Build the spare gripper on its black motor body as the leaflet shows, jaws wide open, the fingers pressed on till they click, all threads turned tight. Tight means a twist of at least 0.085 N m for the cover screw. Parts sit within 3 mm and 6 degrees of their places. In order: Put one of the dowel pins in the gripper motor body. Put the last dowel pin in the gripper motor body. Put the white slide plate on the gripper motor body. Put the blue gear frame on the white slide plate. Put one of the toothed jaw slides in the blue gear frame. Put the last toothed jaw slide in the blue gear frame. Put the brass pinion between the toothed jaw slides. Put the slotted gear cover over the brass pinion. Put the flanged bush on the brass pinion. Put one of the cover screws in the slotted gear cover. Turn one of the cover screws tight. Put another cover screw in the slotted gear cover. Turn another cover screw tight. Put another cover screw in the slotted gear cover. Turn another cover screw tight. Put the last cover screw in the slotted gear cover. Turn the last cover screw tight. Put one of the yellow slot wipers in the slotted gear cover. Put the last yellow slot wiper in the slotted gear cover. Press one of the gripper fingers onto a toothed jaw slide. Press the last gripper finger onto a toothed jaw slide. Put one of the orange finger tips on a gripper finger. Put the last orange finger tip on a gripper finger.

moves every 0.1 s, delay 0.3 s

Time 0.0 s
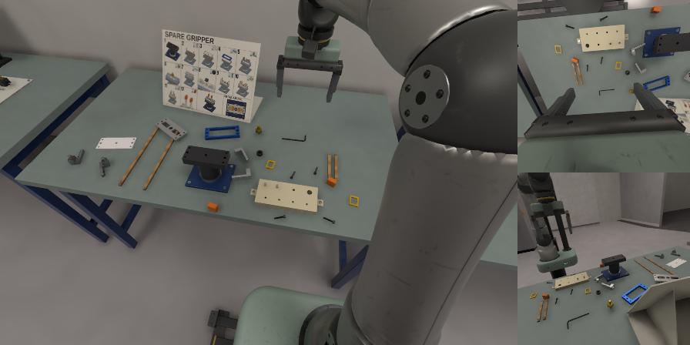C551 R525585379500600500401500516110e538522289 E510553

hold
B500502503
B500507512
B500514525
B501521537
B502527548
B502533557
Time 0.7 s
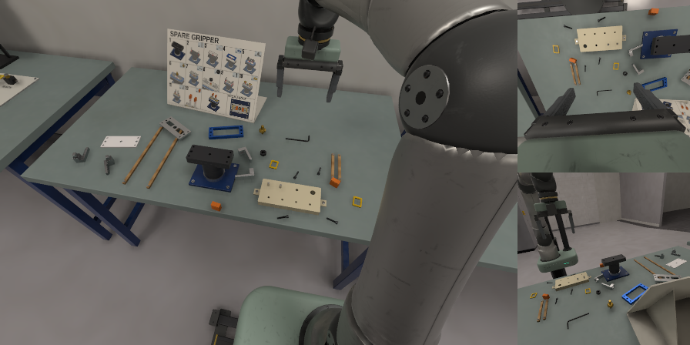C551 R525585379500600500401500516110e539522289 E510553

B504538565
B507541570
B509542574
B512542575
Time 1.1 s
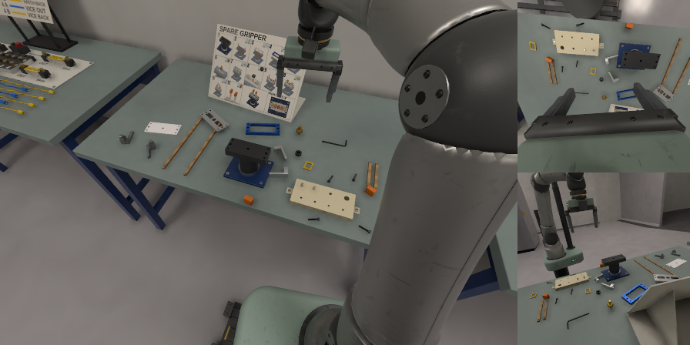C551 R525585379500600500401500516110e541522289 E510553

B514541575
B516539572
B517535567
B516531560
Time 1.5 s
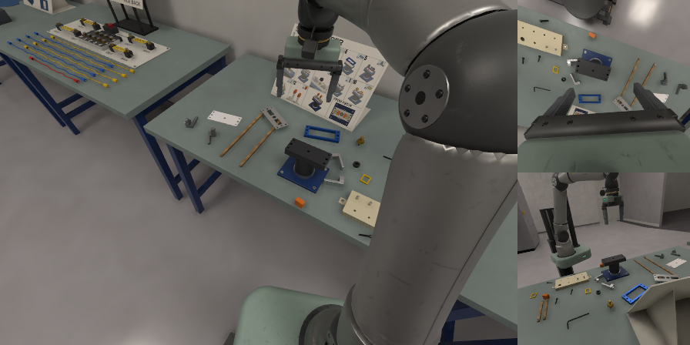C551 R525585379500600500401500516110e542522288 E510553

B515525552
B514519542
B510514531
B506508519
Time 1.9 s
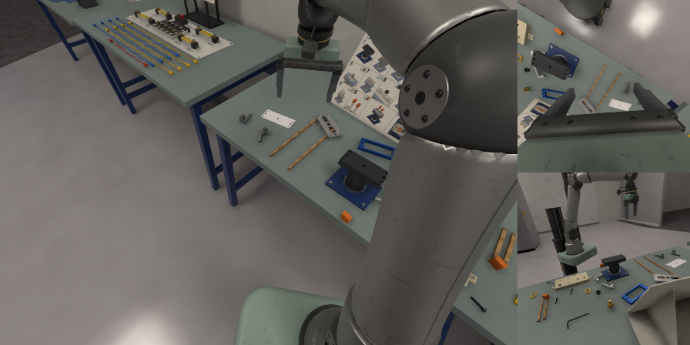C551 R525585379500600500401500516110e541522288 E510553

hold
hold
hold
hold
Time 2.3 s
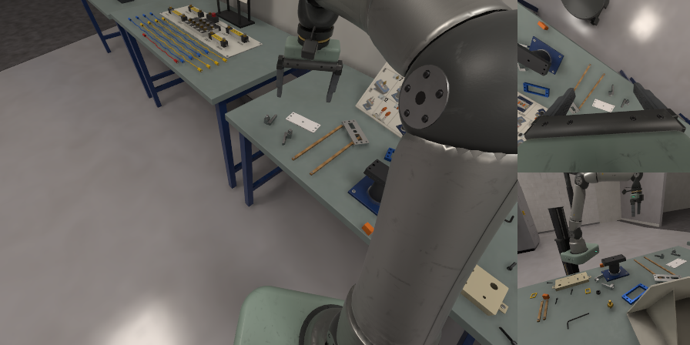C551 R525585379500600500401500516110e539522289 E510553

hold
E490499
E466497
E433493
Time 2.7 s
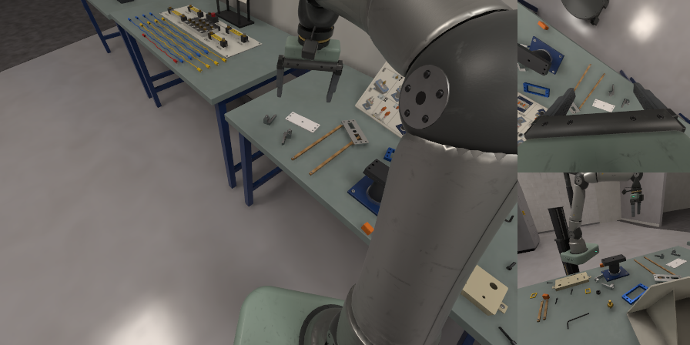C551 R525585379500600500401500516110e538522289 E510553

E402490
E382488
E379488
E394490
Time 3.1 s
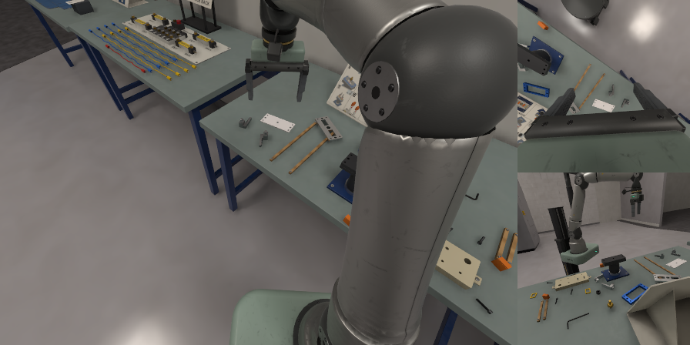C550 R500585381500600500400500498110e528522295 E500552

E423492
hold
hold
hold
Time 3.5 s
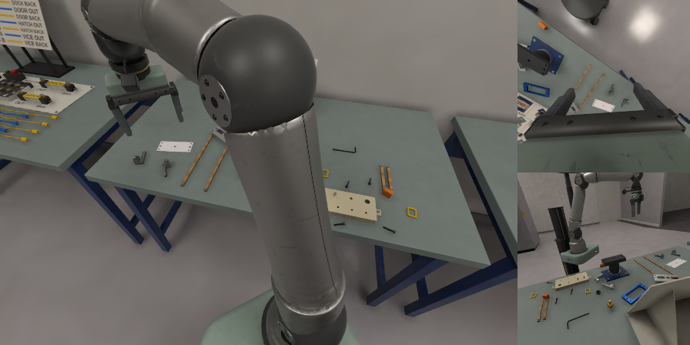C547 R429586362500600500413500451110e495523300 E472549

hold
hold
hold
hold
R511498502500504500500
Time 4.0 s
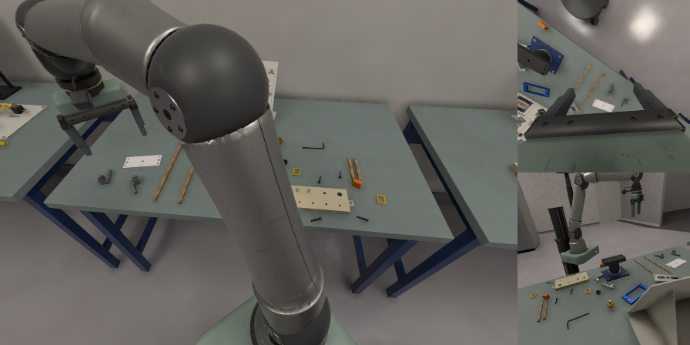C547 R416586354500600500418500442110e488523299 E466548

R523496504500507500500
R536498506500509500500
R543503508500511500460
R548507508500511500460
R549510508500510500460
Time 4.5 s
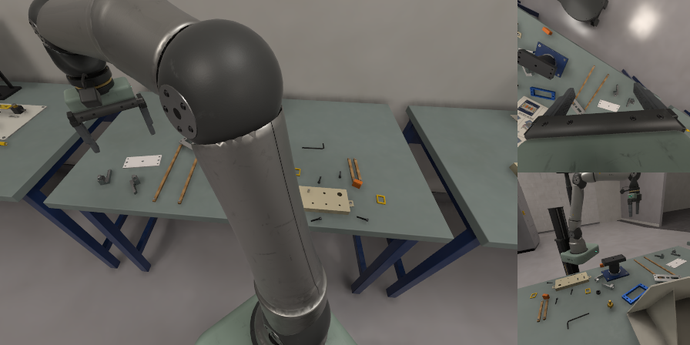C547 R423585355500600500414500448110e491522298 E466548

R549513508500509500460
R549515508500509499463
R549516508500509499500
R548516509500508500500
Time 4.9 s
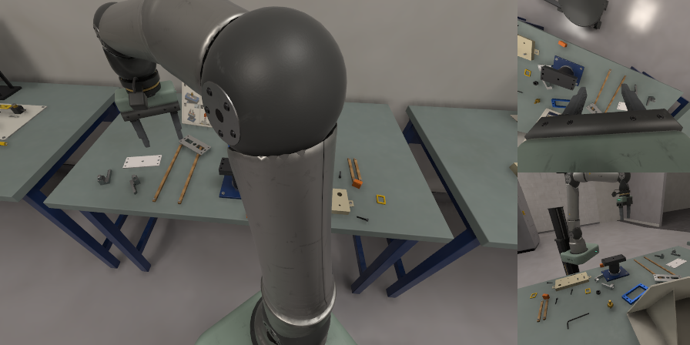C547 R444589359499600500407500463050e501519291 E466548

R548517509500508500500
R547518508500509499500
R547519508500509499500
R547521508500508500500
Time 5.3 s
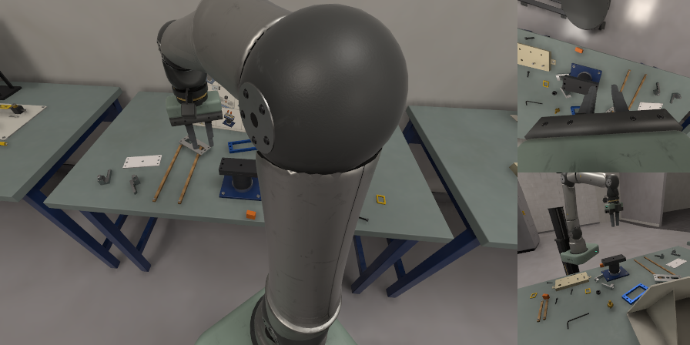C547 R466596363499600500403500475028e508517287 E466548

R546522508500508500500
R546522507500508500500
R545523507500508500500
R545524508500509499500
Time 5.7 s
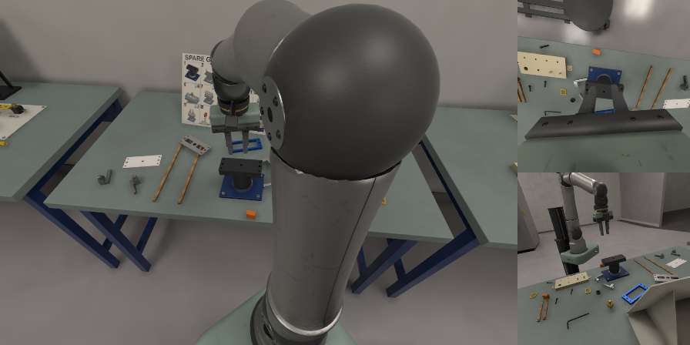C547 R486605367500600500401500488028e512517285 E466548

R544525508500509499500
R544526508500509500500
R542528507500509500500
R541530507500508499500
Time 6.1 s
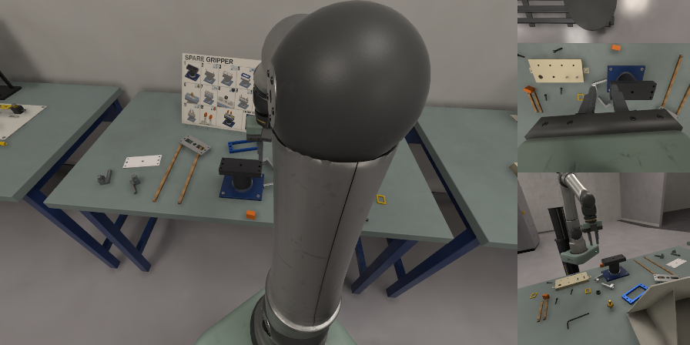C547 R506616371500600500400500501028e512518289 E466548

R539533506500509499500
R536535506501509500500
R532536506501509500500
R527536505500509499500
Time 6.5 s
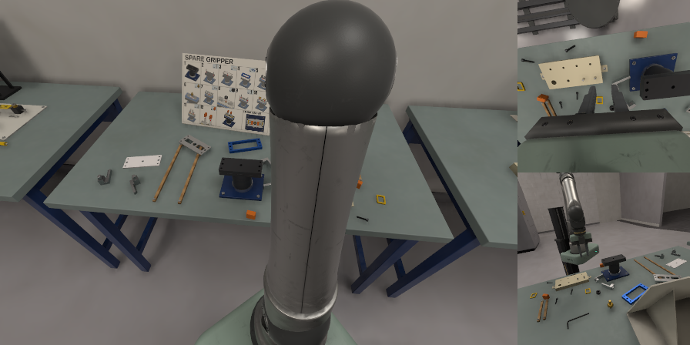C547 R525629374500600499401500514028e512519299 E466548

R519534503500508499500
R513530502500506500500
R507521501501504500500
R503512501501503500500
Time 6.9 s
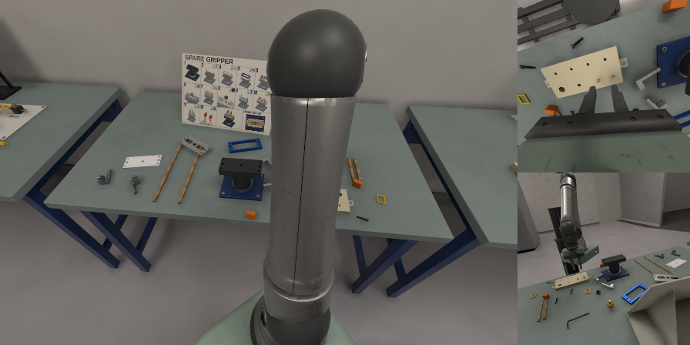C547 R538645377500600499404500528028e513524313 E466548

R500505500
R500502500
hold
hold
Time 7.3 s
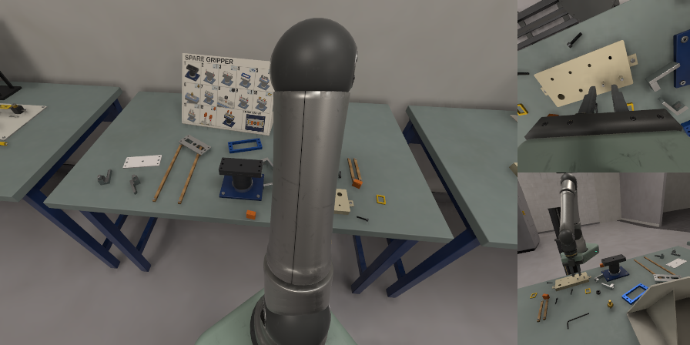C547 R541653377500600500406500534028e514528321 E466548

hold
R500505500
R500510499
R500513499
R500513499
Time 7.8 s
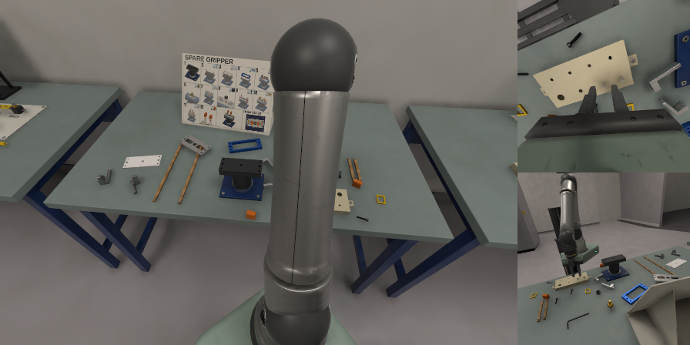C547 R541653377500600500406500533028e514528321 E466548

R500509500500501500500
R500505500
hold
hold
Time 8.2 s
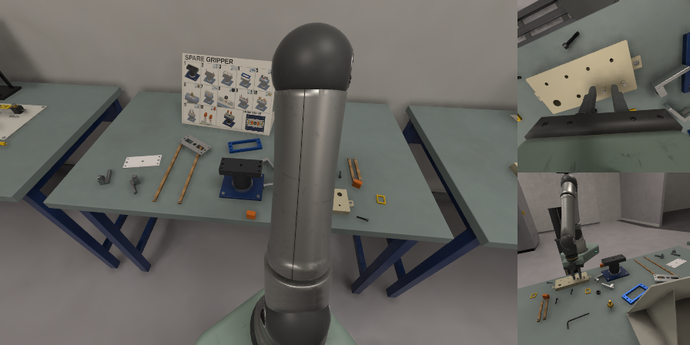C547 R541659377500600500406500534028e515530325 E466548

R500500500500500500472
hold
hold
hold
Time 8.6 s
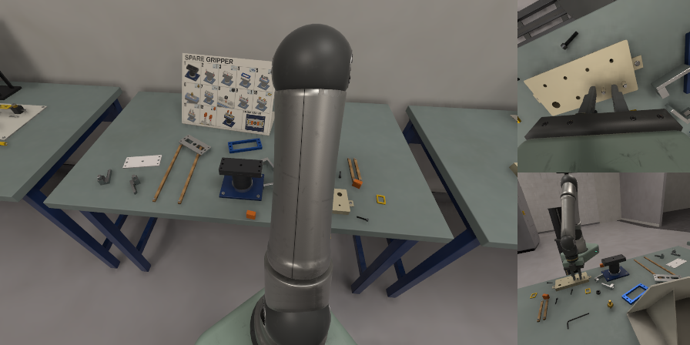C547 R541660377500600500406500534028e515531326 E466548

hold
hold
R500494500
R500487500
R500481500500499500500
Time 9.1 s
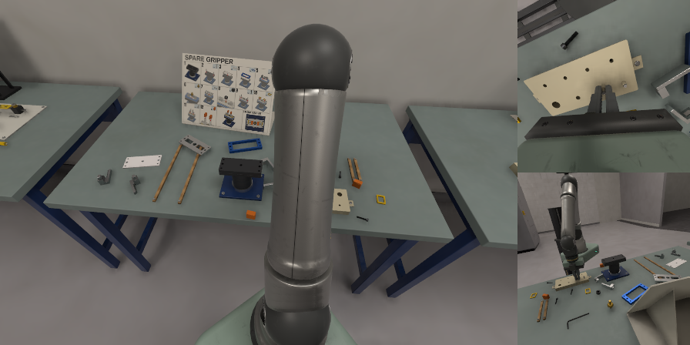C547 R541660377500600500406500534007e515531326 E466548

R499476501500497500500
R494470501500493500500
R489465502500489500500
R480462504499485500500
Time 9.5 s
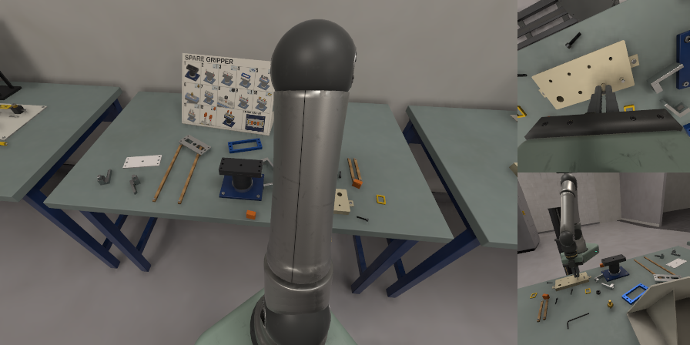C547 R540653377500600500406500533007e514529322 E466548

R472463506499483500500
R465467507500482500500
R460472508500482500500
R456477509500481500500
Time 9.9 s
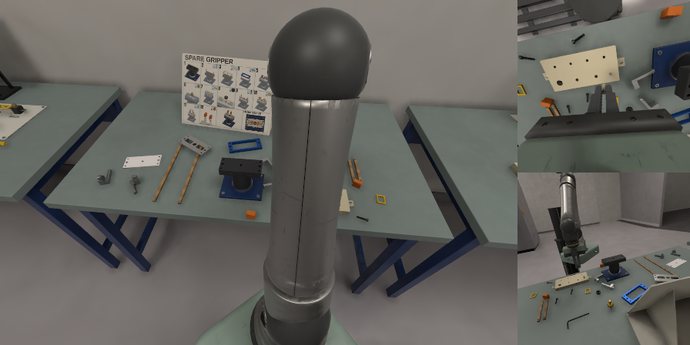C547 R534638378500600500401500515006e513524311 E466548

R454483510500481500500
R455491509500481500500
R457500508499481500500
R467508507500484501500
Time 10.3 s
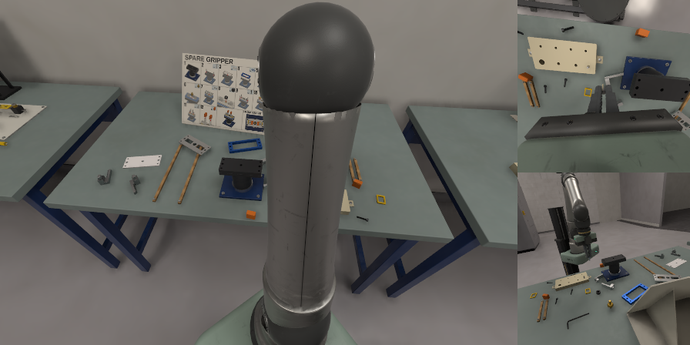C547 R516626381500600500401500486006e511521304 E466548

R479514505500488501500
R490512502500493500500
R497507501
R500503500
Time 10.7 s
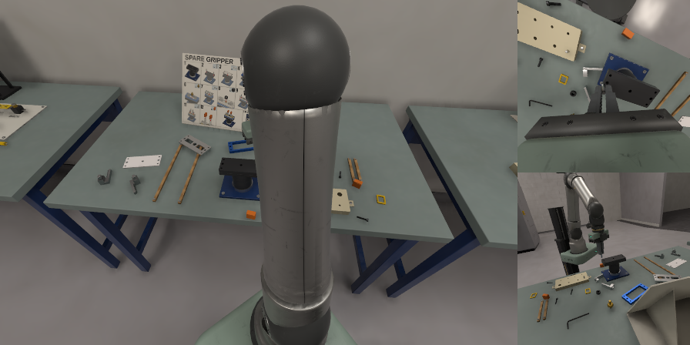C547 R499627384500600500408500461006e507522306 E466548

hold
hold
hold
hold
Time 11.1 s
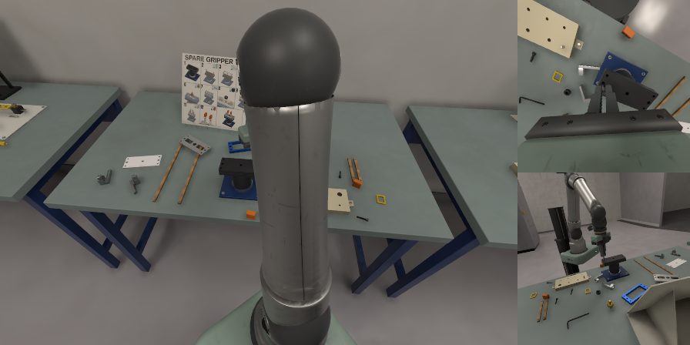C547 R498630385500600500409500458006e505523309 E466548

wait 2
R500501500
R501504500
R501504500
R501502500
R500502500
R500503500
R500504500
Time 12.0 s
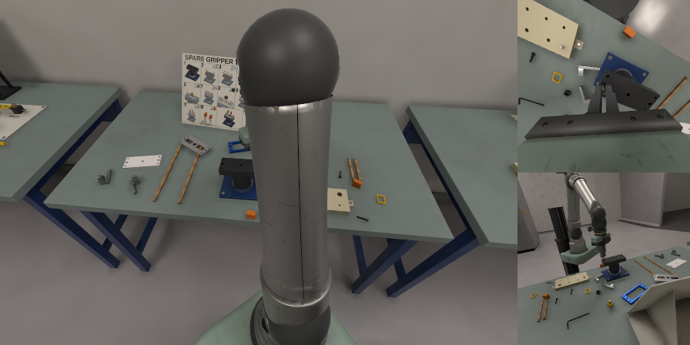C547 R498631385500600500409500458006e505523309 E466548

R500504500
R500504500
R500504500
R500504500
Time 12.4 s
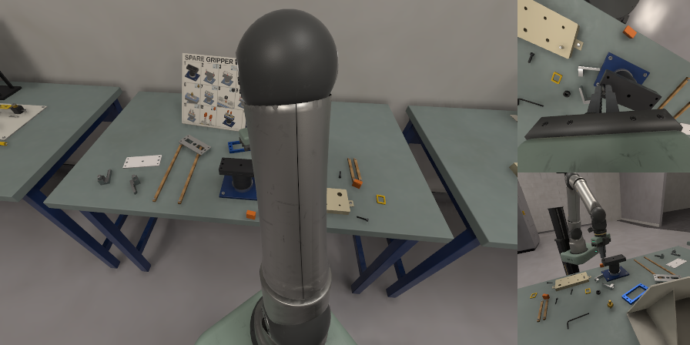C547 R498632385500600500409500458006e505523310 E466548

R500504500
R500503500
hold
hold
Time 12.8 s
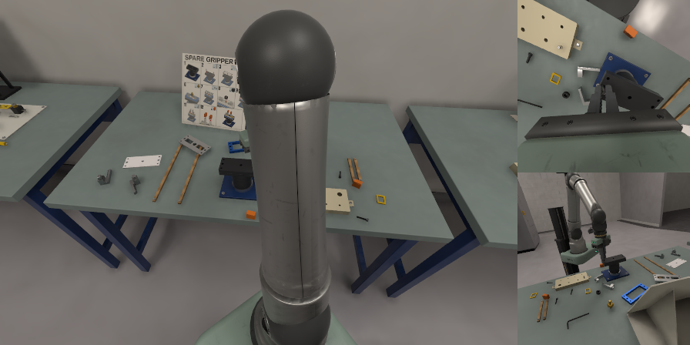C547 R498634385500600500409500458006e505524311 E466548

hold
R500500501500500500513
hold
hold
hold
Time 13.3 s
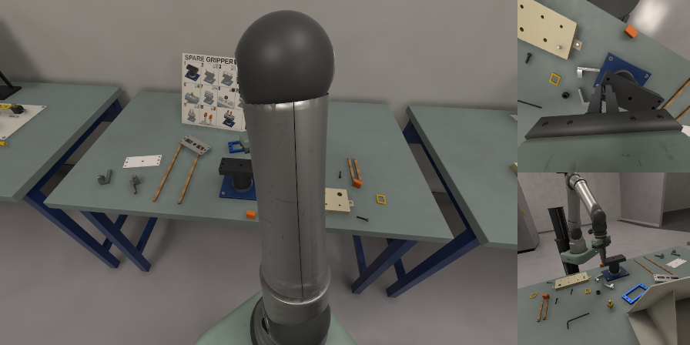C547 R498635385500600500409500458006e505524311 E466548

R500497499
R500491499500499500500
R505485499500497500500
R513482497500494500500
R524486494500490500508
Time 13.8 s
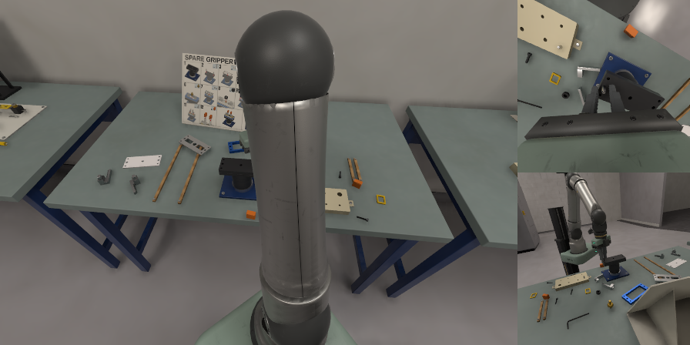C547 R498634385500600500409500458019e505524311 E466548

R535496491500486500500
R541509491500485500500
R542520490500485500500
R538528491500485500500
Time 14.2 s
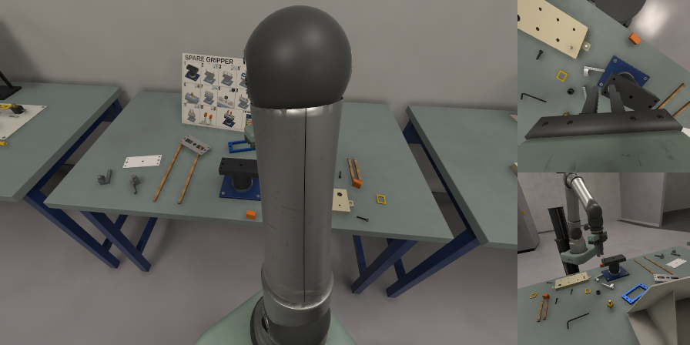C547 R504628384500600500414500449024e508522306 E466548

R533534492500486500500
R526537494500487500500
R518536496500489500500
R511529497500491500500
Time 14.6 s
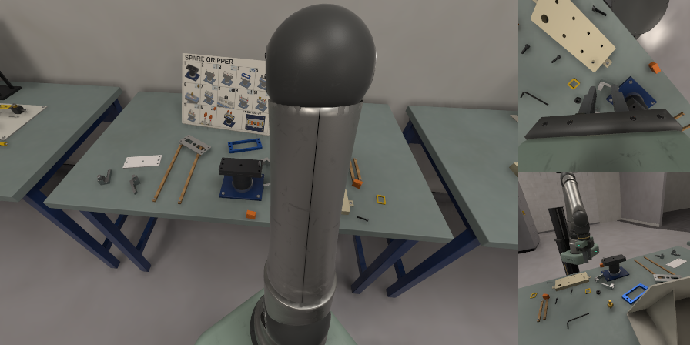C547 R522635380500600500428500431027e512522308 E466548

R505519498501494500500
R502510499
R500504500500499500500
hold
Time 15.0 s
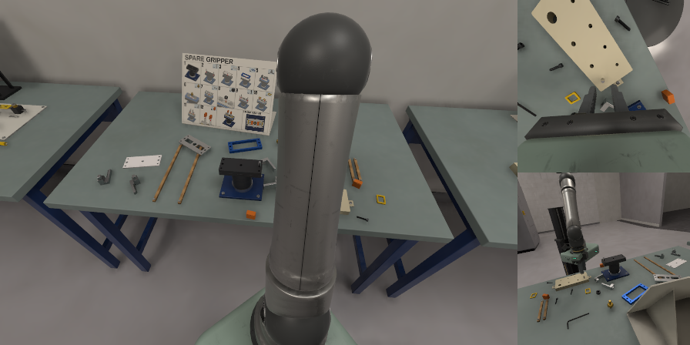C547 R530650378500600500441499419027e516526317 E466548

hold
hold
hold
R500505500
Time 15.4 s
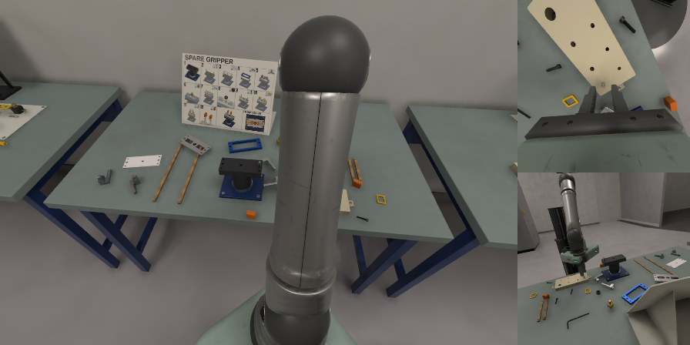C547 R531653378499600500443500418027e516527319 E466548

R500510501
R500513501
R500513500
R500510499
R500505500
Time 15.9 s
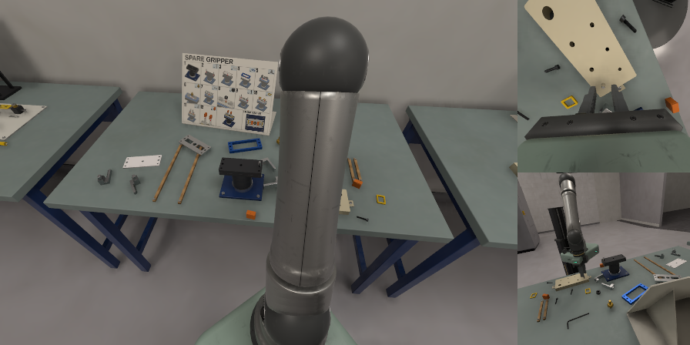C547 R531655378499600500443500418027e516528321 E466548

hold
R500501500
R500500500500500499472
R500500500
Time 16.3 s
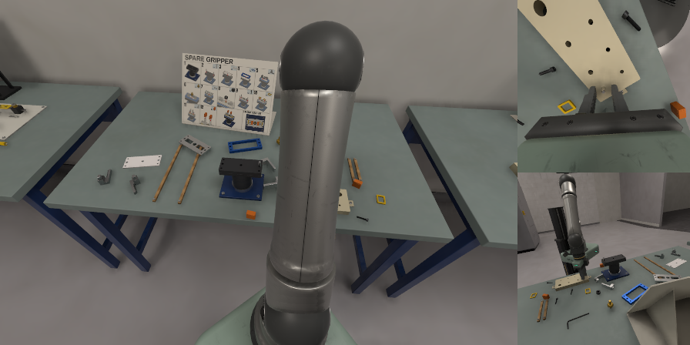C547 R531659378499600500443500418027e517529324 E466548

R500500500500500500500
hold
hold
hold
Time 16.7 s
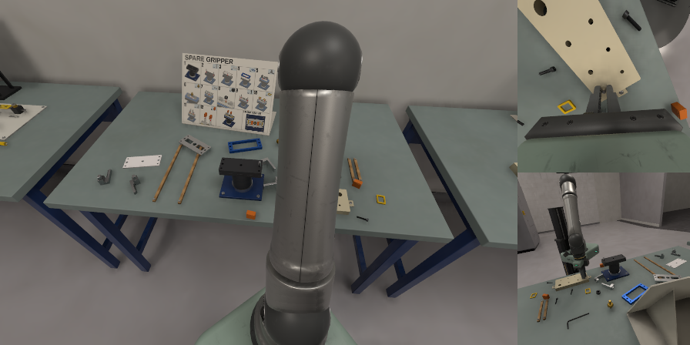C547 R531659378500600500443500418007e516530324 E466548

R500494500
R500487500
R500480500500501500500
R499475501
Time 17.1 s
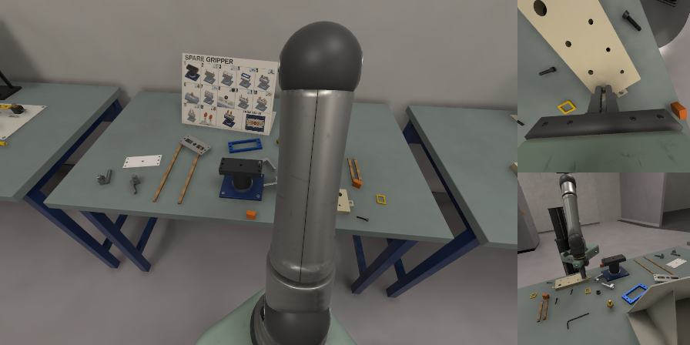C547 R531659378500600500443500418007e517530324 E466548

R496469501500503500500
R493465501500505500500
R485462502500507500500
R477461504500508500500
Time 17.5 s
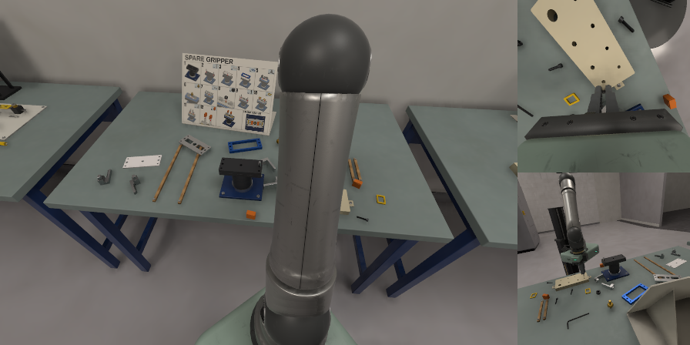C547 R530650378500600500442500419007e516526318 E466548

R468464506499509500500
R462468507499509500500
R456475508500509500500
R453481507500509500500
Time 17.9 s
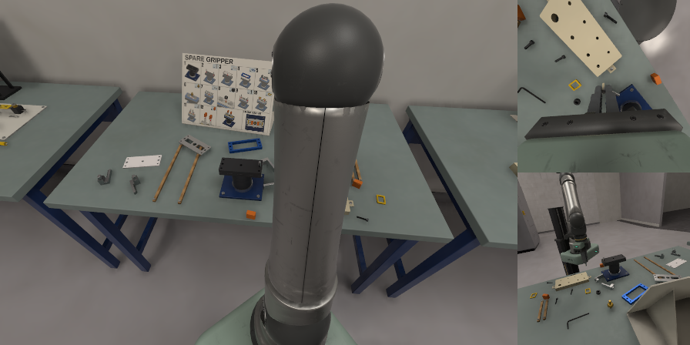C547 R522633379500600501433501426007e514522307 E466548

R451487508500509501500
R450492509500509501500
R449498509500509500500
R449502509500509500500
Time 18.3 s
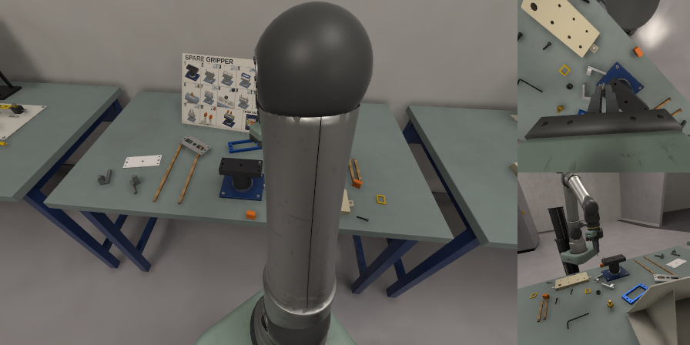C547 R503622382501600500423501436007e510521302 E466548

R451508508500509501500
R456514507500509501500
R467518506500508500500
R479518504500506500500
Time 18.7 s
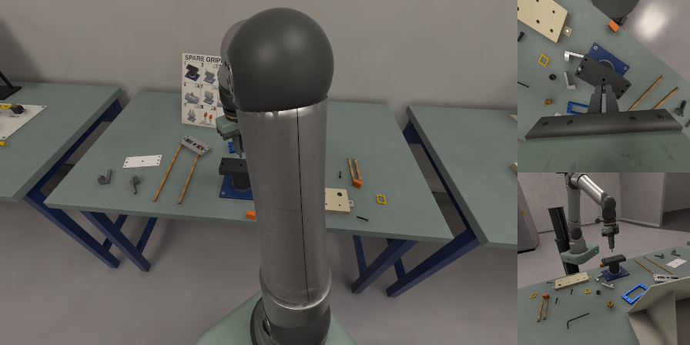C547 R480622385500600500415500447007e503523307 E466548

R490514502500504500500
R497508500
R500504500
hold
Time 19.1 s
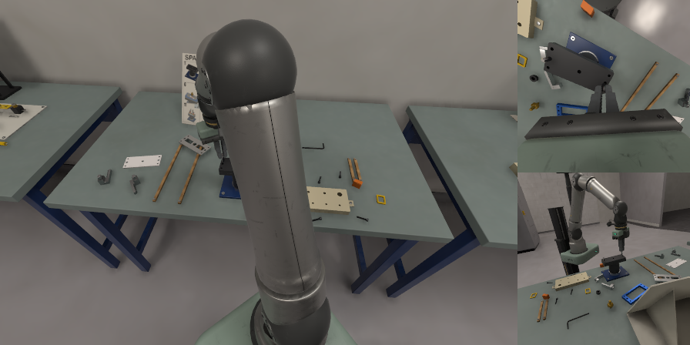C547 R467629387500600499410500457006e496526313 E466548

hold
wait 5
R500501500501500501500
R500502500
R500503500500500500500
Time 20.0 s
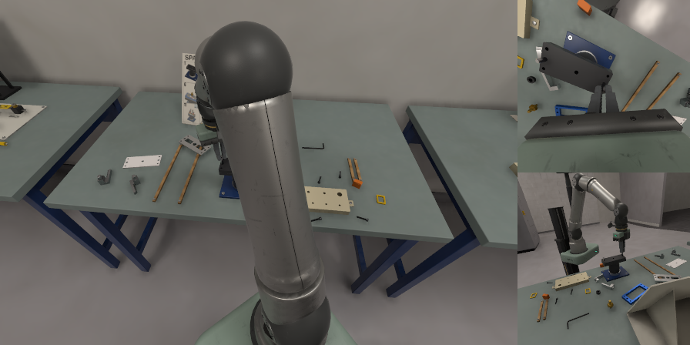C547 R467631388500600500409500458006e495527315 E466548

R500504500
R500504500
R500504500
R500505500
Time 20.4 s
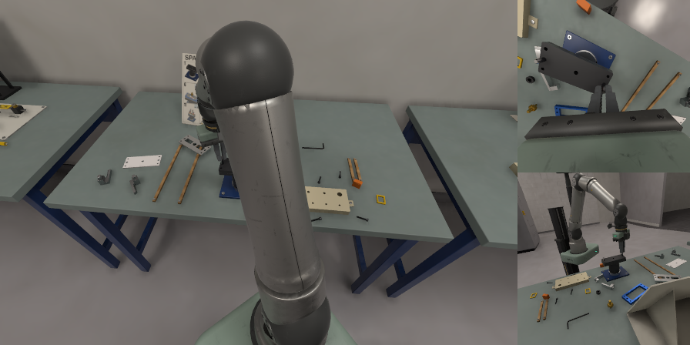C547 R467632388500600500409500458006e495527315 E466548

R500505500
R500504500
R500503500
hold
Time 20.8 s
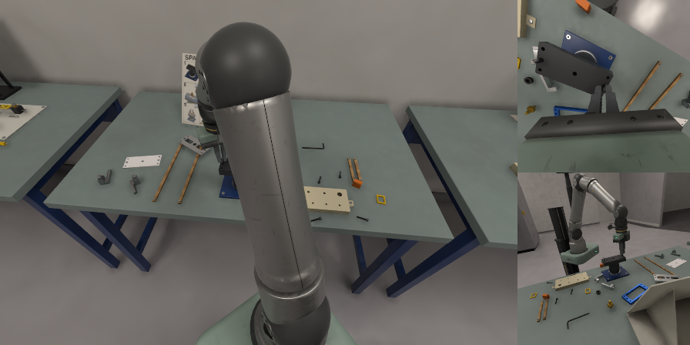C547 R467634388500600500409500458006e495528315 E466548

hold
R500501500500500500513
hold
hold
hold
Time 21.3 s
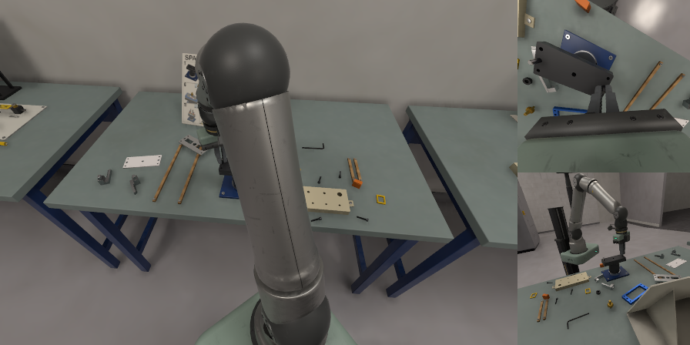C547 R467635388500600500409500458006e494528316 E466548

R500497500
R499490500500499500500
R493484502501495501500
R483482504503489502500
R470485507505485503540
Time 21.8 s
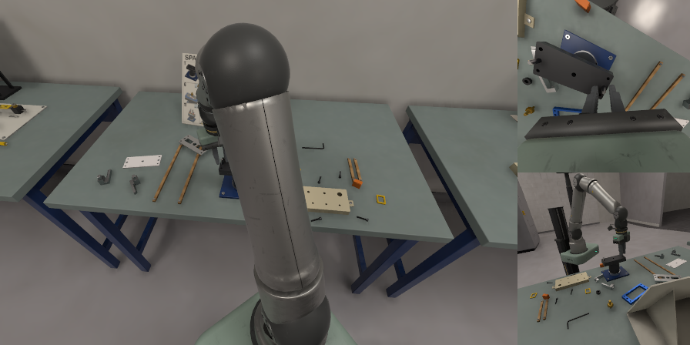C547 R467634388500600500409500458019e495528316 E466548

R458491511506482504540
R451499513505480504540
R448504514505480504520
R447508514505481505500
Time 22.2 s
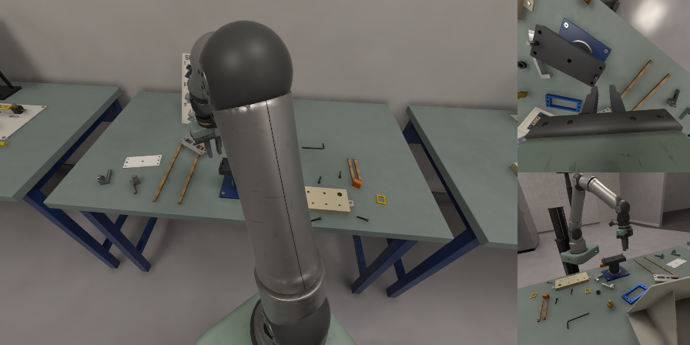C547 R459627389497600504417500445034e495527314 E466548

R448510514504482505500
R448512515504483506500
R448513515504483506500
R450515515503483506500
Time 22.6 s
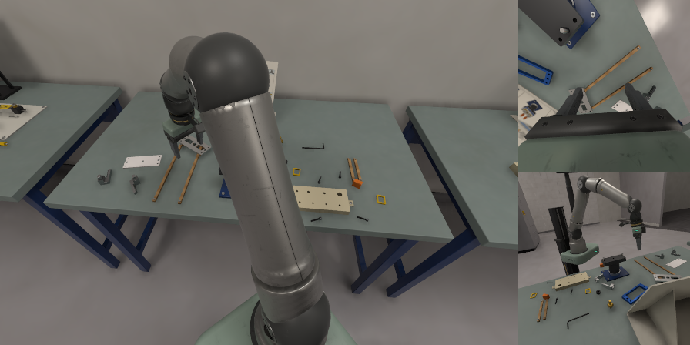C547 R437628395488599509437500422079e488532320 E466548

R450517516503482506500
R452519517503482506500
R453521517502483507500
R455524517501483507500
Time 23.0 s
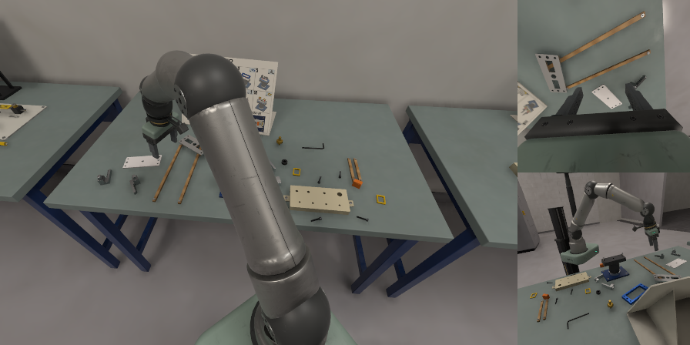C547 R414634401478597509460500408079e480542331 E466548

R458527518501483507500
R463527517501483507500
R471526516501485506500
R480522513501489505500
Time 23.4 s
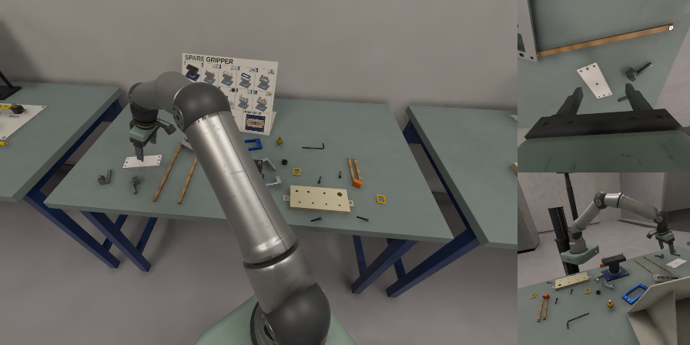C547 R393643408467594504486499401079e472560343 E466548

R488515508500493503500
R494508504500496502500
hold
R500501501
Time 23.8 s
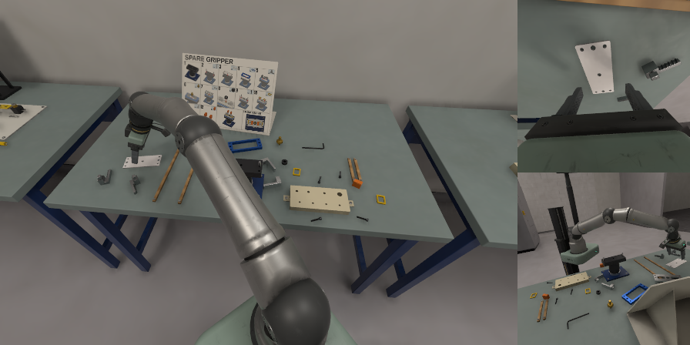C547 R380654414459591497508500400079e465582351 E466548

hold
hold
hold
R500504500
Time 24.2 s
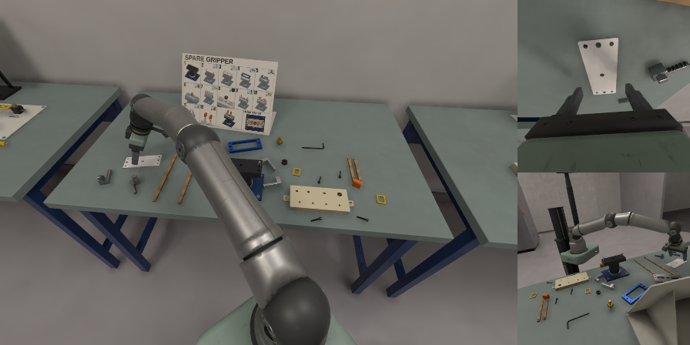C547 R379656415458591495512500401079e464587353 E466548

R500509501
R500512501
R500513501
R500513500
R500511500
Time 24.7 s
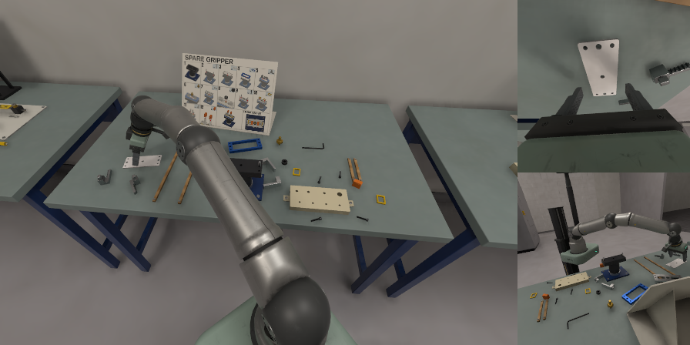C547 R379658415458591495512500401079e463589353 E466548

R500506500
R500503500
hold
R500501500
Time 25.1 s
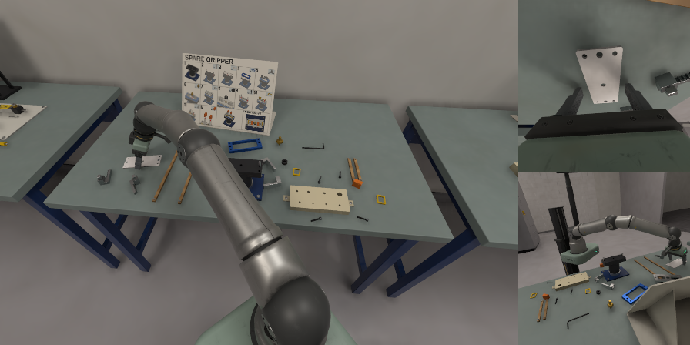C547 R379663416458591495512500401079e463591353 E466548

R500501500500500500460
R500500500500500500460
R500500500500500500460
R500500501500500500490
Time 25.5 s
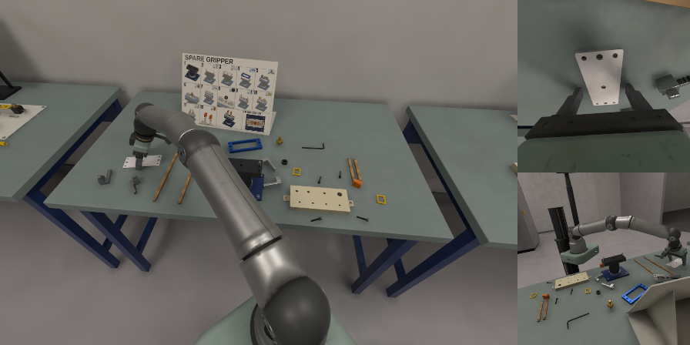C547 R379664416458591495512500401079e463592353 E466548

R500500500500500500490
R500500500500500500490
hold
hold
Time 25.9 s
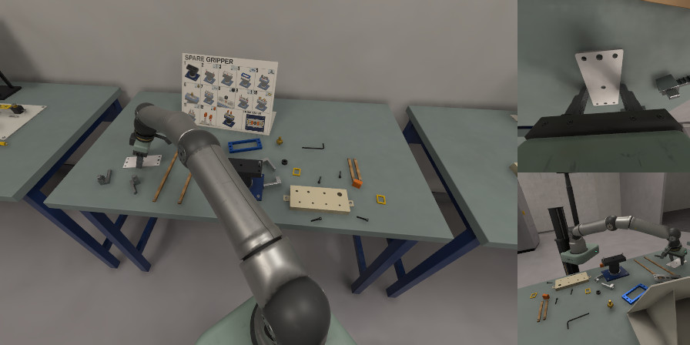C547 R379664416458591495512500401059e463592354 E466548

hold
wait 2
R503493498
R507485495500501500500
R515476491500502500500
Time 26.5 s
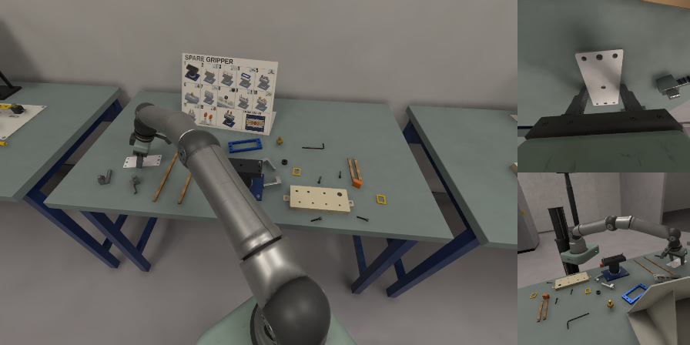C547 R379664416458591495512500401059e463592354 E466548

R523472487500502500500
R532469485500502500500
R538469484500502499500
R541471484499502499500
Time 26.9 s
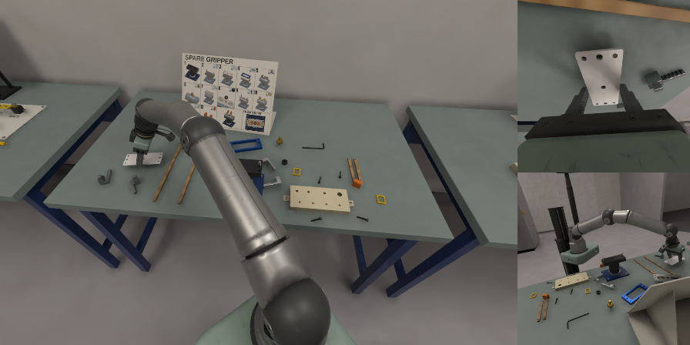C547 R384657413458591496510500400059e467582353 E466548

R543473485499502500500
R544475486499502500500
R545475486500502500500
R546478486499502500500
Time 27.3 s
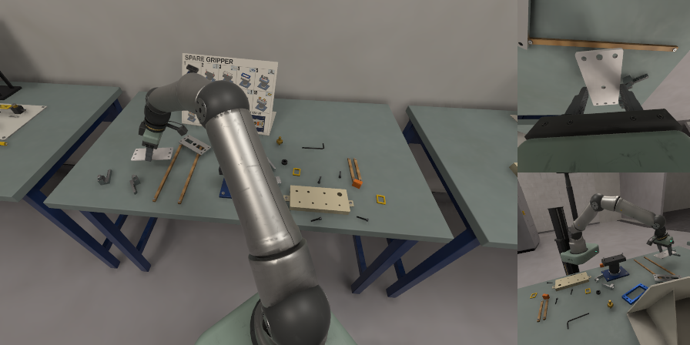C547 R400644406458591498506500400059e481559348 E466548

R547479487499502500500
R547480487
R548481487500502499500
R549483488e521478472
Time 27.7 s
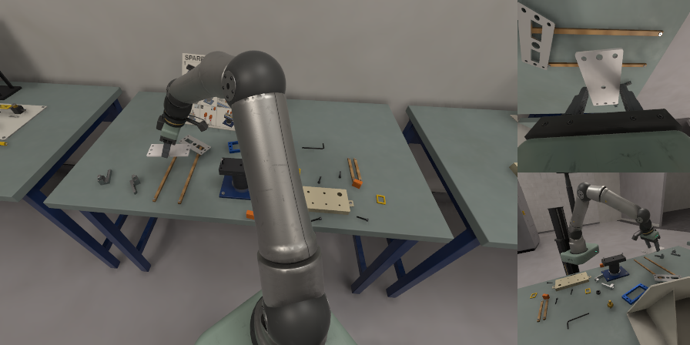C547 R420634400457590499502500400059e496543339 E466548

R549484488499502500500
R549486488499502500500
R550488488499502500500
R551491488500502500500
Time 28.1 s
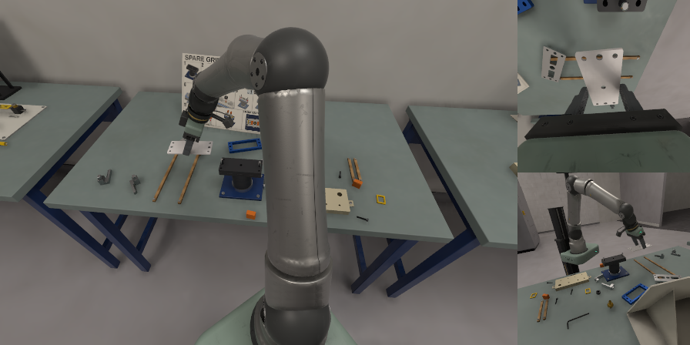C547 R442625395458591501500501400059e508532328 E466548

R550496489500502500500
R546504489499503499500
R540511491499503499500
R529517494500502500500
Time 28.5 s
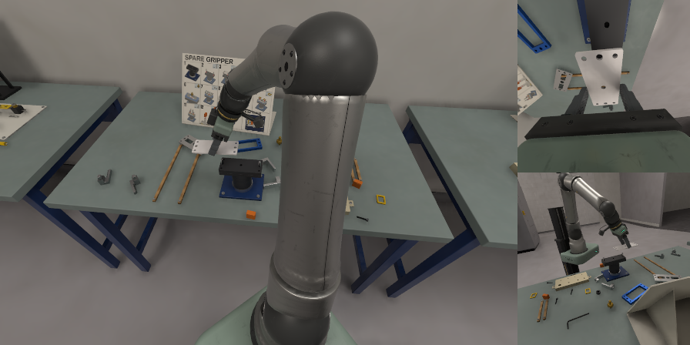C547 R464621390457590502496501400059e516525315 E466548

R518519497
R508515498500501500500
R502509499
R500504500
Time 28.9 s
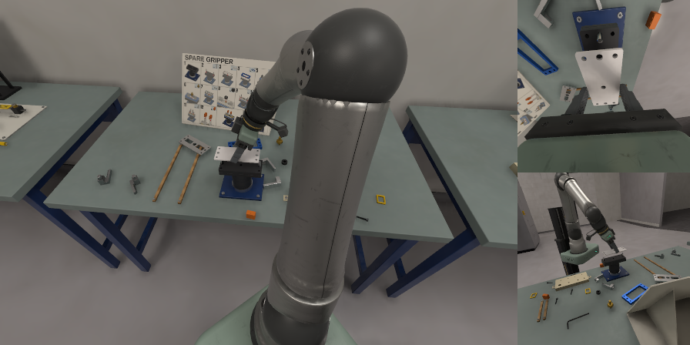C547 R479626387457590503492500400059e521523311 E466548

hold
R500500500
hold
hold
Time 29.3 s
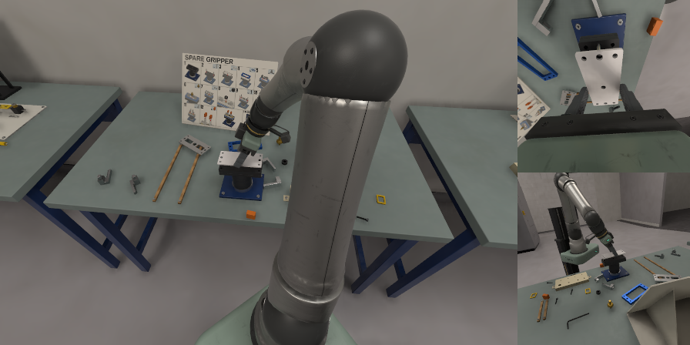C547 R481630386458590504492500400059e522524312 E466548

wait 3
R500501500
R500502500
R500504500
R500504500
R500504500
R500504500
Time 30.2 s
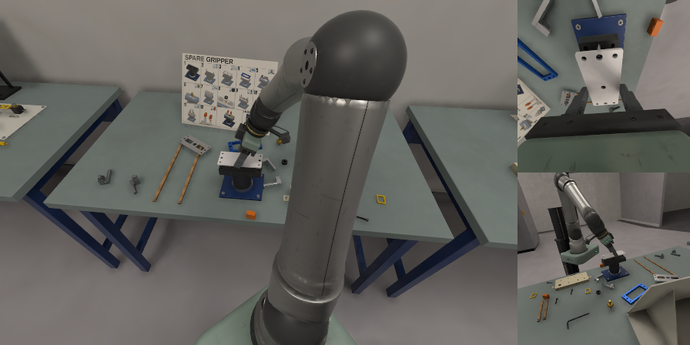C547 R481631386458590504492500400059e522524313 E466548

R500505500
R500505500
R500505500
R500505500
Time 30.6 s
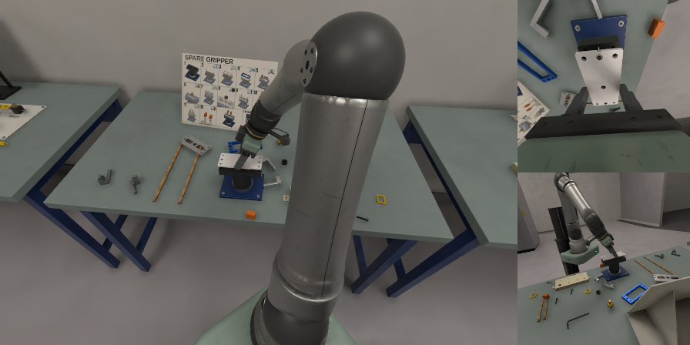C547 R481632386458590504492500400059e522525314 E466548

R500505500
R500504500
R500504500
R500504500
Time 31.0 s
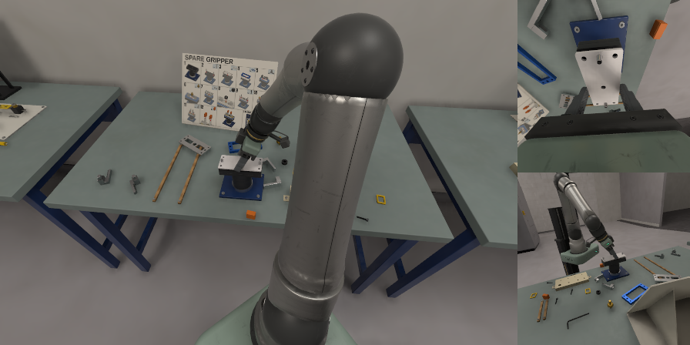C547 R481635386458590504492500400059e523525315 E466548

hold
hold
R500501500500500500513
hold
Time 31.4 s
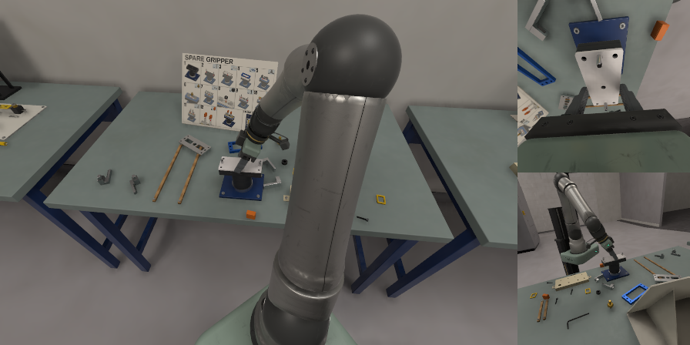C547 R481636386457590504492500400059e523526316 E466548

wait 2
R500499500
R500493502500499499500
R500487506500499498500
R501484516499497495500
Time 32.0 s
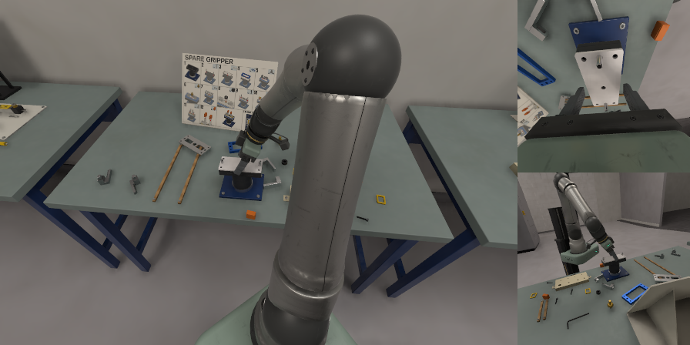C547 R481637386457590504492500400072e523526316 E466548

R501485528499495493508
R501492540500494491500
R502500547500494490500
R501508550500494490500
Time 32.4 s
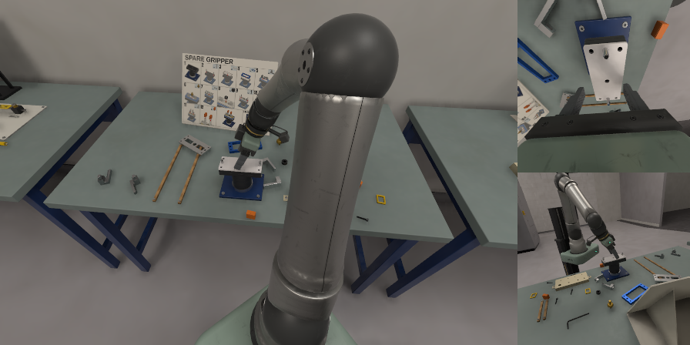C547 R481632390461592502494500400072e521526317 E466548

R501514550500494491500
R501519549501494491500
R501523547502494491500
R501528543502494491500
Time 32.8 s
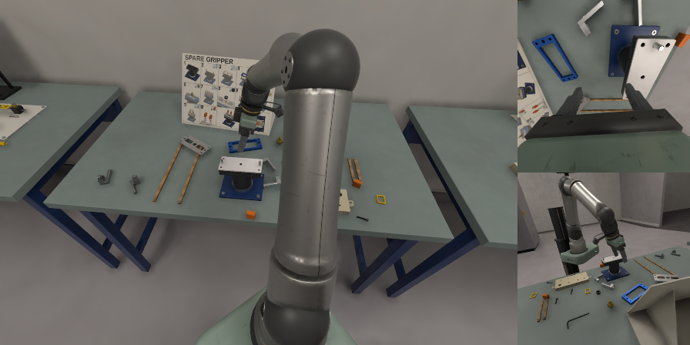C547 R481631409474597499504500400080e518535332 E466548

R501533539502494491500
R500535530502494492500
R500533521502495493500
R500524511501496495500
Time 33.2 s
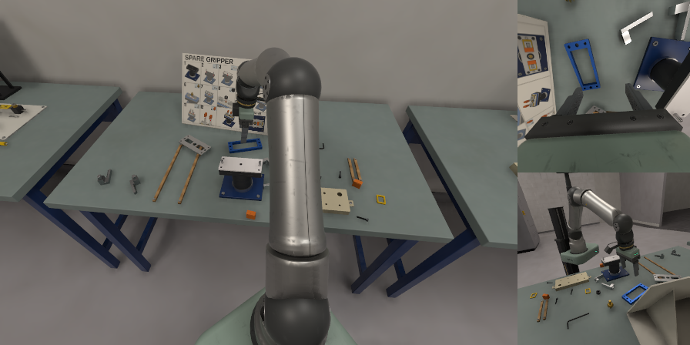C547 R481641430488599498513500401080e511551349 E466548

R500515505501498497500
R501506502
hold
R500501500
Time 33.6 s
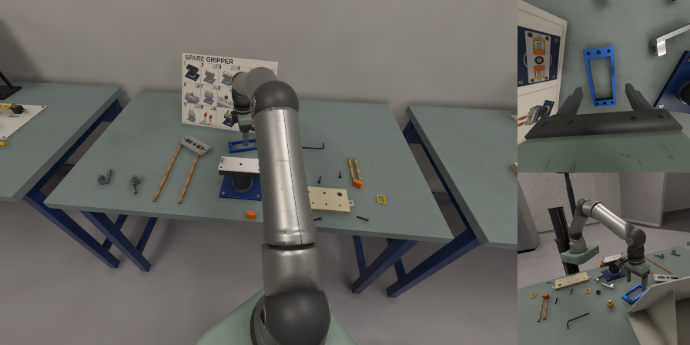C547 R481654439499600499520499402080e505565358 E466548

hold
hold
hold
R500504500
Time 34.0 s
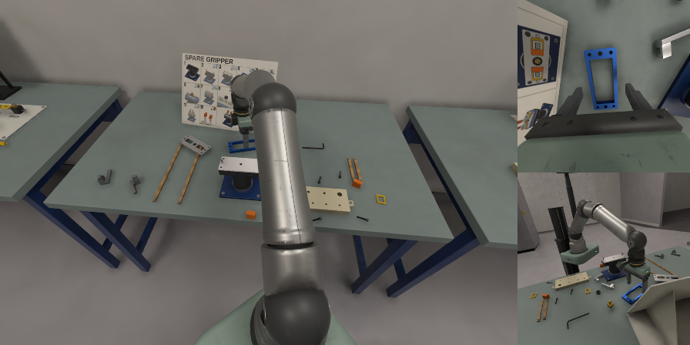C547 R482656440500600500521500402080e505565359 E466548

R500509501
R500514501
R500515500
R500514500
R500512500
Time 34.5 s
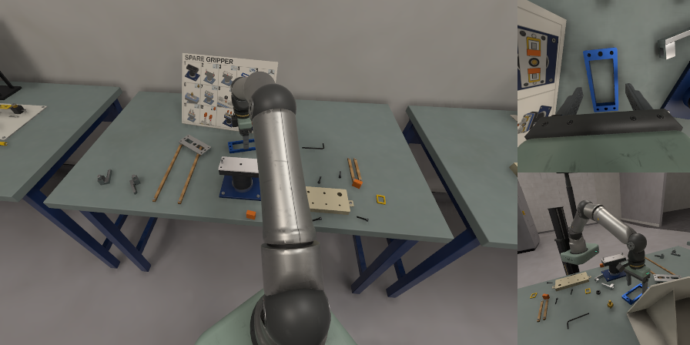C547 R482659440500600500521500402080e505566359 E466548

R500508500
R500504500
hold
hold
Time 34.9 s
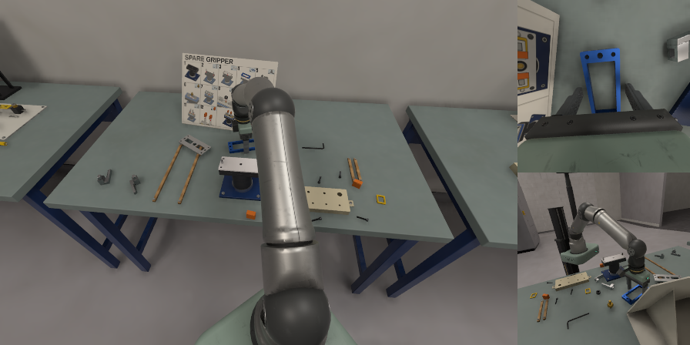C547 R482664440500600500521500402080e505569360 E466548

R500500500500500500460
R500500500500500500460
R500500500500500500460
R500500500500500500490
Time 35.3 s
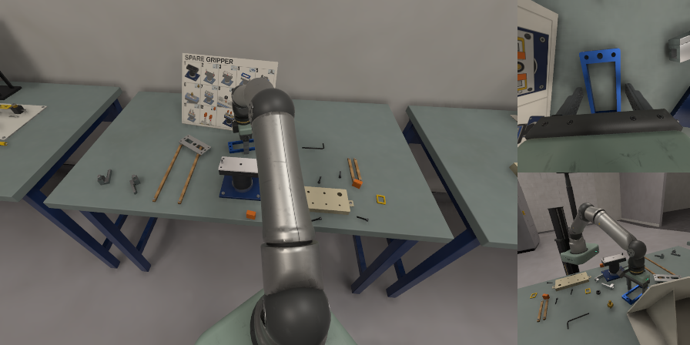C547 R482665440500600500521500402080e504570361 E466548

R500500500500500500490
R500500500500500500490
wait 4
R500492499
R500482497500501500500
R500471491500503500500
R500465484500504500500
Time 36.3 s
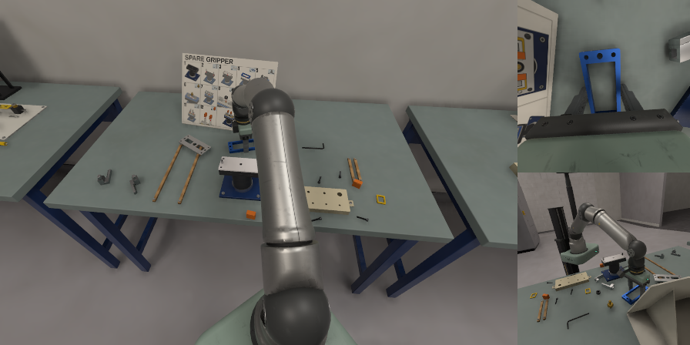C547 R482665440500600500521500402059e504570361 E466548

R501461477500505500500
R501462470500506500500
R500465465499506500500
R500467461499505499500
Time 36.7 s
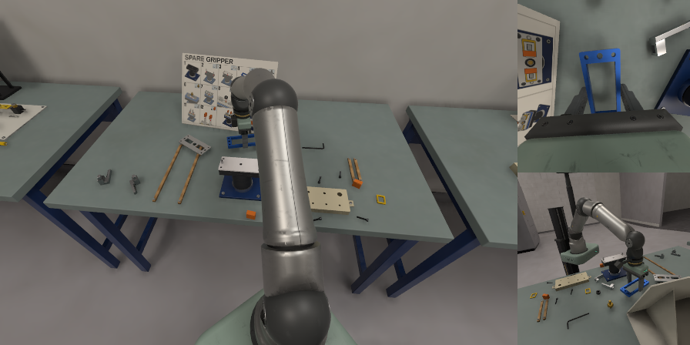C547 R482654436500600500517501401059e505561356 E466548

R500471458499505499500
R500474456499505500500
R500477455499506500500
R500481453499506500500
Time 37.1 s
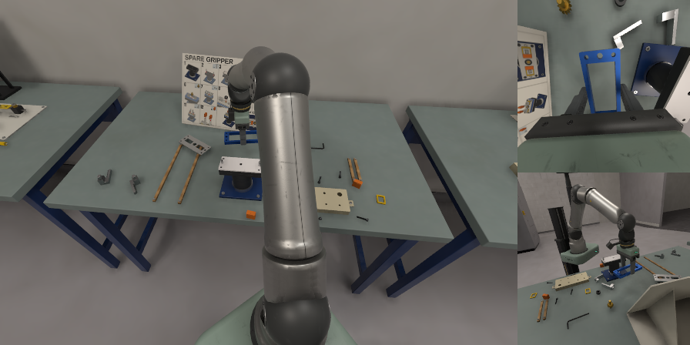C547 R482638422500600501509501400059e506544342 E466548

R500487454500506500500
R500494457500506500500
R499503467499505500500
R500509479499503500500
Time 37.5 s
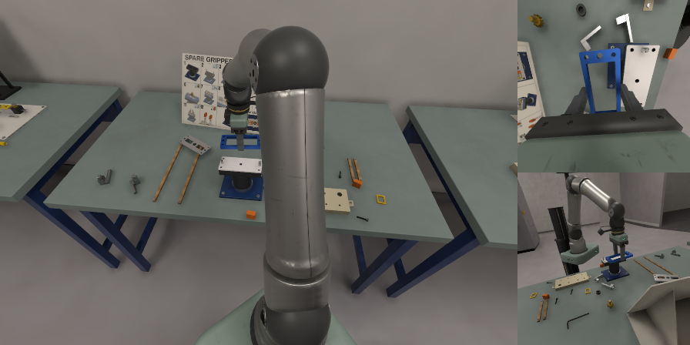C547 R482628402500600500500500400059e508530324 E466548

R500510490499502500500
R500506496
hold
hold
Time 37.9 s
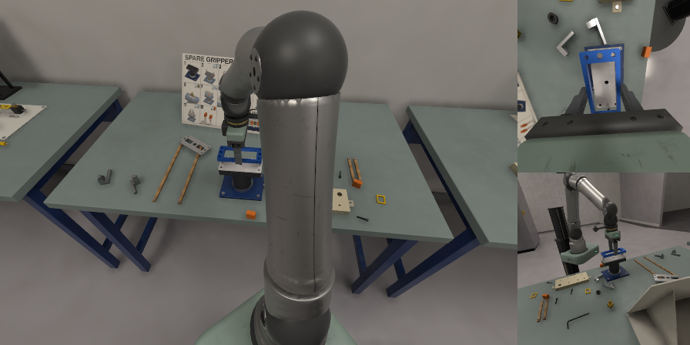C547 R483629387500600500492500400059e508525313 E466548

hold
hold
hold
R500500500
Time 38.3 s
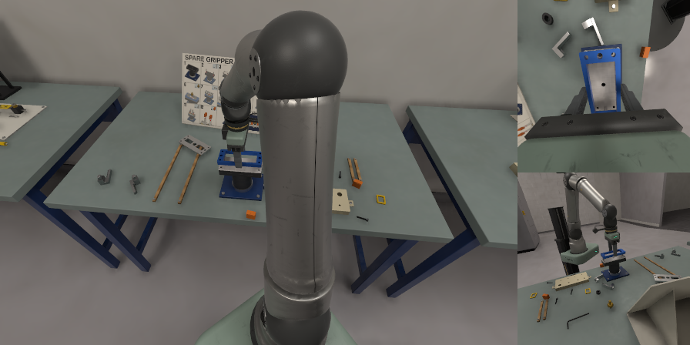C547 R483630386500600500492500400059e508525313 E466548

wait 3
R500500500
R500501500
R500502500
R500503500
R500504500
R500504500
R500504500
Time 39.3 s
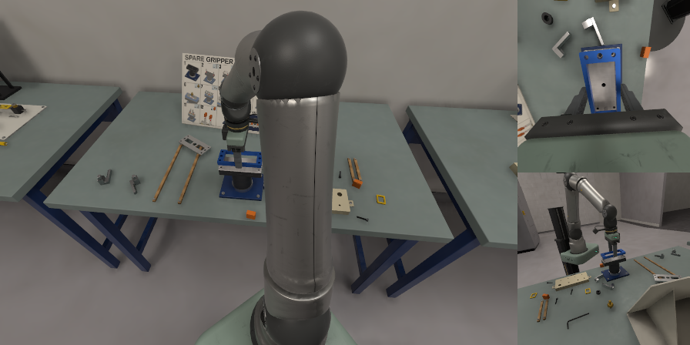C547 R483631386500600500492500400059e508525314 E466548

R500505500
R500505500
R500504500
R500504500
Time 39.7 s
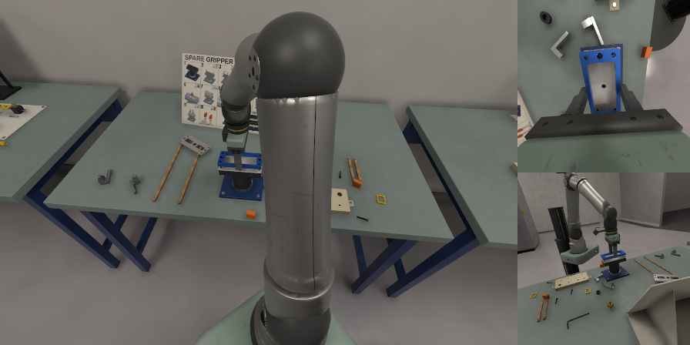C547 R482633386500600500491500400059e508525315 E466548

R500504500
R500503500
hold
hold
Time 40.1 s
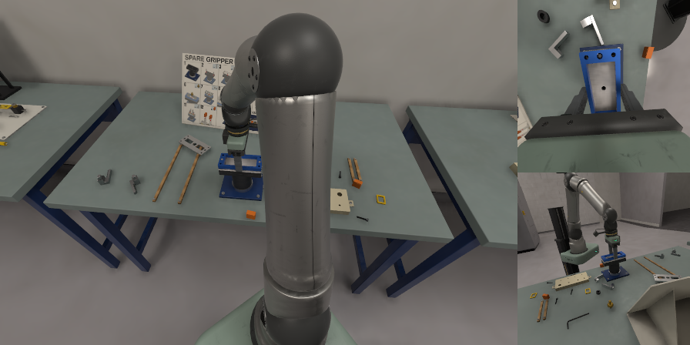C547 R482635386500600500491500400059e508526316 E466548

R500501500500500500513
hold
hold
hold
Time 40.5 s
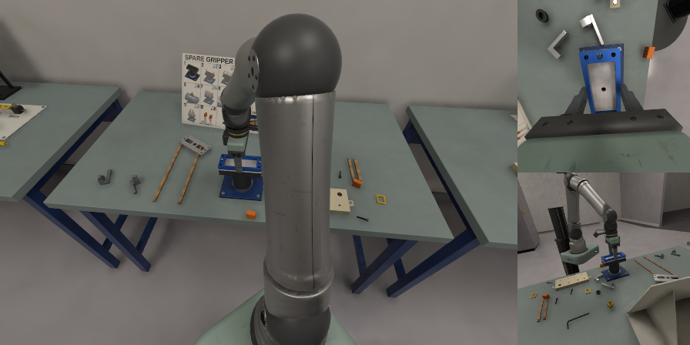C547 R482636386500600500492500400059e508526316 E466548

R500498500
R500493500
R497487500500502500500
R487484500500506500500
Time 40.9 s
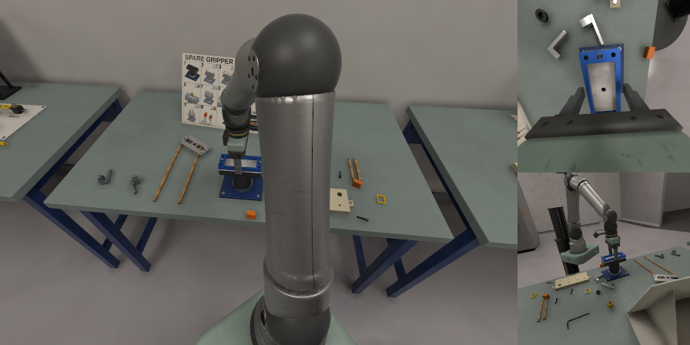C547 R482636386500600500491500400072e508526316 E466548

R475484501500509500500
R462490502500511500500
R452496502500513500466
R447502502500513500500
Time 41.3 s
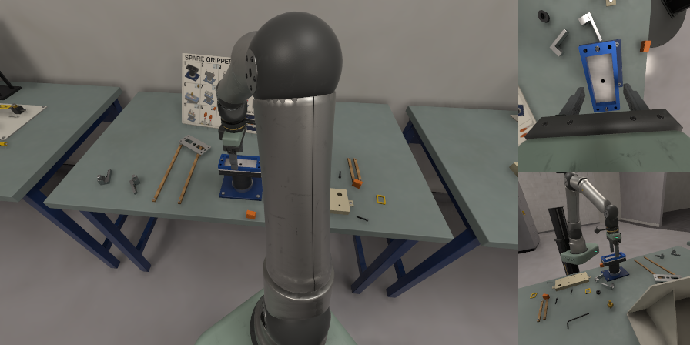C547 R478630386500600500486500401072e507525314 E466548

R446505502500513500500
R446508502500513500500
R446509502500512500500
R447510502500512500500
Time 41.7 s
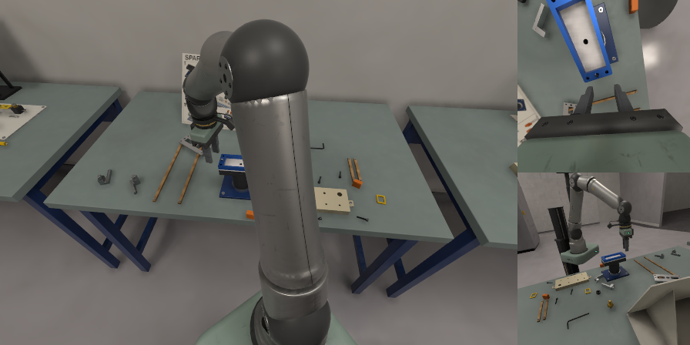C547 R458629387500600500467500406038e500527317 E466548

R447511502500512501500
R447513502500511501500
R448514502500511500500
R448514503501512500500
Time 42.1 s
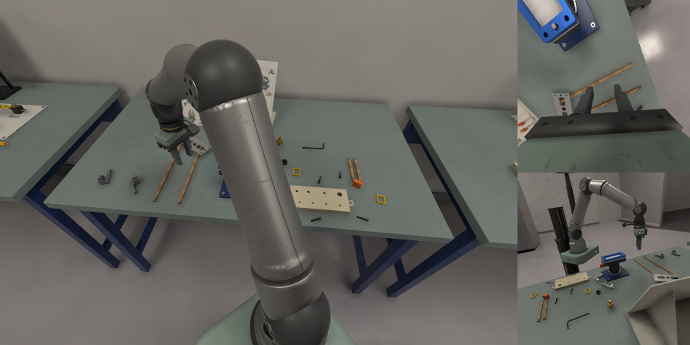C547 R434633387501600500449500414038e487534324 E466548

R448515502501512501500
R449517502500513501500
R451520502500513500500
R455522502500513500500
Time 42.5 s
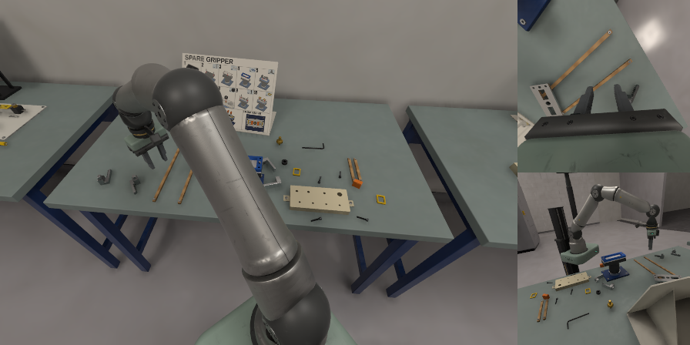C547 R410639388500600500435500424038e472545329 E466548

R463521502501512501500
R476517501501509501500
R487511500500505500500
R495505501500503500500
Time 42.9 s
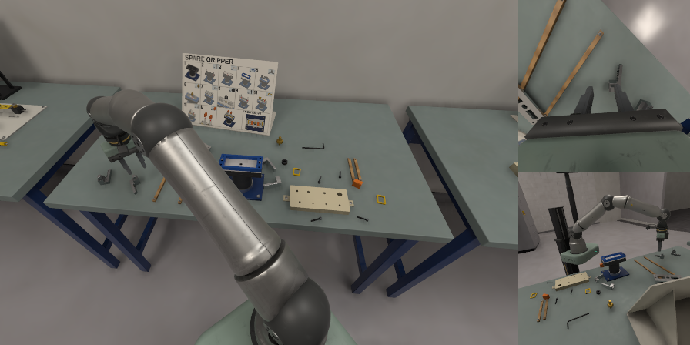C547 R390648389501600499421500439038e457561332 E466548

hold
R500500500
hold
hold
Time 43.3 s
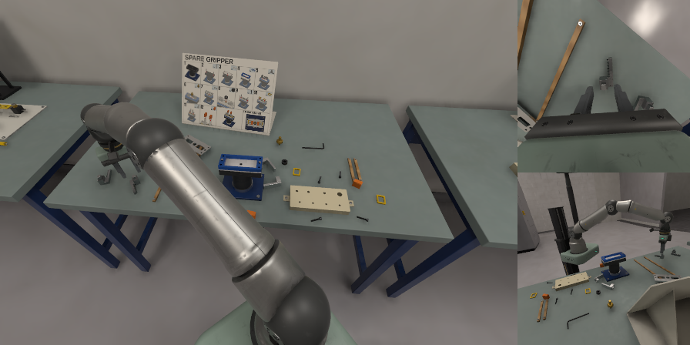C547 R385652389501600500416500445038e451569333 E466548

hold
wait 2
R496491501504503502500
R491483503508506505486
R481481506512508507500
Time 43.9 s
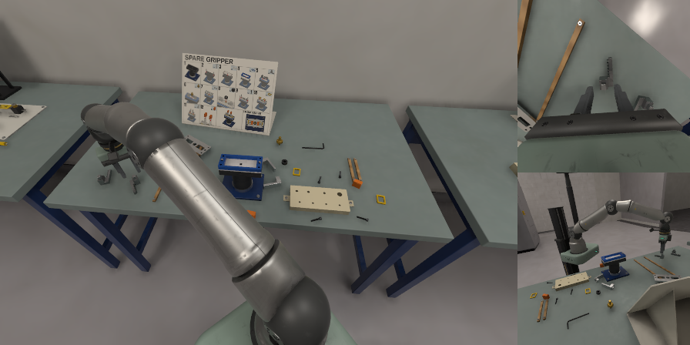C547 R385652389500600500416500445038e451569333 E466548

R473487512514511507500
R466497516515512507500
R465506520515511506500
R468513520513509505500
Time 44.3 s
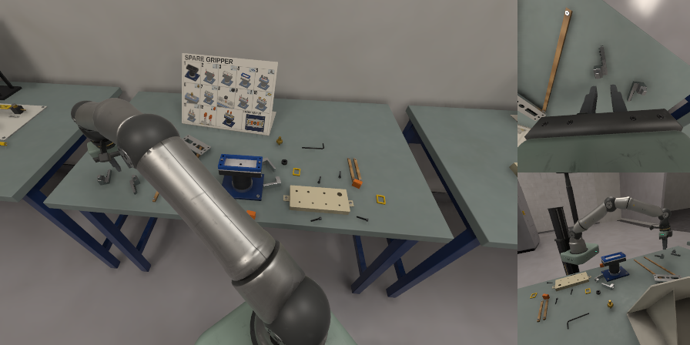C547 R378646391493599514411500454024e451564329 E466548

R475514517511507504500
R484510512508504503500
R491506507505502502500
R496503503
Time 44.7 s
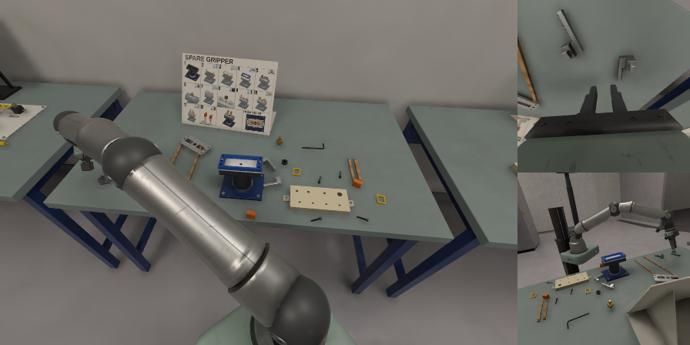C547 R365649399489593535405500468024e442574325 E466548

hold
R500500501
hold
hold
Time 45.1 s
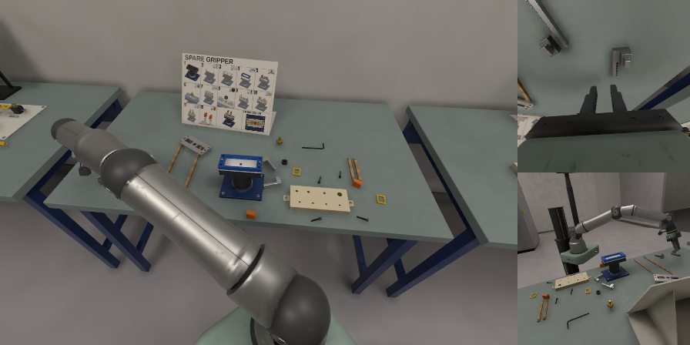C547 R361651401488591540404500471024e439580324 E466548

hold
R507495494497498499500
R515490489494496498500
R523486485491494497500
R530487481488492495514
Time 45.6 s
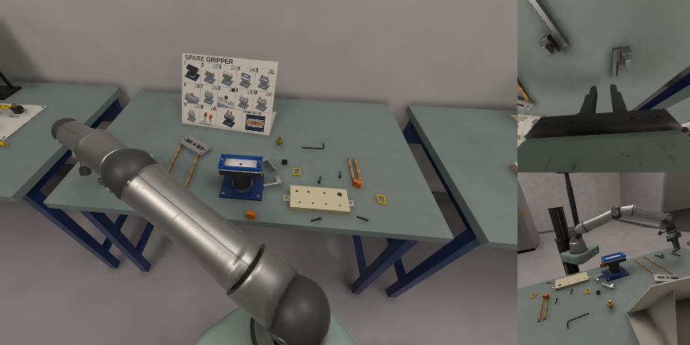C547 R361651401487591540404500471024e439580324 E466548

R534492481485490494500
R535500483484489493500
R530510488485489492500
R522516492487490493500
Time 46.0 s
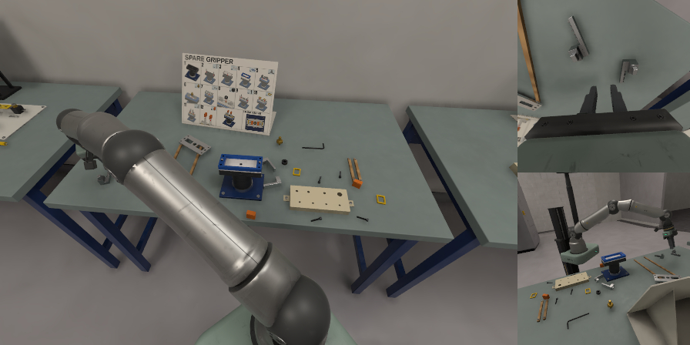C547 R370646395489596528407500463029e446568325 E466548

R512516496490494495500
R506512499494497497500
R502506499497498498500
hold
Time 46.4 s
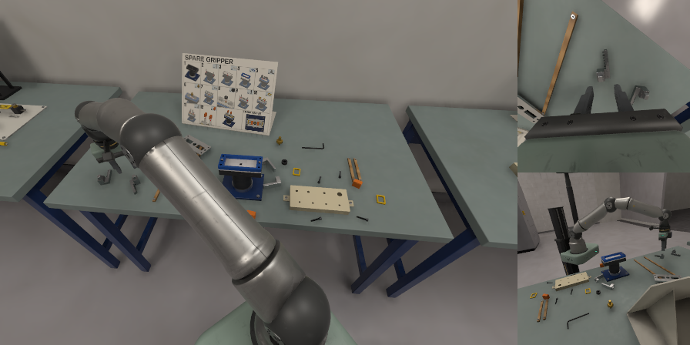C547 R383649390497600506415500448038e452566331 E466548

hold
hold
hold
R496492501504503502500
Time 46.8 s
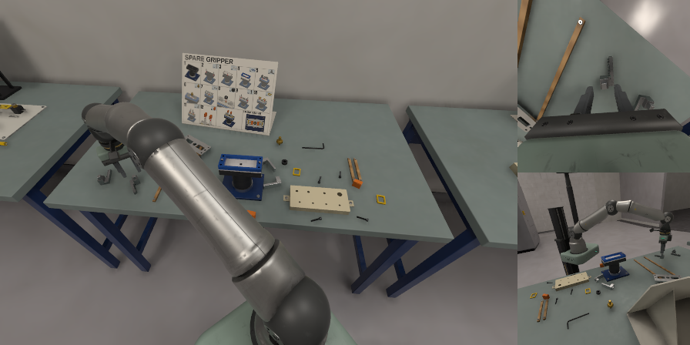C547 R385652389500600500416500445038e451570333 E466548

R490483503508506505486
R481481506512509507500
R474487511515511507500
R467497514515511506500
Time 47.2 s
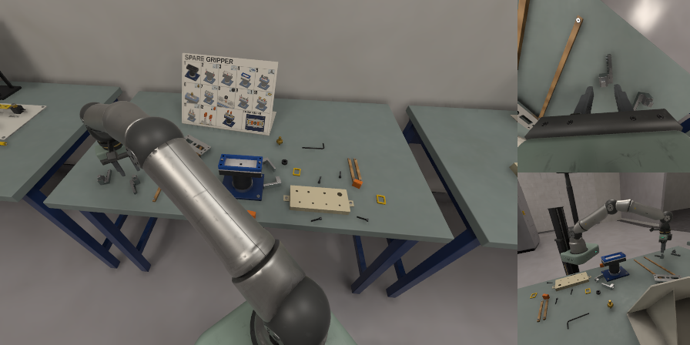C547 R383650390498600504415500448038e452568332 E466548

R465506518515511506500
R468513519514509505500
R475513516511507504500
R484510512507505503500
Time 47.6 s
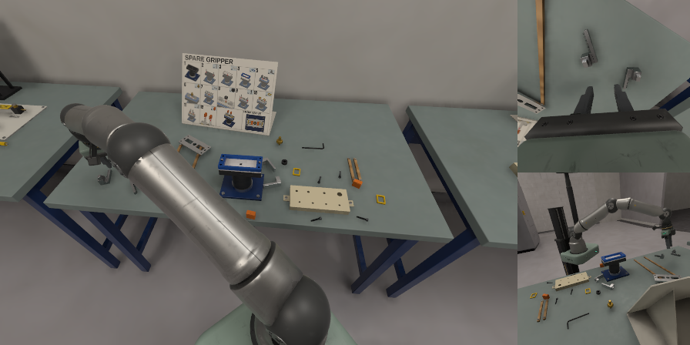C547 R371646395490596525407501462027e447567326 E466548

R491507508505503502500
hold
R499501501
hold
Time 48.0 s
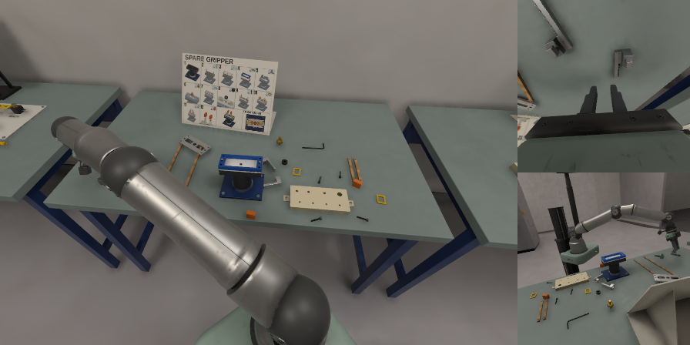C547 R362651401488591539404500472024e440579324 E466548

hold
hold
hold
R506495495497498499500
R514490489494495498500
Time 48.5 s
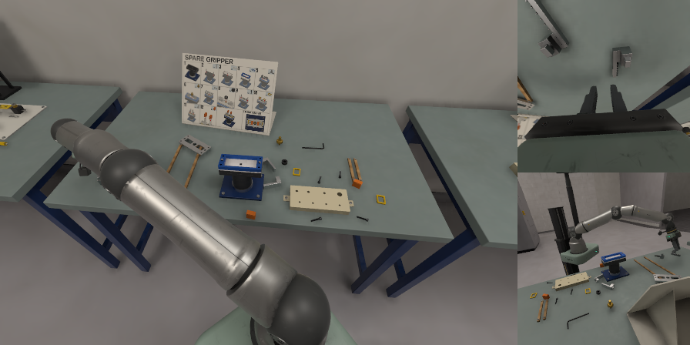C547 R361651401488591541404500472024e439580324 E466548

R524486484491493497500
R530487481487492495514
R534492481485490494500
R534501483484488493500
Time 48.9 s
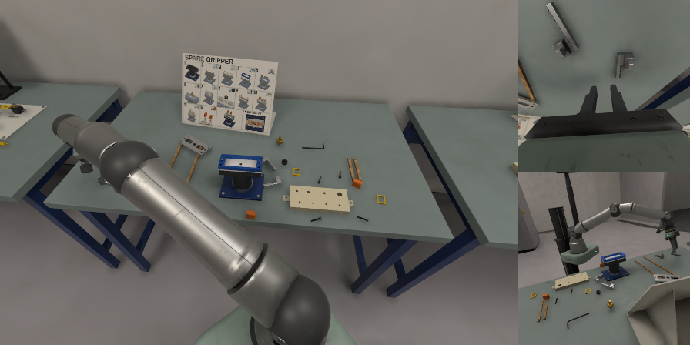C547 R365648398488593535405500467024e441575324 E466548

R529510487485489493500
R522516492487491493500
R513516496490494495500
R505512499494496497500
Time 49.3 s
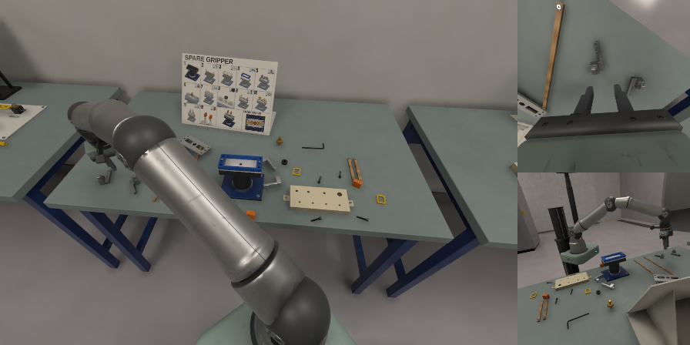C547 R380646391493599513412500453038e450564327 E466548

R502506500
hold
R500500500
hold
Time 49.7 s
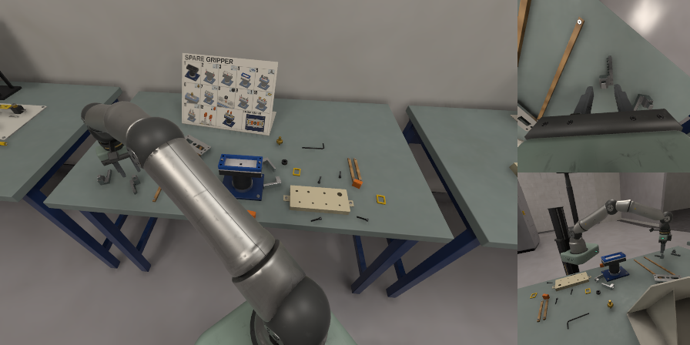C547 R384652389499600500416500445038e452569333 E466548

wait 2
R496492501504503502500
R491483502508506504486
R482481506512509506500
R474486512514511507500
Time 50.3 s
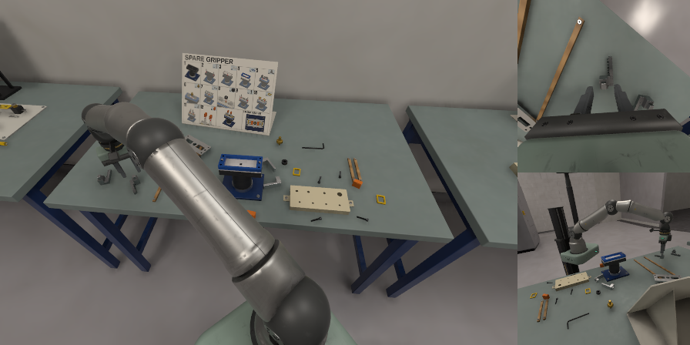C547 R384652389500600500416500445038e451569333 E466548

R467497515515512507500
R465506519515511506500
R468513519513509505500
R475513516511507504500
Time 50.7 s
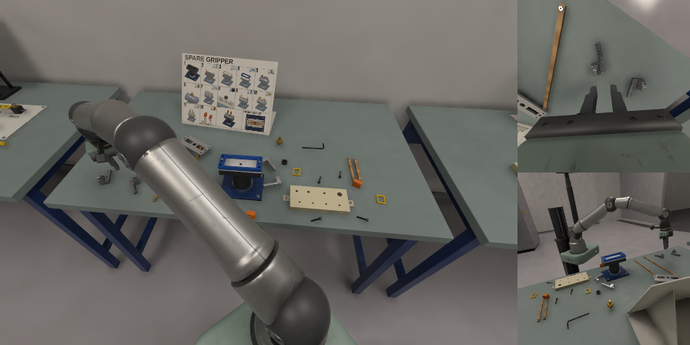C547 R377646392492598517410500457024e450565327 E466548

R483510512508505502500
R491507507504503501500
R496503503502501501500
hold
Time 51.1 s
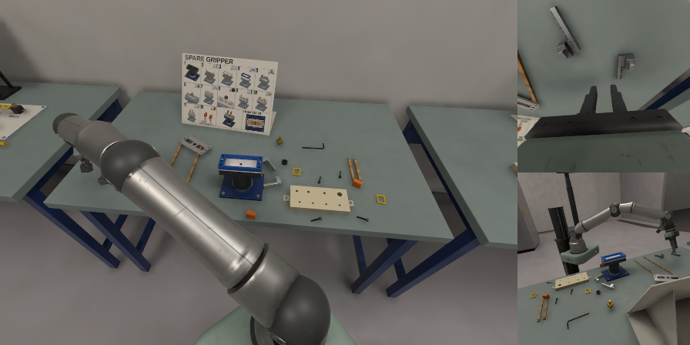C547 R364649399489592537405500470024e440576324 E466548

R500500501
hold
hold
hold
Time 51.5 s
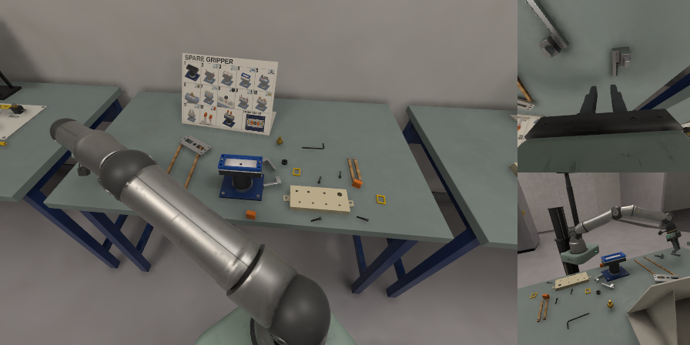C547 R361651401489591541404500473024e438581324 E466548

R506498493
R512496484500500500514
R512494475
R508496472
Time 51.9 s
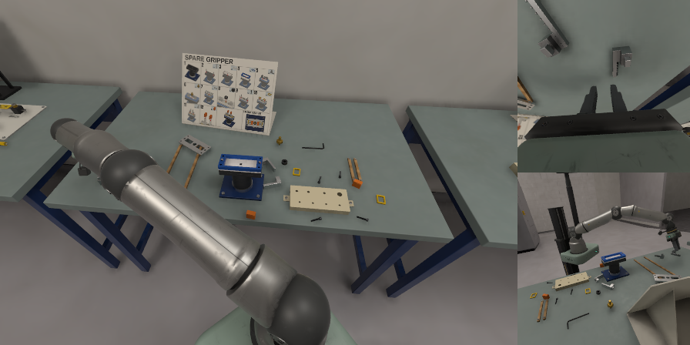C547 R361651401489591541404500473024e439581324 E466548

R495498476
R482501484
R475505496500499499500
R474505504
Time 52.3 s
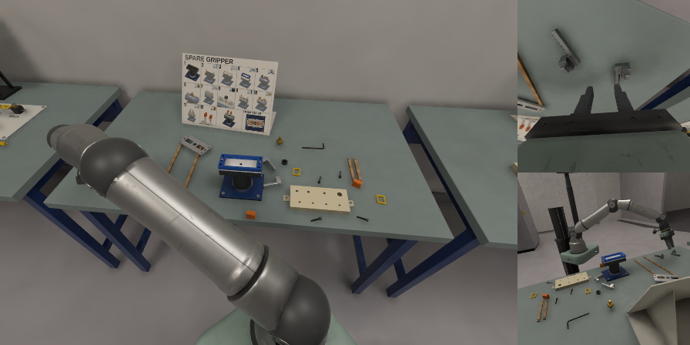C547 R365649391488591541404500472038e441567316 E466548

R481505508
R489503505
R495501503
R498500501
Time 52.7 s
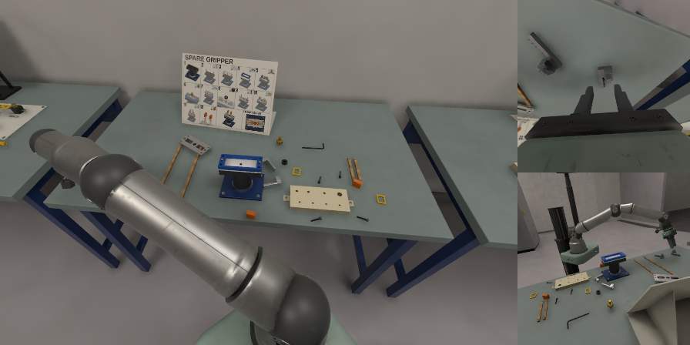C547 R355651389489591541404501472038e436576316 E466548

hold
hold
hold
R499505500
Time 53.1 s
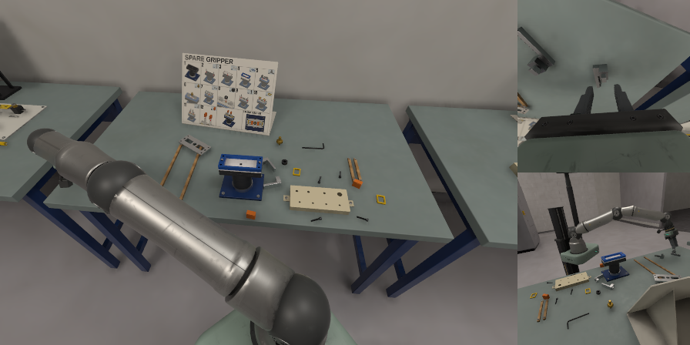C547 R353651390489591541404501472038e435582318 E466548

R499510500
R499514500
R500515499
R500515499
R500512500
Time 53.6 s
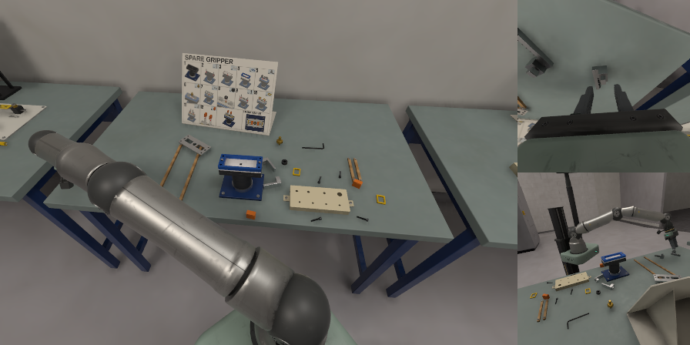C547 R353654390488591541404501472038e434583318 E466548

R500508500
R500504500
R500502500
hold
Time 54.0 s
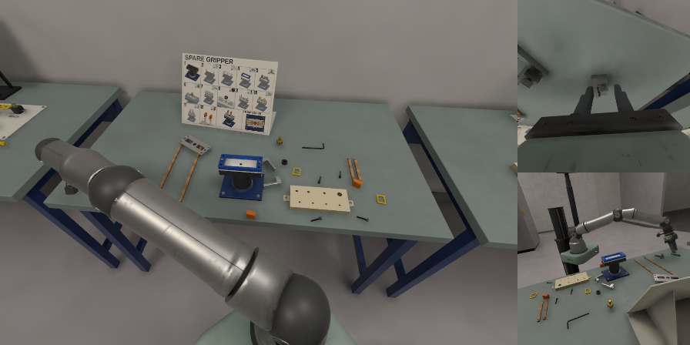C547 R353660390489591541404501472038e433586318 E466548

R500500500500500500462
hold
hold
hold
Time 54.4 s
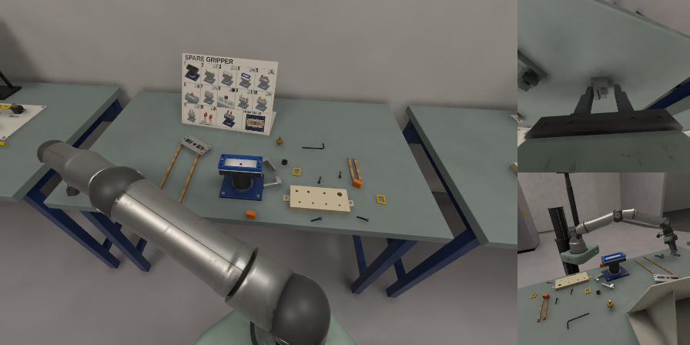C547 R353661390488591541404501472038e433586318 E466548

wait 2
R504493498500499501500
R509485496500496501500
R519476494500493500500
R529473492500491499500
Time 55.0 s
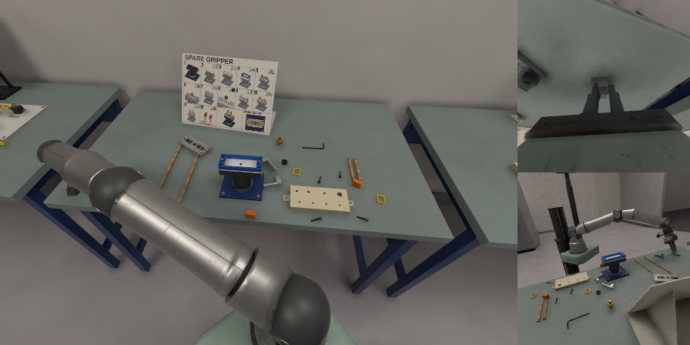C547 R353661390488591541404501472017e433586318 E466548

R538471491500489500500
R544472492500488500500
R548474494499488499500
R549476494499488499500
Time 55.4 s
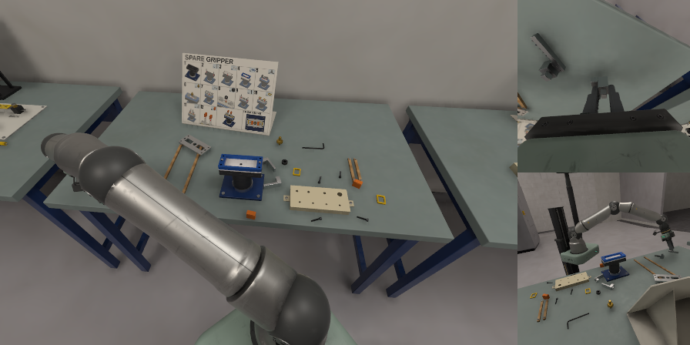C547 R361652388484590540407500463017e440568315 E466548

R550478496499488500500
R551480497500489500500
R552481498500489499500
R551482498499489499500
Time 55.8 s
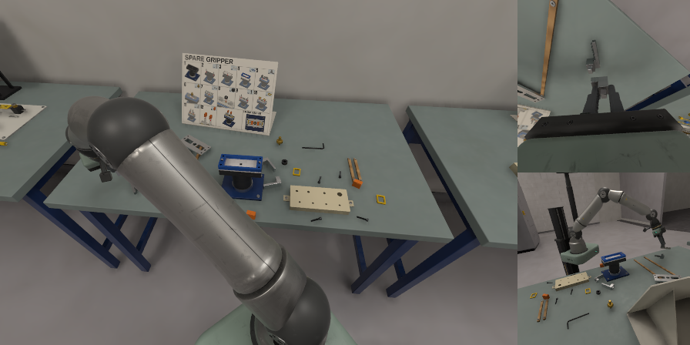C547 R381641385477590536416500446017e458546314 E466548

R552482499499489500500
R552483499500489500500
R553484499500489500500
R553486500499489499500
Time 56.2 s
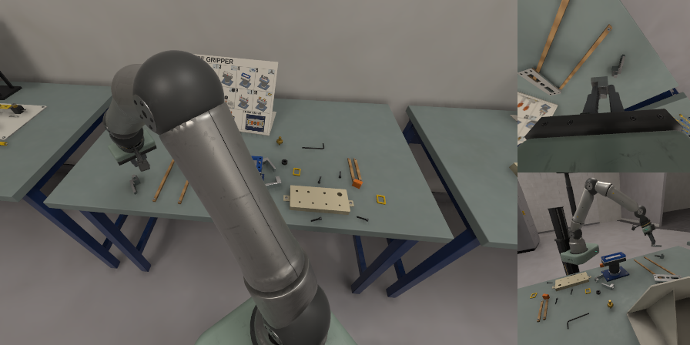C547 R404632384471591531427500432017e478533314 E466548

R553486501499488500500
R553487501500488500500
R554488500500489500500
R553490500499489500500
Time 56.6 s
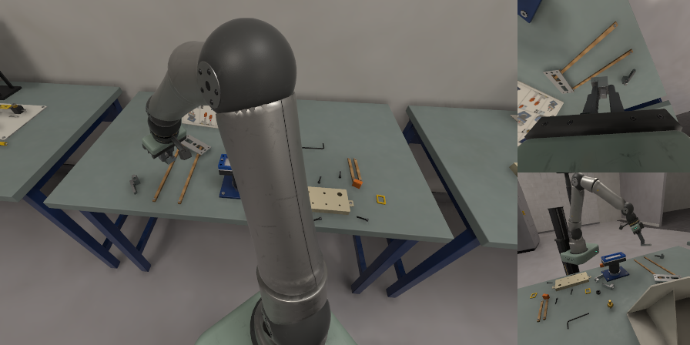C547 R427625384467591526439500421017e497525310 E466548

R554491501499488500500
R555493502500488500500
R554495502500488500500
R554498502500487500500
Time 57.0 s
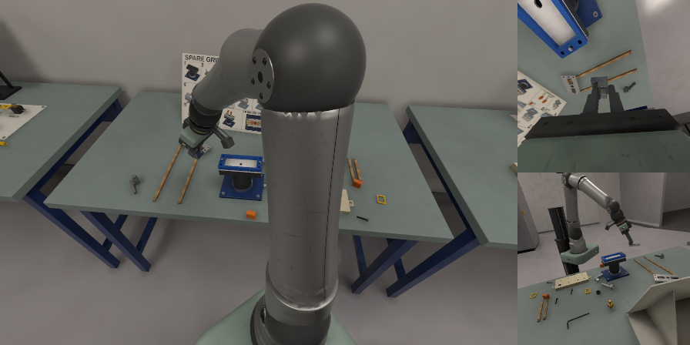C547 R450620384462591520454500411017e510521304 E466548

R551505502500486500500
R547511501500486500500
R535517501500488499500
R522519501500491499500e515507516
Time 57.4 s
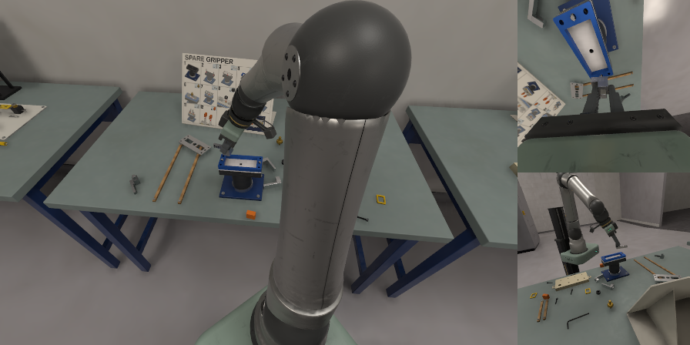C547 R474618385459590512472500404017e517520301 E466548

R510516501500494500500e511505512
R504510500
hold
hold
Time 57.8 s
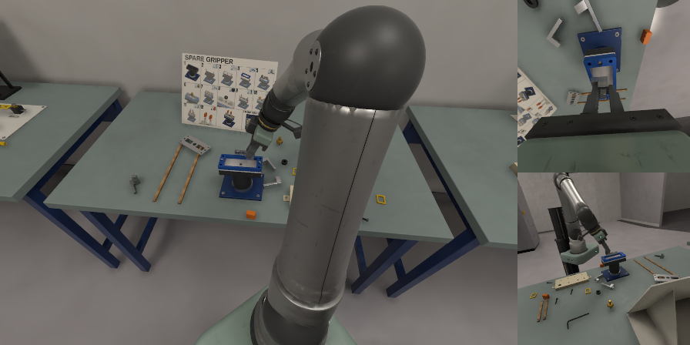C547 R490625385458591504490500401017e523522308 E466548

hold
hold
R500500500
hold
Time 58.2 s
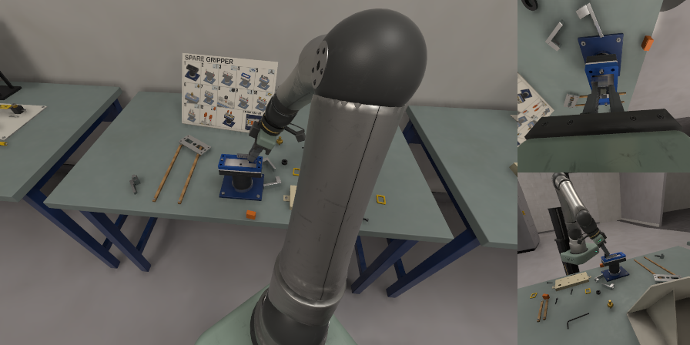C547 R491628385458591504492500400017e524523309 E466548

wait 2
R500500500
R499502500
R499503499
R500504499
R500505500
R501505501
R501504501
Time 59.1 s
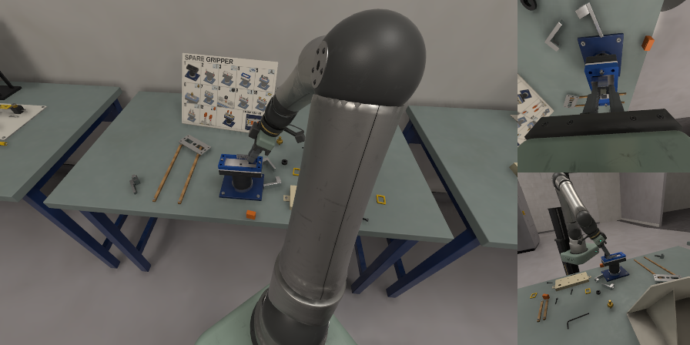C547 R491629385458591504492500400017e524523310 E466548

R501503501
R500503500
R500503500
R500502500
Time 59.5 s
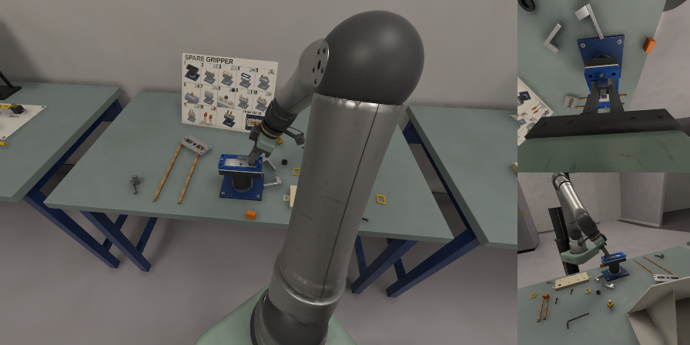C547 R491631386458591504492500400017e525524311 E466548

hold
hold
R500500500
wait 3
R500500500500500500511
hold
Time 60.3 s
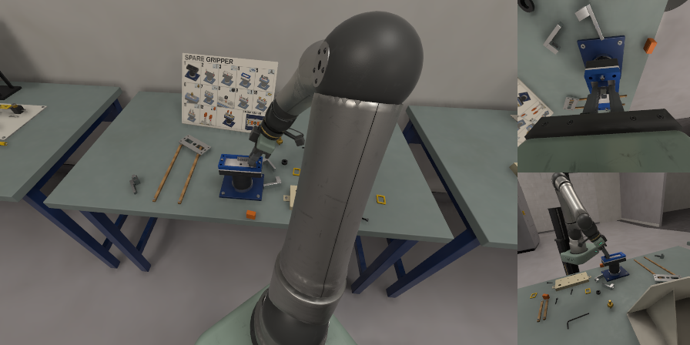C547 R491632386458591504492500400017e525524312 E466548

hold
hold
R500498500
R500493500
R496488500500502499500
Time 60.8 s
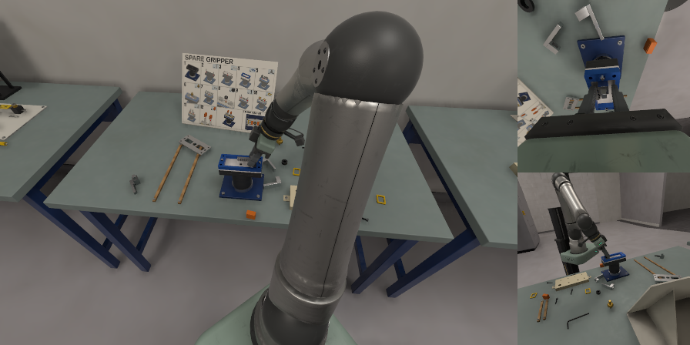C547 R491632386458591504492500400028e525524312 E466548

R487484501499505497500
R476484501499508496500
R464488502499510495500
R456494502499511494510
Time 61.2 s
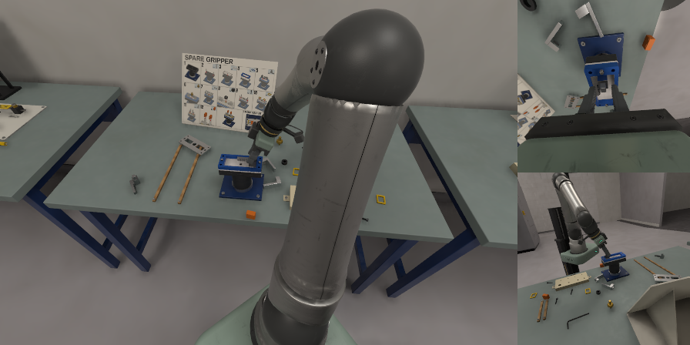C547 R489628386459591504489500401028e524523310 E466548

R451498503499512495500
R450501503499511495500
R450504503498511495500
R450505502498511496500
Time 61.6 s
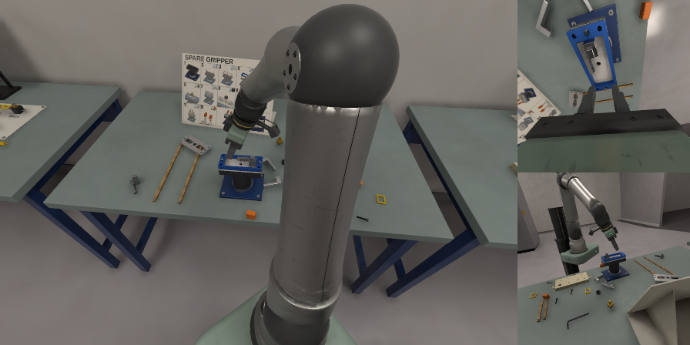C547 R473624386467594509474500403038e517522307 E466548

R450506502498510496500
R450507502498510496500
R451509503498510496500
R451510503498510496500
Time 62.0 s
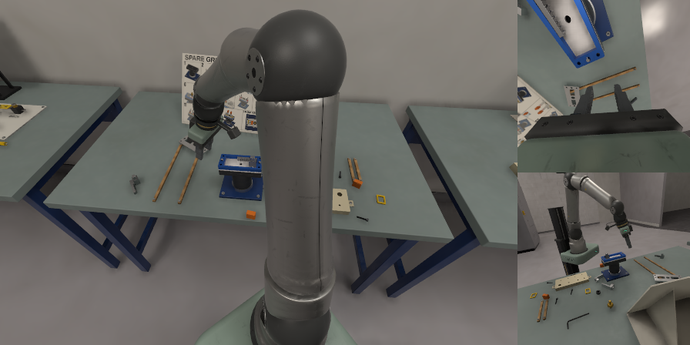C547 R451625387476596511459500409038e508524312 E466548

R451511502497511496500
R451512502497511496500
R452513503498510497500
R452515503498510497500
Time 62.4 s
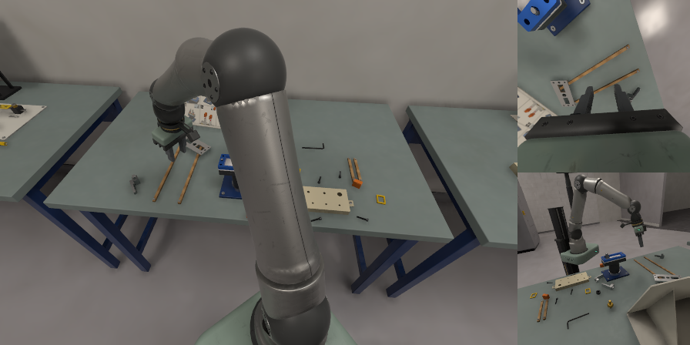C547 R429629388484598510445500416038e494530320 E466548

R453517502497511497500
R454520502496511496500
R456523502496511496500
R461525502497510497500
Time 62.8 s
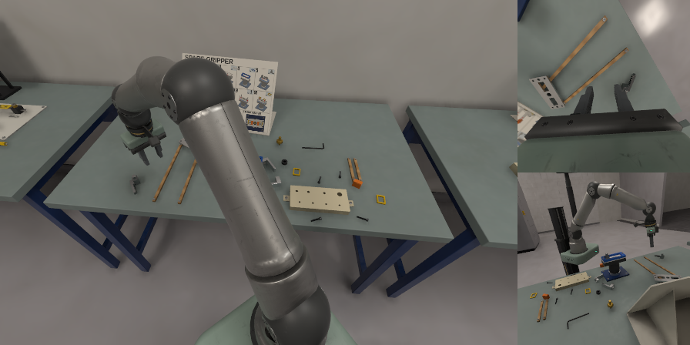C547 R407635389491599508432500426038e477541327 E466548

R470526502497510498500
R479525502497509498500
R488518501498506499500
R495510500499503500500
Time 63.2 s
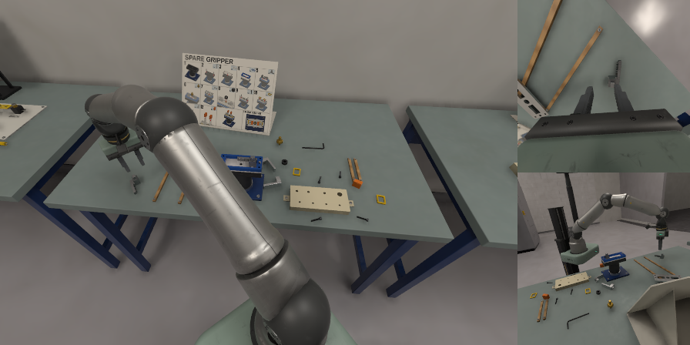C547 R389646389498600503421500439038e460559332 E466548

R499504500
R499501500500500500500
R500500500
hold
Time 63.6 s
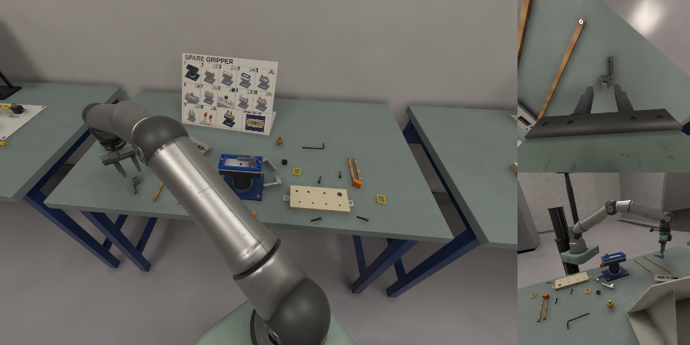C547 R385652389500600500416500445038e453569335 E466548

hold
hold
R500505500
R499510500
R499514499
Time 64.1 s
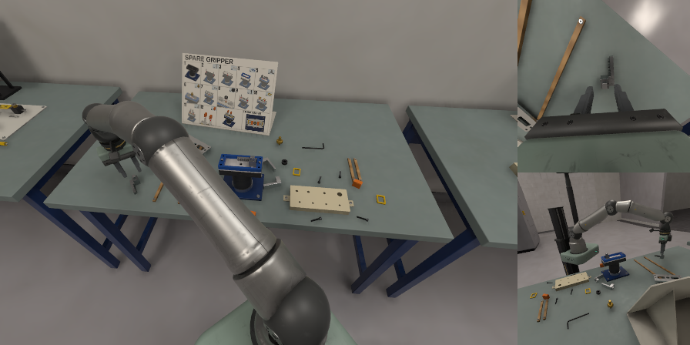C547 R385653389500600500416500445038e453570335 E466548

R500515499
R500514500
R500512500
R500508500
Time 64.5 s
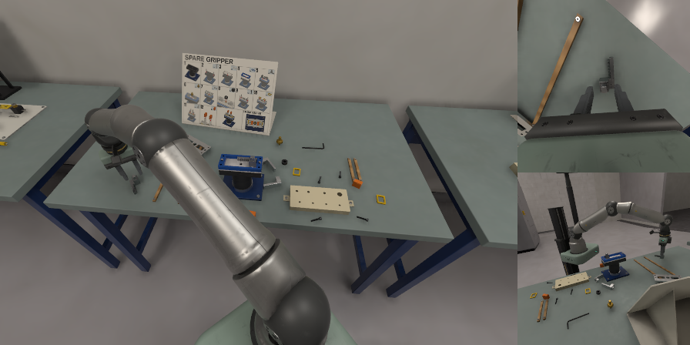C547 R385657389500600500416500445038e452571335 E466548

R500504500
R500502500
R500501500500500500462
hold
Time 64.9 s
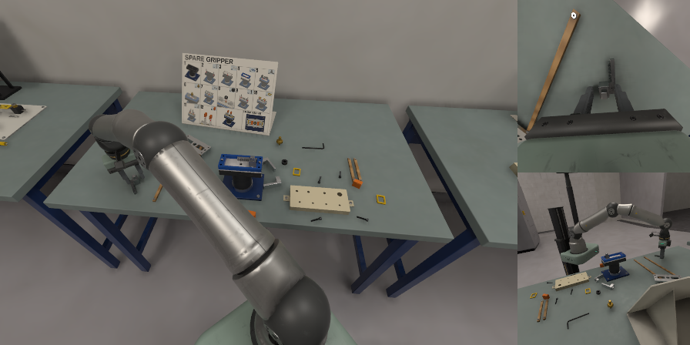C547 R385662389500600500416500445038e452573336 E466548

hold
hold
hold
hold
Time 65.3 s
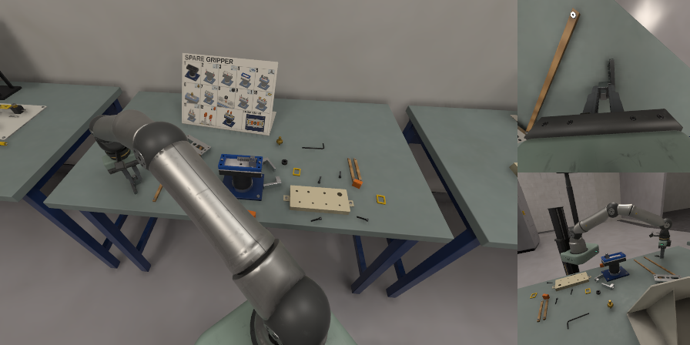C547 R385662389500600500416500445017e451574336 E466548

R502491500500498500500
R505482500500496500500
R513471500500492500500
R523466499500489500500
R533464499500488500500
R540467498499487500500
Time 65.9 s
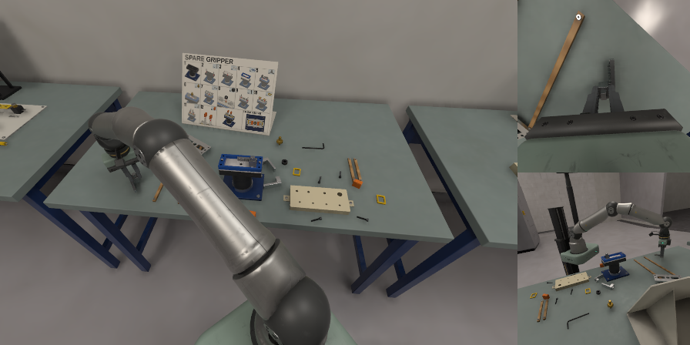C547 R386658389500600500418500443017e453571336 E466548

R545471498499487500500
R548474498500487499500
R549477498500487499500
R550479498499488500500
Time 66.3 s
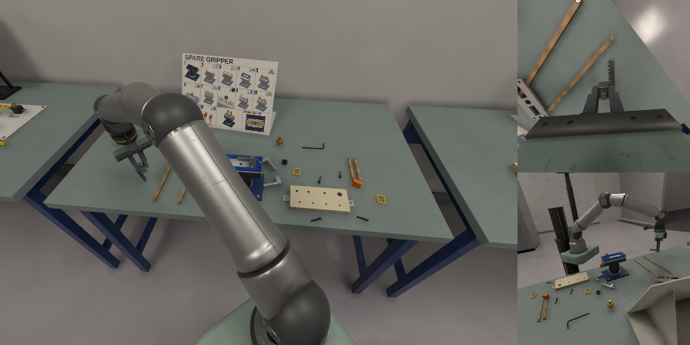C547 R399644389500600500430500429017e464555333 E466548

R550481498499488500500
R551483498500488499500
R552484498500488499500
R552485498500488500500
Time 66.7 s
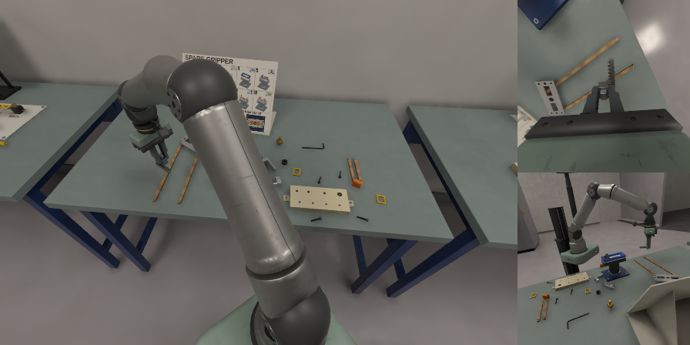C547 R420634388499600500445500417017e480541329 E466548

R552488498499487500500
R552491497499487499500
R552495498500486499500
R548499498500486500500
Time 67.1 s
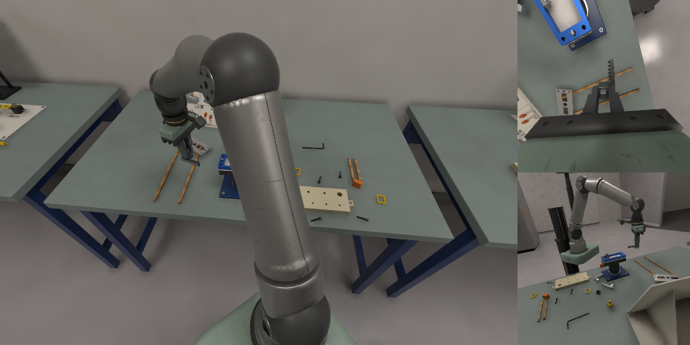C547 R443627388500600501462500408017e494531322 E466548

R538505499500488500500
R526510499500491500500
R514510499500494499500
R505507500
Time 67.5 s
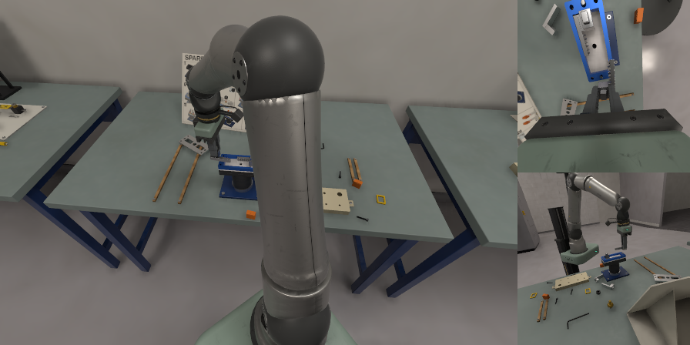C547 R466625387500600500482500402017e505526316 E466548

R501504500
R500501500
hold
hold
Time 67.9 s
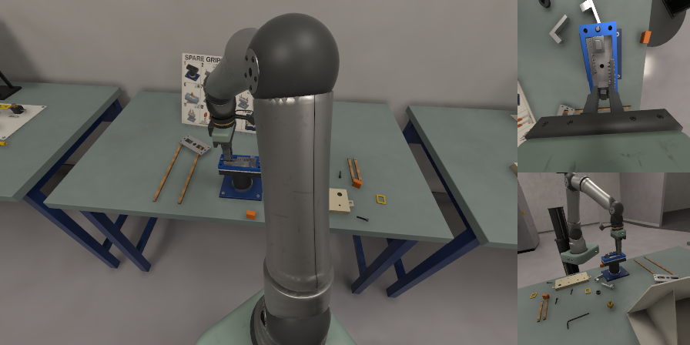C547 R473629387500600500492500400017e507526316 E466548

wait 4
R501501501
R501502501
R501504501
R500505500
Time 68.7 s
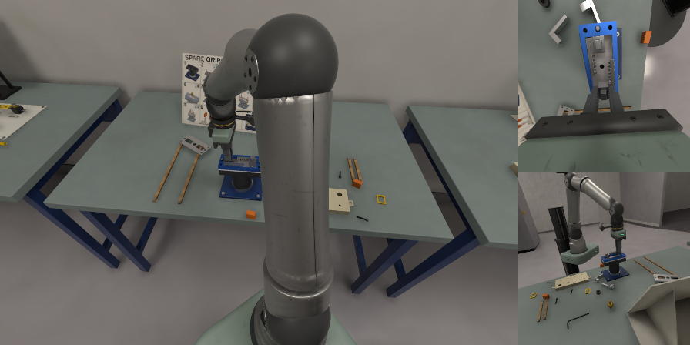C547 R473629387500600500491500400017e507526316 E466548

R499505499
R499504499
R500503499
R500503500
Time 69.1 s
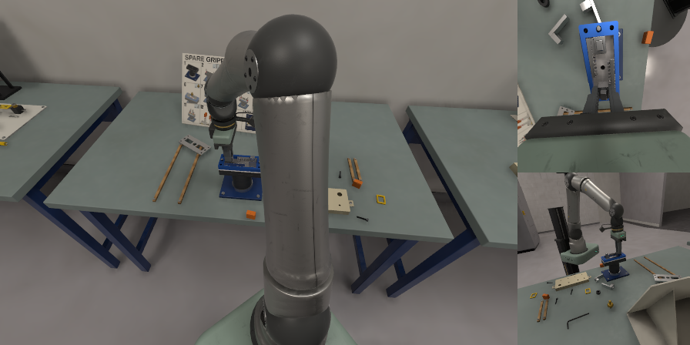C547 R473631387500600500491500400017e507526317 E466548

R500503500
hold
hold
hold
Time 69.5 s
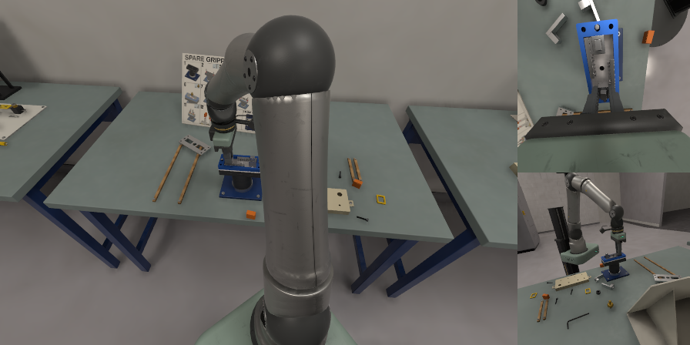C547 R473632387500600500491500400017e507527317 E466548

R500500500500499500511
hold
hold
hold
R500496500
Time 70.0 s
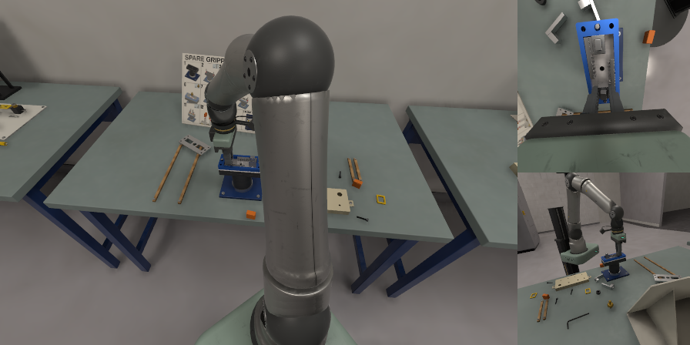C547 R473633387500600500492500400019e507527318 E466548

R500490500500501500500
R502482503500503501500
R507475508500507500500
R515474517500510500500
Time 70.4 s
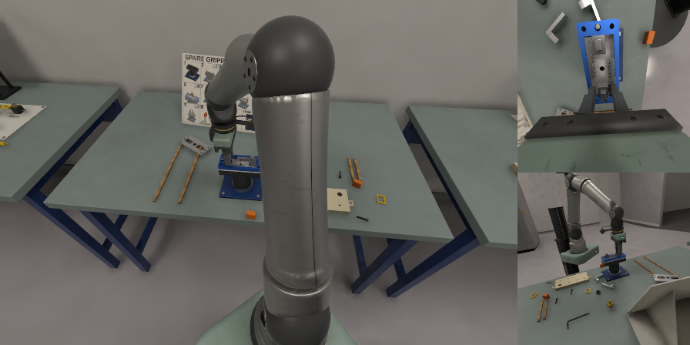C547 R473632387500600500492500400028e507527317 E466548

R522479527500513500500
R528488535499515500504
R532497539500515500500e510513526
R534505540500515500500
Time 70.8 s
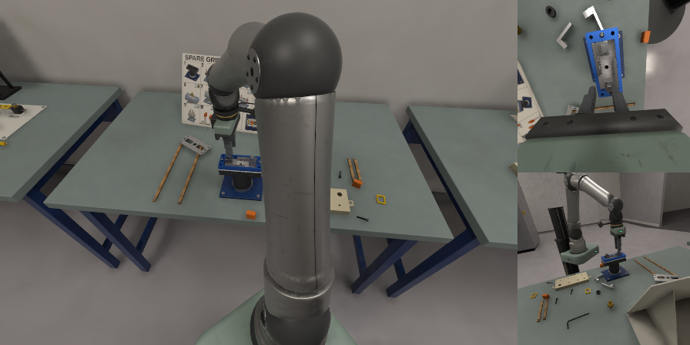C547 R476623391500600500483500402028e508525315 E466548

R534510540500514500500
R533515540500514500500
R533518539501514500500
R532521538501514500500
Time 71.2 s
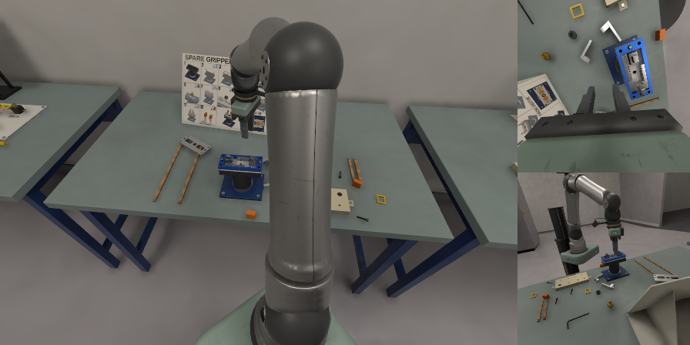C547 R490620408500600500461500408032e511531326 E466548

R530524536501514500500
R529528535500514500500
R526531532500514499500
R522534527501513499500
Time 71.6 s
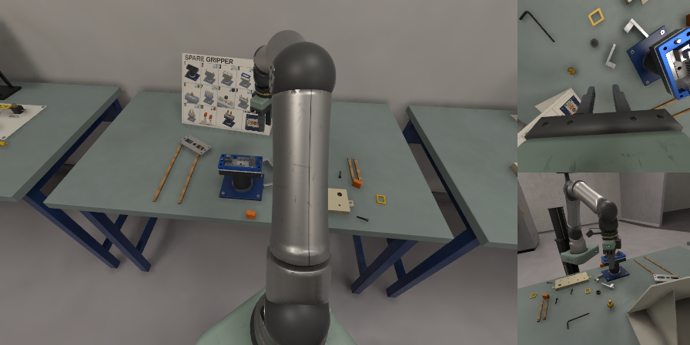C547 R504628425500600500442499419032e515541340 E466548

R517534521501512500500
R512528514501510500500
R506520507501507500500
R501510502
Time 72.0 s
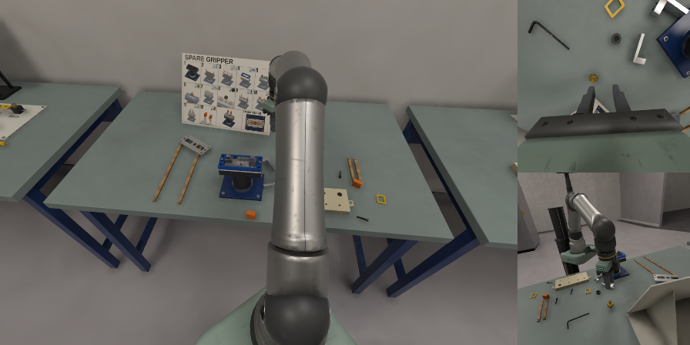C547 R515641439500600499426500433032e517556353 E466548

R500504500500501500500
hold
R500500500
hold
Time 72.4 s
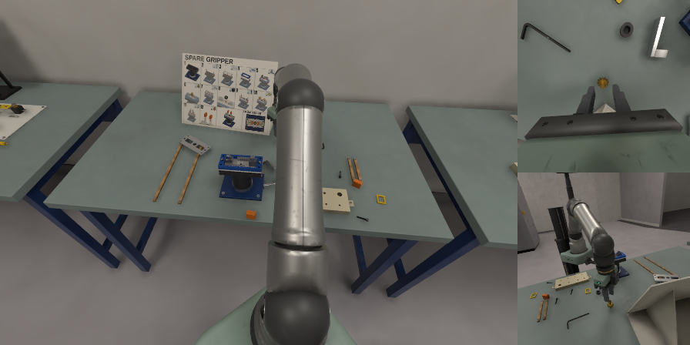C547 R518650443500600500419500441032e518563358 E466548

hold
R500506501
R500512502
R500515502
R500514501
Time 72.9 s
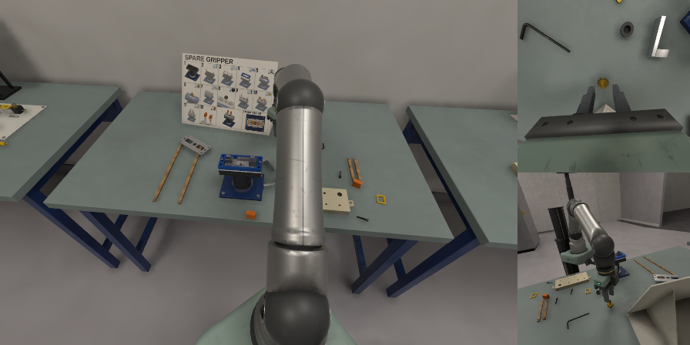C547 R519651443500600500419500441032e518563358 E466548

R500511500
R500506500
R500502500
hold
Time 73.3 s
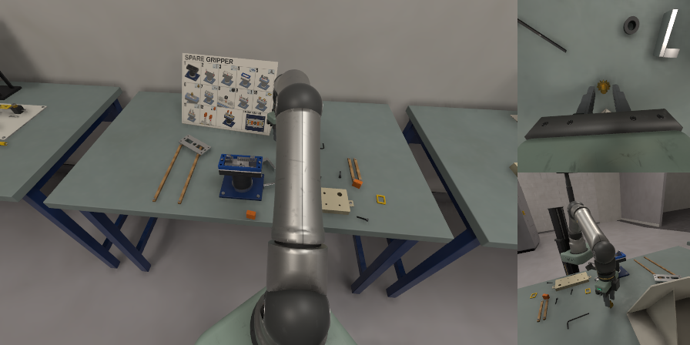C547 R519657444500600500419500441032e518566359 E466548

R500500500500500500468
hold
hold
hold
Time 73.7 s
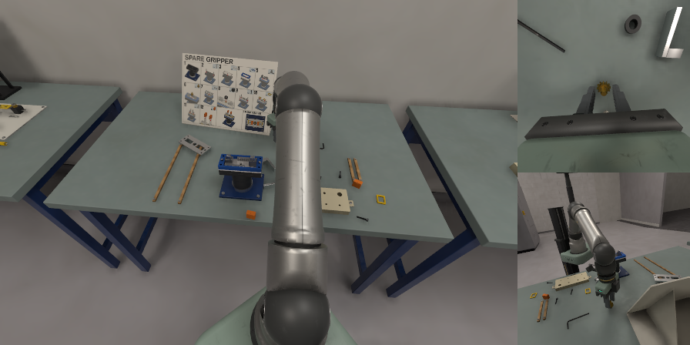C547 R519658444500600500419500441031e518567360 E466548

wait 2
R500491498500502500500
R498481496500504500500
R494471491500506500500
R490465485500508500500
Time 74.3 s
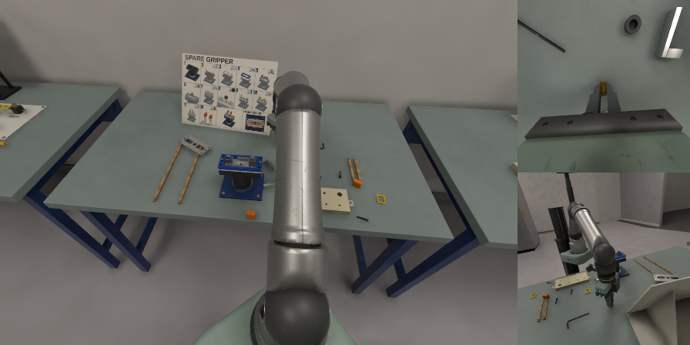C547 R519658444500600500419500442011e518567360 E466548

R485461477500510500500
R481462471500510500500
R478465467499510500500
R477468464499510500500
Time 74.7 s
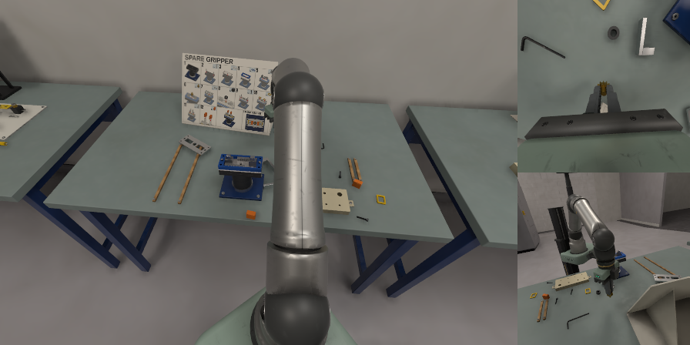C547 R515644439500600500413500450011e516558354 E466548

R475472462499510500500
R475475461499510500500
R474478460499511500500
R473481458500511500500
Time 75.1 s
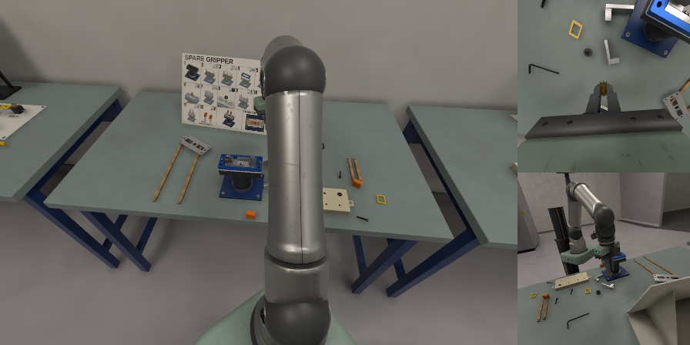C547 R506630423500600500407500464011e511542340 E466548

R472486457500511500500
R473491457499511500500
R475501461499511500500
R478510466499511500500
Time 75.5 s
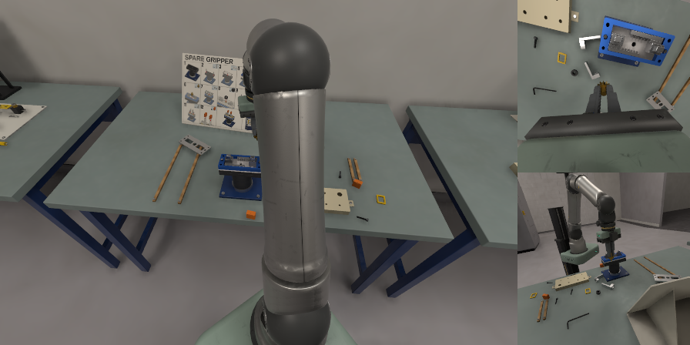C547 R494620405500600501402500480011e507530324 E466548

R484518476500509500500
R491520486500506500500
R496516494
R499509498500502500500
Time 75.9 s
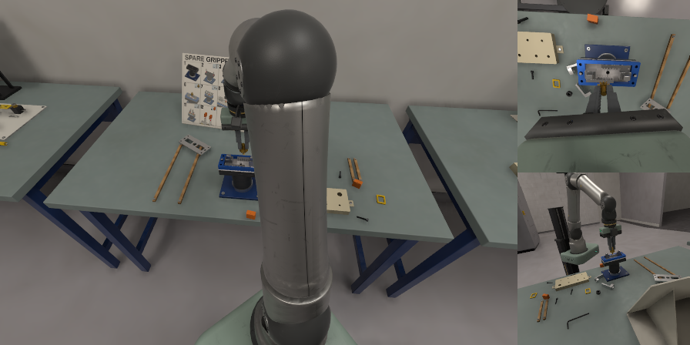C547 R484622389500600500400500497011e505524311 E466548

R500504500500501500500
hold
hold
hold
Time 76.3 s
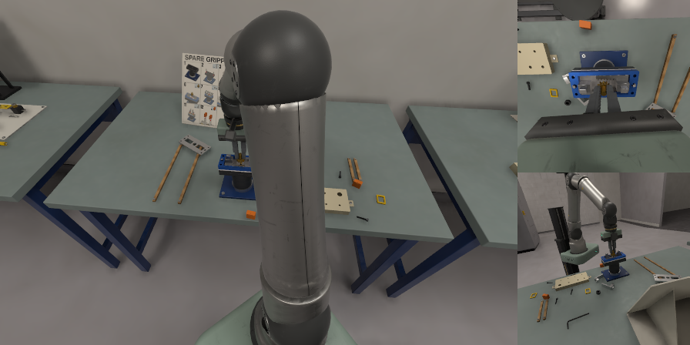C547 R483628386500600500400500502011e504524311 E466548

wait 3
R500500500500498500500
R500501500500496501500
R500502500500496501500
R500503500500497500500
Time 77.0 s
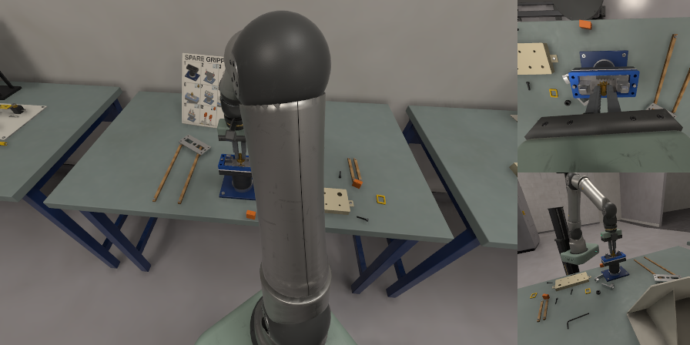C547 R483628386500600500400500501011e504524311 E466548

R499504500
R500504500
R500504500
R500505500
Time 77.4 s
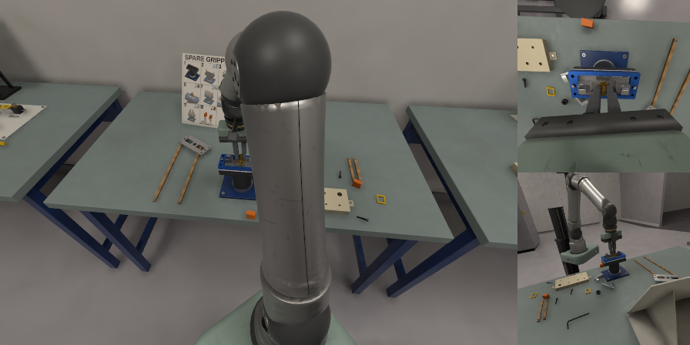C547 R483630386500600500400500496011e504524311 E466548

R500505500
R500505500
hold
R500502500
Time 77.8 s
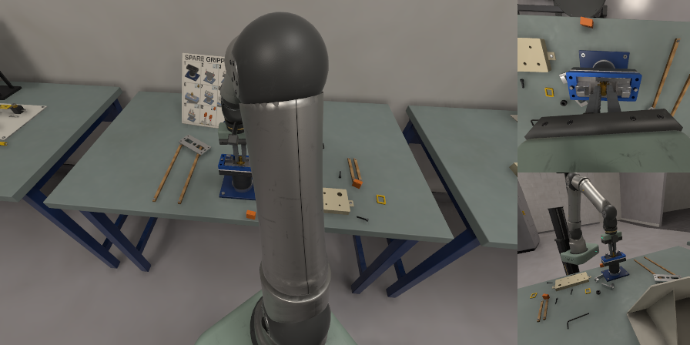C547 R483632386500600500400500496011e503525312 E466548

hold
hold
R500501500500500500513
hold
hold
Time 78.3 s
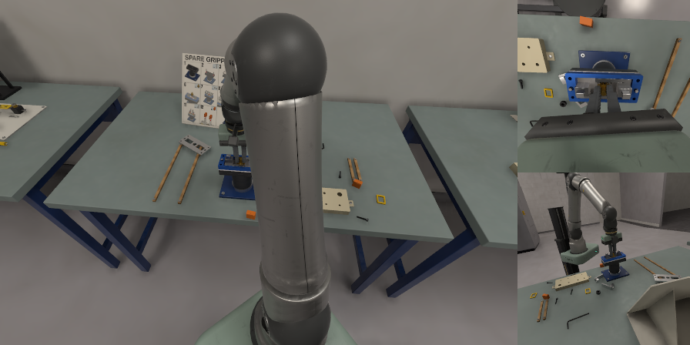C547 R483633386500600500400500496011e503525313 E466548

hold
R500496500
R500489500
R497481503500497500500
R492475508500493500500
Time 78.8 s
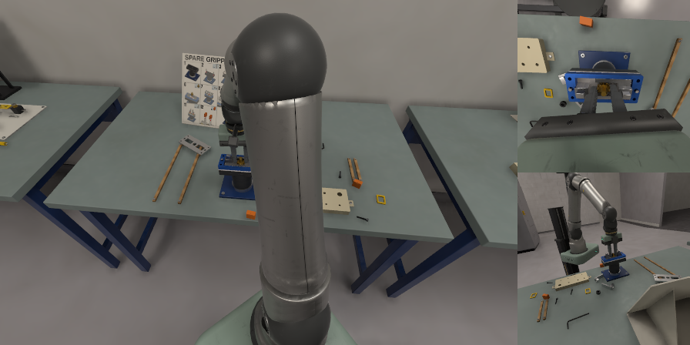C547 R483633386500600500400500496024e503525313 E466548

R484476517500489500500
R474482526499485500500
R467492533499484500540
R464502536500484500540
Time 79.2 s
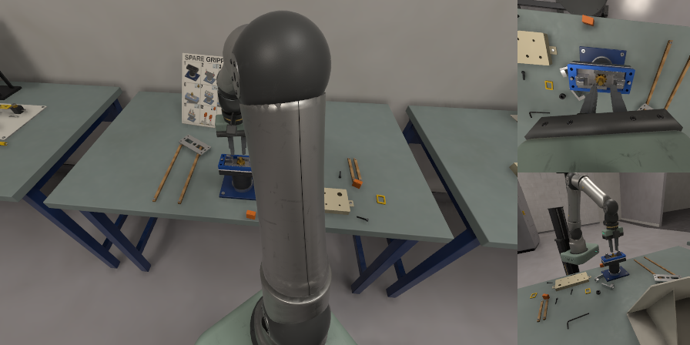C547 R480624389500600500401500489024e504524311 E466548

R463509537501485500540
R463514537501485500523
R464518536500485500500
R465522536500486501500
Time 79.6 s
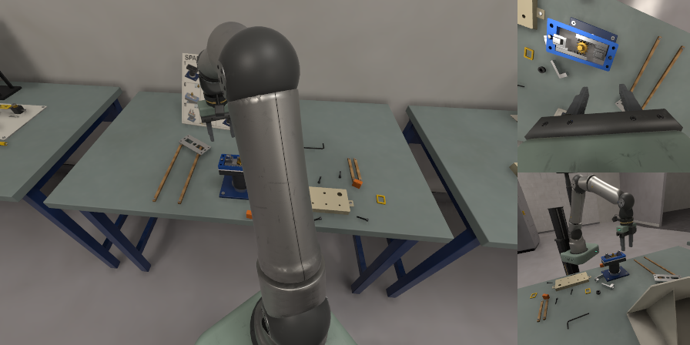C547 R465621403500600499406500465065e498531323 E466548

R466525535501486501500
R467527534501486500500
R469531532500485500500
R471535530500485500500
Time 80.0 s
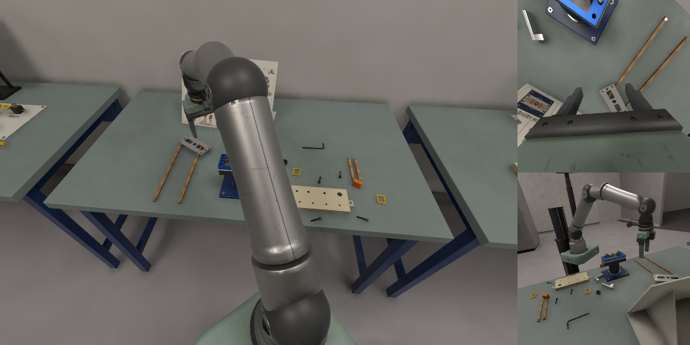C547 R449630419500600499416499445080e489545339 E466548

R476535526501486501500
R481535520501487501500
R488529514501489500500
R493520508501493500500
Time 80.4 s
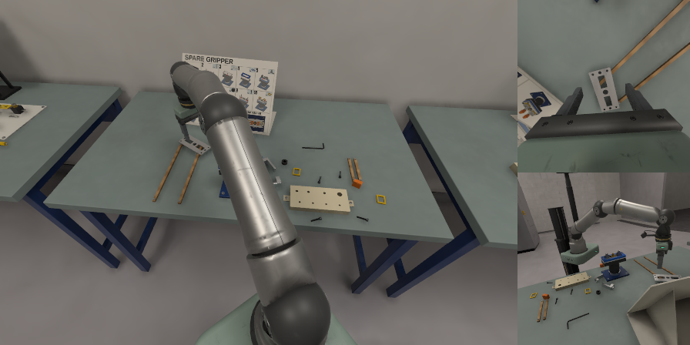C547 R436644432500600499431499428080e480568353 E466548

R497511503
R499504501500499500500
hold
hold
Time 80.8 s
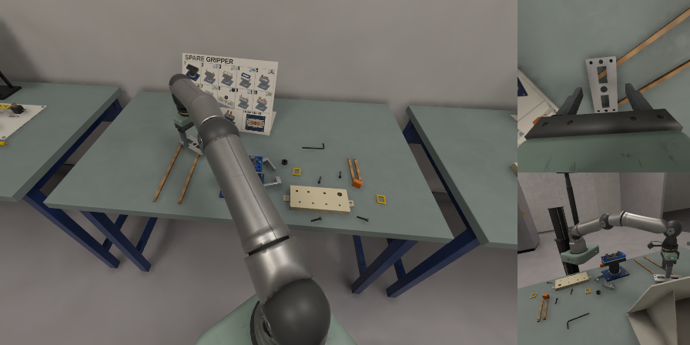C547 R431655437500600499441500419080e474587359 E466548

hold
hold
hold
R500506501
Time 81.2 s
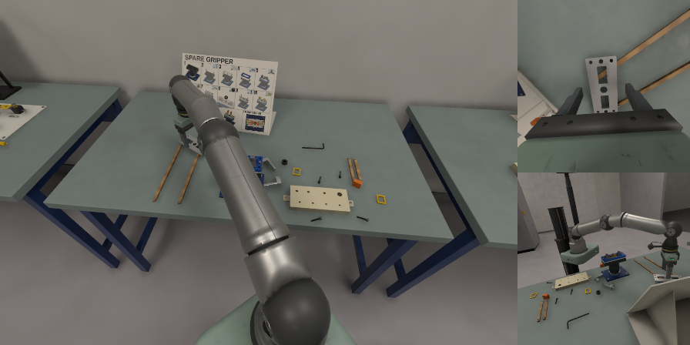C547 R431655437500600499442500419080e474588359 E466548

R500512501501500501500
R500516500
R501514500
R500512500
R500506500
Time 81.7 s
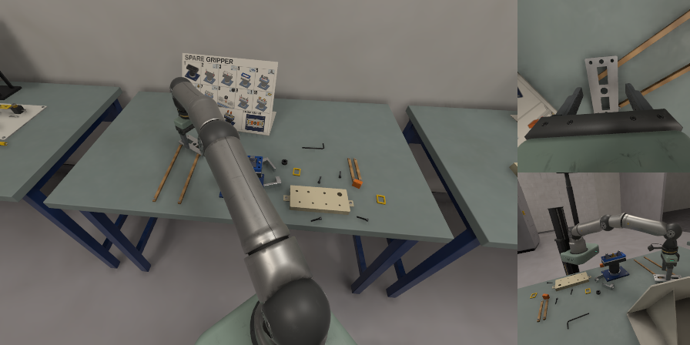C547 R431658437500600500442500419080e474588359 E466548

R500502500
hold
hold
R500500500500500500460
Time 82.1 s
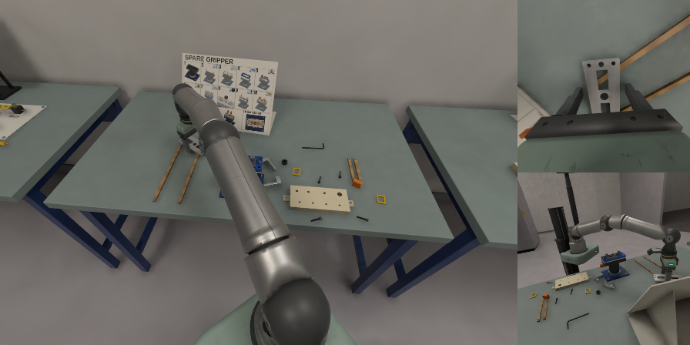C547 R431663438500600500442500419080e474589359 E466548

R500500500500500500460
R500500500500500500460
R500500500500500500490
R500500500500500500490
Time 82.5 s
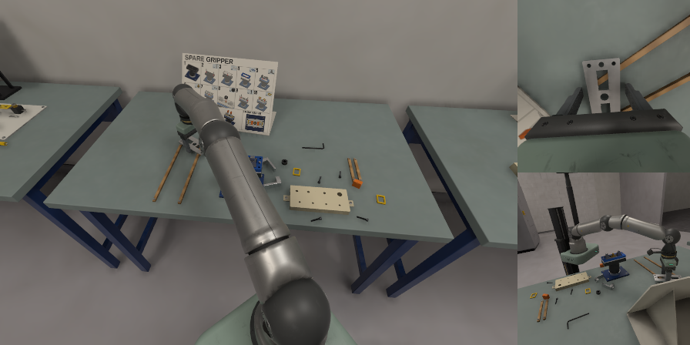C547 R431663438500600500442500419065e474589359 E466548

R500500500500500500490
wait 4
R500493500
R502484498500499500500
R506473494500496500500
R510466489500494500500
R516462483500493500500
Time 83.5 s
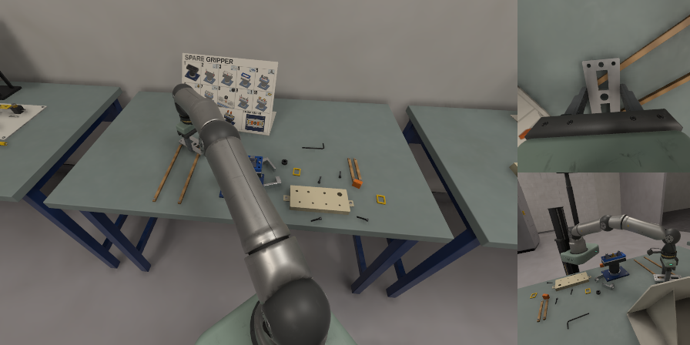C547 R431662437500600500442500419059e475589359 E466548

R522462478500493500500
R527464474499492500500
R529466471499492499500e527451477
R531469470500492499500e528455474
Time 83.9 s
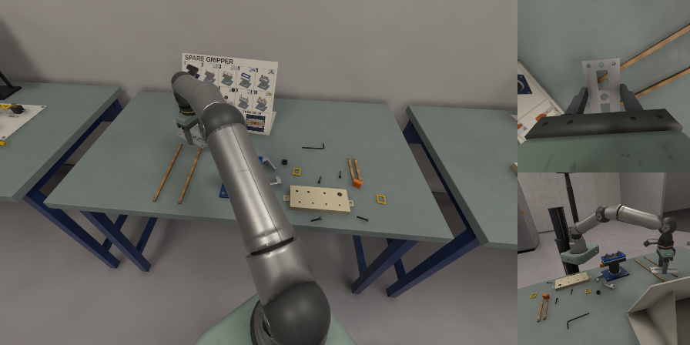C547 R436648433499600500448500414059e479573355 E466548

R532471469500492500500
R533474468499492500500
R533476467499492500500
R535479466499492500500
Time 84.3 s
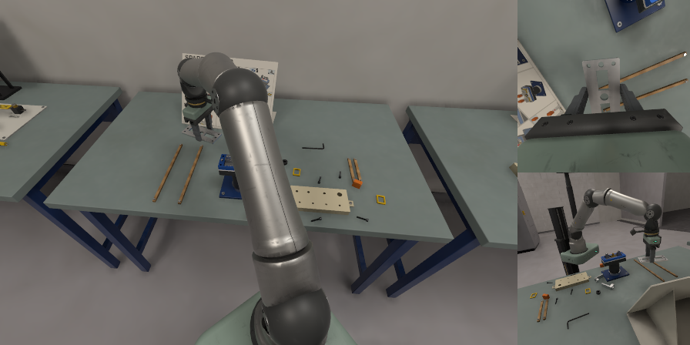C547 R448634421500600501459501409059e491550345 E466548

R536481466499492500500
R536485466499492500500
R536491466500492500500
R534500468500491500500
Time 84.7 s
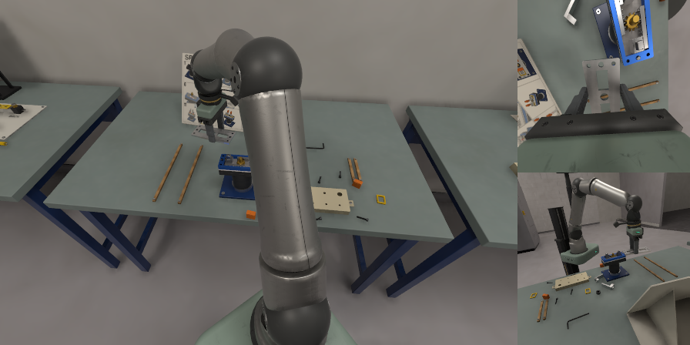C547 R464623407500600501471500404059e502534330 E466548

R530509472499491499500
R520516480499493499500
R512519488500495500500
R505515495
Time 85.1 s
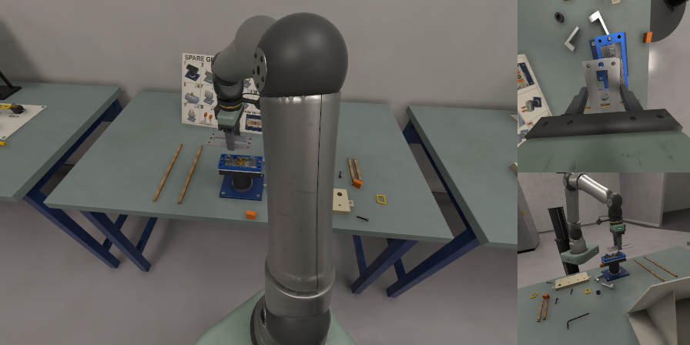C547 R479619392499600501484501401059e510525314 E466548

R502509499500499500500
hold
R500501500
hold
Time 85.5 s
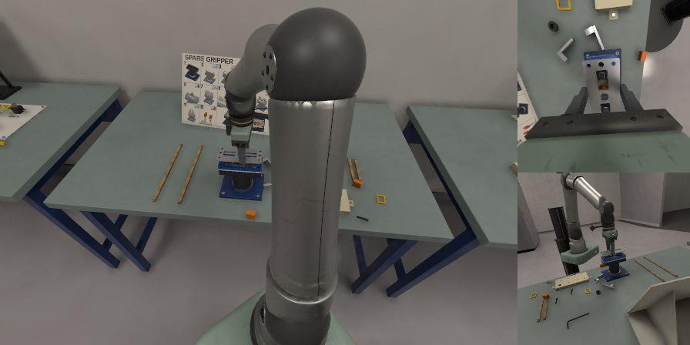C547 R486627386500600500491500400059e512524311 E466548

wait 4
R500501500
R500503500
R500504500503500500500
R500503499508500499500
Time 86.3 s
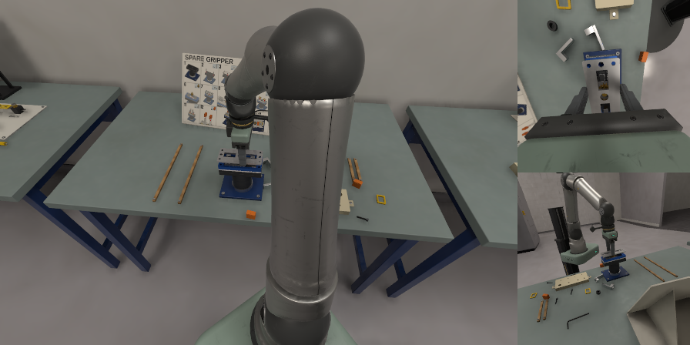C547 R486628386500600500492500400059e512524312 E466548

R500501498508500499500
R500501499504500500500
hold
R500500502
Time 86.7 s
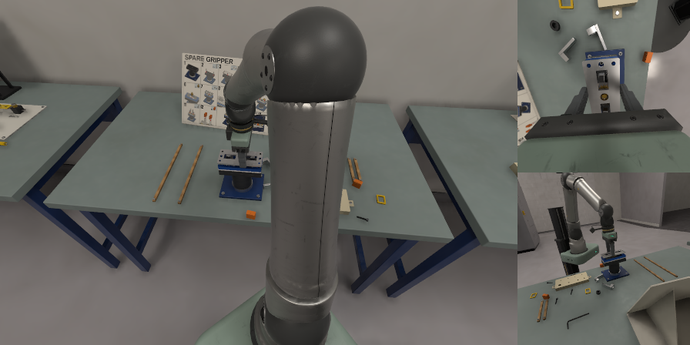C547 R486629386501600507492508401059e511523310 E466548

R500500502
R500501502499500500500
R500501501497500500500
R500501500494500501500
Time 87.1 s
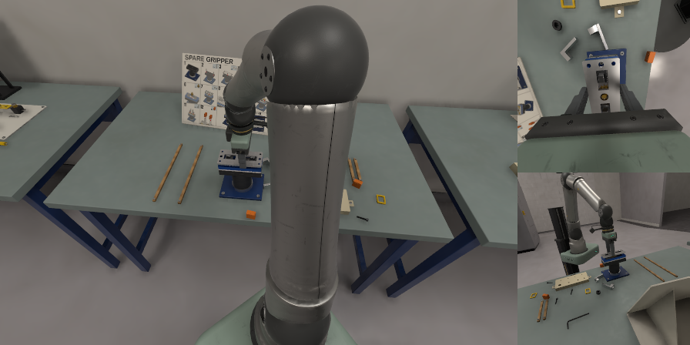C547 R486630386500600509492509401059e511523309 E466548

R500502499494500501500
R500502499496500500500
R500503499
R500504500
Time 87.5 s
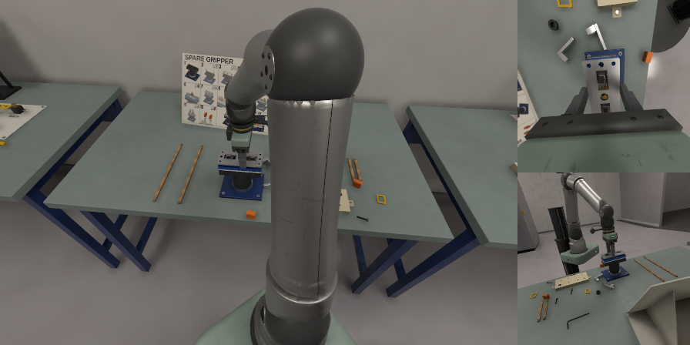C547 R486630386500600503492503400059e511524311 E466548

R500504500
R500504500
R500503500
hold
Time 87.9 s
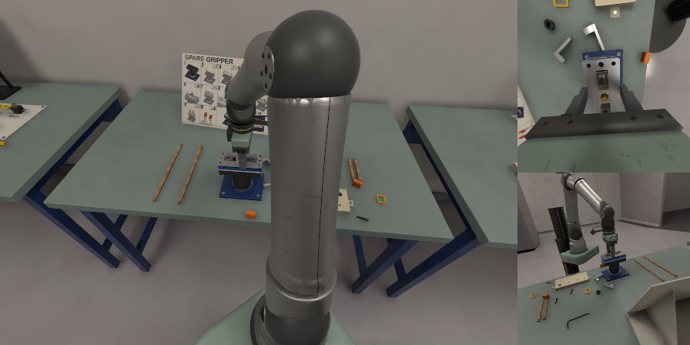C547 R486632386500600501492501400059e511525314 E466548

hold
R500500500
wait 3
R500500500500500500513
hold
hold
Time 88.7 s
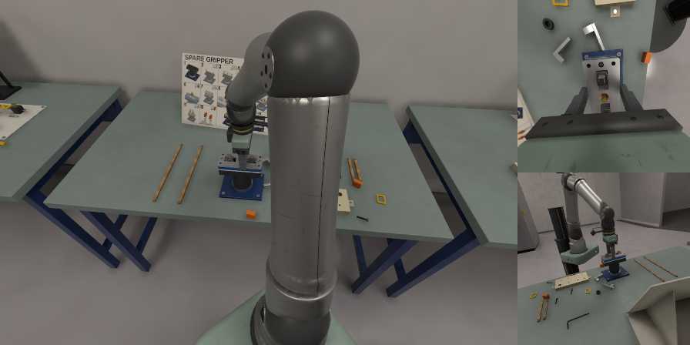C547 R486633386500600501492501400059e511525314 E466548

hold
R500498500
R501492500
R503485503500501500500
R509479507500502500500
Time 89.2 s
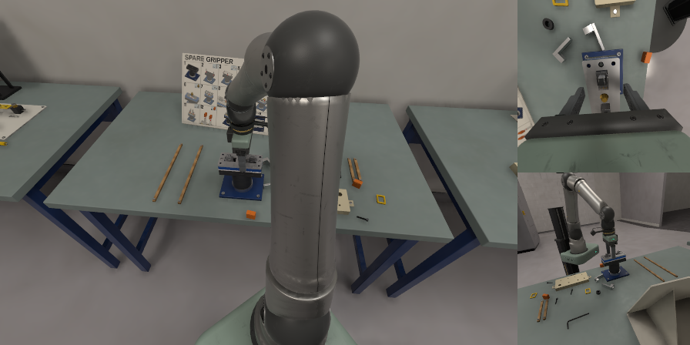C547 R486633386500600501492501400072e511525314 E466548

R517479513500502500472
R526485519500503500500
R532495525499503500500
R535505528499503500500
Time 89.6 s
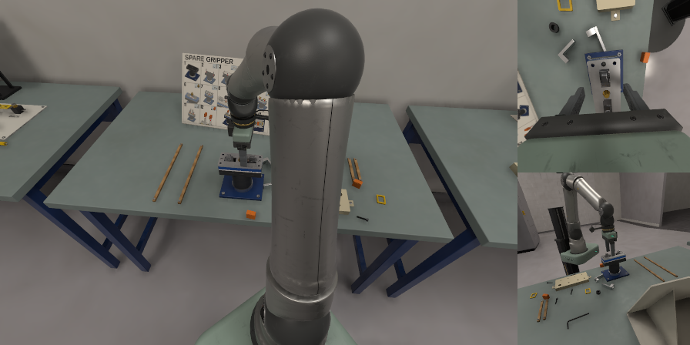C547 R488627387500600501490501400072e512524312 E466548

R537514528500503500500
R536521527501503500500
R533525526501503500500
R530530524500503500500
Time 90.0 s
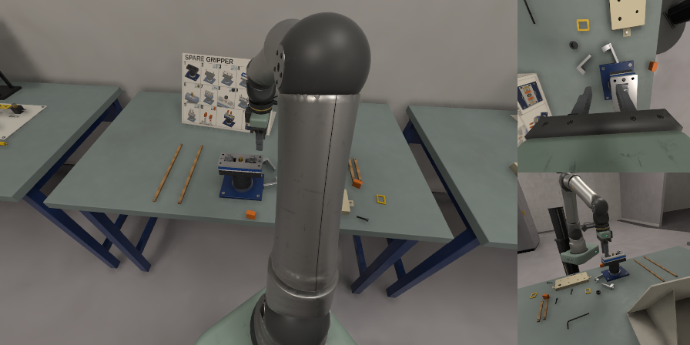C547 R501624398500600500486500401044e516526318 E466548

R527534521500504500500
R522538517
R516539512500503499500
R509537507500503499500
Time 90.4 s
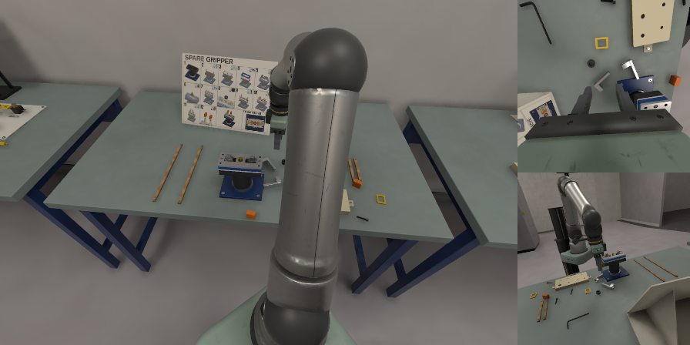C547 R515634409500600500482500402044e521534330 E466548

R503530503501502500500
R500519500
R499510500500501500500
hold
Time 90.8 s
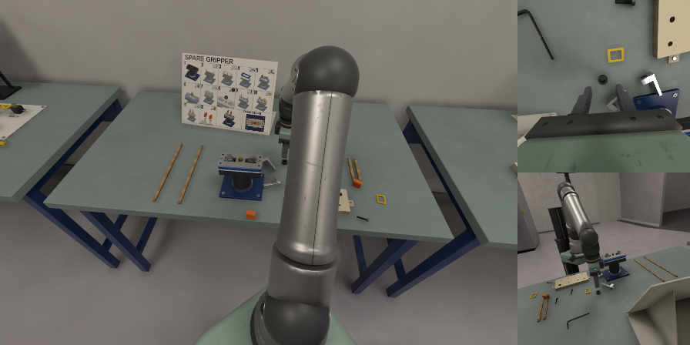C547 R523651415500600499477499403044e524542340 E466548

R499501500
hold
hold
hold
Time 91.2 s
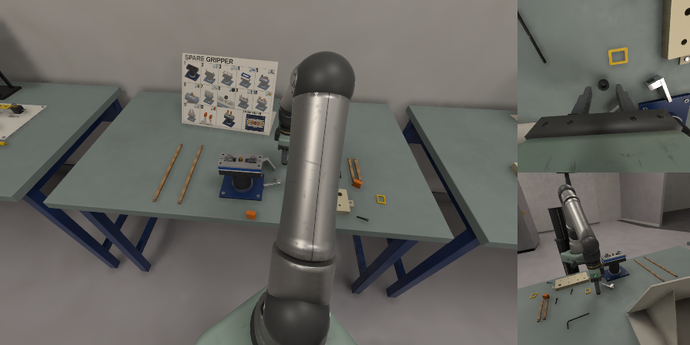C547 R522657415500600499475499403044e524545343 E466548

R500505500
R500511500
R500513501
R500513500
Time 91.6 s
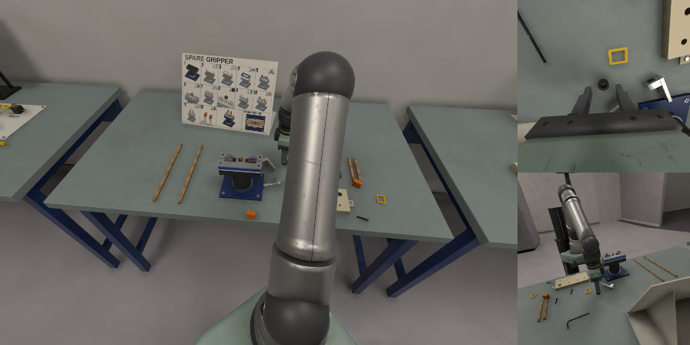C547 R522657415500600500475500403044e524545343 E466548

R500509500
R500505500
hold
R500501500
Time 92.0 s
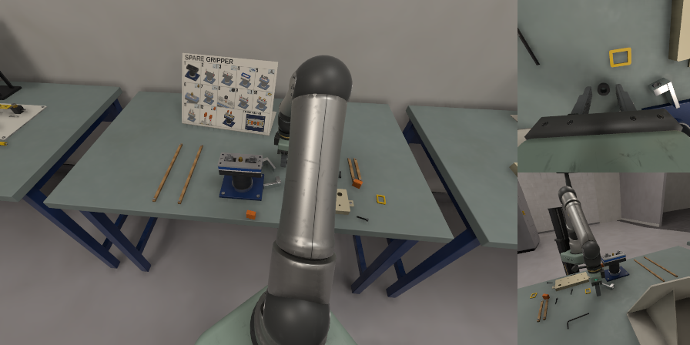C547 R522663415500600499475499403044e524547345 E466548

R500500500501500500460
R500500500500500500460
R500500500500500500477
hold
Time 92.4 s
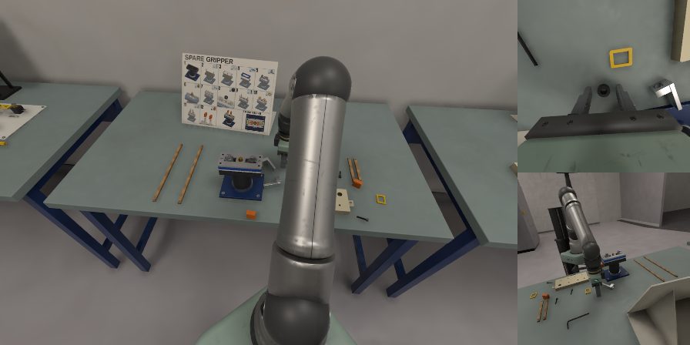C547 R522664416500600500476500403039e524548346 E466548

hold
hold
R499491499500501500500
R497481498500503500500
R493469495500506500500
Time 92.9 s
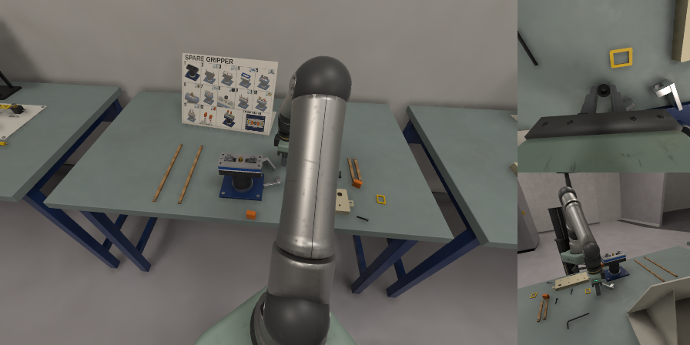C547 R522664416500600500476500403022e524547346 E466548

R489462492500508500500
R484457488500509500500
R479457485499509500500
R474459482499509500500
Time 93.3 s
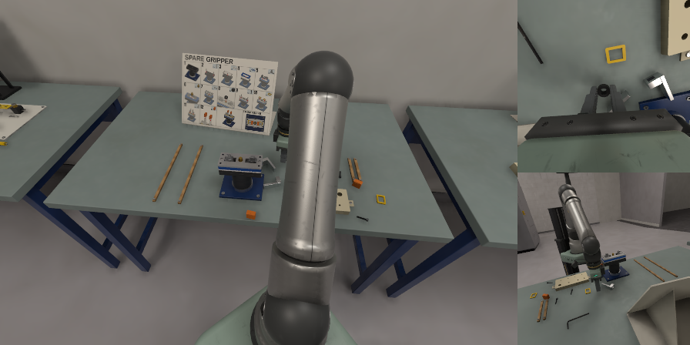C547 R521656414500600500471500404022e523543341 E466548

R471461479499510500500
R469464477499510500500
R467467477500510500500
R464471475500510500500
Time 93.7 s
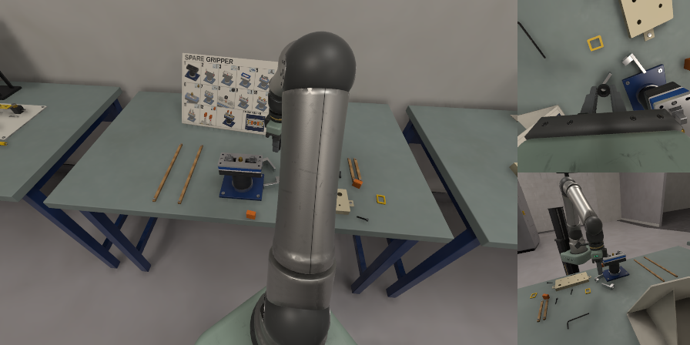C547 R512637408500600501458501409022e517533329 E466548

R463477474499510500500
R465489475499511500500
R468501478500511501500
R477512484500509501500
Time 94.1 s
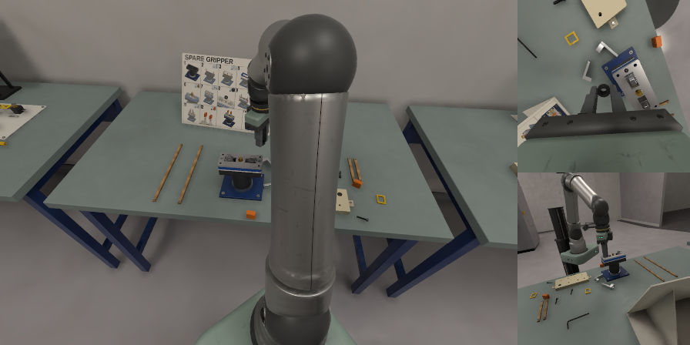C547 R497622397500600501444501417022e512526316 E466548

R487518490500506500500
R494516496500503500500
R498509499
R500504500
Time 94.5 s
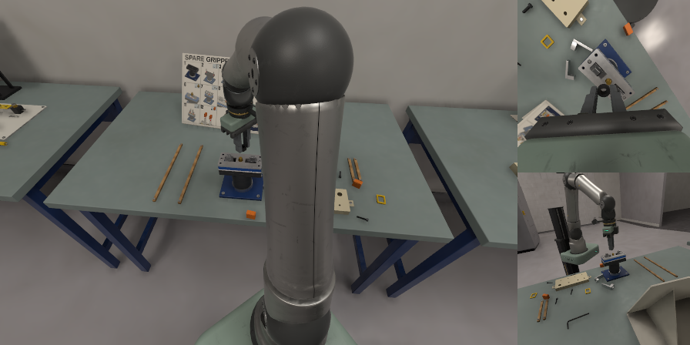C547 R484621388500600500432500427022e508523310 E466548

hold
hold
hold
hold
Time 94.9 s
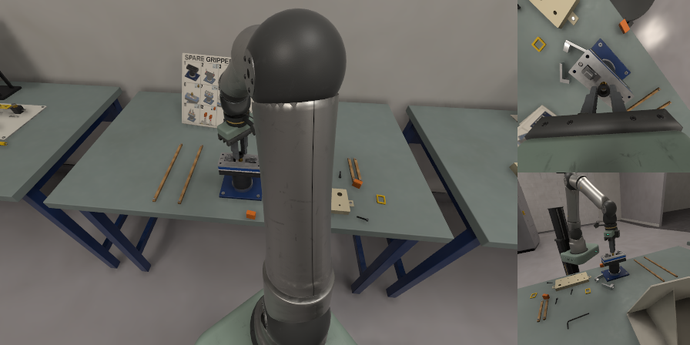C547 R483626386500600500430500429022e507524311 E466548

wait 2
R500501500
R500504500
R500505500
R500505500
R500505500501500502500
R500505500504500505500
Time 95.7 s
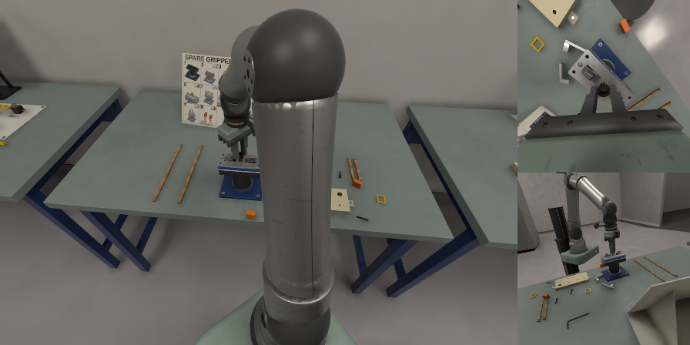C547 R483627386500600500430500429022e507524311 E466548

R500503500505500505500
R500502500
R500502500
R501502499
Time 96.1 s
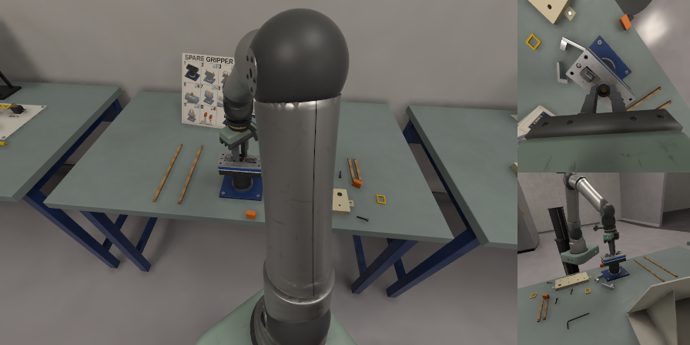C547 R483629386495600504430500429022e508524311 E466548

hold
hold
R501501500498500498500
R500502500496500496500
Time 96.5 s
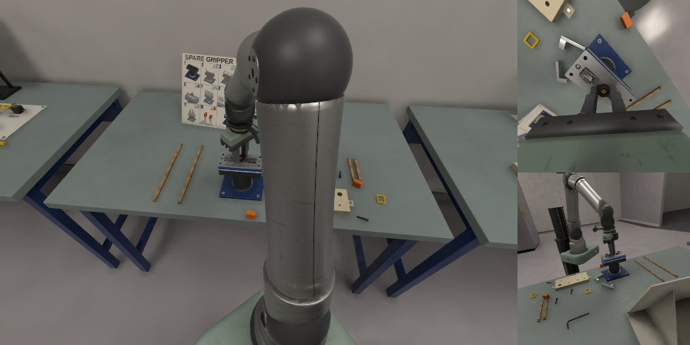C547 R483630386494600505430500429022e508523310 E466548

R500503501496501496500
R500503501497500497500
R499502500
hold
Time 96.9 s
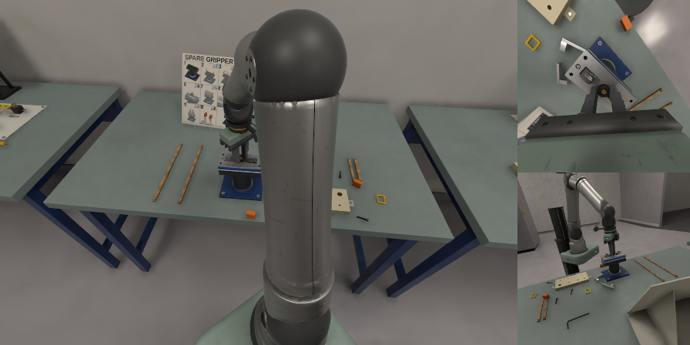C547 R483631386498600502430500429022e508524312 E466548

hold
R500501500
hold
R500501500500500500511
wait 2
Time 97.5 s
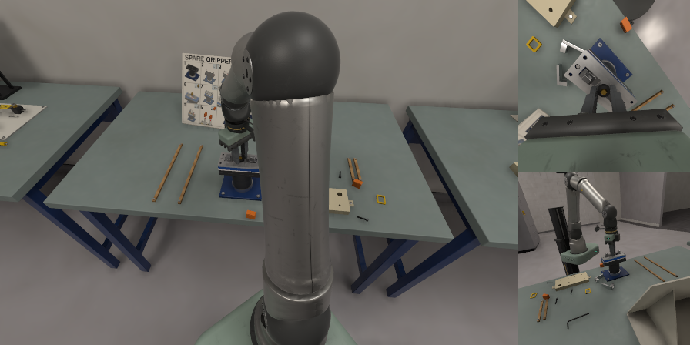C547 R483631386500600500430500429022e507525313 E466548

hold
R500496500500501500500
R501490500499503499500
R505483499498509498500
R510480497497516497500
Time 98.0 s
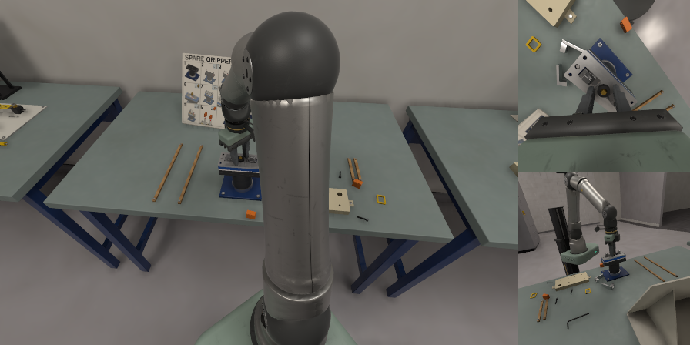C547 R483632386500600500430500429033e507525314 E466548

R517481493495521497500
R525485491493525497500
R532489489493527497500
R536495487493527497500
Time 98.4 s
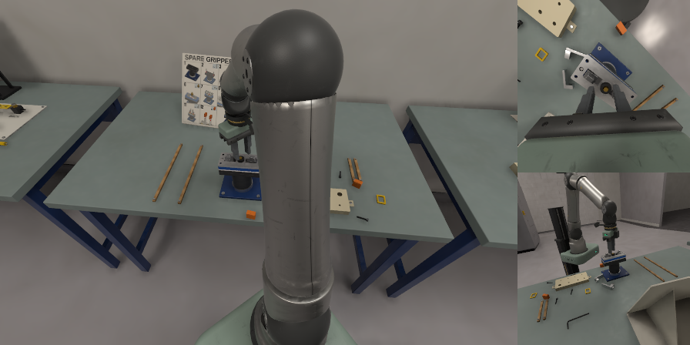C547 R485625386502600497421500439033e507524311 E466548

R540499486492528498496
R542502486492528499500
R542504485492527500500
R542506484492527501500
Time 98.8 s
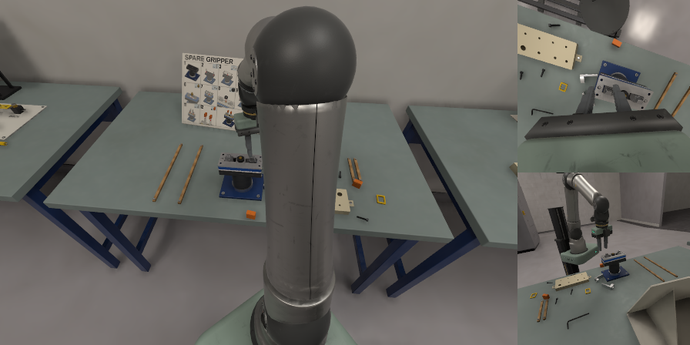C547 R498620381503599486403500475033e509523309 E466548

R544507484492527501500
R544509485492527502500
R543510485493527503500
R544511485493527504500
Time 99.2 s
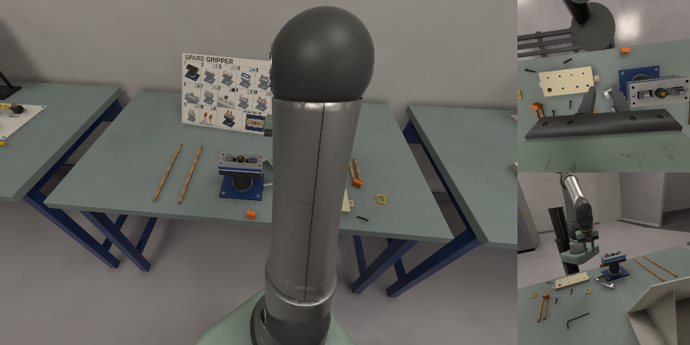C547 R517622375495596474402499517029e514523310 E466548

R544513484494527505500
R543514485494527505500e525508512
R542514485494528505500
R543516485495528506500
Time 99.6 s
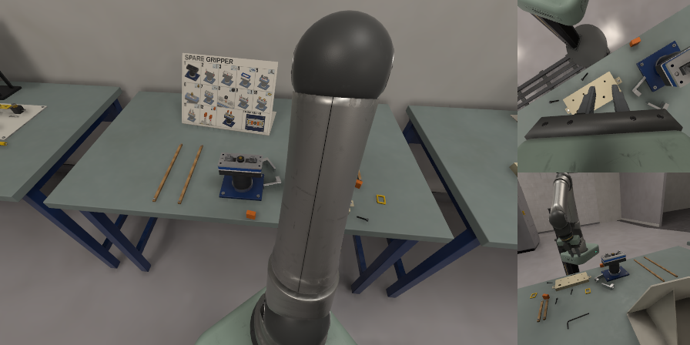C547 R536626368478592469417500556029e521525315 E466548

R541518485497527507500
R540518486497527507500
R539519486498527507500
R537521487499527507500
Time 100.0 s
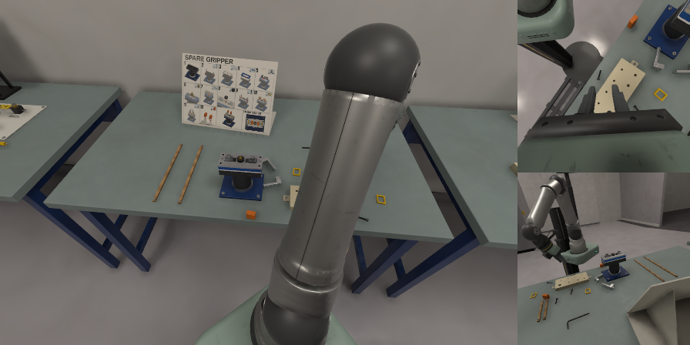C547 R556633362458587474448500585029e532530321 E466548

R535523487499527507500
R532524489500527507500
R527525491501527507500
R521525493502526507500
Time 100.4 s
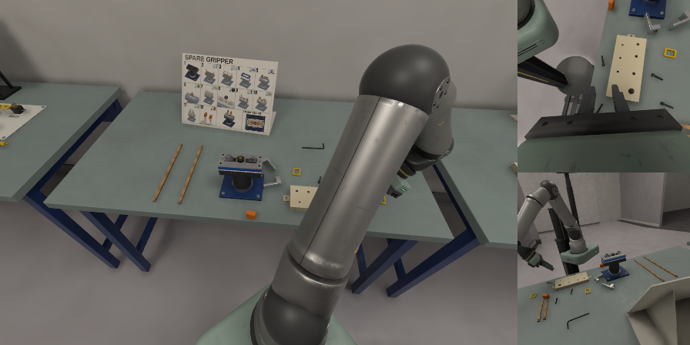C547 R573641356441581493487499599029e547537325 E466548

R514522495502521505500
R508516497501514503500
R503509499500508502500
hold
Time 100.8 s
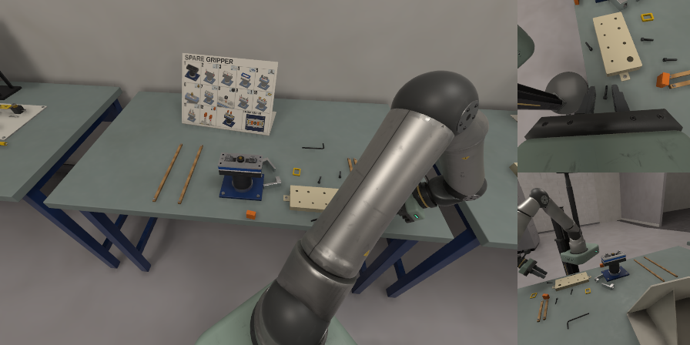C547 R585652352435573519528500596029e561545326 E466548

hold
R499500500
hold
hold
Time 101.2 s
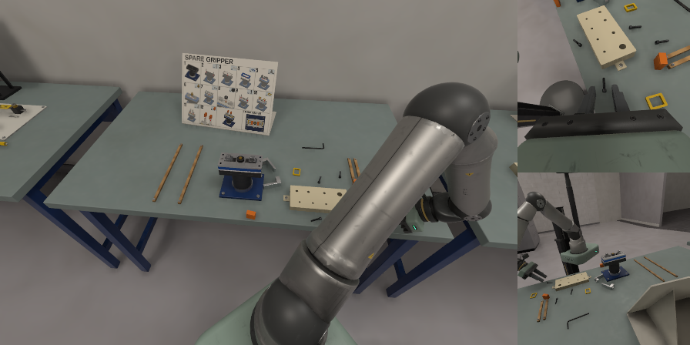C547 R587657351436571529541500591029e565548325 E466548

hold
R498505501
R495511502
R494513503
R494512503501500500500
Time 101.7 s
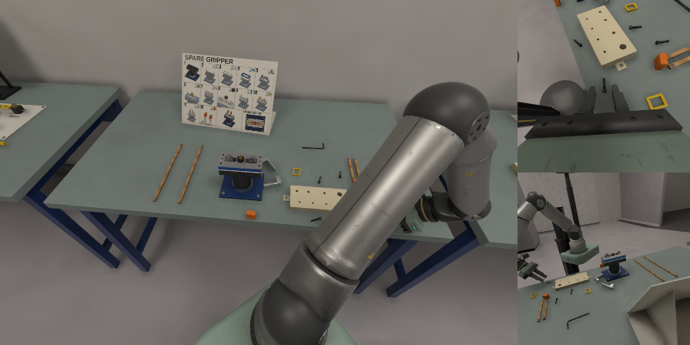C547 R587657351436571529541500591029e565548325 E466548

R495509502
R498506501
hold
hold
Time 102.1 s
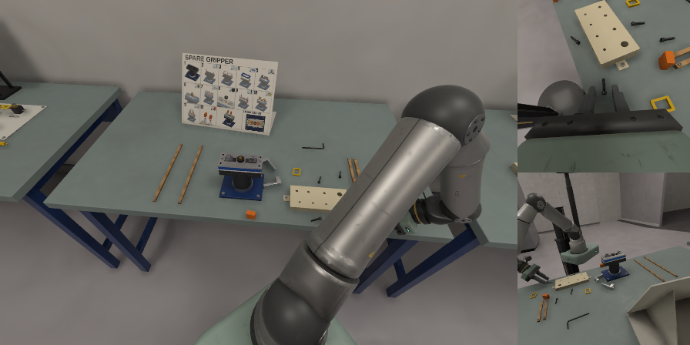C547 R585662352436571529541500591029e566550327 E466548

R500500500500500500470
hold
hold
hold
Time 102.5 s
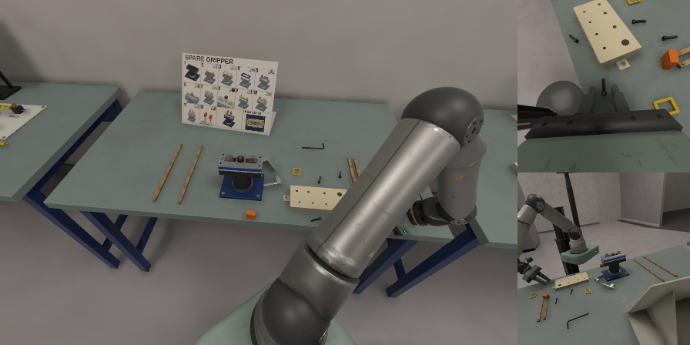C547 R584663353436571529541500591029e567551327 E466548

hold
hold
R498491500499498497500
R495482501497494494500
R488474504496489489500
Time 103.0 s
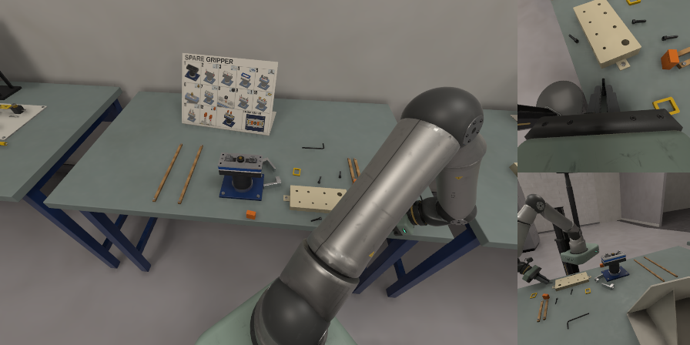C547 R584663353436571529541500591009e567551327 E466548

R481469507495485485500
R473467508495483483500
R467469510495482481500
R463471512497482481500
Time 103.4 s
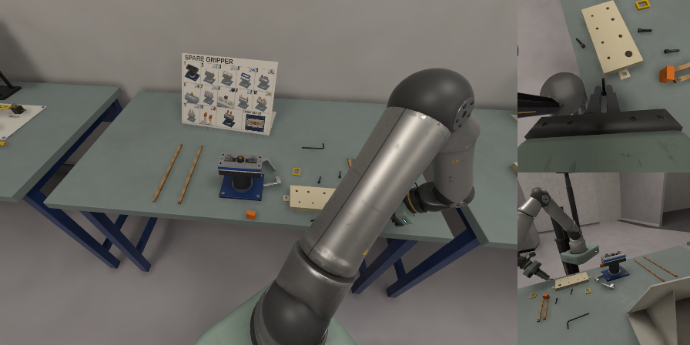C547 R580655354442579519530499595009e558544326 E466548

R460473513498482481500
R459476514500483482500
R457478514501483482500
R456479514502483482500
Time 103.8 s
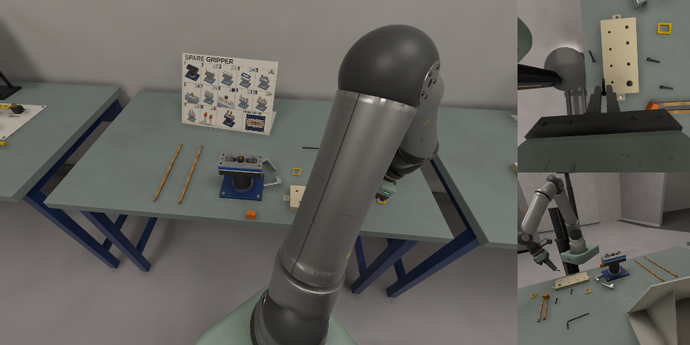C547 R565641358465594502503499600009e534529318 E466548

R456480515503483482500
R456482515505483483500
R454483515506483483500
R453484515507483483500
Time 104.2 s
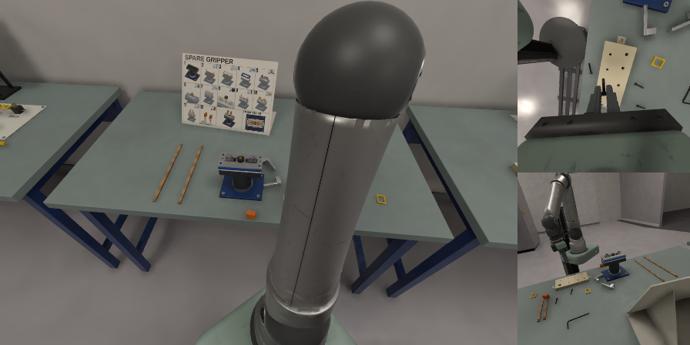C547 R546631364492600499477500597009e519520302 E466548

R453485516509482483500
R453487515510481483500
R452489516512481484500
R454494515513481484500
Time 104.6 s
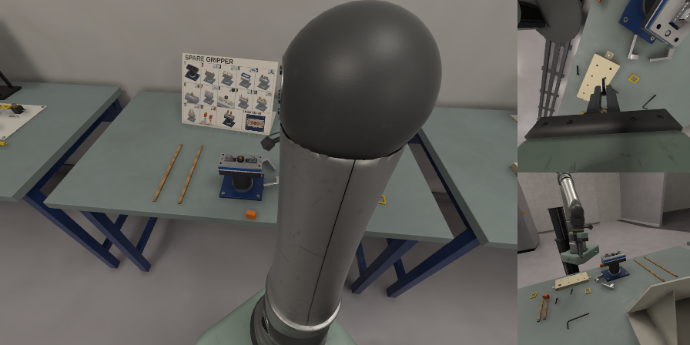C547 R526624371518598510452500588009e514518289 E466548

R459499514514481485500
R469505511513484488500
R479509507511487491500
R489509503507492495500
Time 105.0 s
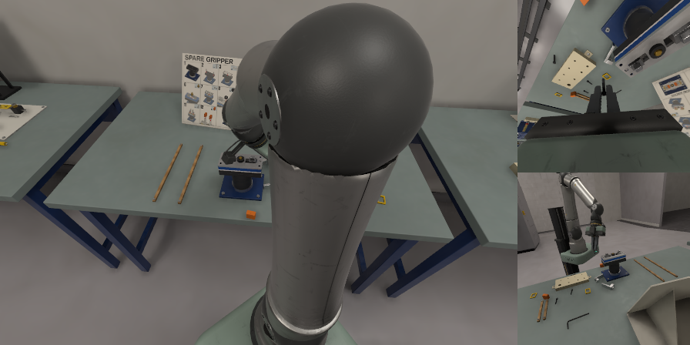C547 R505620377534587536428500570009e511517286 E466548

R496508501503497498500
hold
hold
hold
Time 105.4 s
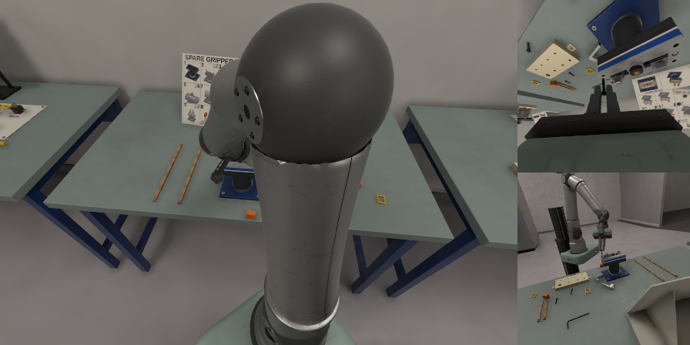C547 R497624379536577553418500557009e507518289 E466548

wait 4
R500501500
R501501500499499500500
R501502500
R501503500500500500500
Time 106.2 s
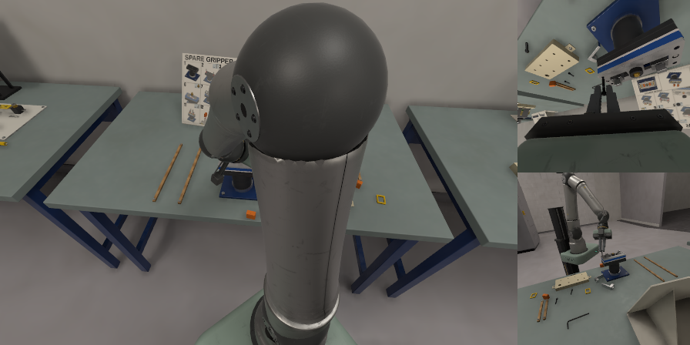C547 R497624379537577553418500557009e507518289 E466548

R500504500
R500505500
R500505500
R500505500
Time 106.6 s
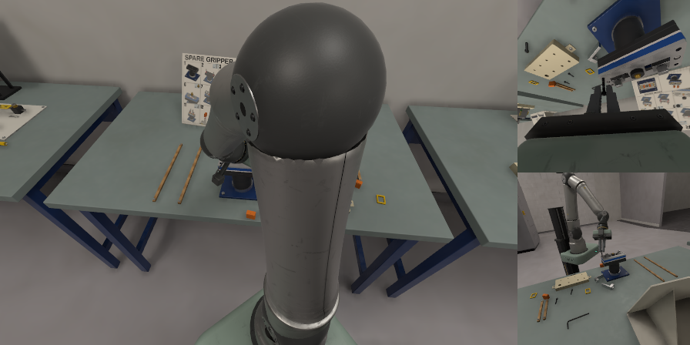C547 R497625379536577553418500557009e507518290 E466548

R500505500
R500504500
R500504500
R500505500
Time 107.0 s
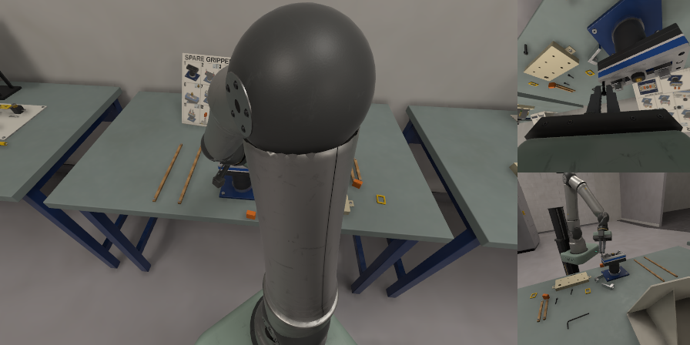C547 R497627379536577553418500557009e505518291 E466548

hold
R500501500
hold
hold
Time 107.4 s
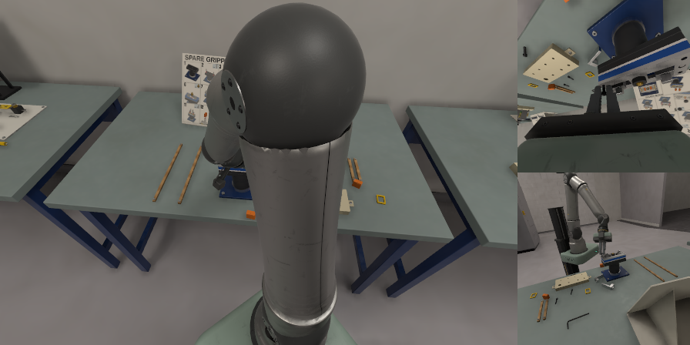C547 R497629379536577553418500557009e504519293 E466548

R500500500500500500510
R500500500500500500507
hold
hold
R500498500499499500500
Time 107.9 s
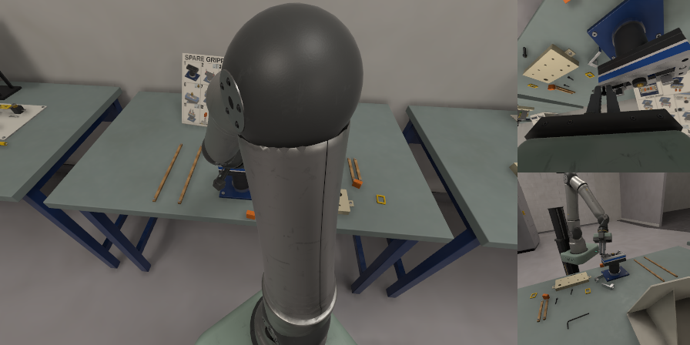C547 R497630379536577553418500557014e504519293 E466548

R500493500498498501500
R500489500494494503500
R500489500489489506500
R501492500486485508500
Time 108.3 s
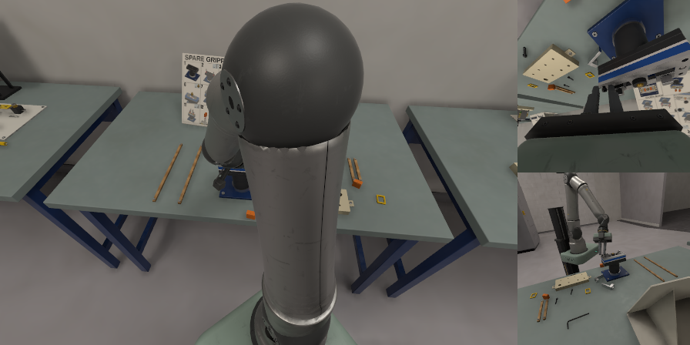C547 R498629379536577553417500556016e505519293 E466548

R501496500484483508500
R501500499483483507500
R500503500481482506500
R500505500480480505500
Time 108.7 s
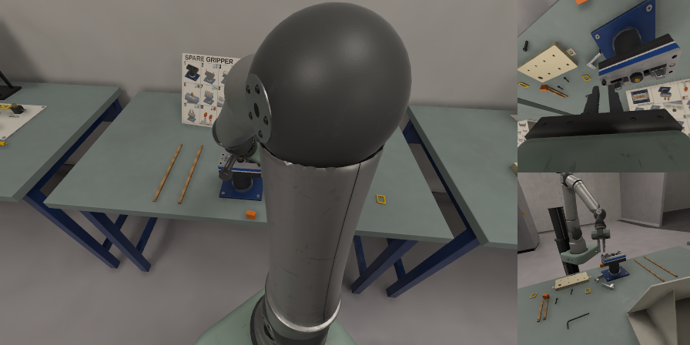C547 R498625379522587545410501543016e510517287 E466548

R499508500480480504500
R499508499481482503500
R500509499485487502500
R501510499491492501500
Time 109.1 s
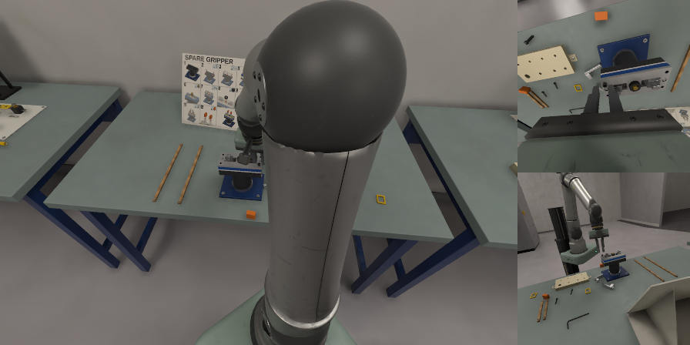C547 R498626379505597522401501517016e510518292 E466548

R500508499496496500500
R500505500
hold
hold
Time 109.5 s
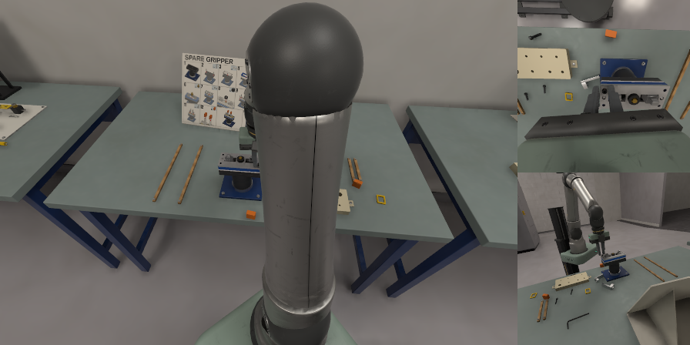C547 R498630379500600501400500496016e508521304 E466548

R500500500
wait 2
R501500500500475500500
R502500500500450500500
R502500501500443500500
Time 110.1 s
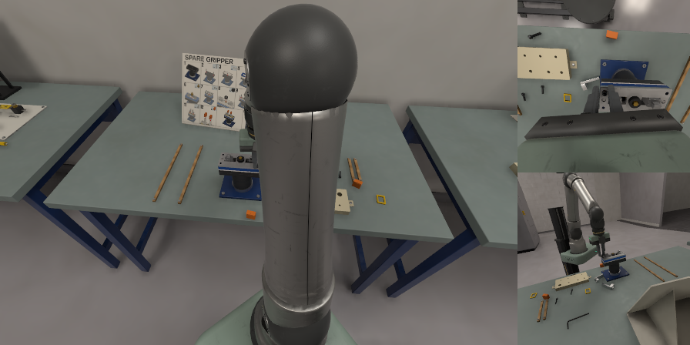C547 R498631379500600500400500495016e507521305 E466548

R501500502500443500500
R501500502500442500500
R502500502500441500500
R501500502500442500500
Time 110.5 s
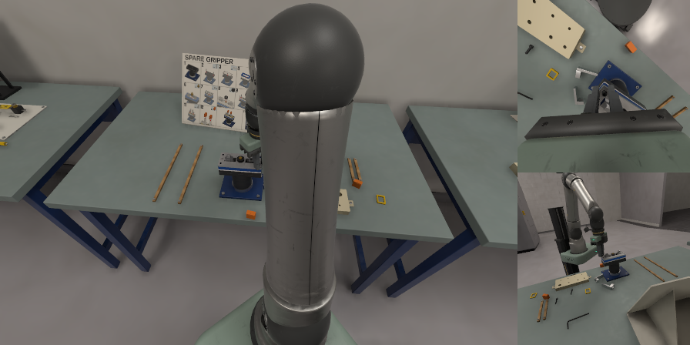C547 R498631379500600500426500432016e509521305 E466548

R500500502500450500484
R500500500500491500500
R500500498500536500500
R500500498500555500500
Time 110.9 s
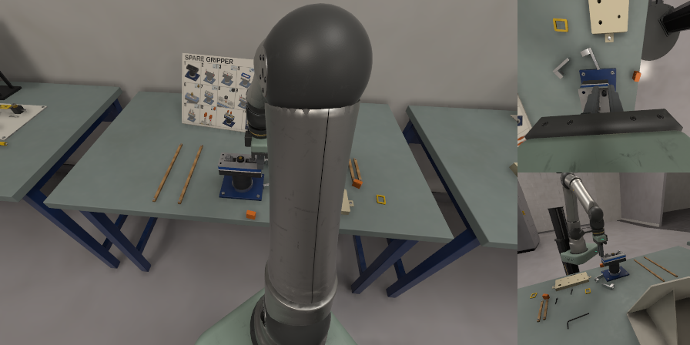C547 R499631380500600500505500400016e511522306 E466548

R499500498500559500500
R499500499500559500500
R499500499500559500500
R498500500500558500500
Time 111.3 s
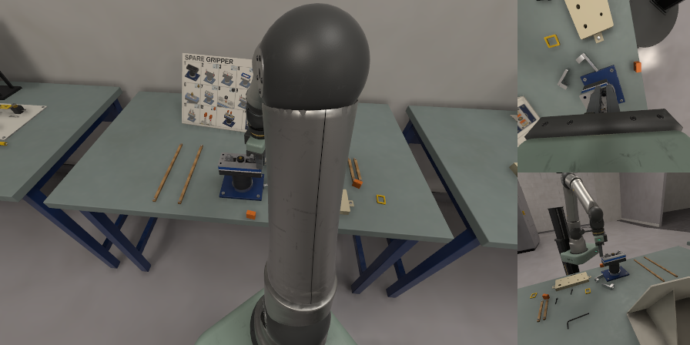C547 R499631379500600500457500410008e510522306 E466548

R498500500500558500500
R499500501500559500500
R499500501500551500510
R501500501500509500505
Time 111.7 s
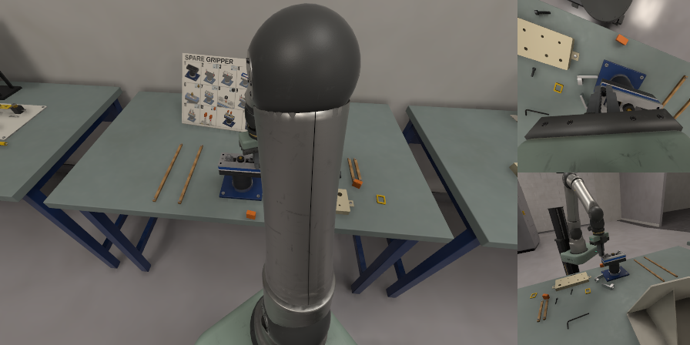C547 R498631379500600500403500477008e508521305 E466548

R502500501500465500500
R502500500500445500500
R502500500500441500500
R502500501500441500500
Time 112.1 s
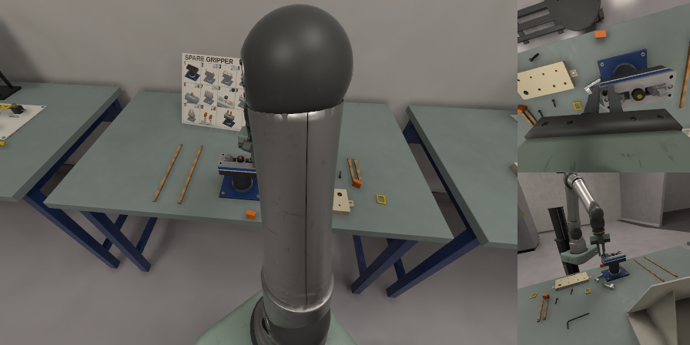C547 R498631379500600500401500515013e506521305 E466548

R502500502500442500500
R502500502500442500500
R501500502500442500500
R500500502500441500500
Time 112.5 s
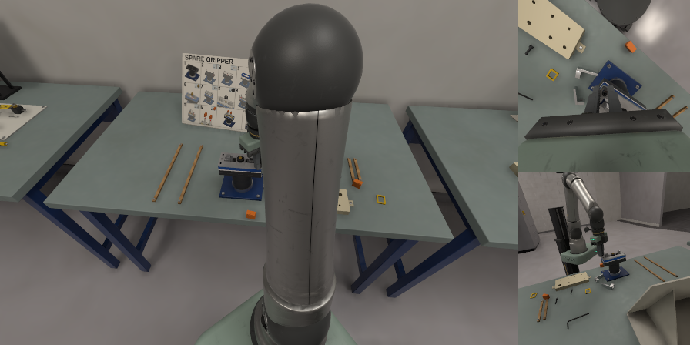C547 R499631379500600500426500433013e509521305 E466548

R500500501500449500486
R500500500501491500500
R500500499500536500500
R500500498500555500500
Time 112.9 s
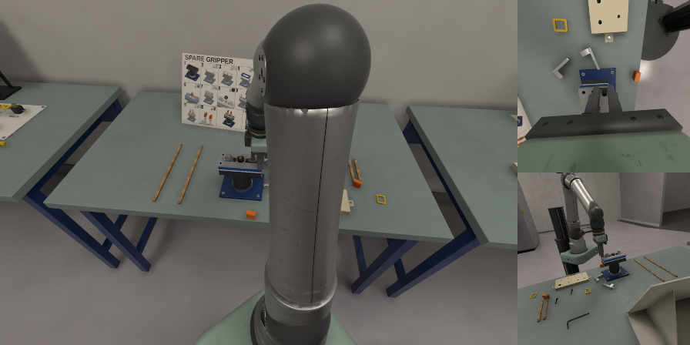C547 R499631380500600500505500400013e511522306 E466548

R499500498500558500500
R499500499500559500500
R499500499500559500500
R499500500500559500500
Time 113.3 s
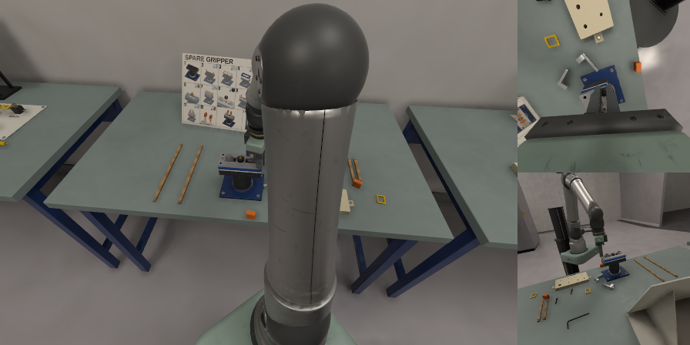C547 R499631379500600500456500410009e510522306 E466548

R498500500500558500500
R499500501500559500500
R499500501500551500510
R501500501500509500505
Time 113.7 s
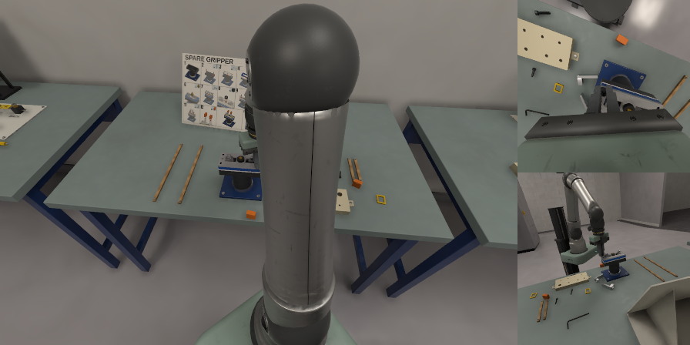C547 R498631379500600500403500478009e508521305 E466548

R503500501501465500500
R502500500500445500500
R502500500500441500500
R502500501500442500500
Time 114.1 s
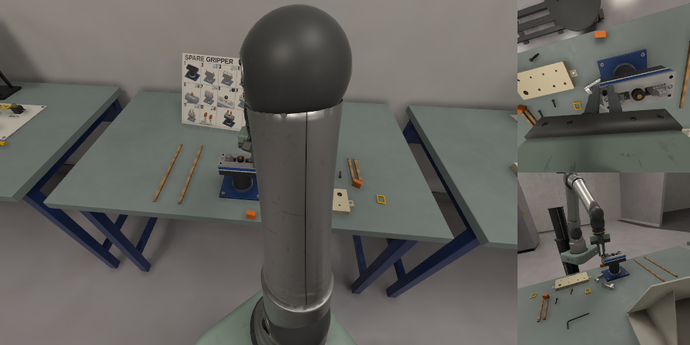C547 R498631379500600500401500515014e506522305 E466548

R502500501500442500500
R501500502500441500500
R501500502500441500500
R501500502501442500500
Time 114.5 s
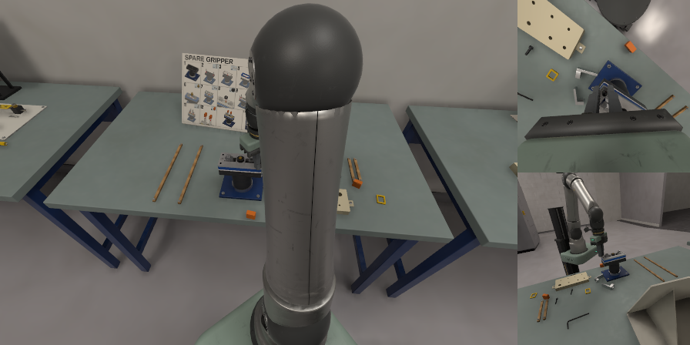C547 R499631379500600500426500433014e509521305 E466548

R500500502500450500486
R500500500500491500500
R500500499500534500500
R499500498500554500500
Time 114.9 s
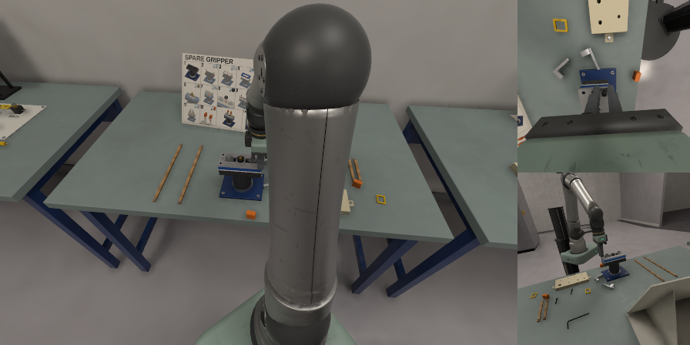C547 R499631380500600500504500400014e511522306 E466548

R499500498500558500500
R499500499500559500500
R498500499500558500500e499500499
R498500500500558500500
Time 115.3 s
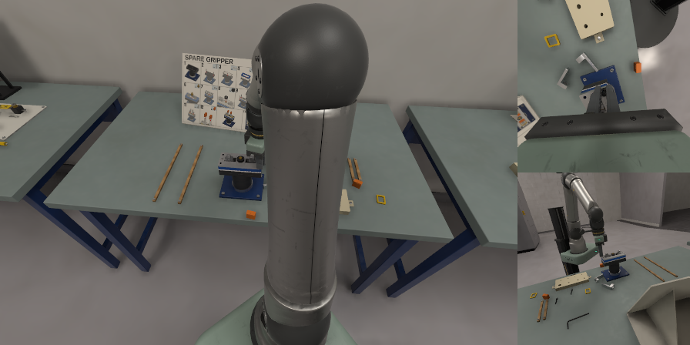C547 R499631379500600500457500410009e510522306 E466548

R498500501500558500500
R498500501500558500500
R499500502501554500500
R500500502501534500500
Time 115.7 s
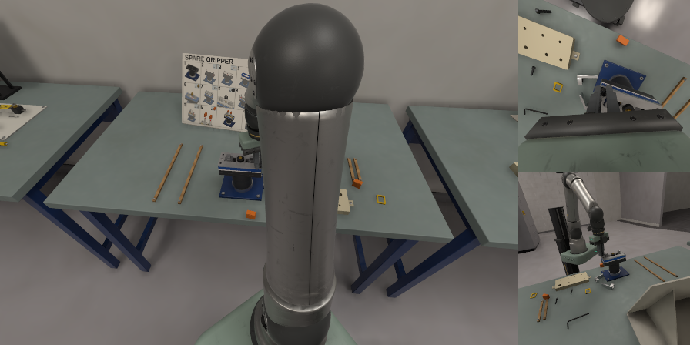C547 R498631379500600500403500476009e509521305 E466548

R501500502500512500500
hold
hold
R503500501501475499510
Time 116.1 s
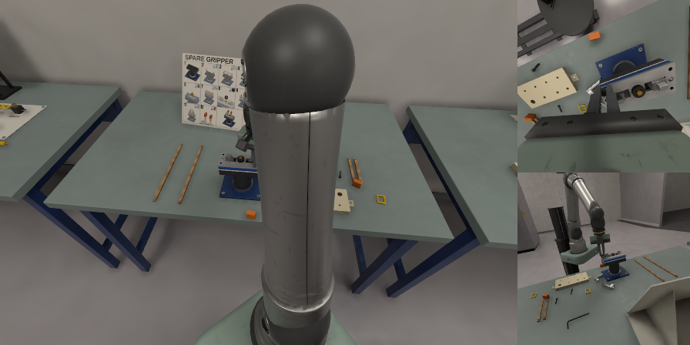C547 R497631379500600500407500538009e507521305 E466548

R504500501501451500505
R504500502500442500500
R502500501500441500500
R501500501500442500500
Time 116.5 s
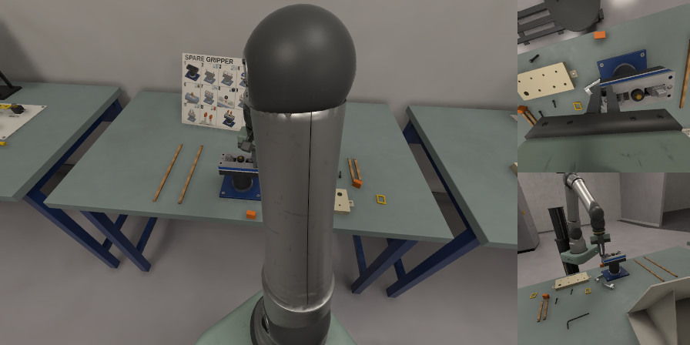C547 R498631379500600500401500514016e507521305 E466548

R502500501500442500500
R501500501500442500500
R501500501501442500500
R501500502501442500500
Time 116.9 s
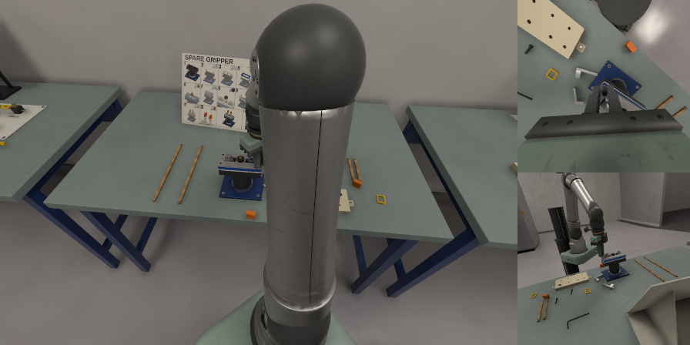C547 R499631379500600500427500432014e509522305 E466548

R501500502500451500486
R500500501500492500500
R499500499500535500500
R499500498500555500500
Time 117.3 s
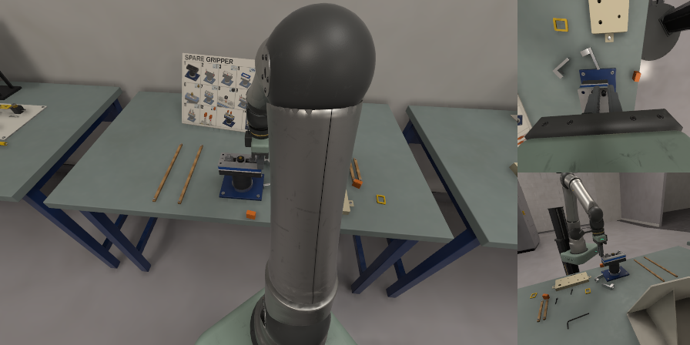C547 R499631380500600500505500400014e511522306 E466548

R499500498500559500500
R498500499500559500500
R498500500500559500500
R498500500500559500500
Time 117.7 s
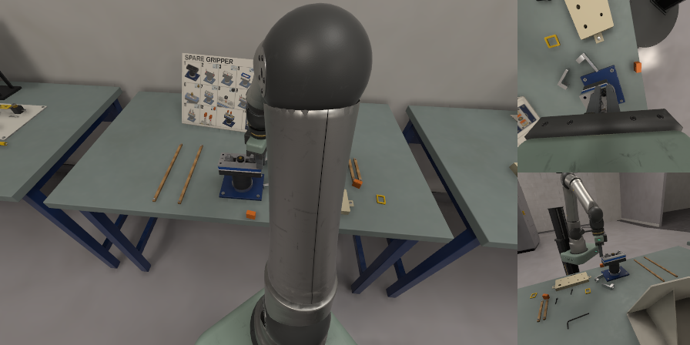C547 R499631379500600500457500410009e511522306 E466548

R498500501500559500500
R498500502500559500500
R499500502501550500510
R501500502501509500505
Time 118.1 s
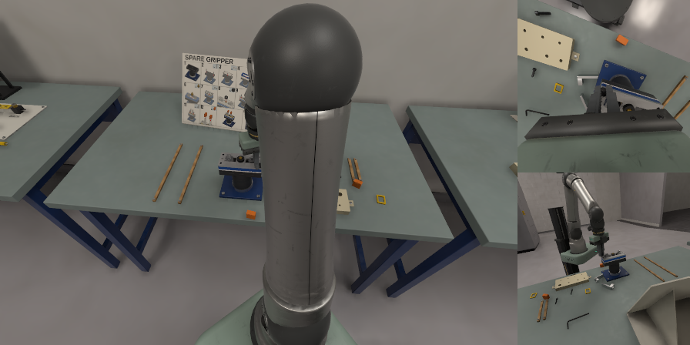C547 R498631379500600500402500478009e508521305 E466548

R502500500500465500500
R502500500500445500500
R502500501500442500500
R502500501500442500500
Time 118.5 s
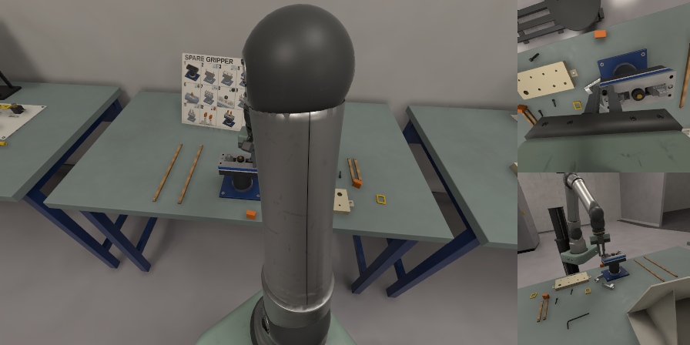C547 R498631379500600500401500515014e507521305 E466548

R502500501500441500500
R502500502500441500500
R501500502500441500500
R500500502500441500500
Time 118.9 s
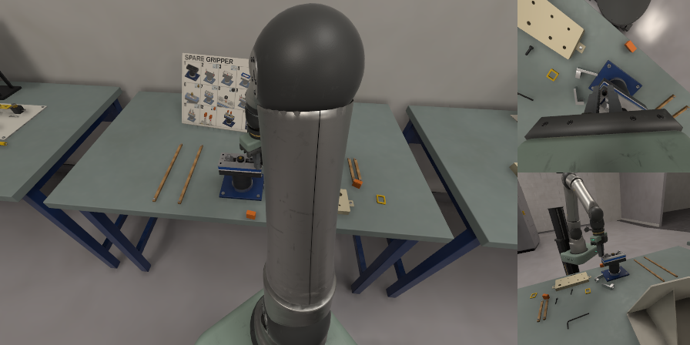C547 R499631379500600500426500433014e509521305 E466548

R500500502500450500486
R500500500500491500500
R500500499500535500500
R500500498500555500500
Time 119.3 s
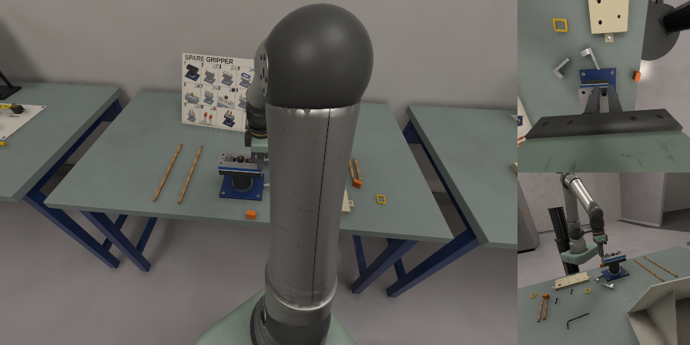C547 R499631380500600500505500400014e511522306 E466548

R499500498500559500500
R499500499500559500500
R499500499500558500500
R499500500500558500500
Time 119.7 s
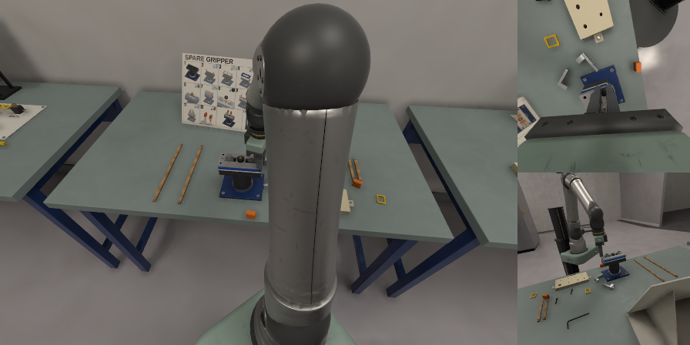C547 R499631379500600500456500410008e510522306 E466548

R498500500500559500500
R499500501500559499500
R499500501500551499510
R501500501500509500505
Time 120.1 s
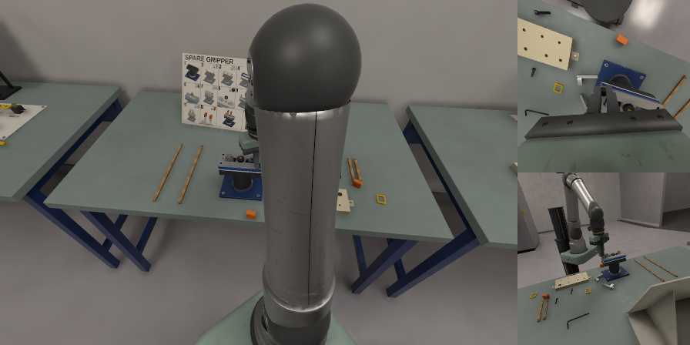C547 R498631379500600500403499478008e508521305 E466548

R502500501500465500500
R502500500500445500500
R502500500500441500500
R502500501500441500500
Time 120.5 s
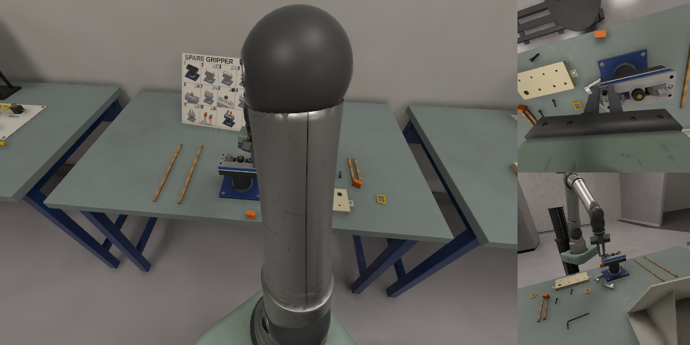C547 R498631379500600500401500515013e507522305 E466548

R501500502500442500500
R501500502500441500500
R501500501500441500500
R501500502500442500500
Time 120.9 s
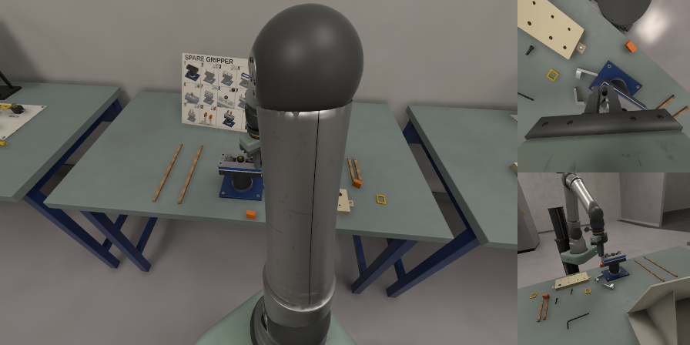C547 R499631379500600500426500433013e509521305 E466548

R501500502500450500486
R500500500500490500500
R500500499500534500500
R499500498500554500500
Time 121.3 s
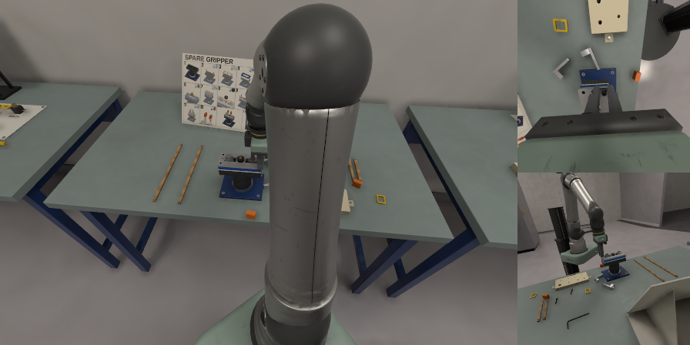C547 R499631380500600500504500400013e511522306 E466548

R499500498500558500500
R498500499500559500500
R498500499500559500500
R498500500501558500500
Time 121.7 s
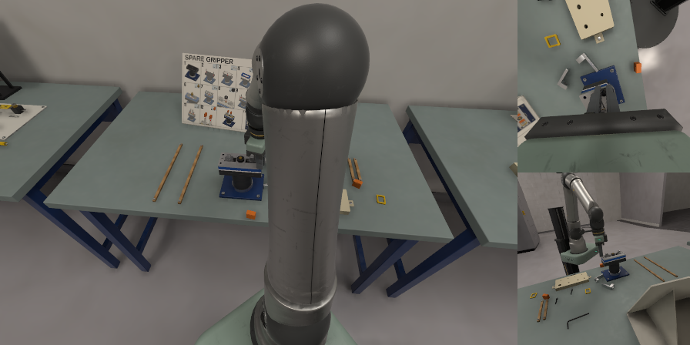C547 R499631379500600500458500409008e510522306 E466548

R498500501501558500500
R498500501500558500500
R499500502500554500500
R500500502501533500500
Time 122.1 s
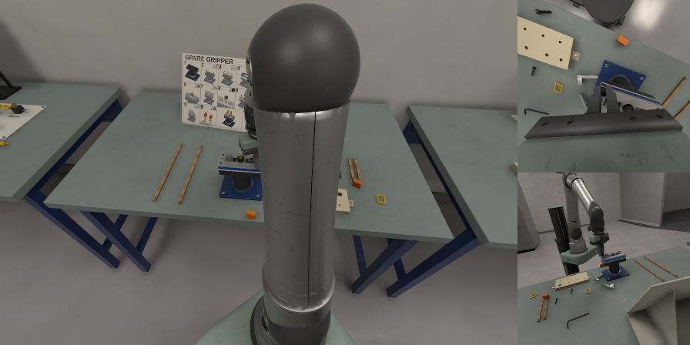C547 R498631379500600500403500476008e508521305 E466548

R501500502501511500500
hold
hold
R503500501500476500510
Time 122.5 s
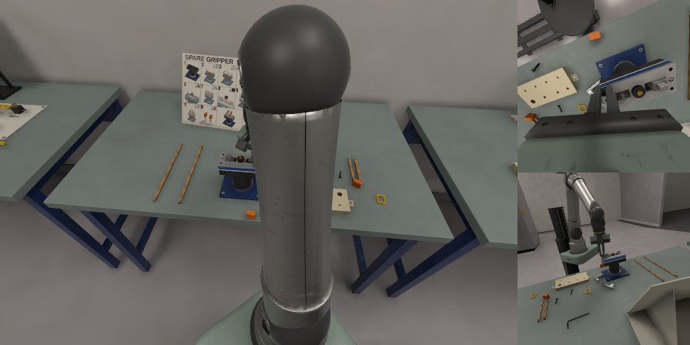C547 R497631379500600500407500537008e506522305 E466548

R504500501500451500506
R503500501500442500500
R501499501501442500500
R502500501501442500500
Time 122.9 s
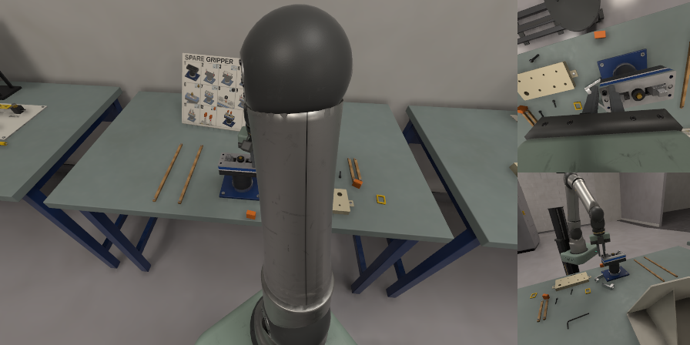C547 R498631379500600500401500514018e506522305 E466548

R502500501500442500500
R501500502500442500500
R501500502500442500500
R501500502500442500500
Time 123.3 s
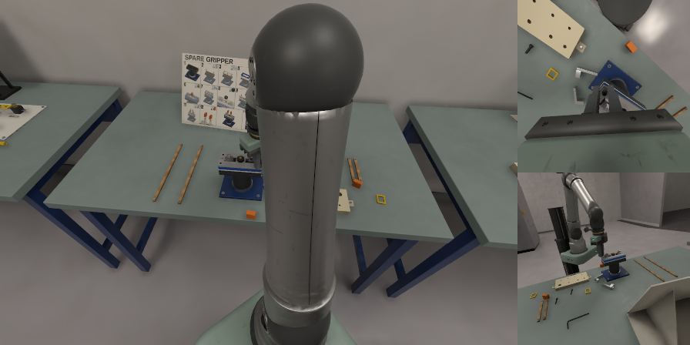C547 R499631379500600500427500432014e509521305 E466548

R501500502500450500486
R500500500500492500500
R500500499500536500500
R499500498500555500500
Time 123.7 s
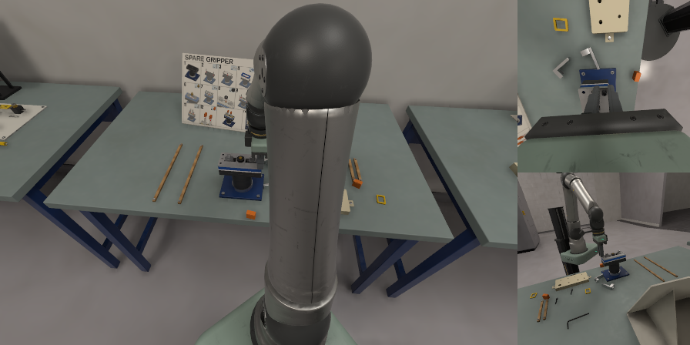C547 R499631380500600500505500400013e511522306 E466548

R499500498500558500500
R499500499500559500500
R498500500500559500500
R498500500500559500500
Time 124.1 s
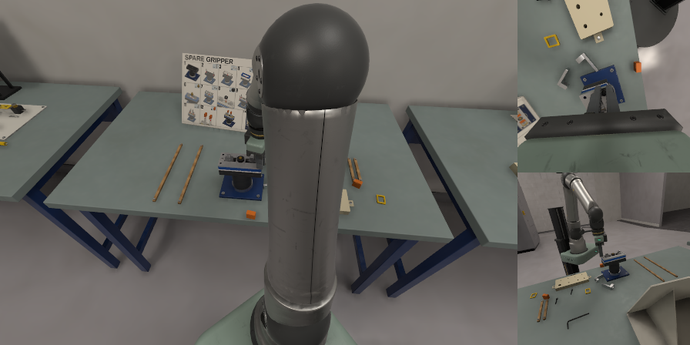C547 R499631379500600500457500410008e510522306 E466548

R498500501500559500500
R498500501500559500500
R499500502500551500510
R501500502500509500505
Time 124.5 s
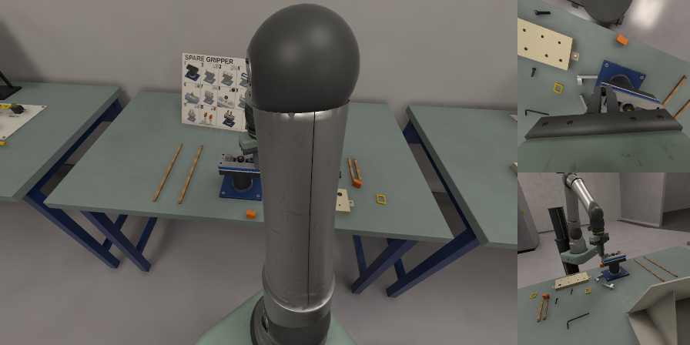C547 R498631379500600500403500478008e508521305 E466548

R502500500500464500500
R502500500500445500500
R502500500500442500500
R502500501500441500500
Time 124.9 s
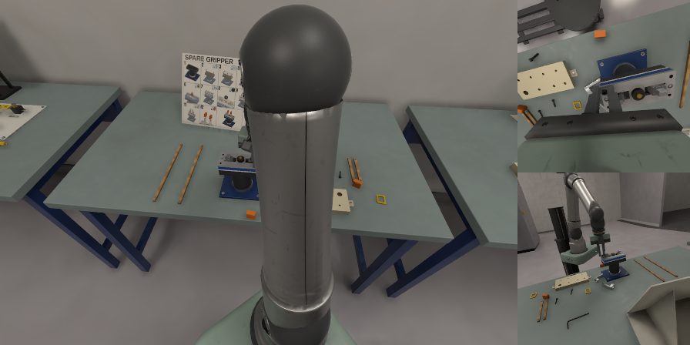C547 R498631379500600500401500515013e506522305 E466548

R502500501501441500500
R501500502500442500500
R501500502500442500500
R501500502500441500500
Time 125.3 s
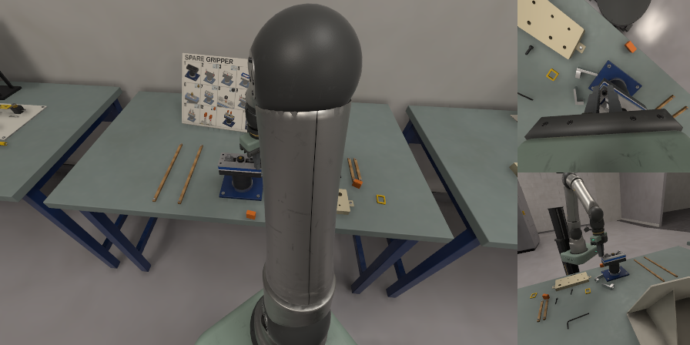C547 R499631379500600500426500433013e508522305 E466548

R500500501500450500486
R500500500500491500500
R500500499500535500500
R500500498500555500500
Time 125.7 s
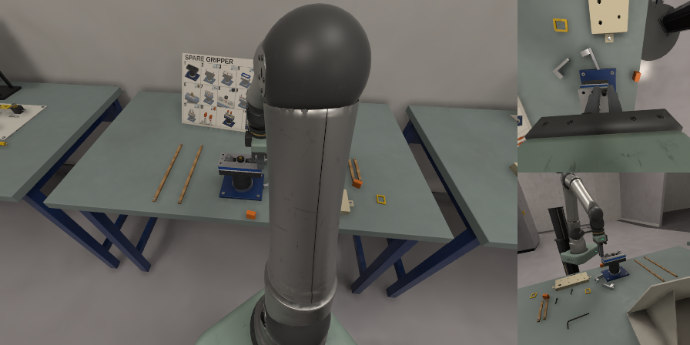C547 R499631380500600500505500400012e511522306 E466548

R499500498500559500500
R499500499500559500500
R499500499500558500500e499500499
R498500500500558500500
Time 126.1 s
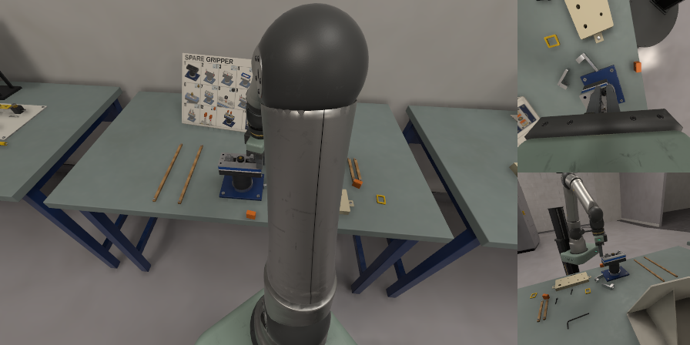C547 R499631379500600500456500410009e510522306 E466548

R498500501500559500500
R499500501500559500500
R499500502500551500510
R501500501500509500505
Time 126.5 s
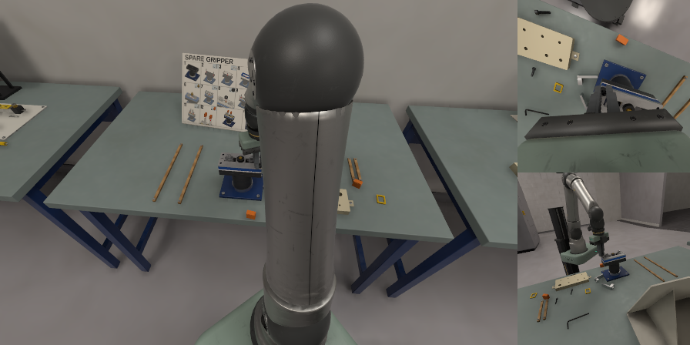C547 R498631379500600500403500477009e509521305 E466548

R502500500500465500500
R502500500501445500500
R502500501501441500500
R502500501500441500500
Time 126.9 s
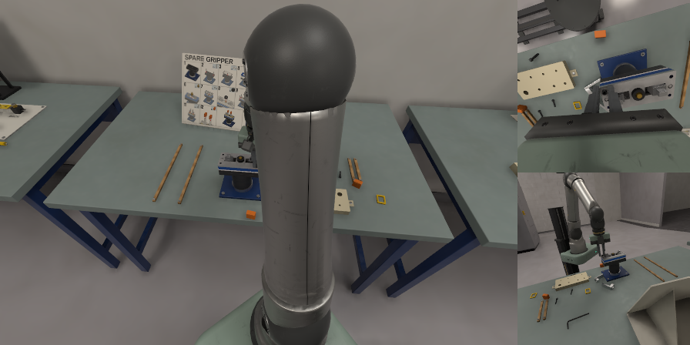C547 R498631379500600500401500515014e507522305 E466548

R502500501500442500500
R501500502500442500500
R501500502500441500500
R501500502500441500500
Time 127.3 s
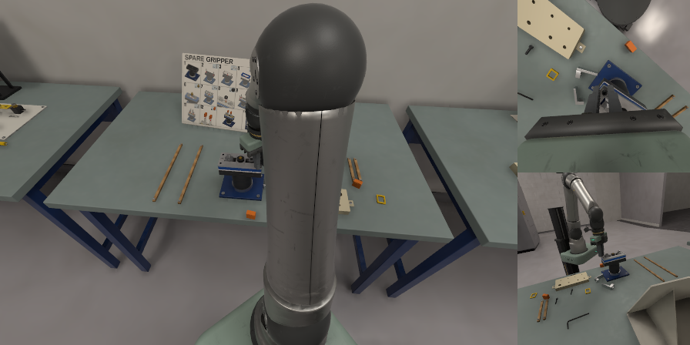C547 R499631379500600500426500433014e509521305 E466548

R500500501500450500486
R500500500500491500500
R500500499500534500500
R499500498500554499500
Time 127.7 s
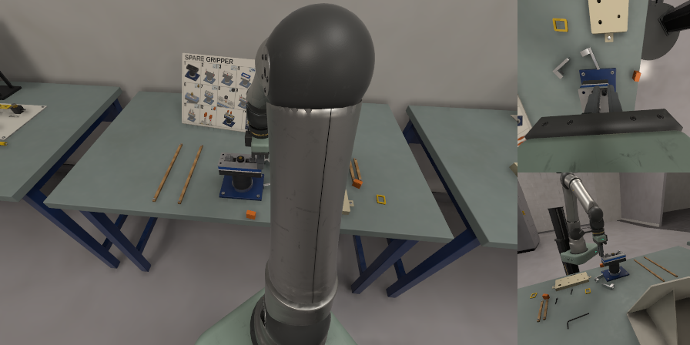C547 R499631380500600500504500400014e511522306 E466548

R499500498500558500500
R499500499500559500500
R498500499500558500500
R498500500500558500500
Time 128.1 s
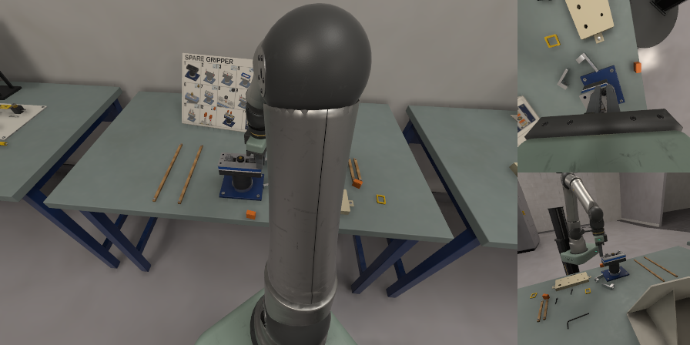C547 R499631379500600500457500410009e511522306 E466548

R498500501501558500500
R498500501501558500500
R499500502500554500500
R500500502500533500500
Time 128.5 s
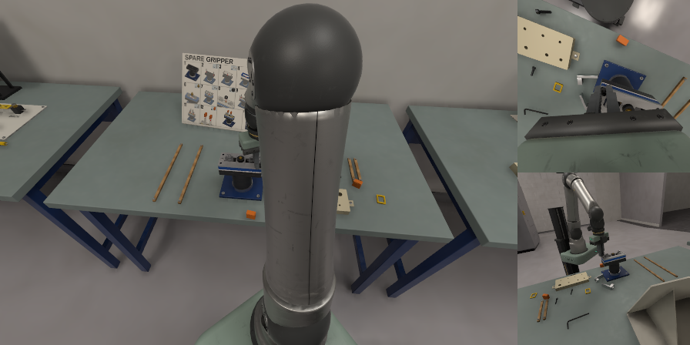C547 R498631379500600500403500476009e508521305 E466548

R501500502500512500500
hold
hold
R503500501501475499510
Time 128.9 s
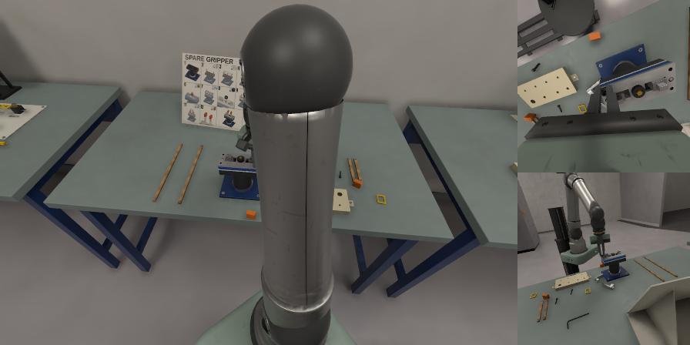C547 R497631379500600500407500537009e506521305 E466548

R504500501501450500505
R503500501500442500500
R502500501500442500500
R502500501500442500500
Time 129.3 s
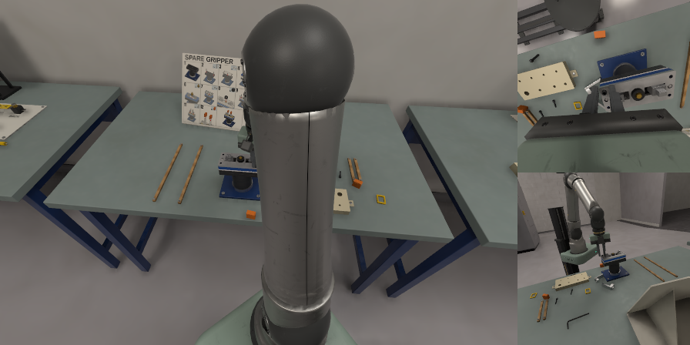C547 R498631379500600500401500514019e507521305 E466548

R502500501500442500500
R501500501500442500500
R501500502500442500500
R500500502500442500500
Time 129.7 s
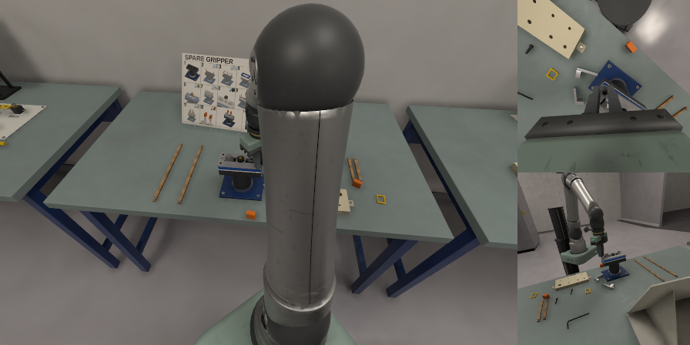C547 R499631379500600500427500432014e509522305 E466548

R500500502500450500486
R500500500500491500500
R500500499501536500500
R500500498501556500500
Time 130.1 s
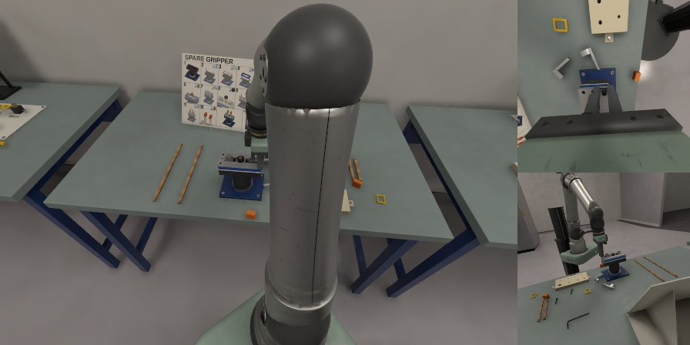C547 R499631380500600500505500400013e511522306 E466548

R500500498500558500500
R499500499500558500500
R499500499500559500500
R499500500500559500500
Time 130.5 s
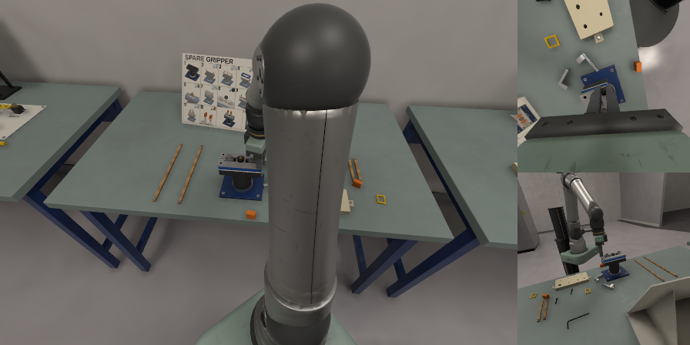C547 R499631379500600500456500410008e510521306 E466548

R499500500500559500500
R499500501500559500500
R499500501500550500510
R501500501500509500505
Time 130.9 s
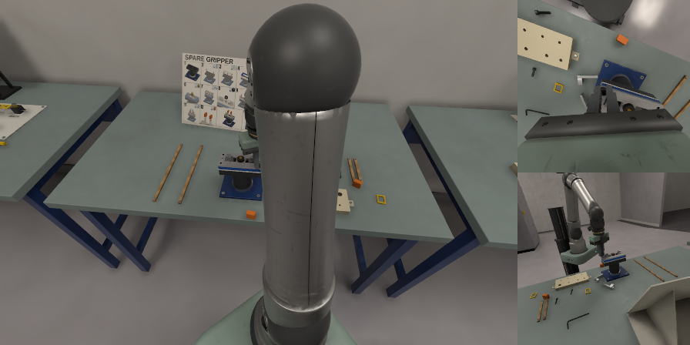C547 R498631379500600500403500478008e508521305 E466548

R502500501500465500500
R502500500500445500500
R502500500500441500500
R502500501500441500500
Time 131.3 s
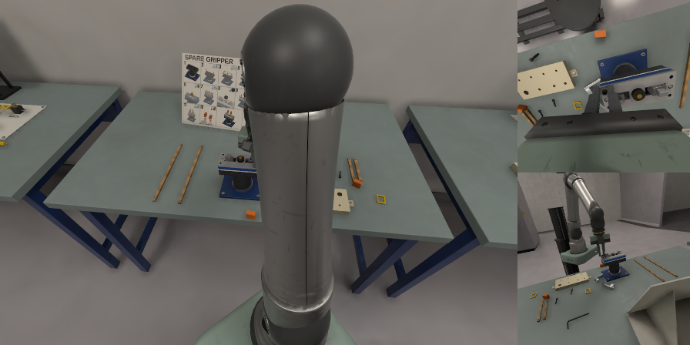C547 R498631379500600500401500515013e507522305 E466548

R501500501500441500500
R501500501500442500500
R501500502500442500500
R501500503500441500500
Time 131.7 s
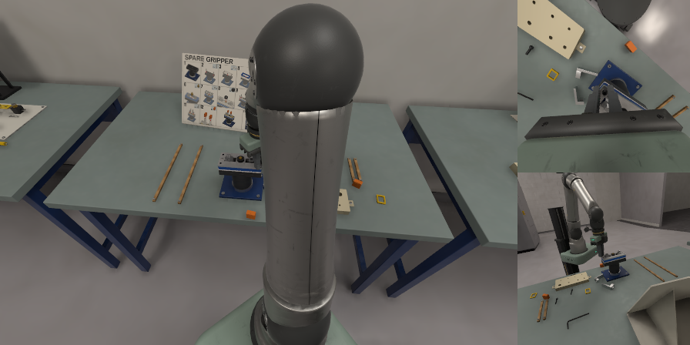C547 R499631379500600500426500433013e509521305 E466548

R501500502500450500486
R500500500500491500500
R500500499500535500500
R499500498500555500500
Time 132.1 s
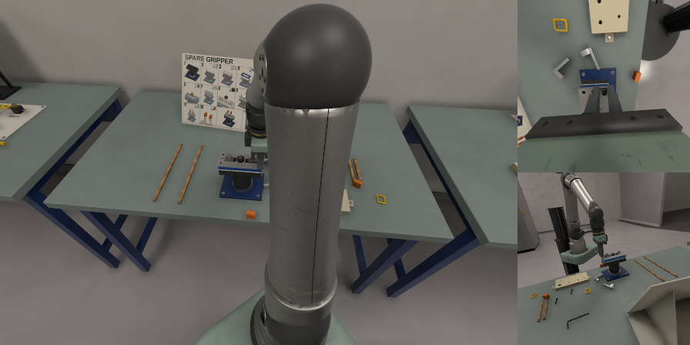C547 R499631380500600500504500400013e511522306 E466548

R499500498500559500500
R499500499500559500500
R498500500500559500500
R498500500500559500500
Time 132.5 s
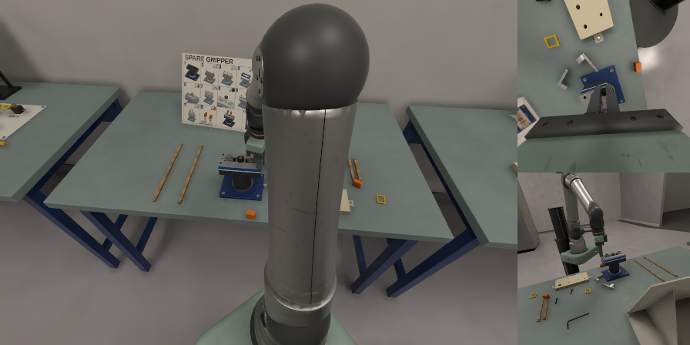C547 R499631379500600500457500410008e510522306 E466548

R498500501501559500500
R499500501501558500500
R499500502500550500510
R501500502500510500506
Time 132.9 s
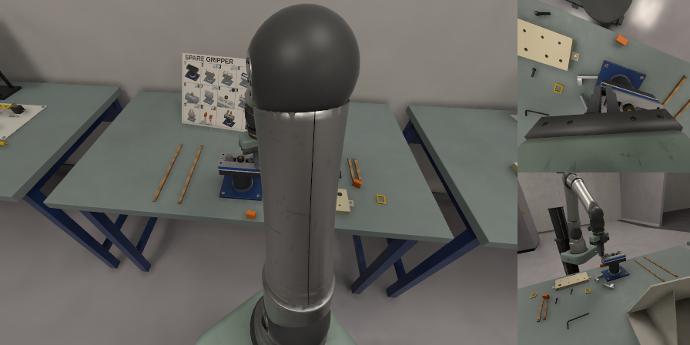C547 R498631379500600499403500478008e508521305 E466548

R502500501500466500500
R502500499500445500500
R502500500500441500500
R502500501501441500500
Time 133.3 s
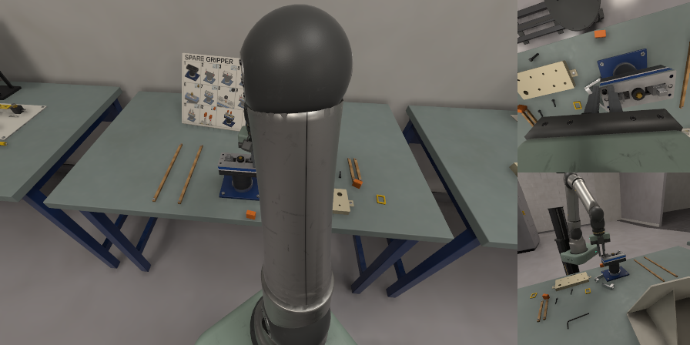C547 R498631379500600500401500515014e506522305 E466548

R502500502501441500500
R502500502500442500500
R501500502500442500500
R501500502500441500500
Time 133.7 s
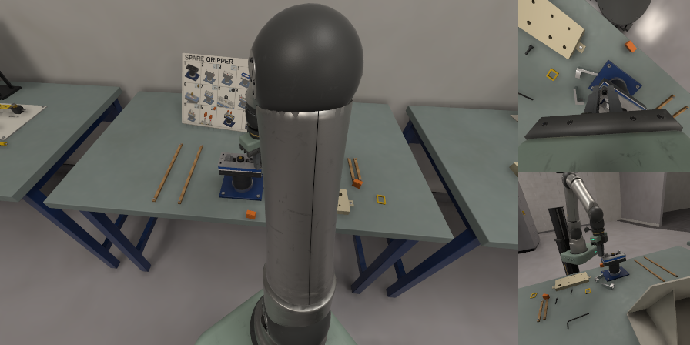C547 R499631379500600500426500433014e509521305 E466548

R500500501500449500486
R500500500500491500500
R500500499500535500500
R499500498500554500500
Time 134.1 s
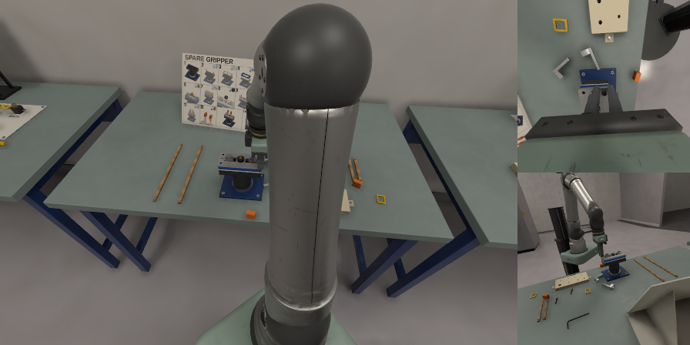C547 R499631380500600500505500400012e511522306 E466548

R499500498500558500500
R498500499500558500500
R498500500500558500500
R498500500500558500500
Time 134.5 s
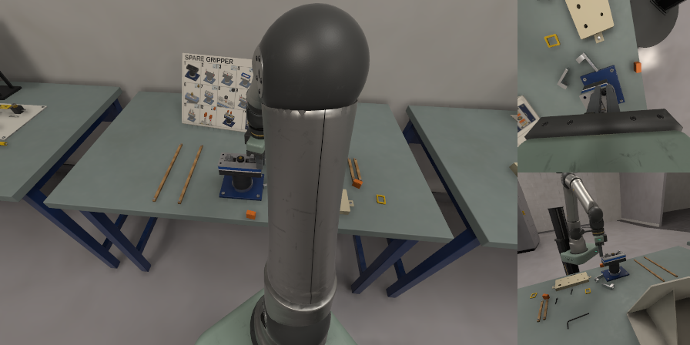C547 R499631379500600500457500410008e510522306 E466548

R498500501500558500500
R498500502500558500500
R499500502500554500500
R500500502501534499500
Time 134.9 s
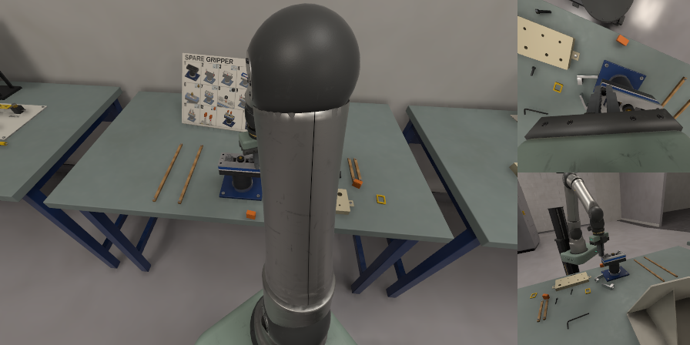C547 R498631379500600500403500476008e508521305 E466548

hold
hold
R502500502500500500500
hold
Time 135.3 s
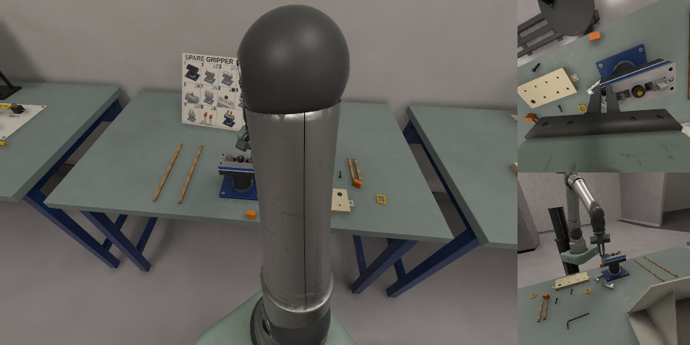C547 R497631379500600500407500538008e506522305 E466548

R502500502501496500510
R503500501501475500505
R502500500500453500500
R502500500500444500500
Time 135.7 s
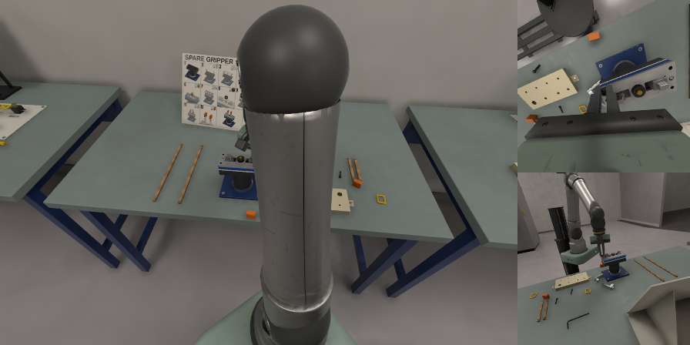C547 R497631379500600499407500537011e506522305 E466548

R502500501500442500500
R502500501500442500500
R502500501500442500500
R502500501500442500500
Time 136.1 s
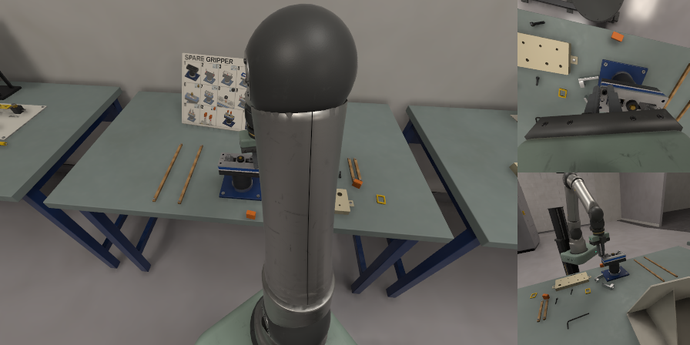C547 R498631379500600500405500470013e507521305 E466548

R501500502500442500500
R500500502500442500500
R500500502500450500486
R500500500500492500500
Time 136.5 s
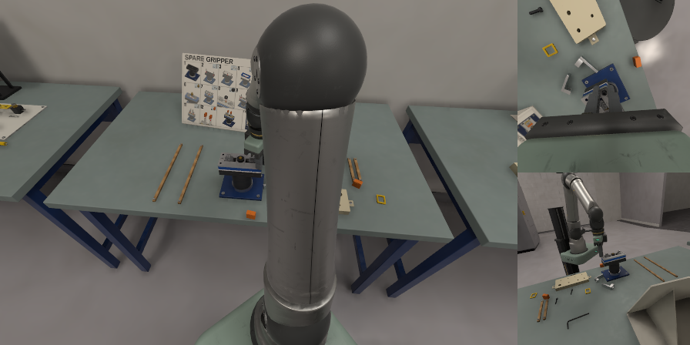C547 R499631380500600500463500407013e510522306 E466548

R500500499500536500500
R500500498501555500500
R500500498500559500500
R499500499500559500500
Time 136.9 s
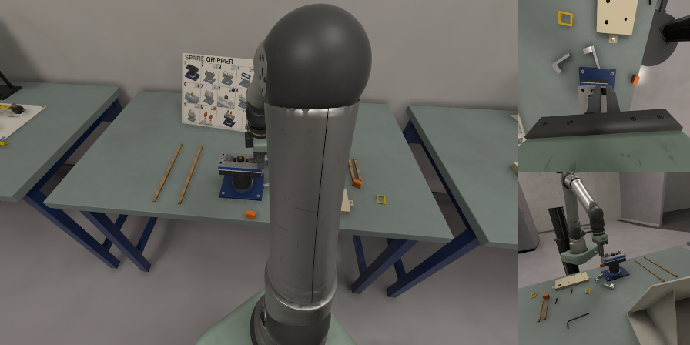C547 R499631380500600500499500400009e511522306 E466548

R499500499500558500500e499500499
R499500500500558500500
R499500500500559500500
R499500501500559500500
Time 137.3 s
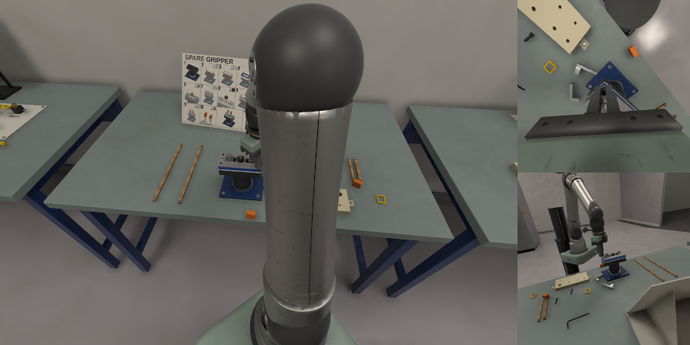C547 R498631379500600500422500438009e509521305 E466548

R499500501500550500510
R501500501500509500505
R502500501500465500500
R502500500500445500500
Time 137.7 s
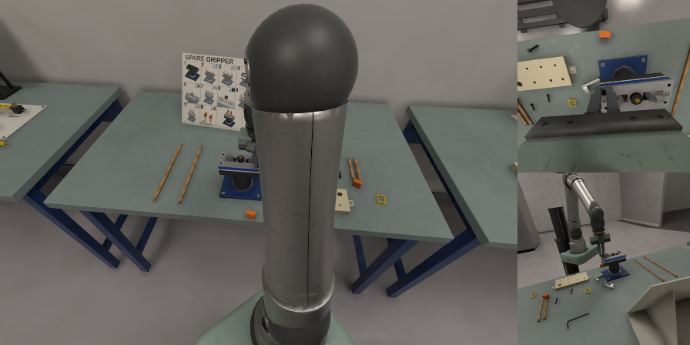C547 R497631379500600500402500520008e508521305 E466548

R502500500500442500500
R502500501500441500500
R502500502500441500500
R501500501500441500500
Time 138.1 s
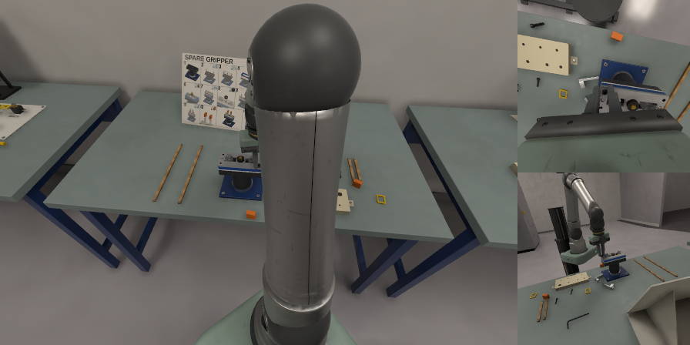C547 R498631379500600500404500471013e508521305 E466548

R501500501500442500500
R501500502501442500500
R500500502500450500486
R500500500500491500500
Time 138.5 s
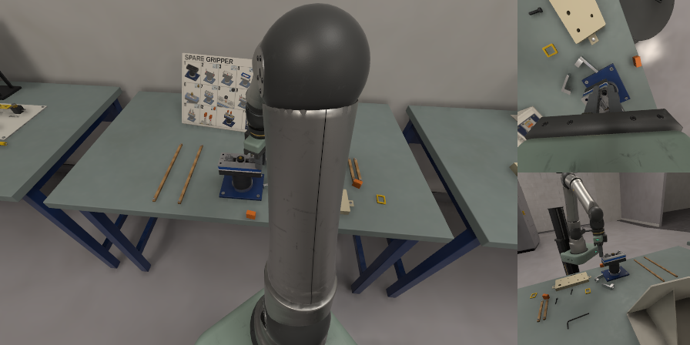C547 R499631380500600500462500407013e510522306 E466548

R500500499500535500500
R499500498500555500500
R499500498500559500500
R499500499500559500500
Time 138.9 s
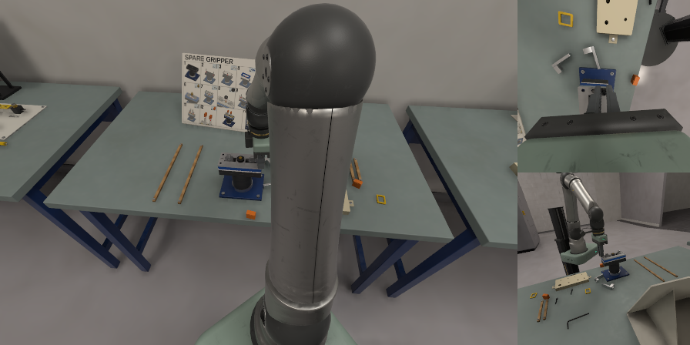C547 R499631380500600500499500400009e512522306 E466548

R498500500500559500500
R498500500500558500500
R498500501501558500500
R499500501501559500500
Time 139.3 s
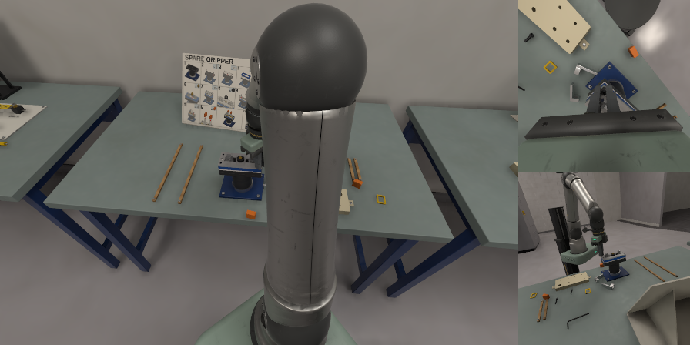C547 R499631379500600500421500438009e510521305 E466548

R499500502500551500510
R501500502500509500505
R502500501500465500500
R502500500500445500500
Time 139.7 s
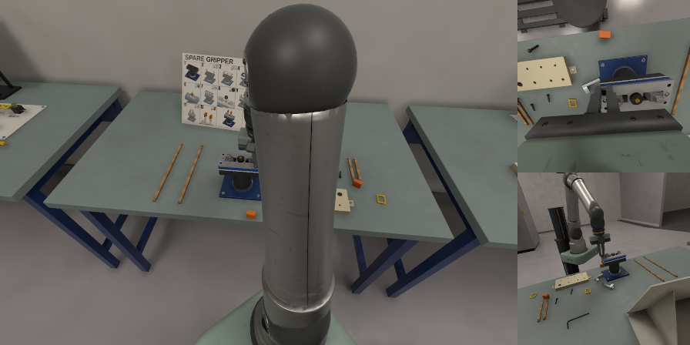C547 R497631379500600500402500521009e507521305 E466548

R503500500501441500500
R503500501501441500500
R502500501500441500500
R501500502500442500500
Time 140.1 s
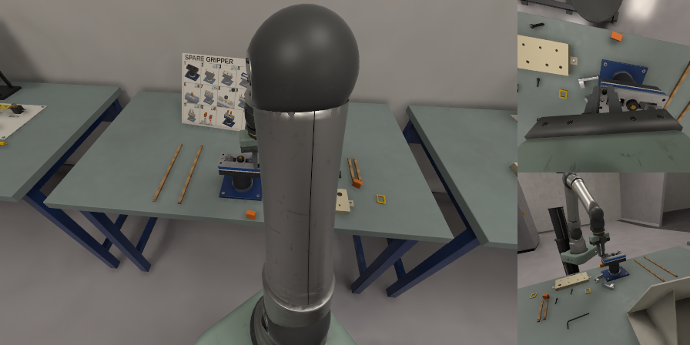C547 R498631379500600500404500472014e508522305 E466548

R501500502500442500500
R500500502500441500500
R500500502500449500486
R500500500500491500500
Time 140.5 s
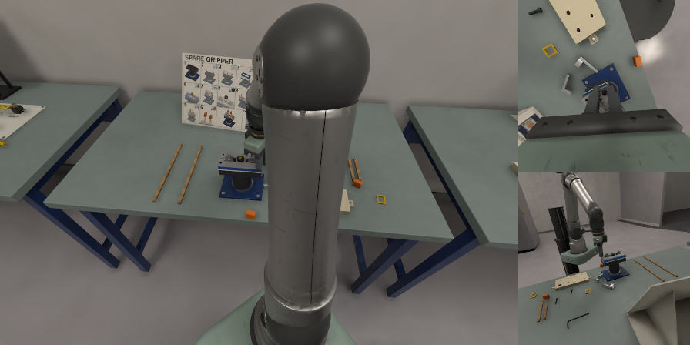C547 R499631380500600500462500407014e510521306 E466548

R500500499500535499500
R500500498500554499500
R499500498500558500500
R499500499501558500500
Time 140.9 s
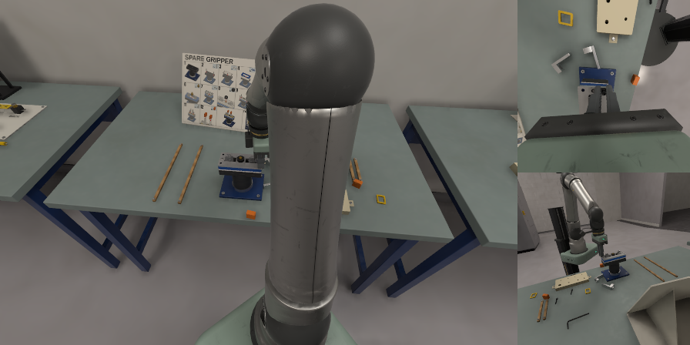C547 R499631380500600500499500400009e511522306 E466548

R499500499500558500500
R499500500500558500500
R499500500500558500500
R499500501500558500500
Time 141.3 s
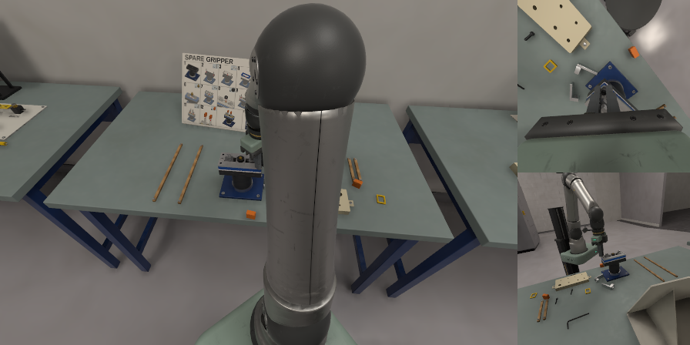C547 R498631379500600500423500437009e509521305 E466548

R499500501500554500500
R500500501501534500500
hold
R501499501500502499500
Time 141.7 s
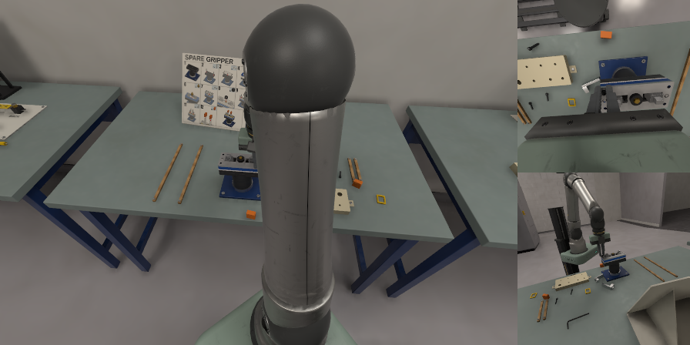C547 R497631379500600499402500519009e507521305 E466548

hold
hold
R503499501500475500510
R503499501500450500505
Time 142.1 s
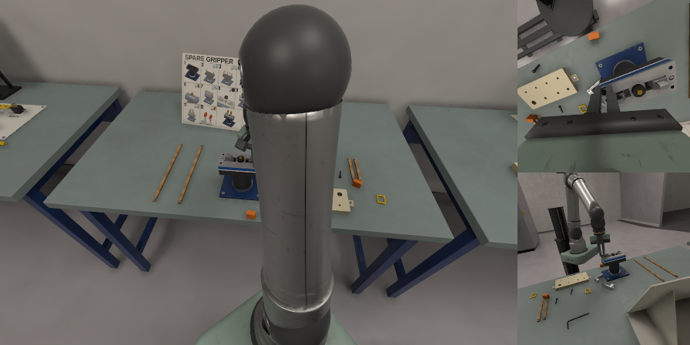C547 R497631379500600500408500538009e506521305 E466548

R503500500500442500500
R502500500500442500500
R502500501500442500500
R501500501500442500500
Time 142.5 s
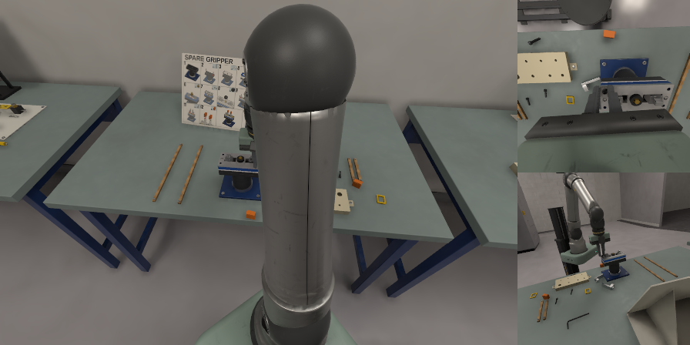C547 R498631379500600500400500491014e507522305 E466548

R501500501500442500500
R501500502500442500500
R501500502500443500500
R500501502500450500486
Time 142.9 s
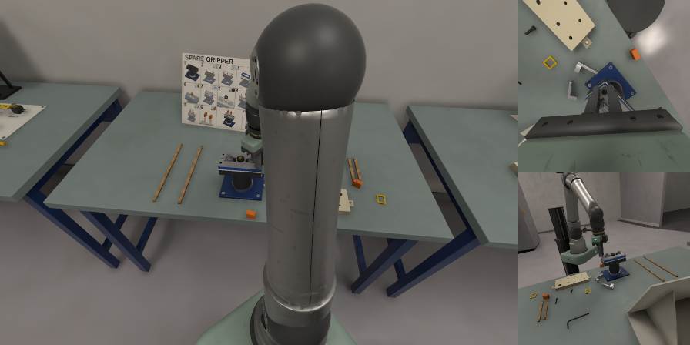C547 R499631379500600500444500417014e509521305 E466548

R500500500500491500500
R500500499500535500500
R500500498500555500500
R499500498500559500500
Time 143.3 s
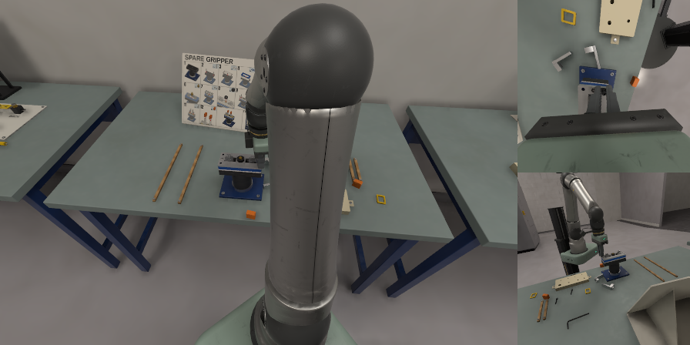C547 R499631380500600500514500401009e511522306 E466548

R499500499500559500500
R498500499500559500500
R498500500500559500500
R498500501501558500500
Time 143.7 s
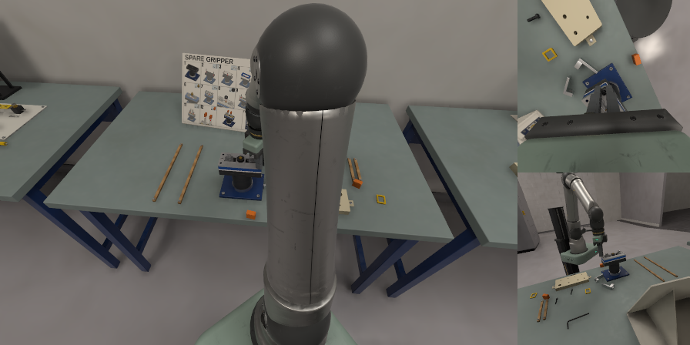C547 R499631379500600500437500422008e510521305 E466548

R499500501501558500500
R499500502500551500510
R501500501500509500505
R503500501501465500500
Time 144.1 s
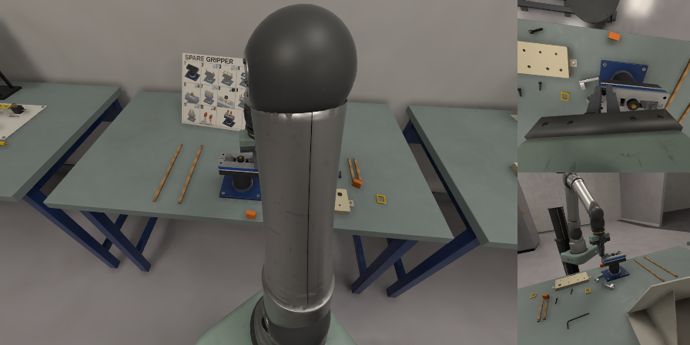C547 R498631379500600500400500500008e507521305 E466548

R502500500500445500500
R502500501500441500500
R502500501500441500500
R502500501500442500500
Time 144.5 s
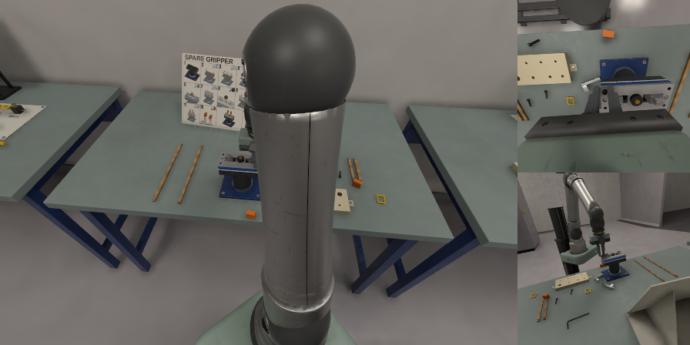C547 R498631379500600500400500494013e507521305 E466548

R501500502500442500500
R501500502500442500500
R501500502500442500500
R500500502500449500486
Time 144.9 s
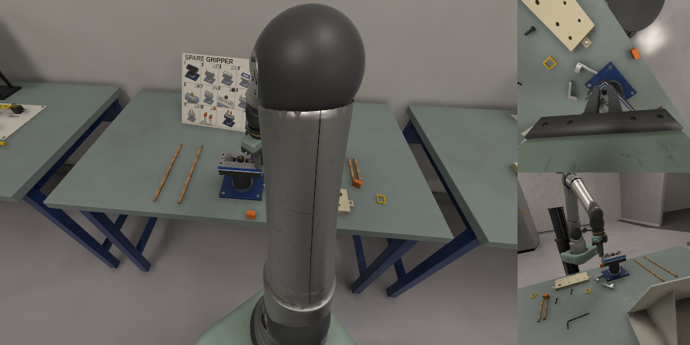C547 R499631379500600500443500418013e509521305 E466548

R500500500500491500500
R500500499500535500500
R500500498500555500500
R499500498500559500500
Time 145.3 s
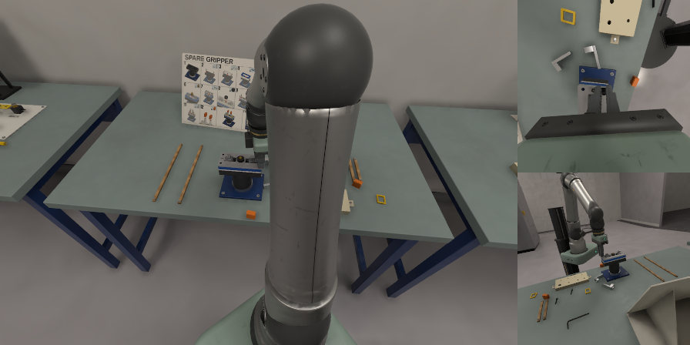C547 R499631380500600500513500401008e511522306 E466548

R499500499500559500500
R499500499500559500500
R499500500500559500500
R498500500500559500500
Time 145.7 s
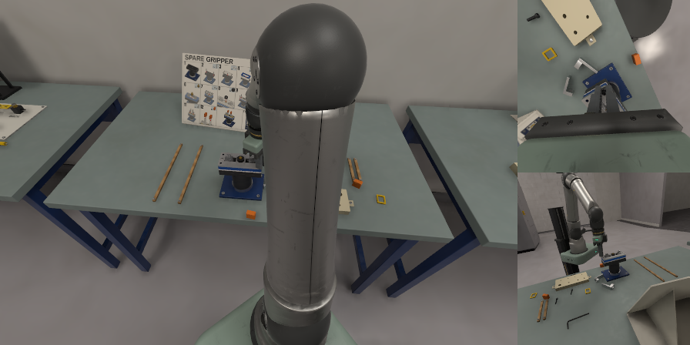C547 R499631379500600500438500422008e509521305 E466548

R499500501500559500500
R499500501500551500510
R501500501500510500505
R502500500500465500500
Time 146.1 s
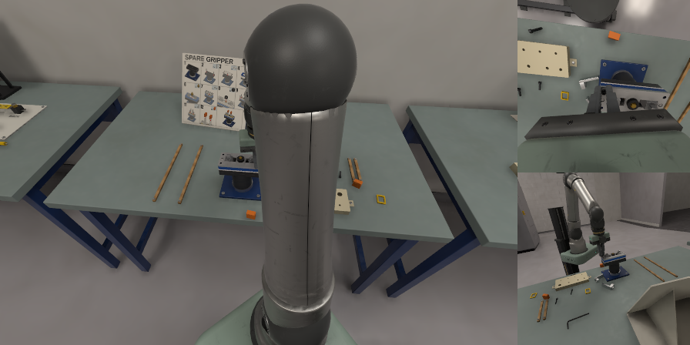C547 R498631379500600500400500499009e507521305 E466548

R502500500500445500500
R502500500500441500500
R502500501500441500500
R502500501500442500500
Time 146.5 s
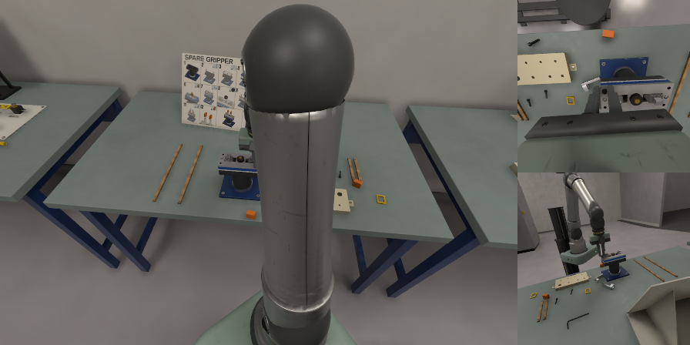C547 R498631379500600500400500493014e507521305 E466548

R502500501500442500500
R501500502500441500500
R500500502500441500500e508500503
R500500502500450500486
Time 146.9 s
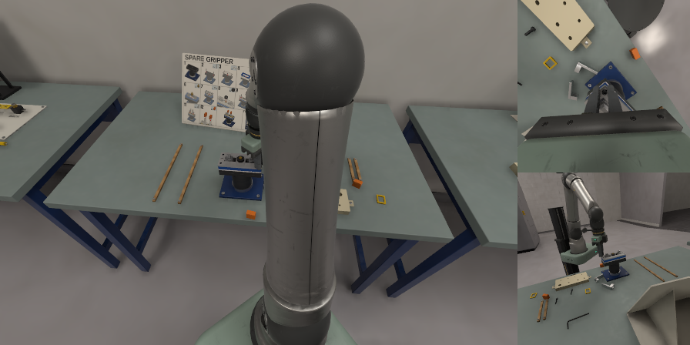C547 R499631379500600500442500418014e509521305 E466548

R501500500500491500500
R500500499500535500500
R499500498500554500500
R499500498500558500500
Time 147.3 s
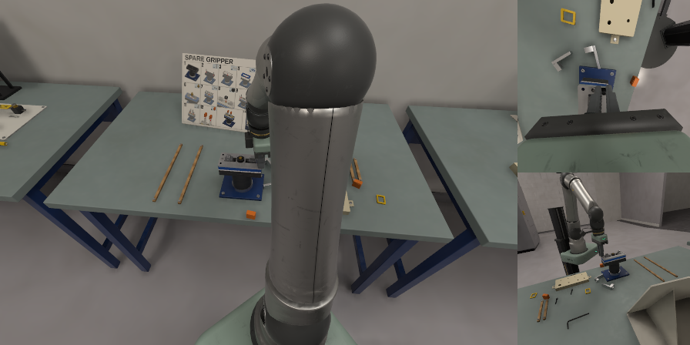C547 R499631380500600500513500401008e512522306 E466548

R499500499500559500500
R499500499500558500500
R498500500500558500500
R498500501500557500500
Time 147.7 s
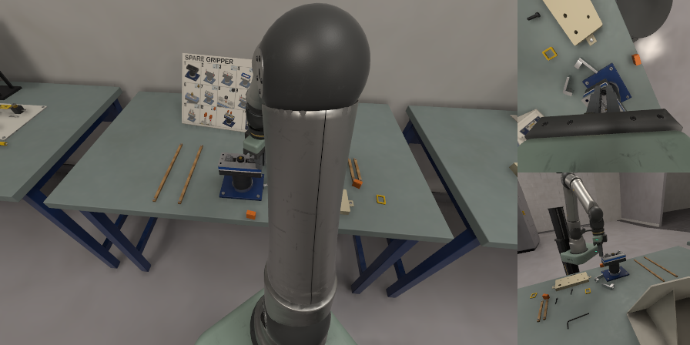C547 R499631379500600500438500421009e510521305 E466548

R499500501500555500500
R499500501500550500500
R500500500500533500500
R501500500500516500500
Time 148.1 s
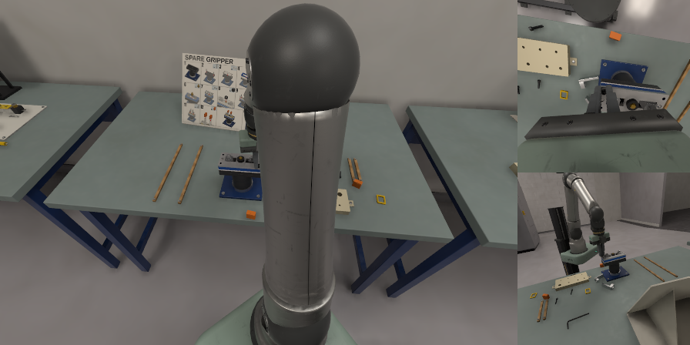C547 R498631379500600500400500496009e508521305 E466548

hold
R501500500
hold
hold
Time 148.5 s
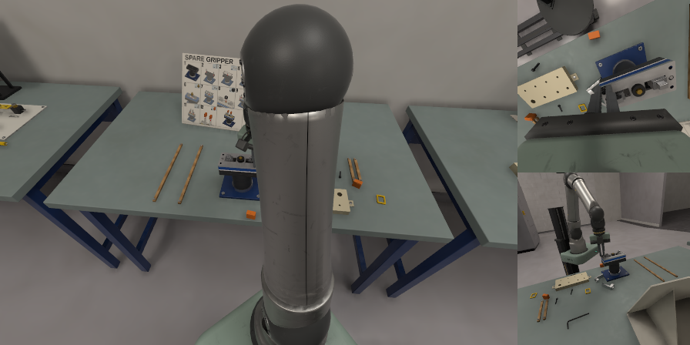C547 R497631379500600500407500538008e507521305 E466548

R501500500500500500510
R501500500500500500506
hold
hold
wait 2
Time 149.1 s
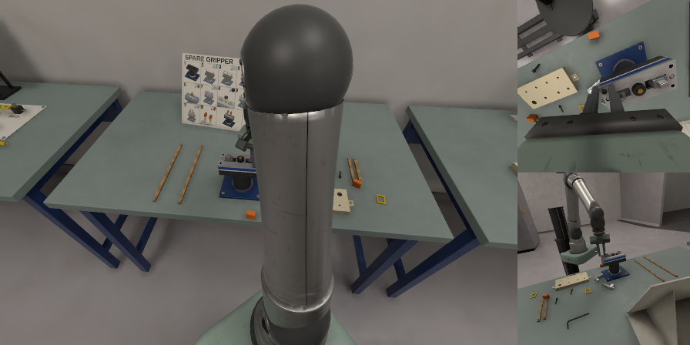C547 R497631379500600500408500538018e506521305 E466548

R500494500
R501488499
R505483497498503501500
R510482495495507502500
R520487490492512504500
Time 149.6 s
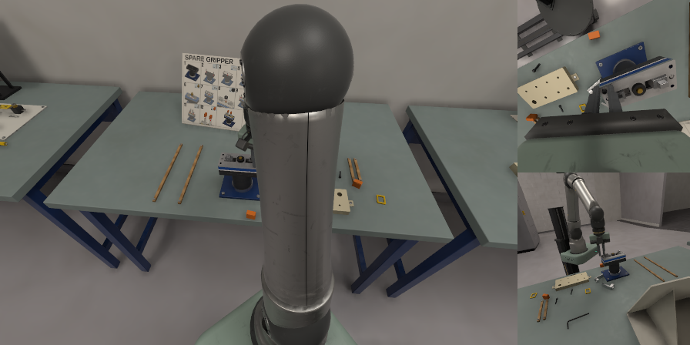C547 R497630379500600500408500538014e507521304 E466548

R530494484490515506503
R537503481490517507500
R539510479490517507500
R540515479490516508500
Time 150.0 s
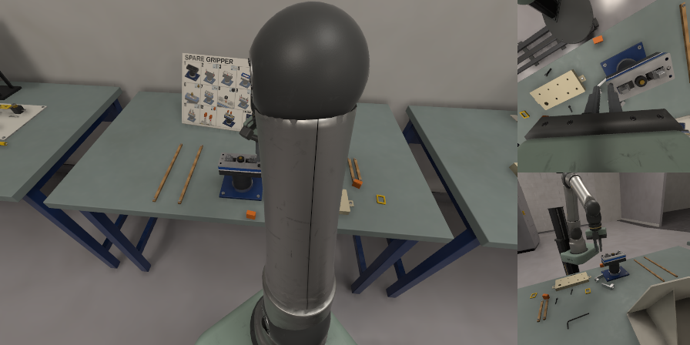C547 R502623376496600494412500547014e509520302 E466548

R540518480491516508500
R538521480492516508500
R536522481493515508500
R535525482494515509500
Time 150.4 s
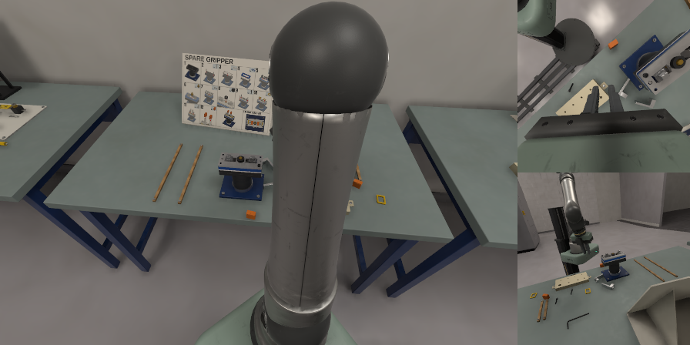C547 R519627368482597481427499568017e514521305 E466548

R533528483494515509500
R530531484495515509500
R526533487495515510500
R519532490496514509500
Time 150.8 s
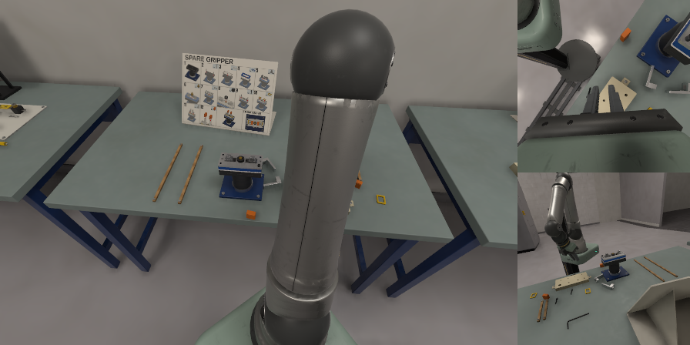C547 R536637360464591477445500584017e520525314 E466548

R513529493497511508500
R507520496499508505500
R504512499499505503500
R501505499
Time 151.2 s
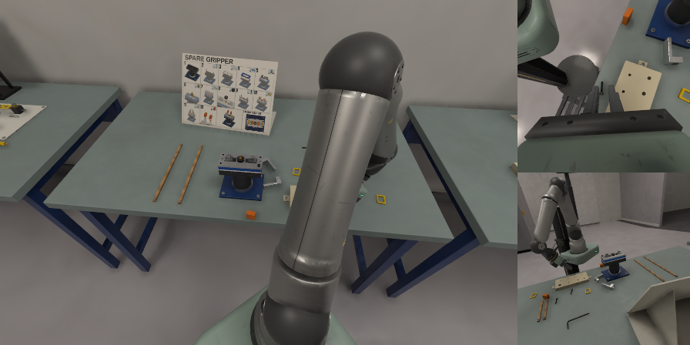C547 R547651354447582480466500594017e532534328 E466548

R500502500
hold
hold
hold
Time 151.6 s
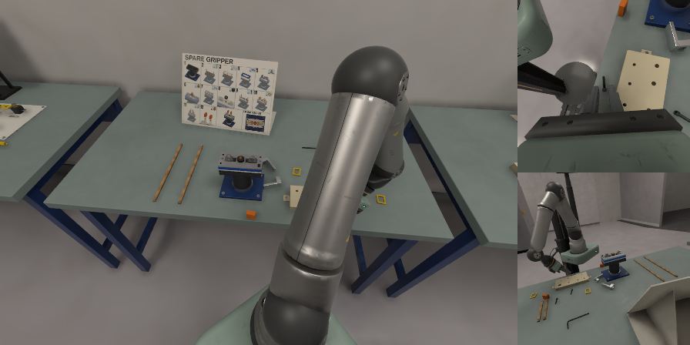C547 R549657353440579483473500596017e538539333 E466548

R498505499
R496510499500501500500
R494513499
R494512499
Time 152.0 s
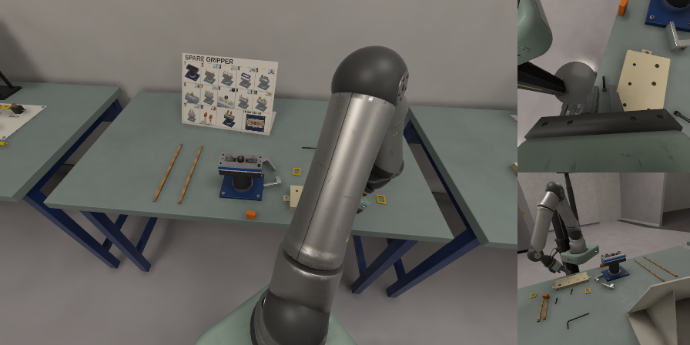C547 R549657353441579483473500596017e538539333 E466548

R496509499
R498505499
R499502500
hold
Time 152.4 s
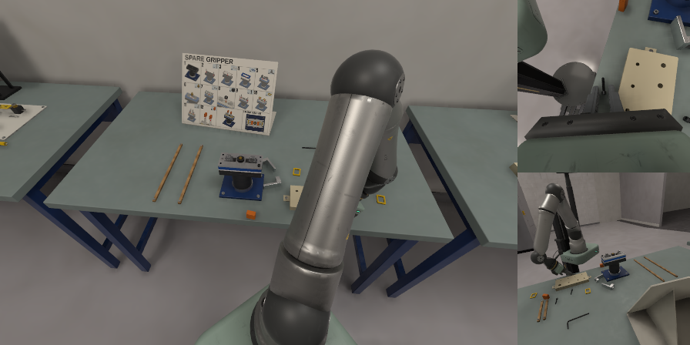C547 R547663352440579484474500597017e538541335 E466548

R500500500500500500483
hold
hold
hold
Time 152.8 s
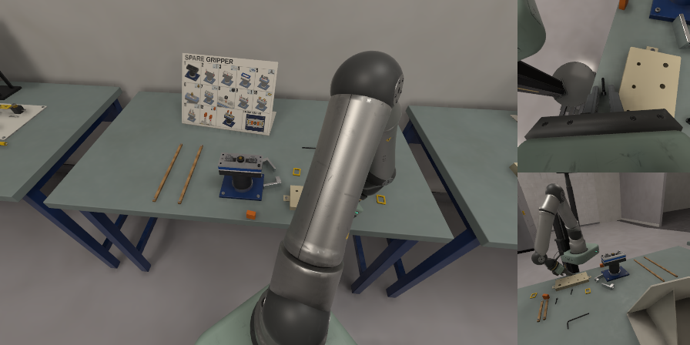C547 R546663352440579484474500597017e538542336 E466548

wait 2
R499493501501499497500
R497484502502497494500
R491475503503495490500
R484470506504493486500
R476468508506491483500
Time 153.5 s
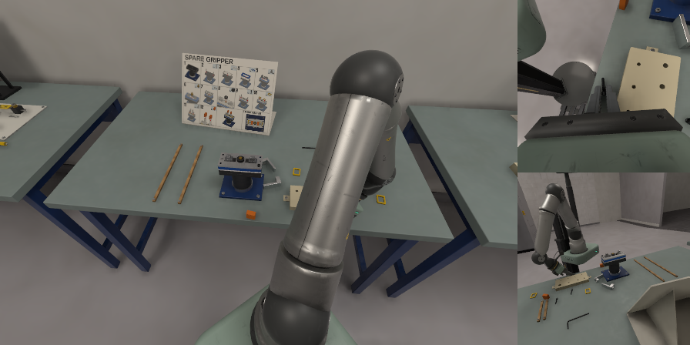C547 R546662352442580484474500596009e537541335 E466548

R471469511507491482500
R467471513507491483500
R464473515507491483500
R462476515508491483500
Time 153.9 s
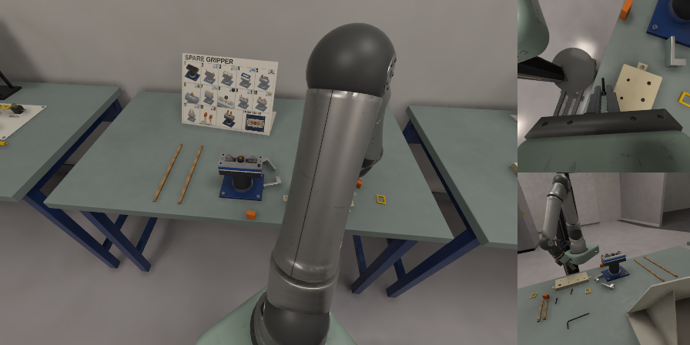C547 R539650355461591485464499593009e523528320 E466548

R461477515509491484500
R460478516510492485500
R459480516510492485500
R458481517510491485500
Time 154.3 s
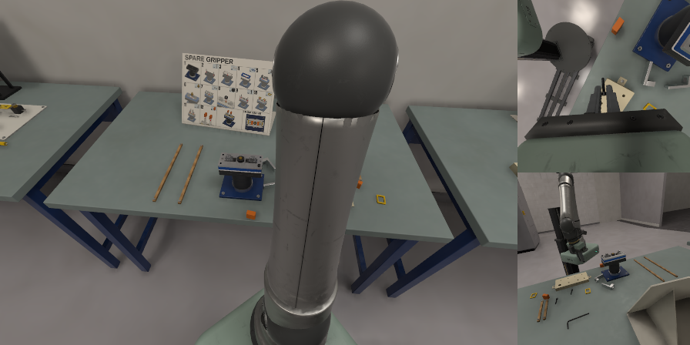C547 R524638361488599493451500587009e513520300 E466548

R457482517511491485500
R456483517512492485500
R456485517513491485500
R455487518514491485500
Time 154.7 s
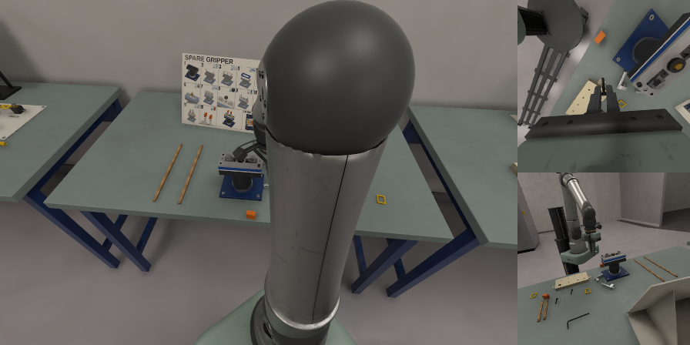C547 R506629367511599508440500580009e511518290 E466548

R455490518515490486500
R457494518516490486500
R461499516517490486500
R470505511514491488500
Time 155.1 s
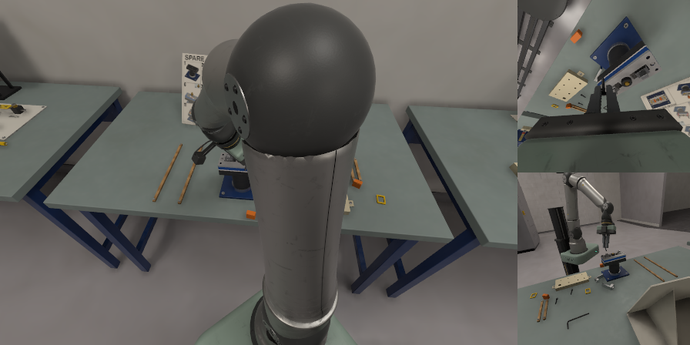C547 R486622375530591530429500571009e504518291 E466548

R481509507511494491500
R491509504507496495500
R497507501
hold
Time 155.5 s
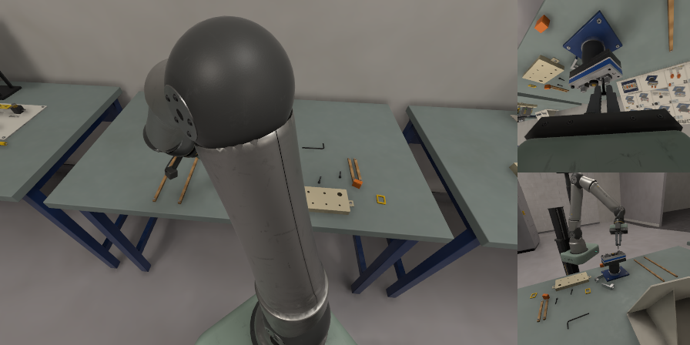C547 R469621381540573555420500560009e492522296 E466548

hold
hold
hold
hold
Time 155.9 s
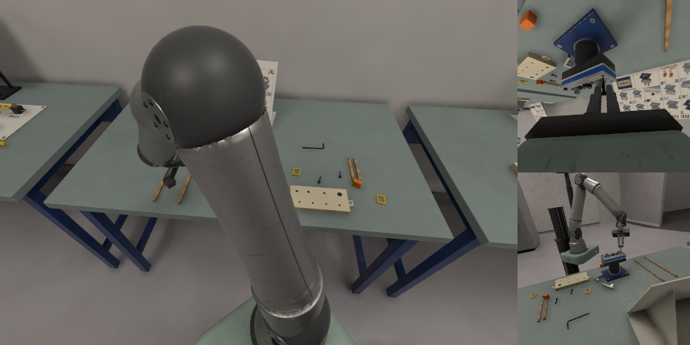C547 R466624382541568561418500557009e488523298 E466548

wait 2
R500501501
R499502501
R499502500
R500503499
R500504500
R500504500
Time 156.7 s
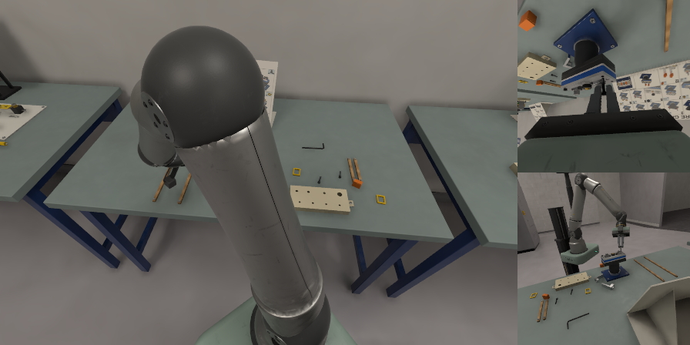C547 R466625382542568560418500557009e487523298 E466548

R500504500
R500505500
R500505500
R500504500
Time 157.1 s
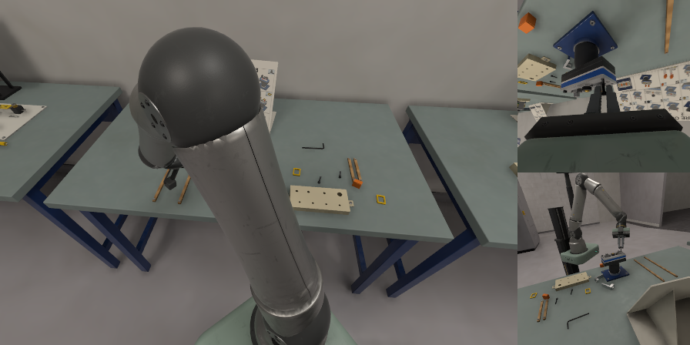C547 R466626382542568560418500557009e487524298 E466548

R500504500
R500504500e500502505
R500503500
hold
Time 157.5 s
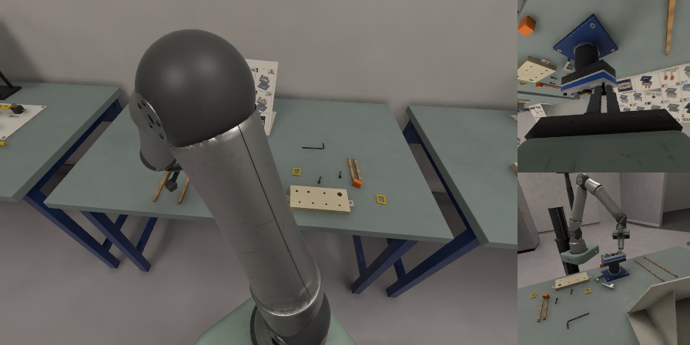C547 R466628382541568560418500557009e485524299 E466548

hold
hold
R500500500500500500510
R500500500500500500507
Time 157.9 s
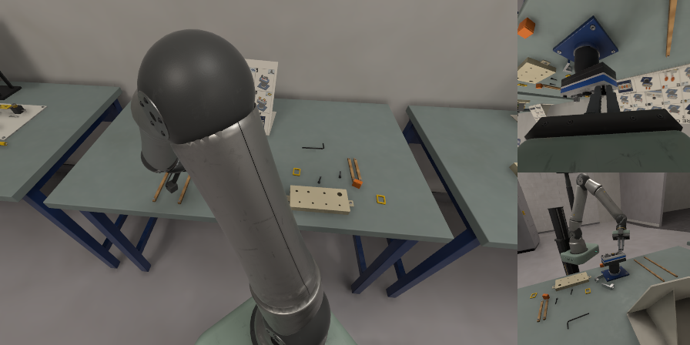C547 R466629382542568560418500557009e485525300 E466548

hold
hold
hold
R500495500498500501500
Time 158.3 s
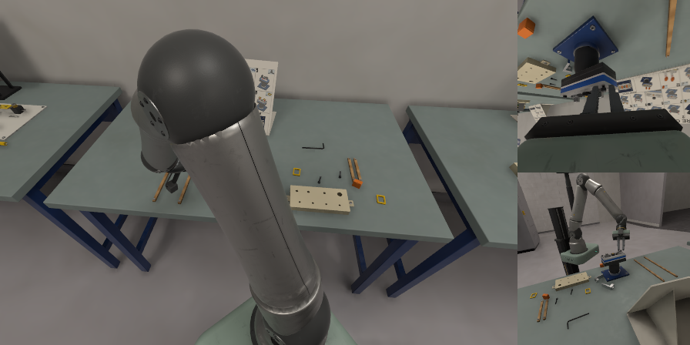C547 R466629382541568560418500557016e485525300 E466548

R500491500496500503500
R500489500491501506500
R500491499486501509500
R500495500482502513500
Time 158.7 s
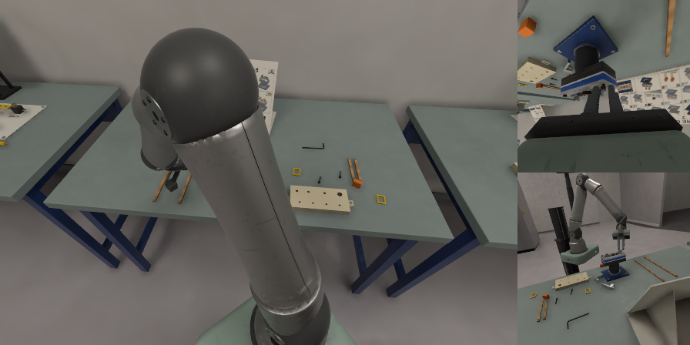C547 R466628382541570559418500557016e486524300 E466548

R500499499479502516500
R499503500478501517500
R500506500479501516500
R499508500480501515500
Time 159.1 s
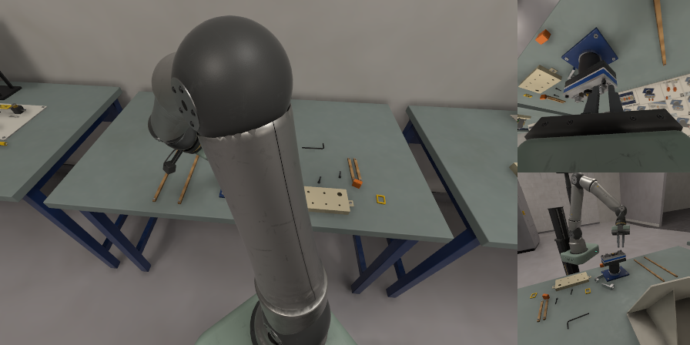C547 R466625382530587540419501559016e493522299 E466548

R499508499482501514500
R500509499487501511500
R500510500492501506500
R500507500
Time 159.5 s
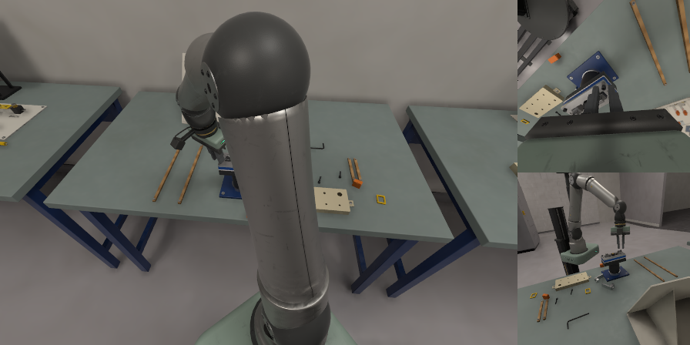C547 R466627382508599510420500560016e498523306 E466548

R500504500499500501500
R500502499
R500502500
hold
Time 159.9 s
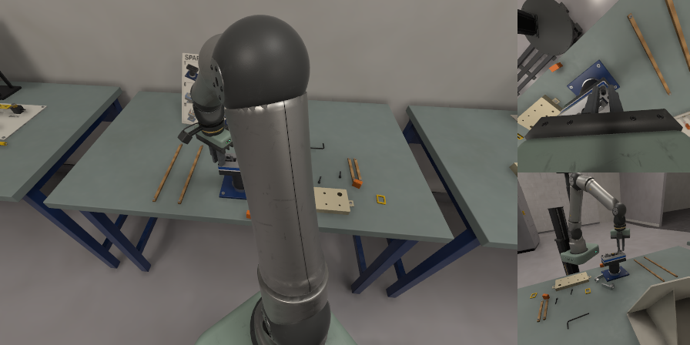C547 R466631382500600500420500561016e499525311 E466548

hold
hold
R501500500500483500500
R502500499500466500500
R502500499500461500500
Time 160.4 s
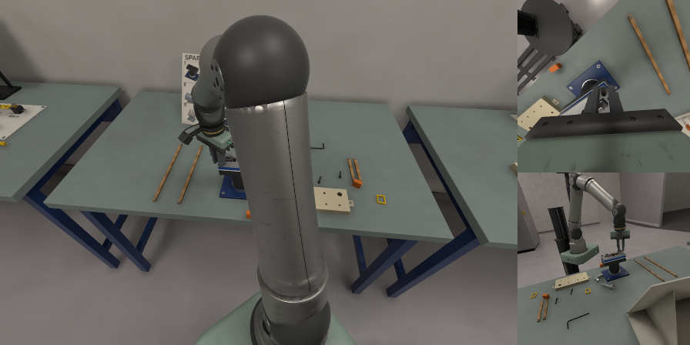C547 R466631382500600500420500561016e499525312 E466548

R501500500500461500500
R501500500500461500500
R501500500500468500484
R500500500500503500500
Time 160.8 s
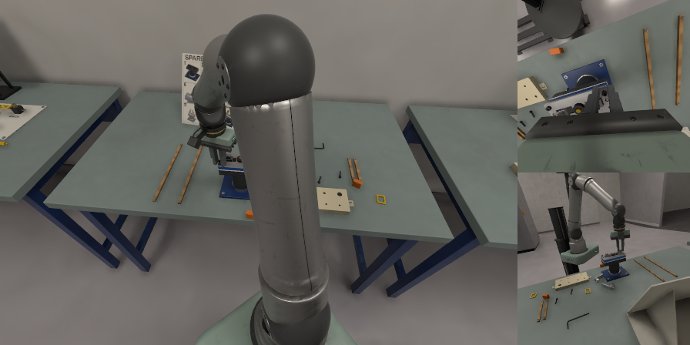C547 R467631381500600500403500524016e501525312 E466548

R499500500500540500500
R498500500500555500500
R498500501500558500500
R498500501500559500500
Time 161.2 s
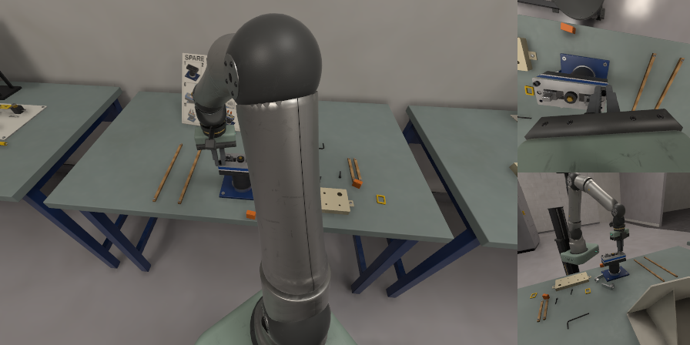C547 R467631381500600500400500492008e502525313 E466548

R499500502500559500500
R499500502500558500500
R500500502500559500500
R500500502500559500500e494501499
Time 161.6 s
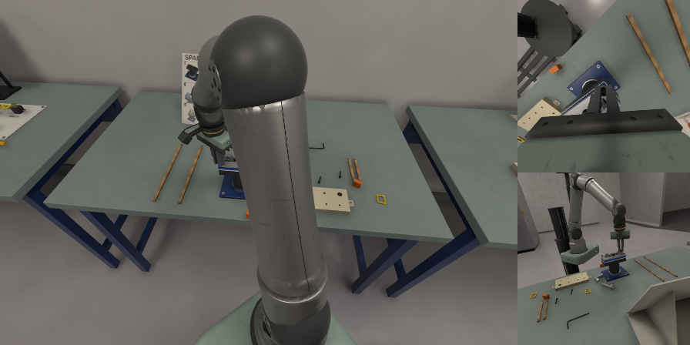C547 R466631382500600500430500571008e498525311 E466548

R501500502500550500510
R501500500500508500505
R500500498500465499500
R500500498500445500500
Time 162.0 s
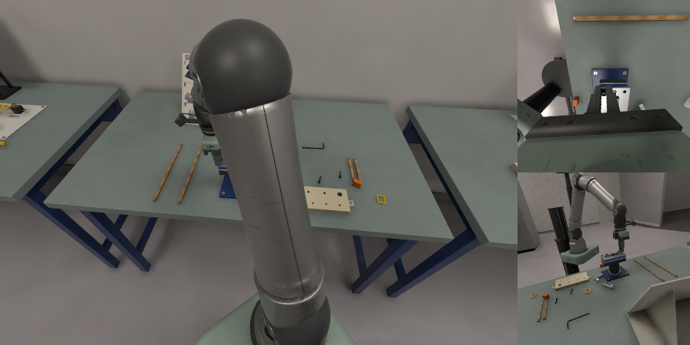C547 R466631383500600500512500599008e494526311 E466548

R500500498500441500500
R501500498500441500500
R501500498500442500500
R502500499500442500500
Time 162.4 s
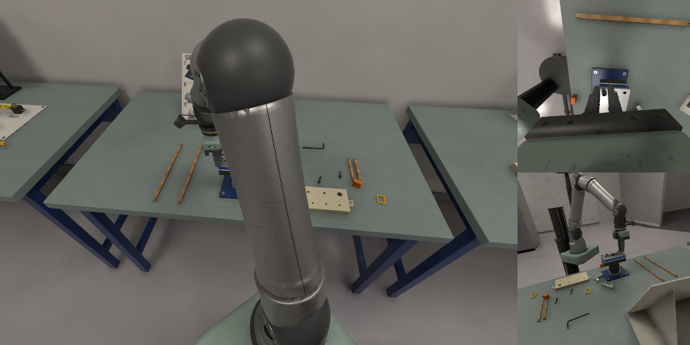C547 R466631382500600500482500598013e496525311 E466548

R502500499500442500500
R502500499500441500500
R502500500500449500486
R500500500500491500500
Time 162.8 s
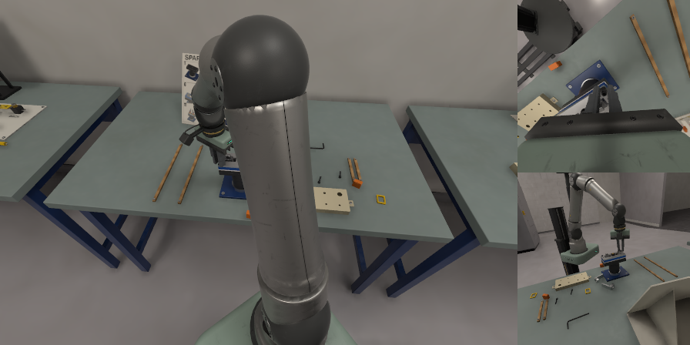C547 R466631382500600500412500548013e499525312 E466548

R499500500500535500500
R498500501500555500500
R498500501500559500500
R498500501500559500500e495501500
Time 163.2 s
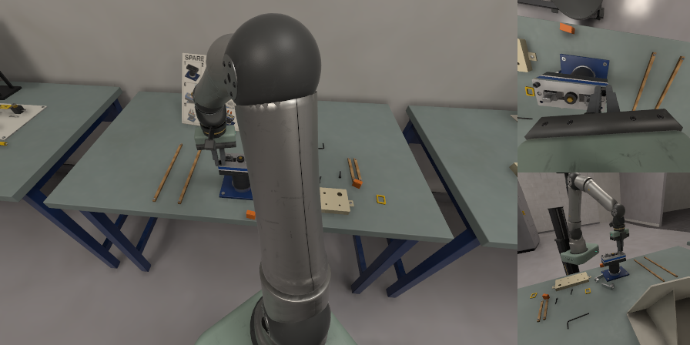C547 R467631381500600500400500493008e501525312 E466548

R499500502500558500500
R499500502500558500500
R500500502500559500500
R500500502500559500500
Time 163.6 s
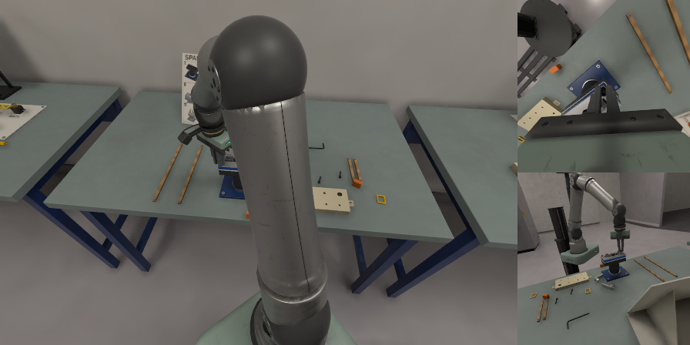C547 R466631382500600500430500571008e498525312 E466548

R501500502500550500510
R501500500500508500506
R500499498500465500500
R500499498500445500500
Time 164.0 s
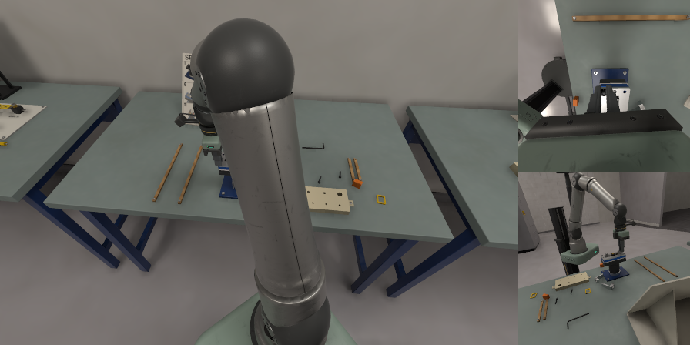C547 R466631383500600500512500599008e494526311 E466548

R500500498500441500500
R501501498500442500500
R501500498500442500500
R502500499500441500500
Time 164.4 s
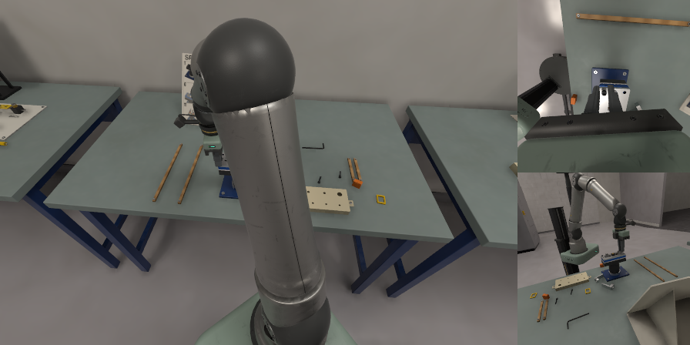C547 R466631382500600500482500598014e496525311 E466548

R502500499500441500500
R502500500500442500500
R502500500500450500486
R501500500500490500500
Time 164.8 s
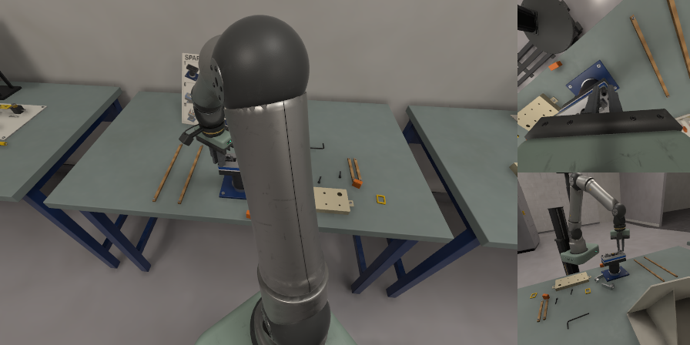C547 R466631382500600500412500548014e499525312 E466548

R499500500500534500500
R498500500499555500500
R498500500500559500500
R498500501500558500500
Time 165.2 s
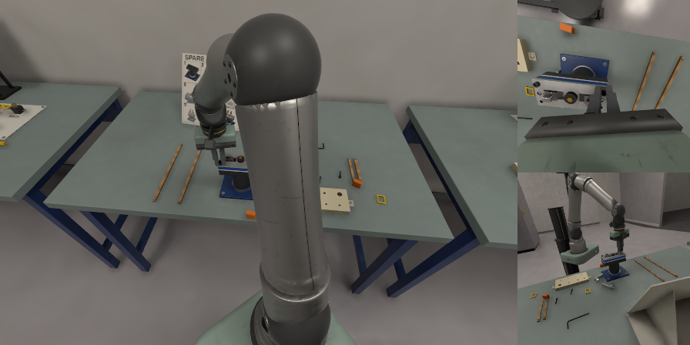C547 R467631381500600500400500492008e502525312 E466548

R499500501500558500500e495501500
R499500502500558500500
R499500502500557500500
R500500502500557500500
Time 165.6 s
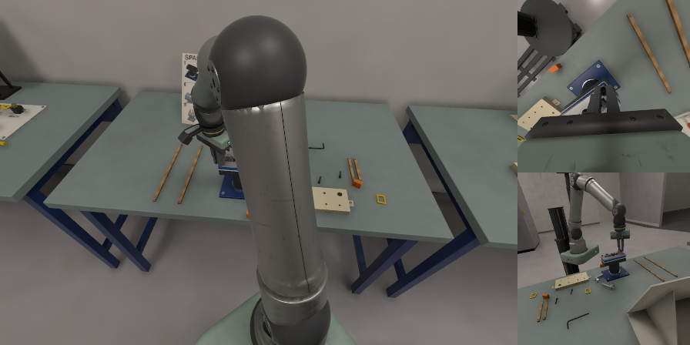C547 R466631382500600500429500570008e498525311 E466548

R500500502500554500500
R500500501500534500500
hold
hold
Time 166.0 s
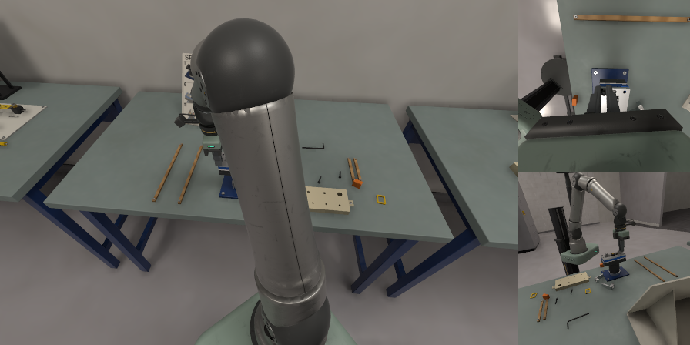C547 R466631383500600500509500600008e495526311 E466548

hold
R500500499500476500510
R500500498500451500505
R500500498500442500500
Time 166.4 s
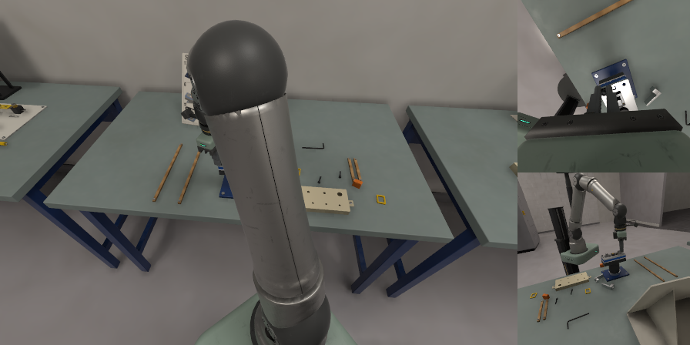C547 R466631383500600500538500593008e493526311 E466548

R500500498500442500500
R501500498500443500500
R502500498500443500500
R502500499500442500500
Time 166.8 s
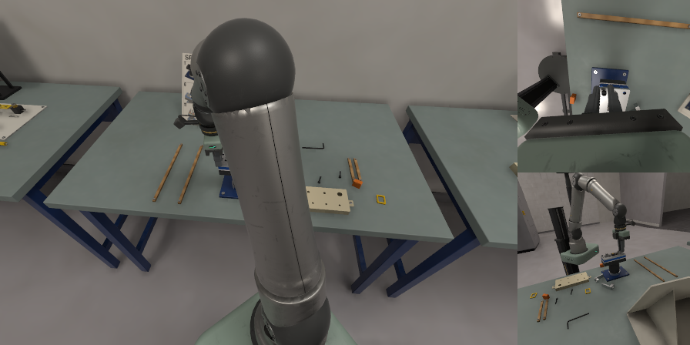C547 R466631382500600500480500598013e496525311 E466548

R502500499500442500500
R502500499500442500500
R502500500499450500486
R500500500499492500500
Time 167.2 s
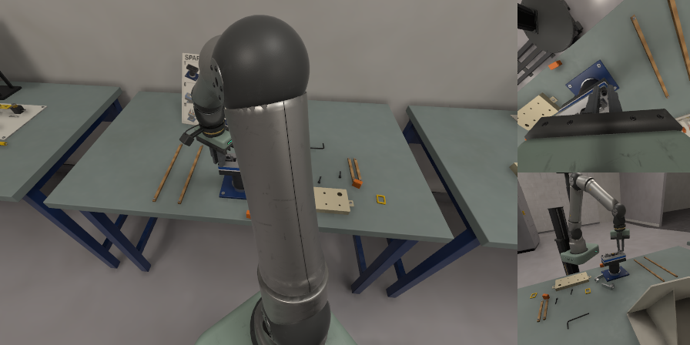C547 R466631382500600500412500547013e499525312 E466548

R499500500500536500500
R498500501501555500500
R498500501500559500500e494500499
R499500502500559500500
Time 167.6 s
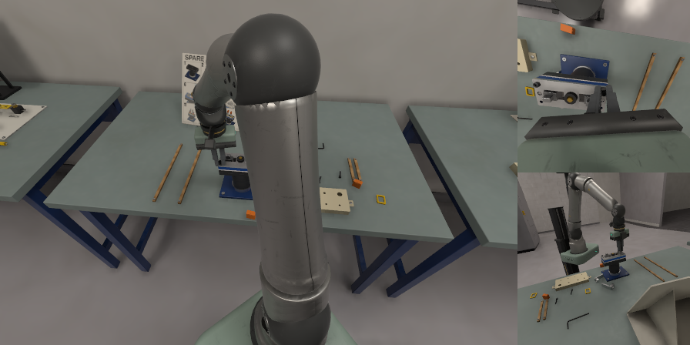C547 R467631381500600500400500493009e501525313 E466548

R499500502500558500500
R500500502500558500500
R500500502500558500500
R501500502500559500500
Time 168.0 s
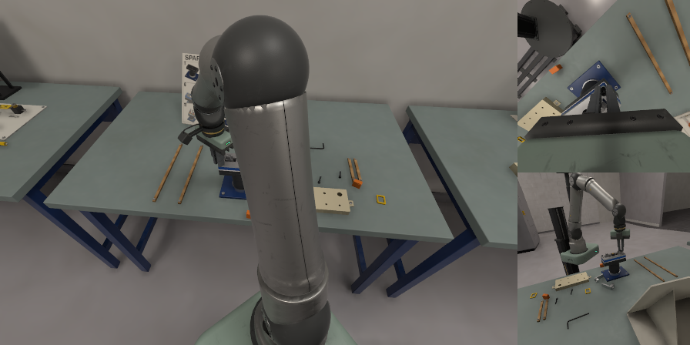C547 R466631382500600500430500571009e498525312 E466548

R501500502500551499510
R501500500500509499505
R500500498500464500500
R500499498500445500500
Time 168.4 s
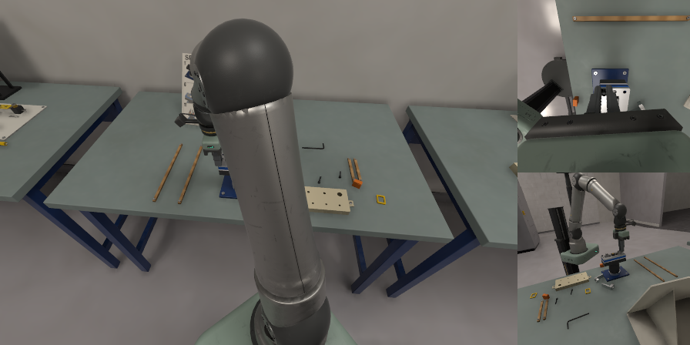C547 R466631383500600500511500599009e494526311 E466548

R500500498500442500500
R501500498500441500500
R501500498500441500500
R501500498500442500500
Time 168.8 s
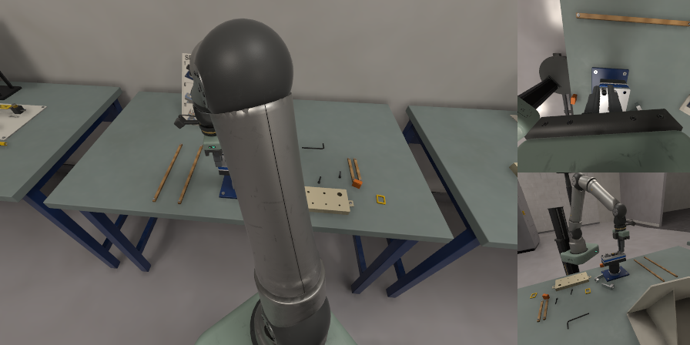C547 R466631382500600500483500598014e495526311 E466548

R502500499500442500500
R503500500499441500500e512501505
R502500500499449500486
R500500500500491500500
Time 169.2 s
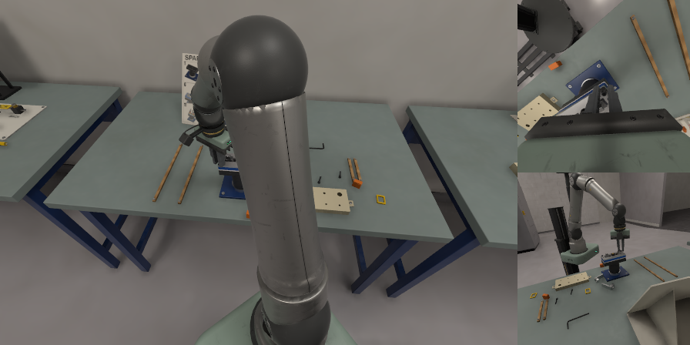C547 R466631381500600500412500548014e499525312 E466548

R498500499500535500500
R498500500500556500500
R498500500500560500500
R498500501500559500500
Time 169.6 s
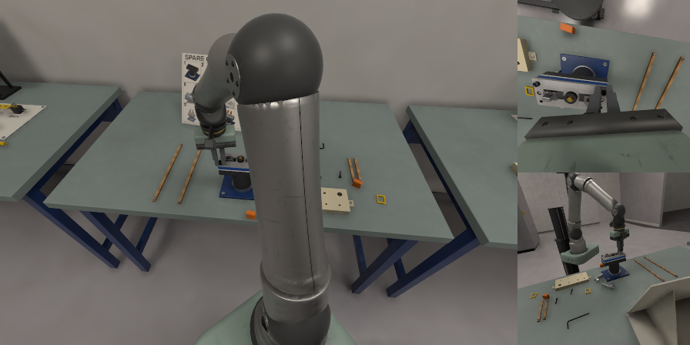C547 R467631381500600500400500492009e502525313 E466548

R499500501500558500500
R499500502500559500500
R499500502500559500500
R500500502500558500500
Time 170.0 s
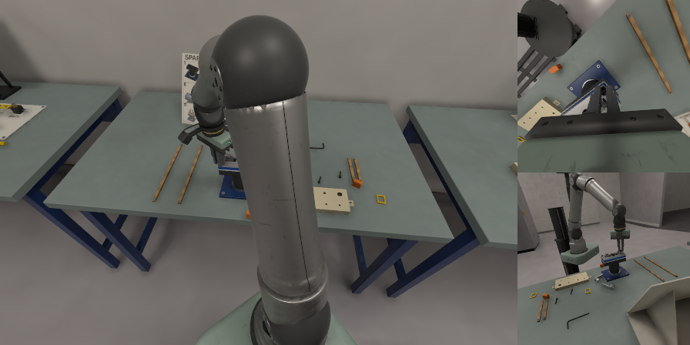C547 R466631382500600500429500571009e498525312 E466548

R500500502500550500510
R500500500500509500505
R500500498500465500500
R500499498500445500500
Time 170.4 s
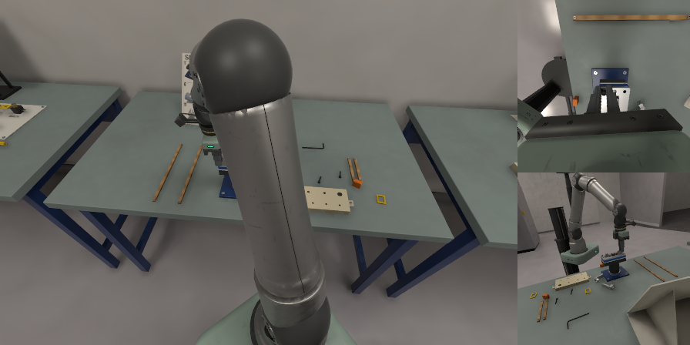C547 R466631383500600500511500599009e494526311 E466548

R501499498500441500500
R501500498500441500500
R501501498500441500500e512499503
R502500499500442500500
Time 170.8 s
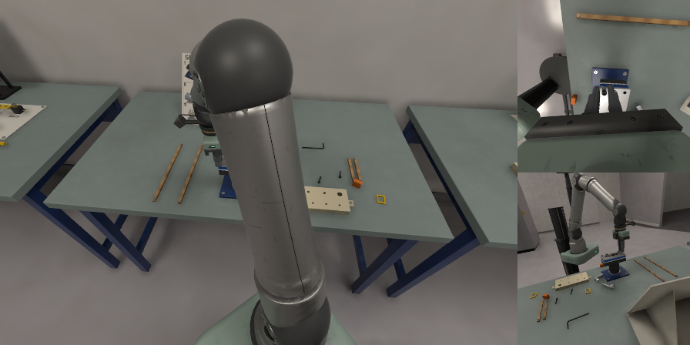C547 R466631382500600500482500598014e495526311 E466548

R503500500500442500500
R501500499500441500500
R501500500500450500486
R501500500500491500500
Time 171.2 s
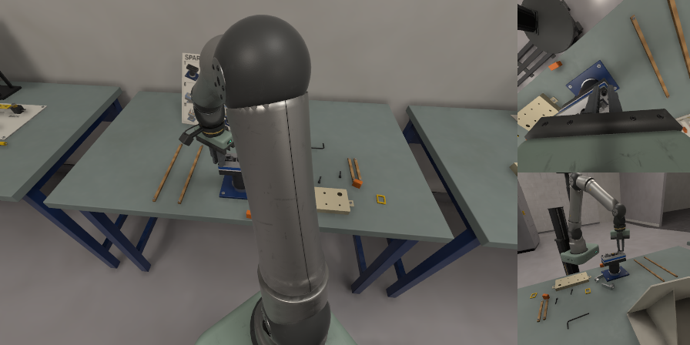C547 R466631381500600500412500548014e500525312 E466548

R499500500500535500500
R498500500500555500500
R498500501500558500500
R498500501500557500500
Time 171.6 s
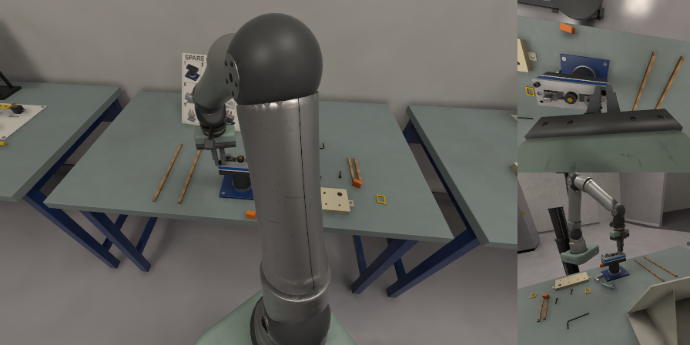C547 R467631381500600501400500492009e502525313 E466548

R499500502500558500500
R499500502500558501500
R500500502500558500500
R500500502500557500500
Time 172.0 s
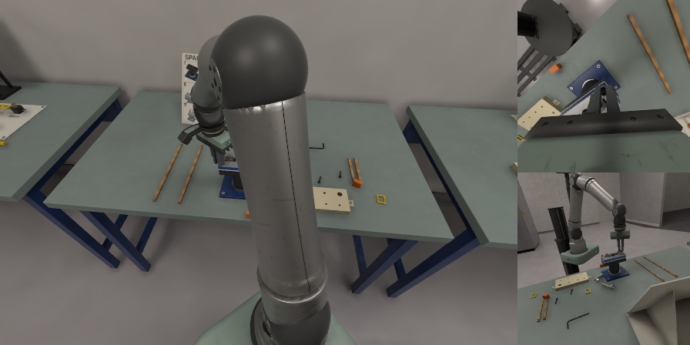C547 R466631382501600500428500570009e498525311 E466548

R501500502500554500500
R501500501500533500500
R500500500500511499500
hold
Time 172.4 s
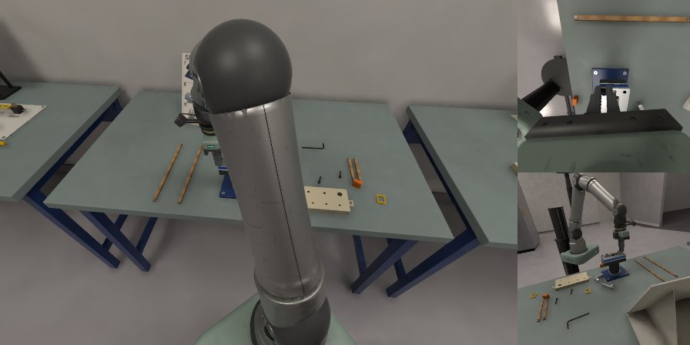C547 R466631383500600500509500600009e494526311 E466548

R500500500500500500500
R500500500500496500510
R500500499500475500505
R500500498500454500500e511498502
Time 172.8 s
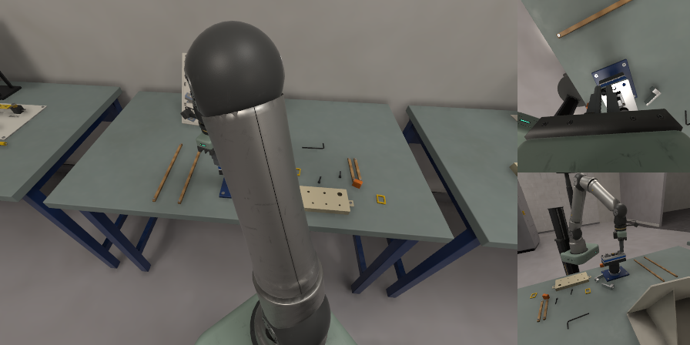C547 R466631383500600500538500593009e492526310 E466548

R501499498500444500500
R501500498500442500500
R500500498500442500500
R501500498500443500500
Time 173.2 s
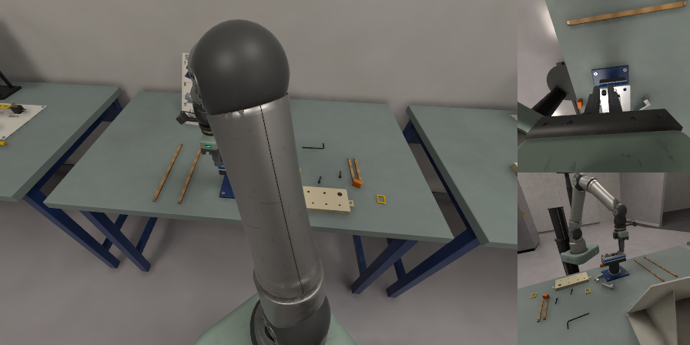C547 R466631382500600500502500600014e495526311 E466548

R502500498500443500500
R502500499499442500500
R502500500499442500500
R502500500500451500486
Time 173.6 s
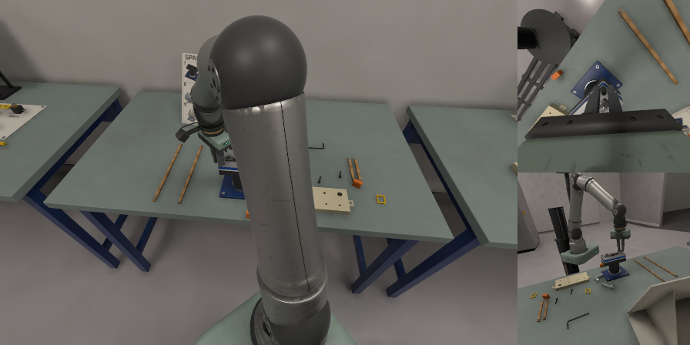C547 R466631382500600500424500565014e499525311 E466548

R500500500500491500500
R499500500500535500500
R498500500500555500500
R498500501500559500500
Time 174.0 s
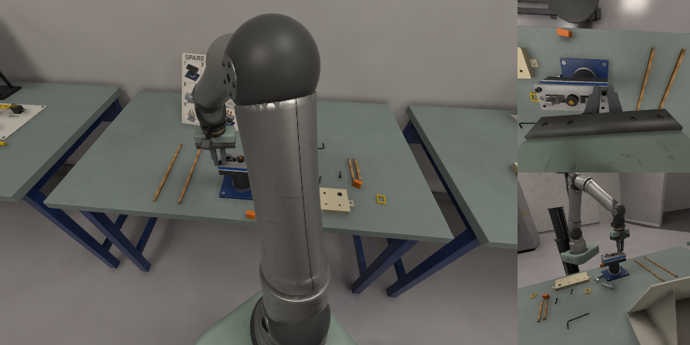C547 R467631381500600500401500488009e502525313 E466548

R498500501500559500500
R499500502500559500500
R499500502500558500500
R500500502500558500500e495500499
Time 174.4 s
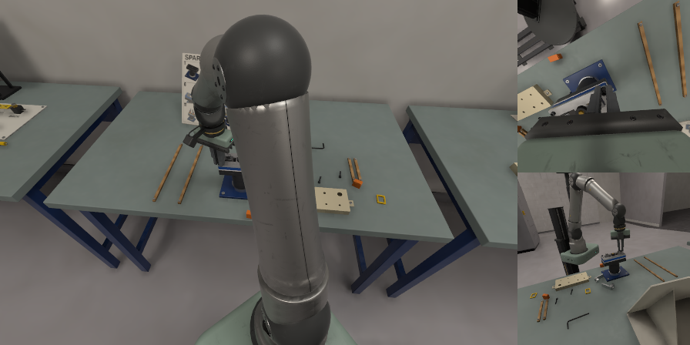C547 R466631381500600500416500554008e499525312 E466548

R500500502500558500500
R501500502500550500510
R500500500500509500505
R500500498501465500500
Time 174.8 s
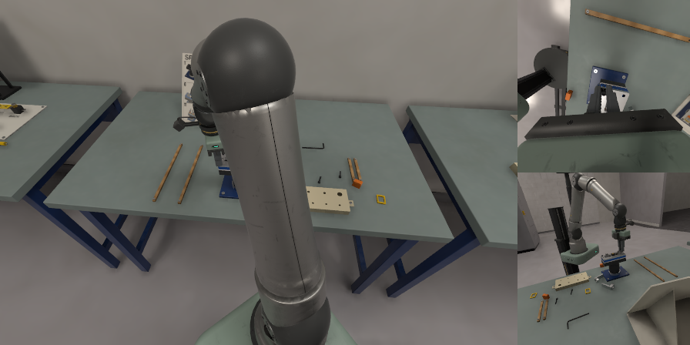C547 R466631382500600500489500599008e495526311 E466548

R501499498501445500500
R501499498500442500500
R501500498500442499500
R501501498500442500500
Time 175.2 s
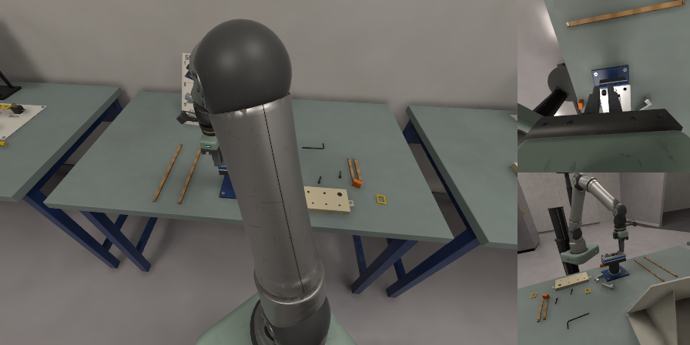C547 R466631382500600500504500600013e495526311 E466548

R501500499500441500500
R502500499500441500500
R502500499500442500500
R502500500500450500486
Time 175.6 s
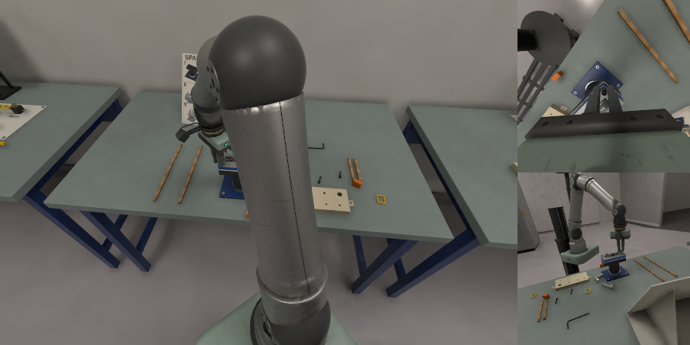C547 R466631382500600500425500566013e498525312 E466548

R500500500500491500500
R499500500500535500500
R498500500499555500500
R498500501499559500500
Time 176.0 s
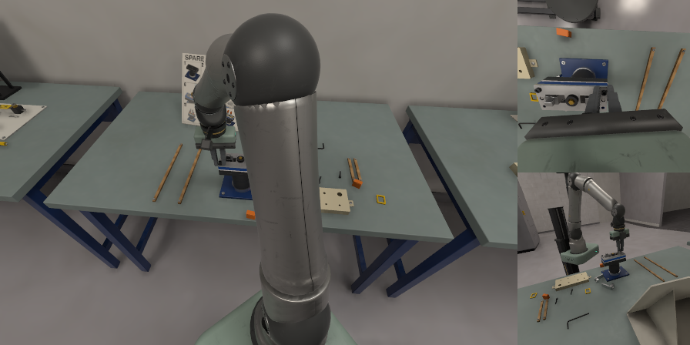C547 R467631381500600500401500488009e502525312 E466548

R498500501500559500500e494501499
R499500502500558500500
R499500502500558500500
R500500502500559499500
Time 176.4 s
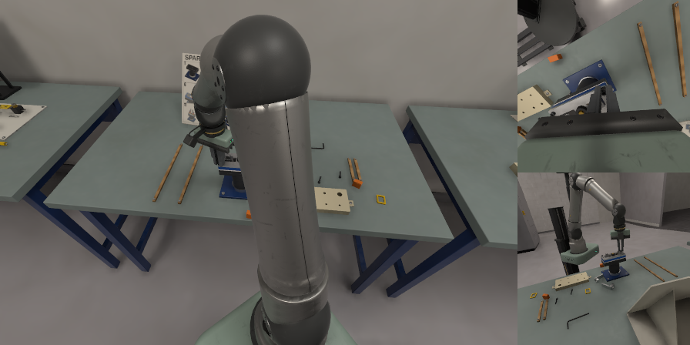C547 R466631381500600500416500554008e499525312 E466548

R500500502500559500500
R501500502500550500510
R500500500500509500505
R500500498500465500500
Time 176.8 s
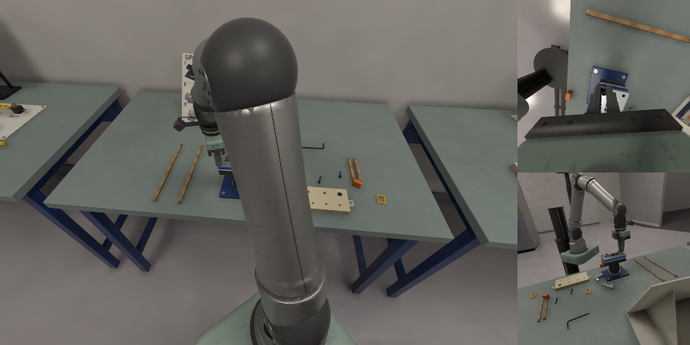C547 R466631382500600500489500599008e495526311 E466548

R501499498501445500500
R501500498501441500500
R500500498500442500500
R501500498500442500500
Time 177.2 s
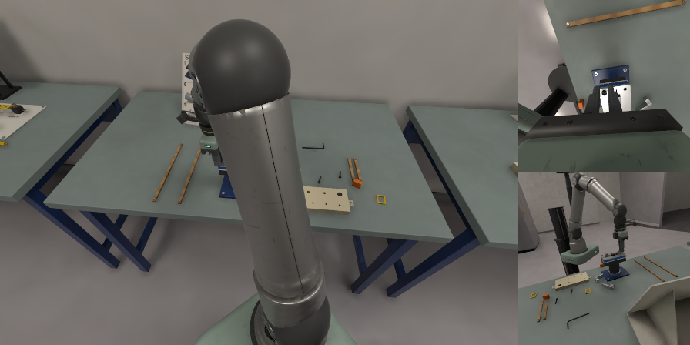C547 R466631382500600500505500600013e495526311 E466548

R502500499500441500500
R502500499500441500500
R502500500500442500500
R502500500500450499487e510500504
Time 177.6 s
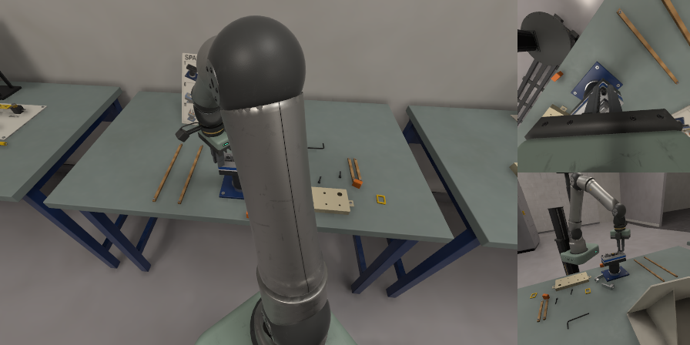C547 R466631382500600500425499566013e498525311 E466548

R500500500500491499500
R499500500500535500500
R498500500500554500500
R498500501500558500500
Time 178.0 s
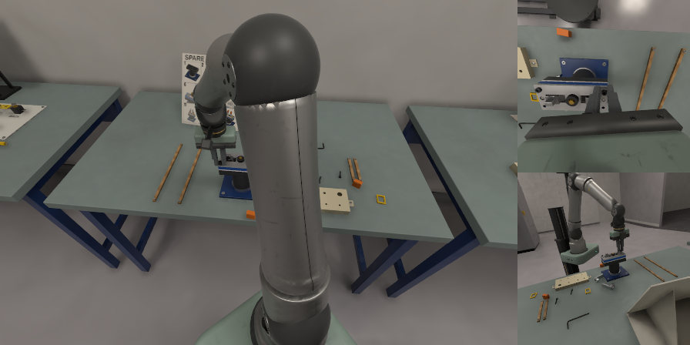C547 R467631381500600500401500488009e502525313 E466548

R498500501500558500500
R499500501500558500500
R499500502500558500500
R500500502500558500500
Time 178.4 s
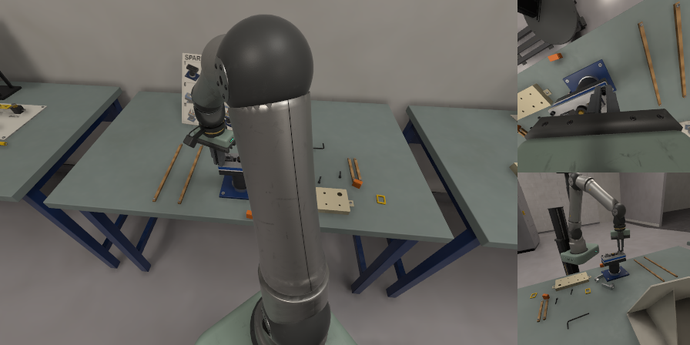C547 R466631382500600500415500553008e499525312 E466548

R500500502500557500500
R500500502500554500500
R501500501500533500500
R500500500500511500500
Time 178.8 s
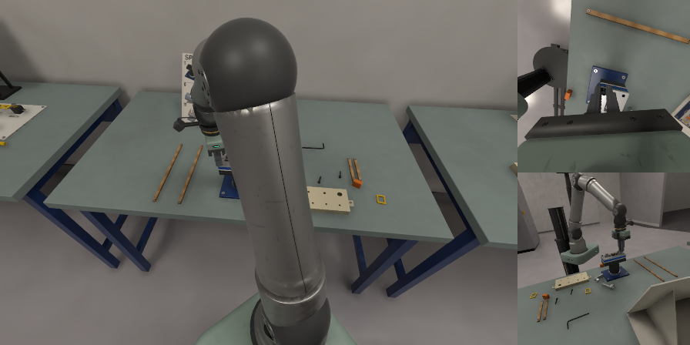C547 R466631382500600500487500599008e495526311 E466548

hold
hold
R500500499500476500510
R500500498500451500505
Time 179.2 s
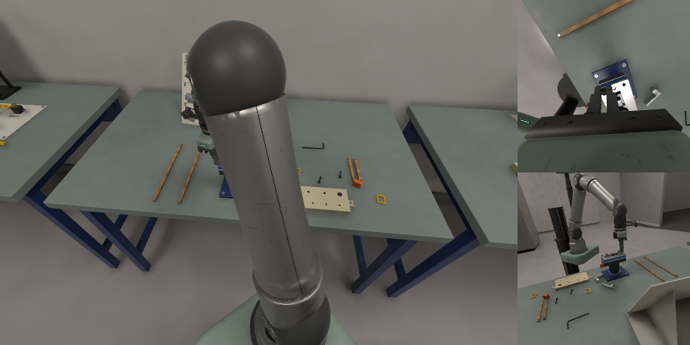C547 R466631383500600500538500593008e493526310 E466548

R500500498500443500500
R500500498500442500500
R501500498500442500500
R502500498500442500500
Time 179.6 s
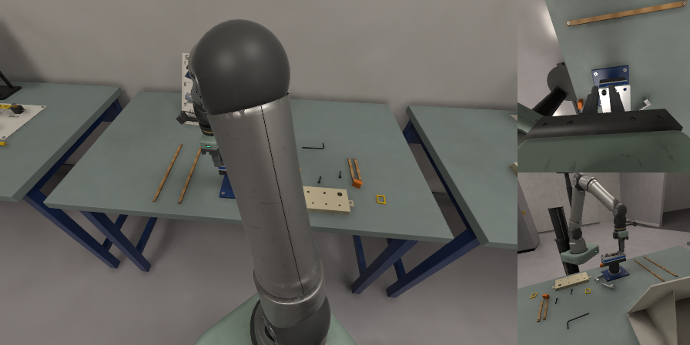C547 R466631383500600500502500600018e494526311 E466548

R502500498500442500500e512499503
R502500499500442500500
R502500500500443500500
R501500500500451500486
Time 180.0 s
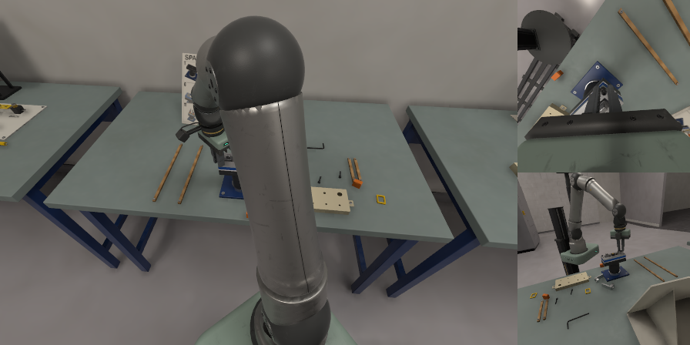C547 R466631382500600500424500565013e498525311 E466548

R500500500500491500500
R499500500500535500500
R498500500500555500500
R498500501500559500500
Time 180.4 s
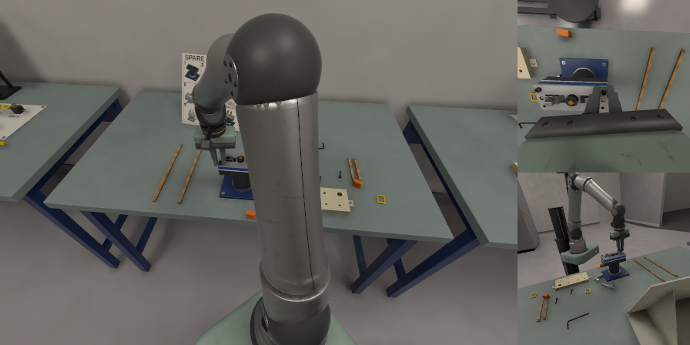C547 R467631381500600500401500488009e502525313 E466548

R498500501500559500500
R499500502500558500500
R499500502500558500500
R500500502500559500500
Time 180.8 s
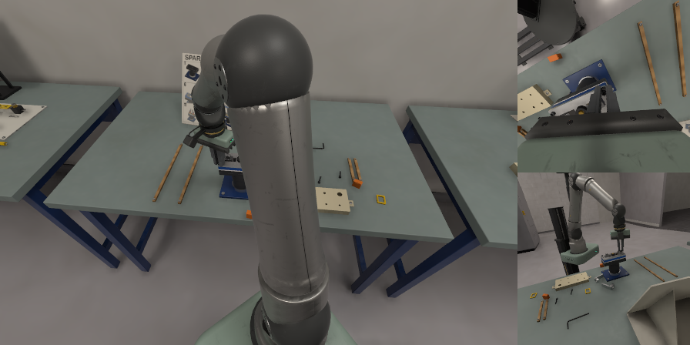C547 R466631382500600500416500554009e499525312 E466548

R500500502500559500500
R501500502500550500510
R500500500500509500505
R500500498500465500500
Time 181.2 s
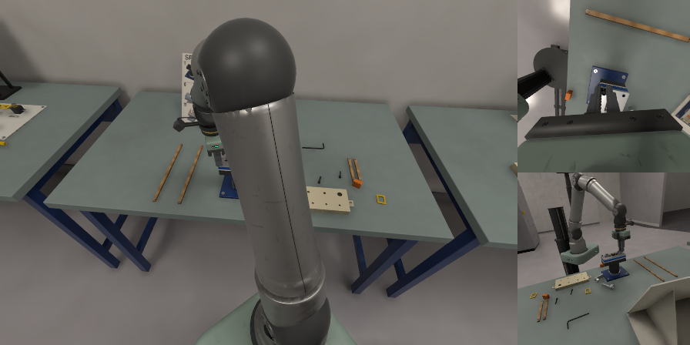C547 R466631382500600500489500599009e495526311 E466548

R500499498500445500500
R501500498500441500500e513499503
R501500498500441500500
R502500498500441500500
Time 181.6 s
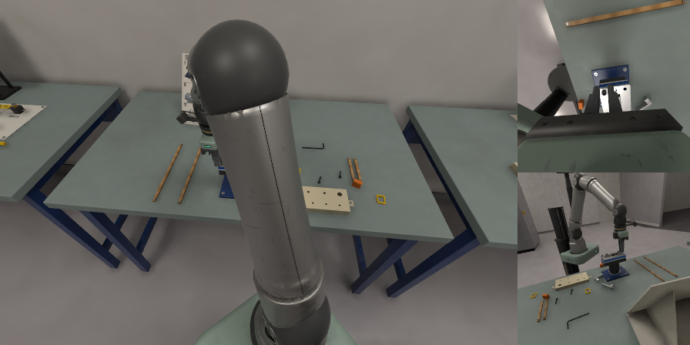C547 R466631382500600500505500600014e494526311 E466548

R501500498500442500500
R501500499500442500500
R502500500500442500500
R502500500500449500486
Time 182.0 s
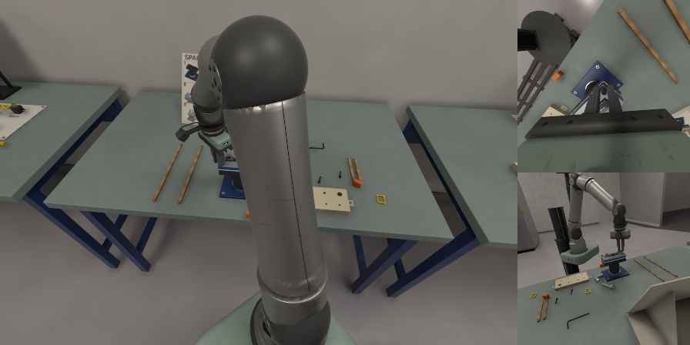C547 R466631382500600500425500566014e499525312 E466548

R501500500499491500500
R499500500499535500500
R498500500500555500500
R498500501500559500500
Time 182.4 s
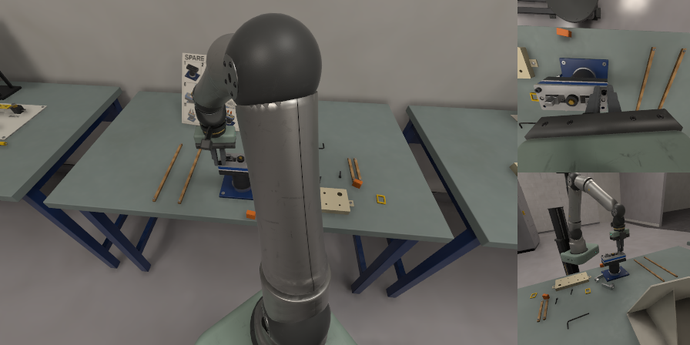C547 R467631381500600501401500488009e502525313 E466548

R498500501500559500500
R499500502500558500500
R499500502500558500500
R500500502500559500500
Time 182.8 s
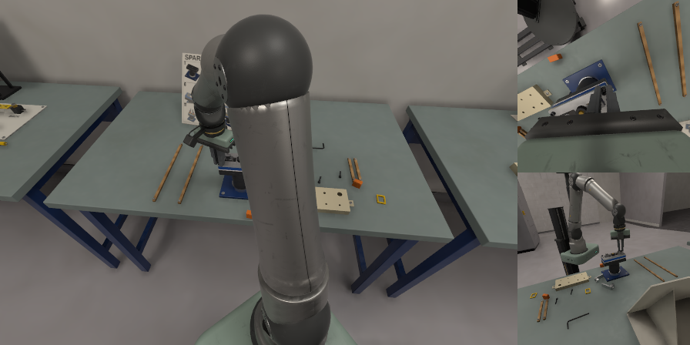C547 R466631382500600500416500554009e499525312 E466548

R500500502500559499500
R501500502500550499510
R500500500500508500505e502499501
R500500498500465500500
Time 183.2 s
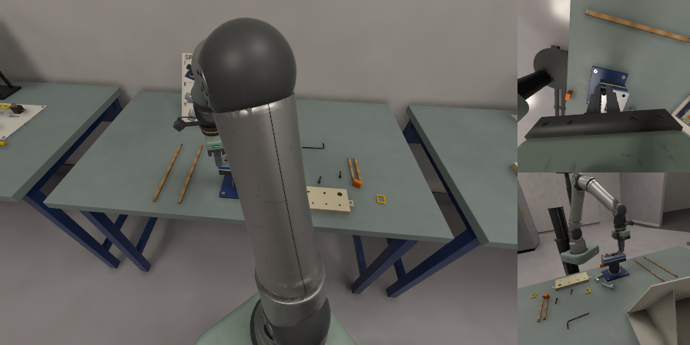C547 R466631382500600500489500599009e495525311 E466548

R501499498500445500500
R500500498500441500500
R501500498500441500500
R501500498500442500500
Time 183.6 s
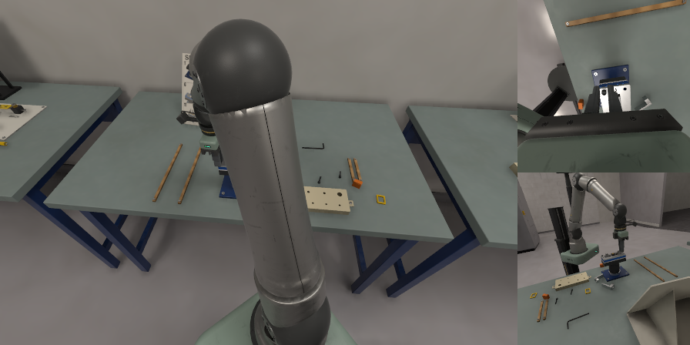C547 R466631382500600500505500600014e495526311 E466548

R502500499500442500500
R502500499500441500500
R502500499500441500500
R502500500499450500486
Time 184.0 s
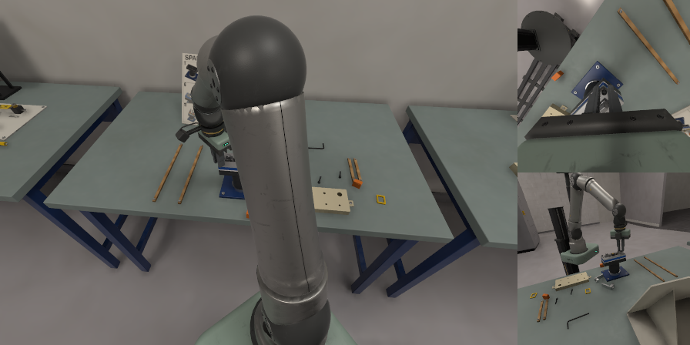C547 R466631382500600500425500566014e498525312 E466548

R501500500499491500500
R498500500500535500500
R498500500500554500500
R498500501500558500500
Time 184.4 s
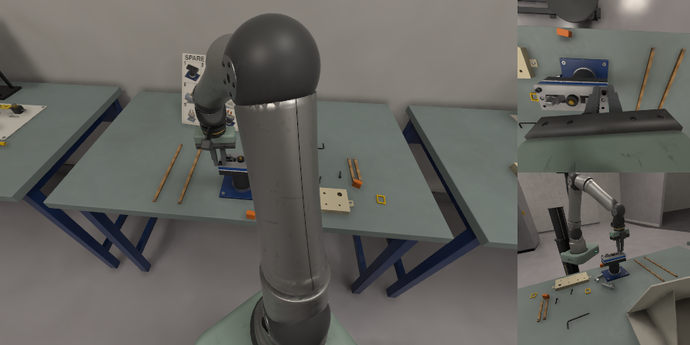C547 R467631381500600500401500488014e502525313 E466548

R498500501500558500500
R499500502500558500500
R499500502500558500500e495501499
R500500502500558500500
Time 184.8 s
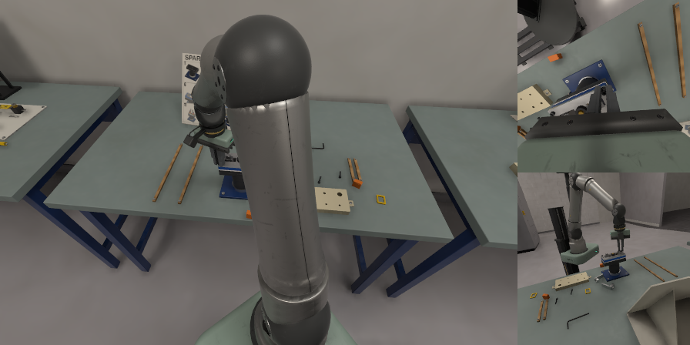C547 R466631381500600500415500553009e499525312 E466548

R500500502500558500500
R501500502500553499500
R501500501500533499500
hold
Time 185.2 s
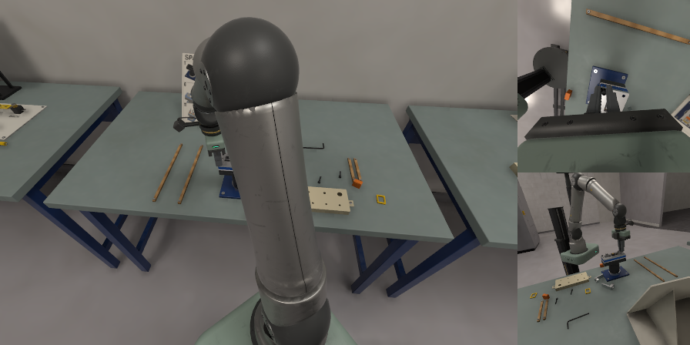C547 R465631382500600500487500599009e496526311 E466548

R500500500500502500500
hold
hold
R500500499500475500510
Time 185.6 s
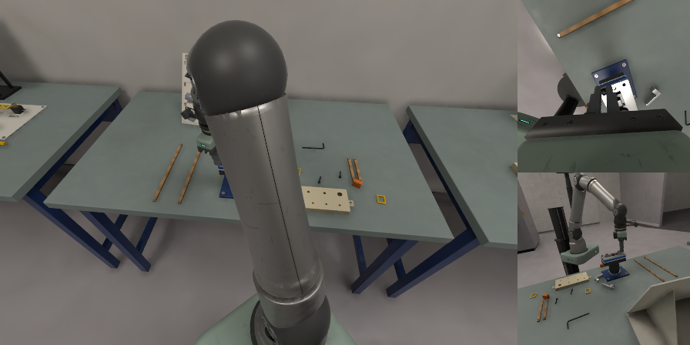C547 R466631383500600500538500593009e493526311 E466548

R500500498500450500505
R501500498500443500500
R501500498500443500500
R501500498500442500500
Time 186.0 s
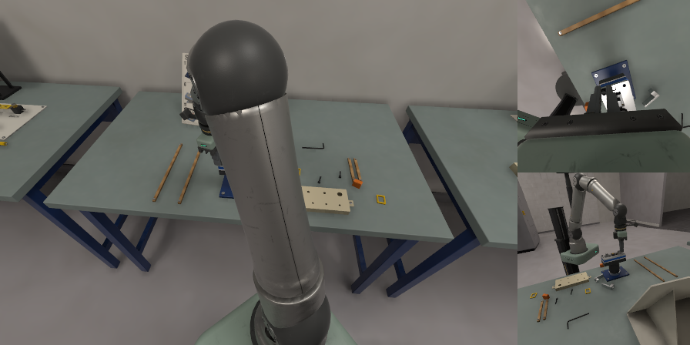C547 R466631383500600500524500597017e494526311 E466548

R501500498500442500500
R501500498500442500500
R502500499499442500500
R502500500499442500500
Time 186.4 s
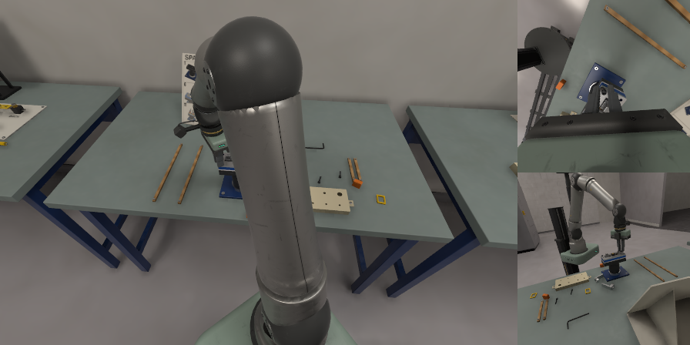C547 R466631382500600500440500580014e497525311 E466548

R502500500500451500486
R500500500500492500500
R498500500500535500500
R498500500500555500500
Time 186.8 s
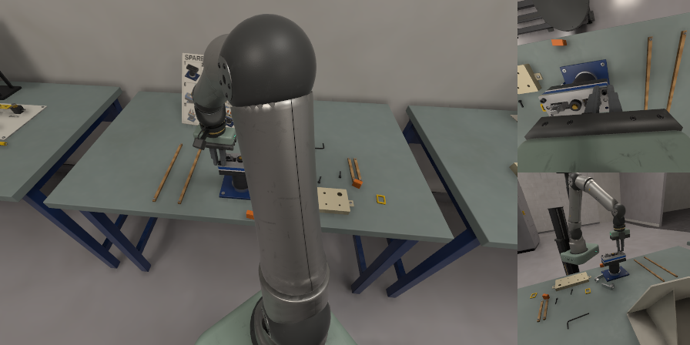C547 R467631381500600500400500504014e501525312 E466548

R498500501500559500500e495500499
R499500501500559500500
R499500502500559500500
R499500502500559500500
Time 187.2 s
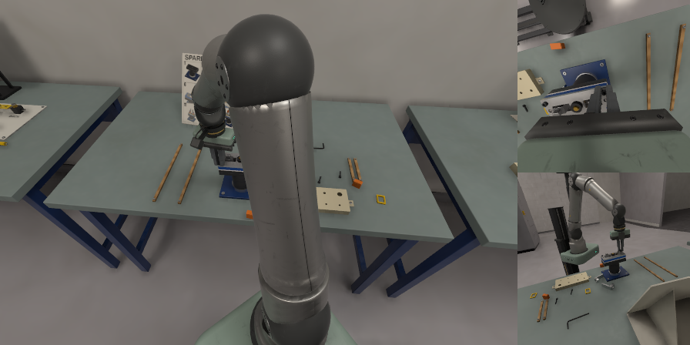C547 R466631381500600500406500533009e500525312 E466548

R500499502500558500500
R500499502500558500500
R501499502500550499510
R501499500500509499505
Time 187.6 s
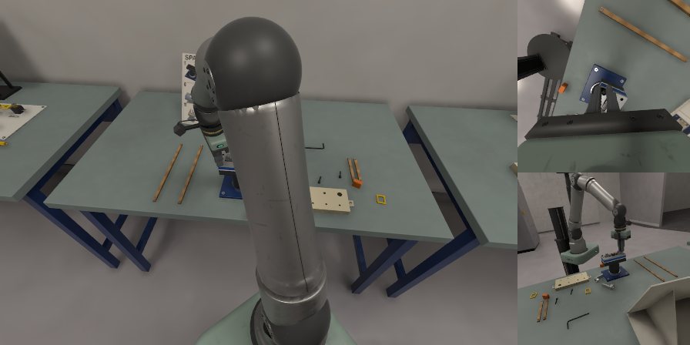C547 R466631382500600500467500595009e496525311 E466548

R500500498500465500500
R500500498500445500500
R500500498500442500500
R501500498500441500500
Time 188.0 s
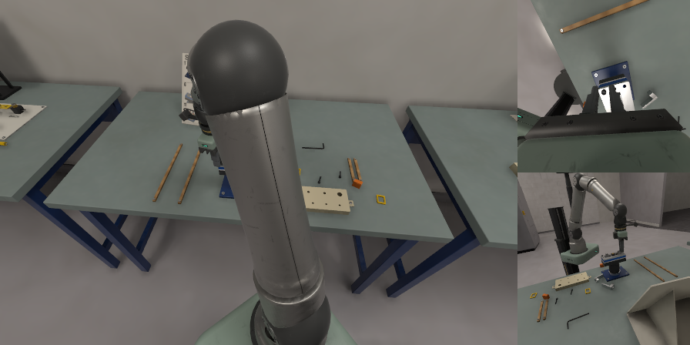C547 R466631383500600500523500597014e494526311 E466548

R501500498500441500500
R502500498500442500500
R502500499500442500500
R502500500500442500500
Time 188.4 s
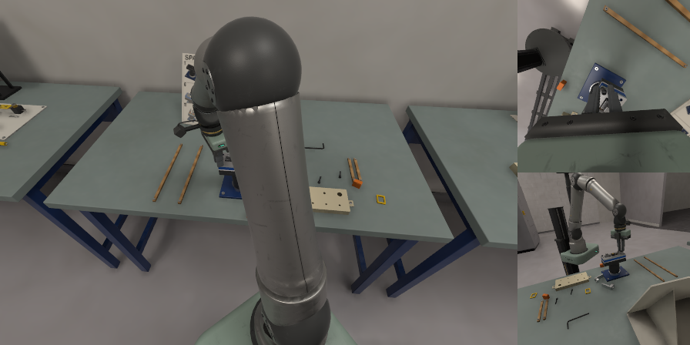C547 R466631382500600500441500581014e497525311 E466548

R501500500499450500486
R500500500499491500500
R499500500500535500500e498500500
R498500501501555500500
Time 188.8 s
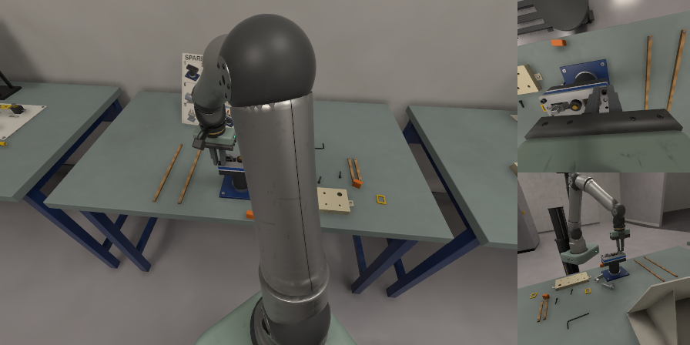C547 R467631381500600501400500505014e501525312 E466548

R498500501500559500500
R498500501500559500500
R499500502500559500500
R499500502500558500500
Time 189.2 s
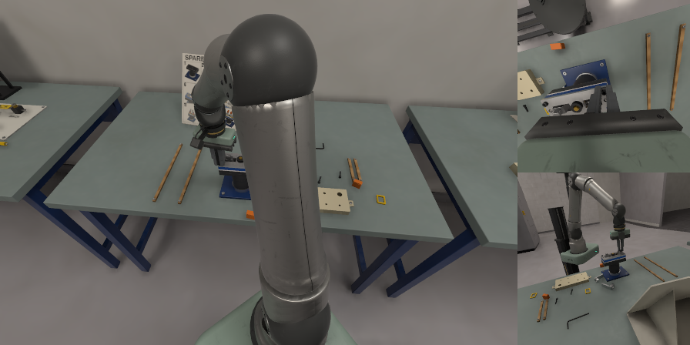C547 R466631381500600500406500533008e500525312 E466548

R500500502500558500500
R500500502500559500500
R501500502500550500510
R501500500500508499506
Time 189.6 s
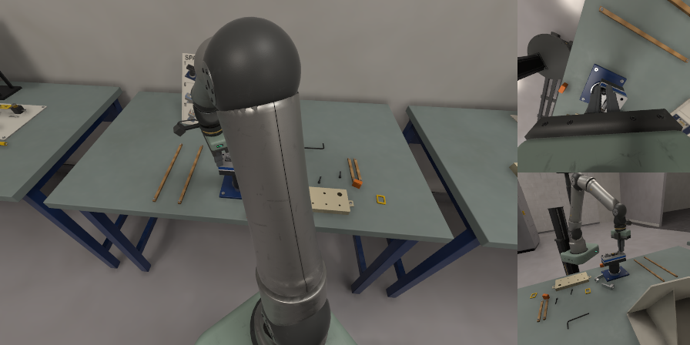C547 R466631382500600500467500594008e496526311 E466548

R500500498501465499500
R500500498501445500500
R500500498500442500500
R501500498499442500500
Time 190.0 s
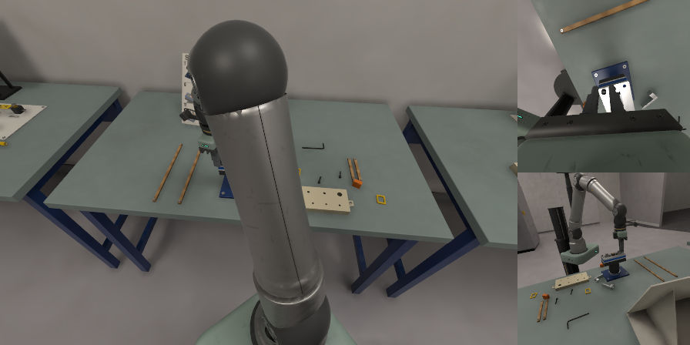C547 R466631383500600500523500597015e493526311 E466548

R501500498499441500500
R502500499500441500500
R502500499500442500500e512500503
R502500499500442500500
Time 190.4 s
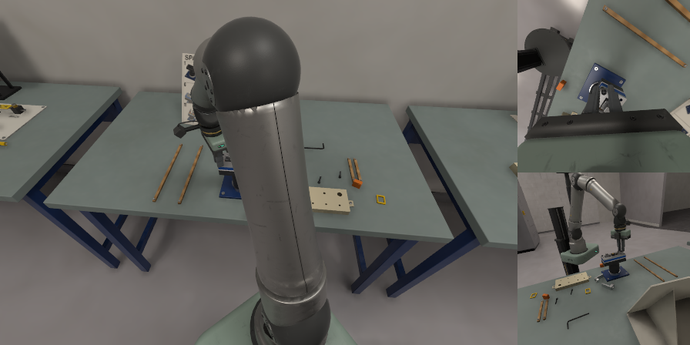C547 R466631382500600500442500581014e497525311 E466548

R502500500500450500486
R500500500500491500500
R499500500500534500500
R498500500500554500500
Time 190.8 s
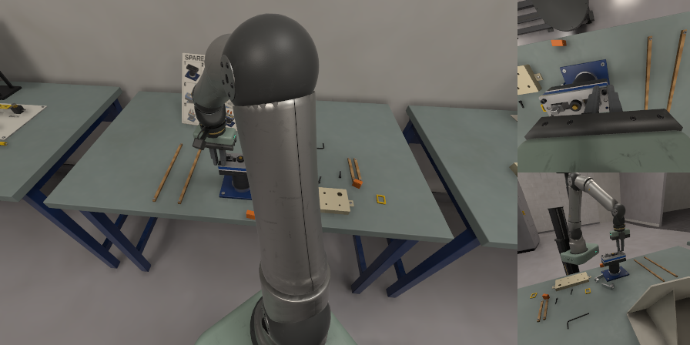C547 R467631381500600500400500505014e502525313 E466548

R498500501500558500500
R498500501500558500500
R499500502500558500500
R499500502500558500500
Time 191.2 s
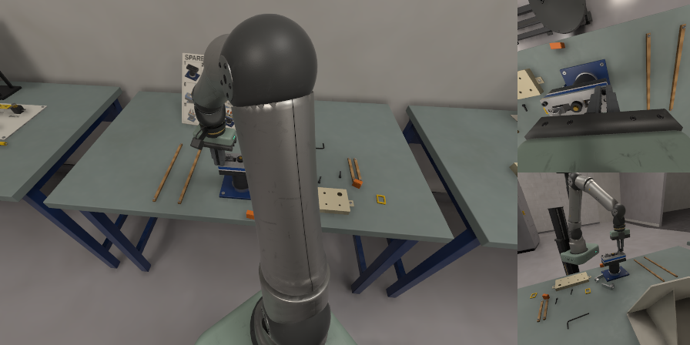C547 R466631381500600500405500532008e500525312 E466548

R500500502500558500500
R500500502500558500500
R501500502500553500500
R501499501500533500500
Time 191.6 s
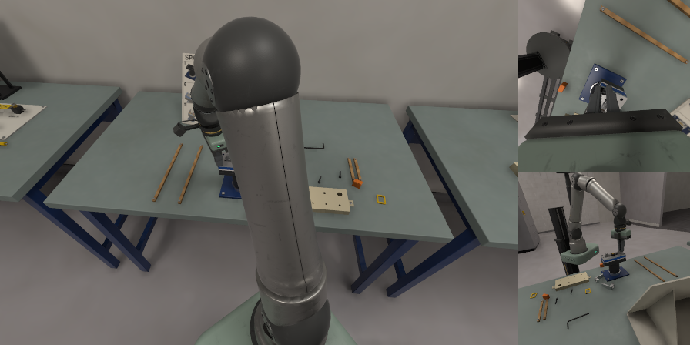C547 R466631382500600500465500594008e496525311 E466548

R500499500500512500500
hold
hold
hold
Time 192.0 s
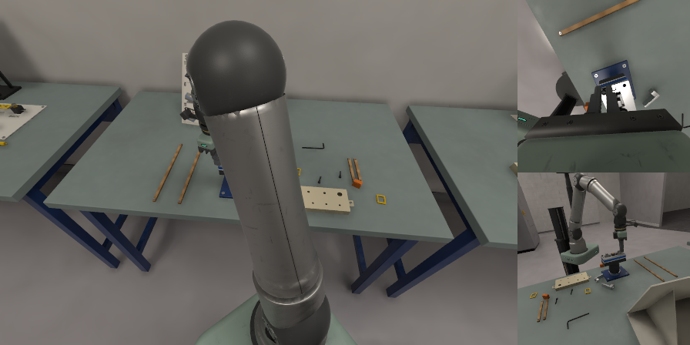C547 R466631383500600500536500593008e493526310 E466548

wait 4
R500498498500475500510
R500498497500451500506
R500499497500443500500
R500501498500442500500e511499504
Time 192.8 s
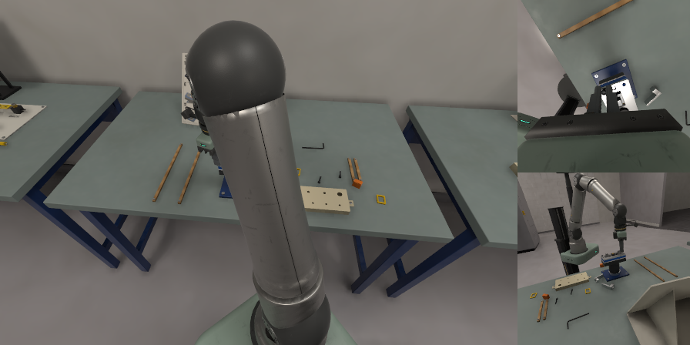C547 R466631383500600500538500593008e493526310 E466548

R501501498500442500500
R502500499500443500500
R501500499500442500500
R502500499500442500500
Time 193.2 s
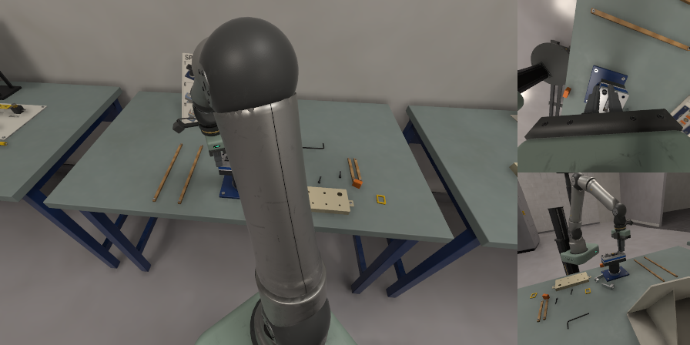C547 R466631382500600500459500591014e497525311 E466548

R503500499500442500500
R502500500500450500486
R500500500500492500500
R498500500500536500500
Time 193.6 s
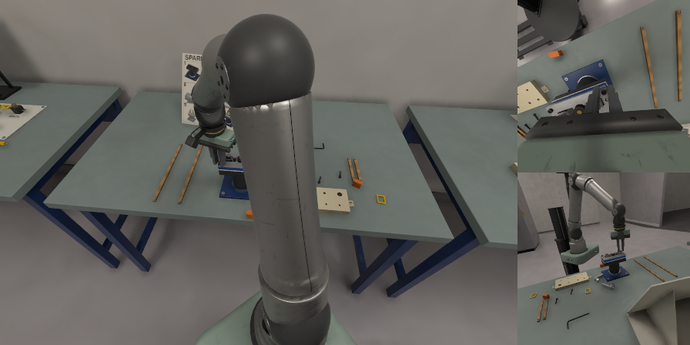C547 R466631381500600500404500526014e501525312 E466548

R498500500500555500500
R498500501500558500500
R498500501499559500500
R499500502500559500500
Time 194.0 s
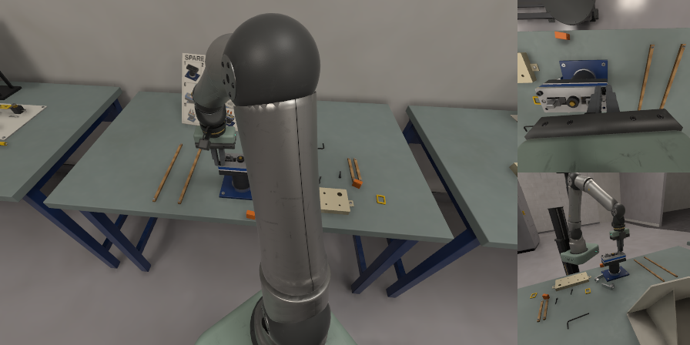C547 R466631381500600500401500512008e501525312 E466548

R500500502500559500500
R500500502500558500500e495501499
R501500502500558500500
R501500501500551500510
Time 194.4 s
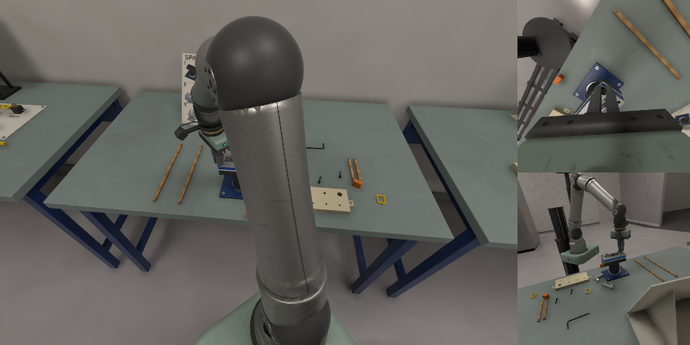C547 R466631382500600500447500585007e497525311 E466548

R501500499500510499506
R500500498500465499500
R500500498500445500500
R501500498500441500500
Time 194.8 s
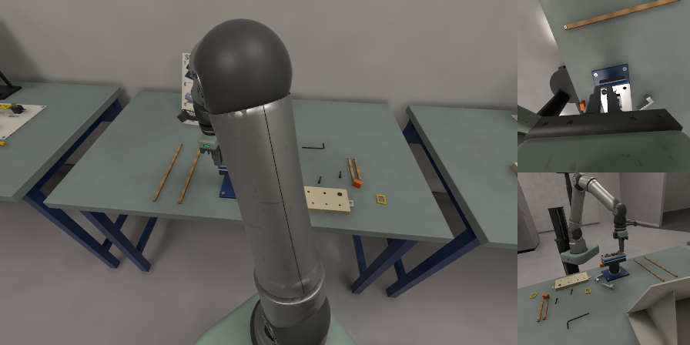C547 R466631383500600500528500596017e494526310 E466548

R501500498500441500500
R501500499500441500500
R502500499500441500500
R502500499499442500500
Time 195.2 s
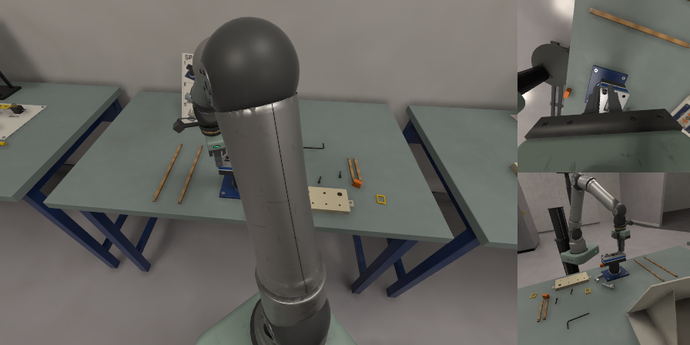C547 R466631382500600500461500592013e497525311 E466548

R502499500500442500500
R501500500500450500486
R500500499500491500500
R498500500500535500500
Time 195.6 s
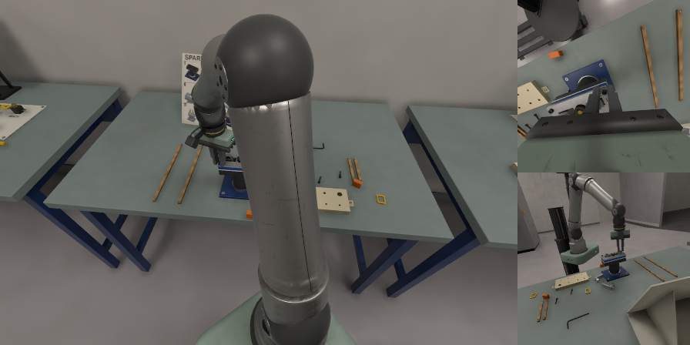C547 R466631381500600500404500527013e500525312 E466548

R498500500500555500500
R498500501500558500500
R498500501500559500500e495501500
R499500502500559500500
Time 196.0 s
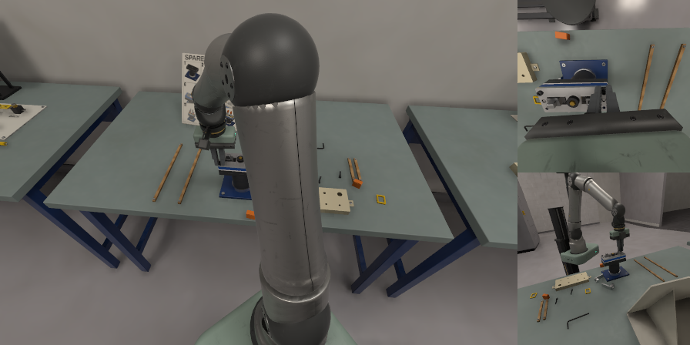C547 R467631381500600500401500512008e501525312 E466548

R500500502500559501500
R500500502500559500500
R500500502500559500500
R500500501500551500510
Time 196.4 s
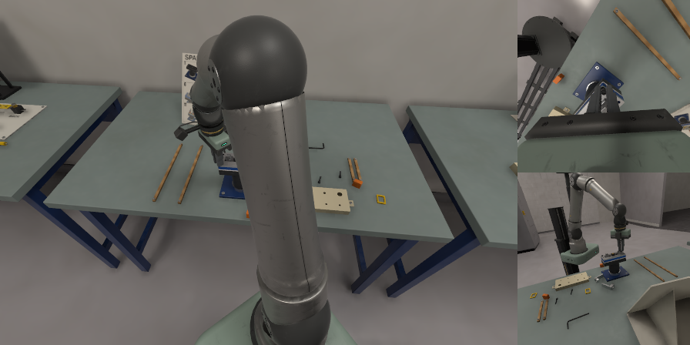C547 R466631382500600500447500585008e498525311 E466548

R500500500500509500505
R500500498500465500500
R501500498500446500500
R500500498500442500500
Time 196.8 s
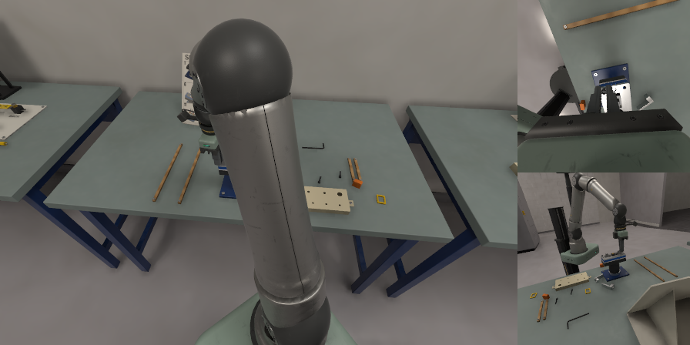C547 R466631383500600500528500596014e494526310 E466548

R501500498500441500500
R501500498500441500500
R502500499500441500500
R502500499500442500500
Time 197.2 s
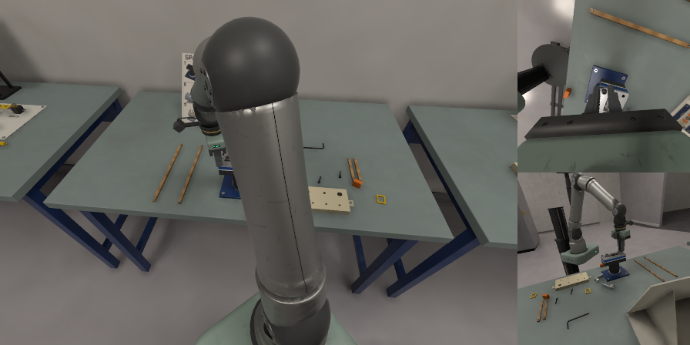C547 R466631382500600500461500592013e497525311 E466548

R502500499500442500500
R502500500500449500486
R501500500500490500500
R499500500500535500500
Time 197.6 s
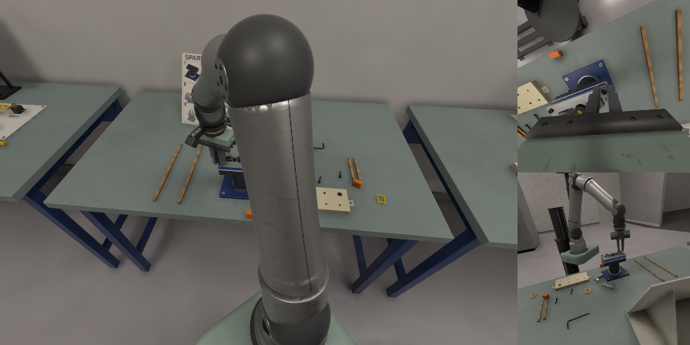C547 R466631381500600500404500527013e500525312 E466548

R498500501500555500500
R498500501500558500500
R498500501500558500500e494500500
R499500502500558500500
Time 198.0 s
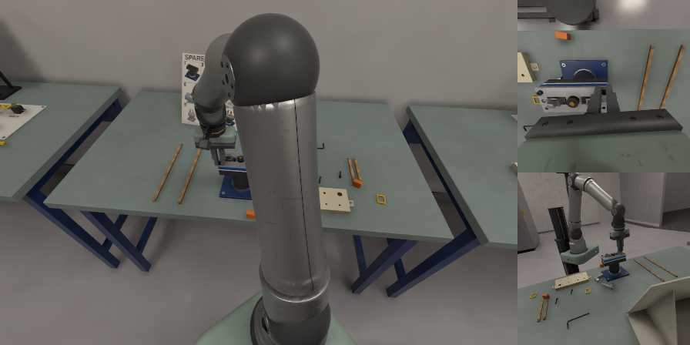C547 R467631381500600500401500511008e501525312 E466548

R500500502500559500500
R500500502500558500500
R500500501500555500500
R500500501500549500500
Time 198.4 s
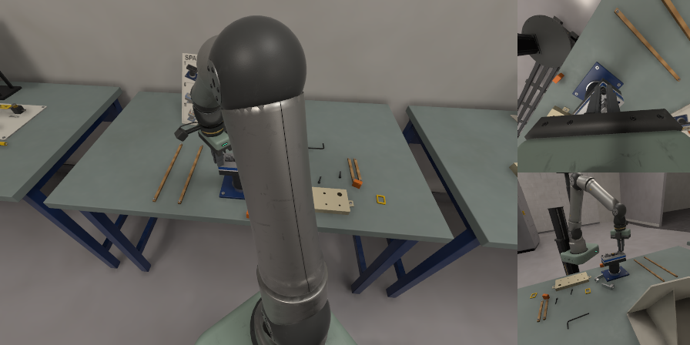C547 R466631382500600500445500584009e498525311 E466548

R500500501500533500500
R500500500500515500500
R500500500500505500500
hold
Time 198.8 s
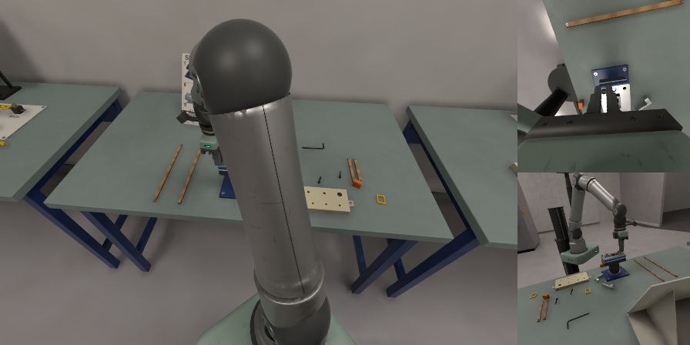C547 R466631383500600500524500597009e494526310 E466548

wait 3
R499501500
hold
hold
R500500500
hold
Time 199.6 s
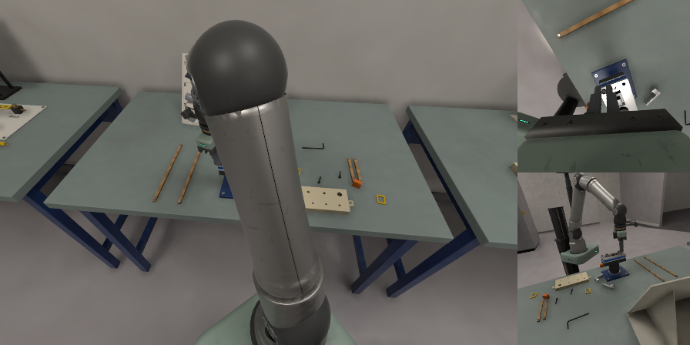C547 R466631383500600500537500593008e493526310 E466548

hold
hold
R500500500500500500510
R500500500500500500505
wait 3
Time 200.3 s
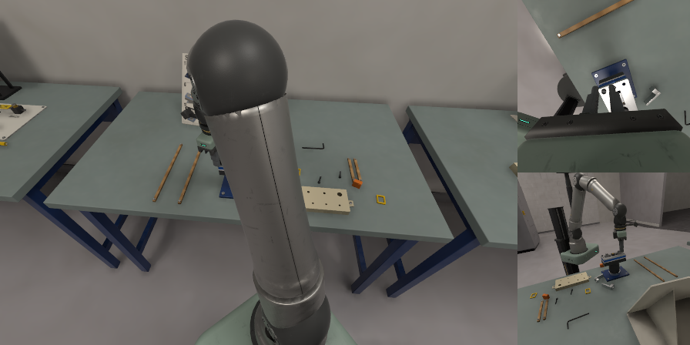C547 R466631383500600500537500593018e493526310 E466548

hold
R499501499500476500500
R499501498500451500500
R500500498500443500500
R501500498500443500500
R501501498500442500500
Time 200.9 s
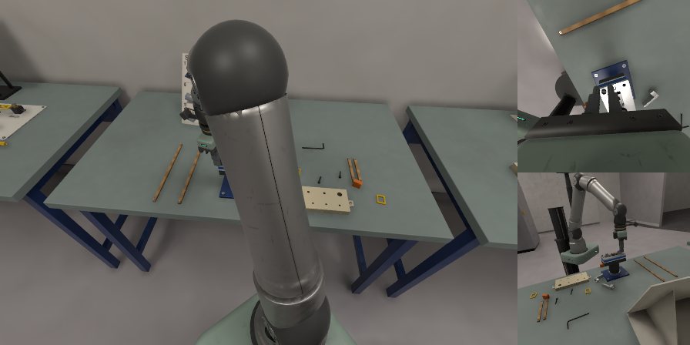C547 R465631383500600500523500597013e494526311 E466548

R501500498500442500500
R502500498500443500500
R502500499500442500500
R502500500500442500500
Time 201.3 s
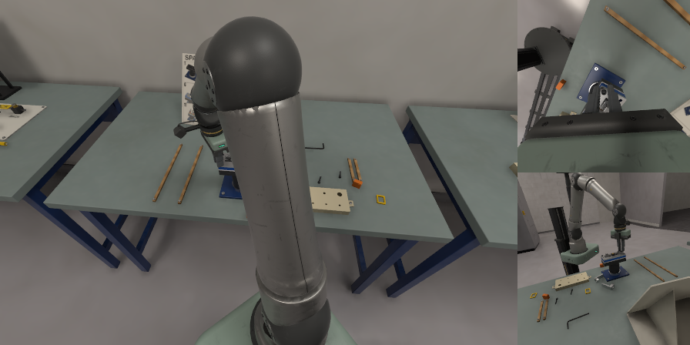C547 R466631382500600500440500580013e497525311 E466548

R502500500500450500486
R501500500500487500500
R499500500500526500500
R498500500499545500500
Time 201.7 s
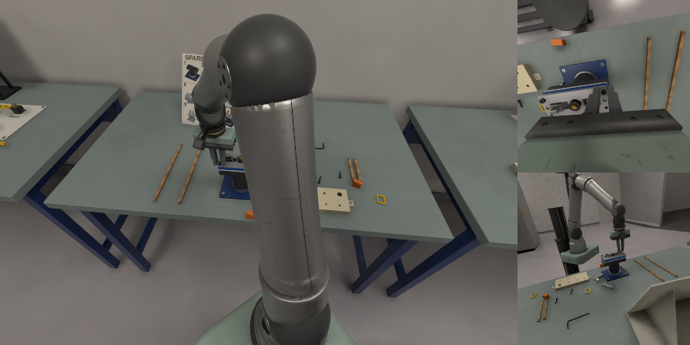C547 R466631381500600500400500504013e501525312 E466548

R498500500499548500500
R498500501500548500500
R498500501500548500500
R499500501500548500500
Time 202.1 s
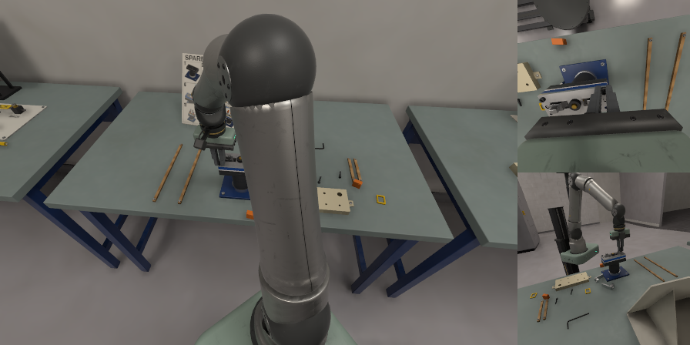C547 R466631381500600500403500523008e500525312 E466548

R499500502500548500500e496501500
R500500502500545500500
R500500502500540500500
R500500501500527499500
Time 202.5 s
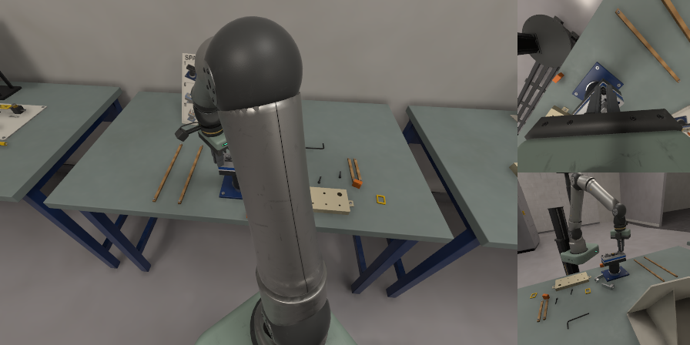C547 R466631382500600500442500582009e497525311 E466548

R500500500500514499500
hold
hold
R500500500500500500510
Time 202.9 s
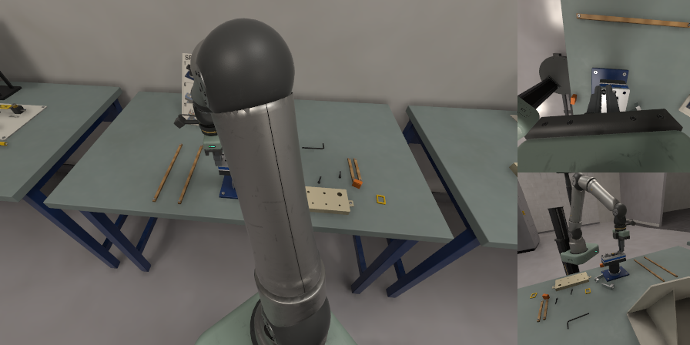C547 R466631382500600500496500600008e495526311 E466548

R500500500500500500506
hold
hold
hold
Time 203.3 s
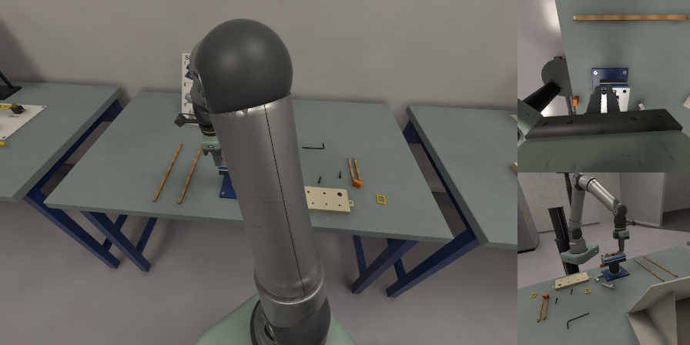C547 R466631382500600500500500600018e495526311 E466548

hold
R501493500500499500500
R504486500500497499500
R513480501500493498500
R523478503500488497500
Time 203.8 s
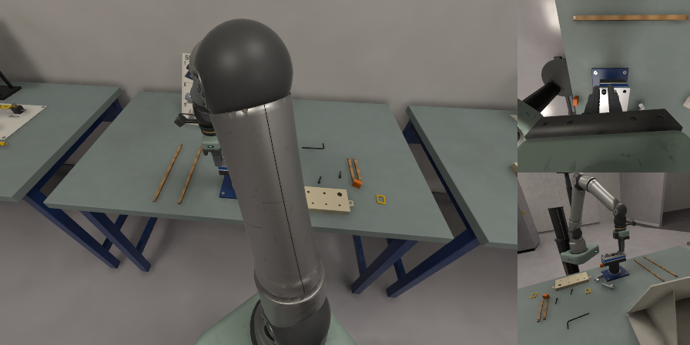C547 R466631382500600500500500600014e495526311 E466548

R536482505501485495500
R545489506501484494516
R550496507501484495500
R552501507501484495500
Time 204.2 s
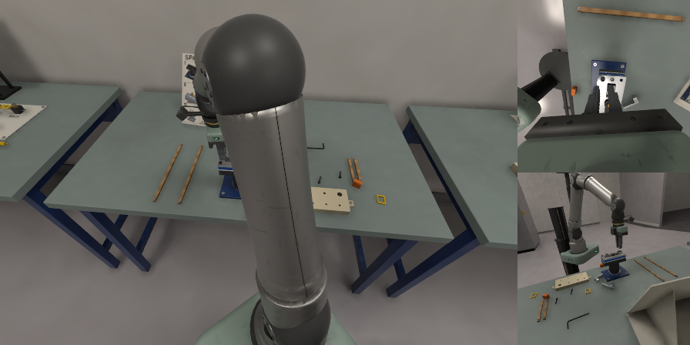C547 R471623383503600500489500599014e498524307 E466548

R553505506501485495500
R552508507502486496500
R552510507502486496500
R551511506502486496500
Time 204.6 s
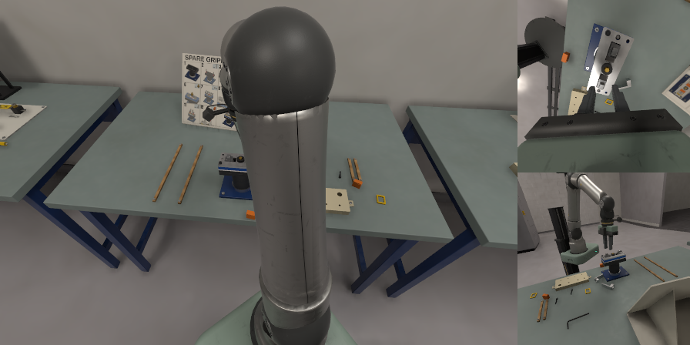C547 R492621386510599504465500594030e504522305 E466548

R551513506502486496500
R550514507503486496500
R549516507503486496500
R549517506503486496500
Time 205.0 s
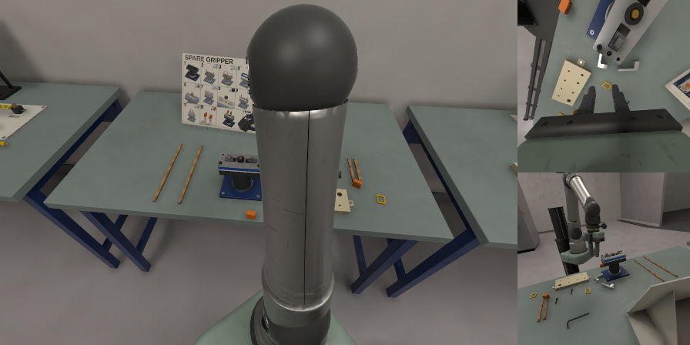C547 R515625390515598510446500584030e508522306 E466548

R549518506504486497500
R548520506504486497500
R547522506504485497500
R545524506504485497500
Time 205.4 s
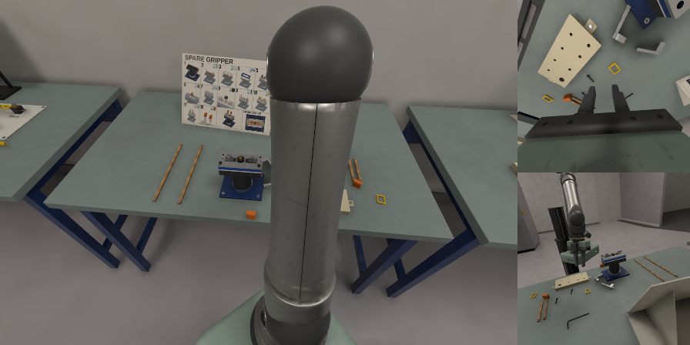C547 R537632393517597517429500570030e513523310 E466548

R542526505504485497500
R538528505504485497500
R531529504504486498500
R523527503504488499500
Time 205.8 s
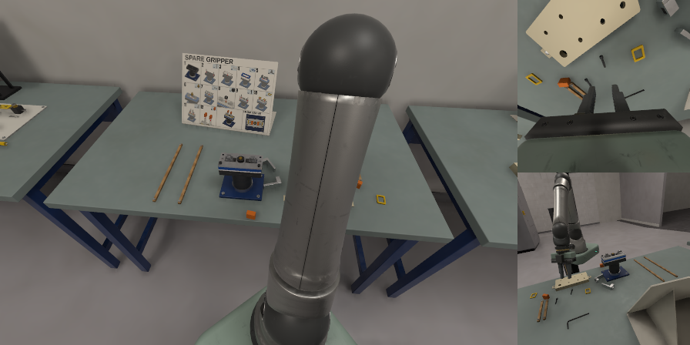C547 R558642396516595527415500553030e523526317 E466548

R513520501504491499500
R506512501503494499500
R502505500
R501502500500499500500
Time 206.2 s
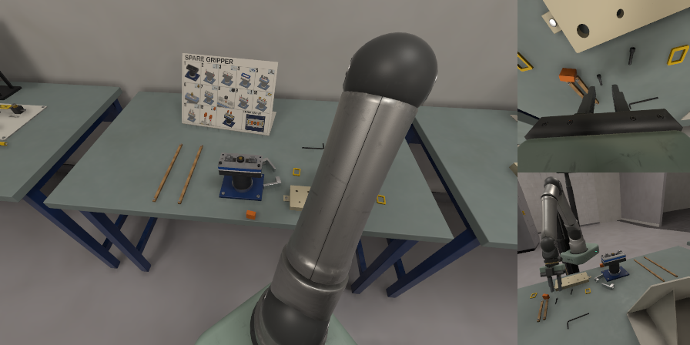C547 R572654398512593535406500534030e539532322 E466548

R499501500
hold
hold
hold
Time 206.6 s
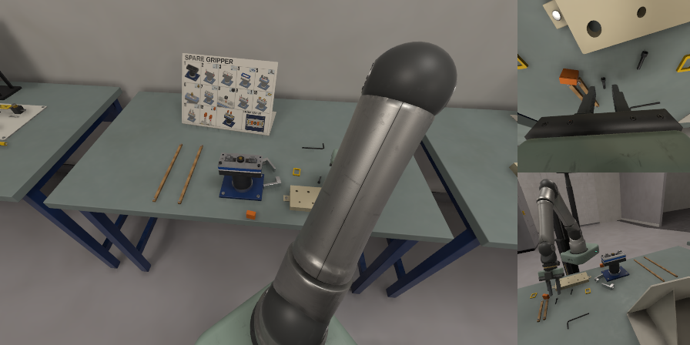C547 R574658398511592538404500528030e545534322 E466548

R500505500
R500510500
R500513500
R500512500500499500500
R500509500
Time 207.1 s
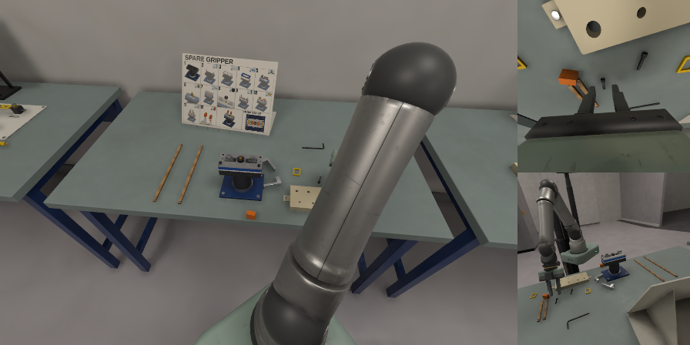C547 R573658398511592538404500528030e545535323 E466548

R500505500
R500502500
R500501500
R500501500500500500470
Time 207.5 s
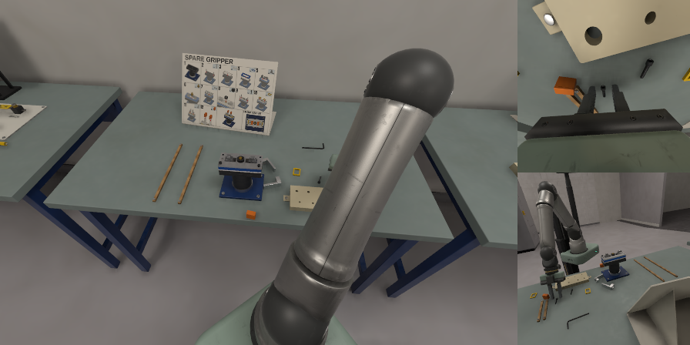C547 R573664398510592538404500527030e547537325 E466548

hold
R500500500
hold
hold
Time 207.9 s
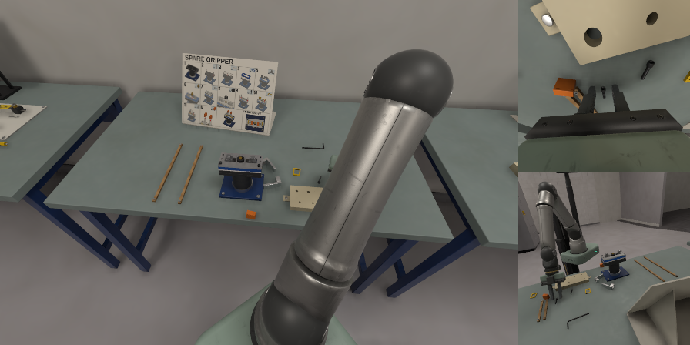C547 R573664398511592538404500527021e547538326 E466548

hold
R498491500497502501500
R496481500493503502500
R489472499488506504500e476490499
R481466498483508506500
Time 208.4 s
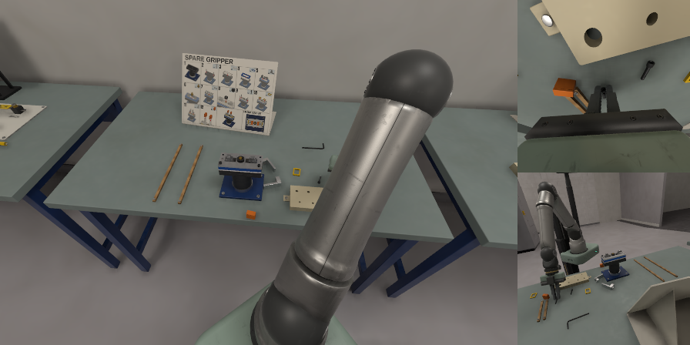C547 R573664398510592537404500528009e547538326 E466548

R471462497479510508500
R463462497477511510500
R458465496478511511500
R453467495478511512500
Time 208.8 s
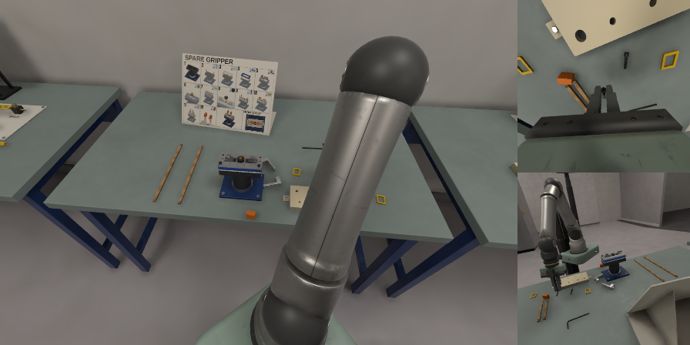C547 R567651397506598517407500537009e538534325 E466548

R450470495478511514500
R449472496479511515500
R447475495480511515500
R445476495480511516500
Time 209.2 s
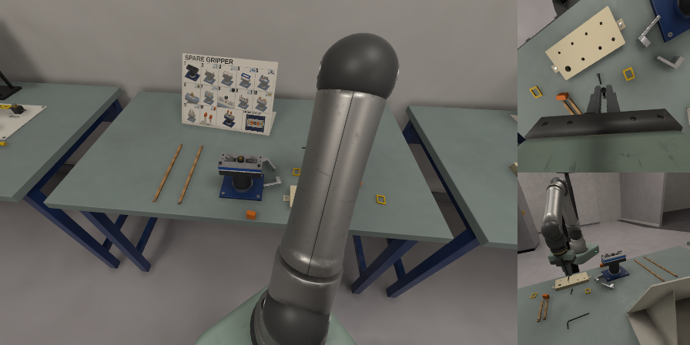C547 R548635395490598484415500552009e530534328 E466548

R443479495480511518500
R444482495481512519500
R447487495482512520500
R452494496483512520500
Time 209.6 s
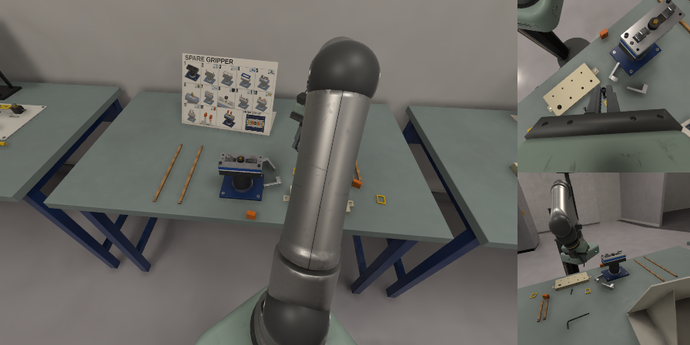C547 R525624393465585460425500566009e528538334 E466548

R464502497486510518500
R476508498490508514500
R488510499494505509500
R495508500497502504500
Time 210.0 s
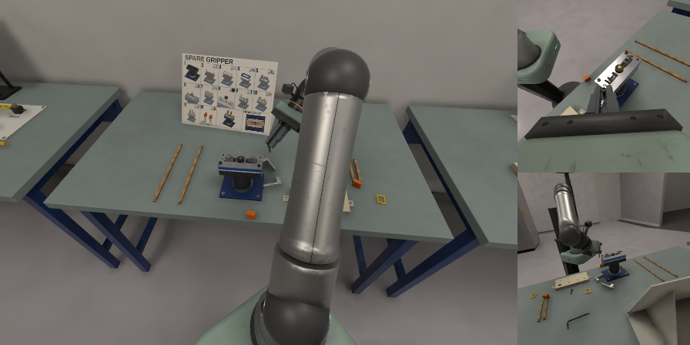C547 R503620390437559449437500578009e528543340 E466548

R499504500499501501500
hold
hold
R500501500
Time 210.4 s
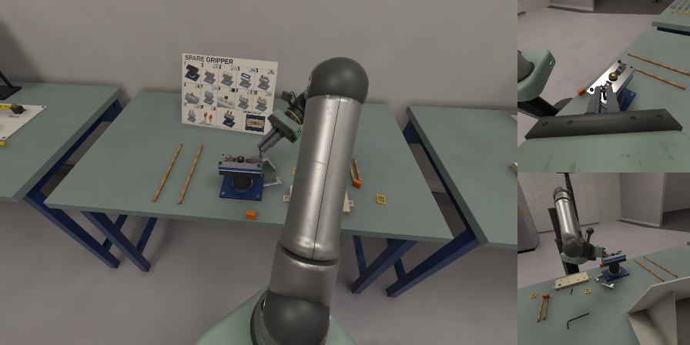C547 R498623390428547449442500581009e530547344 E466548

hold
hold
hold
hold
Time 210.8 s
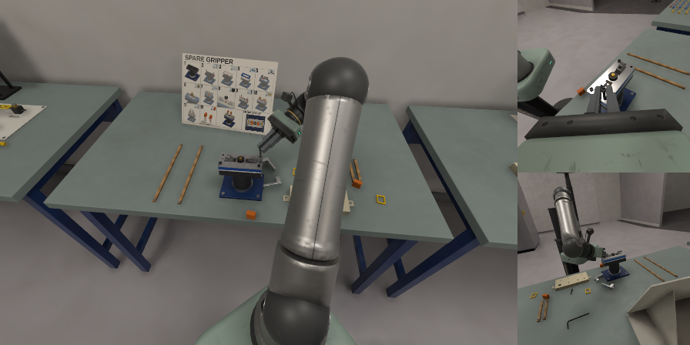C547 R498623390428547449442500582009e530547344 E466548

R500501500
R500502500
R500503500e504502500
R500504500
R500505500
R500506500
R500506500
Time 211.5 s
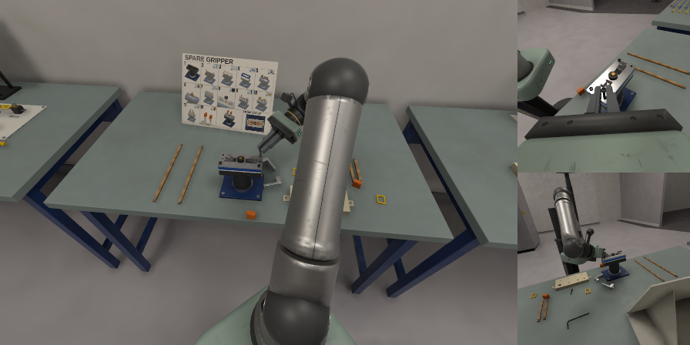C547 R498624390428547449442500582009e531548344 E466548

R500505500
R500505500
R500506500
R500506500
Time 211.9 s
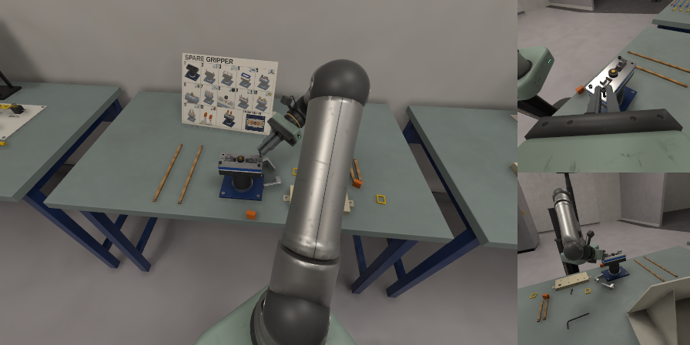C547 R498626390428547449442500582009e532549345 E466548

R500504500
hold
hold
hold
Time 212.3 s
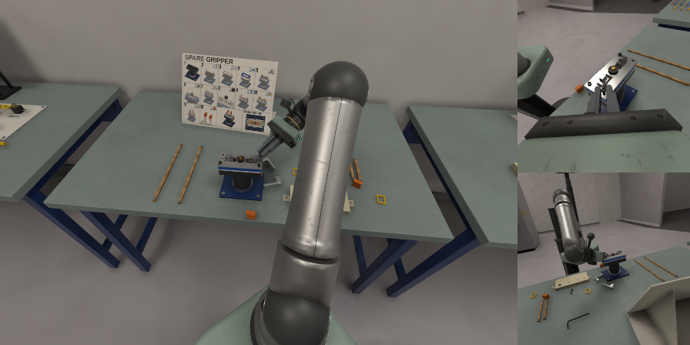C547 R498629390428547449442500582009e532550346 E466548

R500500500500500500510
R500500500500500500507
hold
hold
R500497500
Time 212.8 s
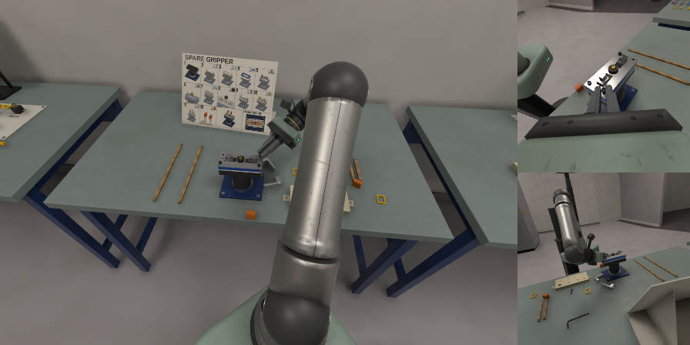C547 R498629390428547449442500582014e532550346 E466548

R500491500501499499500
R500487500503497496500
R500487500506493492500
R500490500510489488500
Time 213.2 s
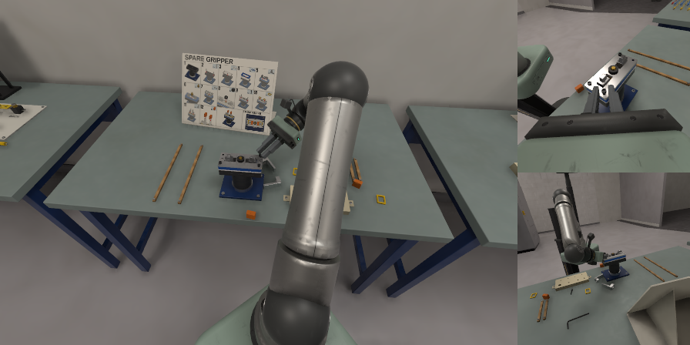C547 R498628390428547449442500581016e532550346 E466548

R500494501514486485500
R500499501516484483500
R501502502517484484500
R501504501519484485500
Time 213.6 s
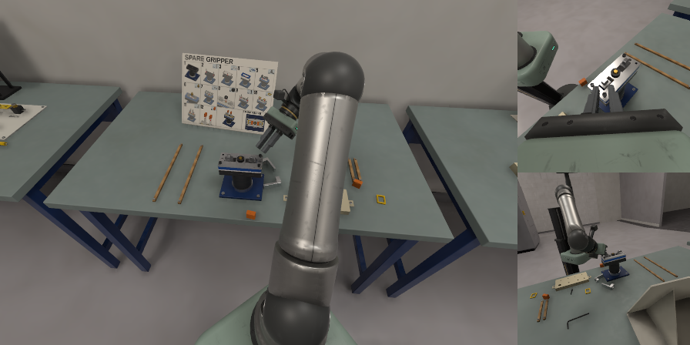C547 R498623390443563447432499573016e527545342 E466548

R501505501520484486500
R500505501520484487500
R500506501521484488500
R500506501522484490500
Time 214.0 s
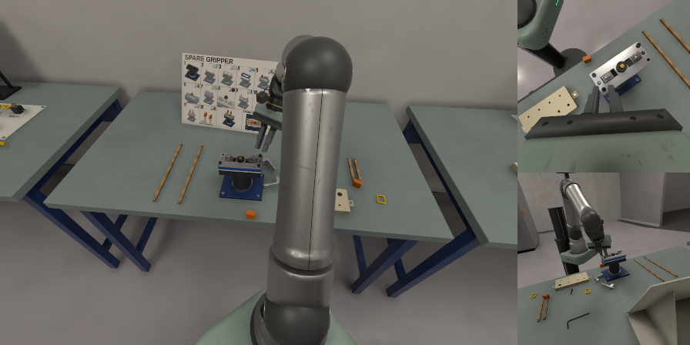C547 R499625390472586458416499555016e518537334 E466548

R500506501521484492500
R500507500517487494500
R500508500512492496500
R500508500507496498500
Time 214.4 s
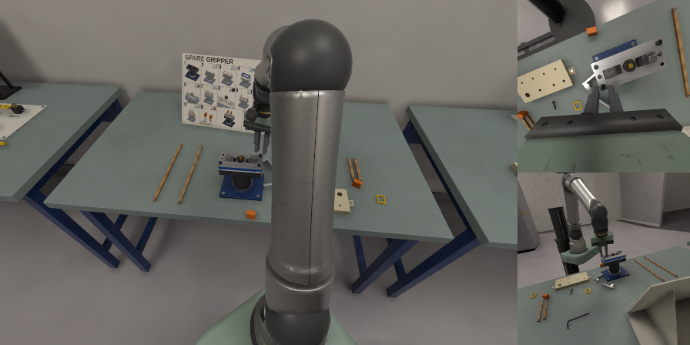C547 R499627391494599484405499532016e513529322 E466548

R501506500503498499500
R500504500
R500502500
hold
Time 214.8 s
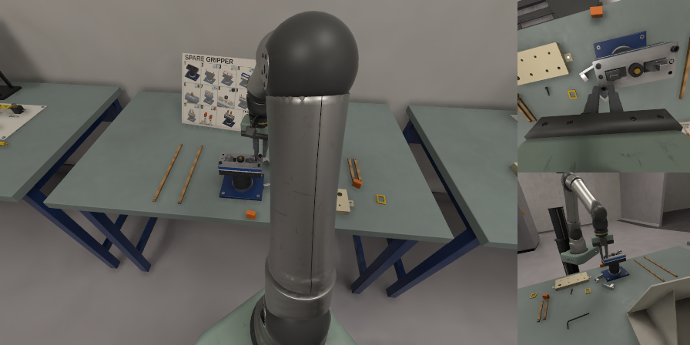C547 R499631391500600500402500521016e511525315 E466548

hold
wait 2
R499500500500487500500
R499499500500475500500
R499499500500471500500
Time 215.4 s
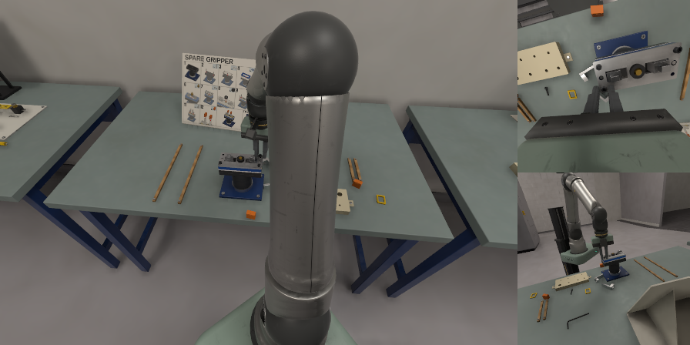C547 R499631391500600500402500521016e511525315 E466548

R499500500500476500484
R500500500500507500500
R502500500500541500500
R503500500500556500500
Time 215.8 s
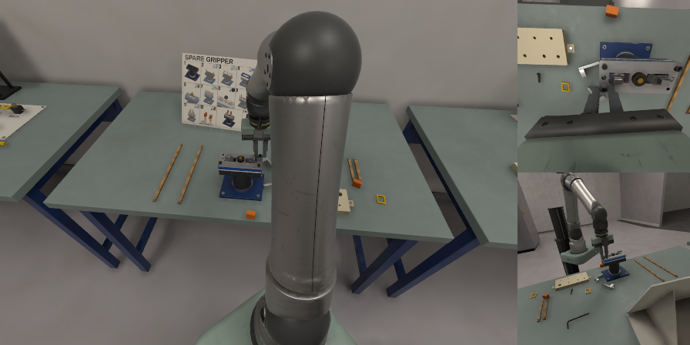C547 R498631391500600500400500491016e512525315 E466548

R503500499500558500500
R502500499500558500500
R502500499500559500500
R502500498500559500500e496499498
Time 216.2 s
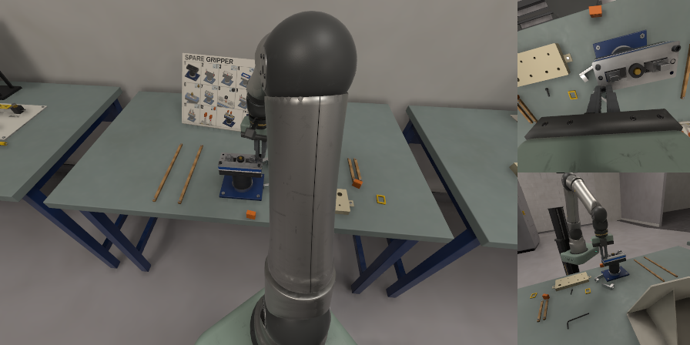C547 R499631391500600500406500534008e511525315 E466548

R502500498500558500500
R501500498500558500500
R501500498500551500510
R501500500500509500505
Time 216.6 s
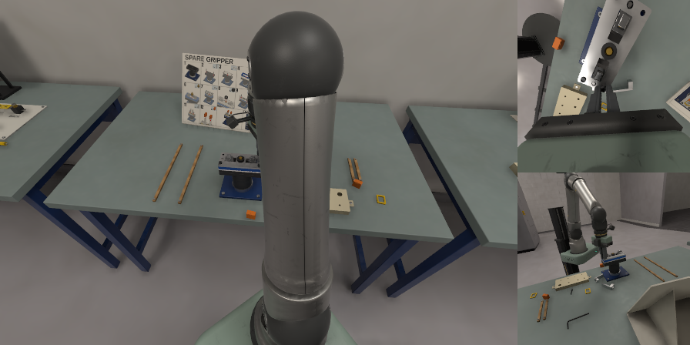C547 R499631390500600500467500595008e508525314 E466548

R500500501500464499500
R500500502500445499500
R500500502500442500500
R499500502500441500500
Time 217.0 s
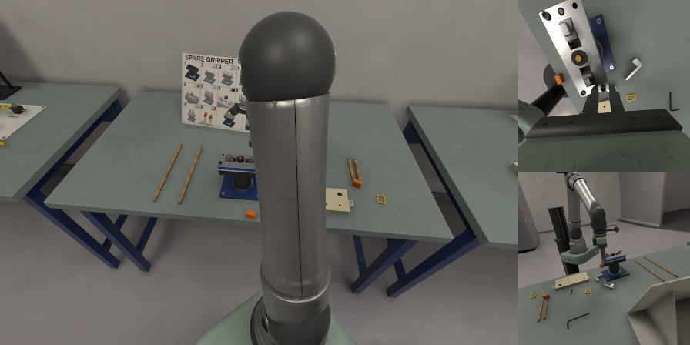C547 R500631390499600500524500597014e506525313 E466548

R498500502500441500500
R498500501500442500500
R498500501499442500500
R498500501500441500500
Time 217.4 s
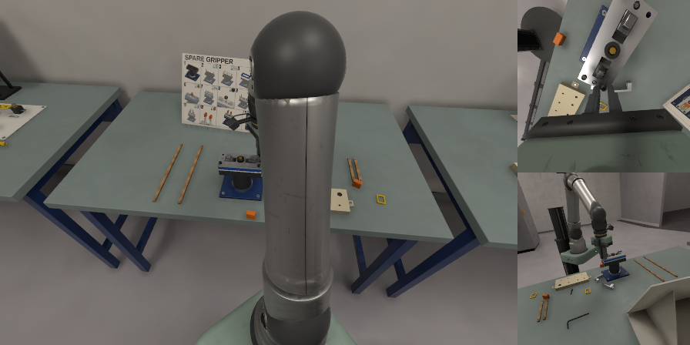C547 R499631391500600500441500581013e508525314 E466548

R498500501500450500486
R500500499500492500500e504500501
R502500500500535500500
R503500499500555500500
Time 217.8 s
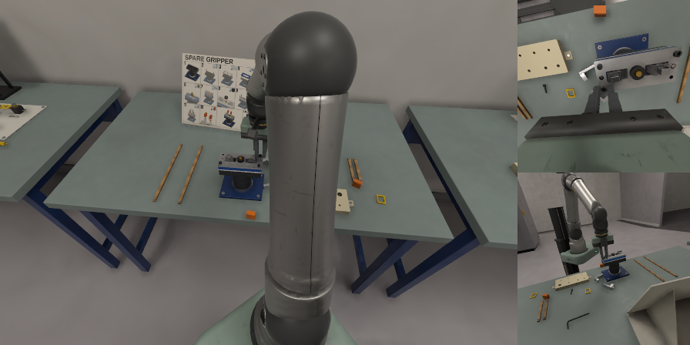C547 R499631391500600500400500505013e512525315 E466548

R503500499500559500500
R502500499500559500500
R502500498500559500500
R502500498500559500500
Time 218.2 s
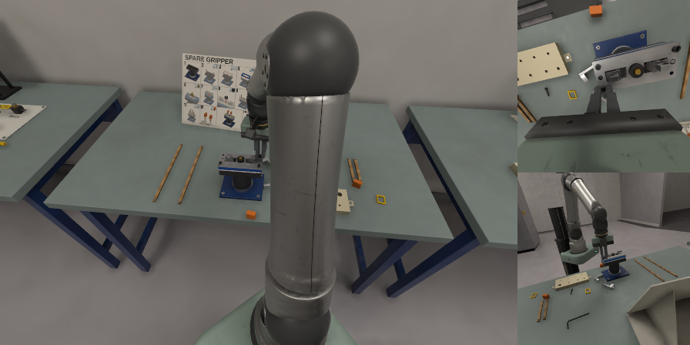C547 R499631391500600500406500533009e511525315 E466548

R501500498499559500500
R501500498500558500500
R500500498500550500510
R500500500500509500505
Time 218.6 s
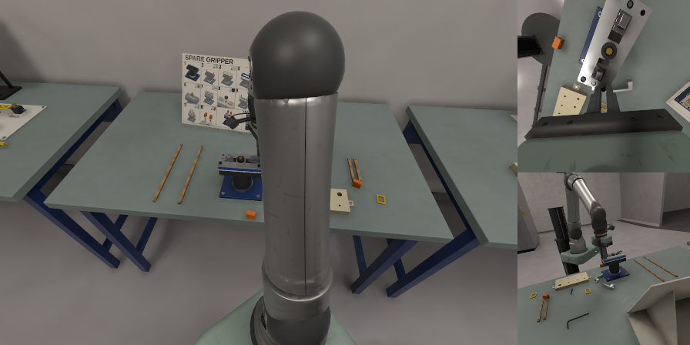C547 R500631390500600500467500594009e507525314 E466548

R500500501500465500500
R500500502500445499500
R500500502500442499500e511500503
R499500502500441500500
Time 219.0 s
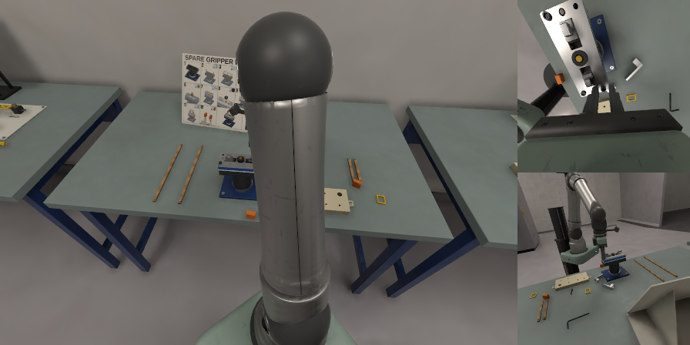C547 R500631390500600500523500597014e505525313 E466548

R499500502500441501500
R498500501500442500500
R498500501500442500500
R498500501500441500500
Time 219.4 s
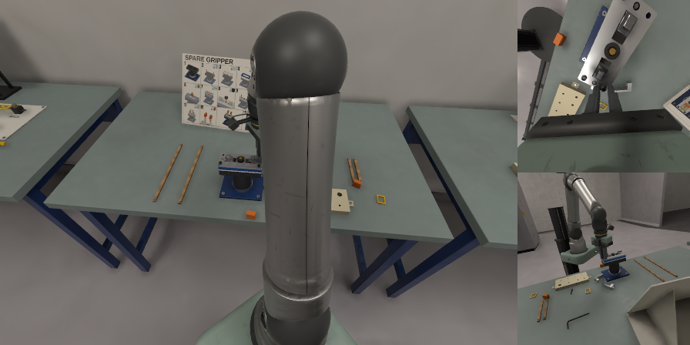C547 R499631391500600500441500581014e509525314 E466548

R498500501500450500486
R500500500500491500500
R502500500500535500500
R503500499500555500500
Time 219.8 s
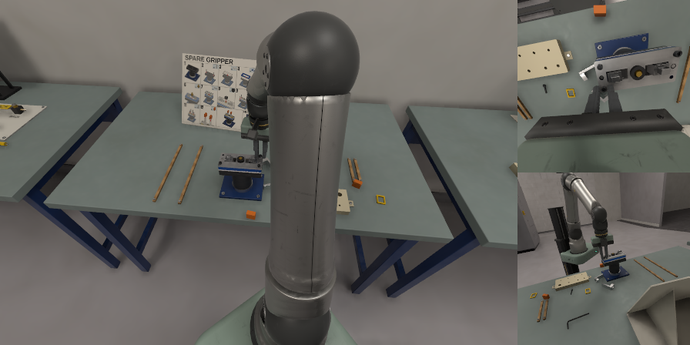C547 R499631391500600500400500505014e512525315 E466548

R503500499500558500500
R502500498499558500500
R502500498499558500500
R502500498500558500500
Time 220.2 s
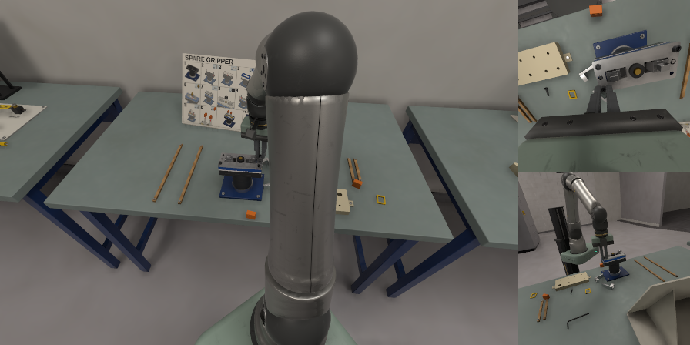C547 R499631391500600500405500533009e511525315 E466548

R501500498500558499500e495499497
R501500498500557499500
R500499498500553500500
R500499499500533500500
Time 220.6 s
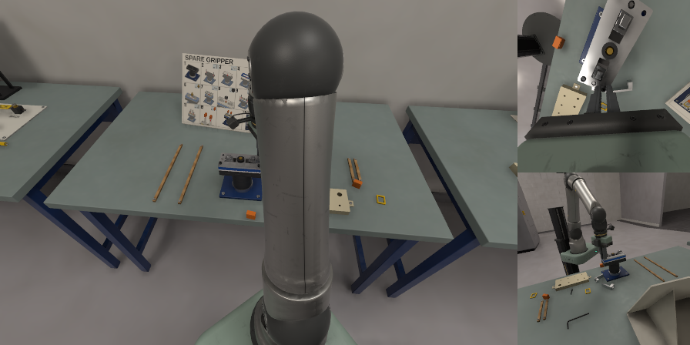C547 R500631390500600500466500594009e507525314 E466548

R500499500500512500500
hold
hold
R501499501500475500510
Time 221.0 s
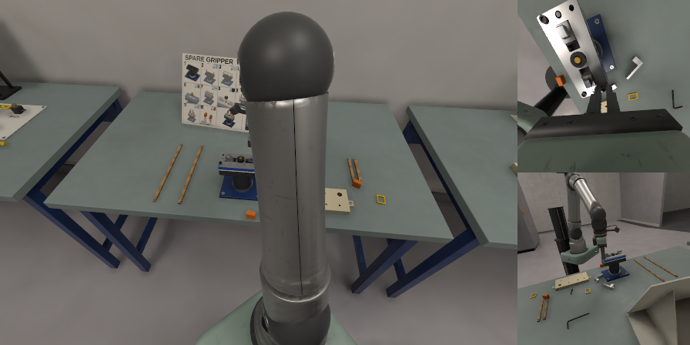C547 R500631389500600500536500593009e505525313 E466548

R501499502500451500505
R500500502500443500500
R499501502500442500500
R499500502500442500500
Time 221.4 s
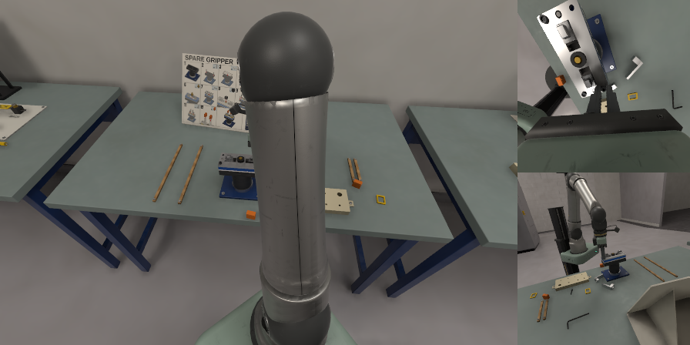C547 R500631390500600500524500597018e505525313 E466548

R499500502500442500500
R498500501500442500500
R498500501500443500500
R498500500500443500500
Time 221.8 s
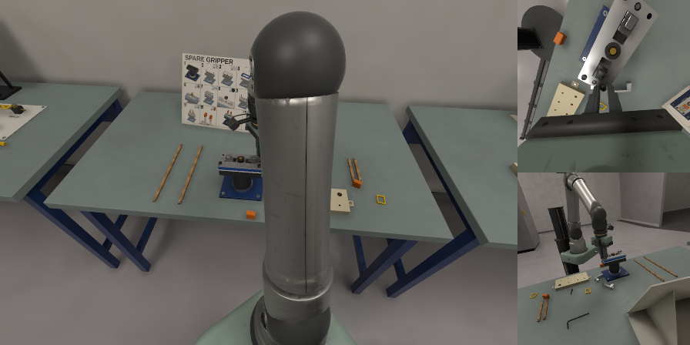C547 R499631391500600500440500580014e508525314 E466548

R498500500500450500486
R500500500500491500500
R502500500500536500500e499501500
R503500500500555500500
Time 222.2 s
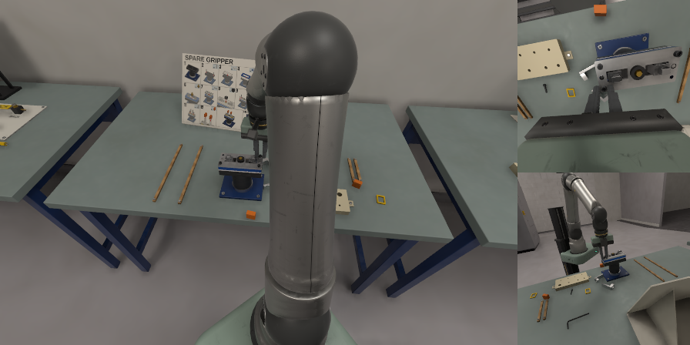C547 R499631391500600500400500505014e512525315 E466548

R503500499500558500500
R503500499500559500500
R502500499500559500500
R502500498500559500500
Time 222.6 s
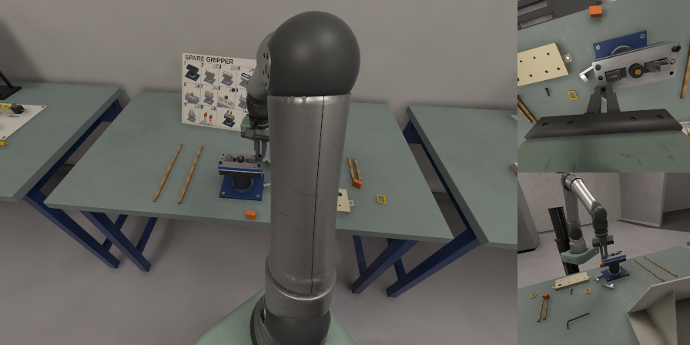C547 R499631391500600500406500533009e511525315 E466548

R502500498500559500500
R501500498500559500500
R501500498500551500510
R501500500500509500505
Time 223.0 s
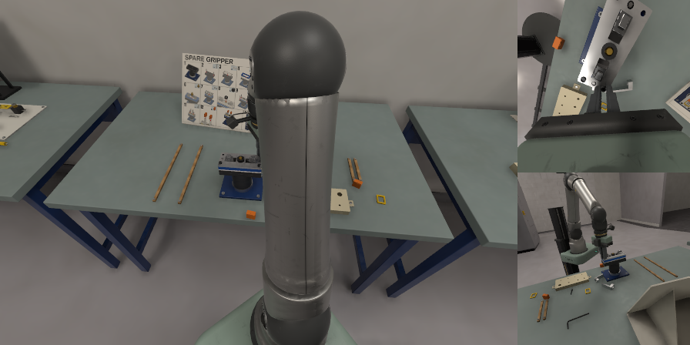C547 R499631390500600500467500594009e508525314 E466548

R501500501500465500500
R500500502500445500500
R499500502500441500500
R499500502500441500500
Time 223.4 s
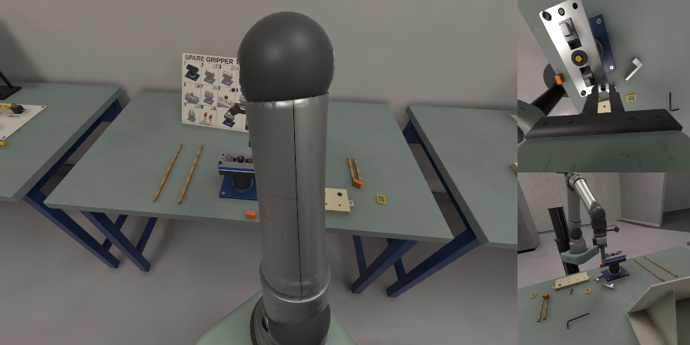C547 R500631390500600500524500597014e505525313 E466548

R499500502500441500500
R498500501500442500500
R498500501500442500500e511500503
R498500501500442500500
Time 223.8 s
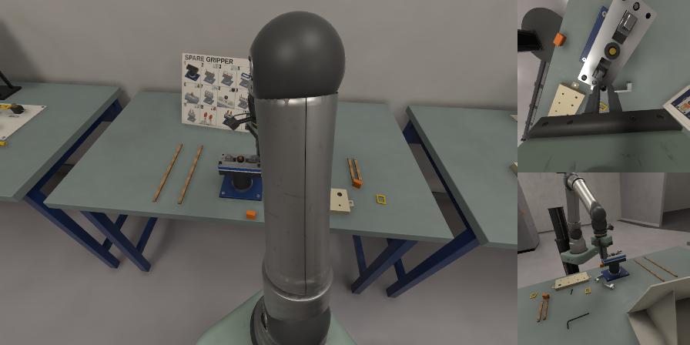C547 R500631391500600500441500581014e508525314 E466548

R498500501500450500486
R499500500500491500500
R502500500500535500500
R503500499500555500500
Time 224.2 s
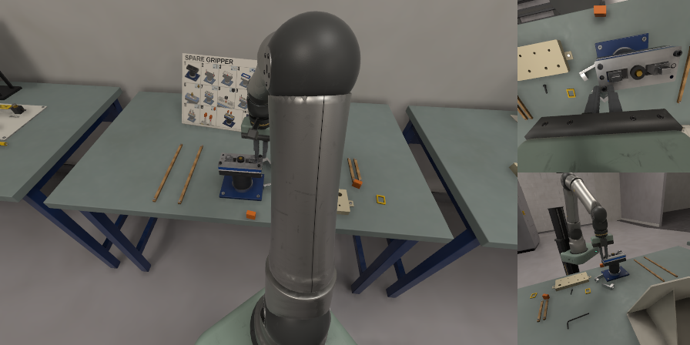C547 R499631391500600500400500505014e512525315 E466548

R503500499500559499500
R502500498500559499500
R502500498500559500500
R502500498500559500500
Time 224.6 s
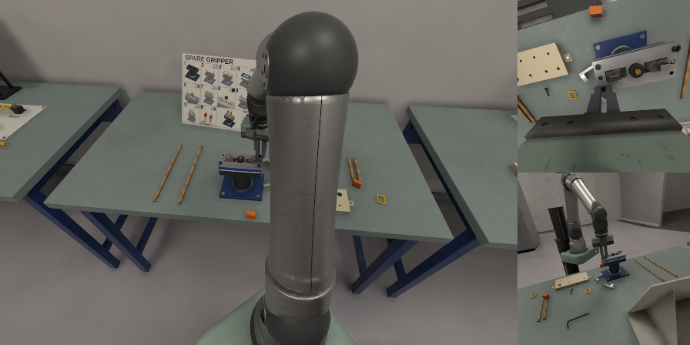C547 R499631391500600500406500533008e511525315 E466548

R501500498500558500500
R501500498500558500500
R500500498500551500510
R500500500500509500505
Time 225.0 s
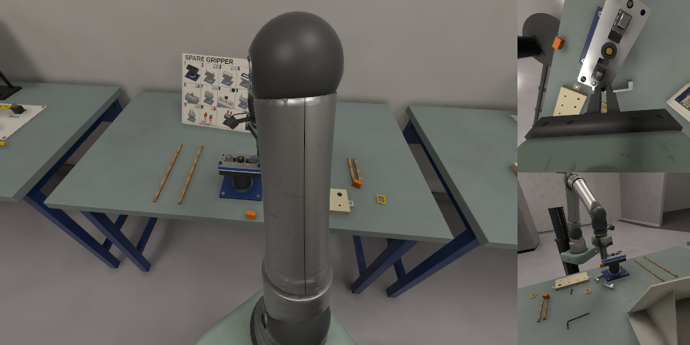C547 R500631390500600500467500595008e507525314 E466548

R501500501500465500500e509500502
R500500502500445500500
R500499502500441500500
R498500502500441500500
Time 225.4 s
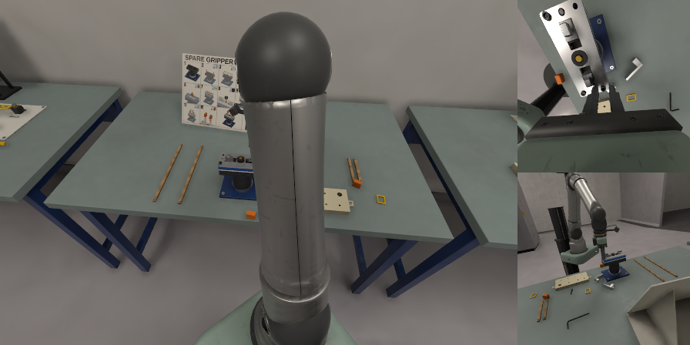C547 R500631390500600500523500597015e505525313 E466548

R498500502500442500500
R498500502500442500500
R498500501500442500500
R499500500500441500500
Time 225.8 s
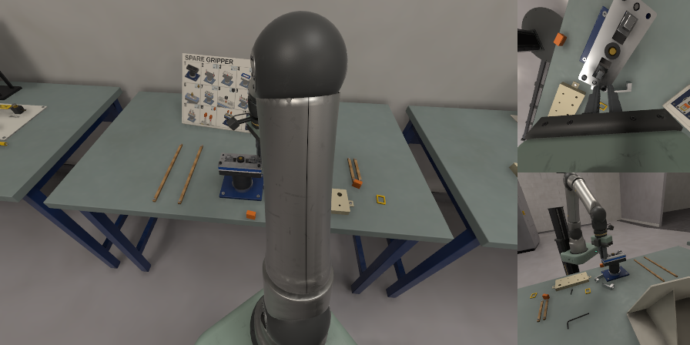C547 R499631391500600500441500581013e509525314 E466548

R498500500500449500486
R500500500500491500500
R502500500500535500500
R503500500500554500500
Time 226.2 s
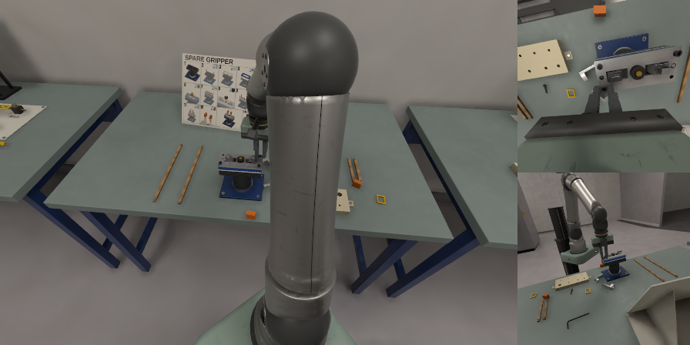C547 R499631391500600500400500505013e512525315 E466548

R503500500500559500500
R503500499500559500500
R502500499500558500500e495500498
R502500498500558499500
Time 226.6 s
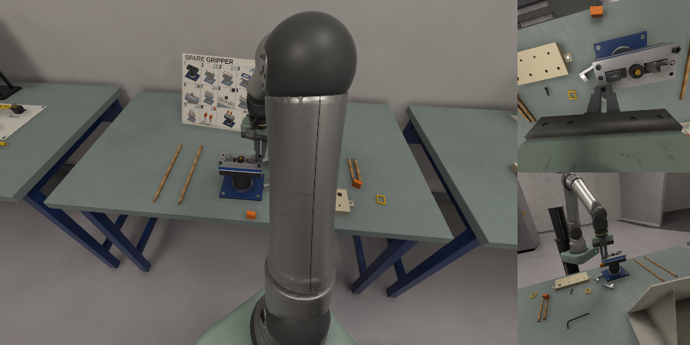C547 R499631391500600500405500532008e511525315 E466548

R502500498500558499500
R501500498500559500500
R501500498500554500500
R501500499500534500500
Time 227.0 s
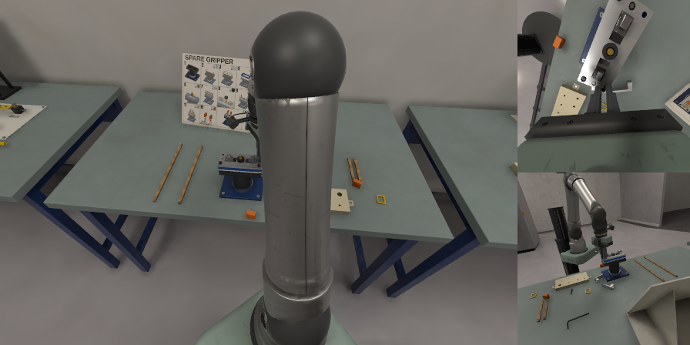C547 R499631390500600500465500594008e508525314 E466548

hold
hold
R501500500500500499500
hold
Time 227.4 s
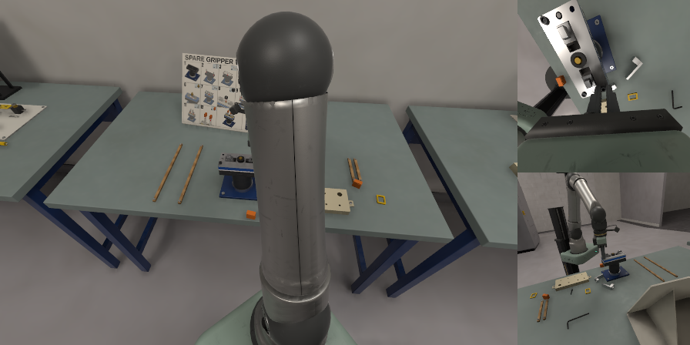C547 R499631390499600500536500593008e505525313 E466548

hold
R501500501500475500510
R502500502500450500505
R501500502500442500500
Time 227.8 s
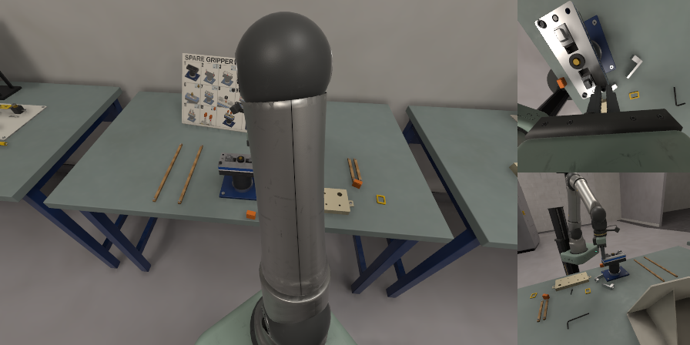C547 R499631390500600500538500592008e505525313 E466548

R499500502500442500500
R498500502500442500500
R499500502500442500500
R498500501500443500500e511500503
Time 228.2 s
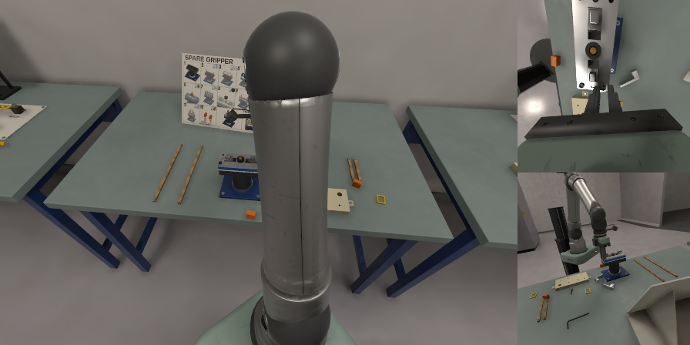C547 R500631390500600500480500598013e507525314 E466548

R498500501500443500500
R498500501500442500500
R498500500500450500487
R500500500500492500500
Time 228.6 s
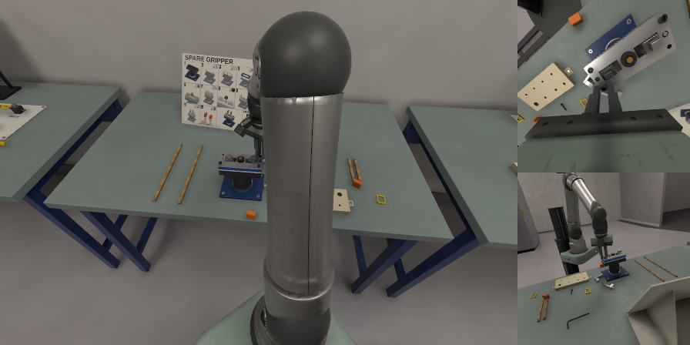C547 R499631391500600500412500547013e511525315 E466548

R502500500500535500500
R503500499500555500500
R503500499500559500500
R502500498500559500500
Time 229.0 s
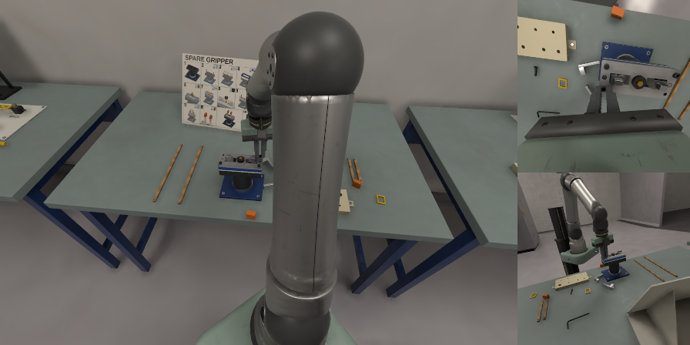C547 R498631391500600500400500492008e513525315 E466548

R502500498500559500500
R502500498500559500500
R501500498500559500500
R501500498500559500500
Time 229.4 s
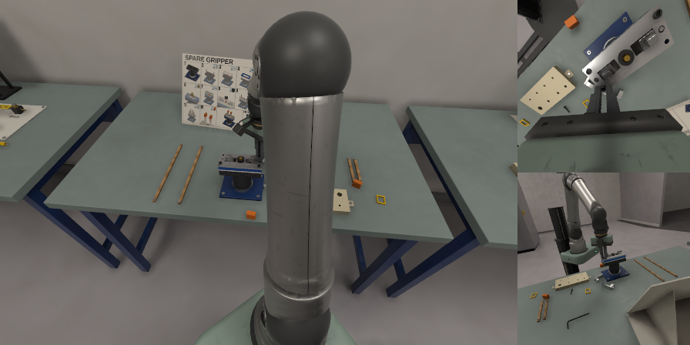C547 R499631391500600500429500571008e509525314 E466548

R500500498500550500510
R500500500500508500505
R500500501499465500500e508501502
R500500502500445500500
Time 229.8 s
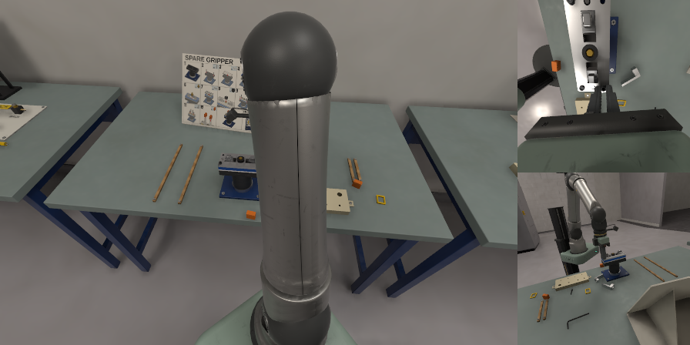C547 R500631390500600500512500599008e505525313 E466548

R500500502500441500500
R499500502500441500500
R499500502500442500500
R498500502500442500500
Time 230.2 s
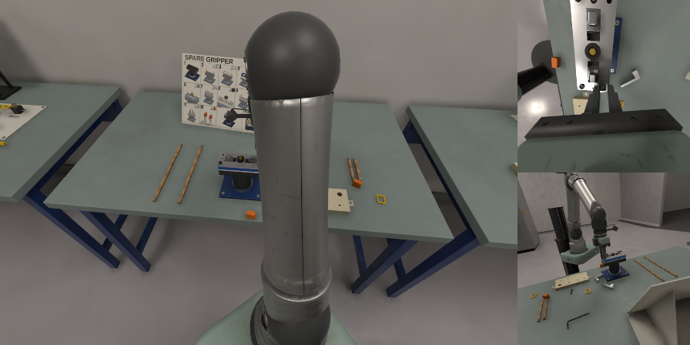C547 R500631390500600500482500598013e507525313 E466548

R498500501500442500500
R498500501500441500500
R498500500500450500486
R500500500500491500500
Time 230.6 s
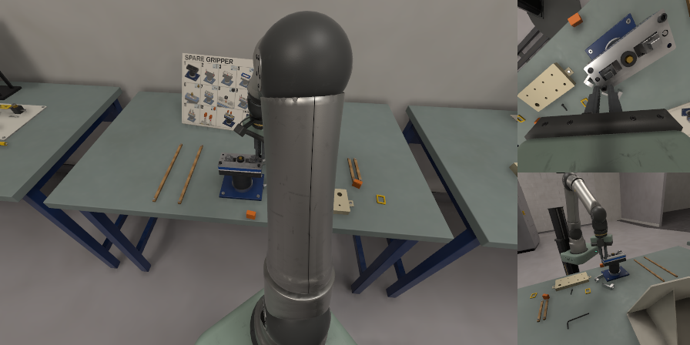C547 R499631391500600500412500548013e510525315 E466548

R502500500500535500500
R503500500500555500500
R503500499500559500500e495499499
R502500499500559500500
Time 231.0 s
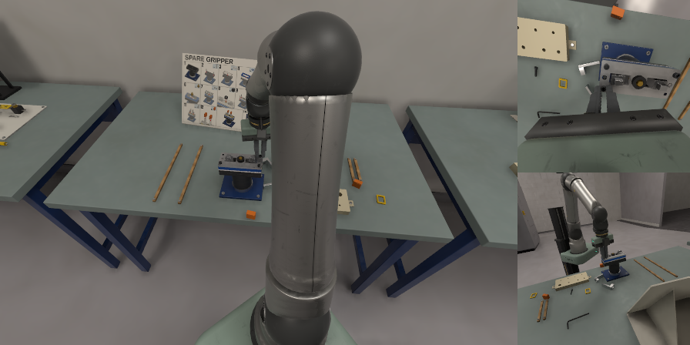C547 R498631391500600500400500492009e512525315 E466548

R502500498500559500500
R502500498500559499500
R501500498500559500500
R501500498500559500500
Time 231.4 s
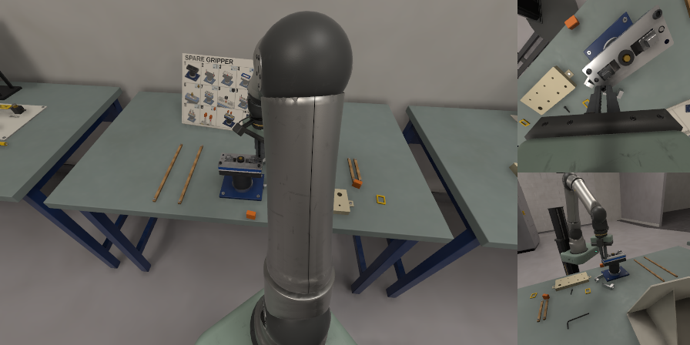C547 R499631391500600500429500571009e509525315 E466548

R500500498500550500510
R501500500500508500505
R501500501500465500500
R500500502500445500500
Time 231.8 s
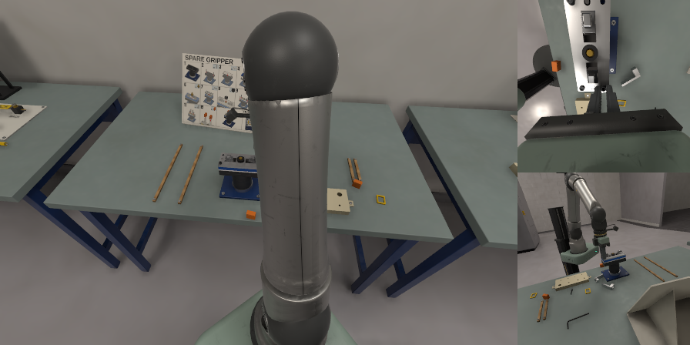C547 R500631390500600500512500599009e506525313 E466548

R499500502500441499500
R499500502500441500500
R498500502500441500500e511501503
R498500501500442500500
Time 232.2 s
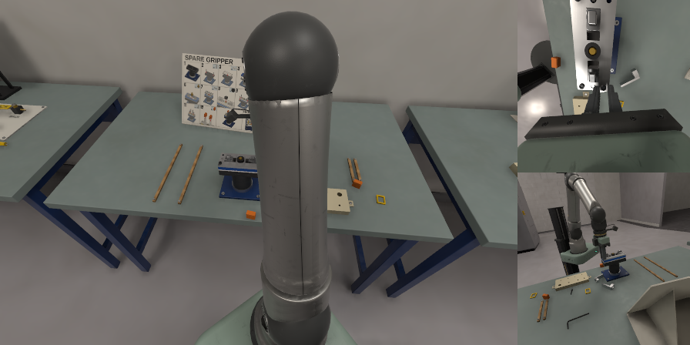C547 R500631390500600500482500598014e507525314 E466548

R498500501500442500500
R498500501500442500500
R498500501500450500486
R500500500500490500500
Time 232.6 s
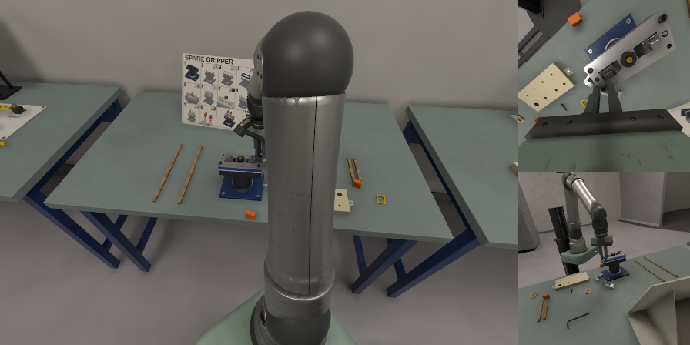C547 R499631391500600500412500548014e511525315 E466548

R501500500500534500500
R501500499500555500500
R502500499500558500500
R502500498500558500500
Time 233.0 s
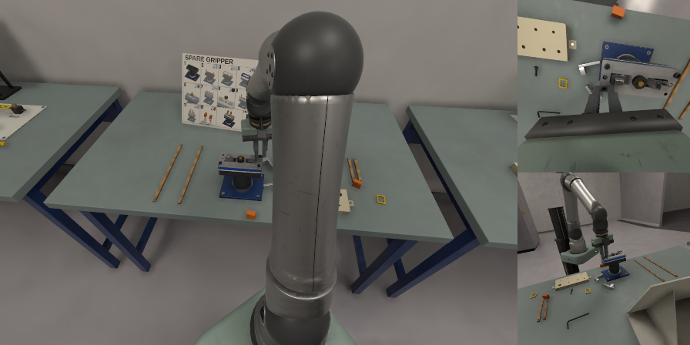C547 R499631391500600500400500492014e513525315 E466548

R502500498500558500500
R502500498500558500500
R501500498500558500500
R501500498500557500500e496500498
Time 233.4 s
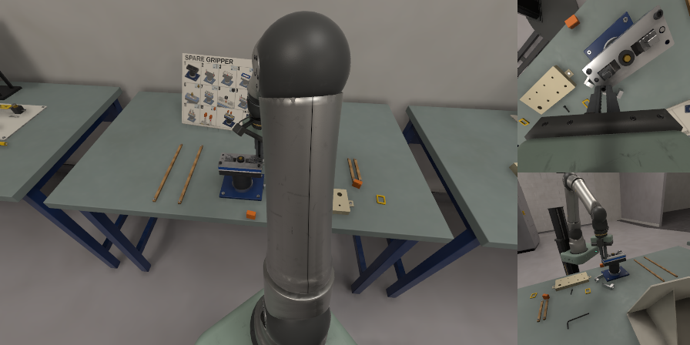C547 R499631391500600500429500570008e509525314 E466548

R500500498500554500500
R500500499500533500500
R500500500500511500500
R501500500
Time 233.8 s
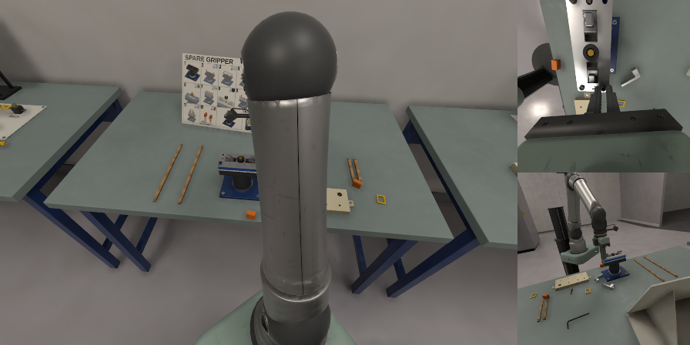C547 R500631390500600500509500600008e506525313 E466548

hold
R501500500500496500510
R501500501500476500505
R500500502500454500500
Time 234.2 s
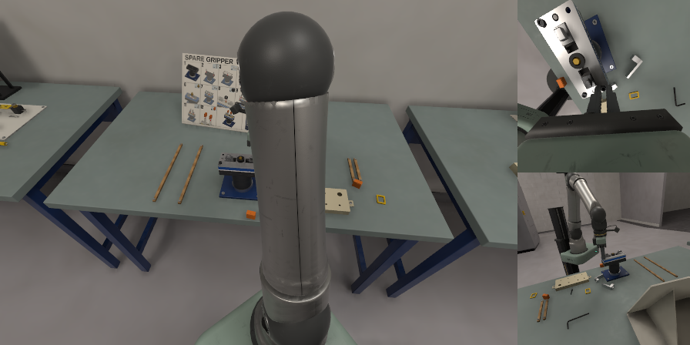C547 R499631390500600500538500593008e505525313 E466548

R500500502500444500500
R499500502500442500500
R499500502500442500500
R499500502500442500500
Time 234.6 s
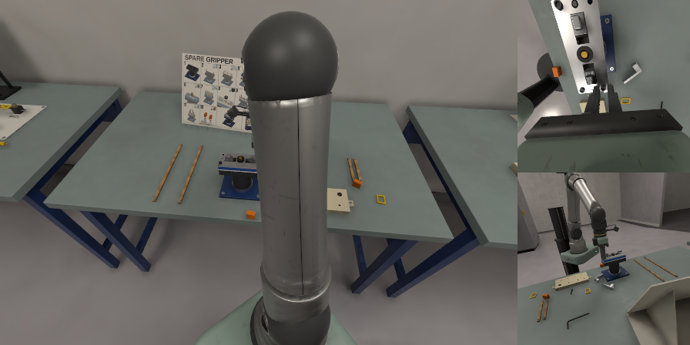C547 R500631390500600500502500600013e506525313 E466548

R498500501500442500500
R498500501500442500500
R498500501500442500500
R498500500500451500486
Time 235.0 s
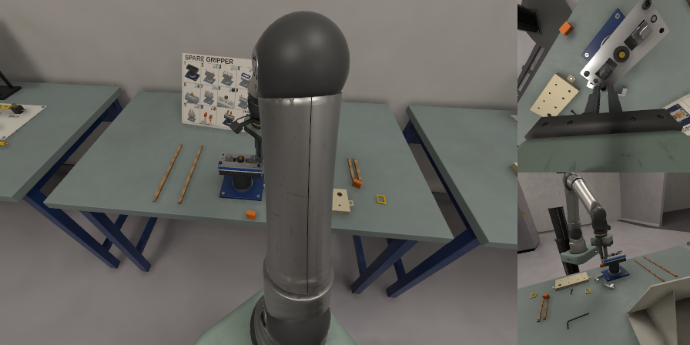C547 R499631391500600500424500565013e509525314 E466548

R500500500500492500500
R502500500500535500500
R503500500500555500500
R503500499500560500500e495499499
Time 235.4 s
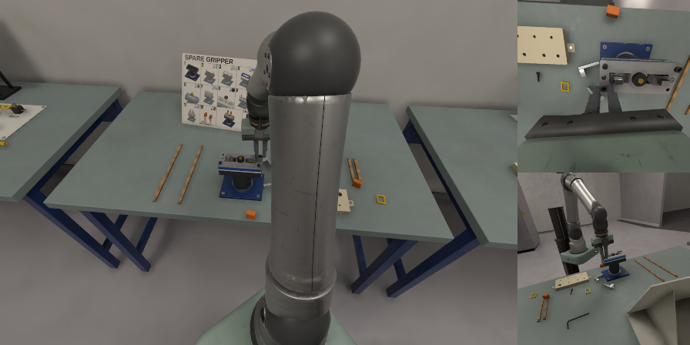C547 R498631391500600500401500488008e512525315 E466548

R502500499500559499500
R502500498500559499500
R502500498500559500500
R501500498500558500500
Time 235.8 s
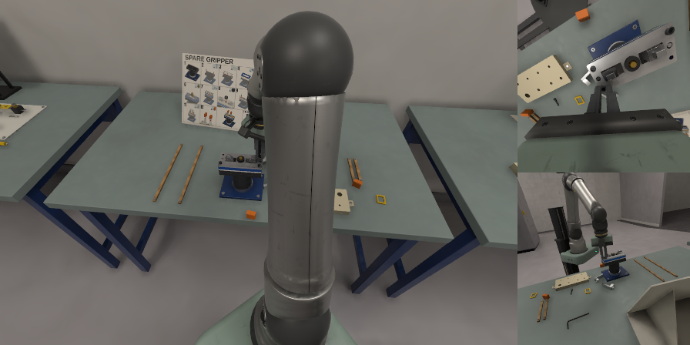C547 R499631391500600500416499554008e510525315 E466548

R501500498500558500500
R500500498500551500510
R501499500500509500505
R501500501500465500500
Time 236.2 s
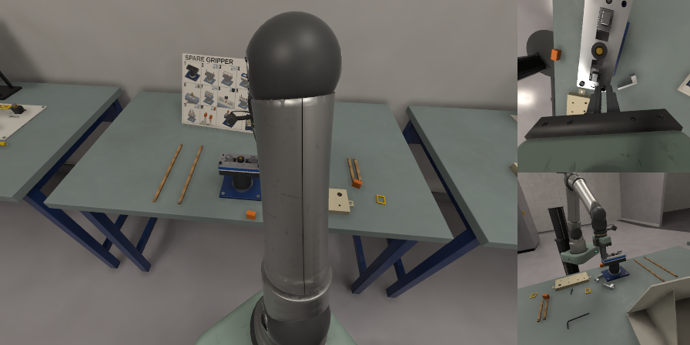C547 R500631390500600500489500599008e507525314 E466548

R500500502500445500500
R499500502500441500500
R499500502500441500500
R499500502500442500500e511501503
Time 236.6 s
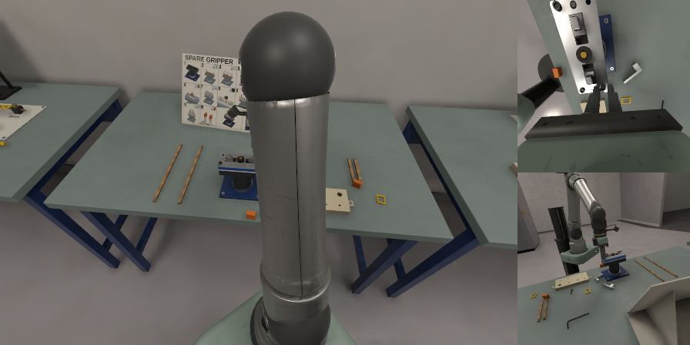C547 R500631390500600500505500600013e506525313 E466548

R498500502500441500500
R498500501500441500500
R497500500500442500500
R498500500500450500486
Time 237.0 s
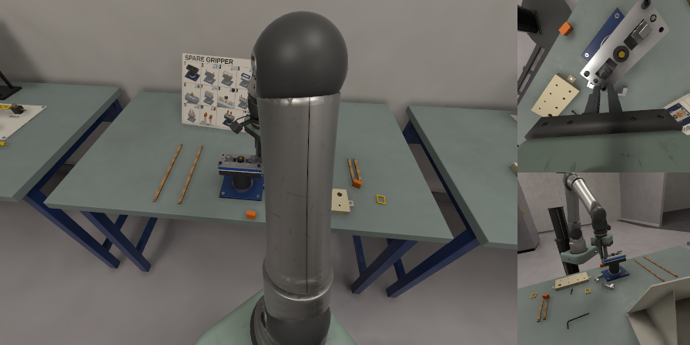C547 R499631391500600500425500566013e510525314 E466548

R500500500500491500500
R502500500500535500500
R503500500500555500500
R503500499500559500500
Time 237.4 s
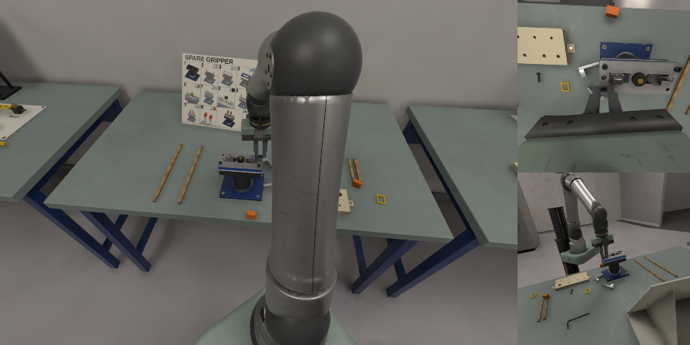C547 R498631391500600500401500488010e513525315 E466548

R503500499500559500500
R502500499500559500500
R502500498500559499500
R502500498500559499500
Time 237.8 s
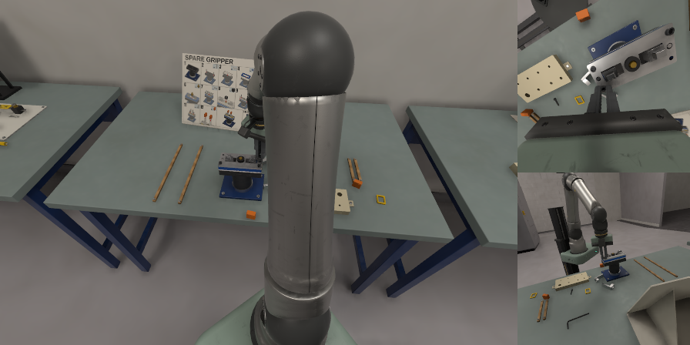C547 R499631391500600500415500553008e510525315 E466548

R501500498500559500500e495500498
R501500498500551500510
R501500500500509500506
R500500501500464500500
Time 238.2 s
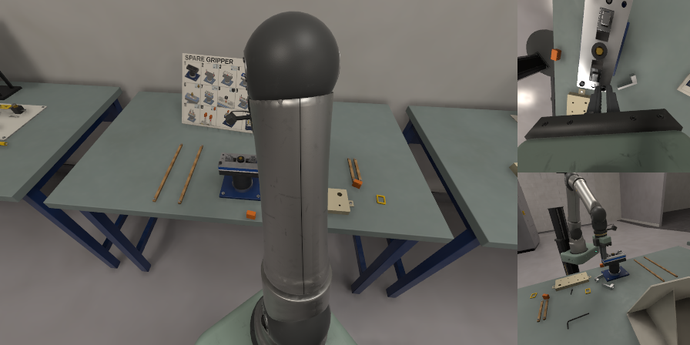C547 R500631390500600500489500599008e506525313 E466548

R500500502500445500500
R499500502500441500500
R499500502500441500500
R499500502500442500500
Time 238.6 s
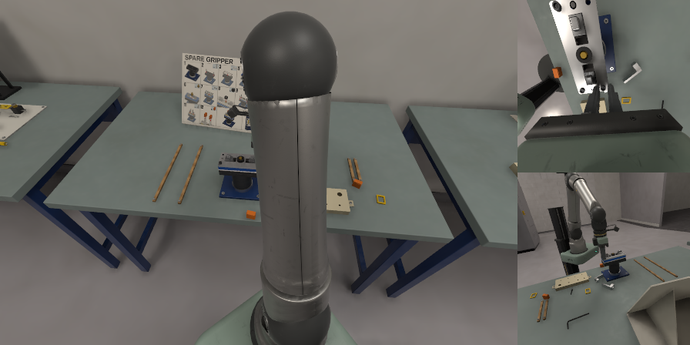C547 R500631390500600500505500600014e506525313 E466548

R499500501500442500500
R498500501500441500500
R498500501500441500500
R498500500500450500486
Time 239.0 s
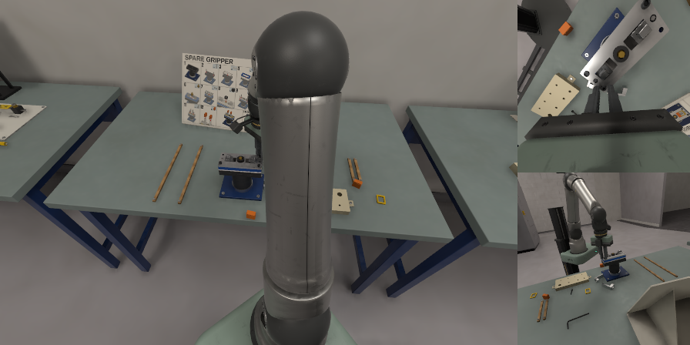C547 R499631391500600500425500566014e509525314 E466548

R499500500500491500500
R502500500500535500500e498500500
R503500500500555500500
R503500499500558500500
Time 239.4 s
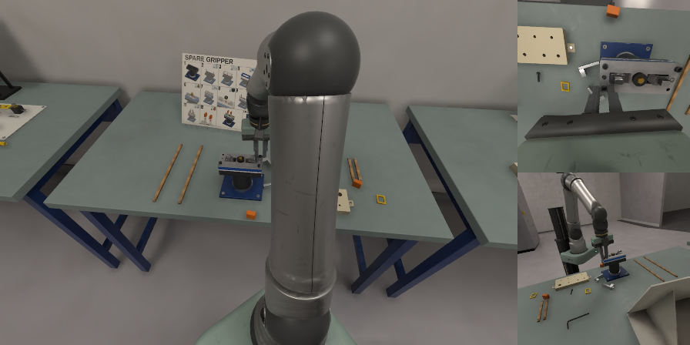C547 R498631391500600500401500488009e512525315 E466548

R502500499500558500500
R502500498500558500500
R502500498500558500500
R501500498500558500500
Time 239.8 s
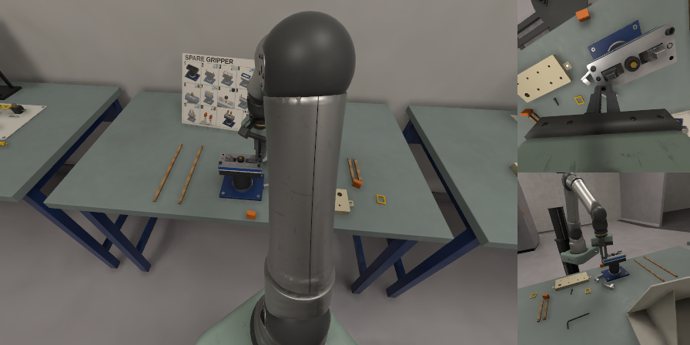C547 R499631391500600500415500553008e510525315 E466548

R501500498499558499500
R501500498499554500500
R501500499500533500500
hold
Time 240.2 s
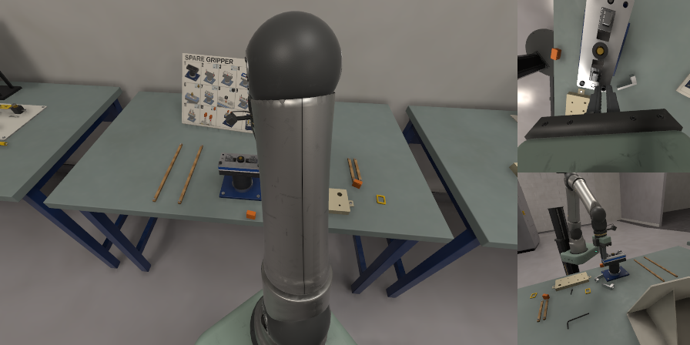C547 R500631390500600500487500599008e507525313 E466548

hold
hold
R501500501500475499510
R501500502500451499505
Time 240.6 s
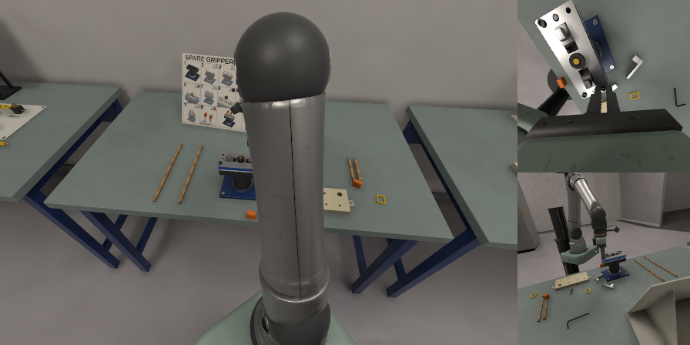C547 R499631390499600500538500593008e504525313 E466548

R500500502500443500500e512500502
R499500502500442500500
R500499502500442500500
R498500502500442500500
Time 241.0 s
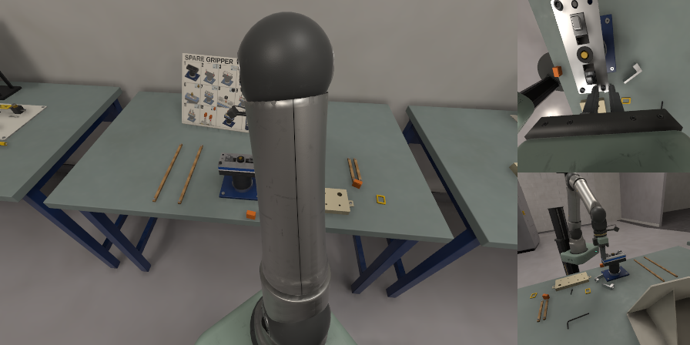C547 R500631390500600500503500600013e505525313 E466548

R498500502500442500500
R498500501500442500500
R498500500500442500500
R498500500500450500486
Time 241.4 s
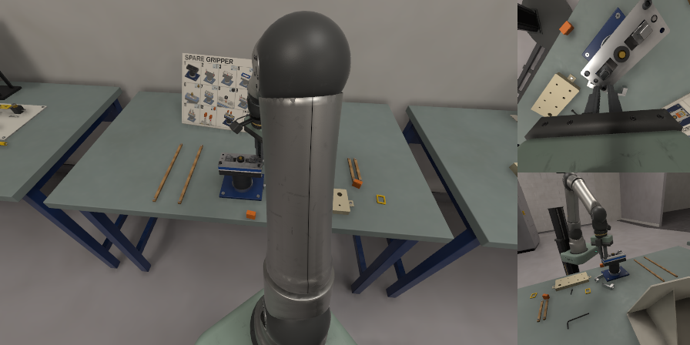C547 R499631391500600500424500565013e510525314 E466548

R500500500499492500500
R501500500499536500500
R503500500500555500500
R503500499501559500500
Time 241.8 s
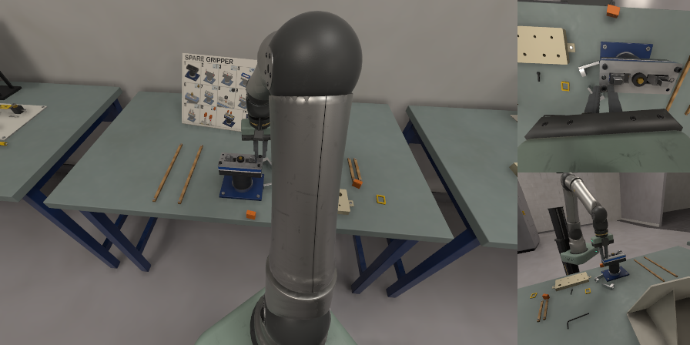C547 R498631391500600501401500487012e513525315 E466548

R502500499500559500500
R502500498500559500500
R502500498500558500500
R502500498500558500500e495499498
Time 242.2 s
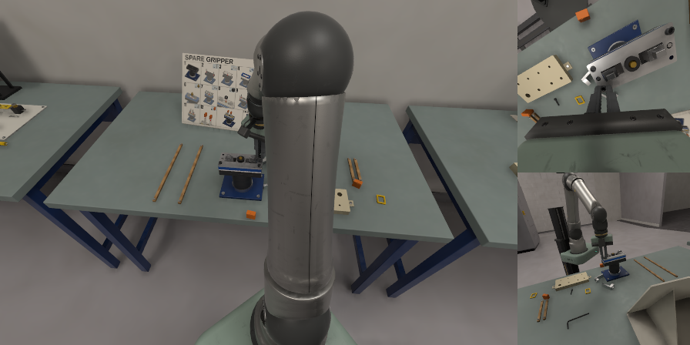C547 R499631391500600500415500553009e510525314 E466548

R501500498500558499500
R501500498500551499510
R501500500500509500505
R501500501500465500500
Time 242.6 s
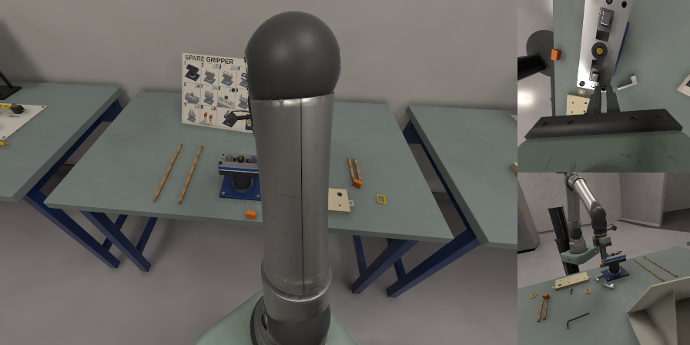C547 R500631390499600500489500599009e507525313 E466548

R500500502500445500500
R499500502500441500500
R499500502500441500500
R498500502500442500500
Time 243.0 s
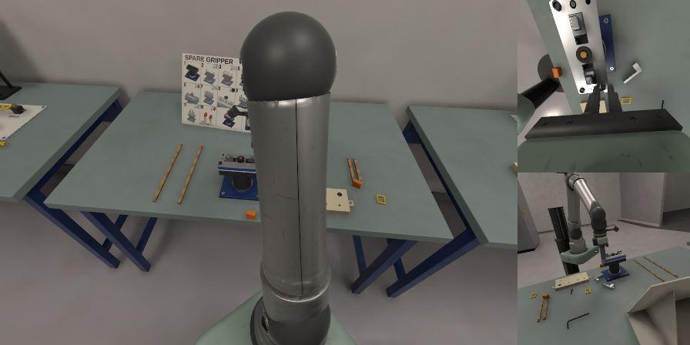C547 R500631390500600500505500600014e506525313 E466548

R498500501500441500500
R498500501500441500500
R498500501500442500500e511501503
R498500501500450500486
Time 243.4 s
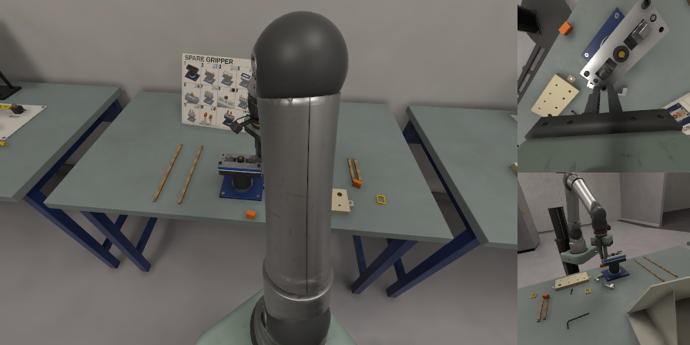C547 R499631391500600500425500566014e509525314 E466548

R500500500500491500500
R502500499500535500500
R503500499500555500500
R503500499499559500500
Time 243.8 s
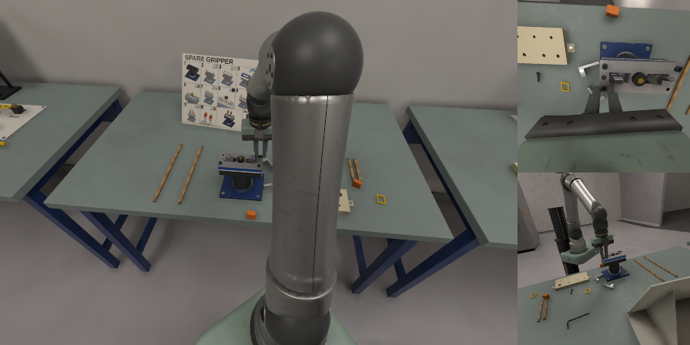C547 R498631391500600500401500488009e513525315 E466548

R502500498499560500500
R502500498500560499500
R502500498500559499500
R501500498500558500500
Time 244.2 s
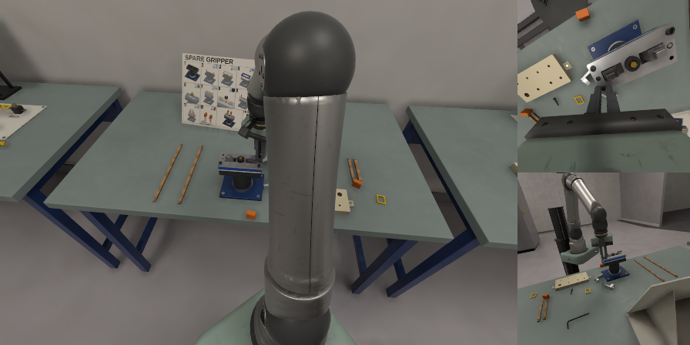C547 R499631391499600500415499553009e510525315 E466548

R500500498500558500500
R500499498500550500510
R500499500500509500505
R501500501500465500500
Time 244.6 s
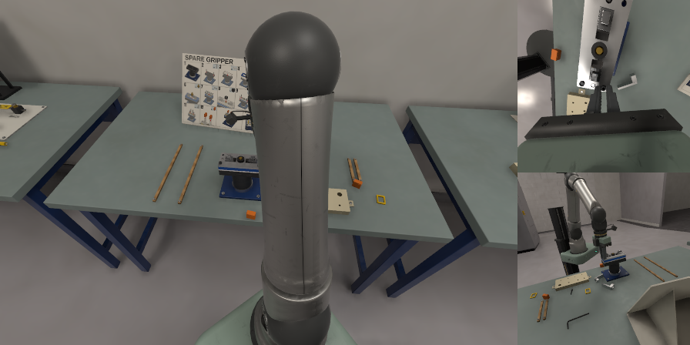C547 R500631390500600500489500599009e506525314 E466548

R500500502500445500500e511500503
R499500502500441500500
R499500502500442500500
R498500502500442500500
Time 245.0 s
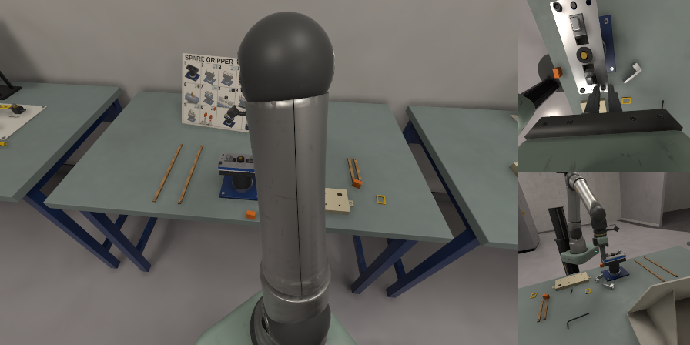C547 R500631390500600500505500600014e506525313 E466548

R499500502500441500500
R499500501500441500500
R498500500500441500500
R498500500500450500486
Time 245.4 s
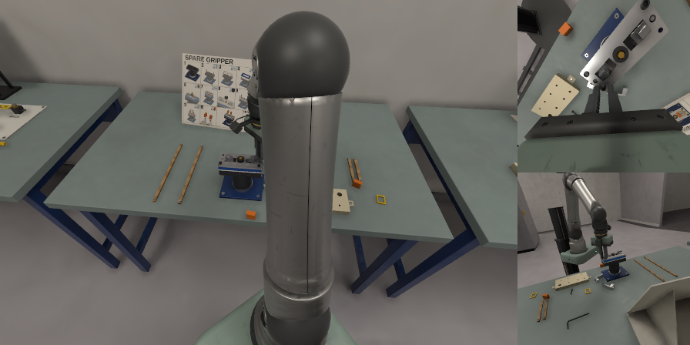C547 R499631391500600500425500566014e510525314 E466548

R499500500500491500500
R502500500500535500500
R503500500500554500500
R503500500500558500500
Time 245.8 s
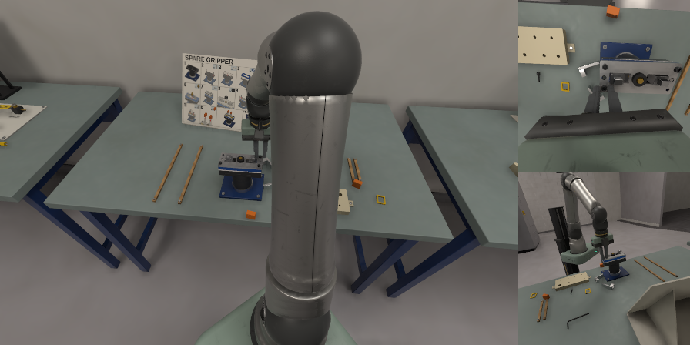C547 R498631391500600500401500488010e513525315 E466548

R503500499500559499500
R502500499500559499500
R502500498500558500500e496500498
R502500498500558500500
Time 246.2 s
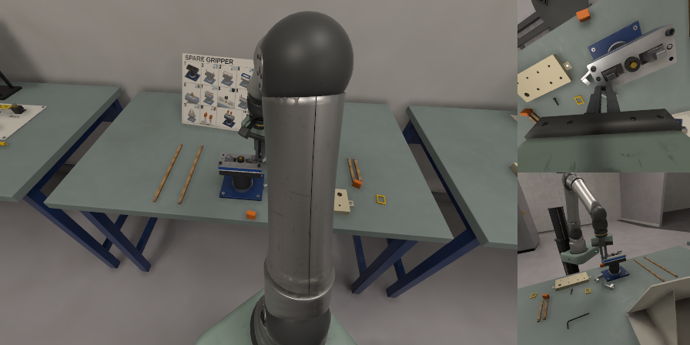C547 R499631391499600500415500552009e510525315 E466548

R501500498500558500500
R501500498500554499500
R501500499500533499500
R501500499500512500500
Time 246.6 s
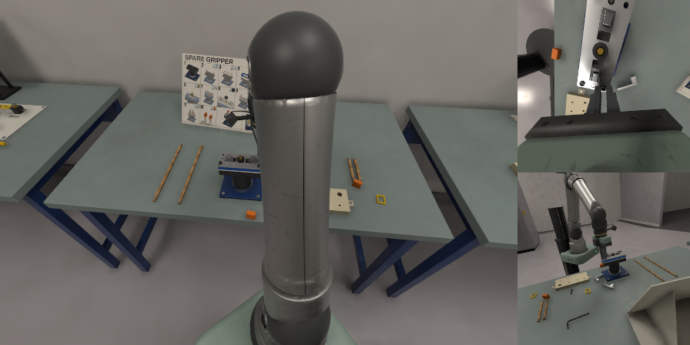C547 R499631390500600500487500599009e507525314 E466548

R501500500500502500500
hold
R501500500500495500510
R501500501500475500505
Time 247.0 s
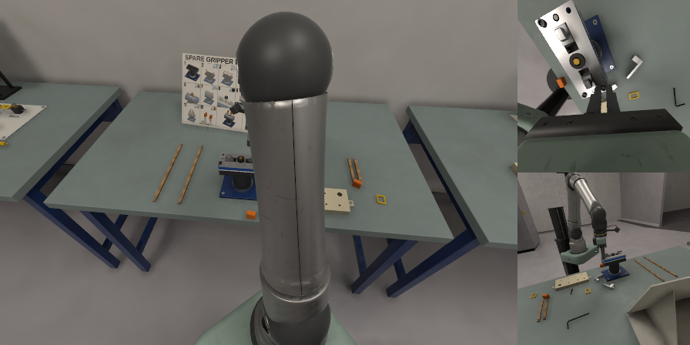C547 R499631390500600500538500592009e505525313 E466548

R501500502500453500500
R501500502500443500500
R501500502500441499500
R500500502500441500500
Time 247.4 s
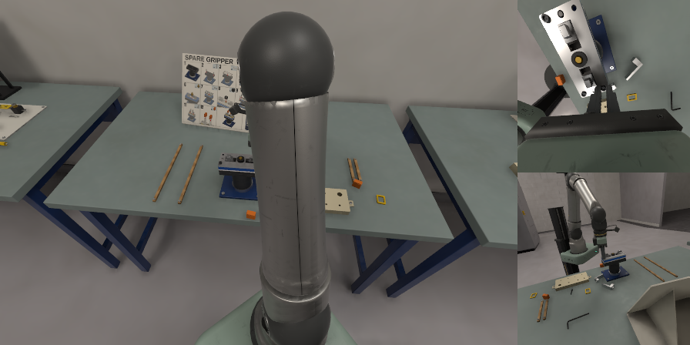C547 R499631390500600500523500597009e505525313 E466548

R498500502500441500500
R498500502500442500500
R498500501500442500500
R498500501500442500500
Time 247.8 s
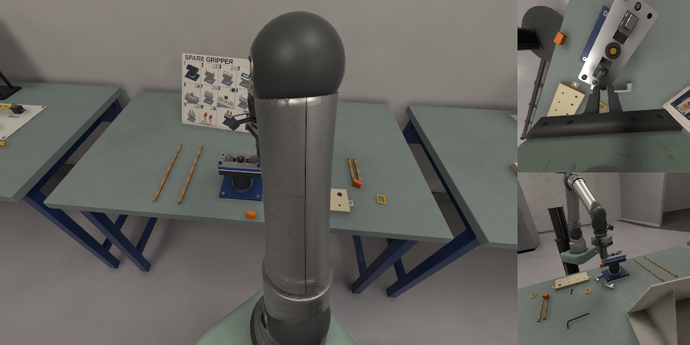C547 R499631391500600500440500580014e508525314 E466548

R498500500500451500486e510500501
R499500500500492500500
R502500500500535500500
R503500499500555500500
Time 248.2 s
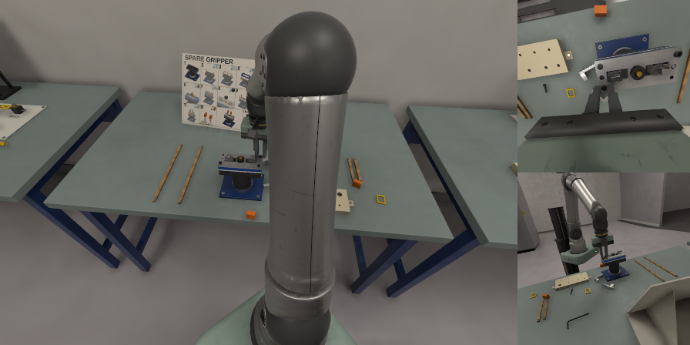C547 R499631391500600500400500505014e511525315 E466548

R503500499500559500500
R502500498500559500500
R502500498500559500500
R502500498500559500500
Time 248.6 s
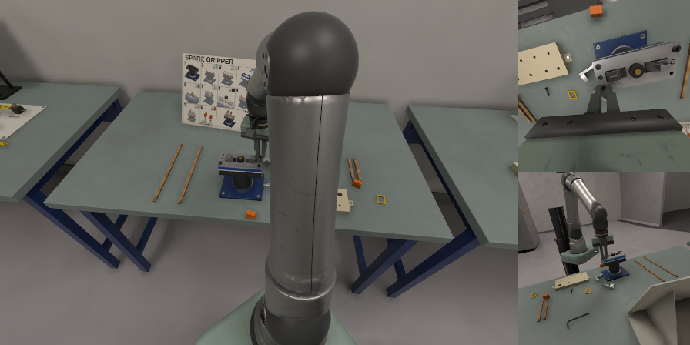C547 R499631391500600500406500533008e511525315 E466548

R501500498500558500500
R501500498500558500500
R500500498500551500510
R500500500500509499506
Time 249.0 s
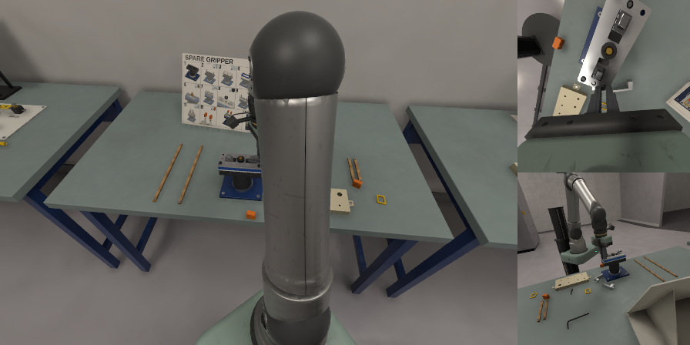C547 R500631390500600500467500594008e507525314 E466548

R501500501500465499500
R500500502500445500500
R499500502500441500500
R499500502500441500500e511501504
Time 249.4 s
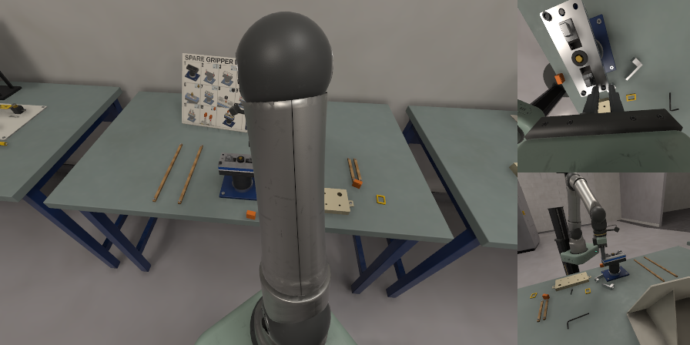C547 R500631390500600500523500597014e505525313 E466548

R499500502499442500500
R499500502500442500500
R497500501500441500500
R498500500500442500500
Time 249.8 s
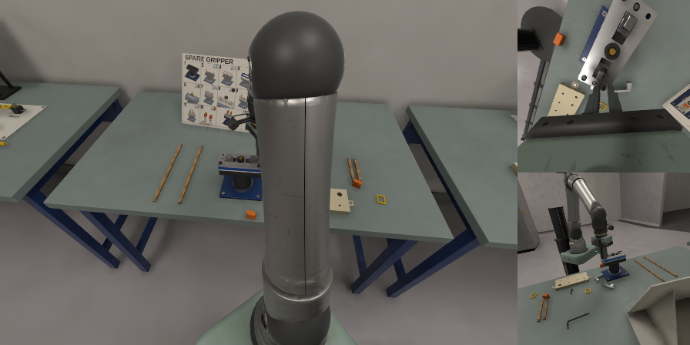C547 R499631391500600500441500581014e509525314 E466548

R498500500500450500486
R500500500500491500500
R502500500500535500500
R503500500500555500500
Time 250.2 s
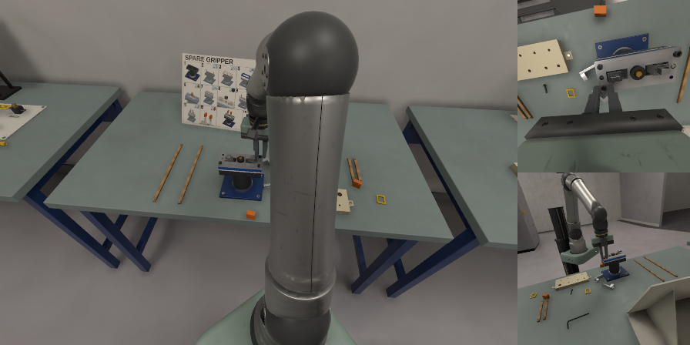C547 R499631391500600500400500505014e512525315 E466548

R503500499500559500500
R503500499500559500500
R502500499500559500500
R502500498500559500500e495500498
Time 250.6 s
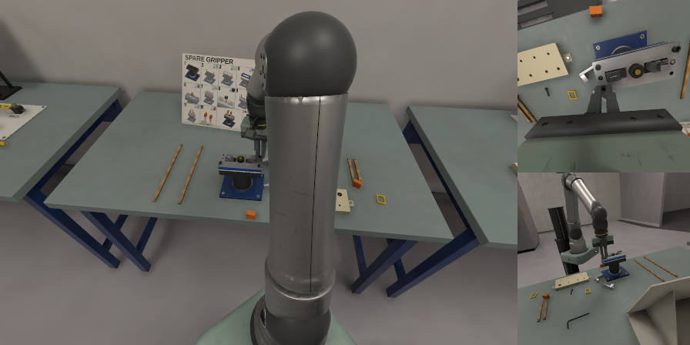C547 R499631391500600500406500533008e511525315 E466548

R502500498500559500500
R501500498500559500500
R500500498500551500510
R499500500500509500505
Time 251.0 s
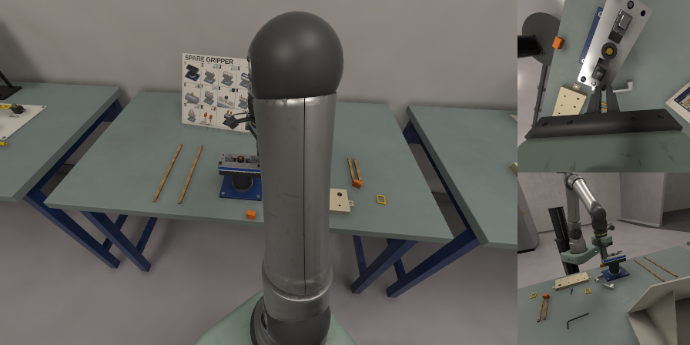C547 R499631390500600500467500594008e508525314 E466548

R500500501500465500500
R500500502500445500500
R499500502500442500500
R499500502500442500500
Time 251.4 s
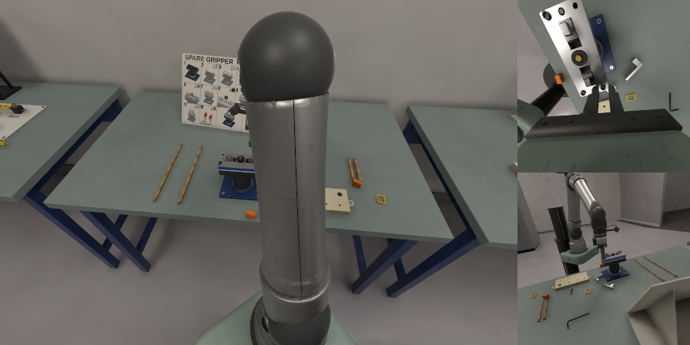C547 R500631390500600500523500597013e505525313 E466548

R499500502500441500500
R498500502500441500500
R498500501500442500500
R498500500500442500500e511500502
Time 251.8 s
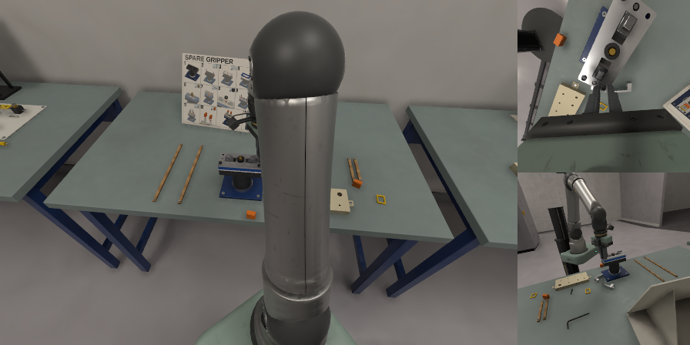C547 R499631391500600500442500581013e508525314 E466548

R498500500500449500486
R500500500500491500500
R502500500500535500500
R503500500500554500500
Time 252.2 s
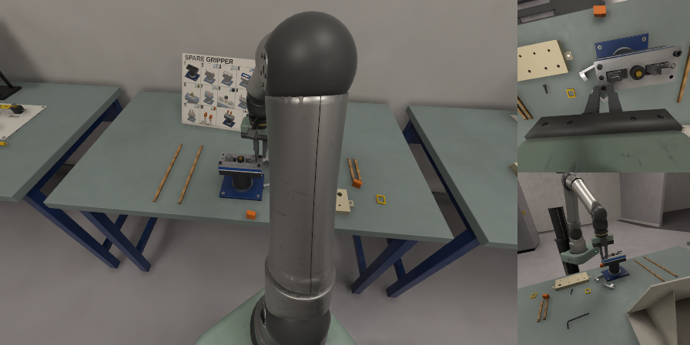C547 R499631391500600500400500505013e512525315 E466548

R503500500500558500500
R503500499500559500500
R502500498500559500500
R501500497500558499500
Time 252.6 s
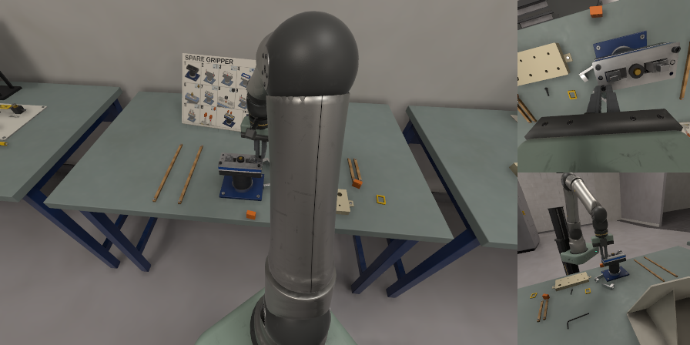C547 R499631391500600500405500532009e511525315 E466548

R501500497500557500500
R501500498500555500500
R500500498500550500500
R499500499500533500500
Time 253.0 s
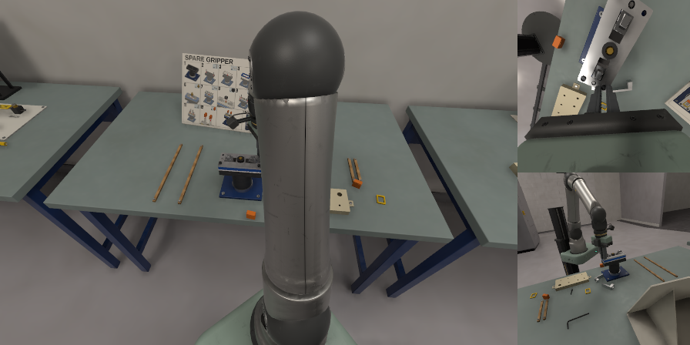C547 R499631390500600500465500594008e507525314 E466548

R500500500500515500500
R500500500500505500500
hold
hold
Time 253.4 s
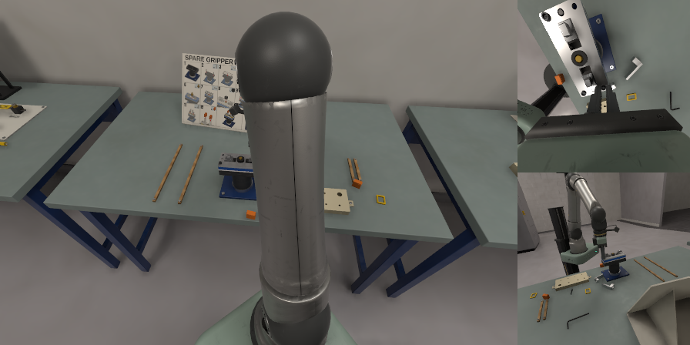C547 R500631390500600500534500594008e504525313 E466548

R500500500500499500510
R500500500500500500506
R500500500500500500500
hold
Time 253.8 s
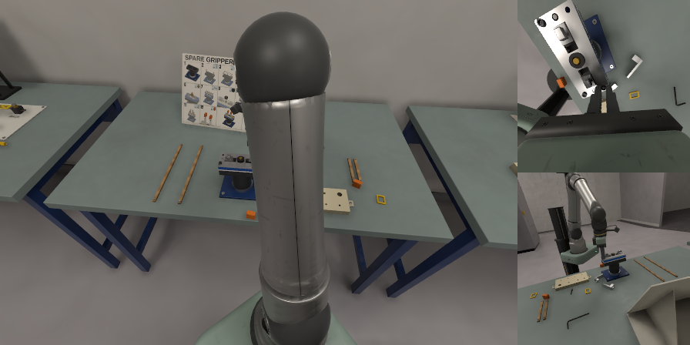C547 R500631389500600500538500592008e504525313 E466548

hold
hold
R500494500500499500500
R501487500500497499500
R506484500499492498500
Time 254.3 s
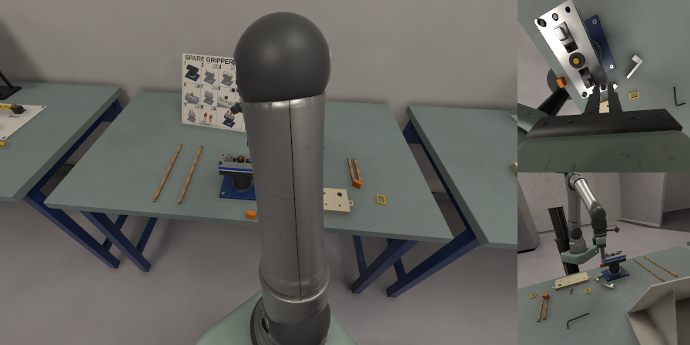C547 R500631389500600500538500593014e504525313 E466548

R512485500499487497500
R522490501499481495500
R529496500499476494516
R535504501499474493500
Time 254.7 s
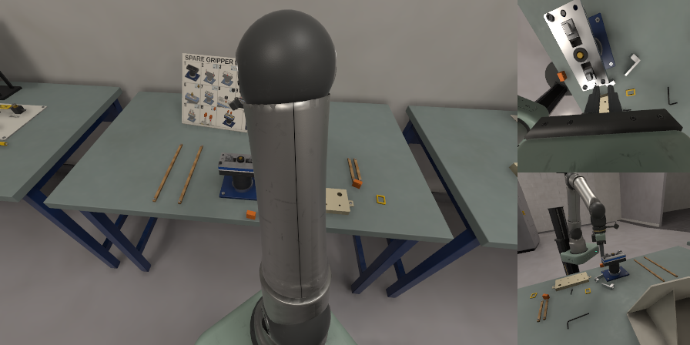C547 R501626389502600499530500596014e505524311 E466548

R539509501500473493500
R540513501501473493500
R540516500502473493500
R539520500502473493500e513501503
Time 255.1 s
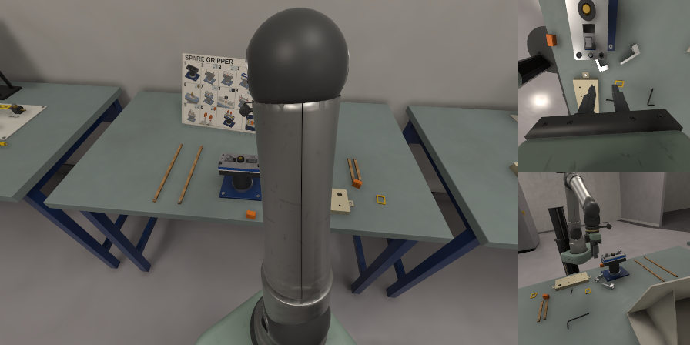C547 R515625390511599501493500600030e507523310 E466548

R538522501503473494500
R537524501504474494500
R535527500504474494500
R531530500504473495500
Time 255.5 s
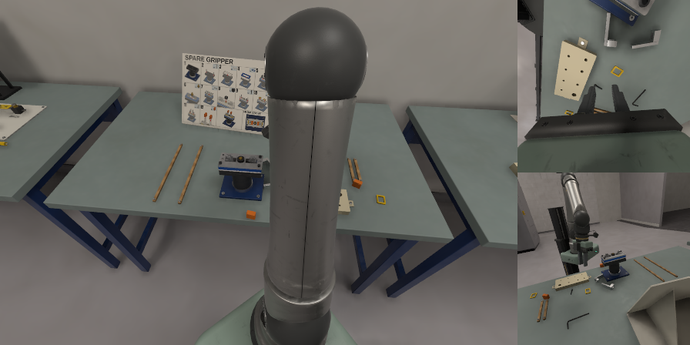C547 R533633391519598510453500588030e512523311 E466548

R527532501505473495500
R521531500506476496500
R514529500505479497500
R508521500504484498500
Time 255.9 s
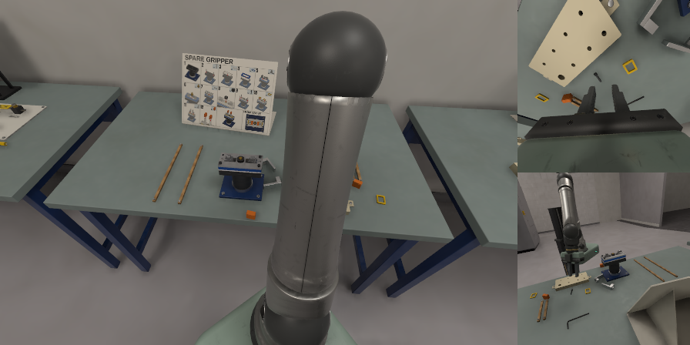C547 R547646391520595524422500563030e518525315 E466548

R503513500502490499500
R501506499
R501502500
hold
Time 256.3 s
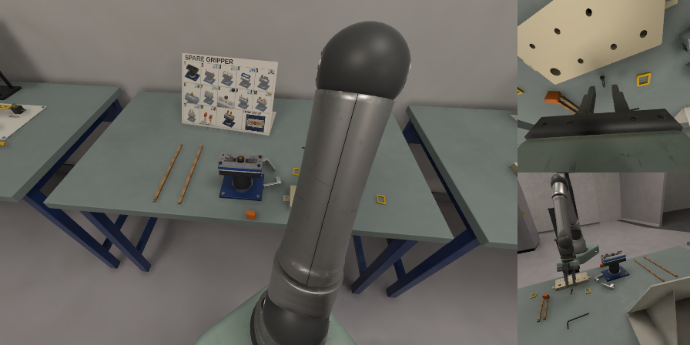C547 R553657391515592536407500538030e528528320 E466548

hold
hold
R500505500500499500500
R500511500
R500514500
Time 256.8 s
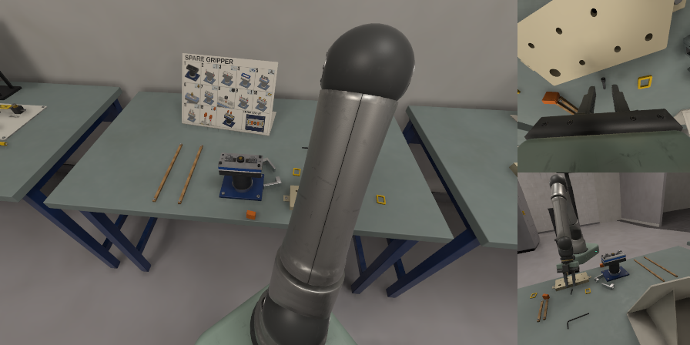C547 R553658391514592536407500536030e529529321 E466548

R500512500
R501509500
R500505500
hold
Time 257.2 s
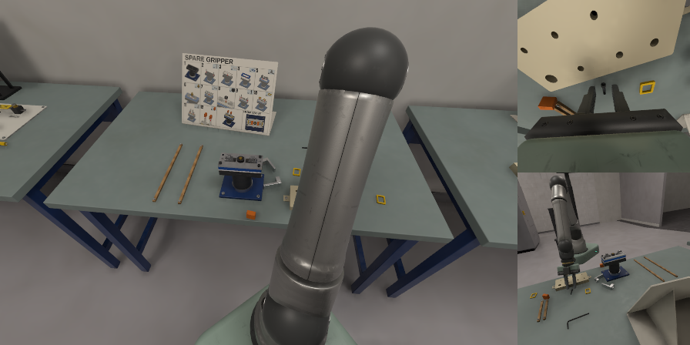C547 R553662391514592536407500536030e530531324 E466548

R500501500
R500501500500500500470
hold
R500500500
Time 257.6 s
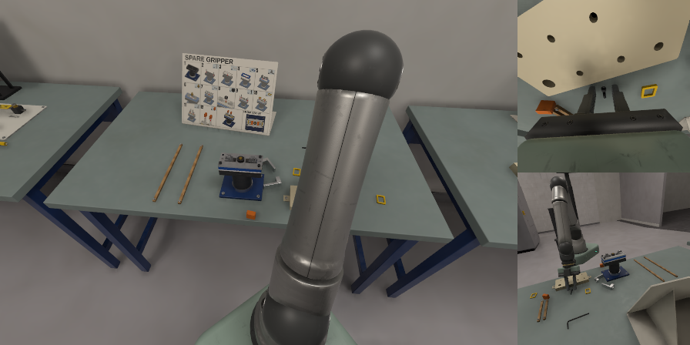C547 R553664391514592536407500536030e530532326 E466548

hold
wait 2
R498491500498500501500
R495481500494501502500
R489471501489502505500
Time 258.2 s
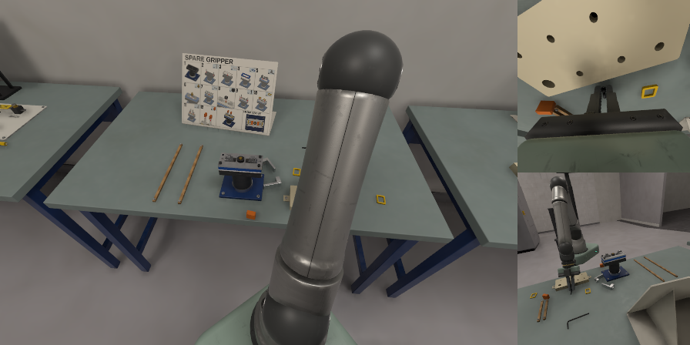C547 R553664391514592536407500536009e530532326 E466548

R481465501484503507500
R471461501481503508500
R462461501480503509500
R457463501480504510500
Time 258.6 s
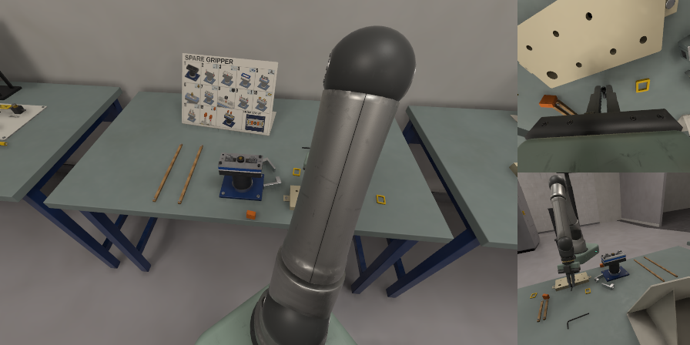C547 R551657391511595528407500537009e531530321 E466548

R454466501481504510500
R451469502481503510500
R450470502481503510500
R448472502480503510500e498514524
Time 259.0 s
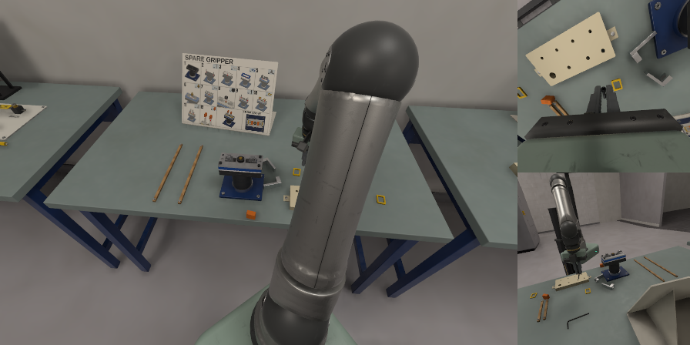C547 R536640392499600499409500542009e529528319 E466548

R447475501481504510500
R446477501481504511500
R445479501481503512500
R444483502480504512500
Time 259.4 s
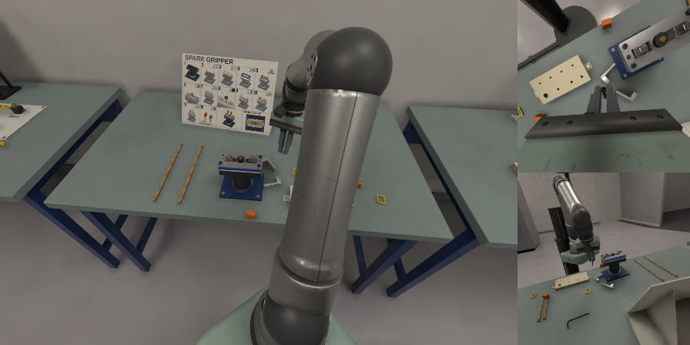C547 R514626392485595471411500546009e526532327 E466548

R443488502479504513500
R446497502479504514500
R452506501480504514500
R465514501483504511500
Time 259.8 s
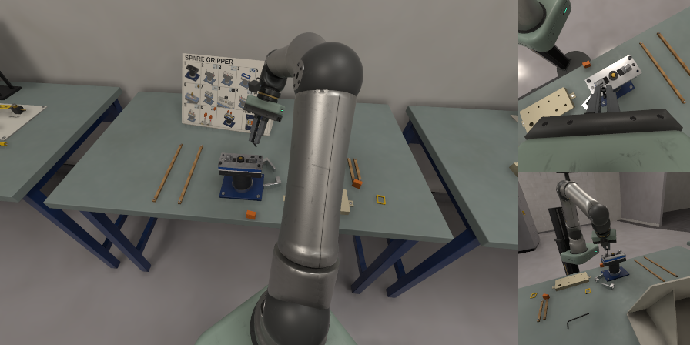C547 R490617392469579447414500551009e523541339 E466548

R479519501488503508500
R490516500493502505500
R496510500497501502500
R499505500
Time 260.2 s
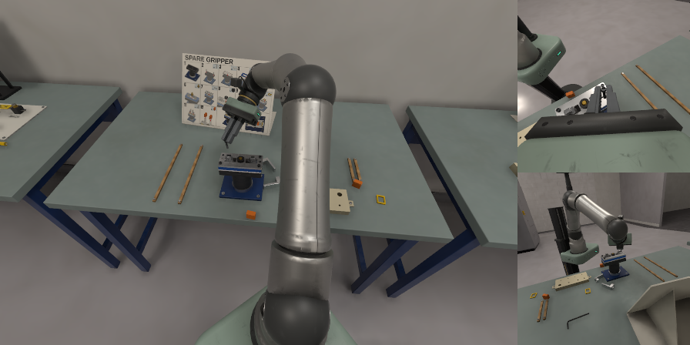C547 R470618392454554430417500555009e520555352 E466548

hold
hold
hold
hold
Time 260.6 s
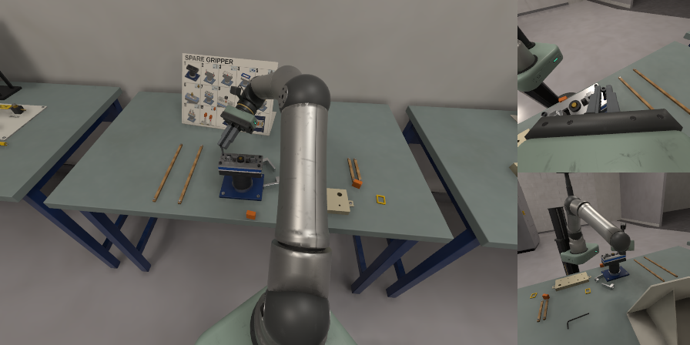C547 R467623392450547427418500557009e520560355 E466548

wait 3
R501501500500500501500
R501502500
R500504500
R499505500
R500505500
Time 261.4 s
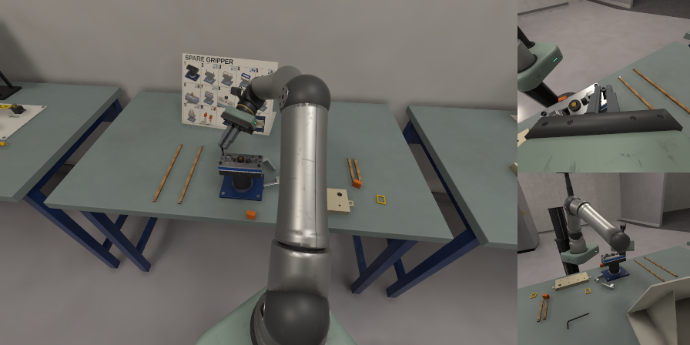C547 R468624392450547427418500557009e520560356 E466548

R500505500
R500505500
R500505500
R500505500
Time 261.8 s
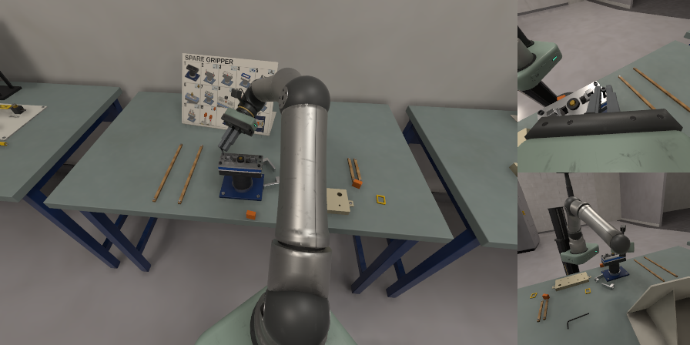C547 R468626392450547427418500557009e520561356 E466548

R500505500
R500505500
R500504500
hold
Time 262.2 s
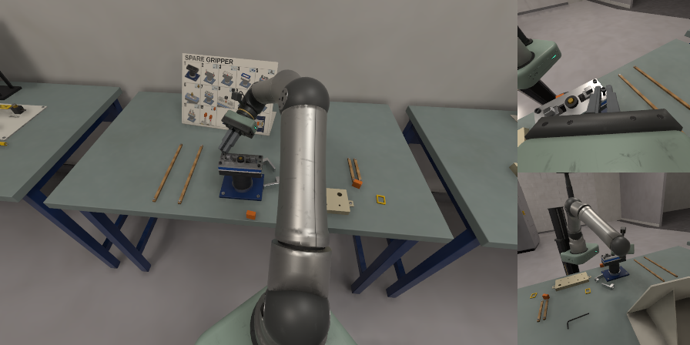C547 R468628392450547427418500557009e520562357 E466548

hold
hold
R500500500500500500510
R500500500500500500507
hold
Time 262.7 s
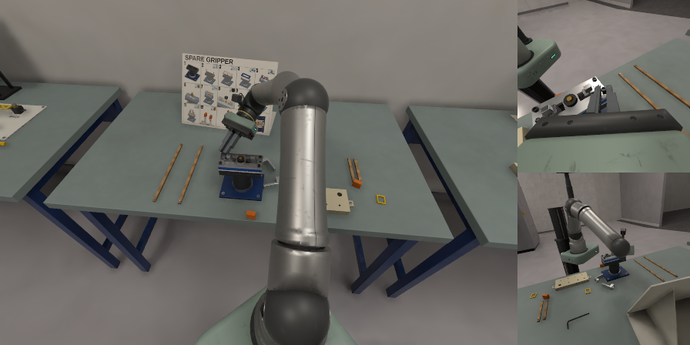C547 R468629392450547427418500557009e520562357 E466548

hold
R500497500
R500492500501500499500
R500488500504497497500e499491494
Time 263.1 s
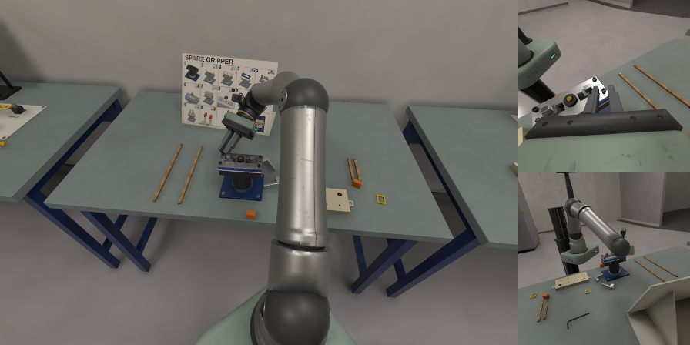C547 R468629392450547427418500557016e520562357 E466548

R500487499508494495500
R500489500513491492500
R500494501518488490500
R500499502521486489500
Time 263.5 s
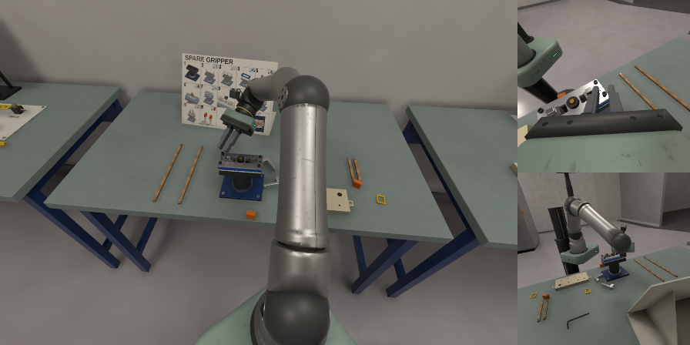C547 R468626392453551428416500554016e520560356 E466548

R501502501522485490500
R500504501523485491500
R500505501523486492500
R500505502524486494500
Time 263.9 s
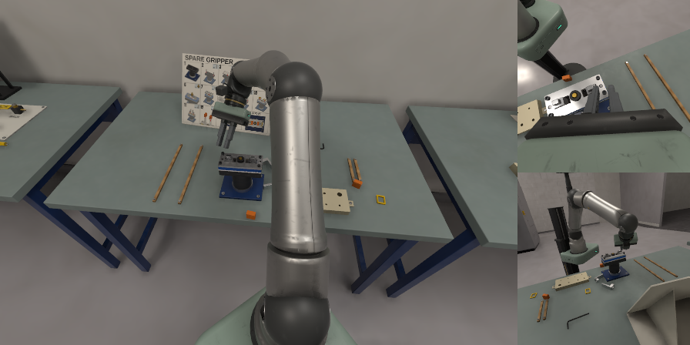C547 R468624393475575439407499538016e513552350 E466548

R500505501524485495500
R500506501524486496500
R500507501523487498500
R500507500518489499500
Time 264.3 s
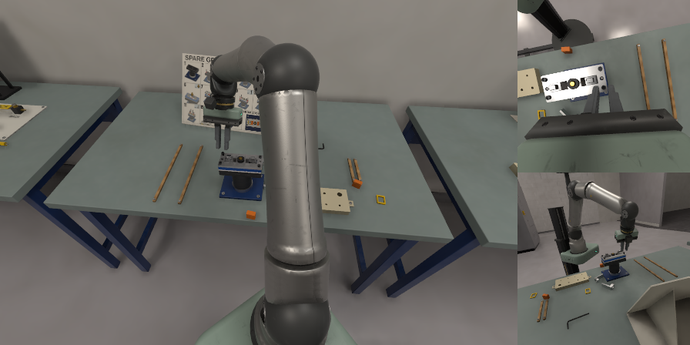C547 R468626393494594467401499516016e508540338 E466548

R500508500512493499500
R500508501507496500500
R500506500
R500503500
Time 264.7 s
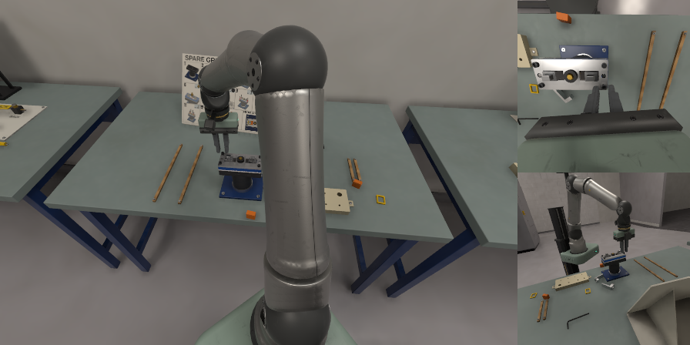C547 R467629394500600496400500497016e507531326 E466548

hold
hold
hold
R500501500
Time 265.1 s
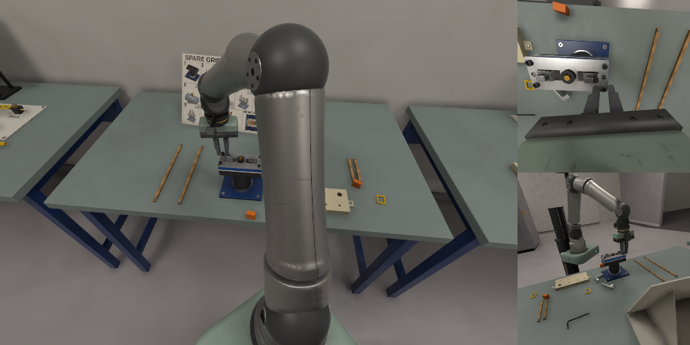C547 R468631394500600500400500495016e507530324 E466548

hold
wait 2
R499500499500475500500
R498500499500451500500e512503505
R498500499500443500500
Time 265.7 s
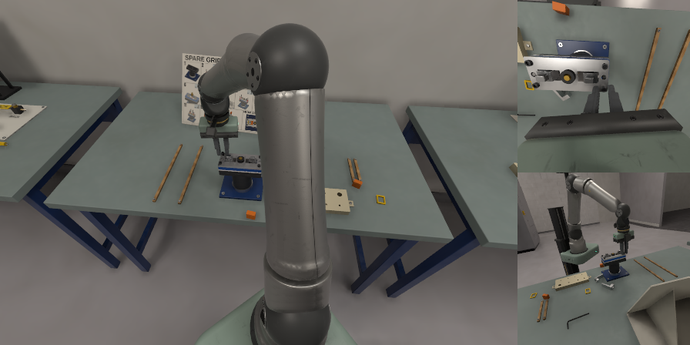C547 R468632394500600500400500495016e507530324 E466548

R498500499500442500500
R498500498500442500500
R499500498500442500500
R500500498500442500500e516505507
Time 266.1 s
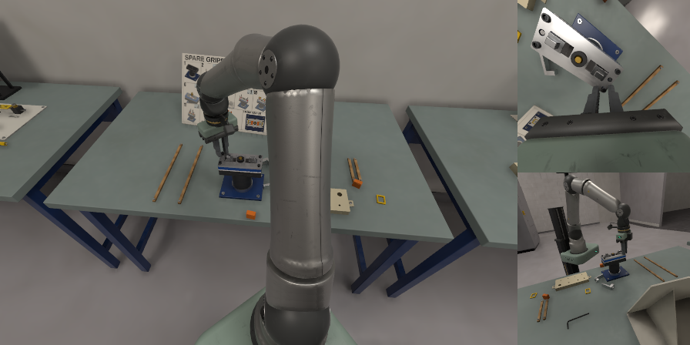C547 R467631393500600500427500432016e511531326 E466548

R500500498500450500484
R500500500500492500500
R499500501500536500500
R500500502500555500500
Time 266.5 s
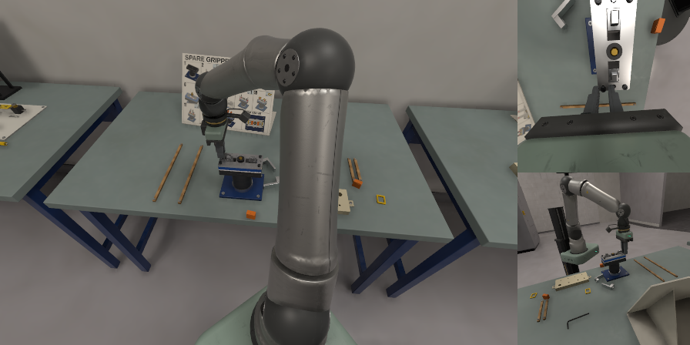C547 R466631392500600500505500400016e516533329 E466548

R500500502500558500500
R501500502500559500500
R501500502500559500500e490497495
R501500501500558500500
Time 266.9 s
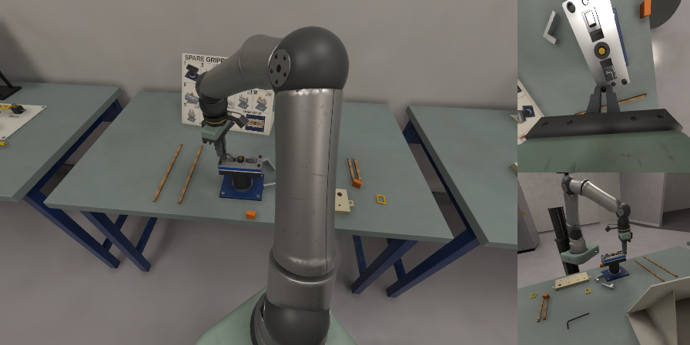C547 R467631393500600500456500410009e514532328 E466548

R502500501500558500500
R502500501500558500500
R502500500501550500510
R500500500501509500505
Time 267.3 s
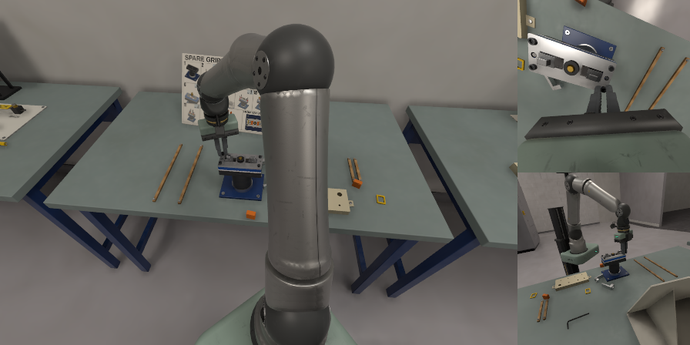C547 R467631393500600500402500478009e509531325 E466548

R499500501500465500500
R499501501500445499500e513503508
R498500499500442499500
R498500499500442500500
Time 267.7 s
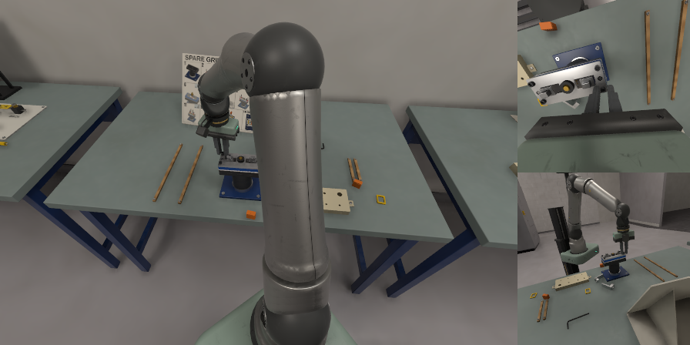C547 R468631393500600500401499515014e505530323 E466548

R498500499500441500500
R499500498500441500500
R499500498500442500500
R499500498500442500500e516506508
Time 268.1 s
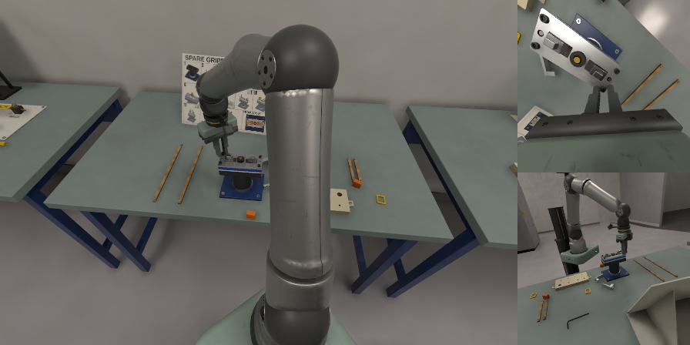C547 R467632393500600500426500433014e511531326 E466548

R500500498500450500486
R501500500500491500500
R500500501500535500500
R500500502500555500500
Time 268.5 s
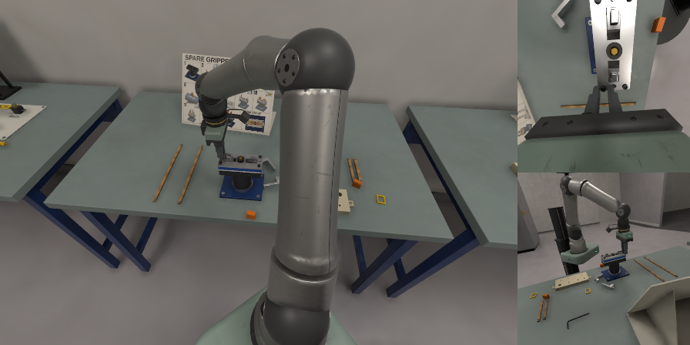C547 R466631392500600500504500400014e516533329 E466548

R500500502500559500500
R501500502500559500500
R501500501500559500500
R502500501500559500500e491498496
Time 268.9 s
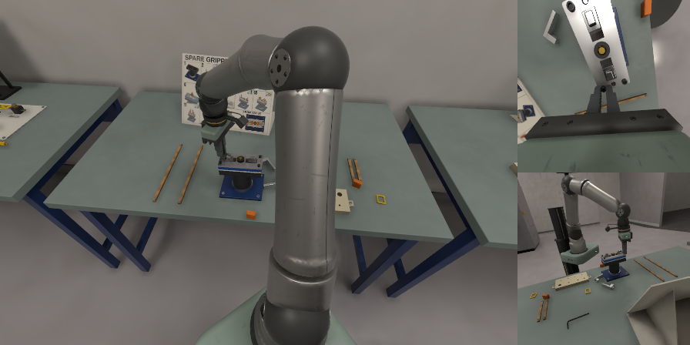C547 R467631393500600500456500410009e514532328 E466548

R502500501500558500500
R502500500500558500500
R502500500500550500510
R500500500500509500505
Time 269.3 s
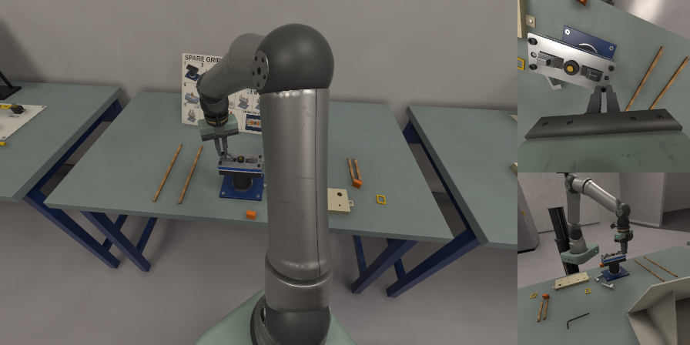C547 R467631393500600500402500478009e509530325 E466548

R499500500500465500500
R499500500500445500500
R498500500500441500500
R498500499500441500500e515503507
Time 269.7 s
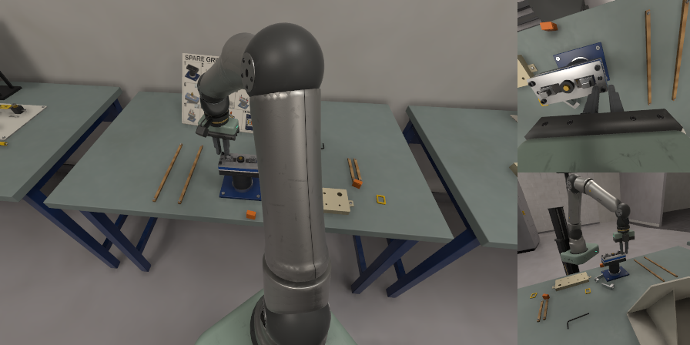C547 R468631393500600500401500515014e505530323 E466548

R498500499500442500500
R499500499500442500500
R498500498500441500500
R500501497500441500500
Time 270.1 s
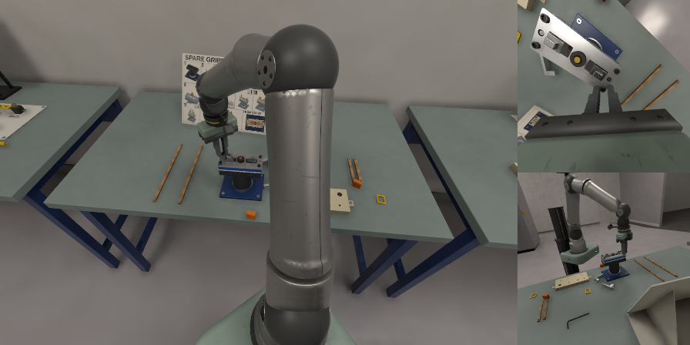C547 R467631393500600500426500433014e510531326 E466548

R500501498500450500486
R500500500500491500500
R500500501500535500500e493499498
R500500502500554500500
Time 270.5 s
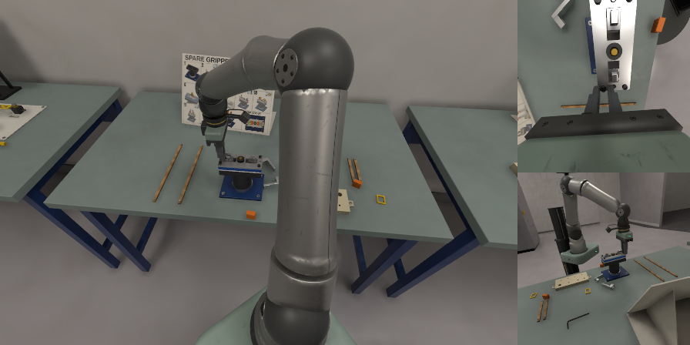C547 R466632392500600500505500400014e516532328 E466548

R501500502500558500500
R501500501500558500500
R502500501500558500500
R502500501500558500500
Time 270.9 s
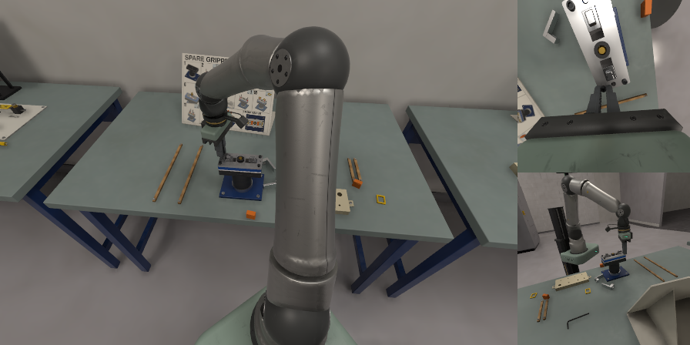C547 R466632393500600500457500410009e514532328 E466548

R502500500500558500500
R502500500500557500500e492498496
R502499500500553500500
R501499500500533500500
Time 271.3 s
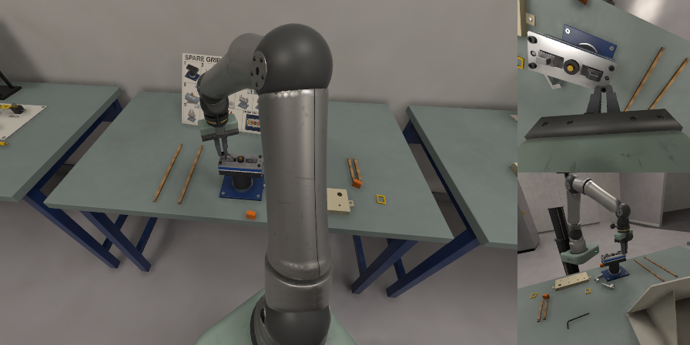C547 R467632394500600500403500476009e508530325 E466548

R500499500500512500500
R500499500
hold
hold
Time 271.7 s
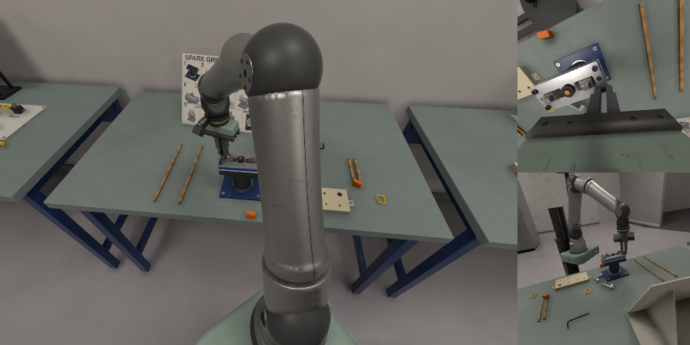C547 R468632394500600500407500537009e505530323 E466548

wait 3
R500498500
hold
hold
R499498500500475500510
R498498500500451500505
R498498500500443500500
R498498500500442500500
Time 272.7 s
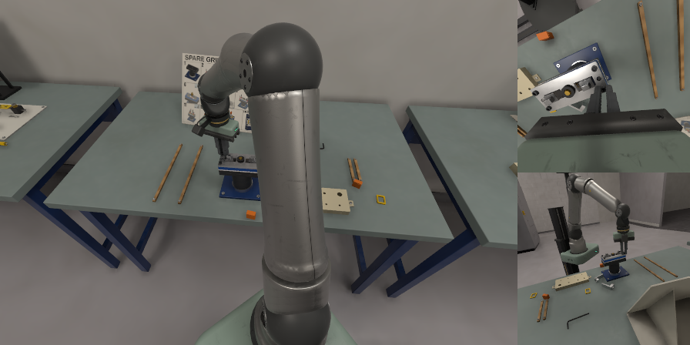C547 R468632393500600500406500533009e505530323 E466548

R498499499500442500500e514503507
R498499499500442500500
R499500498499443500500
R499500498499443500500
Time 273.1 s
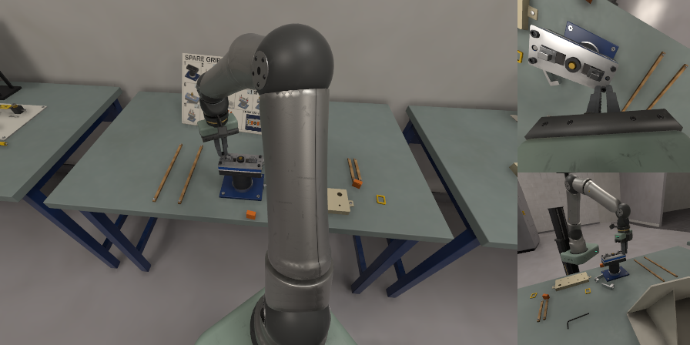C547 R467631393500600500414500449013e509531325 E466548

R500500498500443500500
R500501498500450500486
R500500499500491500500
R500500501500535500500e494498497
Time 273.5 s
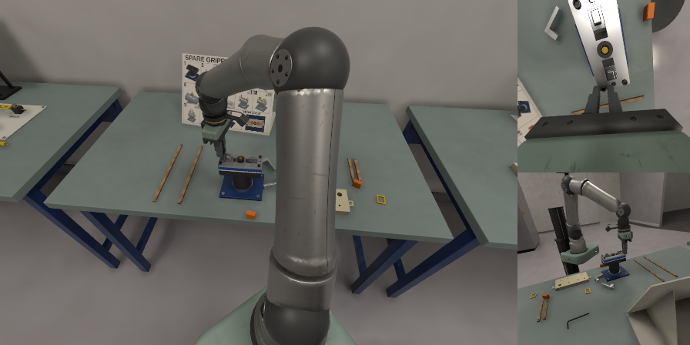C547 R466631393500600500484500401014e515532328 E466548

R501501502500555500500
R501500502500559500500
R501500502500559500500
R502500501500559500500
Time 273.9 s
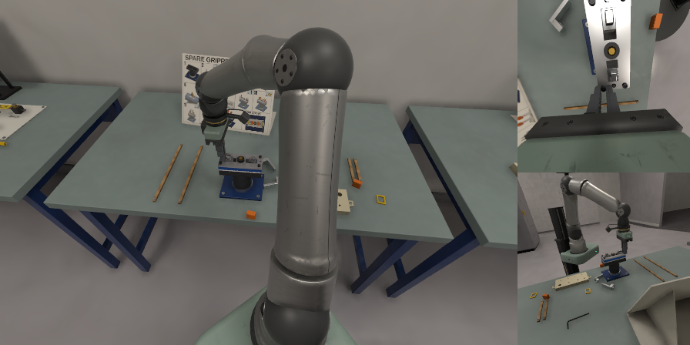C547 R466631393500600500478500402009e516532328 E466548

R502500501500559500500
R502500501500558500500
R502500500500558500500e491498496
R502500500500551500510
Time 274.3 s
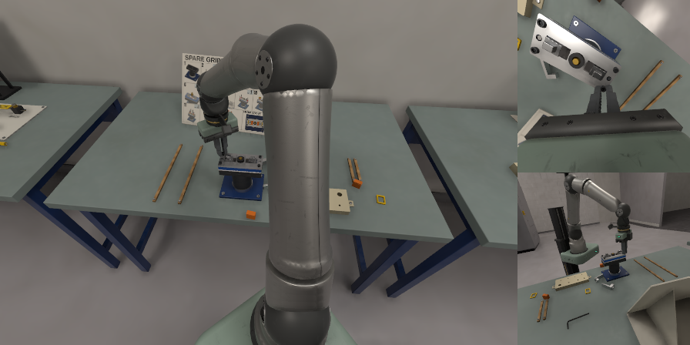C547 R467631393500600500410500457009e510531325 E466548

R501500500500509500505
R499500500500464500500
R498500500500445500500
R498500500500442500500
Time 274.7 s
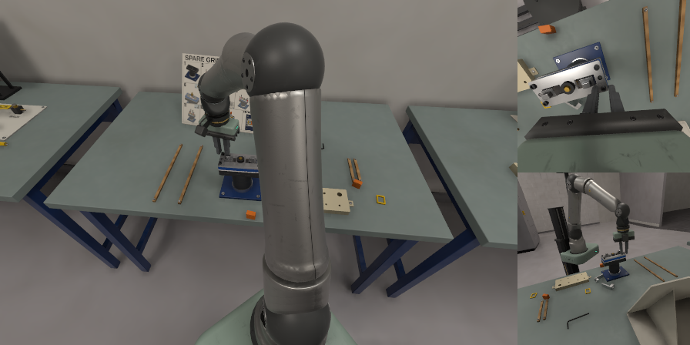C547 R468631394500600500404500530017e505530323 E466548

R498500499500441500500
R498500499500441500500e514504507
R498500498500442500500
R499500498500442500500
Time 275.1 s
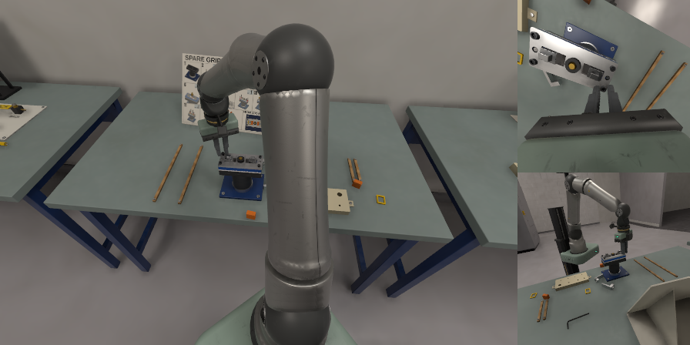C547 R467631393500600500413500451014e509530325 E466548

R500500498500441500500
R500501498500450500486
R500500500500491500500e504501502
R499500501500535500500
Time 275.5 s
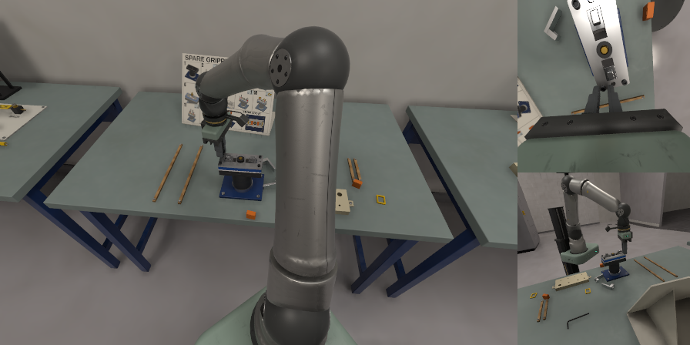C547 R466631393500600500484500401014e514532328 E466548

R500500502500555500500
R500500502500559500500
R501500502500559500500
R501500502500558500500e489498495
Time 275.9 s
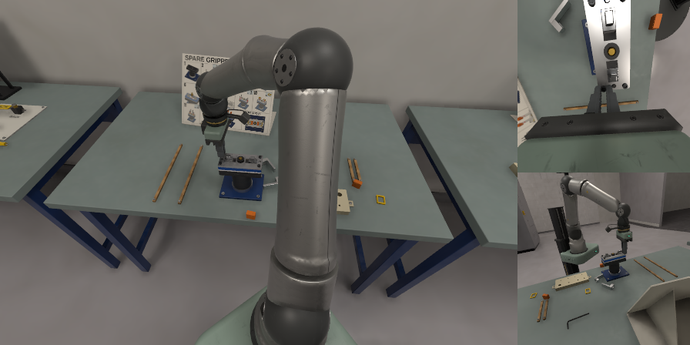C547 R467631393500600500478500403009e516532328 E466548

R502500502500558499500
R502500501500559500500
R502500501501559500500
R502500501500550500510
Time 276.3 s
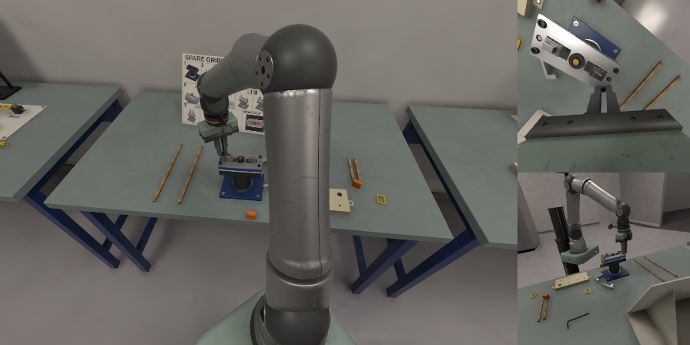C547 R467631393500600500410500456009e510531326 E466548

R501500501500509500505
R499500500500465500500e509502504
R498500499500445500500
R498500500500441500500
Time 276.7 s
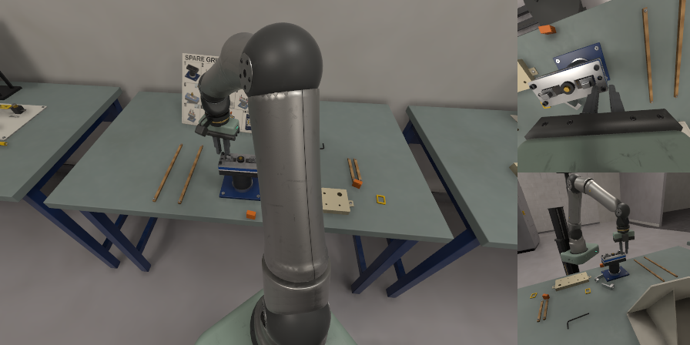C547 R468631394500600500404500529018e505530323 E466548

R498500499501441500500
R499500499500442500500
R499500498500441500500e515504508
R498500498500441500500
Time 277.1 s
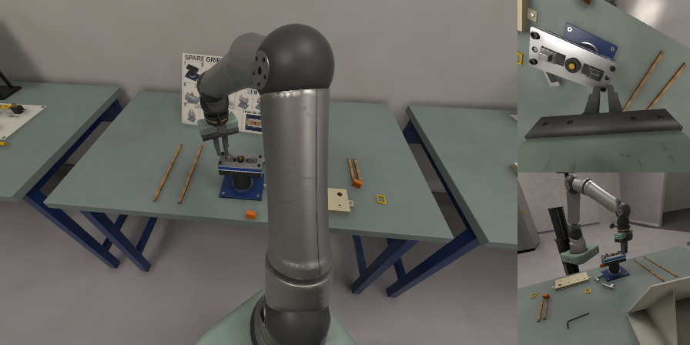C547 R467631393500600500413500451013e509531325 E466548

R500500498500442500500
R499501498500450500486
R500500500500490500500
R500500501500534500500
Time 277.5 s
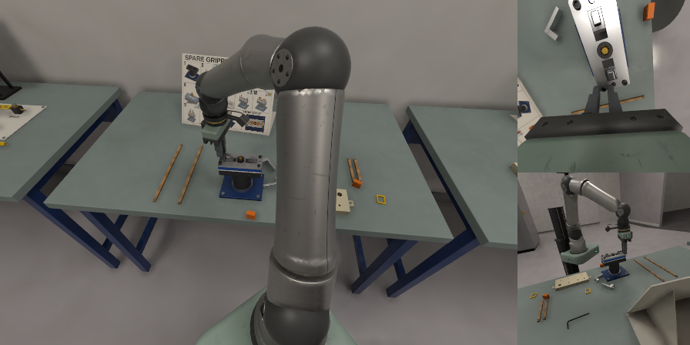C547 R466631393500600500484500401013e515532328 E466548

R501500502500555500500
R501500502500559500500e488497495
R502500502500558500500
R502500501500557500500
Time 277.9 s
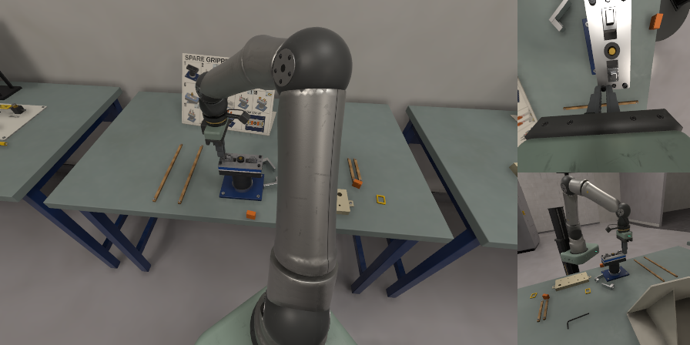C547 R466631393500600500478500402008e515532328 E466548

R502500501500558499500
R502500501500558500500
R502500500500557500500
R502500500500553500500
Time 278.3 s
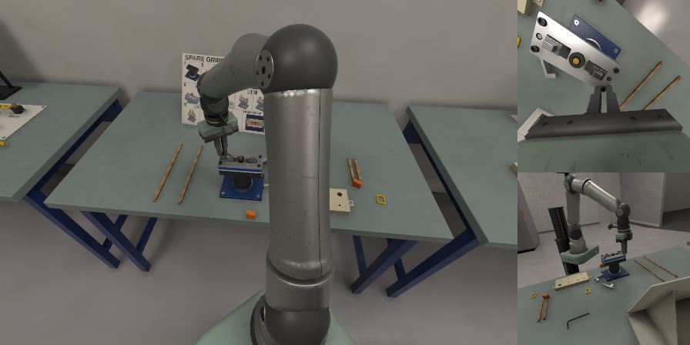C547 R467631393500600500411500455008e510531325 E466548

R502500500500534500500
hold
hold
hold
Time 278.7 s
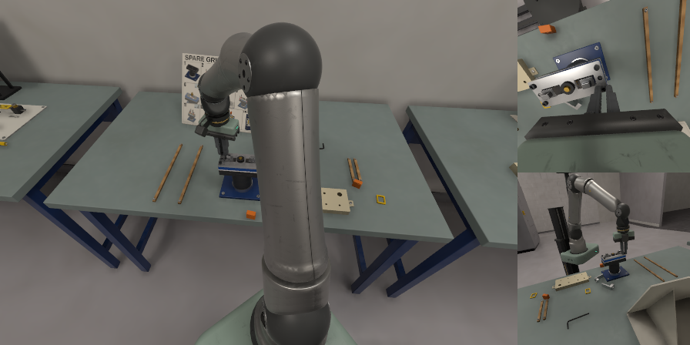C547 R468631394500600500406500534008e505530323 E466548

R499500500500476500510e508501504
R498500500500451500505
R498500500500442500500
R497499500500442500500
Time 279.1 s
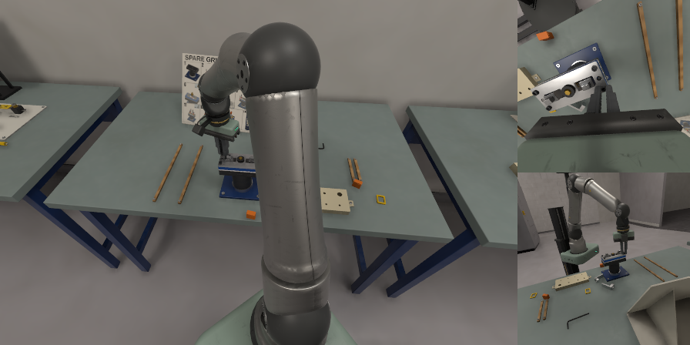C547 R468631394500600500406500533008e504530323 E466548

R498500499500442500500
R498500499500442500500
R499500498500443500500e514504506
R499500498500443500500
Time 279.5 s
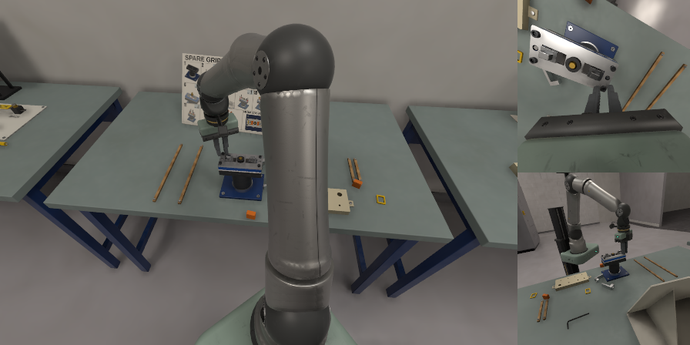C547 R467631393500600500414500449013e509531325 E466548

R500500498500442500500
R500500498500450500487
R500500500500492500500
R500500501500536500500
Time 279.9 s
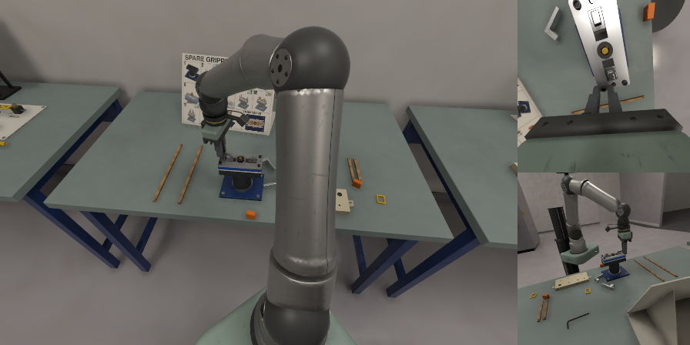C547 R466631393500600500484500401013e514532328 E466548

R500500502500555500500e489496495
R501500502500558500500
R501500502500558500500
R501500502500559500500
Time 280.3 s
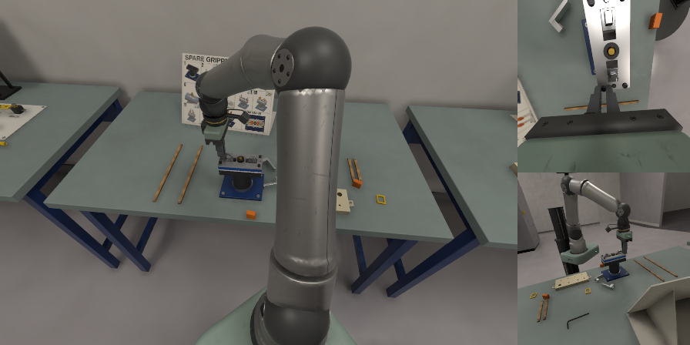C547 R467631393500600500477500403008e515532328 E466548

R502500501500559500500
R502500501500558500500
R502500501500558500500e491498496
R502500500500551500510
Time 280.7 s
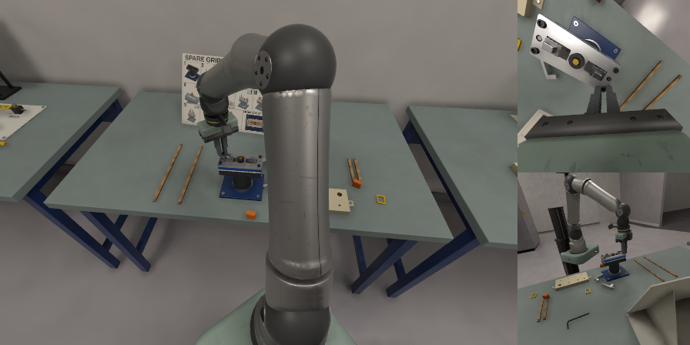C547 R467631393500600500410500457008e509531325 E466548

R501500500500509500505
R499500500500464500500
R498500500500445500500
R498500500500442500500
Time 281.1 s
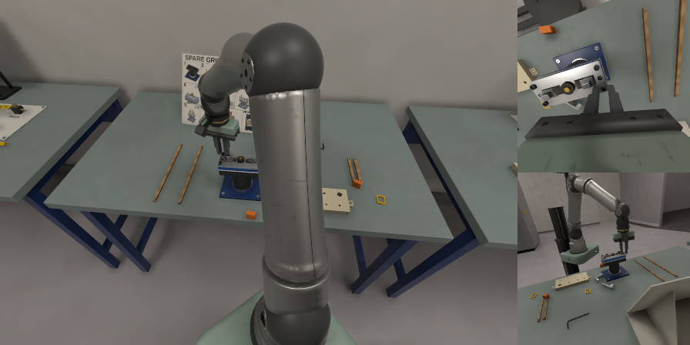C547 R468631394500600500404500530018e505530323 E466548

R498500499500441500500e514504507
R498500499500441500500
R499500499500442500500
R499500498500442500500
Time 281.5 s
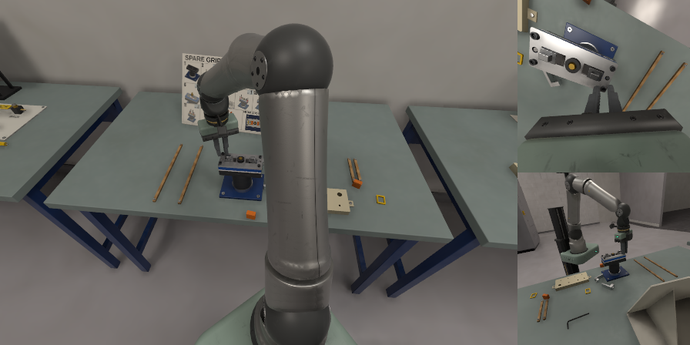C547 R467631393500600500413500451013e508530325 E466548

R500500498500442500500
R500500498500449500486
R500500499500491500500e504501502
R499501501500535500500
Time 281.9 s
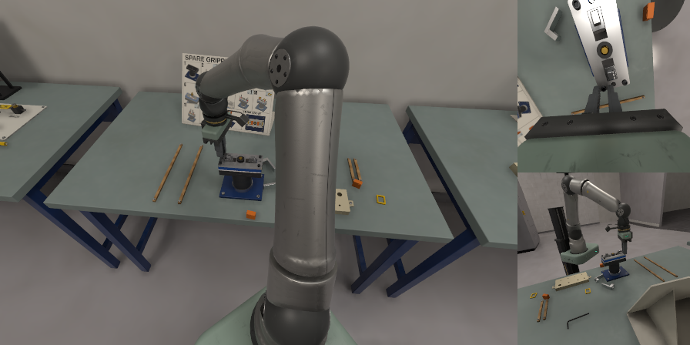C547 R467631393500600500484500401013e514532328 E466548

R500501502500555500500
R500500502500559500500
R501500502500559500500
R501500502500559500500
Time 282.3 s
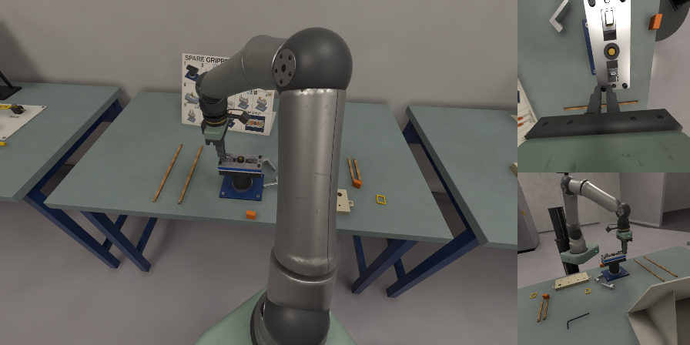C547 R467631393500600500478500402009e515532328 E466548

R502500502500559500500e490498495
R502500501501558500500
R502500501500558499500
R502500501500550499510
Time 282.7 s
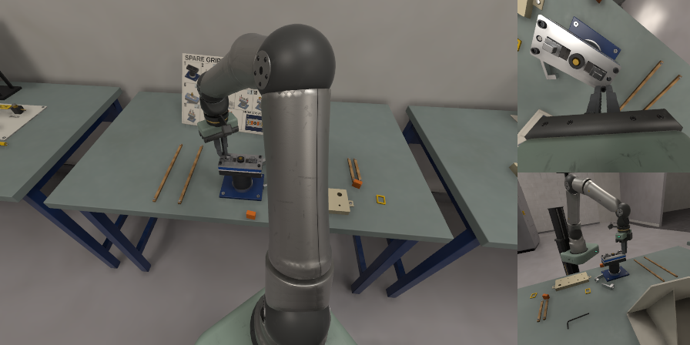C547 R467631393500600499410500457009e509531325 E466548

R501500501500509500505
R499500500500465500500
R499500500500445500500e513502506
R497500499500441500500
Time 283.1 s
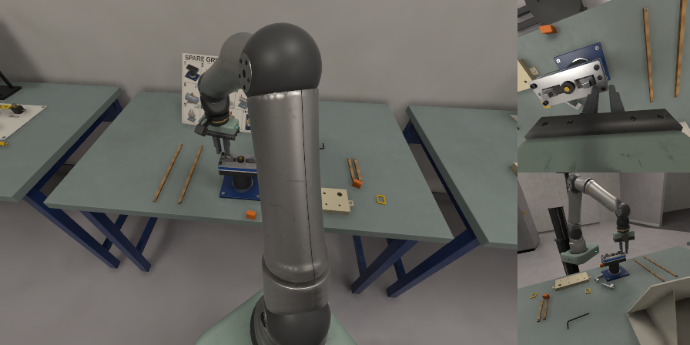C547 R468631394500600500404500529017e505530323 E466548

R498500499500441500500
R498501499500441500500
R499500498500442500500
R499500498500442500500e515504506
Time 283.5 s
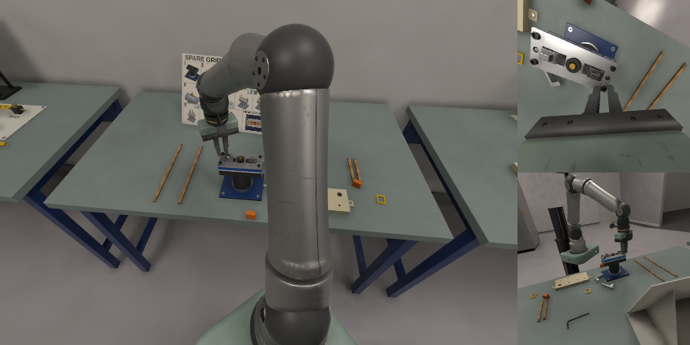C547 R467631393500600500413500451014e509531325 E466548

R499500498500441500500
R500501498500450500486
R500500499500491500500
R500500501500535500500
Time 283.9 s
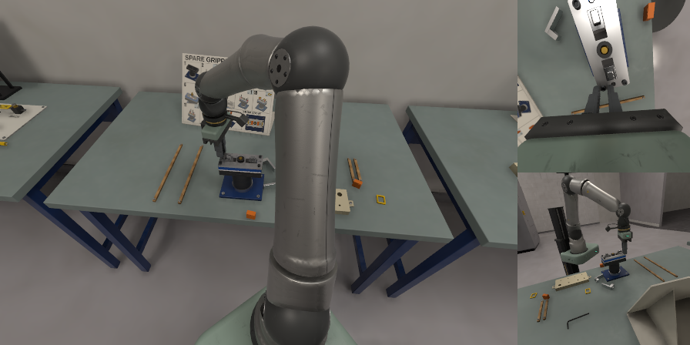C547 R466631393500600500484500401014e514532328 E466548

R500500502500555500500
R501500502500558500500
R501500502500558500500e490497496
R502500502500558500500
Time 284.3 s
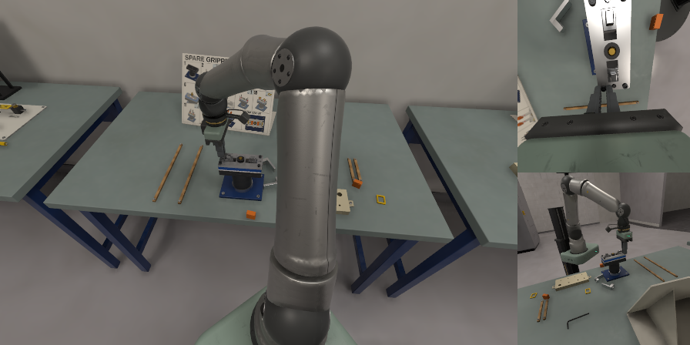C547 R467631393500600500478500402009e515532328 E466548

R502500501500558500500
R502500501500558500500
R502500501500557500500
R502500500500553500500
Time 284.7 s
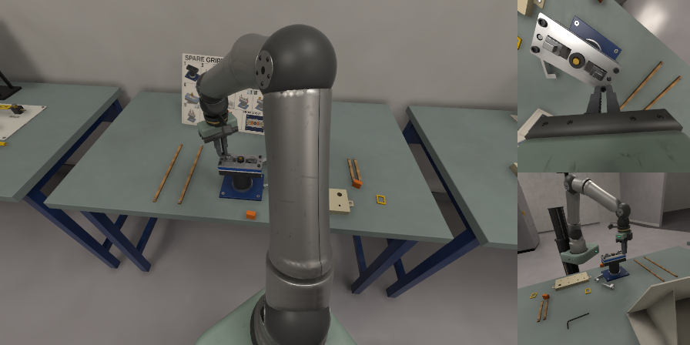C547 R467631393500600500410500455009e510531326 E466548

R502500500501533500500
R501500500501512500500
R501500500500502500500
hold
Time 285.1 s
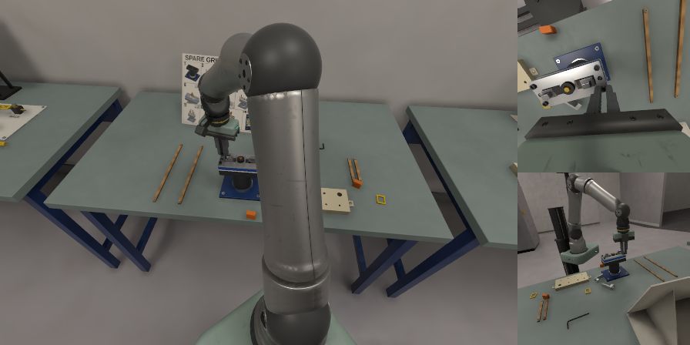C547 R468631393500600500406500534009e505530323 E466548

R500500500500495500510
R499500501500475500505
R498500500500453500500e511503506
R499500500500444499500
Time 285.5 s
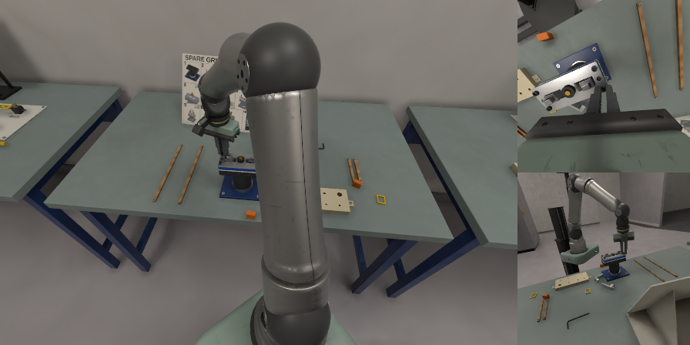C547 R468631393500600500407500537011e504529322 E466548

R499499500500443500500
R497500499500442500500
R498501499500442500500
R498500498500442500500
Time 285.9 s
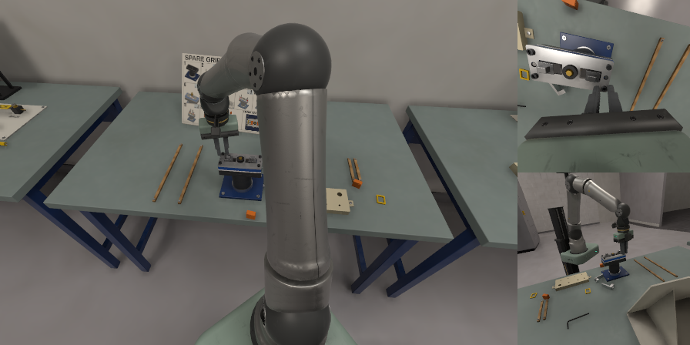C547 R467631394500600500405500470014e508530324 E466548

R499500498500442500500e515504507
R500500498500442500500
R500500498500451500486
R500500499500492500500
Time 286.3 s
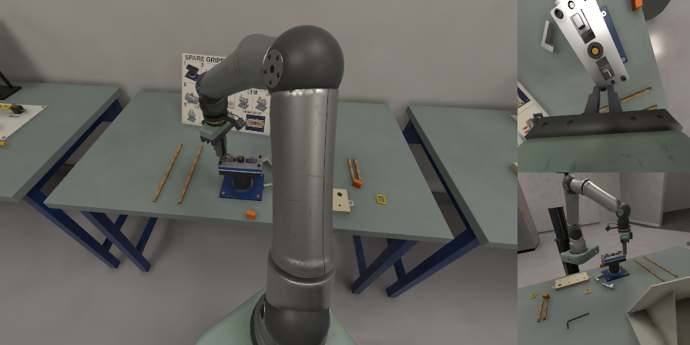C547 R466631393500600500463500407014e512531327 E466548

R500500501500535500500
R500500502500555500500
R500500502500559500500
R501500502500559500500e489498496
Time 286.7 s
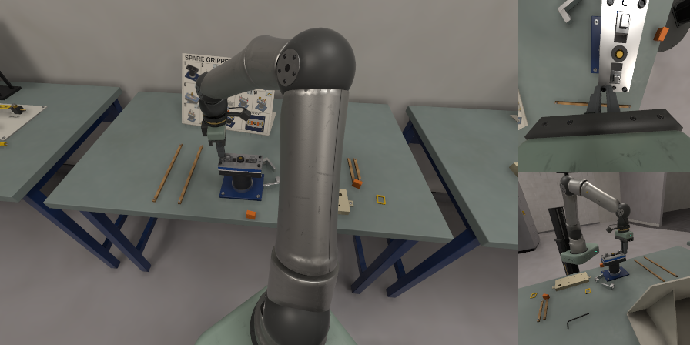C547 R467631392500600500499500400009e517533329 E466548

R501500502500558500500
R502500502500558500500
R502500501500559500500
R502500501500559500500
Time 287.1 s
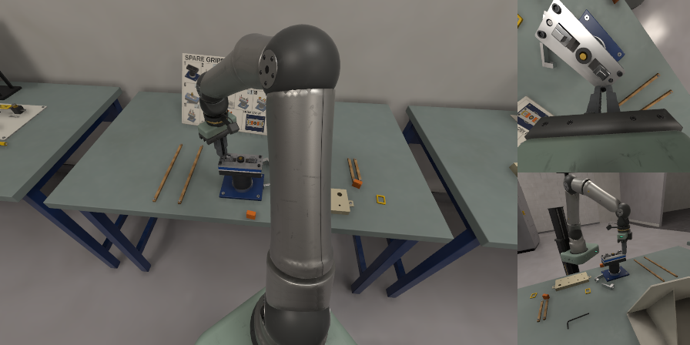C547 R467631393500600500422500438009e511531326 E466548

R502500501500550500510
R501500501500509500505
R499500501501465500500e509501504
R498500500500445500500
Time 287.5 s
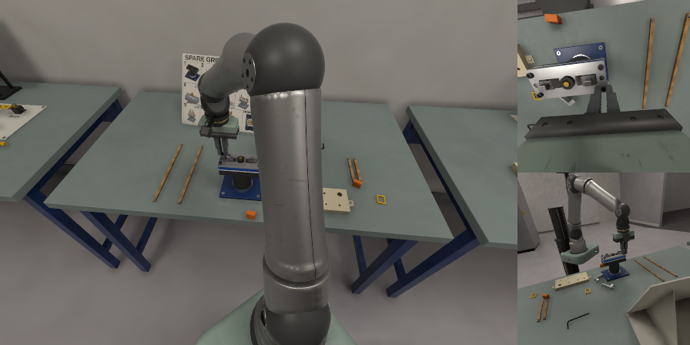C547 R468631393500600500402500521009e506530324 E466548

R498500499500441500500
R498500499500441500500
R498500499500442500500
R499500499500442500500
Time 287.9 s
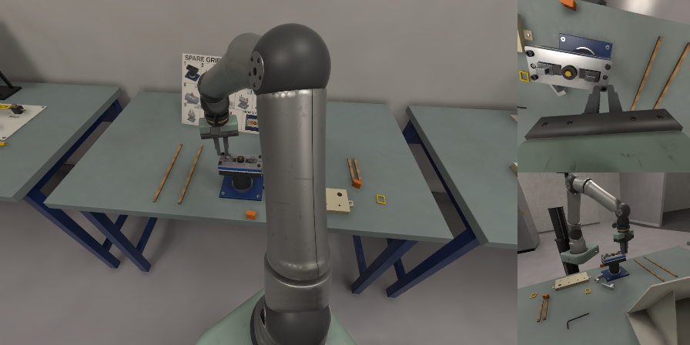C547 R467631394500600500404499471014e508530325 E466548

R499500498500441500500e515504506
R500500497500442500500
R500500498500450500486
R500500500501491500500
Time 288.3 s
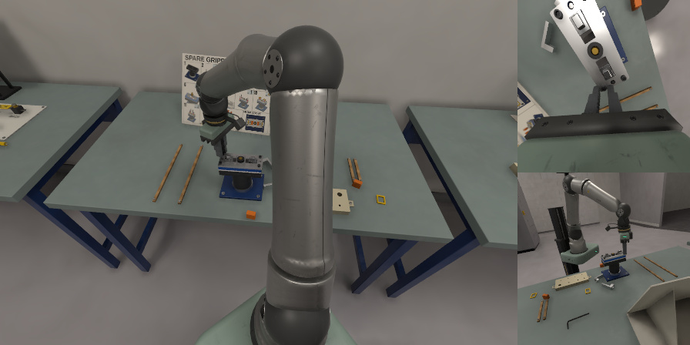C547 R467631393500600500462500407014e512531327 E466548

R499500501500535500500
R500500502500555500500
R500500502500559500500e489497495
R501500502500559500500
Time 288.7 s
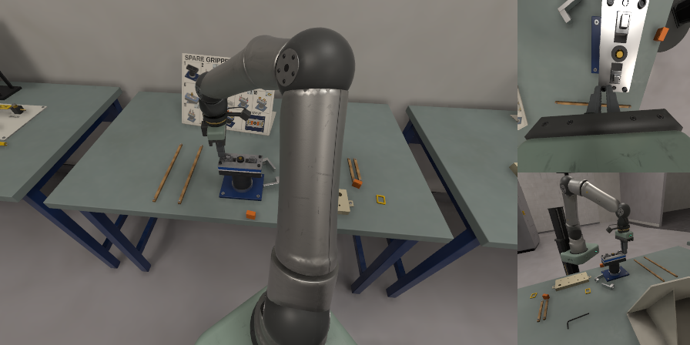C547 R467631393500600500499500400009e516532328 E466548

R501500502500558500500
R502500502500559500500
R502500501500559500500
R502500501500558500500
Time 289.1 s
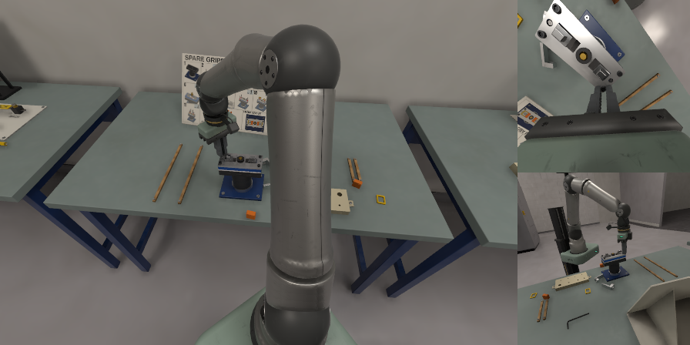C547 R467631393500600500422500438009e511531326 E466548

R502500501500550499510
R501500501501509499505
R499500500501465500500e509501504
R498500499500445500500
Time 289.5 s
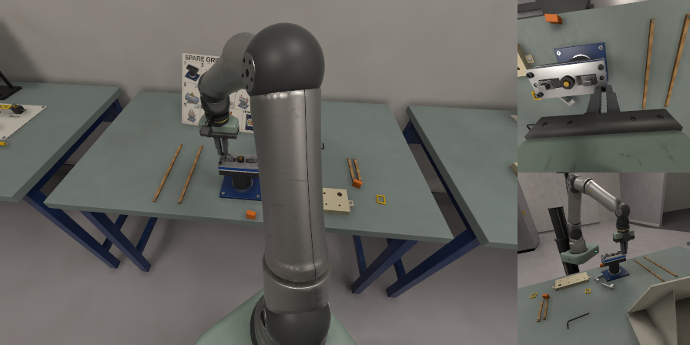C547 R468631393500600499402500520009e506530324 E466548

R498500500500441500500
R498500499500441500500
R499500499500442500500
R499500498500442500500
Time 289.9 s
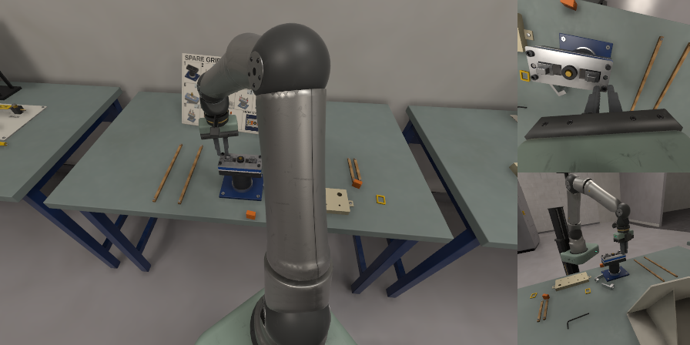C547 R467631393500600500404500471013e507530324 E466548

R499500498500441500500e515505507
R499500498500442500500
R500500498500450500486
R500500499500491500500
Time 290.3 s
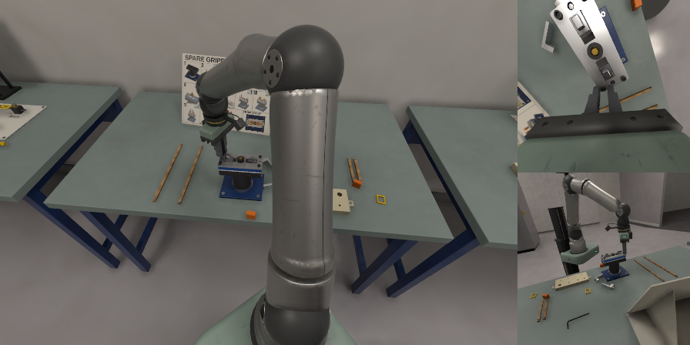C547 R467631393500600500462500407013e512531326 E466548

R500500501500535500500
R500500502500554500500
R501500502500558500500
R501500502500558500500e489498497
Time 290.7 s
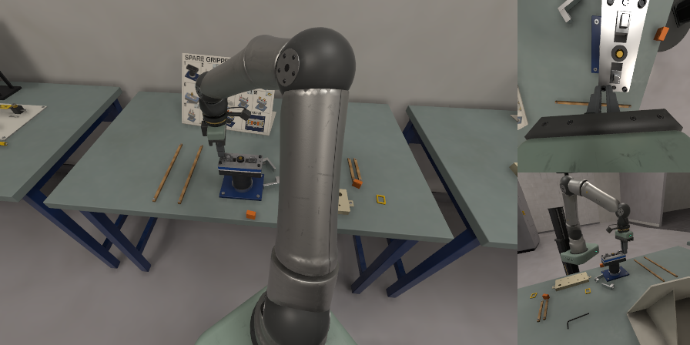C547 R466631393500600500499500400008e516532328 E466548

R502500502500558500500
R502500501500558500500
R502500501500557500500
R502500501500558500500
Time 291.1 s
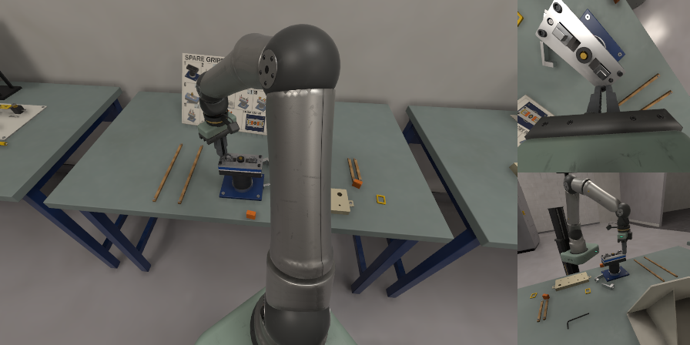C547 R467631393500600500422500437008e511531326 E466548

R502500500500554500500
R502500500500533500500
R501500500500511500500
hold
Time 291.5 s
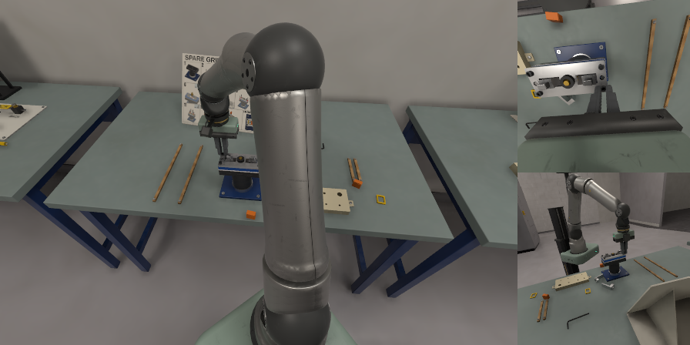C547 R468631394500600500402500519008e506530323 E466548

hold
R500500501500476500510
R499500501500451500506e511502506
R498500500500442500500
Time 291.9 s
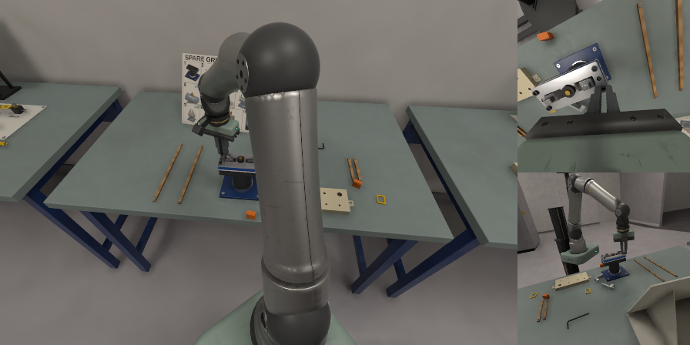C547 R468631393500600500407500538008e504529322 E466548

R497500499500442500500
R497500499500442500500
R498500499500442500500
R499500499500443500500e515504506
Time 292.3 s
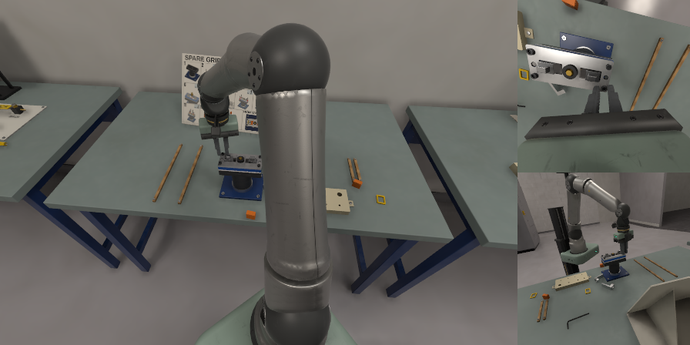C547 R467631393500600500405500469014e507530324 E466548

R499500498500442500500
R500500498500442500500
R500500498500451500486
R500500500500492500500
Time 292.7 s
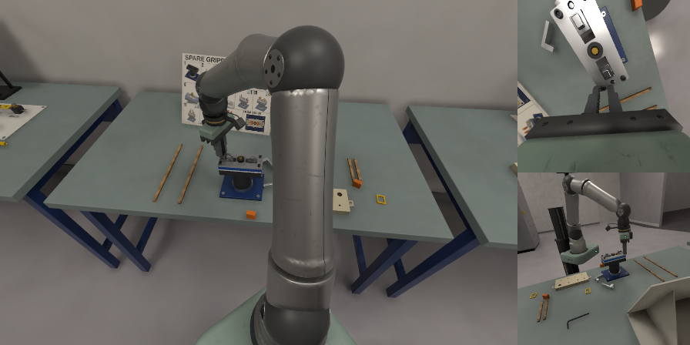C547 R467631393500600500463500407014e513531327 E466548

R500500501500535500500
R500500502500555500500
R500500502500559500500e489497495
R501500502500559500500
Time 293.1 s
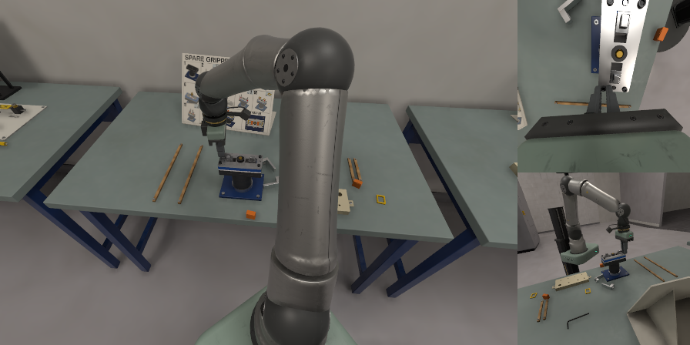C547 R467631393500600500499500400008e516532328 E466548

R501500502500558500500
R502500502500558500500
R502500501500559499500
R502500501500558499500
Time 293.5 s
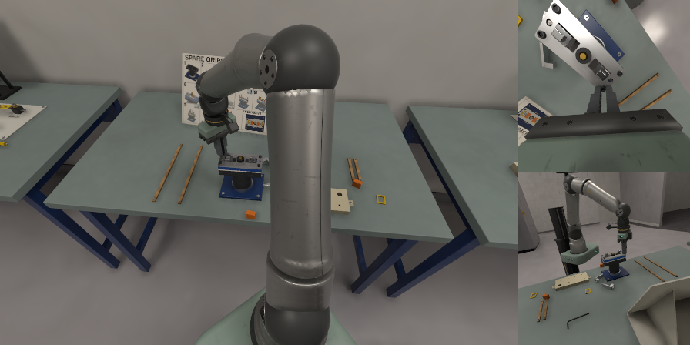C547 R467631393500600500422500438008e511531326 E466548

R502500500501550500510
R501500501501509500506
R499500500500465500500e509501505
R498501500500445500500
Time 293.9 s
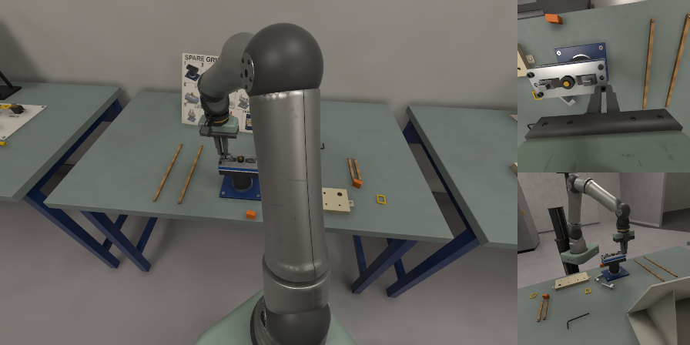C547 R468631393500600499402500520008e505530323 E466548

R498500500500441500500
R498500499500442500500
R498500499500442500500
R499500498500441500500e514504506
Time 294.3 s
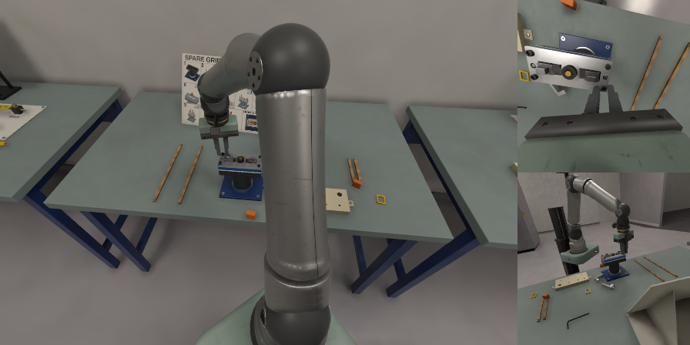C547 R467631394500600500404500472014e507530324 E466548

R499500498500441500500
R500500498500442500500
R499500498500450500486
R500500499500491500500
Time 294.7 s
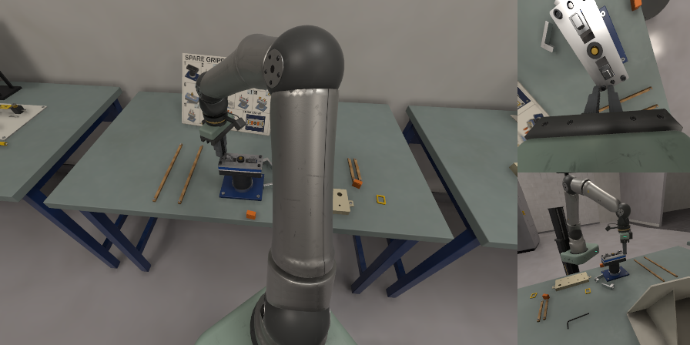C547 R467631393500600500463500407014e512531327 E466548

R501500501500535500500e493498497
R501500502500555500500
R501500502500559500500
R502500502500560499500
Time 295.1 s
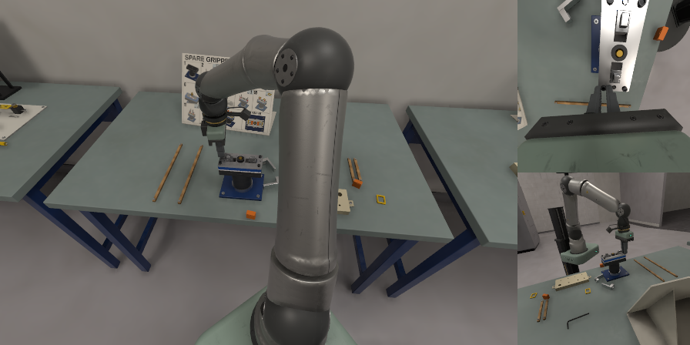C547 R466631392500600500499500400009e516532328 E466548

R502500501500559499500
R502500501500558500500
R503500500500558500500e491498496
R503500500500559500500
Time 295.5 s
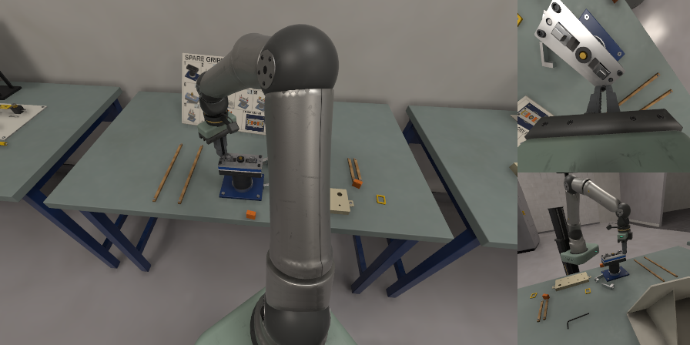C547 R467631393500600500422500438009e510531326 E466548

R502500500500551500510
R501500500500509499505
R499500500500464499500
R498500500500445500500
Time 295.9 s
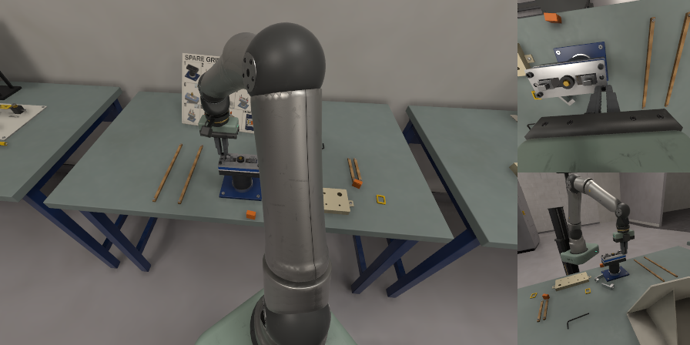C547 R468631394500600500402499521011e506530323 E466548

R497500500500442500500e514502507
R498500499500441500500
R499500499500441500500
R498500498500442500500
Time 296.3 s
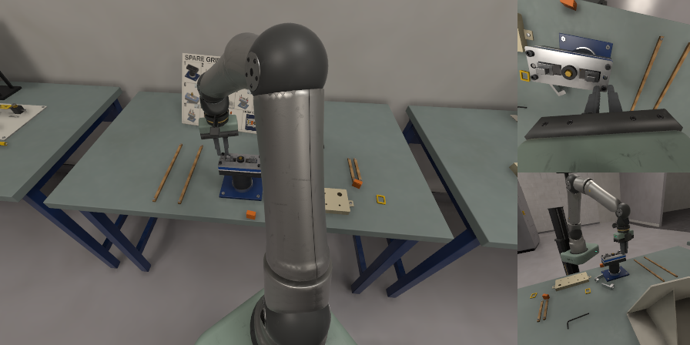C547 R467631394500600500404500472014e507530324 E466548

R499500498500442500500
R500500498500441500500
R500500498500450500486
R500500499499491500500
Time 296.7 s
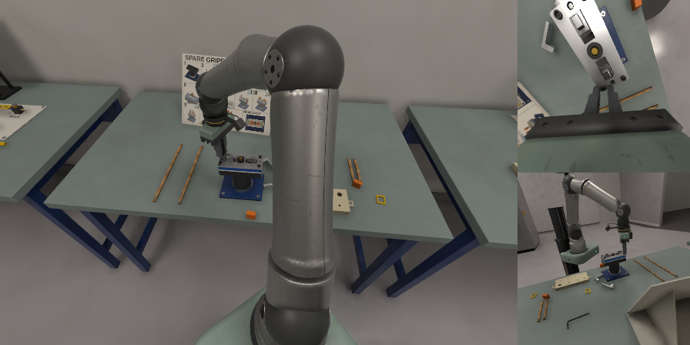C547 R467631393500600500462500407014e512531327 E466548

R500500501500534500500e494499498
R500500502500554500500
R501500502500558500500
R501500502500558500500
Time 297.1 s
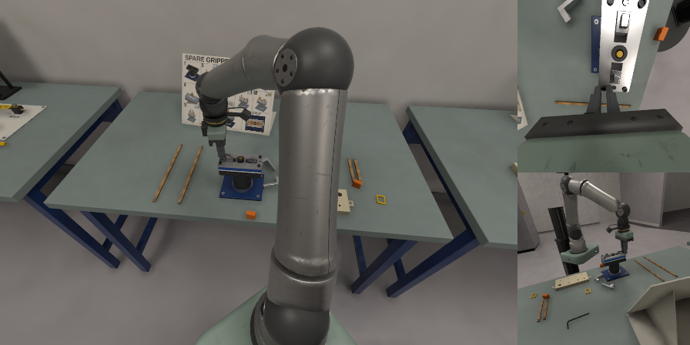C547 R467631392500600500499500400009e516532328 E466548

R502500502500558500500
R502500501500558500500
R502500501500558500500
R502500501500558499500
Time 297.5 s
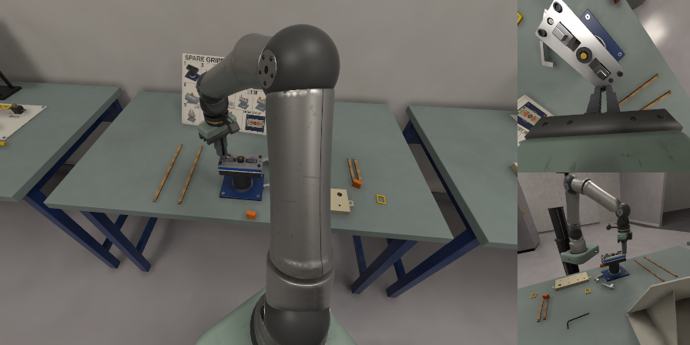C547 R467631393500600500423500436009e511531326 E466548

R502500500500554499500e493499497
R502500500500533500500
R501500500500511501500
R501500501500502500500
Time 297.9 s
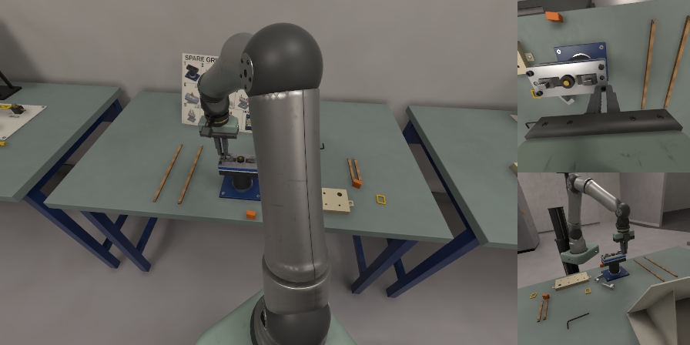C547 R468631394500600500402500519009e505530323 E466548

hold
hold
R499500501500475500510
R499500501500450500505
R498500500500443500500
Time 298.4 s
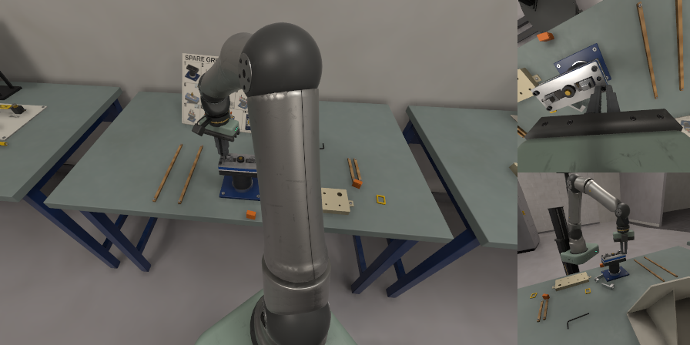C547 R468631393500600500408500538009e505530323 E466548

R497500499501442500500
R498500499500442500500
R499500499500442500500
R499500499500443500500
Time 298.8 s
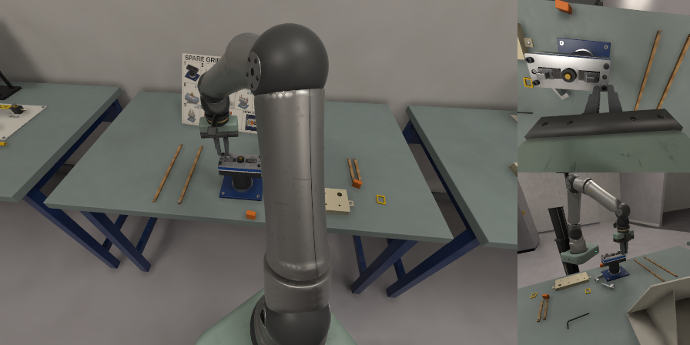C547 R467631394500600500402500481014e507530324 E466548

R499500498500443500500e515504506
R499500497500442500500
R500500498500450500486
R499500499500492500500
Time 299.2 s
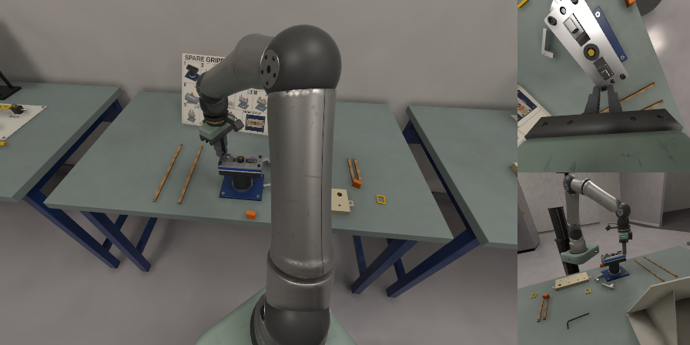C547 R467631393500600500453500412014e512531327 E466548

R500500501500536500500
R500500502500555500500
R501500502500558500500
R501500502500558500500e490498496
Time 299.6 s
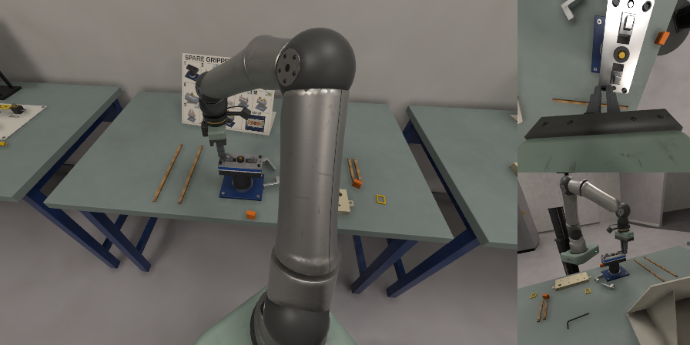C547 R466631392500600500507500400009e516532328 E466548

R501500502500559500500
R502500501500559500500
R502500501500558500500
R502500501500558500500
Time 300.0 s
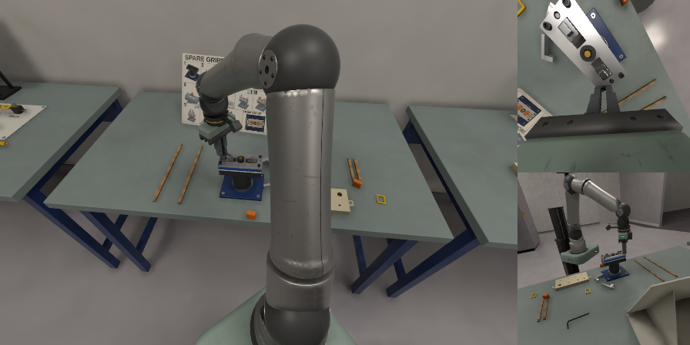C547 R467631393500600500429500429008e511531326 E466548

R502500500500550500510
R501500501500509500505
R499500501500465500500
R498501500500445500500e512502506
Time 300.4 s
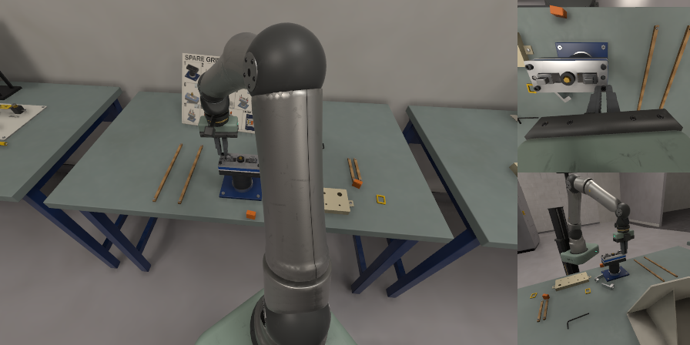C547 R468631393500600500401500511008e505530323 E466548

R498500499501441500500
R498500499500441500500
R498500499500442500500
R499500499500442500500e514503506
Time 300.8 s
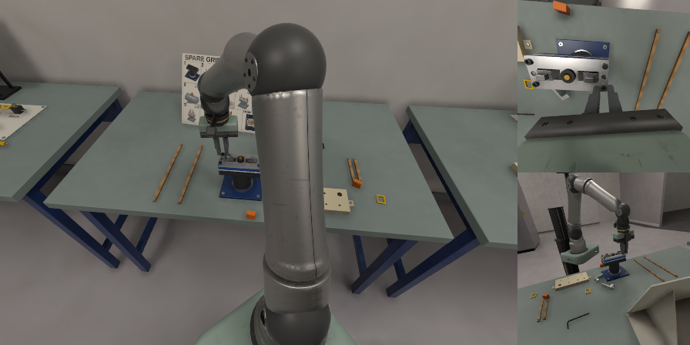C547 R467631394500600500402500482013e507530324 E466548

R499500498500441500500
R499500498500441500500
R500500498500450500486
R500500499500492500500
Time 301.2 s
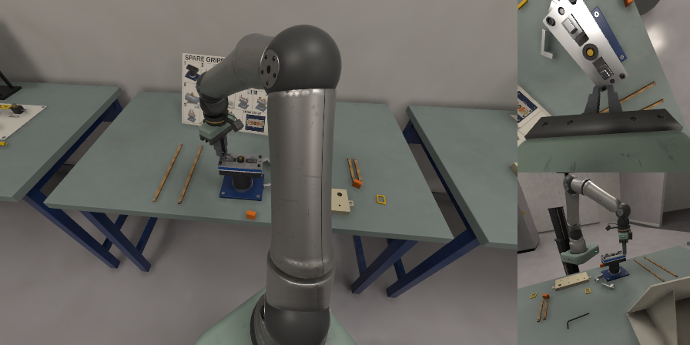C547 R467631393500600500452500412013e512531327 E466548

R500500501500535500500
R500500502500555500500e489497495
R501500502500559500500
R501500502500559500500
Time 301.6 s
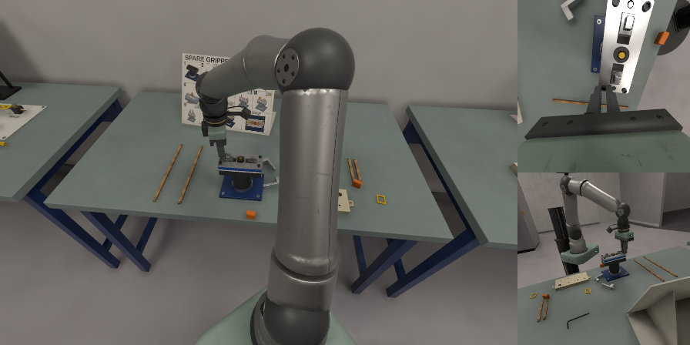C547 R466631392500600500507500400008e516532328 E466548

R502500502500558499500
R502500501500558500500
R502500501500558500500
R502500501500558500500
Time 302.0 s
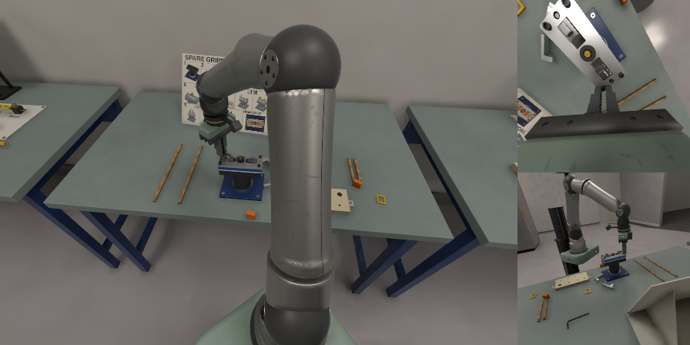C547 R467631393500600500429500430007e510531326 E466548

R502500500500550499510e493498496
R501500500500509500506
R499500500500465500500
R498500500500445500500
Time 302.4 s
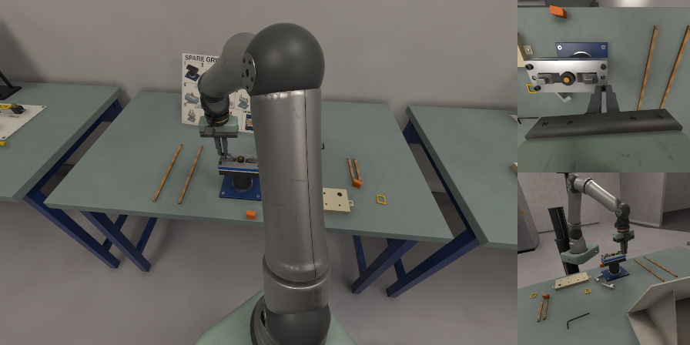C547 R468631394500600500401500511007e505530323 E466548

R497500500500442500500
R498500500500442500500
R498500499500441500500e514503506
R499500498500441500500
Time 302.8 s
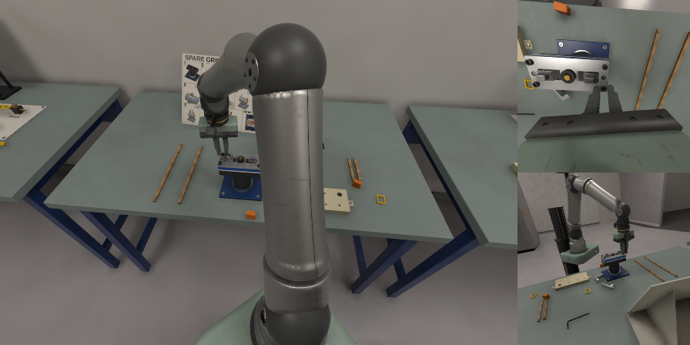C547 R467631393500600500402500482013e507530324 E466548

R500500498500441500500
R499500497500442500500
R500501498500450500486
R500501500500491500500
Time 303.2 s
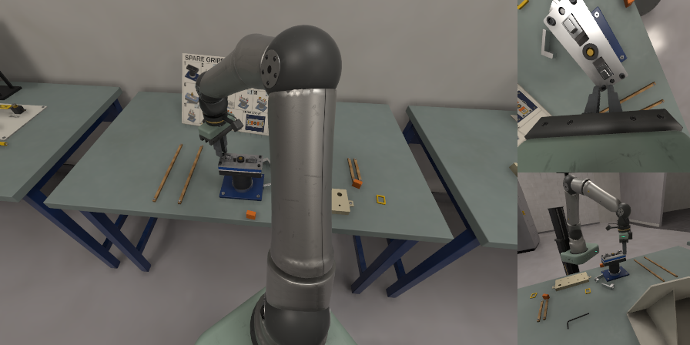C547 R467631393500600500452500412013e512531327 E466548

R500500501500534500500e494499498
R500500502500555500500
R501500502500559500500
R501500502500558500500
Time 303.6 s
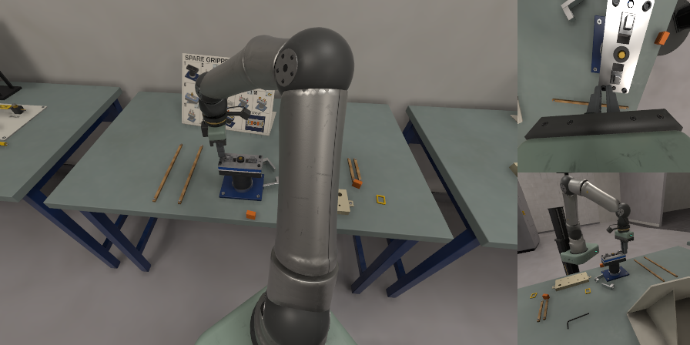C547 R466631392500600500508500400008e515532328 E466548

R502500502500558500500
R502500501500558500500
R502500501500557500500
R502500501500555500500
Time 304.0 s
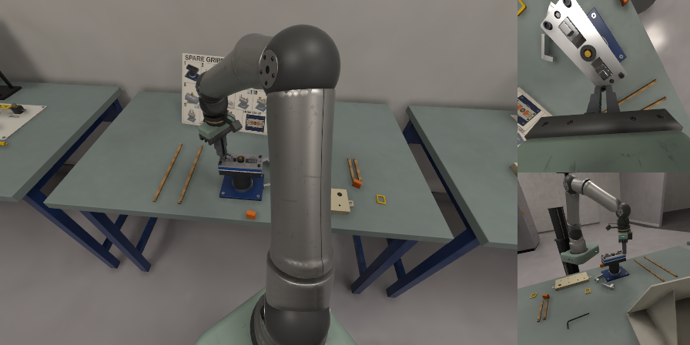C547 R467631393500600500430500429008e510531326 E466548

R502500500500550500500e494498496
R502500500500533500500
R501500500500515500500
hold
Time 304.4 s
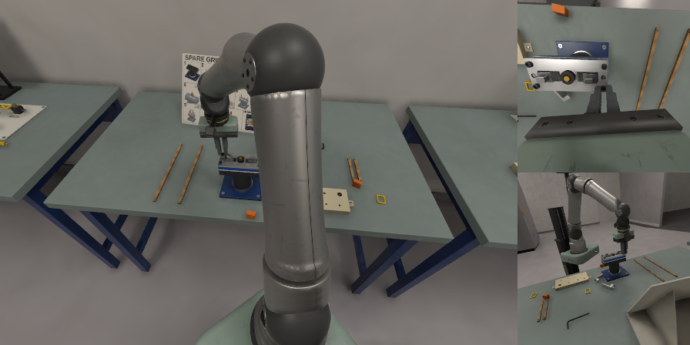C547 R468631394500600500400500507009e505530323 E466548

hold
R500500500500500500510
R500500500500500500506
hold
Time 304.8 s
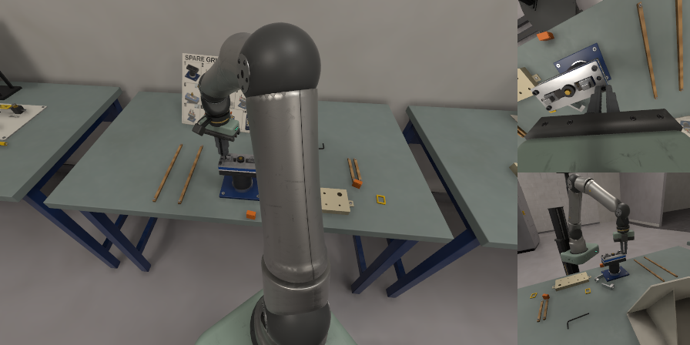C547 R468631394500600500407500538008e504530323 E466548

hold
hold
hold
hold
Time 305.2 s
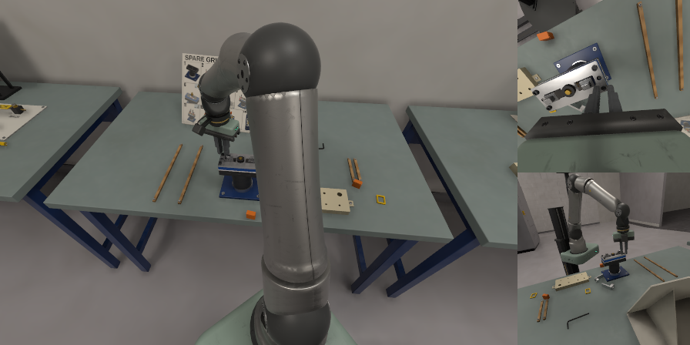C547 R468631394500600500407500538014e504530323 E466548

hold
R500501500
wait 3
R500494500
R501487500
R506482500
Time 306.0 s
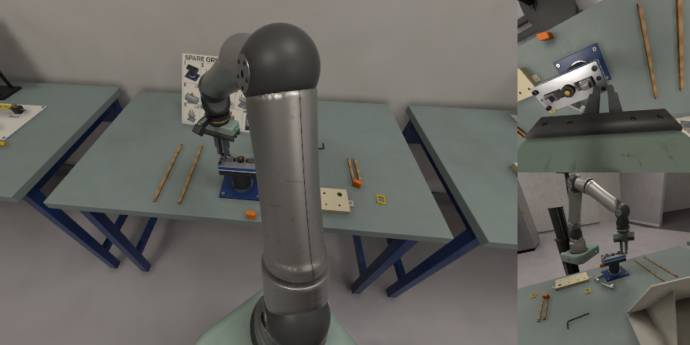C547 R468632394500600500407500538014e504530323 E466548

R514482502500498500500
R527487504500497500500
R539495506500497499534
R545504507500497499500
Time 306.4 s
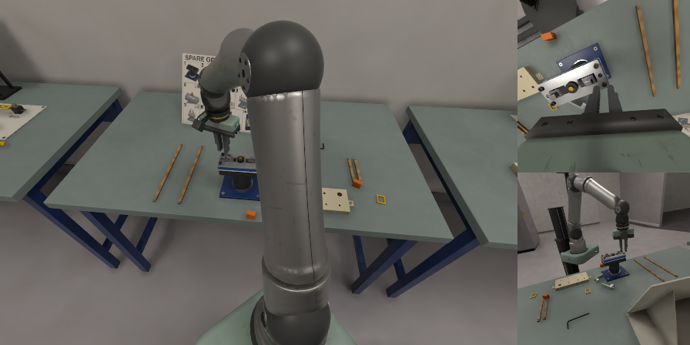C547 R469627394500600500407500538014e505528321 E466548

R548510507500496500500
R549515507500496500500
R548518506500497500500
R547521506500497500500
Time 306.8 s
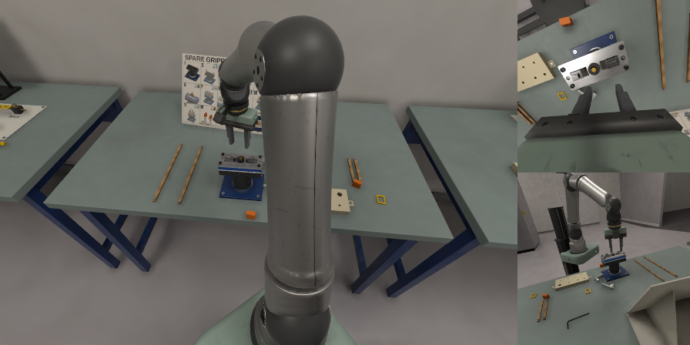C547 R484624396500600500406500533048e510527319 E466548

R546523506500497500500
R544525507500497500500
R543528506500497500500e521511515
R539531506500497500500
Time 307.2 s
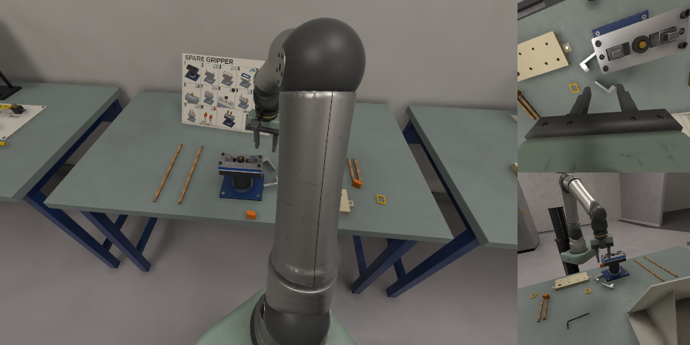C547 R506632399500600500404500528048e517528322 E466548

R535534505501497499500
R527534504501497499500
R519531502500497500500
R511522502
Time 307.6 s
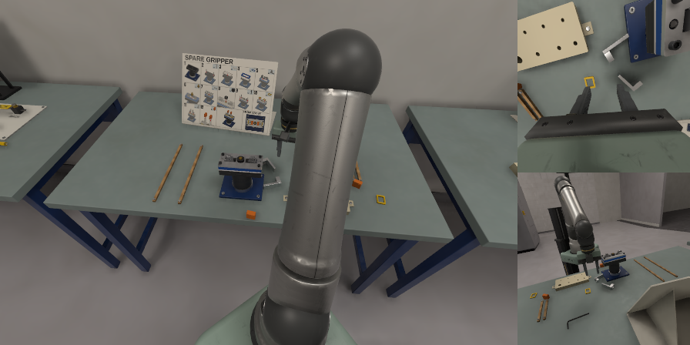C547 R524644402499600499403499523048e525533329 E466548

R504513501
R501506500
hold
hold
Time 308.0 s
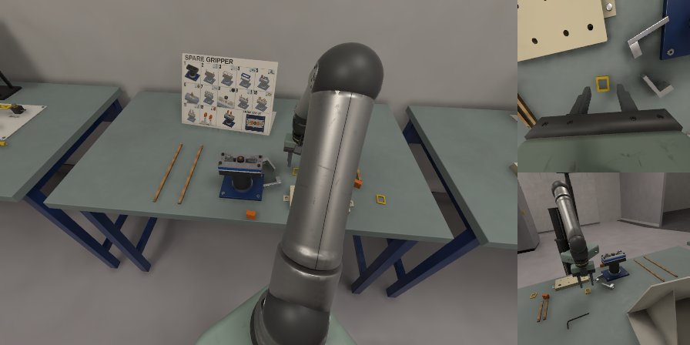C547 R533657404500600500402500520048e530539336 E466548

hold
hold
R500505500
R500511500
R500514501
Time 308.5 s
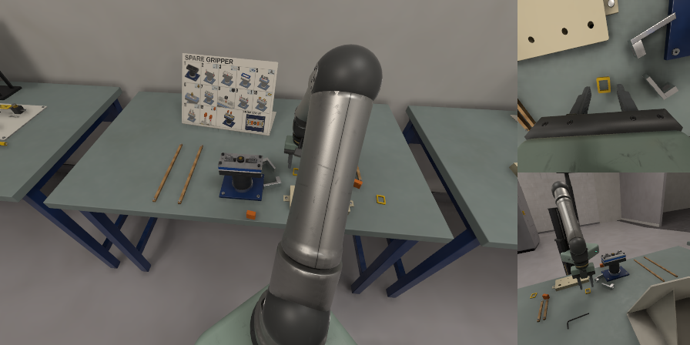C547 R533659404500600500402500520048e530540336 E466548

R500512501
R500509500
R500505500
hold
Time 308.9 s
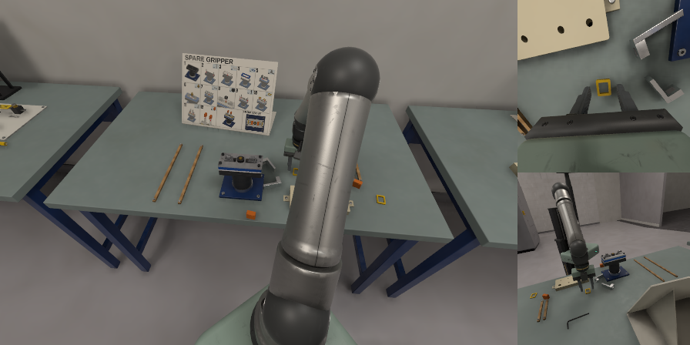C547 R533663404500600500402500520048e530542338 E466548

hold
R500500500500500500460
R500500500500500500460
R500500500500500500467
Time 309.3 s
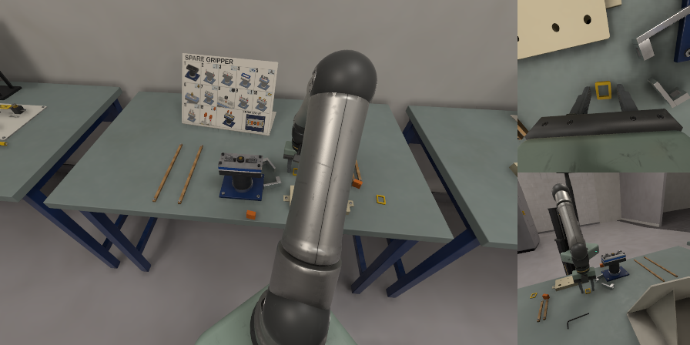C547 R533665404500600500402500519048e531543340 E466548

hold
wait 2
R501491500500497500500
R501480500500492500500
R497469500500484500500
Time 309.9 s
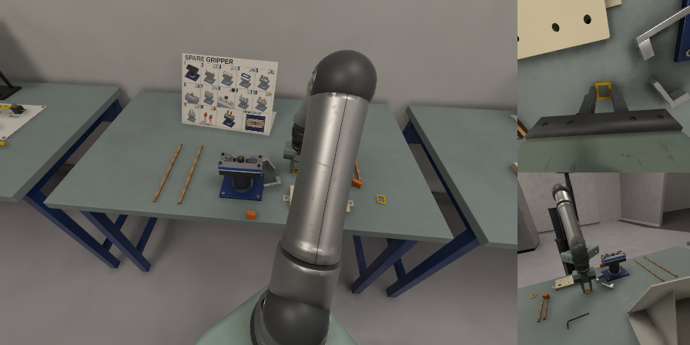C547 R533665404500600500402500520027e531543340 E466548

R490462498500477500500
R481458495500474500500
R472458493500473500500
R465461491499472500500
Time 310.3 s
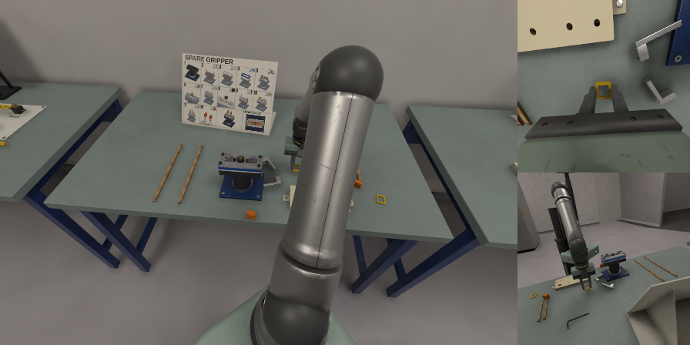C547 R533657404500600500400500506027e531539336 E466548

R461465489499472500500e492486480
R458468489500473500500
R456471489500473500500
R453475488499472500500
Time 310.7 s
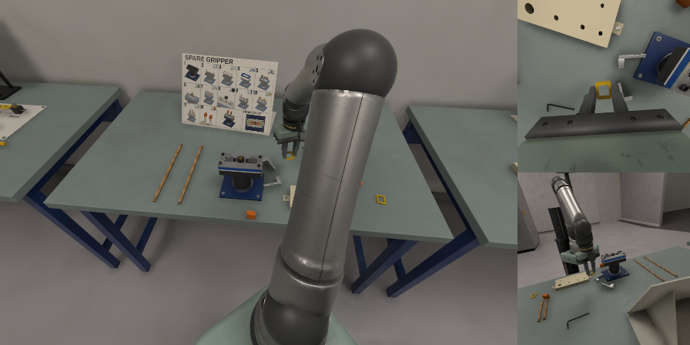C547 R522639401500600500406500466027e527531325 E466548

R453478487499473500500
R451482487500473501500
R451488487500472501500
R455497488500471500500
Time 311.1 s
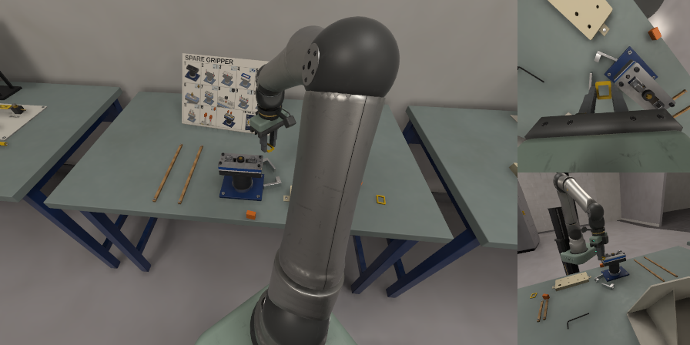C547 R502626396500600500429500430027e523527318 E466548

R460506489500472500500
R472515492500477500500
R484520496500483500500
R492516498500490501500
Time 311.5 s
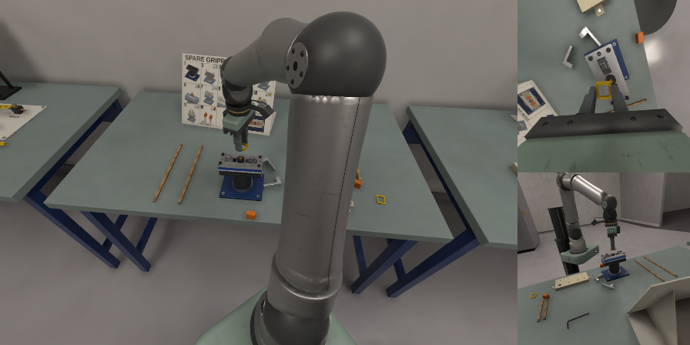C547 R482621389500600500465500406027e518525315 E466548

R497510500
R500505500500499500500
hold
hold
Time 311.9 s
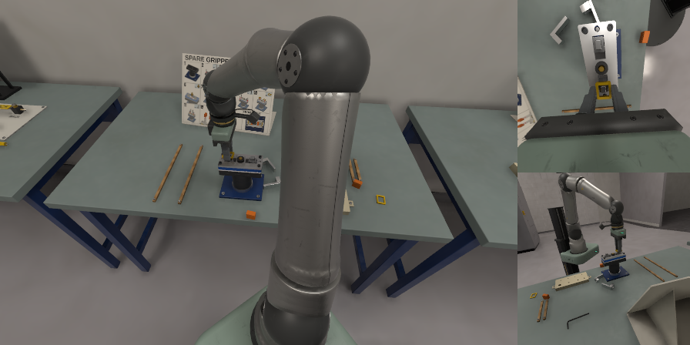C547 R473628387500600500491500400027e517527319 E466548

hold
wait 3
R501500500502500502500
R501501499506501504500
R502502499509501505500
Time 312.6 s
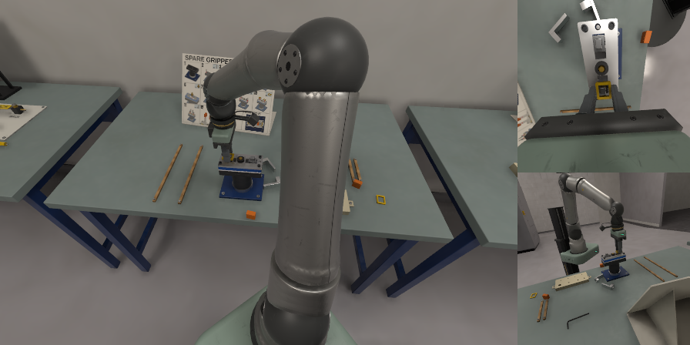C547 R473629387500600500492500400027e516528320 E466548

R501502500507500504500
R501502500503500502500
R499502501
R498501502
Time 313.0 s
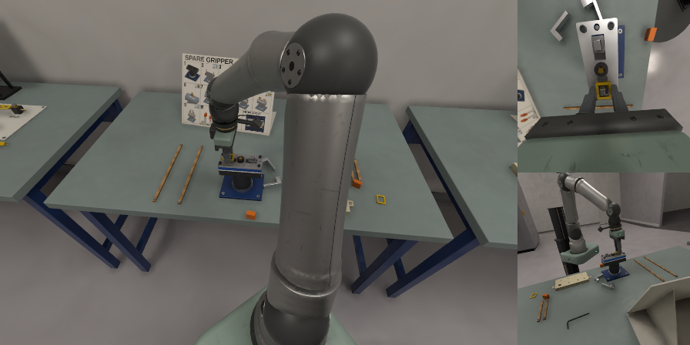C547 R473630387495600508491507401027e517525316 E466548

R498501502499500499500
R499501501498500499500e503504507
R500501501496500497500
R500502500493500496500
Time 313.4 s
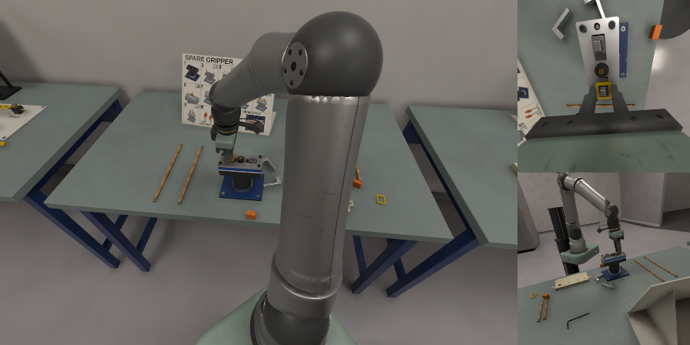C547 R473630387493599510491510401027e517525315 E466548

R499504500493500496500
R500505499496500497500
R500503499
hold
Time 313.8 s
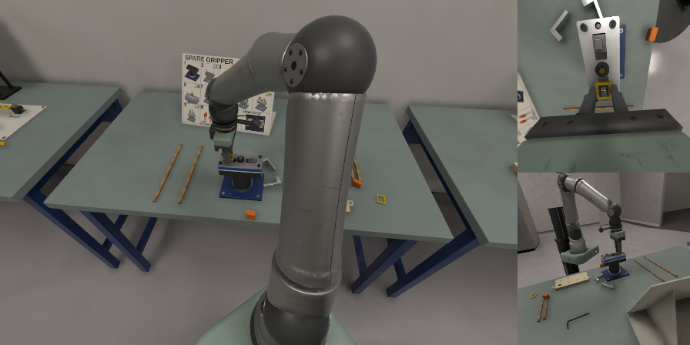C547 R473631387498600504492504400027e518527320 E466548

hold
R499501500499500500510
hold
hold
hold
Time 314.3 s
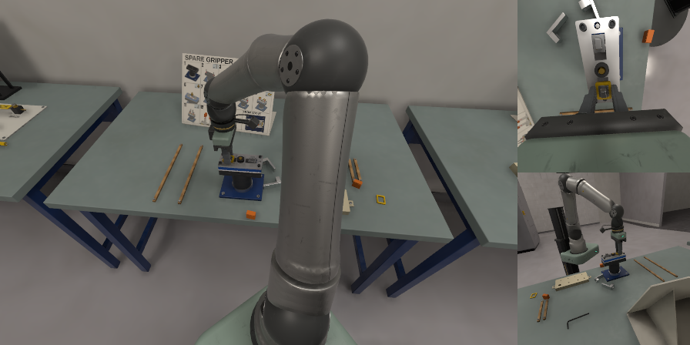C547 R473632387500600500491500400027e517529322 E466548

R501498500
R502492499500502500500
R506485499500505500500
R515479498500510500500
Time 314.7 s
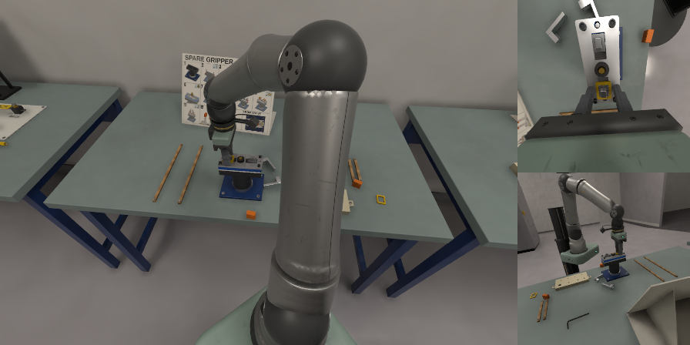C547 R473632387500600500491500400037e517529322 E466548

R527479497500515500500
R538484495500518500500
R546490495500518500500
R550495494500518500500
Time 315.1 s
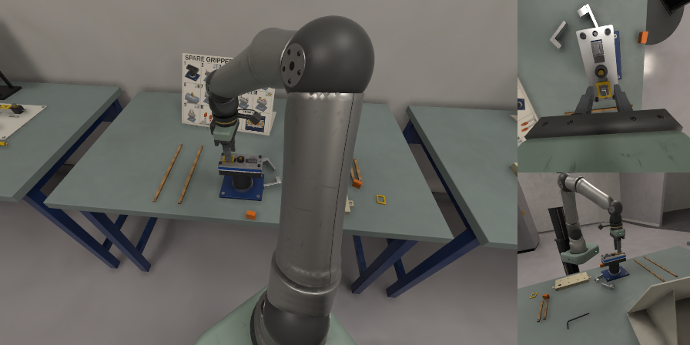C547 R476626387500600500483500401037e518526318 E466548

R551500493500518500511
R551503493500517500500
R551505494500516500500
R551507494500516499500
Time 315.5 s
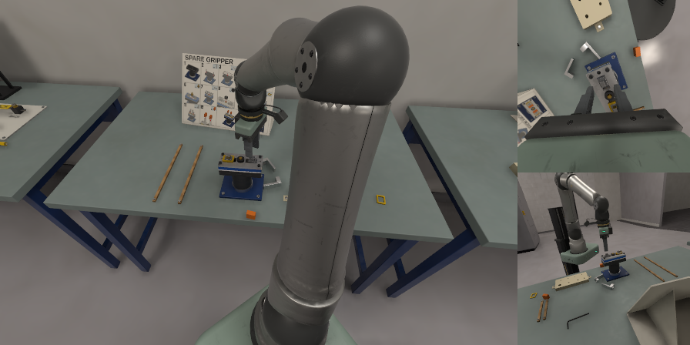C547 R495621385500600500457500410037e520522308 E466548

R551508494500516499500
R551509493500515500500
R551510494500515500500
R550511494499515500500
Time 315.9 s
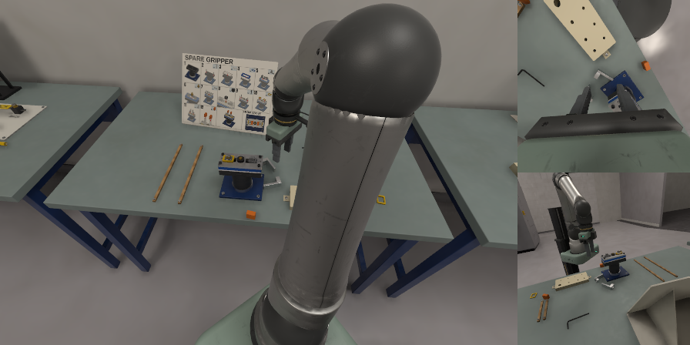C547 R518623382500600500435500424048e523521303 E466548

R550512493500515500500
R550513493500516499500e519505505
R549514494500516499500
R549515495500516500500
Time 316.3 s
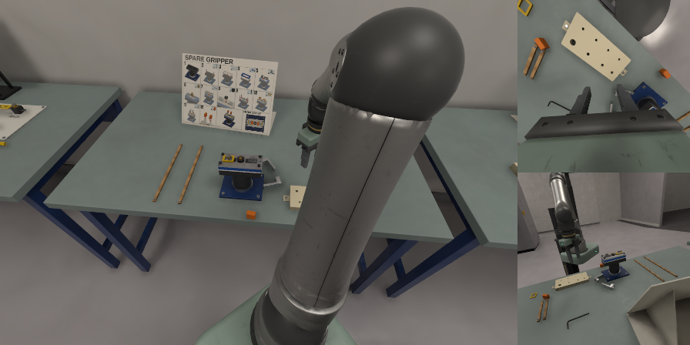C547 R540627380499600500419499441048e528522304 E466548

R549516494500516500500
R549517493500516499500
R547519493500516499500
R547521494500516500500
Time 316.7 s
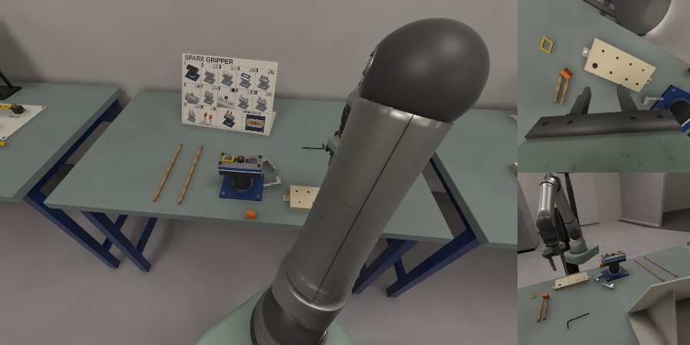C547 R562634377499600500407499462048e537525307 E466548

R546523495500516500500
R543525495500517499500
R538526495500517499500
R530527496501516500500
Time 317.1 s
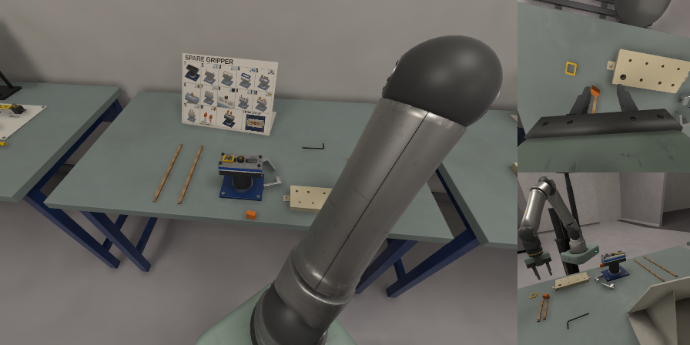C547 R584642375499600500401499486048e547530312 E466548

R521525497501514500500
R512517498500510499500
R505510500500506499500
hold
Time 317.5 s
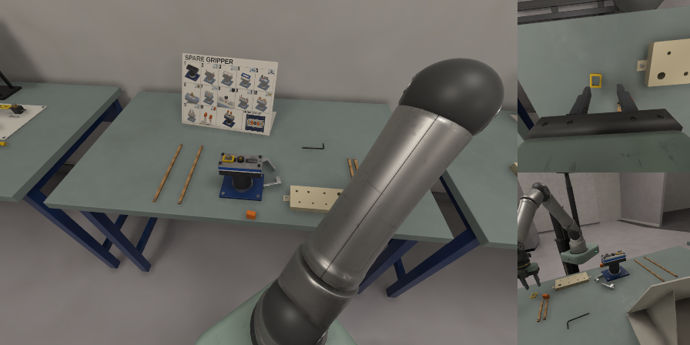C547 R600654373499600500401499512048e557538318 E466548

R500501500
hold
hold
hold
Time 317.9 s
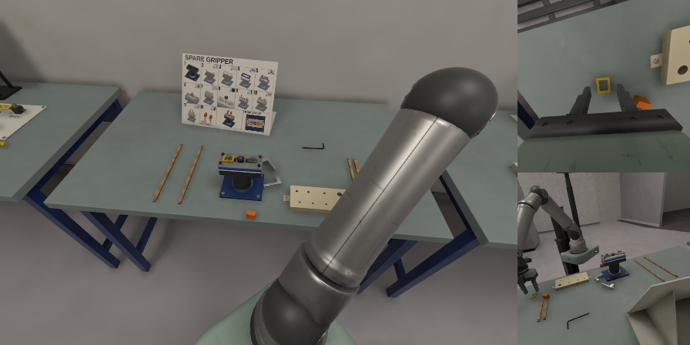C547 R604659373500600500402500522048e560541321 E466548

R500505500
R501510500
R501513501
R500513501500501500500
R500509500
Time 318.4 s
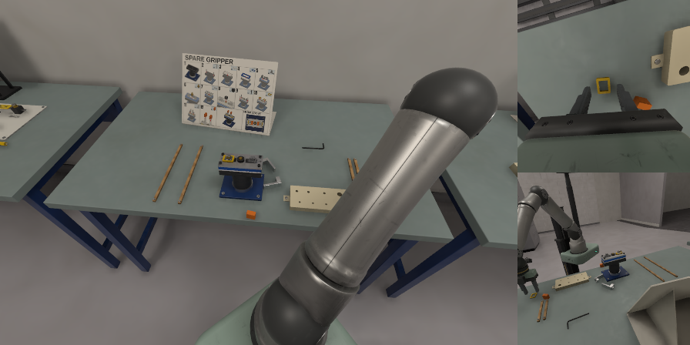C547 R604660373500600500402500522048e560541321 E466548

R500505499
hold
R500501500
R500500500500500500460
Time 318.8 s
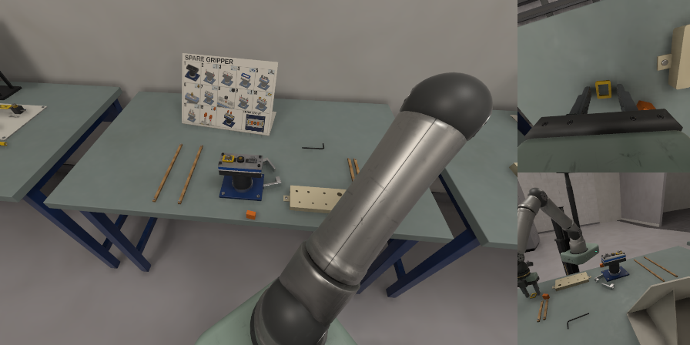C547 R604665373500600500403500523048e562543323 E466548

R500500500500500500460
R500500500500500500460
R500500500500500500490
R500500500500500500490
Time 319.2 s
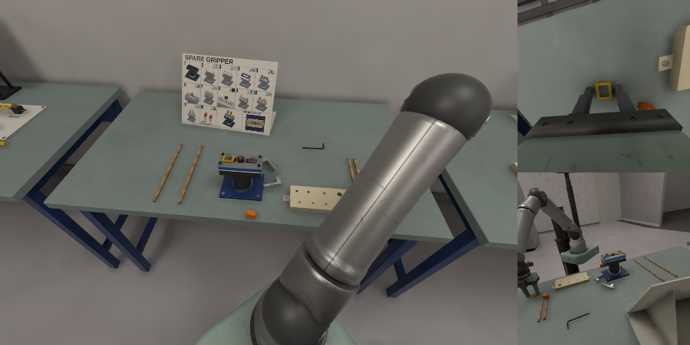C547 R604665373500600500403500523028e562544323 E466548

R500500500500500500490
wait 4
R498492501500497500500
R494482501500493500500
R486473502500487500500
R476469503500482500500
R466469504500480500500
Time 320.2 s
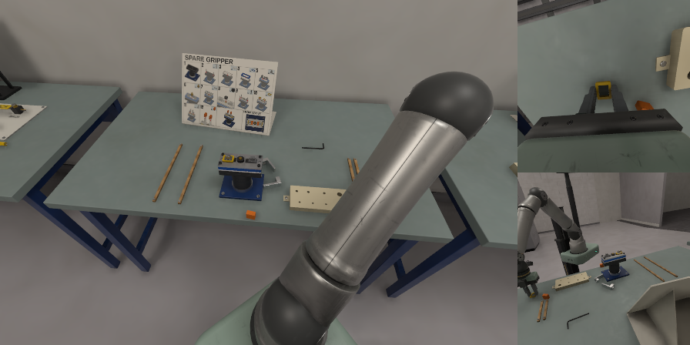C547 R603663373500600500402500519027e561543322 E466548

R459471505500480500500
R455474506499480500500
R452476506499480501500e478485486
R451479507500480501500e480487486
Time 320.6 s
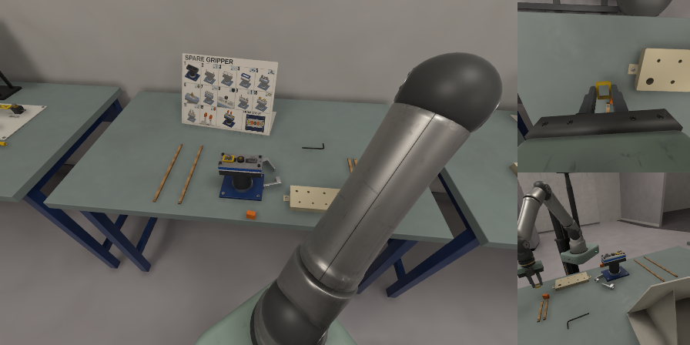C547 R591650374500600501400500492027e554535316 E466548

R452481506500481501500
R450482507500481500500
R449483507500481500500
R449484506500481500500
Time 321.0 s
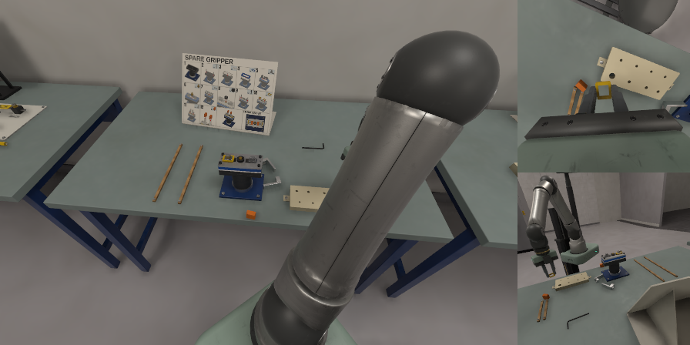C547 R570639377500600500407500463027e543528310 E466548

R450486507500482501500
R449487507499482501500
R449488506499481500500
R448488507500480500500
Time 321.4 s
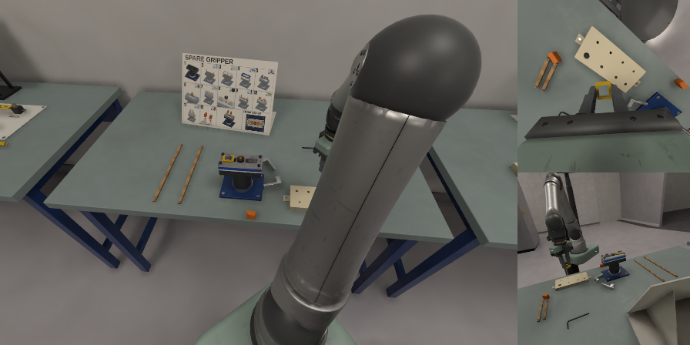C547 R548632379500600501422501438027e533523306 E466548

R448489507500481501500
R448491507500481501500
R448493507500479500500
R449497507500478500500
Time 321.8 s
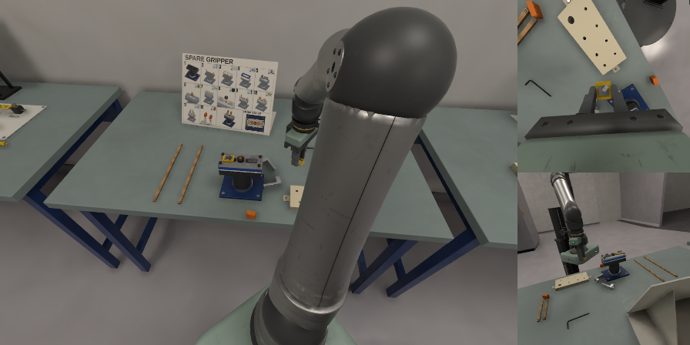C547 R525627382500600500443500418027e527522304 E466548

R452501506500478501500
R463506505500481501500e500505515
R474511503500485500500e503506515
R487511502501491500500
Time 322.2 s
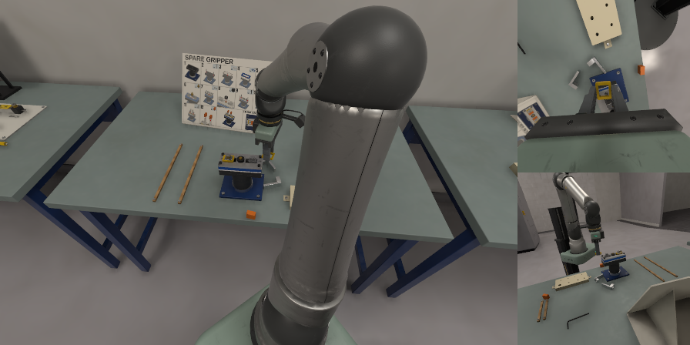C547 R502624384500600499472500404027e523522307 E466548

R495507501501496500500
R499503500
hold
hold
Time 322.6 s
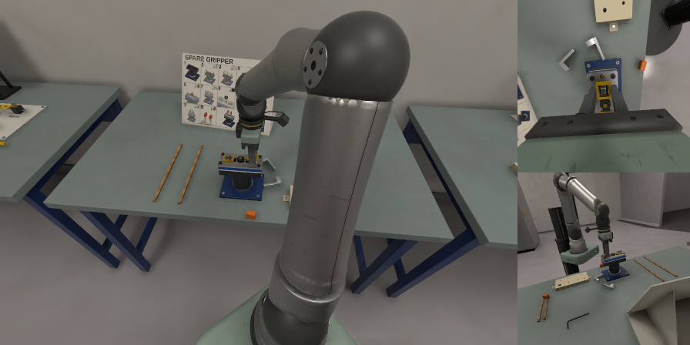C547 R493628385500600500491500400027e523524313 E466548

hold
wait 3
R500501500502500498500
R499502500506500494500
R499502499508500492500
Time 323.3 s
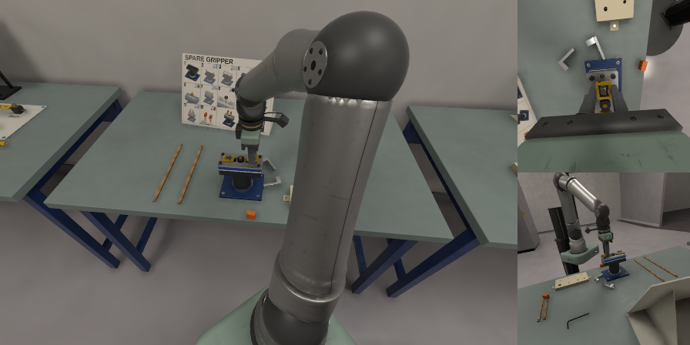C547 R492629385500600500492500400027e523525313 E466548

R500502499
R501502501502500499500
R502502502
R502501502
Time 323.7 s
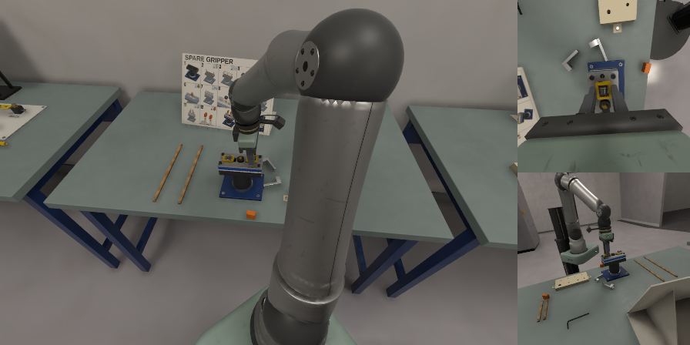C547 R492629385507599508492508401027e520523311 E466548

R502501502499500501500
R501501501497500502500
R500502500495500505500
R500503500494500506500
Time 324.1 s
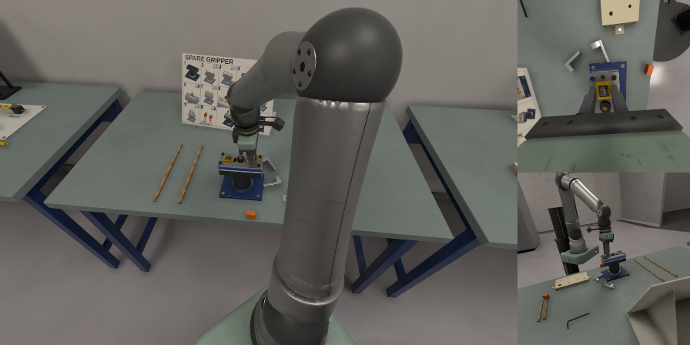C547 R493630386508599509492510401027e520523311 E466548

R500503499495500505500
R500504499
R500502500499501501500
R500501500
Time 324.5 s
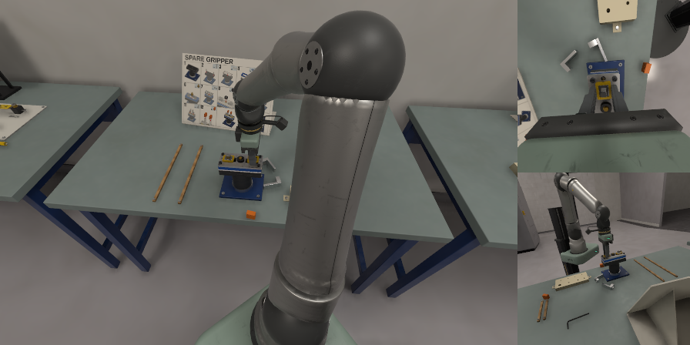C547 R493631386502600502492503400027e522525313 E466548

R500501500500500500500
hold
R500501500500500500510
hold
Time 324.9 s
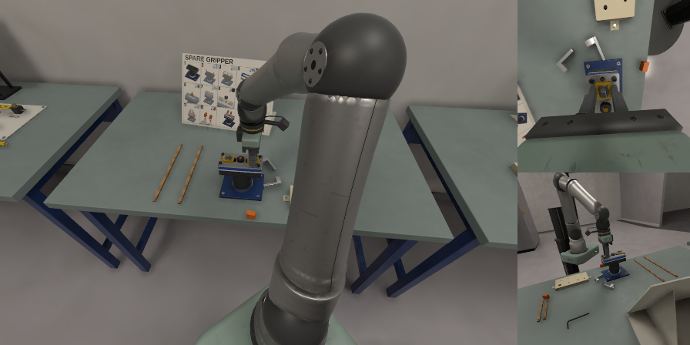C547 R493632386500600500491500400027e523525315 E466548

hold
hold
R500498500
R501491501500503500500
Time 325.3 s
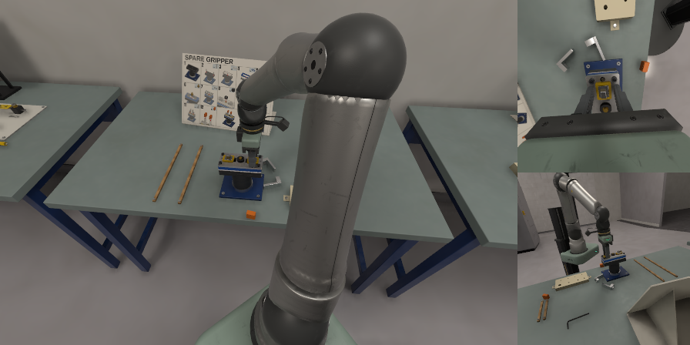C547 R493632385500600500491500400037e523525315 E466548

R503484505500507500500
R508481513500514500500
R514484523500521500490
R519496532500525500500
R522510537500527500500
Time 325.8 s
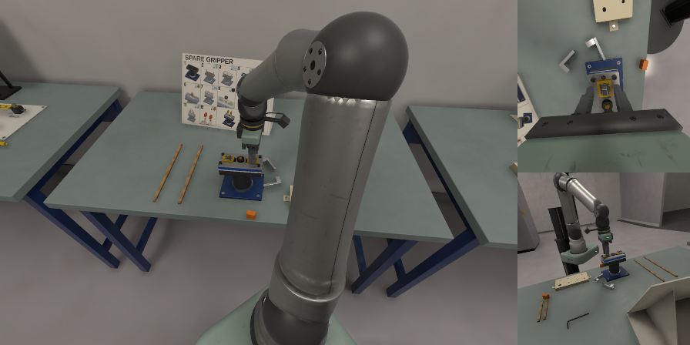C547 R493628386500600500486500401037e523525313 E466548

R521526536500528500500
R518536530500527500500
R513543523500525500500
R509546516500522500500
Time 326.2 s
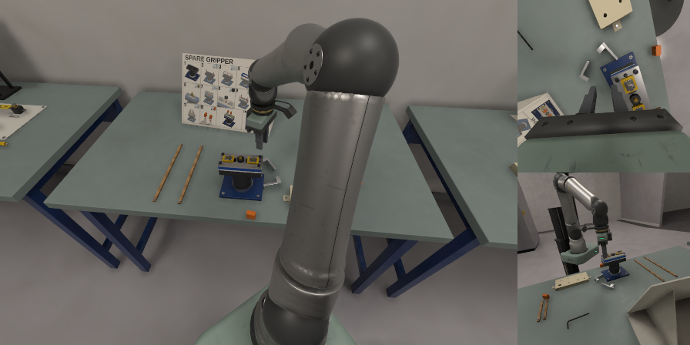C547 R501626399500600500452500412027e524529321 E466548

R506543510501519500500
R503535505501515499500
R501524502500510499500e500510511
R500514501500505500500
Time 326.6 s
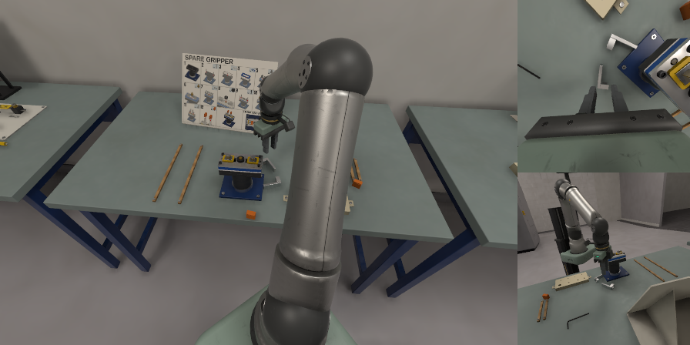C547 R507644410499600499422499437027e525538335 E466548

hold
R500501500501501500500
hold
R500500500500500500500
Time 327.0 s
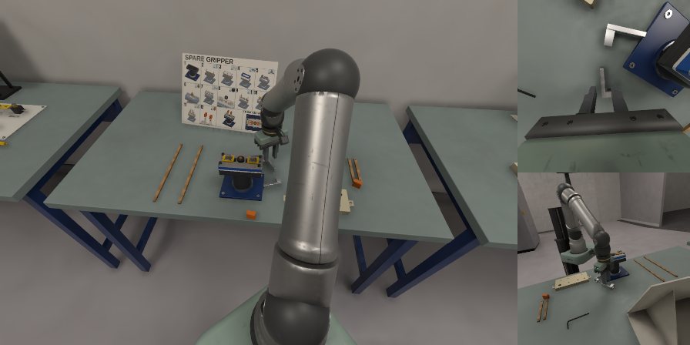C547 R508655412500600500413500451027e525543341 E466548

hold
hold
R500504500
R500509500500501500500
R500513500
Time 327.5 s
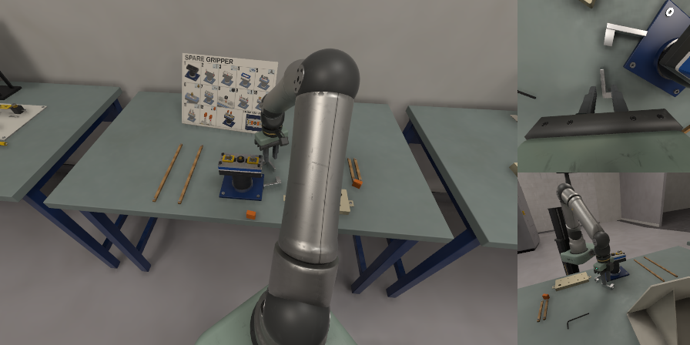C547 R508656412500600500413500451027e525543341 E466548

R501514500
R501513500
R500511500
R499507500
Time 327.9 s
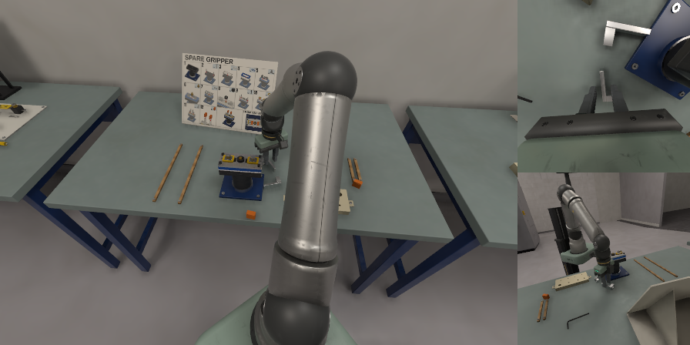C547 R508660412500600500412500452027e524544343 E466548

R500503500
R500501500
R500501500500500500473
hold
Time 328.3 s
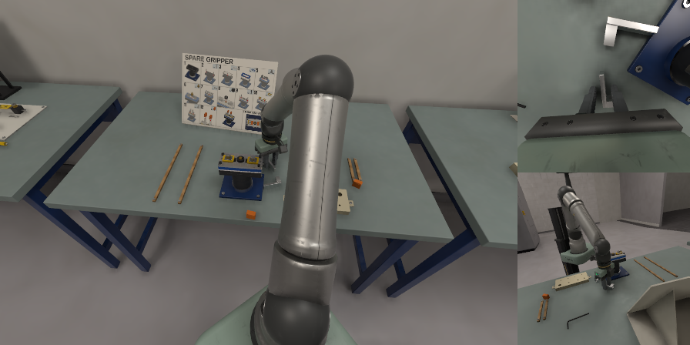C547 R508664412500600500412500452027e524547345 E466548

hold
hold
hold
hold
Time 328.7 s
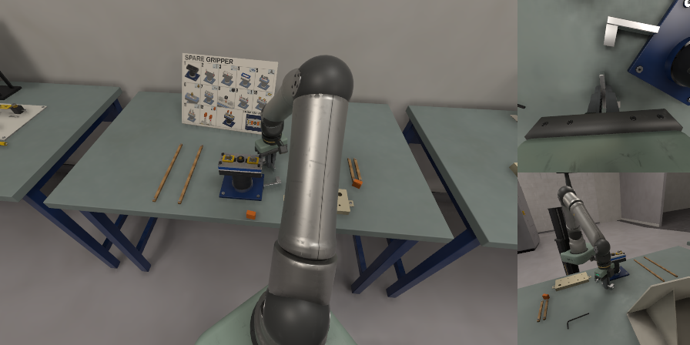C547 R508664412500600500412500452007e524547345 E466548

R501494503500496500500
R502489507500491500500
R505489515500484500500
R507492522500477500500
R507498524500475500500
R507504523500476500500
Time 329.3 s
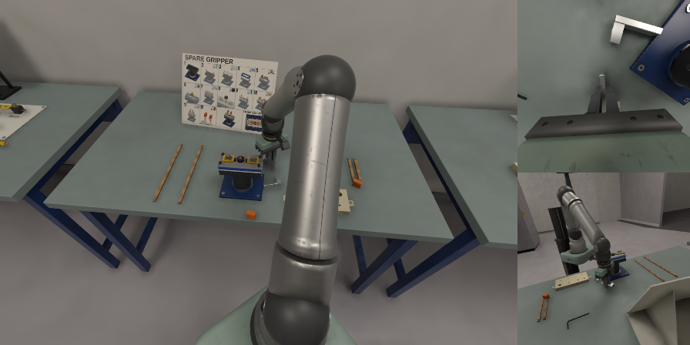C547 R509661414500600500417500444007e525547345 E466548

R504509517500482500500
R502510509500489500500
R501508503501494500500
R501505501
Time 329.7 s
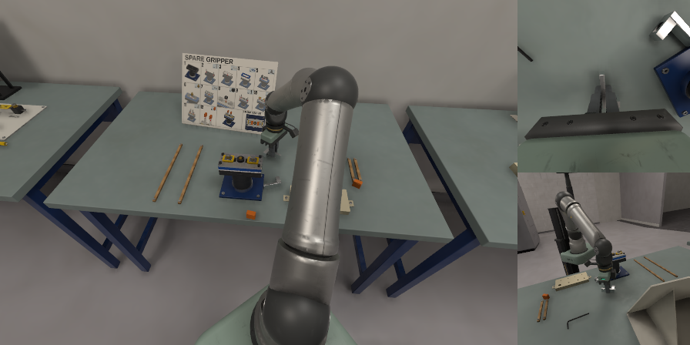C547 R512661424500600499443500418007e529553349 E466548

hold
hold
hold
R500500500500500500515
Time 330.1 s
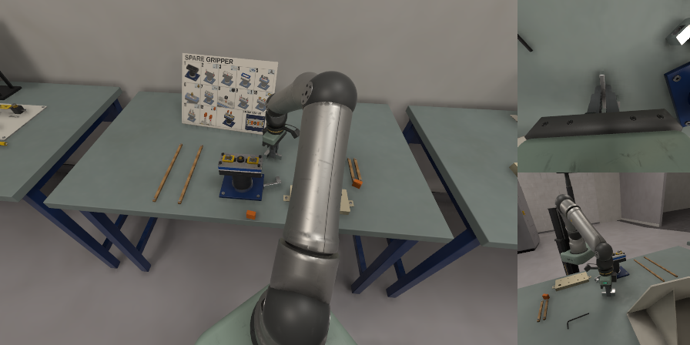C547 R512664426500600500449500414007e531556352 E466548

hold
hold
hold
R500497500
R500491500
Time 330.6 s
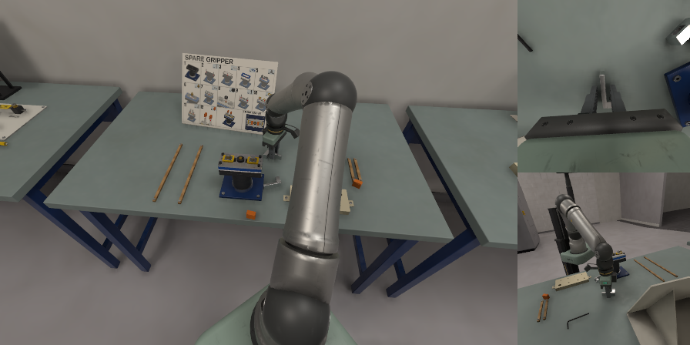C547 R512664426500600500449500414022e531556352 E466548

R500485500501500503500
R500483500504500507500
R500485500508500512500
R500488500511500519500
R500491500513500523506
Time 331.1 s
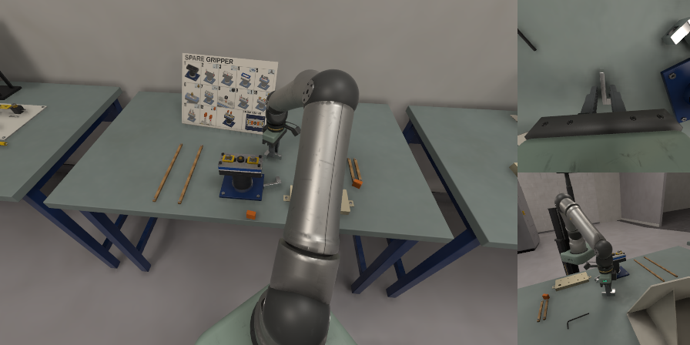C547 R512661426498600501449500414022e532555350 E466548

R501492500515500524500e559508477
R500495500515500524500
R501499500514500523500
R500502500512500520500
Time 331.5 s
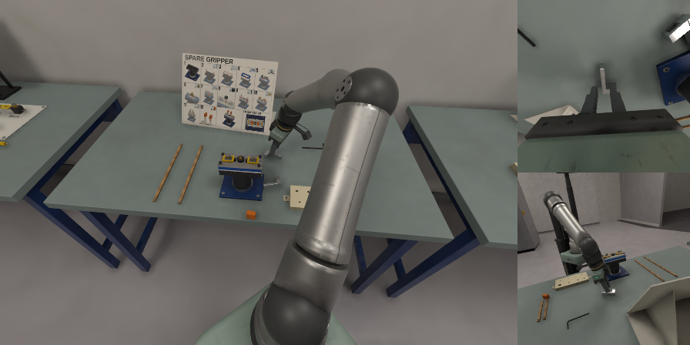C547 R512655426473595516449500414024e546551342 E466548

R500502500508500514500
R500502500505500508500
hold
hold
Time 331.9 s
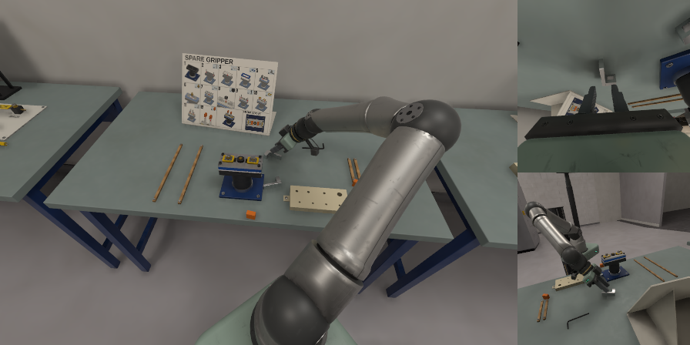C547 R512654426445576533449500414028e572562334 E466548

hold
hold
hold
R500504500
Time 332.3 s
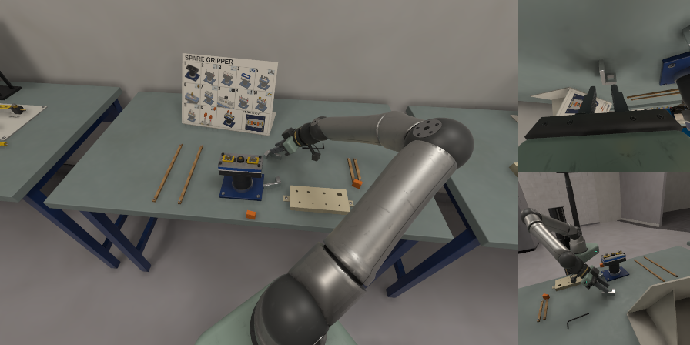C547 R512655426439571536449500414028e578567332 E466548

R500509500500499500500
R499513500
R499514500
R499513500
R500510500
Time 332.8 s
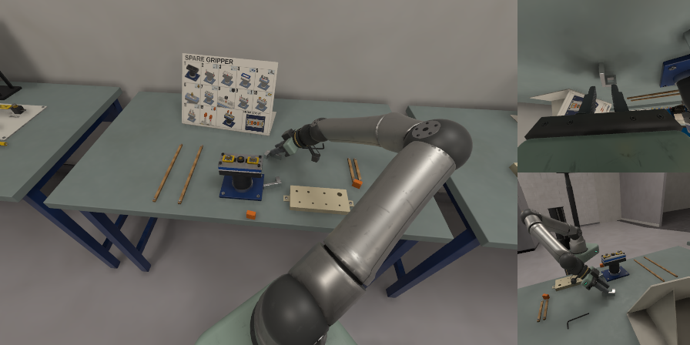C547 R512657426439571536449500414028e578569333 E466548

R500507500
R501504500
hold
hold
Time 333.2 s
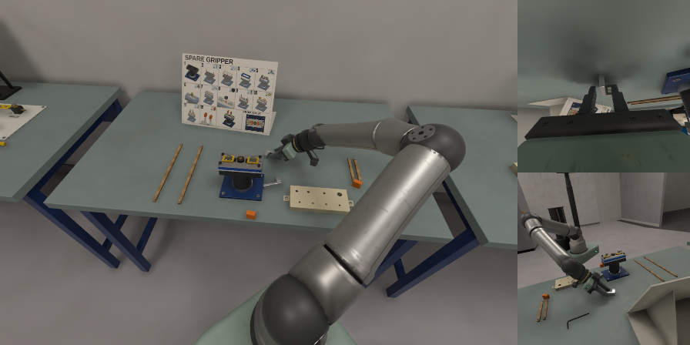C547 R512662426439571536450500414028e579572335 E466548

R500500500500500500472
hold
hold
hold
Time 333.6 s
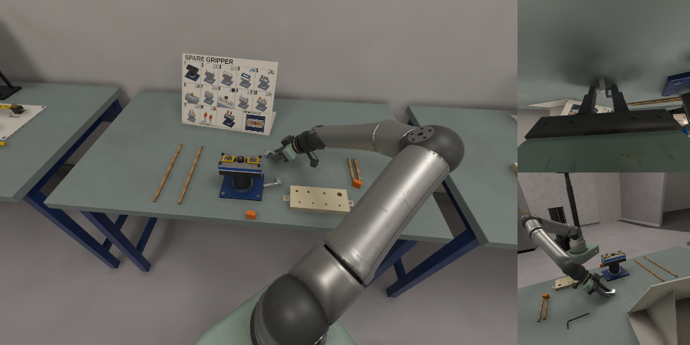C547 R512663426439571536450500414028e579573335 E466548

hold
hold
R500492500498502498500
R499483499496504495500
R497473497493507490500
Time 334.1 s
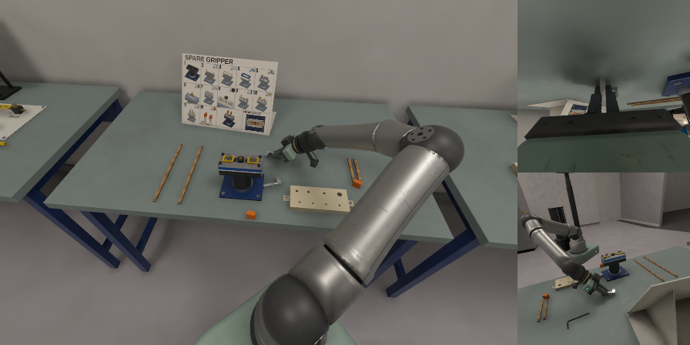C547 R512663426439571536450500414007e579573335 E466548

R495466495490511487500
R491460492487514484500
R489459488485516483500
R485459485483517483500
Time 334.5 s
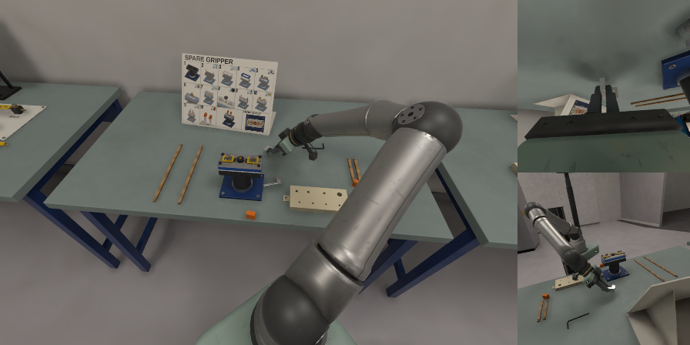C547 R511655425450579534442499418007e570561334 E466548

R483461482482517484500
R481464480481517485500
R479467477480517486500
R477471475479517487500
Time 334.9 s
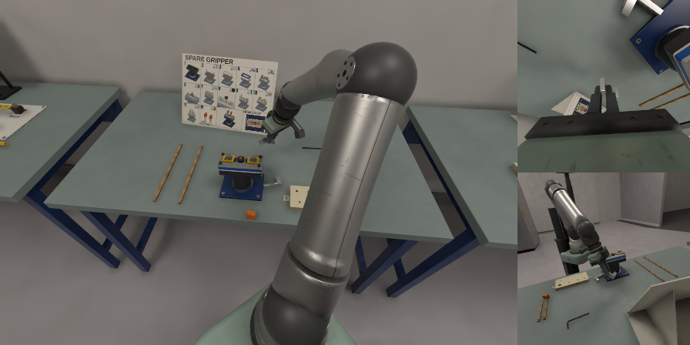C547 R506637419479595523424499435007e538537330 E466548

R476474473478517489500
R475478472477517491500
R475481472476517492500
R474485472475517494500e488517522
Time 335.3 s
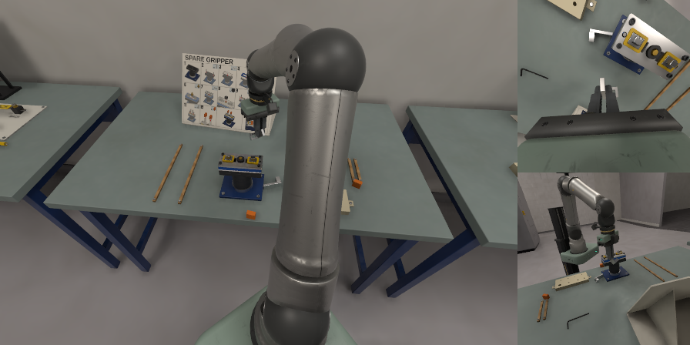C547 R496623408501600497410500457007e520532328 E466548

R474489472475516495500e491518522
R476495474475516497500e493520522
R479501477476516499500
R485508483480514500500
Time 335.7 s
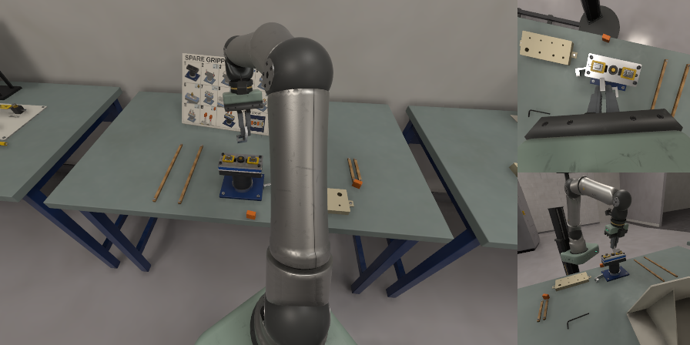C547 R486615396507592462402500482007e512537335 E466548

R490512489484511500500
R495511495490507500500
R499508498496503501500
R500504499
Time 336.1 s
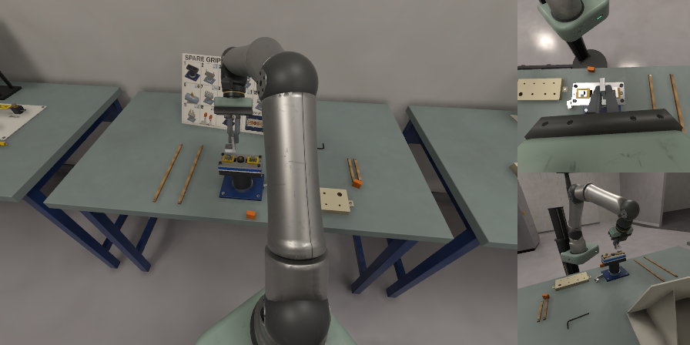C547 R478616387497575434400500504007e510545344 E466548

R500502500500500500500
hold
hold
hold
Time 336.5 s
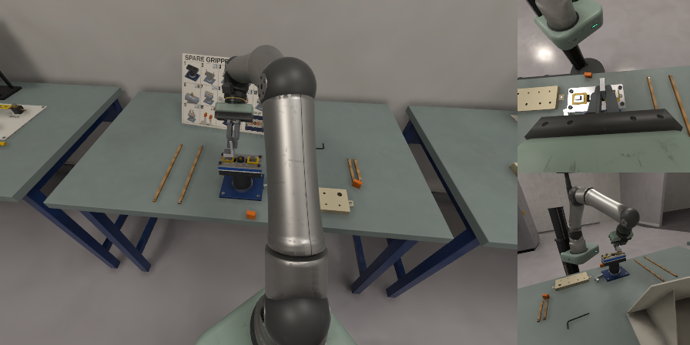C547 R477619386494571430400500508007e510548347 E466548

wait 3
R500501501
R500502501
R500503500
R500504500
R500505500
R500506500
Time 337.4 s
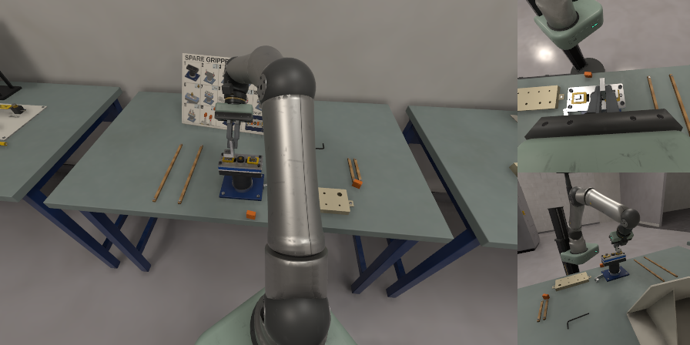C547 R477619386494571430400500508007e510549347 E466548

R500506500
R500504500
hold
hold
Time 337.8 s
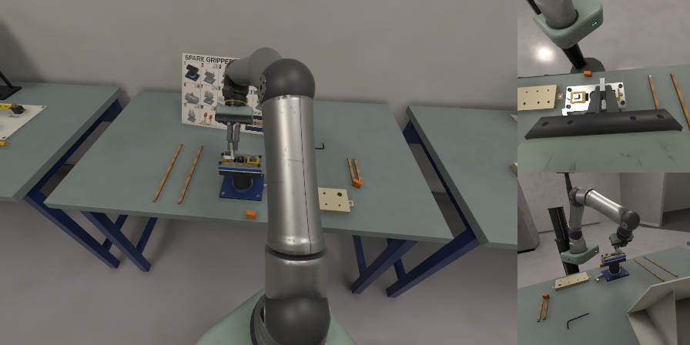C547 R477621386494571430400500508007e510549348 E466548

R500503500
R499505500
R499507500
R499509500
R499510500
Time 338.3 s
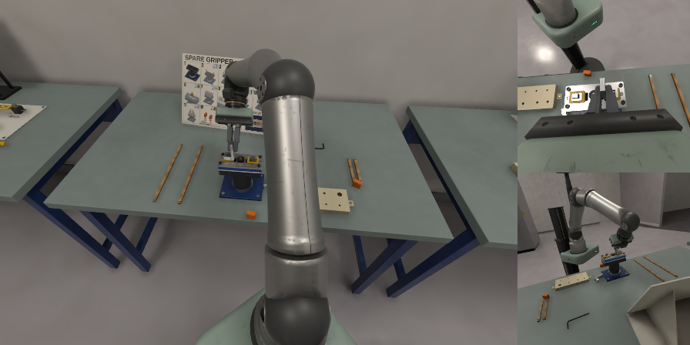C547 R477622386494571430400500508007e510550348 E466548

hold
R500507500
R500504499
R499501499
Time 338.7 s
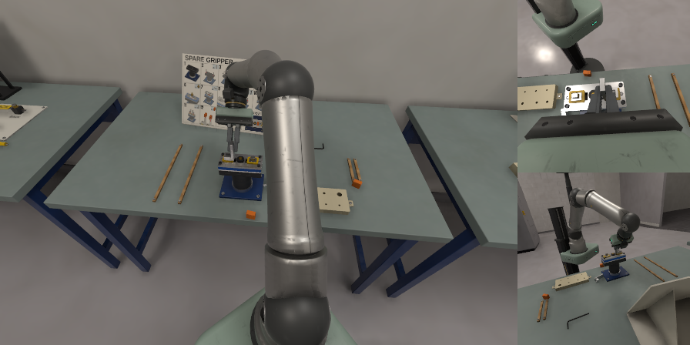C547 R477623387494570429400500508007e509551349 E466548

R499498500
hold
R500498500
hold
hold
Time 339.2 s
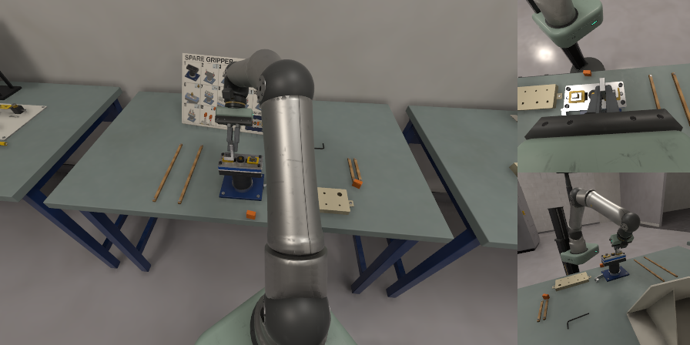C547 R477623386494571430400500508007e510550348 E466548

R500500500
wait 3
R500500500500500500513
hold
hold
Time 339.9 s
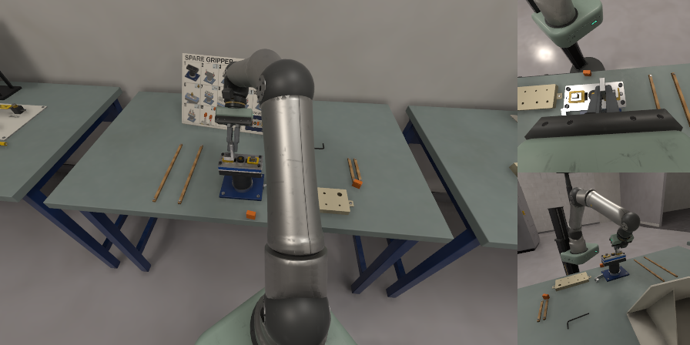C547 R477623386494571430400500508007e510550348 E466548

R500500500
R500497500
R500491500
R500484500
R501479500500501500500
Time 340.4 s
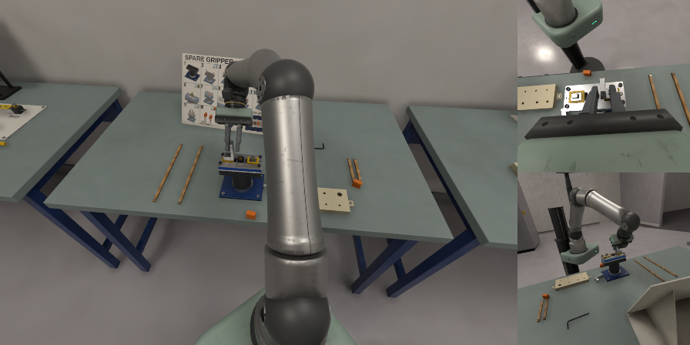C547 R477623386494571430400500508020e509550348 E466548

R503478500500503500500
R508479499502508500500
R517483499504515499507
R528492499506521498500
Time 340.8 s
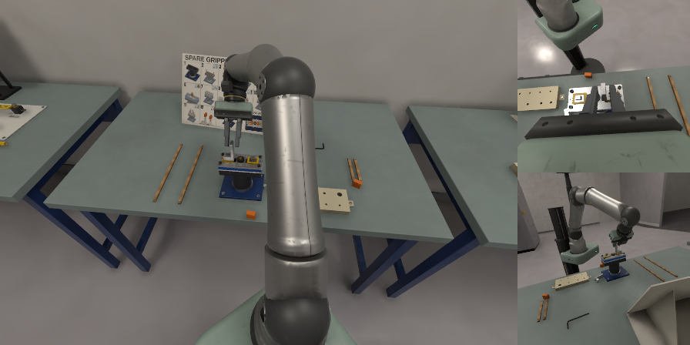C547 R477616386494571430400500509020e510548346 E466548

R537504499507525498500
R542515498507526497500
R542523499506525496500
R539531500506525495500
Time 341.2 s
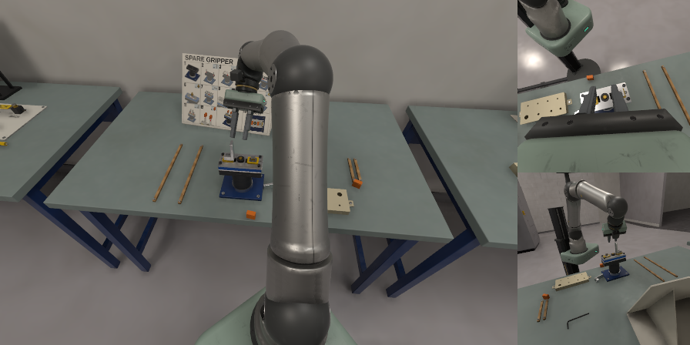C547 R484610386481575437404500529027e515540339 E466548

R535537499506525495500
R530542499505525494500
R523545500505524494500
R515547500505523494500
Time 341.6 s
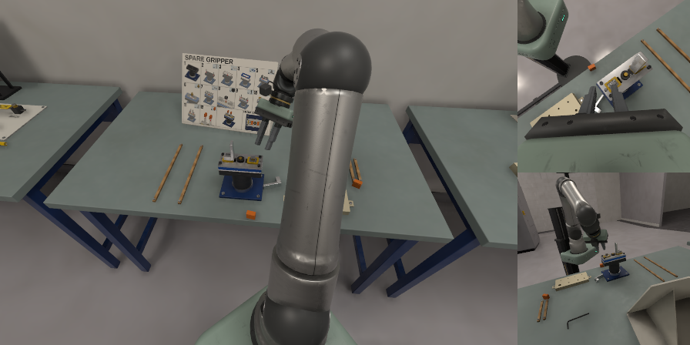C547 R502619386464582456423500564027e523534329 E466548

R509546499504522494500
R502541500502519494500e503504505
R498532500502515495500
R498521500502509497500
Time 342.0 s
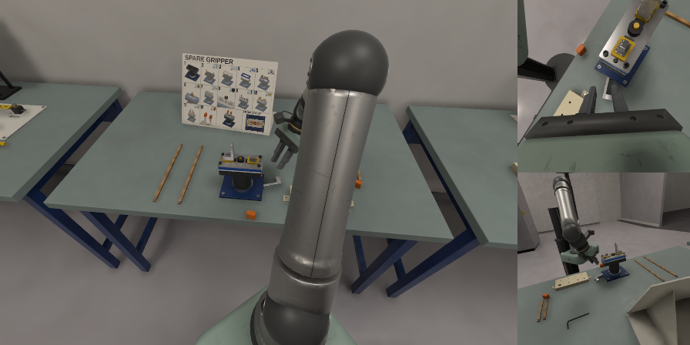C547 R512639386458588477452500588027e527533328 E466548

R498511500501505499500
R499505500
hold
hold
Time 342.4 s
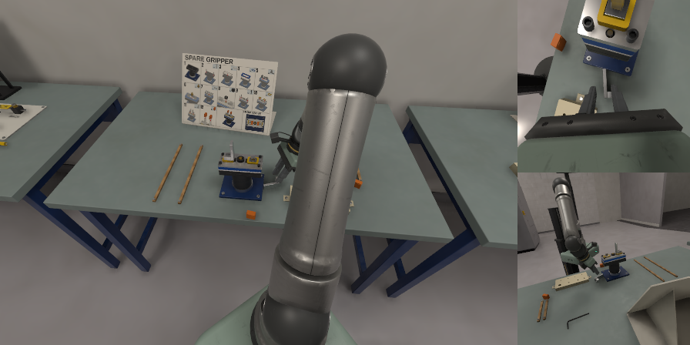C547 R513653386460591489473500596027e527535330 E466548

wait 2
R498504500
R497509501500500499500
R496513500
R497514500
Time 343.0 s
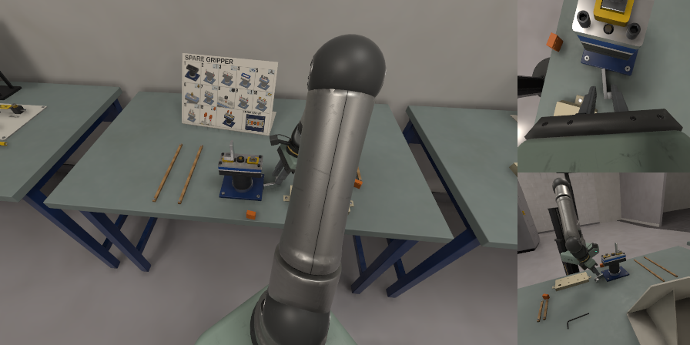C547 R512655386460591490475500597027e527535331 E466548

R497513499
R497511499
R498507499
R499504500
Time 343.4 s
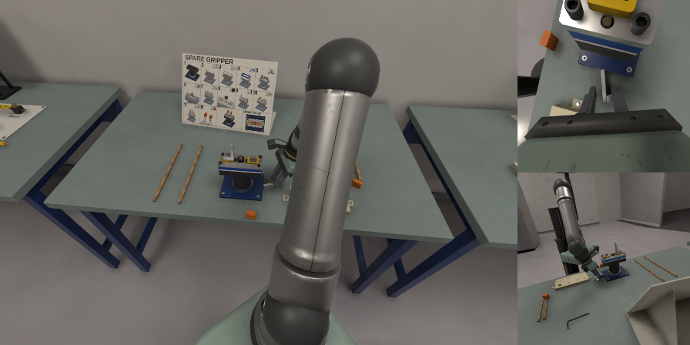C547 R511660386461592490475500597027e527537334 E466548

hold
hold
R500500500500500500473
hold
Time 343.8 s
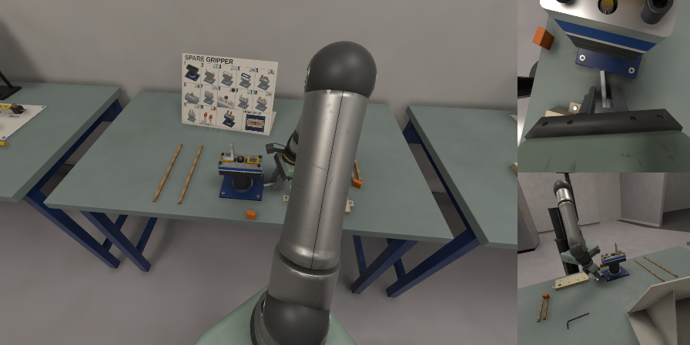C547 R510663386461591490475500597027e527539335 E466548

hold
hold
hold
hold
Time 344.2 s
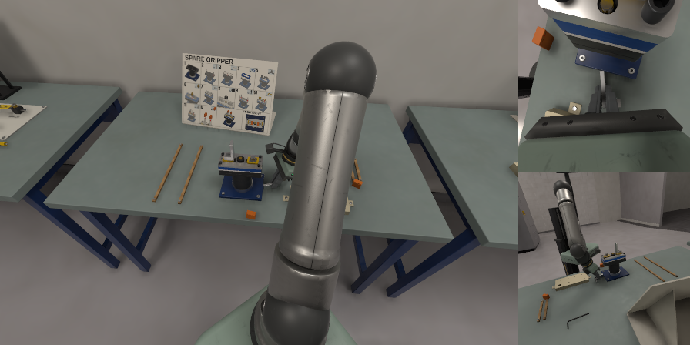C547 R510663386461591490475500597007e527539335 E466548

R500493500500501500500
R500485502500502500500
R500478510500507500500
R500476520500513500500
R500483534500519500500
R500494544500522501500
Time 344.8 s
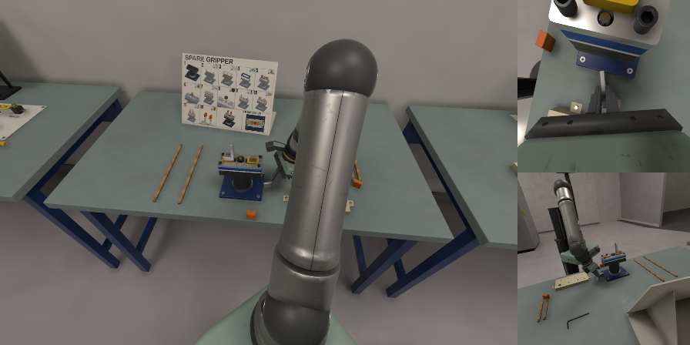C547 R510660386461592491476500597007e527537334 E466548

R501509544500522501500
R501519536500521500500
R500522523501515500500
R500520512501509500500
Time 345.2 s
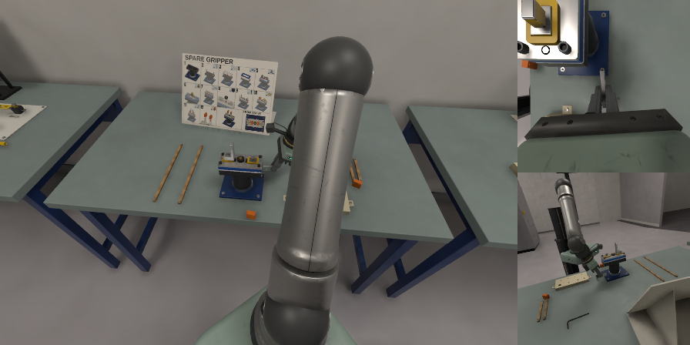C547 R510653400459591501502500600007e525537334 E466548

R501513504
R500506501
R500502500500501499500
hold
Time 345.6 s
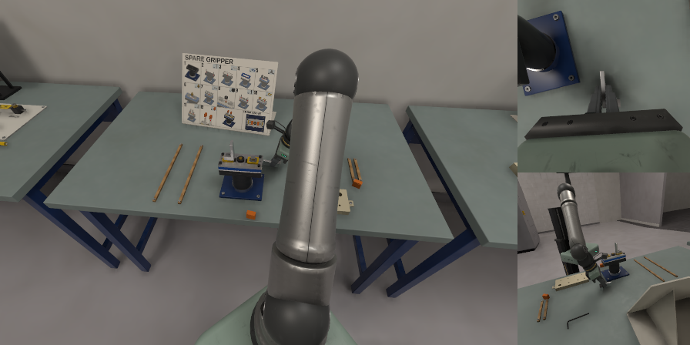C547 R510661411460591510525500597007e524544342 E466548

R500500499500500500500
R500500499
R500500500500500500515
hold
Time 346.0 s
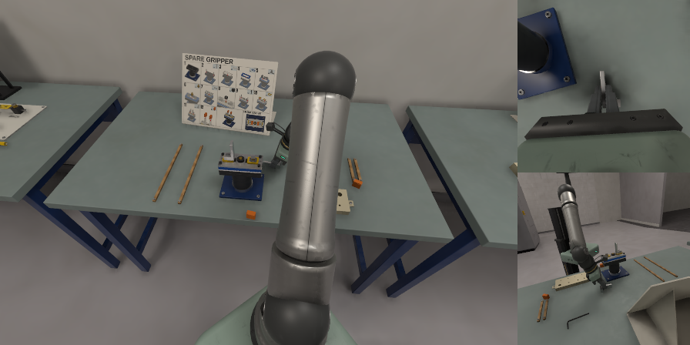C547 R510663411461592511527500596007e524544342 E466548

hold
hold
R500499500
R500495500500499500500
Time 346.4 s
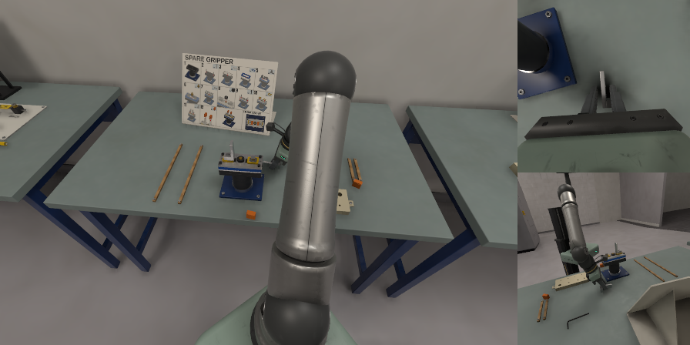C547 R510663411461591511527500596022e524544342 E466548

R500490500500497501500
R500488500500492502500
R500489500501486502500
R499492500501479503500
R499496500500475504500
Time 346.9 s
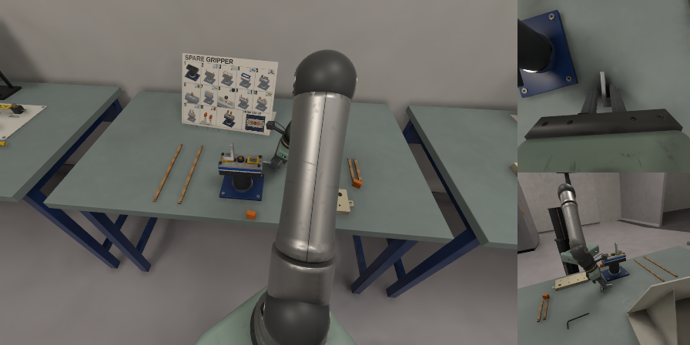C547 R510661411460591510525500597022e524544342 E466548

R500498501499473504500
R499497500499472504500
R499497500499472504500
R500497500498473504500
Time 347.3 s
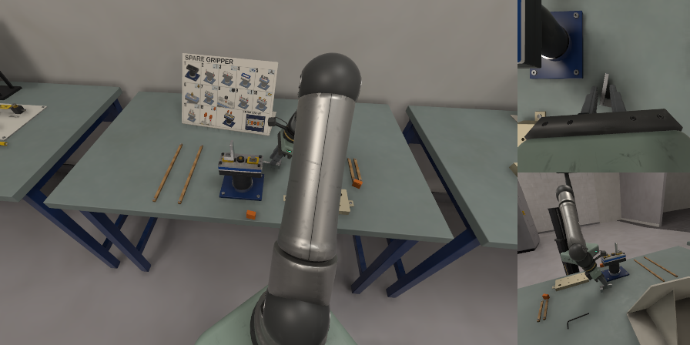C547 R510657411455589498496500600022e527546344 E466548

R499498500498473504500
R498498500498473504506
R498498501497473504500e500523516
R498498501496472503500
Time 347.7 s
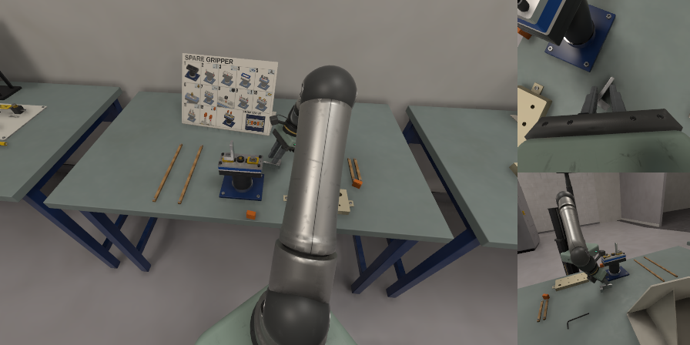C547 R509656411455586477455500589022e529554350 E466548

R499498500496473502500
R498498500496473502500
R498498500496473502500
R498499501496472502500
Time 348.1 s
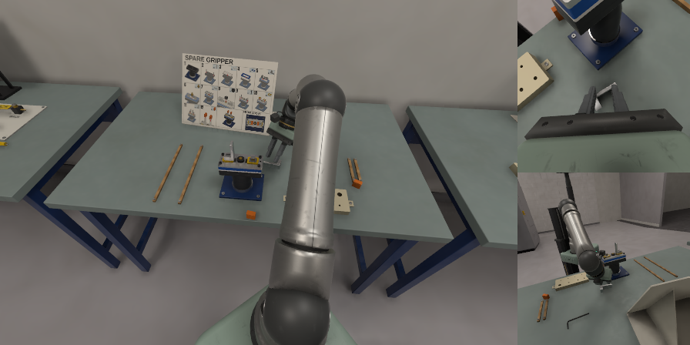C547 R509655411465583456422500563028e528564357 E466548

R498498500496472501500
R498499500496473500500
R498499500496473500500
R498499501495472500500
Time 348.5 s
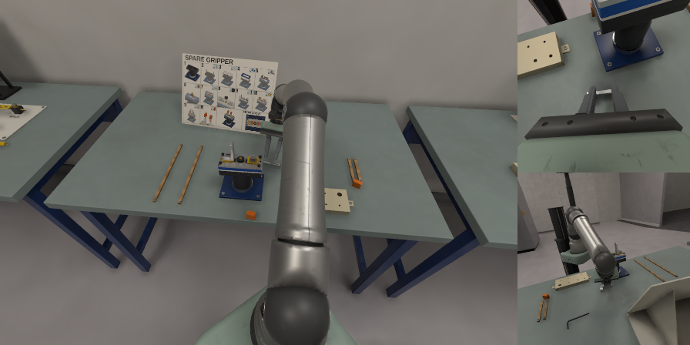C547 R508654412484579440403500525028e522574363 E466548

R498499501495472499500
R497499501496473498500
R498499500496473498500
R498500500496472498500
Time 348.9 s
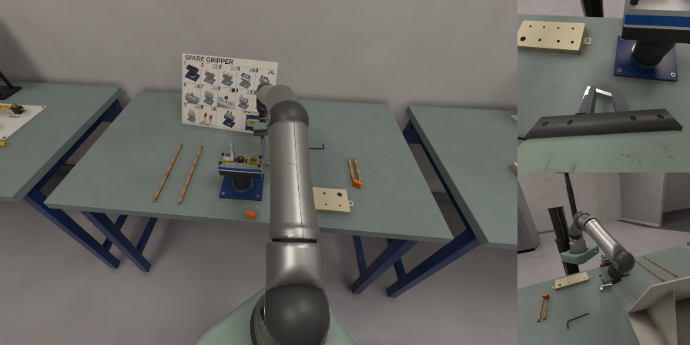C547 R507653412511575434401500483028e513580366 E466548

R498501500497472497500
R498501501497473497500
R499502501497473497500e487486491
R499502501498473497500
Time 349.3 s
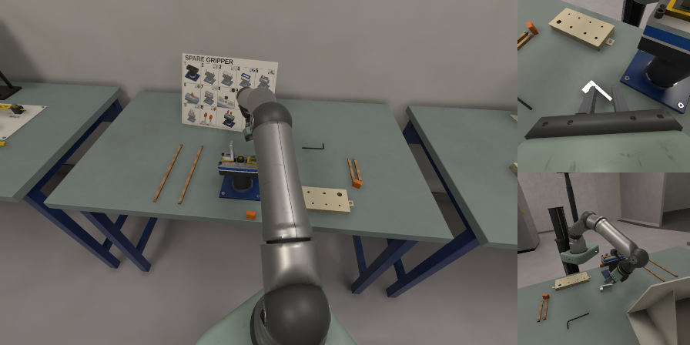C547 R506653412540570440417500444028e504580365 E466548

R499501500498474497500
R499502500498476497500
R499502500499482497500
R499501500500489498500
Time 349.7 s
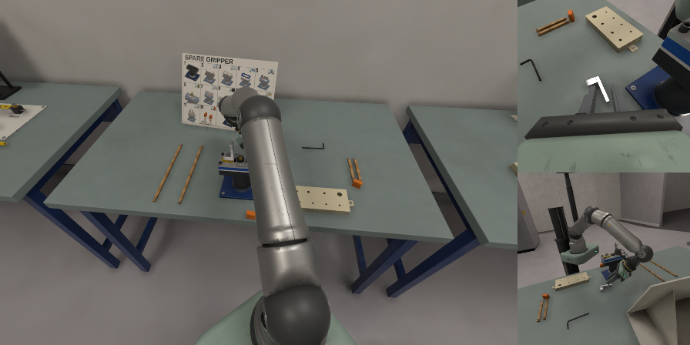C547 R506654412564565460447500415028e497573361 E466548

hold
R500500500500499500500
hold
hold
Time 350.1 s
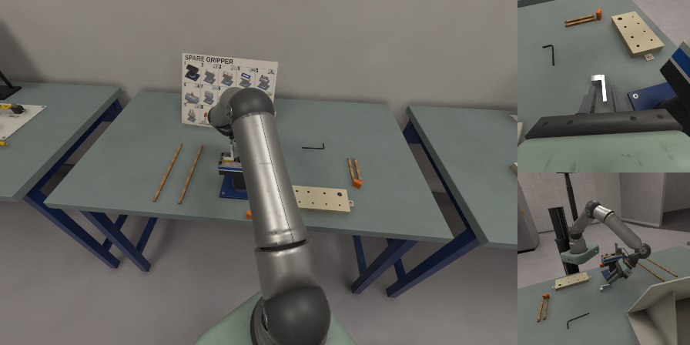C547 R505654412576562478472500404028e493567357 E466548

hold
R503505499
R506509498
R508512498
R508514498
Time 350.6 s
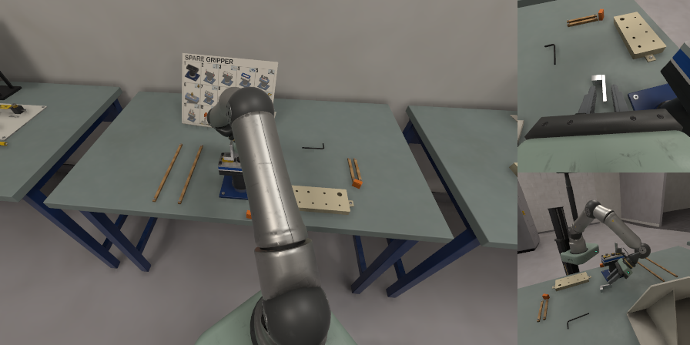C547 R506655412576562479473500404028e493567357 E466548

R507514498
R506511498
R504506499
R502503500
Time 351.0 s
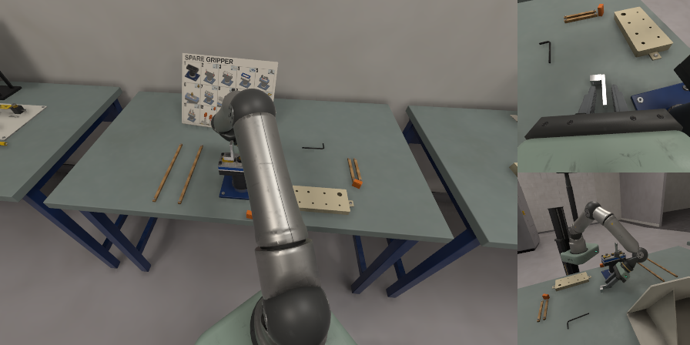C547 R509660411576562479473500404028e494569358 E466548

R501502500
hold
hold
R500500500500500500472
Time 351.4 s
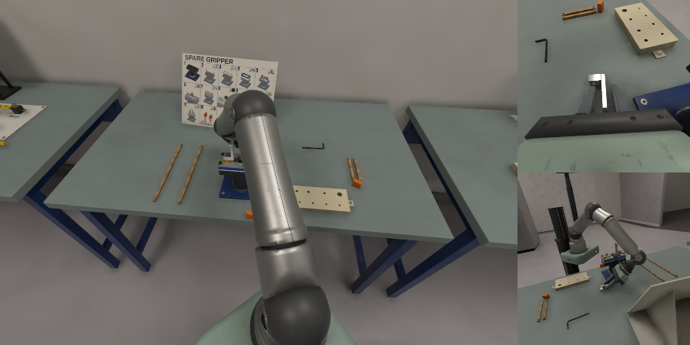C547 R510663411576562479473500404028e495570359 E466548

hold
hold
hold
hold
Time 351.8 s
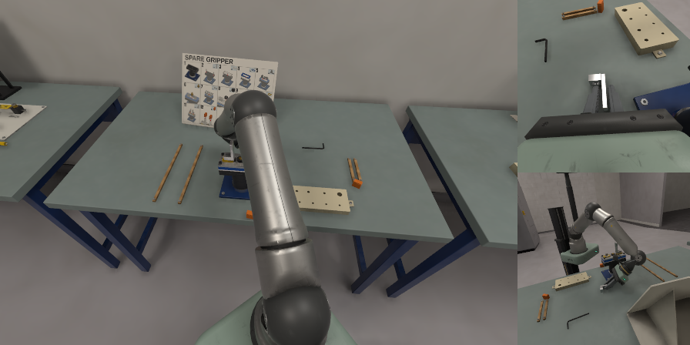C547 R510663411576562479473500404007e495570359 E466548

hold
R500492499501502503500
R499484499502506506500
R498476498505511511500e521479492
R497471496507515515500
R496467494508517518500
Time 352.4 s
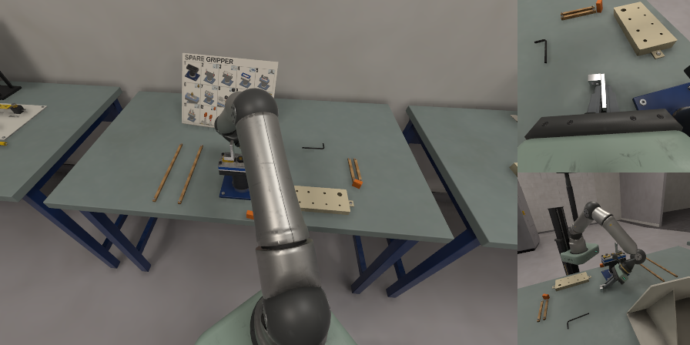C547 R511661411573564478471500404007e496569359 E466548

R493467493510518518500
R492468491511518518500
R490468489512518517500
R489468489514519516500
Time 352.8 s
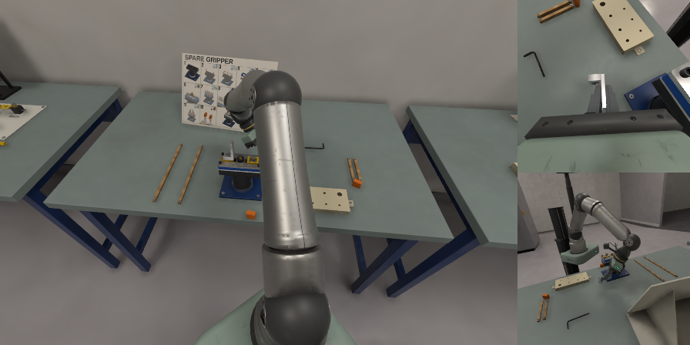C547 R509648409550582472450501413007e506557353 E466548

R489468488515519515500
R488469487516518514500
R487470486517518513500
R487471485517518511500
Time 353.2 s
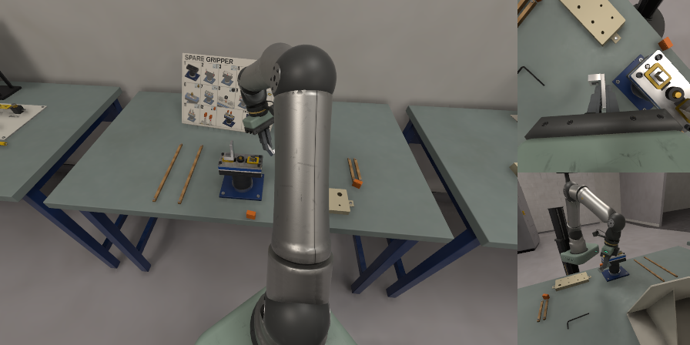C547 R504634404521596480428501431007e515541340 E466548

R487473485518518510500
R485475485519518509500
R485477484520519508500
R485483484520518506500
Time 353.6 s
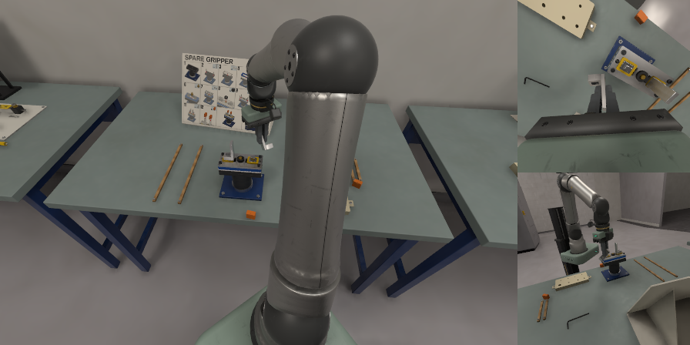C547 R499621398500600503411501454007e518527319 E466548

R486489484520518504500
R489497487518517502500
R492504490516515501500
R494510493514512500500
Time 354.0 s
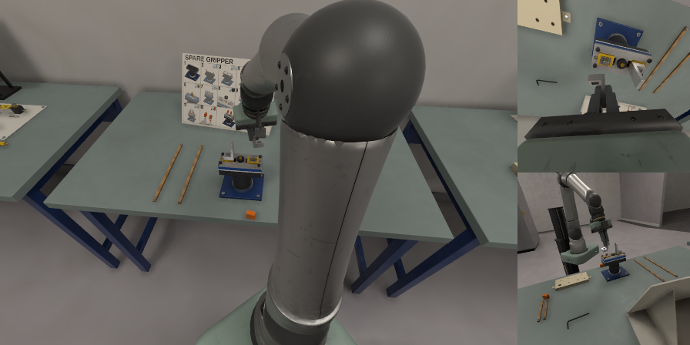C547 R492612391494594534402501481007e514518294 E466548

R496513495512510500500
R497513498509508501500
R498511499505505501500
R499507500503502500500
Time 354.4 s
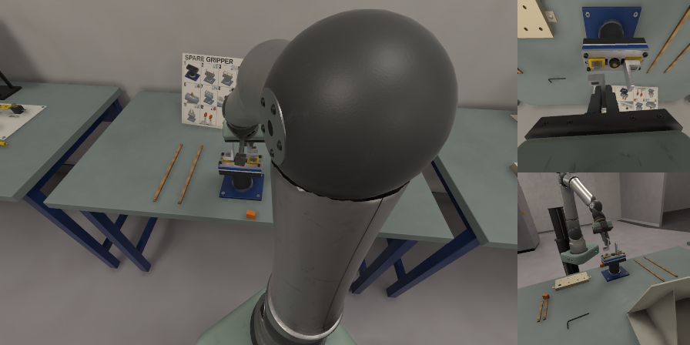C547 R489615386502583556400501502007e512517282 E466548

R500504500
R500501500
hold
hold
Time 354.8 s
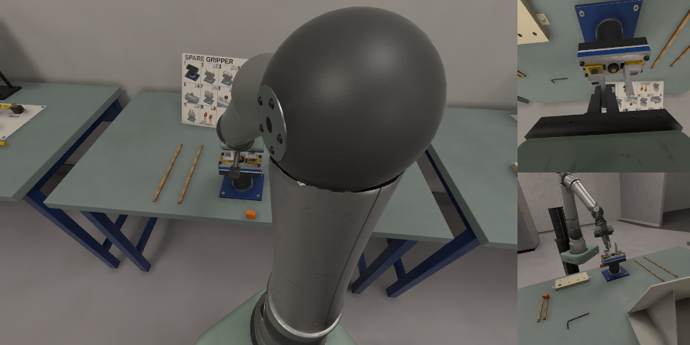C547 R488619386505579562400500508007e511517283 E466548

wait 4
R501501500
R501502500
R500504500
R500504500
R500505500
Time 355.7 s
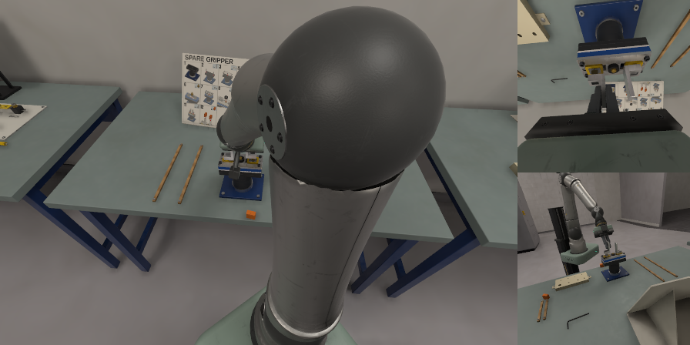C547 R489619386505579562400500508007e511517283 E466548

R500506500
R500506500
R500504500
hold
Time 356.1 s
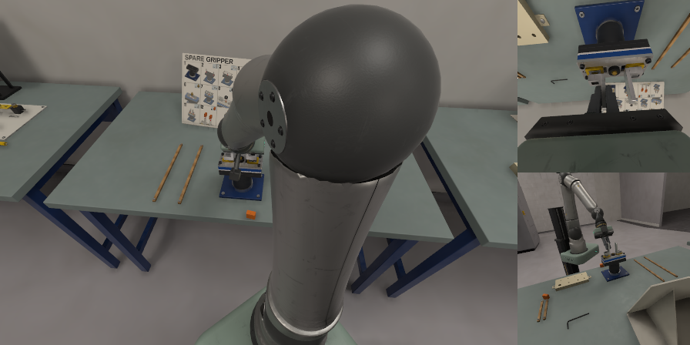C547 R489621386505579562400500508007e511517285 E466548

hold
R500503500
R500505500
R500508500
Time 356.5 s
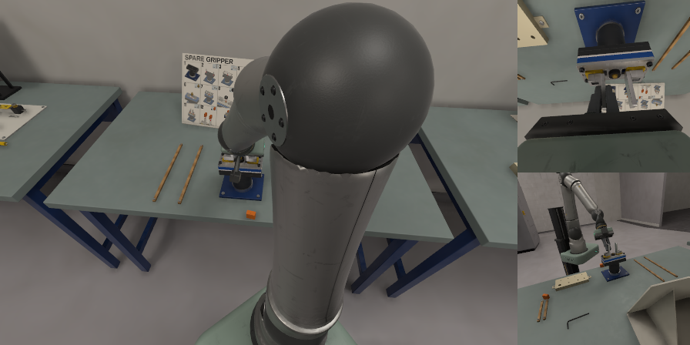C547 R489623386505579562400500508007e512517286 E466548

R500509500
R500509500498500501500
hold
R501507500
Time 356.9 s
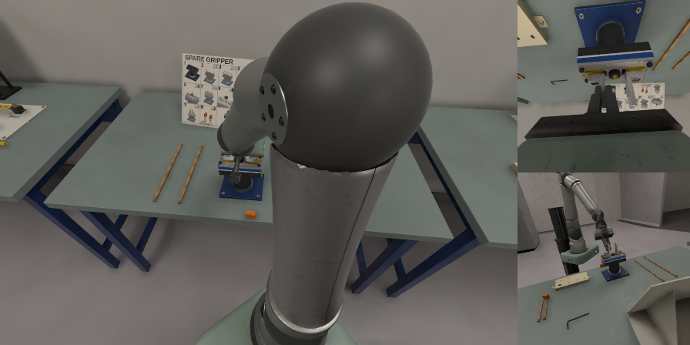C547 R489623386505578563400501508007e511517287 E466548

R501504500
R500501500
R500499500
R500498500
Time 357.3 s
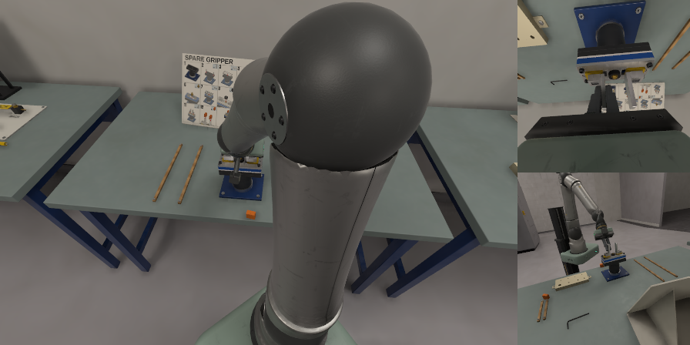C547 R488623386505578562400500508007e511517287 E466548

hold
hold
R500499500501500500513
hold
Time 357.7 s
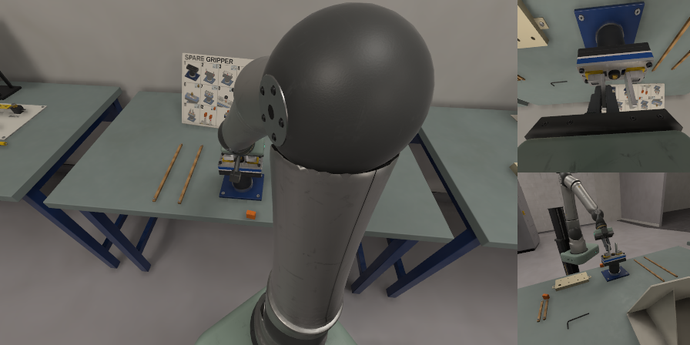C547 R489623386505579561400500508007e512517286 E466548

hold
hold
R500499500
R500494500
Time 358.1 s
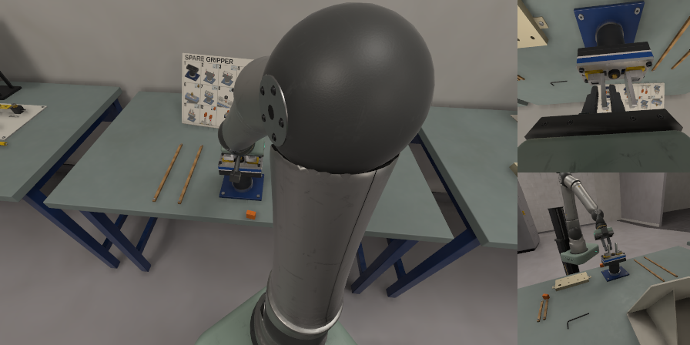C547 R489622386505579561400500508020e512517286 E466548

R501487500
R501482500
R500478500499502500500
R500476499497506500500
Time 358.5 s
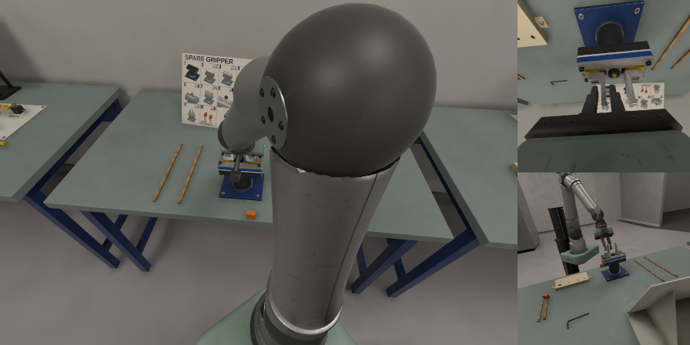C547 R489621386505579562400500508020e511517285 E466548

R500476496495511501500
R500482491493518502500
R501489485492523502514
R502501481491525503500
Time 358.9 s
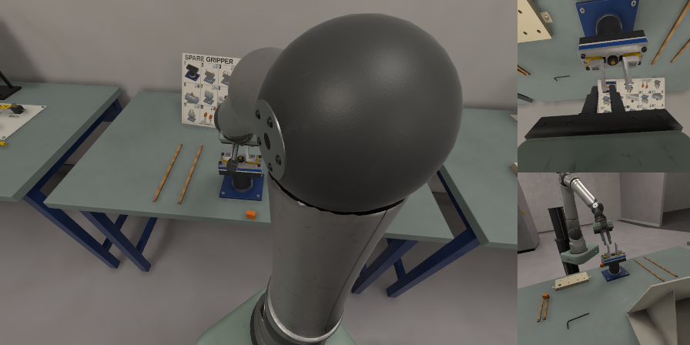C547 R489612386507580560401500512020e511517279 E466548

R502511477491526504500
R501520476492526505500
R502526476492526506500
R502529477492526507500
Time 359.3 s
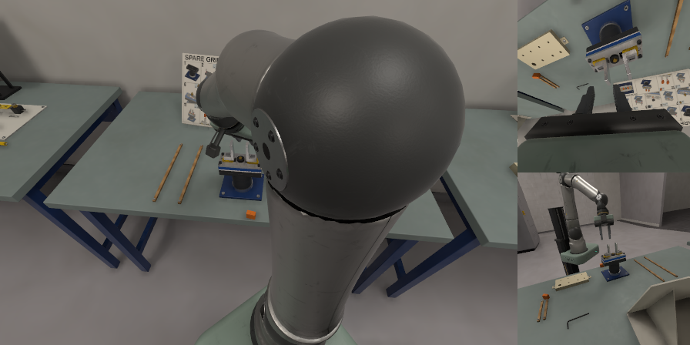C547 R489607380521587545410499543034e511517279 E466548

R501531478493526508500
R501532480495526508500
R502534481495526509500
R502535482496526510500e506503519
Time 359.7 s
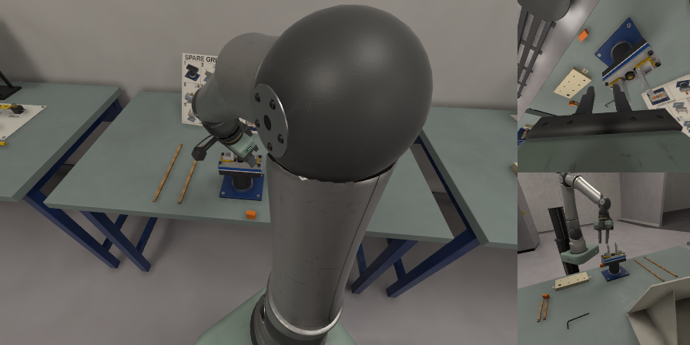C547 R490618369527593524434500575034e511517286 E466548

R501535483497526510500
R501535485498525510500
R500536487499525510500
R501534490500524509500
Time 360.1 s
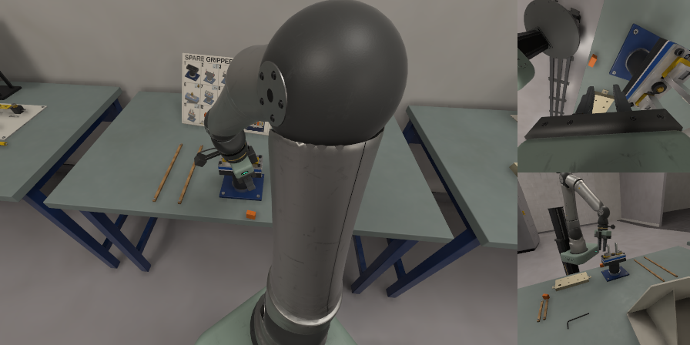C547 R491633361520598507469499595034e512518294 E466548

R501530493501522508500
R500522496501516507500
R500513498500509504500
R500506500500504502500
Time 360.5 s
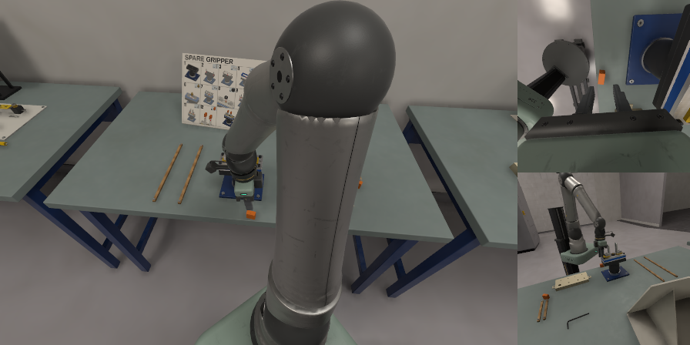C547 R491648355507600500507500600034e514521303 E466548

hold
hold
R500500500
hold
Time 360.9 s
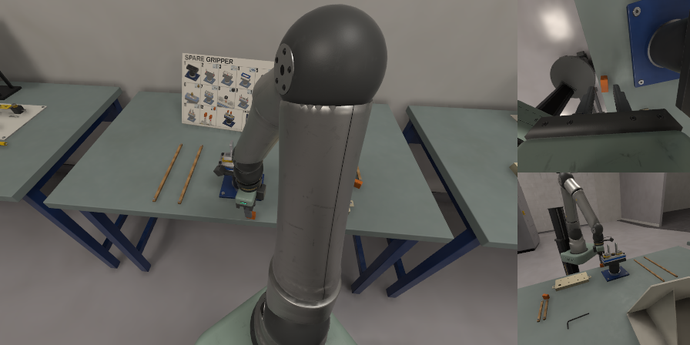C547 R491655354500600500524500597034e515522308 E466548

hold
R500504500500501500500
R500509500
R500512500
R500513501
R500512501
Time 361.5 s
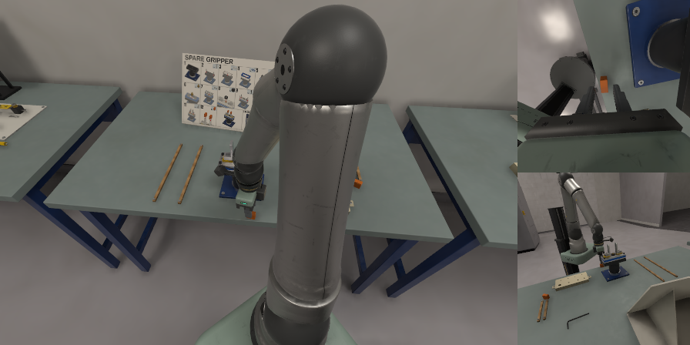C547 R491656354500600500524500597034e515522309 E466548

R500510500
R500506499
R500503500
hold
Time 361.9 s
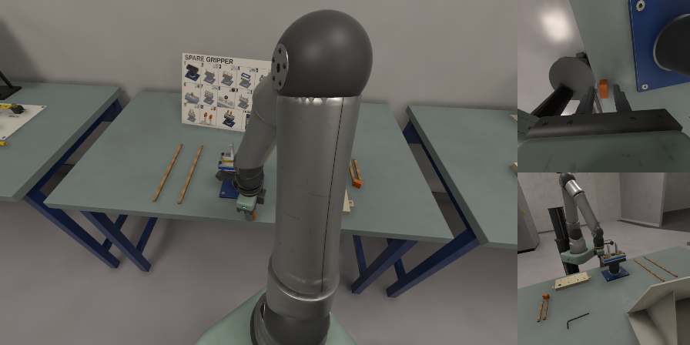C547 R491661354500600500524500597034e514525314 E466548

hold
R500500500501501500466
hold
R500500500500500500500
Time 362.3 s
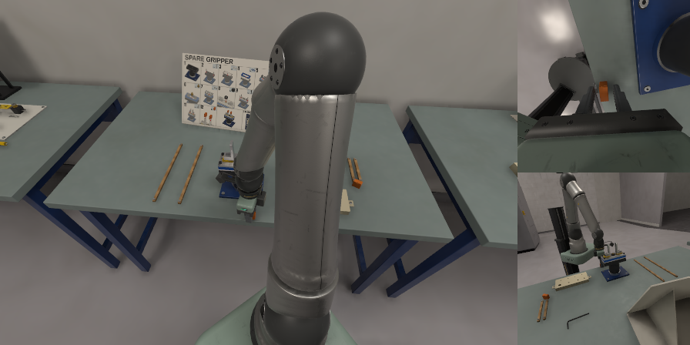C547 R491663354500600500524500597034e514526316 E466548

hold
hold
hold
R500492500500496500500
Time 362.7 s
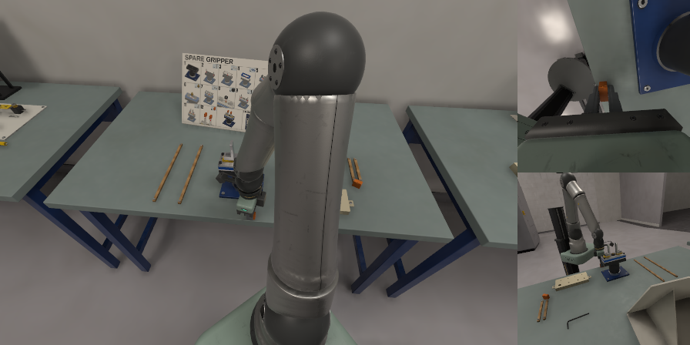C547 R491663354500600500525500597014e514525316 E466548

R500481501500492500500
R499470503500485500500e509489474
R498462505500479500500
R497457508500474500500
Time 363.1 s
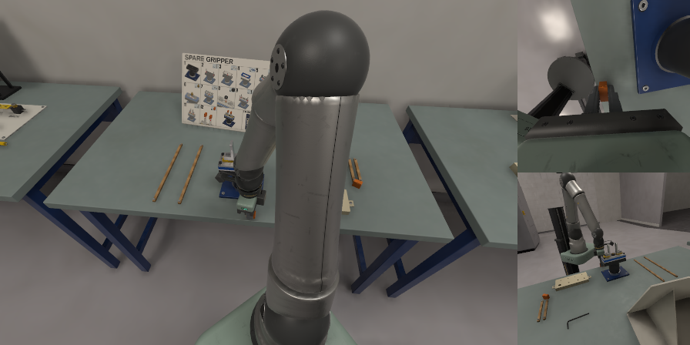C547 R491661354500600500521500598014e514525314 E466548

R495455511499472500500
R494456515499471500500
R492458518500471500500
R491460520500471500500
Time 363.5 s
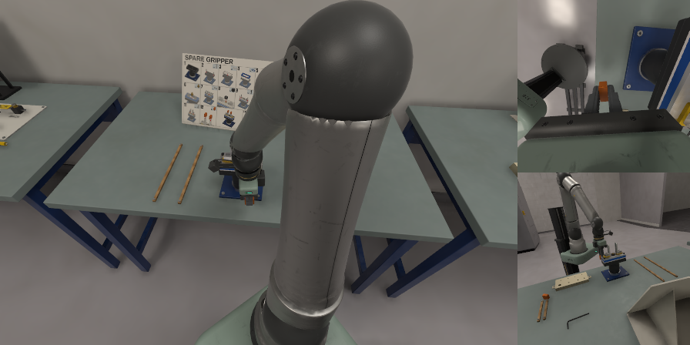C547 R490643357500600501487499599014e516520301 E466548

R490461522500471500500
R490464525500471500500
R489467527500471500500
R488471528500470500500
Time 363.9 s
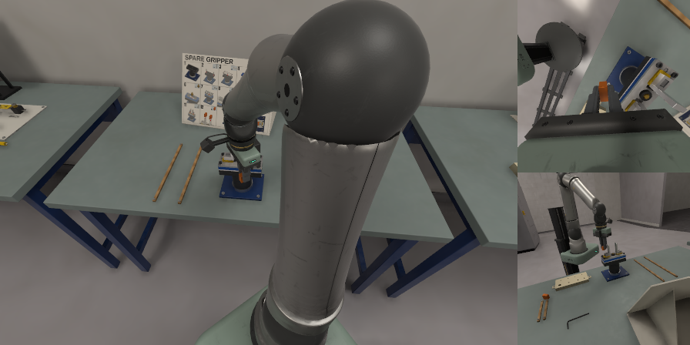C547 R487625365500600500446500584014e515518293 E466548

R488476528500471500500e509506524
R489483527500471500500e510508528
R490491525500472500500e509509528
R491501518500476500500
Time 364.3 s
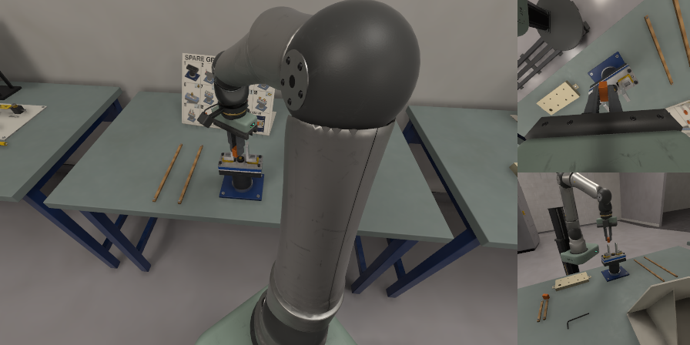C547 R481611376500600500415500552014e516519298 E466548

R495508512500482500500
R497509506501489500500
R499508502501495500500
hold
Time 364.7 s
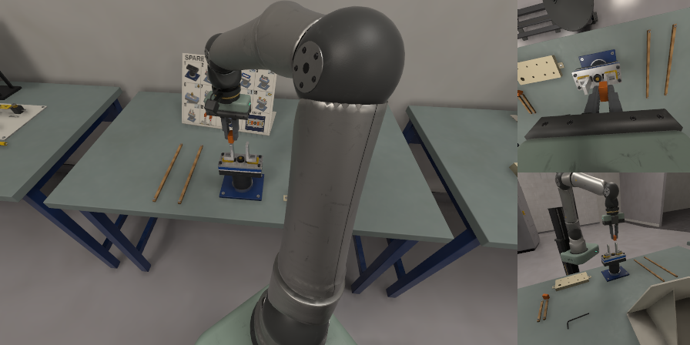C547 R477608386500600499401500515014e519523309 E466548

hold
R500500500
hold
hold
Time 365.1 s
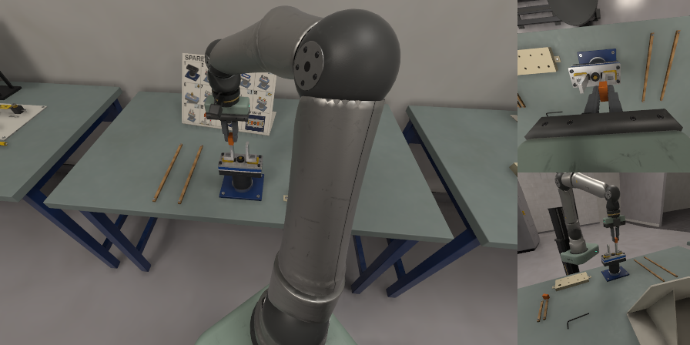C547 R477611387500600500400500508014e520524312 E466548

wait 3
R499501501
R499503501
R499504500
R500504500
R500504500
R500505500
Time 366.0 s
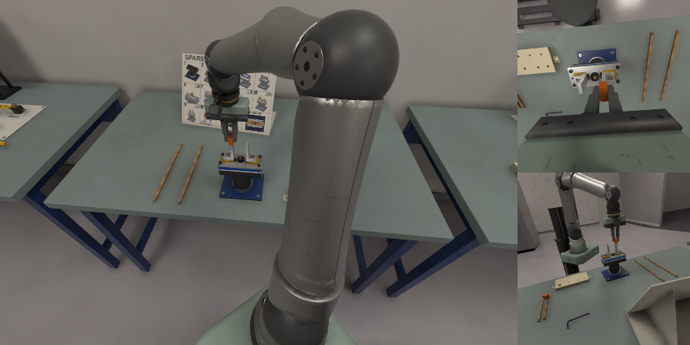C547 R477611387500600500400500508014e520524313 E466548

R500505500
R500505500
R500505500
R500505500
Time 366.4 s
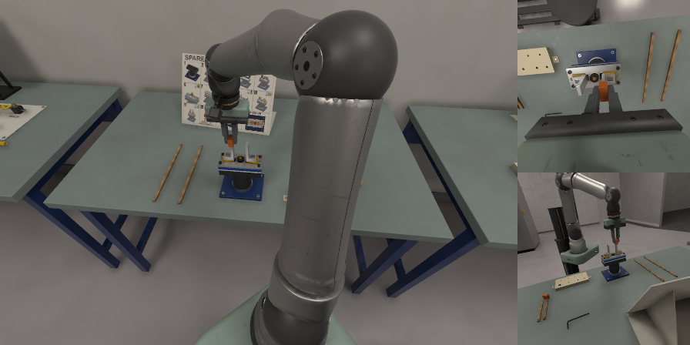C547 R477613387500600500400500508014e520524313 E466548

R500504500
R500504500
R500505500
R500504500
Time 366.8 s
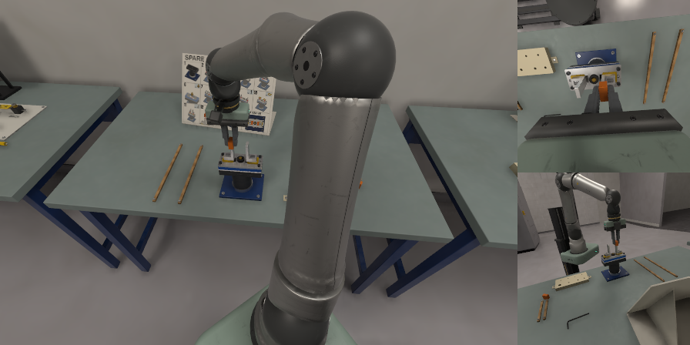C547 R476616387500600500400500508014e520525314 E466548

R500500500
hold
hold
hold
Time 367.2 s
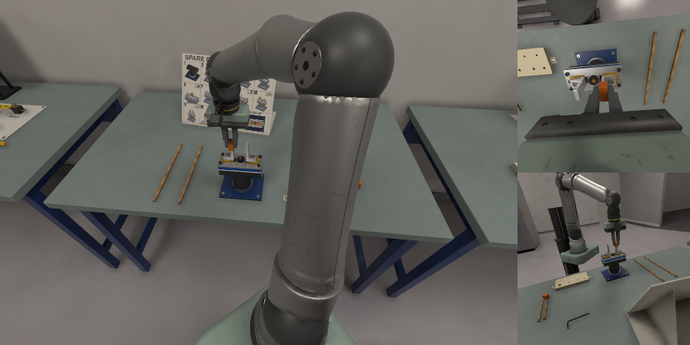C547 R476617387500600500400500508014e520525315 E466548

hold
hold
R500500500500500500511
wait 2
R500496500
R500490500
R503483500
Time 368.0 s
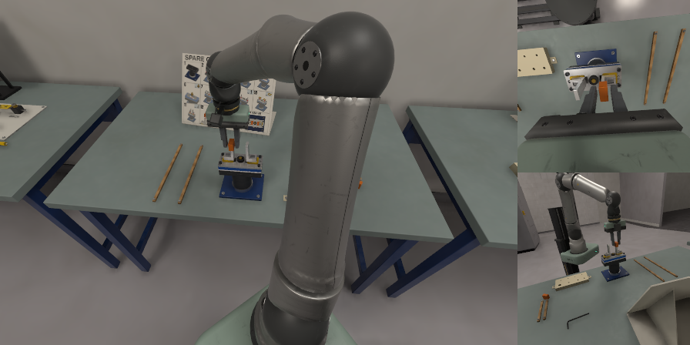C547 R476617387500600500400500508025e520525315 E466548

R508478500501502500500
R518478500502504500500
R530482500503505499500
R541490500503506499500
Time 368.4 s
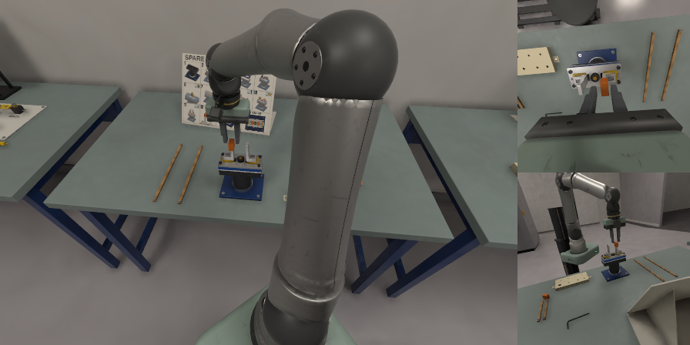C547 R477612387500600500400500509025e520524313 E466548

R548499500503506500523
R551506500502506500500
R551510499502506499500
R550512500503505499500
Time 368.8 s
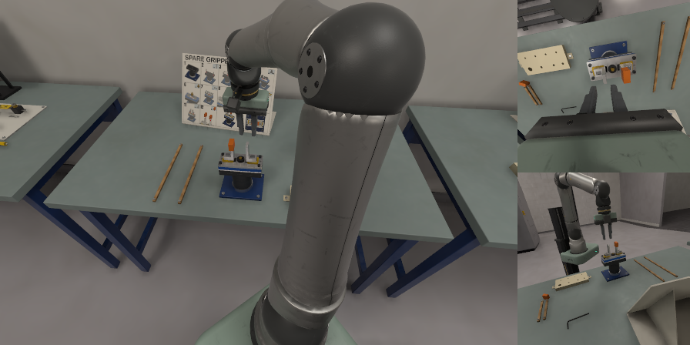C547 R492605387501600505401500517026e520521304 E466548

R550514500503505499500
R550516500503505499500
R549518500503505498500
R549519500503506498500e516503504
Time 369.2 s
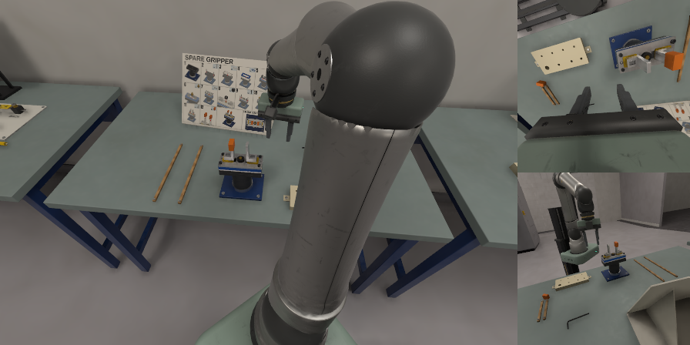C547 R515610387502600509403499525048e522520298 E466548

R549520500502506499500
R548521499502505499500
R546522500503505499500
R547523500503505498500
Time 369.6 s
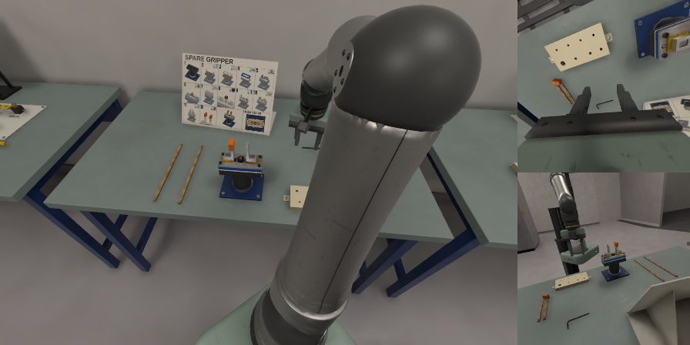C547 R537618388504599513406500533048e527520299 E466548

R547525499503505498500
R545527499503505499500
R544528500503506499500
R542530500502506498500
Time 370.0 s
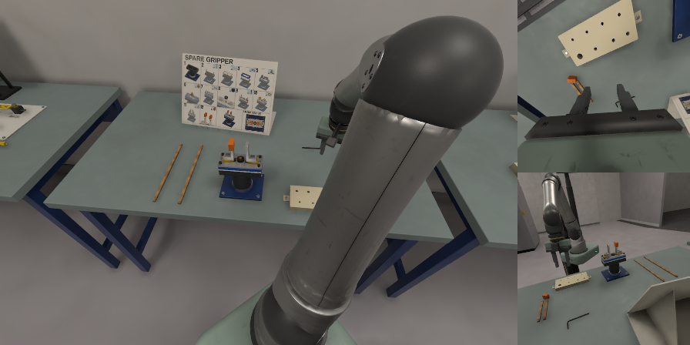C547 R557628388507598516408500540048e535523303 E466548

R538532500502506498500
R532532500503505498500
R525531500503505498500
R516525500502504498500e513511511
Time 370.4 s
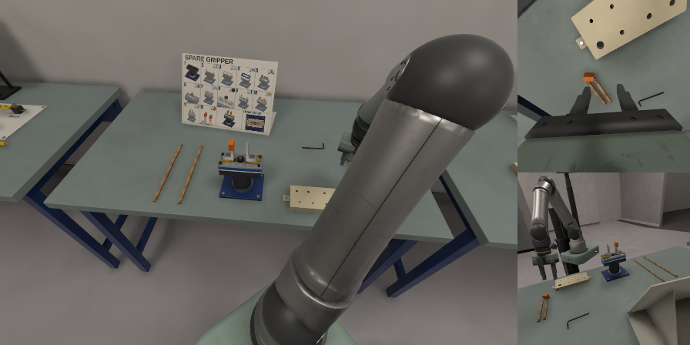C547 R577641388510598519412500548048e545528309 E466548

R508516500501503499500
R503508499
R500503500
hold
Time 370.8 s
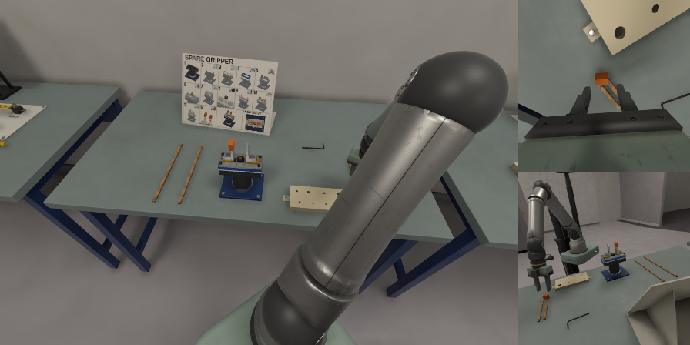C547 R586653388513597521416500554048e553534315 E466548

hold
R500500500
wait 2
R500504500501501500500
R500509500
R500512500500501500500
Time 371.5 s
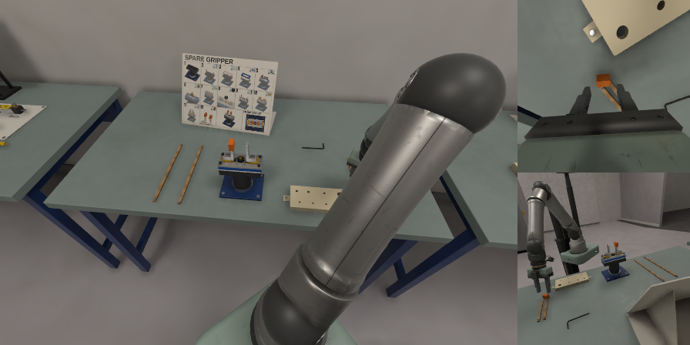C547 R587655388514597521416500555048e554535316 E466548

R501513500500501499500
R501512500
R500510501500501500500
R500506500
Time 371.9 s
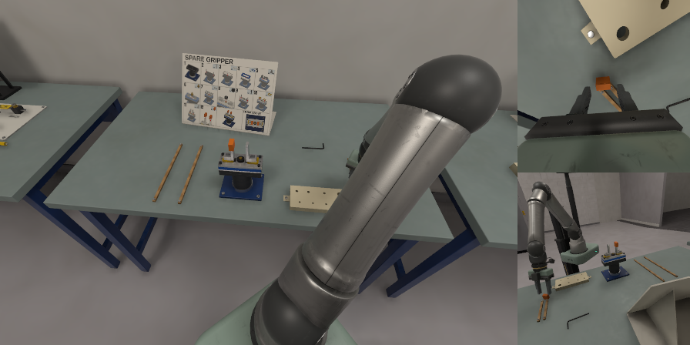C547 R587658388514597522417499556048e555536318 E466548

R500503500
R500501500
R500501500
R500501500500500500460
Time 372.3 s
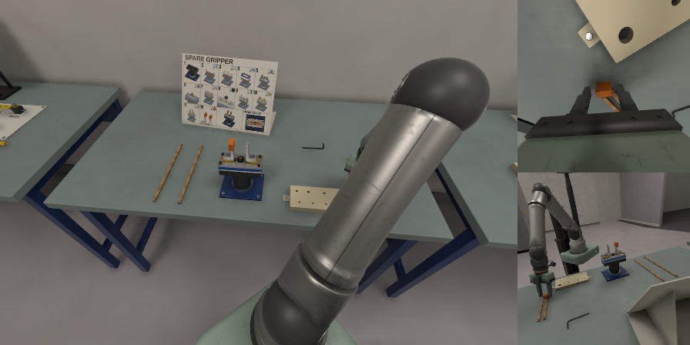C547 R587662388515597522418500557048e555538320 E466548

R500500500500500500460
R500500500500500500460
R500500500500500500490
R500500500500500500490
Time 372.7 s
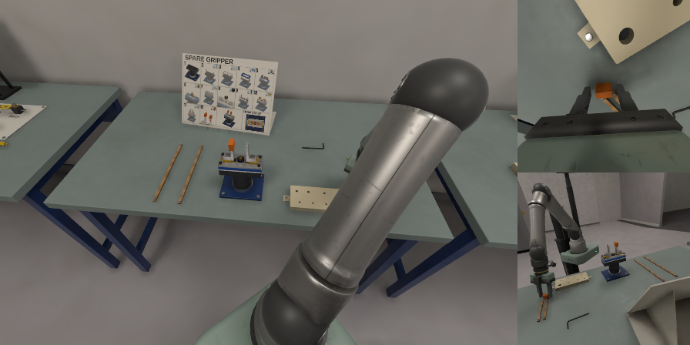C547 R587663388515597522418500557046e555538321 E466548

R500500500500500500490
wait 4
R500492500
R499483500500502500500
R495473500500505500500
R491466501500507500500
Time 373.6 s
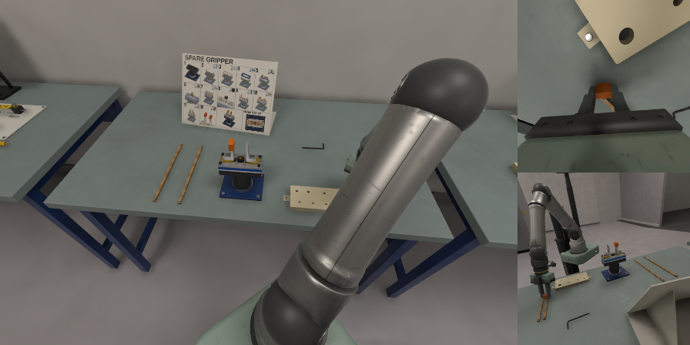C547 R587663388515597522418500557028e555538321 E466548

R483461500500510500500
R476459500500512500500
R469461500499513500500
R464464499499513500500
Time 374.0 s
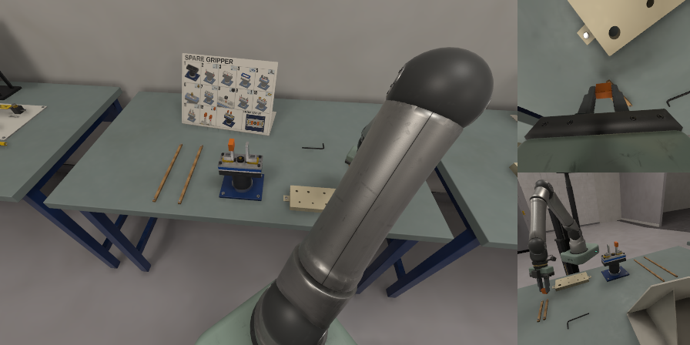C547 R585652388516596521421500562028e549533316 E466548

R459466499500512500500
R457469499500512500500
R456472500499512501500
R454475500499512501500
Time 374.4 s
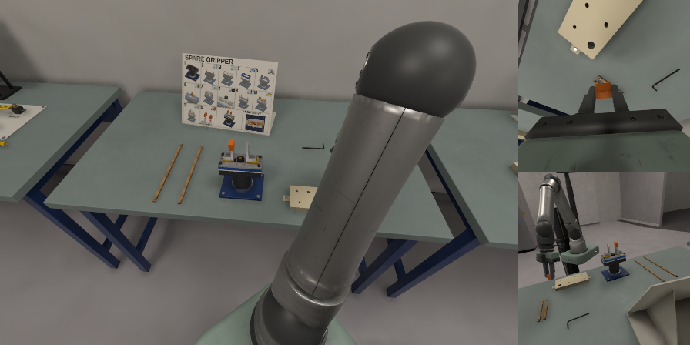C547 R571635388520596517435500576028e535525309 E466548

R452476500500512500500
R452478500500512500500
R451480500500512500500
R450482500500513500500
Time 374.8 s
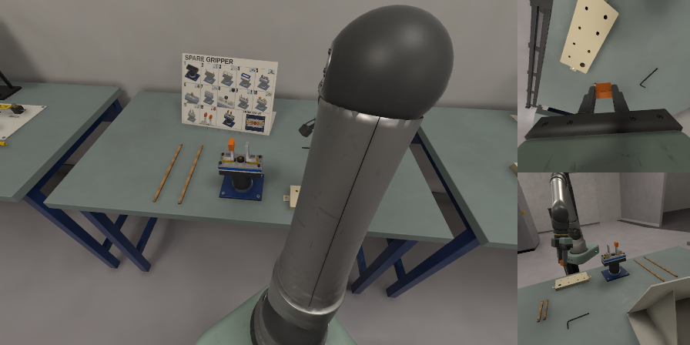C547 R552622387522597513450500587028e524521302 E466548

R449483500500513500500e494500500
R449485500500512501500
R450487499500513501500
R447490499500513500500
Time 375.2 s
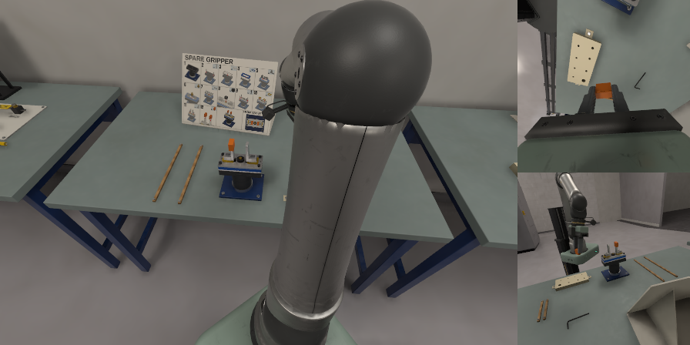C547 R530612387525596509468500595028e518520299 E466548

R448494500499514500500
R452499500499514500500
R462505500500513500500
R473510500500510500500
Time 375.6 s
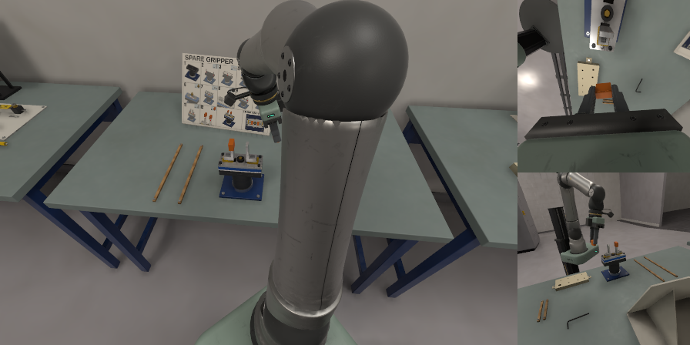C547 R507606386526596504487499599028e515520301 E466548

R486511500500506501500
R495508500500503501500
hold
R500501500
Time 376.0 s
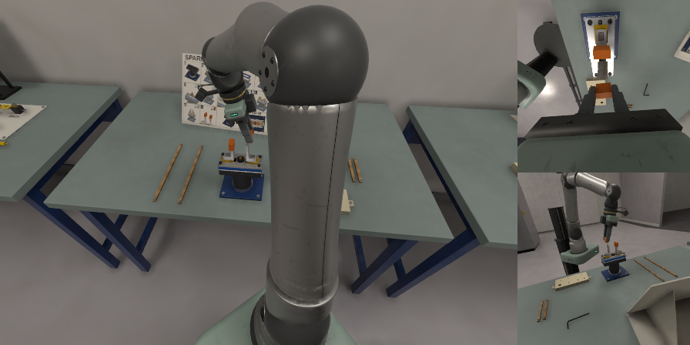C547 R490608386527596498506500600028e511523309 E466548

hold
hold
hold
hold
hold
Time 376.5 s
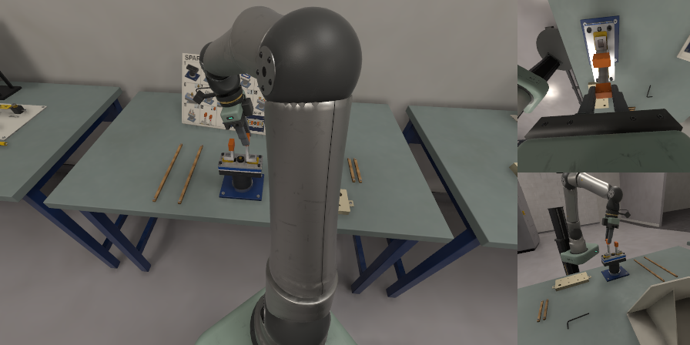C547 R489610386526597498508500600028e510523310 E466548

R500501500
hold
R500502500
R500503500
R500504500
R500505500
R500505500
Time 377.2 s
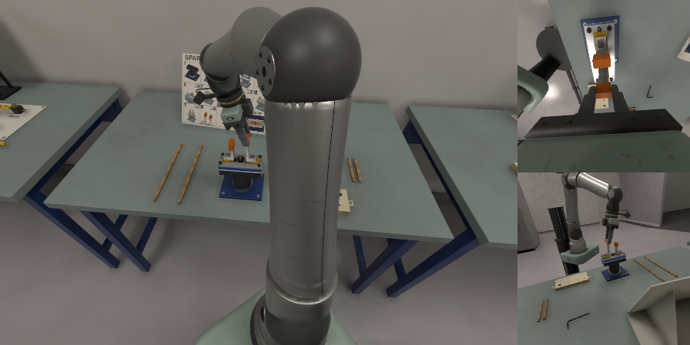C547 R489611386526597498508500600028e510523310 E466548

R500505500
R500504500
R500504501
R500505500
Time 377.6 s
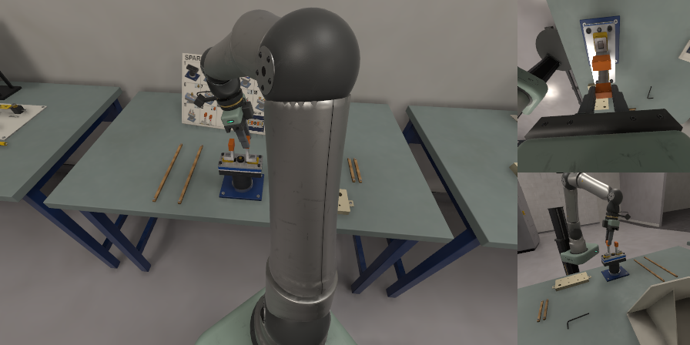C547 R489613386526597498508500600028e510524311 E466548

R500505500
R500505500
R500505500
R500504500
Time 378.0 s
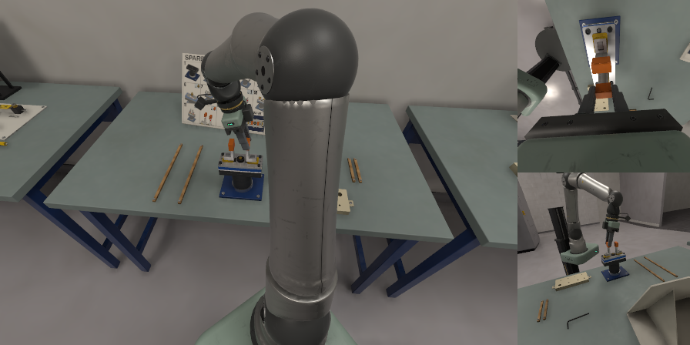C547 R489615386526597498508500600028e510524312 E466548

hold
hold
R500501500501500500510
hold
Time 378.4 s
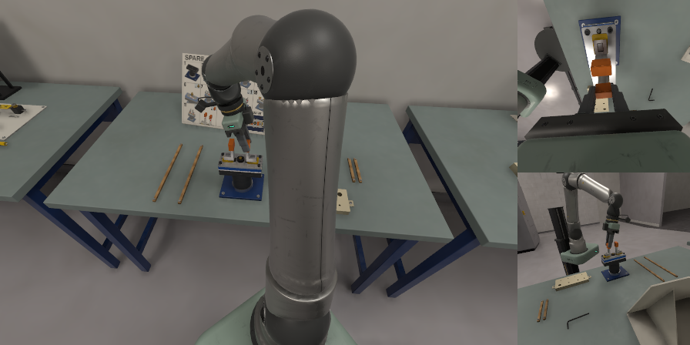C547 R489617386526597498508500600028e510524313 E466548

R500500500500500500500
hold
R500497500
R500491500
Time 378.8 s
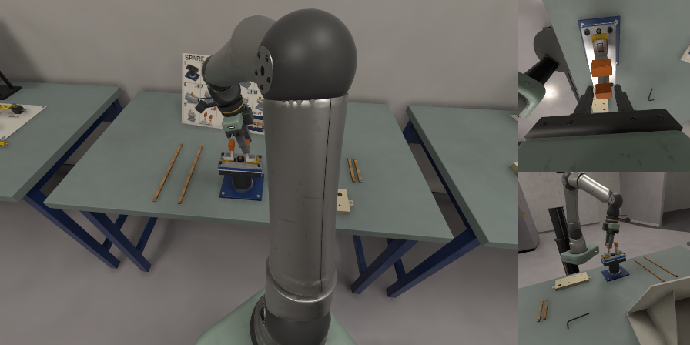C547 R489617386526597498508499600038e510524312 E466548

R500485499
R501480498
R502473495500500500531
R503467489
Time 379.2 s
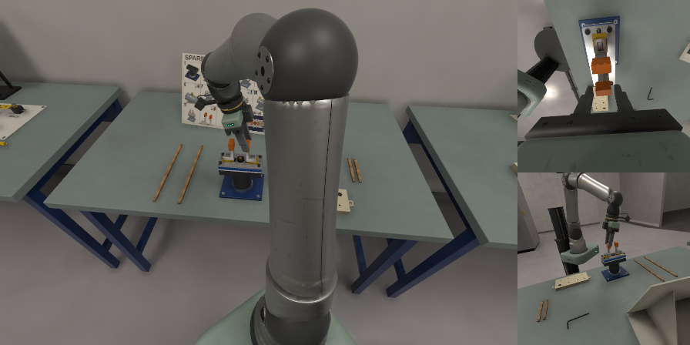C547 R489614386526597498508500600038e510524312 E466548

R504465484
R505464483
R504469485
R503479489
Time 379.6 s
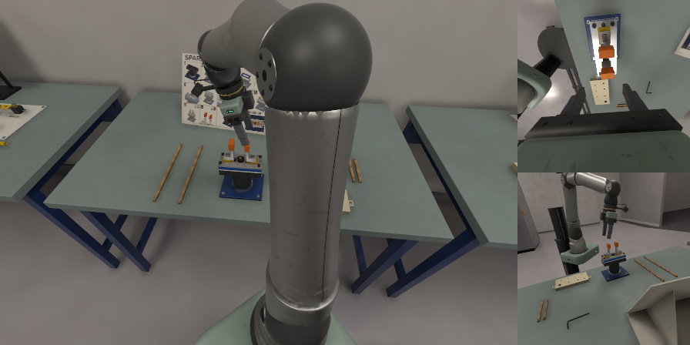C547 R490602382526597498508500600069e510521305 E466548

R501489494
R501495498
hold
hold
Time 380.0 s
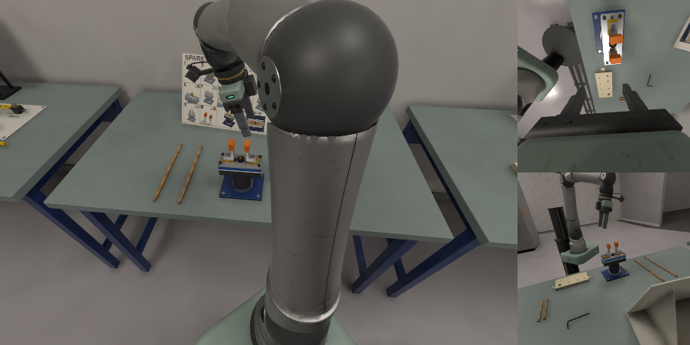C547 R491590377526597498508499600069e511519296 E466548

hold
hold
hold
hold
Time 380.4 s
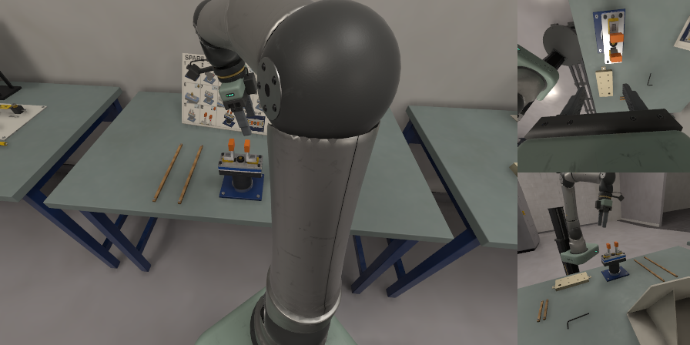C547 R492589376526597498508500600069e511519295 E466548

hold
hold
hold
hold
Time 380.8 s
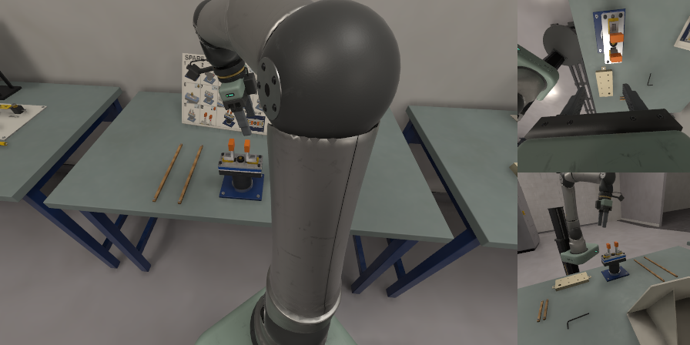C547 R492589376526597498508500600069e511519295 E466548

done
